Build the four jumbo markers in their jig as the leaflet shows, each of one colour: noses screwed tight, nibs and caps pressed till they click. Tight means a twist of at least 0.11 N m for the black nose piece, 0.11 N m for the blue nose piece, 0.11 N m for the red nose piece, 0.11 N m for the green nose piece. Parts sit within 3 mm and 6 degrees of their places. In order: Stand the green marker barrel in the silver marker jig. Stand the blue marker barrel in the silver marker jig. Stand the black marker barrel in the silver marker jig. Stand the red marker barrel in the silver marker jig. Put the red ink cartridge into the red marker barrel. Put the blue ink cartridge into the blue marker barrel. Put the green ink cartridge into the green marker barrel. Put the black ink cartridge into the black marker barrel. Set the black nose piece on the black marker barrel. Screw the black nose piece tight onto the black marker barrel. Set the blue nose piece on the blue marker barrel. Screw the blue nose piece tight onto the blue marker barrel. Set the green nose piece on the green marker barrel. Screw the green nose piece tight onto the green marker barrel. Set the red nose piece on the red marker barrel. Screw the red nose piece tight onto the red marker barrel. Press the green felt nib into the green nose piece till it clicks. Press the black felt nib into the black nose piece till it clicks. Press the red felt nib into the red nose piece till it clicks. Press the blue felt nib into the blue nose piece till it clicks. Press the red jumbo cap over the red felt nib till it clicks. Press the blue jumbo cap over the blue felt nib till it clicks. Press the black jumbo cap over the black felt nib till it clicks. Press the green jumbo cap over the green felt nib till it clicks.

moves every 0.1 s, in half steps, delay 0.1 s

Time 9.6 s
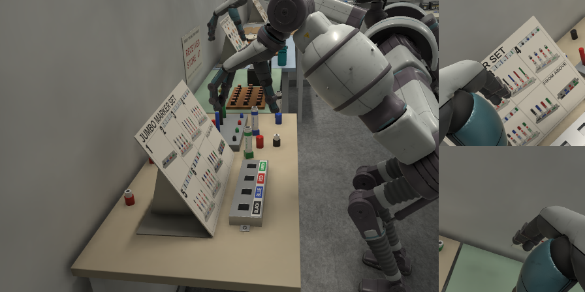C526 R503571642501600500409500540119t521486652i530630654m506630655e595546721 L510580470499600500591501459119t521514652i530370654m506370654e606604422

hold
R514498498
R533498494
R561494489
R582492484e529490521
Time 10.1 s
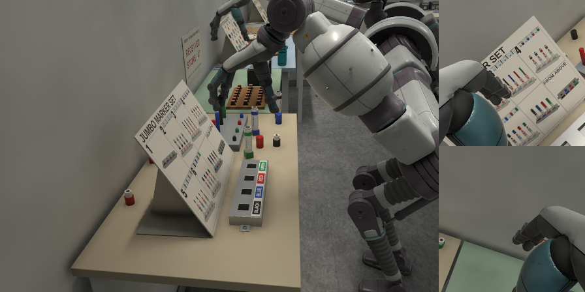C526 R507571642501600500409500540119t521486652i530630654m506630655e596546722 L510580470499600500591501459119t521514652i530370654m506370654e606604422

R596490482e532486520
R599492481e534486521
R586494485e527490517
R567496488e520488509
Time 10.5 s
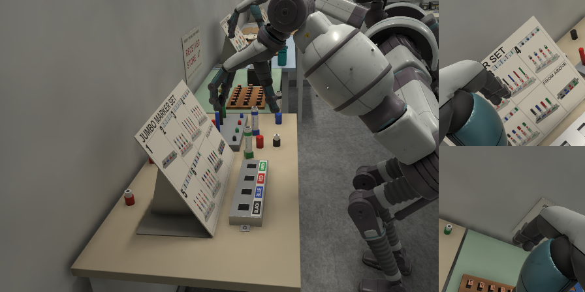C526 R526569638499600500409499540119t521486652i530630654m506630655e603544726 L510580470499600500591501459119t521514652i530370654m506370654e606604422

R542498493
hold
hold
R498500499
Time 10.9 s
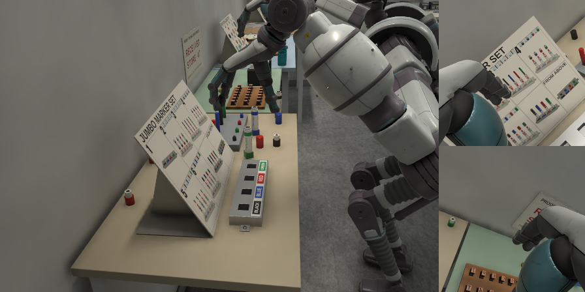C526 R533568637500600501409500540119t521486652i530630654m506630655e606542728 L510580470499600500591501459119t521514652i530370654m506370654e606604422

hold
hold
B500502501
B500505502
B499509503
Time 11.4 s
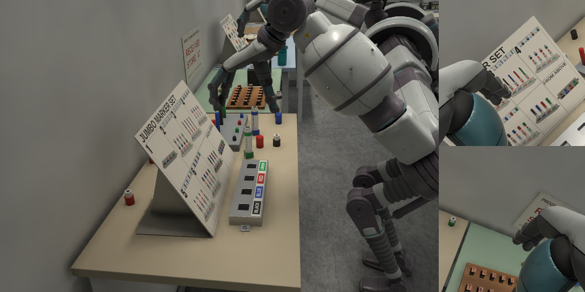C526 R533568637501600500408500540119t521486652i530630654m506630655e606542727 L510579470499600500591501459119t521514652i530370654m506370654e606604422

B499513504
B498516506
B498519507
B498522508
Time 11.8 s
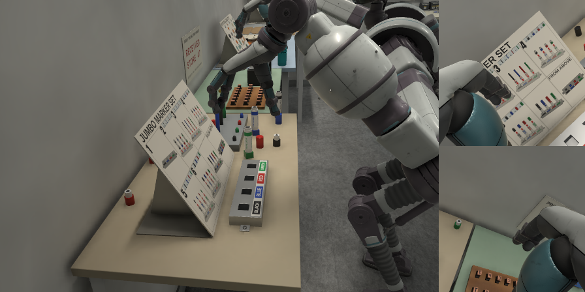C526 R531568631501600500408500539119t521486652i530630654m506630655e602542722 L509579463499600500592501460119t521514652i530370654m506370654e606604416

B498526509
B497529510
B497531511
B497533511
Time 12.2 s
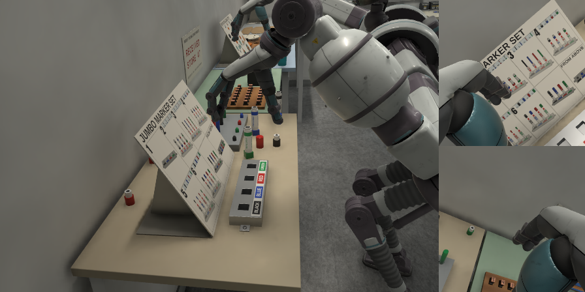C526 R526568618501600500407500537119t521486652i530630654m506630655e595542711 L509579450499600500593501463119t521514652i530370654m506370654e607604405

B497535512
B496537513
B496539514
B496541514
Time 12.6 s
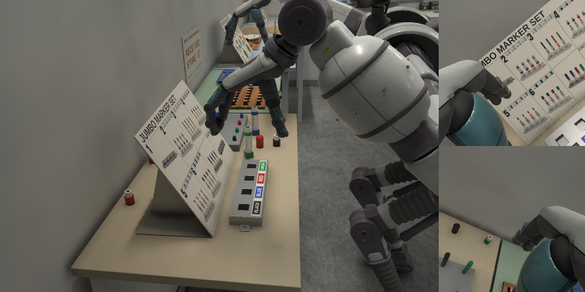C526 R520568600501600500406500534119t521486652i530630654m506630655e587542695 L509579431499600500594501466119t521514652i530370654m506370654e609604390

B496541514
B496542515
B496542515
B496542515
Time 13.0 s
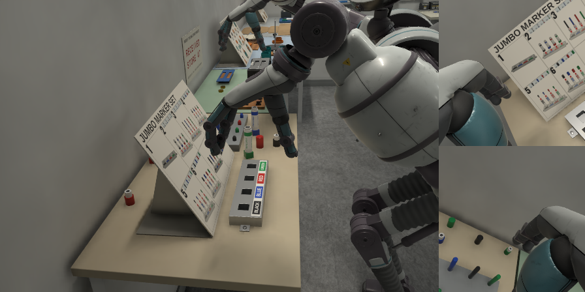C526 R514568577501600501405500530119t521486652i530630654m506630655e576542675 L510580408499600500595501470119t521514652i530370654m506370654e611604371

B495541514
B495541514
B496540514
B496539514
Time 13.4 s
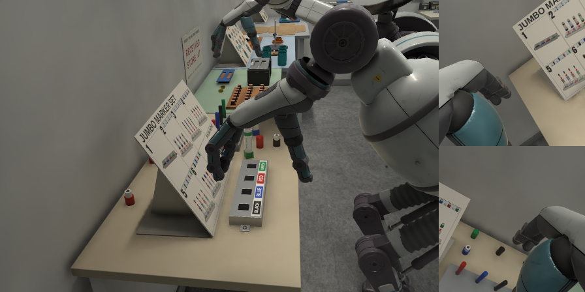C526 R509568554501600501403500526119t521486652i530630654m506630655e567542655 L512580385499600500596501474119t521514652i530370654m506370654e614604353

B497537513
B497535512
B497533512
B497531511
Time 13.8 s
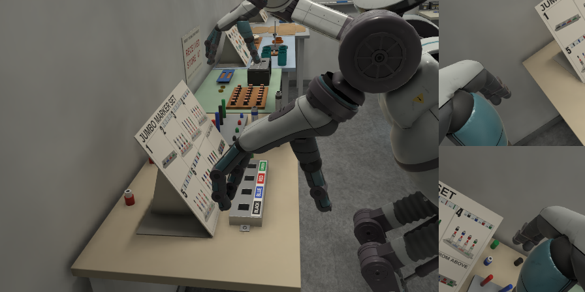C526 R505568534501600501403500522119t521486652i530630654m506630655e560542636 L514580365499600500597501477119t521514652i530370654m506370654e618604336

B497528510
B497525509
B498522508
B498519507
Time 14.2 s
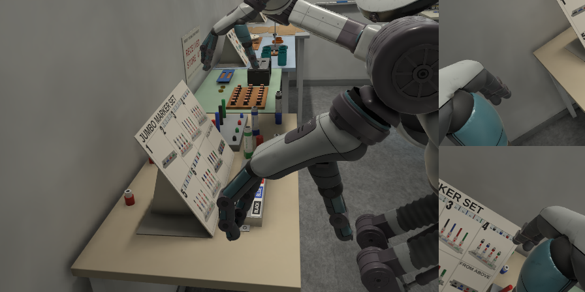C526 R503568517501600501402500520119t521486652i530630654m506630655e554542622 L516580349499600500598501480119t521514652i530370654m506370654e621604324

B499515505
B499512504
B499508503
B499505502
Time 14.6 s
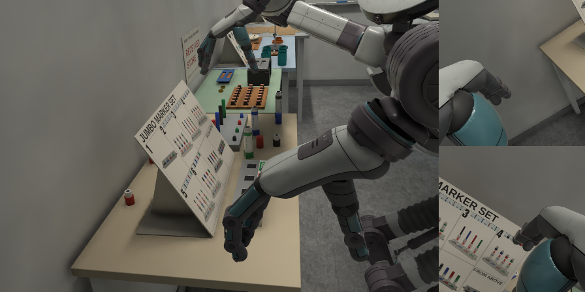C526 R502568509500600501402500518119t521486652i530630654m506630655e551542614 L518580340499600500598501482119t521514652i530370654m506370654e623604317

hold
hold
hold
hold
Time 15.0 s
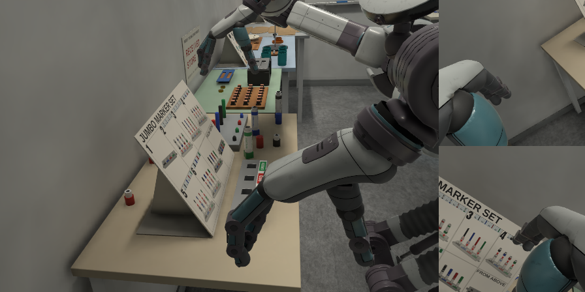C526 R502568507500600501402500518119t521486652i530630654m506630655e551542612 L519580339499600500598501482119t521514652i530370654m506370654e624604315

hold
R509514509500488500500
R517532522500474500500
R527556538500462500500
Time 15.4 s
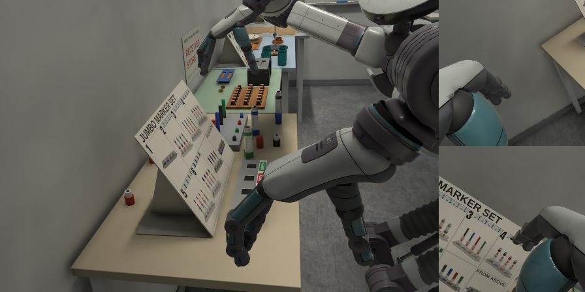C526 R502569507500600501401500515119t521486652i530630654m506630655e551543613 L518580339499600500598501482119t521514652i530370654m506370654e624604315

R533570547497454500500
R538580551497448500500e582582589
R540582550497446500500
R535588544500454500500
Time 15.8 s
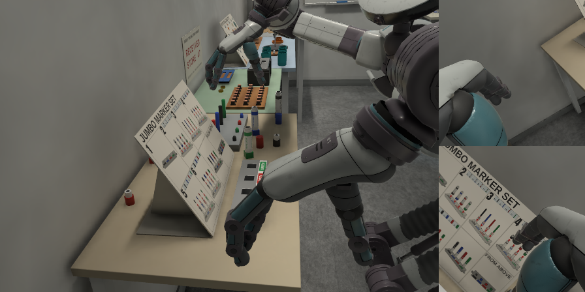C526 R508582516500600500401500484119t521486652i530630654m506630655e563557628 L518580339499600500598501482119t521514652i530370654m506370654e624604315

R526594533500464500500
R515598520498476499500
R508596510498486499500t500502501i500499501m500498500e537552524
R504578505t500505501i500495501m500495500e522538513
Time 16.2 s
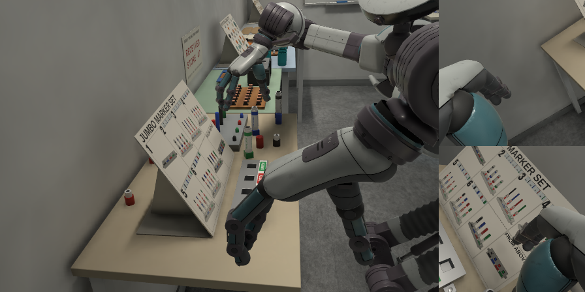C526 R514600523499600500409500459119t521486652i530630654m506630655e577572640 L519579339499600500598501482119t521514652i530370654m506370654e624604315

R502554501t500508501i500492501m500492500e511522505
R500528500t500509501i500491500m500490500
R500510500t500510500i500495498m500489500
Rt500511500i500497498m500489500
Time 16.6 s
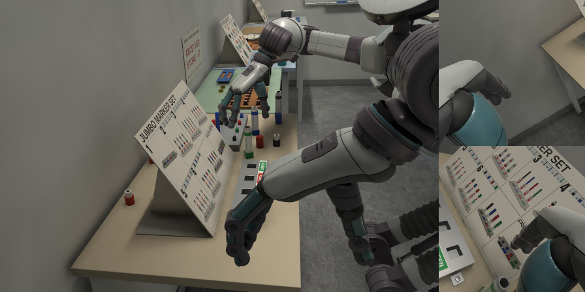C526 R514612523500600500410500456106t522494653i530619657m506622654e580578641 L518580339499600500598501482119t521514652i530370654m506370654e624604315

R500500500t500511500i500496499m500489500
Rt500511500i500493500m500489500
Rt500511500i500490500m500489500
Rt500511500i500489500m500489500
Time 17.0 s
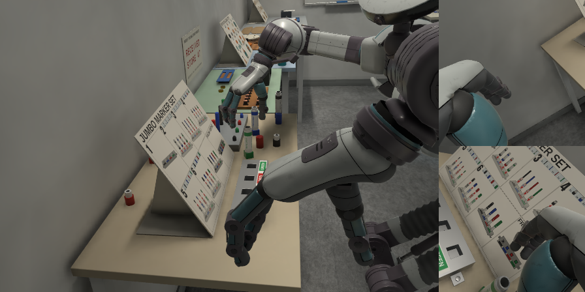C526 R514613523500600500410500457083t522508653i530613655m506608654e580578641 L518580339499600500598501482119t521514652i530370654m506370654e624604315

Rt500510500i500489500m500489500
Rt500509500i500489500m500488500
Rt500508500i500489500m500489500
Rt500509500i500489500m500495500
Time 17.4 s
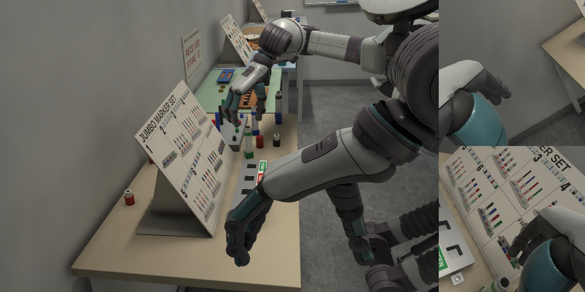C526 R514613523500600500410500457056t522520653i530599655m506594655e580578641 L518580339499600500598501482119t521514652i530370654m506370654e624604315

Rt500502500i500495500m500497500
Rt500502500i500495500
Ri500499500
R500504500t500507499i500494499m500497499
R502518501t500502500i500499500m500499500
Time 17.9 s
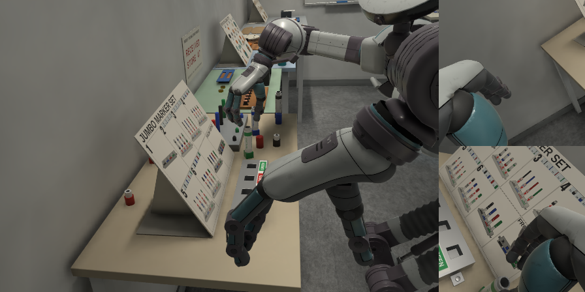C526 R514613523500600500410500457042t522526653i530588655m506588655e580578641 L518580339499600500598501482119t521514652i530370654m506370654e624604315

R503536500t500505499i500496499m500498499
R503550500t500499500i500502500m500501500
R500558500i500501500
R499562502m500501501
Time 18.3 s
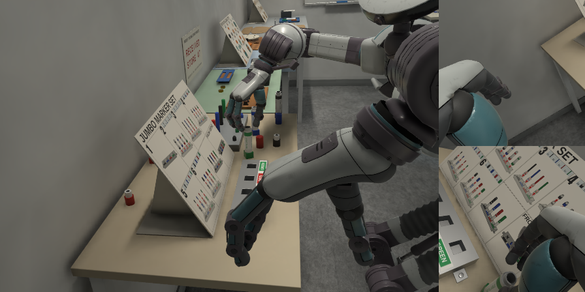C526 R515619523500600500410500457035t522531653i529585654m506586654e580581642 L519580339499600500598501482119t521514652i530370654m506370654e624604315

R500562500t500501501i500500501m500499501
R500554500t500504500i500496500m500496500e508522503
R500542500t500505500m500495500
R500522500t500505500i500494500m500495500
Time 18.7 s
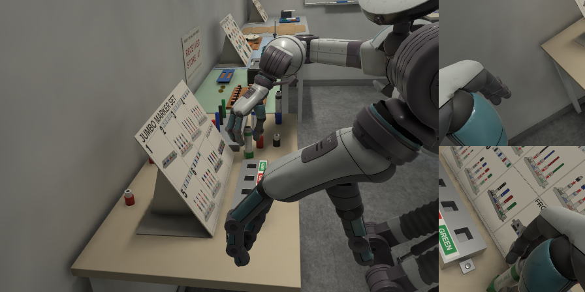C526 R515631523500600500410500457035t522531653i529586655m506586655e582588642 L518580339499600500598501482119t521514652i530370654m506370654e624604315

Rt500504500m500495500
R500500500t500504500i500496500m500495500
Rt500504500i500495500m500495500
Rt500504500i500495500m500495500
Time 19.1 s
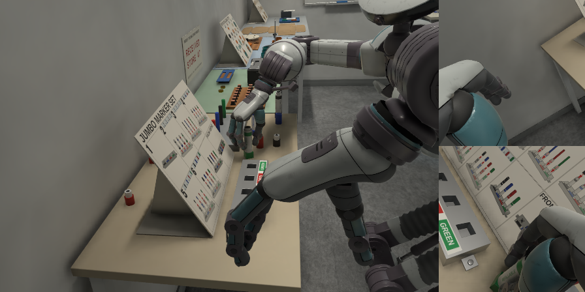C526 R515634523500600500410500457024t522536653i529580655m506579655e582589642 L518580339499600500598501482119t521514652i530370654m506370654e623604315

Rt500504500i500495500m500495500
Rt500501500i500499500m500499500
R500486500t500508498i500496499m500498499
R500466497500502500500t501514496i500492497m500497498
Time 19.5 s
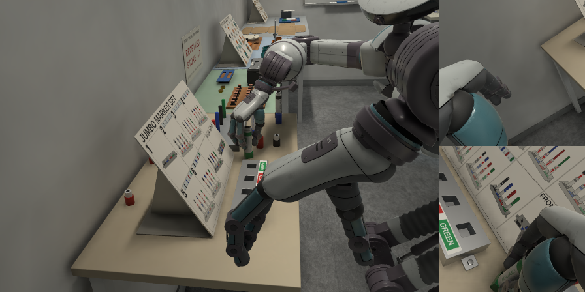C526 R515634523500600500410500457018t522537654i529576655m506575655e582589642 L518580339499600500598501482119t521514652i530370654m506370654e623604315

R500448476500510500500t501517494i500490496m500495497
R500444444500524500500t501515495e419472455
R499450414501534498500t501516496i500489497m500493498e378470424
R498458398501542498500e355470393
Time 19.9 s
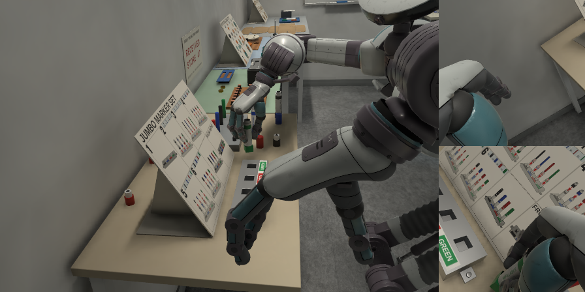C526 R515625519500600499407500464015t522540653i530576654m506576654e575585638 L519579339499600500598501482119t521514652i530370654m506370654e624604315

R500474400500542500500t501516496e362478383
R499488411502538501500e383482388
R502510438502528501500e421496415
R501532467e460514452
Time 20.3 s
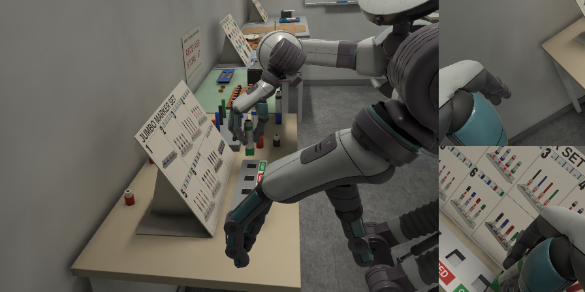C526 R514619499500600499400500491015t522540653i530575655m505575655e549581618 L518580339499600500598501482119t521514652i530370654m506370654e623604315

R501536491500506500500e489520485
hold
hold
hold
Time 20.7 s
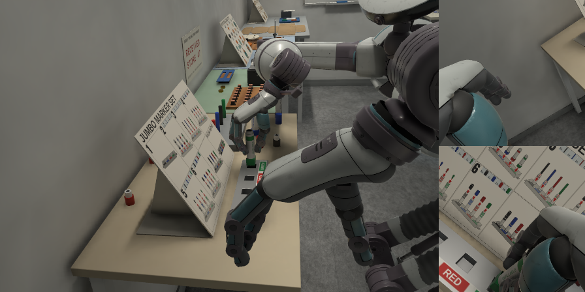C526 R515624495500600500400500498015t522540653i530575655m505575655e544583612 L518580339499600500598501482119t521514652i530370654m506370654e624604315

hold
R501508498502494501500
R503514500503490502500
R503512500
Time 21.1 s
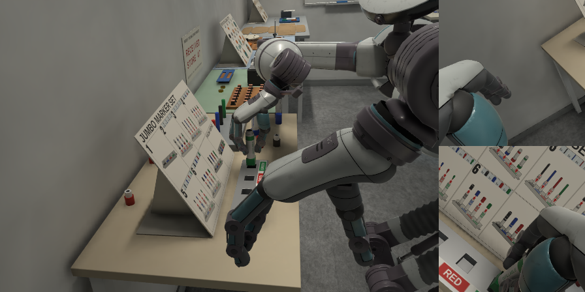C526 R515625495500600500400500497015t522540653i530575655m505575655e544583612 L518580339499600500598501482119t521514652i530370654m506370654e624604315

hold
R500504500
R500508500
R500510500
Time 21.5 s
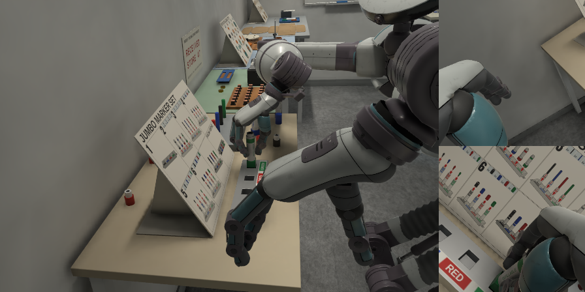C526 R515626495499600501400499493015t522540653i530575655m505575655e545584612 L518580339499600500598501482119t521514652i530370654m506370654e624604315

R500508500
hold
hold
hold
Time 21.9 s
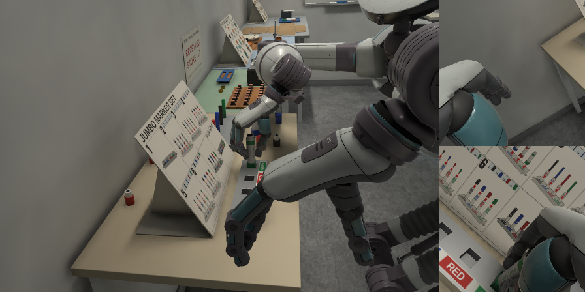C526 R515628495499600501400499494015t522540653i530575655m505575655e545585612 L518580339499600500598501482119t521514652i530370654m506370654e624604315

R500508500
R500516500
R500520500
R500518500t500512497i499492498m501495498
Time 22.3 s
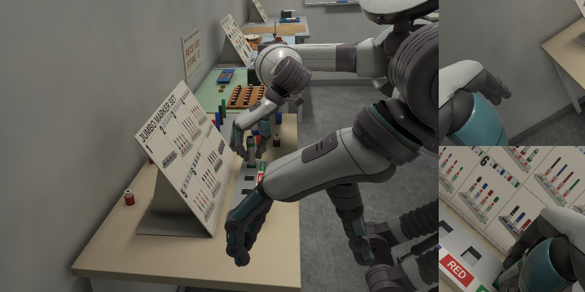C526 R515630495499600501400499494015t522540653i530575655m505575655e545586612 L518580339499600500598501482119t521514652i530370654m506370654e624604315

Rt500504499i500497499m500498499
Rt500499500i500501500m500501500
R500502500
Ri500501500m500501500
Rt500499500i500501500m500501500
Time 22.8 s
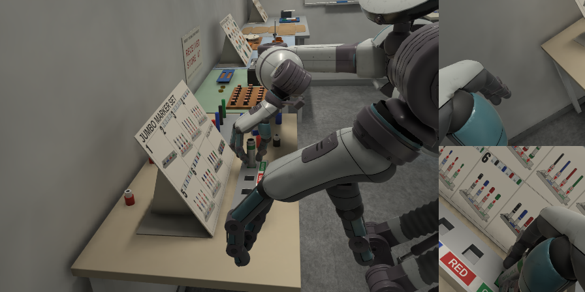C526 R515632495499600501400499494018t522538654i530577655m505576655e545588612 L518580339499600500598501482119t521514652i530370654m506370654e624604315

Rt500497500i500503500m500503500
Rt500493500i500507500m500508500
Rt500491500i500509500m500509500
Rt500494500
Rt500498500
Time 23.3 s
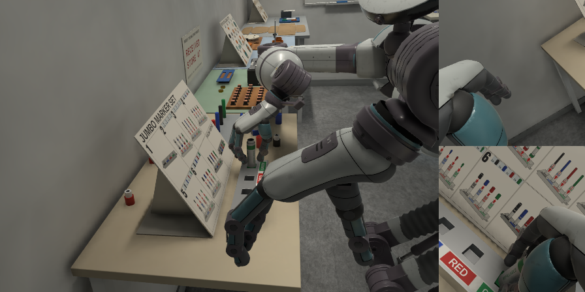C526 R515632495499600501400499494031t522532654i530583655m505583655e545588612 L518580339499600500598501482119t521514652i530370654m506370654e624604315

hold
hold
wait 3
R500478500t500499500
R500452500500498500500e496464499
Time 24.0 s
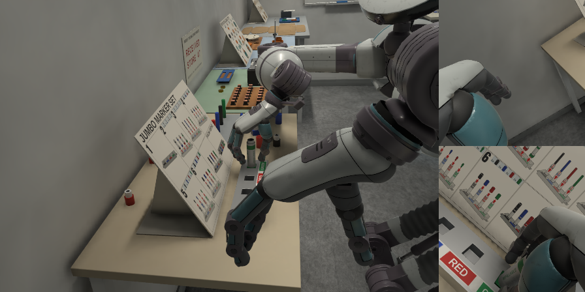C526 R515632495499600501400499494037t522530654i530587655m505586655e545588612 L518580339499600500598501482119t521514652i530370654m506370654e624604315

R502420501e496444502
R500402503500496500500e499436502
R500390507500496500500e504434505
R502392514501494498500e509438509
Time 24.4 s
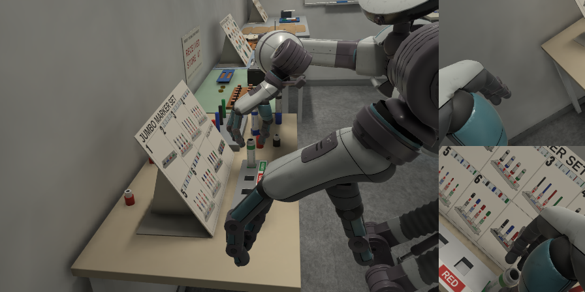C526 R515615496499600501400499491037t522529654i530587655m505587655e545579613 L518580339499600500598501482119t521514652i530370654m506370654e624604315

R504408525500490500500e524452524
R507434542500486500500e544470546
R509468570500478500500
R512496594500468497500
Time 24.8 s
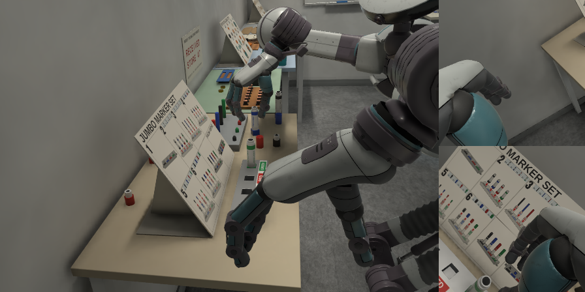C526 R516598502498600501401498484037t522529654i530587655m505587655e549569618 L518580339499600500598501482119t521514652i530370654m506370654e624604315

R513512610500462497500
R514514615498462499500
R514514615498460499500e657530593
R515514614498460499500e655520575
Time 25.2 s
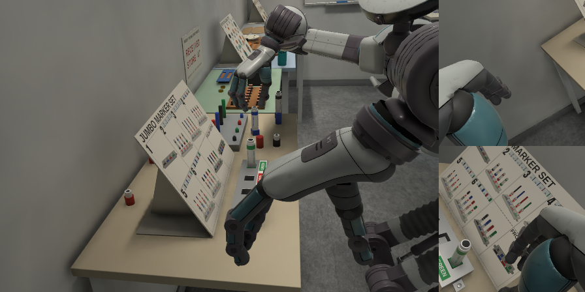C526 R519600523499600501409499459037t522529654i530587655m505587655e574576638 L518580339499600500598501482119t521514652i530370654m506370654e624604315

R514512615500460500500e650516562
R514514615501460498500e638512548
R514514615500460497500
R514516612500462497500
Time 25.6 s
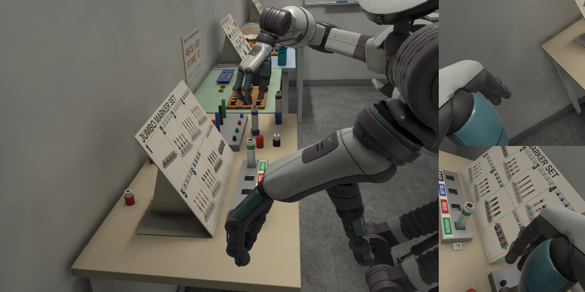C526 R522603546499600501424500435037t522529654i530587655m505587655e604579651 L519580339499600500598501482119t521514652i530370654m506370654e624604315

R512522604500466497500
R511532589500470497500
R506542558501480498500
R502546526501488498500
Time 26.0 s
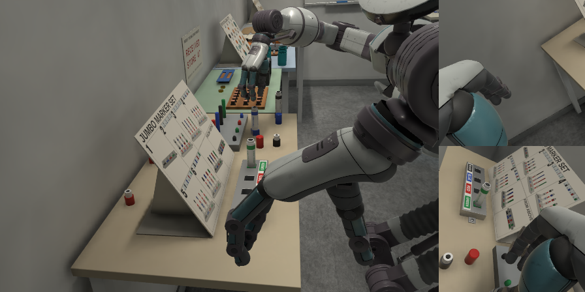C526 R525607566499600500442499419037t522529654i530587655m505587655e623580655 L519579339499600500598501482119t521514652i530370654m506370654e624604315

R501532506
hold
hold
hold
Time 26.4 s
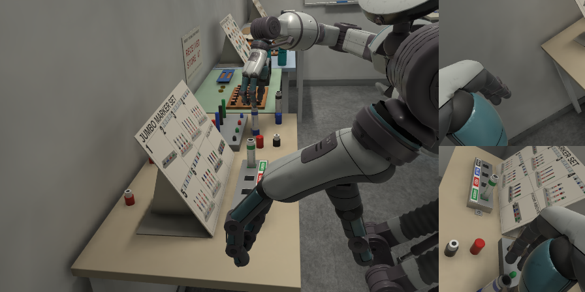C526 R525613568500600500444500417037t522529654i530587655m505587655e626581655 L518580339499600500598501482119t521514652i530370654m506370654e624604315

R497516498
R495534497
R495552497
R497558500e507504500
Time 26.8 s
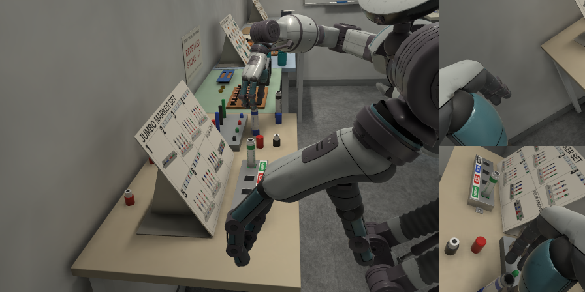C526 R524617567500600500444500417037t522529654i530587655m505587655e626582655 L518580339499600500598501482119t521514652i530370654m506370654e624604315

R500562500
R500560500t500503500i499497500m501497500
R500554500t500506500i499494500m501494500
R500544500t500506500i500494500m500494500
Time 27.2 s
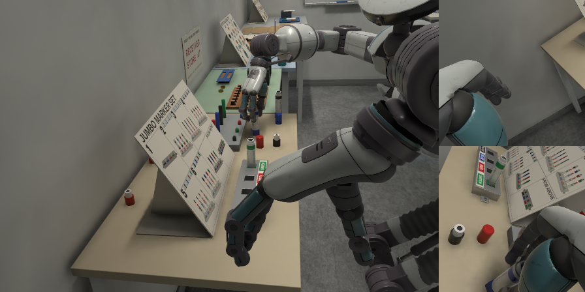C526 R524629567500600500444500417035t522530654i530585655m506585655e627584655 L519580339499600500598501482119t521514652i530370654m506370654e623604315

R500524500t500506500i500493500m500494500
Rt500505500i500493500m500494500
R500500500t499505500i500493500m500494500
Rt499505499i500493499m500494499
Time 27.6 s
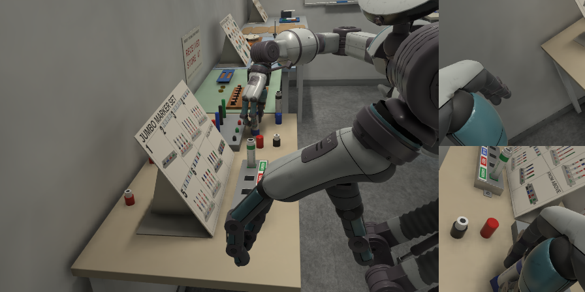C526 R524633567500600500444500417020t522537654i530577655m506577655e628585655 L518580339499600500598501482119t521514652i530370654m506370654e623604315

Rt500500499i500499499m500493499
Rt501506499i500495499m500498499
Rt501513497i500492498m500497499
R501488498t501516496i500491497m500498498
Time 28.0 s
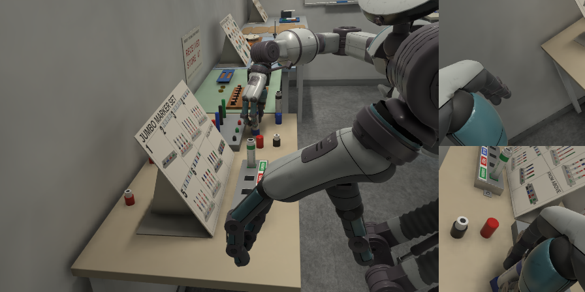C526 R524634567500600500444500417017t522537654i530575655m506574655e628585655 L518580339499600500598501482119t521514652i530370654m506370654e623604315

R500468497i499491497m500496498
R490448483500504500500
R475434463500506500500i499490497m501495498
R459438440500508500500e419500490
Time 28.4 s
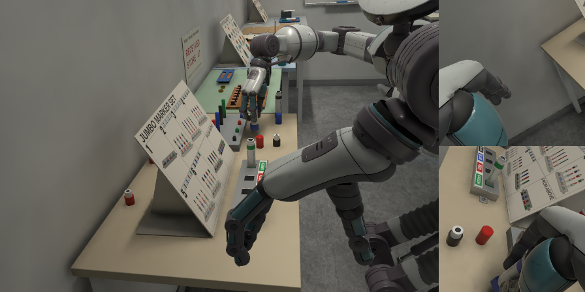C526 R523626565500600500443500418015t522539653i530575655m505574655e627584655 L519579339499600500598501482119t521514652i530370654m506370654e623604315

R448454422500510500500t501514496i500489497
R444470409500512500500
R446482403500510500500t501516496i500489496
R450482401499510502500t501517495i499488496m500494498e388506465
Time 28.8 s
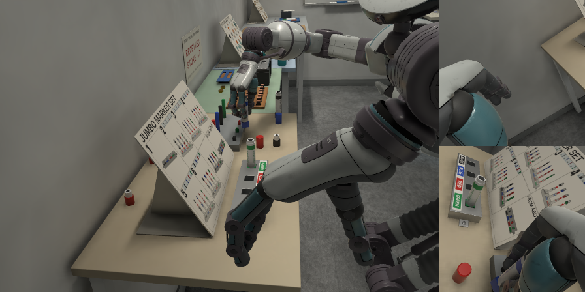C526 R513618549501600500437500422015t522539653i530574655m506574655e607586652 L518580339499600500598501482119t521514652i530370654m506370654e624603315

R457486398499512502500t501518495i499487496e389500456
R463484396499514502500e392498451
R471484392499512502500e394498445
R478484392500512500500e397494442
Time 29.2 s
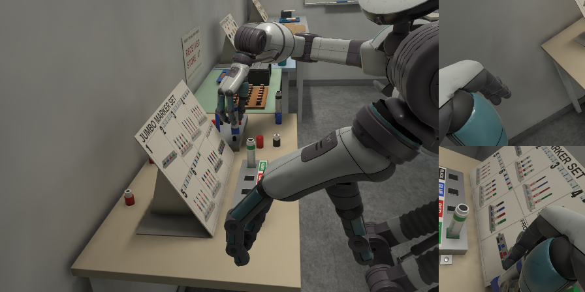C526 R504614528501600500431500428015t521539653i530574655m506574655e584586643 L518579339499600500598501482119t521514652i530370654m506370654e624604315

R482484390500512503500e400492437
R487484390500512503500e404490432
R495484389499512502500e409488428
R502484389500512500500e410484422
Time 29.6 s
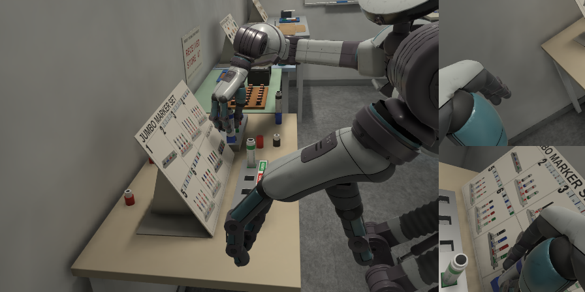C526 R501611506500600500425500434015t521539653i530574655m506574655e563585630 L518580339499600500598501482119t521514652i530370654m506370654e624604315

R507484390500512500500e414482417
R514484390499512502500e421480415
R521486390499512502500e424478407
R526494394499510502500e430482404
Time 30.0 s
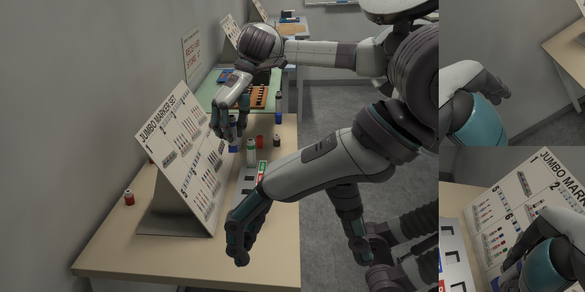C526 R503608481500600500419500442015t521539653i530574655m506574655e541580608 L518580339499600500598501482119t521514652i530370654m506370654e624604315

R529512396500510500500e436492406
R526536411500510500500
R520566436500508500500
R512576462499506502500
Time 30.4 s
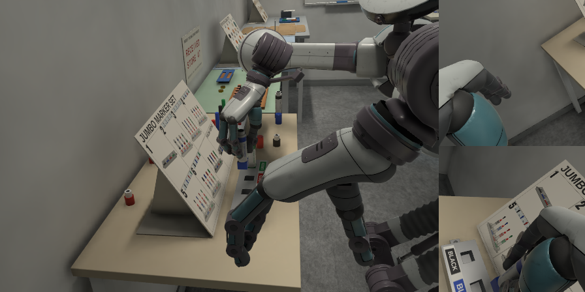C526 R508612464501600500415501447015t521539653i530574655m506574655e532579594 L519580339499600500598501482119t521514652i530370654m506370654e624604315

R506568485
R502544497e502522501
R502520501e503508502
hold
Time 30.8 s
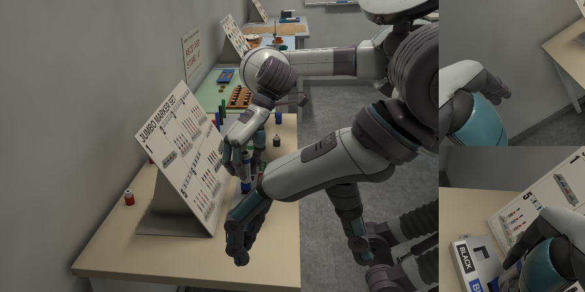C526 R509624461500600500414500449015t521539653i530574655m506574655e530587590 L518580339499600500598501482119t521514652i530370654m506370654e624604315

R500500500
hold
hold
hold
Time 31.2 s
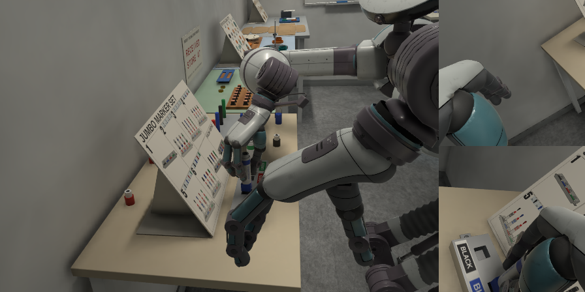C526 R509624461500600500414500448015t521539653i530574655m506574655e531587590 L518580339499600500598501482119t521514652i530370654m506370654e624604315

R500502500499496502500
R500504500497494500500
R500508503497492500500
R499506502496492502500
R500506500497494500500
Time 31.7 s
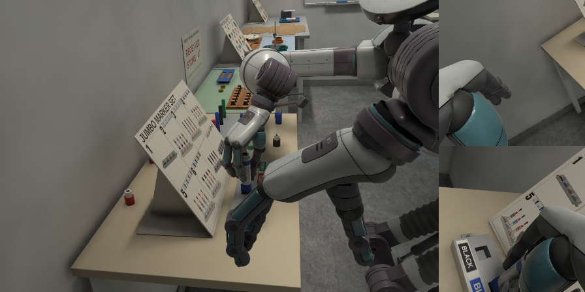C526 R509625461500600498416499446015t521539653i530574655m506574655e532589592 L518580339499600500598501482119t521514652i530370654m506370654e624604315

R500504500
R500506500
R500508500
R500508500
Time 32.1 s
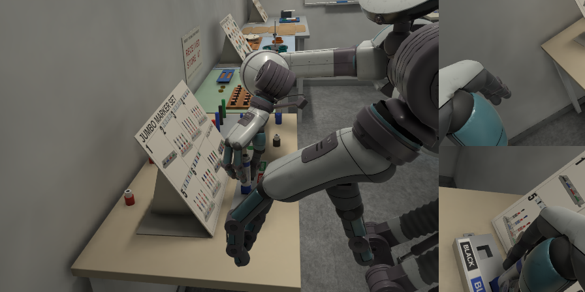C526 R509626461499600497418498443015t521539653i530574655m506574655e532590593 L518580339499600500598501482119t521514652i530370654m506370654e624604315

R500506500
R500504500
hold
hold
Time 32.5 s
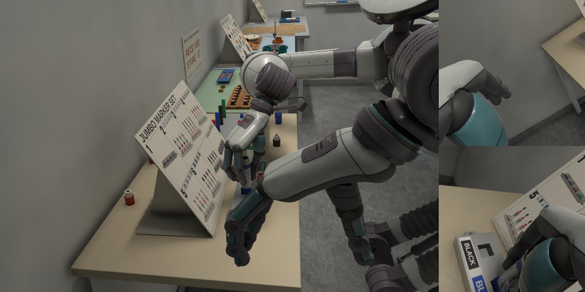C526 R509628461499600497418498443015t521539653i530574655m506574655e532591593 L518580339499600500598501482119t521514652i530370654m506370654e624604315

hold
R500508500
R500516500
R500520500
R499518502t502513496i499490496m500495498
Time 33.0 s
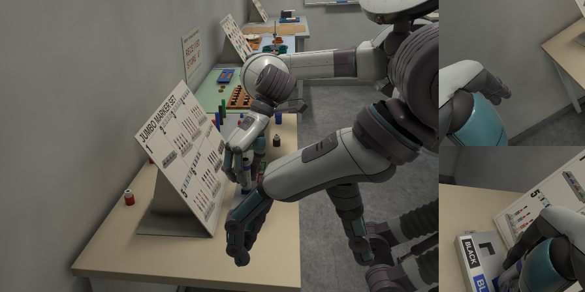C526 R509629461499600497418498443015t521539653i530574655m506574655e533592593 L519580339499600500598501482119t521514652i530370654m506370654e624604315

Rt501505499i500497499m500498499
Rt500499500i500501500m500501500
hold
R500502500i500501500m500501500
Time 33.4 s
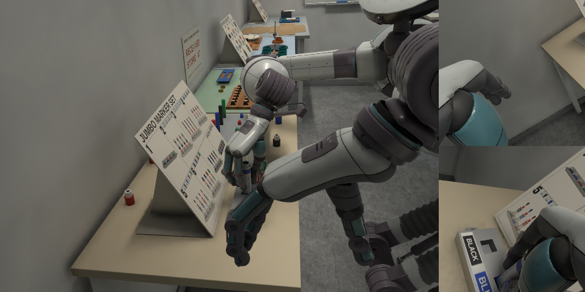C526 R509631461499600497418498443017t522538654i530575655m505574655e533594593 L519580339499600500598501482119t521514652i530370654m506370654e624604315

Rt500499500i500501500m500501500
Rt500497500i500503500m500504500
Rt500494499i500508499m500508499
Rt500491499i500511499m500510499
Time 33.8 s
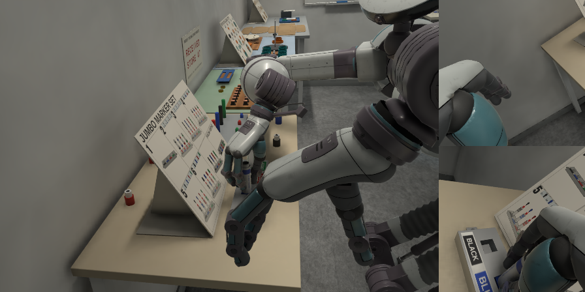C526 R509632461499600497418498443021t521536654i530577656m505576655e533594593 L518580339499600500598501482119t521514652i530370654m506370654e624604315

Rt500494500i500508500
Rt500498500i500504500
hold
hold
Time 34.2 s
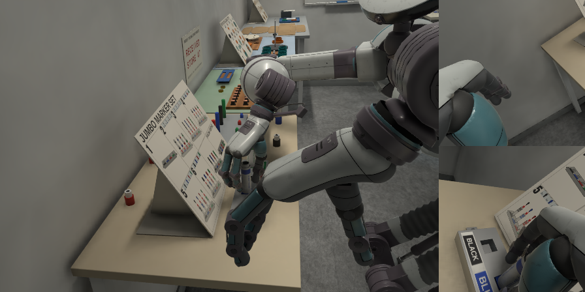C526 R509632461499600497418498443037t521529653i530586655m505586654e533594593 L518580339499600500598501482119t521514652i530370654m506370654e624604315

Ri500499500
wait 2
R500478500t500499500i500501500m501501500e496480499
R500452500e493464500
R500420500e491446496
R502400501e492438494
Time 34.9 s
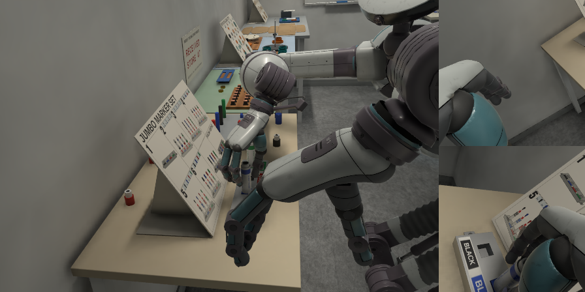C526 R509626461499600497418498443038t521529653i530587655m506587654e532591593 L518580339499600500598501482119t521514652i530370654m506370654e624604315

R502388504e493430495
R504386505e495430497
R503386510e498430499
R504386512e501432498
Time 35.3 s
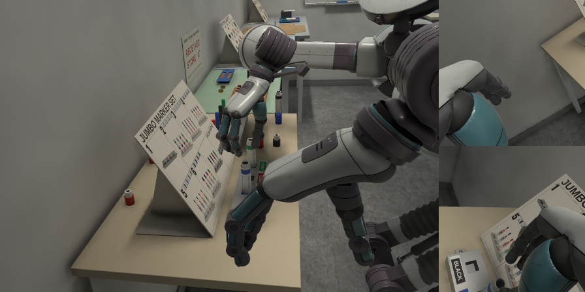C526 R510603462499600497418498443038t521529653i530587655m506587654e531577592 L519580339499600500598501482119t521514652i530370654m506370654e624604315

R507388522e509434509
R510396531e515442518
R516426550e525464537
R519460570e536490560
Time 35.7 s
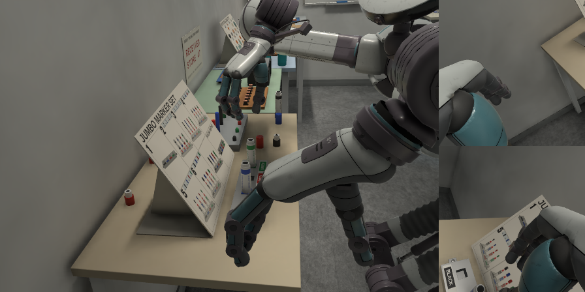C526 R511582467499600497418498443038t521529653i530587655m506587654e533564594 L519580339499600500598501482119t521514652i530370654m506370654e624604315

R525494589e551508580
R531514602
R533522609501498498500
R532522611
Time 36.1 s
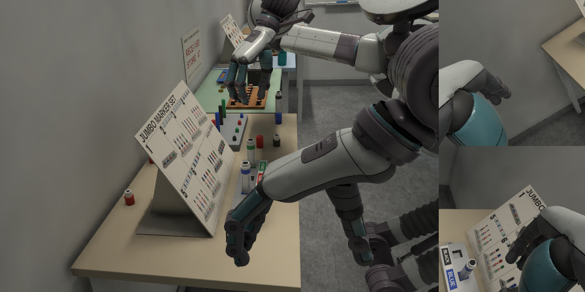C526 R517581486499600497418497443038t521529653i530587655m506587654e542565609 L518580339499600500598501482119t521514652i530370654m506370654e624604315

R532524608
R532524608503500500500e601526593
R532522608
R532522608
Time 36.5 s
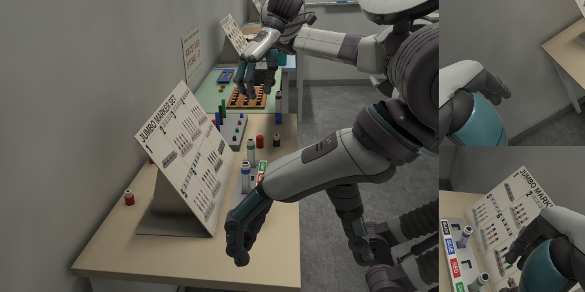C526 R523585508498600498418497443038t521529653i530587655m506587654e561572628 L518580339499600500598501482119t521514652i530370654m506370654e624604315

R532522608
R532524608
R532522608501498498500e642514563
R532522608e648504553
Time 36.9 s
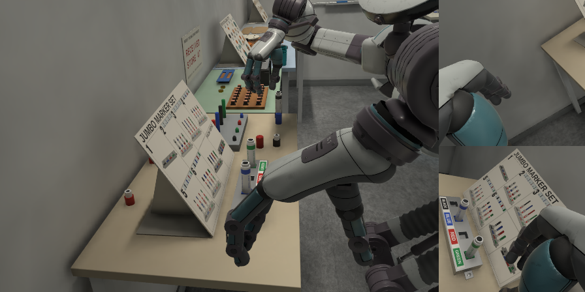C526 R530590532499600498418498442038t521529653i530587655m506587654e594578648 L518580339499600500598501482119t521514652i530370654m506370654e624604315

R532520608
R532522608501500498500
R532522608
R532522608
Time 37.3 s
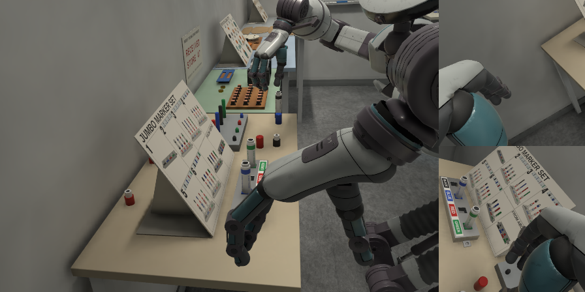C526 R536594551499600498419498442038t521529653i530587655m506587654e618578654 L519580339499600500598501482119t521514652i530370654m506370654e624604315

R532520608503500500500
R533522609
R532522608
R532522608e620472479
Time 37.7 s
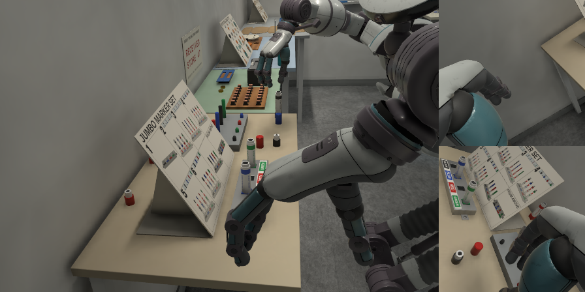C526 R542598573499600499419499441038t521529653i530587655m506587654e649573655 L519580339499600500598501482119t521514652i530370654m506370654e624604315

R532522608e606474474
R532522608e596476472
R531532602501500498500e580476473
R528540588
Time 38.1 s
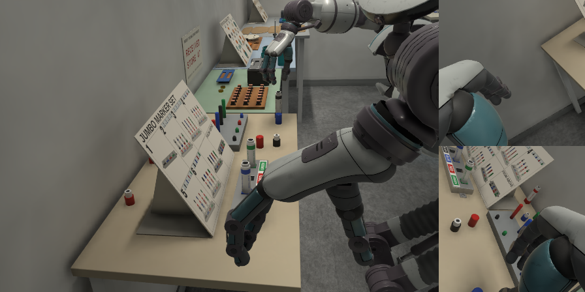C526 R549603595499600499419499441038t521529653i530587655m506587654e672567650 L518580339499600500598501482119t521514652i530370654m506370654e624604315

R517546559
R508546530503500500500
R501530508
hold
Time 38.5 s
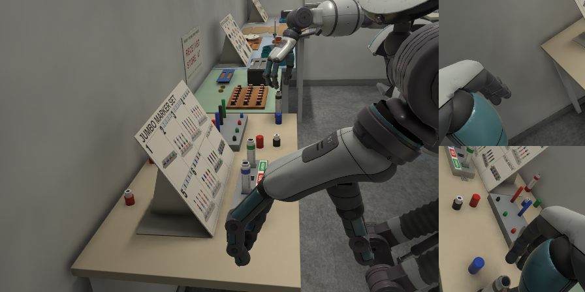C526 R552612606500600499419499441039t521528653i530587655m506587654e681564647 L519580339499600500598501482119t521514652i530370654m506370654e624604315

hold
R500500500
hold
R497510500
R491524499
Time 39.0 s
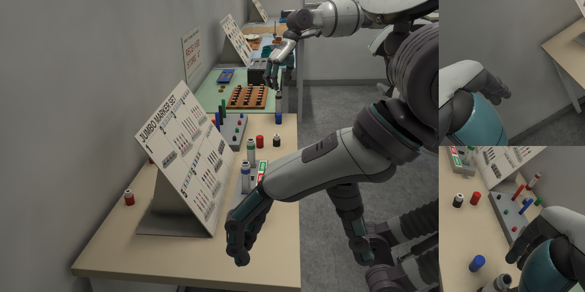C526 R552612606500600500419500441039t521529653i530587655m506587654e682564647 L519580339499600500598501482119t521514652i530370654m506370654e624604315

R491540499
R494554498
R500562500
R500564500
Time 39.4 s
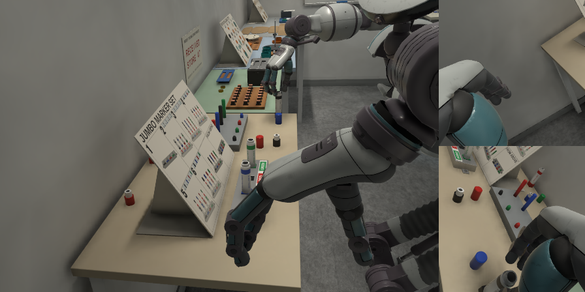C526 R551620606500600500419500441039t521529653i530587655m506587654e680564647 L518580339499600500598501482119t521514652i530370654m506370654e624604315

R500558500t500503500i500496500m500497500e499506502
R500550500t500504500i500494500m500496500
R500534500t500504500m500496500
Rt500504500i500494500m500496500
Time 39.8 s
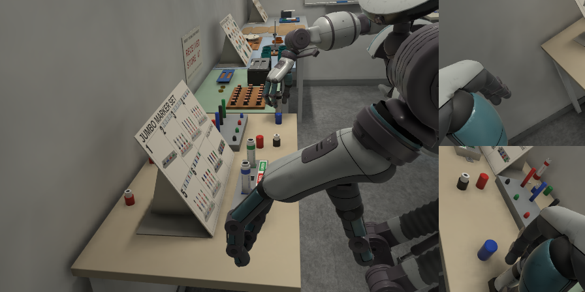C526 R551632606500600500419500441034t521531653i530584655m506585654e680565647 L518580339499600500598501482119t521514652i530370654m506370654e624604315

Rt500503500i500494500m500496500
R500500500t500503500i500494500m500496500
Rt500503500i500494499m499496500
Rt500503500i500494499m499496500
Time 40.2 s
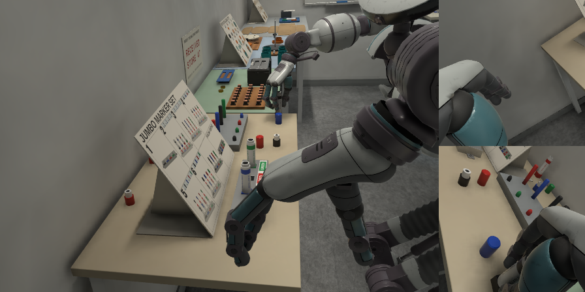C526 R551634606500600500419500441024t522534653i530577655m506580654e679564647 L518580339499600500598501482119t521514652i530370654m506370654e624604315

Rt500504500i500497500m500496500
R500496500t500499500i500501500m500495500
R498478499i500501500m500495500
R496454495m500495500
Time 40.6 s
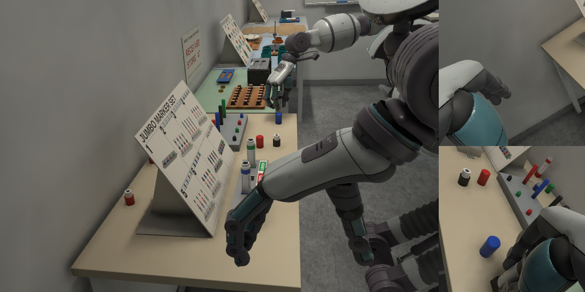C526 R551634606500600500419500441019t521536653i530574655m506575654e679564647 L518580339499600500598501482119t521514652i530370654m506370654e624604315

R488428479m500495500
R478416462t500505499i500498499m500500499
R464422440t500510498i499495498m500500499
R451438424498498499500t501515496i499492497m500499498
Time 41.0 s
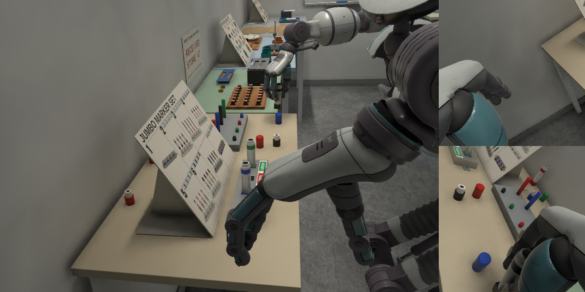C526 R548621602500600500419500441019t522534653i530575655m506571655e677565648 L519579339499600500598501482119t521514652i530370654m506370654e624604315

R443458411t501513497m501497499
R441470407500498500500t502513497i500492498m501495498
R441478403500498500500t501511497i500493498m501496498
R443480401t501513497i500492498m500495498
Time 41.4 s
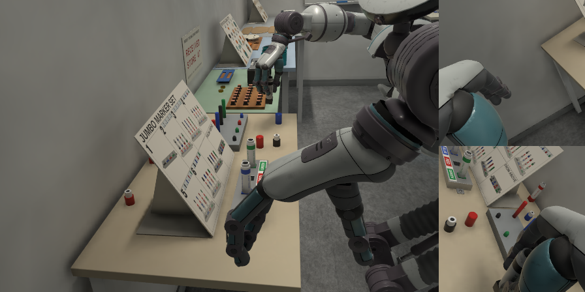C526 R538611585500600500420500440016t521537653i530574654m506573654e657572654 L518580339499600500598501482119t521514652i530370654m506370654e624604315

R447484399500498500500t501514496i500491497e363536507
R449484398500496500500t502515496i500490497
R453482396t501513497i499492497
R457484394499498502500t501511498i499493498m500496499
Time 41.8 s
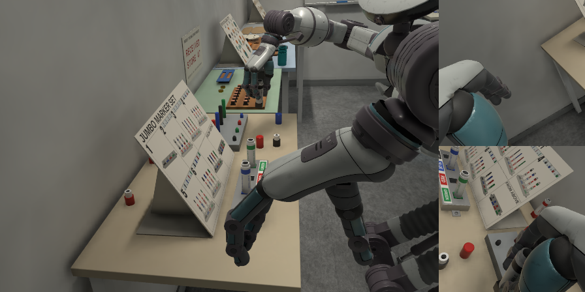C526 R527607565501600500421501439015t521537653i530573654m506572654e629580656 L518579339499600500598501482119t521514652i530370654m506370654e624604315

R460484394499498502500t501510498i499494498e366516472
R461482392t502512497i500493498e366508464
R464482391t502514496i500491497m501496498e367502456
R467482391499498502500t501511497i500493498m501497498e370502445
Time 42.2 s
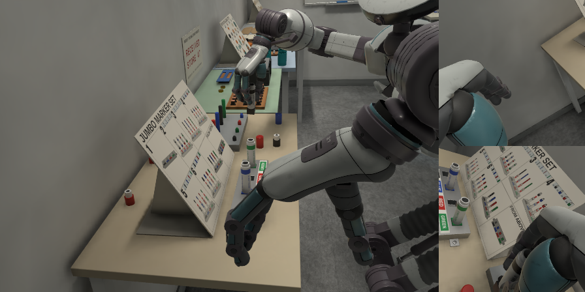C526 R518604544501600500421501438016t521537653i530574654m505572654e601583650 L518580339499600500598501482119t521514652i530370654m506370654e623604315

R469484390e376498440
R472482390499496502500e381490433
R473482388m500496498
R476482388
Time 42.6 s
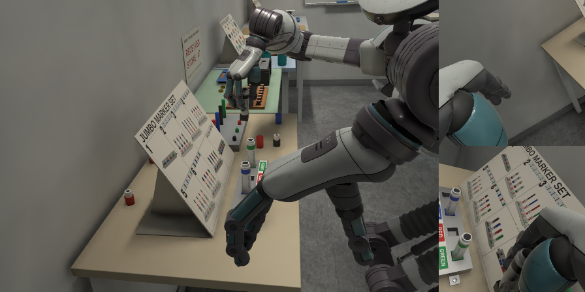C526 R512600521500600500422500437016t521537653i530574654m506573654e575583638 L518580339499600500598501482119t521514652i530370654m506370654e624604315

R478482389
R482482390500498500500e403480415
R486484388e410476412
R489482387500498503500e417474410
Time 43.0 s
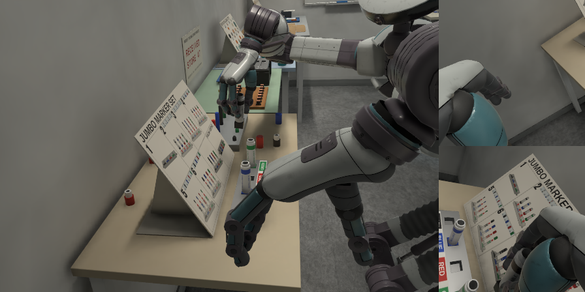C526 R508597499501600500423501436016t521537653i530574654m506573654e553580622 L518580339499600500598501482119t521514652i530370654m506370654e624604315

R492484387499498502500t501512497e425476408
R495482386499496502500t502514496i499491497
R499488387t502515495i499490496m500495498
R502496386t502515496
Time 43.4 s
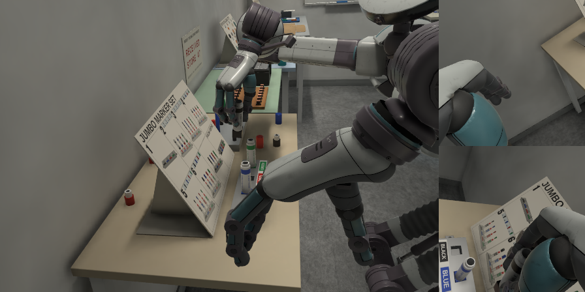C526 R506593476501600500424501435016t521537653i530574654m506573654e537575602 L518579339499600500598501482119t521514652i530370654m506370654e624604315

R501518391i500490497e451494407
R501544401499498502500e461510416
R500572420e472534439
R503592441e482550456
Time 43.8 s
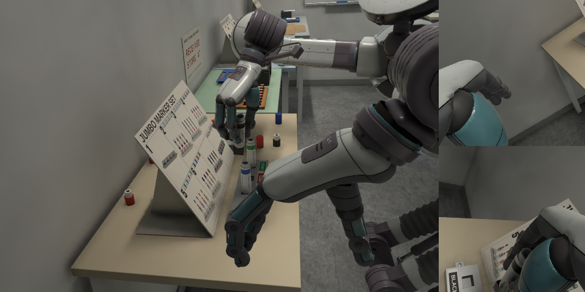C526 R506597454500600501425501434015t521537653i530573654m505572654e526573583 L519580339499600500598501482119t521514652i530370654m506370654e624604315

R500604466e493562478
R499602480e500562493
R500586493e505554503
R501564498500498500500e505540506
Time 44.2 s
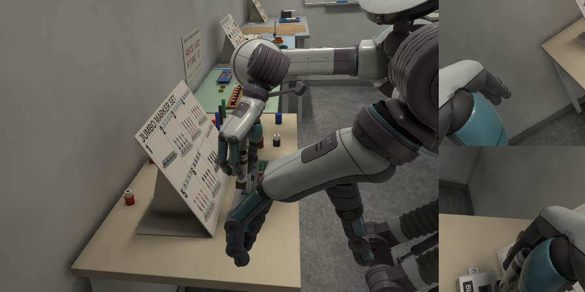C526 R506618444500600500425500434015t522537653i530573654m505572654e524586576 L518580339499600500598501482119t521514652i530370654m506370654e624604315

R500534500
Rt501510498i499494498m500497499
hold
hold
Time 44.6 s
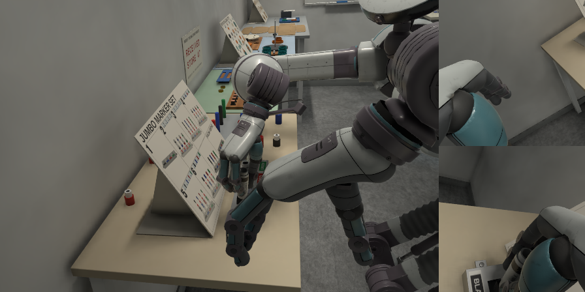C526 R506624444500600500426500433015t521537653i530573654m505572654e525589576 L518580339499600500598501482119t521514652i530370654m506370654e624604315

R499500502495504497500
R498502503489506492500
R498504503487508491500
R498502503487508491500
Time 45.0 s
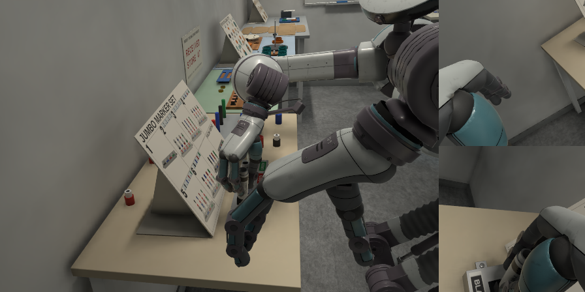C526 R506624444503600497424500435016t521537653i530574654m505572654e525591578 L519580339499600500598501482119t521514652i530370654m506370654e624604315

R499500502487508491500
R499502502488508489500
hold
R499502502497502498500
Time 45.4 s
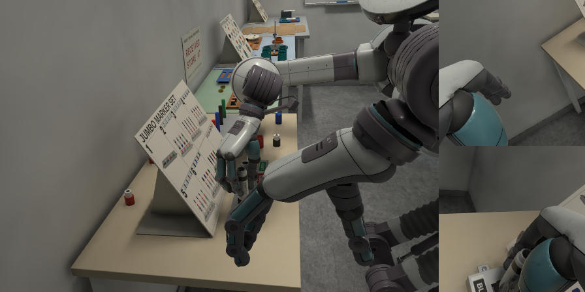C526 R506625444509599488421500439016t521537653i529574654m505572654e527596580 L518580339499600500598501482119t521514652i530370654m506370654e624604315

hold
hold
hold
R501500498497494500500
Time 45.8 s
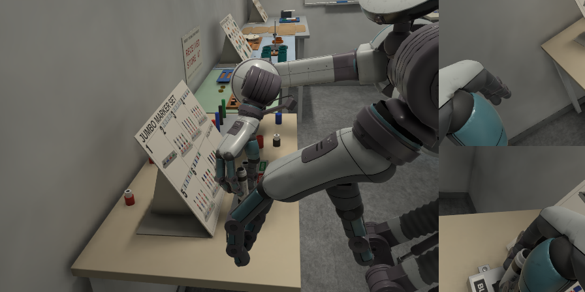C526 R506625444510599486420500440016t521537653i529574654m505572654e528597581 L518580339499600500598501482119t521514652i530370654m506370654e624604315

R500500497496488502500
R498500499494484501500
R498498499494484501500
R500500500
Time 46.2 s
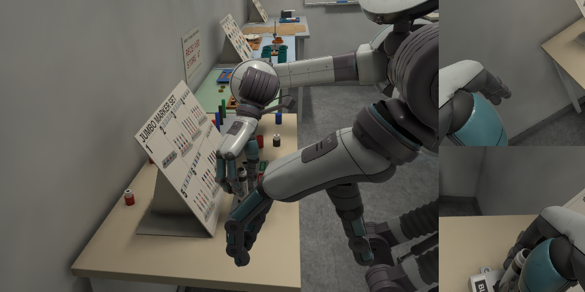C526 R506625444510598484425497433016t521537653i529574654m505572654e529599582 L518580339499600500598501482119t521514652i530370654m506370654e624604315

R500502500498496499500
R500502500
hold
hold
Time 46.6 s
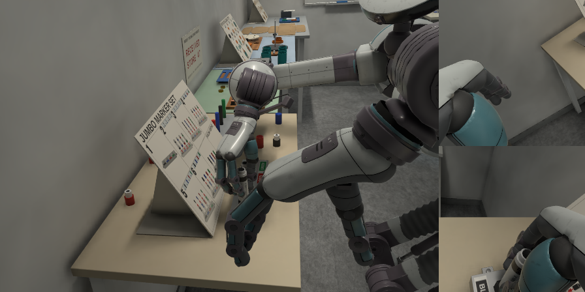C526 R506625443511598484428497431016t521537653i529574654m505572654e529600583 L518580339499600500598501482119t521514652i530370654m506370654e624604315

R500500503499496502500
R500500503497492505500t500511497i500493498
R500500503494492505500
R500500503492492504500
R499502502
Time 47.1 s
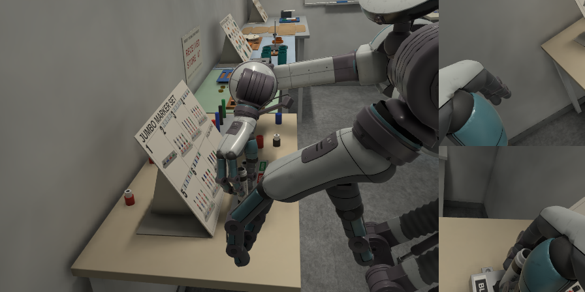C526 R506625444509598482430494428016t521537653i530574654m505573654e530601585 L518580339499600500598501482119t521514652i530370654m506370654e624604315

R500502500
R500506500e499496502
R500508500
R500508500
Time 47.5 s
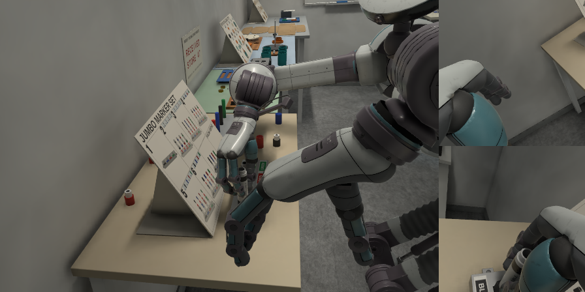C526 R506626444509598480432491427016t521537653i530574655m505573654e531602586 L518580339499600500598501482119t521514652i530370654m506370654e624604315

R500508500m501497499
Rt501513497i500491497m501496499
Rt501514496i500490496
Rt501515496m500495498
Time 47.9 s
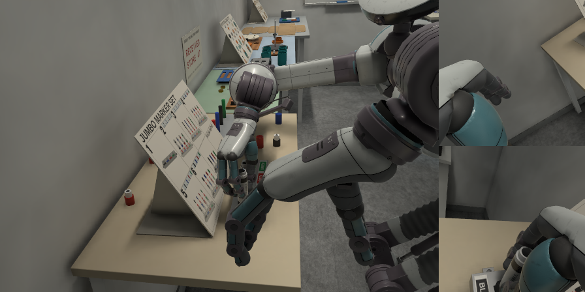C526 R506626444509598480432491427016t521538653i530574655m506573654e531602586 L519579339499600500598501482119t521514652i530370654m506370654e624604315

hold
hold
R499500502
R499494502
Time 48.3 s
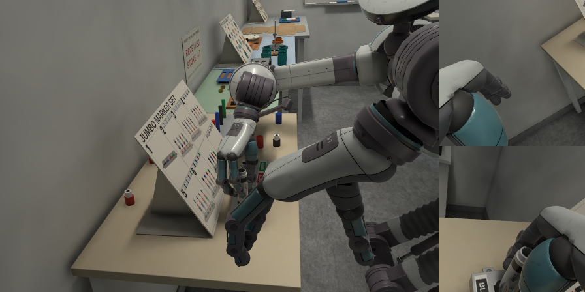C526 R506626444509598480432491427015t521538653i531573654m505573654e531602587 L519579339499600500598501482119t521514652i530370654m506370654e624604315

R500492500
R500490500t501510497i499494498m501497499
R500494500
R500500500
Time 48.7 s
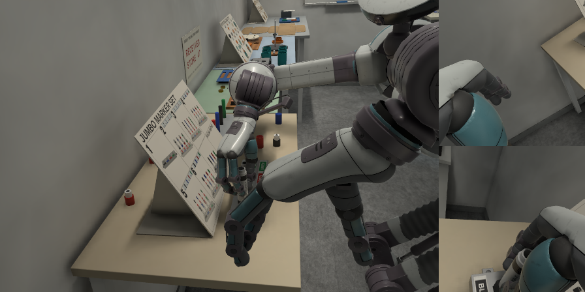C526 R506625444509598480432491427015t521538653i530573654m505573654e531602586 L518580339499600500598501482119t521514652i530370654m506370654e624604315

hold
hold
hold
R500500500502504501500
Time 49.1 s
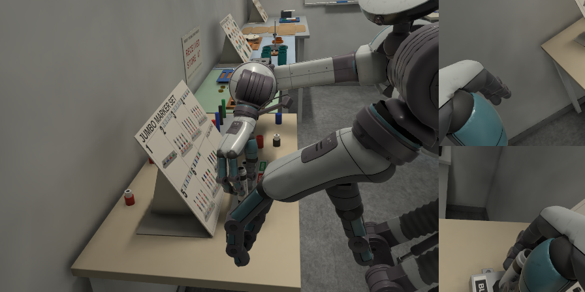C526 R506625444509598480432491427016t521537653i530573654m506573654e531602586 L518580339499600500598501482119t521514652i530370654m506370654e624604315

R500500500500510503500
R503500500500512503500
R503502500500514503500
R502502501500514503500
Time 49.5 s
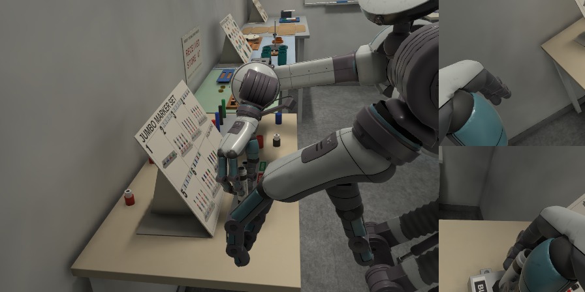C526 R506625444506598480428491431016t521537653i530573654m506573654e531602586 L518580339499600500598501482119t521514652i530370654m506370654e624604315

R500502500500512503500
R501500498
R501500498
hold
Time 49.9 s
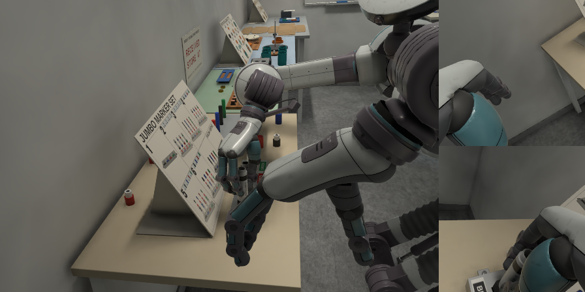C526 R506625444504598480423490437016t521537653i530573654m506573654e530602585 L518580339499600500598501482119t521514652i530370654m506370654e624604315

hold
R500500500500504500500
R502500501503506500500t502510497
hold
R500502500
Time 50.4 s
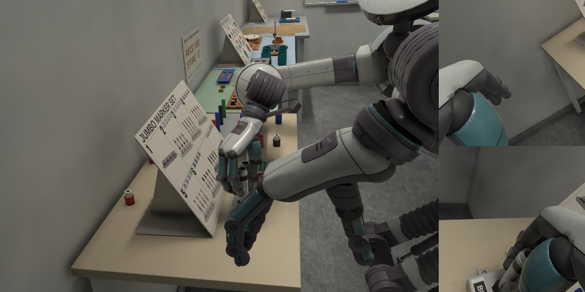C526 R506625444503598481422491438016t521537653i530573654m506573654e530602585 L518580339499600500598501482119t521514652i530370654m506370654e624604315

R498506499
R500508500
R500508500
R500506500
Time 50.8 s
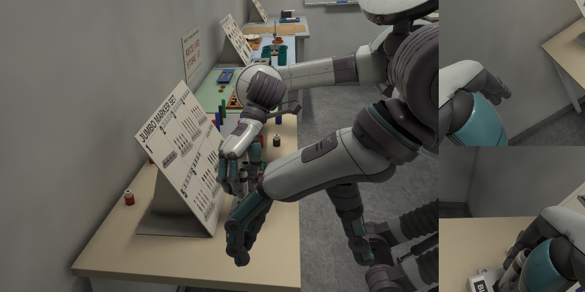C526 R506627444503598481422491438016t521537652i530573654m506573654e530602584 L518580339499600500598501482119t521514652i530370654m506370654e624604315

R500506500t502511498i500493498m500496498
Rt502510498i500494498
hold
hold
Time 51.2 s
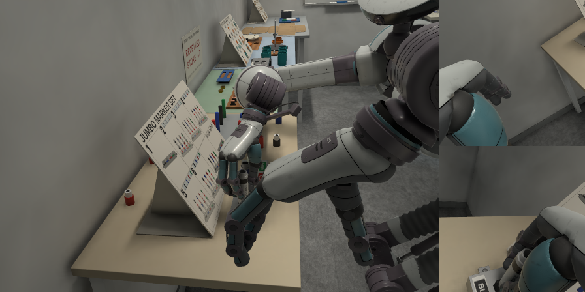C526 R506627444503598481422491438016t522537653i530573654m506572654e530603584 L518580339499600500598501482119t521514652i530370654m506370654e624604315

R500508500
R500516500e504504505
R500520500
R500518500t501508498i499495499m500498499
Rt500503500i500498500m500499500
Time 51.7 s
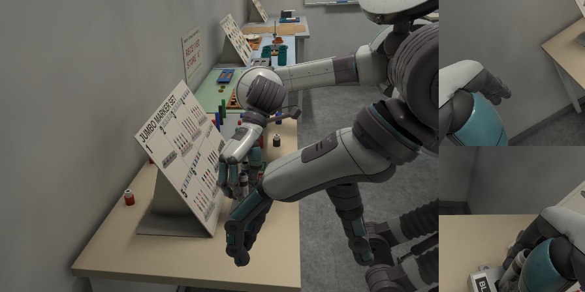C526 R506630444503598481422491438016t522537653i530573654m506572654e531604585 L518579339499600500598501482119t521514652i530370654m506370654e624604315

Rt500499500i500501500m500501500
hold
Rt500499500
Rt500499500i500501500m500501500
Rt500497500i500503500m500503500
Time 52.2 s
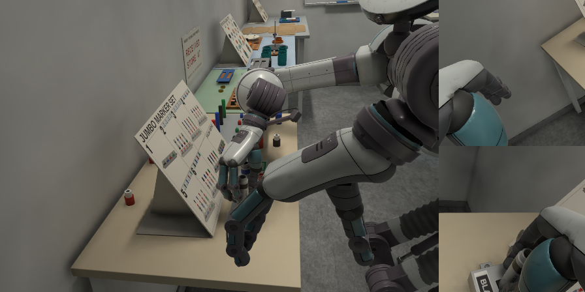C526 R506631444503598481422491438019t521535653i530575654m506574654e531605585 L518580339499600500598501482119t521514652i530370654m506370654e624604315

Rt500493500i500509500m500510500
Rt500493500i500510500m500512500
Rt500496500m500509500
Rt501500500
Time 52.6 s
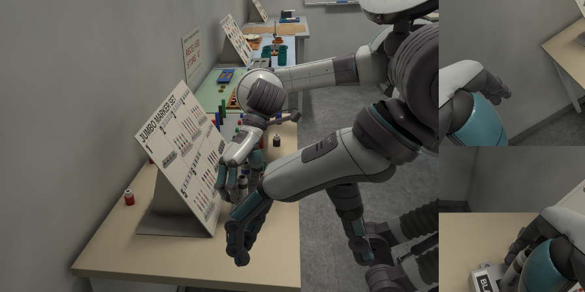C526 R506631444503598481422491438035t521529653i530584654m506584654e531605585 L518580339499600500598501482119t521514652i530370654m506370654e624604315

Rt500501500
Ri499500500
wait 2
R500478500i500501500m500501500
R499450502t500499500
R498416503499498502500e487446498
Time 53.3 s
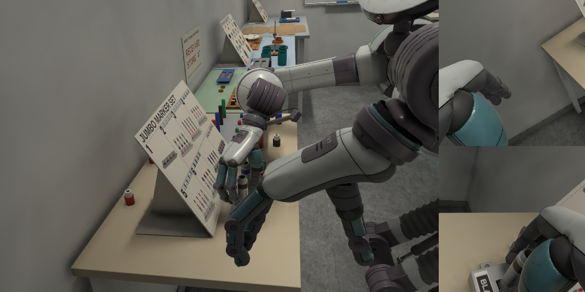C526 R506630444503598481422491438037t521529653i530586654m506586654e531604584 L518580339499600500598501482119t521514652i530370654m506370654e624604315

R497398505e486432500
R494384508502496501500
R489382512503496502500
R482384522502494504500
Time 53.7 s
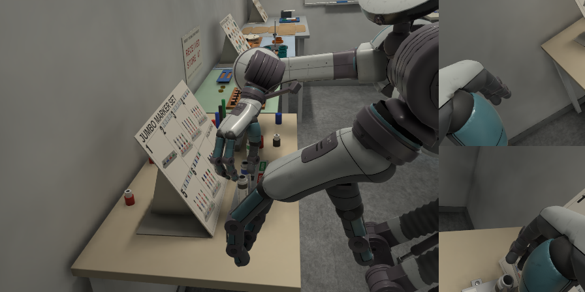C526 R506611445503598481423490437038t521528653i530587654m506587654e528592584 L518579339499600500598501482119t521514652i530370654m506370654e624604315

R476390530502494504500e501434513
R463402545504490505500e509440526
R452414557506488509500e514452532
R439436572508486510500e522470545
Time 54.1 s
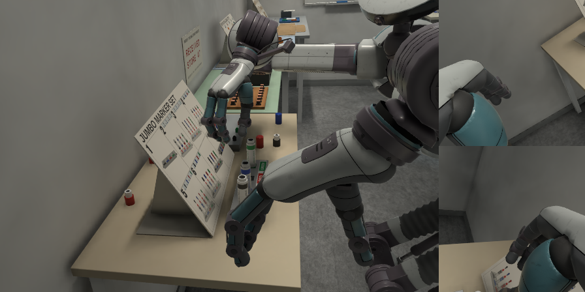C526 R501589451500599483426489433038t521528653i530587654m506587654e528578586 L519580339499600500598501482119t521514652i530370654m506370654e624604315

R431456581508484510500e523484543
R427468586508482510500e525492544
R427468586508482510500
R427468586509482511500
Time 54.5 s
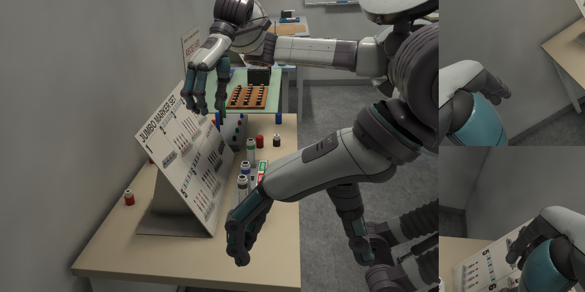C526 R487578467495599488435487425038t521528653i530587654m506587654e533574595 L519580339499600500598501482119t521514652i530370654m506370654e624604315

R427468586510482510500
R429468587512482511500
R429468587512482511500
R427470586512482511500e511482515
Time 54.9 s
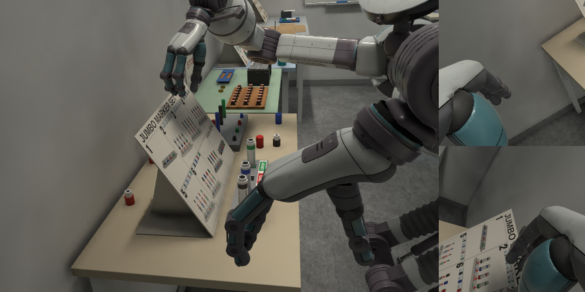C526 R472572484489599493447488416038t521528653i530587654m506587654e536573601 L518580339499600500598501482119t521514652i530370654m506370654e624604315

R427470586510482510500
R429468584510484510500
R429470584513484509500
R430478583513484509500
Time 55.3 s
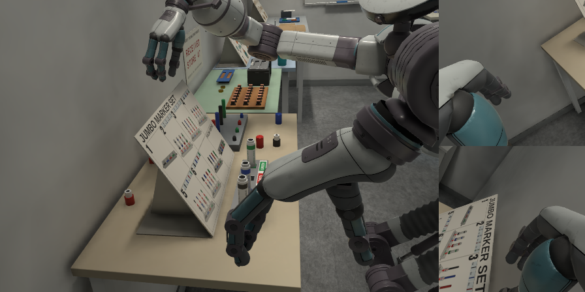C526 R457565502482598498459491409038t521528653i530587654m506587654e537570602 L519580339499600500598501482119t521514652i530370654m506370654e624604315

R434498580513484509500
R443538570510486507500e500512503
R454576555508490506500e507530515
R466604537507494505500
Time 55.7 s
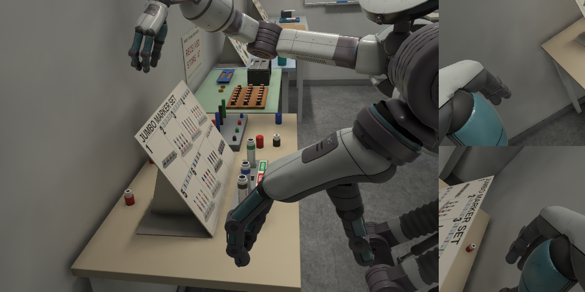C526 R444565518477597503470496405038t521528653i530587654m506587654e537569601 L519580339499600500598501482119t521514652i530370654m506370654e624604315

R477612525507494505500
R488616514
R493618510503498502500e516560519
R495616507502498501500e517558517
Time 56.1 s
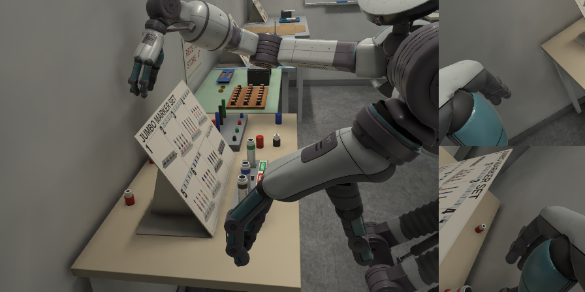C526 R438587524474596506474499403038t521528653i530587654m506587654e539580605 L518580339499600500598501482119t521514652i530370654m506370654e623604315

R497610505502498501500e515554513
R499592502e513548509
R500566500
R500532500
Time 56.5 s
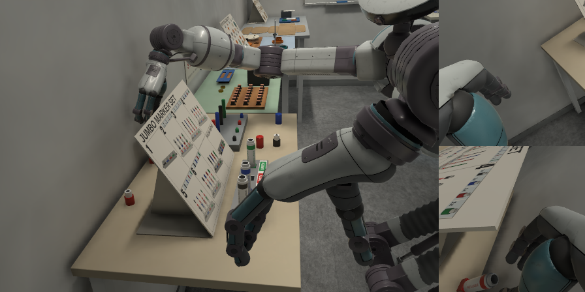C526 R437609525474596507475500403038t521528653i530587654m506587654e542591608 L518580339499600500598501482119t521514652i530370654m506370654e624604315

hold
hold
hold
hold
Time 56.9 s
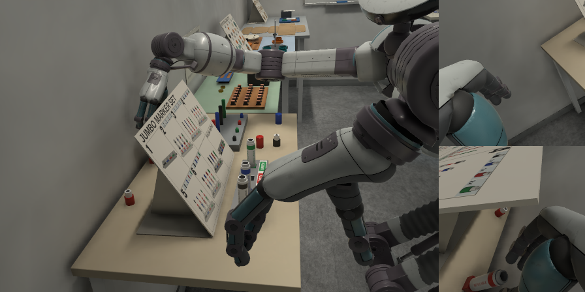C526 R437613525473596507475500403038t521528653i530587654m506587654e543594608 L518580339499600500598501482119t521514652i530370654m506370654e624604315

R499516494
R497532490
R497552490
R498558496
R500564500
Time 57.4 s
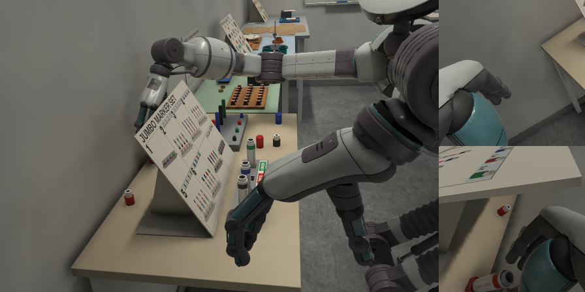C526 R437618524474596507475500403038t521528653i530587654m506587654e543597607 L519580339499600500598501482119t521514652i530370654m506370654e624604315

R500560503t500502500i500499500m500499500e509524504
R500556500t500505500i500496500m500495500
R500544500
R501526498t500505500i500496500m500495500
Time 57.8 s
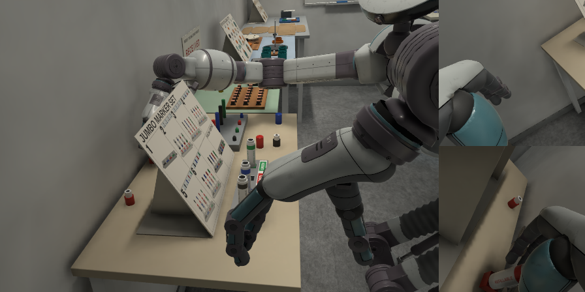C526 R437631524474596507475500403036t521530653i530586654m506586654e544602608 L518579339499600500598501482119t521514652i530370654m506370654e624604315

R500508500t500504500i500496500m500495500
Ri500496500m500495500
Rt500503500i500496500m500495500
Rt500504500i500496500m500495500
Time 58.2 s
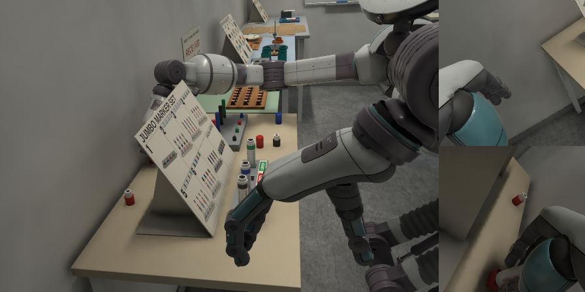C526 R437634524474596506475500403024t521535653i530580654m506579654e545604608 L518580339499600500598501482119t521514652i530370654m506370654e624604315

Rt500504500i500496500m500495500
Rt500501500i500496500m500495500
R500488500i501500500m500499500
R500466500t500508498i500497499m500499499
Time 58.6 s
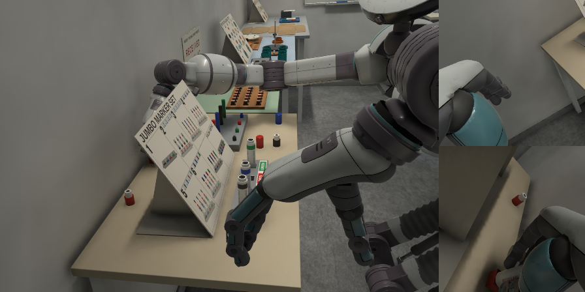C526 R437634524474596506475500403018t521537654i530576655m506575655e545604608 L518580339499600500598501482119t521514652i530370654m506370654e624604315

R500434500500498500500t501515496i500494498m500497498
R501408498t501518495i499491497m501495497e485452497
R502392497501496498500t501515496e482440495
R504384498t501515496i499489497m501493498e481438492
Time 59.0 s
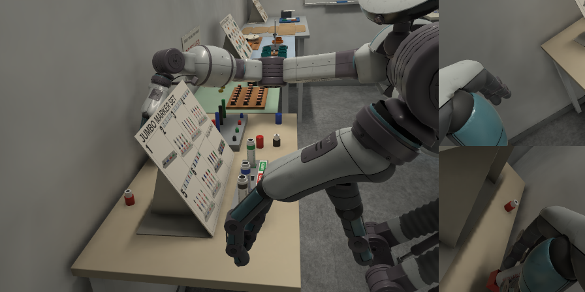C526 R437623524473596506476500403015t522540653i530576654m505575655e543599607 L518580339499600500598501482119t521514652i530370654m506370654e624604315

R504384498501496498500t500510497i500493498m500495498e482440487
R503382500500496500500e482440485
R505382496500494500500e481438482
R509384494500494497500e482434480
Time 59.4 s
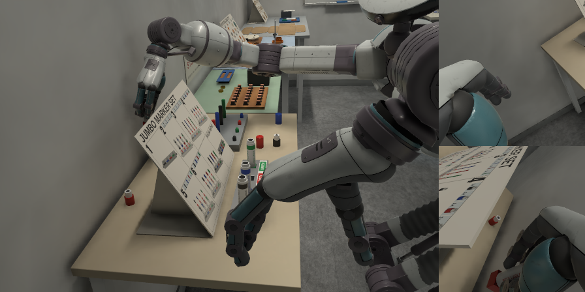C526 R438599523474596506479500402015t522539653i530575654m506575654e540586605 L518579339499600500598501482119t521514652i530370654m506370654e624604315

R512382494501492498500e483432478
R513384492501492498500e482434473
R521388488501488498500e482434470
R529390484501482496500t501512497e484434467
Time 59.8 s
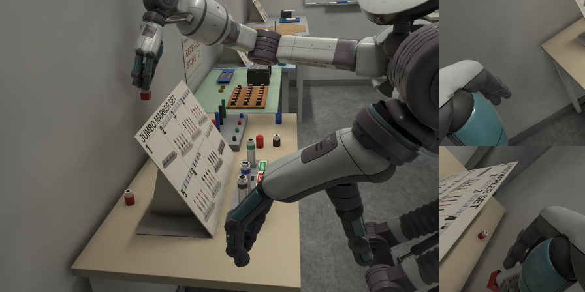C526 R440576522474596505484501401015t522539653i530575654m505575654e536573601 L518580339499600500598501482119t521514652i530370654m506370654e624604315

R543412474501474496500e486446471
R559450465502466494500t501513496i499492497m501495498
R574492457502458494500t501515496i499491497m501494498
R585518449500452493500
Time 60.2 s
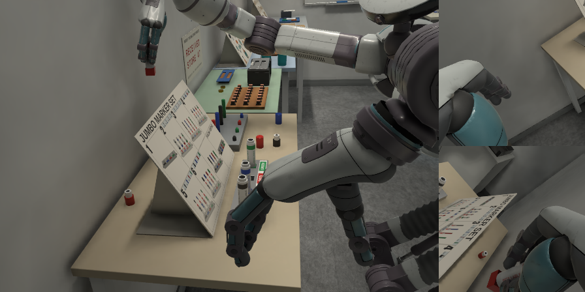C526 R448558517476597501501501400015t522540653i530575654m506575654e534563596 L519580339499600500598501482119t521514652i530370654m506370654e624604315

R591534447500448493500e491536491
R594538446499444494500e489538488
R595538445499442494500e490538486
R596538443498442496500
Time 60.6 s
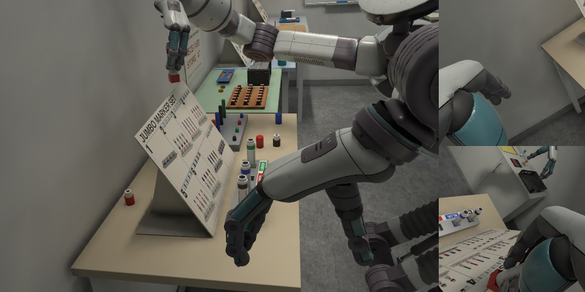C526 R466562507480598493536501407015t522540653i530575654m506575655e532570594 L518580339499600500598501482119t521514652i530370654m506370654e624604315

R596540443498442496500
R595540445497442498500e485538472
R595540445497444498500e493514485
R595538445496446499500e493510485
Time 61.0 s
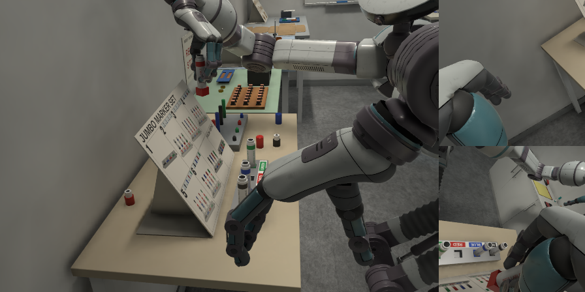C526 R486570495485598485570500429015t522540653i530575654m506575655e530578590 L518580339499600500598501482119t521514652i530370654m506370654e624604315

R590550448494450501500e493532483
R575572455494456501500e492556480
R556596466497466500500e498570486
R541610477497474500500e505576493
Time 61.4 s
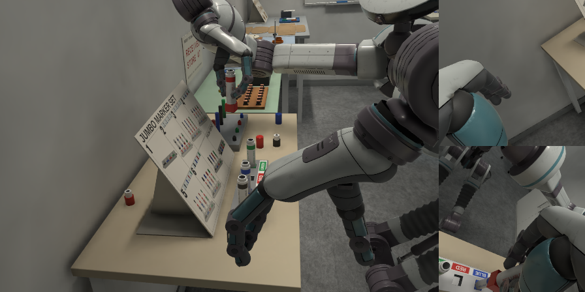C526 R504579485489597477590500457015t522540653i530575654m506575655e529583587 L519580339499600500598501482119t521514652i530370654m506370654e624604315

R528614485497480500500e510576500
R520614489498486499500e515574503
R512616494498490499500e518572505
R508614496500494500500e520566509
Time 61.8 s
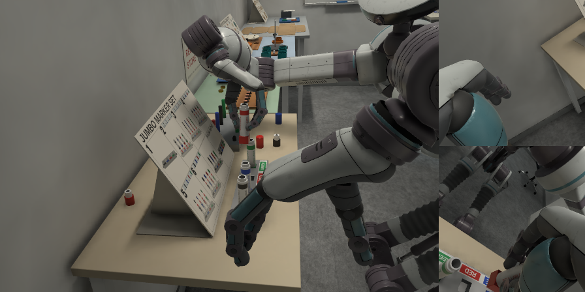C526 R511602481492596474596500471015t522540653i530575654m506575655e530598587 L518579339499600500598501482119t521514652i530370654m506370654e624604315

R503600500500496500500e520556509
R503576500e515542506
R500546500499498502500
hold
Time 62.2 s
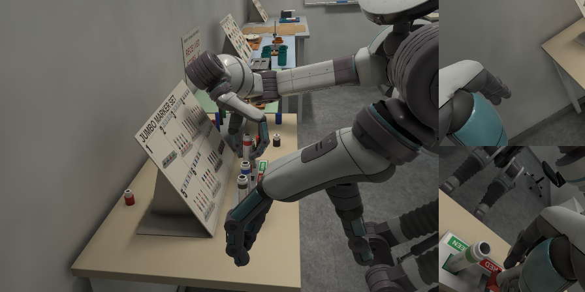C526 R512622481493596474597499474015t522540653i530575654m506575655e534610588 L518579339499600500598501482119t521514652i530370654m506370654e624604315

R500502500t500514496i500492498
Rt500510497i500494498m500495498
hold
R500500500
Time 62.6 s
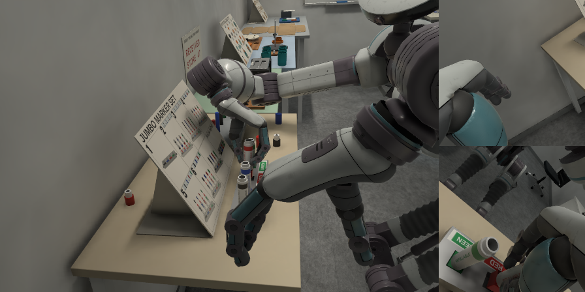C526 R512624480493596473597500475015t522540653i530575654m506575655e535611589 L518580339499600500598501482119t521514652i530370654m506370654e624604315

R500504500503498500500
R501506498504496498500
R502508497505496496500e493488493
R501508498504496498500e493478500
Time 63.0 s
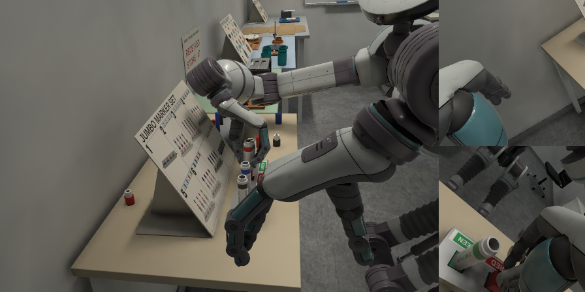C526 R512625481494596474597500476016t521539653i530575654m506575655e534611588 L518580339499600500598501482119t521514652i530370654m506370654e624604315

R500506500e495474507
R500504500e497478508
R500504500500500500500e499486504
R500506500
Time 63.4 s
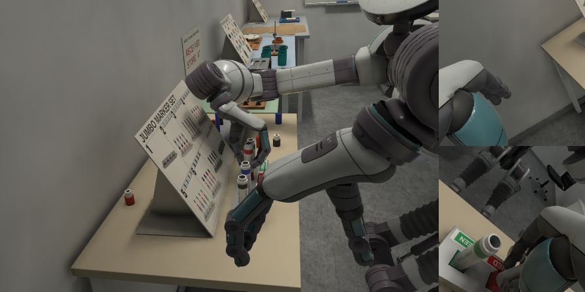C526 R512627480495597476597499478016t521539653i530575654m506575655e533607589 L518580339499600500598501482119t521514652i530370654m506370654e624604315

R500508500
R500508500
hold
hold
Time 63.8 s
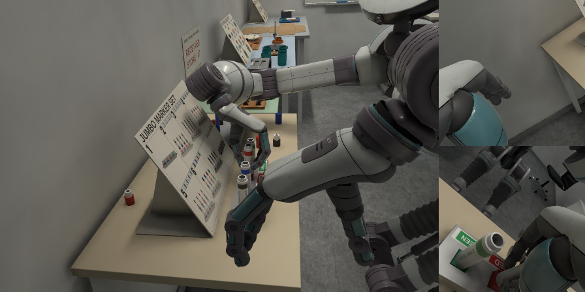C526 R512628480495597476597499478016t521539653i530575654m506575655e534607589 L518580339499600500598501482119t521514652i530370654m506370654e624604315

hold
R500506500
R500514500
R500520500
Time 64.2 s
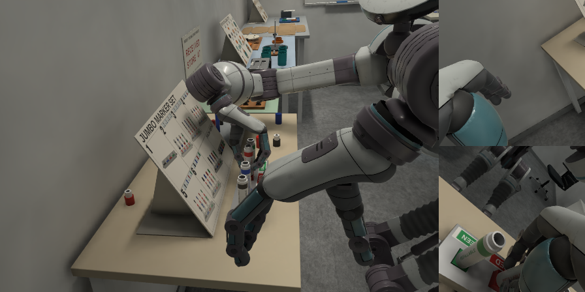C526 R512629480495597476597499478016t521539653i530575654m506575655e534607589 L519580339499600500598501482119t521514652i530370654m506370654e624604315

R500518500t500508498i500496499m500496499
R500512500t500503500i500499500m500499500
Rt500499500i500501500m500501500
hold
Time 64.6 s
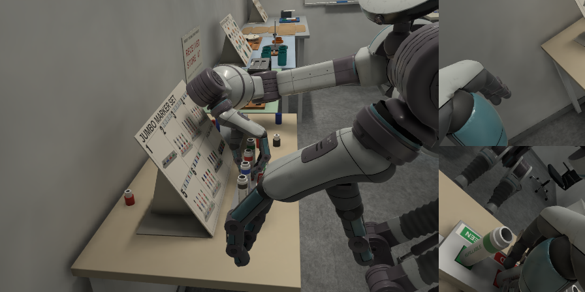C526 R512632480495597476597499478017t521538653i530576654m505575655e535609589 L518580339499600500598501482119t521514652i530370654m506370654e624604315

Rt500499500i500501500m500501500
Ri500501500m500501500
Rt500497500i500503500m500503500
Rt500493499i500507500m500510499
Rt500493499i500508500m500510499
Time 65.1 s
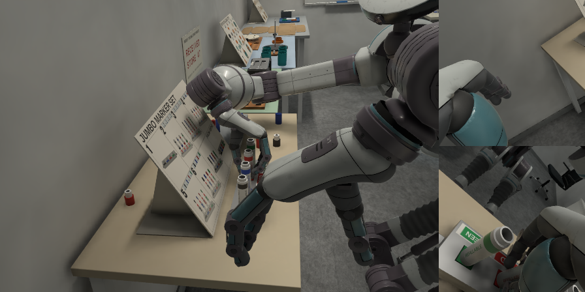C526 R512632480495597476597499478022t521536653i530578654m505578655e535609589 L518580339499600500598501482119t521514652i530370654m506370654e624604315

Rt500495500
Rm500502500
hold
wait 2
R500476500i500501500
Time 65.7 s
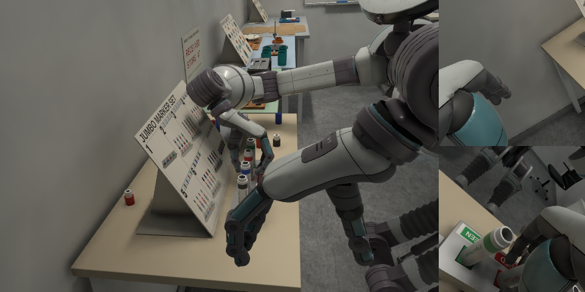C526 R512632480495597476597499478036t521530653i530585654m505586654e535609589 L518580339499600500598501482119t521514652i530370654m506370654e624604315

R500450500
R500418500e483452496
R500400500501502498500e480438493
R498386503e480432491
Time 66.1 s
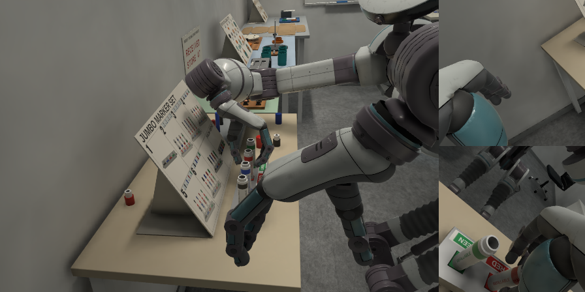C526 R512623480495597476597499478037t521530653i530586654m505586654e533605589 L518580339499600500598501482119t521514652i530370654m506370654e624604315

R498384506501502498500e482434490
R496386509501504498500e486434492
R494394515501506498500e491440496
R488424531502510497500e500454510
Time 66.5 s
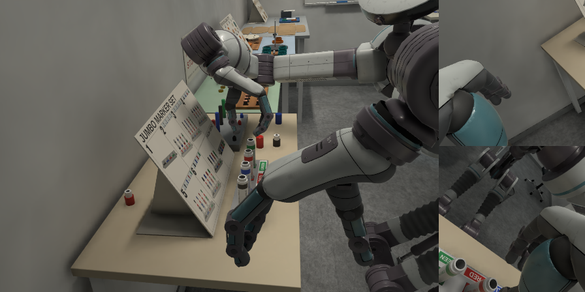C526 R512600482495597477597499476037t521530653i530586654m505586654e529591587 L518580339499600500598501482119t521514652i530370654m506370654e624604315

R482458551505514496500e513472531
R470494577507522493500e526490553
R464512597507528493500e538504568
R460522606509530491500e544508573
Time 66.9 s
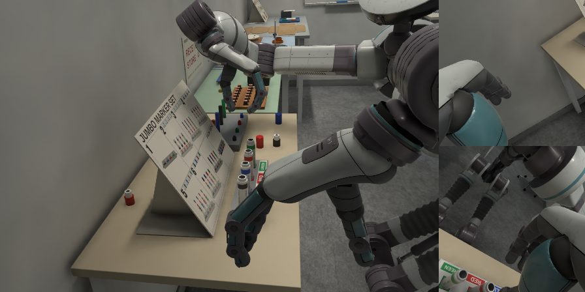C526 R508589491496598481594497466037t521530653i530586654m505586654e531584592 L519580339499600500598501482119t521514652i530370654m506370654e624604315

R461524607510532492500e545506568
R461522604510532492500e546504564
R460524606511532495500t500502500m501499500e547500562
R460522606511532495500t500505500i500496500m501496500e544500555
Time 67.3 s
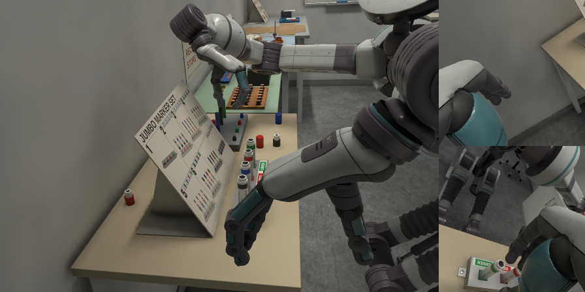C526 R500594513498599488584495446037t521530653i530586654m505586654e541586607 L518580339499600500598501482119t521514652i530370654m506370654e624604315

R461522607511532495500e544496553
R461522604511532495500m500496500e545482551
R463524601511530498500i499500500m500501500e546466552
R471542580510524500500t501506499i499497500m500499500e540484540
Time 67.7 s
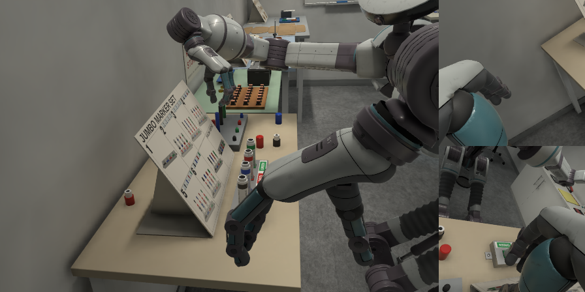C526 R492599535500600495570496428028t521534653i530583654m506582654e550585618 L518580339499600500598501482119t521514652i530370654m506370654e624604315

R480562557507518500500t500501500i500499500e529512528
R489568526504510501500t501504499i500497500m500498500e518526515
R495558511t500497500i501500500e513524509
R499532502
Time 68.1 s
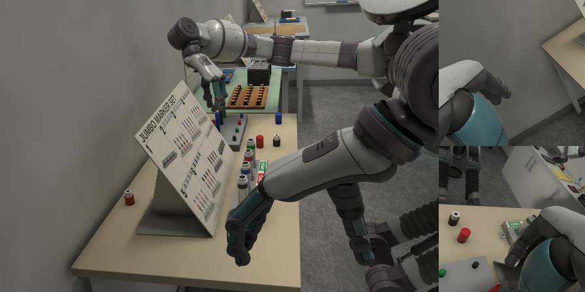C526 R487610547501600500559499419024t522537653i530581654m506582654e556585624 L519580339499600500598501482119t521514652i530370654m506370654e624604315

R501512498
hold
Ri499500500
R500500500
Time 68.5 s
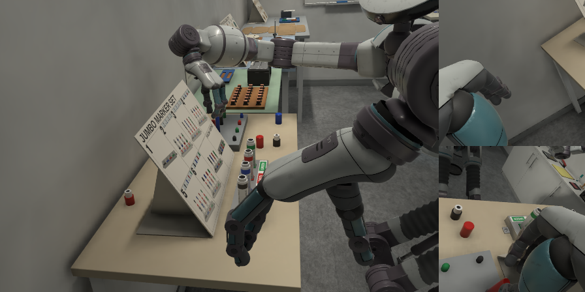C526 R487614547500600500559500419026t521535653i530581654m506581654e557587625 L519580339499600500598501482119t521514652i530370654m506370654e624604315

R499508502
R497522500
R496534499t500502500i500498500m500498500
R497536498t500504500i500496500m500496500
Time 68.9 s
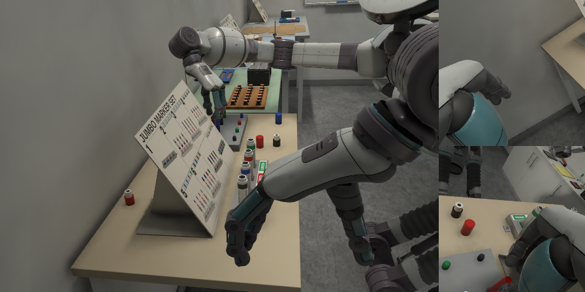C526 R487616548500600500559500419026t521535653i529581654m506581654e557588625 L519580339499600500598501482119t521514652i530370654m506370654e624604315

R498528499
Ri500496500m500496500
R500502500500502500500t500503500i500496500m500496500
R500500500i500496500m500496500
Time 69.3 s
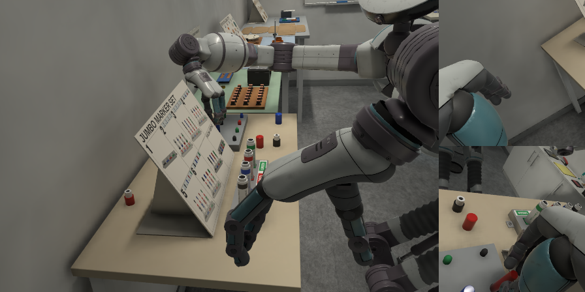C526 R486621547500600500559500419018t522538653i529576654m506576654e557590624 L518580339499600500598501482119t521514652i530370654m506370654e624604315

Rt500503500i500496500m500496500
Rt500503500i500496500m500496500
Ri500496500m500496500
Rt500503500i500496500m500496500
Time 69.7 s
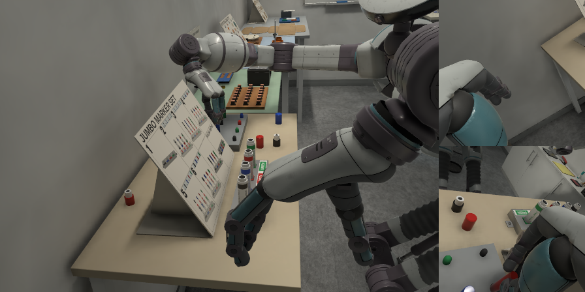C526 R486621547500600500558500419010t522542653i529572654m506571654e557591625 L518580339499600500598501482119t521514652i530370654m506370654e624604315

R500496500t499500500i500495500m500496500
R500478500t500499500i500499500m499500500e497484500
R500452500t500504499i500498499m500500499e494474498
R501422498t501510497i500497498m500499499e489464495
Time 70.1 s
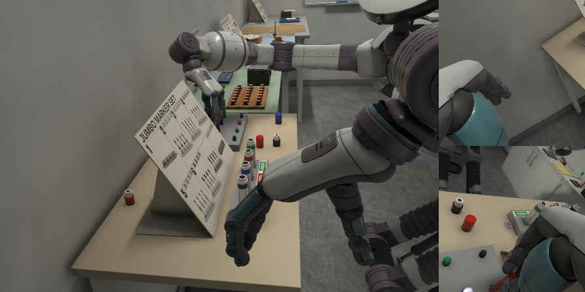C526 R486619547500600500558500419008t522541653i529569655m506569654e557590625 L518580339499600500598501482119t521514652i530370654m506370654e624604315

R503402492t501511497i500495498m500498499e484454491
R507392483t501506498i500497499e482450487
R512394469t500505499i500496499m500497499e478450482
R520414443t500506499m501496499e478458479
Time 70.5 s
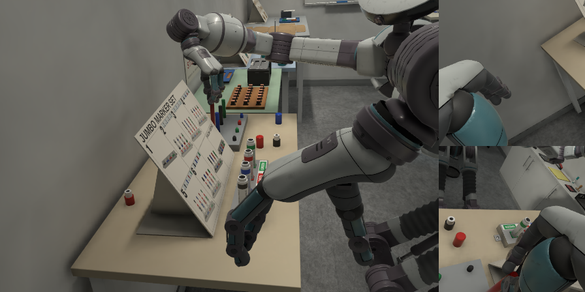C526 R487599545500600500558500419004t522544652i530568654m505570654e555581623 L518579339499600500598501482119t521514652i530370654m506370654e624604315

R529440420
R535466402t501508498i500496498
R538482394t501509497i500495498m500496498e470490466
R540492391e471492468
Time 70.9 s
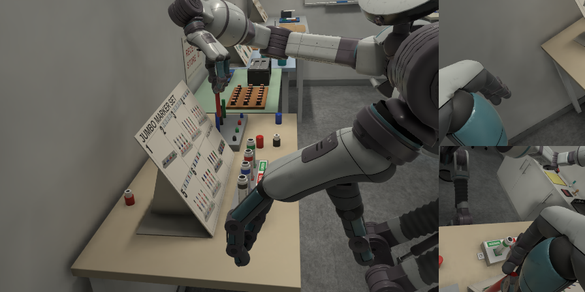C526 R493587529500600501558501419004t522544653i530568654m506569655e549575618 L519580339499600500598501482119t521514652i530370654m506370654e623604315

R542490392t501510497i499494498m500495497e469490464
R542492392e467494460
R540490391e463494452
R540492391e462492449
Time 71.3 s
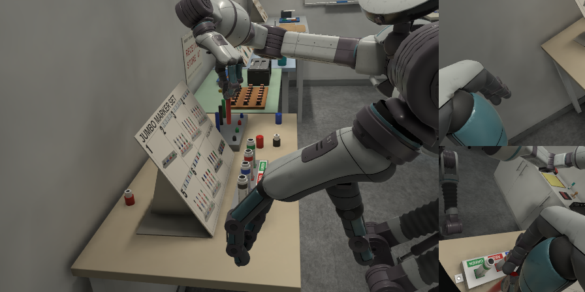C526 R502585507500600501558501419003t522545652i529567654m506569654e543572610 L518579339499600500598501482119t521514652i530370654m506370654e624604315

R539494393e464488447
R538502397e467494450
R536516408e470500452
R524532438e482512470
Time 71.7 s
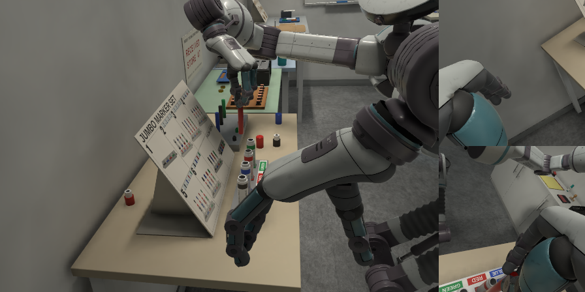C526 R510585486500600501559501419003t522545652i529567654m506569654e535570599 L519580339499600500598501482119t521514652i530370654m506370654e623604315

R509542470e492522487
R502532494e500522503
Re500514503
hold
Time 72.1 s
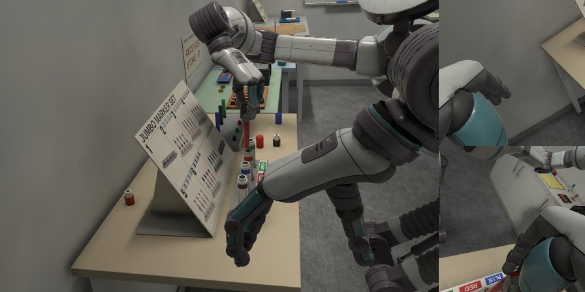C526 R512591480500600501558501419003t522545652i529567654m506569654e533573595 L518580339499600500598501482119t521514652i530370654m506370654e624604315

hold
hold
R500506497497500498500
R502512497495500497500
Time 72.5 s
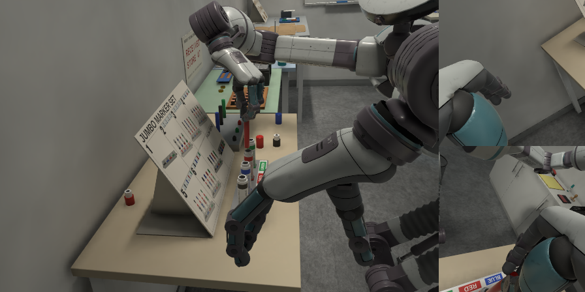C526 R512591480500600500558500419003t522545652i529567654m506569654e533573596 L519580339499600500598501482119t521514652i530370654m506370654e624604315

R502512497
R501506498498500499500
R500504500
R500508500
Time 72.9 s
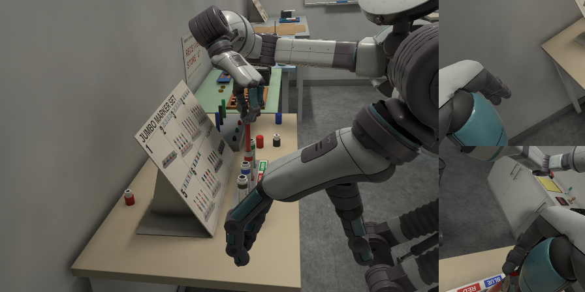C526 R513593479502600498558497419003t522545652i529567654m506569654e533576596 L518580339499600500598501482119t521514652i530370654m506370654e623604315

R500510500
R500508500
R500504500
hold
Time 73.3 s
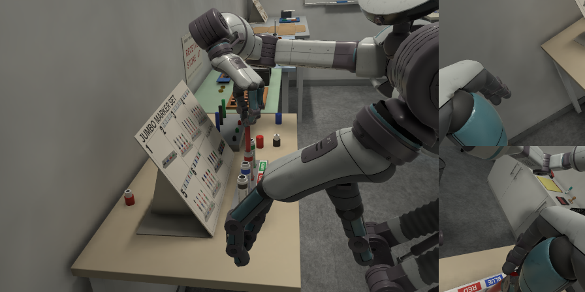C526 R512595479502600498558497419003t522545652i529567654m506569654e533577596 L518580339499600500598501482119t521514652i530370654m506370654e624604315

hold
R500516500e502504501
R500534500e504514505
R500550500e506524509
R499558502e506530509
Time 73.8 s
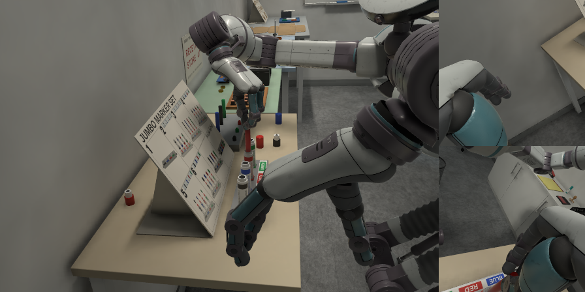C526 R513598479502600498559497419003t522545652i529567654m506569654e534578597 L519579339499600500598501482119t521514652i530370654m506370654e624604315

R499560502e505532506
R500558500e505532506
R500550500e505528503
R500540500t501507498i500496499m500496498e505520506
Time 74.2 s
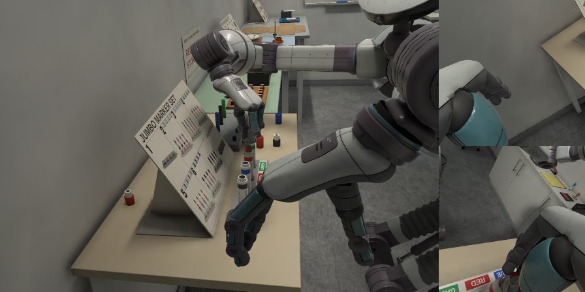C526 R512610479502600498558497419003t522545652i529567654m506569654e535584598 L518580339499600500598501482119t521514652i530370654m506370654e624604315

R500522500t500502500i500499500m500499500e503512502
Rt500499500i500501500m500501500
hold
Ri500501500m500503501
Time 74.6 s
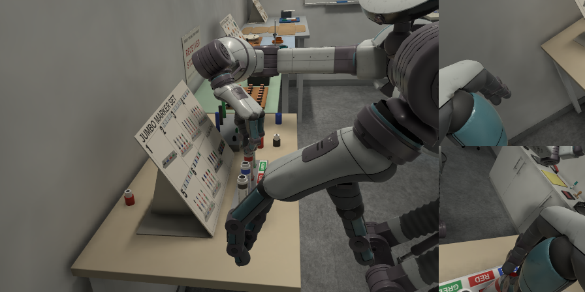C526 R513614479502600498558497419004t522543653i530568654m506568653e535587599 L519579339499600500598501482119t521514652i530370654m506370654e624604315

Rt500500499i500501500
Rt500498500i500504500m500506502
Rt499493500i500510500m500512502
Rt499492500i500512500m500514502
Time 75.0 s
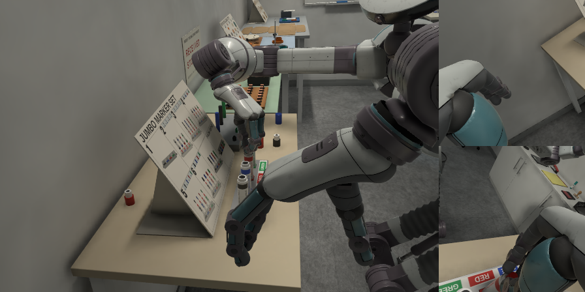C526 R513614479502600498558497419007t522542652i530570654m506569653e535587599 L519580339499600500598501482119t521514652i530370654m506370654e624604315

Rt499495500i500507500m500514502
Rt500499500m500511503
Rt500502501m500503502
Rm500497500
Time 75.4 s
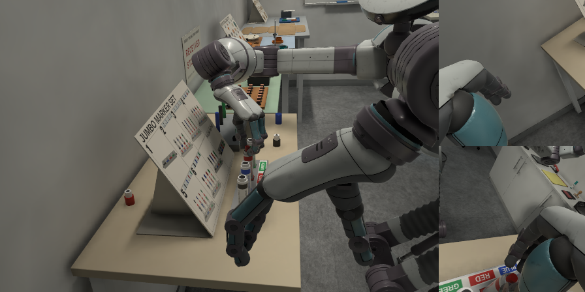C526 R512615479502600498558497419026t521535653i530580654m506584654e535587599 L518580339499600500598501482119t521514652i530370654m506370654e624604315

Rm500495499
Ri500500501m500496499
hold
R499488502t500498499i500502500m500501500
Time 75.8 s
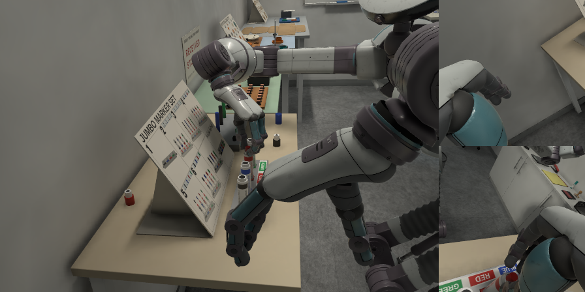C526 R513615479502600498558497419023t521537654i530580655m506580654e535587599 L518580339499600500598501482119t521514652i530370654m506370654e624604315

R499468504t500498500
R495450521t500498500
R488444548e515468528
R482456578e528474544
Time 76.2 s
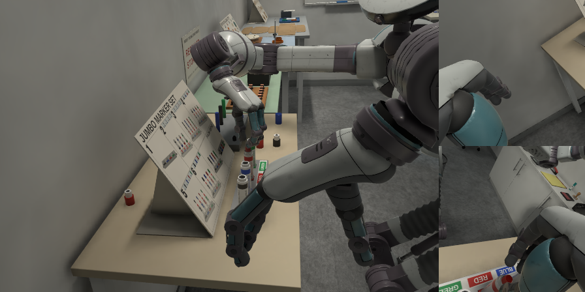C526 R512608482501600498559497419026t521535653i530581654m506581654e535585599 L518580339499600500598501482119t521514652i530370654m506370654e624604315

R474476599502500501500e539490556
R473494608e541502556
R472504610e544504555
R473506608e545504554
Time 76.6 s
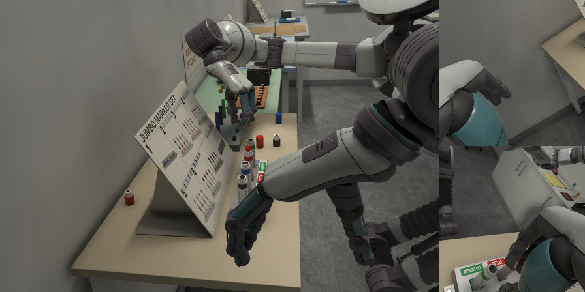C526 R507603502501600498559498419026t521535653i530582654m506581654e542582610 L518580339499600500598501482119t521514652i530370654m506370654e624604315

R473506608e543502547
R472506610503500500500e541502543
R472506610e540498540
R472508610e538500536
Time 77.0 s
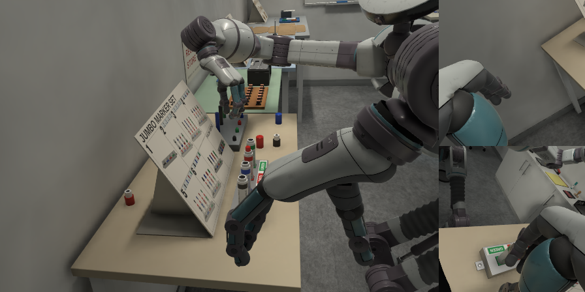C526 R501604523501600498559498419026t521535653i530582654m506581654e552583620 L519580339499600500598501482119t521514652i530370654m506370654e624604315

R473506608504500501500e536500533
R473506608e534498529
R470506609e530494526
R471512607
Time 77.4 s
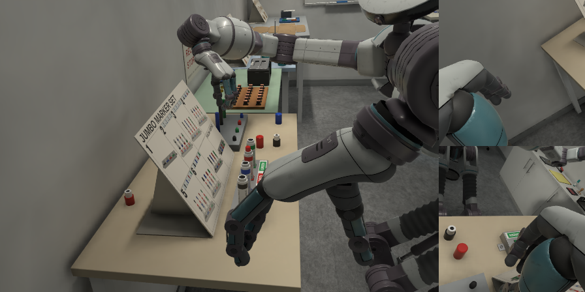C526 R495605545501600499559499419026t521535653i530582654m506581654e559583627 L518579339499600500598501482119t521514652i530370654m506370654e624604315

R473524601
R479534578
R487542547503500502500
R495536518
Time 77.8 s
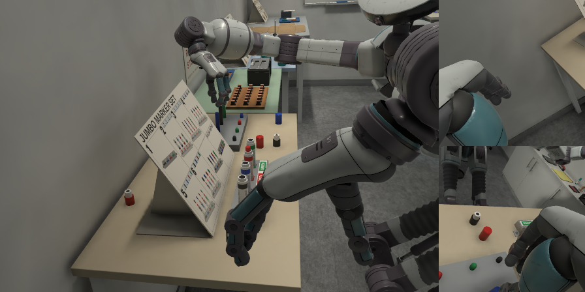C526 R491610564501600499559499419026t521535653i530582654m506581654e565585631 L518579339499600500598501482119t521514652i530370654m506370654e623604315

R499520504
R500504500
hold
hold
R496514499e498498499
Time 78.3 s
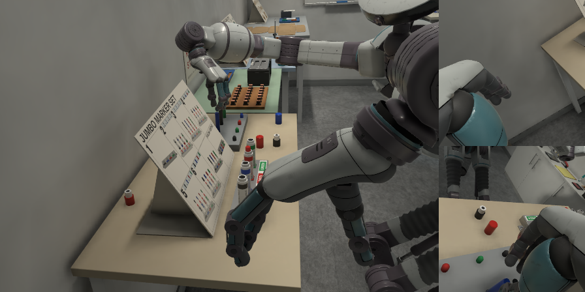C526 R490614565500600500559500419026t521535653i530582654m506581654e566587632 L519580339499600500598501482119t521514652i530370654m506370654e623604315

R494528498t500503500m500498500e498502499
R496536499t500506500i500496500m500495500
R498534499
R500522500t500505500i500496500m500495500
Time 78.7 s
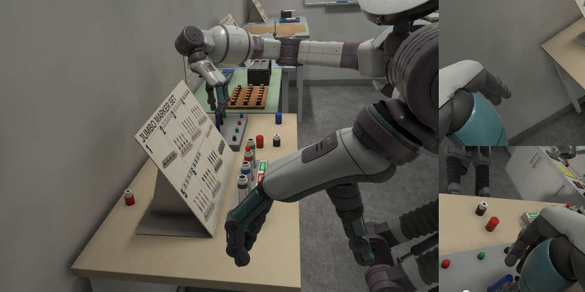C526 R490618565500600500559500419023t521537653i530581654m506580654e566587632 L518580339499600500598501482119t521514652i530370654m506370654e624604315

Rt500505500i500496500m500495500
Rt500505500i500496500m500495500
Rt500505500i500496500m500495500
Rt500505500i500496500m500495500
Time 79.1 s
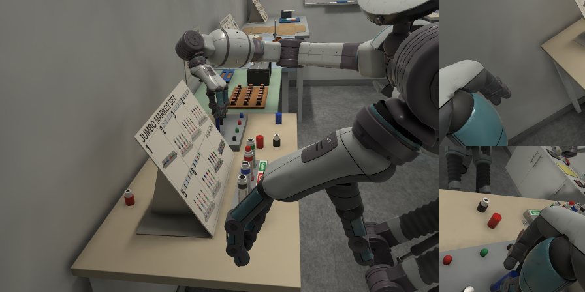C526 R490621565500600500559500419010t521544653i530575654m506573655e566589632 L518580339499600500598501482119t521514652i530370654m506370654e623604315

Rt500500499i500496500m500499500
Rt500502499i500499500m500499499
R500488500t500507498i500498499m500498499
R500466500t501512496i500496498m500497498
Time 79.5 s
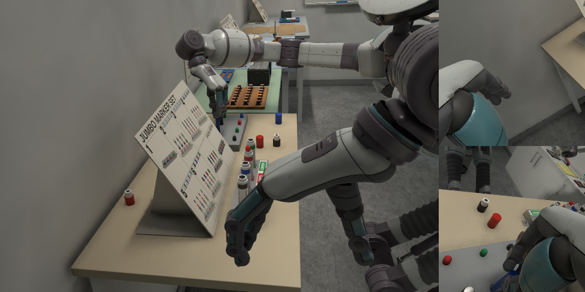C526 R490621565500600500559500419007t521544653i530572655m506571655e566589632 L518580339499600500598501482119t521514652i530370654m506370654e623604315

R501438491t501509498m500497499
R504418476e481462489
R508414450m501496499e477462484
R514426424t500507498e469466478
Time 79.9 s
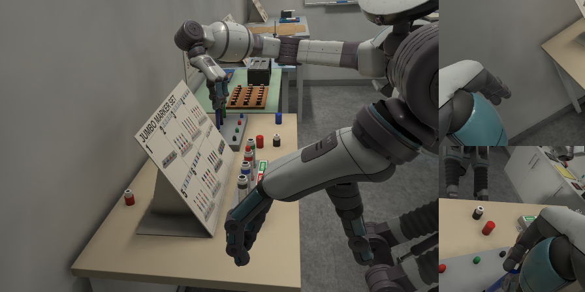C526 R490610563500600500559500419004t522547653i530573654m505571655e564585631 L518579339499600500598501482119t521514652i530370654m506370654e623604315

R519448403e464480472
R519464393t500509497i500495498m500496498e461486468
R519470389t500510497i500494498m500495498e461484465
R521474390498500499500e459488461
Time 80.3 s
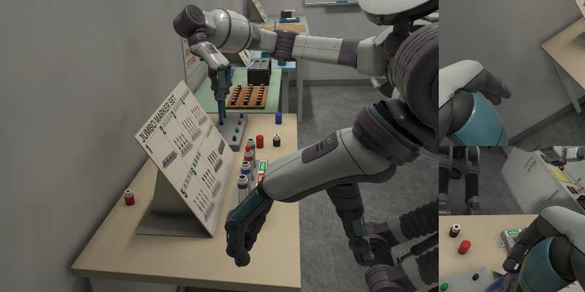C526 R493598545500600501559501419004t522548653i530572654m506571655e557579626 L518579339499600500598501482119t521514652i530370654m506370654e624604315

R522474388e457488457
R521474387e456486454
R521474387e456484452
R519474389e453484445
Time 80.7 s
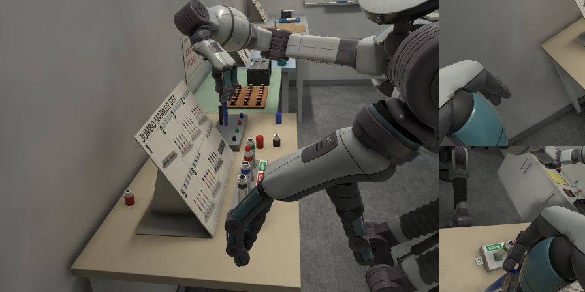C526 R498592520500600501559501419003t522548653i530572654m506571655e546575614 L518580339499600500598501482119t521514652i530370654m506370654e624604315

R521474390e456482445
R519474389e455480439
R521474390e456478435
R519474389e456478430
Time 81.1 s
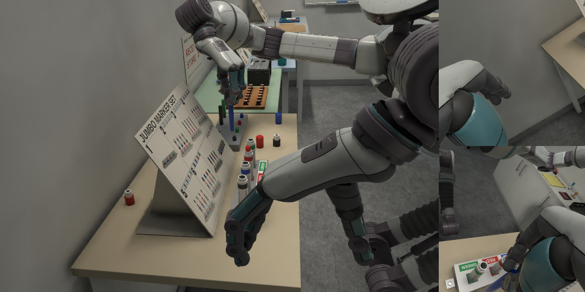C526 R502587500500600501559501419003t522548653i530572654m506570655e539572605 L518580339499600500598501482119t521514652i530370654m506370654e624604315

R521476387e459474427
R521478387e461476426
R519492393e465488429
R518520405e471504438
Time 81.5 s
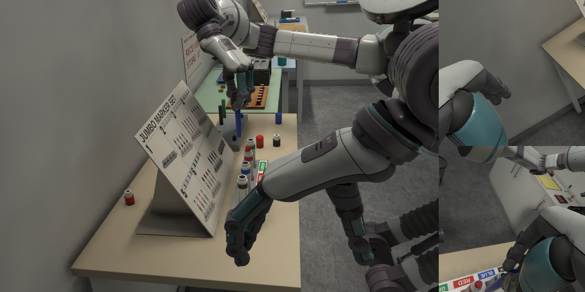C526 R506582477500600501559501419003t522548653i530572654m506570655e530566590 L518580339499600500598501482119t521514652i530370654m506370654e624603315

R512542430e480520459
R505552465e492526484
R501544491e499526502
Re503512510
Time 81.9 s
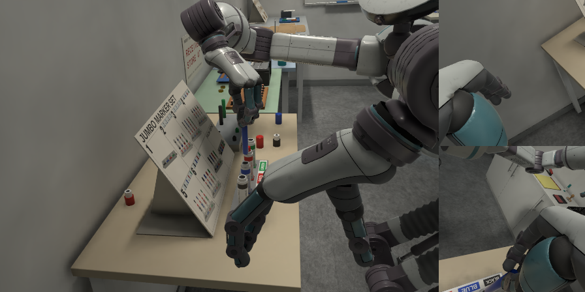C526 R509589462500600501559501419003t522548653i530572654m506570655e526568580 L518580339499600500598501482119t521514652i530370654m506370654e624604315

hold
R500500500
hold
R500502500498500499500
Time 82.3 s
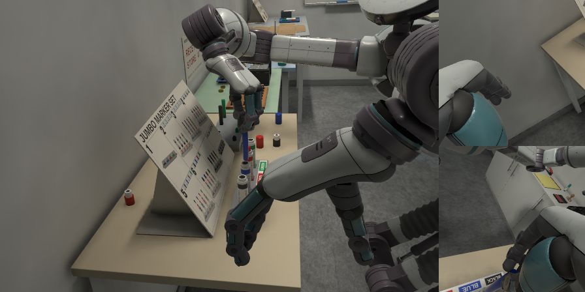C526 R509591463500600500559500419003t522548653i530572654m506570655e526570581 L519580339499600500598501482119t521514652i530370654m506370654e624604315

R498506503496500499500
R495512504492500501500m501494497
R496512502
hold
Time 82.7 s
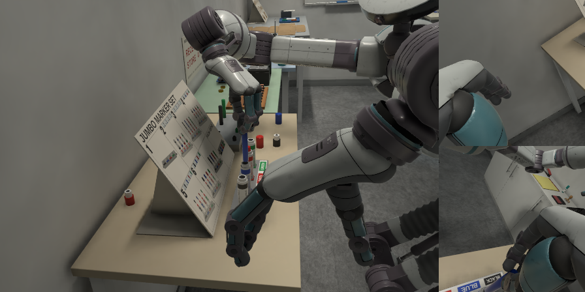C526 R509592463500600497559498419003t522548653i530572654m506570655e527572583 L518580339499600500598501482119t521514652i530370654m506370654e624604315

R500504500
R500508500
R500510500
R500512500
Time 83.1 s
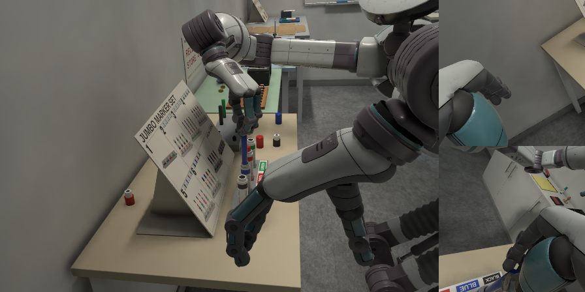C526 R509594463499600496559497419003t522548653i530572654m506570654e527573583 L519580339499600500598501482119t521514652i530370654m506370654e624604315

hold
hold
hold
R499500502
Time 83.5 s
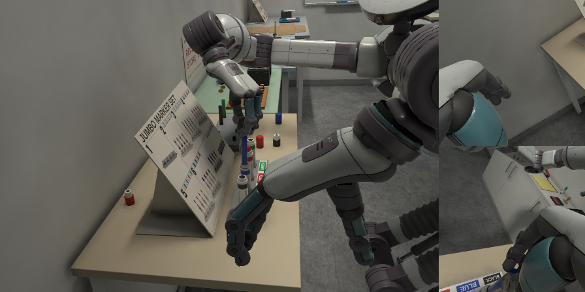C526 R509594463499600496559497419003t522548653i530572654m506569654e527574583 L519579339499600500598501482119t521514652i530370654m506370654e624604315

R499494502
R500492500
R500490500
R500494500
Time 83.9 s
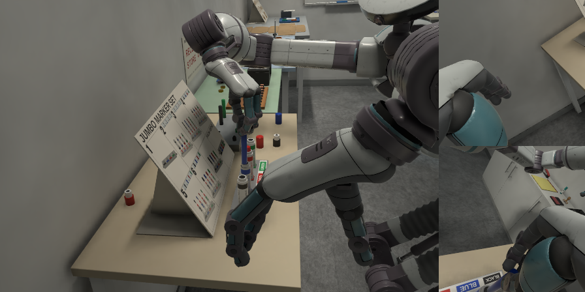C526 R509593463500600496559497419003t522548653i530572654m506569654e527573583 L518580339499600500598501482119t521514652i530370654m506370654e624604315

R500500500
hold
Rm500496498
hold
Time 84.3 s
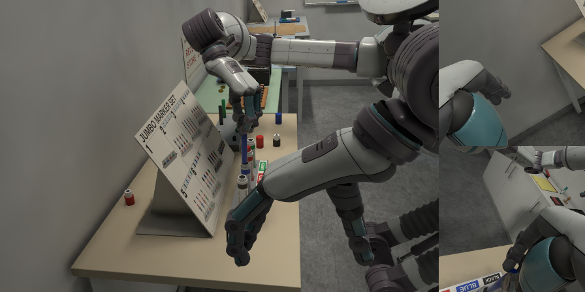C526 R509593463499600496559497419003t522548653i530572654m506569654e527573583 L518580339499600500598501482119t521514652i530370654m506370654e624604315

hold
R500502500504500498500
R500502500506500495500
R500502500506500495500
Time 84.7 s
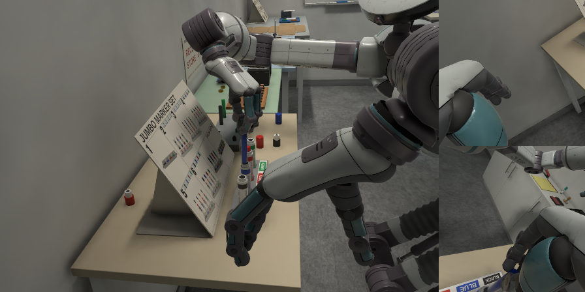C526 R509593463500600497559498419003t522548653i530572654m506569654e527573583 L519579339499600500598501482119t521514652i530370654m506370654e624604315

R500504500
R500506500
R500508500e500498500
R500508500e502498504
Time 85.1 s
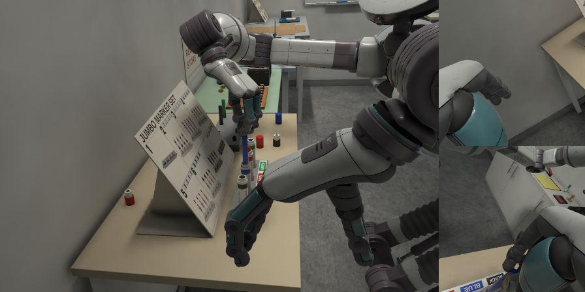C526 R509594463502600500559499419003t522548653i530572654m506569654e526573581 L518580339499600500598501482119t521514652i530370654m506370654e624604315

R500508500
R500506500
hold
hold
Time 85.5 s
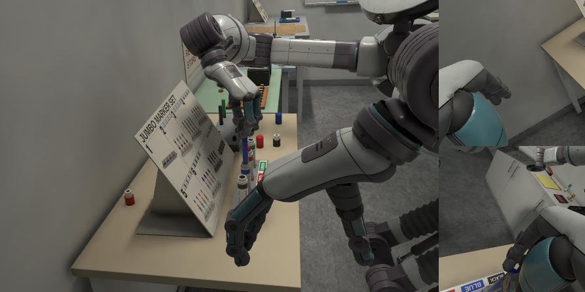C526 R509595463502600500559499419003t522548653i530572654m506569654e526573582 L518580339499600500598501482119t521514652i530370654m506370654e624604315

hold
R500516500
R500534500
R500550500
R500556500e503526507
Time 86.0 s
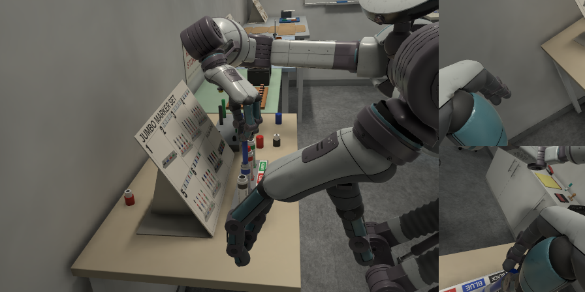C526 R509598463502600500559499419003t522548653i530572654m506569654e526575582 L519580339499600500598501482119t521514652i530370654m506370654e624604315

R500558500t499510496i499494498m500497499
R500558500
R500550500
R499540502t499508498i499496499
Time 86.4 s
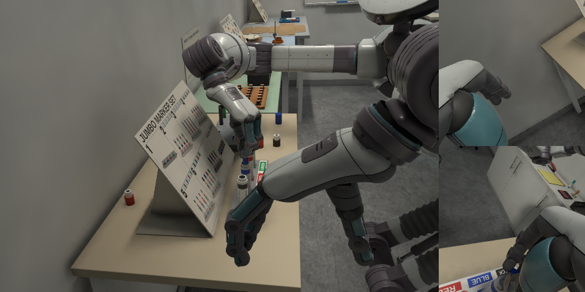C526 R509610463502600500559499419003t522548653i530572654m506569654e527581583 L519580339499600500598501482119t521514652i530370654m506370654e624604315

R499522502t500503500i500499500m500499500
R499510502t501500500i501500500m500501501
R499510502t500499500i500501500
Rm500502501
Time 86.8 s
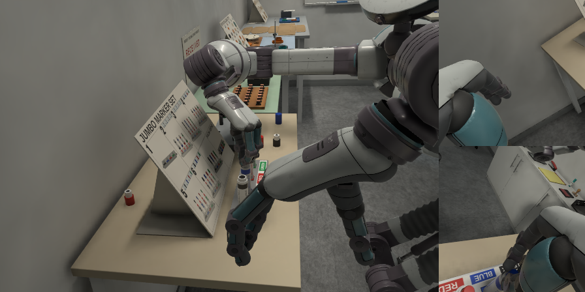C526 R509614463502600499559498419004t522547654i530572654m505569653e527584584 L519579339499600500598501482119t521514652i530370654m506370654e624604315

Rt499499500i500502500m500503501
Rt499498499i500503499m500506501
Rt499492499i500508500m500511502
Rt499491499i500509500m500513502
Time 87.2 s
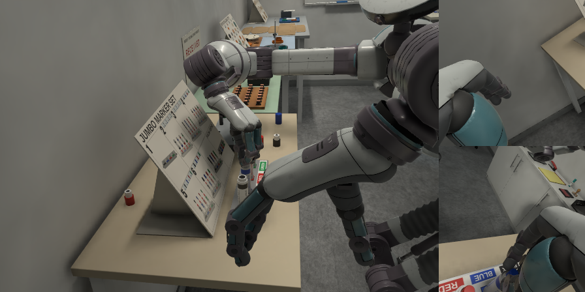C526 R509614463502600499559498419007t522545653i530575654m506569652e527584584 L519580339499600500598501482119t521514652i530370654m506370654e624604315

Rt500493501i500506501m500514504
Rt500497501i500501501m500513505
Ri500498501m500511505
Rm500511505
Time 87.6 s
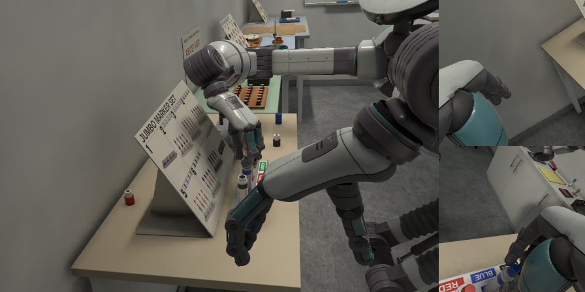C526 R509614463502600499558498419024t521536653i530583655m506577652e527584584 L519579339499600500598501482119t521514652i530370654m506370654e624604315

hold
Ri499498499m500511505
Ri499497499
R500498503t500499500i499500499m500513505e500488503
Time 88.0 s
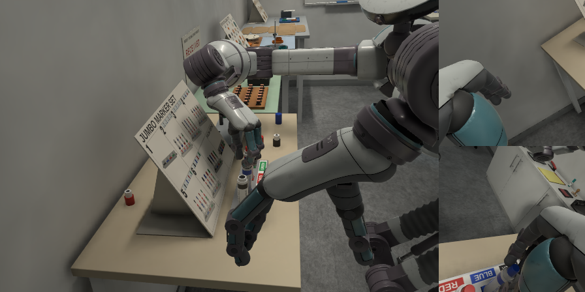C526 R509614463502600499558498419024t521536654i530582655m506579653e527584584 L519579339499600500598501482119t521514652i530370654m506370654e624604315

R501478506502502501500
R499460526502506501500m499509503
R497446557502512501500t500499500m500494498
R493454586501518498500m500491497e537476575
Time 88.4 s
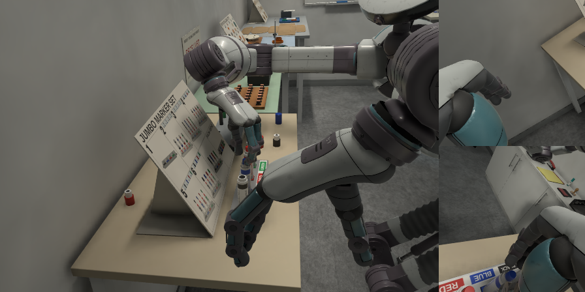C526 R509610465501600500557499418031t521535654i529582654m506591658e528581586 L518580339499600500598501482119t521514652i530370654m506370654e624604315

R491472604500520500500m500492497e550486589
R491490611500520500500m500496499e560498596
R489500612500518500500e563504591
R489502612501518498500m500499500e563504584
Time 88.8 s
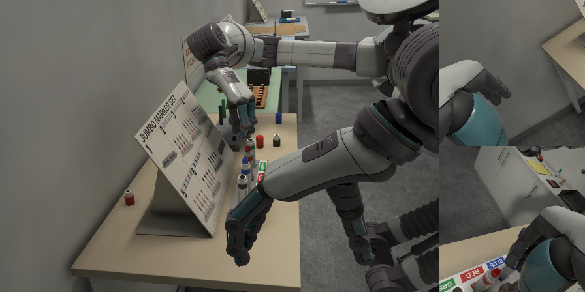C526 R507604484501600499546499411027t521535654i529582654m506582655e538578603 L518579339499600500598501482119t521514652i530370654m506370654e624604315

R489504612501518498500e569504583
R492504612503520500500e571504577
R492504612502520501500e571504569
R492502612502520501500e573502566
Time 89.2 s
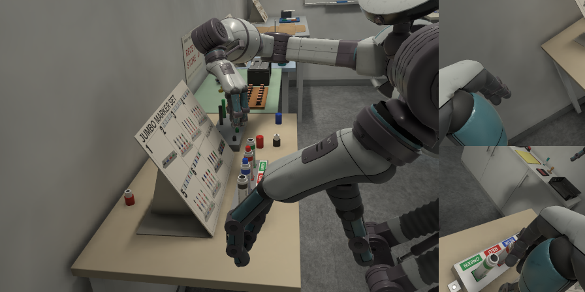C526 R505605507501600500533499406027t521535654i529582654m506581655e551579620 L518580339499600500598501482119t521514652i530370654m506370654e624604315

R489504612501520498500e572502561
R489502612501520498500e573500556
R491504611500520500500e574500552
R492504612502520501500e573502549
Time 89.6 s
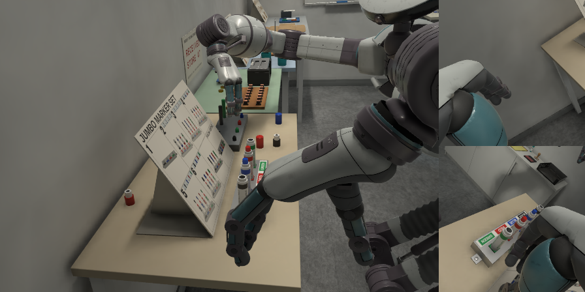C526 R503605530501600500520499402027t521535654i529582654m506581655e567580633 L519580339499600500598501482119t521514652i530370654m506370654e624604315

R491504614502520501500e571498542
R489504612503520500500e567498537
R491502611502520501500e563496532
R491506611502520501500e563500529
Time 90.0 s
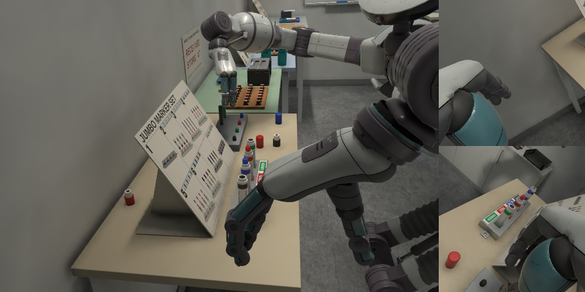C526 R501606553501600500506500400027t521535654i529582654m506581655e582580642 L518579339499600500598501482119t521514652i530370654m506370654e624604315

R489504612500518500500e562498527
R491504611500518500500e555496522
R492508612503520500500e548498519
R492512609503520500500e549502517
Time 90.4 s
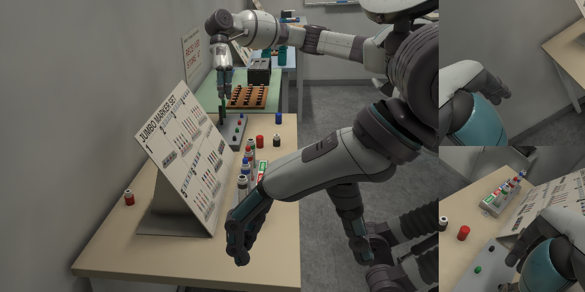C526 R499607575500600499492499400027t521535654i529582654m506581655e594580648 L519579339499600500598501482119t521514652i530370654m506370654e624603315

R491520604502520501500e546502515
R493528583502516501500
R498540552503512500500
R497532522502506501500
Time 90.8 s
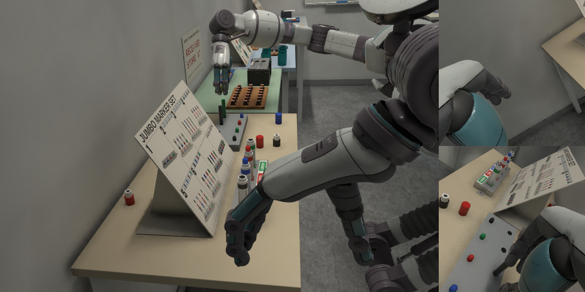C526 R497611596500600500479500402027t521535654i529582654m506581655e603581651 L519580339499600500598501482119t521514652i530370654m506370654e624604315

R498518506
hold
hold
hold
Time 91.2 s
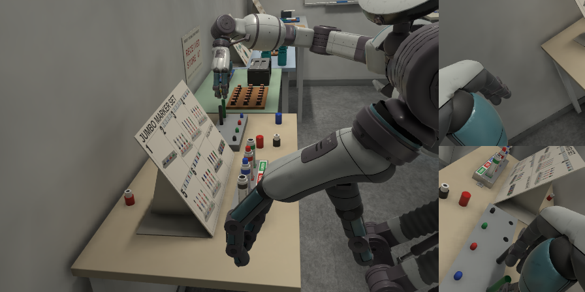C526 R497615599500600500476500403027t521535654i529582654m506581655e605582651 L518580339499600500598501482119t521514652i530370654m506370654e624604315

R497512498
R493524495t500503500m500498500
R495532497t500506500i501496501m500495500
R498528499m500495500
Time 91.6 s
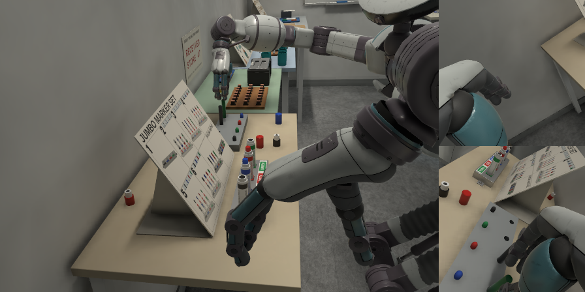C526 R496617598500600500476500403026t521535654i529582654m506581655e605583651 L519580339499600500598501482119t521514652i530370654m506370654e624604315

R500518500t500506500i500495500m500495500
Rt500505500i500494500m500495500
Rt500505500i500493500m500495500
Rt500505500i500494500m500494500
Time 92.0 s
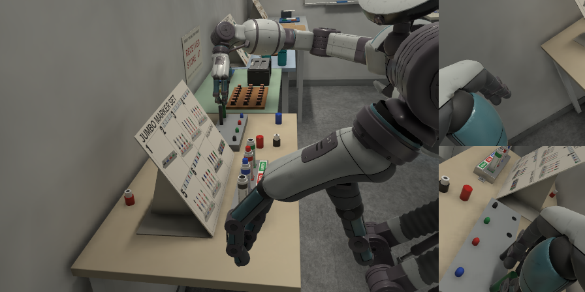C526 R496621598500600500476500403013t522542654i530576655m506575655e605584651 L519580339499600500598501482119t521514652i530370654m506370654e624604315

Rt500505500i500493500m500494500
Rt500501499i500496499m500499499
Rt500506498i500496498m500499499
R500488500t501511496i500494497m500498498
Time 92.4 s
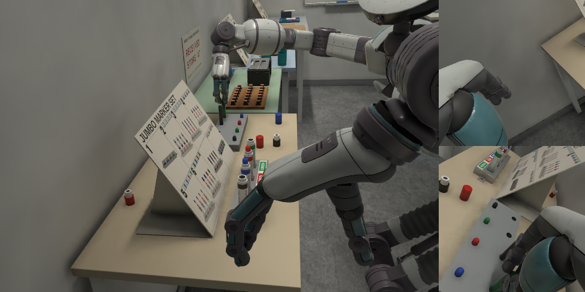C526 R496621598500600500476500403006t522544654i530570656m506570655e605584651 L518580339499600500598501482119t521514652i530370654m506370654e624604315

R500468500t501512496
R507444490500496500500t501509497i499495498e491478499
R521432471500488500500
R537434448500480500500t500507498
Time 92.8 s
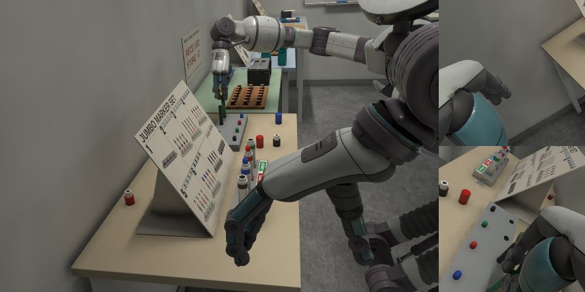C526 R496615598500600500477500403003t522547653i530569654m505571655e604582651 L518580339499600500598501482119t521514652i530370654m506370654e624604315

R553450428501476498500
R560464415500474497500t501509497i500494498m501496498
R560472408498472499500t501510497i500493498e488490496
R556474403498470499500m501495498e476492493
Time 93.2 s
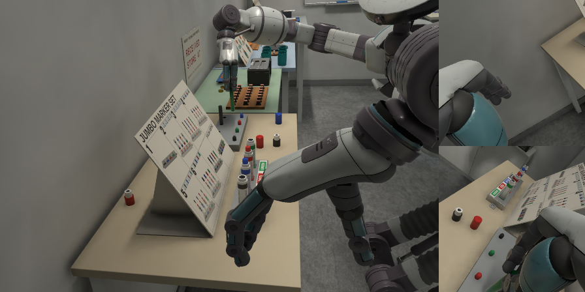C526 R506604585500600501492501400003t522547653i530569654m505571654e603579651 L518580339499600500598501482119t521514652i530370654m506370654e624604315

R550474398498470499500e462494488
R540476394500470497500e447494482
R534474392500468497500e434494476
R529474389498466499500t500509497i499495498m500496498e424490469
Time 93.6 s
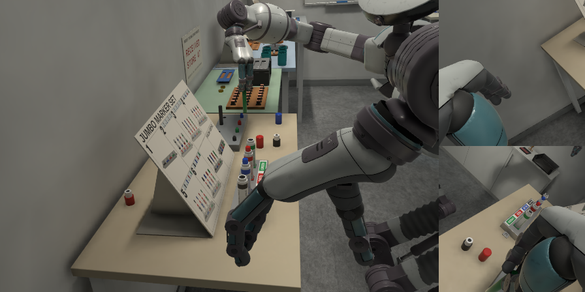C526 R516599565500600501513501401003t522547653i530569654m506571654e597578649 L519580339499600500598501482119t521514652i530370654m506370654e623604315

R522474388498468499500t501510497i499494498e418494464
R515474388498468499500e409492456
R511474388498468499500t500509497i500495498e400492444
R501474388498468499500t500507498e397484435
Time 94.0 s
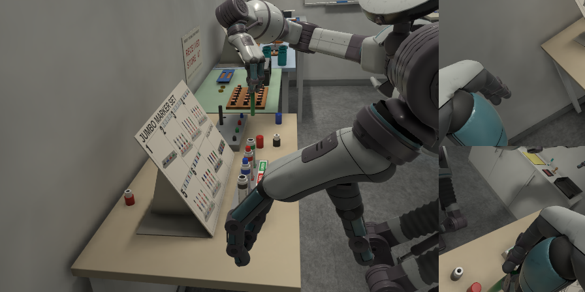C526 R521594542500600501535501406003t522547653i530569654m506571654e580576641 L519580339499600500598501482119t521514652i530370654m506370654e624604315

R495476389498470499500i500496499m500497499e397484427
R488474389498472499500e397482417
R481476389500472500500t500509497i499495498m500496498e396484407
R474482391500472500500t500508498m501496498e403482402
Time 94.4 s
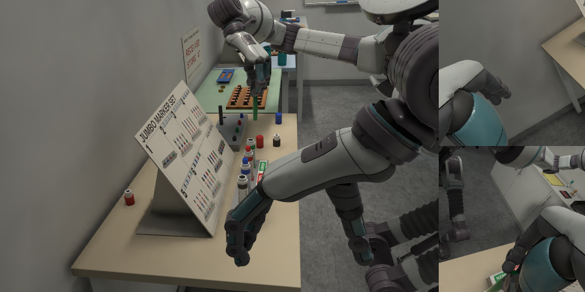C526 R521588520500600500554500416003t522547653i530569655m505571655e559573627 L518580339499600500598501482119t521514652i530370654m506370654e624604315

R472496397500472500500t500509497e415490406
R477512418498476499500t501510497i500494498m501496498e436502423
R487530452500484500500
R494532481499492502500m500495498
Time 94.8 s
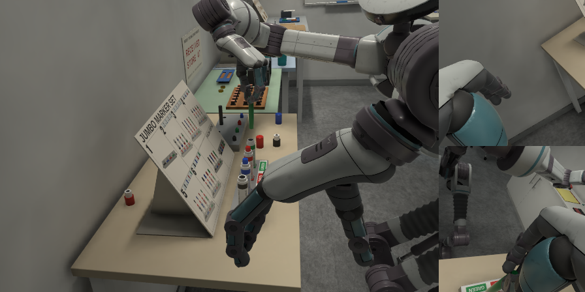C526 R516587499501600501570500428003t522547653i530569654m506571654e541570608 L518580339499600500598501482119t521514652i530370654m506370654e624604315

R500518497
Rt500507498i499496499m500496499
hold
hold
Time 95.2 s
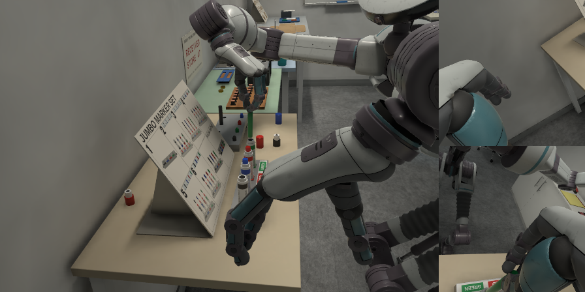C526 R515591497500600500572500431003t522547653i530569654m505571654e539573606 L518579339499600500598501482119t521514652i530370654m506370654e624604315

R497506500495500497500
R496512502492500494500
R495512504
R499506502
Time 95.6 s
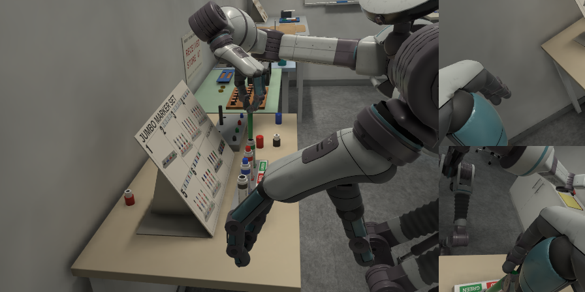C526 R515592497502600497572497431003t522547653i530569655m505571655e540575606 L519580339499600500598501482119t521514652i530370654m506370654e624604315

R500504500
R501508498
R500510500
R499510502
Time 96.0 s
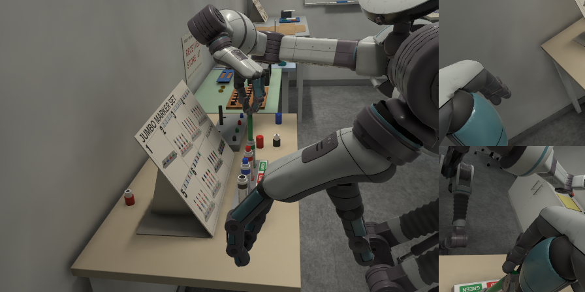C526 R515594497503600497572496431003t522547653i530569655m505570655e540576606 L519580339499600500598501482119t521514652i530370654m506370654e624604315

hold
hold
hold
R501516498
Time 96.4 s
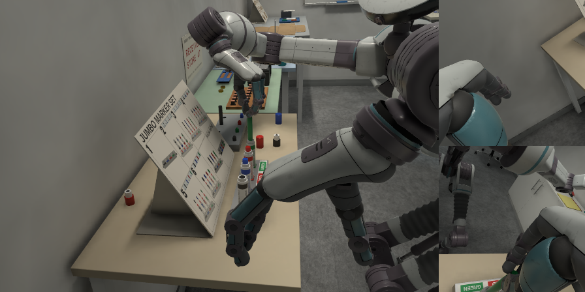C526 R515595497503600497572496431003t522547653i530569655m505570655e540577607 L518580339499600500598501482119t521514652i530370654m506370654e624604315

R500534500e504514505
R500550500e508522510
R499552502e509526511
R502558501e507532507
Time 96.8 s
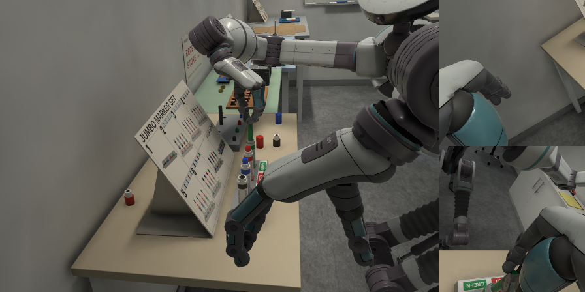C526 R515602497503600497572496431003t522547653i530569655m505570655e541580607 L518580339499600500598501482119t521514652i530370654m506370654e624604315

R500558500e507532507
R500550500e505526503
R500538500t499505499i500497499m501497499e505520503
R500522500t500502500i500499500m500499500
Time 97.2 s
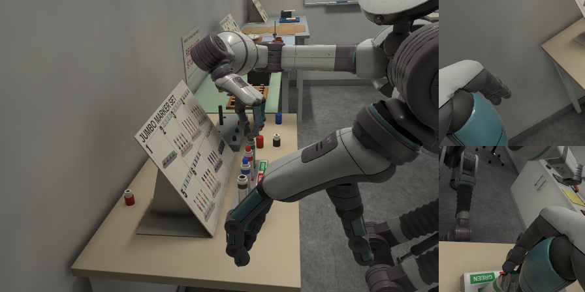C526 R515613497503600497572496431003t522547653i530569655m505570655e542586609 L518580339499600500598501482119t521514652i530370654m506370654e624604315

R500508500t500499500i500501500m500501500
hold
Ri500502500
Rt500499500m500503501
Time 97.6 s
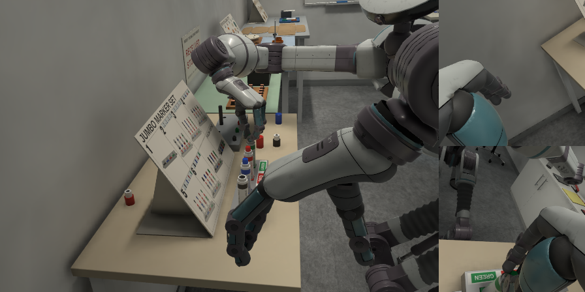C526 R515614497503600496572496431005t522545653i530570655m505570654e542587609 L519580339499600500598501482119t521514652i530370654m506370654e624604315

Rt500497500i500504500m500505501
Rt500493499i500508499m500510501
Rt499491499i500508499m500512501
Rt500494500i500505500m500512502
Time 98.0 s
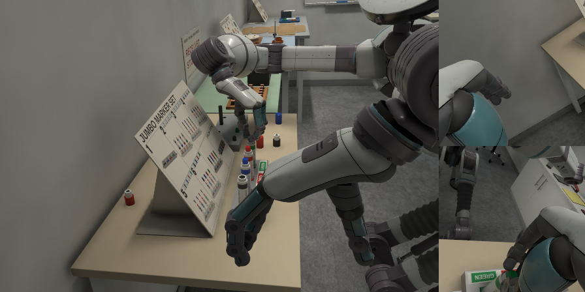C526 R515614497503600496572496431015t522540653i530576654m506574653e542587609 L519580339499600500598501482119t521514652i530370654m506370654e624604315

Rt500498500m500510502
Rm500502501
Rt500501500m500497500
Rm500495499
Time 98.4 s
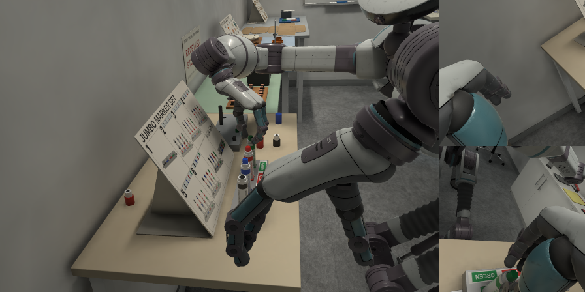C526 R515615497503600497572496431025t522536653i530579654m506584655e542587609 L518580339499600500598501482119t521514652i530370654m506370654e624604315

hold
Rm500498500
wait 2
R499480502t500498500i500502500m500502500
R498458510500502500500
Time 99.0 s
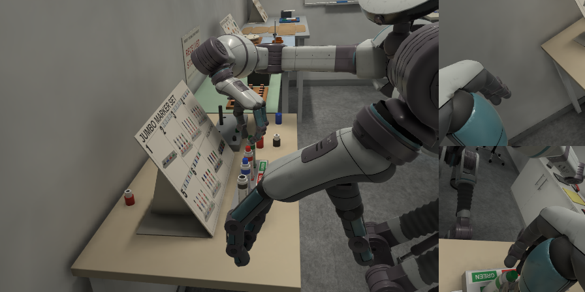C526 R515614497503600497572496431023t521537653i530579654m506579655e542587609 L518580339499600500598501482119t521514652i530370654m506370654e624604315

R492442536500506500500
R485446563500510500500e528468537
R479464588502510501500e542476552
R476488600502510501500e552490558
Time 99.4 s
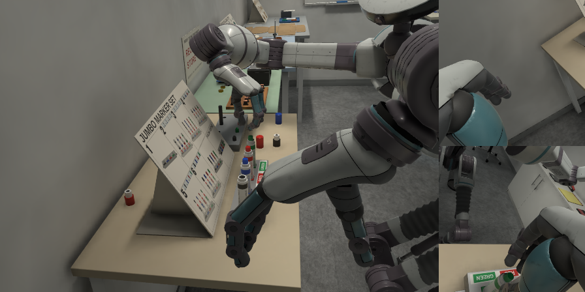C526 R513605503502600496569496428026t521535653i530581654m506581655e545583612 L518580339499600500598501482119t521514652i530370654m506370654e624604315

R474502606503512500500e552500554
R473504608503512500500e555500554
R473504608503512500500e555500551
R473506608502512501500e551500543
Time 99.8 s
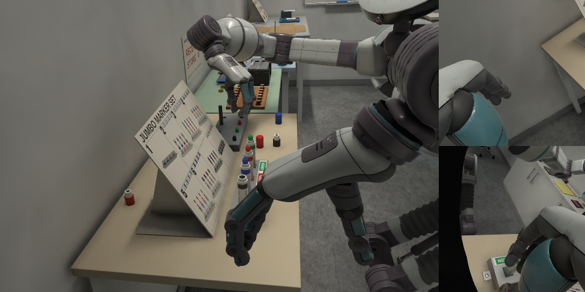C526 R508604524502600497564497423026t521535653i530581654m506581655e555581624 L518579339499600500598501482119t521514652i530370654m506370654e624604315

R473506608502512501500e550500540
R474504606504512501500e546500535
R474506606504514501500e541496532
R472504605504512501500e539496528
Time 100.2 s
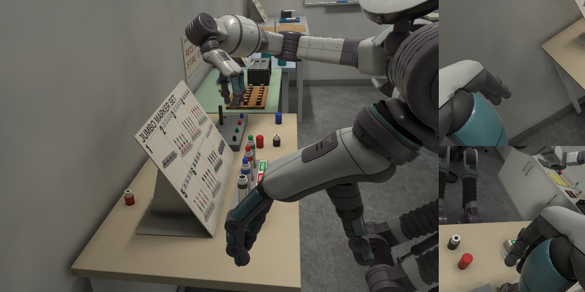C526 R502605547501600498557497418026t521535653i530581654m506581655e566582632 L519580339499600500598501482119t521514652i530370654m506370654e624604315

R473506608502512501500e534494524
R474508606502512501500e534498521
R475518602503512502500e531502519
R478526590504510501500e522502513
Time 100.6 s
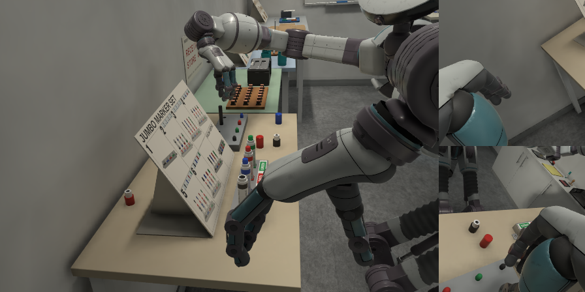C526 R497606568501600498549498413026t521535653i530581654m506581655e574581638 L518580339499600500598501482119t521514652i530370654m506370654e624604315

R485538560504508501500
R491540530
R497528508502502501500
hold
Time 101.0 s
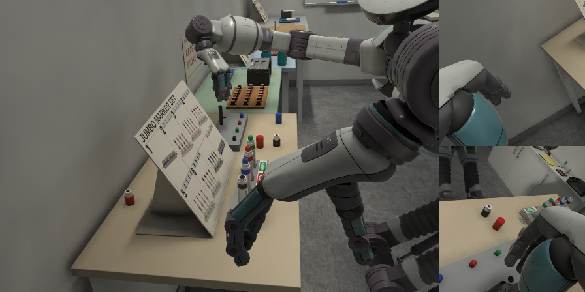C526 R493613582500600500544500410027t521535653i530581654m506581655e578583640 L518579339499600500598501482119t521514652i530370654m506370654e624604315

hold
R500500500
hold
hold
R497514498
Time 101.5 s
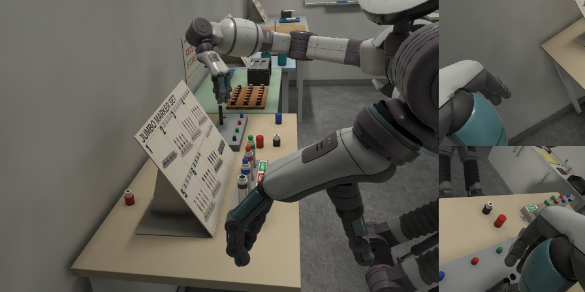C526 R493614582500600500544500410027t521535653i530581654m506581655e578584640 L519580339499600500598501482119t521514652i530370654m506370654e624604315

R495528497t500501500i500499500m500498500
R497536498t500505500i500495500m500495500
R498532499m500495500
R500520500t500504500i500495500m500495500
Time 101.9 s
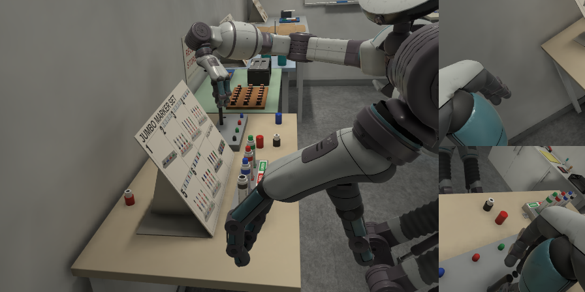C526 R493618582500600500544500410024t521536653i530580655m506580655e578586640 L518580339499600500598501482119t521514652i530370654m506370654e624604315

R500508500t500504500i500495500m500495500
Ri500495500m500495500
R500500500t500504500i500495500m500495500
Rt500504500i500495500m500495500
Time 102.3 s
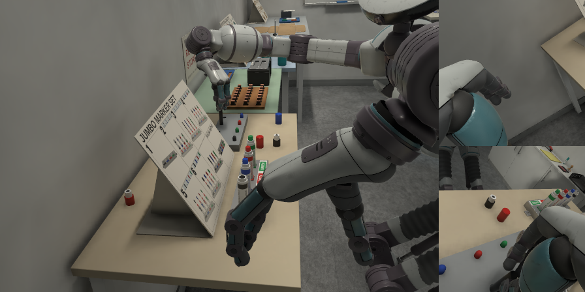C526 R493621582500600500544500410012t521541653i530573655m506573655e578587640 L518580339499600500598501482119t521514652i530370654m506370654e624604315

Rt500504500i500495500m500495500
Rt500499500i500494500m500497500
R500488500t500504499i500498499m500499499
R500468500t501509497i500496498m500498498
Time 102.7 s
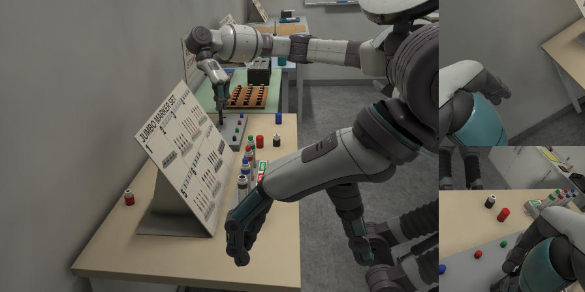C526 R493621582500600500544500410006t521543654i530569655m505569655e578587640 L518580339499600500598501482119t521514652i530370654m506370654e624604315

R501448488t501512496i500496497e492478497
R504436466500498500500t501508498i499496499e481470492
R507438439500494500500t500507498i499496498m501496498e473474486
R507450414500494500500e463482479
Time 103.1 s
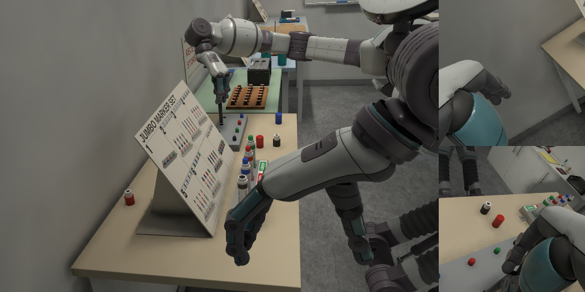C526 R493612579500600500544500410003t522546652i530568654m505569655e577583639 L518579339499600500598501482119t521514652i530370654m506370654e624604315

R508462398500494500500i500495498e461490475
R510470392500494500500e456490472
R511474390498494499500t500508498e454492468
R510478392498494499500t500509497i499494498m500495498e451492465
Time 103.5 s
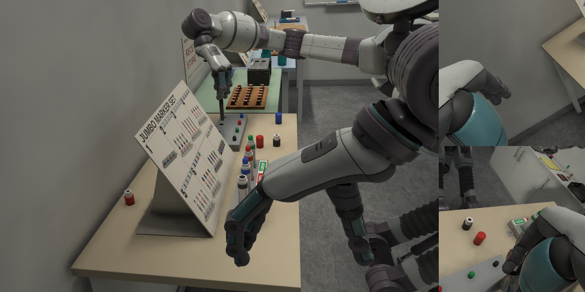C526 R495603560500600501548501412003t522545653i530568654m506569654e569580635 L518580339499600500598501482119t521514652i530370654m506370654e624603315

R508476391498494499500t500510497i499493498e452490464
R509478389e450490460
R509474389497494500500e447486453
R511476390497494500500e447488450
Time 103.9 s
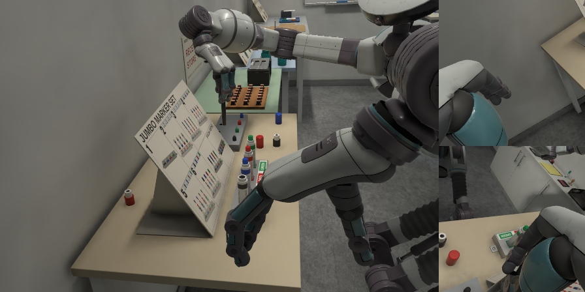C526 R497598538500600501551501414003t522546653i530568654m505569654e558578627 L518580339499600500598501482119t521514652i530370654m506370654e623604315

R510478392498494499500e448488449
R510478392500494500500t500509498i500494498e445486442
R508476391499494502500t500510497e446484438
R511476390499494502500t500507498i500496498m501496498e447480433
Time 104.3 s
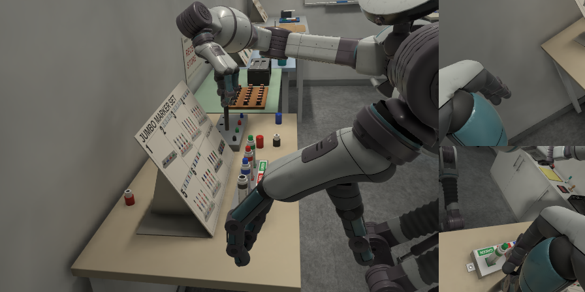C526 R499594516501600501555500416003t522545653i530568654m505569654e547574616 L518580339499600500598501482119t521514652i530370654m506370654e624604315

R511478390498494499500e450482433
R511476390498494499500e452478429
R508476391i500495498
R510476392499494502500t500509497i500494498m500495498
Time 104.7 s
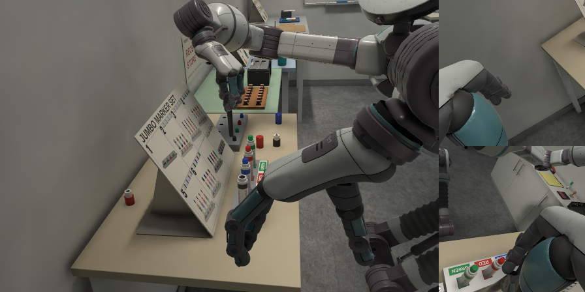C526 R501589493501600501558500419003t522545653i530568654m506569654e537570601 L519580339499600500598501482119t521514652i530370654m506370654e624604315

R511478390499494502500t500510497e459478420
R511476390497494500500i499494498e461474414
R511478390497496500500e465476414
R509484389499494502500e467482408
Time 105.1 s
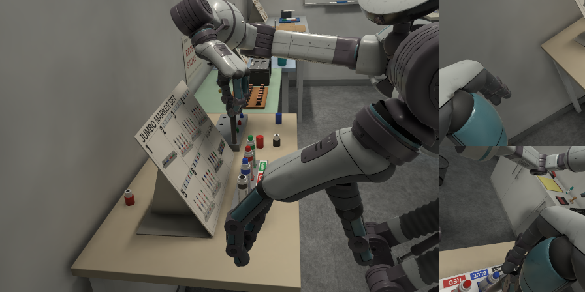C526 R503584471501600501562500421002t522546653i530568654m505569655e528565584 L518580339499600500598501482119t521514652i530370654m506370654e624604315

R509500396499494502500e472488414
R508522405500494500500e476506422
R507542431e484518447
R504552463497498500500e492526480
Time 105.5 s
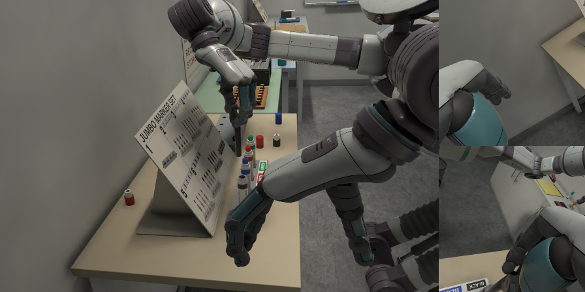C526 R505584450500600501565500424002t522546653i530568654m505569655e522563566 L519580339499600500598501482119t521514652i530370654m506370654e624604315

R500538490
R499520502
Rt500509497i500495498
Rt500506498i500496499
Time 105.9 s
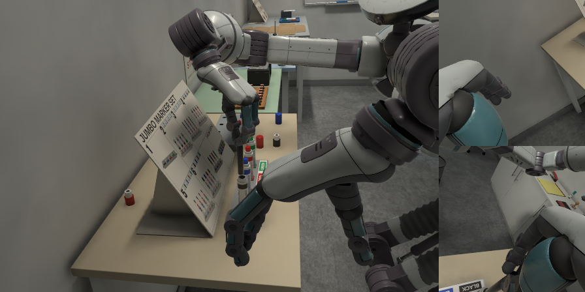C526 R506591445500600500565500424002t522546653i530568654m505569655e521567563 L518579339499600500598501482119t521514652i530370654m506370654e624604315

hold
R502500501
R503504502497500500500m501496498
R505508503496500499500
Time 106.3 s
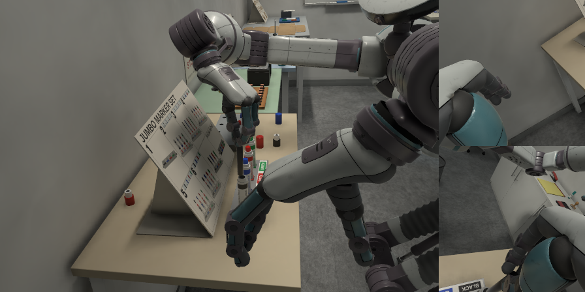C526 R506591445500600500565500424003t521545653i530567654m505569654e521567563 L518580339499600500598501482119t521514652i530370654m506370654e624604315

R503510502
hold
R498506499
R498508499t500508498m500495498
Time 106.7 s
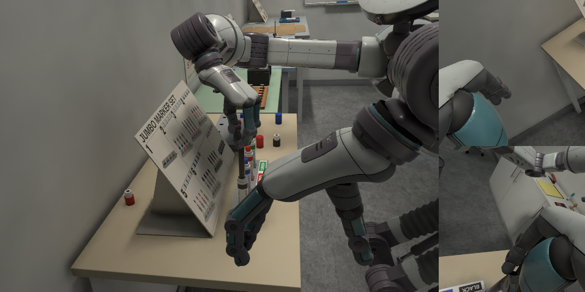C526 R507593445501600498565498424003t522545653i530567654m506569655e521569565 L518580339499600500598501482119t521514652i530370654m506370654e624604315

R500510500
R500508500
Rt500509497i499496498
hold
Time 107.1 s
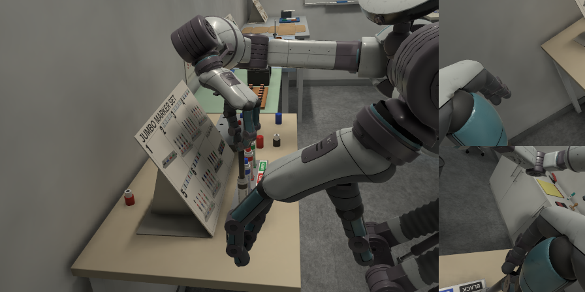C526 R506594445501600498565498424003t522545653i530567654m505569655e521570565 L518580339499600500598501482119t521514652i530370654m506370654e624604315

hold
R500516500
R500534500
R499552502e501526508
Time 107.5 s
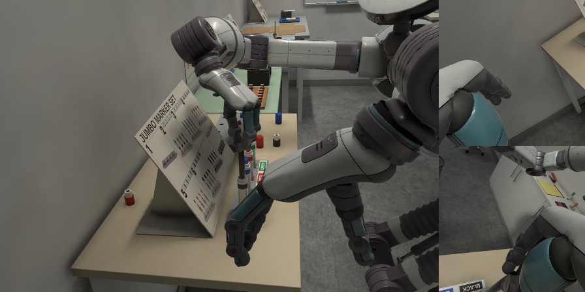C526 R506595445500600498565498424002t522546653i530568654m505569655e521571565 L519580339499600500598501482119t521514652i530370654m506370654e624604315

R500556503e501526508
R502558501e501528508
R500558500
R500548500
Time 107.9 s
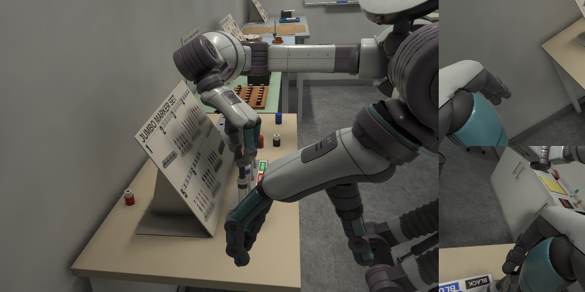C526 R507607445501600498565498424002t522546653i530568654m505569655e521576567 L518580339499600500598501482119t521514652i530370654m506370654e624604315

R500538500t500506498i500496499m501496498
R500524500t500502500i500499500m500499500
Rt500499500i500501500m500501500
hold
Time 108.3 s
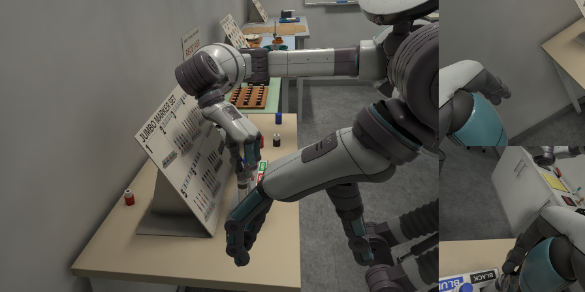C526 R507614445501600497565498424003t522545653i530568654m505569654e521581567 L519579339499600500598501482119t521514652i530370654m506370654e624604315

Ri500502500m500502501
Rt500500499m500503501
Rt500498500i500504500m500505501
Rt500493500i500509500m500512501
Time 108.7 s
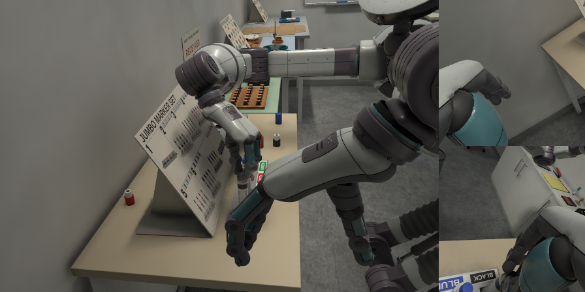C526 R506614445500600497565498424006t522543653i530570654m505569654e521581567 L519580339499600500598501482119t521514652i530370654m506370654e624604315

Rt499491500i500511500m500514501
Rt500494500i500506500m500514502
Rt500499500m501511502
Rm501505502
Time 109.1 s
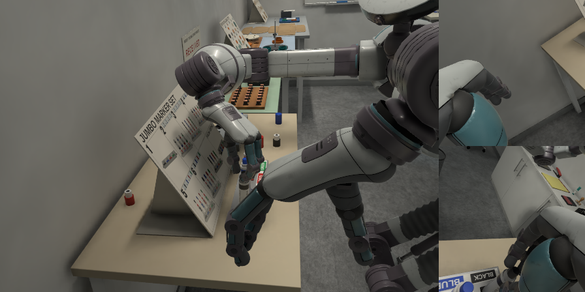C526 R506614445500600497565498424024t521536653i530580654m506580653e521582567 L519580339499600500598501482119t521514652i530370654m506370654e624604315

Rm500497500
Rm500494500
hold
hold
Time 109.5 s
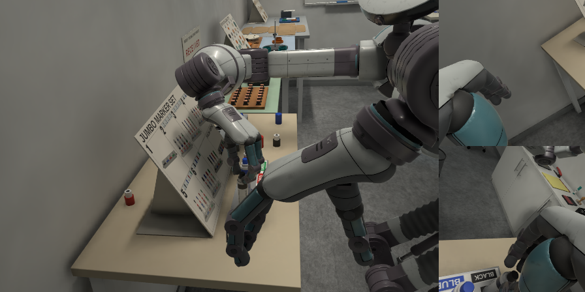C526 R506615445501600498565498424023t522537653i530579654m506582655e521582567 L518580339499600500598501482119t521514652i530370654m506370654e624604315

hold
hold
R503478502t500495500i500505500m500505500
R509458509t500492500i500508500m500508500e501472506
R528448527500498500500e508468527
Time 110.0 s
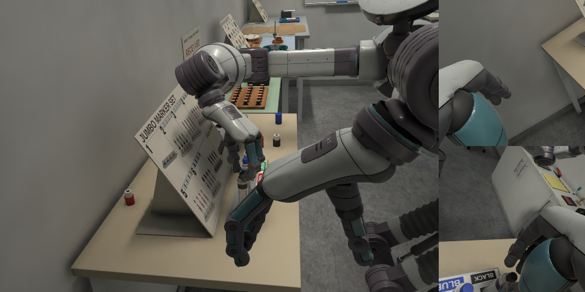C526 R507612446501600498565498424027t522535653i530581654m506582654e521581567 L518580339499600500598501482119t521514652i530370654m506370654e624604315

R550456547e516476553
R566478566500498500500
R574498576
R572516582501498498500e535516583
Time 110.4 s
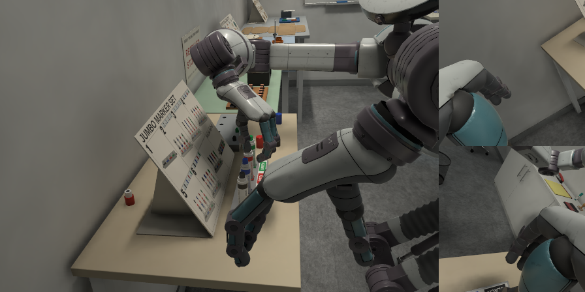C526 R517605456500600498566499425038t522529653i530587654m506587655e524576576 L519580339499600500598501482119t521514652i530370654m506370654e624604315

R569520586501496498500e541514588
R562520590e547516589
R556520594501498498500e551520587
R550522599502498497500e557520589
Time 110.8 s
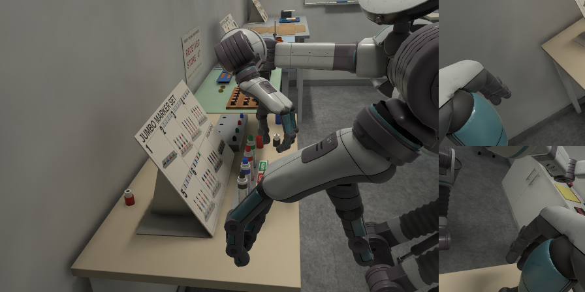C526 R530609473499600498568499426038t522529653i530587654m506587655e532579594 L518580339499600500598501482119t521514652i530370654m506370654e624604315

R545522600502496497500e561518584
R538520603e570518588
R534522605503498500500e575518585
R527522607503498500500e581516584
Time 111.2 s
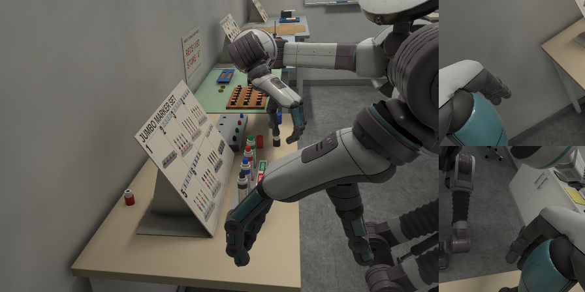C526 R539613493500600498569499427038t522529653i530587654m506587655e545583613 L518580339499600500598501482119t521514652i530370654m506370654e624604315

R522522608503496500500e582512578
R513520610e586510573
R506520609e586508565
R498522611502498497500e585508560
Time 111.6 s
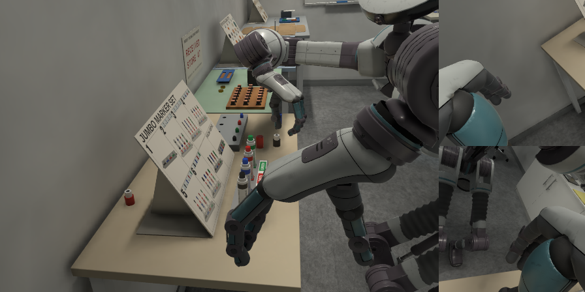C526 R543617515499600499570500429038t522529653i530587654m506587655e562586629 L518580339499600500598501482119t521514652i530370654m506370654e624604315

R492524609504496498500e581506555
R489530602e573506542
R490540591503498500500e568510536
R492544563e549510525
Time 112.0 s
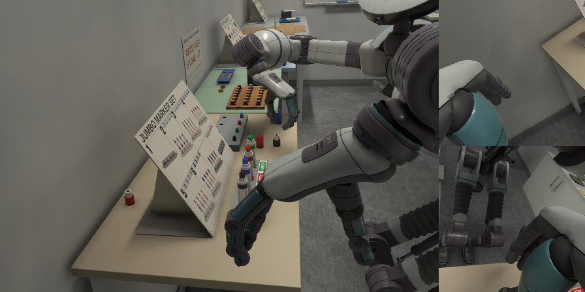C526 R542622536500600499571500430038t522529653i530587654m506587655e579588640 L518579339499600500598501482119t521514652i530370654m506370654e624604315

R496544534
R496528512
hold
hold
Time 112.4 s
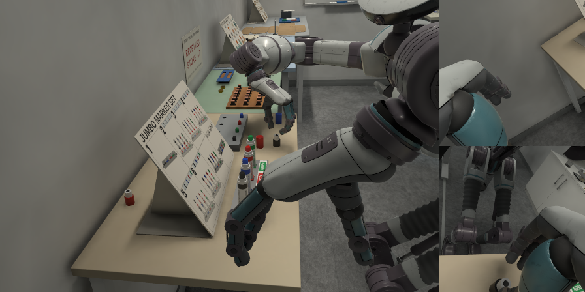C526 R541629543500600500572499430038t522529653i530587654m506587655e586590644 L518580339499600500598501482119t521514652i530370654m506370654e624604315

hold
hold
R498514499
R496528499
R496542499
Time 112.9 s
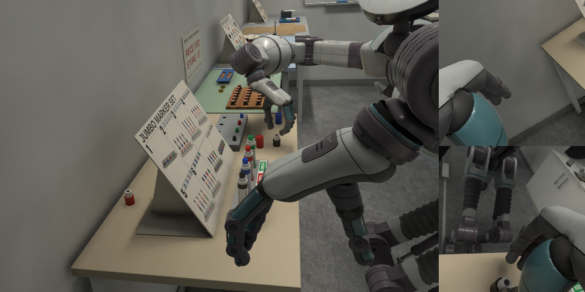C526 R541631542500600500572500430038t522529653i530587654m506587655e586590644 L519580339499600500598501482119t521514652i530370654m506370654e624604315

R497546500t500501501m500498500
R500544500t500504501i500497501m500495500
R500534500t500504500
R500520500t500506500i500496500m500495500
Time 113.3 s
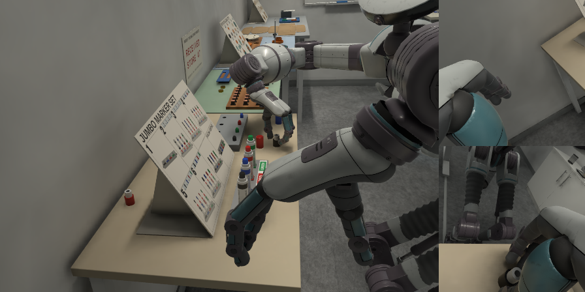C526 R540640543501600500572500430034t522531654i530586655m506584655e587594643 L518580339499600500598501482119t521514652i530370654m506370654e624604315

Rt500505500i500494500m500495500
Ri500494500m500495500
Rt500505500i500495500m500495500
Rt500505500i500494500m500495500
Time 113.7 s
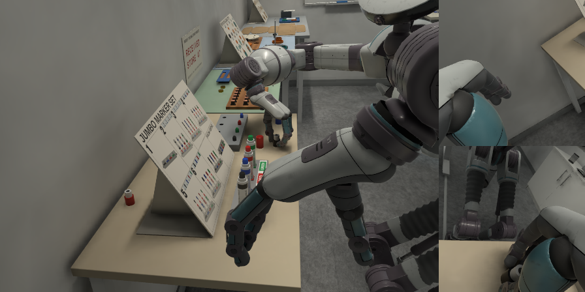C526 R540641543500600500572500430022t522536654i530580655m506578655e587596643 L518580339499600500598501482119t521514652i530370654m506370654e624604315

Rt500505500i500494500m500495500
Rt499500500i500496500m500500499
R500488500500498500500t500508497i500496498m500498498
R501468498t501515496i500493497m500496498e494480501
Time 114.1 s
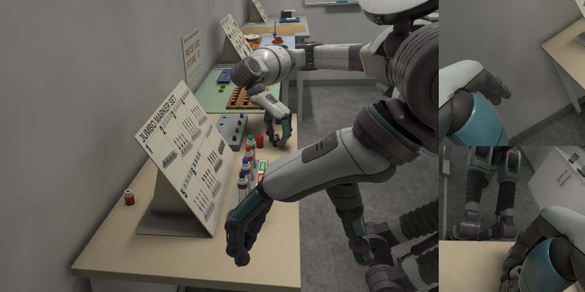C526 R540641543500600500572500430019t522537654i530576655m506576655e587596643 L519580339499600500598501482119t521514652i530370654m506370654e624604315

R503446482500496500500
R504432456500494500500t501512497
R506434429500490500500t501512496m500495498
R508446408500488500500t501514496i499491497m500494498e412486451
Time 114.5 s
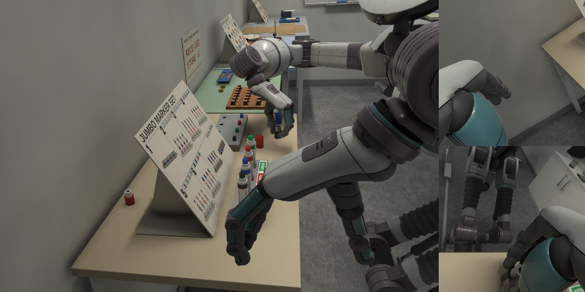C526 R541630537500600500574500433016t522540653i530576655m506577655e583592642 L519579339499600500598501482119t521514652i530370654m506370654e624604315

R509460396500486500500t501516496i499490497e403488439
R506470391500486500500t501516495e399490429
R499474390498486499500e398494419
R491474391498486499500e400492410
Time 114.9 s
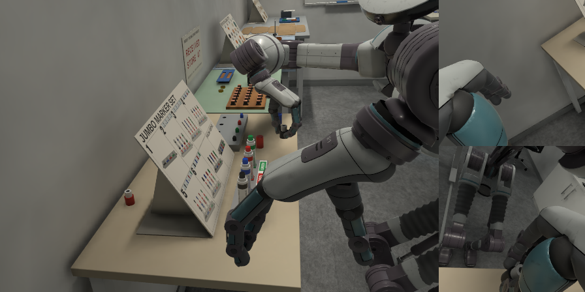C526 R542622516500600501580501440016t522540653i530576655m505576655e564589630 L518580339499600500598501482119t521514652i530370654m506370654e624604315

R483474392498486499500e405490406
R477474393498486499500e409486397
R472472394497484500500e418484398
R466472395499484502500e424482395
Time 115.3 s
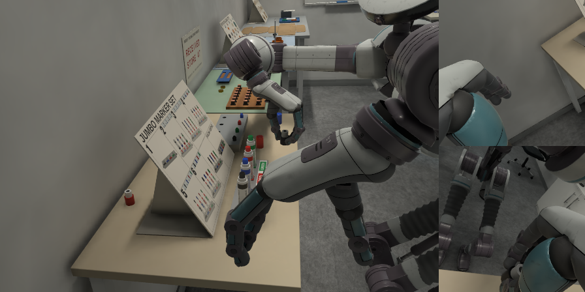C526 R539616494501600501586500449016t522540653i530576655m505576655e544587611 L518580339499600500598501482119t521514652i530370654m506370654e624604315

R459472398499484502500e431480390
R454472402499484502500e440480391
R447472404499486502500e446478389
R442472408499486502500e454476392
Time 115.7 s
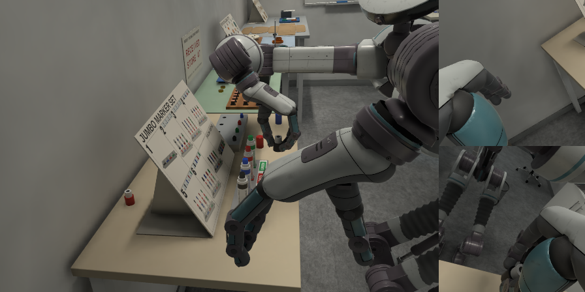C526 R530611474501600501591500459016t522540653i530576655m505576655e529583588 L518580339499600500598501482119t521514652i530370654m506370654e624604315

R435474412499486502500e461476392
R428476418499486502500e469474395
R425482423499488502500e473476393
R425492425500486503500e479474397
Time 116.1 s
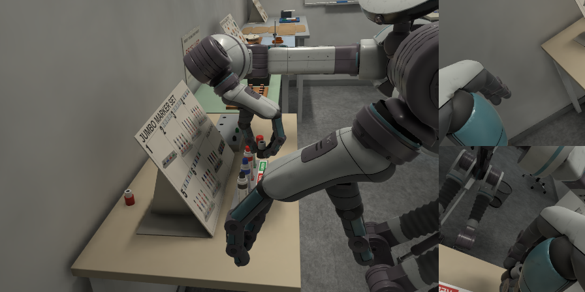C526 R517605456501600500595499468016t522540653i530576655m505576655e521578566 L518579339499600500598501482119t521514652i530370654m506370654e624603315

R437506441500488503500e488462420
R458524463500492503500e495468455
R479528485498496503500i499489496m501493497e499488484
R492518497498498503500
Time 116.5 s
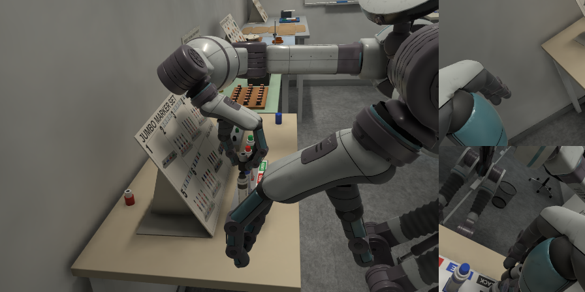C526 R506608445501600501597499475016t522540653i530576655m505576655e518572549 L518580339499600500598501482119t521514652i530370654m506370654e624604315

hold
Rt501511497i500493498m500495498
hold
hold
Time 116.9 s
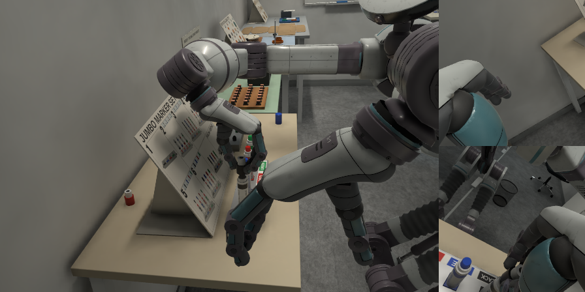C526 R506609445500600500597500476016t522540653i530576654m506576654e518572548 L518580339499600500598501482119t521514652i530370654m506370654e624604315

R499508502t500511497
R500516503498500499500
R500516503
R500508500
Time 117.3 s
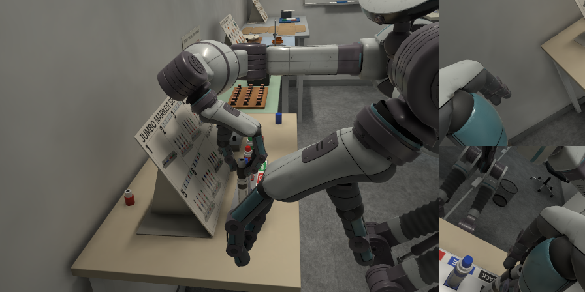C526 R506611445501600500597499476016t522540653i530576655m505576654e518574549 L519580339499600500598501482119t521514652i530370654m506370654e624604315

R498506499
R501508498
R500510500
R500508500
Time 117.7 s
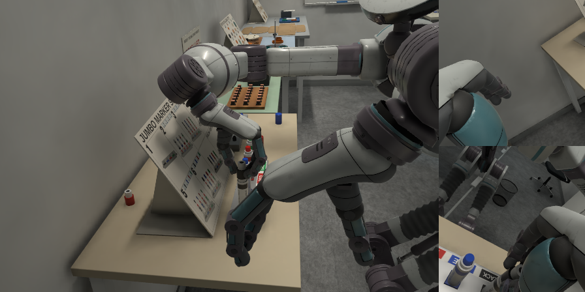C526 R506613445501600499597499476016t522540653i530576655m505576654e518575549 L519580339499600500598501482119t521514652i530370654m506370654e624604315

hold
R500504500t500512497i500492497
Rt500514496i500491497
Rt501515496i499490497m501494498
Rt501516495
R500502500500516500500
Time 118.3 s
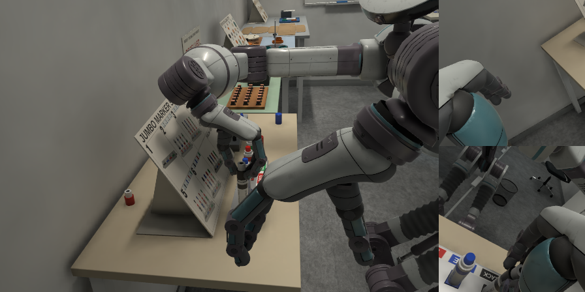C526 R506613445501600499597499476016t522539653i530576654m506576654e518576549 L519580339499600500598501482119t521514652i530370654m506370654e624604315

R500502500500542500500e504498542
R502504501500572500500
R502502501500596500500e521490603
R502502501497608500500e529478616
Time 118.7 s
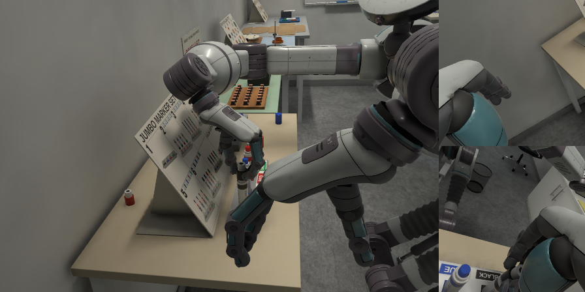C526 R506613445500600500583500444016t522540653i529576654m506576654e519575556 L519580339499600500598501482119t521514652i530370654m506370654e624604315

R502502501497608500500
R503502500496600499500e534450595
R501502498496590499500
R501500498496582502500
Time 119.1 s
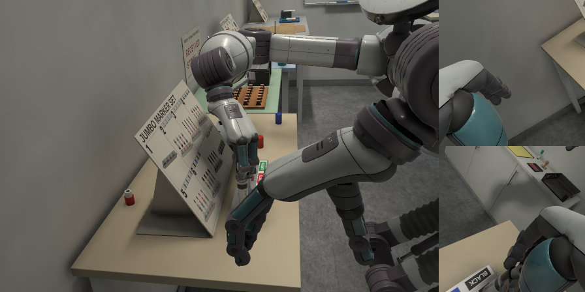C526 R507613445500600501525501403016t522540653i529576654m506576654e524567576 L519579339499600500598501482119t521514652i530370654m506370654e624604315

R501500498496578502500e527418534
R501500498496574502500
R501500498497570500500
R501500498497570500500e509456494
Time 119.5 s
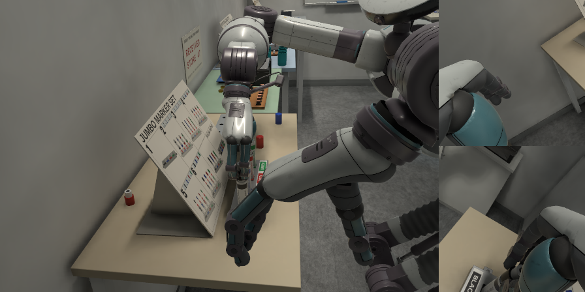C526 R507613444500600500472500404016t522540653i529576654m506576655e529551583 L519580339499600500598501482119t521514652i530370654m506370654e624604315

R500502497499574502500e492508484
R500502497499578502500e478542472
R500502497500584500500
R498500496502590501500
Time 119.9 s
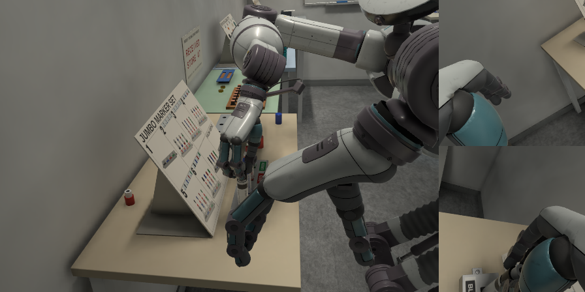C526 R507613444500600499428500430016t522540653i529576654m506576655e529550580 L519580339499600500598501482119t521514652i530370654m506370654e624604315

R498500496503596502500
R498500496503604502500e479460390
R497502498502610501500e482462380
R497502498502614501500e488460372
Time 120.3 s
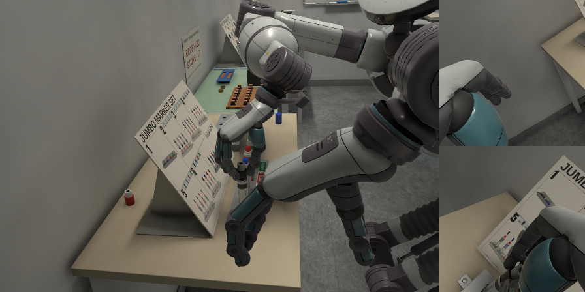C526 R506613444500600499400500492016t522540653i529576654m506576655e524546565 L519579339499600500598501482119t521514652i530370654m506370654e624604315

R498500499504614501500e495460372
R498500499504614501500e501464376
R497500500504612501500
R496500502504600501500e497508417
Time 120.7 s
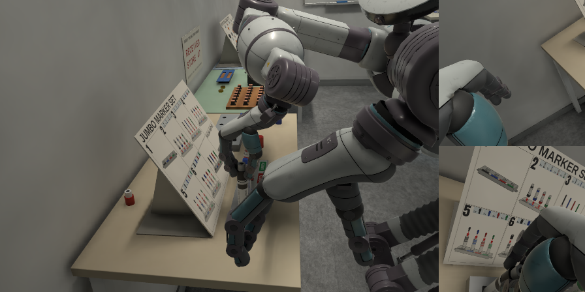C526 R505613444500600499424500565016t522540653i529576654m506576655e523539541 L519580339499600500598501482119t521514652i530370654m506370654e624604315

R496500502503580500500t501512497i500492498m500495498e498510440
R499500502503548500500t500504499i500497499m500498499
R500500500503520500500t500499500i500501500m500501500
hold
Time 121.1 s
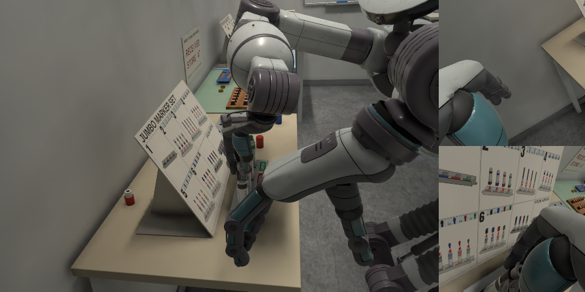C526 R505613444500600501462499593017t521539653i530576655m506576655e523541529 L518580339499600500598501482119t521514652i530370654m506370654e624604315

R500500500501496498500i500501500m500501500
R500500500500470500500t500499500i500501500m500501500e503488517
R501500498500442500500t500497500i500503500m500503500
R504500501500414500500t500494500i500506500m500507500e507476556
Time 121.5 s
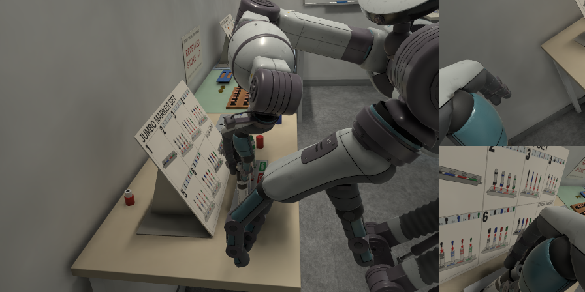C526 R505613444500600501451499587021t521537653i530578655m506578655e523540529 L518580339499600500598501482119t521514652i530370654m506370654e624604315

R504498501500396500500
R504498501499388502500t500498500i500503500m500503500e510484605
R503498502497386500500
R503498502498386499500e513510627
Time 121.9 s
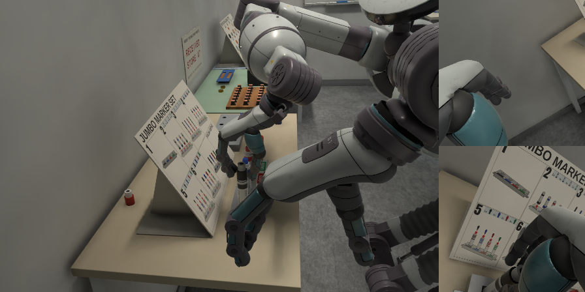C526 R506614443499600502406499534031t521532653i530583655m506584655e524536543 L519580339499600500598501482119t521514652i530370654m506370654e624604315

R502500504498388499500
R502498504497392500500e516542624
R504500505496398499500e517550615
R502498504496406499500e522528591
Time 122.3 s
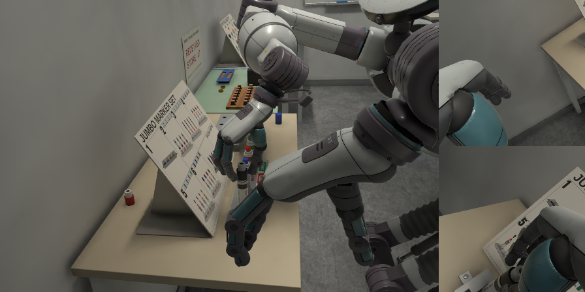C526 R506613444499600502409500459031t521533653i530583655m506584655e527541566 L519579339499600500598501482119t521514652i530370654m506370654e624604315

R500500503497416498500e518524569
R499498502497422498500
R499498502497426498500e504544537
R498500503497426498500
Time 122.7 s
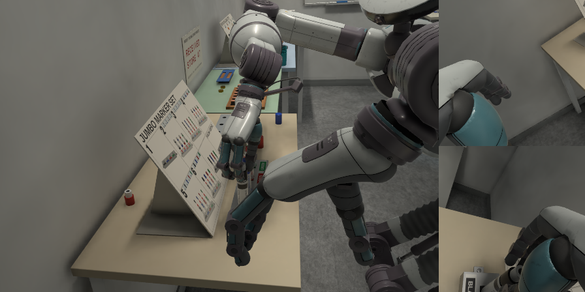C526 R507613444499600501447500415031t521533653i530583655m506584655e530546580 L519579339499600500598501482119t521514652i530370654m506370654e624604315

R498500503498426496500
R498500503500426497500
R498500503500424497500e482574485
R499500502500422497500
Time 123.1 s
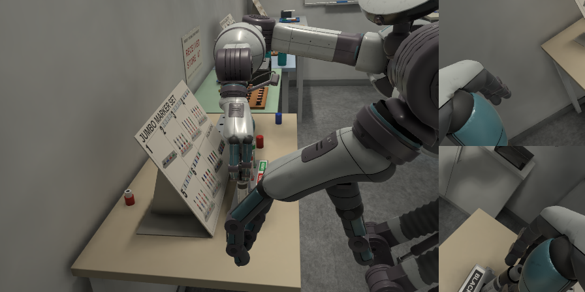C526 R507613445499600500496500400030t521533653i530583655m506584655e528558583 L518579339499600500598501482119t521514652i530370654m506370654e624604315

R499500502501416498500
R499502502501406498500e470560428
R497502500502396497500
R498502499504390498500e469528388
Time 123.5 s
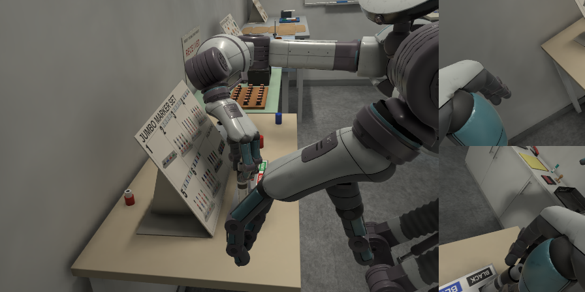C526 R506613446499600499554500416030t521533653i530583655m506584655e523572574 L518580339499600500598501482119t521514652i530370654m506370654e624604315

R498500499503388500500e474494381
R498498499503386500500e481474381
R498496496504386501500e490430383
R498500496504386501500e497402386
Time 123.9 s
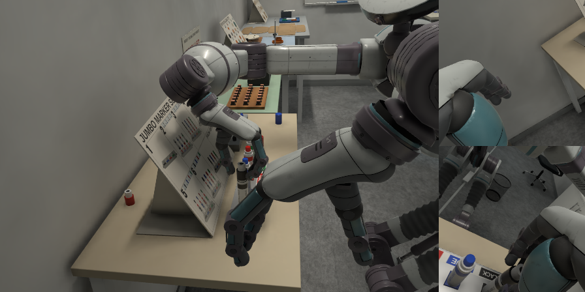C526 R506613446500600498598499479030t521533653i530583655m506584655e518574552 L518579339499600500598501482119t521514652i530370654m506370654e624604315

R498496496506388502500e507400397
R498498499504392501500e508430408
R498496496503400502500t500504500i500497500m500497500e517420427
R500498497503412502500t500506500i500495500m500495500e523408440
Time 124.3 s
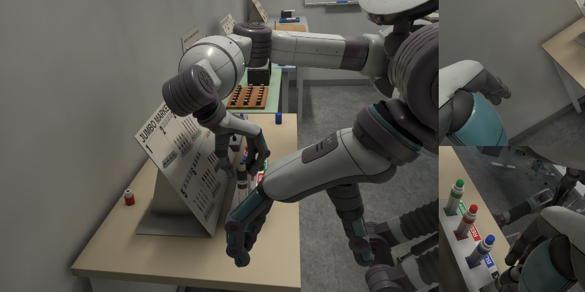C526 R505613445501600499585500553030t521533653i530583655m506584655e518558533 L518580339499600500598501482119t521514652i530370654m506370654e624604315

R501498498503430502500i500495500m500495500e523420457
R500498500503460502500t500505500i500494500m500494500
Rt500504500i500494500m500494500
Rt500499500i500499500m500498500
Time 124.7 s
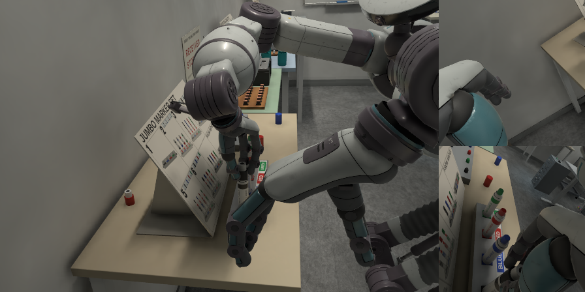C526 R505613445500600500557500582019t521538654i530577655m506577655e522544524 L519580339499600500598501482119t521514652i530370654m506370654e623604315

Rt500506498i500497499m500499499
Rt501513496i500494497m500498498
Rt502518494i500490496m500496497
Rm501495498
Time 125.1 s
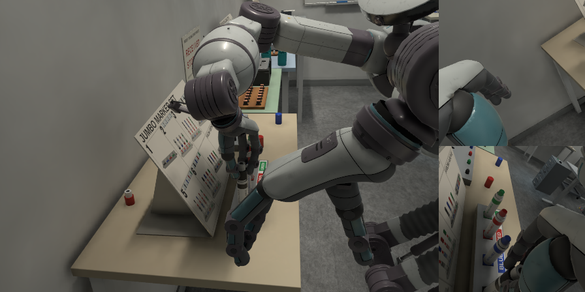C526 R505613445500600501557500582017t522539653i530576654m505577654e522544524 L519580339499600500598501482119t521514652i530370654m506370654e623604315

Rt501513496i500491497
R500500500500502500500t500510498i499493498m501496499
R500500500500522500500
R502500501500552500500e489530522
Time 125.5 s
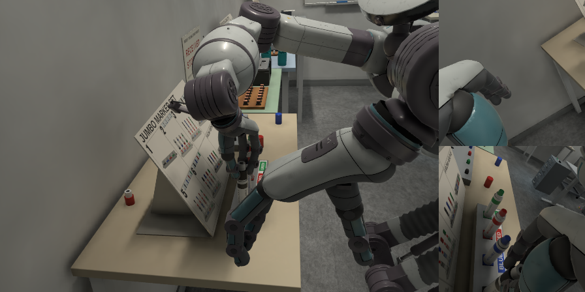C526 R505613445500600501559500581017t522540653i530576654m506577654e522544524 L518580339499600500598501482119t521514652i530370654m506370654e623604315

R499500504498582499500t501512497i500492498
R501500506498600499500t502513496m500495498
R501500506498610499500t502514496i500491498e490538584
R503500502498614499500t503516495i499490497m500494498
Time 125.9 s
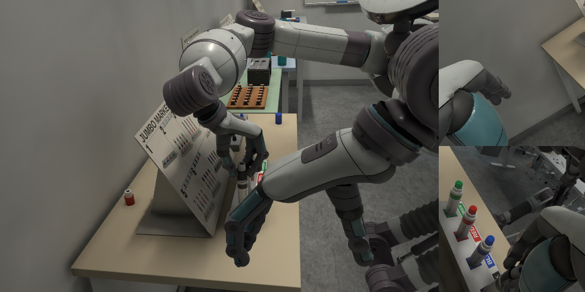C526 R505613445499600501594500535016t521540653i530576654m506577655e520549531 L518580339499600500598501482119t521514652i530370654m506370654e624603315

R503500502497616498500
R502498501496614499500e512500618
R502498501496614499500e524476619
R503498500496614499500
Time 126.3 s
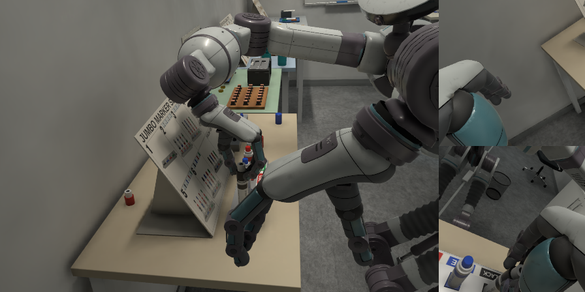C526 R506613445499600502591501458016t522540653i530576655m506577654e520553551 L518580339499600500598501482119t521514652i530370654m506370654e624604315

R503498500496614499500e541440605
R503498500494612501500
R501496498494600501500e556392559
R504496498494582501500
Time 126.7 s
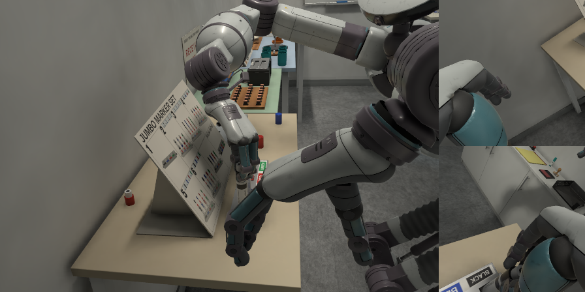C526 R506614445500600502534502406016t522540653i530576655m506577655e528541570 L518580339499600500598501482119t521514652i530370654m506370654e624604315

R501496498496572502500
R501500498498562503500e553390481
R501498498498552503500e546408473
R501500498499542502500e539424469
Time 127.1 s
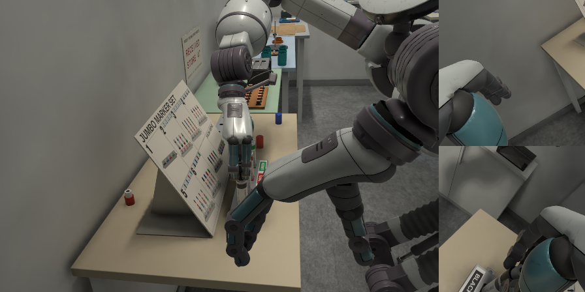C526 R506613444500600501487501401016t522540653i530576655m506577655e538518571 L519580339499600500598501482119t521514652i530370654m506370654e624604315

R501498498499540502500e542422458
R501498498499538502500t502513496i500491497e548416443
R503498500499538502500t501511497i500492498m500495498e543430449
R501500498500538500500t501510497i500493498m500496498e525460468
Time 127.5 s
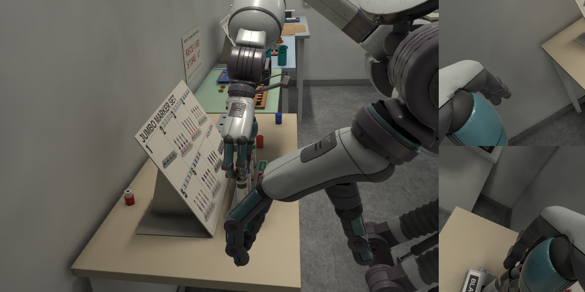C526 R506613444500600500459500409016t522540653i530576655m506577655e546503563 L518580339499600500598501482119t521514652i530370654m506370654e624604315

R500500500500542500500e509486484
R498500499500542500500t502512497i499492497m501495498e504492488
R498500499499542502500t502514496i499491497e496502492
R500500497500542503500t502515496i499490497m501494498e487514498
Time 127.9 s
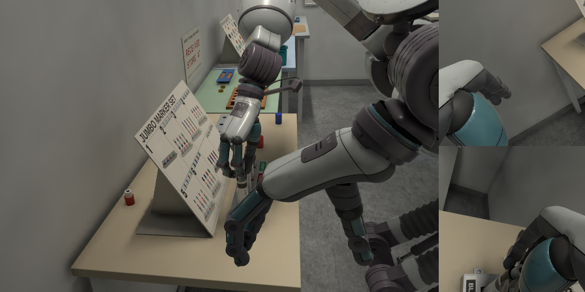C526 R506613444501600500435501424016t521540653i530576655m506577654e549498559 L518580339499600500598501482119t521514652i530370654m506370654e624604315

R500500497502554501500e470536501
R498500499500574500500e463542486
R497502498500592500500e469526451
R498502496500600500500e457540436
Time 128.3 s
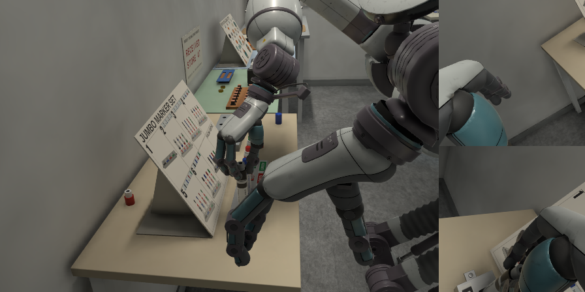C526 R506613444501600500409500458016t521540653i530576655m506577655e544504559 L518579339499600500598501482119t521514652i530370654m506370654e624604315

R499502494502602501500e437576436
R498502499503604500500e421616439
R496504502503608500500e418642432
R498504503504610498500e435628422
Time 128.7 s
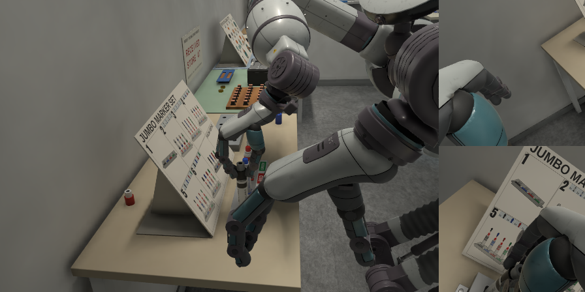C526 R505613443500600498404500528016t521540653i530576655m506577655e533518548 L519580339499600500598501482119t521514652i530370654m506370654e624604315

R499506502504612498500
R503504500504600498500
R503502500504584498500t502513496i500492497m500495498
R502502501504554498500t501506499i500497499m500498499
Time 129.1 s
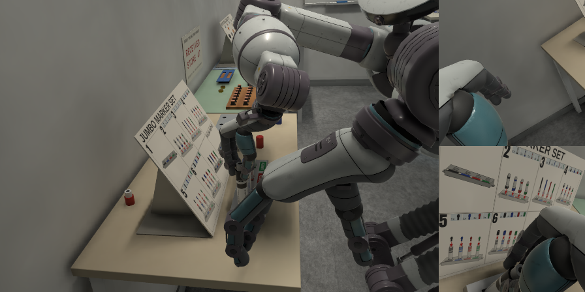C526 R505613444499600499447501585016t521540653i530576655m506577655e524536534 L518580339499600500598501482119t521514652i530370654m506370654e623604315

R500502503504526498500t500499500i500501500m500501500
hold
R503500500501498498500t500499500i500501500m500501500
R501500498501476498500i500501500m500501500e503488510
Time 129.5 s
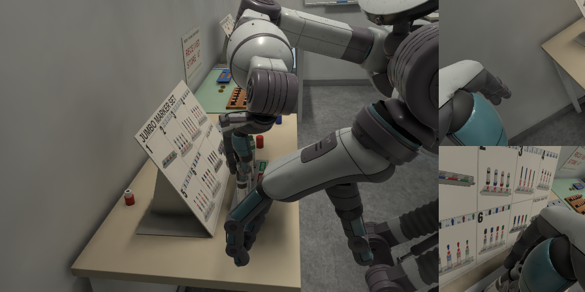C526 R505613444499600500463499593020t521538653i530577655m506578655e523539529 L518580339499600500598501482119t521514652i530370654m506370654e624604315

R501500498500448500500t500498500i500502500m500502500
R503498500500418500500t500494500i500507500m500506500
R504498501498398499500i500505500m500505500e507482576
R504498501500388500500t500497500m500503500
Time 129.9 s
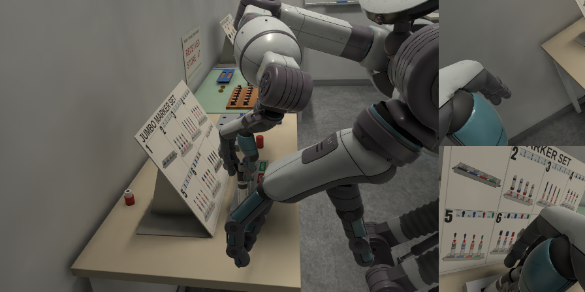C526 R505614444500600501429500570027t521534653i530581655m506582655e524536534 L519580339499600500598501482119t521514652i530370654m506370654e624604315

R504498501499386502500e510498615
R504500501497386500500e510516625
R502500504498388499500e513528631
R502500504498392499500e515538625
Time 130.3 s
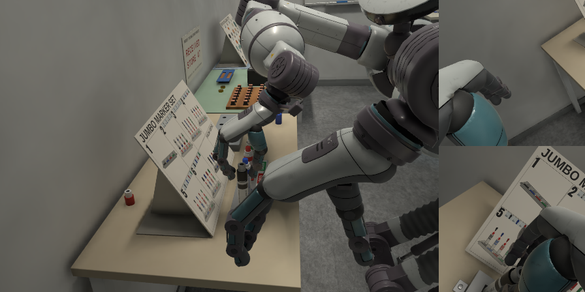C526 R506614443500600502401500489031t521533653i530583655m506584655e526537560 L519580339499600500598501482119t521514652i530370654m506370654e624604315

R502498504497396498500
R502498504496404499500e520530593
R499500504496414499500
R499498504496422499500e513526551
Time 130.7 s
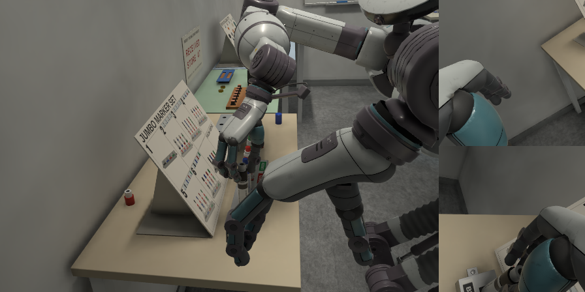C526 R506614444499600502425501434031t521533653i530583655m506584655e529542574 L518580339499600500598501482119t521514652i530370654m506370654e624604315

R499500504497426498500
R498500503497428498500
R499502502498428496500
R496500502500428497500
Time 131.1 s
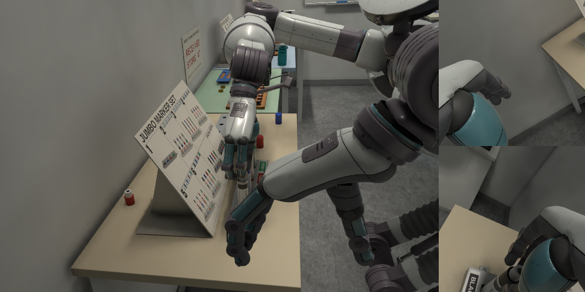C526 R507613444499600501467500406031t521533653i530583655m506584655e530549582 L519579339499600500598501482119t521514652i530370654m506370654e624604315

R498500503500426497500
R499500502500424497500e478574472
R499502502500418497500
R497500500501408498500e471560430
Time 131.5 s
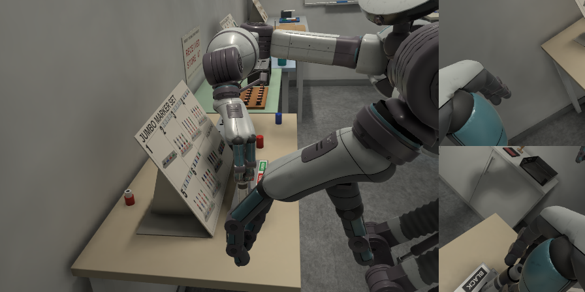C526 R506613445499600500519500402031t521533653i530583655m506584655e526564580 L518579339499600500598501482119t521514652i530370654m506370654e624604315

R497502500502400497500
R497500500504392498500e470532396
R498502499503388500500e473506386
R498500499503386500500e478484379
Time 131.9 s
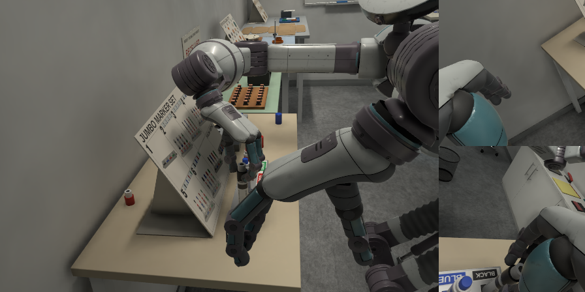C526 R506614446499600499578500438031t521533653i530583655m506584655e521575565 L518580339499600500598501482119t521514652i530370654m506370654e624604315

R500500497504386498500e485452379
R498498496504386501500e495418386
R498496496504386501500e504400393
R500498497504388501500e510418406
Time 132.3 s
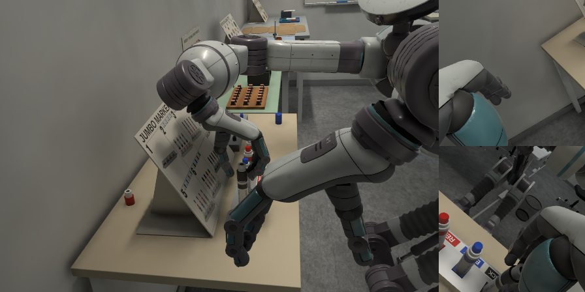C526 R505614445500600498599500512031t521533653i530583655m506584655e518567543 L518580339499600500598501482119t521514652i530370654m506370654e624604315

R500500497504394501500t500503500i500497500m500497500e515418420
R498500499503406502500t500506500i500494500m500494500e520412436
R498496499503424502500t500506500e523412453
R500498500503456502500t500505500i500494500m500494500
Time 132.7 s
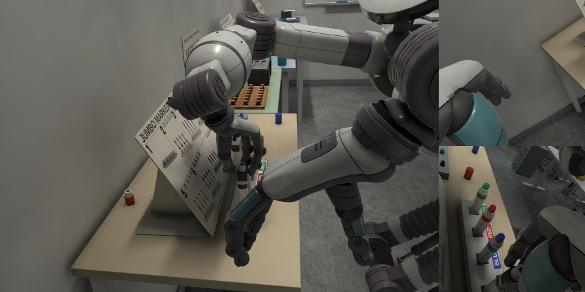C526 R505614445501600500564500577021t521537653i530578655m506579655e521547526 L519580339499600500598501482119t521514652i530370654m506370654e624604315

R498494499502482501500t500505500i500494500m500494500
R500502500t500499500i500496500m500499500
Rt501507498i499496498m500498498
R500500500t501514496i499493497m500497498
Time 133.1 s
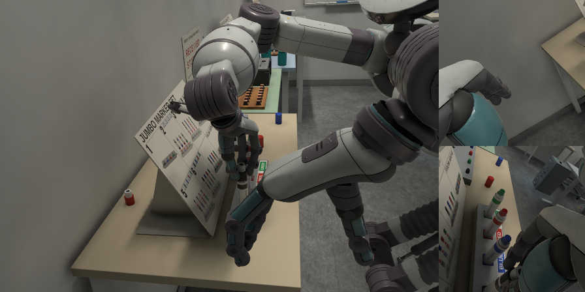C526 R505613445500600500557500582019t521537654i530575655m506577655e522544524 L518580339499600500598501482119t521514652i530370654m506370654e624603315

Rt501519494i499491496m500495497
Rt501512497i500493498m500497499
Rm501496499
hold
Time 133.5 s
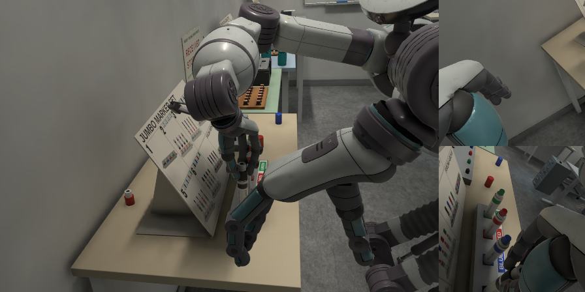C526 R505613445500600500557500582016t522540653i530576655m505577655e522544524 L519580339499600500598501482119t521514652i530370654m506370654e624603315

R500500500500518500500t501515495i499489496m501494497
R502500501500546500500t501517495e492526519
R500500503500576500500t501518494i499488496m500493497
R499502504498598499500t502521494i500487496m500492498
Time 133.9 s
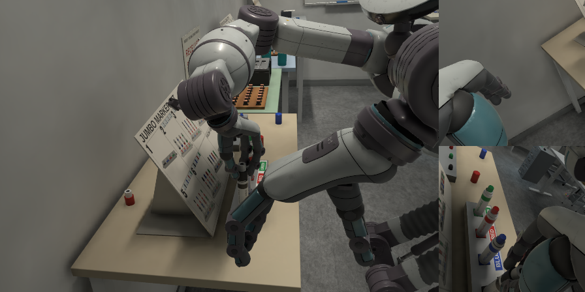C526 R505613445500600501573500569016t521540653i530575654m506577654e521546526 L519580339499600500598501482119t521514652i530370654m506370654e624604315

R499500504498610499500t502523492i500485495m500491497
R503500502498614499500t503526491i499484494m501490496e494536596
R503498502498614499500
R503500502496614499500e509508619
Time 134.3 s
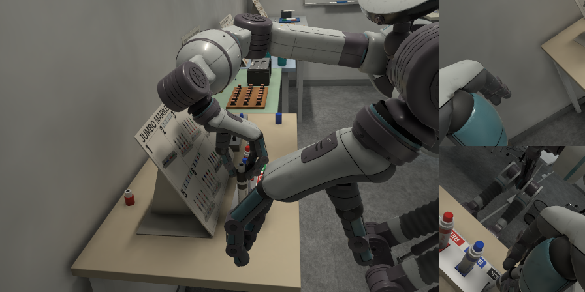C526 R505614445499600502600501500015t521540653i530574654m505577655e519552539 L518579339499600500598501482119t521514652i530370654m506370654e624604315

R503498502496614499500e520484621
R502498501496614499500e531464620
R503498500496614499500e539446608
R503500500494614501500e549420593
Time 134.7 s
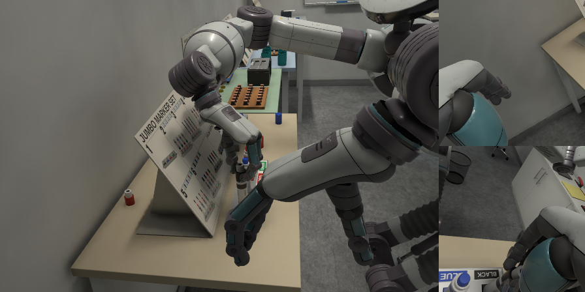C526 R506614445500600502570502429015t521540653i530573654m506576654e523549561 L518580339499600500598501482119t521514652i530370654m506370654e624603315

R501496498494602501500
R503496500494586501500e555390534
R502498497496574502500
R502498497498564503500e554382482
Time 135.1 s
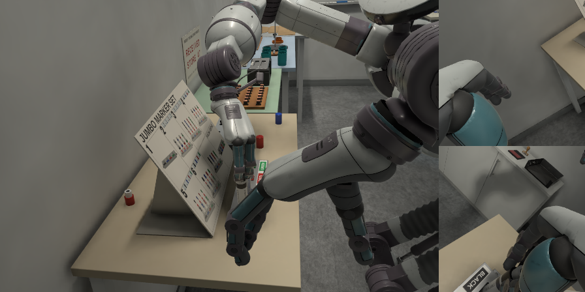C526 R506614445501600501510501400015t521540653i530573654m506576654e532531573 L519580339499600500598501482119t521514652i530370654m506370654e624604315

R502498497498554503500e546406476
R501498498498544503500e541422470
R500500500499540502500e542422458
R500500500499540502500e548414446
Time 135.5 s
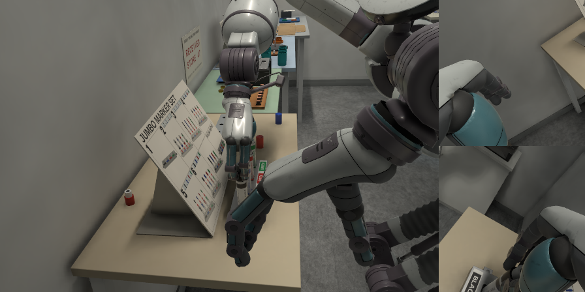C526 R506614444500600501473501404015t521540653i530573654m506576655e542512569 L519580339499600500598501482119t521514652i530370654m506370654e624604315

R501500498499540502500t502524491i500486495e544426448
R502498497500540500500t502522493i500488496m501491497e527456465
R501500498500542500500t502519494i500489497m500492497e513480482
R498500499499542502500e504490488
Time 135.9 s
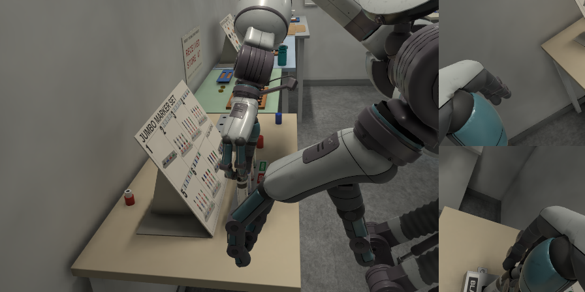C526 R507614444501600501447501415015t521541653i531574654m506577655e549499560 L519580339499600500598501482119t521514652i530370654m506370654e624604315

R498500499499542502500t502522493i499487495m501490496e496502492
R498498499499544502500t502524491i498486494e486516500
R500500497500554500500i498485494m501489495e470536504
R498500499500574500500i499486495e463542486
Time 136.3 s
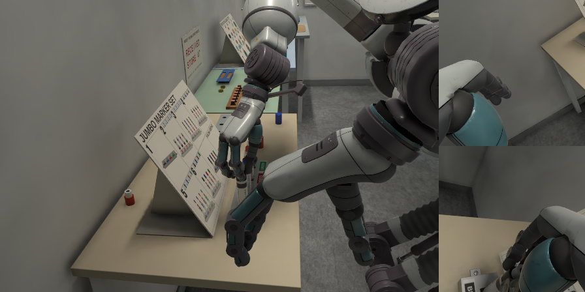C526 R506614444500600500424500435014t521541653i530573654m506577655e548499559 L519580339499600500598501482119t521514652i530370654m506370654e624604315

R498502499500590500500i499486495e469528451
R498502496502600501500e457540436
R498502496503602500500e437576436
R498504499503606500500e421616439
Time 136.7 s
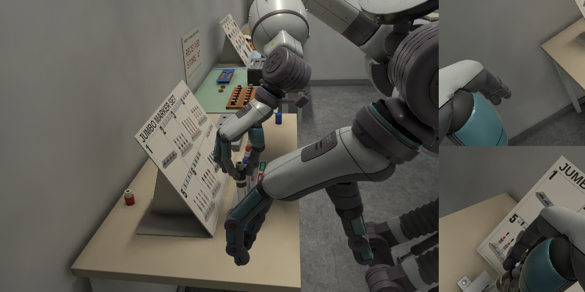C526 R506613444500600499400500492014t521541652i530574654m505577655e541507553 L519579339499600500598501482119t521514652i530370654m506370654e624604315

R496504502503608500500e418642432
R499506502504610498500e433632421
R500506500504610498500
R503504500504600498500
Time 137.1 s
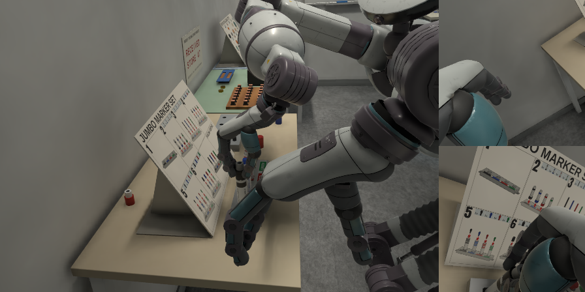C526 R505614444500600498422501563014t521541652i530574654m505577655e526532541 L518580339499600500598501482119t521514652i530370654m506370654e624604315

R503500500504584498500t502520493i499487495m501491496
R502500501504554498500t501509498i500495499m501496499
R500502503502526497500t500500499i500501500m500500501
Rt500499500m500501500
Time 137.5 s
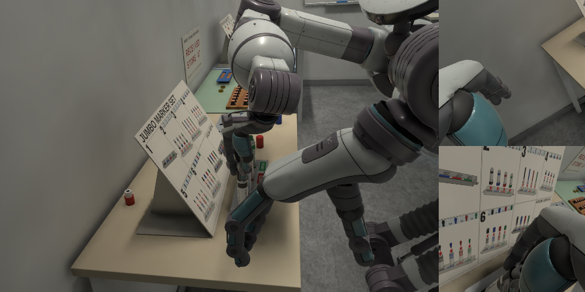C526 R505614444499600500462500592015t521540653i530574655m505577655e523539529 L518580339499600500598501482119t521514652i530370654m506370654e624604315

R503502500501498498500i500501500e503492500
R502500497500474500500i500501500m500501499
R502498497500448500500t500499500i500502500m500502500
R503498500500420500500t500495500i500508500m500506500e505482552
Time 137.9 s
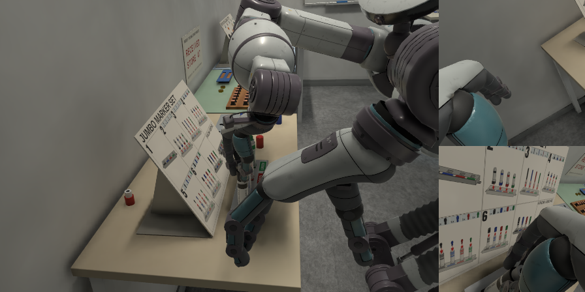C526 R505614444500600500453500588019t521538653i530576655m505579655e523538529 L518580339499600500598501482119t521514652i530370654m506370654e624604315

R502500501500400500500t500493500i499508500m501506500
R503500502500388500500t500495500i499505500m501504499e509486599
R503498502500386500500t500498500m501500500
R503498502497386500500e513510624
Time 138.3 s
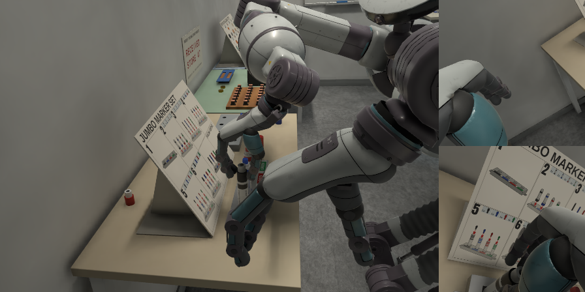C526 R505614444500600501407500538032t521532653i530583655m506584654e524535542 L518580339499600500598501482119t521514652i530370654m506370654e624604315

R503500502497386500500m500499500
R504500505497390500500e516538624
R504498505497396498500
R502498504497404498500e520528593
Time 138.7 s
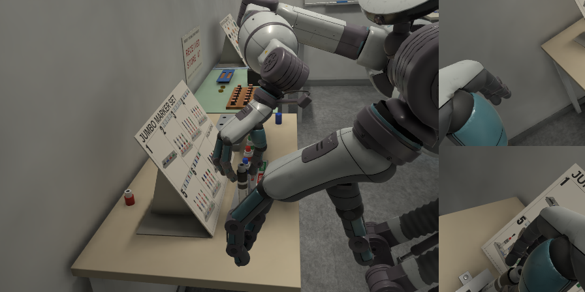C526 R506614444499600502407500462031t521532653i529583655m506583654e527539565 L518579339499600500598501482119t521514652i530370654m506370654e624604315

R499500504497414498500e518524571
R499498502496422499500
R498500503497426498500
R498500503497428498500e498552528 Le500500500
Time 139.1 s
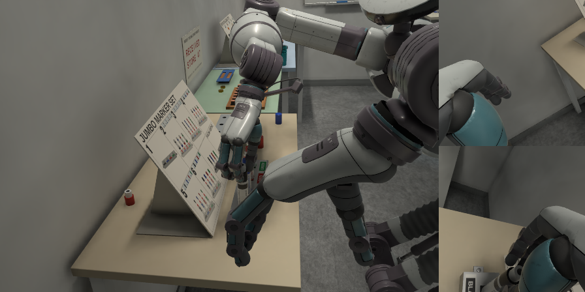C526 R507614444499600502445501417031t521532653i529583655m506583654e530544579 L519580339499600500598501482119t521514652i530370654m506370654e624604315

R496500502497430498500
R499502502498428499500
R498502503500426497500
R498502503500424497500e478574472
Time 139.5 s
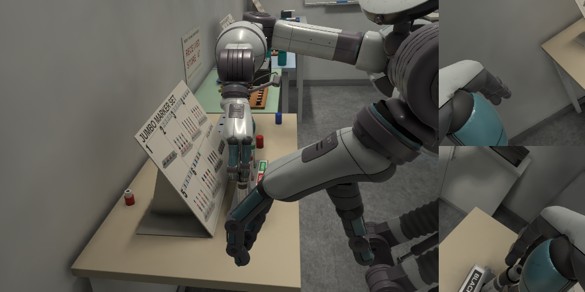C526 R506614445499600501492500400031t521532653i529583655m506583654e528556583 L519579339499600500598501482119t521514652i530370654m506370654e624604315

R497502500501418498500
R498500499501408498500
R498502499502398497500e469554412
R497502500502392497500
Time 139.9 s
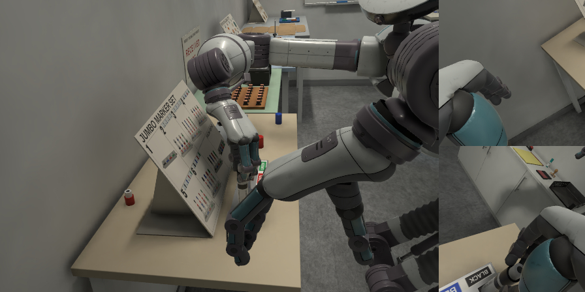C526 R506614445499600500549500413031t521532653i529583655m506583654e523571574 L519579339499600500598501482119t521514652i530370654m506370654e624604315

R498500499504388498500e472504380
R498500499503386500500e478484379
R500498497504386501500e487444383
R500500497504386501500e495418386
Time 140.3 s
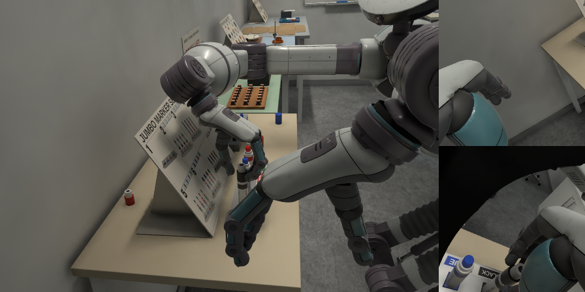C526 R505614445500600498596500473031t521532653i529583655m506583654e518574554 L518580339499600500598501482119t521514652i530370654m506370654e624604315

R500496497504386501500e504398393
R500500497504388501500e508424405
R500498497504394501500t500501500i500498500m500498500e513422419
R500500497504406501500t500504500i500495500m500495500e520416433
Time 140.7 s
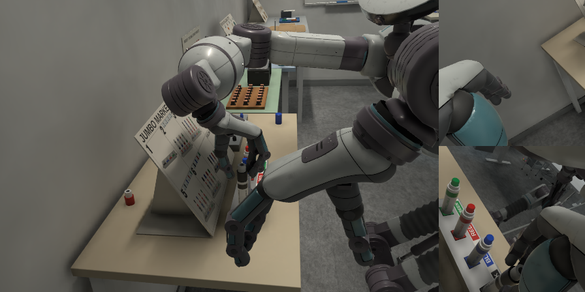C526 R505614445500600499587500549031t521532653i529583655m506583654e518558534 L519580339499600500598501482119t521514652i530370654m506370654e623604315

R498494499503424502500e523412453
R500498500502456501500t500504500i500495500m500495500
R500500500502482501500t500503500i500495500m500495500
Rt500503500i500495500m500495500
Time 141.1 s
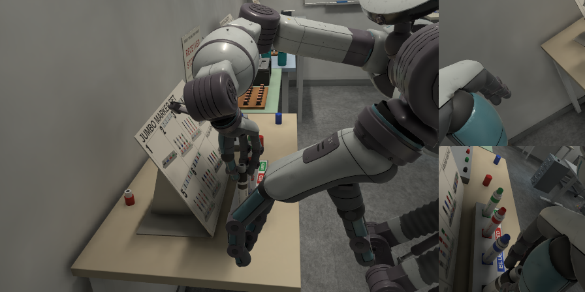C526 R505614445500600500558500581021t521536653i529578655m506578654e522545525 L519580339499600500598501482119t521514652i530370654m506370654e624604315

R500500500t500498500i500499500m500495500
Rt501505499i500496499m500499499
Rt502516496i500491497m500497498
Rt502523493i500487495m500496497
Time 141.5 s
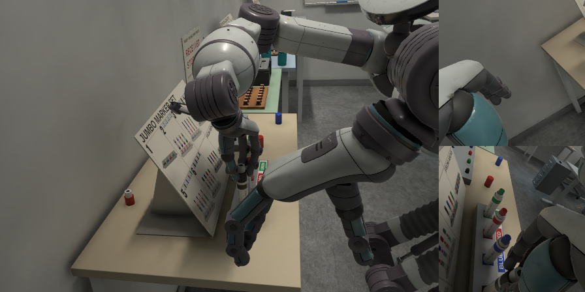C526 R505614445500600500557500582019t521536653i529575655m506575654e522545524 L519580339499600500598501482119t521514652i530370654m506370654e624604315

Rt501517495i500490496
Rt501517495i500488496m501494498
R500500500500518500500e500498503
R500500500500546500500
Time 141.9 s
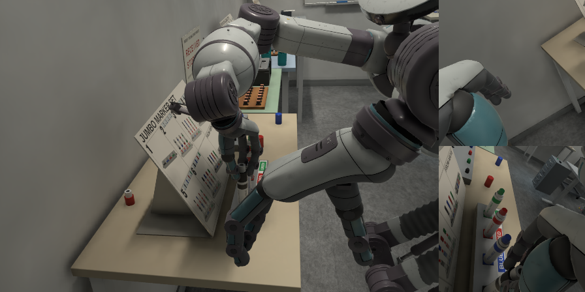C526 R505614445500600500558500581016t522539653i530575654m506575654e522545524 L518580339499600500598501482119t521514652i530370654m506370654e624604315

R500500503500576500500t502518495i499487496e487542540
R499500504498596499500t502520494i499486495m500492497
R499502504498608499500t503524492i499484494m500491496e491528575
R500500503498610499500e494532591
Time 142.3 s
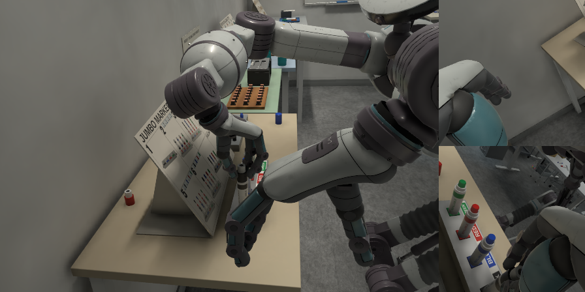C526 R505614445500600501592500539016t521539653i530574654m506575654e520550530 L518580339499600500598501482119t521514652i530370654m506370654e624604315

R502500501497612500500
R502502501496614499500e506516617
R500500503496616499500e518486620
R500500503496616499500e530466621
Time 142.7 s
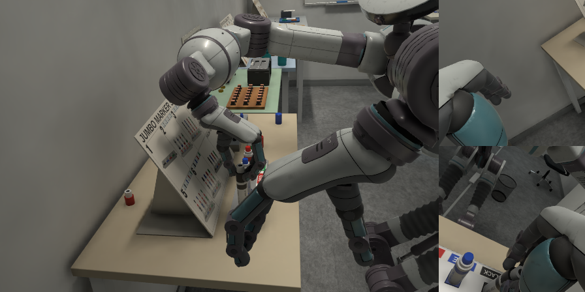C526 R506614445499600502593502463015t521539653i531574654m505575654e520554549 L518580339499600500598501482119t521514652i530370654m506370654e624604315

R502498501496614499500e538448610
R503498500494612501500e548422595
R503498500494604501500
R503498500494588501500e556388539
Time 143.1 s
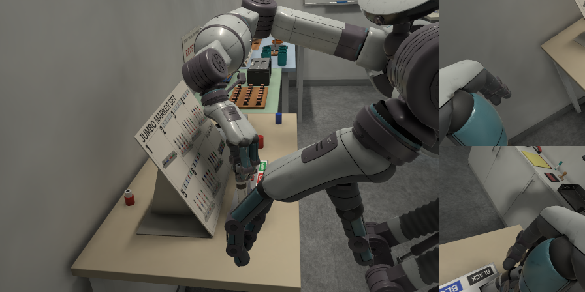C526 R506614445500600502538502408015t521539653i531574654m505575654e527543569 L518580339499600500598501482119t521514652i530370654m506370654e624604315

R501498498494576501500
R501498498496568502500
R502498497498558503500e552392468
R503498500499546502500e546410462
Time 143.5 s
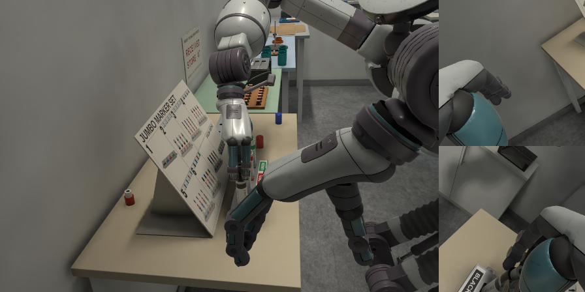C526 R506614445501600501487501401015t521539653i531574654m505575654e538519571 L518580339499600500598501482119t521514652i530370654m506370654e624604315

R501500498499540502500e545418453
R500500500499538502500t503522493i499486495m501492497e548416443
R501500498499538502500t503518495i499488496m501493498e538436453
R503498500500538503500t503516495i499489496e522464472
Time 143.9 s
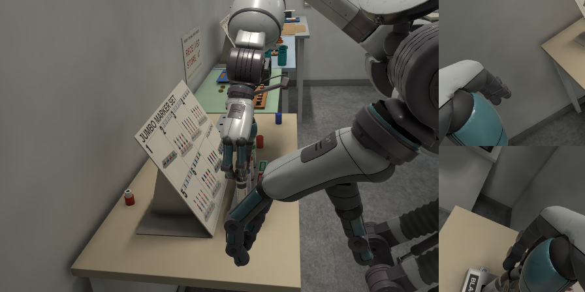C526 R506614445501600500459501409015t521539653i531574654m506575654e546502563 L518579339499600500598501482119t521514652i530370654m506370654e624604315

R503500500502542501500t503518495i499488496e510486485
R498500499500546500500e502496490
R498500499500548500500t503521493i499486495m500493496e491510496
R498500499499548502500t503523492i499485494m500492496e482522502
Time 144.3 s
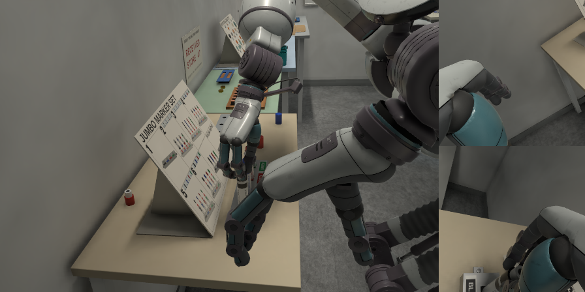C526 R506614444501600500434501425016t522539653i531574654m506575655e549498559 L518580339499600500598501482119t521514652i530370654m506370654e624604315

R500500497499554502500t503524492i499484494m501491496e469536503
R498500499500570500500e459548488
R500500497500588500500
R500502497502598501500e474516423
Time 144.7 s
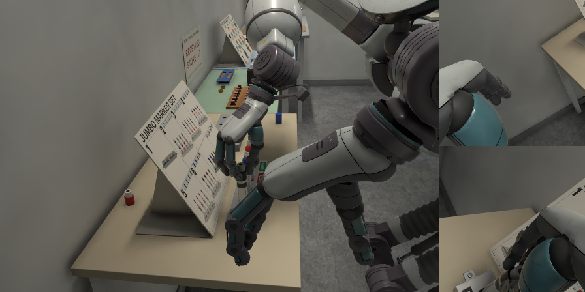C526 R506614444501600499408501460015t522539653i531574654m506575654e544505559 L519579339499600500598501482119t521514652i530370654m506370654e624604315

R499500494502602501500e454550423
R500504497503606500500e426604435
R496504502503610500500e417636437
R498504503504604498500e427640437
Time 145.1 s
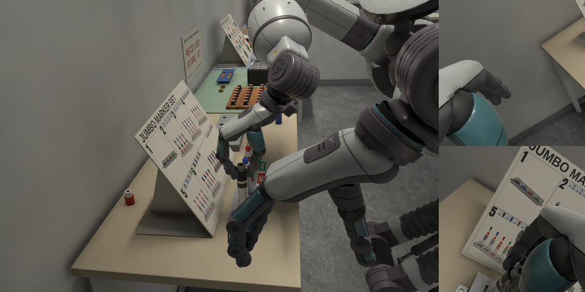C526 R505614444500600499405500530015t519539652i531573654m506576655e534515546 L519580339499600500598501482119t521514652i530370654m506370654e624604315

R500506500504590498500t508524492m500489495
R503504500504564498500
R506502499504532498500i499491497m500487495
hold
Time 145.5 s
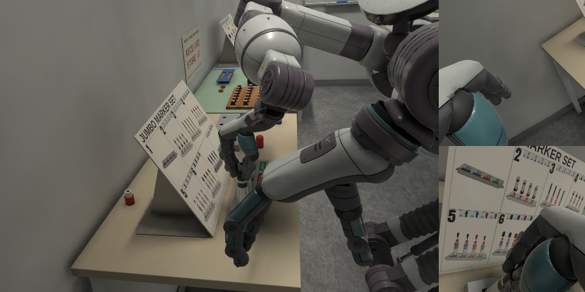C526 R505614444499600499434500575014t518539652i530569653m506578655e525534535 L518580339499600500598501482119t521514652i530370654m506370654e623604315

hold
Rt509524492
R500502500500502500500t507518494i499493497m500490496
Rt502506499i500498499m500496499
Rt500499500i500501500m501500500
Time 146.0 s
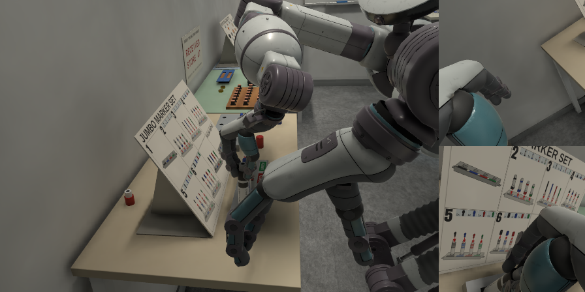C526 R505614444500600500435500576014t518539652i530569653m506578655e525535534 L518580339499600500598501482119t521514652i530370654m506370654e624604315

Rm501501500
Rt500499500i500501500
Ri500501500m500501500
Rt501498500i500504500m500503500
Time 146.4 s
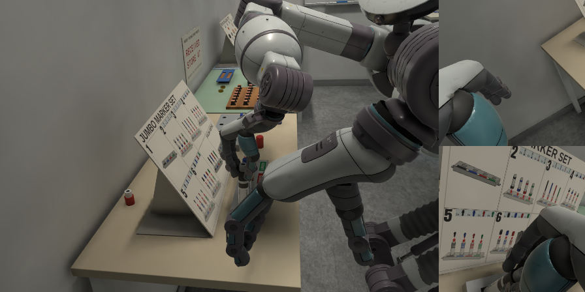C526 R505614444500600500435500576018t518537653i531571653m506579655e525535534 L518580339499600500598501482119t521514652i530370654m506370654e624604315

Rt502494500i500511501m500507500
Rt503493500i499515501m500506499
Rt502496500i499510501m500502499
Rt501500500i499504500
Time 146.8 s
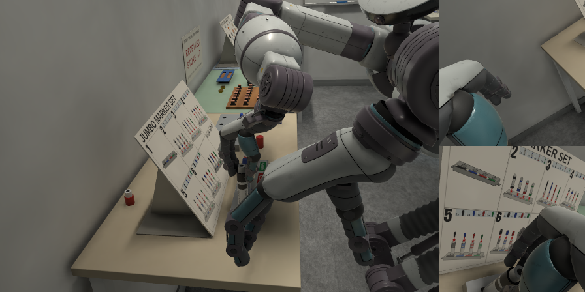C526 R505614444500600500435500576033t520531653i530583654m506586655e525535534 L518580339499600500598501482119t521514652i530370654m506370654e624604315

hold
R500500500500496500500t501502500i500499500m500499500
R500500500500476500500t501502500
R500500500500452500500t501507499i500496499m500498499
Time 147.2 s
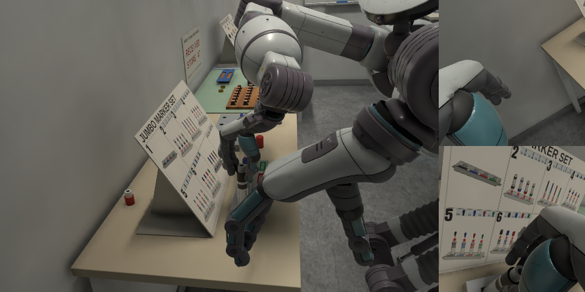C526 R505614444500600500434500575032t521532653i530584654m506584654e525535534 L518580339499600500598501482119t521514652i530370654m506370654e624604315

R502498501500426500500t500499500i501500500m499500500e497514567
R503498502500412500500t501504500i500497500m500498500
R503500502499416502500t500498501i500501501m500500501
R502500501499432502500t500502500i500497500m500496500
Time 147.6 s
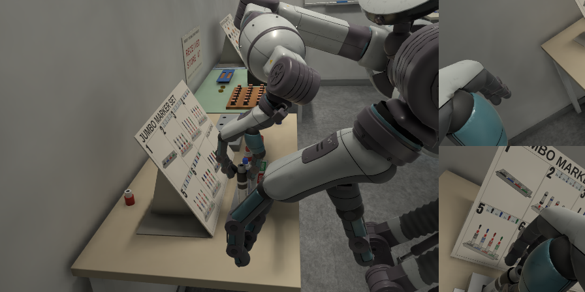C526 R505614444500600501405500532027t522535653i530582654m506583654e524536545 L518580339499600500598501482119t521514652i530370654m506370654e624604315

R501500498498458499500t500503500i500496500m500495500
Rt500504500i500495500m500495500
Ri500496500m500495500
R500500500t500498500i500501500m500495500
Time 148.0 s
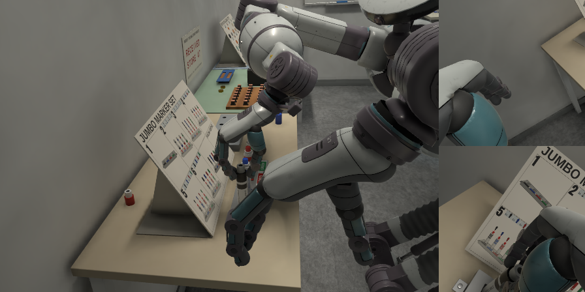C526 R506614444500600501400500508021t522537653i530578655m506578655e525538555 L518580339499600500598501482119t521514652i530370654m506370654e624604315

Ri500501500m500495500e502496501
Rt500506499i500496499m500499499
Rt501516496i500490497m500498498
Rt501514497i500492498
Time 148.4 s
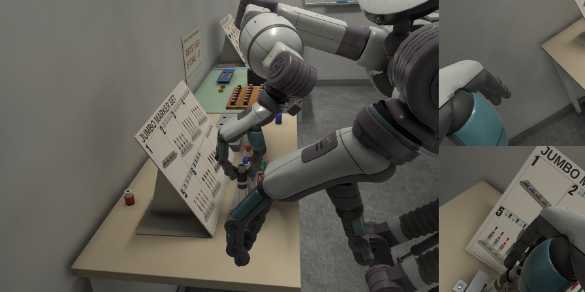C526 R506614444500600500400500508019t522537653i530577654m506575655e525538555 L518580339499600500598501482119t521514652i530370654m506370654e624604315

Rt501512497i499492498
Rt501513496i499491497m500495498
R500500500500512500500t501516496i499489497
R500500500500532500500t502516495m501494498
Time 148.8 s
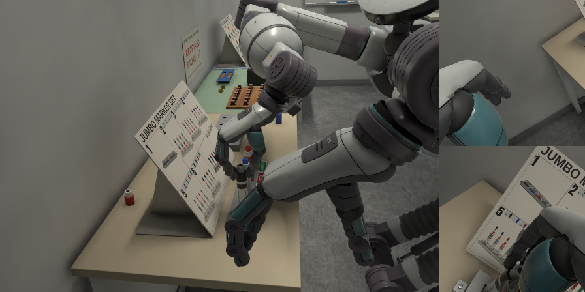C526 R506614444500600500400500509016t521539653i530576654m505576654e525538555 L518580339499600500598501482119t521514652i530370654m506370654e624604315

R498500499500550500500t502517495i500488496e495492448
R498500499502556501500
R498500499502546501500t505520494i499487496m500492497
R500500500t507522492i499487495m500491496
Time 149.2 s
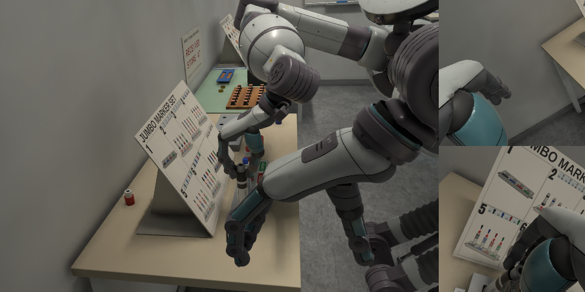C526 R505614444500600500408500540016t518540652i531575654m506577655e524537547 L518580339499600500598501482119t521514652i530370654m506370654e624604315

R499500502500508500500t508524492i499487495m500490496
Rt509524492
Rt510524492
R500500500500506500500
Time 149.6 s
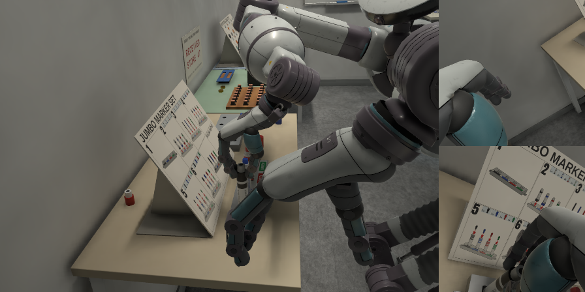C526 R505614444500600500411500546015t517540652i531574654m505576654e524538544 L518580339499600500598501482119t521514652i530370654m506370654e624604315

R500500500500528500500e500496473
R500500500500548500500
R500500500503540500500t512524492
R500500500503520500500
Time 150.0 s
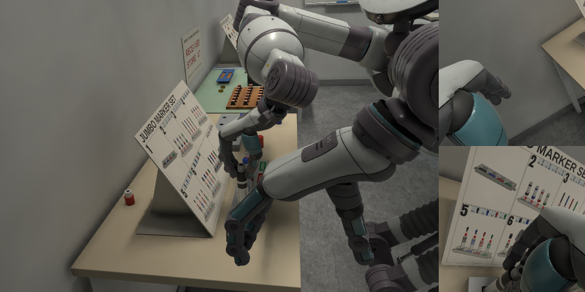C526 R505614444500600500422500563015t515540652i531573653m505577655e524538540 L518580339499600500598501482119t521514652i530370654m506370654e624604315

Rt515524492
hold
Rt507522492m501489495
hold
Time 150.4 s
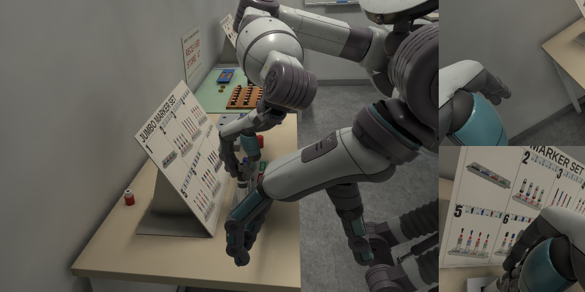C526 R505614444500600501425500566013t522541652i531572653m505577655e523538537 L518580339499600500598501482119t521514652i530370654m506370654e624604315

Rt503511497i499495499m501494498
Rt500499500i500499500m500500501
Ri500501500m500501500
hold
Rt501500500i500502500m500501500
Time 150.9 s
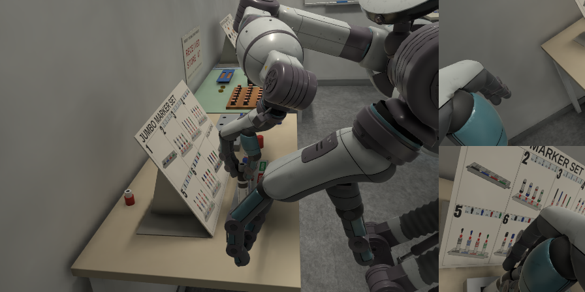C526 R505614444500600501425499566017t522539652i531573653m505579655e523538537 L518580339499600500598501482119t521514652i530370654m506370654e624604315

Rt501499500m500501500
Rt501495500i500505500m500505500
Rt500492500i499511500m501508499
Ri499511501m501506499
Ri499506501m501502499
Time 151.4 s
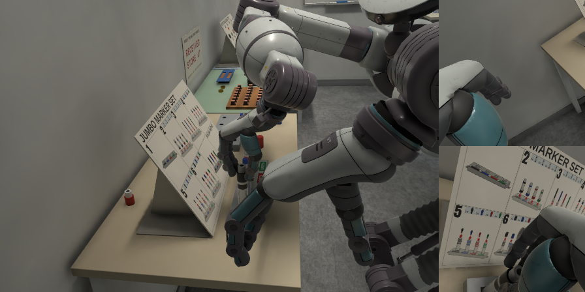C526 R505614444500600501425499566030t522533653i531581653m505585655e523538537 L518580339499600500598501482119t521514652i530370654m506370654e624604315

Rt499499501m500499500
hold
R500488500t499498500i500502500m500502500
R500466500500498500500t500498500m500502500
R497438505500494500500
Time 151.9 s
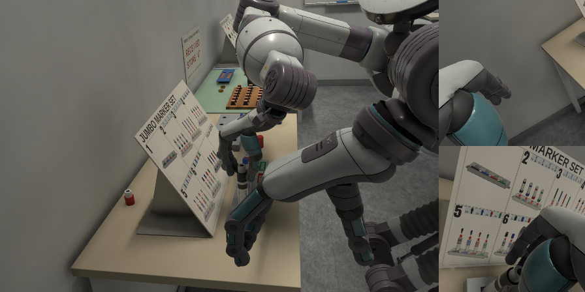C526 R505614444500600501425500566035t521530653i530585654m506586654e523538537 L518580339499600500598501482119t521514652i530370654m506370654e624604315

R494414515500488500500e519454535
R485408538500482500500e531434561
R478420563498474499500e534442590
R469440586498468499500e532466621
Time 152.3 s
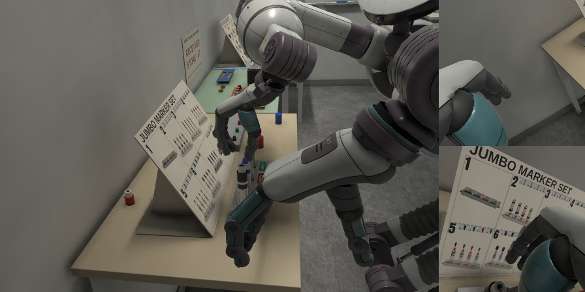C526 R504599447500600501420499560038t521529653i530587654m506587654e527529544 L518580339499600500598501482119t521514652i530370654m506370654e624604315

R464458600500462500500e531494637
R459464603499460502500e536506643
R461466604500460500500e542516642
R461464604500460500500e549520639
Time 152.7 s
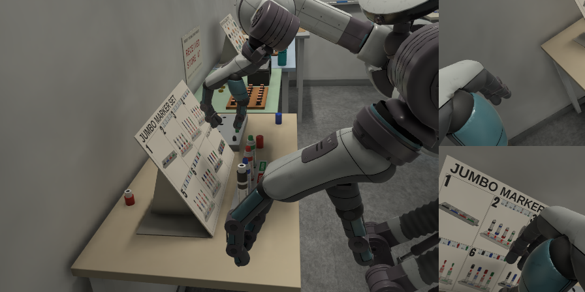C526 R497588466500600501408500538038t521529653i530587654m506587654e534525570 L518580339499600500598501482119t521514652i530370654m506370654e624604315

R464466604500458500500e553528633
R461466604499458502500e556536625
R461468604498458499500e560542620
R461466604498458499500e562540607
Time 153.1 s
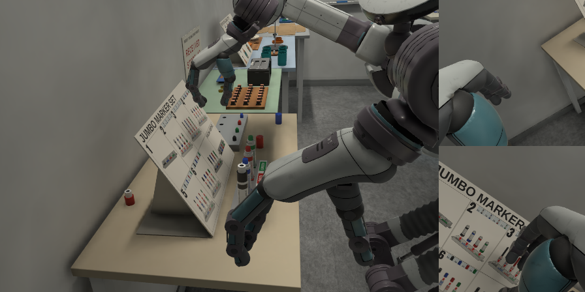C526 R489581487500600501401500510038t522529653i530587654m506587654e544530597 L519580339499600500598501482119t521514652i530370654m506370654e624604315

R462466603500458500500
R462466603499458502500
R461466604500458500500
R461466604500458500500e551538563
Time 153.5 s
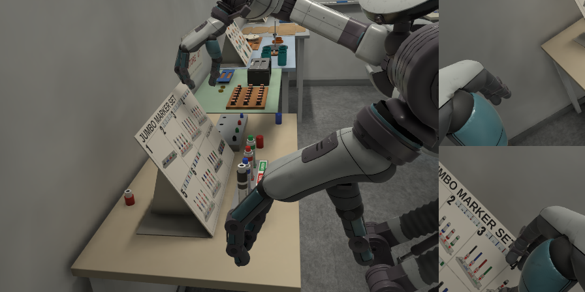C526 R481574507500600501402500480038t521529653i530587654m506587654e556539616 L519580339499600500598501482119t521514652i530370654m506370654e624604315

R461466604500458500500e543534550
R460468602500458500500e534530539
R461468600500460500500
R466480591500466500500
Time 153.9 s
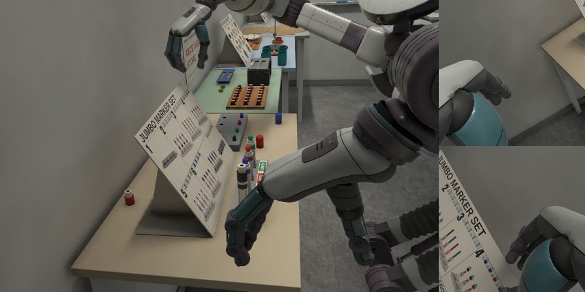C526 R473568528500600501412500452038t521529653i530587654m506587654e565546627 L519580339499600500598501482119t521514652i530370654m506370654e624604315

R471506575500474500500
R479542554500480500500
R485578536501486498500e512540518
R491604523501490498500
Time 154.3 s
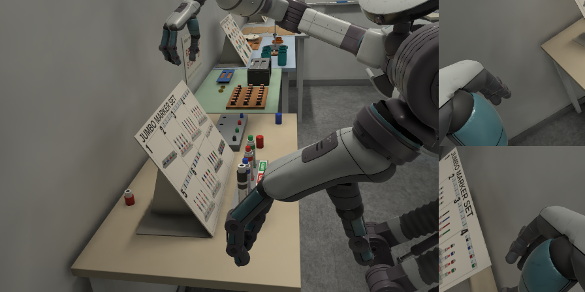C526 R467568544500600500424500435038t521529653i530587654m506587654e567553631 L518580339499600500598501482119t521514652i530370654m506370654e624604315

R495614514500494500500
R498616510500496500500e515552518
R497616508500496500500e512548514 Le500500500
R497614505500496500500e511548512
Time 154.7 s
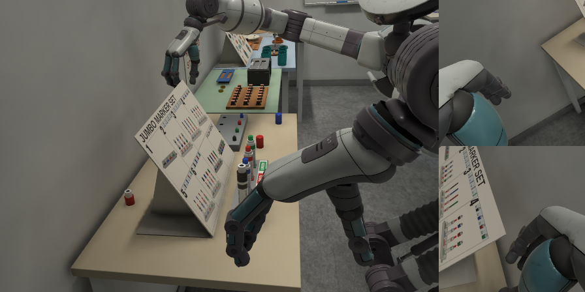C526 R466590548500600500427500431038t521529653i530587654m506587654e570564634 L518580339499600500598501482119t521514652i530370654m506370654e624603315

R499618504500496500500e508554510
R498610503e509548509
R498608503500496500500e508544506
R499596502e505538503
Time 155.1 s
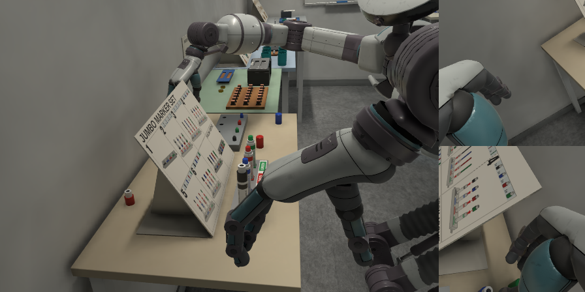C526 R465613548501600500429501429038t521529653i530587654m506587654e571573636 L518580339499600500598501482119t521514652i530370654m506370654e623604315

R500576500e505528503
R502550501
hold
hold
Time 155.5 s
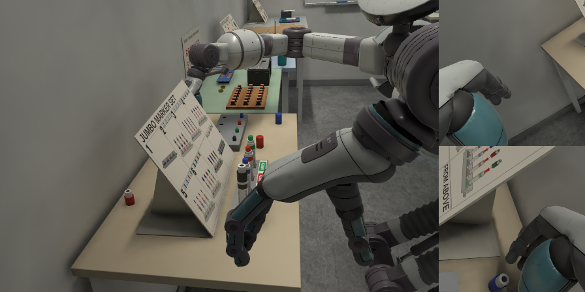C526 R465629549501600500430501428038t521529653i530587654m506587654e572579637 L518580339499600500598501482119t521514652i530370654m506370654e623604315

hold
hold
R496512495
R492526490
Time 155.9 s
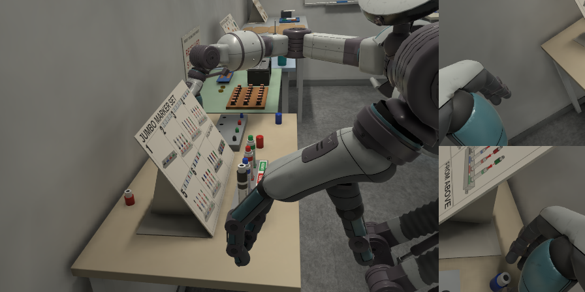C526 R465630549500600500430500428038t521529653i530587654m506587654e572580637 L519580339499600500598501482119t521514652i530370654m506370654e623604315

R494542491
R498548496t500502500m500499500
R500546500t500505500i500496500m500495500
R500536500t500505500
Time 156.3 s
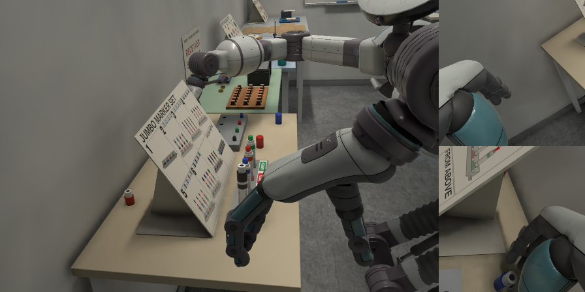C526 R464637547501600500430501428038t522529653i530587654m506587654e571583636 L518580339499600500598501482119t521514652i530370654m506370654e623604315

R500520500t500505500m500495500
R500508500t500504500i500496500m500495500
Rt500504500i500496500m500495500
Rt500504500i500496500m500495500
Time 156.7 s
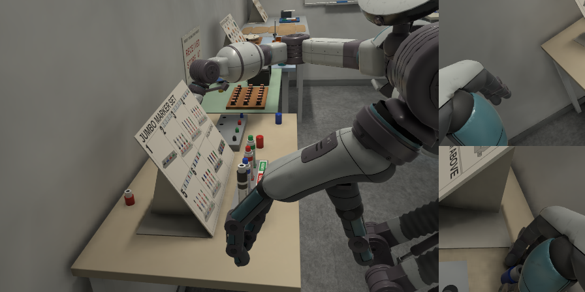C526 R465642547501600500430500428027t522535653i530583654m506581654e571585636 L518580339499600500598501482119t521514652i530370654m506370654e623604315

Rt500504500i500496500m500495500
Rt499499500i500496500m501500500
Ri500496500m500501500
R503488500500498500500t500502499i500501500m500499499e502488501
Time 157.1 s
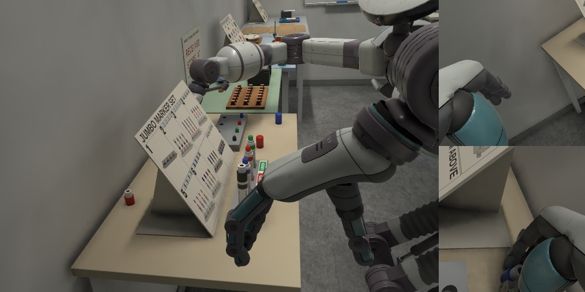C526 R464642547500600500430500428020t522537654i530578654m506577655e571585636 L518580339499600500598501482119t521514652i530370654m506370654e623604315

R504466501500496500500t501509498i500498499m500496499
R524446504502490501500t501512498i500497499m500495499
R558442511500486500500t501508498m500496499
R587446519500482500500t500508498i500495498e564480538
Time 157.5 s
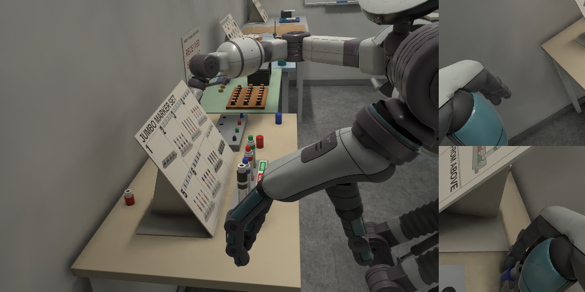C526 R466636548500600500433500426018t522539653i530577654m506577655e572583637 L518580339499600500598501482119t521514652i530370654m506370654e624604315

R602458525500482500500t500509497i500494498m500495498e578482542
R611472527500482500500t500511497i500493498m500494498e583488542
R615488525500482497500t501513496i499493498e589496541
R616490516500478497500t501514496i499492497m501493497e582498533
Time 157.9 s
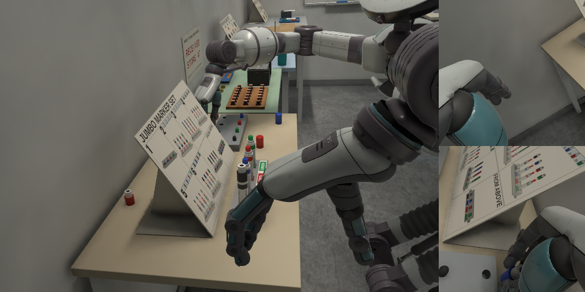C526 R485627552499600501442500418017t522540653i530576654m505577655e587579645 L519580339499600500598501482119t521514652i530370654m506370654e624604315

R616486506500474497500t501515496e576496527
R616484489500464497500i500492498e559498520
R610478469500454497500e535494510
R602478449501446496500e502500501
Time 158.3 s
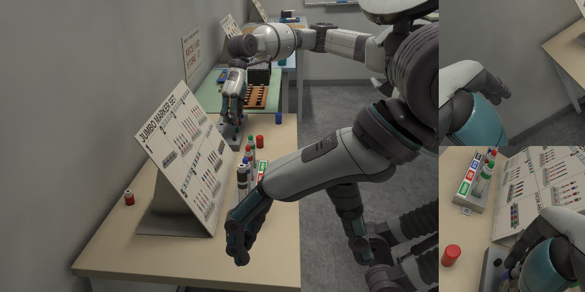C526 R508624554498600501458500409016t522540653i530576654m506576654e603579651 L518579339499600500598501482119t521514652i530370654m506370654e623604315

R590472434501438496500e470496491
R581474420501434496500e439498482
R571470410501430496500e413496471
R562470402501428496500e389494456
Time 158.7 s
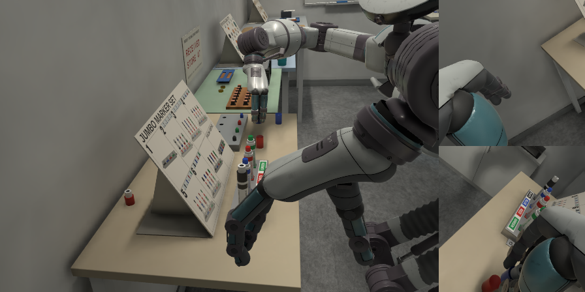C526 R528619542498600501498501400016t522540653i530576654m506577654e600578650 L519579339499600500598501482119t521514652i530370654m506370654e624604315

R553468398500428497500
R543470393500430497500
R534472389500430497500e354494409
R519472386501432496500e347488390
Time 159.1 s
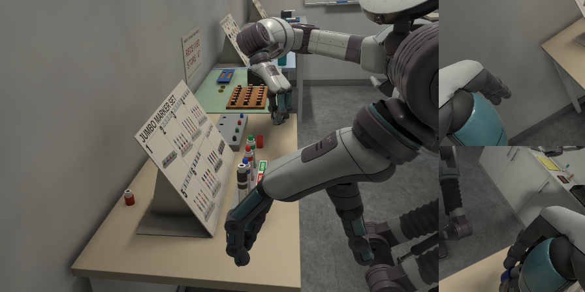C526 R539612522499600500545501411016t522540653i530576654m506577654e577577640 L519580339499600500598501482119t521514652i530370654m506370654e624604315

R504474383501436498500e352488376
R486474385501444498500e365490368
R468478389501452498500e381488363
R449482398500462500500e403488370
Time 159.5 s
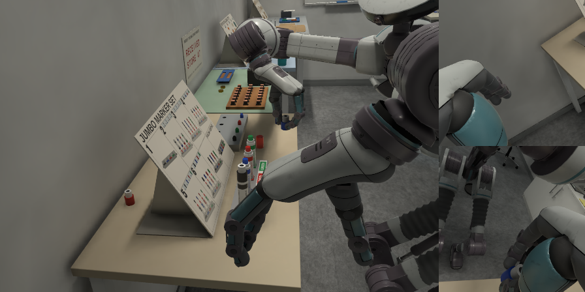C526 R540607499499600500580501440016t522540653i530576654m506577654e547574616 L518580339499600500598501482119t521514652i530370654m506370654e623604315

R434488407500472500500e422490379
R422490416500480500500e438490390
R416494421499482502500e447490392
R415500423499482502500e454492395
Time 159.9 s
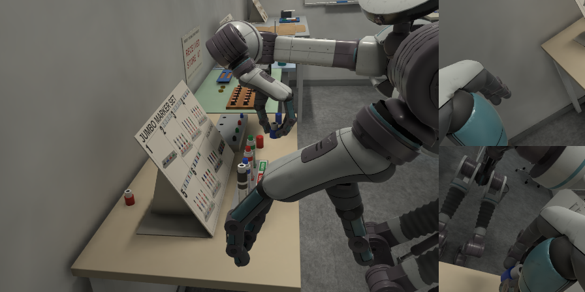C526 R528604480501600501591499459016t522540653i530576654m506577654e530572590 L518579339499600500598501482119t521514652i530370654m506370654e623604315

R415508426499482502500e460496396
R431520439500484503500
R453532459500486503500
R477530481499490504500
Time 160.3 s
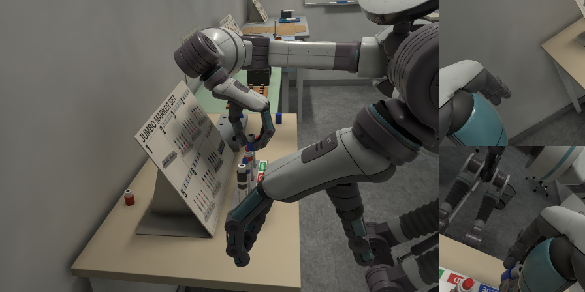C526 R512605465502600500596499471016t522540653i530576654m506577654e522572569 L518580339499600500598501482119t521514652i530370654m506370654e624604315

R491516496
Rt500513496
Rt499509498i499495499m500494498
hold
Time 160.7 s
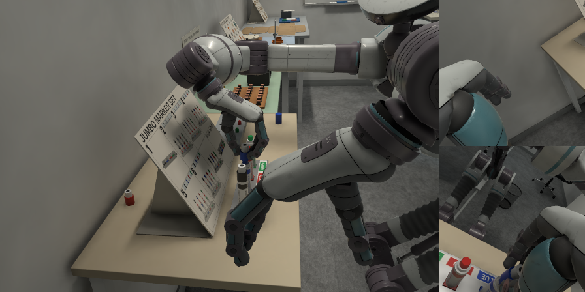C526 R509609462500600500597500475016t522540653i530576654m506577654e521574565 L518579339499600500598501482119t521514652i530370654m506370654e623604315

hold
R499502502497500498500t500511497i500495498
R499504504495500497500
R498512503
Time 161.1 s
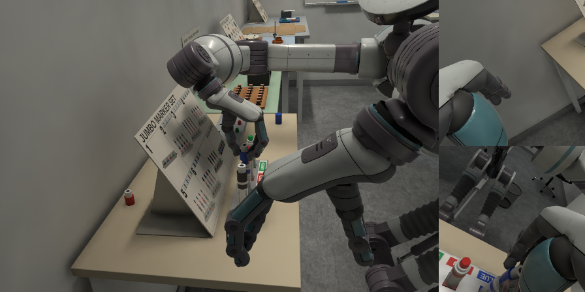C526 R509609462500600499597500475017t522539653i529576654m505576655e521575566 L518580339499600500598501482119t521514652i530370654m506370654e624604315

R499516502
R500516500
R500512500
R500510500e500500500
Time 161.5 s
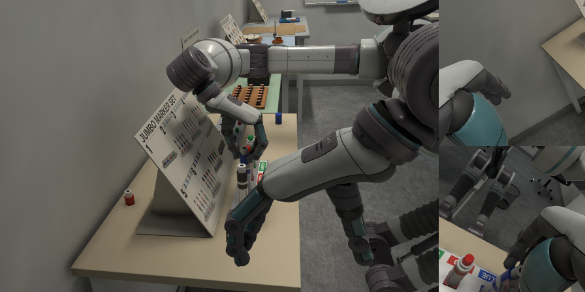C526 R508612463501600498597498475017t522539653i530576654m505576655e521577566 L518580339499600500598501482119t521514652i530370654m506370654e624604315

R500508500e500498500
Re500498503
R500504500t500512496i500494498
Rt500514496i500493498m501493497
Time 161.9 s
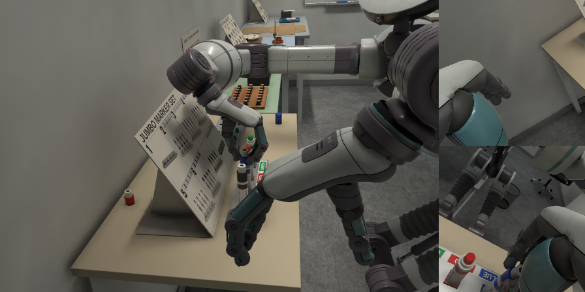C526 R509613463501600498597498475017t522539653i530576654m505576655e521577567 L519580339499600500598501482119t521514652i530370654m506370654e624604315

Rt500515496i500492498
hold
R500504500500514500500
R500504500500542500500
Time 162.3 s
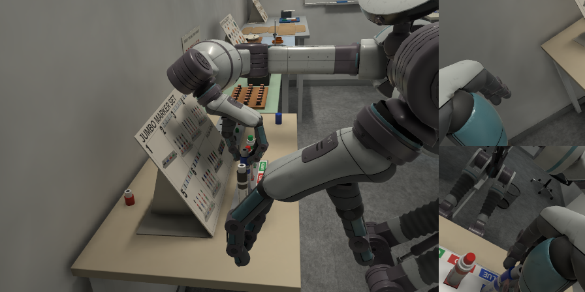C526 R509613463501600498597498475016t522540653i530575654m506576654e521577567 L519580339499600500598501482119t521514652i530370654m506370654e623604315

R502504501500572500500e525500576
R502504501497594500500e536490599
R502504501497606500500
R503504500497608500500e548468605
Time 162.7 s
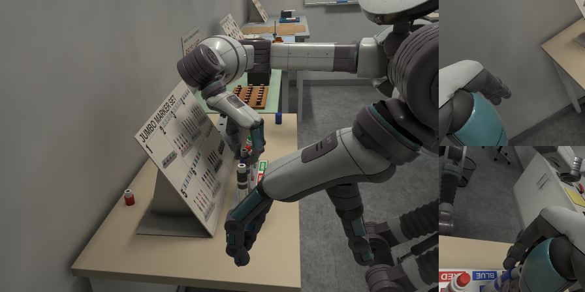C526 R509613462499600498571499430016t521539653i531575654m506577654e525576579 L518579339499600500598501482119t521514652i530370654m506370654e624604315

R501502498496604499500
R501502498494592501500t503515496i499494498
R501502498496584502500e536438553
R502502497496578502500
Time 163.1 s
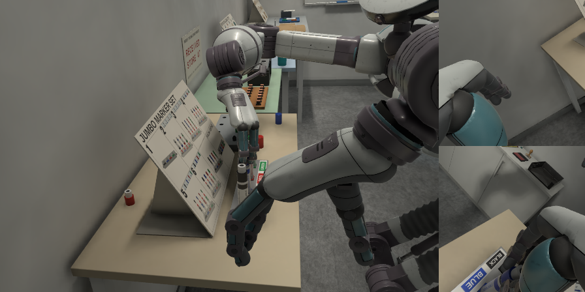C526 R509613462498600499511499401016t521539653i530575654m506577654e533568596 L519580339499600500598501482119t521514652i530370654m506370654e624604315

R501502496497576500500
R502502497497572500500
R501502498499572502500e505460496
R500502497499574502500
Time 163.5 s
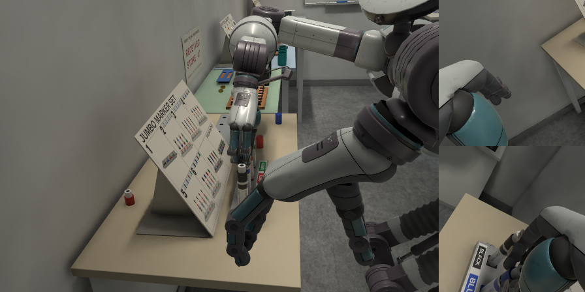C526 R510613462498600500459499409016t521539653i530575654m506577654e538554599 L519580339499600500598501482119t521514652i530370654m506370654e624604315

R498502496499578502500
R498502496499582502500
R499502494500590503500e471458426
R498502496502598501500
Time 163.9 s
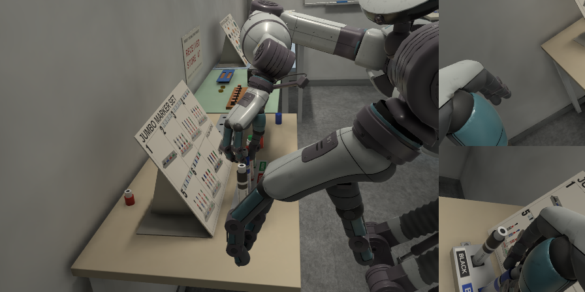C526 R509613461498600500417499444016t521539653i530575654m506577654e536549594 L519579339499600500598501482119t521514652i530370654m506370654e624604315

R498502496502604501500e464452384
R496504495502610501500
R495502497503612502500e466468364
R497504498504612501500e481450364
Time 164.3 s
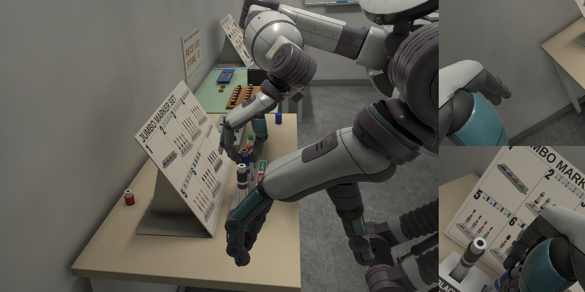C526 R509613461499600501401499514016t521539653i530575654m506577654e529541574 L519579339499600500598501482119t521514652i530370654m506370654e623604315

R496502499504612501500e497430368
R496502499504608501500e504438383
R497502500504594501500e502468411
R497502500503570500500t502509498i500496499m500495499e491510447
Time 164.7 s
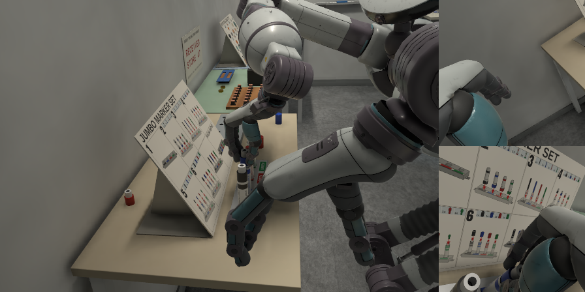C526 R508613461500600502437499578016t521539653i530575654m506577654e527530550 L519580339499600500598501482119t521514652i530370654m506370654e624603315

R499502502503538500500t500502500i500499500m500499500
R499502502t500499500i500501500m500501500
hold
R501502498501490498500t500500499i500501500m500501500e505488496
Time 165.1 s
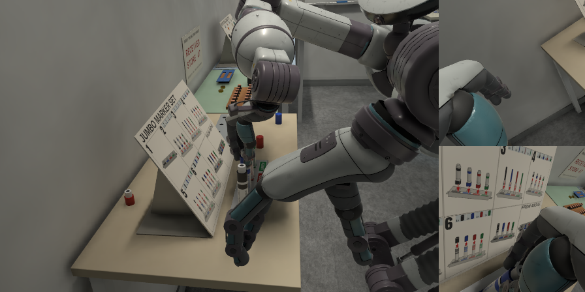C526 R508613461501600503458498591019t521538654i530576654m506578655e526532544 L518580339499600500598501482119t521514652i530370654m506370654e624604315

R501502498501462498500t500499500i500502500m500501500e519458511
R501500498500432500500t500496500i500505500m500504500e522456538
R504498501499408502500t500494500i500506500m500506499e514488571
R506498502497394500500t500496500m500505500
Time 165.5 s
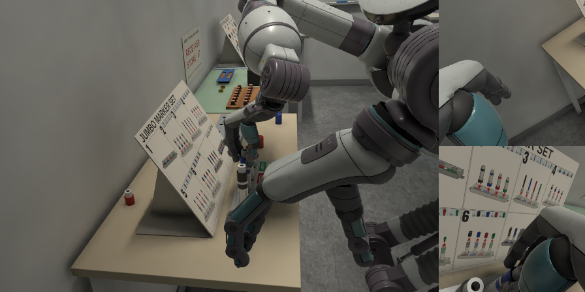C526 R508614460501600504431497573024t521535653i530579654m506580655e529526546 L518580339499600500598501482119t521514652i530370654m506370654e623604315

R503500502498386499500m500502500
R503498502498384499500e523524631
R503498502497386500500e529534640
R505498503496390499500e534540636
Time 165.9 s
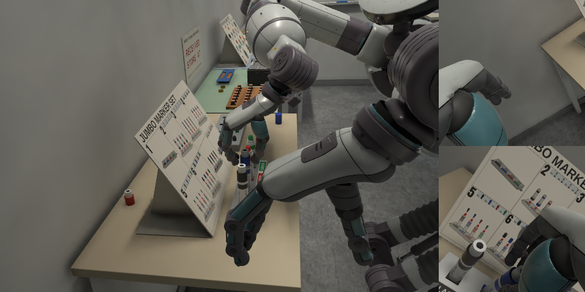C526 R509614461499600504400499503031t521532653i530583654m506584654e531529567 L518580339499600500598501482119t521514652i530370654m506370654e624604315

R503500507496398499500
R501498506496404499500e531550602
R499498504496414499500
R499498502497422498500
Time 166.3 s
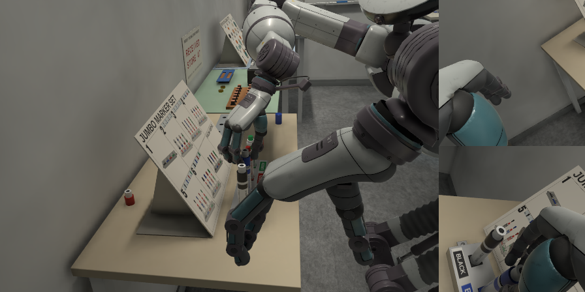C526 R510614461497600502422500437031t521532653i530583654m506584654e537537589 L518579339499600500598501482119t521514652i530370654m506370654e624604315

R498498503497428498500e512540542
R498500503497430498500
R498500503497430498500e493566520
R498502503500430497500
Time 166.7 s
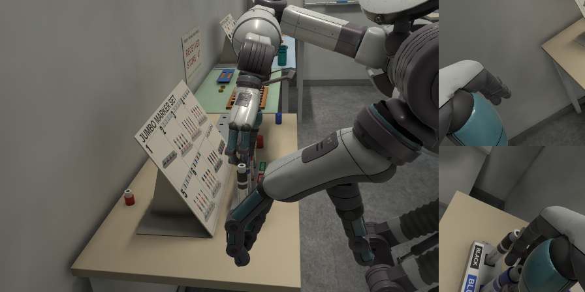C526 R510613462497600501462500407031t521532653i530583654m506584654e539544598 L519580339499600500598501482119t521514652i530370654m506370654e624604315

R496500502500430497500
R496498502500426497500
R499500502500420497500
R499502502501412498500e462566446
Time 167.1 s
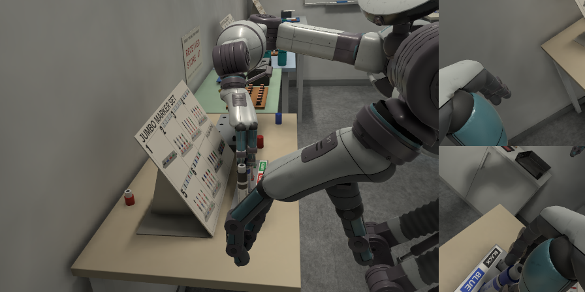C526 R509613462498600499512499401031t521532653i530583654m506584654e535560598 L518579339499600500598501482119t521514652i530370654m506370654e623604315

R497502500502404497500
R497500500504394498500e451540402
R498502499504388498500e452528391
R497500498503386500500
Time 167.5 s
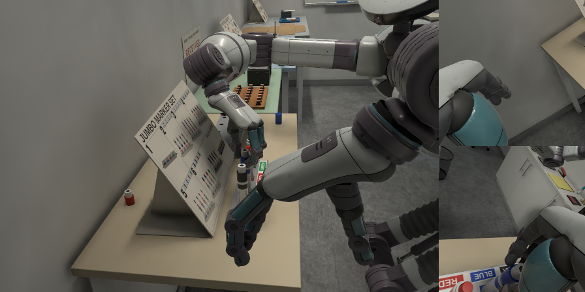C526 R509614463499600498573500431031t521532653i530583654m506584654e527572584 L518580339499600500598501482119t521514652i530370654m506370654e624604315

R497498498504386498500e461498378
R497498498506386499500e473444388
R498498496506386502500e486382392
R498496496505386503500e500356402
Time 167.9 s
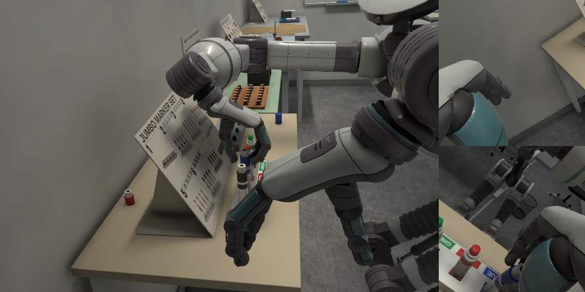C526 R508614463501600498600499503031t521532653i530583654m506584654e520571563 L518580339499600500598501482119t521514652i530370654m506370654e623604315

R498496496503384502500e510370406
R500496497504392501500t500504500i500498500m500497500e510416426
R498498499503408502500t500506500i500497500m500495500e508448450
R498500499503432502500i500497500m500495500e509460467
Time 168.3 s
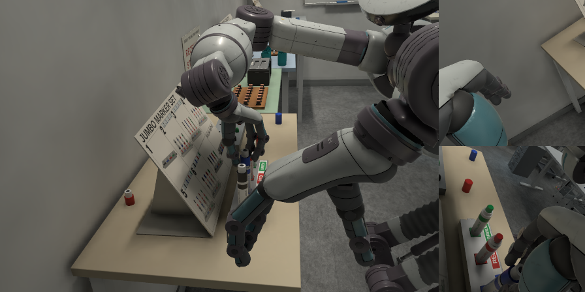C526 R508613462501600499570500572028t521534653i530582654m506582654e521548546 L519580339499600500598501482119t521514652i530370654m506370654e623604315

R500498500502464501500t500505500i500496500m500495500
R502498501502488501500t500504500m500495500
R500500500t500499500i500496501m501500500
Ri500496500m500501499
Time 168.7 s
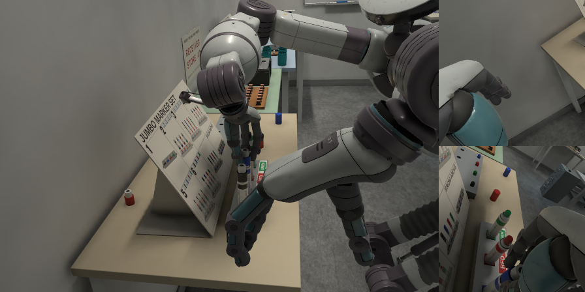C526 R508613462500600500551500586019t521538654i530578654m505578655e522543542 L519580339499600500598501482119t521514652i530370654m506370654e623604315

Ri500498500
Rt501508498i500498499m500496499
R500500500500502500500t501512498i499498499
R499500502500526500500t501510498e500502507
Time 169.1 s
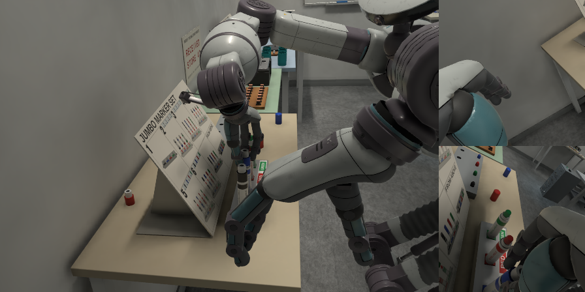C526 R508613462500600500552500586018t522538653i530576655m506578654e522543542 L518580339499600500598501482119t521514652i530370654m506370654e623604315

R500500503500554500500t500510498i500496499m500495499e500504517
R500500503500584500500t500510497i500494498m500494498e501504533
R500500503498602499500t501512497i500493498m500493498e503504548
R500500503498612499500t501514496i499492497e507500566
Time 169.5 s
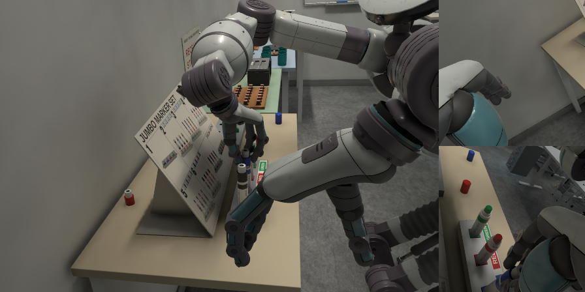C526 R508613462499600501582500557017t521540653i530576654m505578655e522543544 L518580339499600500598501482119t521514652i530370654m506370654e623604315

R502500504498616499500t501515495m501492497
R503498502498616499500t501516495i500492497e511532606
R503500502496614499500e512558621
R503500502496614499500
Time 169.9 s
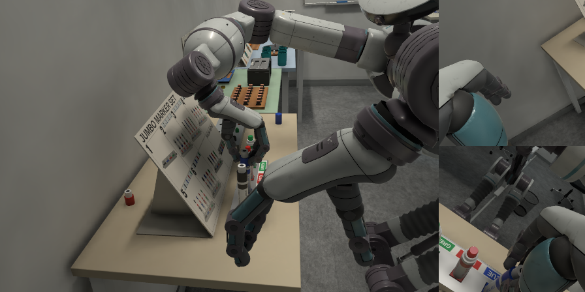C526 R509613462499600502598501481016t521540653i530575654m506577655e524545560 L519580339499600500598501482119t521514652i530370654m506370654e623604315

R502498501496616499500e542492618
R503498500496616499500e554452604
R504498498494612501500
R502498497494604501500e563412564
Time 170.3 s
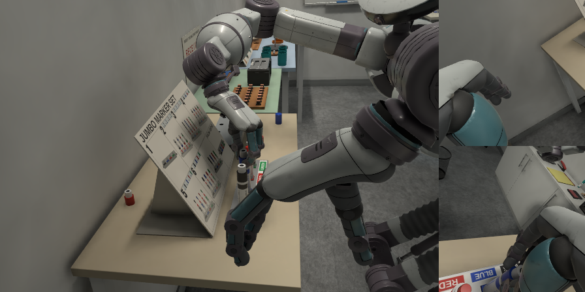C526 R509614462500600503555502416016t521540653i530575654m506577655e531545581 L518579339499600500598501482119t521514652i530370654m506370654e624604315

R502498497494592501500
R501496498496582502500e565372502
R502496497496570502500
R502496497496558502500e552392468
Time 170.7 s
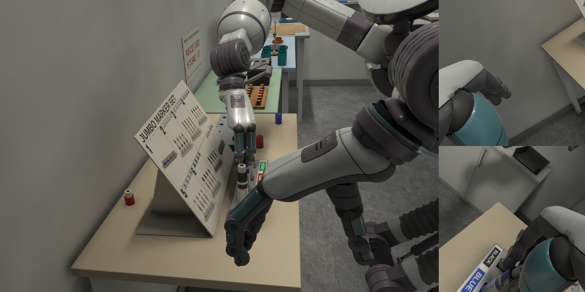C526 R509614462501600502495502400015t521540653i530574654m506577655e542524588 L518580339499600500598501482119t521514652i530370654m506370654e624604315

R504498498499552502500e546408459
R503500500499550502500e547408447
R501500498499546502500e537430455
R502498497499542502500e519464477
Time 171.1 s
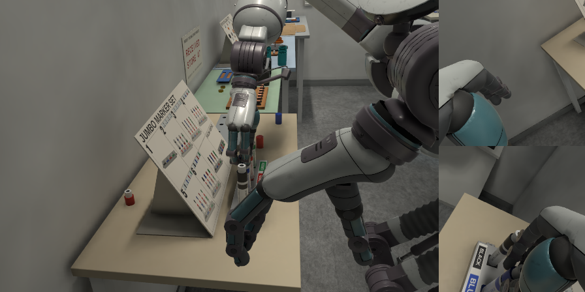C526 R509614462501600501459501409015t521540653i530575654m506577655e552504580 L518580339499600500598501482119t521514652i530370654m506370654e624604315

R501500498499538502500e507486490
R500500500499536502500e502496494
R500500500500536500500e494506501
R500500497500538500500t502515495i499493498m500491496e484520506
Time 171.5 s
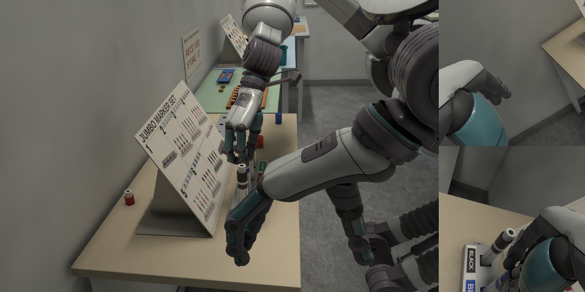C526 R509614461500600500436500423015t521540653i530574654m506577655e554500577 L518580339499600500598501482119t521514652i530370654m506370654e624604315

R500500497500552500500e467542509
R498502499500574500500e449564503
R498502499500588500500e450548470
R497500498502596501500
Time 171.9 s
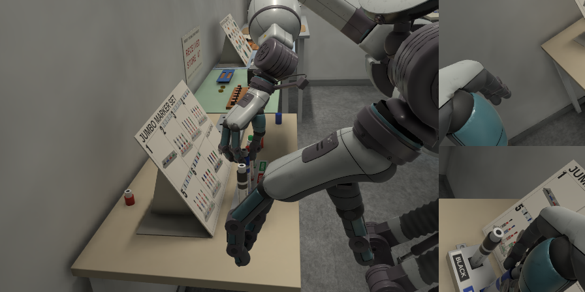C526 R509614461501600500410501456015t522540653i530575654m505577654e548508578 L519579339499600500598501482119t521514652i530370654m506370654e624604315

R498500496502602501500e458512407
R499500494503606502500e429566416
R497504500503608500500e414612425
R495506504504610498500e431590417
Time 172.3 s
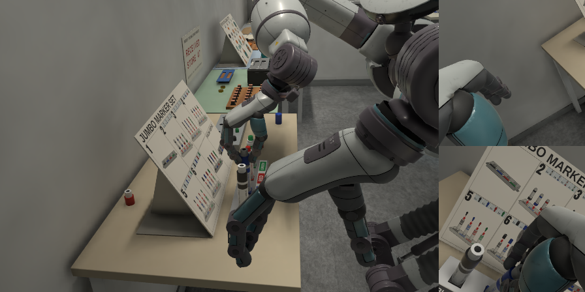C526 R509613460500600499403500525015t522540653i530575654m505577654e538515565 L519579338499600500598501482119t521514652i530370654m506370654e624604315

R496506502504610498500e467528398
R502502497504600498500e489492404
R505498496506582499500t501512497i500494498m501493497
R502500501504552498500t500505499i500498499m500497499
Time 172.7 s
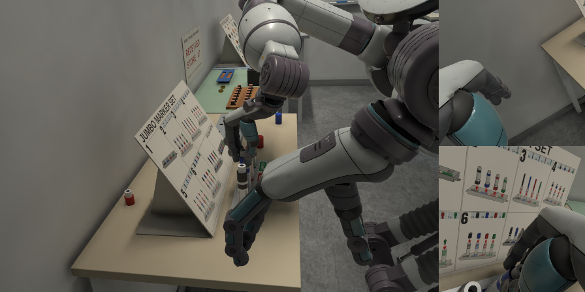C526 R508614461499600499444501583015t522540653i530575654m505577654e529525549 L518580339499600500598501482119t521514652i530370654m506370654e623604315

Rt500499500i500501500m500501500
hold
R503500500501496498500i500501500m500501500
R502498497500474500500t500500499i500501500m500501500
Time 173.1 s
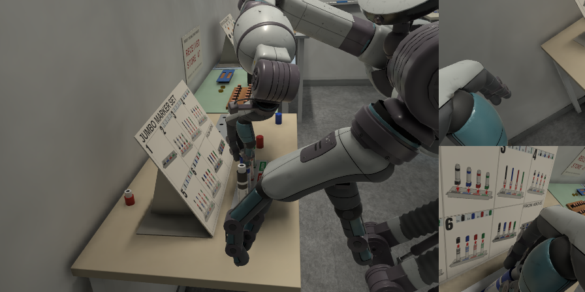C526 R507614461500600500457500590019t522538653i530576654m505578655e529525544 L518580339499600500598501482119t521514652i530370654m506370654e624604315

R502500497500446500500t500498500i500503500m500503500
R503500500500416500500t500495500i500506500m500505500e512490560
R503500502500398500500t500495500
R503498502499388502500m501502500e520502607
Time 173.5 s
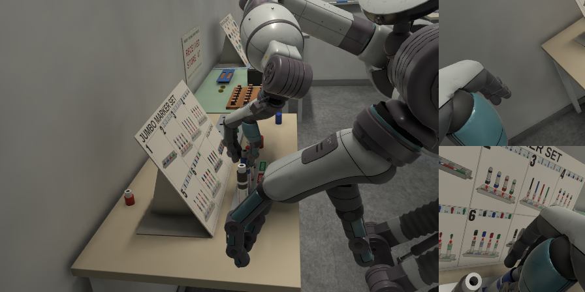C526 R508614461500600501424500565026t522535653i530581654m505582655e530525549 L518580339499600500598501482119t521514652i530370654m506370654e624604315

R506500502497386500500e523516624
R505500503498384499500
R505500503498386499500t500500501e527546632
R502500504497392500500e530548621
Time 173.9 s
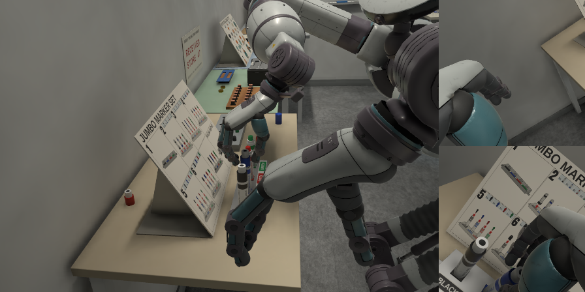C526 R509614461500600502400501491030t522533653i530583654m506583655e534527571 L519580339499600500598501482119t521514652i530370654m506370654e624604315

R502500504496400499500e531542602
R502500504496410499500e530528580
R500500503496420499500
R500498503497426498500e512534542
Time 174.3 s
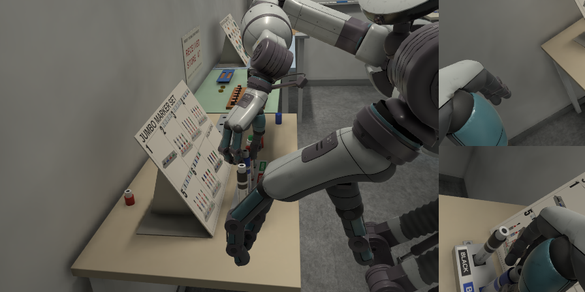C526 R509614461499600502428501431030t521533654i530583654m506583655e539534591 L518579339499600500598501482119t521514652i530370654m506370654e624604315

R498500503497430498500
R498500503498432499500e490570525
R498502503498434499500
R499502502500434497500
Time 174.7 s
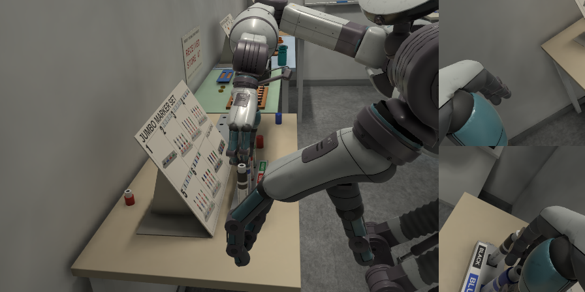C526 R509613462499600501469501405030t521533654i530583654m506583655e540542597 L519579339499600500598501482119t521514652i530370654m506370654e624604315

R499502502500428497500
R499502502500422497500e468580475
R499502502500418497500
R499500502502408497500e457564436
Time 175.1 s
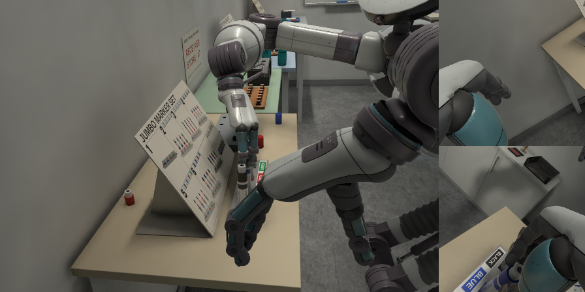C526 R509614462499600500519500402030t521533654i530583654m506583655e535559596 L518579339499600500598501482119t521514652i530370654m506370654e624604315

R499502502502398497500e452556415
R497502498501390498500e452536398
R497502498503388500500
R498500499503386500500e460508384
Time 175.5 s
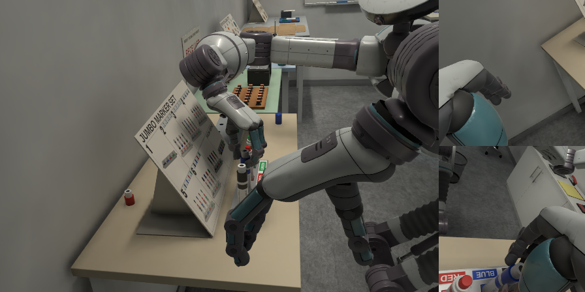C526 R509614463499600499579500439030t521533654i530583654m506583655e526570582 L518579339499600500598501482119t521514652i530370654m506370654e624604315

R500500497506386499500e466480381
R498500496504384501500e479418387
R499498494504384501500e493376395
R500496497504386501500e505372403
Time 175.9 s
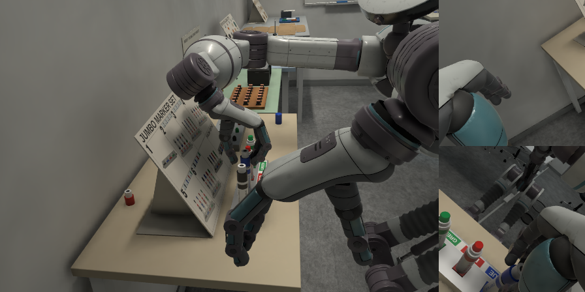C526 R508614462500600498599500514030t521533654i530583654m506583655e520566560 L518580339499600500598501482119t521514652i530370654m506370654e624604315

R500498497504388501500t500503500m500498500e509406418
R497498498503400502500t500506500i500497501m500495500e508438437
R498502499504418501500m500495500e508456457
R500498500502448501500t500506500i500496500m500495500
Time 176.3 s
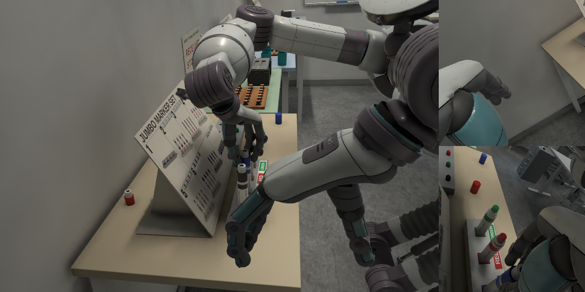C526 R507614462500600499565500576024t522537654i530582655m506580655e521548545 L519580339499600500598501482119t521514652i530370654m506370654e624604315

R503500500502476501500t500505500i500494500m500495500e504484488
Rt500500499i500494500m500500499
Ri500494500m500500499
Rt500508498i500497499m500497499
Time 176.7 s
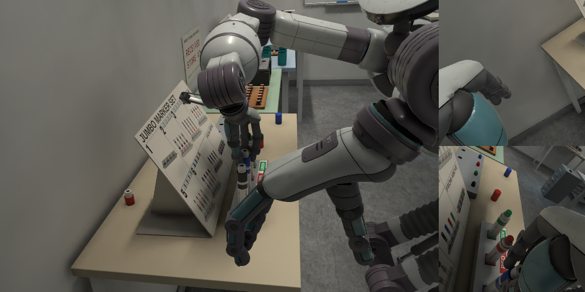C526 R508614462500600500551500586019t522538654i530576655m506578655e522543542 L519579339499600500598501482119t521514652i530370654m506370654e624604315

Rt501514497i499496498m500495499
Rt500512497i500498498
Rt500511497i500496498
Rt500512497i500494498m501494498
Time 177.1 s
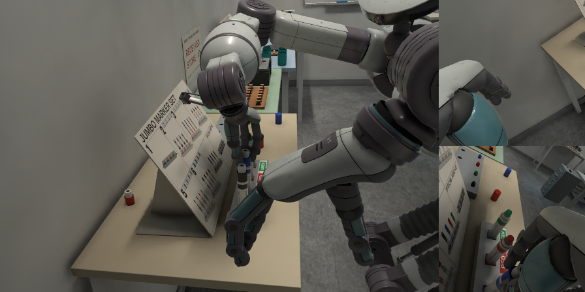C526 R508614462500600500551500586016t522541653i530576654m505578655e522543542 L518580339499600500598501482119t521514652i530370654m506370654e624604315

R500498500500514500500t501516495i499491497m501492497
R500498500500540500500t501518495i499490497m501491497e500502510
R500500503500570500500t501520494i499489497e501502523
R499500504498594499500e503502544
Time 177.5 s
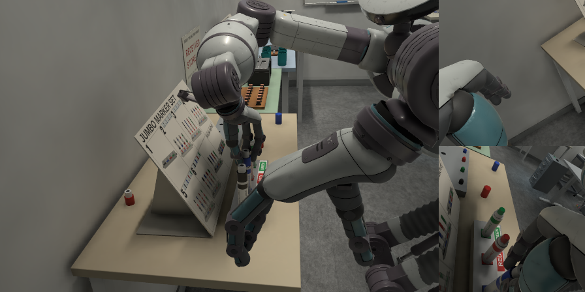C526 R508614462500600501566500576015t522541653i530575654m506578655e522544542 L519580339499600500598501482119t521514652i530370654m506370654e624604315

R499500504498608499500t501522493i500488496m500490496e505504559
R502500504498614499500t502524491i500486495m500488495e509502577
R503500502498616499500t502525491e511518596
R503498502496616499500e510552615
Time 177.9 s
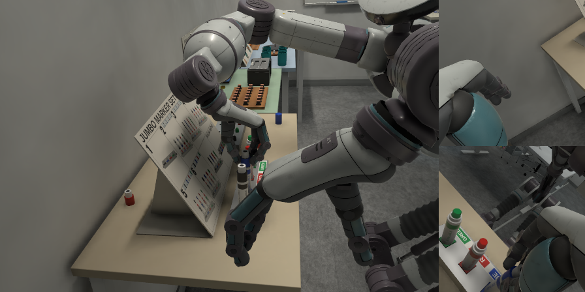C526 R508614462499600502599501511014t522542653i531575654m505578655e523544553 L518580339499600500598501482119t521514652i530370654m506370654e624604315

R503500502496614499500
R502500501496614499500
R503498500496614499500e546476608
R504498498496614499500e556448598
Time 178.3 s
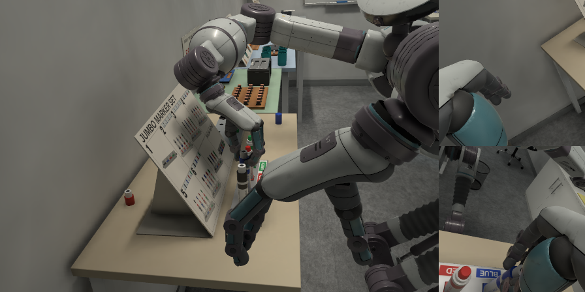C526 R509614462500600502577502436014t522542653i531575654m505578655e527549574 L518580339499600500598501482119t521514652i530370654m506370654e623604315

R504498498494610501500e562420578
R502498497494598501500
R501498498496588502500e563382518
R502498497496576502500
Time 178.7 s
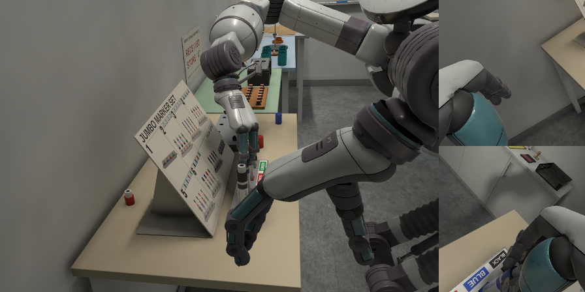C526 R509614462501600502515502401014t522542653i531574654m505578655e538534589 L519579339499600500598501482119t521514652i530370654m506370654e624604315

R502496497498564503500e557380474
R502498497498556503500e551396462
R501498498498554503500e552394444
R503498500499550502500e545412446
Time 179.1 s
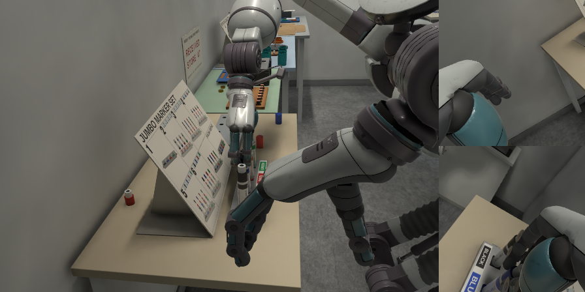C526 R509614461501600501470501405014t522542653i531574654m505578655e548511584 L519580339499600500598501482119t521514652i530370654m506370654e624604315

R503498500499544502500m502487494e527448465
R501500498499538502500e510480485
R498500499499536502500e503492492
R498500499500538500500t502522493i499489496m501488495e495504497
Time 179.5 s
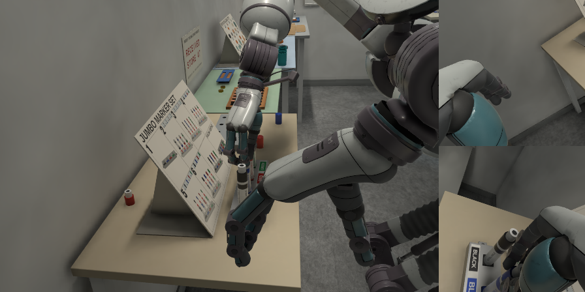C526 R509614461500600500443501418014t522542653i531574654m506578655e554500577 L519580339499600500598501482119t521514652i530370654m506370654e624604315

R501500498500538500500t502519494i499490497e488516504
R500500497500546500500e473536510
R498502499499566502500t502522492i499488496e455560505
R497502498499584502500t502525491i499487495m500487494e447558485
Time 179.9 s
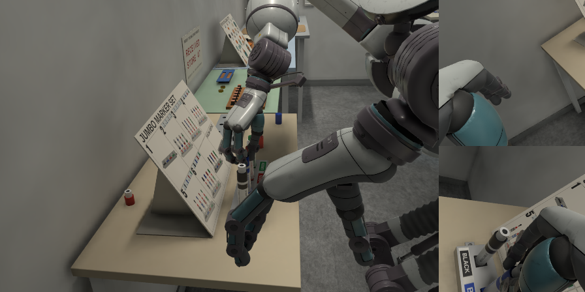C526 R509614461501600500417501444014t522542653i531575654m506578655e549507578 L519579339499600500598501482119t521514652i530370654m506370654e624604315

R497502498502596501500
R498500496503600500500e461506409
R499500494502604501500e439548416
R498502499502606501500e417604427
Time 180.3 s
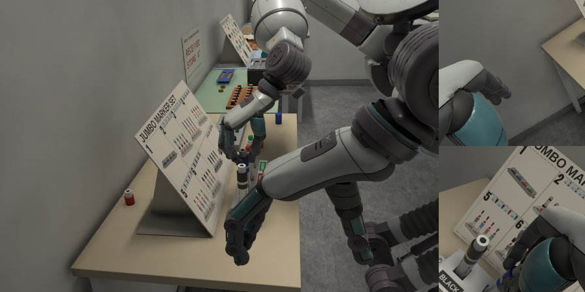C526 R508614461501600499400501501014t522542653i530574654m505578655e543510569 L519580339499600500598501482119t521514652i530370654m506370654e623604315

R496506502503610500500e424600417
R496506502504612498500e457544398
R501502498504604498500e484500401
R504498498506588499500t502523492
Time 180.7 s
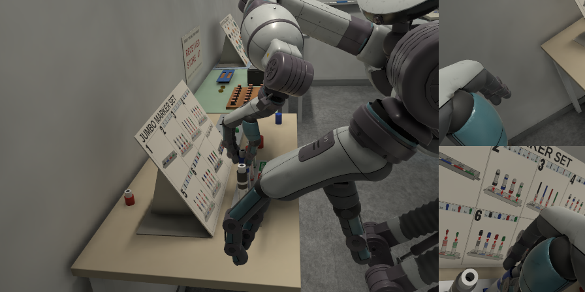C526 R507614461500600498429501570014t522542653i530574654m505578654e530526554 L518580339499600500598501482119t521514652i530370654m506370654e624604315

R502500501504560498500t501511497i499494498m501494498
R499502502502530497500t500501500i500501500m500500501
Rt500499500m500501500
Ri500501500
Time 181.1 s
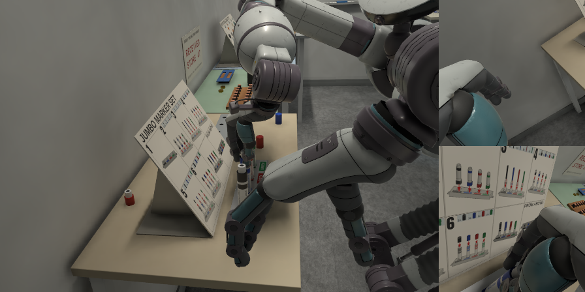C526 R508614461500600500458500591017t522540654i530576654m505579655e528526544 L518580339499600500598501482119t521514652i530370654m506370654e624604315

R503498500502482501500t500500499m500501499
R501500498502454501500t500500499i500501500m500501500e507488525
R503500500500424500500t500495500i500505500m500505500
R502500501500402500500t500492500i500508500m501507500e515490579
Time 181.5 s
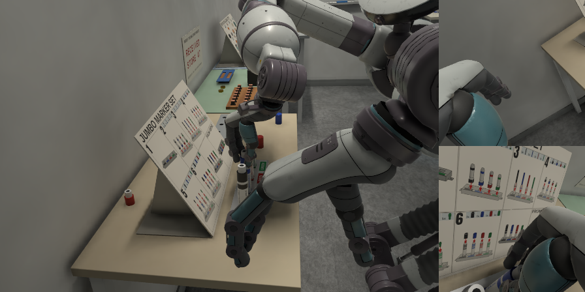C526 R508614461500600501440499580019t522539653i530577654m505580655e529525546 L518580339499600500598501482119t521514652i530370654m506370654e624604315

R503500502500390500500i500506500m501505499
R504498501500386500500t500497500m501501500e522510618
R506500502498386499500m500498500e524526632
R505498503497386500500t500501500m500497500e529538636
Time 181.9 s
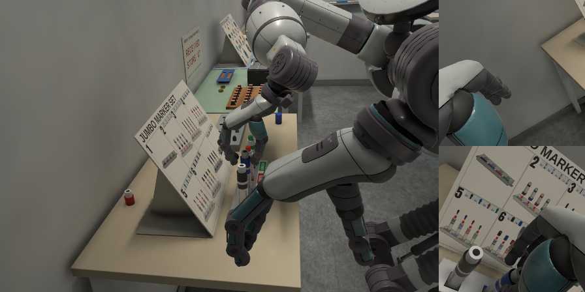C526 R508614461500600502401500517033t521532653i530583654m506586654e532525563 L519580339499600500598501482119t521514652i530370654m506370654e624604315

R504500505496390499500m500498500
R504500505497396498500e528554613
R500500503497406498500e531526585
R499498502496416499500e526518560
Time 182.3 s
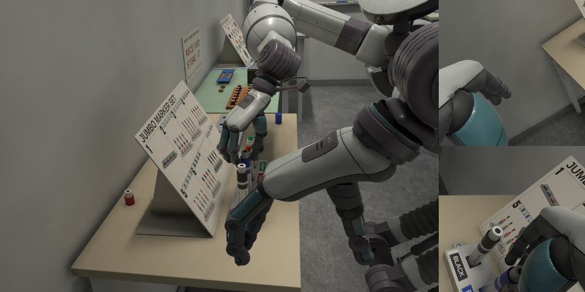C526 R509614461500600502416501445031t522533653i530583654m506583654e537533586 L518579339499600500598501482119t521514652i530370654m506370654e624604315

R499498502496426499500
R500500503497430498500
R498500503497432498500
R498502503497434498500e484580516
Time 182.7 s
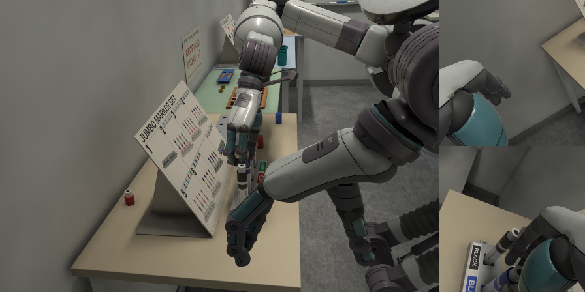C526 R509614461499600501455501411031t522533653i530583654m506583654e540538596 L519580339499600500598501482119t521514652i530370654m506370654e624604315

R499502502498434499500
R499502502500430497500
R497500500500424497500
R497502500500420497500e464572460
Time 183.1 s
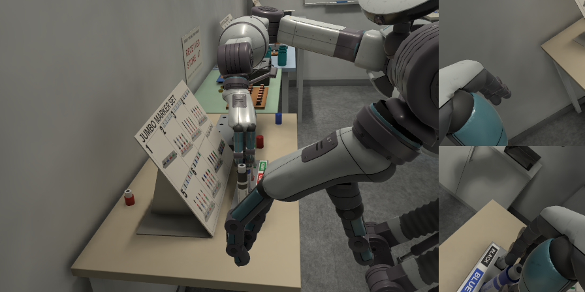C526 R509614462499600501501501400030t522533653i530584654m506583654e537554598 L519579339499600500598501482119t521514652i530370654m506370654e624604315

R499502502501412498500
R500500500501402498500
R498502499502392497500e451546402
R497502498504388498500
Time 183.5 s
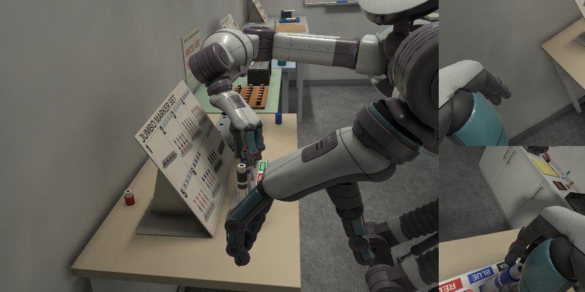C526 R509614463499600499560500420030t522533653i530584654m506583654e529568588 L519579339499600500598501482119t521514652i530370654m506370654e623604315

R498500496504386498500e458508382
R500500497503384500500
R500498497504384501500e473456386
R499500494504386501500e487394393
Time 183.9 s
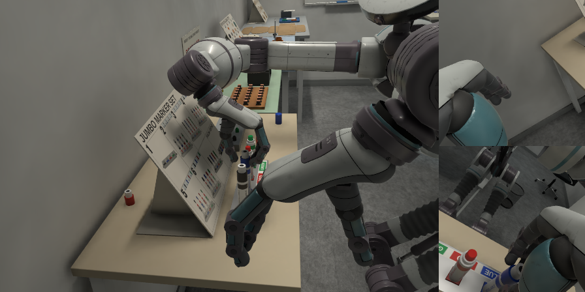C526 R508614462500600498599500488030t522533653i530584654m506583654e521572567 L518580339499600500598501482119t521514652i530370654m506370654e624604315

R499496494504386501500e501350401
R501496496504386501500e511376412
R501498498503396502500t500503500i500497500m500496500e508426430
R498500499503410502500t500505500i500496500m500495500e508454454
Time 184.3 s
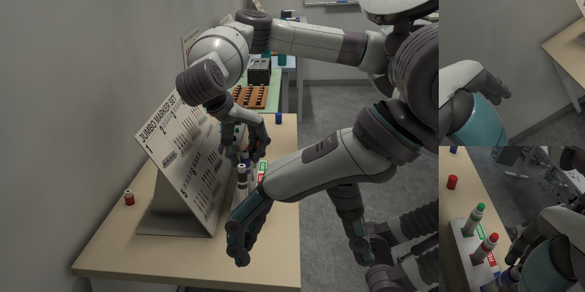C526 R508614462500600499578500562030t522533653i530583654m506583654e520551548 L519580339499600500598501482119t521514652i530370654m506370654e623604315

R499500502502438501500m500495500e508462471
R500500500502470501500t500504500i500496500m500495500
R501498498502492501500t500504500i500496500m500495500
Rt500499500i500496500m500499500
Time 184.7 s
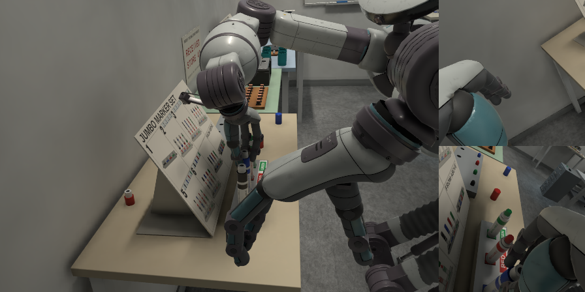C526 R508614462500600500551500586020t522537653i530579654m506577655e522543542 L518579339499600500598501482119t521514652i530370654m506370654e623604315

R500500500i500496500
Rt500507498i499497499m500497498
Rt501517496i499493498m500494498
R500500500500506500500t501515496i499495498
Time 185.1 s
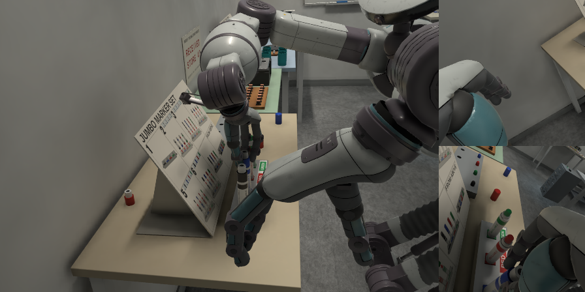C526 R508614462500600500551500586019t522537653i530576654m506576654e522543542 L518580339499600500598501482119t521514652i530370654m506370654e624604315

R500500500500532500500t501515496i500493497
R499500502500562500500t501516495i500491497m501493497e499508519
R500500503498590499500t501518495i500489497m501492497e502502536
R500500503498608499500t502520493i499488496m501491496e505500555
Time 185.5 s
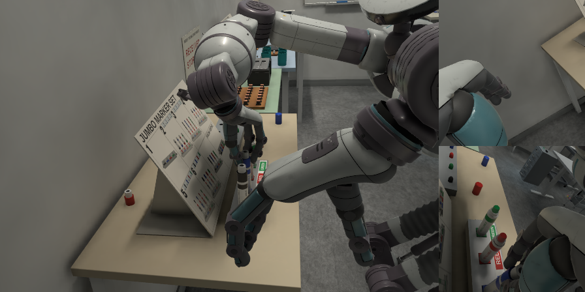C526 R508614462499600501573500568016t521540653i530576654m505576655e522544543 L518580339499600500598501482119t521514652i530370654m506370654e624604315

R502500504498616499500t502523492i499487495m501490496e509502577
R500500503498616499500t503524492i499486495
R500500503497616498500e515528611
R502498501496616499500
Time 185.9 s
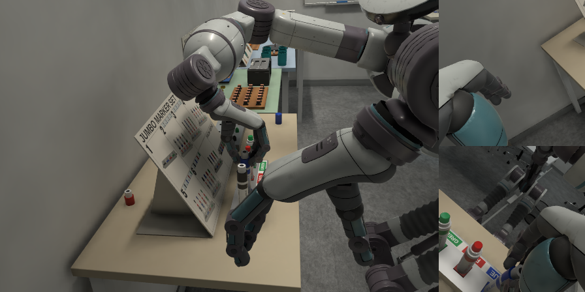C526 R508614462499600502600501495015t521540653i530575654m506576654e523544556 L519580339499600500598501482119t521514652i530370654m506370654e624604315

R502498501496618499500e538490617
R502498501496618499500e551458609
R503498500494616501500
R503498500494612501500e565420578
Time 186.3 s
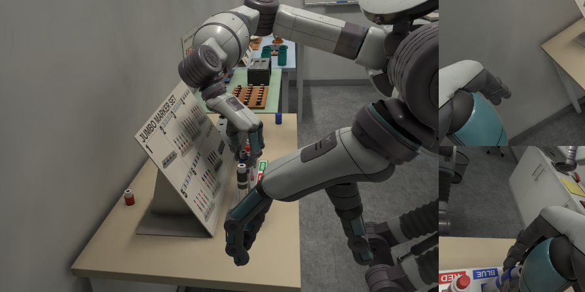C526 R509614462500600502565502424015t521540653i530575654m506576655e530542577 L518579339499600500598501482119t521514652i530370654m506370654e624604315

R503498500494598501500
R501496498494584501500e564386513
R502498497496574502500e561386489
R502498497498560503500e551402477
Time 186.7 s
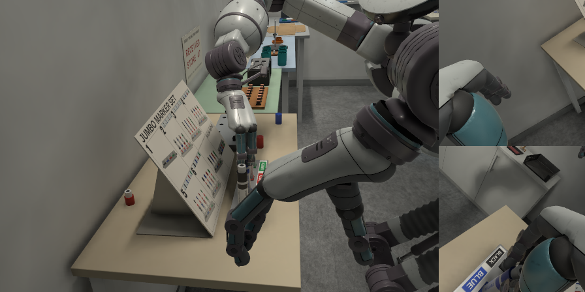C526 R509614462501600501505501400015t521540653i530575654m506576655e542524586 L518580339499600500598501482119t521514652i530370654m506370654e624604315

R504500498499546502500e539428476
R500498500497536500500
R500500500499534502500e537428458
R501498498499534502500t503518495i499491497m500491497e531442463
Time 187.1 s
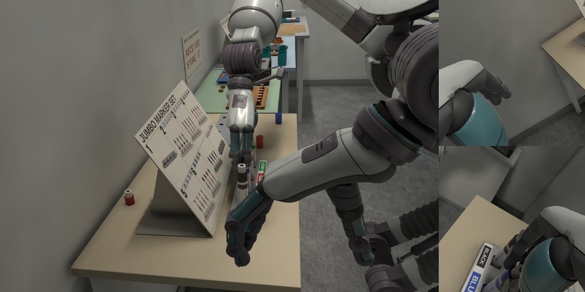C526 R509614462501600501473501404015t521540653i530575654m506577655e550507581 L518580339499600500598501482119t521514652i530370654m506370654e624604315

R502498497499534502500t503517495e518470481
R501500498500536500500t503518494m500491496e508488496
R500500500500540500500e502494497
R500500500500542500500t503520493i500489496m501491496e501496496
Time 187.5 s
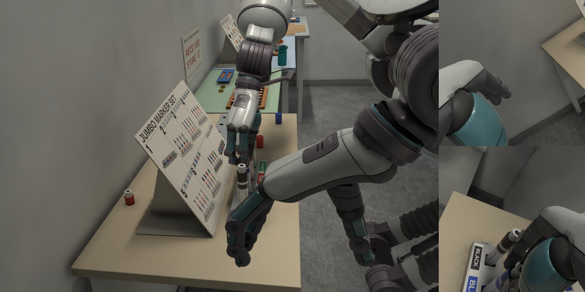C526 R509614462501600501450501414015t521540653i530575654m505576655e554500577 L519579339499600500598501482119t521514652i530370654m506370654e624604315

R500500497499542502500t503522493i500487496m501490496e494506501
R500500497499542502500t503524492i500486495e485520507
R498500499499544502500e476534510
R498500499500562500500t503523492e458554507
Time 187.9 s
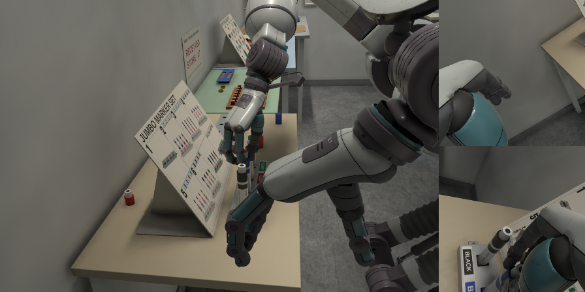C526 R509614461500600500427500432015t522541653i531575654m505576655e553502577 L519580339499600500598501482119t521514652i530370654m506370654e624604315

R498500499500582500500e448556483
R498500496500596500500
R498502496502600501500
R501502496504604501500e453522401
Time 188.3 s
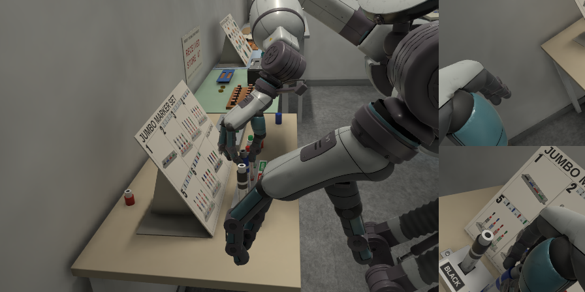C526 R508614461501600499402501483015t522541653i531575654m505576655e544510574 L518579339499600500598501482119t521514652i530370654m506370654e624604315

R500502497503608500500e424586420
R499504502503606500500e416616431
R498504503504596498500m501488495
R500504500504574498500
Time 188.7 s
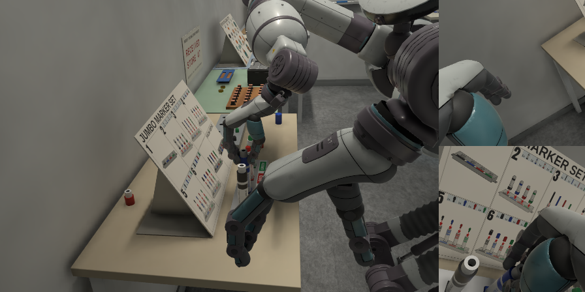C526 R508614461499600498415500553014t518541652i531574654m505577655e532522559 L518580339499600500598501482119t521514652i530370654m506370654e624604315

R504502498504542498500t509523492i499489496
hold
R502502501503504500500
Rt512523492i498491496m501486494
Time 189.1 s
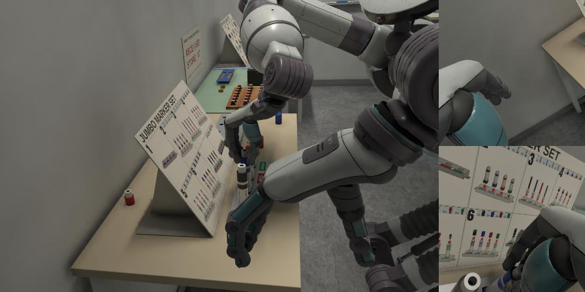C526 R508614461500600500431500572014t516541652i531572653m505578655e529527550 L519580339499600500598501482119t521514652i530370654m506370654e624604315

hold
hold
R499502502500510500500t513524492i499491497
R499502502498522499500
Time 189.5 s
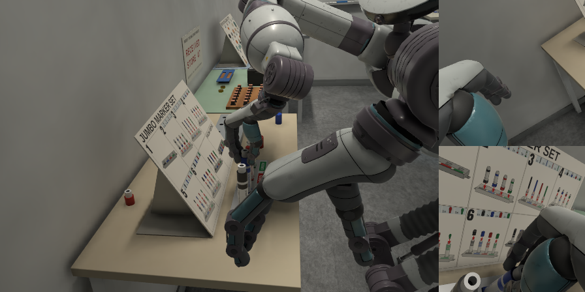C526 R508614461500600501431499572014t516540652i530572653m505578655e529526550 L518580339499600500598501482119t521514652i530370654m506370654e624604315

R499502502500522500500t514524492
hold
R500500500500504500500t504521493m501485494
Rt494514495i500494498m501491497
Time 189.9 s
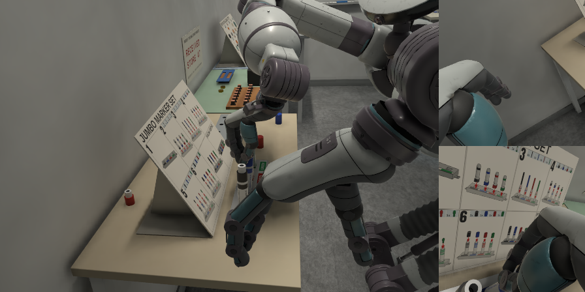C526 R508614461500600501439499579000t531551649i530567651m505573653e528527548 L518580339499600500598501482119t521514652i530370654m506370654e624604315

Rt493510496i500495498m501494498
Rt493507497i500497499m501495498
Rt493505499i500498500m501495499
Rt493497500i500504501m501500499
Rt492486502i500512502m500507500
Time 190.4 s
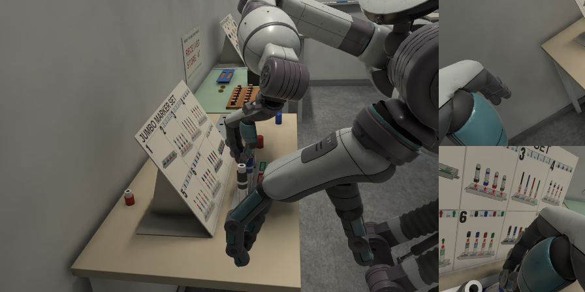C526 R508614461500600500440500580000t529551650i530568652m505574654e528527548 L518580339499600500598501482119t521514652i530370654m506370654e624604315

Rt493480503i500516502m500510500
Rt494480503i500513502m500511501
Rt495485502m500506501
Rt499496500
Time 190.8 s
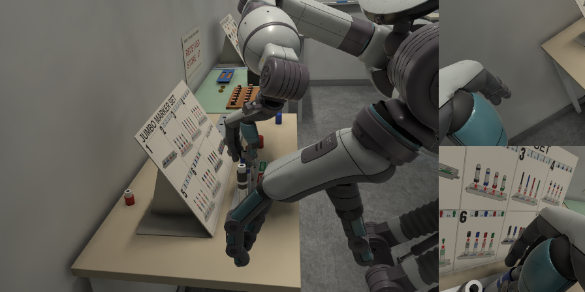C526 R508614461500600500440500580029t522534653i530583654m506583654e528527548 L518580339499600500598501482119t521514652i530370654m506370654e624604315

hold
R500494500i500501500
R500474503500496500500t500499500i500502500m500502500
R501452513500492500500t500499500i500502500
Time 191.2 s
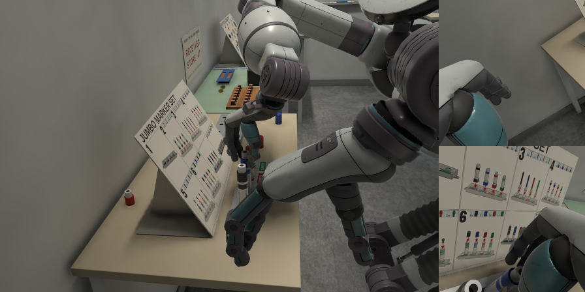C526 R508614461500600500440500580035t521530653i530585655m506585655e528527548 L518580339499600500598501482119t521514652i530370654m506370654e624604315

R502432536500484500500
R501432562500476500500
R499450588500470500500e541476619
R498476606500466500500e546492635
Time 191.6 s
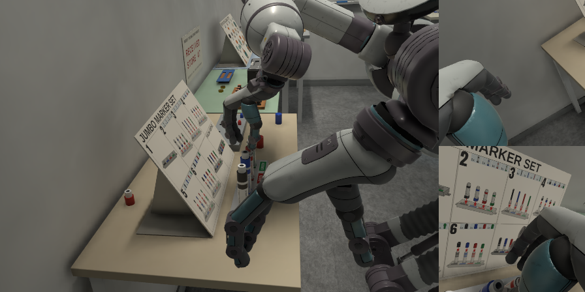C526 R508602467500600500431500573038t521529653i530587655m506587655e533521558 L518580339499600500598501482119t521514652i530370654m506370654e624604315

R500498615500466500500e550510645
R499510616500468500500e554524646
R495516614500468500500e561536643
R492518612500466500500e572540641
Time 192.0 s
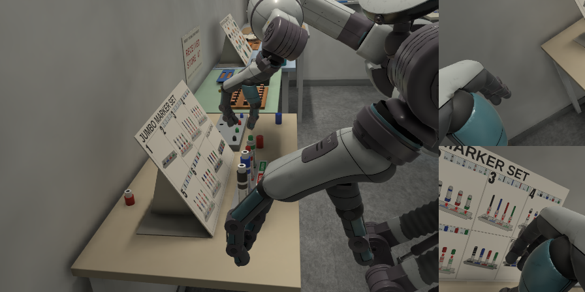C526 R508600490500600500416499555038t521529653i530587655m506587655e543522587 L518579339499600500598501482119t521514652i530370654m506370654e624604315

R488518611500466500500
R485516612500466500500e581578638
R482518612500466500500e588592633
R479520613500466500500
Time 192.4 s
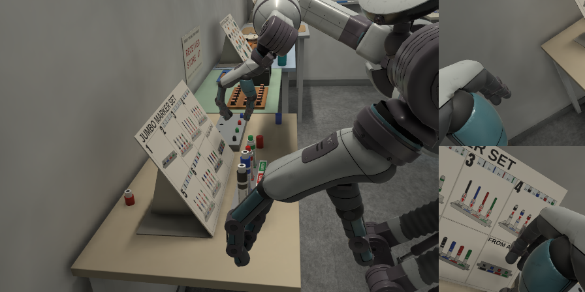C526 R505603512500600500406500533038t521529653i530587655m506587655e558533615 L519580339499600500598501482119t521514652i530370654m506370654e624604315

R475518612500464500500
R473518611500464500500
R472516610500464500500e610554577
R467518609499464502500e604544561
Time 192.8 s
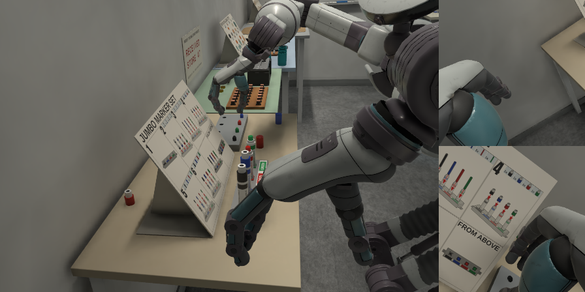C526 R501607534500600501400500508038t521529653i530587655m506587655e578549637 L519580339499600500598501482119t521514652i530370654m506370654e624604315

R466516608499464502500
R463518608500464500500
R461516607500464500500
R458518605499464502500e551532521
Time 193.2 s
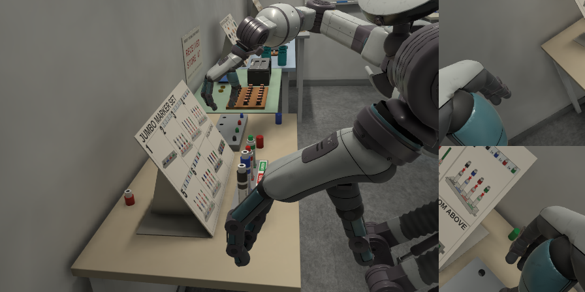C526 R494611556500600501402500483038t521529653i530587655m506587655e597558647 L519579339499600500598501482119t521514652i530370654m506370654e623604315

R455518605499464502500e537522514
R452518603500466500500e519518508
R449520601500466500500e503518502
R445518598500466500500
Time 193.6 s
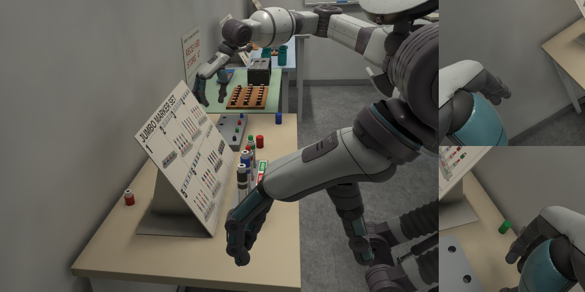C526 R485615577500600500409500458038t521529653i530587655m506587655e604563651 L519580339499600500598501482119t521514652i530370654m506370654e624604315

R444518597502466501500
R440518595502468501500
R439520594502468501500
R440526592500466500500e439514479
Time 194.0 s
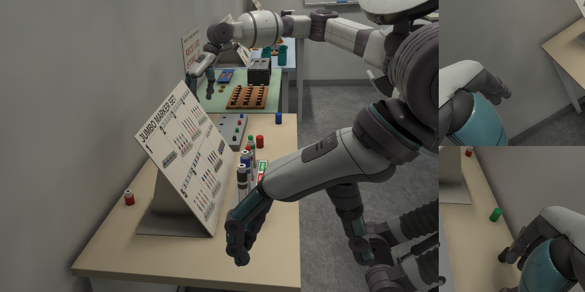C526 R473618597500600500422500438038t521529653i530587655m506587655e600567650 L518579339499600500598501482119t521514652i530370654m506370654e624604315

R442532586503466500500
R449538576503468500500
R465544549503476500500
R482540526502486501500
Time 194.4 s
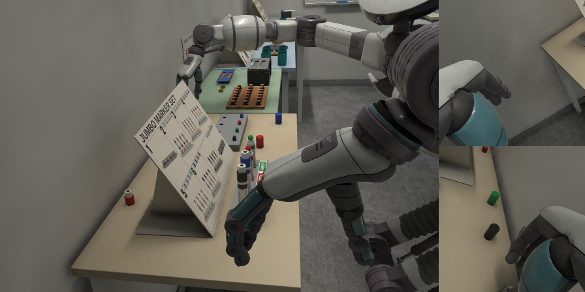C526 R462624614500600500438500421038t521529653i530587655m506587655e586571645 L518580339499600500598501482119t521514652i530370654m506370654e624604315

R494522508502494501500
hold
R501498498
hold
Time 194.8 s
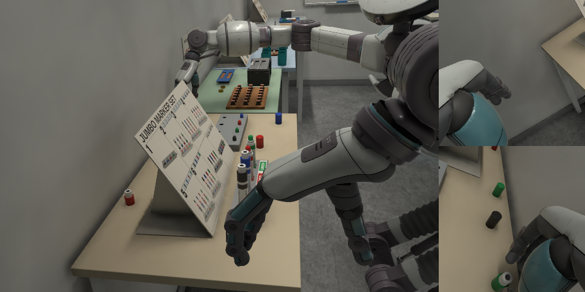C526 R459629618500600499444499417038t521529653i530587655m506587655e582574643 L518579339499600500598501482119t521514652i530370654m506370654e624604315

hold
R495508497
R489520492
R490536490e485508494
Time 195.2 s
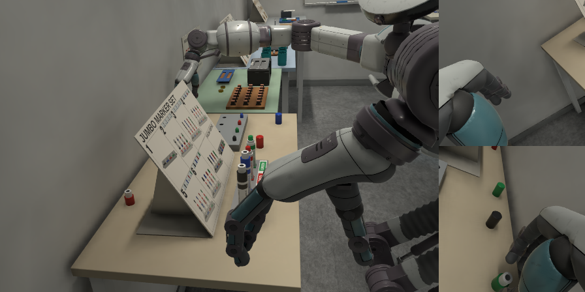C526 R459630618500600500443500418038t521529653i530587655m506587655e582574643 L518580339499600500598501482119t521514652i530370654m506370654e624604315

R493550495t500501500i500499500m500498499e495512497
R498550499t500504500i500495500m500495499
R500542500t500505500i500494500m500494500
R500524500i500494500
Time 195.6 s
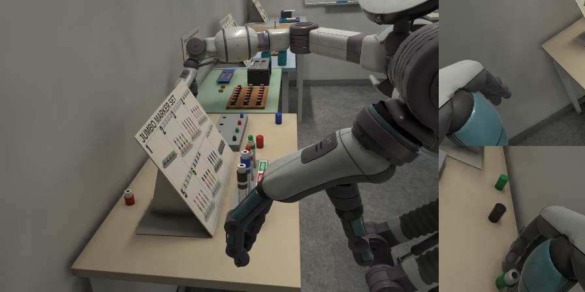C526 R458638616500600500444500417036t521530653i530586655m506585654e581576642 L518580339499600500598501482119t521514652i530370654m506370654e624604315

R500512500t500504500i500494500m500495500
Rt500504500i500494500m500494500
Ri500494500
Rt500504500i500494500m500495500
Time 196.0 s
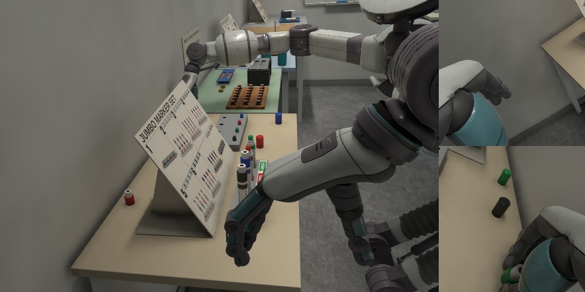C526 R458642616500600500444500417023t521535653i530578655m506579655e581578642 L518580339499600500598501482119t521514652i530370654m506370654e624604315

Rt500499500i500499500m500494500
Rm500497500
R500494500500498500500t501506498i500495498m500499499
R501474498500496500500t501514497i500491497m500499498
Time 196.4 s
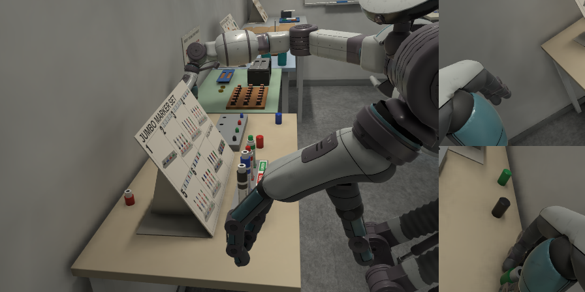C526 R458642616500600500444500417020t521534653i530575655m506574655e581578642 L518580339499600500598501482119t521514652i530370654m506370654e624604315

R504452488500492500500t501512498i500492498
R515434464502480501500t501512498i500492498m500497499e496472499
R528434439501470498500t501511497i499491497e497470498
R538442419501462498500t501512497e495476497
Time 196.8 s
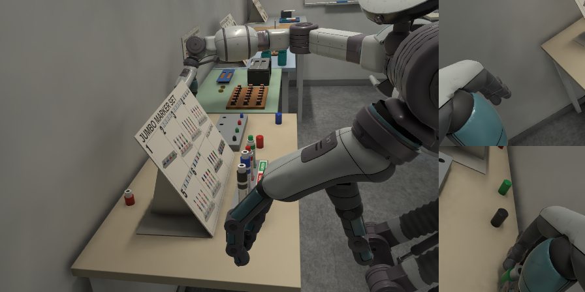C526 R459634614499600500449500414017t521537653i530574655m505575654e580575642 L518580339499600500598501482119t521514652i530370654m506370654e624604315

R542458410501460498500t501514496i499490496m501495498e495486497
R545470402498460499500t501516496i500489497e495492497
R547478399500460497500i500489496e486492492
R547478399500458497500e481490489
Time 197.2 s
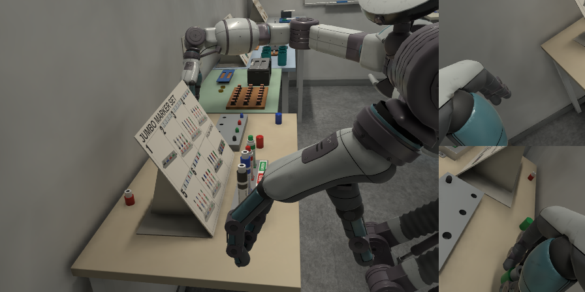C526 R467624596499600501474501404017t521537653i530573655m506575655e580572641 L519580339499600500598501482119t521514652i530370654m506370654e624604315

R547478399500458497500e479494488
R547478399498458499500t502516495e478492487
R547478399498458499500
R547478399500456497500
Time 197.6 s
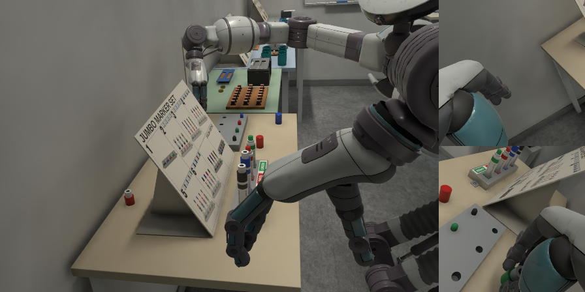C526 R477619576499600501502501400016t521537653i530573654m506575655e577570639 L518580339499600500598501482119t521514652i530370654m506370654e624604315

R547480399500456497500e460494474
R546480396500456497500e459488471
R548480397500456497500e453490467
R548480397500456497500e450488463
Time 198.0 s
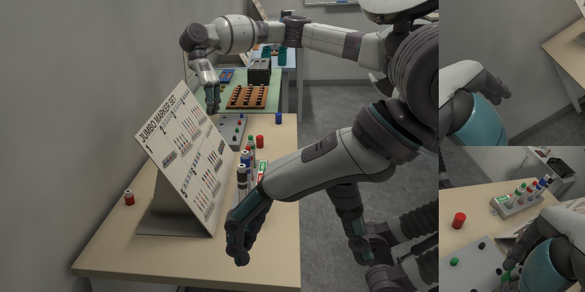C526 R486615556499600501532501405016t521537653i530573654m506575655e570568635 L518580339499600500598501482119t521514652i530370654m506370654e624603315

R547482399500456497500e447490458
R545474397498458499500e448488456
R549480400500458497500e444492451
R547478399500460497500e441486444
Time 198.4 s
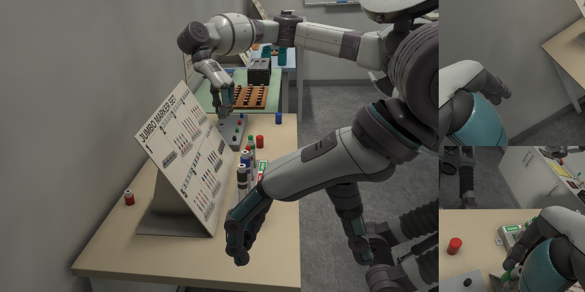C526 R496610535499600501559501420016t521537653i530573654m506575655e559565627 L518580339499600500598501482119t521514652i530370654m506370654e624603315

R546478400498460499500e441484439
R547482399498460499500e443488438
R549484400500458500500e439490427
R545492402500458500500e439492423
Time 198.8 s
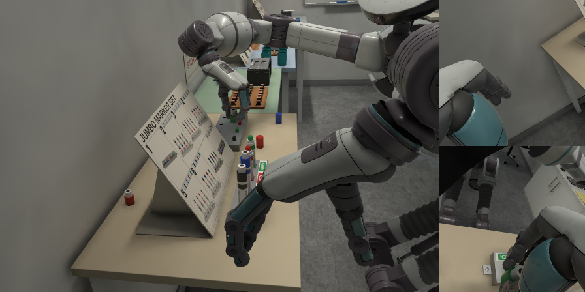C526 R506606515500600500580500440016t521537653i530573654m506575655e548563615 L518580339499600500598501482119t521514652i530370654m506370654e624604315

R539504413501460498500e446500428
R527520441500470497500e460510445
R516528467498480499500e477516469
R507522490
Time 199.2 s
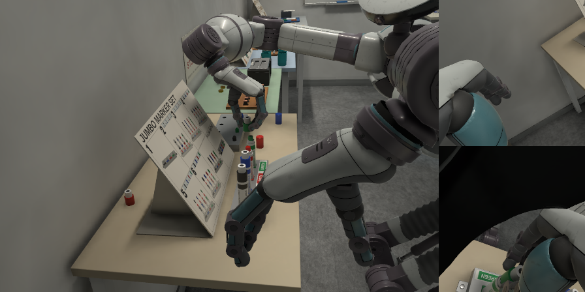C526 R514606498500600501593500463016t521537653i530573654m506575655e537562601 L518580339499600500598501482119t521514652i530370654m506370654e624604315

hold
R499500502500500500500
hold
hold
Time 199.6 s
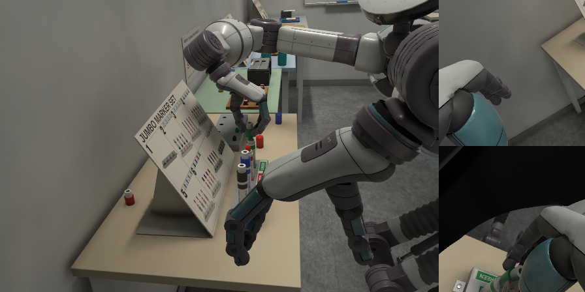C526 R515609497500600500594500467016t521537653i530573654m506575655e536564600 L518579339499600500598501482119t521514652i530370654m506370654e624604315

R502502501498500499500
R503502502
R503508502498500499500
R502512501
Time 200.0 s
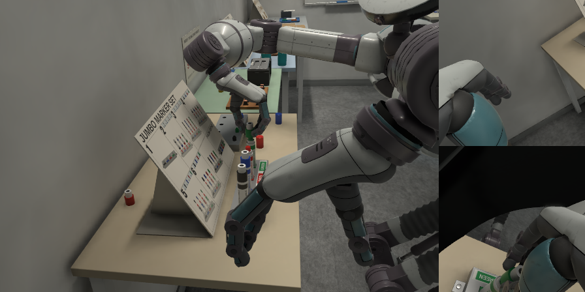C526 R515610497501600500594499467016t521537653i530573654m506575655e536564600 L518580339499600500598501482119t521514652i530370654m506370654e624604315

R500516500
R498514499
R500512500
R500510500
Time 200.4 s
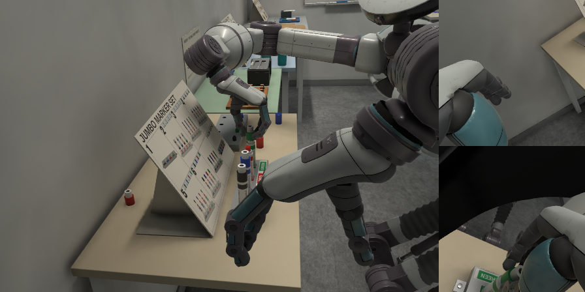C526 R515612497501600499594499467016t521537653i530573654m506575655e536566600 L518580339499600500598501482119t521514652i530370654m506370654e624604315

hold
hold
hold
R500504500500528500500e516496523
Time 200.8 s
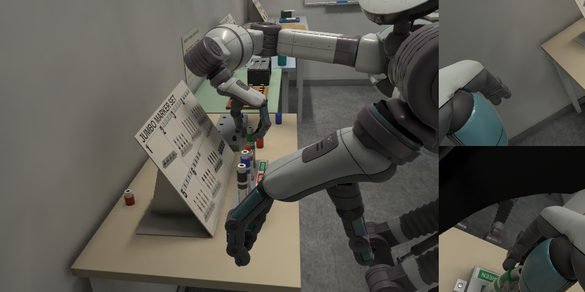C526 R515613497501600499594499467016t521537653i530573654m506575655e536567600 L519579339499600500598501482119t521514652i530370654m506370654e624604315

R501504498500558500500
R502502501500586500500e554488572
R503502500497600500500e569478583
R501502498497610500500
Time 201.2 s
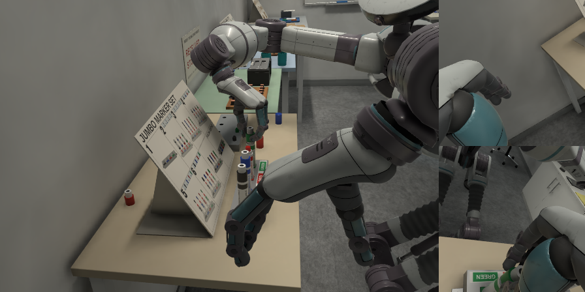C526 R515613496501600500572500431016t521537653i530573654m506575654e542565608 L518579339499600500598501482119t521514652i530370654m506370654e624604315

R501502498497610500500e580466578
R500502497496600502500
R500502497496588502500e563448547
R500502497496580502500
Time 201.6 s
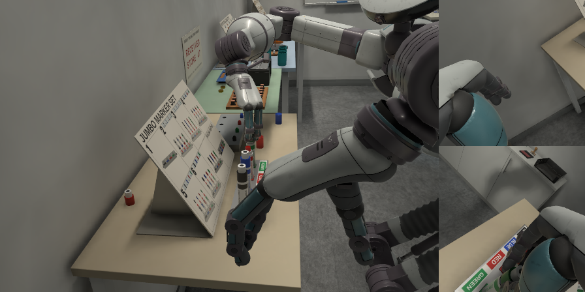C526 R516613496500600500508500400016t521537653i530573654m506575654e556558622 L519579339499600500598501482119t521514652i530370654m506370654e624604315

R500500497496574502500e543436518
R500500497496570502500
R501502498499568502500t503516496i499490497m500494498
R501502498499568502500e506484499
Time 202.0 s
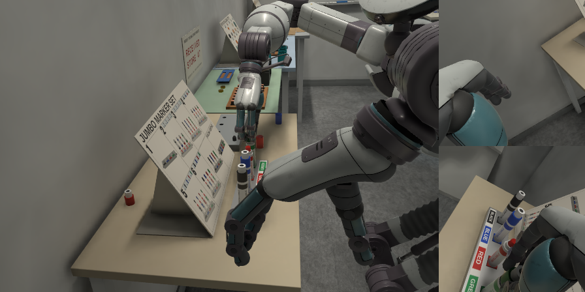C526 R515614495500600500458500409016t521537653i530573654m506575655e564545626 L519579339499600500598501482119t521514652i530370654m506370654e624604315

R500502497499568502500e485528497
R497502498499570502500e467560494
R496502499502576501500e451550475
R497504498502584501500
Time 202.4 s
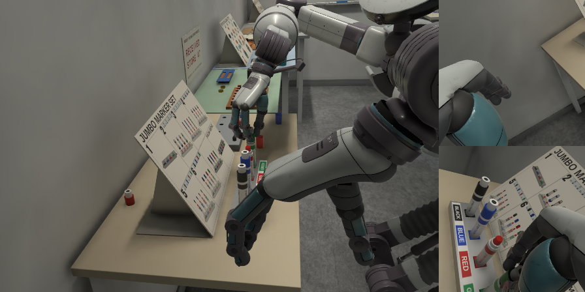C526 R515614495500600500421499439016t522537653i530573655m506574655e562548625 L519580339499600500598501482119t521514652i530370654m506370654e624604315

R498502496502592501500e436474431
R498502496502600501500
R497502498502606501500e422452389
R496502499503608502500
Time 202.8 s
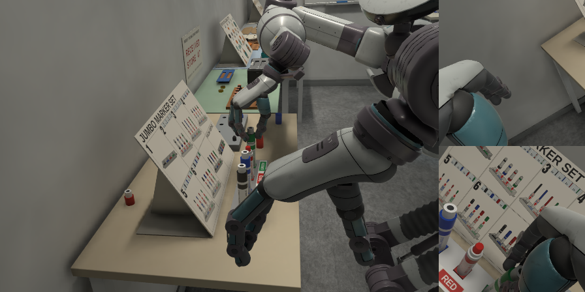C526 R514613495500600499400500509016t522537653i530573655m506574655e547545609 L519579339499600500598501482119t521514652i530370654m506370654e624604315

R496504499504610501500e428458373
R498504499506610499500e453414369
R497502500506606499500e473402378
R499502502504592501500e490410395
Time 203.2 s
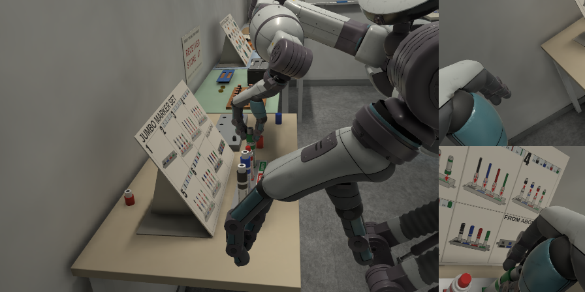C526 R514614496500600500427500568016t522537653i530573655m506574654e538537591 L518580339499600500598501482119t521514652i530370654m506370654e624604315

R499502502503570500500t501510497i500494498m500497498e496442426
R499502502503538500500t500502500i500499500m500499500
Rt500499500i500501500m500501500
hold
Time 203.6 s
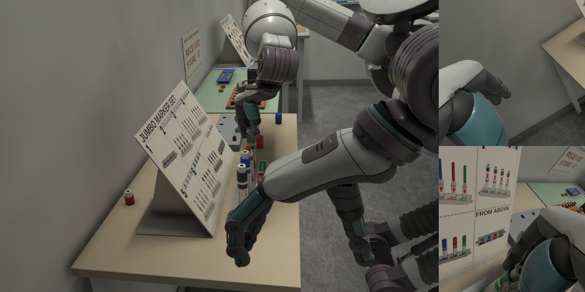C526 R514614496500600502460499592018t521536653i530573655m505575655e537524576 L519580339499600500598501482119t521514652i530370654m506370654e624604315

R500502500500490500500t501500500i500501500m500501500
R500502497500464500500t501499500i500501500m500501500
R501500498500434500500t500496500i500504500m500504500e521498547
R503498500500408500500t500494500i500510500m500509500
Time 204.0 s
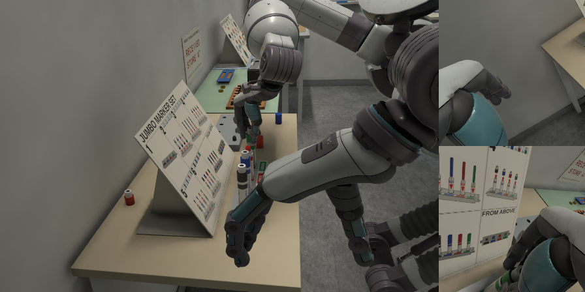C526 R514614495500600502446499584021t522535653i530575655m505576655e537524578 L518580339499600500598501482119t521514652i530370654m506370654e624604315

R503498500500392500500t500496500i500508500m500507500e547510604
R504498501497386500500t500499500
R503498500497386500500t500502500e567538630
R503498502497390500500
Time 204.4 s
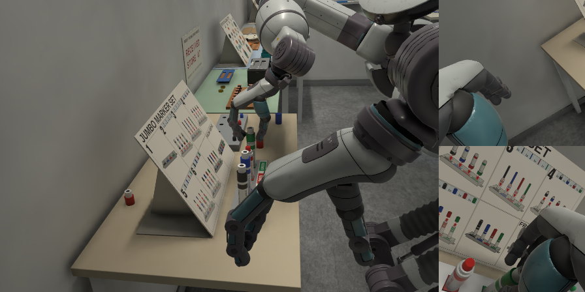C526 R514614495500600502403500526033t522530653i530583655m505584655e545526595 L519580339499600500598501482119t521514652i530370654m506370654e624604315

R503498502497396500500t500502500e573550615
R503498502496404499500
R502496501494412501500e563526574
R500496503496420499500
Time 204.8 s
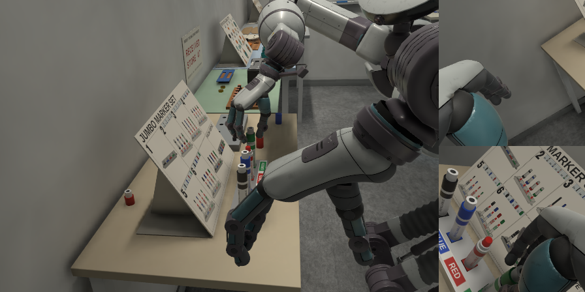C526 R515614495500600502410501457031t522532653i530584655m505584655e558535616 L519580339499600500598501482119t521514652i530370654m506370654e624604315

R499496502496426499500e536518540
R499500502496430499500
R498500503497432500500e506552526
R498500503498432499500e486588520
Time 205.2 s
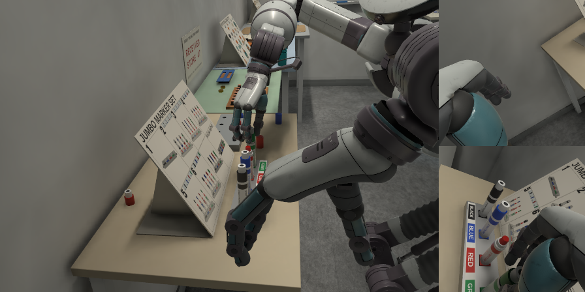C526 R515614495499600501443500418031t522532653i530584655m505584655e565539624 L519580339499600500598501482119t521514652i530370654m506370654e624604315

R499500502500430497500
R499500502500430497500
R499500502500424497500
R499500502500418497500
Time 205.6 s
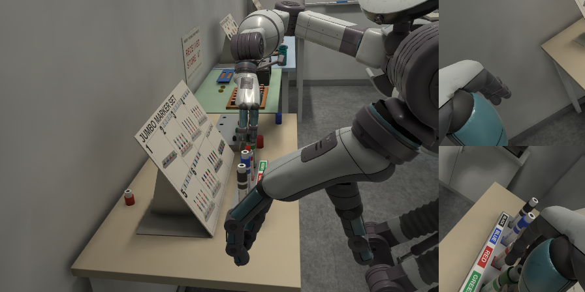C526 R515613496499600500488500401031t522532653i530584655m505584655e562554626 L518580339499600500598501482119t521514652i530370654m506370654e624604315

R499500502500412497500e444552458
R498500503501402498500
R497500500502392497500e420534419
R498500499504386498500e416524404
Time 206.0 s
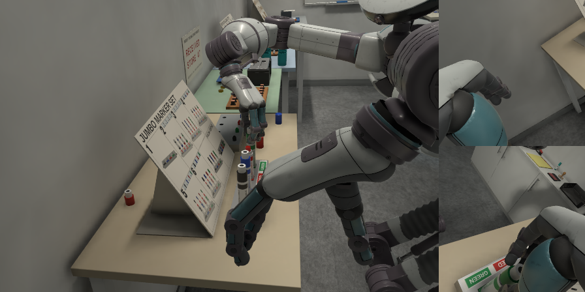C526 R515613497499600499550500414031t522533653i530584655m505584655e551565619 L518579339499600500598501482119t521514652i530370654m506370654e624604315

R497500498504384498500e420506398
R496498499503384500500e430484397
R497498498504384498500e438476397
R497498498504386501500e451440402
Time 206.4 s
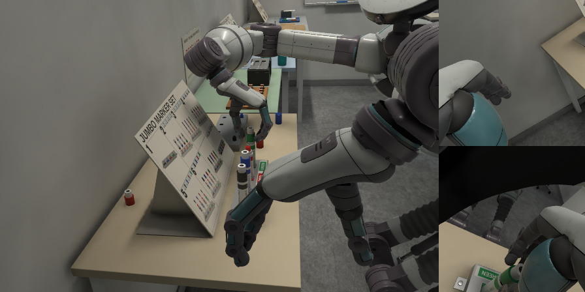C526 R514613497500600498597499476031t522533653i530584655m505584655e537568601 L518580339499600500598501482119t521514652i530370654m506370654e624603315

R498500496506386502500e466388405
R498496496505386503500e488348406
R501496496503388502500t500502500i500497500m500497500e503348412
R500496497503402502500t500505500i500494500m500495500e506398436
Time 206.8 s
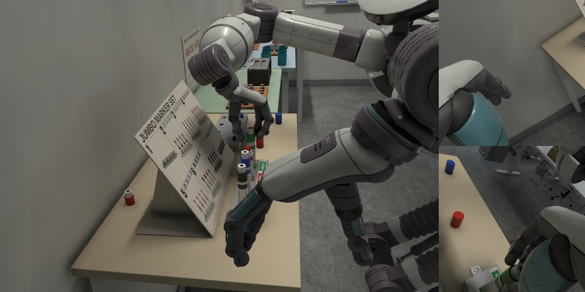C526 R514614496500600499585500553031t522533653i530584655m505584655e530549583 L518580339499600500598501482119t521514652i530370654m506370654e624604315

R498496499504422501500m500495500
R497500500503454500500t499505500i500494500m500494500
Rt499504500i500494500m500494500
Rt500501500i500494500m500494500
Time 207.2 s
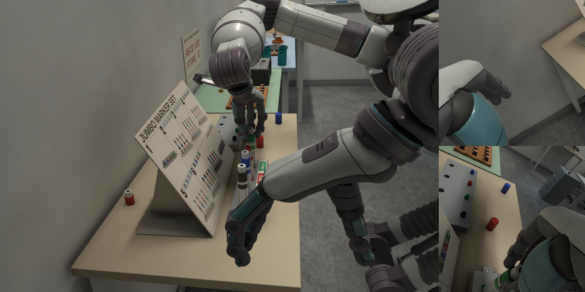C526 R514613496501600500553499585020t522537653i530577655m505577655e530537574 L518580339499600500598501482119t521514652i530370654m506370654e624604315

Rt500504499i500497499m500499499
Rt501511497i499495498m501498498
Rt502518495i499492497m501497498
Rt502517495i499491497m501495498
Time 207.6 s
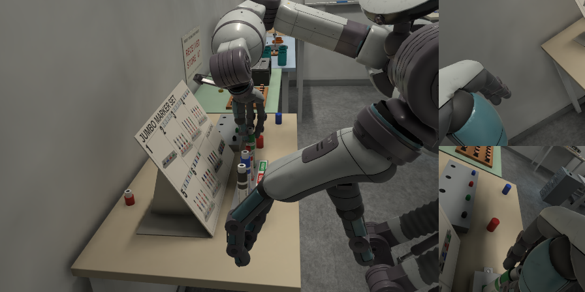C526 R514613496501600501553499585017t521538653i530575655m506576654e530537574 L519580339499600500598501482119t521514652i530370654m506370654e624604315

Rt501514496m500495498
Rt501511497i500492497
R502498501499518502500e503494502
R502500501499546502500
R500500503500576500500t501512497e508500520
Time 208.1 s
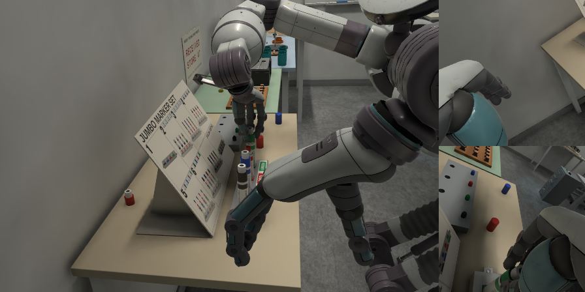C526 R514613496500600501556499583017t522539653i530575655m506576654e530537574 L518580339499600500598501482119t521514652i530370654m506370654e624604315

R499500504498598499500t501513497e515500538
R500498503498610499500t501515496i499491497e522500552
R503498502498614499500t502516495i499490497m500494498e532498569
R503500502498616499500t502517495e537518587
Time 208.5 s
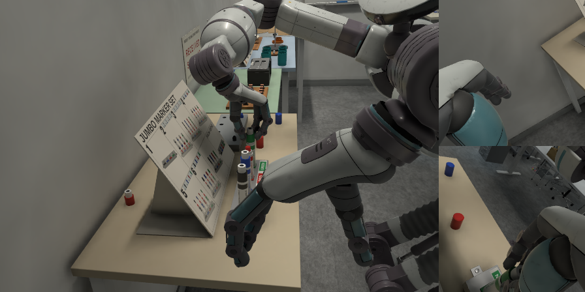C526 R514613496499600501594500535017t521539653i530575654m506576654e533537581 L518580339499600500598501482119t521514652i530370654m506370654e624604315

R503498502497616500500e542538603
R500500503496614499500i500489497e550552613
R502498501496614499500
R503500500496616499500e574498596
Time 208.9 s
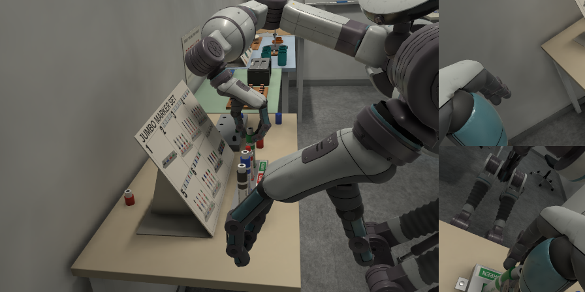C526 R515613497499600502590501457016t521539653i530575655m505576655e541542599 L518580339499600500598501482119t521514652i530370654m506370654e624604315

R503498500496616502500e585466584
R503498500496610502500e586446568
R501498498496602502500e583426546
R502498497495592504500
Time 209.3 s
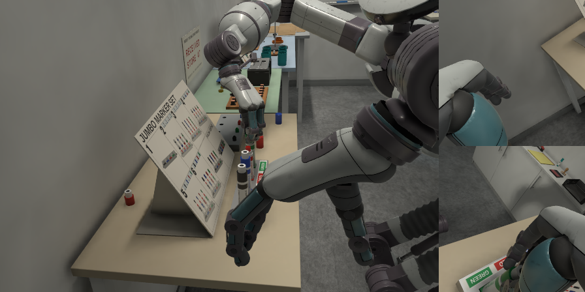C526 R515614496501600503533502405016t521539653i530575655m505576655e556536615 L519579339499600500598501482119t521514652i530370654m506370654e624604315

R502496497495572504500e562412502
R501496498496554502500
R500498497499546502500
R498500499499544502500e530434475
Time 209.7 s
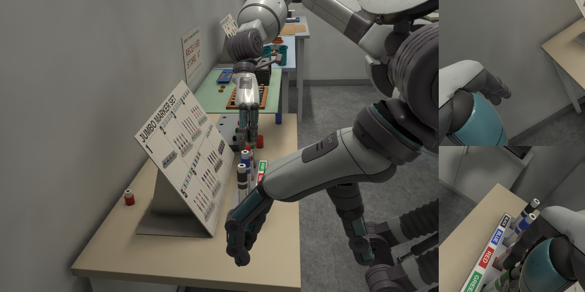C526 R515613496501600501480501402016t521539653i530575655m505576655e568519615 L519579339499600500598501482119t521514652i530370654m506370654e624604315

R501500498499544502500e521464488
R503500500499544502500e513490502
R500500500499544502500e506496502
R498498499499546502500e502502501
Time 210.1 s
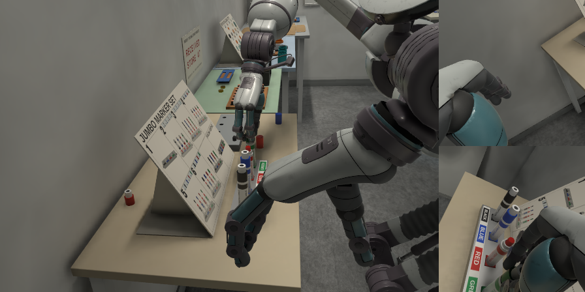C526 R515614496501600500451501413016t521539653i530575655m505576655e572511612 L519580339499600500598501482119t521514652i530370654m506370654e624604315

R500498497500546500500e493510503
R501500498502548501500e484526508
R500500497502560501500e465546507
R498502499500572500500e448562500
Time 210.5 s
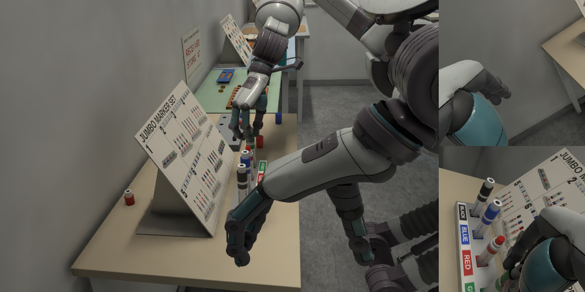C526 R515613495500600501423501437016t521539653i530575655m505576655e569516614 L519580339499600500598501482119t521514652i530370654m506370654e624604315

R497502498500580500500e432570486
R497502498502588501500e422548458
R498502496502596501500
R498500496503604500500
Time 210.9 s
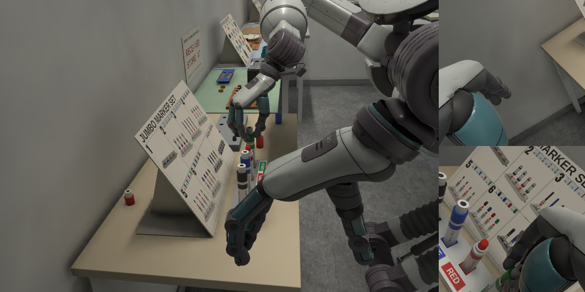C526 R515614495501600499402501481016t521539653i530575655m505576655e559525611 L518579339499600500598501482119t521514652i530370654m506370654e624604315

R500500497503610500500e420492385
R498502499504614498500
R499504502504614498500e437494385
R499502502504600498500e463472396
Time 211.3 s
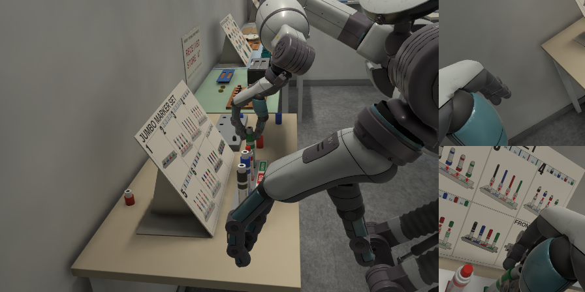C526 R514613495500600498416501554016t521539653i530575655m505576655e544524591 L519580339499600500598501482119t521514652i530370654m506370654e624604315

R501500498504582498500t503513497i499491497m501494498
R503500500504552498500t501505499i500497499m500498499
R502500501504524498500t500499500i500501500m500501500
hold
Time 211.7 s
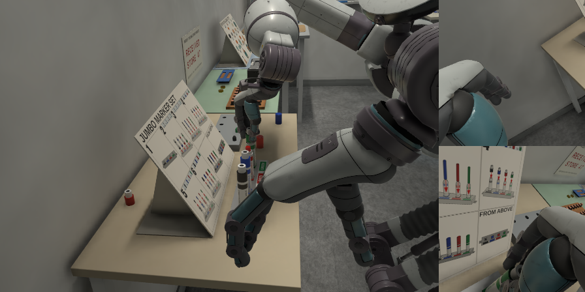C526 R514613495499600499458500591017t521538653i530575655m505576655e538521577 L519580339499600500598501482119t521514652i530370654m506370654e624604315

R501500498501496498500i500501500m500501500
R502500497501472498500t500500499i500501500m500501500e508494513
R501500498501444498500t500498500i500503500m500503500
R503500500500416500500t500494500i500508500m500507500e530500565
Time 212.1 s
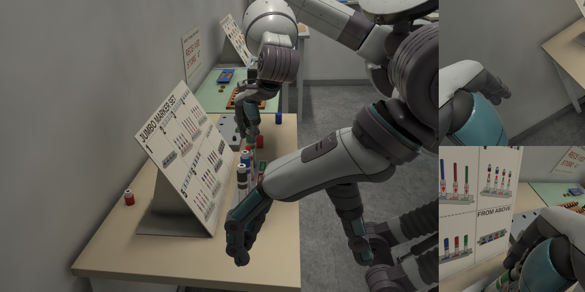C526 R514614495500600501455499589020t521537653i530577655m505578655e539521576 L518580339499600500598501482119t521514652i530370654m506370654e624604315

R504500501498398499500i500507499m500505499
R506498502497388500500t500497500i500504500m501503500e554522614
R505500503497386500500m501500500
R505498503499388502500e568546629
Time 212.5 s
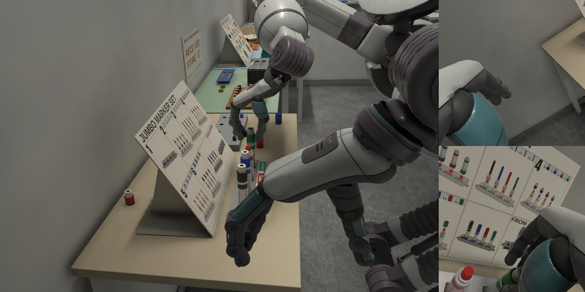C526 R514614495501600501410500543032t521532653i530584655m505584654e546523592 L519580339499600500598501482119t521514652i530370654m506370654e624604315

R503500502497392500500
R503500502497402500500e566552605
R502500504496412499500e561534580
R502498504496418499500e553520557
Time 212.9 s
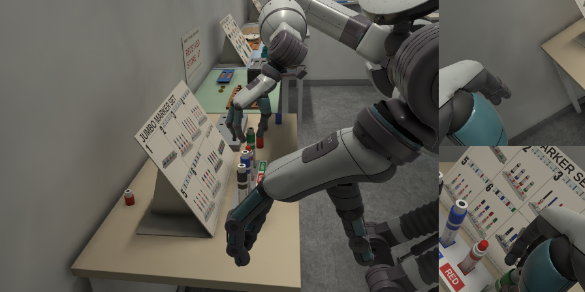C526 R515614495500600502405501470031t521532653i530584655m506584655e558532614 L519580339499600500598501482119t521514652i530370654m506370654e624604315

R500498503496424499500
R499500504496430499500
R498500503498434499500e506552529
R498500503498432499500e489582522
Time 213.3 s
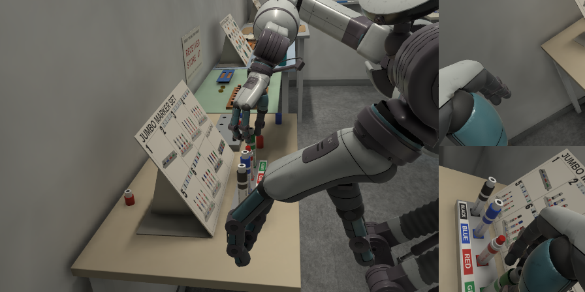C526 R516613495500600501434501425031t521532653i530584655m506584655e565537624 L519580339499600500598501482119t521514652i530370654m506370654e624604315

R498502503498430499500
R499502504498430496500
R499502502500426497500
R500502500500420497500
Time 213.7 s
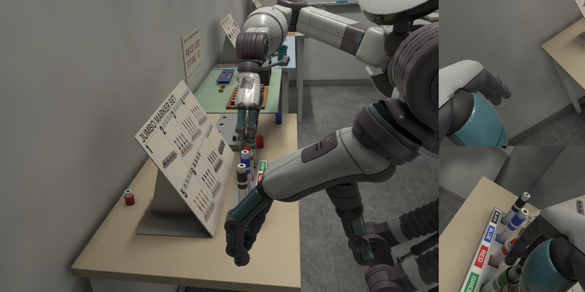C526 R515613496499600501476501403031t521532653i530584655m506584655e563551626 L518579339499600500598501482119t521514652i530370654m506370654e624604315

R499502502500412497500e444556461
R498502503501402498500
R497500500501392498500e423540426
R498502499502388497500e417530410
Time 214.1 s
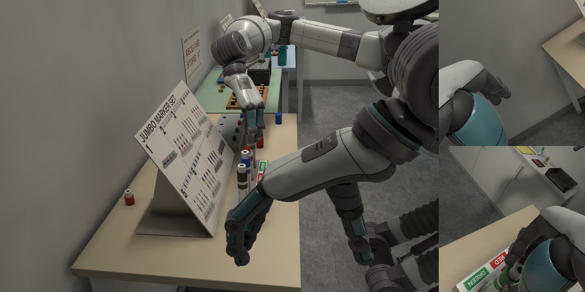C526 R515613497499600500535501406031t521532653i530584655m506584655e553563620 L518579339499600500598501482119t521514652i530370654m506370654e624604315

R497500498502386497500e420516402
R497500498504384498500e426492397
R498500499504384498500e435484398
R497498498504386501500e445462400
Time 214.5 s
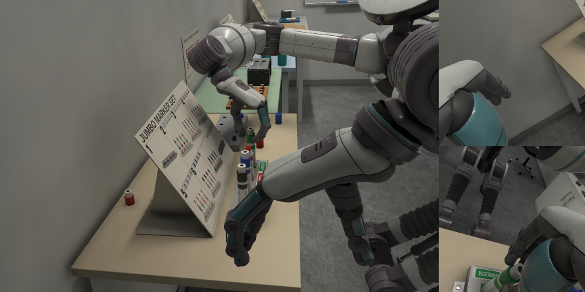C526 R514614497500600499591500459031t521532653i530584655m506584655e538567603 L518580339499600500598501482119t521514652i530370654m506370654e624604315

R498500496504386501500e462414405
R498498496504384501500e482358407
R499496494504384501500i499497499m500499500e500338407
R500498497504396501500t501504500i499494499m500496500e506380426
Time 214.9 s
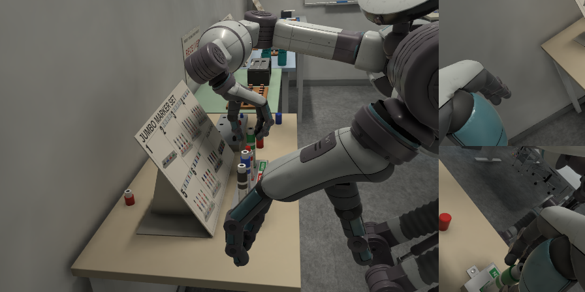C526 R514614497500600499593501537031t521532653i530584655m506584655e530551585 L518579339499600500598501482119t521514652i530370654m506370654e624603315

R501498498504412501500t501505500i500494500m500495500e503438453
R499500502503442500500m500495500
R499500502502474501500t500504500i500495500m500495500
Rt500503500i500494500m500495500
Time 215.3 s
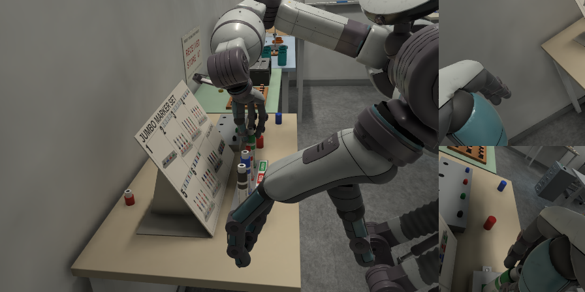C526 R514613496501600500555500584022t522536653i530578655m506579655e531536574 L519580339499600500598501482119t521514652i530370654m506370654e624604315

Rt500499500i500494500m500499500
R501500498500500500500t500504499i500497499m500499499
Rt501512497i500495497m500498498
Rm500497498
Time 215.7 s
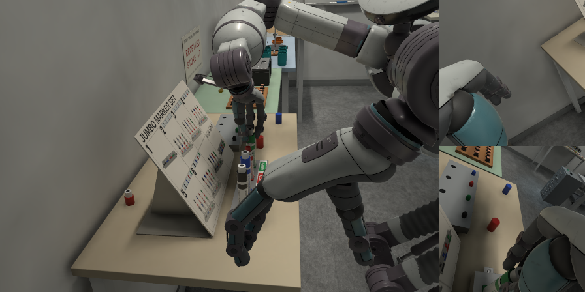C526 R514613496500600501553499585019t522536653i530574655m506576655e531536574 L519580339499600500598501482119t521514652i530370654m506370654e624604315

R499500502500508500500t501513497i499494498
R499500502500534500500t501516495i499490497m500494498e502498504
R500500503500564500500t501516495e507496515
R500500503500590500500t502517495i500488496m500493498e513498531
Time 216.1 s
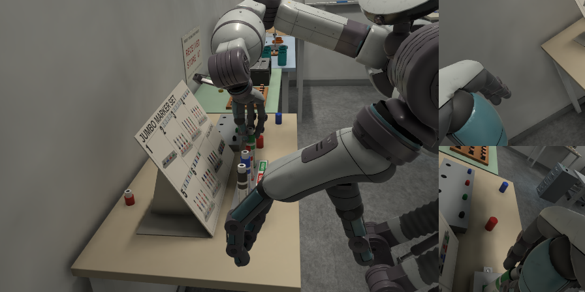C526 R514614496500600500560500580017t522539653i530575654m506577654e531536574 L519580339499600500598501482119t521514652i530370654m506370654e624604315

R502500504498606499500t502519494i500486495m501491497e519504550
R502500504498614499500t503522493i499485495e527502563
R502498504498616499500t503524492i499485494m501490496
R502498501497616500500i499485495e537540600
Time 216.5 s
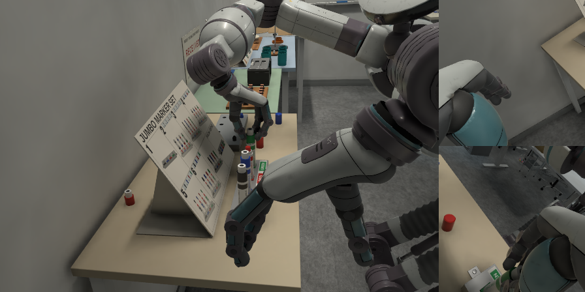C526 R514614497500600501597500523015t521539653i530573654m506576654e534536582 L518580339499600500598501482119t521514652i530370654m506370654e624604315

R502500501496614499500e544560614
R503500502496614499500
R503500502496616499500e573498601
R504498498496616502500
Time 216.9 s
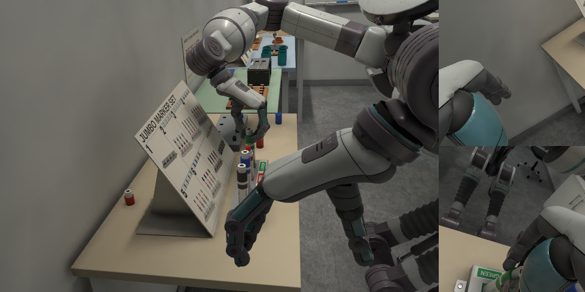C526 R515614497500600502585501447015t521539653i530573654m506576654e543543602 L518580339499600500598501482119t521514652i530370654m506370654e624604315

R504498498496612502500e586454575
R502498497494606501500e584436554
R501498498494598501500e579412526
R501498498496580502500
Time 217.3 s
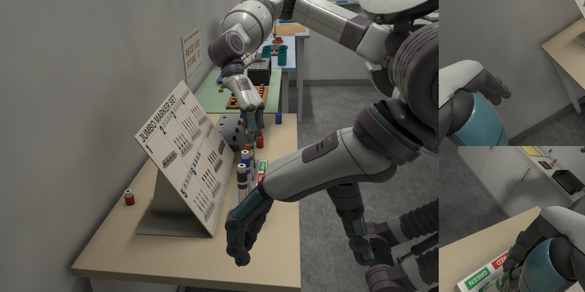C526 R515614496501600502523502403015t521539653i530572654m506576654e558533615 L519579339499600500598501482119t521514652i530370654m506370654e624604315

R501496498498560503500
R501498498498546503500e538434485
R501498498499542502500e531440480
R501500498499542502500e524452483
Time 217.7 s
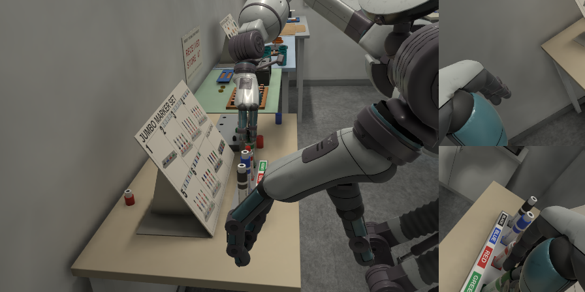C526 R515614496501600501476501403015t520539653i530572654m506576654e568517614 L519580339499600500598501482119t521514652i530370654m506370654e624604315

R501498498499544502500e517472493
R501500498499544502500e510490500
R501500498500544500500e504496501
R501500498500544500500e500498500
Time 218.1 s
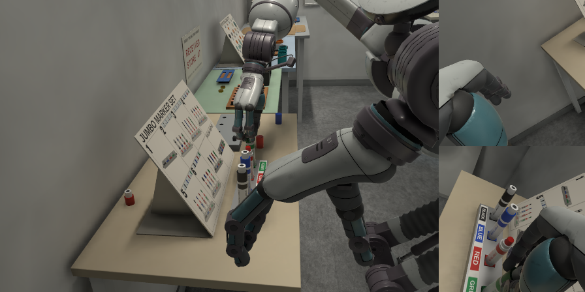C526 R515614496501600501448501415015t521539653i530572654m506577654e572511612 L519580339499600500598501482119t521514652i530370654m506370654e624604315

R500500497500546500500t505524492i499487495e490510503
R500500497502554501500e478532511
R498500499500566503500e461554510
R497500500499574502500e447568502
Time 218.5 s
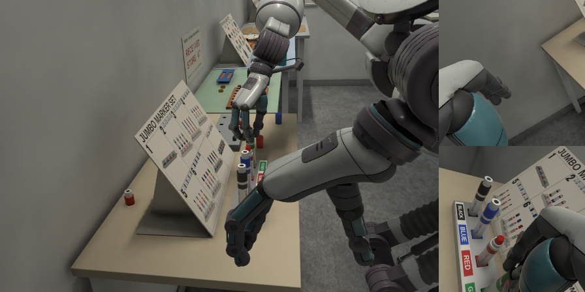C526 R515614495501600501423501436015t521539653i530572654m506576654e570513613 L519580339499600500598501482119t521514652i530370654m506370654e624604315

R496500499500584500500e428568481
R497502498503592500500e419532441
R498502496503600500500
R499502494503606500500e423482387
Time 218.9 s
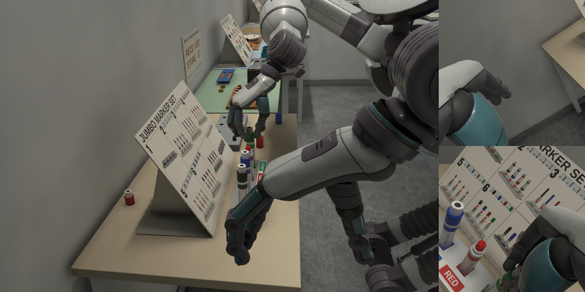C526 R514614496501600499401501488014t522540653i530572654m506576654e557525609 L518579339499600500598501482119t521514652i530370654m506370654e624604315

R500502497503612500500e421498383
R497502500504614498500
R497502500504610498500e445490390
R500502500504594498500e467474404
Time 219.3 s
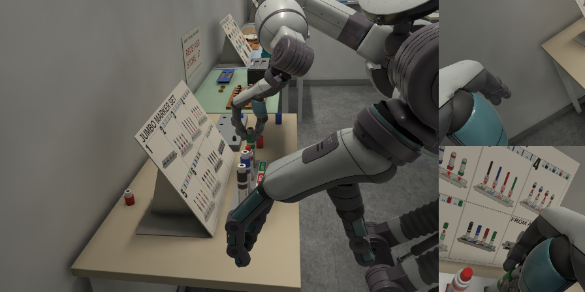C526 R514614495500600498420501560014t522540653i530572654m506576654e543524589 L519580339499600500598501482119t521514652i530370654m506370654e624604315

R503500500506570499500t501515496i500492497m500494498
R503500500504540498500t500503500i500499500m500499500
R502500501t500499500i500501500m500501500
hold
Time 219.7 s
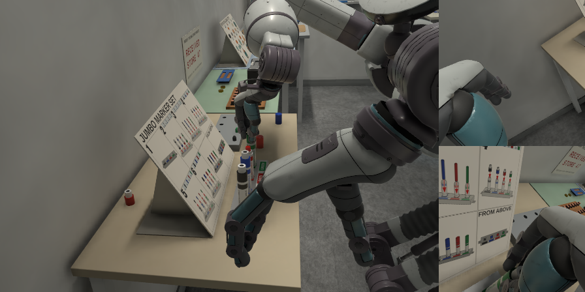C526 R513614495499600500459500591015t522539653i530572654m506576654e538521576 L519580339499600500598501482119t521514652i530370654m506370654e624604315

R502500501501488498500t500500499i500501500m500501500
R504500498501462498500t500500499i500501500m500501500e512494521
R504500498501432498500t500497500i500504500m500504500
R503500500500408500500t500494500i500509500m500507500e533504575
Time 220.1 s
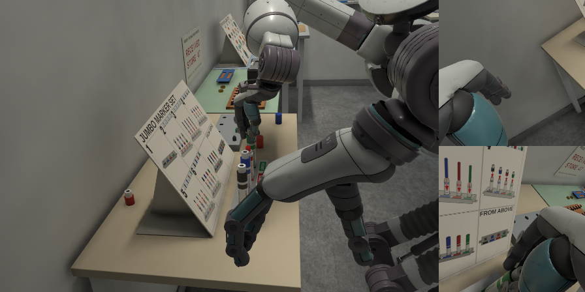C526 R514614495500600500451500587019t522537653i530575655m506578655e539521577 L518580339499600500598501482119t521514652i530370654m506370654e624604315

R503500502499392502500i500508500
R505498503499386502500t500498500m500502500e557526621
R505498503497386500500
R504498501497390500500e569550627
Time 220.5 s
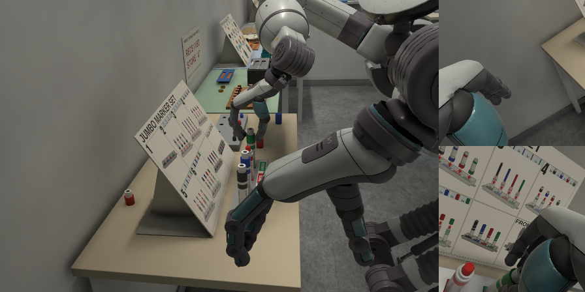C526 R514614495500600502406500535032t522532653i530583655m506585655e547523594 L518580339499600500598501482119t521514652i530370654m506370654e624604315

R503500502497396500500
R502500504497406500500t499500500e564548594
R501500506496416499500e558530570
R500498503496422499500e548518551
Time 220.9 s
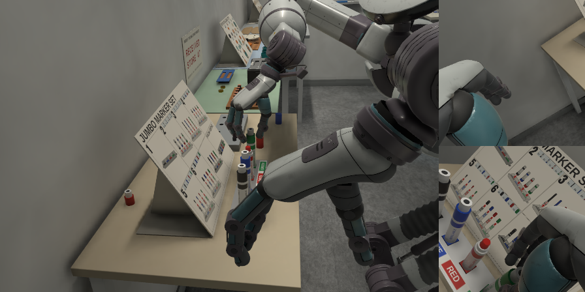C526 R515614495500600502407501464031t522533653i530583655m506584654e559532616 L519580339499600500598501482119t521514652i530370654m506370654e624604315

R499498502496426499500
R499500502498430499500
R498500503498434499500e501564530
R498500503498432499500e486592524
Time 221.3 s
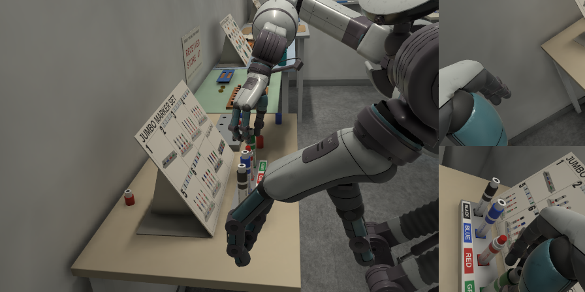C526 R515614496499600502437501422031t521532653i530583655m506584654e565536624 L519580339499600500598501482119t521514652i530370654m506370654e624604315

R499502504498430496500
R499502504498428496500
R499502502500424497500
R497502500501416498500e450558470
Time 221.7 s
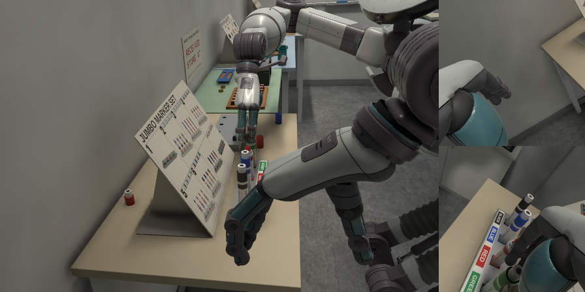C526 R515614496499600501481501402031t521532653i530583655m506584654e562552626 L518579339499600500598501482119t521514652i530370654m506370654e624603315

R498502499501408498500
R497500500500400497500e431546439
R499502502502392497500
R498500499502386497500e420522409
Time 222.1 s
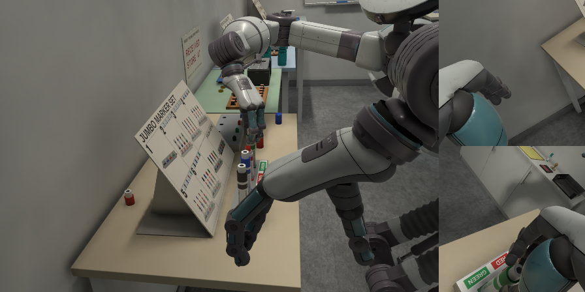C526 R515614497499600500542500409031t521532653i530583655m506584654e551564619 L518580339499600500598501482119t521514652i530370654m506370654e624604315

R498500496504384498500e420508398
R498500496504384498500e429486396
R500500497504384498500e438482397
R500500497504384498500e453440403
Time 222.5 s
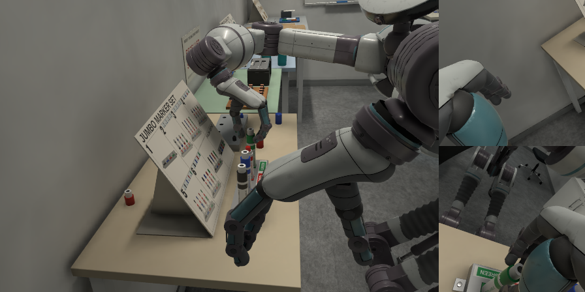C526 R514614497499600499594500467031t521532653i530583655m506584654e536566601 L518580339499600500598501482119t521514652i530370654m506370654e624604315

R498498496504386501500e470386403 Le500498500
R498498496503386502500e489348404
R501496496504388501500t500501500i500498500m500498500e500368417
R501496498504402501500t500504500i500495500m500495500e501420442
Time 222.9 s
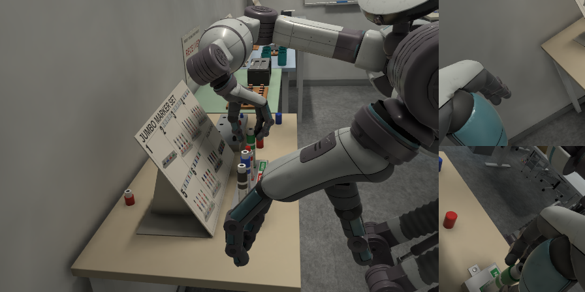C526 R514614496500600499590501544031t521532653i530583655m506584654e530548583 L518580339499600500598501482119t521514652i530370654m506370654e624604315

R500500500503422500500m500495500e503448461
R499502502502454501500t500504500i500495500m500495500e507458476
Rt500503500i500495500m500495500e509464484
Rt500503500i500495500m500495500
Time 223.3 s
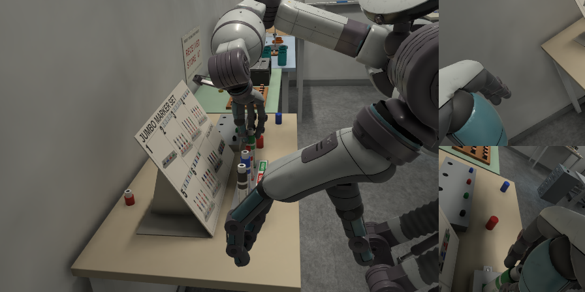C526 R514614496501600500553500585022t521536653i530578655m506578655e531535574 L518580339499600500598501482119t521514652i530370654m506370654e624603315

Rt500499500i500499500m500499500
Rt501509498i500494498m500498499
Rt502519494i500489496m501495497
Rt503526491i500485494m501492496
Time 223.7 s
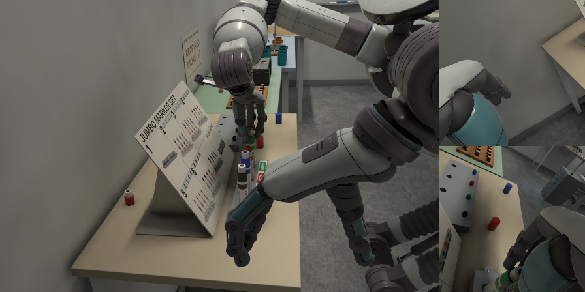C526 R514614496500600500552500585019t521536653i530575655m506576655e532533573 L518580339499600500598501482119t521514652i530370654m506370654e624604315

R500498500500518500500t501517495i499490496m500495497
R500498500500546500500i499489497m500493498e503500510
R499500502500578500500i499490497e508498520
R500500503498600499500t502518494i499488496m501492497e515498538
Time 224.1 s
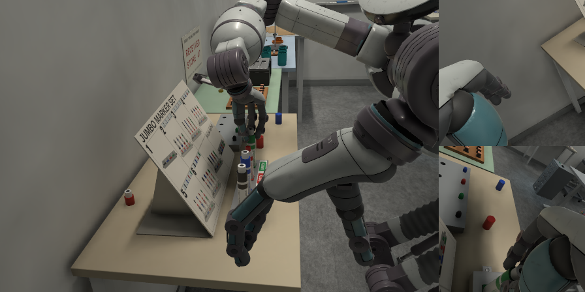C526 R514614496500600501564500577016t521539652i530574654m505576654e532533574 L519580339499600500598501482119t521514652i530370654m506370654e624604315

R500500503498612499500t503521493i499487495m501491496e521504557
R502500504498616499500t503524493i499485495m501490496e525524579
R500500503497618500500t503524492e530554604
R502500504496618499500e540560616
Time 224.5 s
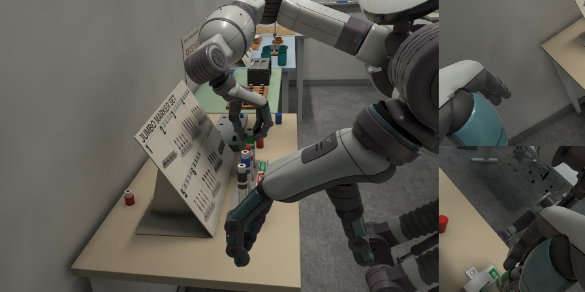C526 R514614496500600502599500514016t521539652i530574654m506576654e535534583 L518580339499600500598501482119t521514652i530370654m506370654e624604315

R502500504496618499500e551550615
R503498502496616499500e565532612
R503498500497616500500
R501498498496616502500e585470587
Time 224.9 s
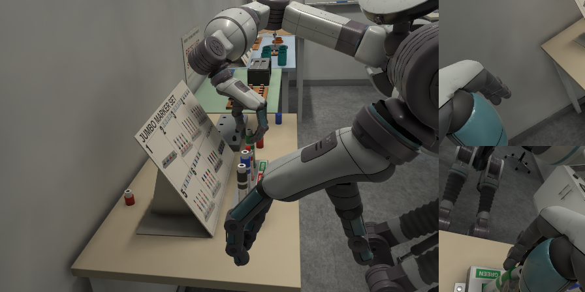C526 R515614497500600502578501438016t521539653i530574654m506576655e544542604 L518579339499600500598501482119t521514652i530370654m506370654e624604315

R501498498496612502500
R503498500496602502500e583426546
R503498500496592502500e575406516
R501496498495572504500
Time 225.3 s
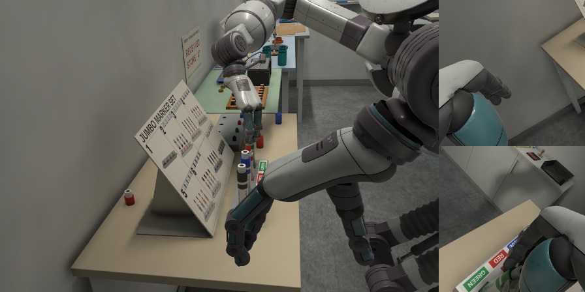C526 R515614496501600502513502401016t521539653i530574654m506576655e560533617 L519579339499600500598501482119t521514652i530370654m506370654e624604315

R502496497495554504500
R501498498498544503500e534426475
R500498500499542502500e528434474
R501498498500542500500e518458481
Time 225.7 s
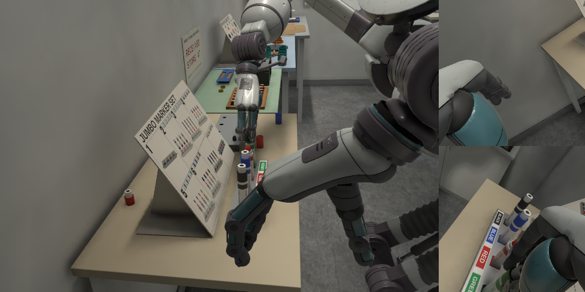C526 R515614496501600500470501405015t521539652i530574654m506576655e569516614 L518580339499600500598501482119t521514652i530370654m506370654e624604315

R501500498500544500500t504522493i500486495e510482492
R501500498500546503500i500487495e506494499
R500500500500546503500t504523492i500486494e500502503
R501498498499546502500e493516507
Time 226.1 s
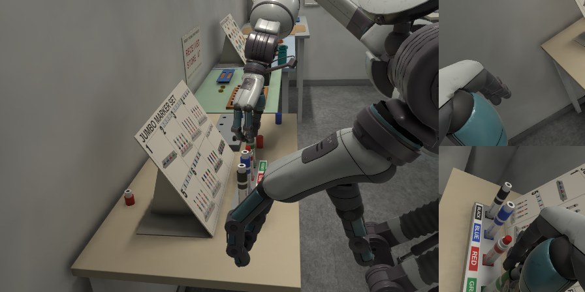C526 R515614496501600501442501418015t521539652i530574654m506576655e572511612 L518580339499600500598501482119t521514652i530370654m506370654e624604315

R500500497500548500500i499486495e481528509
R498500499500560500500e466550510
R498502499500574500500e445566498
R498502499500586500500e427572483
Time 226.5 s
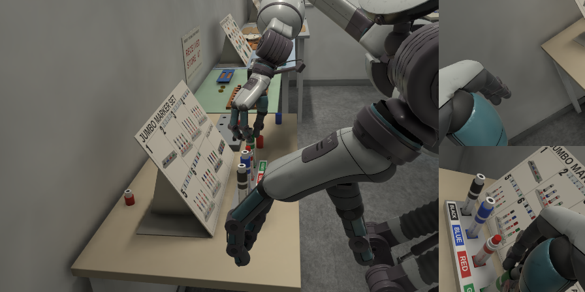C526 R515614496501600500417501444015t521540652i531574654m506576655e568516614 L519580339499600500598501482119t521514652i530370654m506370654e624604315

R498500496502594501500e419538448
R498500496502598501500
R499502494503604500500
R500502497504608498500e421494386
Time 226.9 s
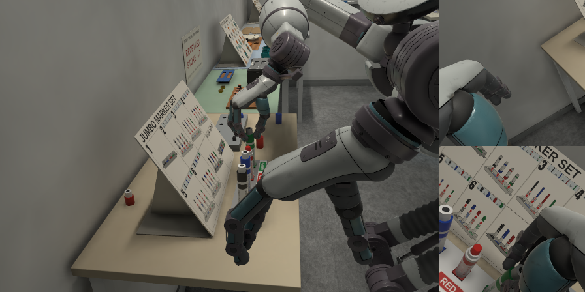C526 R514614496500600499400500504015t521540652i531574654m506576655e554525606 L518580339499600500598501482119t521514652i530370654m506370654e624604315

R500502500504600498500
R499502502504586498500t507523493m500488495
R502502501506558499500
R503502500504528498500
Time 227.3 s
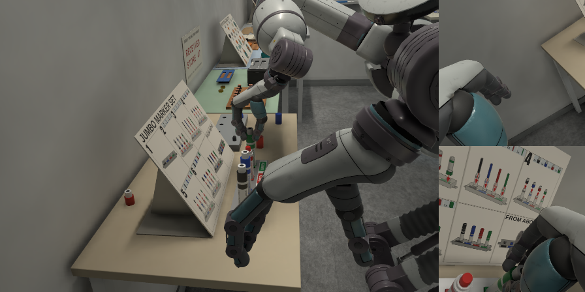C526 R514614495500600498425501566014t518540652i531571654m506577655e542524587 L518580339499600500598501482119t521514652i530370654m506370654e624604315

hold
Rt510523493i499490496
hold
R500500500501504498500
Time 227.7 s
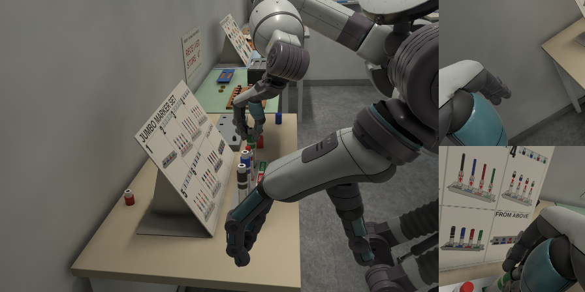C526 R514614495500600500433500574014t518540652i531571654m505577655e540524583 L519580339499600500598501482119t521514652i530370654m506370654e624604315

R500500500500516500500
R500502500500522500500
R500500500500516500500t511523492
R500500500t506523492i499490497m502485494
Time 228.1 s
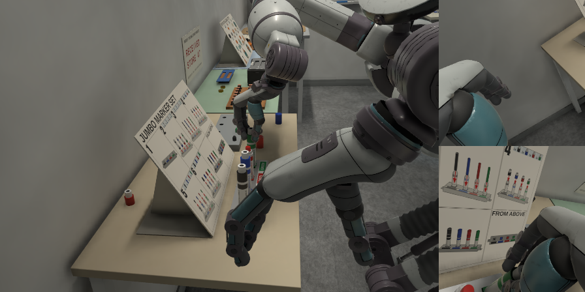C526 R514614495500600500439500579012t522541653i531569653m505577655e539524581 L518580339499600500598501482119t521514652i530370654m506370654e624604315

hold
R500500500500502500500t497516495i499494498m501485494
R500500500t495513496i499496499m501486494
Rt494508498i499500500m501489496
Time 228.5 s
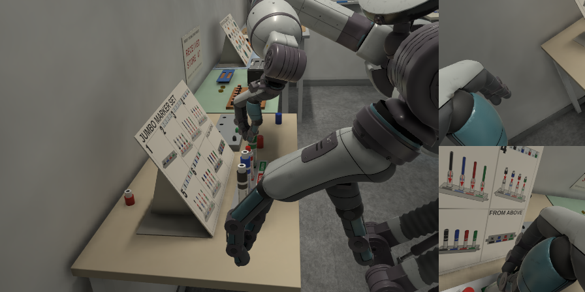C526 R514614495500600500441500581003t530547651i530565652m505575655e539524581 L519579339499600500598501482119t521514652i530370654m506370654e624604315

Rt498504499m501495498
Rt501501500i501500500m501500500
Rt501501499i501500500m500501500
Rt501500499i501501500
Rm500501499
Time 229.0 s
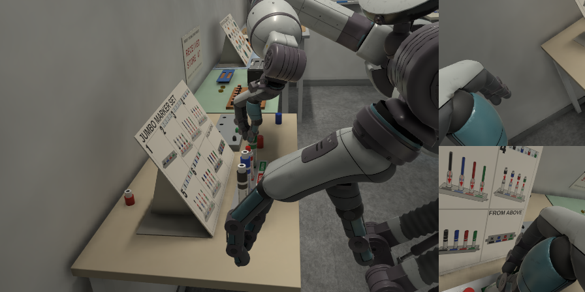C526 R514614495500600500442500581006t530545652i530566653m505577655e539524581 L518580339499600500598501482119t521514652i530370654m506370654e624604315

Rt500498500i500502500m500501500
Rt498493500i500509500m500505499
Rt494485501i500519501m500509499
Rt493488501
Rt494493501i499510501m500504500
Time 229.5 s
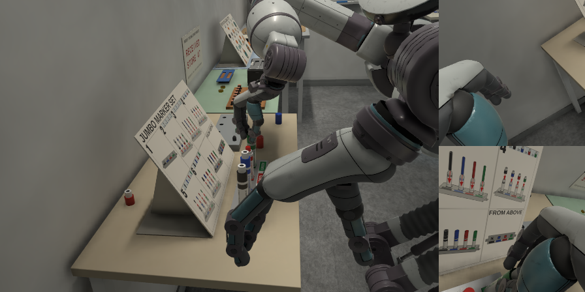C526 R514614495500600500442500581031t526533652i530582653m505585654e539524581 L518580339499600500598501482119t521514652i530370654m506370654e624604315

Ri499503501
Rt498499501m500499501 Lt500499500i500501500m500501500
R502484501 L485502504502506501500t500496501i500504501m500504500
R500464503500498500500e517476507 L464506506503516502500t500493501i500507501m500508500
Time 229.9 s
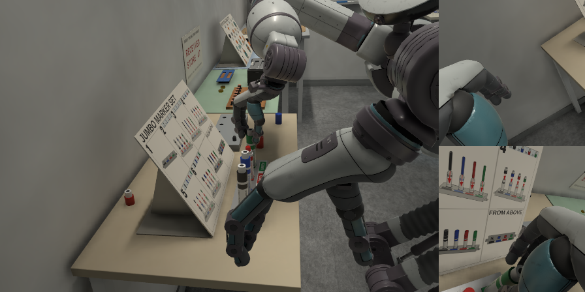C526 R514614495500600500442500581035t522531653i530585654m505586655e539524581 L518580339499600500598501482119t521513652i530371654m506370654e624604315

R502442521500496500500e534466529 L433512512503522502500t500491501i500509501m500510500
R508432545500492500500e550466557 L411516515502524504500t500490500i500510500m500511500
R513440575500490500500e563480588 L395518521502524504500t500489500i500510500m500511500
R517460598500488500500e572498607 L391520526504524505500t500489500i500510500m500511500
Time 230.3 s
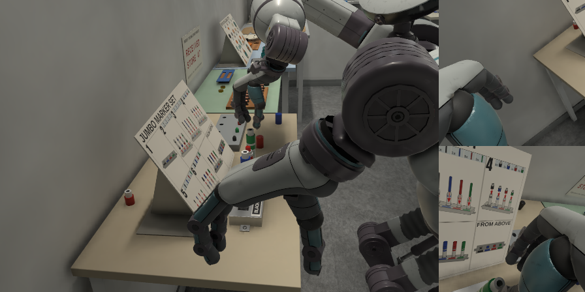C526 R515602501500600500439500579035t522530654i530585654m505586655e545518586 L504582341498600502594503467098t522502653i530383655m506382654e618599314

R517476608500488500500e579512614 L391522533503526507500t500489500i500510500m500511500
R518480610500488500500e589518617 L395522541503528507500t500489500i500511500m500511500
R519480609501488498500e594524613 L399522549504530508500t500489500i500511500m500511500
R519480609501486498500e597542612 L405524558504532508500t500489500i500511500m500511500
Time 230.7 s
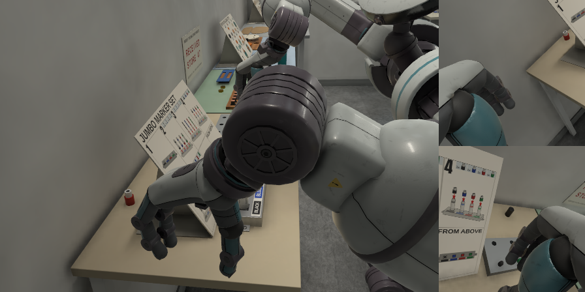C526 R518597523500600500432500573035t522530654i530585654m505586655e561520609 L482586349496600505586506450072t522488653i530396655m506396654e605588313

R519482609500486500500e596570614 L411526567503534510500t500490500i500511500m500511500
R519482609500486500500e602574606 L415526575503534510500t500491500i500511500m500511500
R518482610500486500500e610576597 L419526580503534510500t500491500i500506500m500505500
R519480609502486501500e611582585 L424526584503536510500t500498500i500504500m500504500
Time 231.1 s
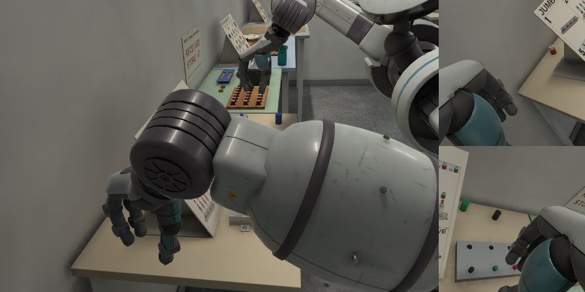C526 R522593545500600500425500566035t522530653i530585654m505586655e581531632 L464591363493599508572511431046t522476653i530410655m506410655e591576315

R521482610502488501500 L429526584502536511500t500498500i500502500m500502500
R519482609500488500500e614582561 L429526587504536512500t500501500i500502500m500501500
R518482610500488500500e618578551 L432528589502536511500t500493499i500506499m500502499
R519482609500486500500e618576541 L436528592502536511500t500499500i500500499m500501500
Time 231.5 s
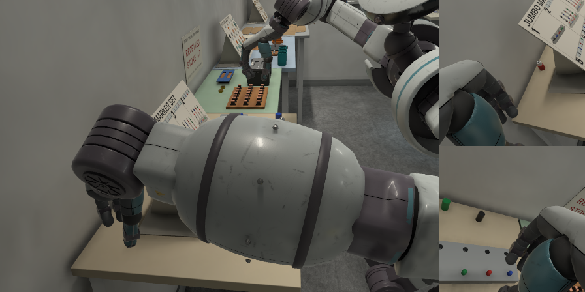C526 R526589567500600500419500559035t522530654i530585654m505586655e604548648 L449597380489599512551516415041t522474653i530413655m506412654e575565320

R519480609500486500500e616572533 L439526594502536511500t500498500i500501500
R519480609500486500500e610562521 L442526593502536511500i500497500
R519480609502488501500e610548514 L445526596502534511500
R519480609502488501500 L448528598500534510500i500499500
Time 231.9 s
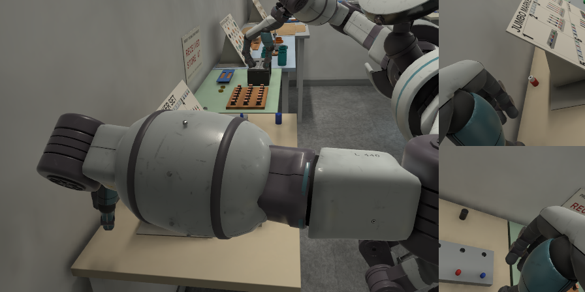C526 R530585589500600500414500550035t522530654i530585654m505586655e628562655 L437602399485598516526520405038t522471653i530414654m506413654e556559330

R519482609500488500500 L453528601499534512500
R519482609500486500500 L458526605499534512500
R517482608500488500500 L468526607499532512500
R518482603502488501500 L477524609499530512500
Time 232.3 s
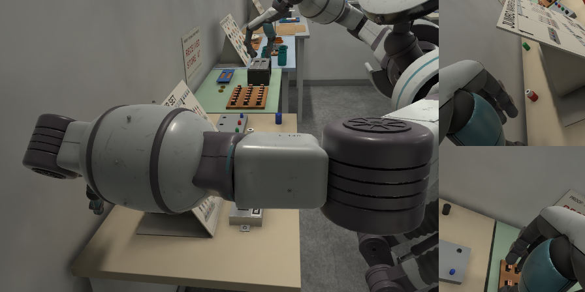C526 R533581611501600500409501542035t522530654i530585654m505586655e647570655 L427607420483596520501520402038t522471653i530413654m506413654e539557343

R515484586502490501500 L489522610499528512500
R513488565500490500500 L499522609500526510500
R508492537500494500500 L504514581500516507500
L504510537
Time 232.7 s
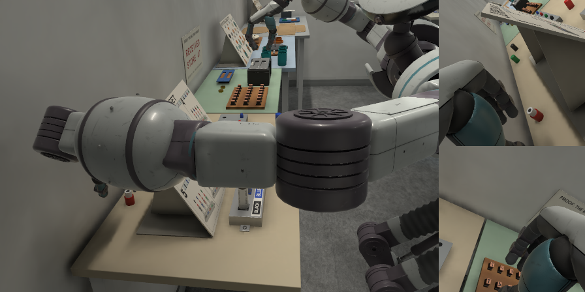C526 R536578627501600500406501535035t522530653i530585654m505586655e657574654 L425612443480595523481519404038t522471653i530413654m506413654e527558355

hold
hold
hold
R499502502 L501506520499506502500
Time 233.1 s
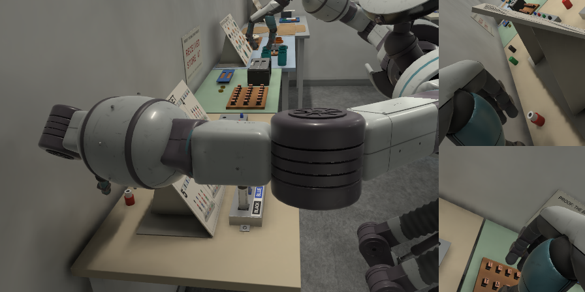C526 R536578627500600500406500535035t522530653i530585654m505586655e658575654 L426612445479595523480519404038t522471653i530413654m506413654e526558357

L504514542499512504500
L507524566500518507500
L509532577500520507500
L510542580500520507500
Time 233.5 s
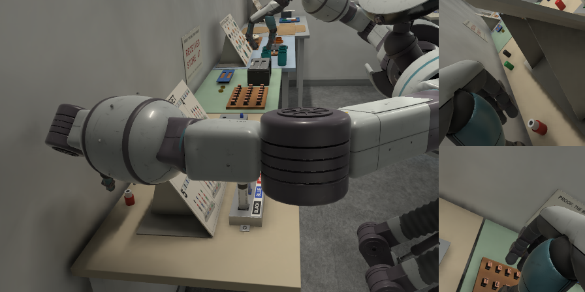C526 R536578628500600500406500535035t522530653i530585654m505586655e658575654 L427616454478594524471518406038t522471653i530413654m506413654e523559360

L507548566498516506500
L504550539499510504500
L501542516
L502528501
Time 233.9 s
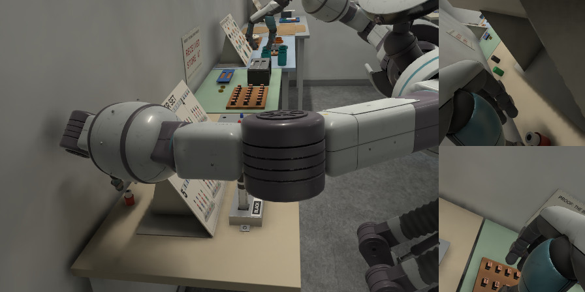C526 R536578628500600500406500535035t522530653i530585654m505586655e658575654 L428625466477594526461515409038t522471653i530413654m506413654e518563367

hold
hold
hold
hold
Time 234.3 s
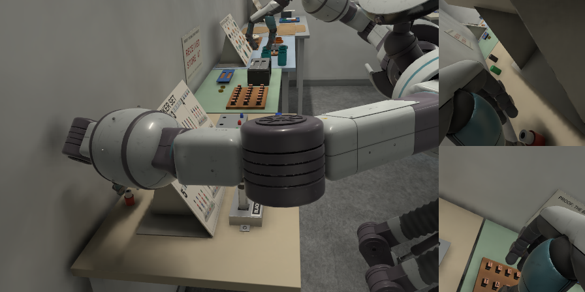C526 R536578628500600500406500535035t522530653i530585654m505586655e658575654 L428627466477594526461516409038t522471653i530413654m506413654e517564367

L500512500
L500526500
L500542500
L500548500t500498500i500501500m500502500
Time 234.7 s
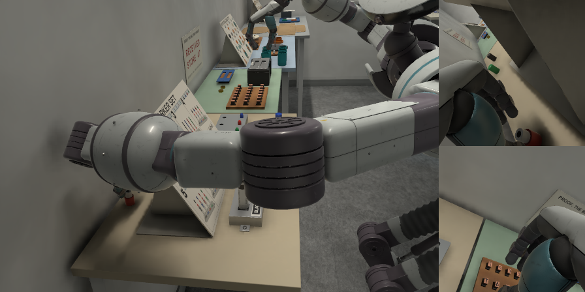C526 R536578628500600500406500535035t522530653i530585654m505586655e658575654 L428631466477594526461516409038t522471653i530413654m506413654e517565367

L501544498t500495500i500504500m500505500
L501532498i500504500
L500518500t500496500i500505500m500505500
Lt500496500i500505500m500505500
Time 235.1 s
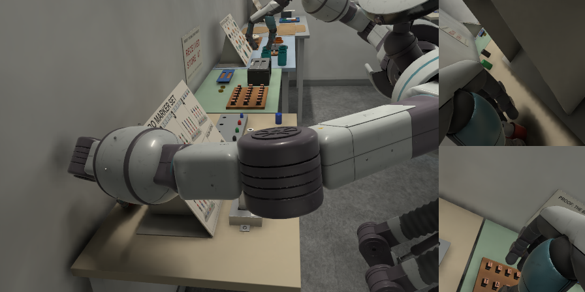C526 R536578628500600500406500535035t522530653i530585654m505586655e658575654 L428639466477594526461516409029t522467653i530417654m506418654e517569368

Lm500505500
Lt500496500i500505500m500505500
Lt499496500i500505500m500505500
Lt499501500i500505500m500501500
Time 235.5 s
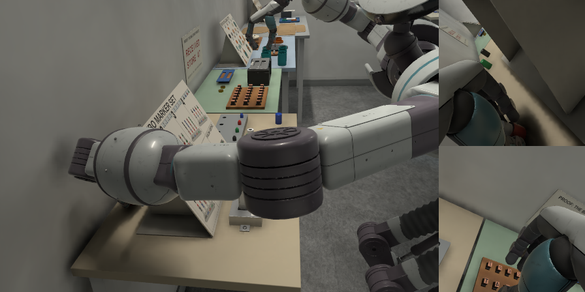C526 R536578628500600500406500535035t522530653i530585654m505586655e658575654 L428639466477594526461516409021t522464653i530422655m506423655e516570368

Li500502500
L500488500t501493498i500503499m500503499
L500466500500502500500t502485496i500505498m500505498
L500432500
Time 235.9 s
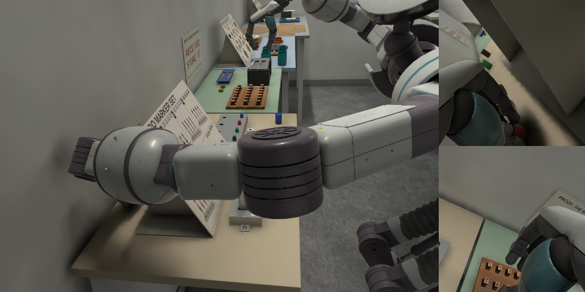C526 R536578628500600500406500535035t522530653i530585654m505586655e658575654 L428638466477594526461516409019t522464653i530425655m506424655e517570368

L501404498t501488497i500506498
L502388497
L502382497498502499500
L503382495
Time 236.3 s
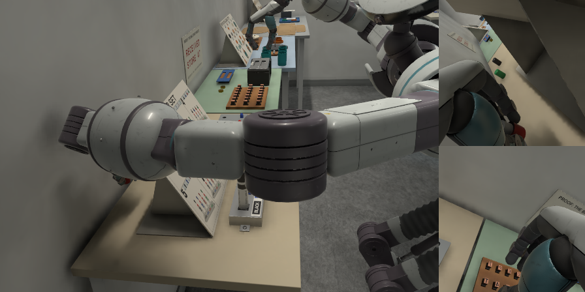C526 R536578628500600500406500535035t522530653i530585654m505586655e658575654 L428618465477594526460516410017t522462653i530424654m506424654e518562367

L505380493500504500500i500507498
L509382487500504500500i500506498
L512382484i500507498m500505498
L516384477498504499500t501487497i499508498
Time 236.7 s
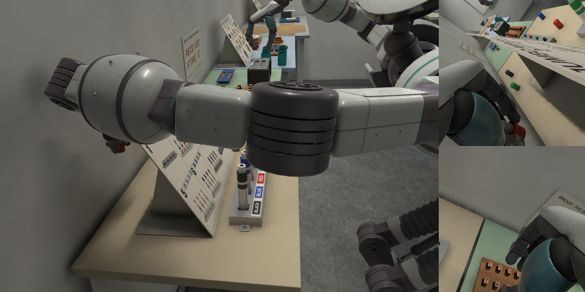C526 R536578628500600500406500535035t522530653i530585654m505586655e658575654 L430594463478594526458515411017t522462653i530425654m506424654e520552367

L522386472498506499500t501485496i499509497
L533400457498508499500t501484496m501506498
L544420441500510497500
L561444428500512497500
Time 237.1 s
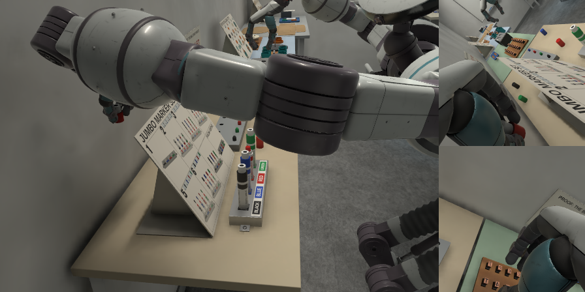C526 R536578628500600500406500535035t522530653i530585654m505586655e658575654 L436572456479594527454514412016t522461653i530425654m506425654e524544365

L577464422498516499500
L593478431498522499500
L603480448500526497500
L610478469498528496500
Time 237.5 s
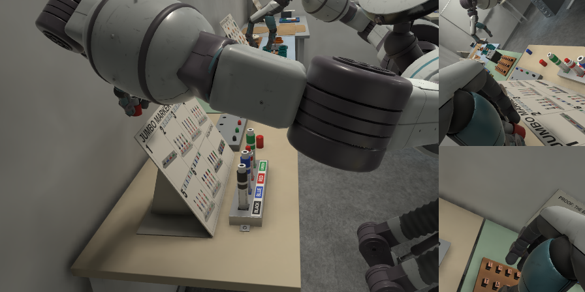C526 R536578628500600500406500535035t522530653i530585654m505586655e658575654 L452565442482594528444514418016t522461653i530425654m506425654e534543353

L613474489498530496500
L614474505498534496500
L613476516500534497500
L610476531500532497500
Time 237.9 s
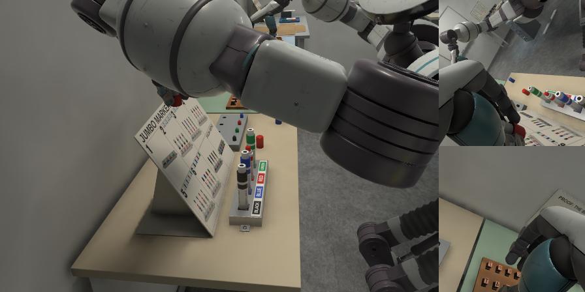C526 R536578628500600500406500535035t522530653i530585654m505586655e658575654 L475560440489595530428513432016t522461653i530425654m506425654e542543345

L607476546502532497500e504496498
L597478564502530497500e490494510
L584482579502526497500
L568490594501522498500
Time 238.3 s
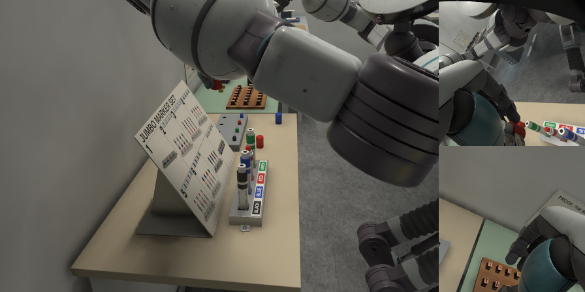C526 R536578628500600500406500535035t522530653i530585654m505586655e658575654 L496555450495594533416514448016t522461653i530425654m506425654e544542344

L555504602501518498500
L540534596502514497500
L530570580504512498500
L521600557504510498500
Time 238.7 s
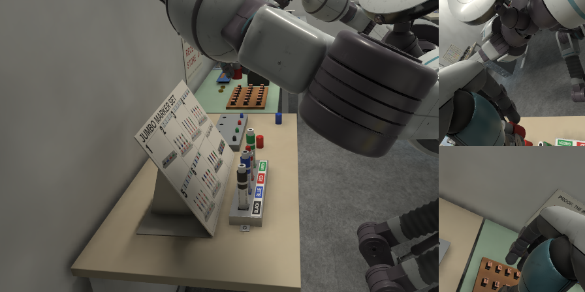C526 R536578628500600500406500535035t522530653i530585654m505586655e658574654 L507558469500595533410514458016t522461653i530425654m506425654e537537352

L515614538503506500500
L510620524503504500500
L507620517503504500500e484548498
L504620512e485550497
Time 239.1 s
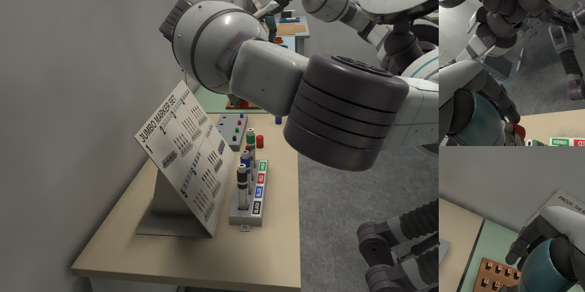C526 R536578628500600500406500535035t522530653i530585654m505586655e658575654 L509580476501594534409515462016t522461653i530425654m506425654e533543354

L503618507e488548496
L502602504500502500500e491540496
L504580501
L502548501
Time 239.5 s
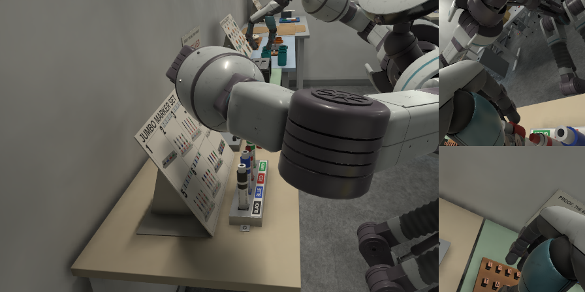C526 R536578628500600500406500535035t522530653i530585654m505586655e658575654 L510603478503594534408516464016t522461653i530425654m506425654e530552354

L500520500
L500504500t500486496i500508497m500505498
Lt500490497i500506498m500504498
hold
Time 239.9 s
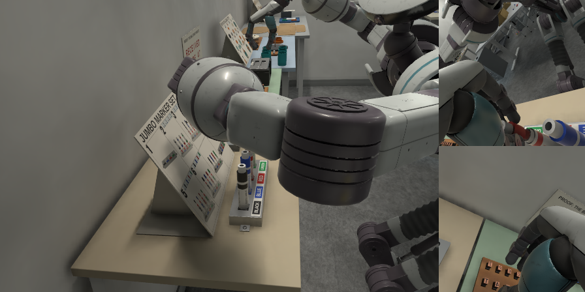C526 R536578628500600500406500535035t522530653i530585654m505586655e658575654 L510607478502594534408516464016t522462653i530425654m506425654e529554354

hold
L503500502496500502500t500489497
L505500503492500504500
L507500505489500505500
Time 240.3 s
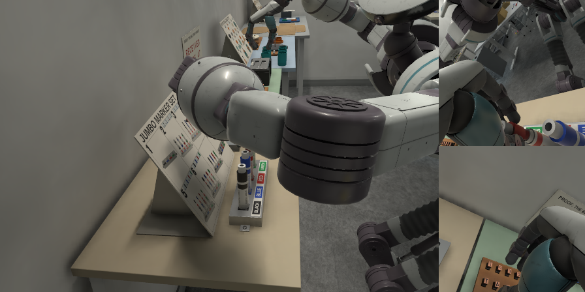C526 R536578628500600500406500535035t522530653i530585654m505586655e658575654 L510607478502595533408514464017t522462653i530425654m506425654e529554354

L507502505490500503500
L504510501
L501518498
L498518499
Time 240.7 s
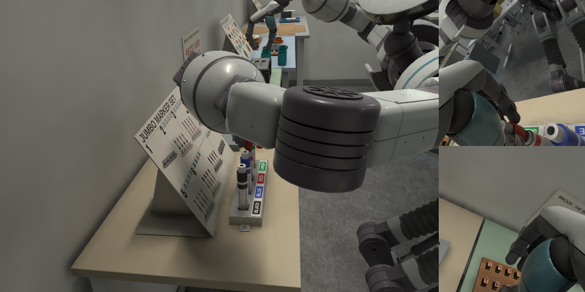C526 R536578628500600500406500535035t522530653i530585654m505586655e658575654 L511608478500596527408510463017t522462653i530425654m506425654e528552356

L500514500
L502510501
L502508501
L500504500
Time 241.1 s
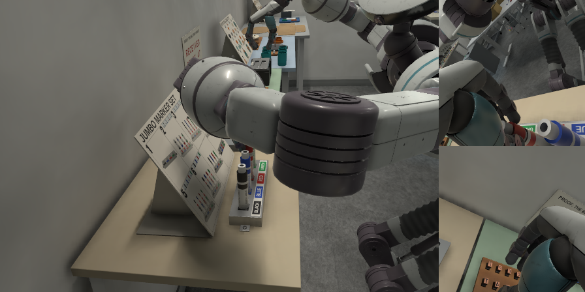C526 R536578628500600500406500535035t522530653i530585654m505586655e658575654 L511611479500596528408510463017t522462653i530425654m506425654e528553356

Lt501488497
Lt501487497i499507498
Lt501485496i499509497m501506498
Lt501484495
Lt501492498i500505499m500503499
Lt500501500i501500500m499500500
Li500499500
Lt500501500i500499500m500499500
L500504500497486500500i500499500
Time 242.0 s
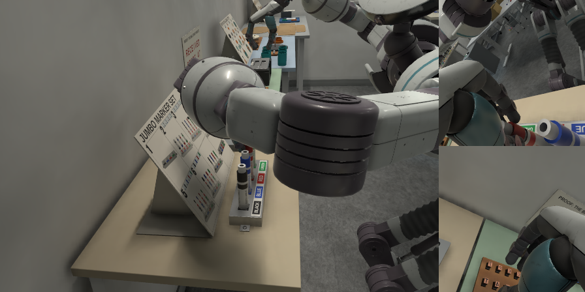C526 R536578628500600500406500535035t522530653i530585654m505586655e658575654 L511611478500596528408510463019t522463653i530424654m505424655e528553356

L503502502496458499500t500501500i500499500m500498500
L506500502494432498500t500505500i500495500m500494500
L508498503494414498500t500506500i500494500m500494500
L508498503494408498500t500504500
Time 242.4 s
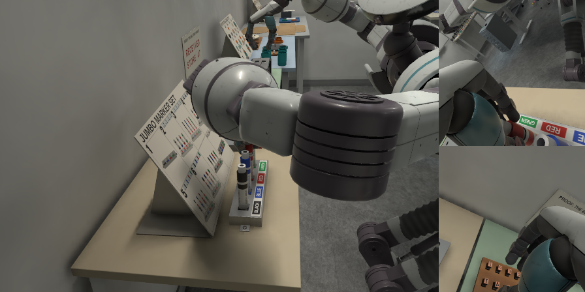C526 R536578628500600500406500535035t522530653i530585654m505586655e658575654 L511612479492597522425509435026t521466653i530420654m505420655e533551351

L505496506497416498500t500501500
L503496507498424496500t500499500
L503498507498430496500e538454485
L502498504498436496500t500499500
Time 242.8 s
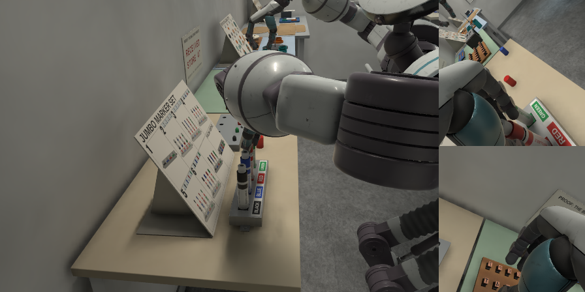C526 R536578628500600500406500535035t522530653i530585654m505586655e658575654 L512612479485598511473507404031t521468653i530417654m505417655e544544343

L502496504500442497500
L501496506500444497500e519444511
L501498506500446497500
L499500504498444496500e503458520
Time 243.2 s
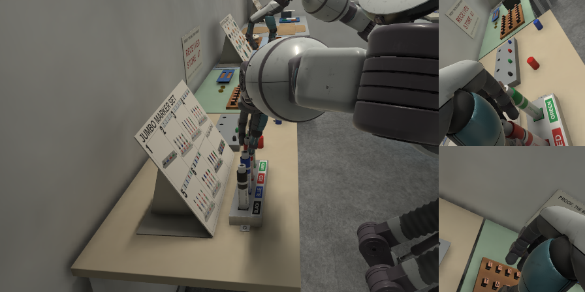C526 R536578628500600500406500535035t522530653i530585654m505586655e658575654 L512612480485599504514506401030t521468653i530417654m505417655e549533344

L500500503498444496500e490488515
L498498503500442497500e476518510
L496498502500440497500e463536511
L496500502500428497500e446542525
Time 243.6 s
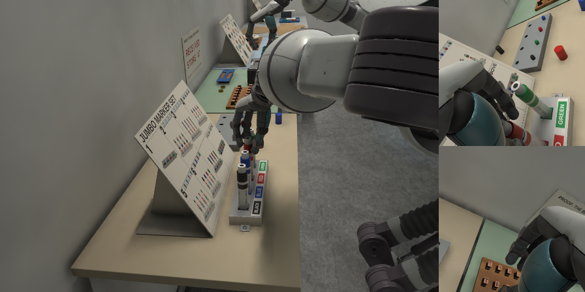C526 R536578628500600500406500535035t522530653i530585654m505586655e658575654 L512612480488599498551505414030t521468653i530417654m505417655e547530347

L495500504501416496500e432534548
L494500505502406494500e427504573
L494498505503400495500e429472594
L496498502504396498500e434450610
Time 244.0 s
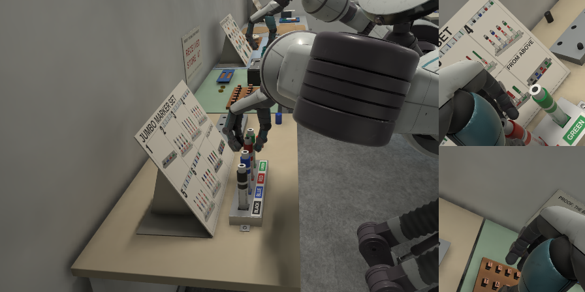C526 R536578628500600501406500535035t522530653i530585654m505586655e658575654 L511612480496600495591502458030t521468653i530417654m505417655e535536355

L497498500504392498500
L496498499504396498500t500497500i500502500m500504500e449454618
L494498501503410500500t500495500i500504500m500505500
L496500499500434500500m500505500
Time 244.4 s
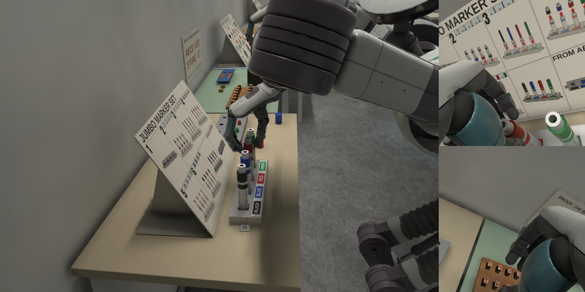C526 R536578628500600500406500535035t522530653i530585654m505586655e658574654 L511611481500600500596500528028t522466653i530418654m505418655e524527375

L498500499499464502500t500496500i500504500m500506500
Lt500496500i500504500m500506500
Lt500496500i500504500m500506500
Lt500501500i500505500m500500499
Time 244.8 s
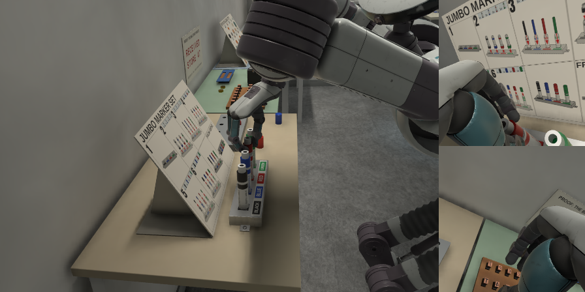C526 R536578628500600500406500535035t522530653i530585654m505586655e658575654 L511612481500600501587500549019t522463653i530422655m505424655e521524385

Lt500496499i500501500m501502499
Lt501490497i500504498m501504498
L500500500498502499500t501486496i500505497m501505498
L502500501500526500500m500505498e507514473
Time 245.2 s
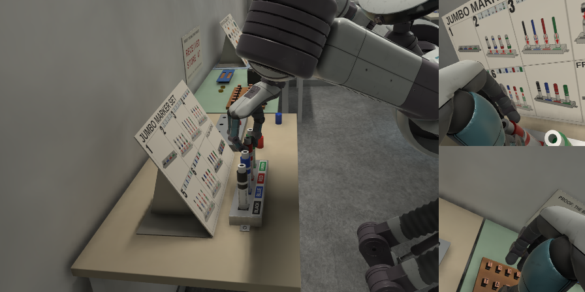C526 R536578628500600500406500535035t522530653i530585654m505586655e658575654 L510612481500600500587500549017t522462653i530424654m506425655e521524385

L502500501500554500500i499506498
L504500498501582498500t500488497m500506498e537540399
L505500496503600500500t500487496i499508498
L503500495503608500500t500485496i500510498m500506498
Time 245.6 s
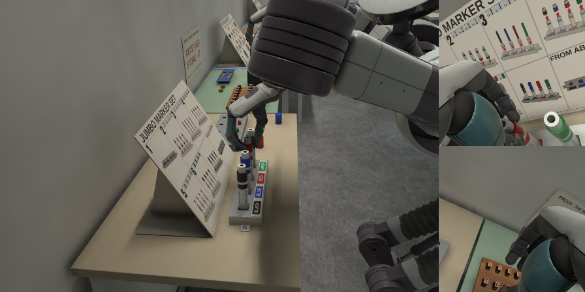C526 R536578628500600500406500535035t522530653i530585654m505586655e658575654 L511612481501600499600500509016t523461653i530423654m506425655e524527375

L502500497504608501500t500484496m501506498e587518383
L504500498504598501500i500510497e586494409
L504498498506586499500
L501500498504576498500
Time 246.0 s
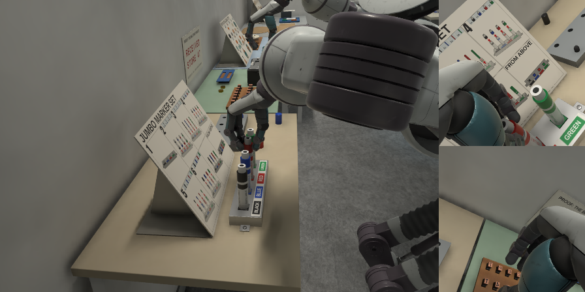C526 R536578628500600500406500535035t522530653i530585654m505586655e658575654 L512612480499600498582500442016t522461653i530424654m506425655e539531354

L497500498504572498500
L500500497504568498500
L501500498504566498500
L501500498503566500500
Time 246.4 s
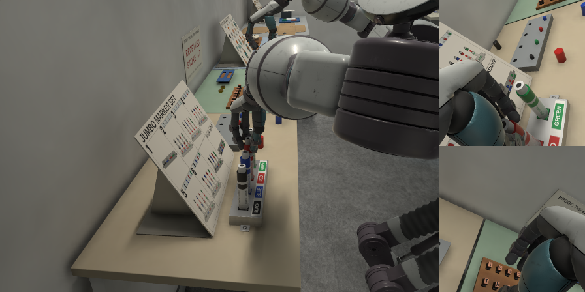C526 R536578628500600500406500535035t522530653i530585654m505586655e658575654 L512612480499600499545500410016t522461653i530424654m506425655e545536346

L498500499501568498500
L497500498501568498500
L498500499501570498500
L500500497501578498500
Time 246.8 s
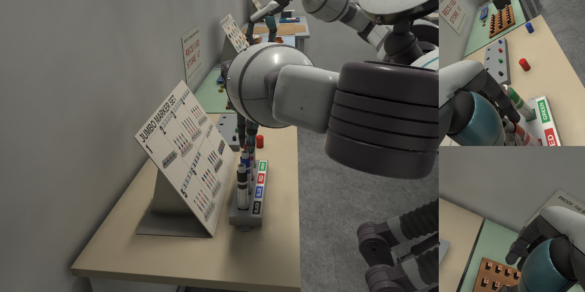C526 R536578628500600500406500535035t522530653i530585654m505586655e658575654 L512612479499600500499500400016t522461653i530424654m506425655e542542346

L500500497500586497500e444536541
L497500498500594497500
L496502499500604497500
L497500500500610497500
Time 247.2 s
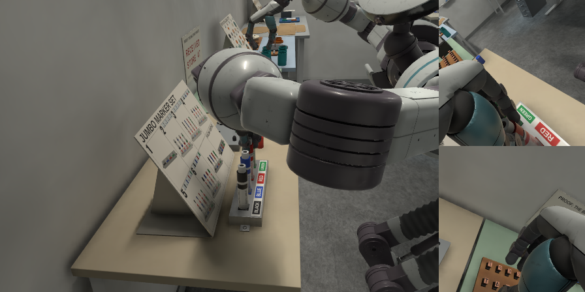C526 R536578628500600501406500535035t522530653i530585654m505586655e658575654 L511612479499600501442500418016t522461653i530424654m506425655e532549353

L497500500498612499500e425512596
L496500502498612499500
L496500502497612498500
L498500503496604499500
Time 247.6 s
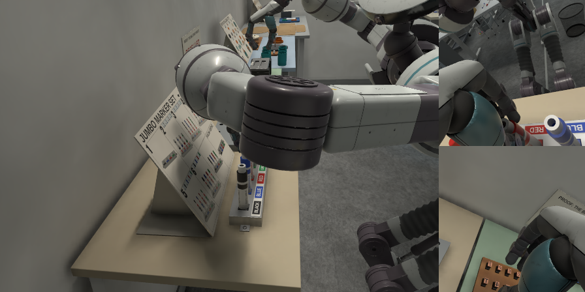C526 R536578628500600500406500535035t522530653i530585654m505586655e658575654 L511612479500600502402500482016t522461653i530424654m506425655e518551370

L498500503497588500500t499485495i500509497
L499500502497560500500t500493498i500504499m500503499
L500500500497530500500t501500500i499500500m500501500e488500528
Lt500501500i500499500m500499500
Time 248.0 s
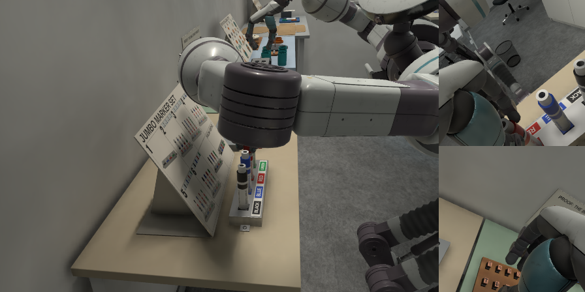C526 R536578628500600500406500535035t522530653i530585654m505586655e658575654 L510612479500600501406500535017t522461653i530424654m506425655e511550385

Li500499500
L500498500499482502500t499500500i500499500m500498500
L503500500499454502500t499501500i500499500m500498500
L504500498500426500500t500505500i500495500m500494500e527504441
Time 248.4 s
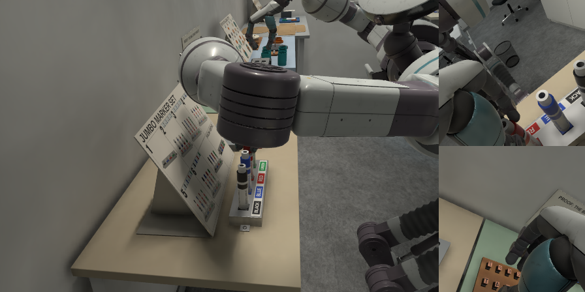C526 R536578628500600500406500535035t522530653i530585654m505586655e658575654 L510612479499600500404499529020t523463654i530422655m506423655e510550385

L502500497501404498500t499506499i500494499m500492499
L502500497501392498500t499504500i500495500m500495499
L504500498501388498500t499501500i500499500e563500400
L504498501503388500500
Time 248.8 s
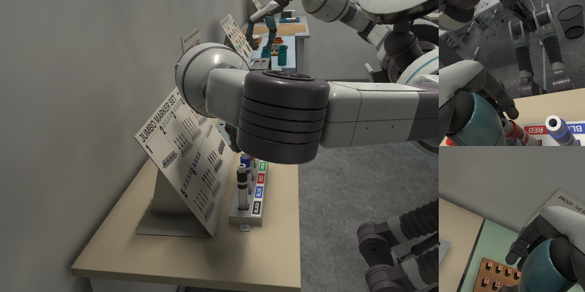C526 R536578628500600500406500535035t522530653i530585654m505586655e658574654 L511612479500600499407499463032t522468653i530416654m506416654e518550371

L503498502502388501500t500499500e575500401
L502496501502394501500
L504500501504402501500
L503500502504410501500
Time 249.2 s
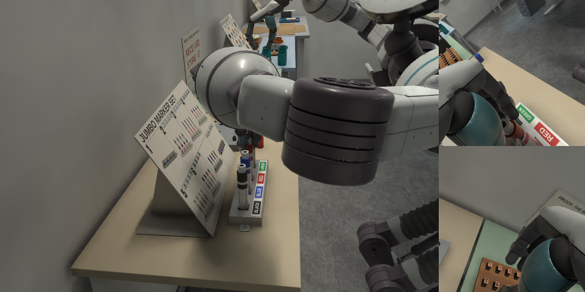C526 R536578628500600500406500535035t522530653i530585654m505586655e658574654 L511612479500600498457498410030t521468653i530417654m506416654e531548354

L503498502503420502500
L500498503502428501500
L500498503502432501500
L500500503502434501500e529462491
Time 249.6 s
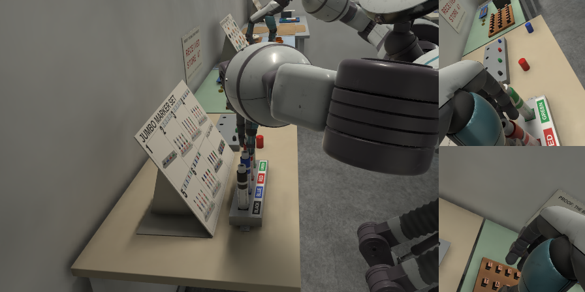C526 R536578628500600500406500535035t522530653i530585654m505586655e658574654 L511612480501600499511499401030t521468653i530417654m506416654e541541346

L500498503500434503500
L500500503500436503500e510466507
L500498503500434503500e495488511
L502500501499430502500e474520513
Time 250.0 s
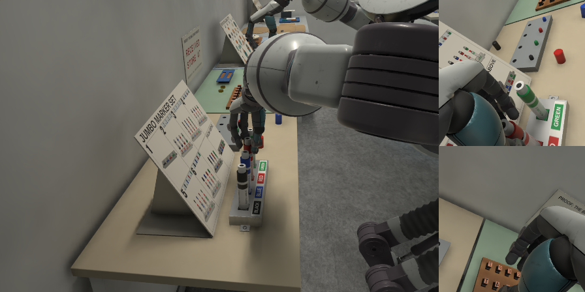C526 R536578628500600500406500535035t522530653i530585654m505586655e658575654 L511612480501600500554500416030t521468653i530417654m506416654e545533347

L497500500499426502500e454538527
L496500502498420503500e435542544
L496500502498410503500e424518569
L498500503499400502500
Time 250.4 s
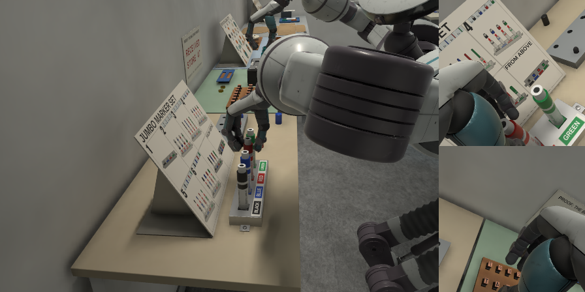C526 R536578628500600501406500535035t522530653i530585654m505586655e658575654 L511612480501600501589500455030t521468653i530417654m506416654e538539351

L498500503497394500500e427444627
L498498503494394501500t500497500i500501500m500502500
L498498503494406501500t500495500i500504500m500505500e444454625
L497498500493428503500t500495500
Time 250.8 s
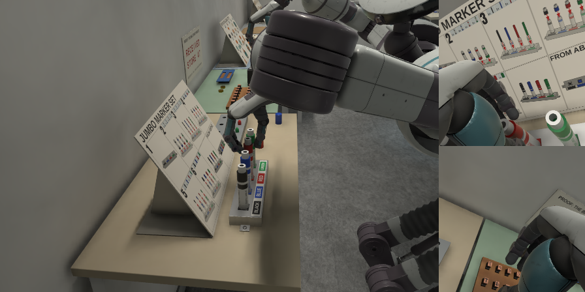C526 R536578628500600500406500535035t522530653i530585654m505586655e658575654 L511612481501600502597499525028t522466653i530418654m506417654e524532372

L498502499494460501500t500495500i500504500m500505500
L501500498497484500500t500495500i500504500m500505500
L501500498t499500500i500504500m500505500
Lt500501500i500504500m500499500
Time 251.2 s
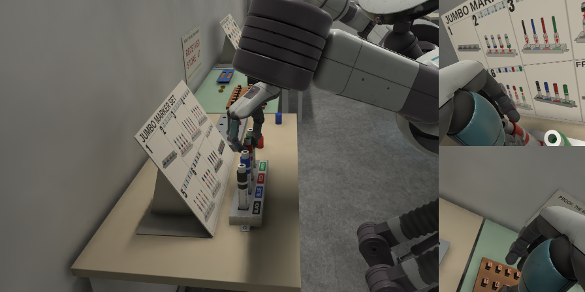C526 R536578628500600500406500535035t522530653i530585654m505586655e658575654 L511612481500600501587499549019t522462654i530422655m506423655e519528384

Lt500494498i500502499m500501499
Lt501486496i500504498m500502498
Lt501484496i500505498m500505498
Lt501488497
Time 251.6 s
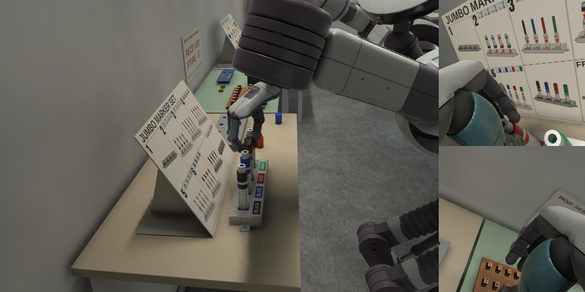C526 R536578628500600500406500535035t522530653i530585654m505586655e658575654 L510612481500600500587500549017t522460653i530424654m506422654e519528384

L500500500500502500500
L500500500500520500500i499506498e507510480
L502500501500548500500
L503500500500576500500e533534408
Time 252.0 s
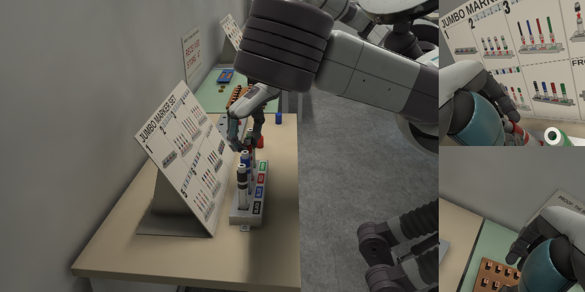C526 R536578628500600500406500535035t522530653i530585654m505586655e658575654 L511612481500600500591500541016t522460653i530423654m505423654e519528383

L504500498503598500500t501488497i500507498m501506498
L503500495503606500500t501486496i500509498
L503500495504606501500t501485496e582538377
L502500497504598501500m500506498e585506401
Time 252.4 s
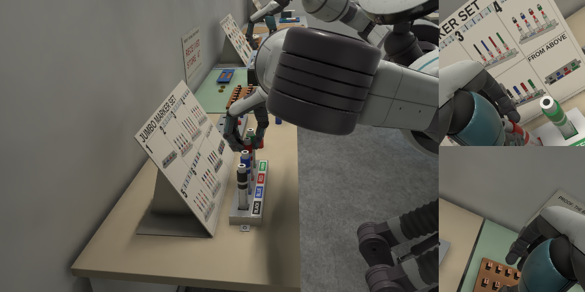C526 R536578628500600500406500535035t522530653i530585654m505586655e658575654 L511612480500600498597500476016t522460653i530424654m506423654e528536363

L503500500506588499500t500485495i499508497e574498423
L501500498504580498500
L500500497504576498500
L498500496504572498500
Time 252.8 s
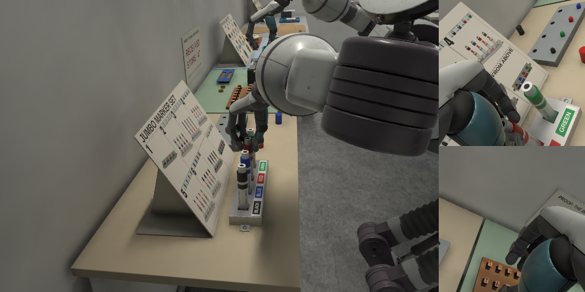C526 R536578628500600500406500535035t522530653i530585654m505586655e658575654 L512612480499600498566499425016t522459653i530424654m505423654e541537348

L498500499504568498500e507532480
L498500499504568498500
L498500499501568498500
L498500499501570498500e475534507
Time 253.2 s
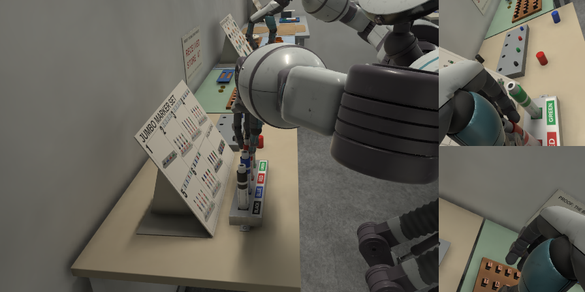C526 R536578628500600500406500535035t522530653i530585654m505586655e658575654 L512612480499600500523500403016t522459653i530424654m505423654e543542344

L498498499501572498500
L500500497502578497500
L498500499500584497500e445532544
L497500498500592497500
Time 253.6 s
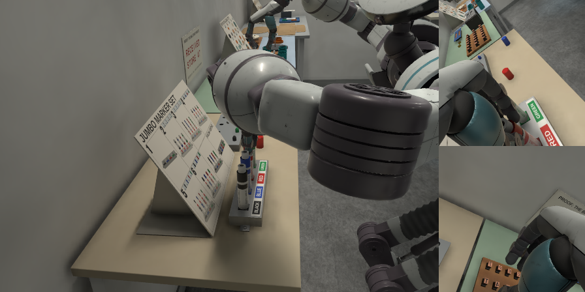C526 R536578628500600500406500535035t522530653i530585654m505586655e658575654 L512612479499600501472500404016t522459653i530424654m505423654e538549347

L496500499500600497500e431504576
L497500500500606497500t499486496i500509497m501507497
L497500500498610499500
L496500502498612499500e430500603
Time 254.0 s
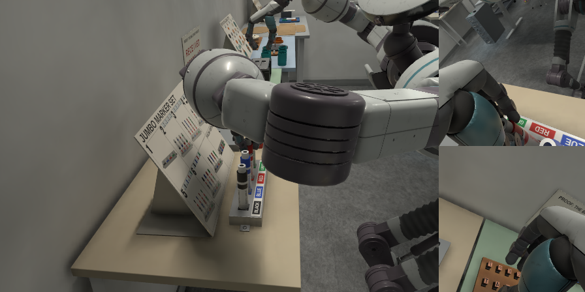C526 R536578628500600500406500535035t522530653i530585654m505586655e658575654 L511612479499600501417500445016t522460653i530424654m506423654e525551360

L496498502497614500500
L498498503497604500500e446502597
L498500503497590500500
L499500502496564499500t500492498i500504499m500503499
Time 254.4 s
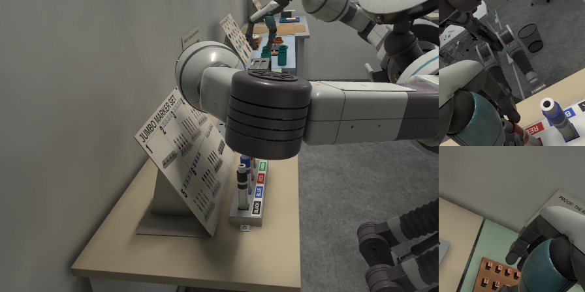C526 R536578628500600500406500535035t522530653i530585654m505586655e658574654 L510612479500600502401499516016t522460653i530424654m506423654e513552379

L499498502497532500500t501500500i500500501m500501500
L500498500497510500500t500501500i500499500m500499500
hold
L501500498497484500500t499500499i500499499m500499499
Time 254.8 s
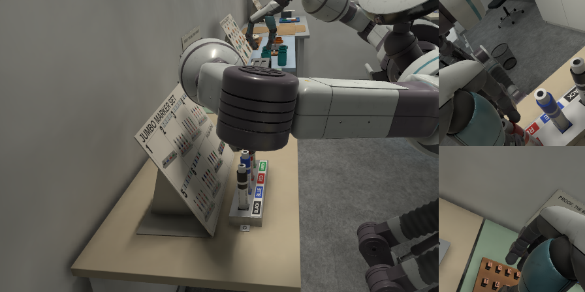C526 R536578628500600500406500535035t522530653i530585654m505586655e658575654 L510612479500600501407500537019t522462653i531423654m506422655e510551386

L503500500499458502500t500501500i500499500m500499500
L503500500500428500500t500504500i500495500m500495500
L502498497500406500500t500505500m500495500e538508422
L502500497501392498500t500504500m500497500
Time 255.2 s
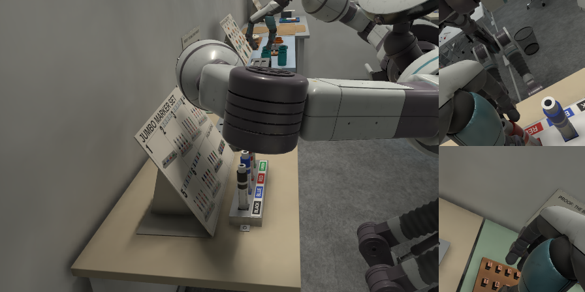C526 R536578628500600500406500535035t522530653i530585654m505586655e658575654 L511612479499600499400499503024t522464653i531420654m506419654e512551381

L504500498503388500500
L504498501503388500500
L504498501503388500500
L503498502503394500500e574494413
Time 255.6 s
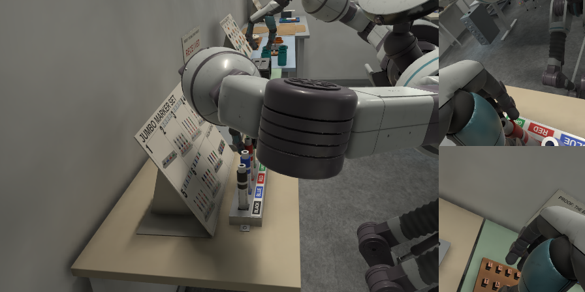C526 R536578628500600500406500535035t522530653i530585654m505586655e658575654 L511612479500600498427499432029t522467653i531418654m506417654e524550362

L503498502503402502500i499499500
L503500502503410502500
L503498502503418502500
L502498504503426500500
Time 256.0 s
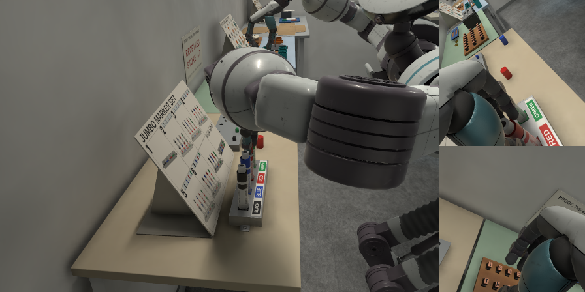C526 R536578628500600500406500535035t522530653i530585654m505586655e658575654 L511612479500600499485499401030t522467653i530417654m506417654e537546349

L500498503502432501500e534468483
L500500503502434501500
L502500501500434503500
L500498503500434503500e510464507
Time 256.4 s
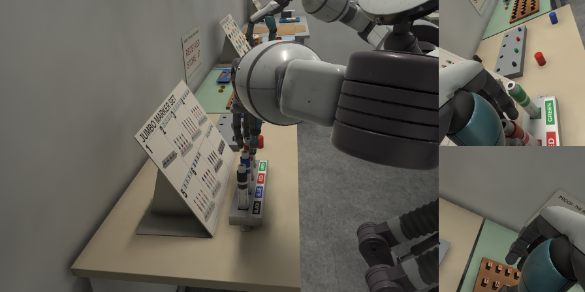C526 R536578628500600500406500535035t522530653i530585654m505586655e658575654 L511612480501600500533499406030t522467653i530417654m506417654e544539345

L500500503500432503500e493492510
L500500503499428502500e471522514
L499500502499426502500e454538524
L496500502499420502500e437542541
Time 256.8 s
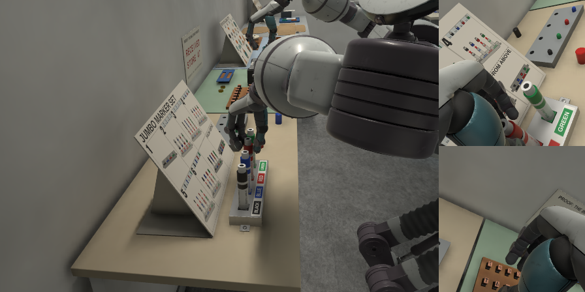C526 R536578628500600500406500535035t522530653i530585654m505586655e658575654 L512612480501600500573499432030t522467653i530417654m506417654e543537347

L496500502499410502500e426518570
L498500503496400502500
L498500503496394502500e423448627
L498500503496394502500t500498500m500502500
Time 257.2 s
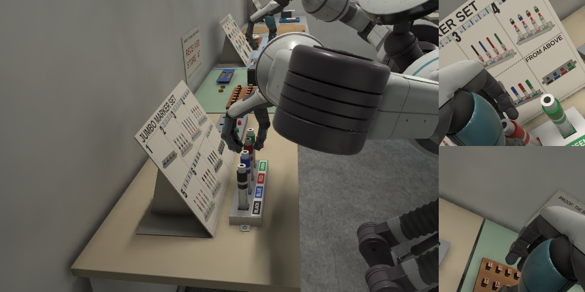C526 R536578627500600501406500535035t522530653i530585654m505586655e658575654 L511612480501600502599499489030t522467653i530417654m506417654e530540359

L499500502494406501500t500496500i500503500m500505500e442460621
L497498500494428501500t500496500
L500500500494460501500t500496500m500505500
L500500500t499497500i500503500m500505500
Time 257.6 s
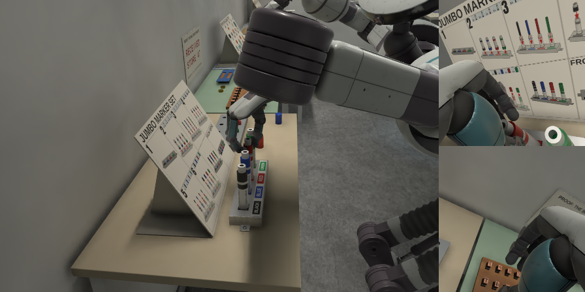C526 R536578628500600500406500535035t522530653i530585654m505586655e658575654 L510612481500600502589499546023t522464653i530419654m506421654e519532381

L500500500497496500500t499497500m500505500
Lt500501500i500503501m500500499
Li500503501m500499500
Lt500501500i500504501
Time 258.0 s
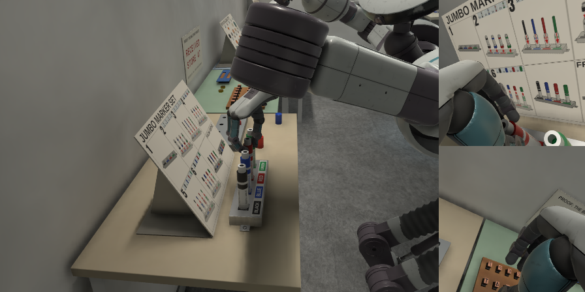C526 R536578628500600500406500535035t522530653i530585654m505586655e658575654 L510612481500600500587500549020t521463653i529422655m506423655e518531384

L501500498500502500500i500506500
L501500498500522500500t500498500i500502500m500501500
L503500500500548500500t500493498i500504498m500502499e519518445
L503502500501576498500t501490498i500505498m500503499
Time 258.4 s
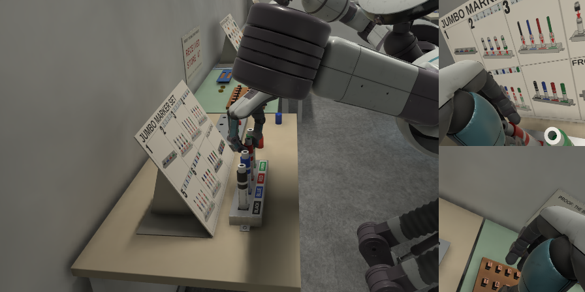C526 R536578628500600500406500535035t522530653i530585654m505586655e658575654 L510612481500600500591500541020t521464654i530425656m506423655e518531383

L504502498503598500500t501490498i500506498m500503499e554552382
L502500497503606500500t500489498i500507498m501504499
L503500495504606501500t500489497i500508497m501504498e582540377
L502500497504598501500t500487496i500509497m501505498e586502402
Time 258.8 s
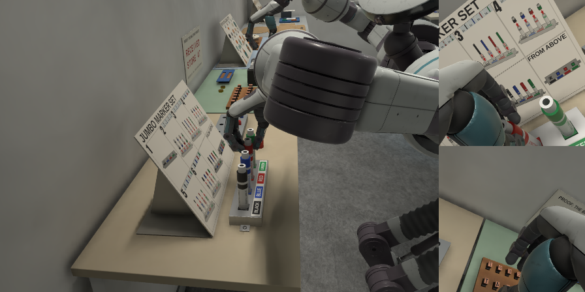C526 R536578628500600500406500535035t522530653i530585654m505586655e658575654 L511612481500600498597499476016t522461653i530426655m506424655e527538363

L503500500506586499500t500485495i499510496e578476430
L501500498506578499500e562482451
L500498497504574498500
L498498496504570498500i500509497e525512471
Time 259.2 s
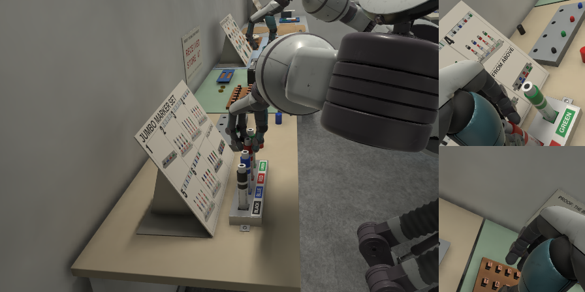C526 R536578628500600500406500535035t522530653i530585654m505586655e658575654 L512612480499600499567500426015t522461653i530426654m506424654e541536349

L497498498504566498500
L498500499503566500500
L500500500503566500500
L500500497501568498500
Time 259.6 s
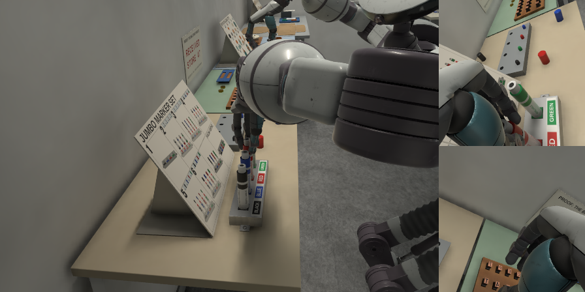C526 R536578628500600500406500535035t522530653i530585654m505586655e658575654 L512612480499600499526500403015t523461653i530426654m506424654e544538345

L498500496501568498500e468542514
L497500498501574498500
L498500499501582498500
L498500499500592497500
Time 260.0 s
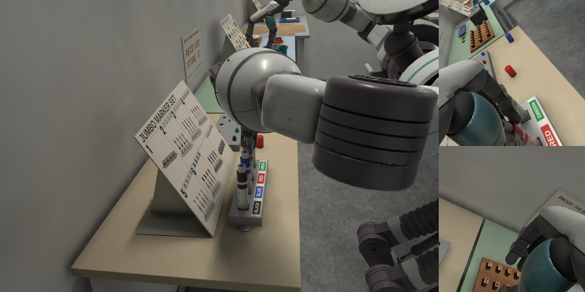C526 R536578628500600500406500535035t522530653i530585654m505586655e658575654 L511612479498600500469500405015t523461653i530426654m506424654e536547349

L496500499500602497500e428522571
L496500499500608497500
L496500499498612499500e423516595
L497498500498612499500
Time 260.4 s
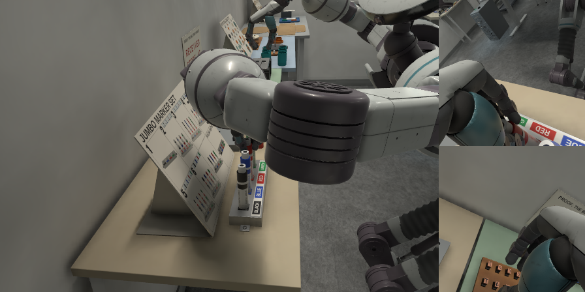C526 R536578628500600501406500535035t522530653i530585654m505586655e658575654 L511612479499600501419500441015t523461653i530426654m506424654e526550359

L496500502498612499500
L495500504496608499500
L498500503497594500500t499486496m500506497
L498500503497570500500t499492498i499506499m500504499e471500563
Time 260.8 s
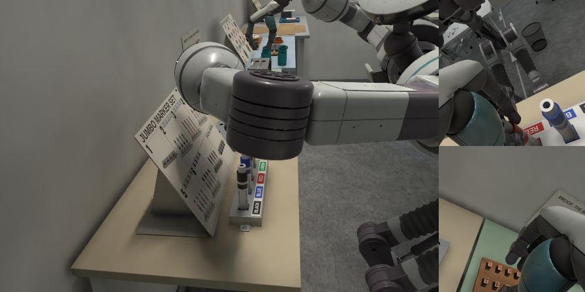C526 R536578628500600500406500535035t522530653i530585654m505586655e658575654 L510612479500600502401500513015t523461653i530426654m506424654e514551378

L500498500497538500500t500499500i500501500m500501500
Lt500501500i500499500m500499500
hold
L500500500497490500500t500500499i500499500m500499500
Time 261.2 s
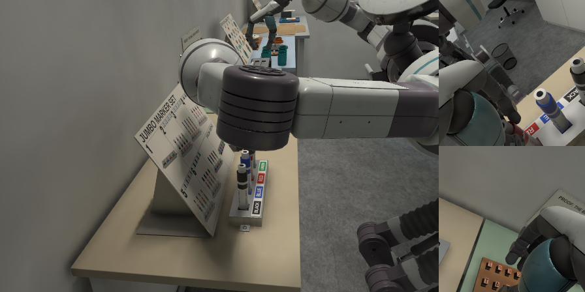C526 R536578628500600500406500535035t522530653i530585654m505586655e658575654 L510612479500600501407500536018t522463653i530425655m505423655e510551386

L500500500499464502500t500501500m500499500
L501500498500434500500t500504500i500496500m501496500
L502500497500410500500t500506500i500492499m501493499e537504423
L504500498500396500500i500493500m500495500
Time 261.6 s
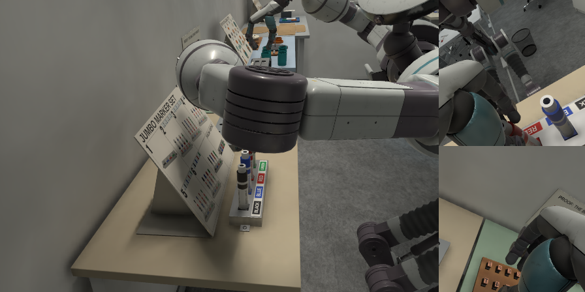C526 R536578628500600500406500535035t522530653i530585654m505586655e658575654 L510612479500600500400500506023t522465653i530423655m506420655e512550381

L503500500500388500500t499501500
L504498501503388500500
L504500501503388500500i499500500m500501500e574502398
L504498501504392501500
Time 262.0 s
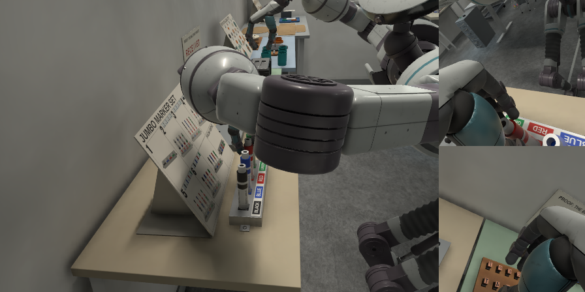C526 R536578628500600500406500535035t522530653i530585654m505586655e658575654 L511612479500600498424499435031t522467653i530417655m506416655e523549364

L503500500504398501500
L503498502504406501500
L502498504502416501500
L502498504502426501500e544468472
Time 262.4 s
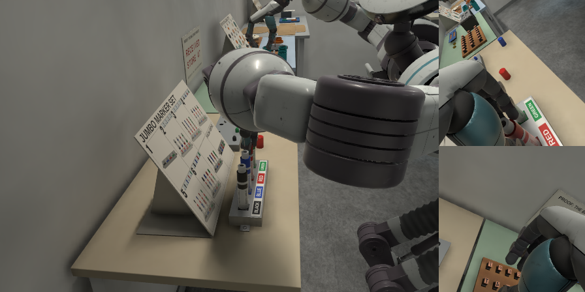C526 R536578628500600500406500535035t522530653i530585654m505586655e658574654 L511612479501600499483499401030t521467653i530417655m506417655e536546349

L503500502502432501500
L502500501503434502500
L500498503500436503500e521460498
L500498503500436503500
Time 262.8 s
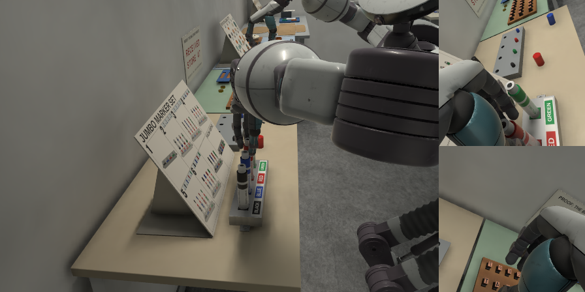C526 R536578628500600500406500535035t522530653i530585654m505586655e658575654 L511612480501600500531500405030t521467653i530417655m506417655e544538345

L500500503499436502500e496482512
L499500502499432502500e478514514
L499502502499426502500e457538519
L497502500499420502500e441544535
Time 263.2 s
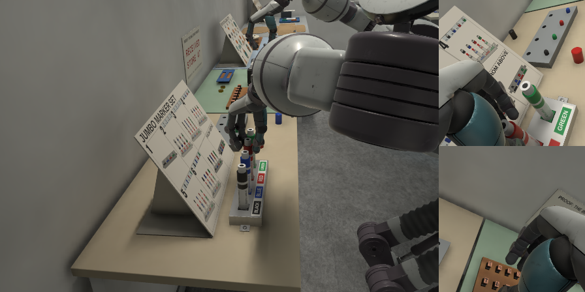C526 R536578628500600500406500535035t522530653i530585654m505586655e658575654 L511612480501600500570499429030t521467653i530417655m506417655e543535347

L497500500499412502500e430528558
L498500503498404503500e423488592
L499500504496396502500
L497500505496392502500i500501500m500502500e428440637
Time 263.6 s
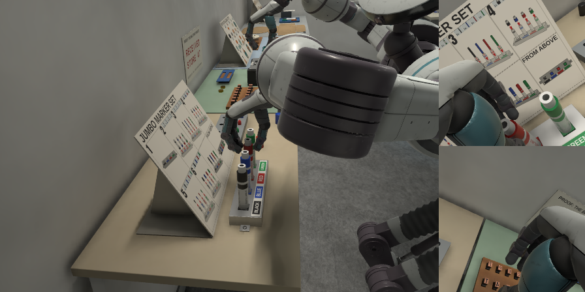C526 R536578627500600501406500535035t522530653i530585654m505586655e658575654 L511612480501600502599499483030t521467653i530417655m506417655e531540357

L496498502496402502500t500496500i500505500m500505500
L497500500494420501500m500505500e454470604
L500498500494450501500i500505500m500505500
L500500500t500497500i500505500m500505500
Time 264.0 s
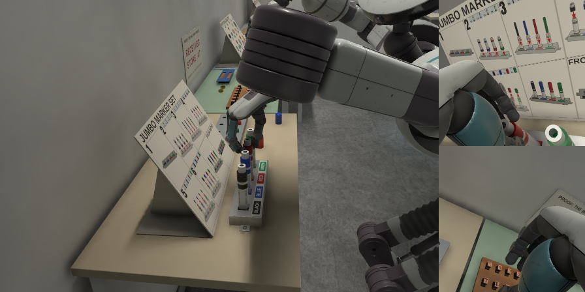C526 R536578628500600500406500535035t522530653i530585654m505586655e658575654 L510612481500600502589499545022t522464653i529421655m506421655e520531380

Lt500497500i500505500m500505500
Lt500502500i500506500m500501500
Lt500495499i500503499m500501499
Lt501488497i500505497m500503498
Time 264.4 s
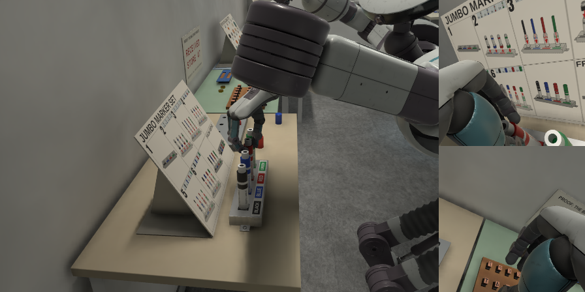C526 R536578628500600500406500535035t522530653i530585654m505586655e658575654 L510612480500600500587500549020t521465653i530425655m506424655e518530384

Lt501486496i500505497
Lt501491498i500504499
Lt501490498i500506499
L500500500500512500500t501487496i500509497m501506497
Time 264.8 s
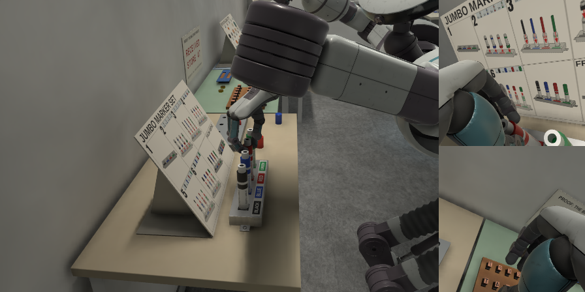C526 R536578628500600500406500535035t522530653i530585654m505586655e658575654 L510612480500600500587500548017t522462653i530424654m506424654e518530384

L502500501500538500500t501484495i500510496
L503500500501568498500t501483495i499511496e532526420
L504500498503592500500m500506498
L503500495503604500500t501481494i499512496m500507498e563560368
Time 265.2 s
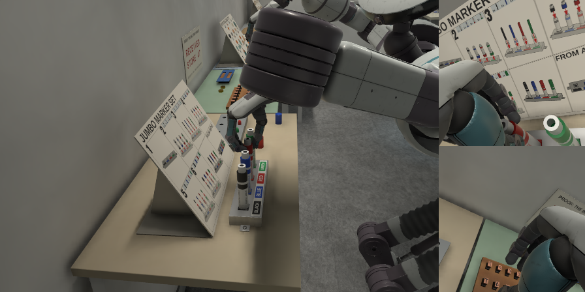C526 R536578628500600500406500535035t522530653i530585654m505586655e658575654 L511612481501600499598500518016t522462653i530425654m506425654e521532377

L503500495504606501500t502478493i500514495m500508497e577550373
L502500497504600501500t502477493i500515495e585514393
L503500500504590501500e581480423
L503500500504580498500e565478446
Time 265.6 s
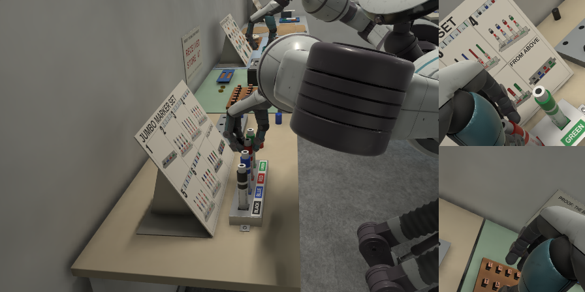C526 R536578627500600500406500535035t522530653i530585654m505586655e658575654 L511612480499600498586500449015t522461653i530425654m505425654e534538354

L501500498504574498500
L498500496504570498500e530508467
L498500496504568498500
L500500497504566498500
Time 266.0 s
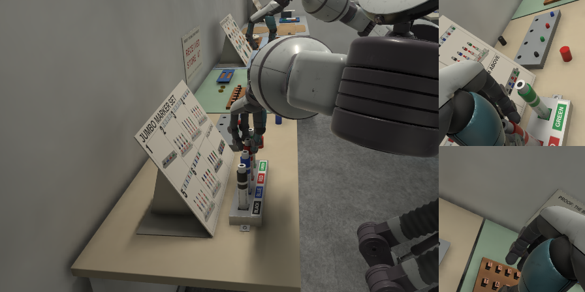C526 R536578628500600500406500535035t522530653i530585654m505586655e658575654 L512612480499600499550500413015t522461653i530425654m505425654e544536346

L498500499502566497500
L497500498501566498500
L497500498501568498500
L500500497501572498500e462542520
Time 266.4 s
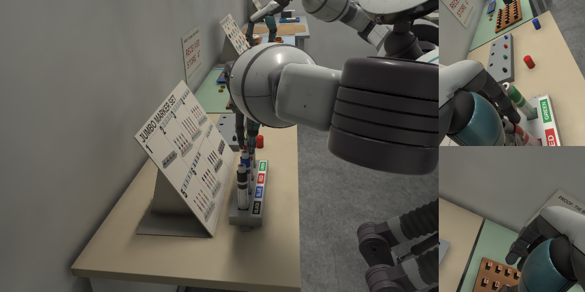C526 R536578628500600500406500535035t522530653i530585654m505586655e658575654 L511612479499600500506500400015t522461653i530425654m505425654e543541345

L500500497501580498500
L498500499500588497500
L496500499500598497500
L496500499498608499500e425520579
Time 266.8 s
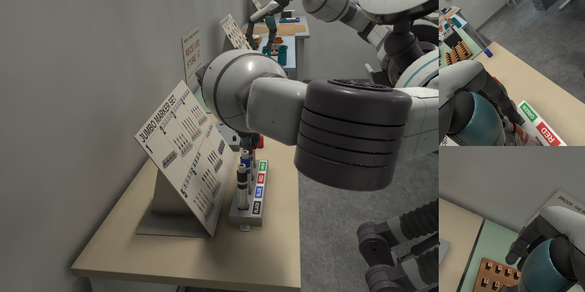C526 R536578628500600501406500535035t522530653i530585654m505586655e658575654 L511612479499600501451500413015t522461653i530425654m505425654e534548351

L497500500498612499500
L497500500498612499500t500478492
L496500502497612498500
L496500502496610499500e441500601
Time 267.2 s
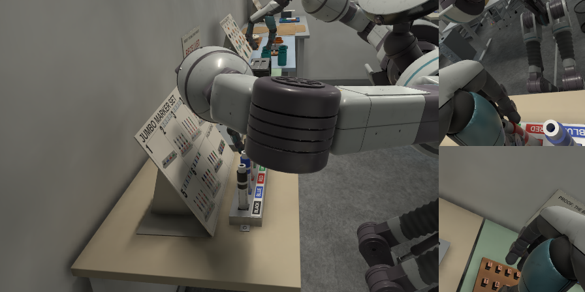C526 R536578628500600501406500535035t522530653i530585654m505586655e658575654 L511613479499600502404500471015t522461653i530425654m505425654e520551367

L498500503497598500500
L499500502497578500500t500483495i499511496m501506498
L500500500497548500500t500494499i500504499m500502499
Lt500501500i500499500m500499500
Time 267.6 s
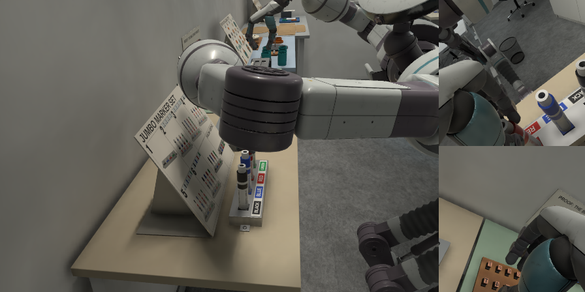C526 R536578628500600500406500535035t522530653i530585654m505586655e658575654 L510613479500600502405500532016t522461653i530425654m506425654e511551383

hold
L498500499497496500500i500499500m500499500
L500500500497472500500t500500499m500499500
L502500501500444500500t500502500i500497500m500497500
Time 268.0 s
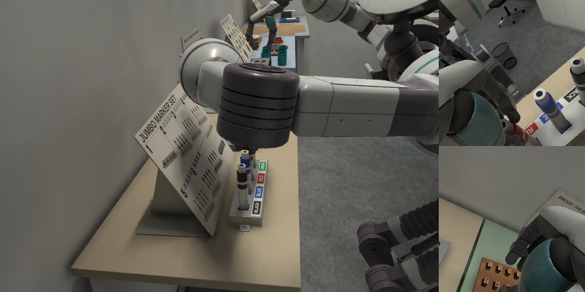C526 R536578628500600500406500535035t522530653i530585654m505586655e658575654 L510613479500600500406500534020t522463653i530423655m505423654e510550386

L502500497500416500500t500505500i500494500m500493500e532506430
L502500497500398500500t500505501i500493500
L504498498500388500500t499503501i500496500m500496500
L506498499503388500500t499500500e567500398
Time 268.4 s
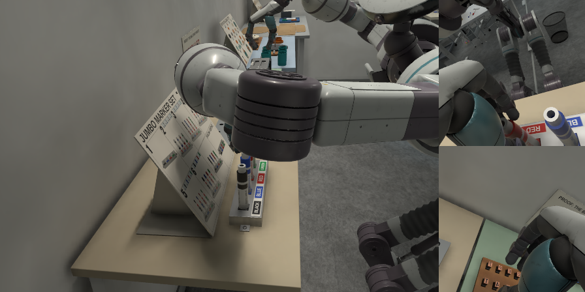C526 R536578628500600500406500535035t522530653i530585654m505586655e658574654 L510613479499600499403499475030t522468653i530417655m505417654e516550375

L504498501503388500500
L503500500503390500500
L503498502504396501500e574490420
L503498502503404502500
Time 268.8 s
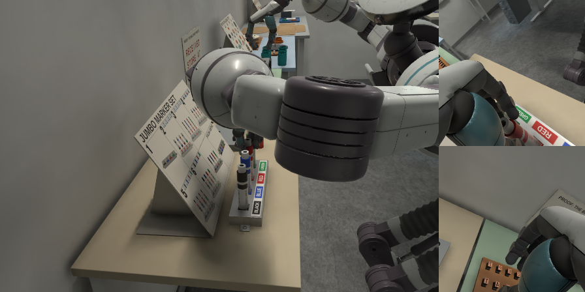C526 R536578628500600500406500535035t522530653i530585654m505586655e658575654 L511613479500600498448499414030t521467653i530417655m505416654e529548356

L503498502503414502500
L503498502503424502500
L503498502503430500500
L500498503502432501500e531462487
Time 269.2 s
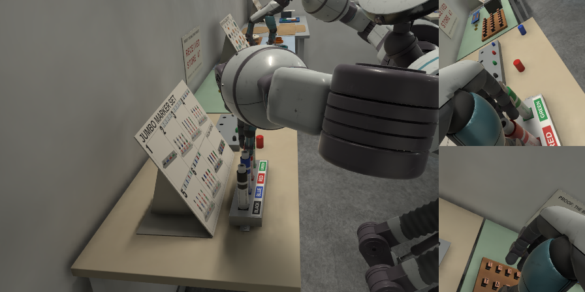C526 R536578628500600500406500535035t522530653i530585654m505586655e658575654 L511613479500600499504499400030t521467653i530417655m505416654e540543347

L500498503502434501500
L500500503500436503500
L500500503500436503500e505472511
L500500503499432502500e484506508
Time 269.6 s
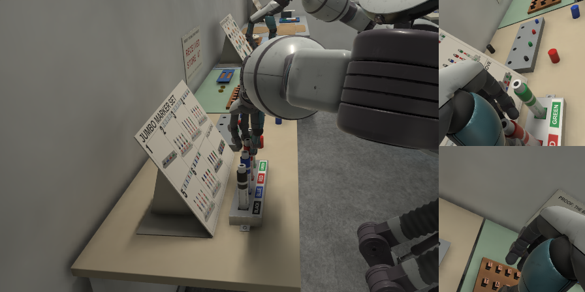C526 R536578628500600500406500535035t522530653i530585654m505586655e658574654 L511613480501600500548500412030t521467653i530417655m505416654e545534346

L500500503499428502500e464532516
L497500500499424502500e448540529
L497500500499416502500e433534553
L498500503499406502500e424504581
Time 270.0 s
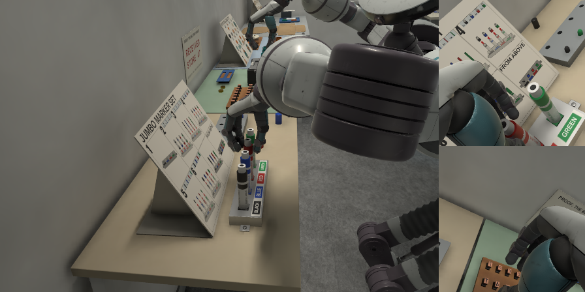C526 R536578628500600500406500535035t522530653i530585654m505586655e658575654 L511613480501600500585500447030t521467653i530417655m505416654e539538350

L498500503496396502500
L498498503496392502500t500501500e427440635
L498498503496398502500t500497500i500503500m500504500
L499500502494412501500t500496500i500505500m500505500e449462614
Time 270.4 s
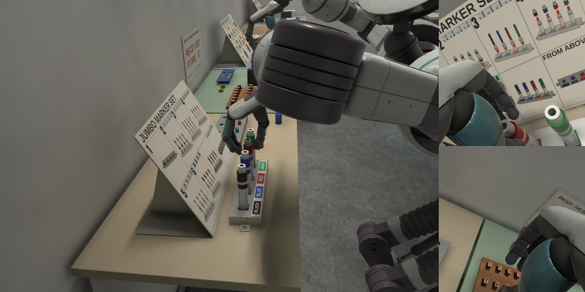C526 R536578628500600500406500535035t522530653i530585654m505586655e658575654 L511613481501600502599499515030t521467653i530417655m505416654e525534368

L498500499494440501500m500505500
L498500499494472501500t500497500i500505500m500505500
L498500499497492500500t500497500i500505500m500505500
Li500505500m500505500
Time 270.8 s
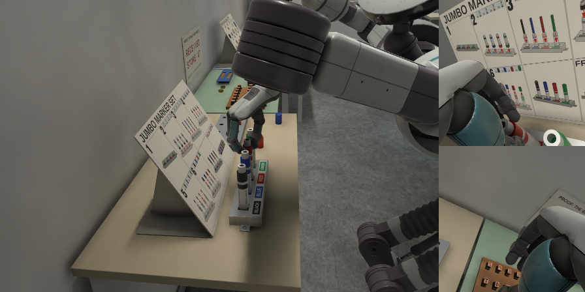C526 R536578628500600500406500535035t522530653i530585654m505586655e658575654 L510613481500600501587500549020t521463653i530422655m505423655e519529384

Lt500502500i499500500m500505500
Lt501494499i499504499m501502499
Lt502484496i499509497m501503498
Lt502477493i500513495m501504497
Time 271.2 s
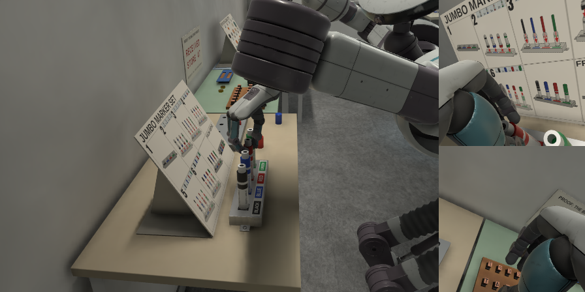C526 R536578628500600500406500535035t522530653i530585654m505586655e658575654 L510613481500600500587500549018t521464653i529425655m506426655e518529384

Lt501482495i500511496
Lt501482495i500512496m500507498
L502498501500504500500
L502498501500526500500i499513496m500507497
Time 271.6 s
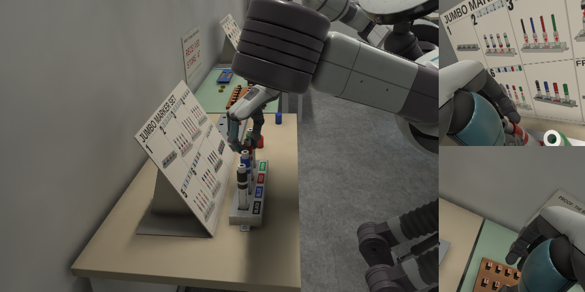C526 R536578628500600500406500535035t522530653i530585654m505586655e658575654 L510613480500600500587500549016t521461653i530425654m506425655e518529384

L503500500500554500500t502481494e522520437
L502500497503582500500t502480494i499513496m501508497
L502500497503598500500t502476492i499516495m501509497e555554377
L502500497503602500500i499516494
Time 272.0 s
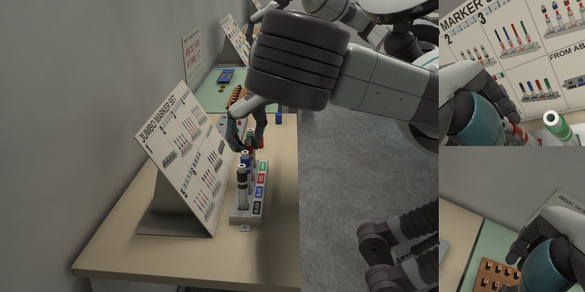C526 R536578628500600500406500535035t522530653i530585654m505586655e658575654 L511613481500600499600500509015t522461653i530426655m505425654e522532374

L504500498504600501500t502475492m501509496e579528387
L504500498504594501500
L504500498504586501500
L500500497504580498500
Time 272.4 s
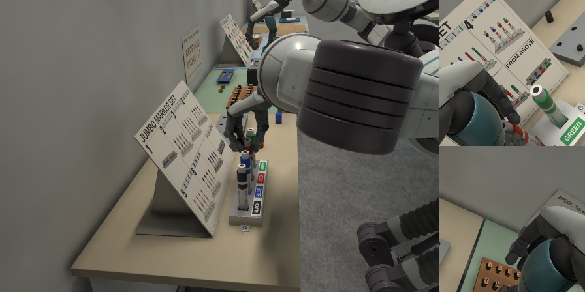C526 R536578628500600500406500535035t522530653i530585654m505586655e658575654 L511613480499600498583500445015t522461653i529426654m506426655e536538353

L498500496504576498500
L498500496504572498500
L500500497504570498500e509532480
L498500499502568497500
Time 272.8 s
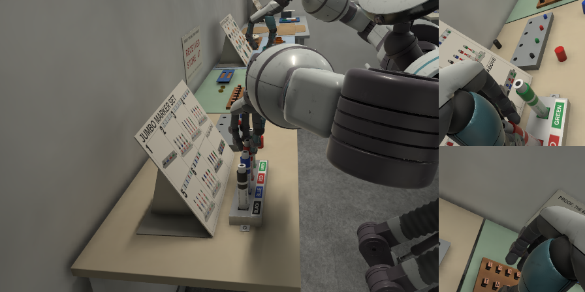C526 R536578628500600500406500535035t522530653i530585654m505586655e658575654 L511613480499600499545500411015t522461653i529426654m506426655e543544344

L498500499501570498500
L497500498501570498500
L497500498501572498500e467534519
L497500498501580498500
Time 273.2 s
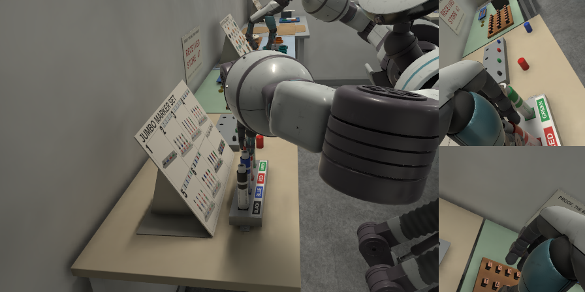C526 R536578628500600500406500535035t522530653i530585654m505586655e658575654 L511613479499600500498500400015t522461653i529426654m506426655e540549345

L498500499500590497500t501475491i500515494
L497500498500598497500
L497500500500606497500
L497500500498612499500
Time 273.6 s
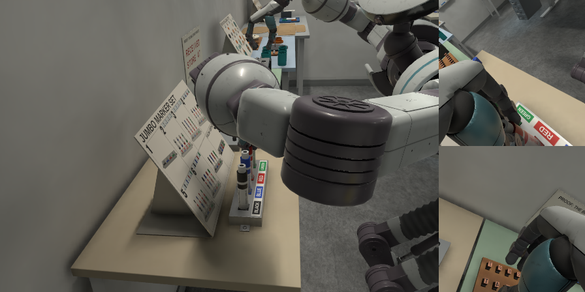C526 R536578628500600500406500535035t522530653i530585654m505586655e658575654 L511613479499600501439500421014t522461653i530426654m506426655e530554353

L496500502498614499500
L494500501498606499500
L497500500497592498500
L497500500497566500500t497477492i499517494
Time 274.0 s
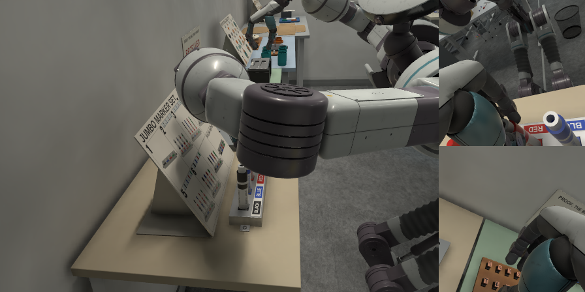C526 R536578628500600500406500535035t522530653i530585654m505586655e658575654 L510613479500600502401500484014t525460653i530425654m506426654e517554370

L499500502497534500500
hold
Lt493477492
hold
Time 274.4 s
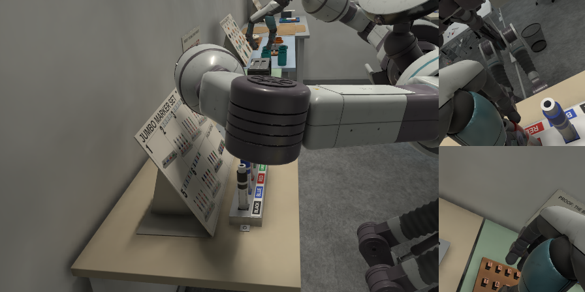C526 R536578628500600500406500535035t522530653i530585654m505586655e658575654 L510613479500600501400500505013t527460653i530425655m506427654e513554378

L498500499499508502500
Re502500501 L498500499499536502500t492477492e485506528
L497500500500562500500
L498500503500552500500t491478491i499516494
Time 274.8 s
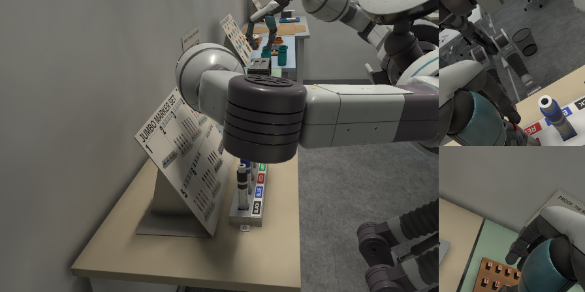C526 R536578628500600500406500535035t522530653i530585654m505586655e658575654 L510613479500600500402500520012t526459653i530427654m505426654e512554380

hold
L500500500499506502500
Lt489479492m501510496
hold
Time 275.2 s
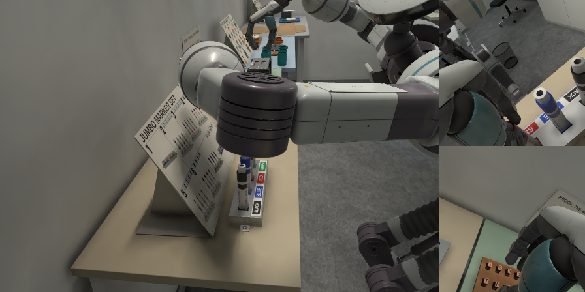C526 R536578628500600500406500535035t522530653i530585654m505586655e658575654 L510613479500600500406500535012t527458652i530427654m505425654e509554385

Lt494489497i500507498m501505498
Lt501500500i501500500m501500500
Lt500501500i500499500m501499500
L498500499m500499500
L498500499500502500500t498500500i499499500m500499500
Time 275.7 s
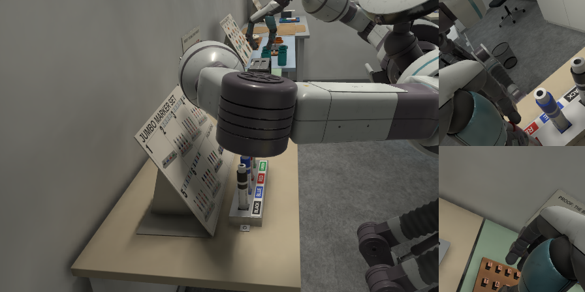C526 R536578628500600500406500535035t522530653i530585654m505586655e658575654 L510613479500600500406500535015t529460653i530426654m505424655e509554386

Lt499501500m500499500
Lt498505500i500495500m500495500
Lt495510500i500491500m501490499
Lt494509500i500491500
Lt496505500m501495500
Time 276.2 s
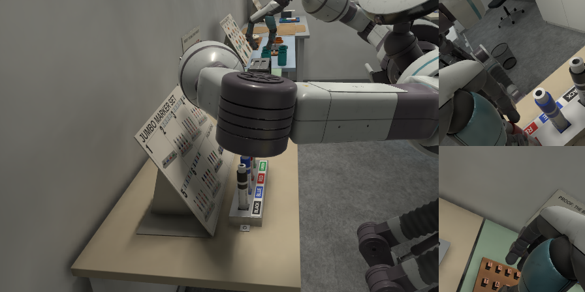C526 R536578628500600500406500535035t522530653i530585654m505586655e658575654 L510613479500600500407500536025t526465653i530421654m505419655e509554386

Lt498500500m500500501
Lt499499500m500501500
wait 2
Rt499499500i500502501m500499499
Rt499490502i499513503m501489493
Rt499474502i496524502m502473472
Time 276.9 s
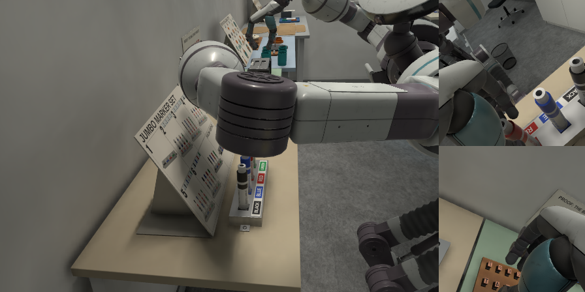C526 R536578628500600500406500535035t522530653i530586655m505585655e658575654 L510613479500600500407500536034t522469653i530415654m506415654e509554386

Rt500463499i493536498m502472454
Rt501469498i493531496m503484452
Rt501479496i496520496m502495467
Rm500499485
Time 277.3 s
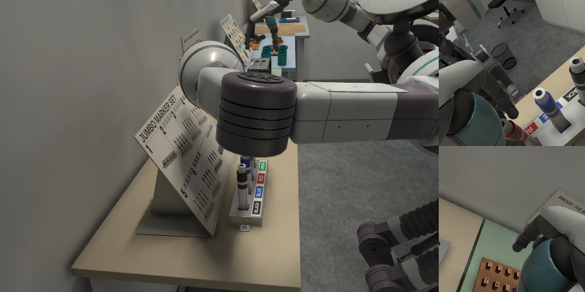C526 R536578628500600500406500535072t521496654i523622655m508555609e658575654 L510613479500600500407500536034t522469653i530415654m506415654e509554386

Rm500499494
hold
Rt500499500
hold
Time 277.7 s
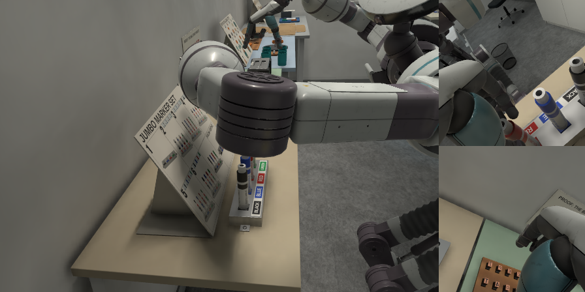C526 R536578628500600500406500535084t522487652i522628653m508555593e658575654 L510613479500600500407500536034t522469653i530415654m506415654e509554386

hold
hold
hold
R491510481t500503501i500496501 L500480497500498500500
R482522460t500506501i500493501 L499458492500494500500
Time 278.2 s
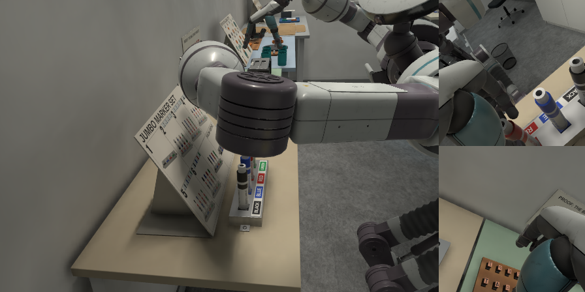C526 R536578628500600500406500535085t522486652i522628653m508555593e658575654 L510613479500600500407500536034t522469653i530415654m506415654e509554386

R470536435500502500500t500510501i500491501 L495438469500484500500
R463546420t499511500i499493499 L489434443500474500500e535482437
R457552408500502500500t499511500i499496498 L483442417500466500500
R455552405t500510500 L480458403500462500500
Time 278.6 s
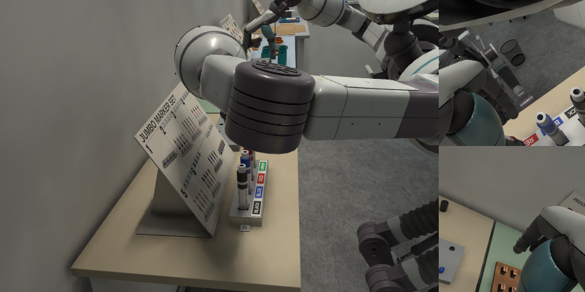C526 R530586614500600500407500536066t521498653i522613657m508555593e652573655 L509600471499600500403499523034t522469653i530415654m506415654e514549379

R455554405500502500500t500511500i500496499 L479470397498460499500
R456554406500502500500t500511500i500493500 L479476395498458499500
R458554407500502500500t500512500i500490500 L479478395498458499500e570516407
R456554406499502502500t500511500i500489500e404484494 L479476395500458500500e571524413
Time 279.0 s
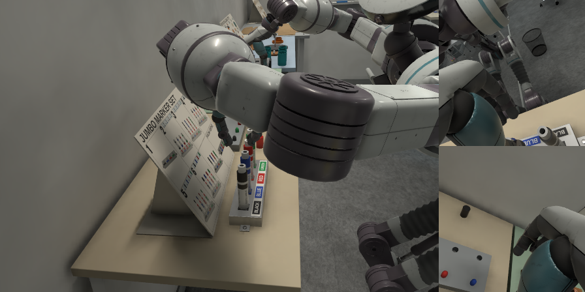C526 R521597595501600501407500538050t521511653i521607655m508555593e636569656 L504594450500600500400500494034t522469653i530415654m506415654e526549359

R456554406499502502500t500510500i500489500e399484487 L479476395500458500500
R455552407500502500500t500509500i500489500e391488484 L479476395500458500500
R457556408500502500500t500509500i501489500e388494478 L479478395498458499500
R459562412t500509500i501489500e392500473 L480478396498458499500
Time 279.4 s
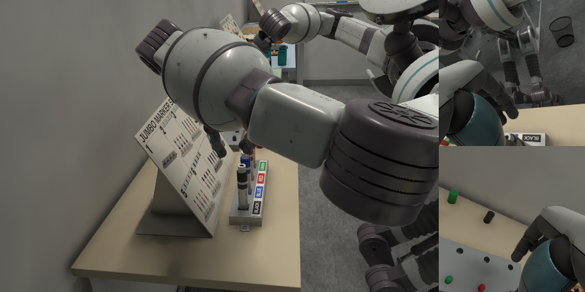C526 R512608576500600500408500539031t521523653i521594655m508555593e616567654 L500589429500600501406500465034t522469653i530415654m506415654e541553343

R466574427500502500500t500509500i501489500e408510474 L479476395498458499500
R473582444t500508500i500495500e429522479 L480476396499458502500
R484576467t500503500i500496500e458526487 L480476396499460502500
R495560487t500499500i500499500e483524496 L480476396499460502500
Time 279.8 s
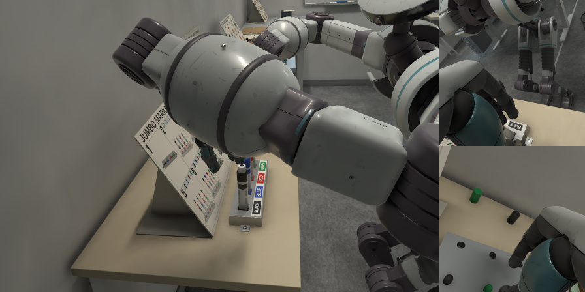C526 R506623562501600501408501540016t521533653i523583655m508555593e596568648 L496584407500600501421500439034t522469653i530415654m506415654e555558331

R501534498t501503499i501493499m500500499e497514498 L481478399498460499500
Rt500501500i500499500m500499500 L481478406498462499500
Rt500503499i500497499m500500499 L485484424497466500500
Rt500500501i500502500m500500501 L489488446497472500500
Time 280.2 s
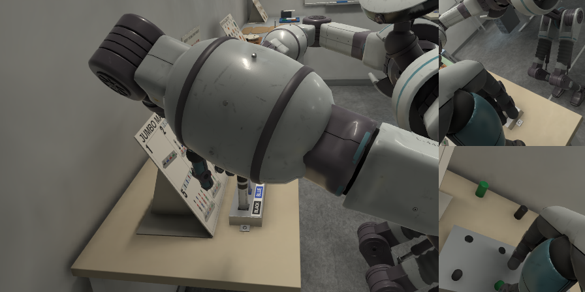C526 R506629561500600500408500540012t522535653i523580655m508554593e594571648 L492580387501600501440501420034t522469653i530415654m506415654e565561325

L495494472
hold
L499500502499500502500
hold
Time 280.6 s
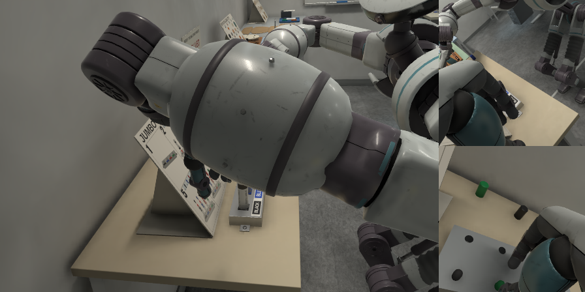C526 R506629561500600500408500540013t521534654i523581654m508554593e594571648 L491579382500600500448500415034t522469653i530415654m506415654e569562323

Rm500500499
R501506498
R504520498
R506534499t500506499i500498500 L500500500
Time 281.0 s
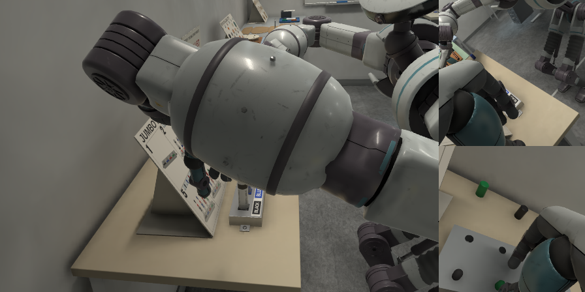C526 R506630561500600500408500540013t521534654i523581654m508554593e594572648 L491579382500600500448500414034t522469653i530415654m506415654e569562323

R503536500t500507499i500497500
R502528501
R500514500t500504500i500497500
Rt500503500i500497500
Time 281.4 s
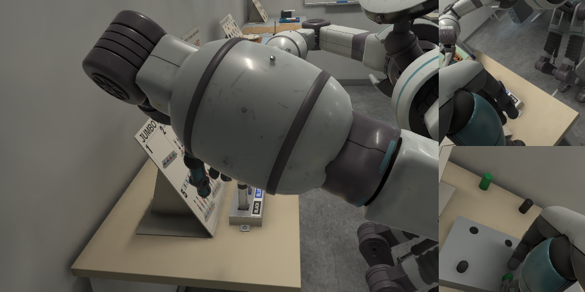C526 R506636561500600500408500540005t522541653i524578654m508554593e594574648 L491579382500600500448500415034t522469653i530415654m506415654e569562323

Rt500498500i500497500
Ri500497500
Ri500497500
Ri500497500
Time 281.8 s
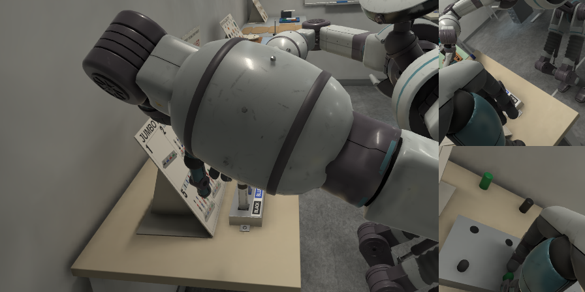C526 R506636561500600500408500540005t521540653i524575655m508554593e594575648 L491579382500600500448500415034t522469653i530415654m506415654e569562323

Ri500496500
Ri500496500
Ri500496500
R500498500i501495500
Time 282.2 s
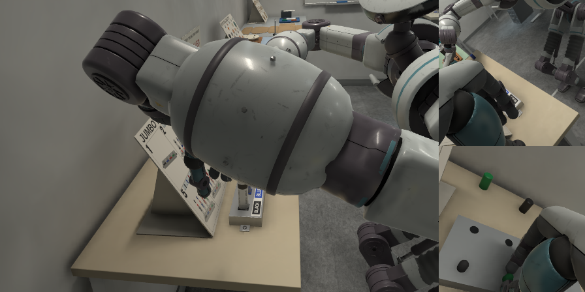C526 R506636561500600500408500540004t521539653i524571655m508554593e594575648 L491579382500600500448500415034t522469653i530415654m506415654e569562323

R500480500t500502499i500498499
R501456498t501507499i501494498m500500497e500476500
R504426488t501512497i502490496m500499496e492466497
R504408473t501511498i502491497e478460489
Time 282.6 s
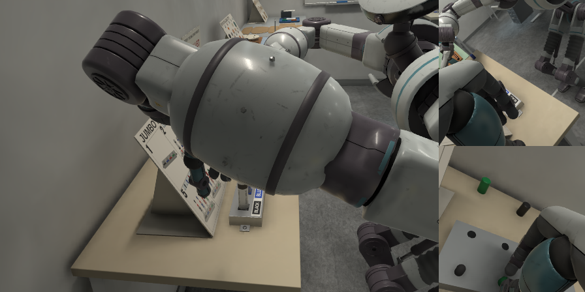C526 R506630561500600500408500540000t522543652i525566654m508554591e594573648 L491579382500600500448500415034t522469653i530415654m506415654e569562323

R505412445t499496501i499505502m500500503e450454474
R508426420t499498502i499503503e426452463
R510444402t499500502i499501502e408458450
R511452398t500503501i500497500e404460442
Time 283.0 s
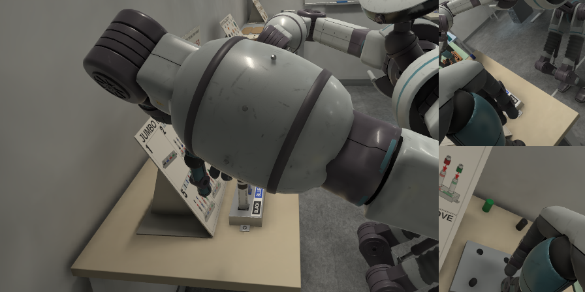C526 R508614549500600500408500540000t521544653i525568656m508554593e586564644 L491579382500600500448500415034t522469653i530415654m506415654e569562323

R510454395t500506500e404458435
R513456394e406456429
R513456394t501506498i501494498m500500499e409454421
R513456394t501509497i502491497m500499496e421432415
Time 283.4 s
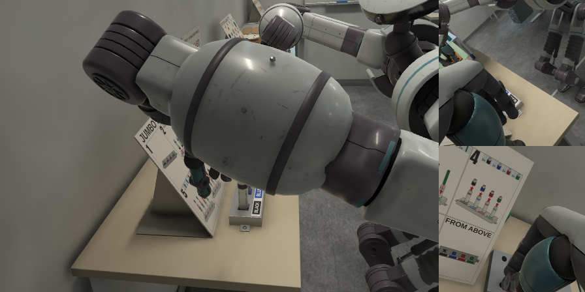C526 R511605528500600500408500540000t521548654i525565655m508554593e567556631 L491579382500600500448500415034t522469653i530415654m506415654e569562323

R513456394t501504499i501496499e432414408
R514458397t500503499m500500496e440422409
R513466402t500503499m500500496e440450409
R511484412t500503499i500497499e445470418
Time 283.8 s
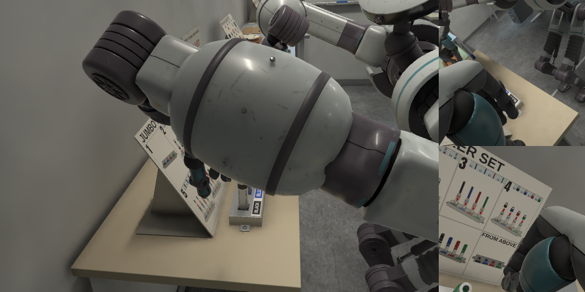C526 R513596507500600501409500540000t521548653i525565655m508554588e552541613 L491579382500600500448500415034t522469653i530415654m506415654e569562323

R507512441t500503499m500501498e460492445
R502532472e476512476
R502528494t500502499i501500500m500500501e490512493
R500512500i500501500m500500503e497506500
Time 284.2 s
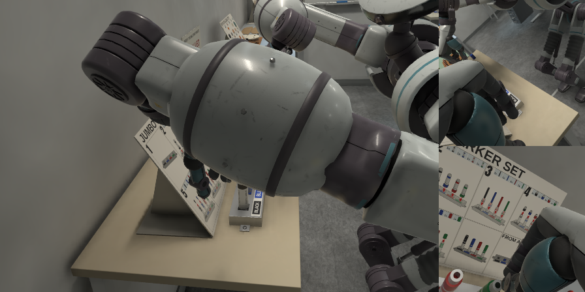C526 R514599496500600501409500540000t521547653i525563655m508555586e543538600 L491579382500600500448500415034t522469653i530415654m506415654e569562323

R500500500m500500503
Ri499500500
Rt500504499i500501500
hold
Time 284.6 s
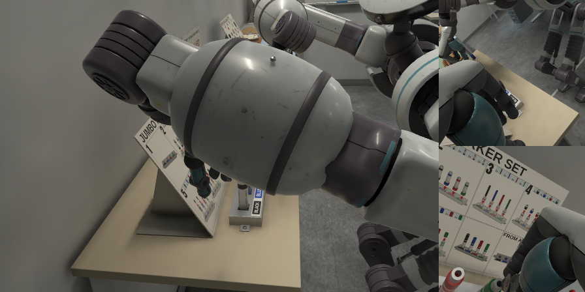C526 R515599496500600501408500540000t521546653i525563655m508555589e543539600 L491579382500600500448500415034t522469653i530415654m506415654e569562323

Ri501499500m500500499
Ri500501500
Rt500503499
hold
Rm500500501
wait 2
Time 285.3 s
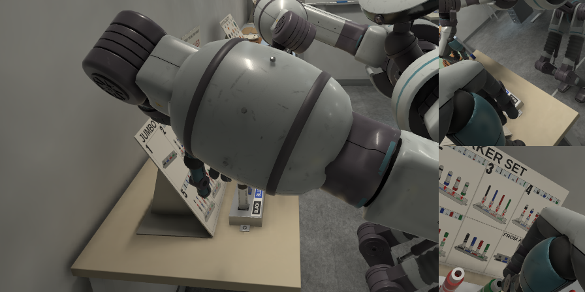C526 R514599496500600501408500540000t521546653i526562654m508554589e543539600 L491579382500600500448500415034t522469653i530415654m506415654e569562323

Rm500500499
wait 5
Ri500503501
hold
hold
Rt500503499i500500499
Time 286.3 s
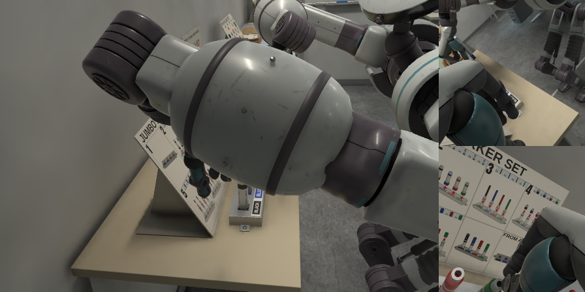C526 R514599496500600501408500540000t521547653i526564655m508555588e543539600 L491579382500600500448500415034t522469653i530415654m506415654e569562323

R499494504t500502499i500501500
R498476513t500496500i499507501m500500501
R496470534t500489500i498518502m500500504
R493488566t500487500i498515500m500500505
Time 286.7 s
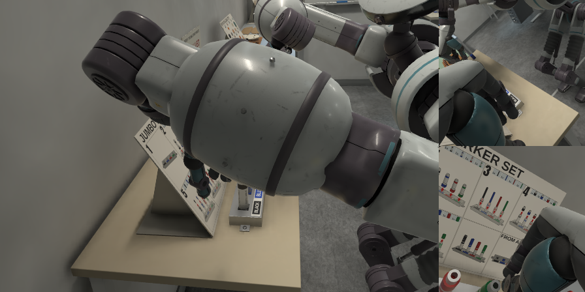C526 R514596498500600501408500540000t521545653i526564655m508554588e544538601 L491579382500600500448500415034t522469653i530415654m506415654e569562323

R491516596i498516500e563530591
R488534611i498508499e575542602
R487540613t501499500i499505500e582546599
R487542613e586550593
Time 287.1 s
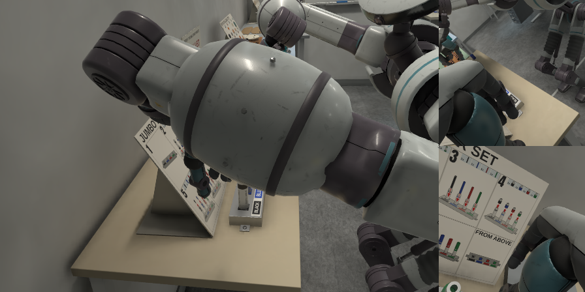C526 R512600517500600500408500540015t521533653i523582655m508555593e555543617 L491579382500600500448500415034t522469653i530415654m506415654e569562323

R488540611e593550590
R488540611t500501500e596548580
R488542611499502502500e599548572
R488542611e600544563
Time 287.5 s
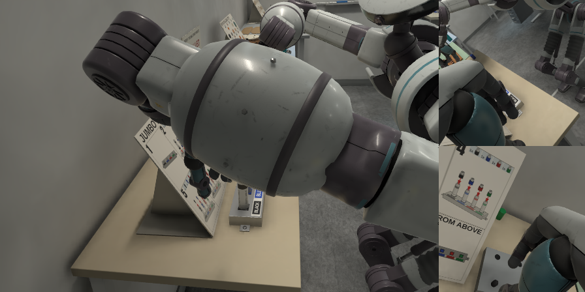C526 R509608539501600500408500540015t521534653i523583655m508555593e574553635 L491579382500600500448500414034t522469653i530415654m506415654e569562323

R490552605
R489566588
R492580563
R494572533502500501500
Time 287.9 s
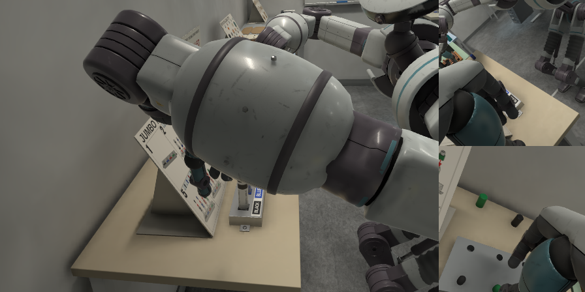C526 R507620559500600500409501541014t521534653i523583655m508555593e592563646 L491578382500600500448500415034t522469653i530415654m506415654e569562323

R499552512
R501528498e498504499
R501508498e498498499
Re498496499
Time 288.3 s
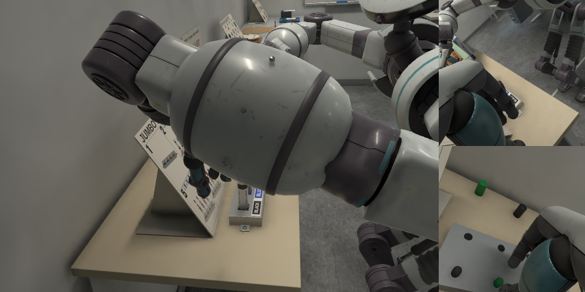C526 R507629562500600500409500541014t521534653i523583655m508555593e595569648 L491578382500600500448500415034t522469653i530415654m506415654e569562323

hold
hold
R498514499
R498528496i500499500
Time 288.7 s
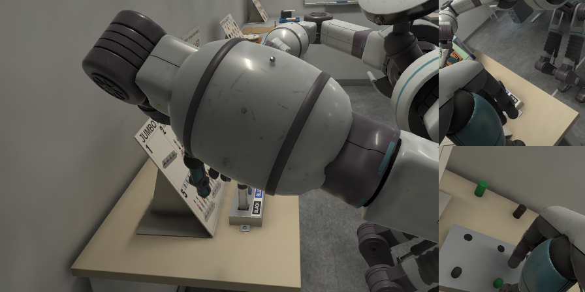C526 R507629562500600500409500541014t521534653i523583655m508555593e595568648 L491579382500600500448500415034t522469653i530415654m506415654e569562323

R498538496t500504500i500495500
R498538499
R500526500t500504500i500495500
Rt500503500i501495500
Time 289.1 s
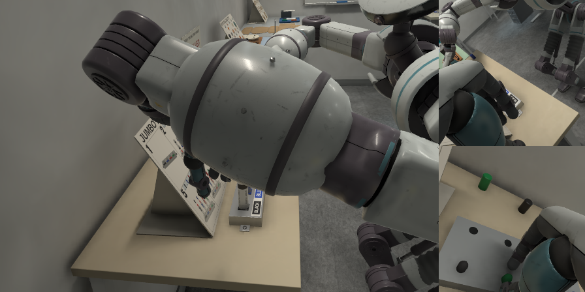C526 R506636561500600500409500541009t521537653i523578655m508555593e594571648 L491579382500600500448500415034t522469653i530415654m506415654e569562323

Rt500503500i501495500
R500506500t500503500i501494499
Rt500503500i501493499
Rt500504500
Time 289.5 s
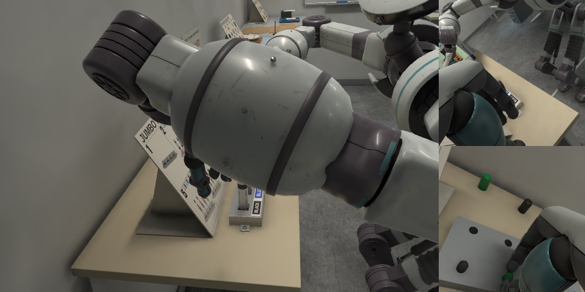C526 R506636561499600500409499541004t522541653i524575655m508555593e594572648 L491579382500600500448500415034t522469653i530415654m506415654e569562323

Rt500498500i501495500
R503498500t500501500i500498500
R503478500t500505499i501494498m500500499
R501450496t501511497i501490496m500499496e498470496
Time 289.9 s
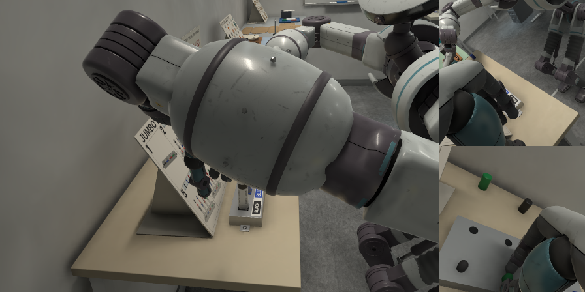C526 R506636561500600500409500541003t521540653i524571656m508555593e594572648 L491579382500600500448500415034t522469653i530415654m506415654e569562323

R502418484t501513496i502489496
R504408466m500500496
R509418438i502489497m500500496
R508432415m500500496e426452460 Le500502500
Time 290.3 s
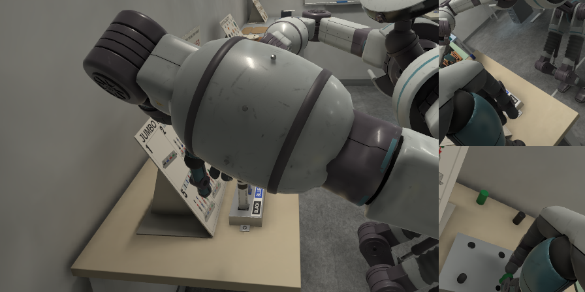C526 R507620557499600500409499541000t521542653i525570655m508554588e592565647 L491579382500600500448500415034t522469653i530415654m506415654e569561323

R509446401t502511497m500500496e409448446
R512452396e406450439
R514454393m500500496e405452430
R513454394e408452426
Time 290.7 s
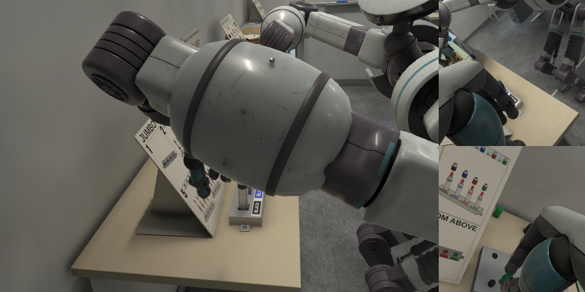C526 R509609537499600500409499541000t521542653i525570655m508554584e576556637 L491579382500600500448500414034t522469653i530415654m506415654e569562323

R512456396m500500496e413452419
R512456396e419450416
R513456394t502512497m500501498e422452409
R512460396e430454409
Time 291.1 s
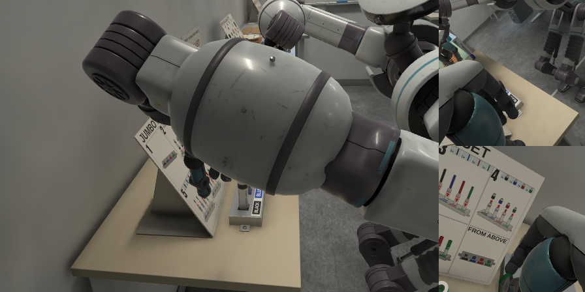C526 R512600516499600501409499541000t521542653i525570655m509554580e558546621 L491579382500600500448500415034t522469653i530415654m506415654e569562323

R512474403e437462409
R510492419e450474425
R506518450e468490455
R502532480498500499500e488494482
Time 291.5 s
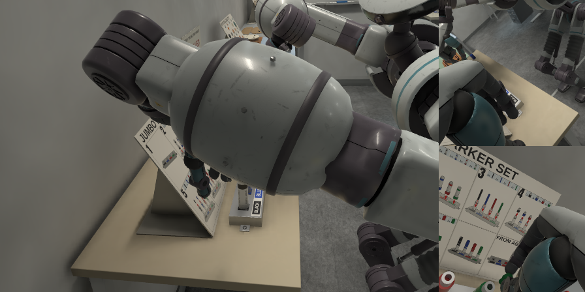C526 R515596498500600501409499541000t521542653i525570655m509555579e545538603 L491579382500600500448500415034t522469653i530415654m506415654e569562323

Re501494496
R502508501
hold
hold
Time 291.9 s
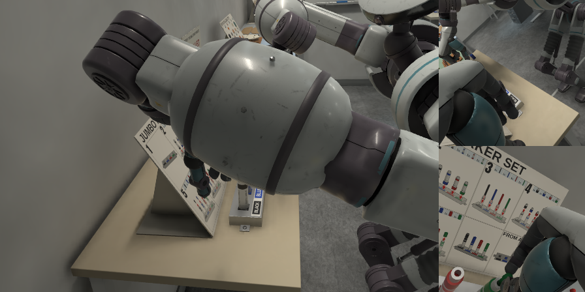C526 R515600497500600500409500541000t521542653i525570655m509555579e544537600 L491579382500600500448500415034t522469653i530415654m506415654e569562323

R497500500498500496500
R496500502497500493500
R495500504496500492500
R496500502496500492500
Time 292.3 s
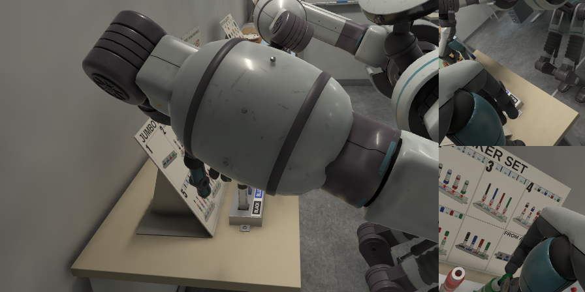C526 R514600497503600499409503541000t521542653i525570655m509555579e544538601 L491579382500600500448500414034t522469653i530415654m506415654e569562323

hold
hold
hold
R500502500
R499504502498500499500
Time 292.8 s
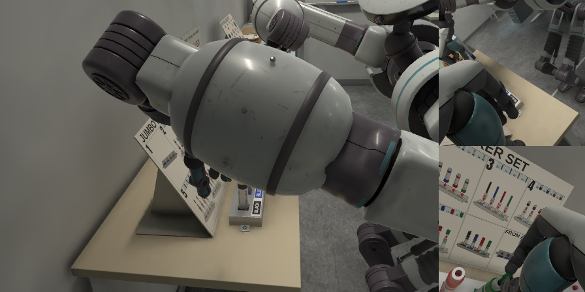C526 R514600497506600497409506541000t521542653i525570655m509555579e544539602 L491579382500600500448500415034t522469653i530415654m506415654e569562323

R499506502
R499508502
R500510500t503512497m500501499
R500510500
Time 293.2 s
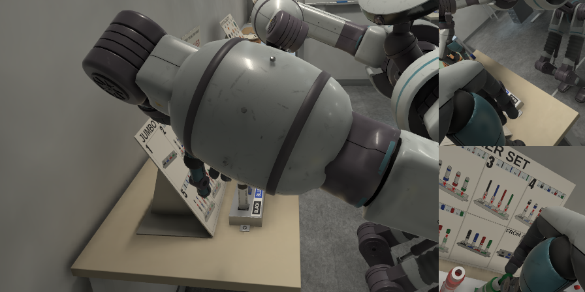C526 R514601497506600496409507541000t521542653i525570655m509555579e544540603 L491579382500600500448500415034t522469653i530415654m506415654e569562323

R501508498
hold
R500500500
hold
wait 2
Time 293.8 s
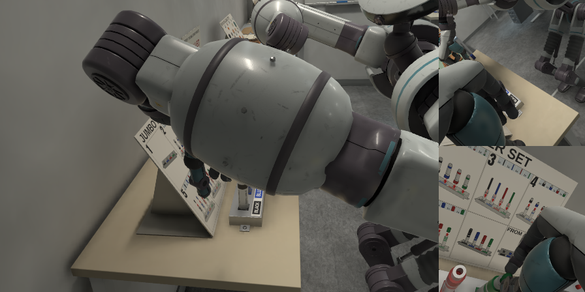C526 R514602497506600497409507541000t522543653i525570655m509556578e544541603 L491579382500600500448500415034t522469653i530415654m506415654e569562323

R500510500t503514495i502487495m500500501
R500520500t503519494i503482493
R500522500t503520493i503481492
R500514500t503521493i503480492
R500510500
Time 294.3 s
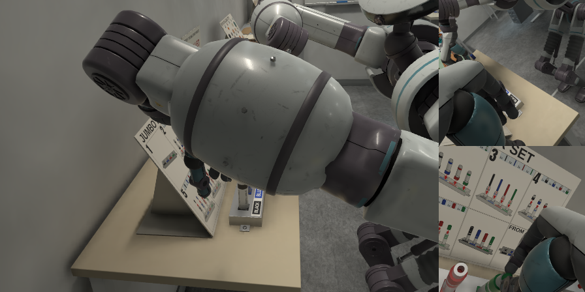C526 R514605497506600497409507541000t522543653i525570655m508556579e543543603 L491579382500600500448500415034t522469653i530415654m506415654e569562323

R500514500i503481493
R500516500501500498500
R500518500
hold
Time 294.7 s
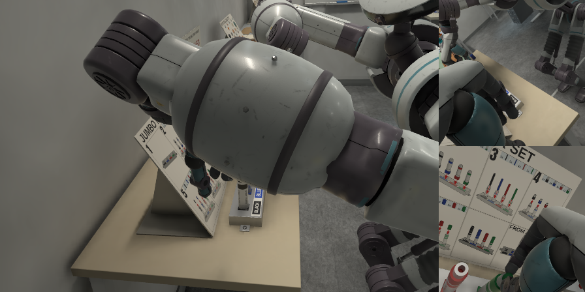C526 R514605497506600496409507541000t522543653i524570655m509556579e543543603 L491578382500600500448500415034t522469653i530415654m506415654e569562323

Rt502520493i504479492
R499510502
R499504502e503492500
R500498500
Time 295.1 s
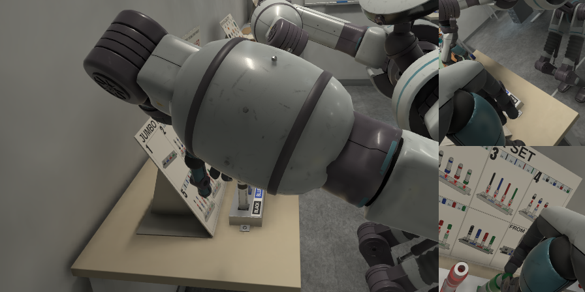C526 R514605497507600497409507541000t522543653i526570655m509556579e543543603 L491578382500600500448500415034t522469653i530415654m506415654e569562323

R500492500
R500490500
hold
hold
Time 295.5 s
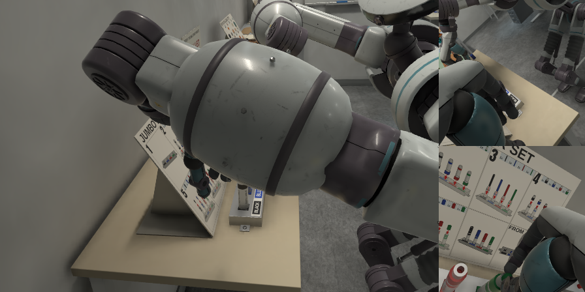C526 R514604497507600497409508541000t521543653i526569655m509556579e544541602 L491579382500600500448500414034t522469653i530415654m506415654e569562323

hold
R500504500
R500508500t502515495i501484494
R500508500t501505499i500495499
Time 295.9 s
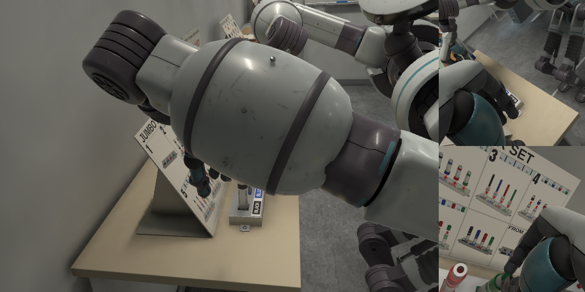C526 R514605497507600497409508541000t521543653i526569655m509556579e544541602 L491579382500600500448500415034t522469653i530415654m506415654e569562323

Rt500499500i501500500
Ri501500500
Rt500499500i500501500
hold
Rt500498499i500503499
Rt500493500i499509499m500499504
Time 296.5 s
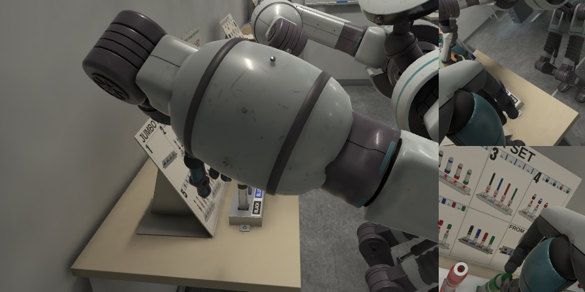C526 R514605497507600497409507541003t521541653i526572656m509556579e543542602 L491579382500600500448500415034t522469653i530415654m506415654e569562323

Rt500491500i498510499m500500507
Rt501495500i498507500m500500507
R500496500t500499500i498502500m500500507
R499480502i499500500m500500503
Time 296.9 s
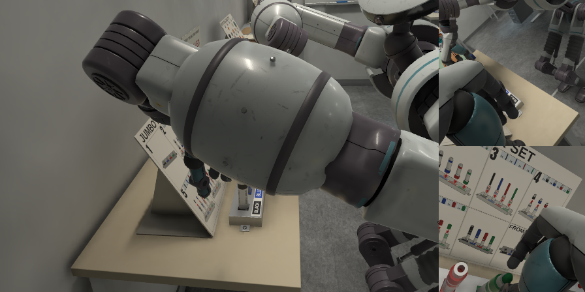C526 R514605497507600497409508541015t521533653i524581655m509556585e543542602 L491579382500600500448500415034t522469653i530415654m506415654e569562323

R498462506t500501500m500500503
R497454522m500500503
R492462543500500503500
R486492568m500500502e546506557
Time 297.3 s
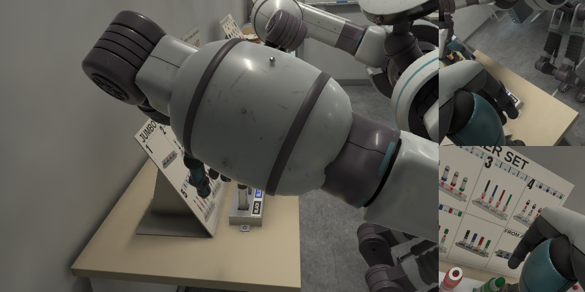C526 R514599498507600497409507541014t521534653i523581655m509555590e546540604 L491579382500600500448500415034t522469653i530415654m506415654e569562323

R482524585502500504500m500499502e553524574
R480544594502500504500e557542579
R479548595502498504500e561550577
R479546595502500504500e566544573
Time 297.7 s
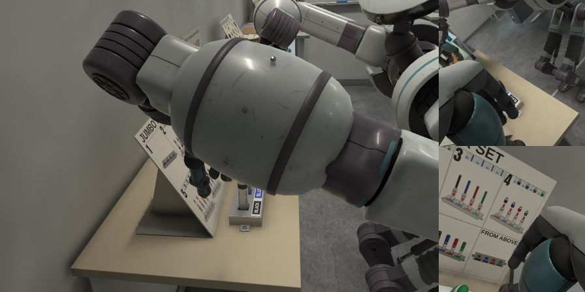C526 R510601514504600498409505541013t521534653i523581655m509554592e556544618 L491579382500600500448500415034t522469653i530415654m506415654e569562323

R480546594502500504500e570542571
R482548592502500504500e568544563
R482554588502500504500e568546560
R487568571502500504500e552548544
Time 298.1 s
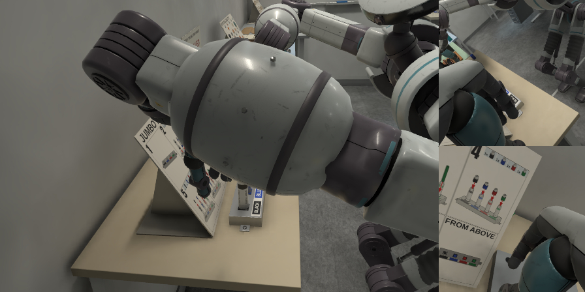C526 R506611533502600499409502540013t521534653i523581655m509554593e569553632 L491578382500600500448500414034t522469653i530415654m506415654e569562323

R490578549e534546529 Le500502500
R494572525e516540516
R497552508e502524504
R500528500e499512502
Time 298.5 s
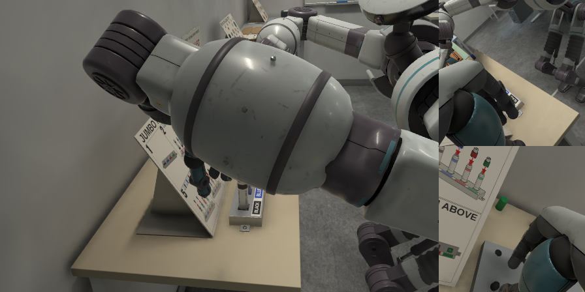C526 R504625544501600500408501540013t521534653i523581655m509554593e577562639 L491578382500600500448500414034t522469653i530415654m506415654e569562323

R500510500
hold
hold
hold
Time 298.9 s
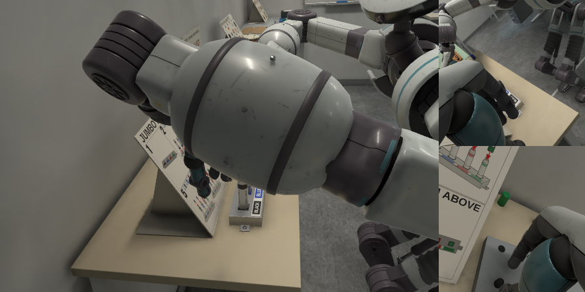C526 R504629544500600500409500540013t521534653i523581655m509554593e577564639 L491579382500600500448500415034t522469653i530415654m506415654e569561323

R500516497
R498530496t500501500i500499500
R500540497t500504500i500496500
R500534500
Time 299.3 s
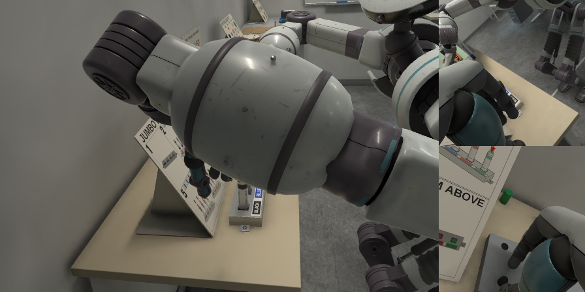C526 R503633544500600500409500540013t521535653i523581655m509554593e576565639 L491579382500600500448500415034t522469653i530415654m506415654e569561323

R500522500t500504500i500495500
Rt500504500i501495500
hold
R501504498500500500500t500504500i501495500
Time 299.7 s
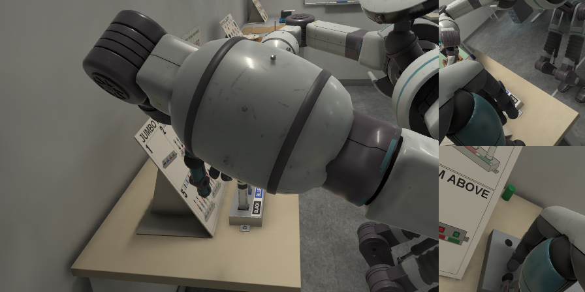C526 R503636544500600500409500540005t521540653i524575655m509554593e576568639 L491578382500600500448500415034t522469653i530415654m506415654e569561323

Rt500504500i501495500
Rt500499500i501495500
hold
R502492501t500504499i500495498m500500499
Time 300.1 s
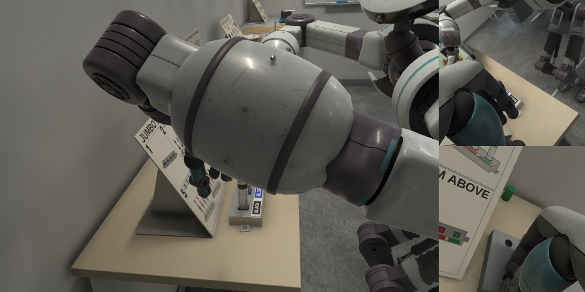C526 R503636544499600500409500540002t521541653i524572656m509554593e576568639 L491579382500600500448500415034t522469653i530415654m506415654e569561323

R502472501t501511497i501492497m500500496e504478501
R500442497t501515496i501490496
R500414493m500500496
R500400486500496500500t502512497m500500496e500452493 Le500502500
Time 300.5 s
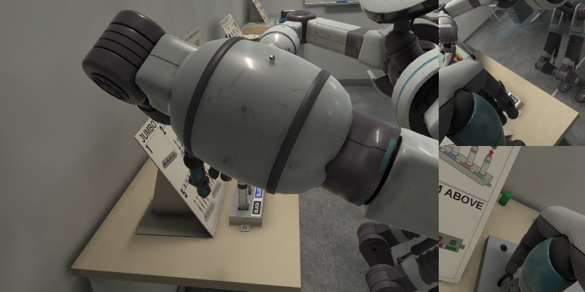C526 R503628544500600500409500540000t521543653i524570655m509554589e576564639 L491578382500600500448500415034t522469653i530415654m506415654e569561323

R501396474500494500500t502511497m500500496e493442485
R501404454500492500500m500500496
R500416431501490498500m500500496
R501438412501488498500
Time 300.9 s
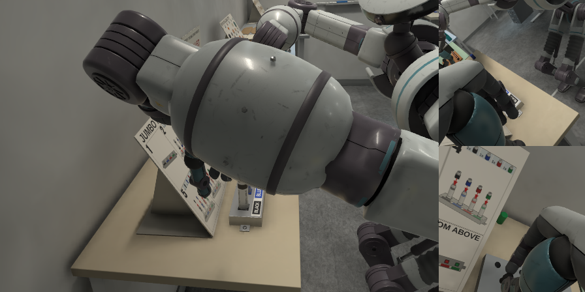C526 R504608537499600500407499536000t521543653i524571655m509554584e575554636 L491578382500600500448500414034t522469653i530415654m506415654e569562323

R501460398500486500500m500500496e430460436
R502476394500484500500e429464431
R501478391500484500500e430466429
R501478391498484499500m500501498e433474426
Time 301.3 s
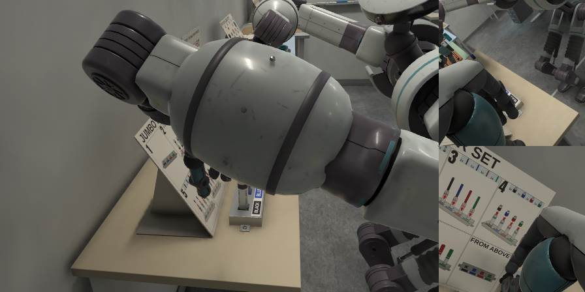C526 R504600517500600501404500527000t521543653i524571655m509555580e561546624 L491579382500600500448500415034t522469653i530415654m506415654e569562323

R501478391498484499500e436474421
R501480391498484499500e442472420
R502480389499484502500
R504480390499484502500
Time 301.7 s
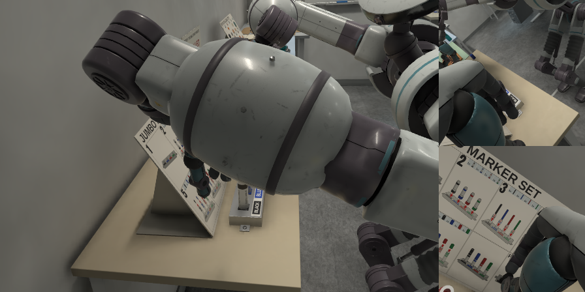C526 R504596495500600500401500516000t521543653i524571655m509556579e548540608 L491579382500600500448500415034t522469653i530415654m506415654e569562323

R503480392500482500500e452480415
R500478392500482500500e458478414
R501478391497484500500e462480412
R502482389497484500500e463488410
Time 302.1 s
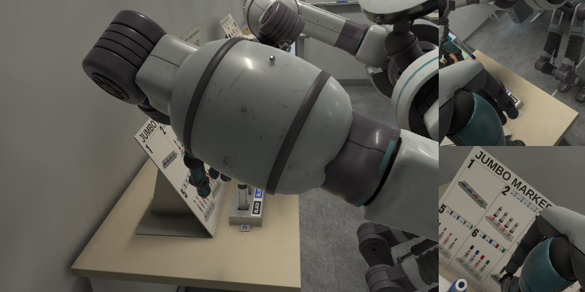C526 R505592472500600501400500504000t521543653i524571655m509556579e538535589 L491579382500600500448500415034t522469653i530415654m506415654e569562323

R501486391499484502500e467488408
R501502398500486500500e469496415
R502526411497486500500e473510424
R502548438497488500500
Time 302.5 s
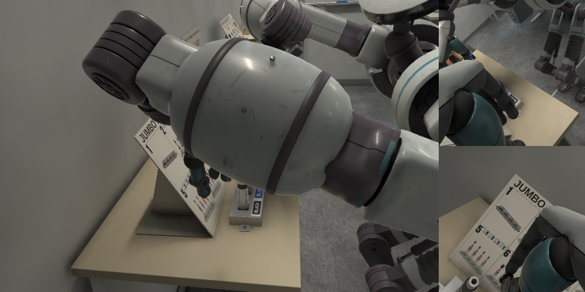C526 R505591449500600501400501493000t521543653i524571655m509556579e529533567 L491579382500600500448500415034t522469653i530415654m506415654e569562323

R499552470
R499542494
Rt503511497
hold
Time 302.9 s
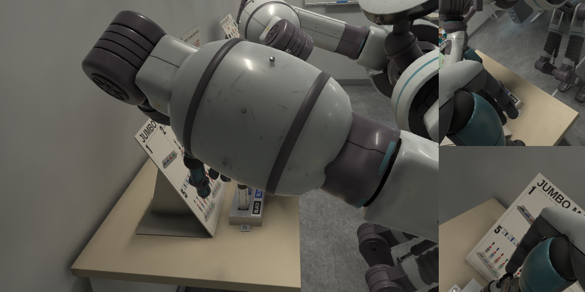C526 R505599445500600500401500490000t521543653i524571655m509556579e527538564 L491579382500600500448500415034t522469653i530415654m506415654e569562323

hold
hold
R498502499502500494500
R498504499502500487500
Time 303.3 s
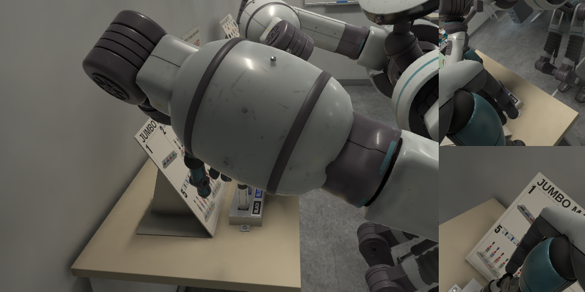C526 R505599445500600500401500490000t522543653i524571655m509556579e527538564 L491579382500600500448500414034t522469653i530415654m506415654e569562323

R497504498502500484500
R497504498502500484500
hold
R500502500
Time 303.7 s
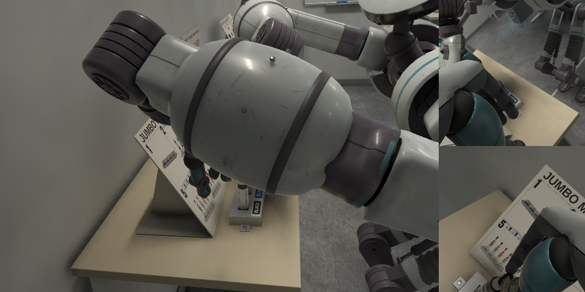C526 R505600444511599501401511490000t522543653i524571655m509556579e526541563 L491579382500600500448500415034t522469653i530415654m506415654e569562323

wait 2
R499500502501500498500
hold
R499504502
R500508500
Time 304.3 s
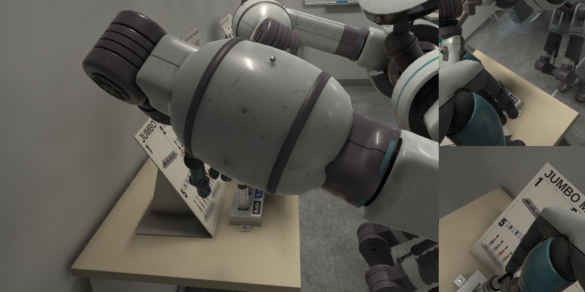C526 R505600445512599502401512490000t522543653i524571655m509556579e526541563 L491579382500600500448500415034t522469653i530415654m506415654e569562323

R500510500
R500510500
hold
hold
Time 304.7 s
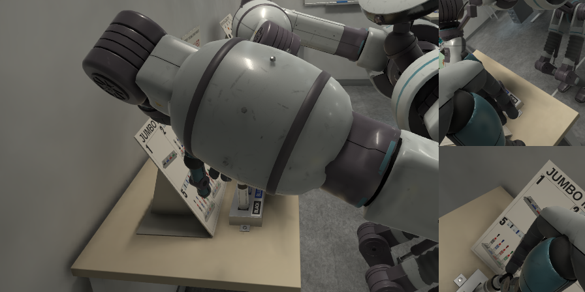C526 R505602445512599502401512490000t522543653i524571655m509556579e525542563 L491579382500600500448500415034t522469653i530415654m506415654e569562323

hold
R500510500t503514496i502488496
R500520500t503519494i503483494e500500500
R500522500i503482493e499504502
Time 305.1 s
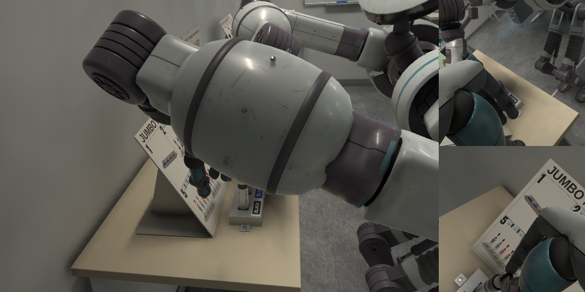C526 R505603445512599502401512490000t522543653i524571655m509556579e525542563 L491578382500600500448500415034t522469653i530415654m506415654e569562323

R500514500t503519493i503481493
R500512500
R500514500
R500516500
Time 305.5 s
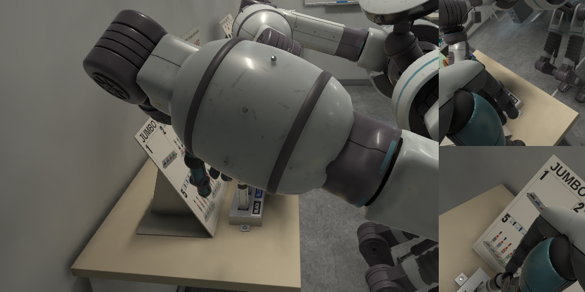C526 R505605445511599502401512490000t521544653i524570655m509556579e525543563 L491578382500600500448500414034t522469653i530415654m506415654e569562323

R500518500
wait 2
R500510500
R500504500
R500498500
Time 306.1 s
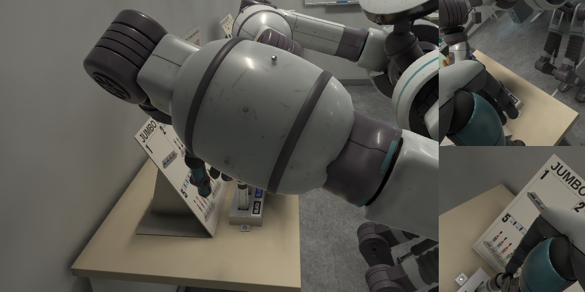C526 R505606445512599502401512490000t521543652i524570655m509556579e525543563 L491578382500600500448500415034t522469653i530415654m506415654e569562323

R500492500
R500490500
hold
hold
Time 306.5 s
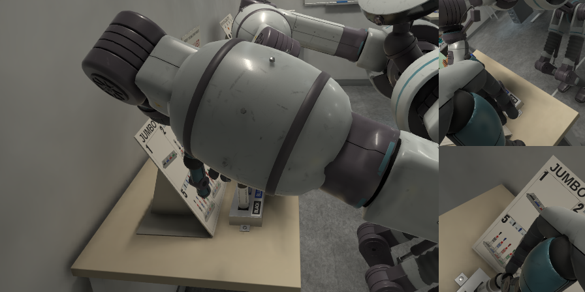C526 R505604445512599502401512490000t521543652i524570655m509556579e525542563 L491579382500600500448500415034t522469653i530415654m506415654e569562323

hold
R500506500
R500510500t503515495i502486495
Rt501505499i501495499
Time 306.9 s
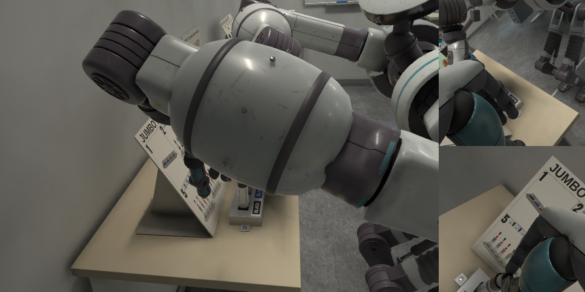C526 R505605445512599502401512490000t521543652i524570655m509556579e525542563 L491579382500600500448500415034t522469653i530415654m506415654e569562323

Rt500499500i500501500
hold
Rt500499500
Ri500501500
Rt500498500i499503500
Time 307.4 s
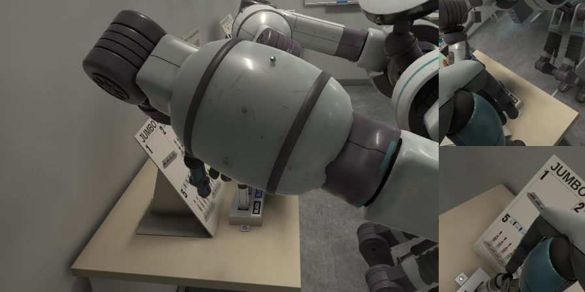C526 R505605445512599502401512490002t521541653i524572655m509556579e525543563 L491579382500600500448500415034t522469653i530415654m506415654e569562323

Rt501493500i499509500m500499503
Rt501492500m500500505
Rt500495500m500497507
Rt500499500m500499508
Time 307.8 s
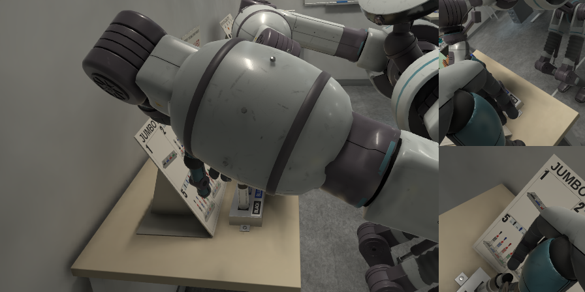C526 R505605445512599502401512490013t522535653i523580655m509555582e525543563 L491579382500600500448500415034t522469653i530415654m506415654e569562323

Rt500502500m500501506
R500496500t500501500m500501505
R500478503
R501456508m500500503e511470508
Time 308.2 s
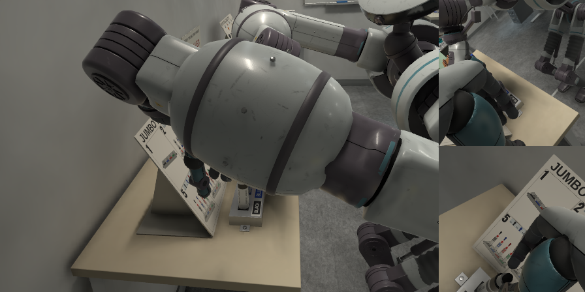C526 R505605445512599502401512490012t522535653i523581655m509554590e525543563 L491579382500600500448500415034t522469653i530415654m506415654e569562323

R502434528m500500503
R503426551500500503500
R504446581
R505472601e537496597
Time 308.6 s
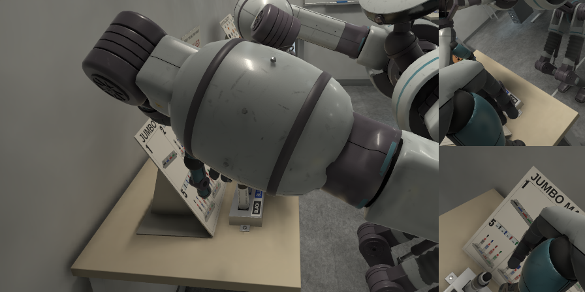C526 R505592452510599502401511490012t522535653i523581655m509554593e528537568 L491579382500600500448500414034t522469653i530415654m506415654e569562323

R504500613499500502500e542512610
R504512613e547518611
R505518611500500503500
R505518611
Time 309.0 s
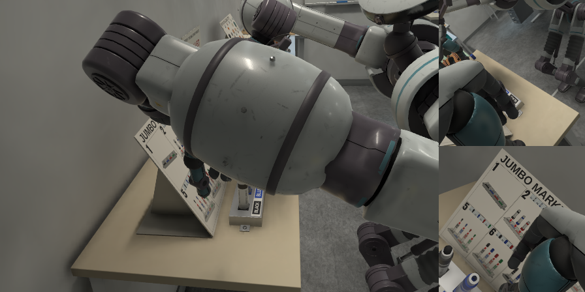C526 R506592474509600501401509490012t522535653i523581655m509554593e537538590 L491579382500600500448500415034t522469653i530415654m506415654e569562323

R505520611502500501500e561530604
R504520613502500501500e568530602
R505520611500500503500e575532599
R505518611e580536595
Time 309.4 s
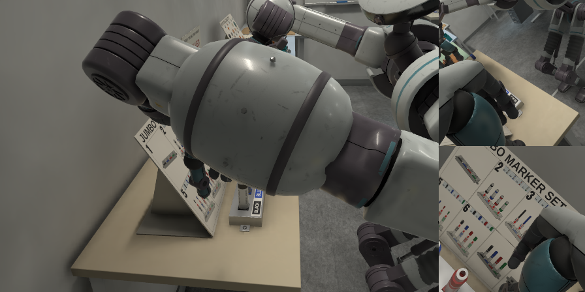C526 R507596497507600501401507490012t522535653i523581655m509554593e549545611 L491579382500600500448500414034t522469653i530415654m506415654e569562323

R505520611499500502500e587534588
R505518611500500503500
R505518611
R507520612500500503500
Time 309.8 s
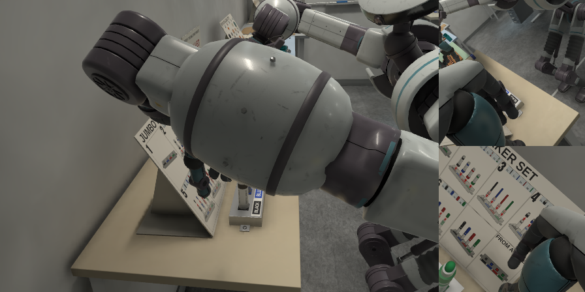C526 R508600519505600501401505489012t522535653i523581655m509554593e567552630 L491579382500600500448500414034t522469653i530415654m506415654e569562323

R505520611e605538569
R505520611e607532560
R505518611500500503500e610530553
R505520611e609534547
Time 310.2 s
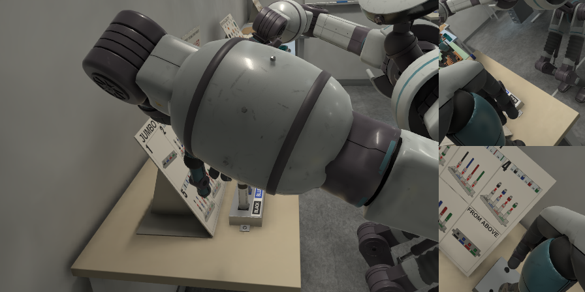C526 R509604542504600501401504489012t522535653i523581655m509554593e587560644 L491578382500600500448500415034t522469653i530415654m506415654e569562323

R505522611500500503500e609532540
R505526611
R505538604500502503500
R504554596
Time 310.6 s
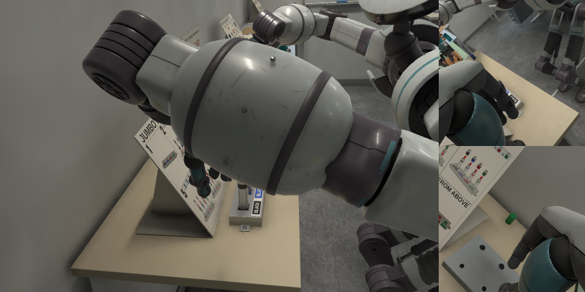C526 R510609564502600501401502489012t522535653i523581655m509554593e609567652 L491579382500600500448500414034t522469653i530415654m506415654e569562323

R503572576500500503500
R504584554
R502576528
R499558512
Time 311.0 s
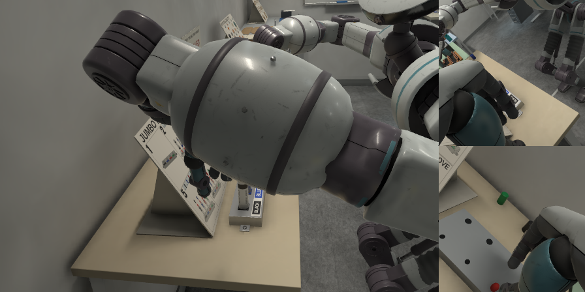C526 R510623578501600500401501489012t522535653i523581655m509554593e624573655 L491578382500600500448500414034t522469653i530415654m506415654e569562323

R500532503
hold
hold
hold
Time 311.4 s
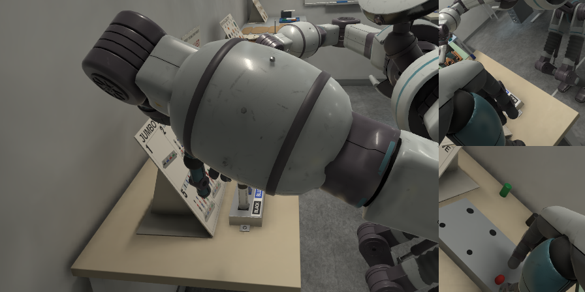C526 R510629579501600500401501489012t522535653i523581655m509554593e626576655 L491579382500600500448500415034t522469653i530415654m506415654e569562323

hold
R492514497e494496501
R489528495t500501500i500498500e490500500
R491538496t500504500i501495500e488504499
R497536498
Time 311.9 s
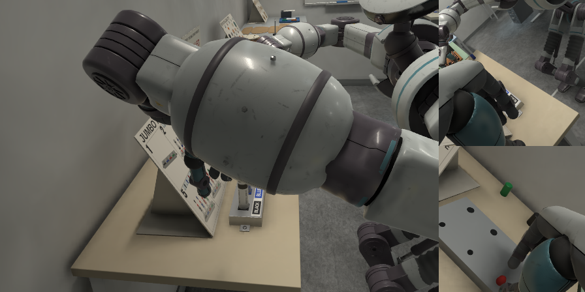C526 R509631578500600500401500489012t522535653i523581655m509554593e625575655 L491578382500600500448500415034t522469653i530415654m506415654e569561323

R500522500i501494500
R500508500499500502500t500503500i500495500
Rt500503500i500495500
Rt499503501i500494500
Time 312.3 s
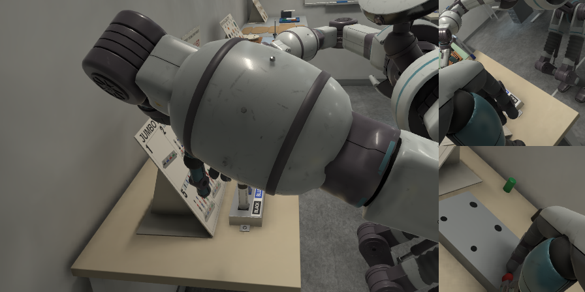C526 R509636578500600500401500489005t522539653i524575655m509554593e624576655 L491578382500600500448500415034t522469653i530415654m506415654e569562323

Rt500499500i501494500
Ri501493500
Rt500504499i501496499
R502492501t500510498i501493497m500500497
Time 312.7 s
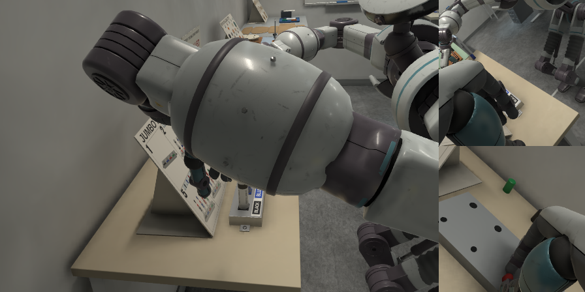C526 R509636578500600500401500489003t522539653i524571656m509554593e624576655 L491579382500600500448500415034t522469653i530415654m506415654e569562323

R503470500t501515497i502489496m500499496
R496442492t501515496i502488495
R489418478t502513496m500500496
R478416455i502487495m500500496e441474490
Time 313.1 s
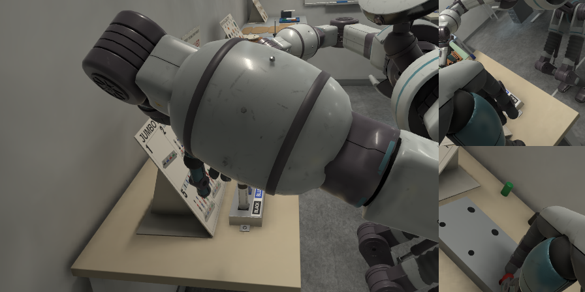C526 R509630578500600500401500489000t521542653i525570656m509553590e624575655 L491579382500600500448500415034t522469653i530415654m506415654e569562323

R466430430m500500496e414466483
R457448411m500500496e394468477 Le500502500
R455462400e386474471
R463472396m500500496e386474464
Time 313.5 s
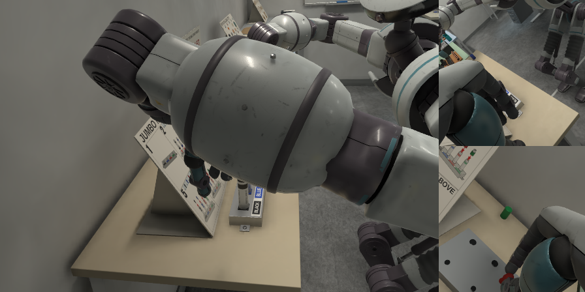C526 R503615565500600500401500489000t521542653i525570655m509554585e609569652 L491578382500600500448500415034t522469653i530415654m506415654e569561323

R468466392
R478470392m500500497
R484468391
R491470391m500501498e406464446
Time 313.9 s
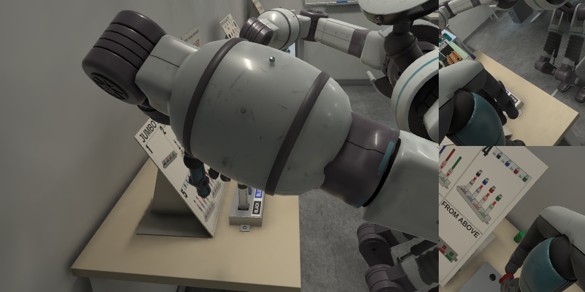C526 R496610544500600500401500489000t521542653i525570655m509554581e586564644 L491579382500600500448500415034t522469653i530415654m506415654e569562323

R497468390
R507470390
R514470390t503512497m500501499e416468431
R520470392e423462429
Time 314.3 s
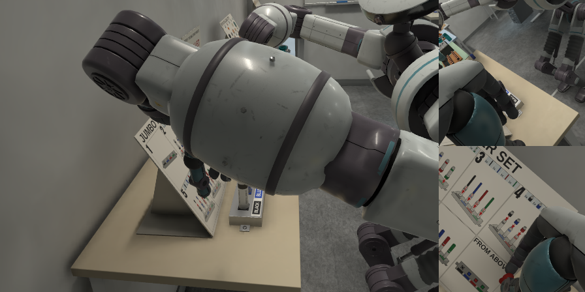C526 R496603522500600500401500490000t521542653i525570655m509555579e567558632 L491579382500600500448500415034t522469653i530415654m506415654e569562323

R527470392e430454426
R535472395
R543470398
R547478401
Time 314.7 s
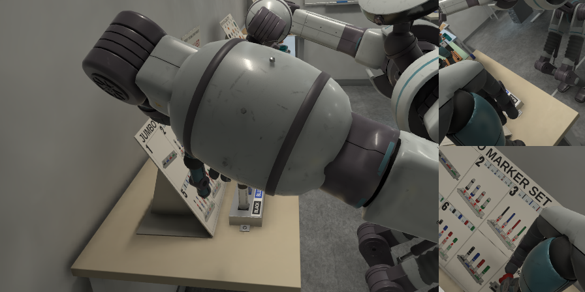C526 R502597497500600500401500490001t522542653i525570655m509556579e549547612 L491579382500600500448500415034t522469653i530415654m506415654e569562323

R548492407e447468419
R540510426498500499500e458480434
R524528456e473500459
R510532482e485512482
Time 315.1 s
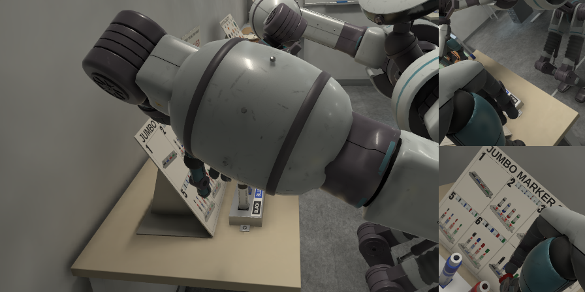C526 R510595481500600500401500490001t522542653i525570655m509556579e542543601 L491579382500600500448500415034t522469653i530415654m506415654e569562323

hold
R499502502
hold
hold
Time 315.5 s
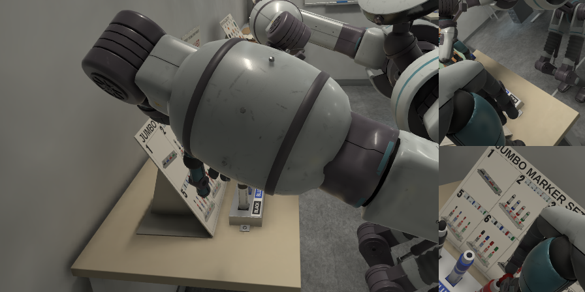C526 R511599479500600500401500490001t522542653i525570655m509556579e540544599 L491579382500600500448500415034t522469653i530415654m506415654e569562323

R498502499503500495500
R497504498504500491500
R497504498505500489500
R497502498505500489500
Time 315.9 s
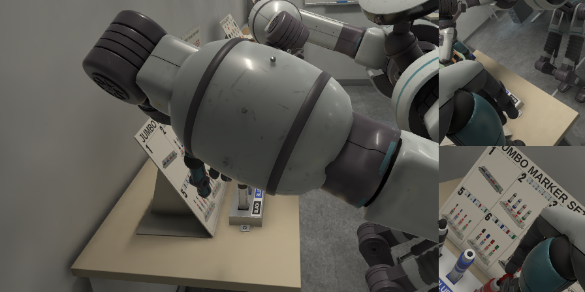C526 R511600479503600501401503490001t522542653i525570655m509556579e539544598 L491579382500600500448500414034t522469653i530415654m506415654e569562323

R497502498506500487500
R497502498505500489500
R497502498503500492500
R498502499
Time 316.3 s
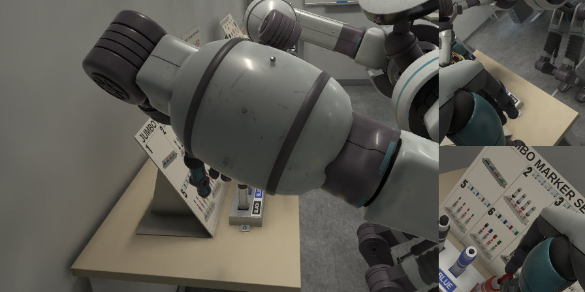C526 R511600479511599505401511490001t522542653i525570655m509556579e538544595 L491579382500600500448500415034t522469653i530415654m506415654e569562323

hold
hold
hold
hold
R499500502
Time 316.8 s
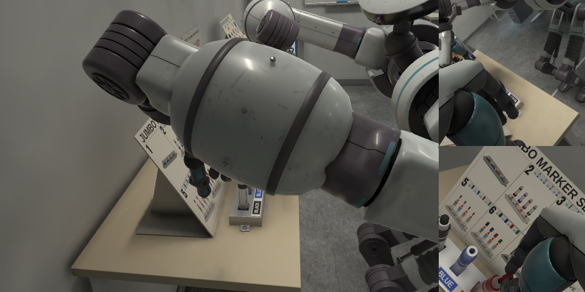C526 R511600479512599506401513490001t522542653i525570655m509556579e538544595 L491579382500600500448500415034t522469653i530415654m506415654e569562323

R500504503
R502508501
R500510500
R498510499
hold
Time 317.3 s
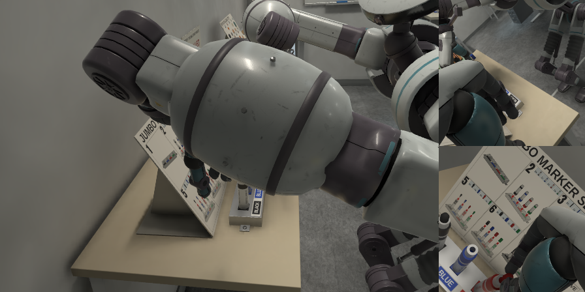C526 R511602479512599506401513490001t522542653i525570655m509556579e537545595 L491579382500600500448500415034t522469653i530415654m506415654e569562323

hold
hold
R502510501t503516495i502486495
R500520500t503521493i503481493
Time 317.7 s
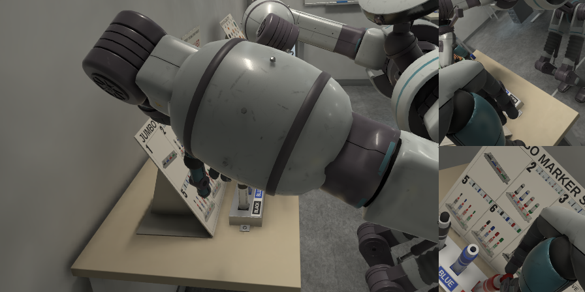C526 R511602479512599506401513490001t522542653i525570655m509556579e537546595 L491579382500600500448500415034t522469653i530415654m506415654e569562323

R500522500
R500516500
R500512500e500500503
R500514500t504521493
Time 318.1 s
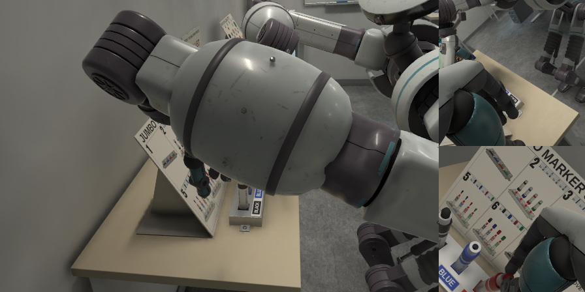C526 R511606479512599505401513490000t521542653i524569655m509555578e537548595 L491579382500600500448500415034t522469653i530415654m506415654e569562323

R499516502
R499518502
hold
Rt502520493i504480492
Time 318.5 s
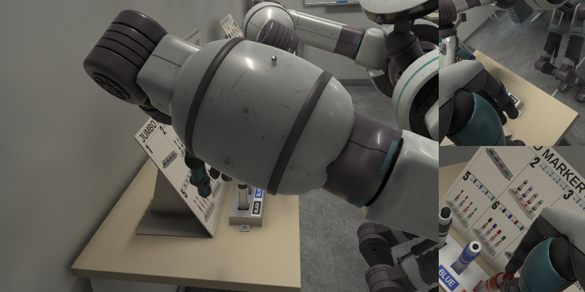C526 R511606479512599505401513490000t521542653i524569655m509555578e537547595 L491578382500600500448500415034t522469653i530415654m506415654e569562323

R502510501
R502504501
R500498500
R500492500
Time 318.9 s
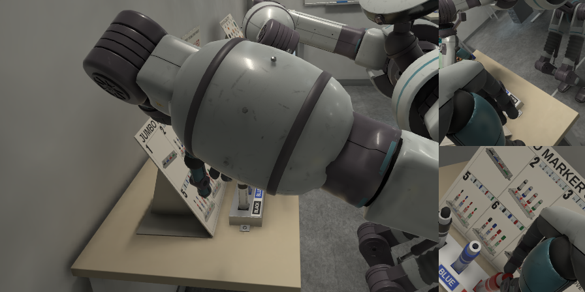C526 R511606479512599506401513490000t522542653i527569655m509555578e537547595 L491579382500600500448500415034t522469653i530415654m506415654e569562323

R500490500
hold
Rt502517495i501483494
R500500500t502511497i500489496
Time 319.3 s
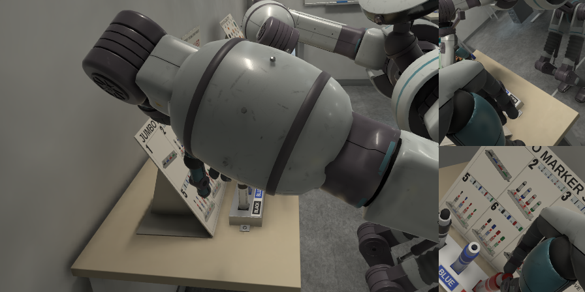C526 R511604479512599506401513490000t521542653i527569655m509555578e537547595 L491578382500600500448500415034t522469653i530415654m506415654e569562323

Rt502509498i500491497
R500502500i500491497
R500506500
R500508500t501505499i500495499
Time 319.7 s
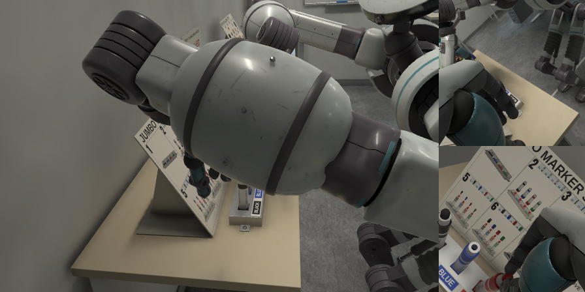C526 R511605479512599506401513490001t521541653i525569655m509555578e537547595 L491579382500600500448500415034t522469653i530415654m506415654e569562323

R500506500t500501500i501500500
Rt500499500i501500500
Ri501501500
Rt500499500
Ri500501500
Rt500495499i499505499m500500501
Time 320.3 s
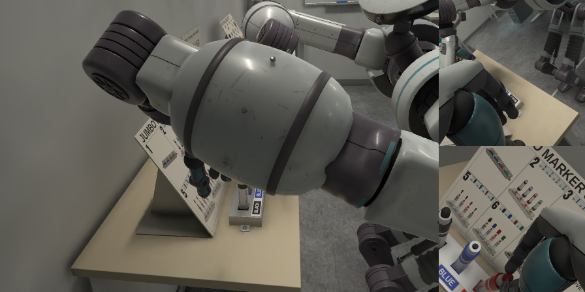C526 R511606479512599506401513490004t521539654i525571656m509555578e537547595 L491579382500600500448500415034t522469653i530415654m506415654e569562323

Rt501492499i498511498m500499507
Rt501494499i498510499m500498509
Rt500498500i498506500m500499509
R500488503i499502501m500501505
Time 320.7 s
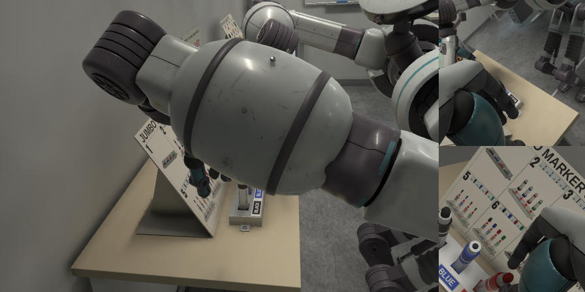C526 R511606479512599506401513490014t522533653i524581654m509554586e537547595 L491579382500600500448500415034t522469653i530415654m506415654e569562323

R501468506t500502501m500501504
R500452527499500502500e525476527
R502452560t500501500m500500503e545480558
R503466590498500503500e561500584
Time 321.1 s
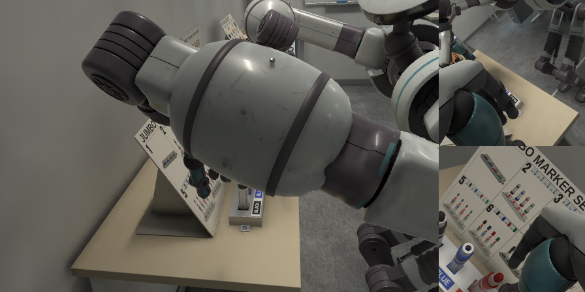C526 R511599482512599505401512490014t522534654i523582655m509555591e539545597 L491579382500600500448500414034t522469653i530415654m506415654e569562323

R504486608e572516599
R503506614499500502500e580528602
R503512614500500503500e585532599
R504518613499500504500e591538593
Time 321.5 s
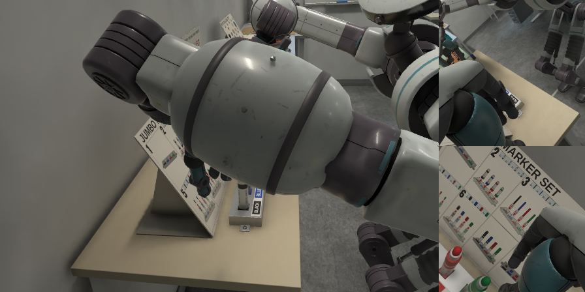C526 R511597504510599504401510490014t522534653i523582655m509555592e553547616 L491579382500600500448500415034t522469653i530415654m506415654e569562323

R502516612e598536591
R504518613499500502500
R503516614499500502500
R503516614499500504500
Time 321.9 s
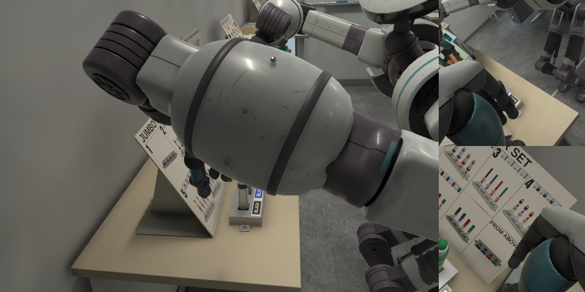C526 R512600527507600503401508489014t522534653i523582655m509555592e572555635 L491579382500600500448500414034t522469653i530415654m506415654e569562323

R503516614e612534559
R504516613499500504500e615530552
R504516613e614528543
R503516614498502503500
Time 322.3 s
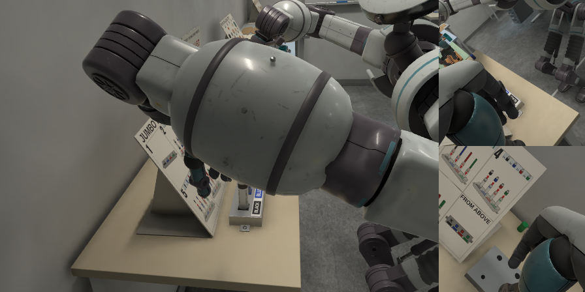C526 R512604550505600502401505489014t522534653i523582655m509555592e595562648 L491579382500600500448500414034t522469653i530415654m506415654e569562323

R503516614
R503518614499500504500
R504518613
R503526610499500504500
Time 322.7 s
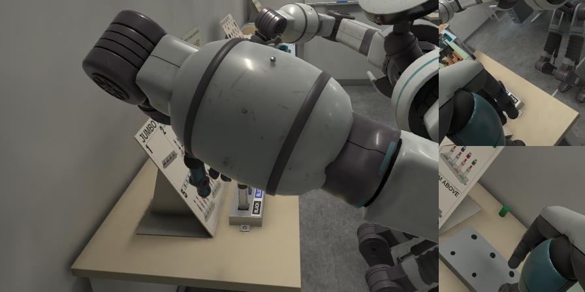C526 R513607573502600501401503489014t522534653i523582655m509555592e618569654 L491579382500600500448500414034t522469653i530415654m506415654e569562323

R503540603
R501562589
R500578566499500502500
R501582540
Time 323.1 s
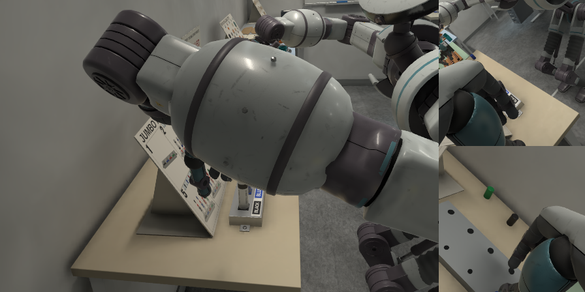C526 R513617592501600500401501489014t522534653i523582655m509555592e635574656 L491578382500600500448500414034t522469653i530415654m506415654e569562323

R502570518
R501546506
R500520500
hold
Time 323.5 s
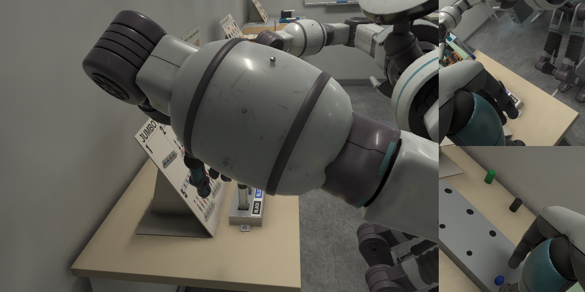C526 R513629596501600500401501489014t522534653i523582655m509555592e639576656 L491579382500600500448500414034t522469653i530415654m506415654e569562323

hold
R500500500
R500504500
R496516499
R492528497t500501500i500498500
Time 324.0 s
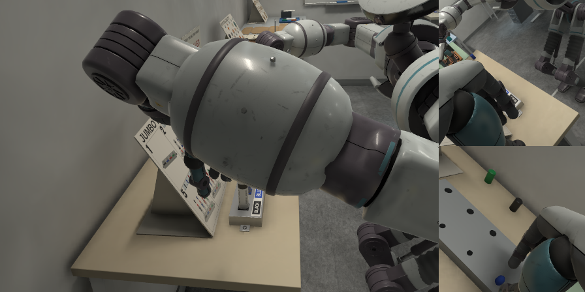C526 R513629596501600500401501489014t522534653i523582655m509555592e640577656 L491579382500600500448500415034t522469653i530415654m506415654e569562323

R492536497t500505500i501494500
R497534498
R500522500t500504500i501494500e499496502
R500510500t500504500i501494500
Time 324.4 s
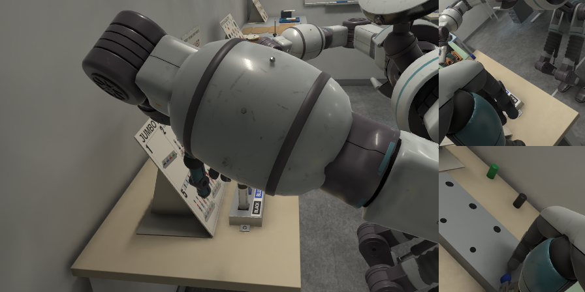C526 R512635595501600500401501489008t522538653i524577655m509555592e638578656 L491579382500600500448500415034t522469653i530415654m506415654e569562323

Rt500504500
R500506500500500500500t500504500i501494500
Rt499500500i501493500
Ri501493500
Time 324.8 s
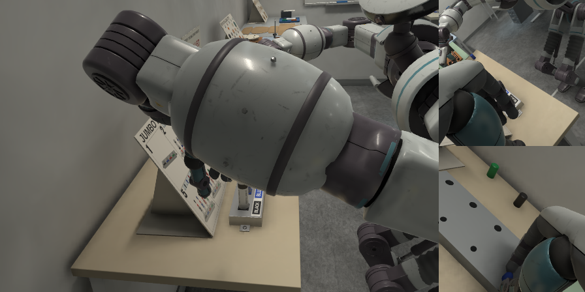C526 R512636595500600500401500489002t522541653i524573656m509555592e638577656 L491579382500600500448500415034t522469653i530415654m506415654e569562323

R503506500t500504499i501495498
R503494500t501510497i501492496m500500497
R503472500t502515496i502488495m500499496
R500442490
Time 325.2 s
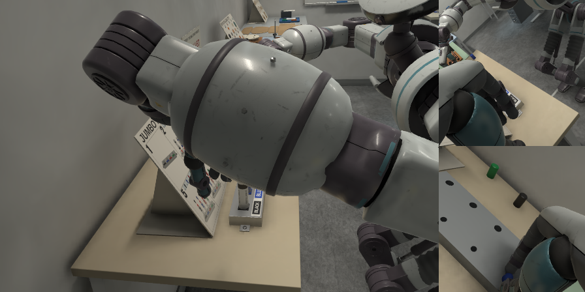C526 R512636595500600500401500489002t521541653i525570656m509555592e638577656 L491579382500600500448500415034t522469653i530415654m506415654e569562323

R498418472m500500496
R498414447m500500496
R496426422m500500496
R496444402m500500496e426476497
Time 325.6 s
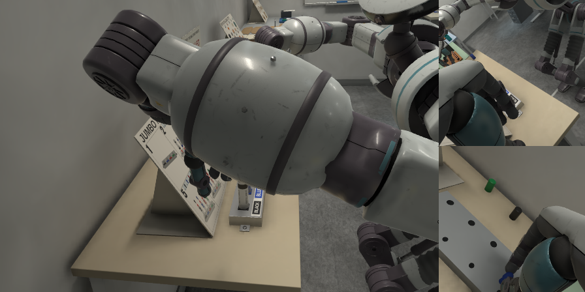C526 R512622590500600500401500489000t521543653i525571655m509554586e635575656 L491578382500600500448500415034t522469653i530415654m506415654e569562323

R496458394
R496462392m500500496
R498466388
R496468387
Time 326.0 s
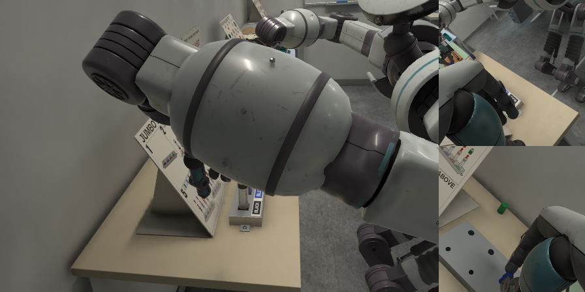C526 R511612570500600500401500489000t521543653i525571655m509554582e619570654 L491579382500600500448500415034t522469653i530415654m506415654e569562323

R496468387m500501498e393470471
R495468389e392462466
R497468390e392460456
R498470388e389464449
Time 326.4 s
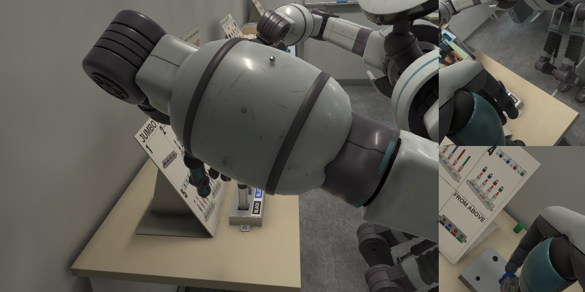C526 R511605547500600500401500490000t521543653i525571655m509555579e598564649 L491578382500600500448500415034t522469653i530415654m506415654e569562323

R495468389e391458440
R495466389e394454432
R497466390e399456429
R498468388e402458421
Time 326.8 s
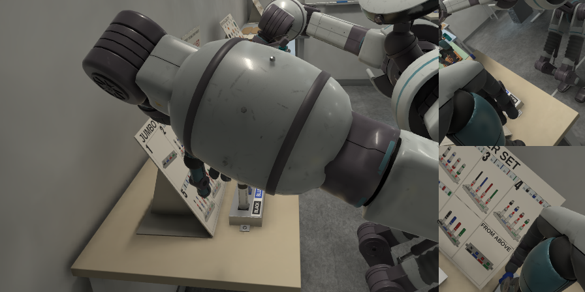C526 R510599525500600500401500490000t521543653i525571655m509555579e575556637 L491579382500600500448500415034t522469653i530415654m506415654e569562323

R498468388e408454416
R497470390e412456409
R495466389e421454408
R497468390e427456402
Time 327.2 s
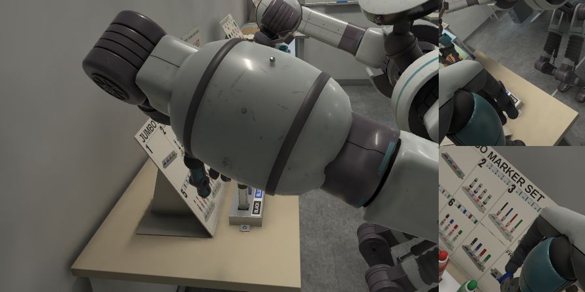C526 R509592502500600500401500490000t521543653i525571655m509555579e556547620 L491578382500600500448500415034t522469653i530415654m506415654e569562323

R498468388e432460398
R498476388e439462396
R496490387e443470394
R495516399e449488403
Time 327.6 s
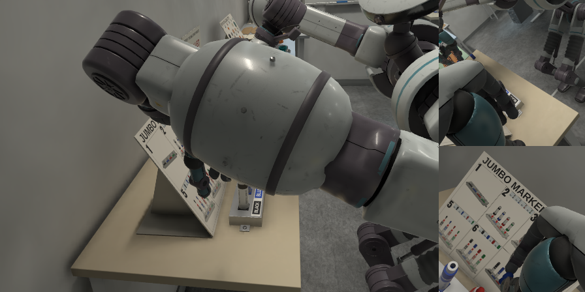C526 R509586480500600501401500490000t521543653i525571655m509555579e542538599 L491579382500600500448500415034t522469653i530415654m506415654e569562323

R498550420e454516423
R498568450497500500500e467528453
R499566477
R501544496t503512497m500501500
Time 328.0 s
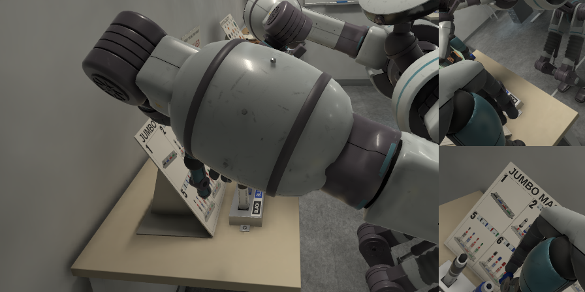C526 R508594463500600501401500490000t521543653i525571655m509555579e533539582 L491579382500600500448500414034t522469653i530415654m506415654e569562323

R502522501
hold
hold
hold
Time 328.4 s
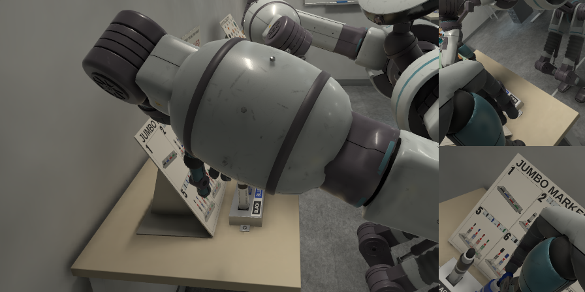C526 R508599462500600500401500490001t522543653i525571655m509556579e531542582 L491578382500600500448500415034t522469653i530415654m506415654e569562323

R497504500502500494500
R497508500504500491500
R497508500503500492500
R500506500502500497500
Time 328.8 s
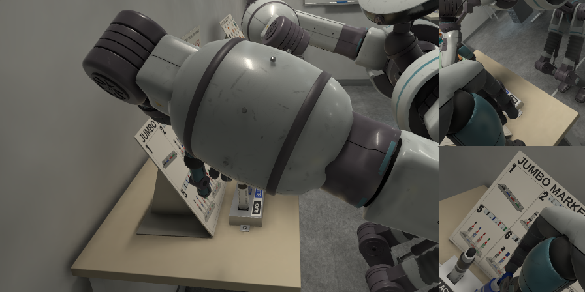C526 R508600462503600501401503490001t522543653i525571655m509556579e531543581 L491579382500600500448500414034t522469653i530415654m506415654e569562323

R500504500
R500506500
R500510500
R500510500
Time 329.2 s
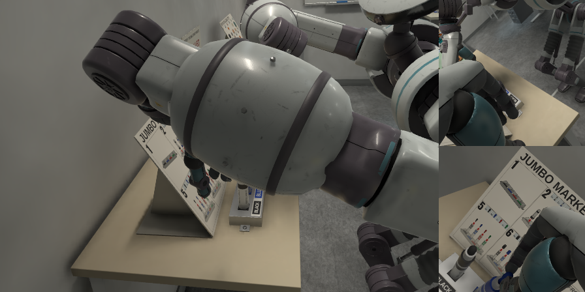C526 R508601462505600502401505490001t522543653i525571655m509556579e531543581 L491579382500600500448500415034t522469653i530415654m506415654e569562323

R500506500
hold
hold
R500510500t502514496i502485495
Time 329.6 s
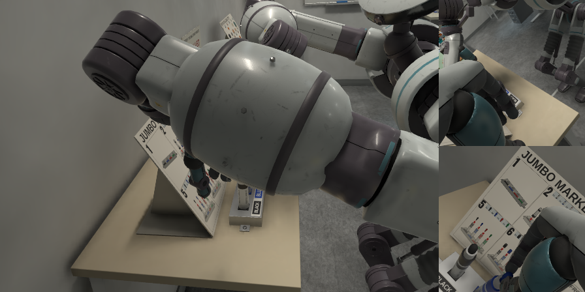C526 R508603462505600502401505490001t522543653i525571655m509556579e530544581 L491579382500600500448500415034t522469653i530415654m506415654e569562323

R500520500t502519493i503480492
R500522500t502520493
R500514500t503521493i504479492
R500510500
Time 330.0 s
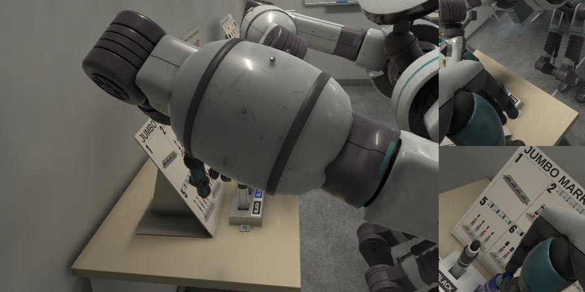C526 R508606462505600502401505490000t522543653i524570655m509556579e530546581 L491579382500600500448500415034t522469653i530415654m506415654e569562323

R500512500
R500516500
R500518500e499504502
hold
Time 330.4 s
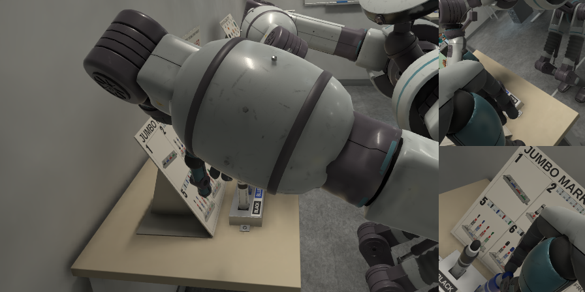C526 R508606462504600502401504490000t522543653i526570655m509556579e530546581 L491578382500600500448500415034t522469653i530415654m506415654e569562323

hold
R499510502
R499504502
R500496500
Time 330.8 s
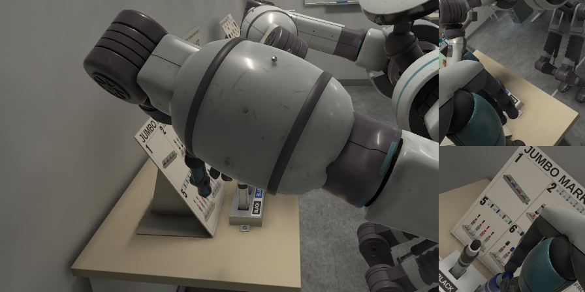C526 R508606462504600502401505490000t522543653i526570655m509556579e530546581 L491578382500600500448500414034t522469653i530415654m506415654e569562323

R500490500
R500490500
hold
hold
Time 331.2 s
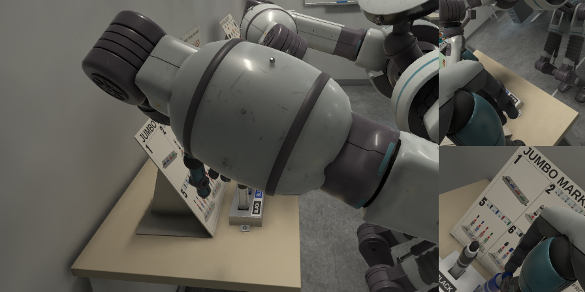C526 R508605462505600502401505490000t523543653i526571655m509556579e530545581 L491579382500600500448500415034t522469653i530415654m506415654e569562323

hold
R498504499
R500508500t502516495i501484494
R500508500t500505499i500494499
Rt500499500i501500500
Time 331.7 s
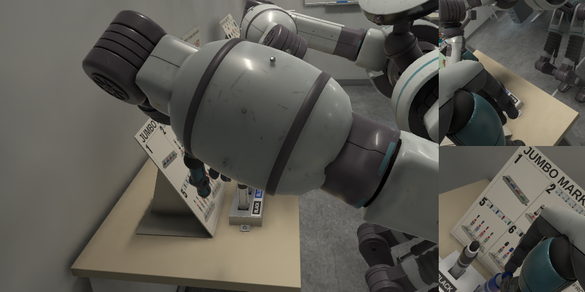C526 R508605462505600502401505490000t523543653i525571655m509556579e530546581 L491579382500600500448500415034t522469653i530415654m506415654e569562323

Ri501501500
hold
Rt500500499i500501500
Rt500497500i500503500
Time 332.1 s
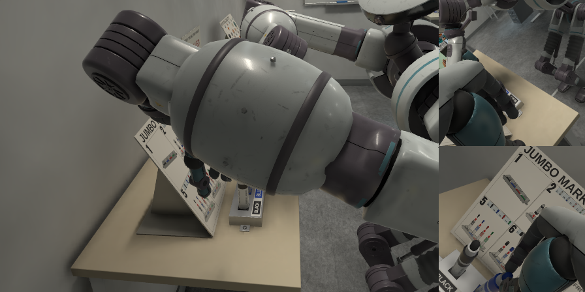C526 R508606462505600502401505490003t522541653i525573656m509556579e530546581 L491579382500600500448500415034t522469653i530415654m506415654e569562323

Rt500493500i499508499m500499504
Rt499492500i498508499m500500507
Rt499496500m500500507
Rt499500500i499502500m499500507
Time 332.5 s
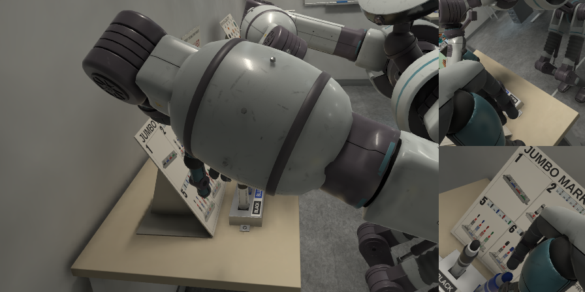C526 R508606462505600502401505490013t522534653i524580655m509555584e530546581 L491579382500600500448500415034t522469653i530415654m506415654e569562323

Rt500502500
R500496500t500499500i499502500
R500478503500498500500t500495500i499505500m500500503e507484507
R503458510500496500500t500491500i499508500e512478514
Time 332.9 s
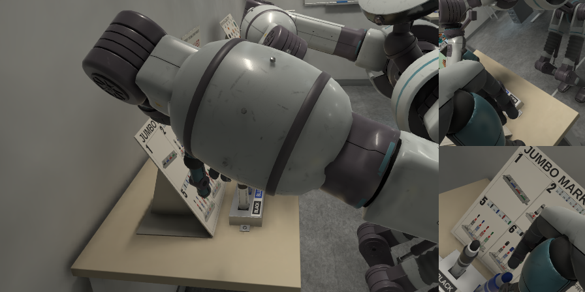C526 R508605462505600502401505489014t521535653i523582655m508555589e530546581 L491579382500600500448500415034t522469653i530415654m506415654e569562323

R509448536499488502500t500489500i499510500e529480550
R517454566497480500500t500489500i499511500m500499502e545496585
R521460588497472500500t500489500i499511500e560508613
R522466594498470499500t500489500i499511500
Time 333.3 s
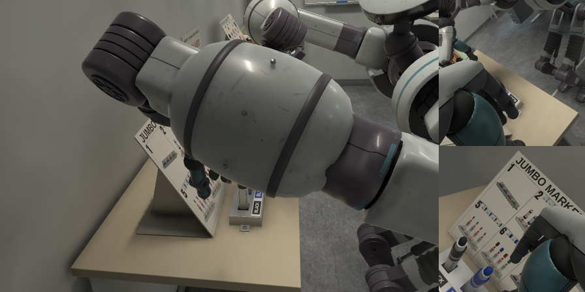C526 R510596471504600501402504479032t521522653i522594655m508555592e535542590 L491579382500600500448500414034t522469653i530415654m506415654e569562323

R518474579500474500500
R514484556500480500500
R506492529
hold
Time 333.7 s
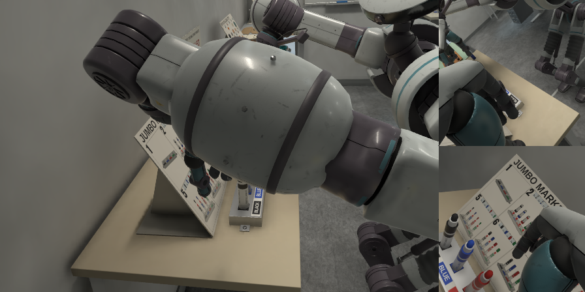C526 R514591485503600501407503463045t521513653i521603655m508554593e547546609 L491578382500600500448500415034t522469653i530415654m506415654e569562323

hold
hold
hold
Rt500499500i500501500m500500501
Rt500493501i502508501m499502514
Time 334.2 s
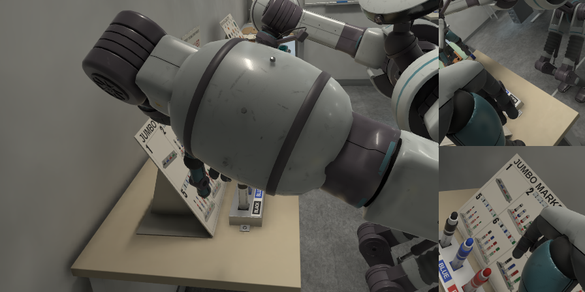C526 R514591486503600502407503463045t521513653i521603655m508554593e548547611 L491579382500600500448500415034t522469653i530415654m506415654e569562323

Rt500484501i505517501m498515539
Rt500478499i506519499m498550556
Rt500480498i507517498m498565547
Ri504511498m499554522
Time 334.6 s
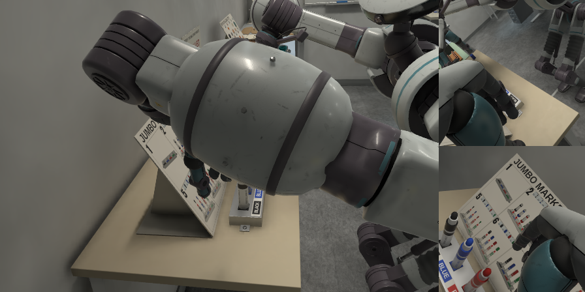C526 R514591486503600502407504463087t521495654i526621655m506582644e548547610 L491579382500600500448500415034t522469653i530415654m506415654e569562323

Rm500533504
Rm500515499
hold
Rm500503499
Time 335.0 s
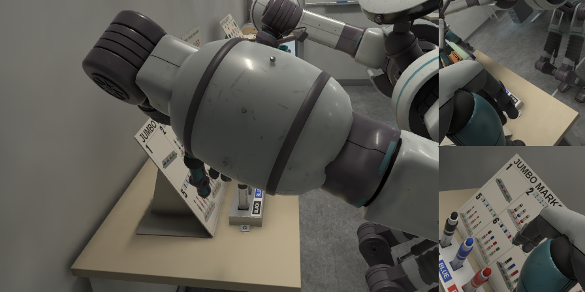C526 R514591486503600502407504463119t521486652i529628654m506628655e548547610 L491579382500600500448500415034t522469653i530415654m506415654e569562323

hold
R503498510500496500500t500508502i501497501m500497500
R506494526500492500500t500511501i501493500m500493500
R512502552497488500500t500513501i500490500m500490500e547520558
R519520577497484500500t500512500i500491499m500489500e570534581
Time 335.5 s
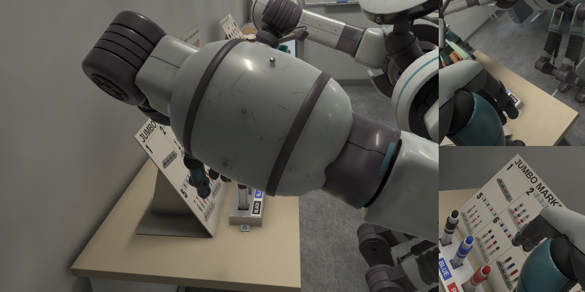C526 R514590488503600502408504461113t521493653i530624655m506627654e550548613 L491579382500600500448500414034t522469653i530415654m506415654e569562323

R524536595499482502500t500511500i500492500m500489500
R525540601499480502500t500511500i500491500m500489500
R523542602499478502500t500511500i500490500m500489500
R522544601500478500500t500511500i500489500m500489500e613558582
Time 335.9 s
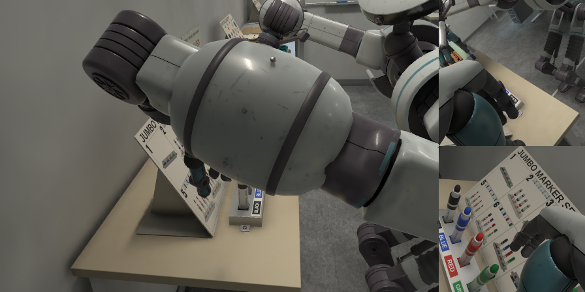C526 R518596505501600501414502449085t521507653i530612655m506613654e566557630 L491578382500600500448500415034t522469653i530415654m506415654e569562323

R522544601500480500500t500510500i500489500m500489500e622548576
R525542601500480500500t500509500i500489500m500489500e624540563
R523548597500480500500t500508500i500489500m500489500e620542552
R519562587500482500500t500508500i500489500m500489500e609540540
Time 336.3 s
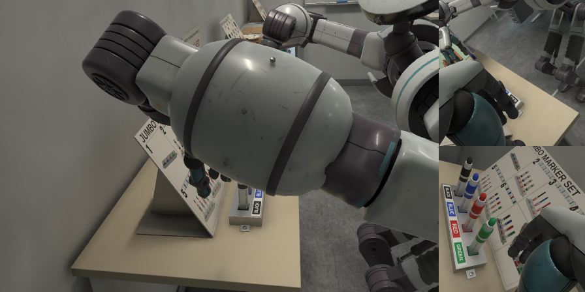C526 R523605525500600501422501437059t521519653i530598655m506599654e590567646 L491579382500600500448500414034t522469653i530415654m506415654e569562323

R514580566498486499500t500507500i500495500m500495500e588538528
R509590543500490500500t500502500i500496500m500495500 L498500499
R504586522500494500500t500503500i500498500
R501572508t501503499i500496499
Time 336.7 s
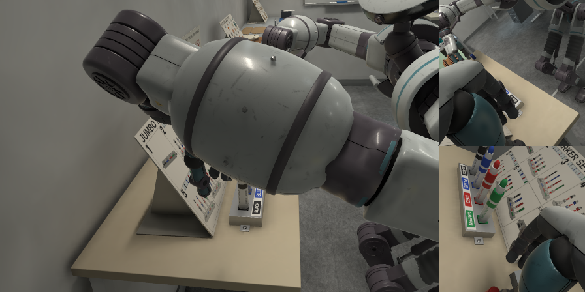C526 R526619539500600500430500429042t521527653i530589655m506590654e609575653 L491578382500600500448500415034t522469653i530415654m506415654e569562323

R499544502t500501500i500499500
R500520500
Rt500499500
hold
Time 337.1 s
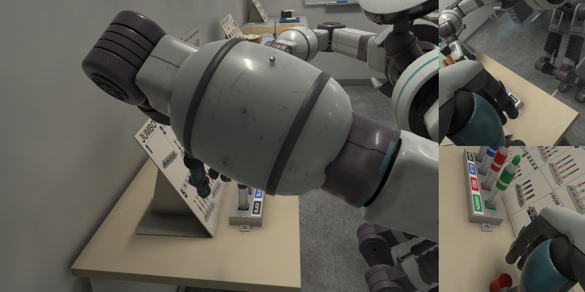C526 R526630541500600500430500428038t521528653i530587655m506587654e611579653 L491579382500600500448500414034t522469653i530415654m506415654e569562323

hold
R498516499
R497534498t500501500i500498500m500498500
R497544498t500504500i500495500m500495500
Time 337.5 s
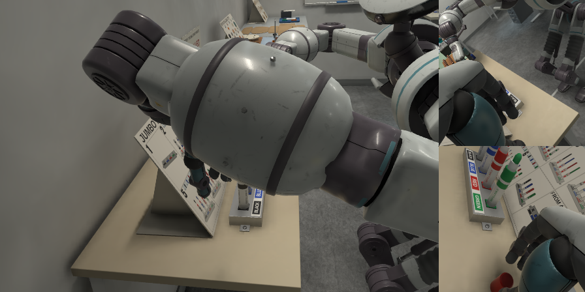C526 R526632540500600500430500428039t522528653i530587655m506587654e611579653 L491579382500600500448500415034t522469653i530415654m506415654e569562323

R500538500i500495500
R500524500t500504500i500495500m500495500
Rt500503500i500495500m500495500
Rt500503500i500495500m500495500
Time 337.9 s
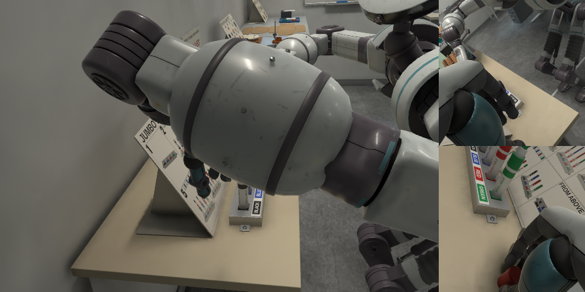C526 R526638540500600500430500428029t522533653i530581655m506582654e610582653 L491579382500600500448500415034t522469653i530415654m506415654e569562323

Rt500503500i500494500m500495500
Rt500504500i500494500m500495500
Ri500494500m500495500
Rt499499500i500499500m500495500
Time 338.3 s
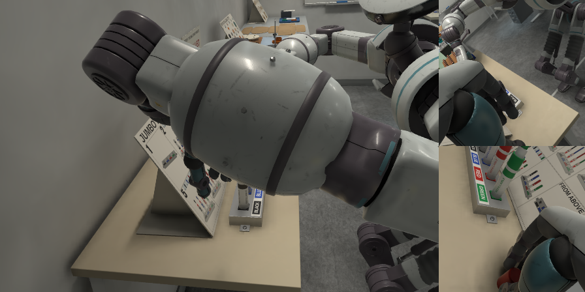C526 R526638540500600500430500428020t522536653i530575655m506576655e610582653 L491579382500600500448500415034t522469653i530415654m506415654e569562323

R500488500t500504499i500497499m500499499
R498468499t501512497i500493497m500498498e497482500
R489442492500506500500t501518495i500490496m500497498
R475424480500512500500t501513497i500492498m500497499
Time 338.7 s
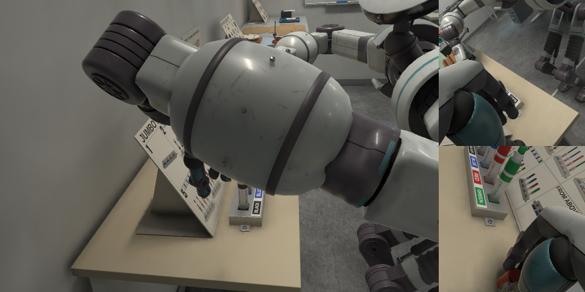C526 R526634540500600500430500428017t522536653i530573654m506575654e610581653 L491579382500600500448500415034t522469653i530415654m506415654e569562323

R458420466500516500500t501513497i499492498m501495499
R440428450500520500500m501495498e403468468
R432436437500524500500t501513497i499491497
R435442430500528500500t501514496i500490496m500494497
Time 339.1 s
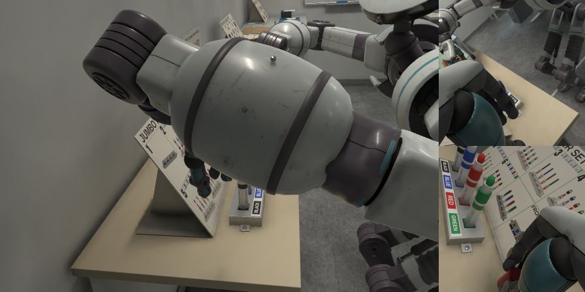C526 R516619532500600500422500438016t522538653i530572655m506575655e598576649 L491579382500600500448500415034t522469653i530415654m506415654e569562323

R445442422500530500500t501516495i500489496
R457442416502532501500t501517495m500493497e384458433
R467440411502532501500e388446423
R478440406502532501500e396438419
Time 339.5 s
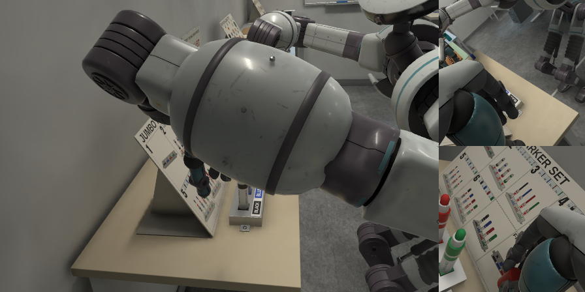C526 R506607517501600500410501456015t522538653i530572654m505574654e574569638 L491578382500600500448500415034t522469653i530415654m506415654e569562323

R489440404499532502500
R502440403499532502500
R516444404502530501500
R528448405502528501500e427426395
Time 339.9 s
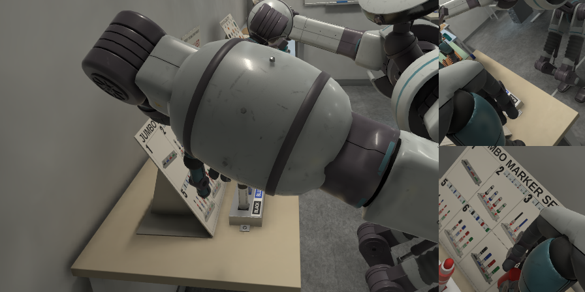C526 R504595498501600499403500477015t522538653i530572654m505574654e554557620 L491579382500600500448500415034t522469653i530415654m506415654e569562323

R536466410502526501500e440432401
R535496422500522500500e450454408
R526526445500518500500
R512542472500510500500
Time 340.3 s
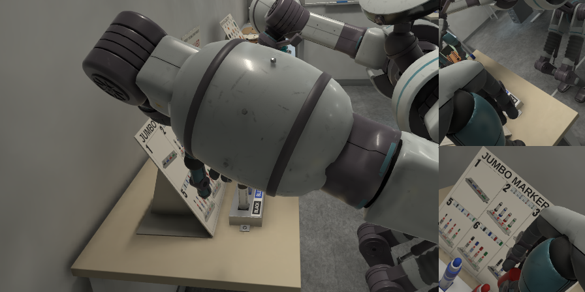C526 R511590480500600500400500495015t522538653i530572654m505574654e541544600 L491579382500600500448500415034t522469653i530415654m506415654e569562323

R506538492500504500500
R500520500
R500504500500500500500
hold
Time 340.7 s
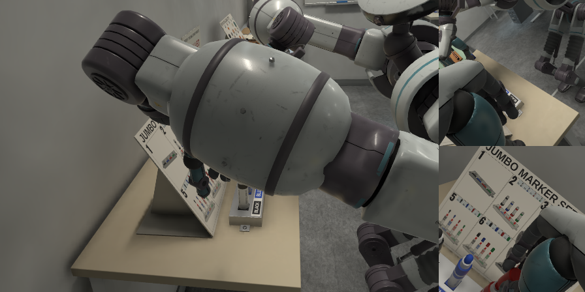C526 R512596478500600500400500498015t522538653i530572654m505574654e537546595 L491579382500600500448500415034t522469653i530415654m506415654e569562323

hold
R498502499
R498506496500500503500
R498516496
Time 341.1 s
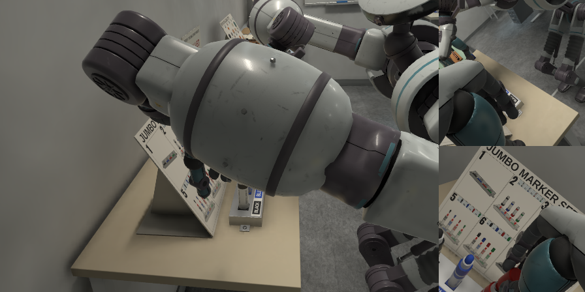C526 R512596478500600500400500498015t522538653i530572654m505574654e537546595 L491579382500600500448500414034t522469653i530415654m506415654e569562323

R500524497
R500522500
R500512500
R500504500
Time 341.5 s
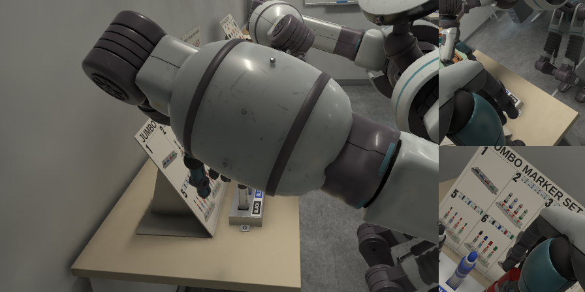C526 R512600478499600500400499498015t522538653i530572654m505574654e536548594 L491579382500600500448500415034t522469653i530415654m506415654e569562323

hold
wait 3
R500502500
R500506500
R501508498
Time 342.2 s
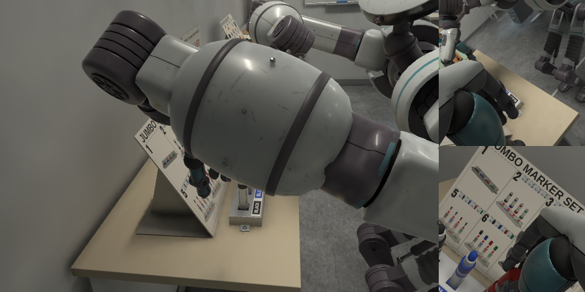C526 R512601478499600500400499498015t522538653i530572654m505574654e536549594 L491579382500600500448500415034t522469653i530415654m506415654e569562323

R500508500
hold
R500502500
hold
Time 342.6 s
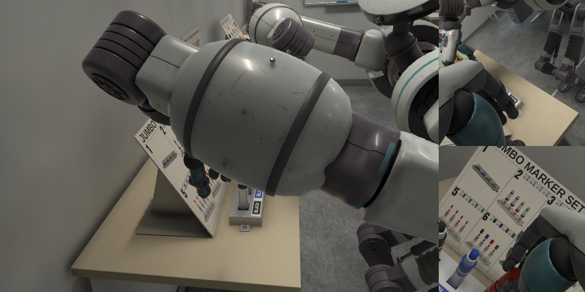C526 R512602478499600500400499498015t522538653i530572654m505574654e536550594 L491579382500600500448500415034t522469653i530415654m506415654e569562323

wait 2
R500510500
R500520500e498506499
R500522500e498506499
R500514500
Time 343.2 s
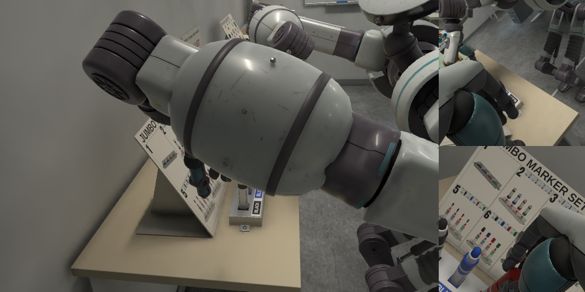C526 R512605477499600500400499498015t522538653i530572654m505574654e535550594 L491579382500600500448500415034t522469653i530415654m506415654e569562323

R500510500
R499512502
R499514502
R499514502
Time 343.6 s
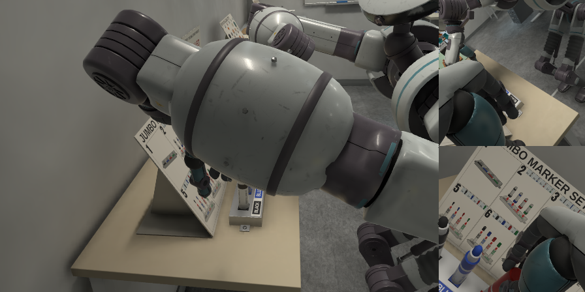C526 R512605477498600500400498498014t522538653i530571654m505574654e535551594 L491578382500600500448500415034t522469653i530415654m506415654e569562323

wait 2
R499508502
R499502502
R500496500
R500490500
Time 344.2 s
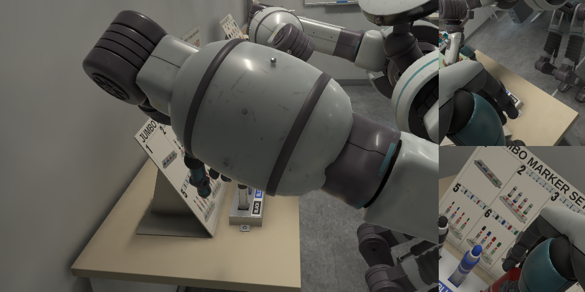C526 R512605478499600500400499498014t522538653i531571654m505574654e535551594 L491579382500600500448500415034t522469653i530415654m506415654e569563323

hold
R500494500
hold
hold
hold
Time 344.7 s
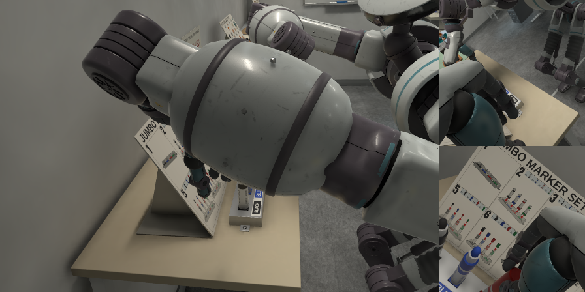C526 R512604478499600500400499498014t522538653i531571654m505575654e536550594 L491579382500600500448500415034t522469653i530415654m506415654e569563323

R500504500
R500508500t501513497i499492498m501494498
Rt500504499i500497499m500498499
Rt500499500i500500499m500501500
Ri500501500
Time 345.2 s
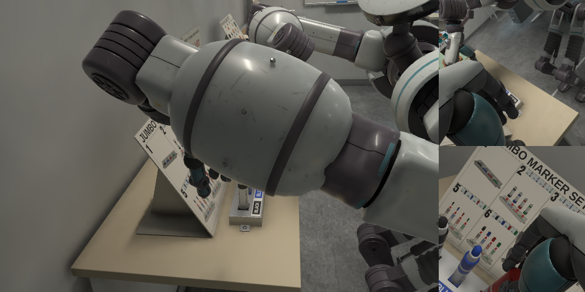C526 R512605478499600500400499498016t522537653i531572655m505575654e535551594 L491579382500600500448500415034t522469653i530415654m506415654e569563323

Ri500501500m500501500
Rt500499500i500501500m500501500
Rt500497500i500503500m500503500
Rt500493500i500510500m500509500
Rt500491500i499514500m501511500
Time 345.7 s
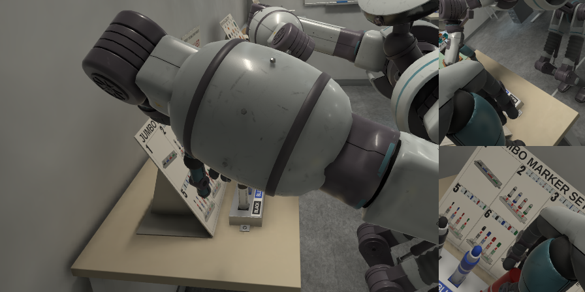C526 R512605478499600500400499498022t522535653i531575654m505578654e535551594 L491579382500600500448500415034t522469653i530415654m506415654e569562323

Rt500495500i499510500m501507500
Rt500499500
hold
R499498502m500501500
R499478504500498500500
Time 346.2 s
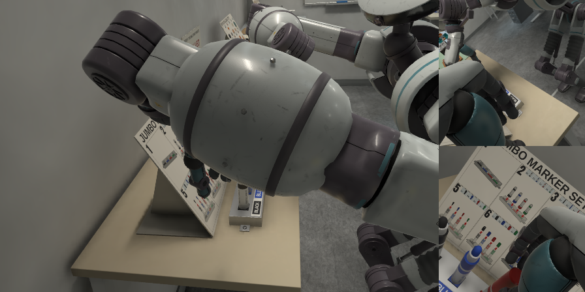C526 R512605478499600500400499498038t522529653i530587654m506587655e535551594 L491579382500600500448500415034t522469653i530415654m506415654e569563323

R500456514500496500500e518476520
R498448548500490500500e541482556
R496456583500484500500e565500595
R493480610500482500500e584522618
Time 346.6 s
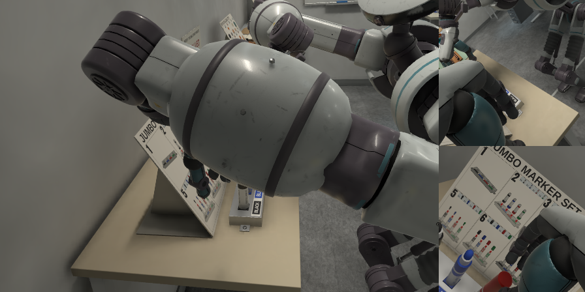C526 R511598481498600500400498495038t522529653i530587654m506588655e539548599 L491579382500600500448500415034t522469653i530415654m506415654e569562323

R492500619500482500500e595536623
R498516621501480498500e604548620
R503516617501480498500e613548614
R513518617498480499500e624548602
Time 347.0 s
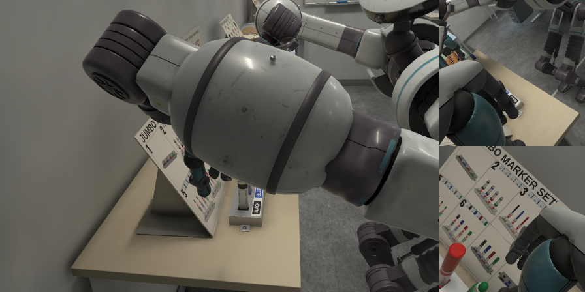C526 R510597504498600500402499481038t522529653i530587654m506588655e558554623 L491578382500600500448500415034t522469653i530415654m506415654e569562323

R518516618498480499500e631546595
R525516618500478500500e638538582
R530518614501478498500
R534518612501480498500
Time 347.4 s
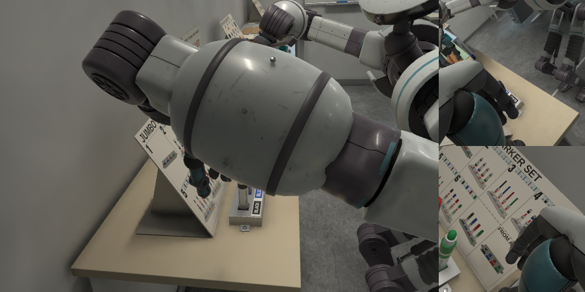C526 R513600528499600500406499467038t522529653i530587654m506588655e584563643 L491579382500600500448500414034t522469653i530415654m506415654e569562323

R539518611500480500500
R545518610500478500500
R552516607500478497500e646520529
R555518602500480497500e644512518
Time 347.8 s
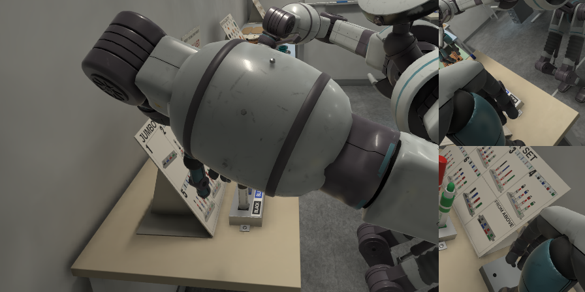C526 R523604553498600500413499451038t522529653i530587654m506588655e621572655 L491579382500600500448500414034t522469653i530415654m506415654e569562323

R559518600501480498500
R566518598501480498500
R571520594501480498500
R574532586500482497500
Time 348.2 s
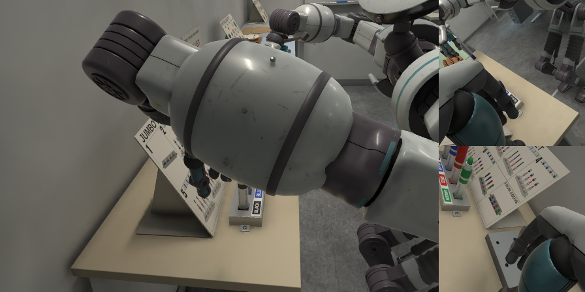C526 R533607571499600500420499440038t522529653i530587654m506588655e643574656 L491579382500600500448500414034t522469653i530415654m506415654e569562323

R570548578500482497500
R556570564501486498500e590508480
R539584545501488498500e565508484
R522582525
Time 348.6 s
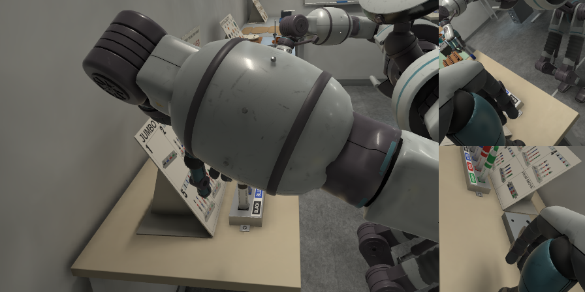C526 R547616587499600500428499431038t522529653i530587654m506588655e667575652 L491578382500600500448500415034t522469653i530415654m506415654e569562323

R508564510501496498500
R502536501501498498500
hold
R500500500
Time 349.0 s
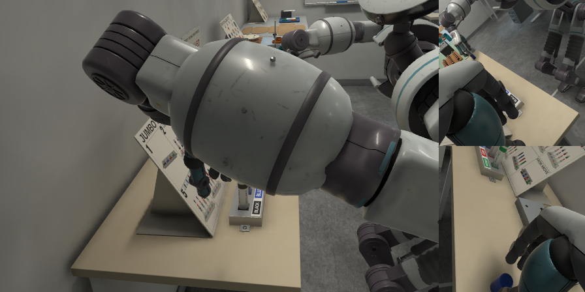C526 R550630590500600500430500428038t522529653i530587654m506588655e671575651 L491579382500600500448500414034t522469653i530415654m506415654e569562323

hold
hold
R496516499
R491532499t500501500i500499500m500498500
R493542500t500504500i500495500m500495500
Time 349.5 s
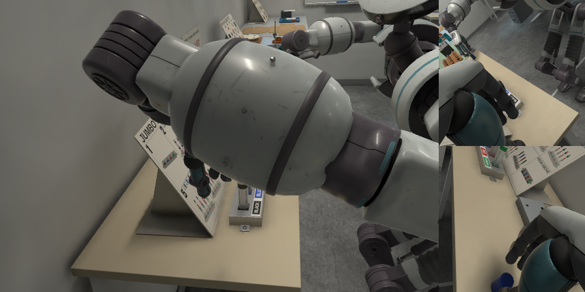C526 R550630590500600500430500428038t522529653i530587654m506588655e671575651 L491579382500600500448500415034t522469653i530415654m506415654e569562323

R497538500m500495500
R502524501t500504500i500495500m500495500
Rt500503500i500495500m500495500
Rt499503500i500495500m500495500
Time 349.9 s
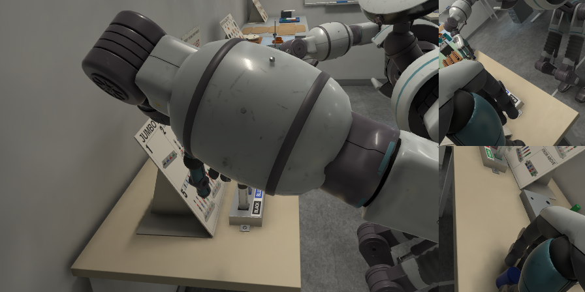C526 R549638590500600500430500428029t522533653i530582654m506583655e670575651 L491579382500600500448500415034t522469653i530415654m506415654e569562323

Rt499503500i500495500m500495500
Rt500503500i500495500m500495500
Rt500504500i500495500m500495500
Rt500499500i500499500m500498500
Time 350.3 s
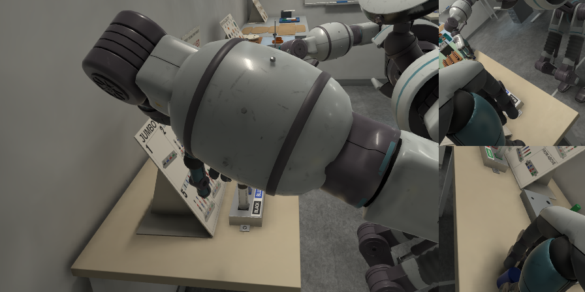C526 R549638590500600500430500428020t521536653i530576655m506576655e670575651 L491579382500600500448500415034t522469653i530415654m506415654e569562323

R498488499t501507499i500496499m500498499
R497468498t501514496i500492497m500497498
R487444484500504500500t502520494i500489496m500495497
R472428463500506500500
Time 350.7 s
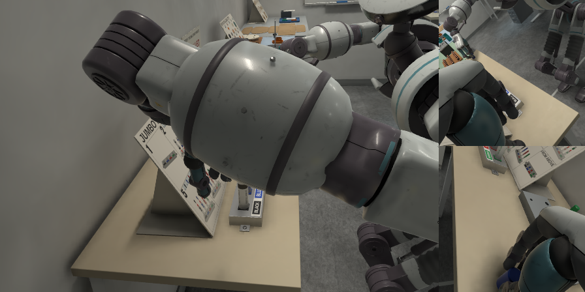C526 R549635590500600500430500428018t522537653i530574655m506575655e670575651 L491579382500600500448500415034t522469653i530415654m506415654e569562323

R454426441500508500500t501518495i499488496m501493498
R443436425500510500500i499487496
R437450416500510500500m501492497
R435458412500510500500
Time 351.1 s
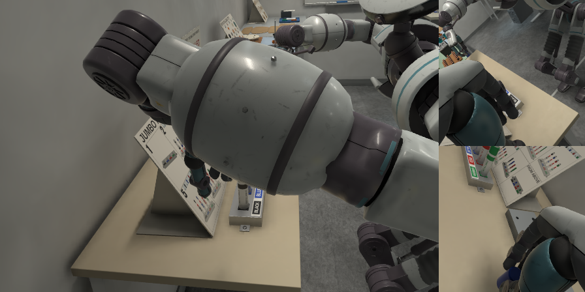C526 R541621579500600500426500432016t521538653i530574655m506575655e656575654 L491578382500600500448500415034t522469653i530415654m506415654e569562323

R437460409500510500500e368492507
R439462406499512502500e367484497
R444462402499512502500e368482490
R450464401499510502500e369478481
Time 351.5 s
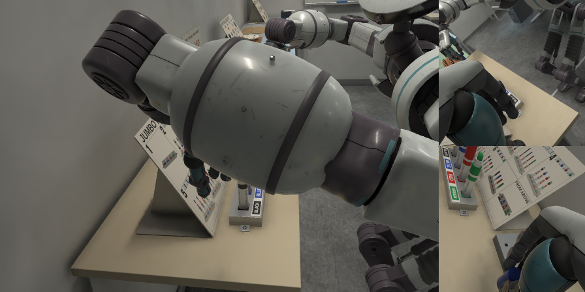C526 R528613561501600500421501438016t521538653i530573655m506575654e630574656 L491578382500600500448500415034t522469653i530415654m506415654e569562323

R454460399499510502500
R457460398499512502500
R463464396500512500500e367470456
R464462394500512500500e372464449
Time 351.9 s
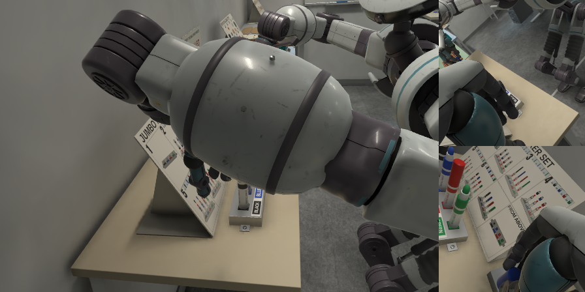C526 R518605541500600500417500445016t521538653i530573655m506575654e602569651 L491579382500600500448500415034t522469653i530415654m506415654e569562323

R467460394499512502500e379454439
R470460393499512502500
R478462392500512503500
R479462390502512501500e391452418
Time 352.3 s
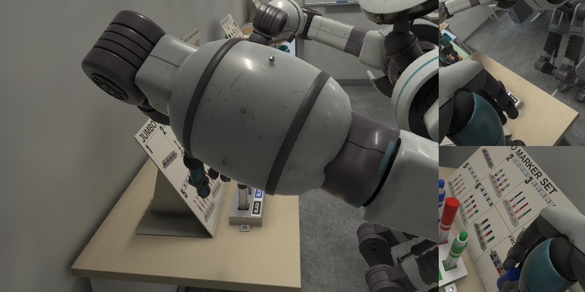C526 R511597519501600500412501452016t521538653i530573655m506575654e577560639 L491579382500600500448500415034t522469653i530415654m506415654e569562323

R482462390500512500500e400446410
R488462389500510500500e408448406
R495462389499510502500e419448406
R499462390499510502500e427446399
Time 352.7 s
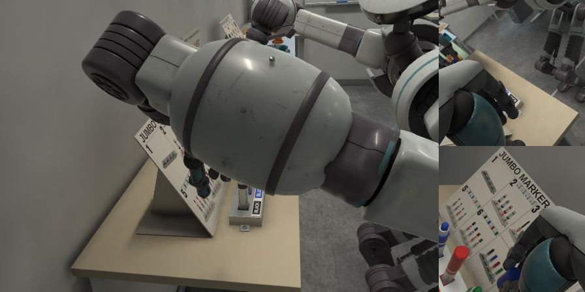C526 R508590497501600500408501460016t521538653i530573655m506575654e556550621 L491579382500600500448500415034t522469653i530415654m506415654e569562323

R502470389499510502500e433448394
R505480386499510502500e436454386
R505508396500512500500e443468394
R505542413500510500500
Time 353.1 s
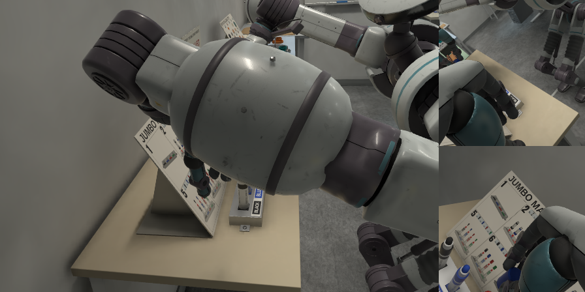C526 R508584474500600500406500467016t521538653i530573655m506575654e542540599 L491578382500600500448500415034t522469653i530415654m506415654e569562323

R501562442499508502500
R501562471499504502500
R502546494
R502522501
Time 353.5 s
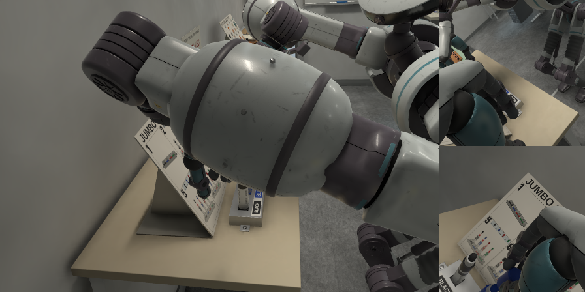C526 R509593461500600500404500473016t521538653i530573655m506575654e534541585 L491579382500600500448500415034t522469653i530415654m506415654e569562323

hold
hold
hold
R500510500499500502500
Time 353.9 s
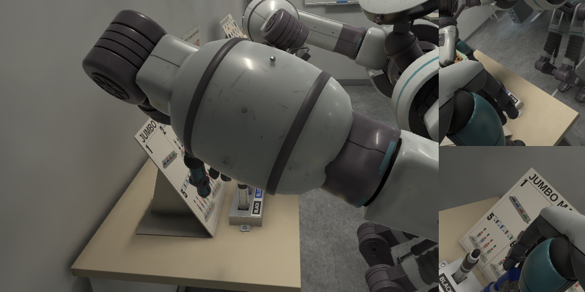C526 R509596461500600500404500473016t521538653i530573655m506575654e533543585 L491578382500600500448500415034t522469653i530415654m506415654e569562323

R500518497
R500522497499500502500
R501516498
R500512500e501498498
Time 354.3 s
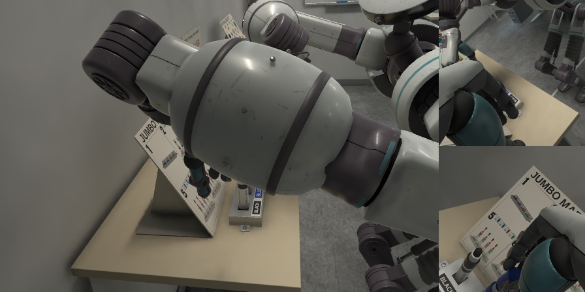C526 R509599461499600499404499473016t521538653i530573655m506575654e532545585 L491579382500600500448500414034t522469653i530415654m506415654e569562323

R500506500e501496498
hold
hold
hold
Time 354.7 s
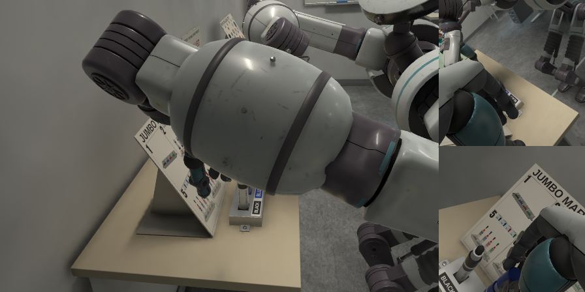C526 R509600461499600499404499473016t521538653i530573655m506575654e532545585 L491578382500600500448500415034t522469653i530415654m506415654e569562323

hold
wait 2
R500502500
R500506500
R500508500
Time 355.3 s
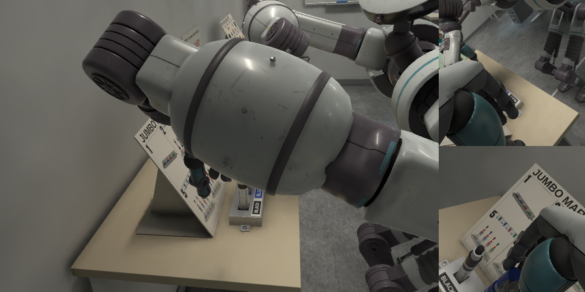C526 R509601461499600499404499473016t521538653i530573655m506575654e532545585 L491579382500600500448500415034t522469653i530415654m506415654e569562323

R500508500
hold
hold
hold
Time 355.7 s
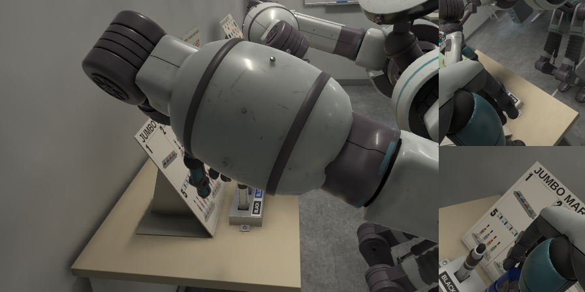C526 R509602461499600499404499473016t521538653i530573655m506575654e532546585 L491579382500600500448500415034t522469653i530415654m506415654e569562323

R500510500m500494498
R500518500
R500520500
R499514502
R500510500
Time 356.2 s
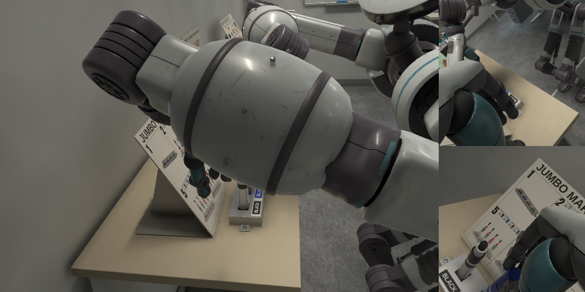C526 R509605461499600499404499473016t521538653i530573655m506575655e532547585 L491579382500600500448500415034t522469653i530415654m506415654e569562323

R500512500
R500514500
R499516502
hold
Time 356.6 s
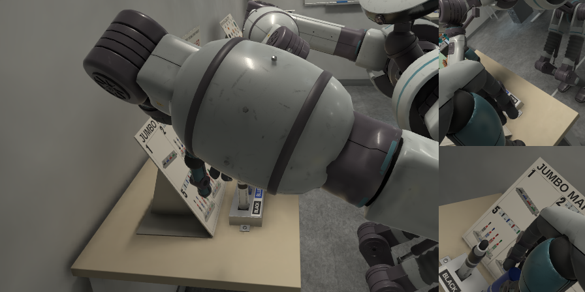C526 R509605461499600499404498473016t521538653i530573655m506575655e531548585 L491578382500600500448500415034t522469653i530415654m506415654e569562323

hold
R500508500
R500502500
R500496500
R499490502
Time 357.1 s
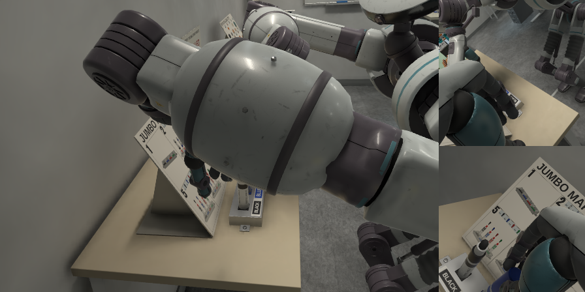C526 R509605461499600499404499473016t521538653i530573655m506575655e531548585 L491579382500600500448500415034t522469653i530415654m506415654e569562323

hold
R500494500
hold
hold
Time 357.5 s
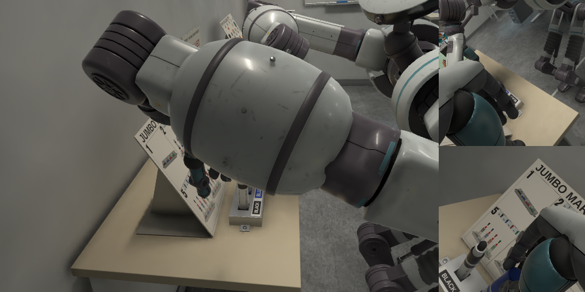C526 R509604461499600499404499473016t521538653i530573655m506575655e532547585 L491578382500600500448500415034t522469653i530415654m506415654e569562323

hold
R500504500e502494501
R500508500t502514496i500491497m500495498
Rt501505499i500497499m500498499
Rt500499500i500501500m500501500
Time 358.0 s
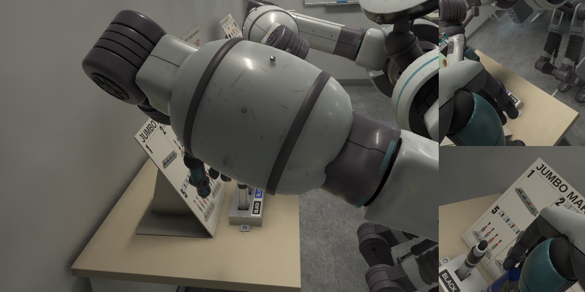C526 R509605461499600499404499473016t521538653i530574655m505575655e532547585 L491578382500600500448500415034t522469653i530415654m506415654e569562323

R500500500
Rt500499500i500501500m500501500
Rm500501500
Rt500497500i500503500m500503500
Rt500493500i500509500m500509500
Rt500491500i500511500m500510500
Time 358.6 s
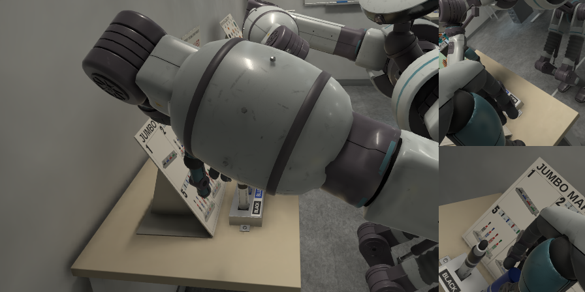C526 R509605461499600499404499473023t521534653i530577655m505578655e532547585 L491579382500600500448500415034t522469653i530415654m506415654e569562323

Rt500495500i500508500m500507500
Rt500499500
Rt500502500
R500496500t500501500
R500478503i500501500m501501500
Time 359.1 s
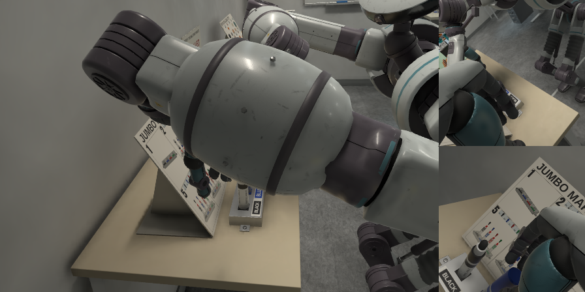C526 R509605461499600499404499473037t521529653i530586655m505586655e532547585 L491579382500600500448500415034t522469653i530415654m506415654e569562323

R503454507
R513432526500498500500
R525426552500496500500e541464553
R535444579500494500500e554478580
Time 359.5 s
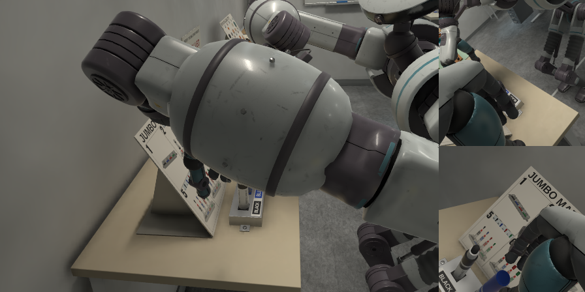C526 R510595464499600499404499472038t521529653i530587655m506587655e534544588 L491579382500600500448500414034t522469653i530415654m506415654e569562323

R544472597500494500500e564496597
R543500606501494498500e569518607
R539514608501494498500e575532612
R527522612501494498500e583542608
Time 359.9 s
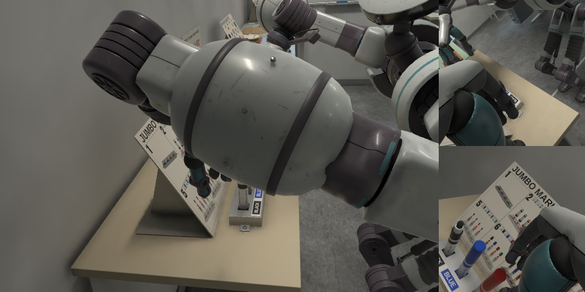C526 R519590483498600499405498468038t521529653i530587655m506587655e546542606 L491579382500600500448500415034t522469653i530415654m506415654e569562323

R513524614501494498500e593546607
R500526615501492498500e600554602
R488526614501492498500e602554591
R479526613501492498500e603554583
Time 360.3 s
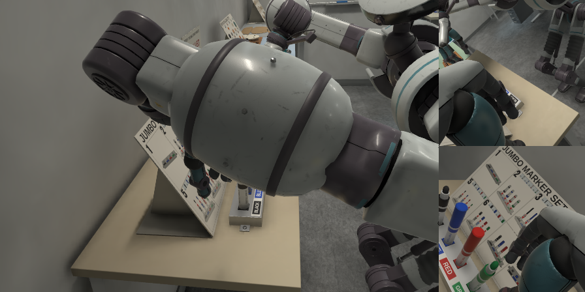C526 R521595506498600499407498463038t521529653i530587655m506587655e565552628 L491579382500600500448500414034t522469653i530415654m506415654e569562323

R472526610501492498500e601548571
R466528608501492498500e597544561
R460528609500492500500e591538547
R457528607500492500500
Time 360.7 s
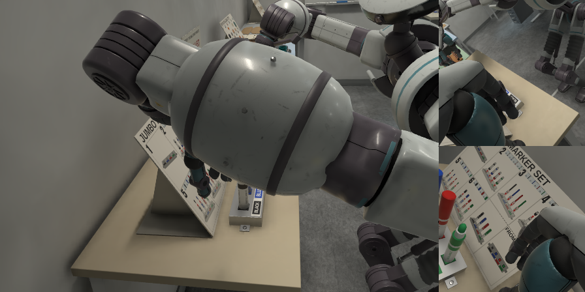C526 R515600528499600499410499457038t521529653i530587655m506587655e585562643 L491579382500600500448500414034t522469653i530415654m506415654e569562323

R452526603500492500500
R447524600500492500500
R443526599503492500500
R438526596503494500500e526512508
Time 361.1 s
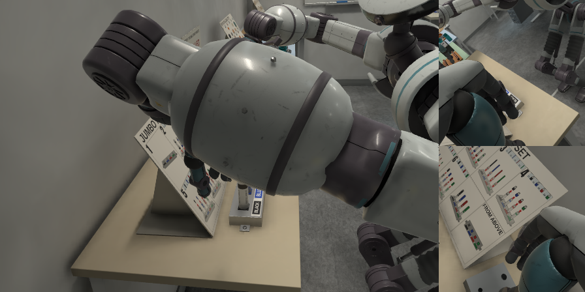C526 R505605549500600499412499452038t521529653i530587655m506587655e599569650 L491578382500600500448500414034t522469653i530415654m506415654e569562323

R431526591502494501500
R424524584500494500500
R418526579500492500500
R407522566502494501500e464506489
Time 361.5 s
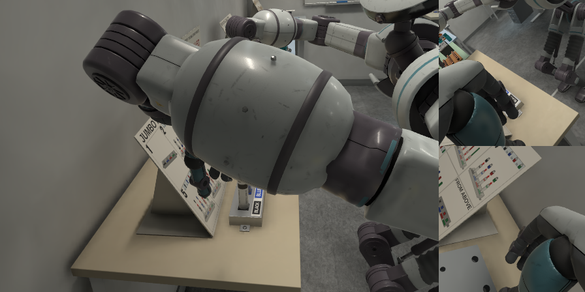C526 R490611567501600499415500448038t521529653i530587655m506587655e602572651 L491579382500600500448500415034t522469653i530415654m506415654e569562323

R400522555502494501500
R397524542502496501500
R396530537502496501500
R405546531502496501500e435516471
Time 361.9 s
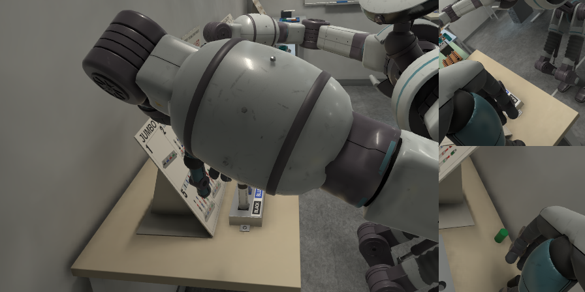C526 R470616578501600499417500444038t521529653i530587655m506587655e592574647 L491579382500600500448500415034t522469653i530415654m506415654e569562323

R421560525502496501500e447518475
R450564516e465522483
R477554508500498503500e487522494
R494530501
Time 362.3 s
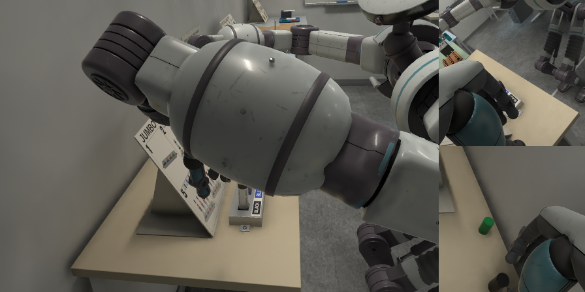C526 R456627583501600500419501442038t521529653i530587655m506587655e581578642 L491579382500600500448500415034t522469653i530415654m506415654e569562323

hold
hold
hold
hold
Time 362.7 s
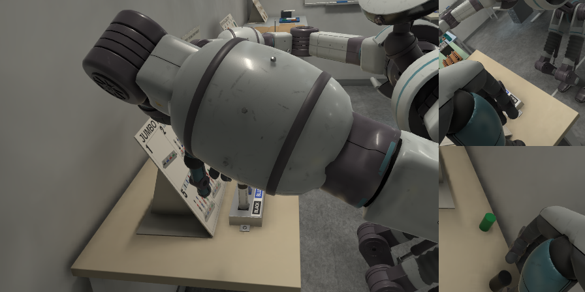C526 R456630583500600500419500441038t521529653i530587655m506587655e580580642 L491578382500600500448500415034t522469653i530415654m506415654e569562323

R496518495
R492534490t500502500i500497500m500497500
R494546491t500505500i500494500m500494500
R497542498i500494500
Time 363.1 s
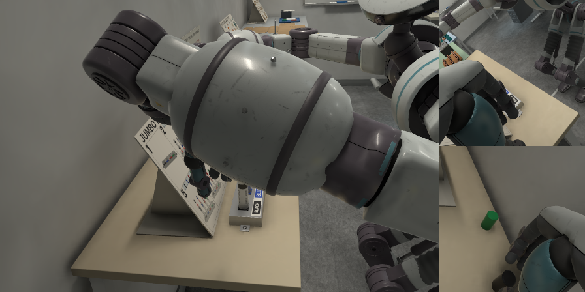C526 R455634581500600500419500441036t521530653i530586655m506586655e580581641 L491579382500600500448500414034t522469653i530415654m506415654e569562323

R500526500t500504500i500494500m500494500
R500508500t500504500i500494499m500494499
R500500500t500504500i500494500m500494500
Rt500504500i500494500m500494500
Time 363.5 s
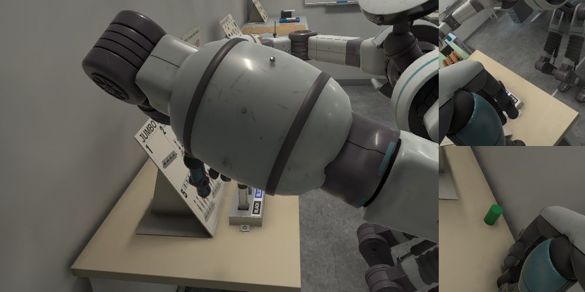C526 R455638581500600500419500441023t521535653i530578655m506578655e579583641 L491578382500600500448500415034t522469653i530415654m506415654e569562323

Rt500499500m500498500
Rt500501499i500499499
Rt501509498i499496498m500497498
Rt501516496i499493497m500495498
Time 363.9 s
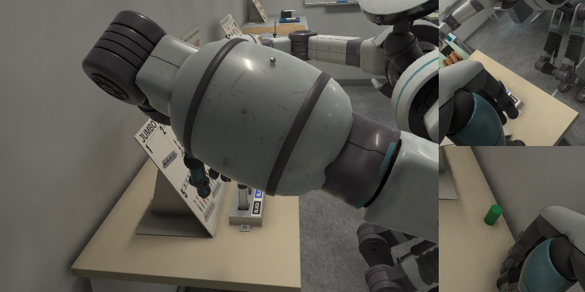C526 R455638581500600500419500441020t521535653i530575655m506576655e579583641 L491579382500600500448500415034t522469653i530415654m506415654e569562323

R500496500
R501478498t501513497i500492498
R505454496e503476502
R519428491e510466507
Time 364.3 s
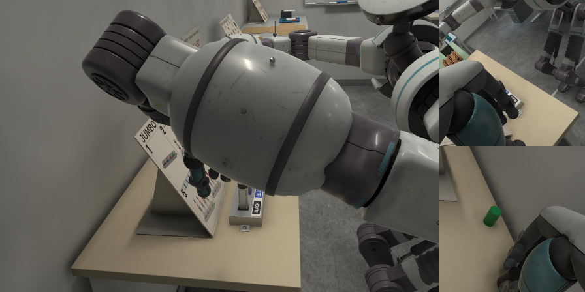C526 R455636581500600500419500441017t522538653i530574654m506576655e579583641 L491579382500600500448500415034t522469653i530415654m506415654e569562323

R536412484500502500500t500512497e521462512
R560418474500504500500e538468519
R577430464500504500500t501514496i499492497m500494497e550472523
R592452457t501516495i499491496e556478525
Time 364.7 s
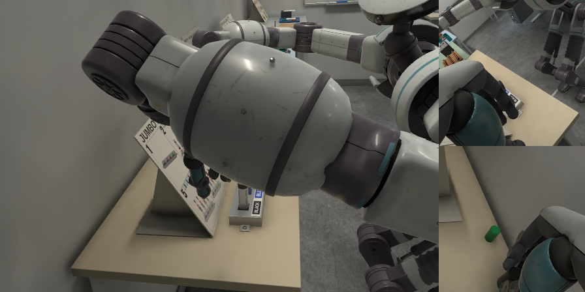C526 R464620577499600500418499443017t521538653i530574654m506576655e584576644 L491579382500600500448500414034t522469653i530415654m506415654e569562323

R597466453500502497500t501518494i499489496m500493497
R595474445500504497500t501518495
R589472436498504499500i500490497
R582472426498504499500
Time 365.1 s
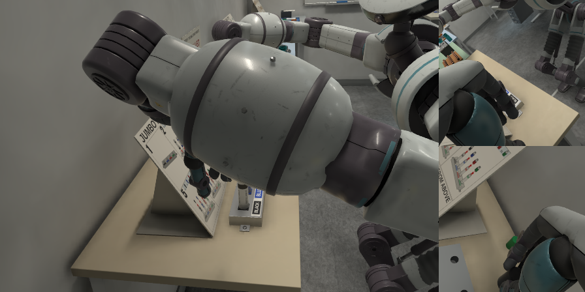C526 R485612565499600500416499445016t521539653i529574654m505576654e597572649 L491579382500600500448500415034t522469653i530415654m506415654e569562323

R575472421500504497500e506482502
R567472412500504497500e489476495
R561472406500504497500e475478490
R555470402498506499500e463474484
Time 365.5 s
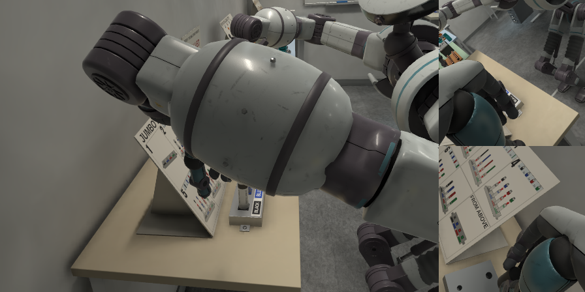C526 R498607551500600500415500448016t521539653i530574654m505576654e597570649 L491578382500600500448500414034t522469653i530415654m506415654e569562323

R552470402
R546468400500504500500
R543470398501506498500
R539470396500506497500e425460457
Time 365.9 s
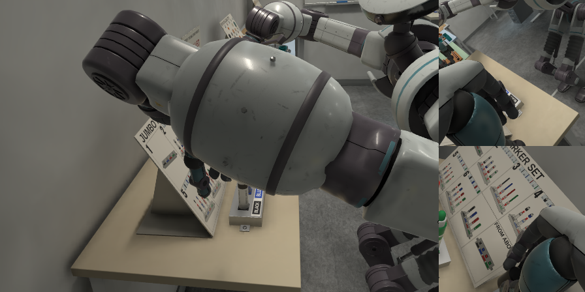C526 R508600531499600500413500451016t521539653i530574654m505576654e588564645 L491578382500600500448500415034t522469653i530415654m506415654e569562323

R536470396498504499500e424452449
R533468394498504499500e419448441
R532470393500504500500
R524470392500506500500
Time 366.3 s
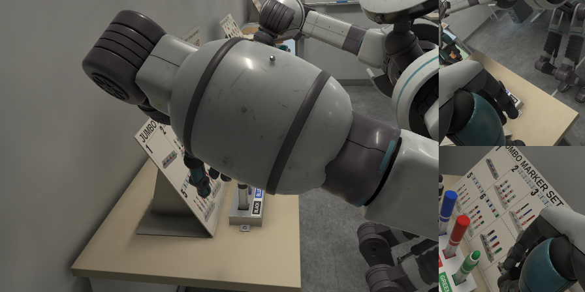C526 R515594510500600500411500455016t521539653i530574654m505576654e572555635 L491579382500600500448500415034t522469653i530415654m506415654e569562323

R520470392
R514470390498504499500e419446404
R507470390500504500500e424444400
R498470388500506500500e428446393
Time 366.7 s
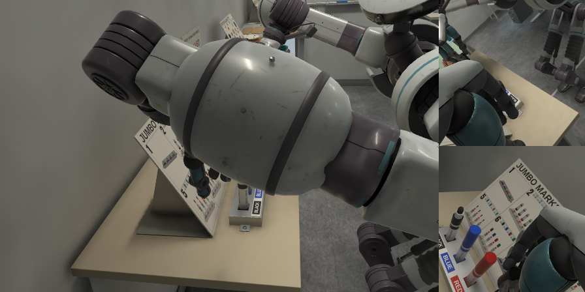C526 R519588488501600500409501458016t521539653i530574654m505576654e555545617 L491579382500600500448500415034t522469653i530415654m506415654e569562323

R487472390e435454391
R476476392499504502500e443462394
R463480396499504502500e448474397
R457492398499504502500e452484395
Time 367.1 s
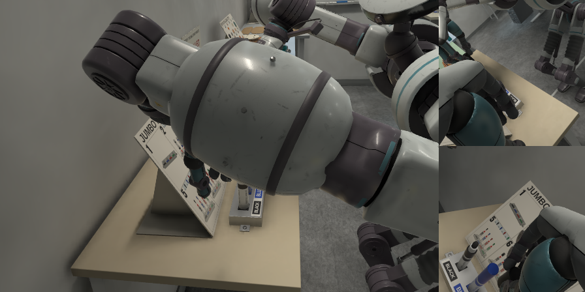C526 R516583465500600500408501461016t521539653i530574654m505576654e541535595 L491579382500600500448500415034t522469653i530415654m506415654e569562323

R454508402499504502500e457492398
R461538416e461510416
R469564437499502502500e466526437
R483570466499502502500
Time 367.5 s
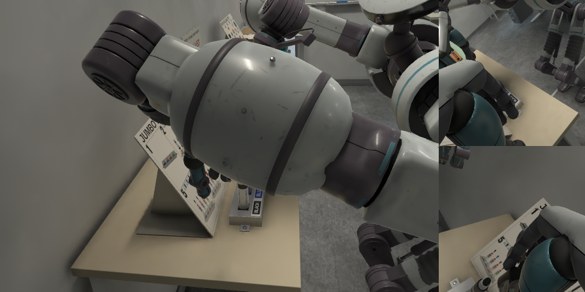C526 R508587447501600501407501463016t521539653i530574654m505576654e532534575 L491579382500600500448500415034t522469653i530415654m506415654e569562323

R492558487
R497534500
Rt500511497i500493498m501494498
hold
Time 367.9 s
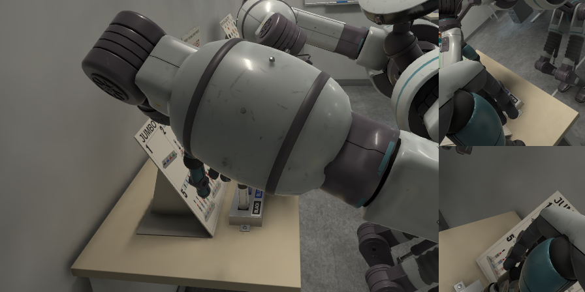C526 R506596444500600500407500464016t521539653i530574654m505576654e528539570 L491579382500600500448500415034t522469653i530415654m506415654e569562323

hold
hold
R503510500
R504518498500500503500
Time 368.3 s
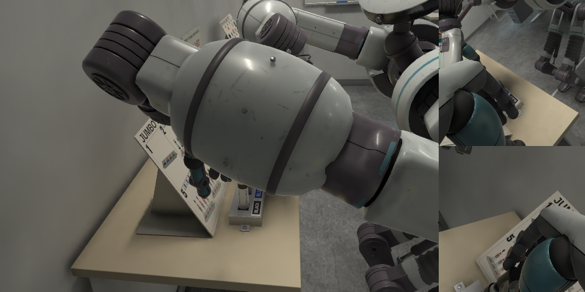C526 R506596444500600500407500464016t521538653i530573654m506576655e528540570 L491579382500600500448500414034t522469653i530415654m506415654e569562323

R504520498
R501516498
R500510500
R500506500
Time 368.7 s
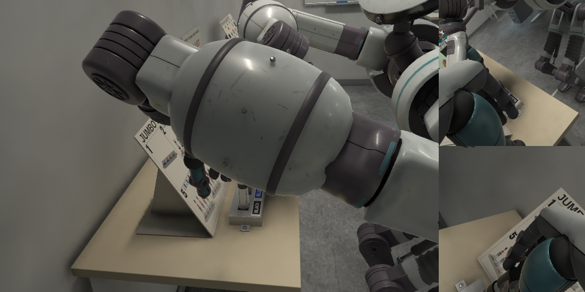C526 R506600443499600500407499464016t521538653i530573654m506576655e527541570 L491579382500600500448500415034t522469653i530415654m506415654e569562323

R500502500
R500502500
hold
hold
hold
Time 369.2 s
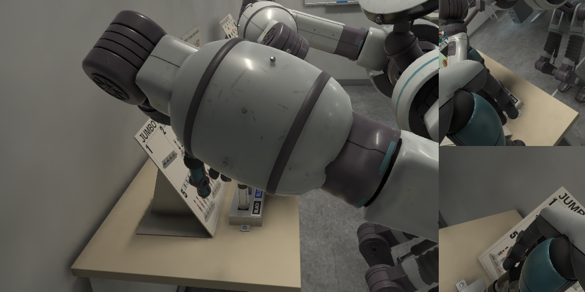C526 R506601443499600500407499464016t521538653i530573654m506576655e527542570 L491579382500600500448500415034t522469653i530415654m506415654e569562323

R500500500502500501500
R499500502
R500502500
R500504500
R500508500e501496498
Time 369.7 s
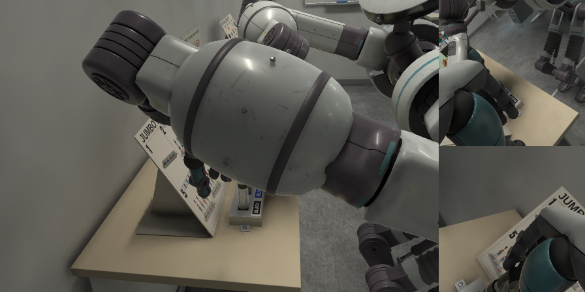C526 R506601444498600501407499464016t521538653i530573654m506576655e527542569 L491579382500600500448500415034t522469653i530415654m506415654e569562323

R499508502
hold
hold
R500500500
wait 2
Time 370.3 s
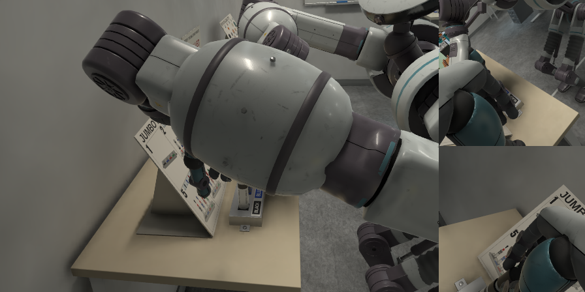C526 R506602444498600501407499464016t521538653i530573654m506576655e527541570 L491579382500600500448500415034t522469653i530415654m506415654e569562323

R500510500
R500520500
R500522500
R500514500
R500510500
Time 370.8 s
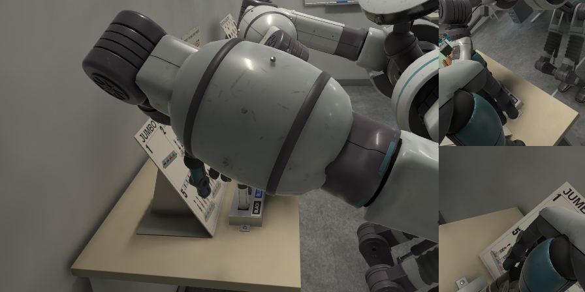C526 R506605444498600501407499464016t521538653i530573654m506576655e527543569 L491579382500600500448500415034t522469653i530415654m506415654e569562323

R500512500t501514496
R500514500t502516495i499492497m500493497
R500516500t502518495i499491497m500492497
hold
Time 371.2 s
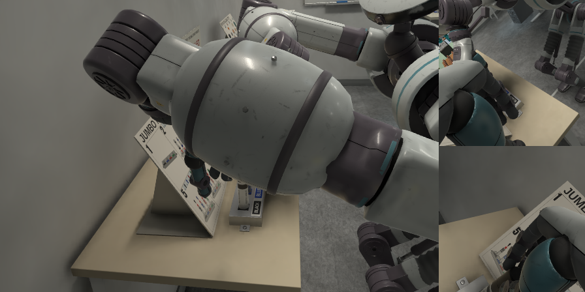C526 R506606444498600501407498464016t521539653i530573654m506576655e527544569 L491578382500600500448500415034t522469653i530415654m506415654e569562323

hold
R499508502
R499502502
R500496500
R500490500
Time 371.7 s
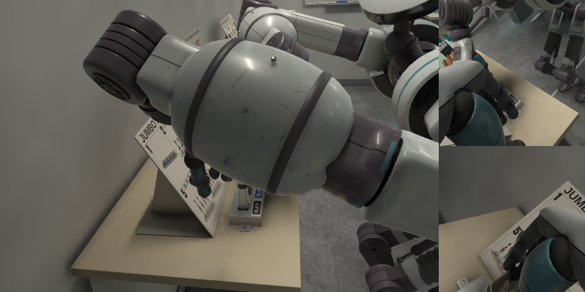C526 R506606444498600501407498464015t521539653i530573654m505576654e526544569 L491579382500600500448500415034t522469653i530415654m506415654e569562323

R500490500t501514496i499492498m501493497
Rt501511497i499494498m501494498
hold
Ri500494498
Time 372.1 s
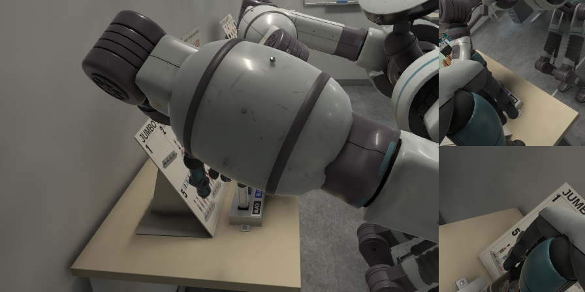C526 R506604444498600501407499464016t521539653i529574654m506576655e527543569 L491579382500600500448500415034t522469653i530415654m506415654e569562323

hold
R500502500
R500506500
R500508500t500506499i500497499m500497499
Rt499500500i499500500m500499500
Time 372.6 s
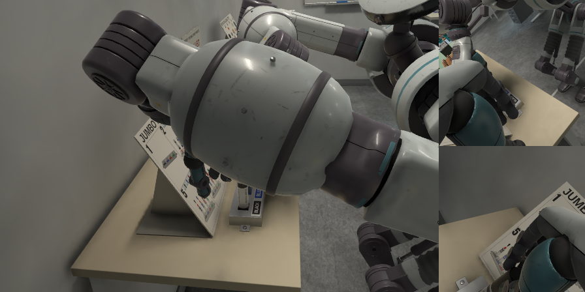C526 R506605444498600501407499464016t521538653i530574654m506576655e527543569 L491579382500600500448500415034t522469653i530415654m506415654e569562323

Rt500499500i500501500m500501500
Ri500501500
Rt500500499i500501500m500501500
Rt500499500i500502500m500502500
Rt500495500i500506500m500506500
Rt500492500i500511500m500510499
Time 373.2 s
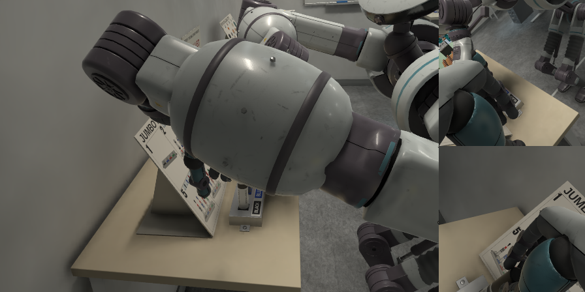C526 R506605444498600501407499464021t521536653i530576654m506578655e526544569 L491579382500600500448500415034t522469653i530415654m506415654e569562323

Rt500494500m500507499
Rt500498500
hold
hold
R500488500t500499500i500501500m500501500e504486501
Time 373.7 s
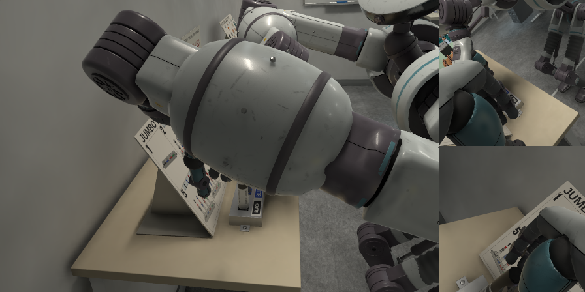C526 R506605444498600501407499464036t521530653i530586654m506586654e526544569 L491579382500600500448500415034t522469653i530415654m506415654e569562323

R500466503
R498440513500496500500
R497420532501492498500
R494416557501490498500e533472565
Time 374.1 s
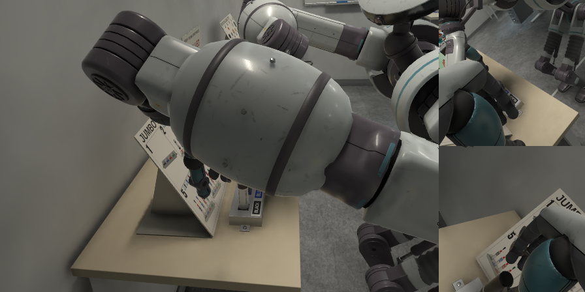C526 R506597445498600501407499462038t521529653i530587655m506587654e528540571 L491579382500600500448500415034t522469653i530415654m506415654e569562323

R490426581500486500500e543482589
R487444598500484500500e547502604
R484464609500484497500e549522611
R479474613500482497500e555528610
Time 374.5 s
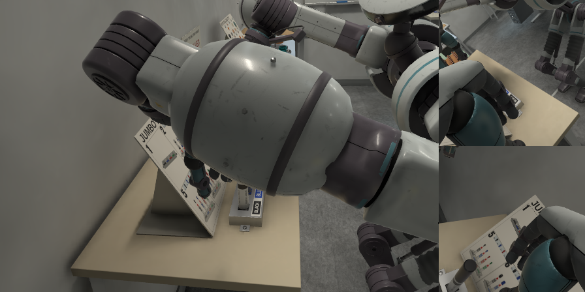C526 R504583462498600501412499453038t521529653i530587655m506587654e536537587 L491578382500600500448500415034t522469653i530415654m506415654e569562323

R475478612501482498500e555534602
R469476610501482498500e556532594
R464476607501482498500e553534581
R458476605500480500500e551536573
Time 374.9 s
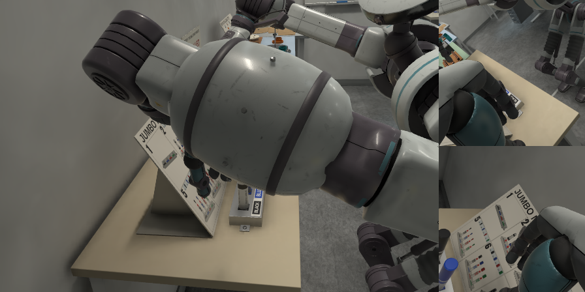C526 R498579484499600501418499442038t521529653i530587655m506587654e547543608 L491578382500600500448500414034t522469653i530415654m506415654e569562323

R454478604500480500500e547536562
R449478604500480497500e540532550
R446476601500480497500e534524539
R441478598501480498500
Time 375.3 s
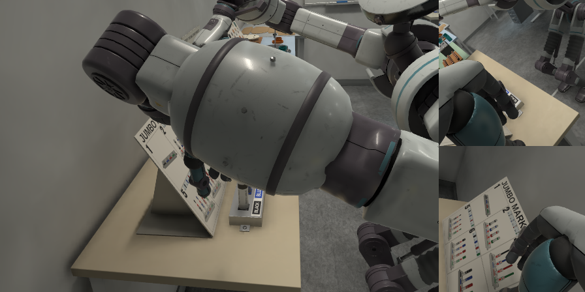C526 R489574505499600500428500431038t521529653i530587655m506587654e557550621 L491579382500600500448500415034t522469653i530415654m506415654e569562323

R438476596500482500500
R433476592500482500500
R429478590501482498500e497512500
R426480585503482500500e487506491
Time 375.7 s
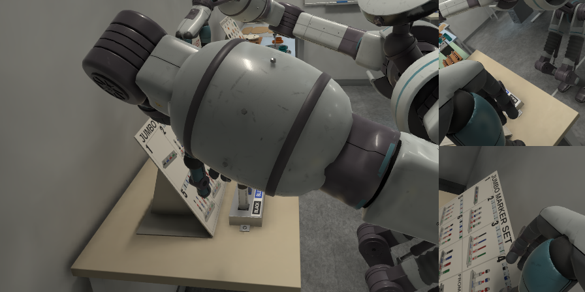C526 R476569524500600499438499422038t521529653i530587655m506587654e560556626 L491578382500600500448500414034t522469653i530415654m506415654e569563323

R422476580502482501500e478500482
R420490576502482501500e473504479
R419510570503484500500e466508471
R426542560503486500500e470524476
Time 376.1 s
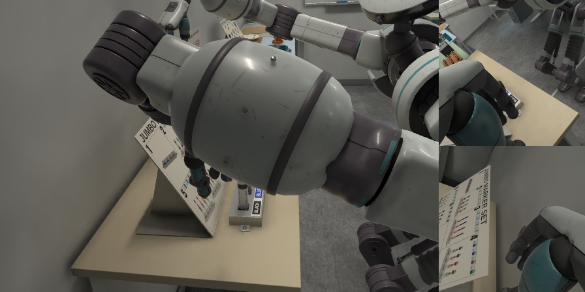C526 R460566540500600500449500414038t521529653i530587655m506587654e557557623 L491579382500600500448500415034t522469653i530415654m506415654e569562323

R441572546502488501500e478536487
R459596534502492501500e494544501
R473608525502494501500e497550505
R480612518500496500500e500550507
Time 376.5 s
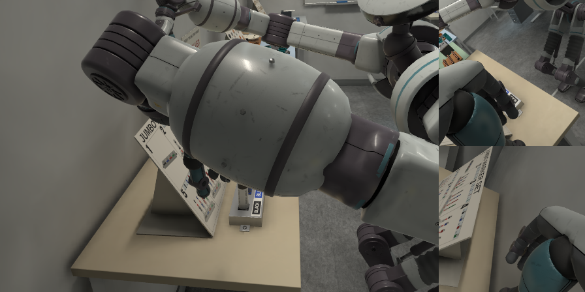C526 R449581549500600500455500411038t521529653i530587655m506587654e552563620 L491578382500600500448500415034t522469653i530415654m506415654e569563323

R485618511500496500500e508558510
R489614509e508554510
R493616507502498501500e510556510
R495616507500498500500e507554507
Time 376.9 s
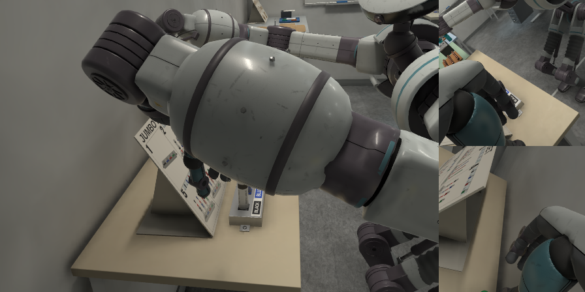C526 R446604552500600500458500409038t521529653i530587655m506587654e553574621 L491579382500600500448500415034t522469653i530415654m506415654e569562323

R496610502e507550505
R497598500500498500500e508544503
R500574500
R500546500
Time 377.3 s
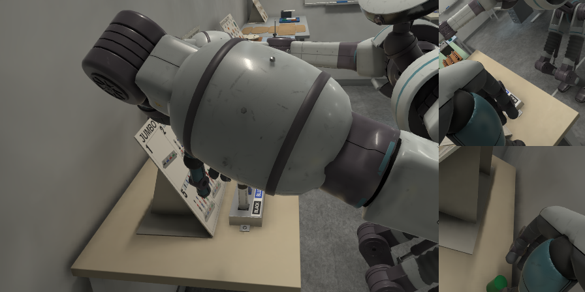C526 R446626552501600500459500409038t521529653i530587655m506587654e554584622 L491579382500600500448500415034t522469653i530415654m506415654e569562323

R500520500
hold
hold
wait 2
R497516493
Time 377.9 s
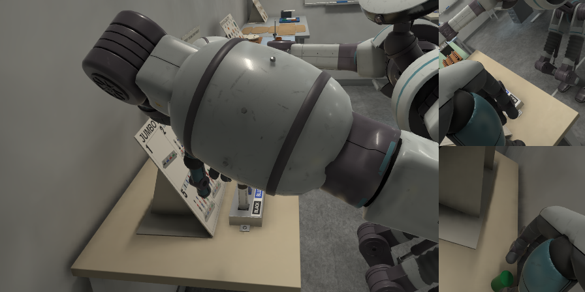C526 R446630552500600500459500409038t521529653i530587655m506587654e555587622 L491579382500600500448500415034t522469653i530415654m506415654e569562323

R494532488t500502500i500499500m500499500
R494546491t500505500i500495500m500496500
R495542497
R500528500t500504500i500495500m500496500
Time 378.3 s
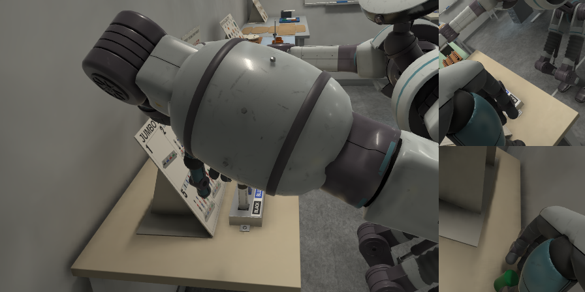C526 R445636551501600500459500409033t521532653i530585655m506585654e554590621 L491579382500600500448500414034t522469653i530415654m506415654e569562323

Rt500504500i500495500m500496500
Ri500495500m500496500
Rt500504500i500495500m500496500
Rt500504500i500495500m500496500
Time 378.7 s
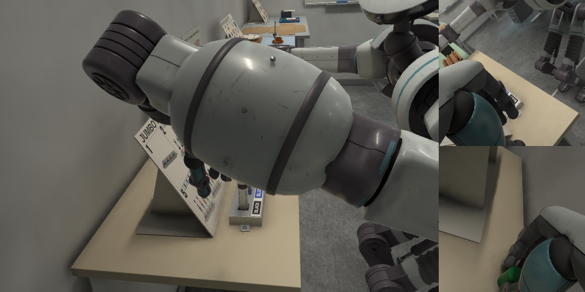C526 R445638551500600500459500409023t521536653i530579655m506580654e554592621 L491578382500600500448500415034t522469653i530415654m506415654e569562323

Rt500504500i500495500m500496500
Rt500499500i500499500m500495500
R502488501t501506498i500496498m500499499
R503468502500502500500t501514496i500492497m500498498e503478507
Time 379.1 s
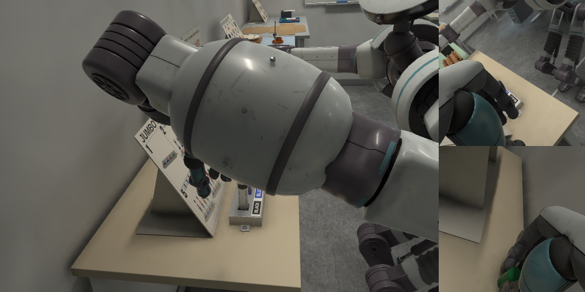C526 R445638551500600500459500409019t521537654i530575655m506577655e554592621 L491579382500600500448500415034t522469653i530415654m506415654e569562323

R517446507500506500500
R541430514500512500500m501497499
R569432524500514500500m501496499
R587444532500516500500t502513496i499491497m501495498e580472566
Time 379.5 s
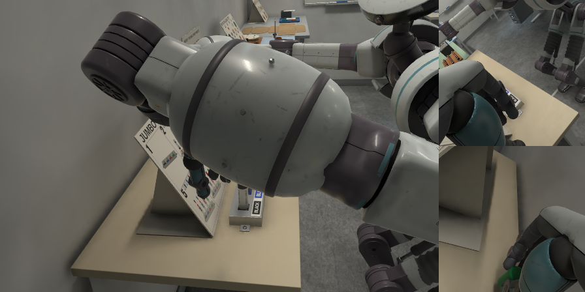C526 R450627553500600500454500411016t521540653i530575654m506578654e557587625 L491579382500600500448500414034t522469653i530415654m506415654e569562323

R599462533500518500500t502515496i499490497m500494498e589474568
R604468529498520499500t502516495i499489497m500493498e598478566
R607470514498522499500
R607466497498526499500i500489496
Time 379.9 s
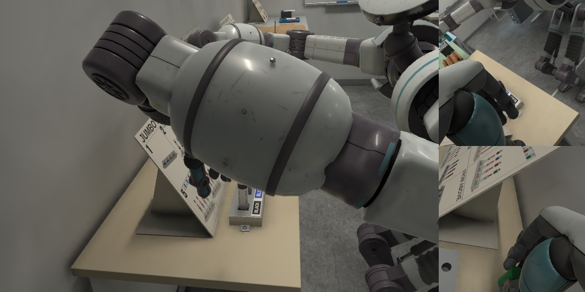C526 R470619559500600500443500418016t521540653i529574654m506578654e575582639 L491579382500600500448500414034t522469653i530415654m506415654e569562323

R605462479498530499500
R600460465500532497500e564470528
R592460452500532497500
R587458442498532499500
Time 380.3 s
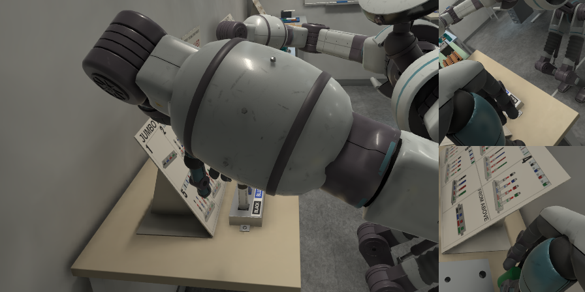C526 R491611554500600501426500432015t521540653i530574654m506577654e592578647 L491578382500600500448500414034t522469653i530415654m506415654e569562323

R585460435498534499500
R578458428498534499500
R570458422500534497500e466464486
R561460413500532497500e444456475
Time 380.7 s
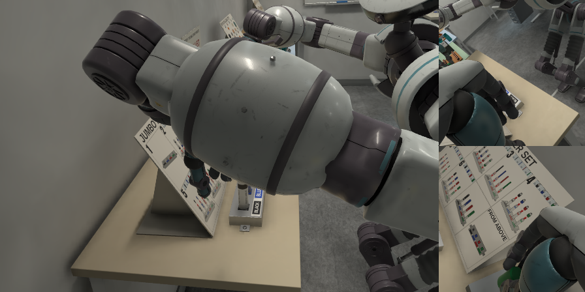C526 R508603541499600500412500452015t521540653i530574654m506577654e595573648 L491579382500600500448500415034t522469653i530415654m506415654e569562323

R550462405501530498500e418450460
R535464398500528500500e398450443
R519468393498526499500e385446427
R501472391498522499500e381444412
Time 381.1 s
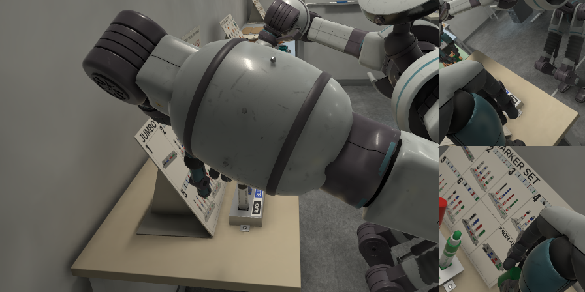C526 R517595522499600500404499472015t521540653i530574654m506577654e580564641 L491578382500600500448500414034t522469653i530415654m506415654e569562323

R492482389501518498500e381450404
R488492392501518498500e389456397
R489508411500516500500
R493526444500512500500
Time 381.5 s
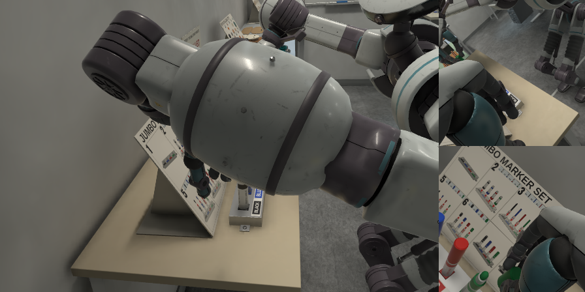C526 R516592500501600500401501485015t521540653i530574654m506577654e556553622 L491579382500600500448500415034t522469653i530415654m506415654e569562323

R497530476500508500500
R500516493
hold
hold
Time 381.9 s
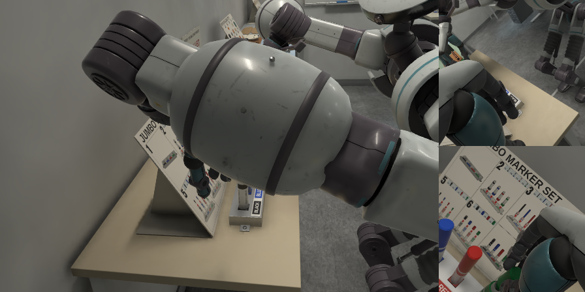C526 R515596495501600500400501490015t521540653i530574654m506577654e548553613 L491579382500600500448500415034t522469653i530415654m506415654e569562323

R500500500
R500500500502500501500
R498502499505500503500
R500506497507500505500
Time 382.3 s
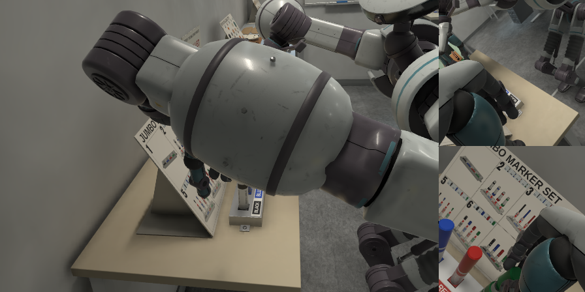C526 R515596495500600501400500490015t521540653i530574654m506577654e548553613 L491579382500600500448500415034t522469653i530415654m506415654e569562323

R501516496505500503500
R501524498
R500522500
R499514502
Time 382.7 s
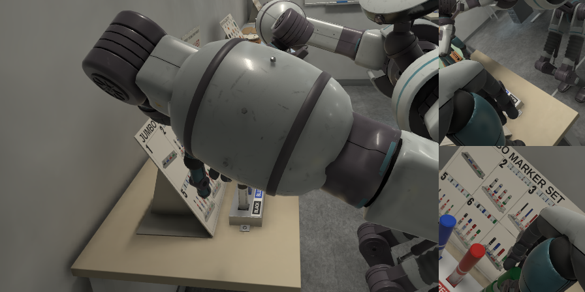C526 R515600495498600504401498490015t521540653i530574654m506577654e547553611 L491579382500600500448500414034t522469653i530415654m506415654e569562323

hold
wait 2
R502500501i499491497m501493497
hold
R503502500
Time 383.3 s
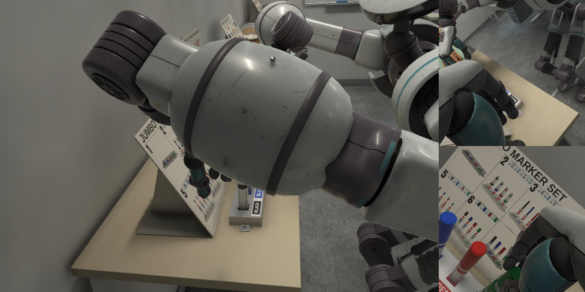C526 R515601495498600504401498490015t521540653i530574654m506577654e547554612 L491579382500600500448500415034t522469653i530415654m506415654e569562323

R501506498
R500508500
R500508500e503498502
hold
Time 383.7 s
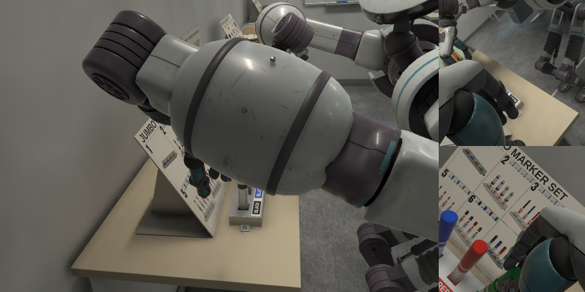C526 R515602495498600504401498490015t521540653i530574654m506577654e546555612 L491579382500600500448500415034t522469653i530415654m506415654e569562323

hold
hold
R500510500
R500518500
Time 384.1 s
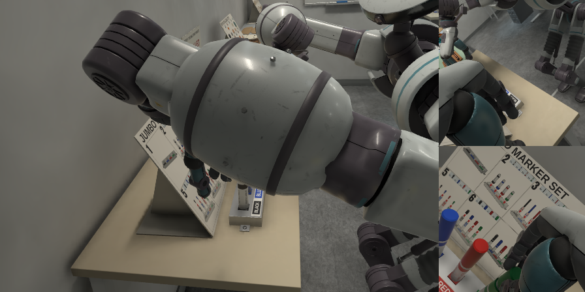C526 R515602495498600504401498490015t521540653i530574654m506577654e547554612 L491579382500600500448500415034t522469653i530415654m506415654e569562323

R500520500
R498514499
R500510500
R500512500
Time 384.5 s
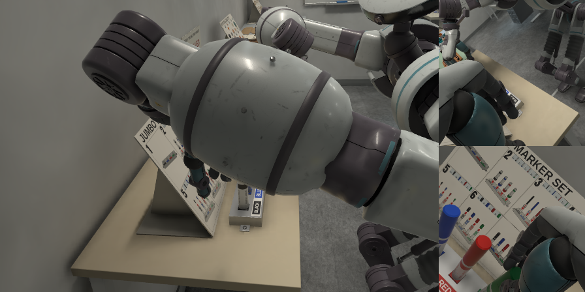C526 R515605495498600503401498490015t521540653i530574654m506577654e546556612 L491578382500600500448500415034t522469653i530415654m506415654e569562323

R499514502
R499514502
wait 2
R500508500
R500502500
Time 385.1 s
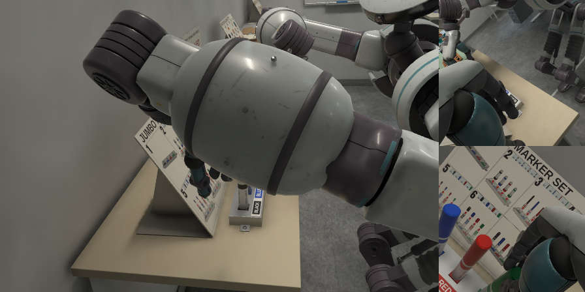C526 R515606495498600503401498490015t521540653i530574654m506577654e546557612 L491578382500600500448500415034t522469653i530415654m506415654e569562323

R500496500
R500490500
R500490500
hold
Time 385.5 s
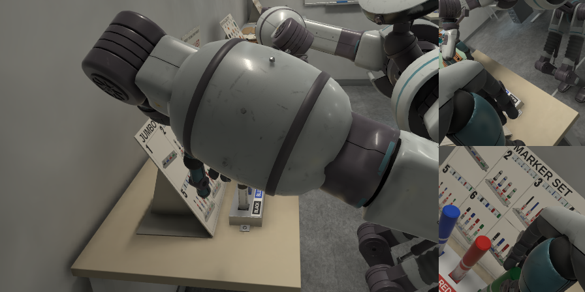C526 R515604495498600504401498490015t522540653i530574654m506577654e546556612 L491579382500600500448500415034t522469653i530415654m506415654e569562323

hold
hold
R500504500
R500508500t502512497i500493498m500495498
Rt501504499i500498499m500498499
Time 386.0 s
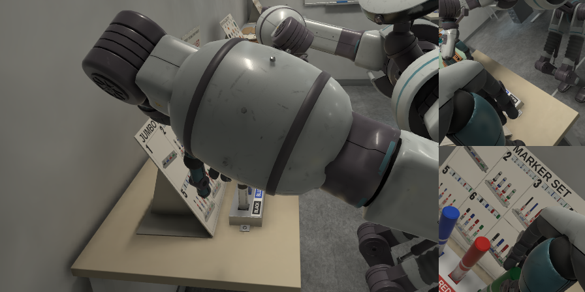C526 R515604495498600504401498490015t522540653i530574654m506577654e546556612 L491579382500600500448500415034t522469653i530415654m506415654e569562323

Rt500499500i500501500m500501500
hold
Rt500499500i500501500m500501500
Rm500501500
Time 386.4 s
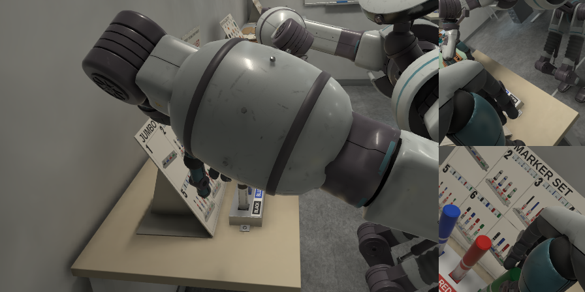C526 R515605495498600504401498490019t522538653i530575654m506579654e546557612 L491579382500600500448500415034t522469653i530415654m506415654e569562323

Rt500497500i500503500m500503500
Rt500493500i500509500m500507500
Rt500492500i500510500m500507500
Rt500495500i500507500m500504500
hold
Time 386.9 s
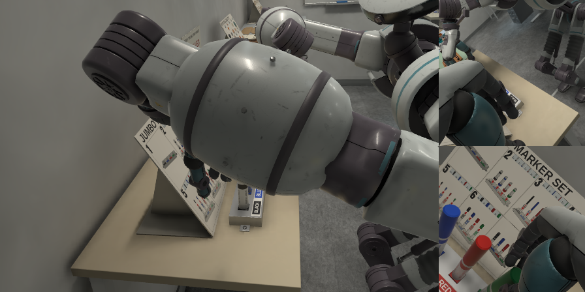C526 R515605495498600504401498490032t522532653i530583654m506585654e546557612 L491579382500600500448500415034t522469653i530415654m506415654e569562323

hold
R500498500t500498500i500502500m500502500
R500480500t500495500i500505500m500505500
R500458503t500493500i500507500m500507500e508470499
R503430510500502500500e517454507
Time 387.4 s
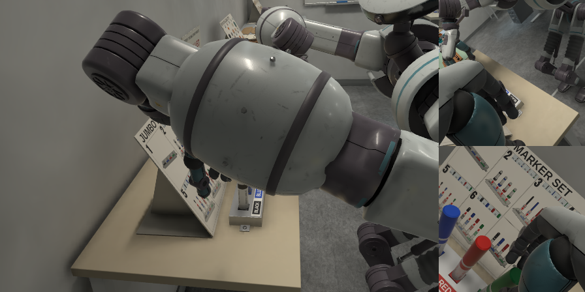C526 R515604495498600504401499490039t522528653i530588654m506588654e546556612 L491579382500600500448500415034t522469653i530415654m506415654e569562323

R506414523500504500500e528448515
R510416549500508500500
R514428574498510499500
R517442590498512499500
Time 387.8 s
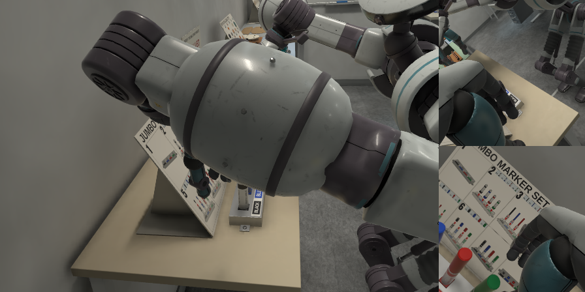C526 R516588499498600504400498493050t521523653i530593654m506593654e552547615 L491579382500600500448500415034t522469653i530415654m506415654e569562323

R518450596498514499500
R518452596498514499500e583496566
R518452596498514499500e589496565
R520452597498514499500e588502559
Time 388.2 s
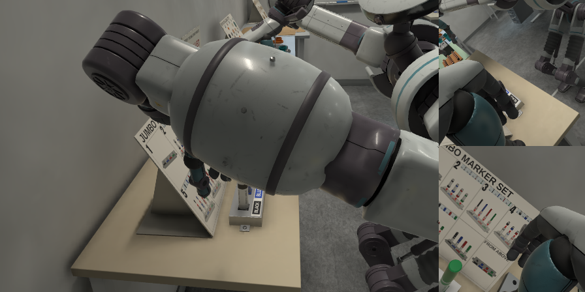C526 R520577518498600502400498502050t521523653i530593654m506593654e567546629 L491579382500600500448500415034t522469653i530415654m506415654e569562323

R520454597498514499500e583504549
R516456595500514497500e577508544
R514458588500512497500e571506535
R512466570501510498500e556504528
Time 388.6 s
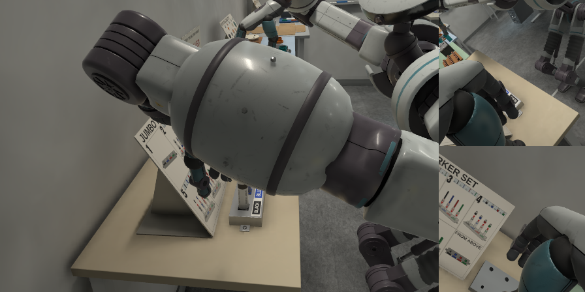C526 R523568538499600500401499512050t521523653i530593654m506593654e585547640 L491578382500600500448500415034t522469653i530415654m506415654e569562323

R512476550500508500500
R506488526500506500500
hold
hold
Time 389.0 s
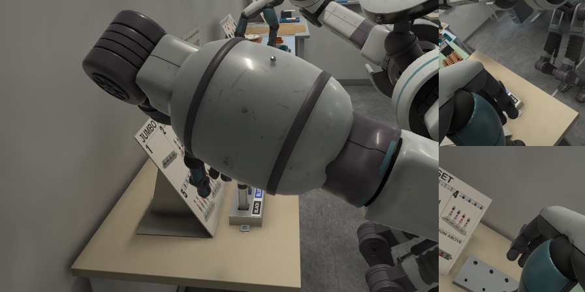C526 R526563549499600499402500518050t521523653i530593654m506593654e594549645 L491578382500600500448500415034t522469653i530415654m506415654e569562323

hold
hold
hold
hold
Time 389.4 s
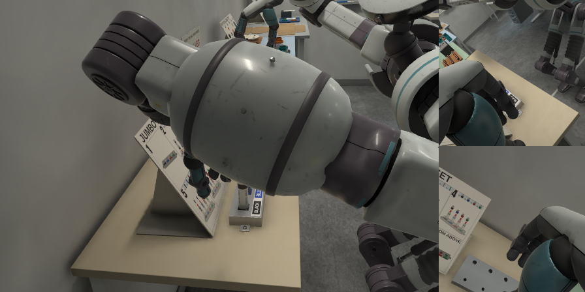C526 R525563549500600500402500518050t521523653i530593654m506593654e594548644 L491579382500600500448500415034t522469653i530415654m506415654e569562323

hold
hold
hold
hold
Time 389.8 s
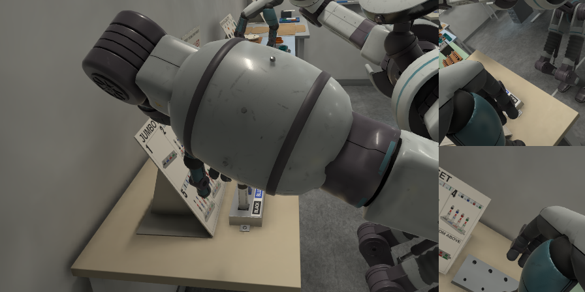C526 R525563549500600500402500518050t521523653i530593654m506593654e594548644 L491579382500600500448500415034t522469653i530415654m506415654e569562323

hold
hold
hold
hold
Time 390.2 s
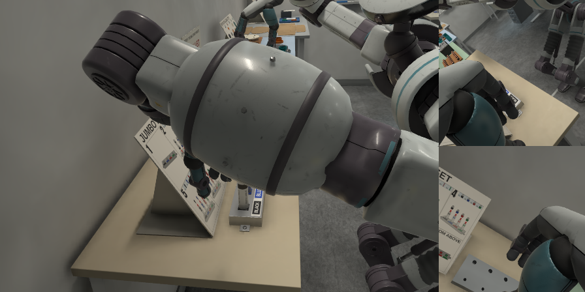C526 R525563549500600500402500518050t521523653i530593654m506593654e594548644 L491579382500600500448500415034t522469653i530415654m506415654e569562323

done
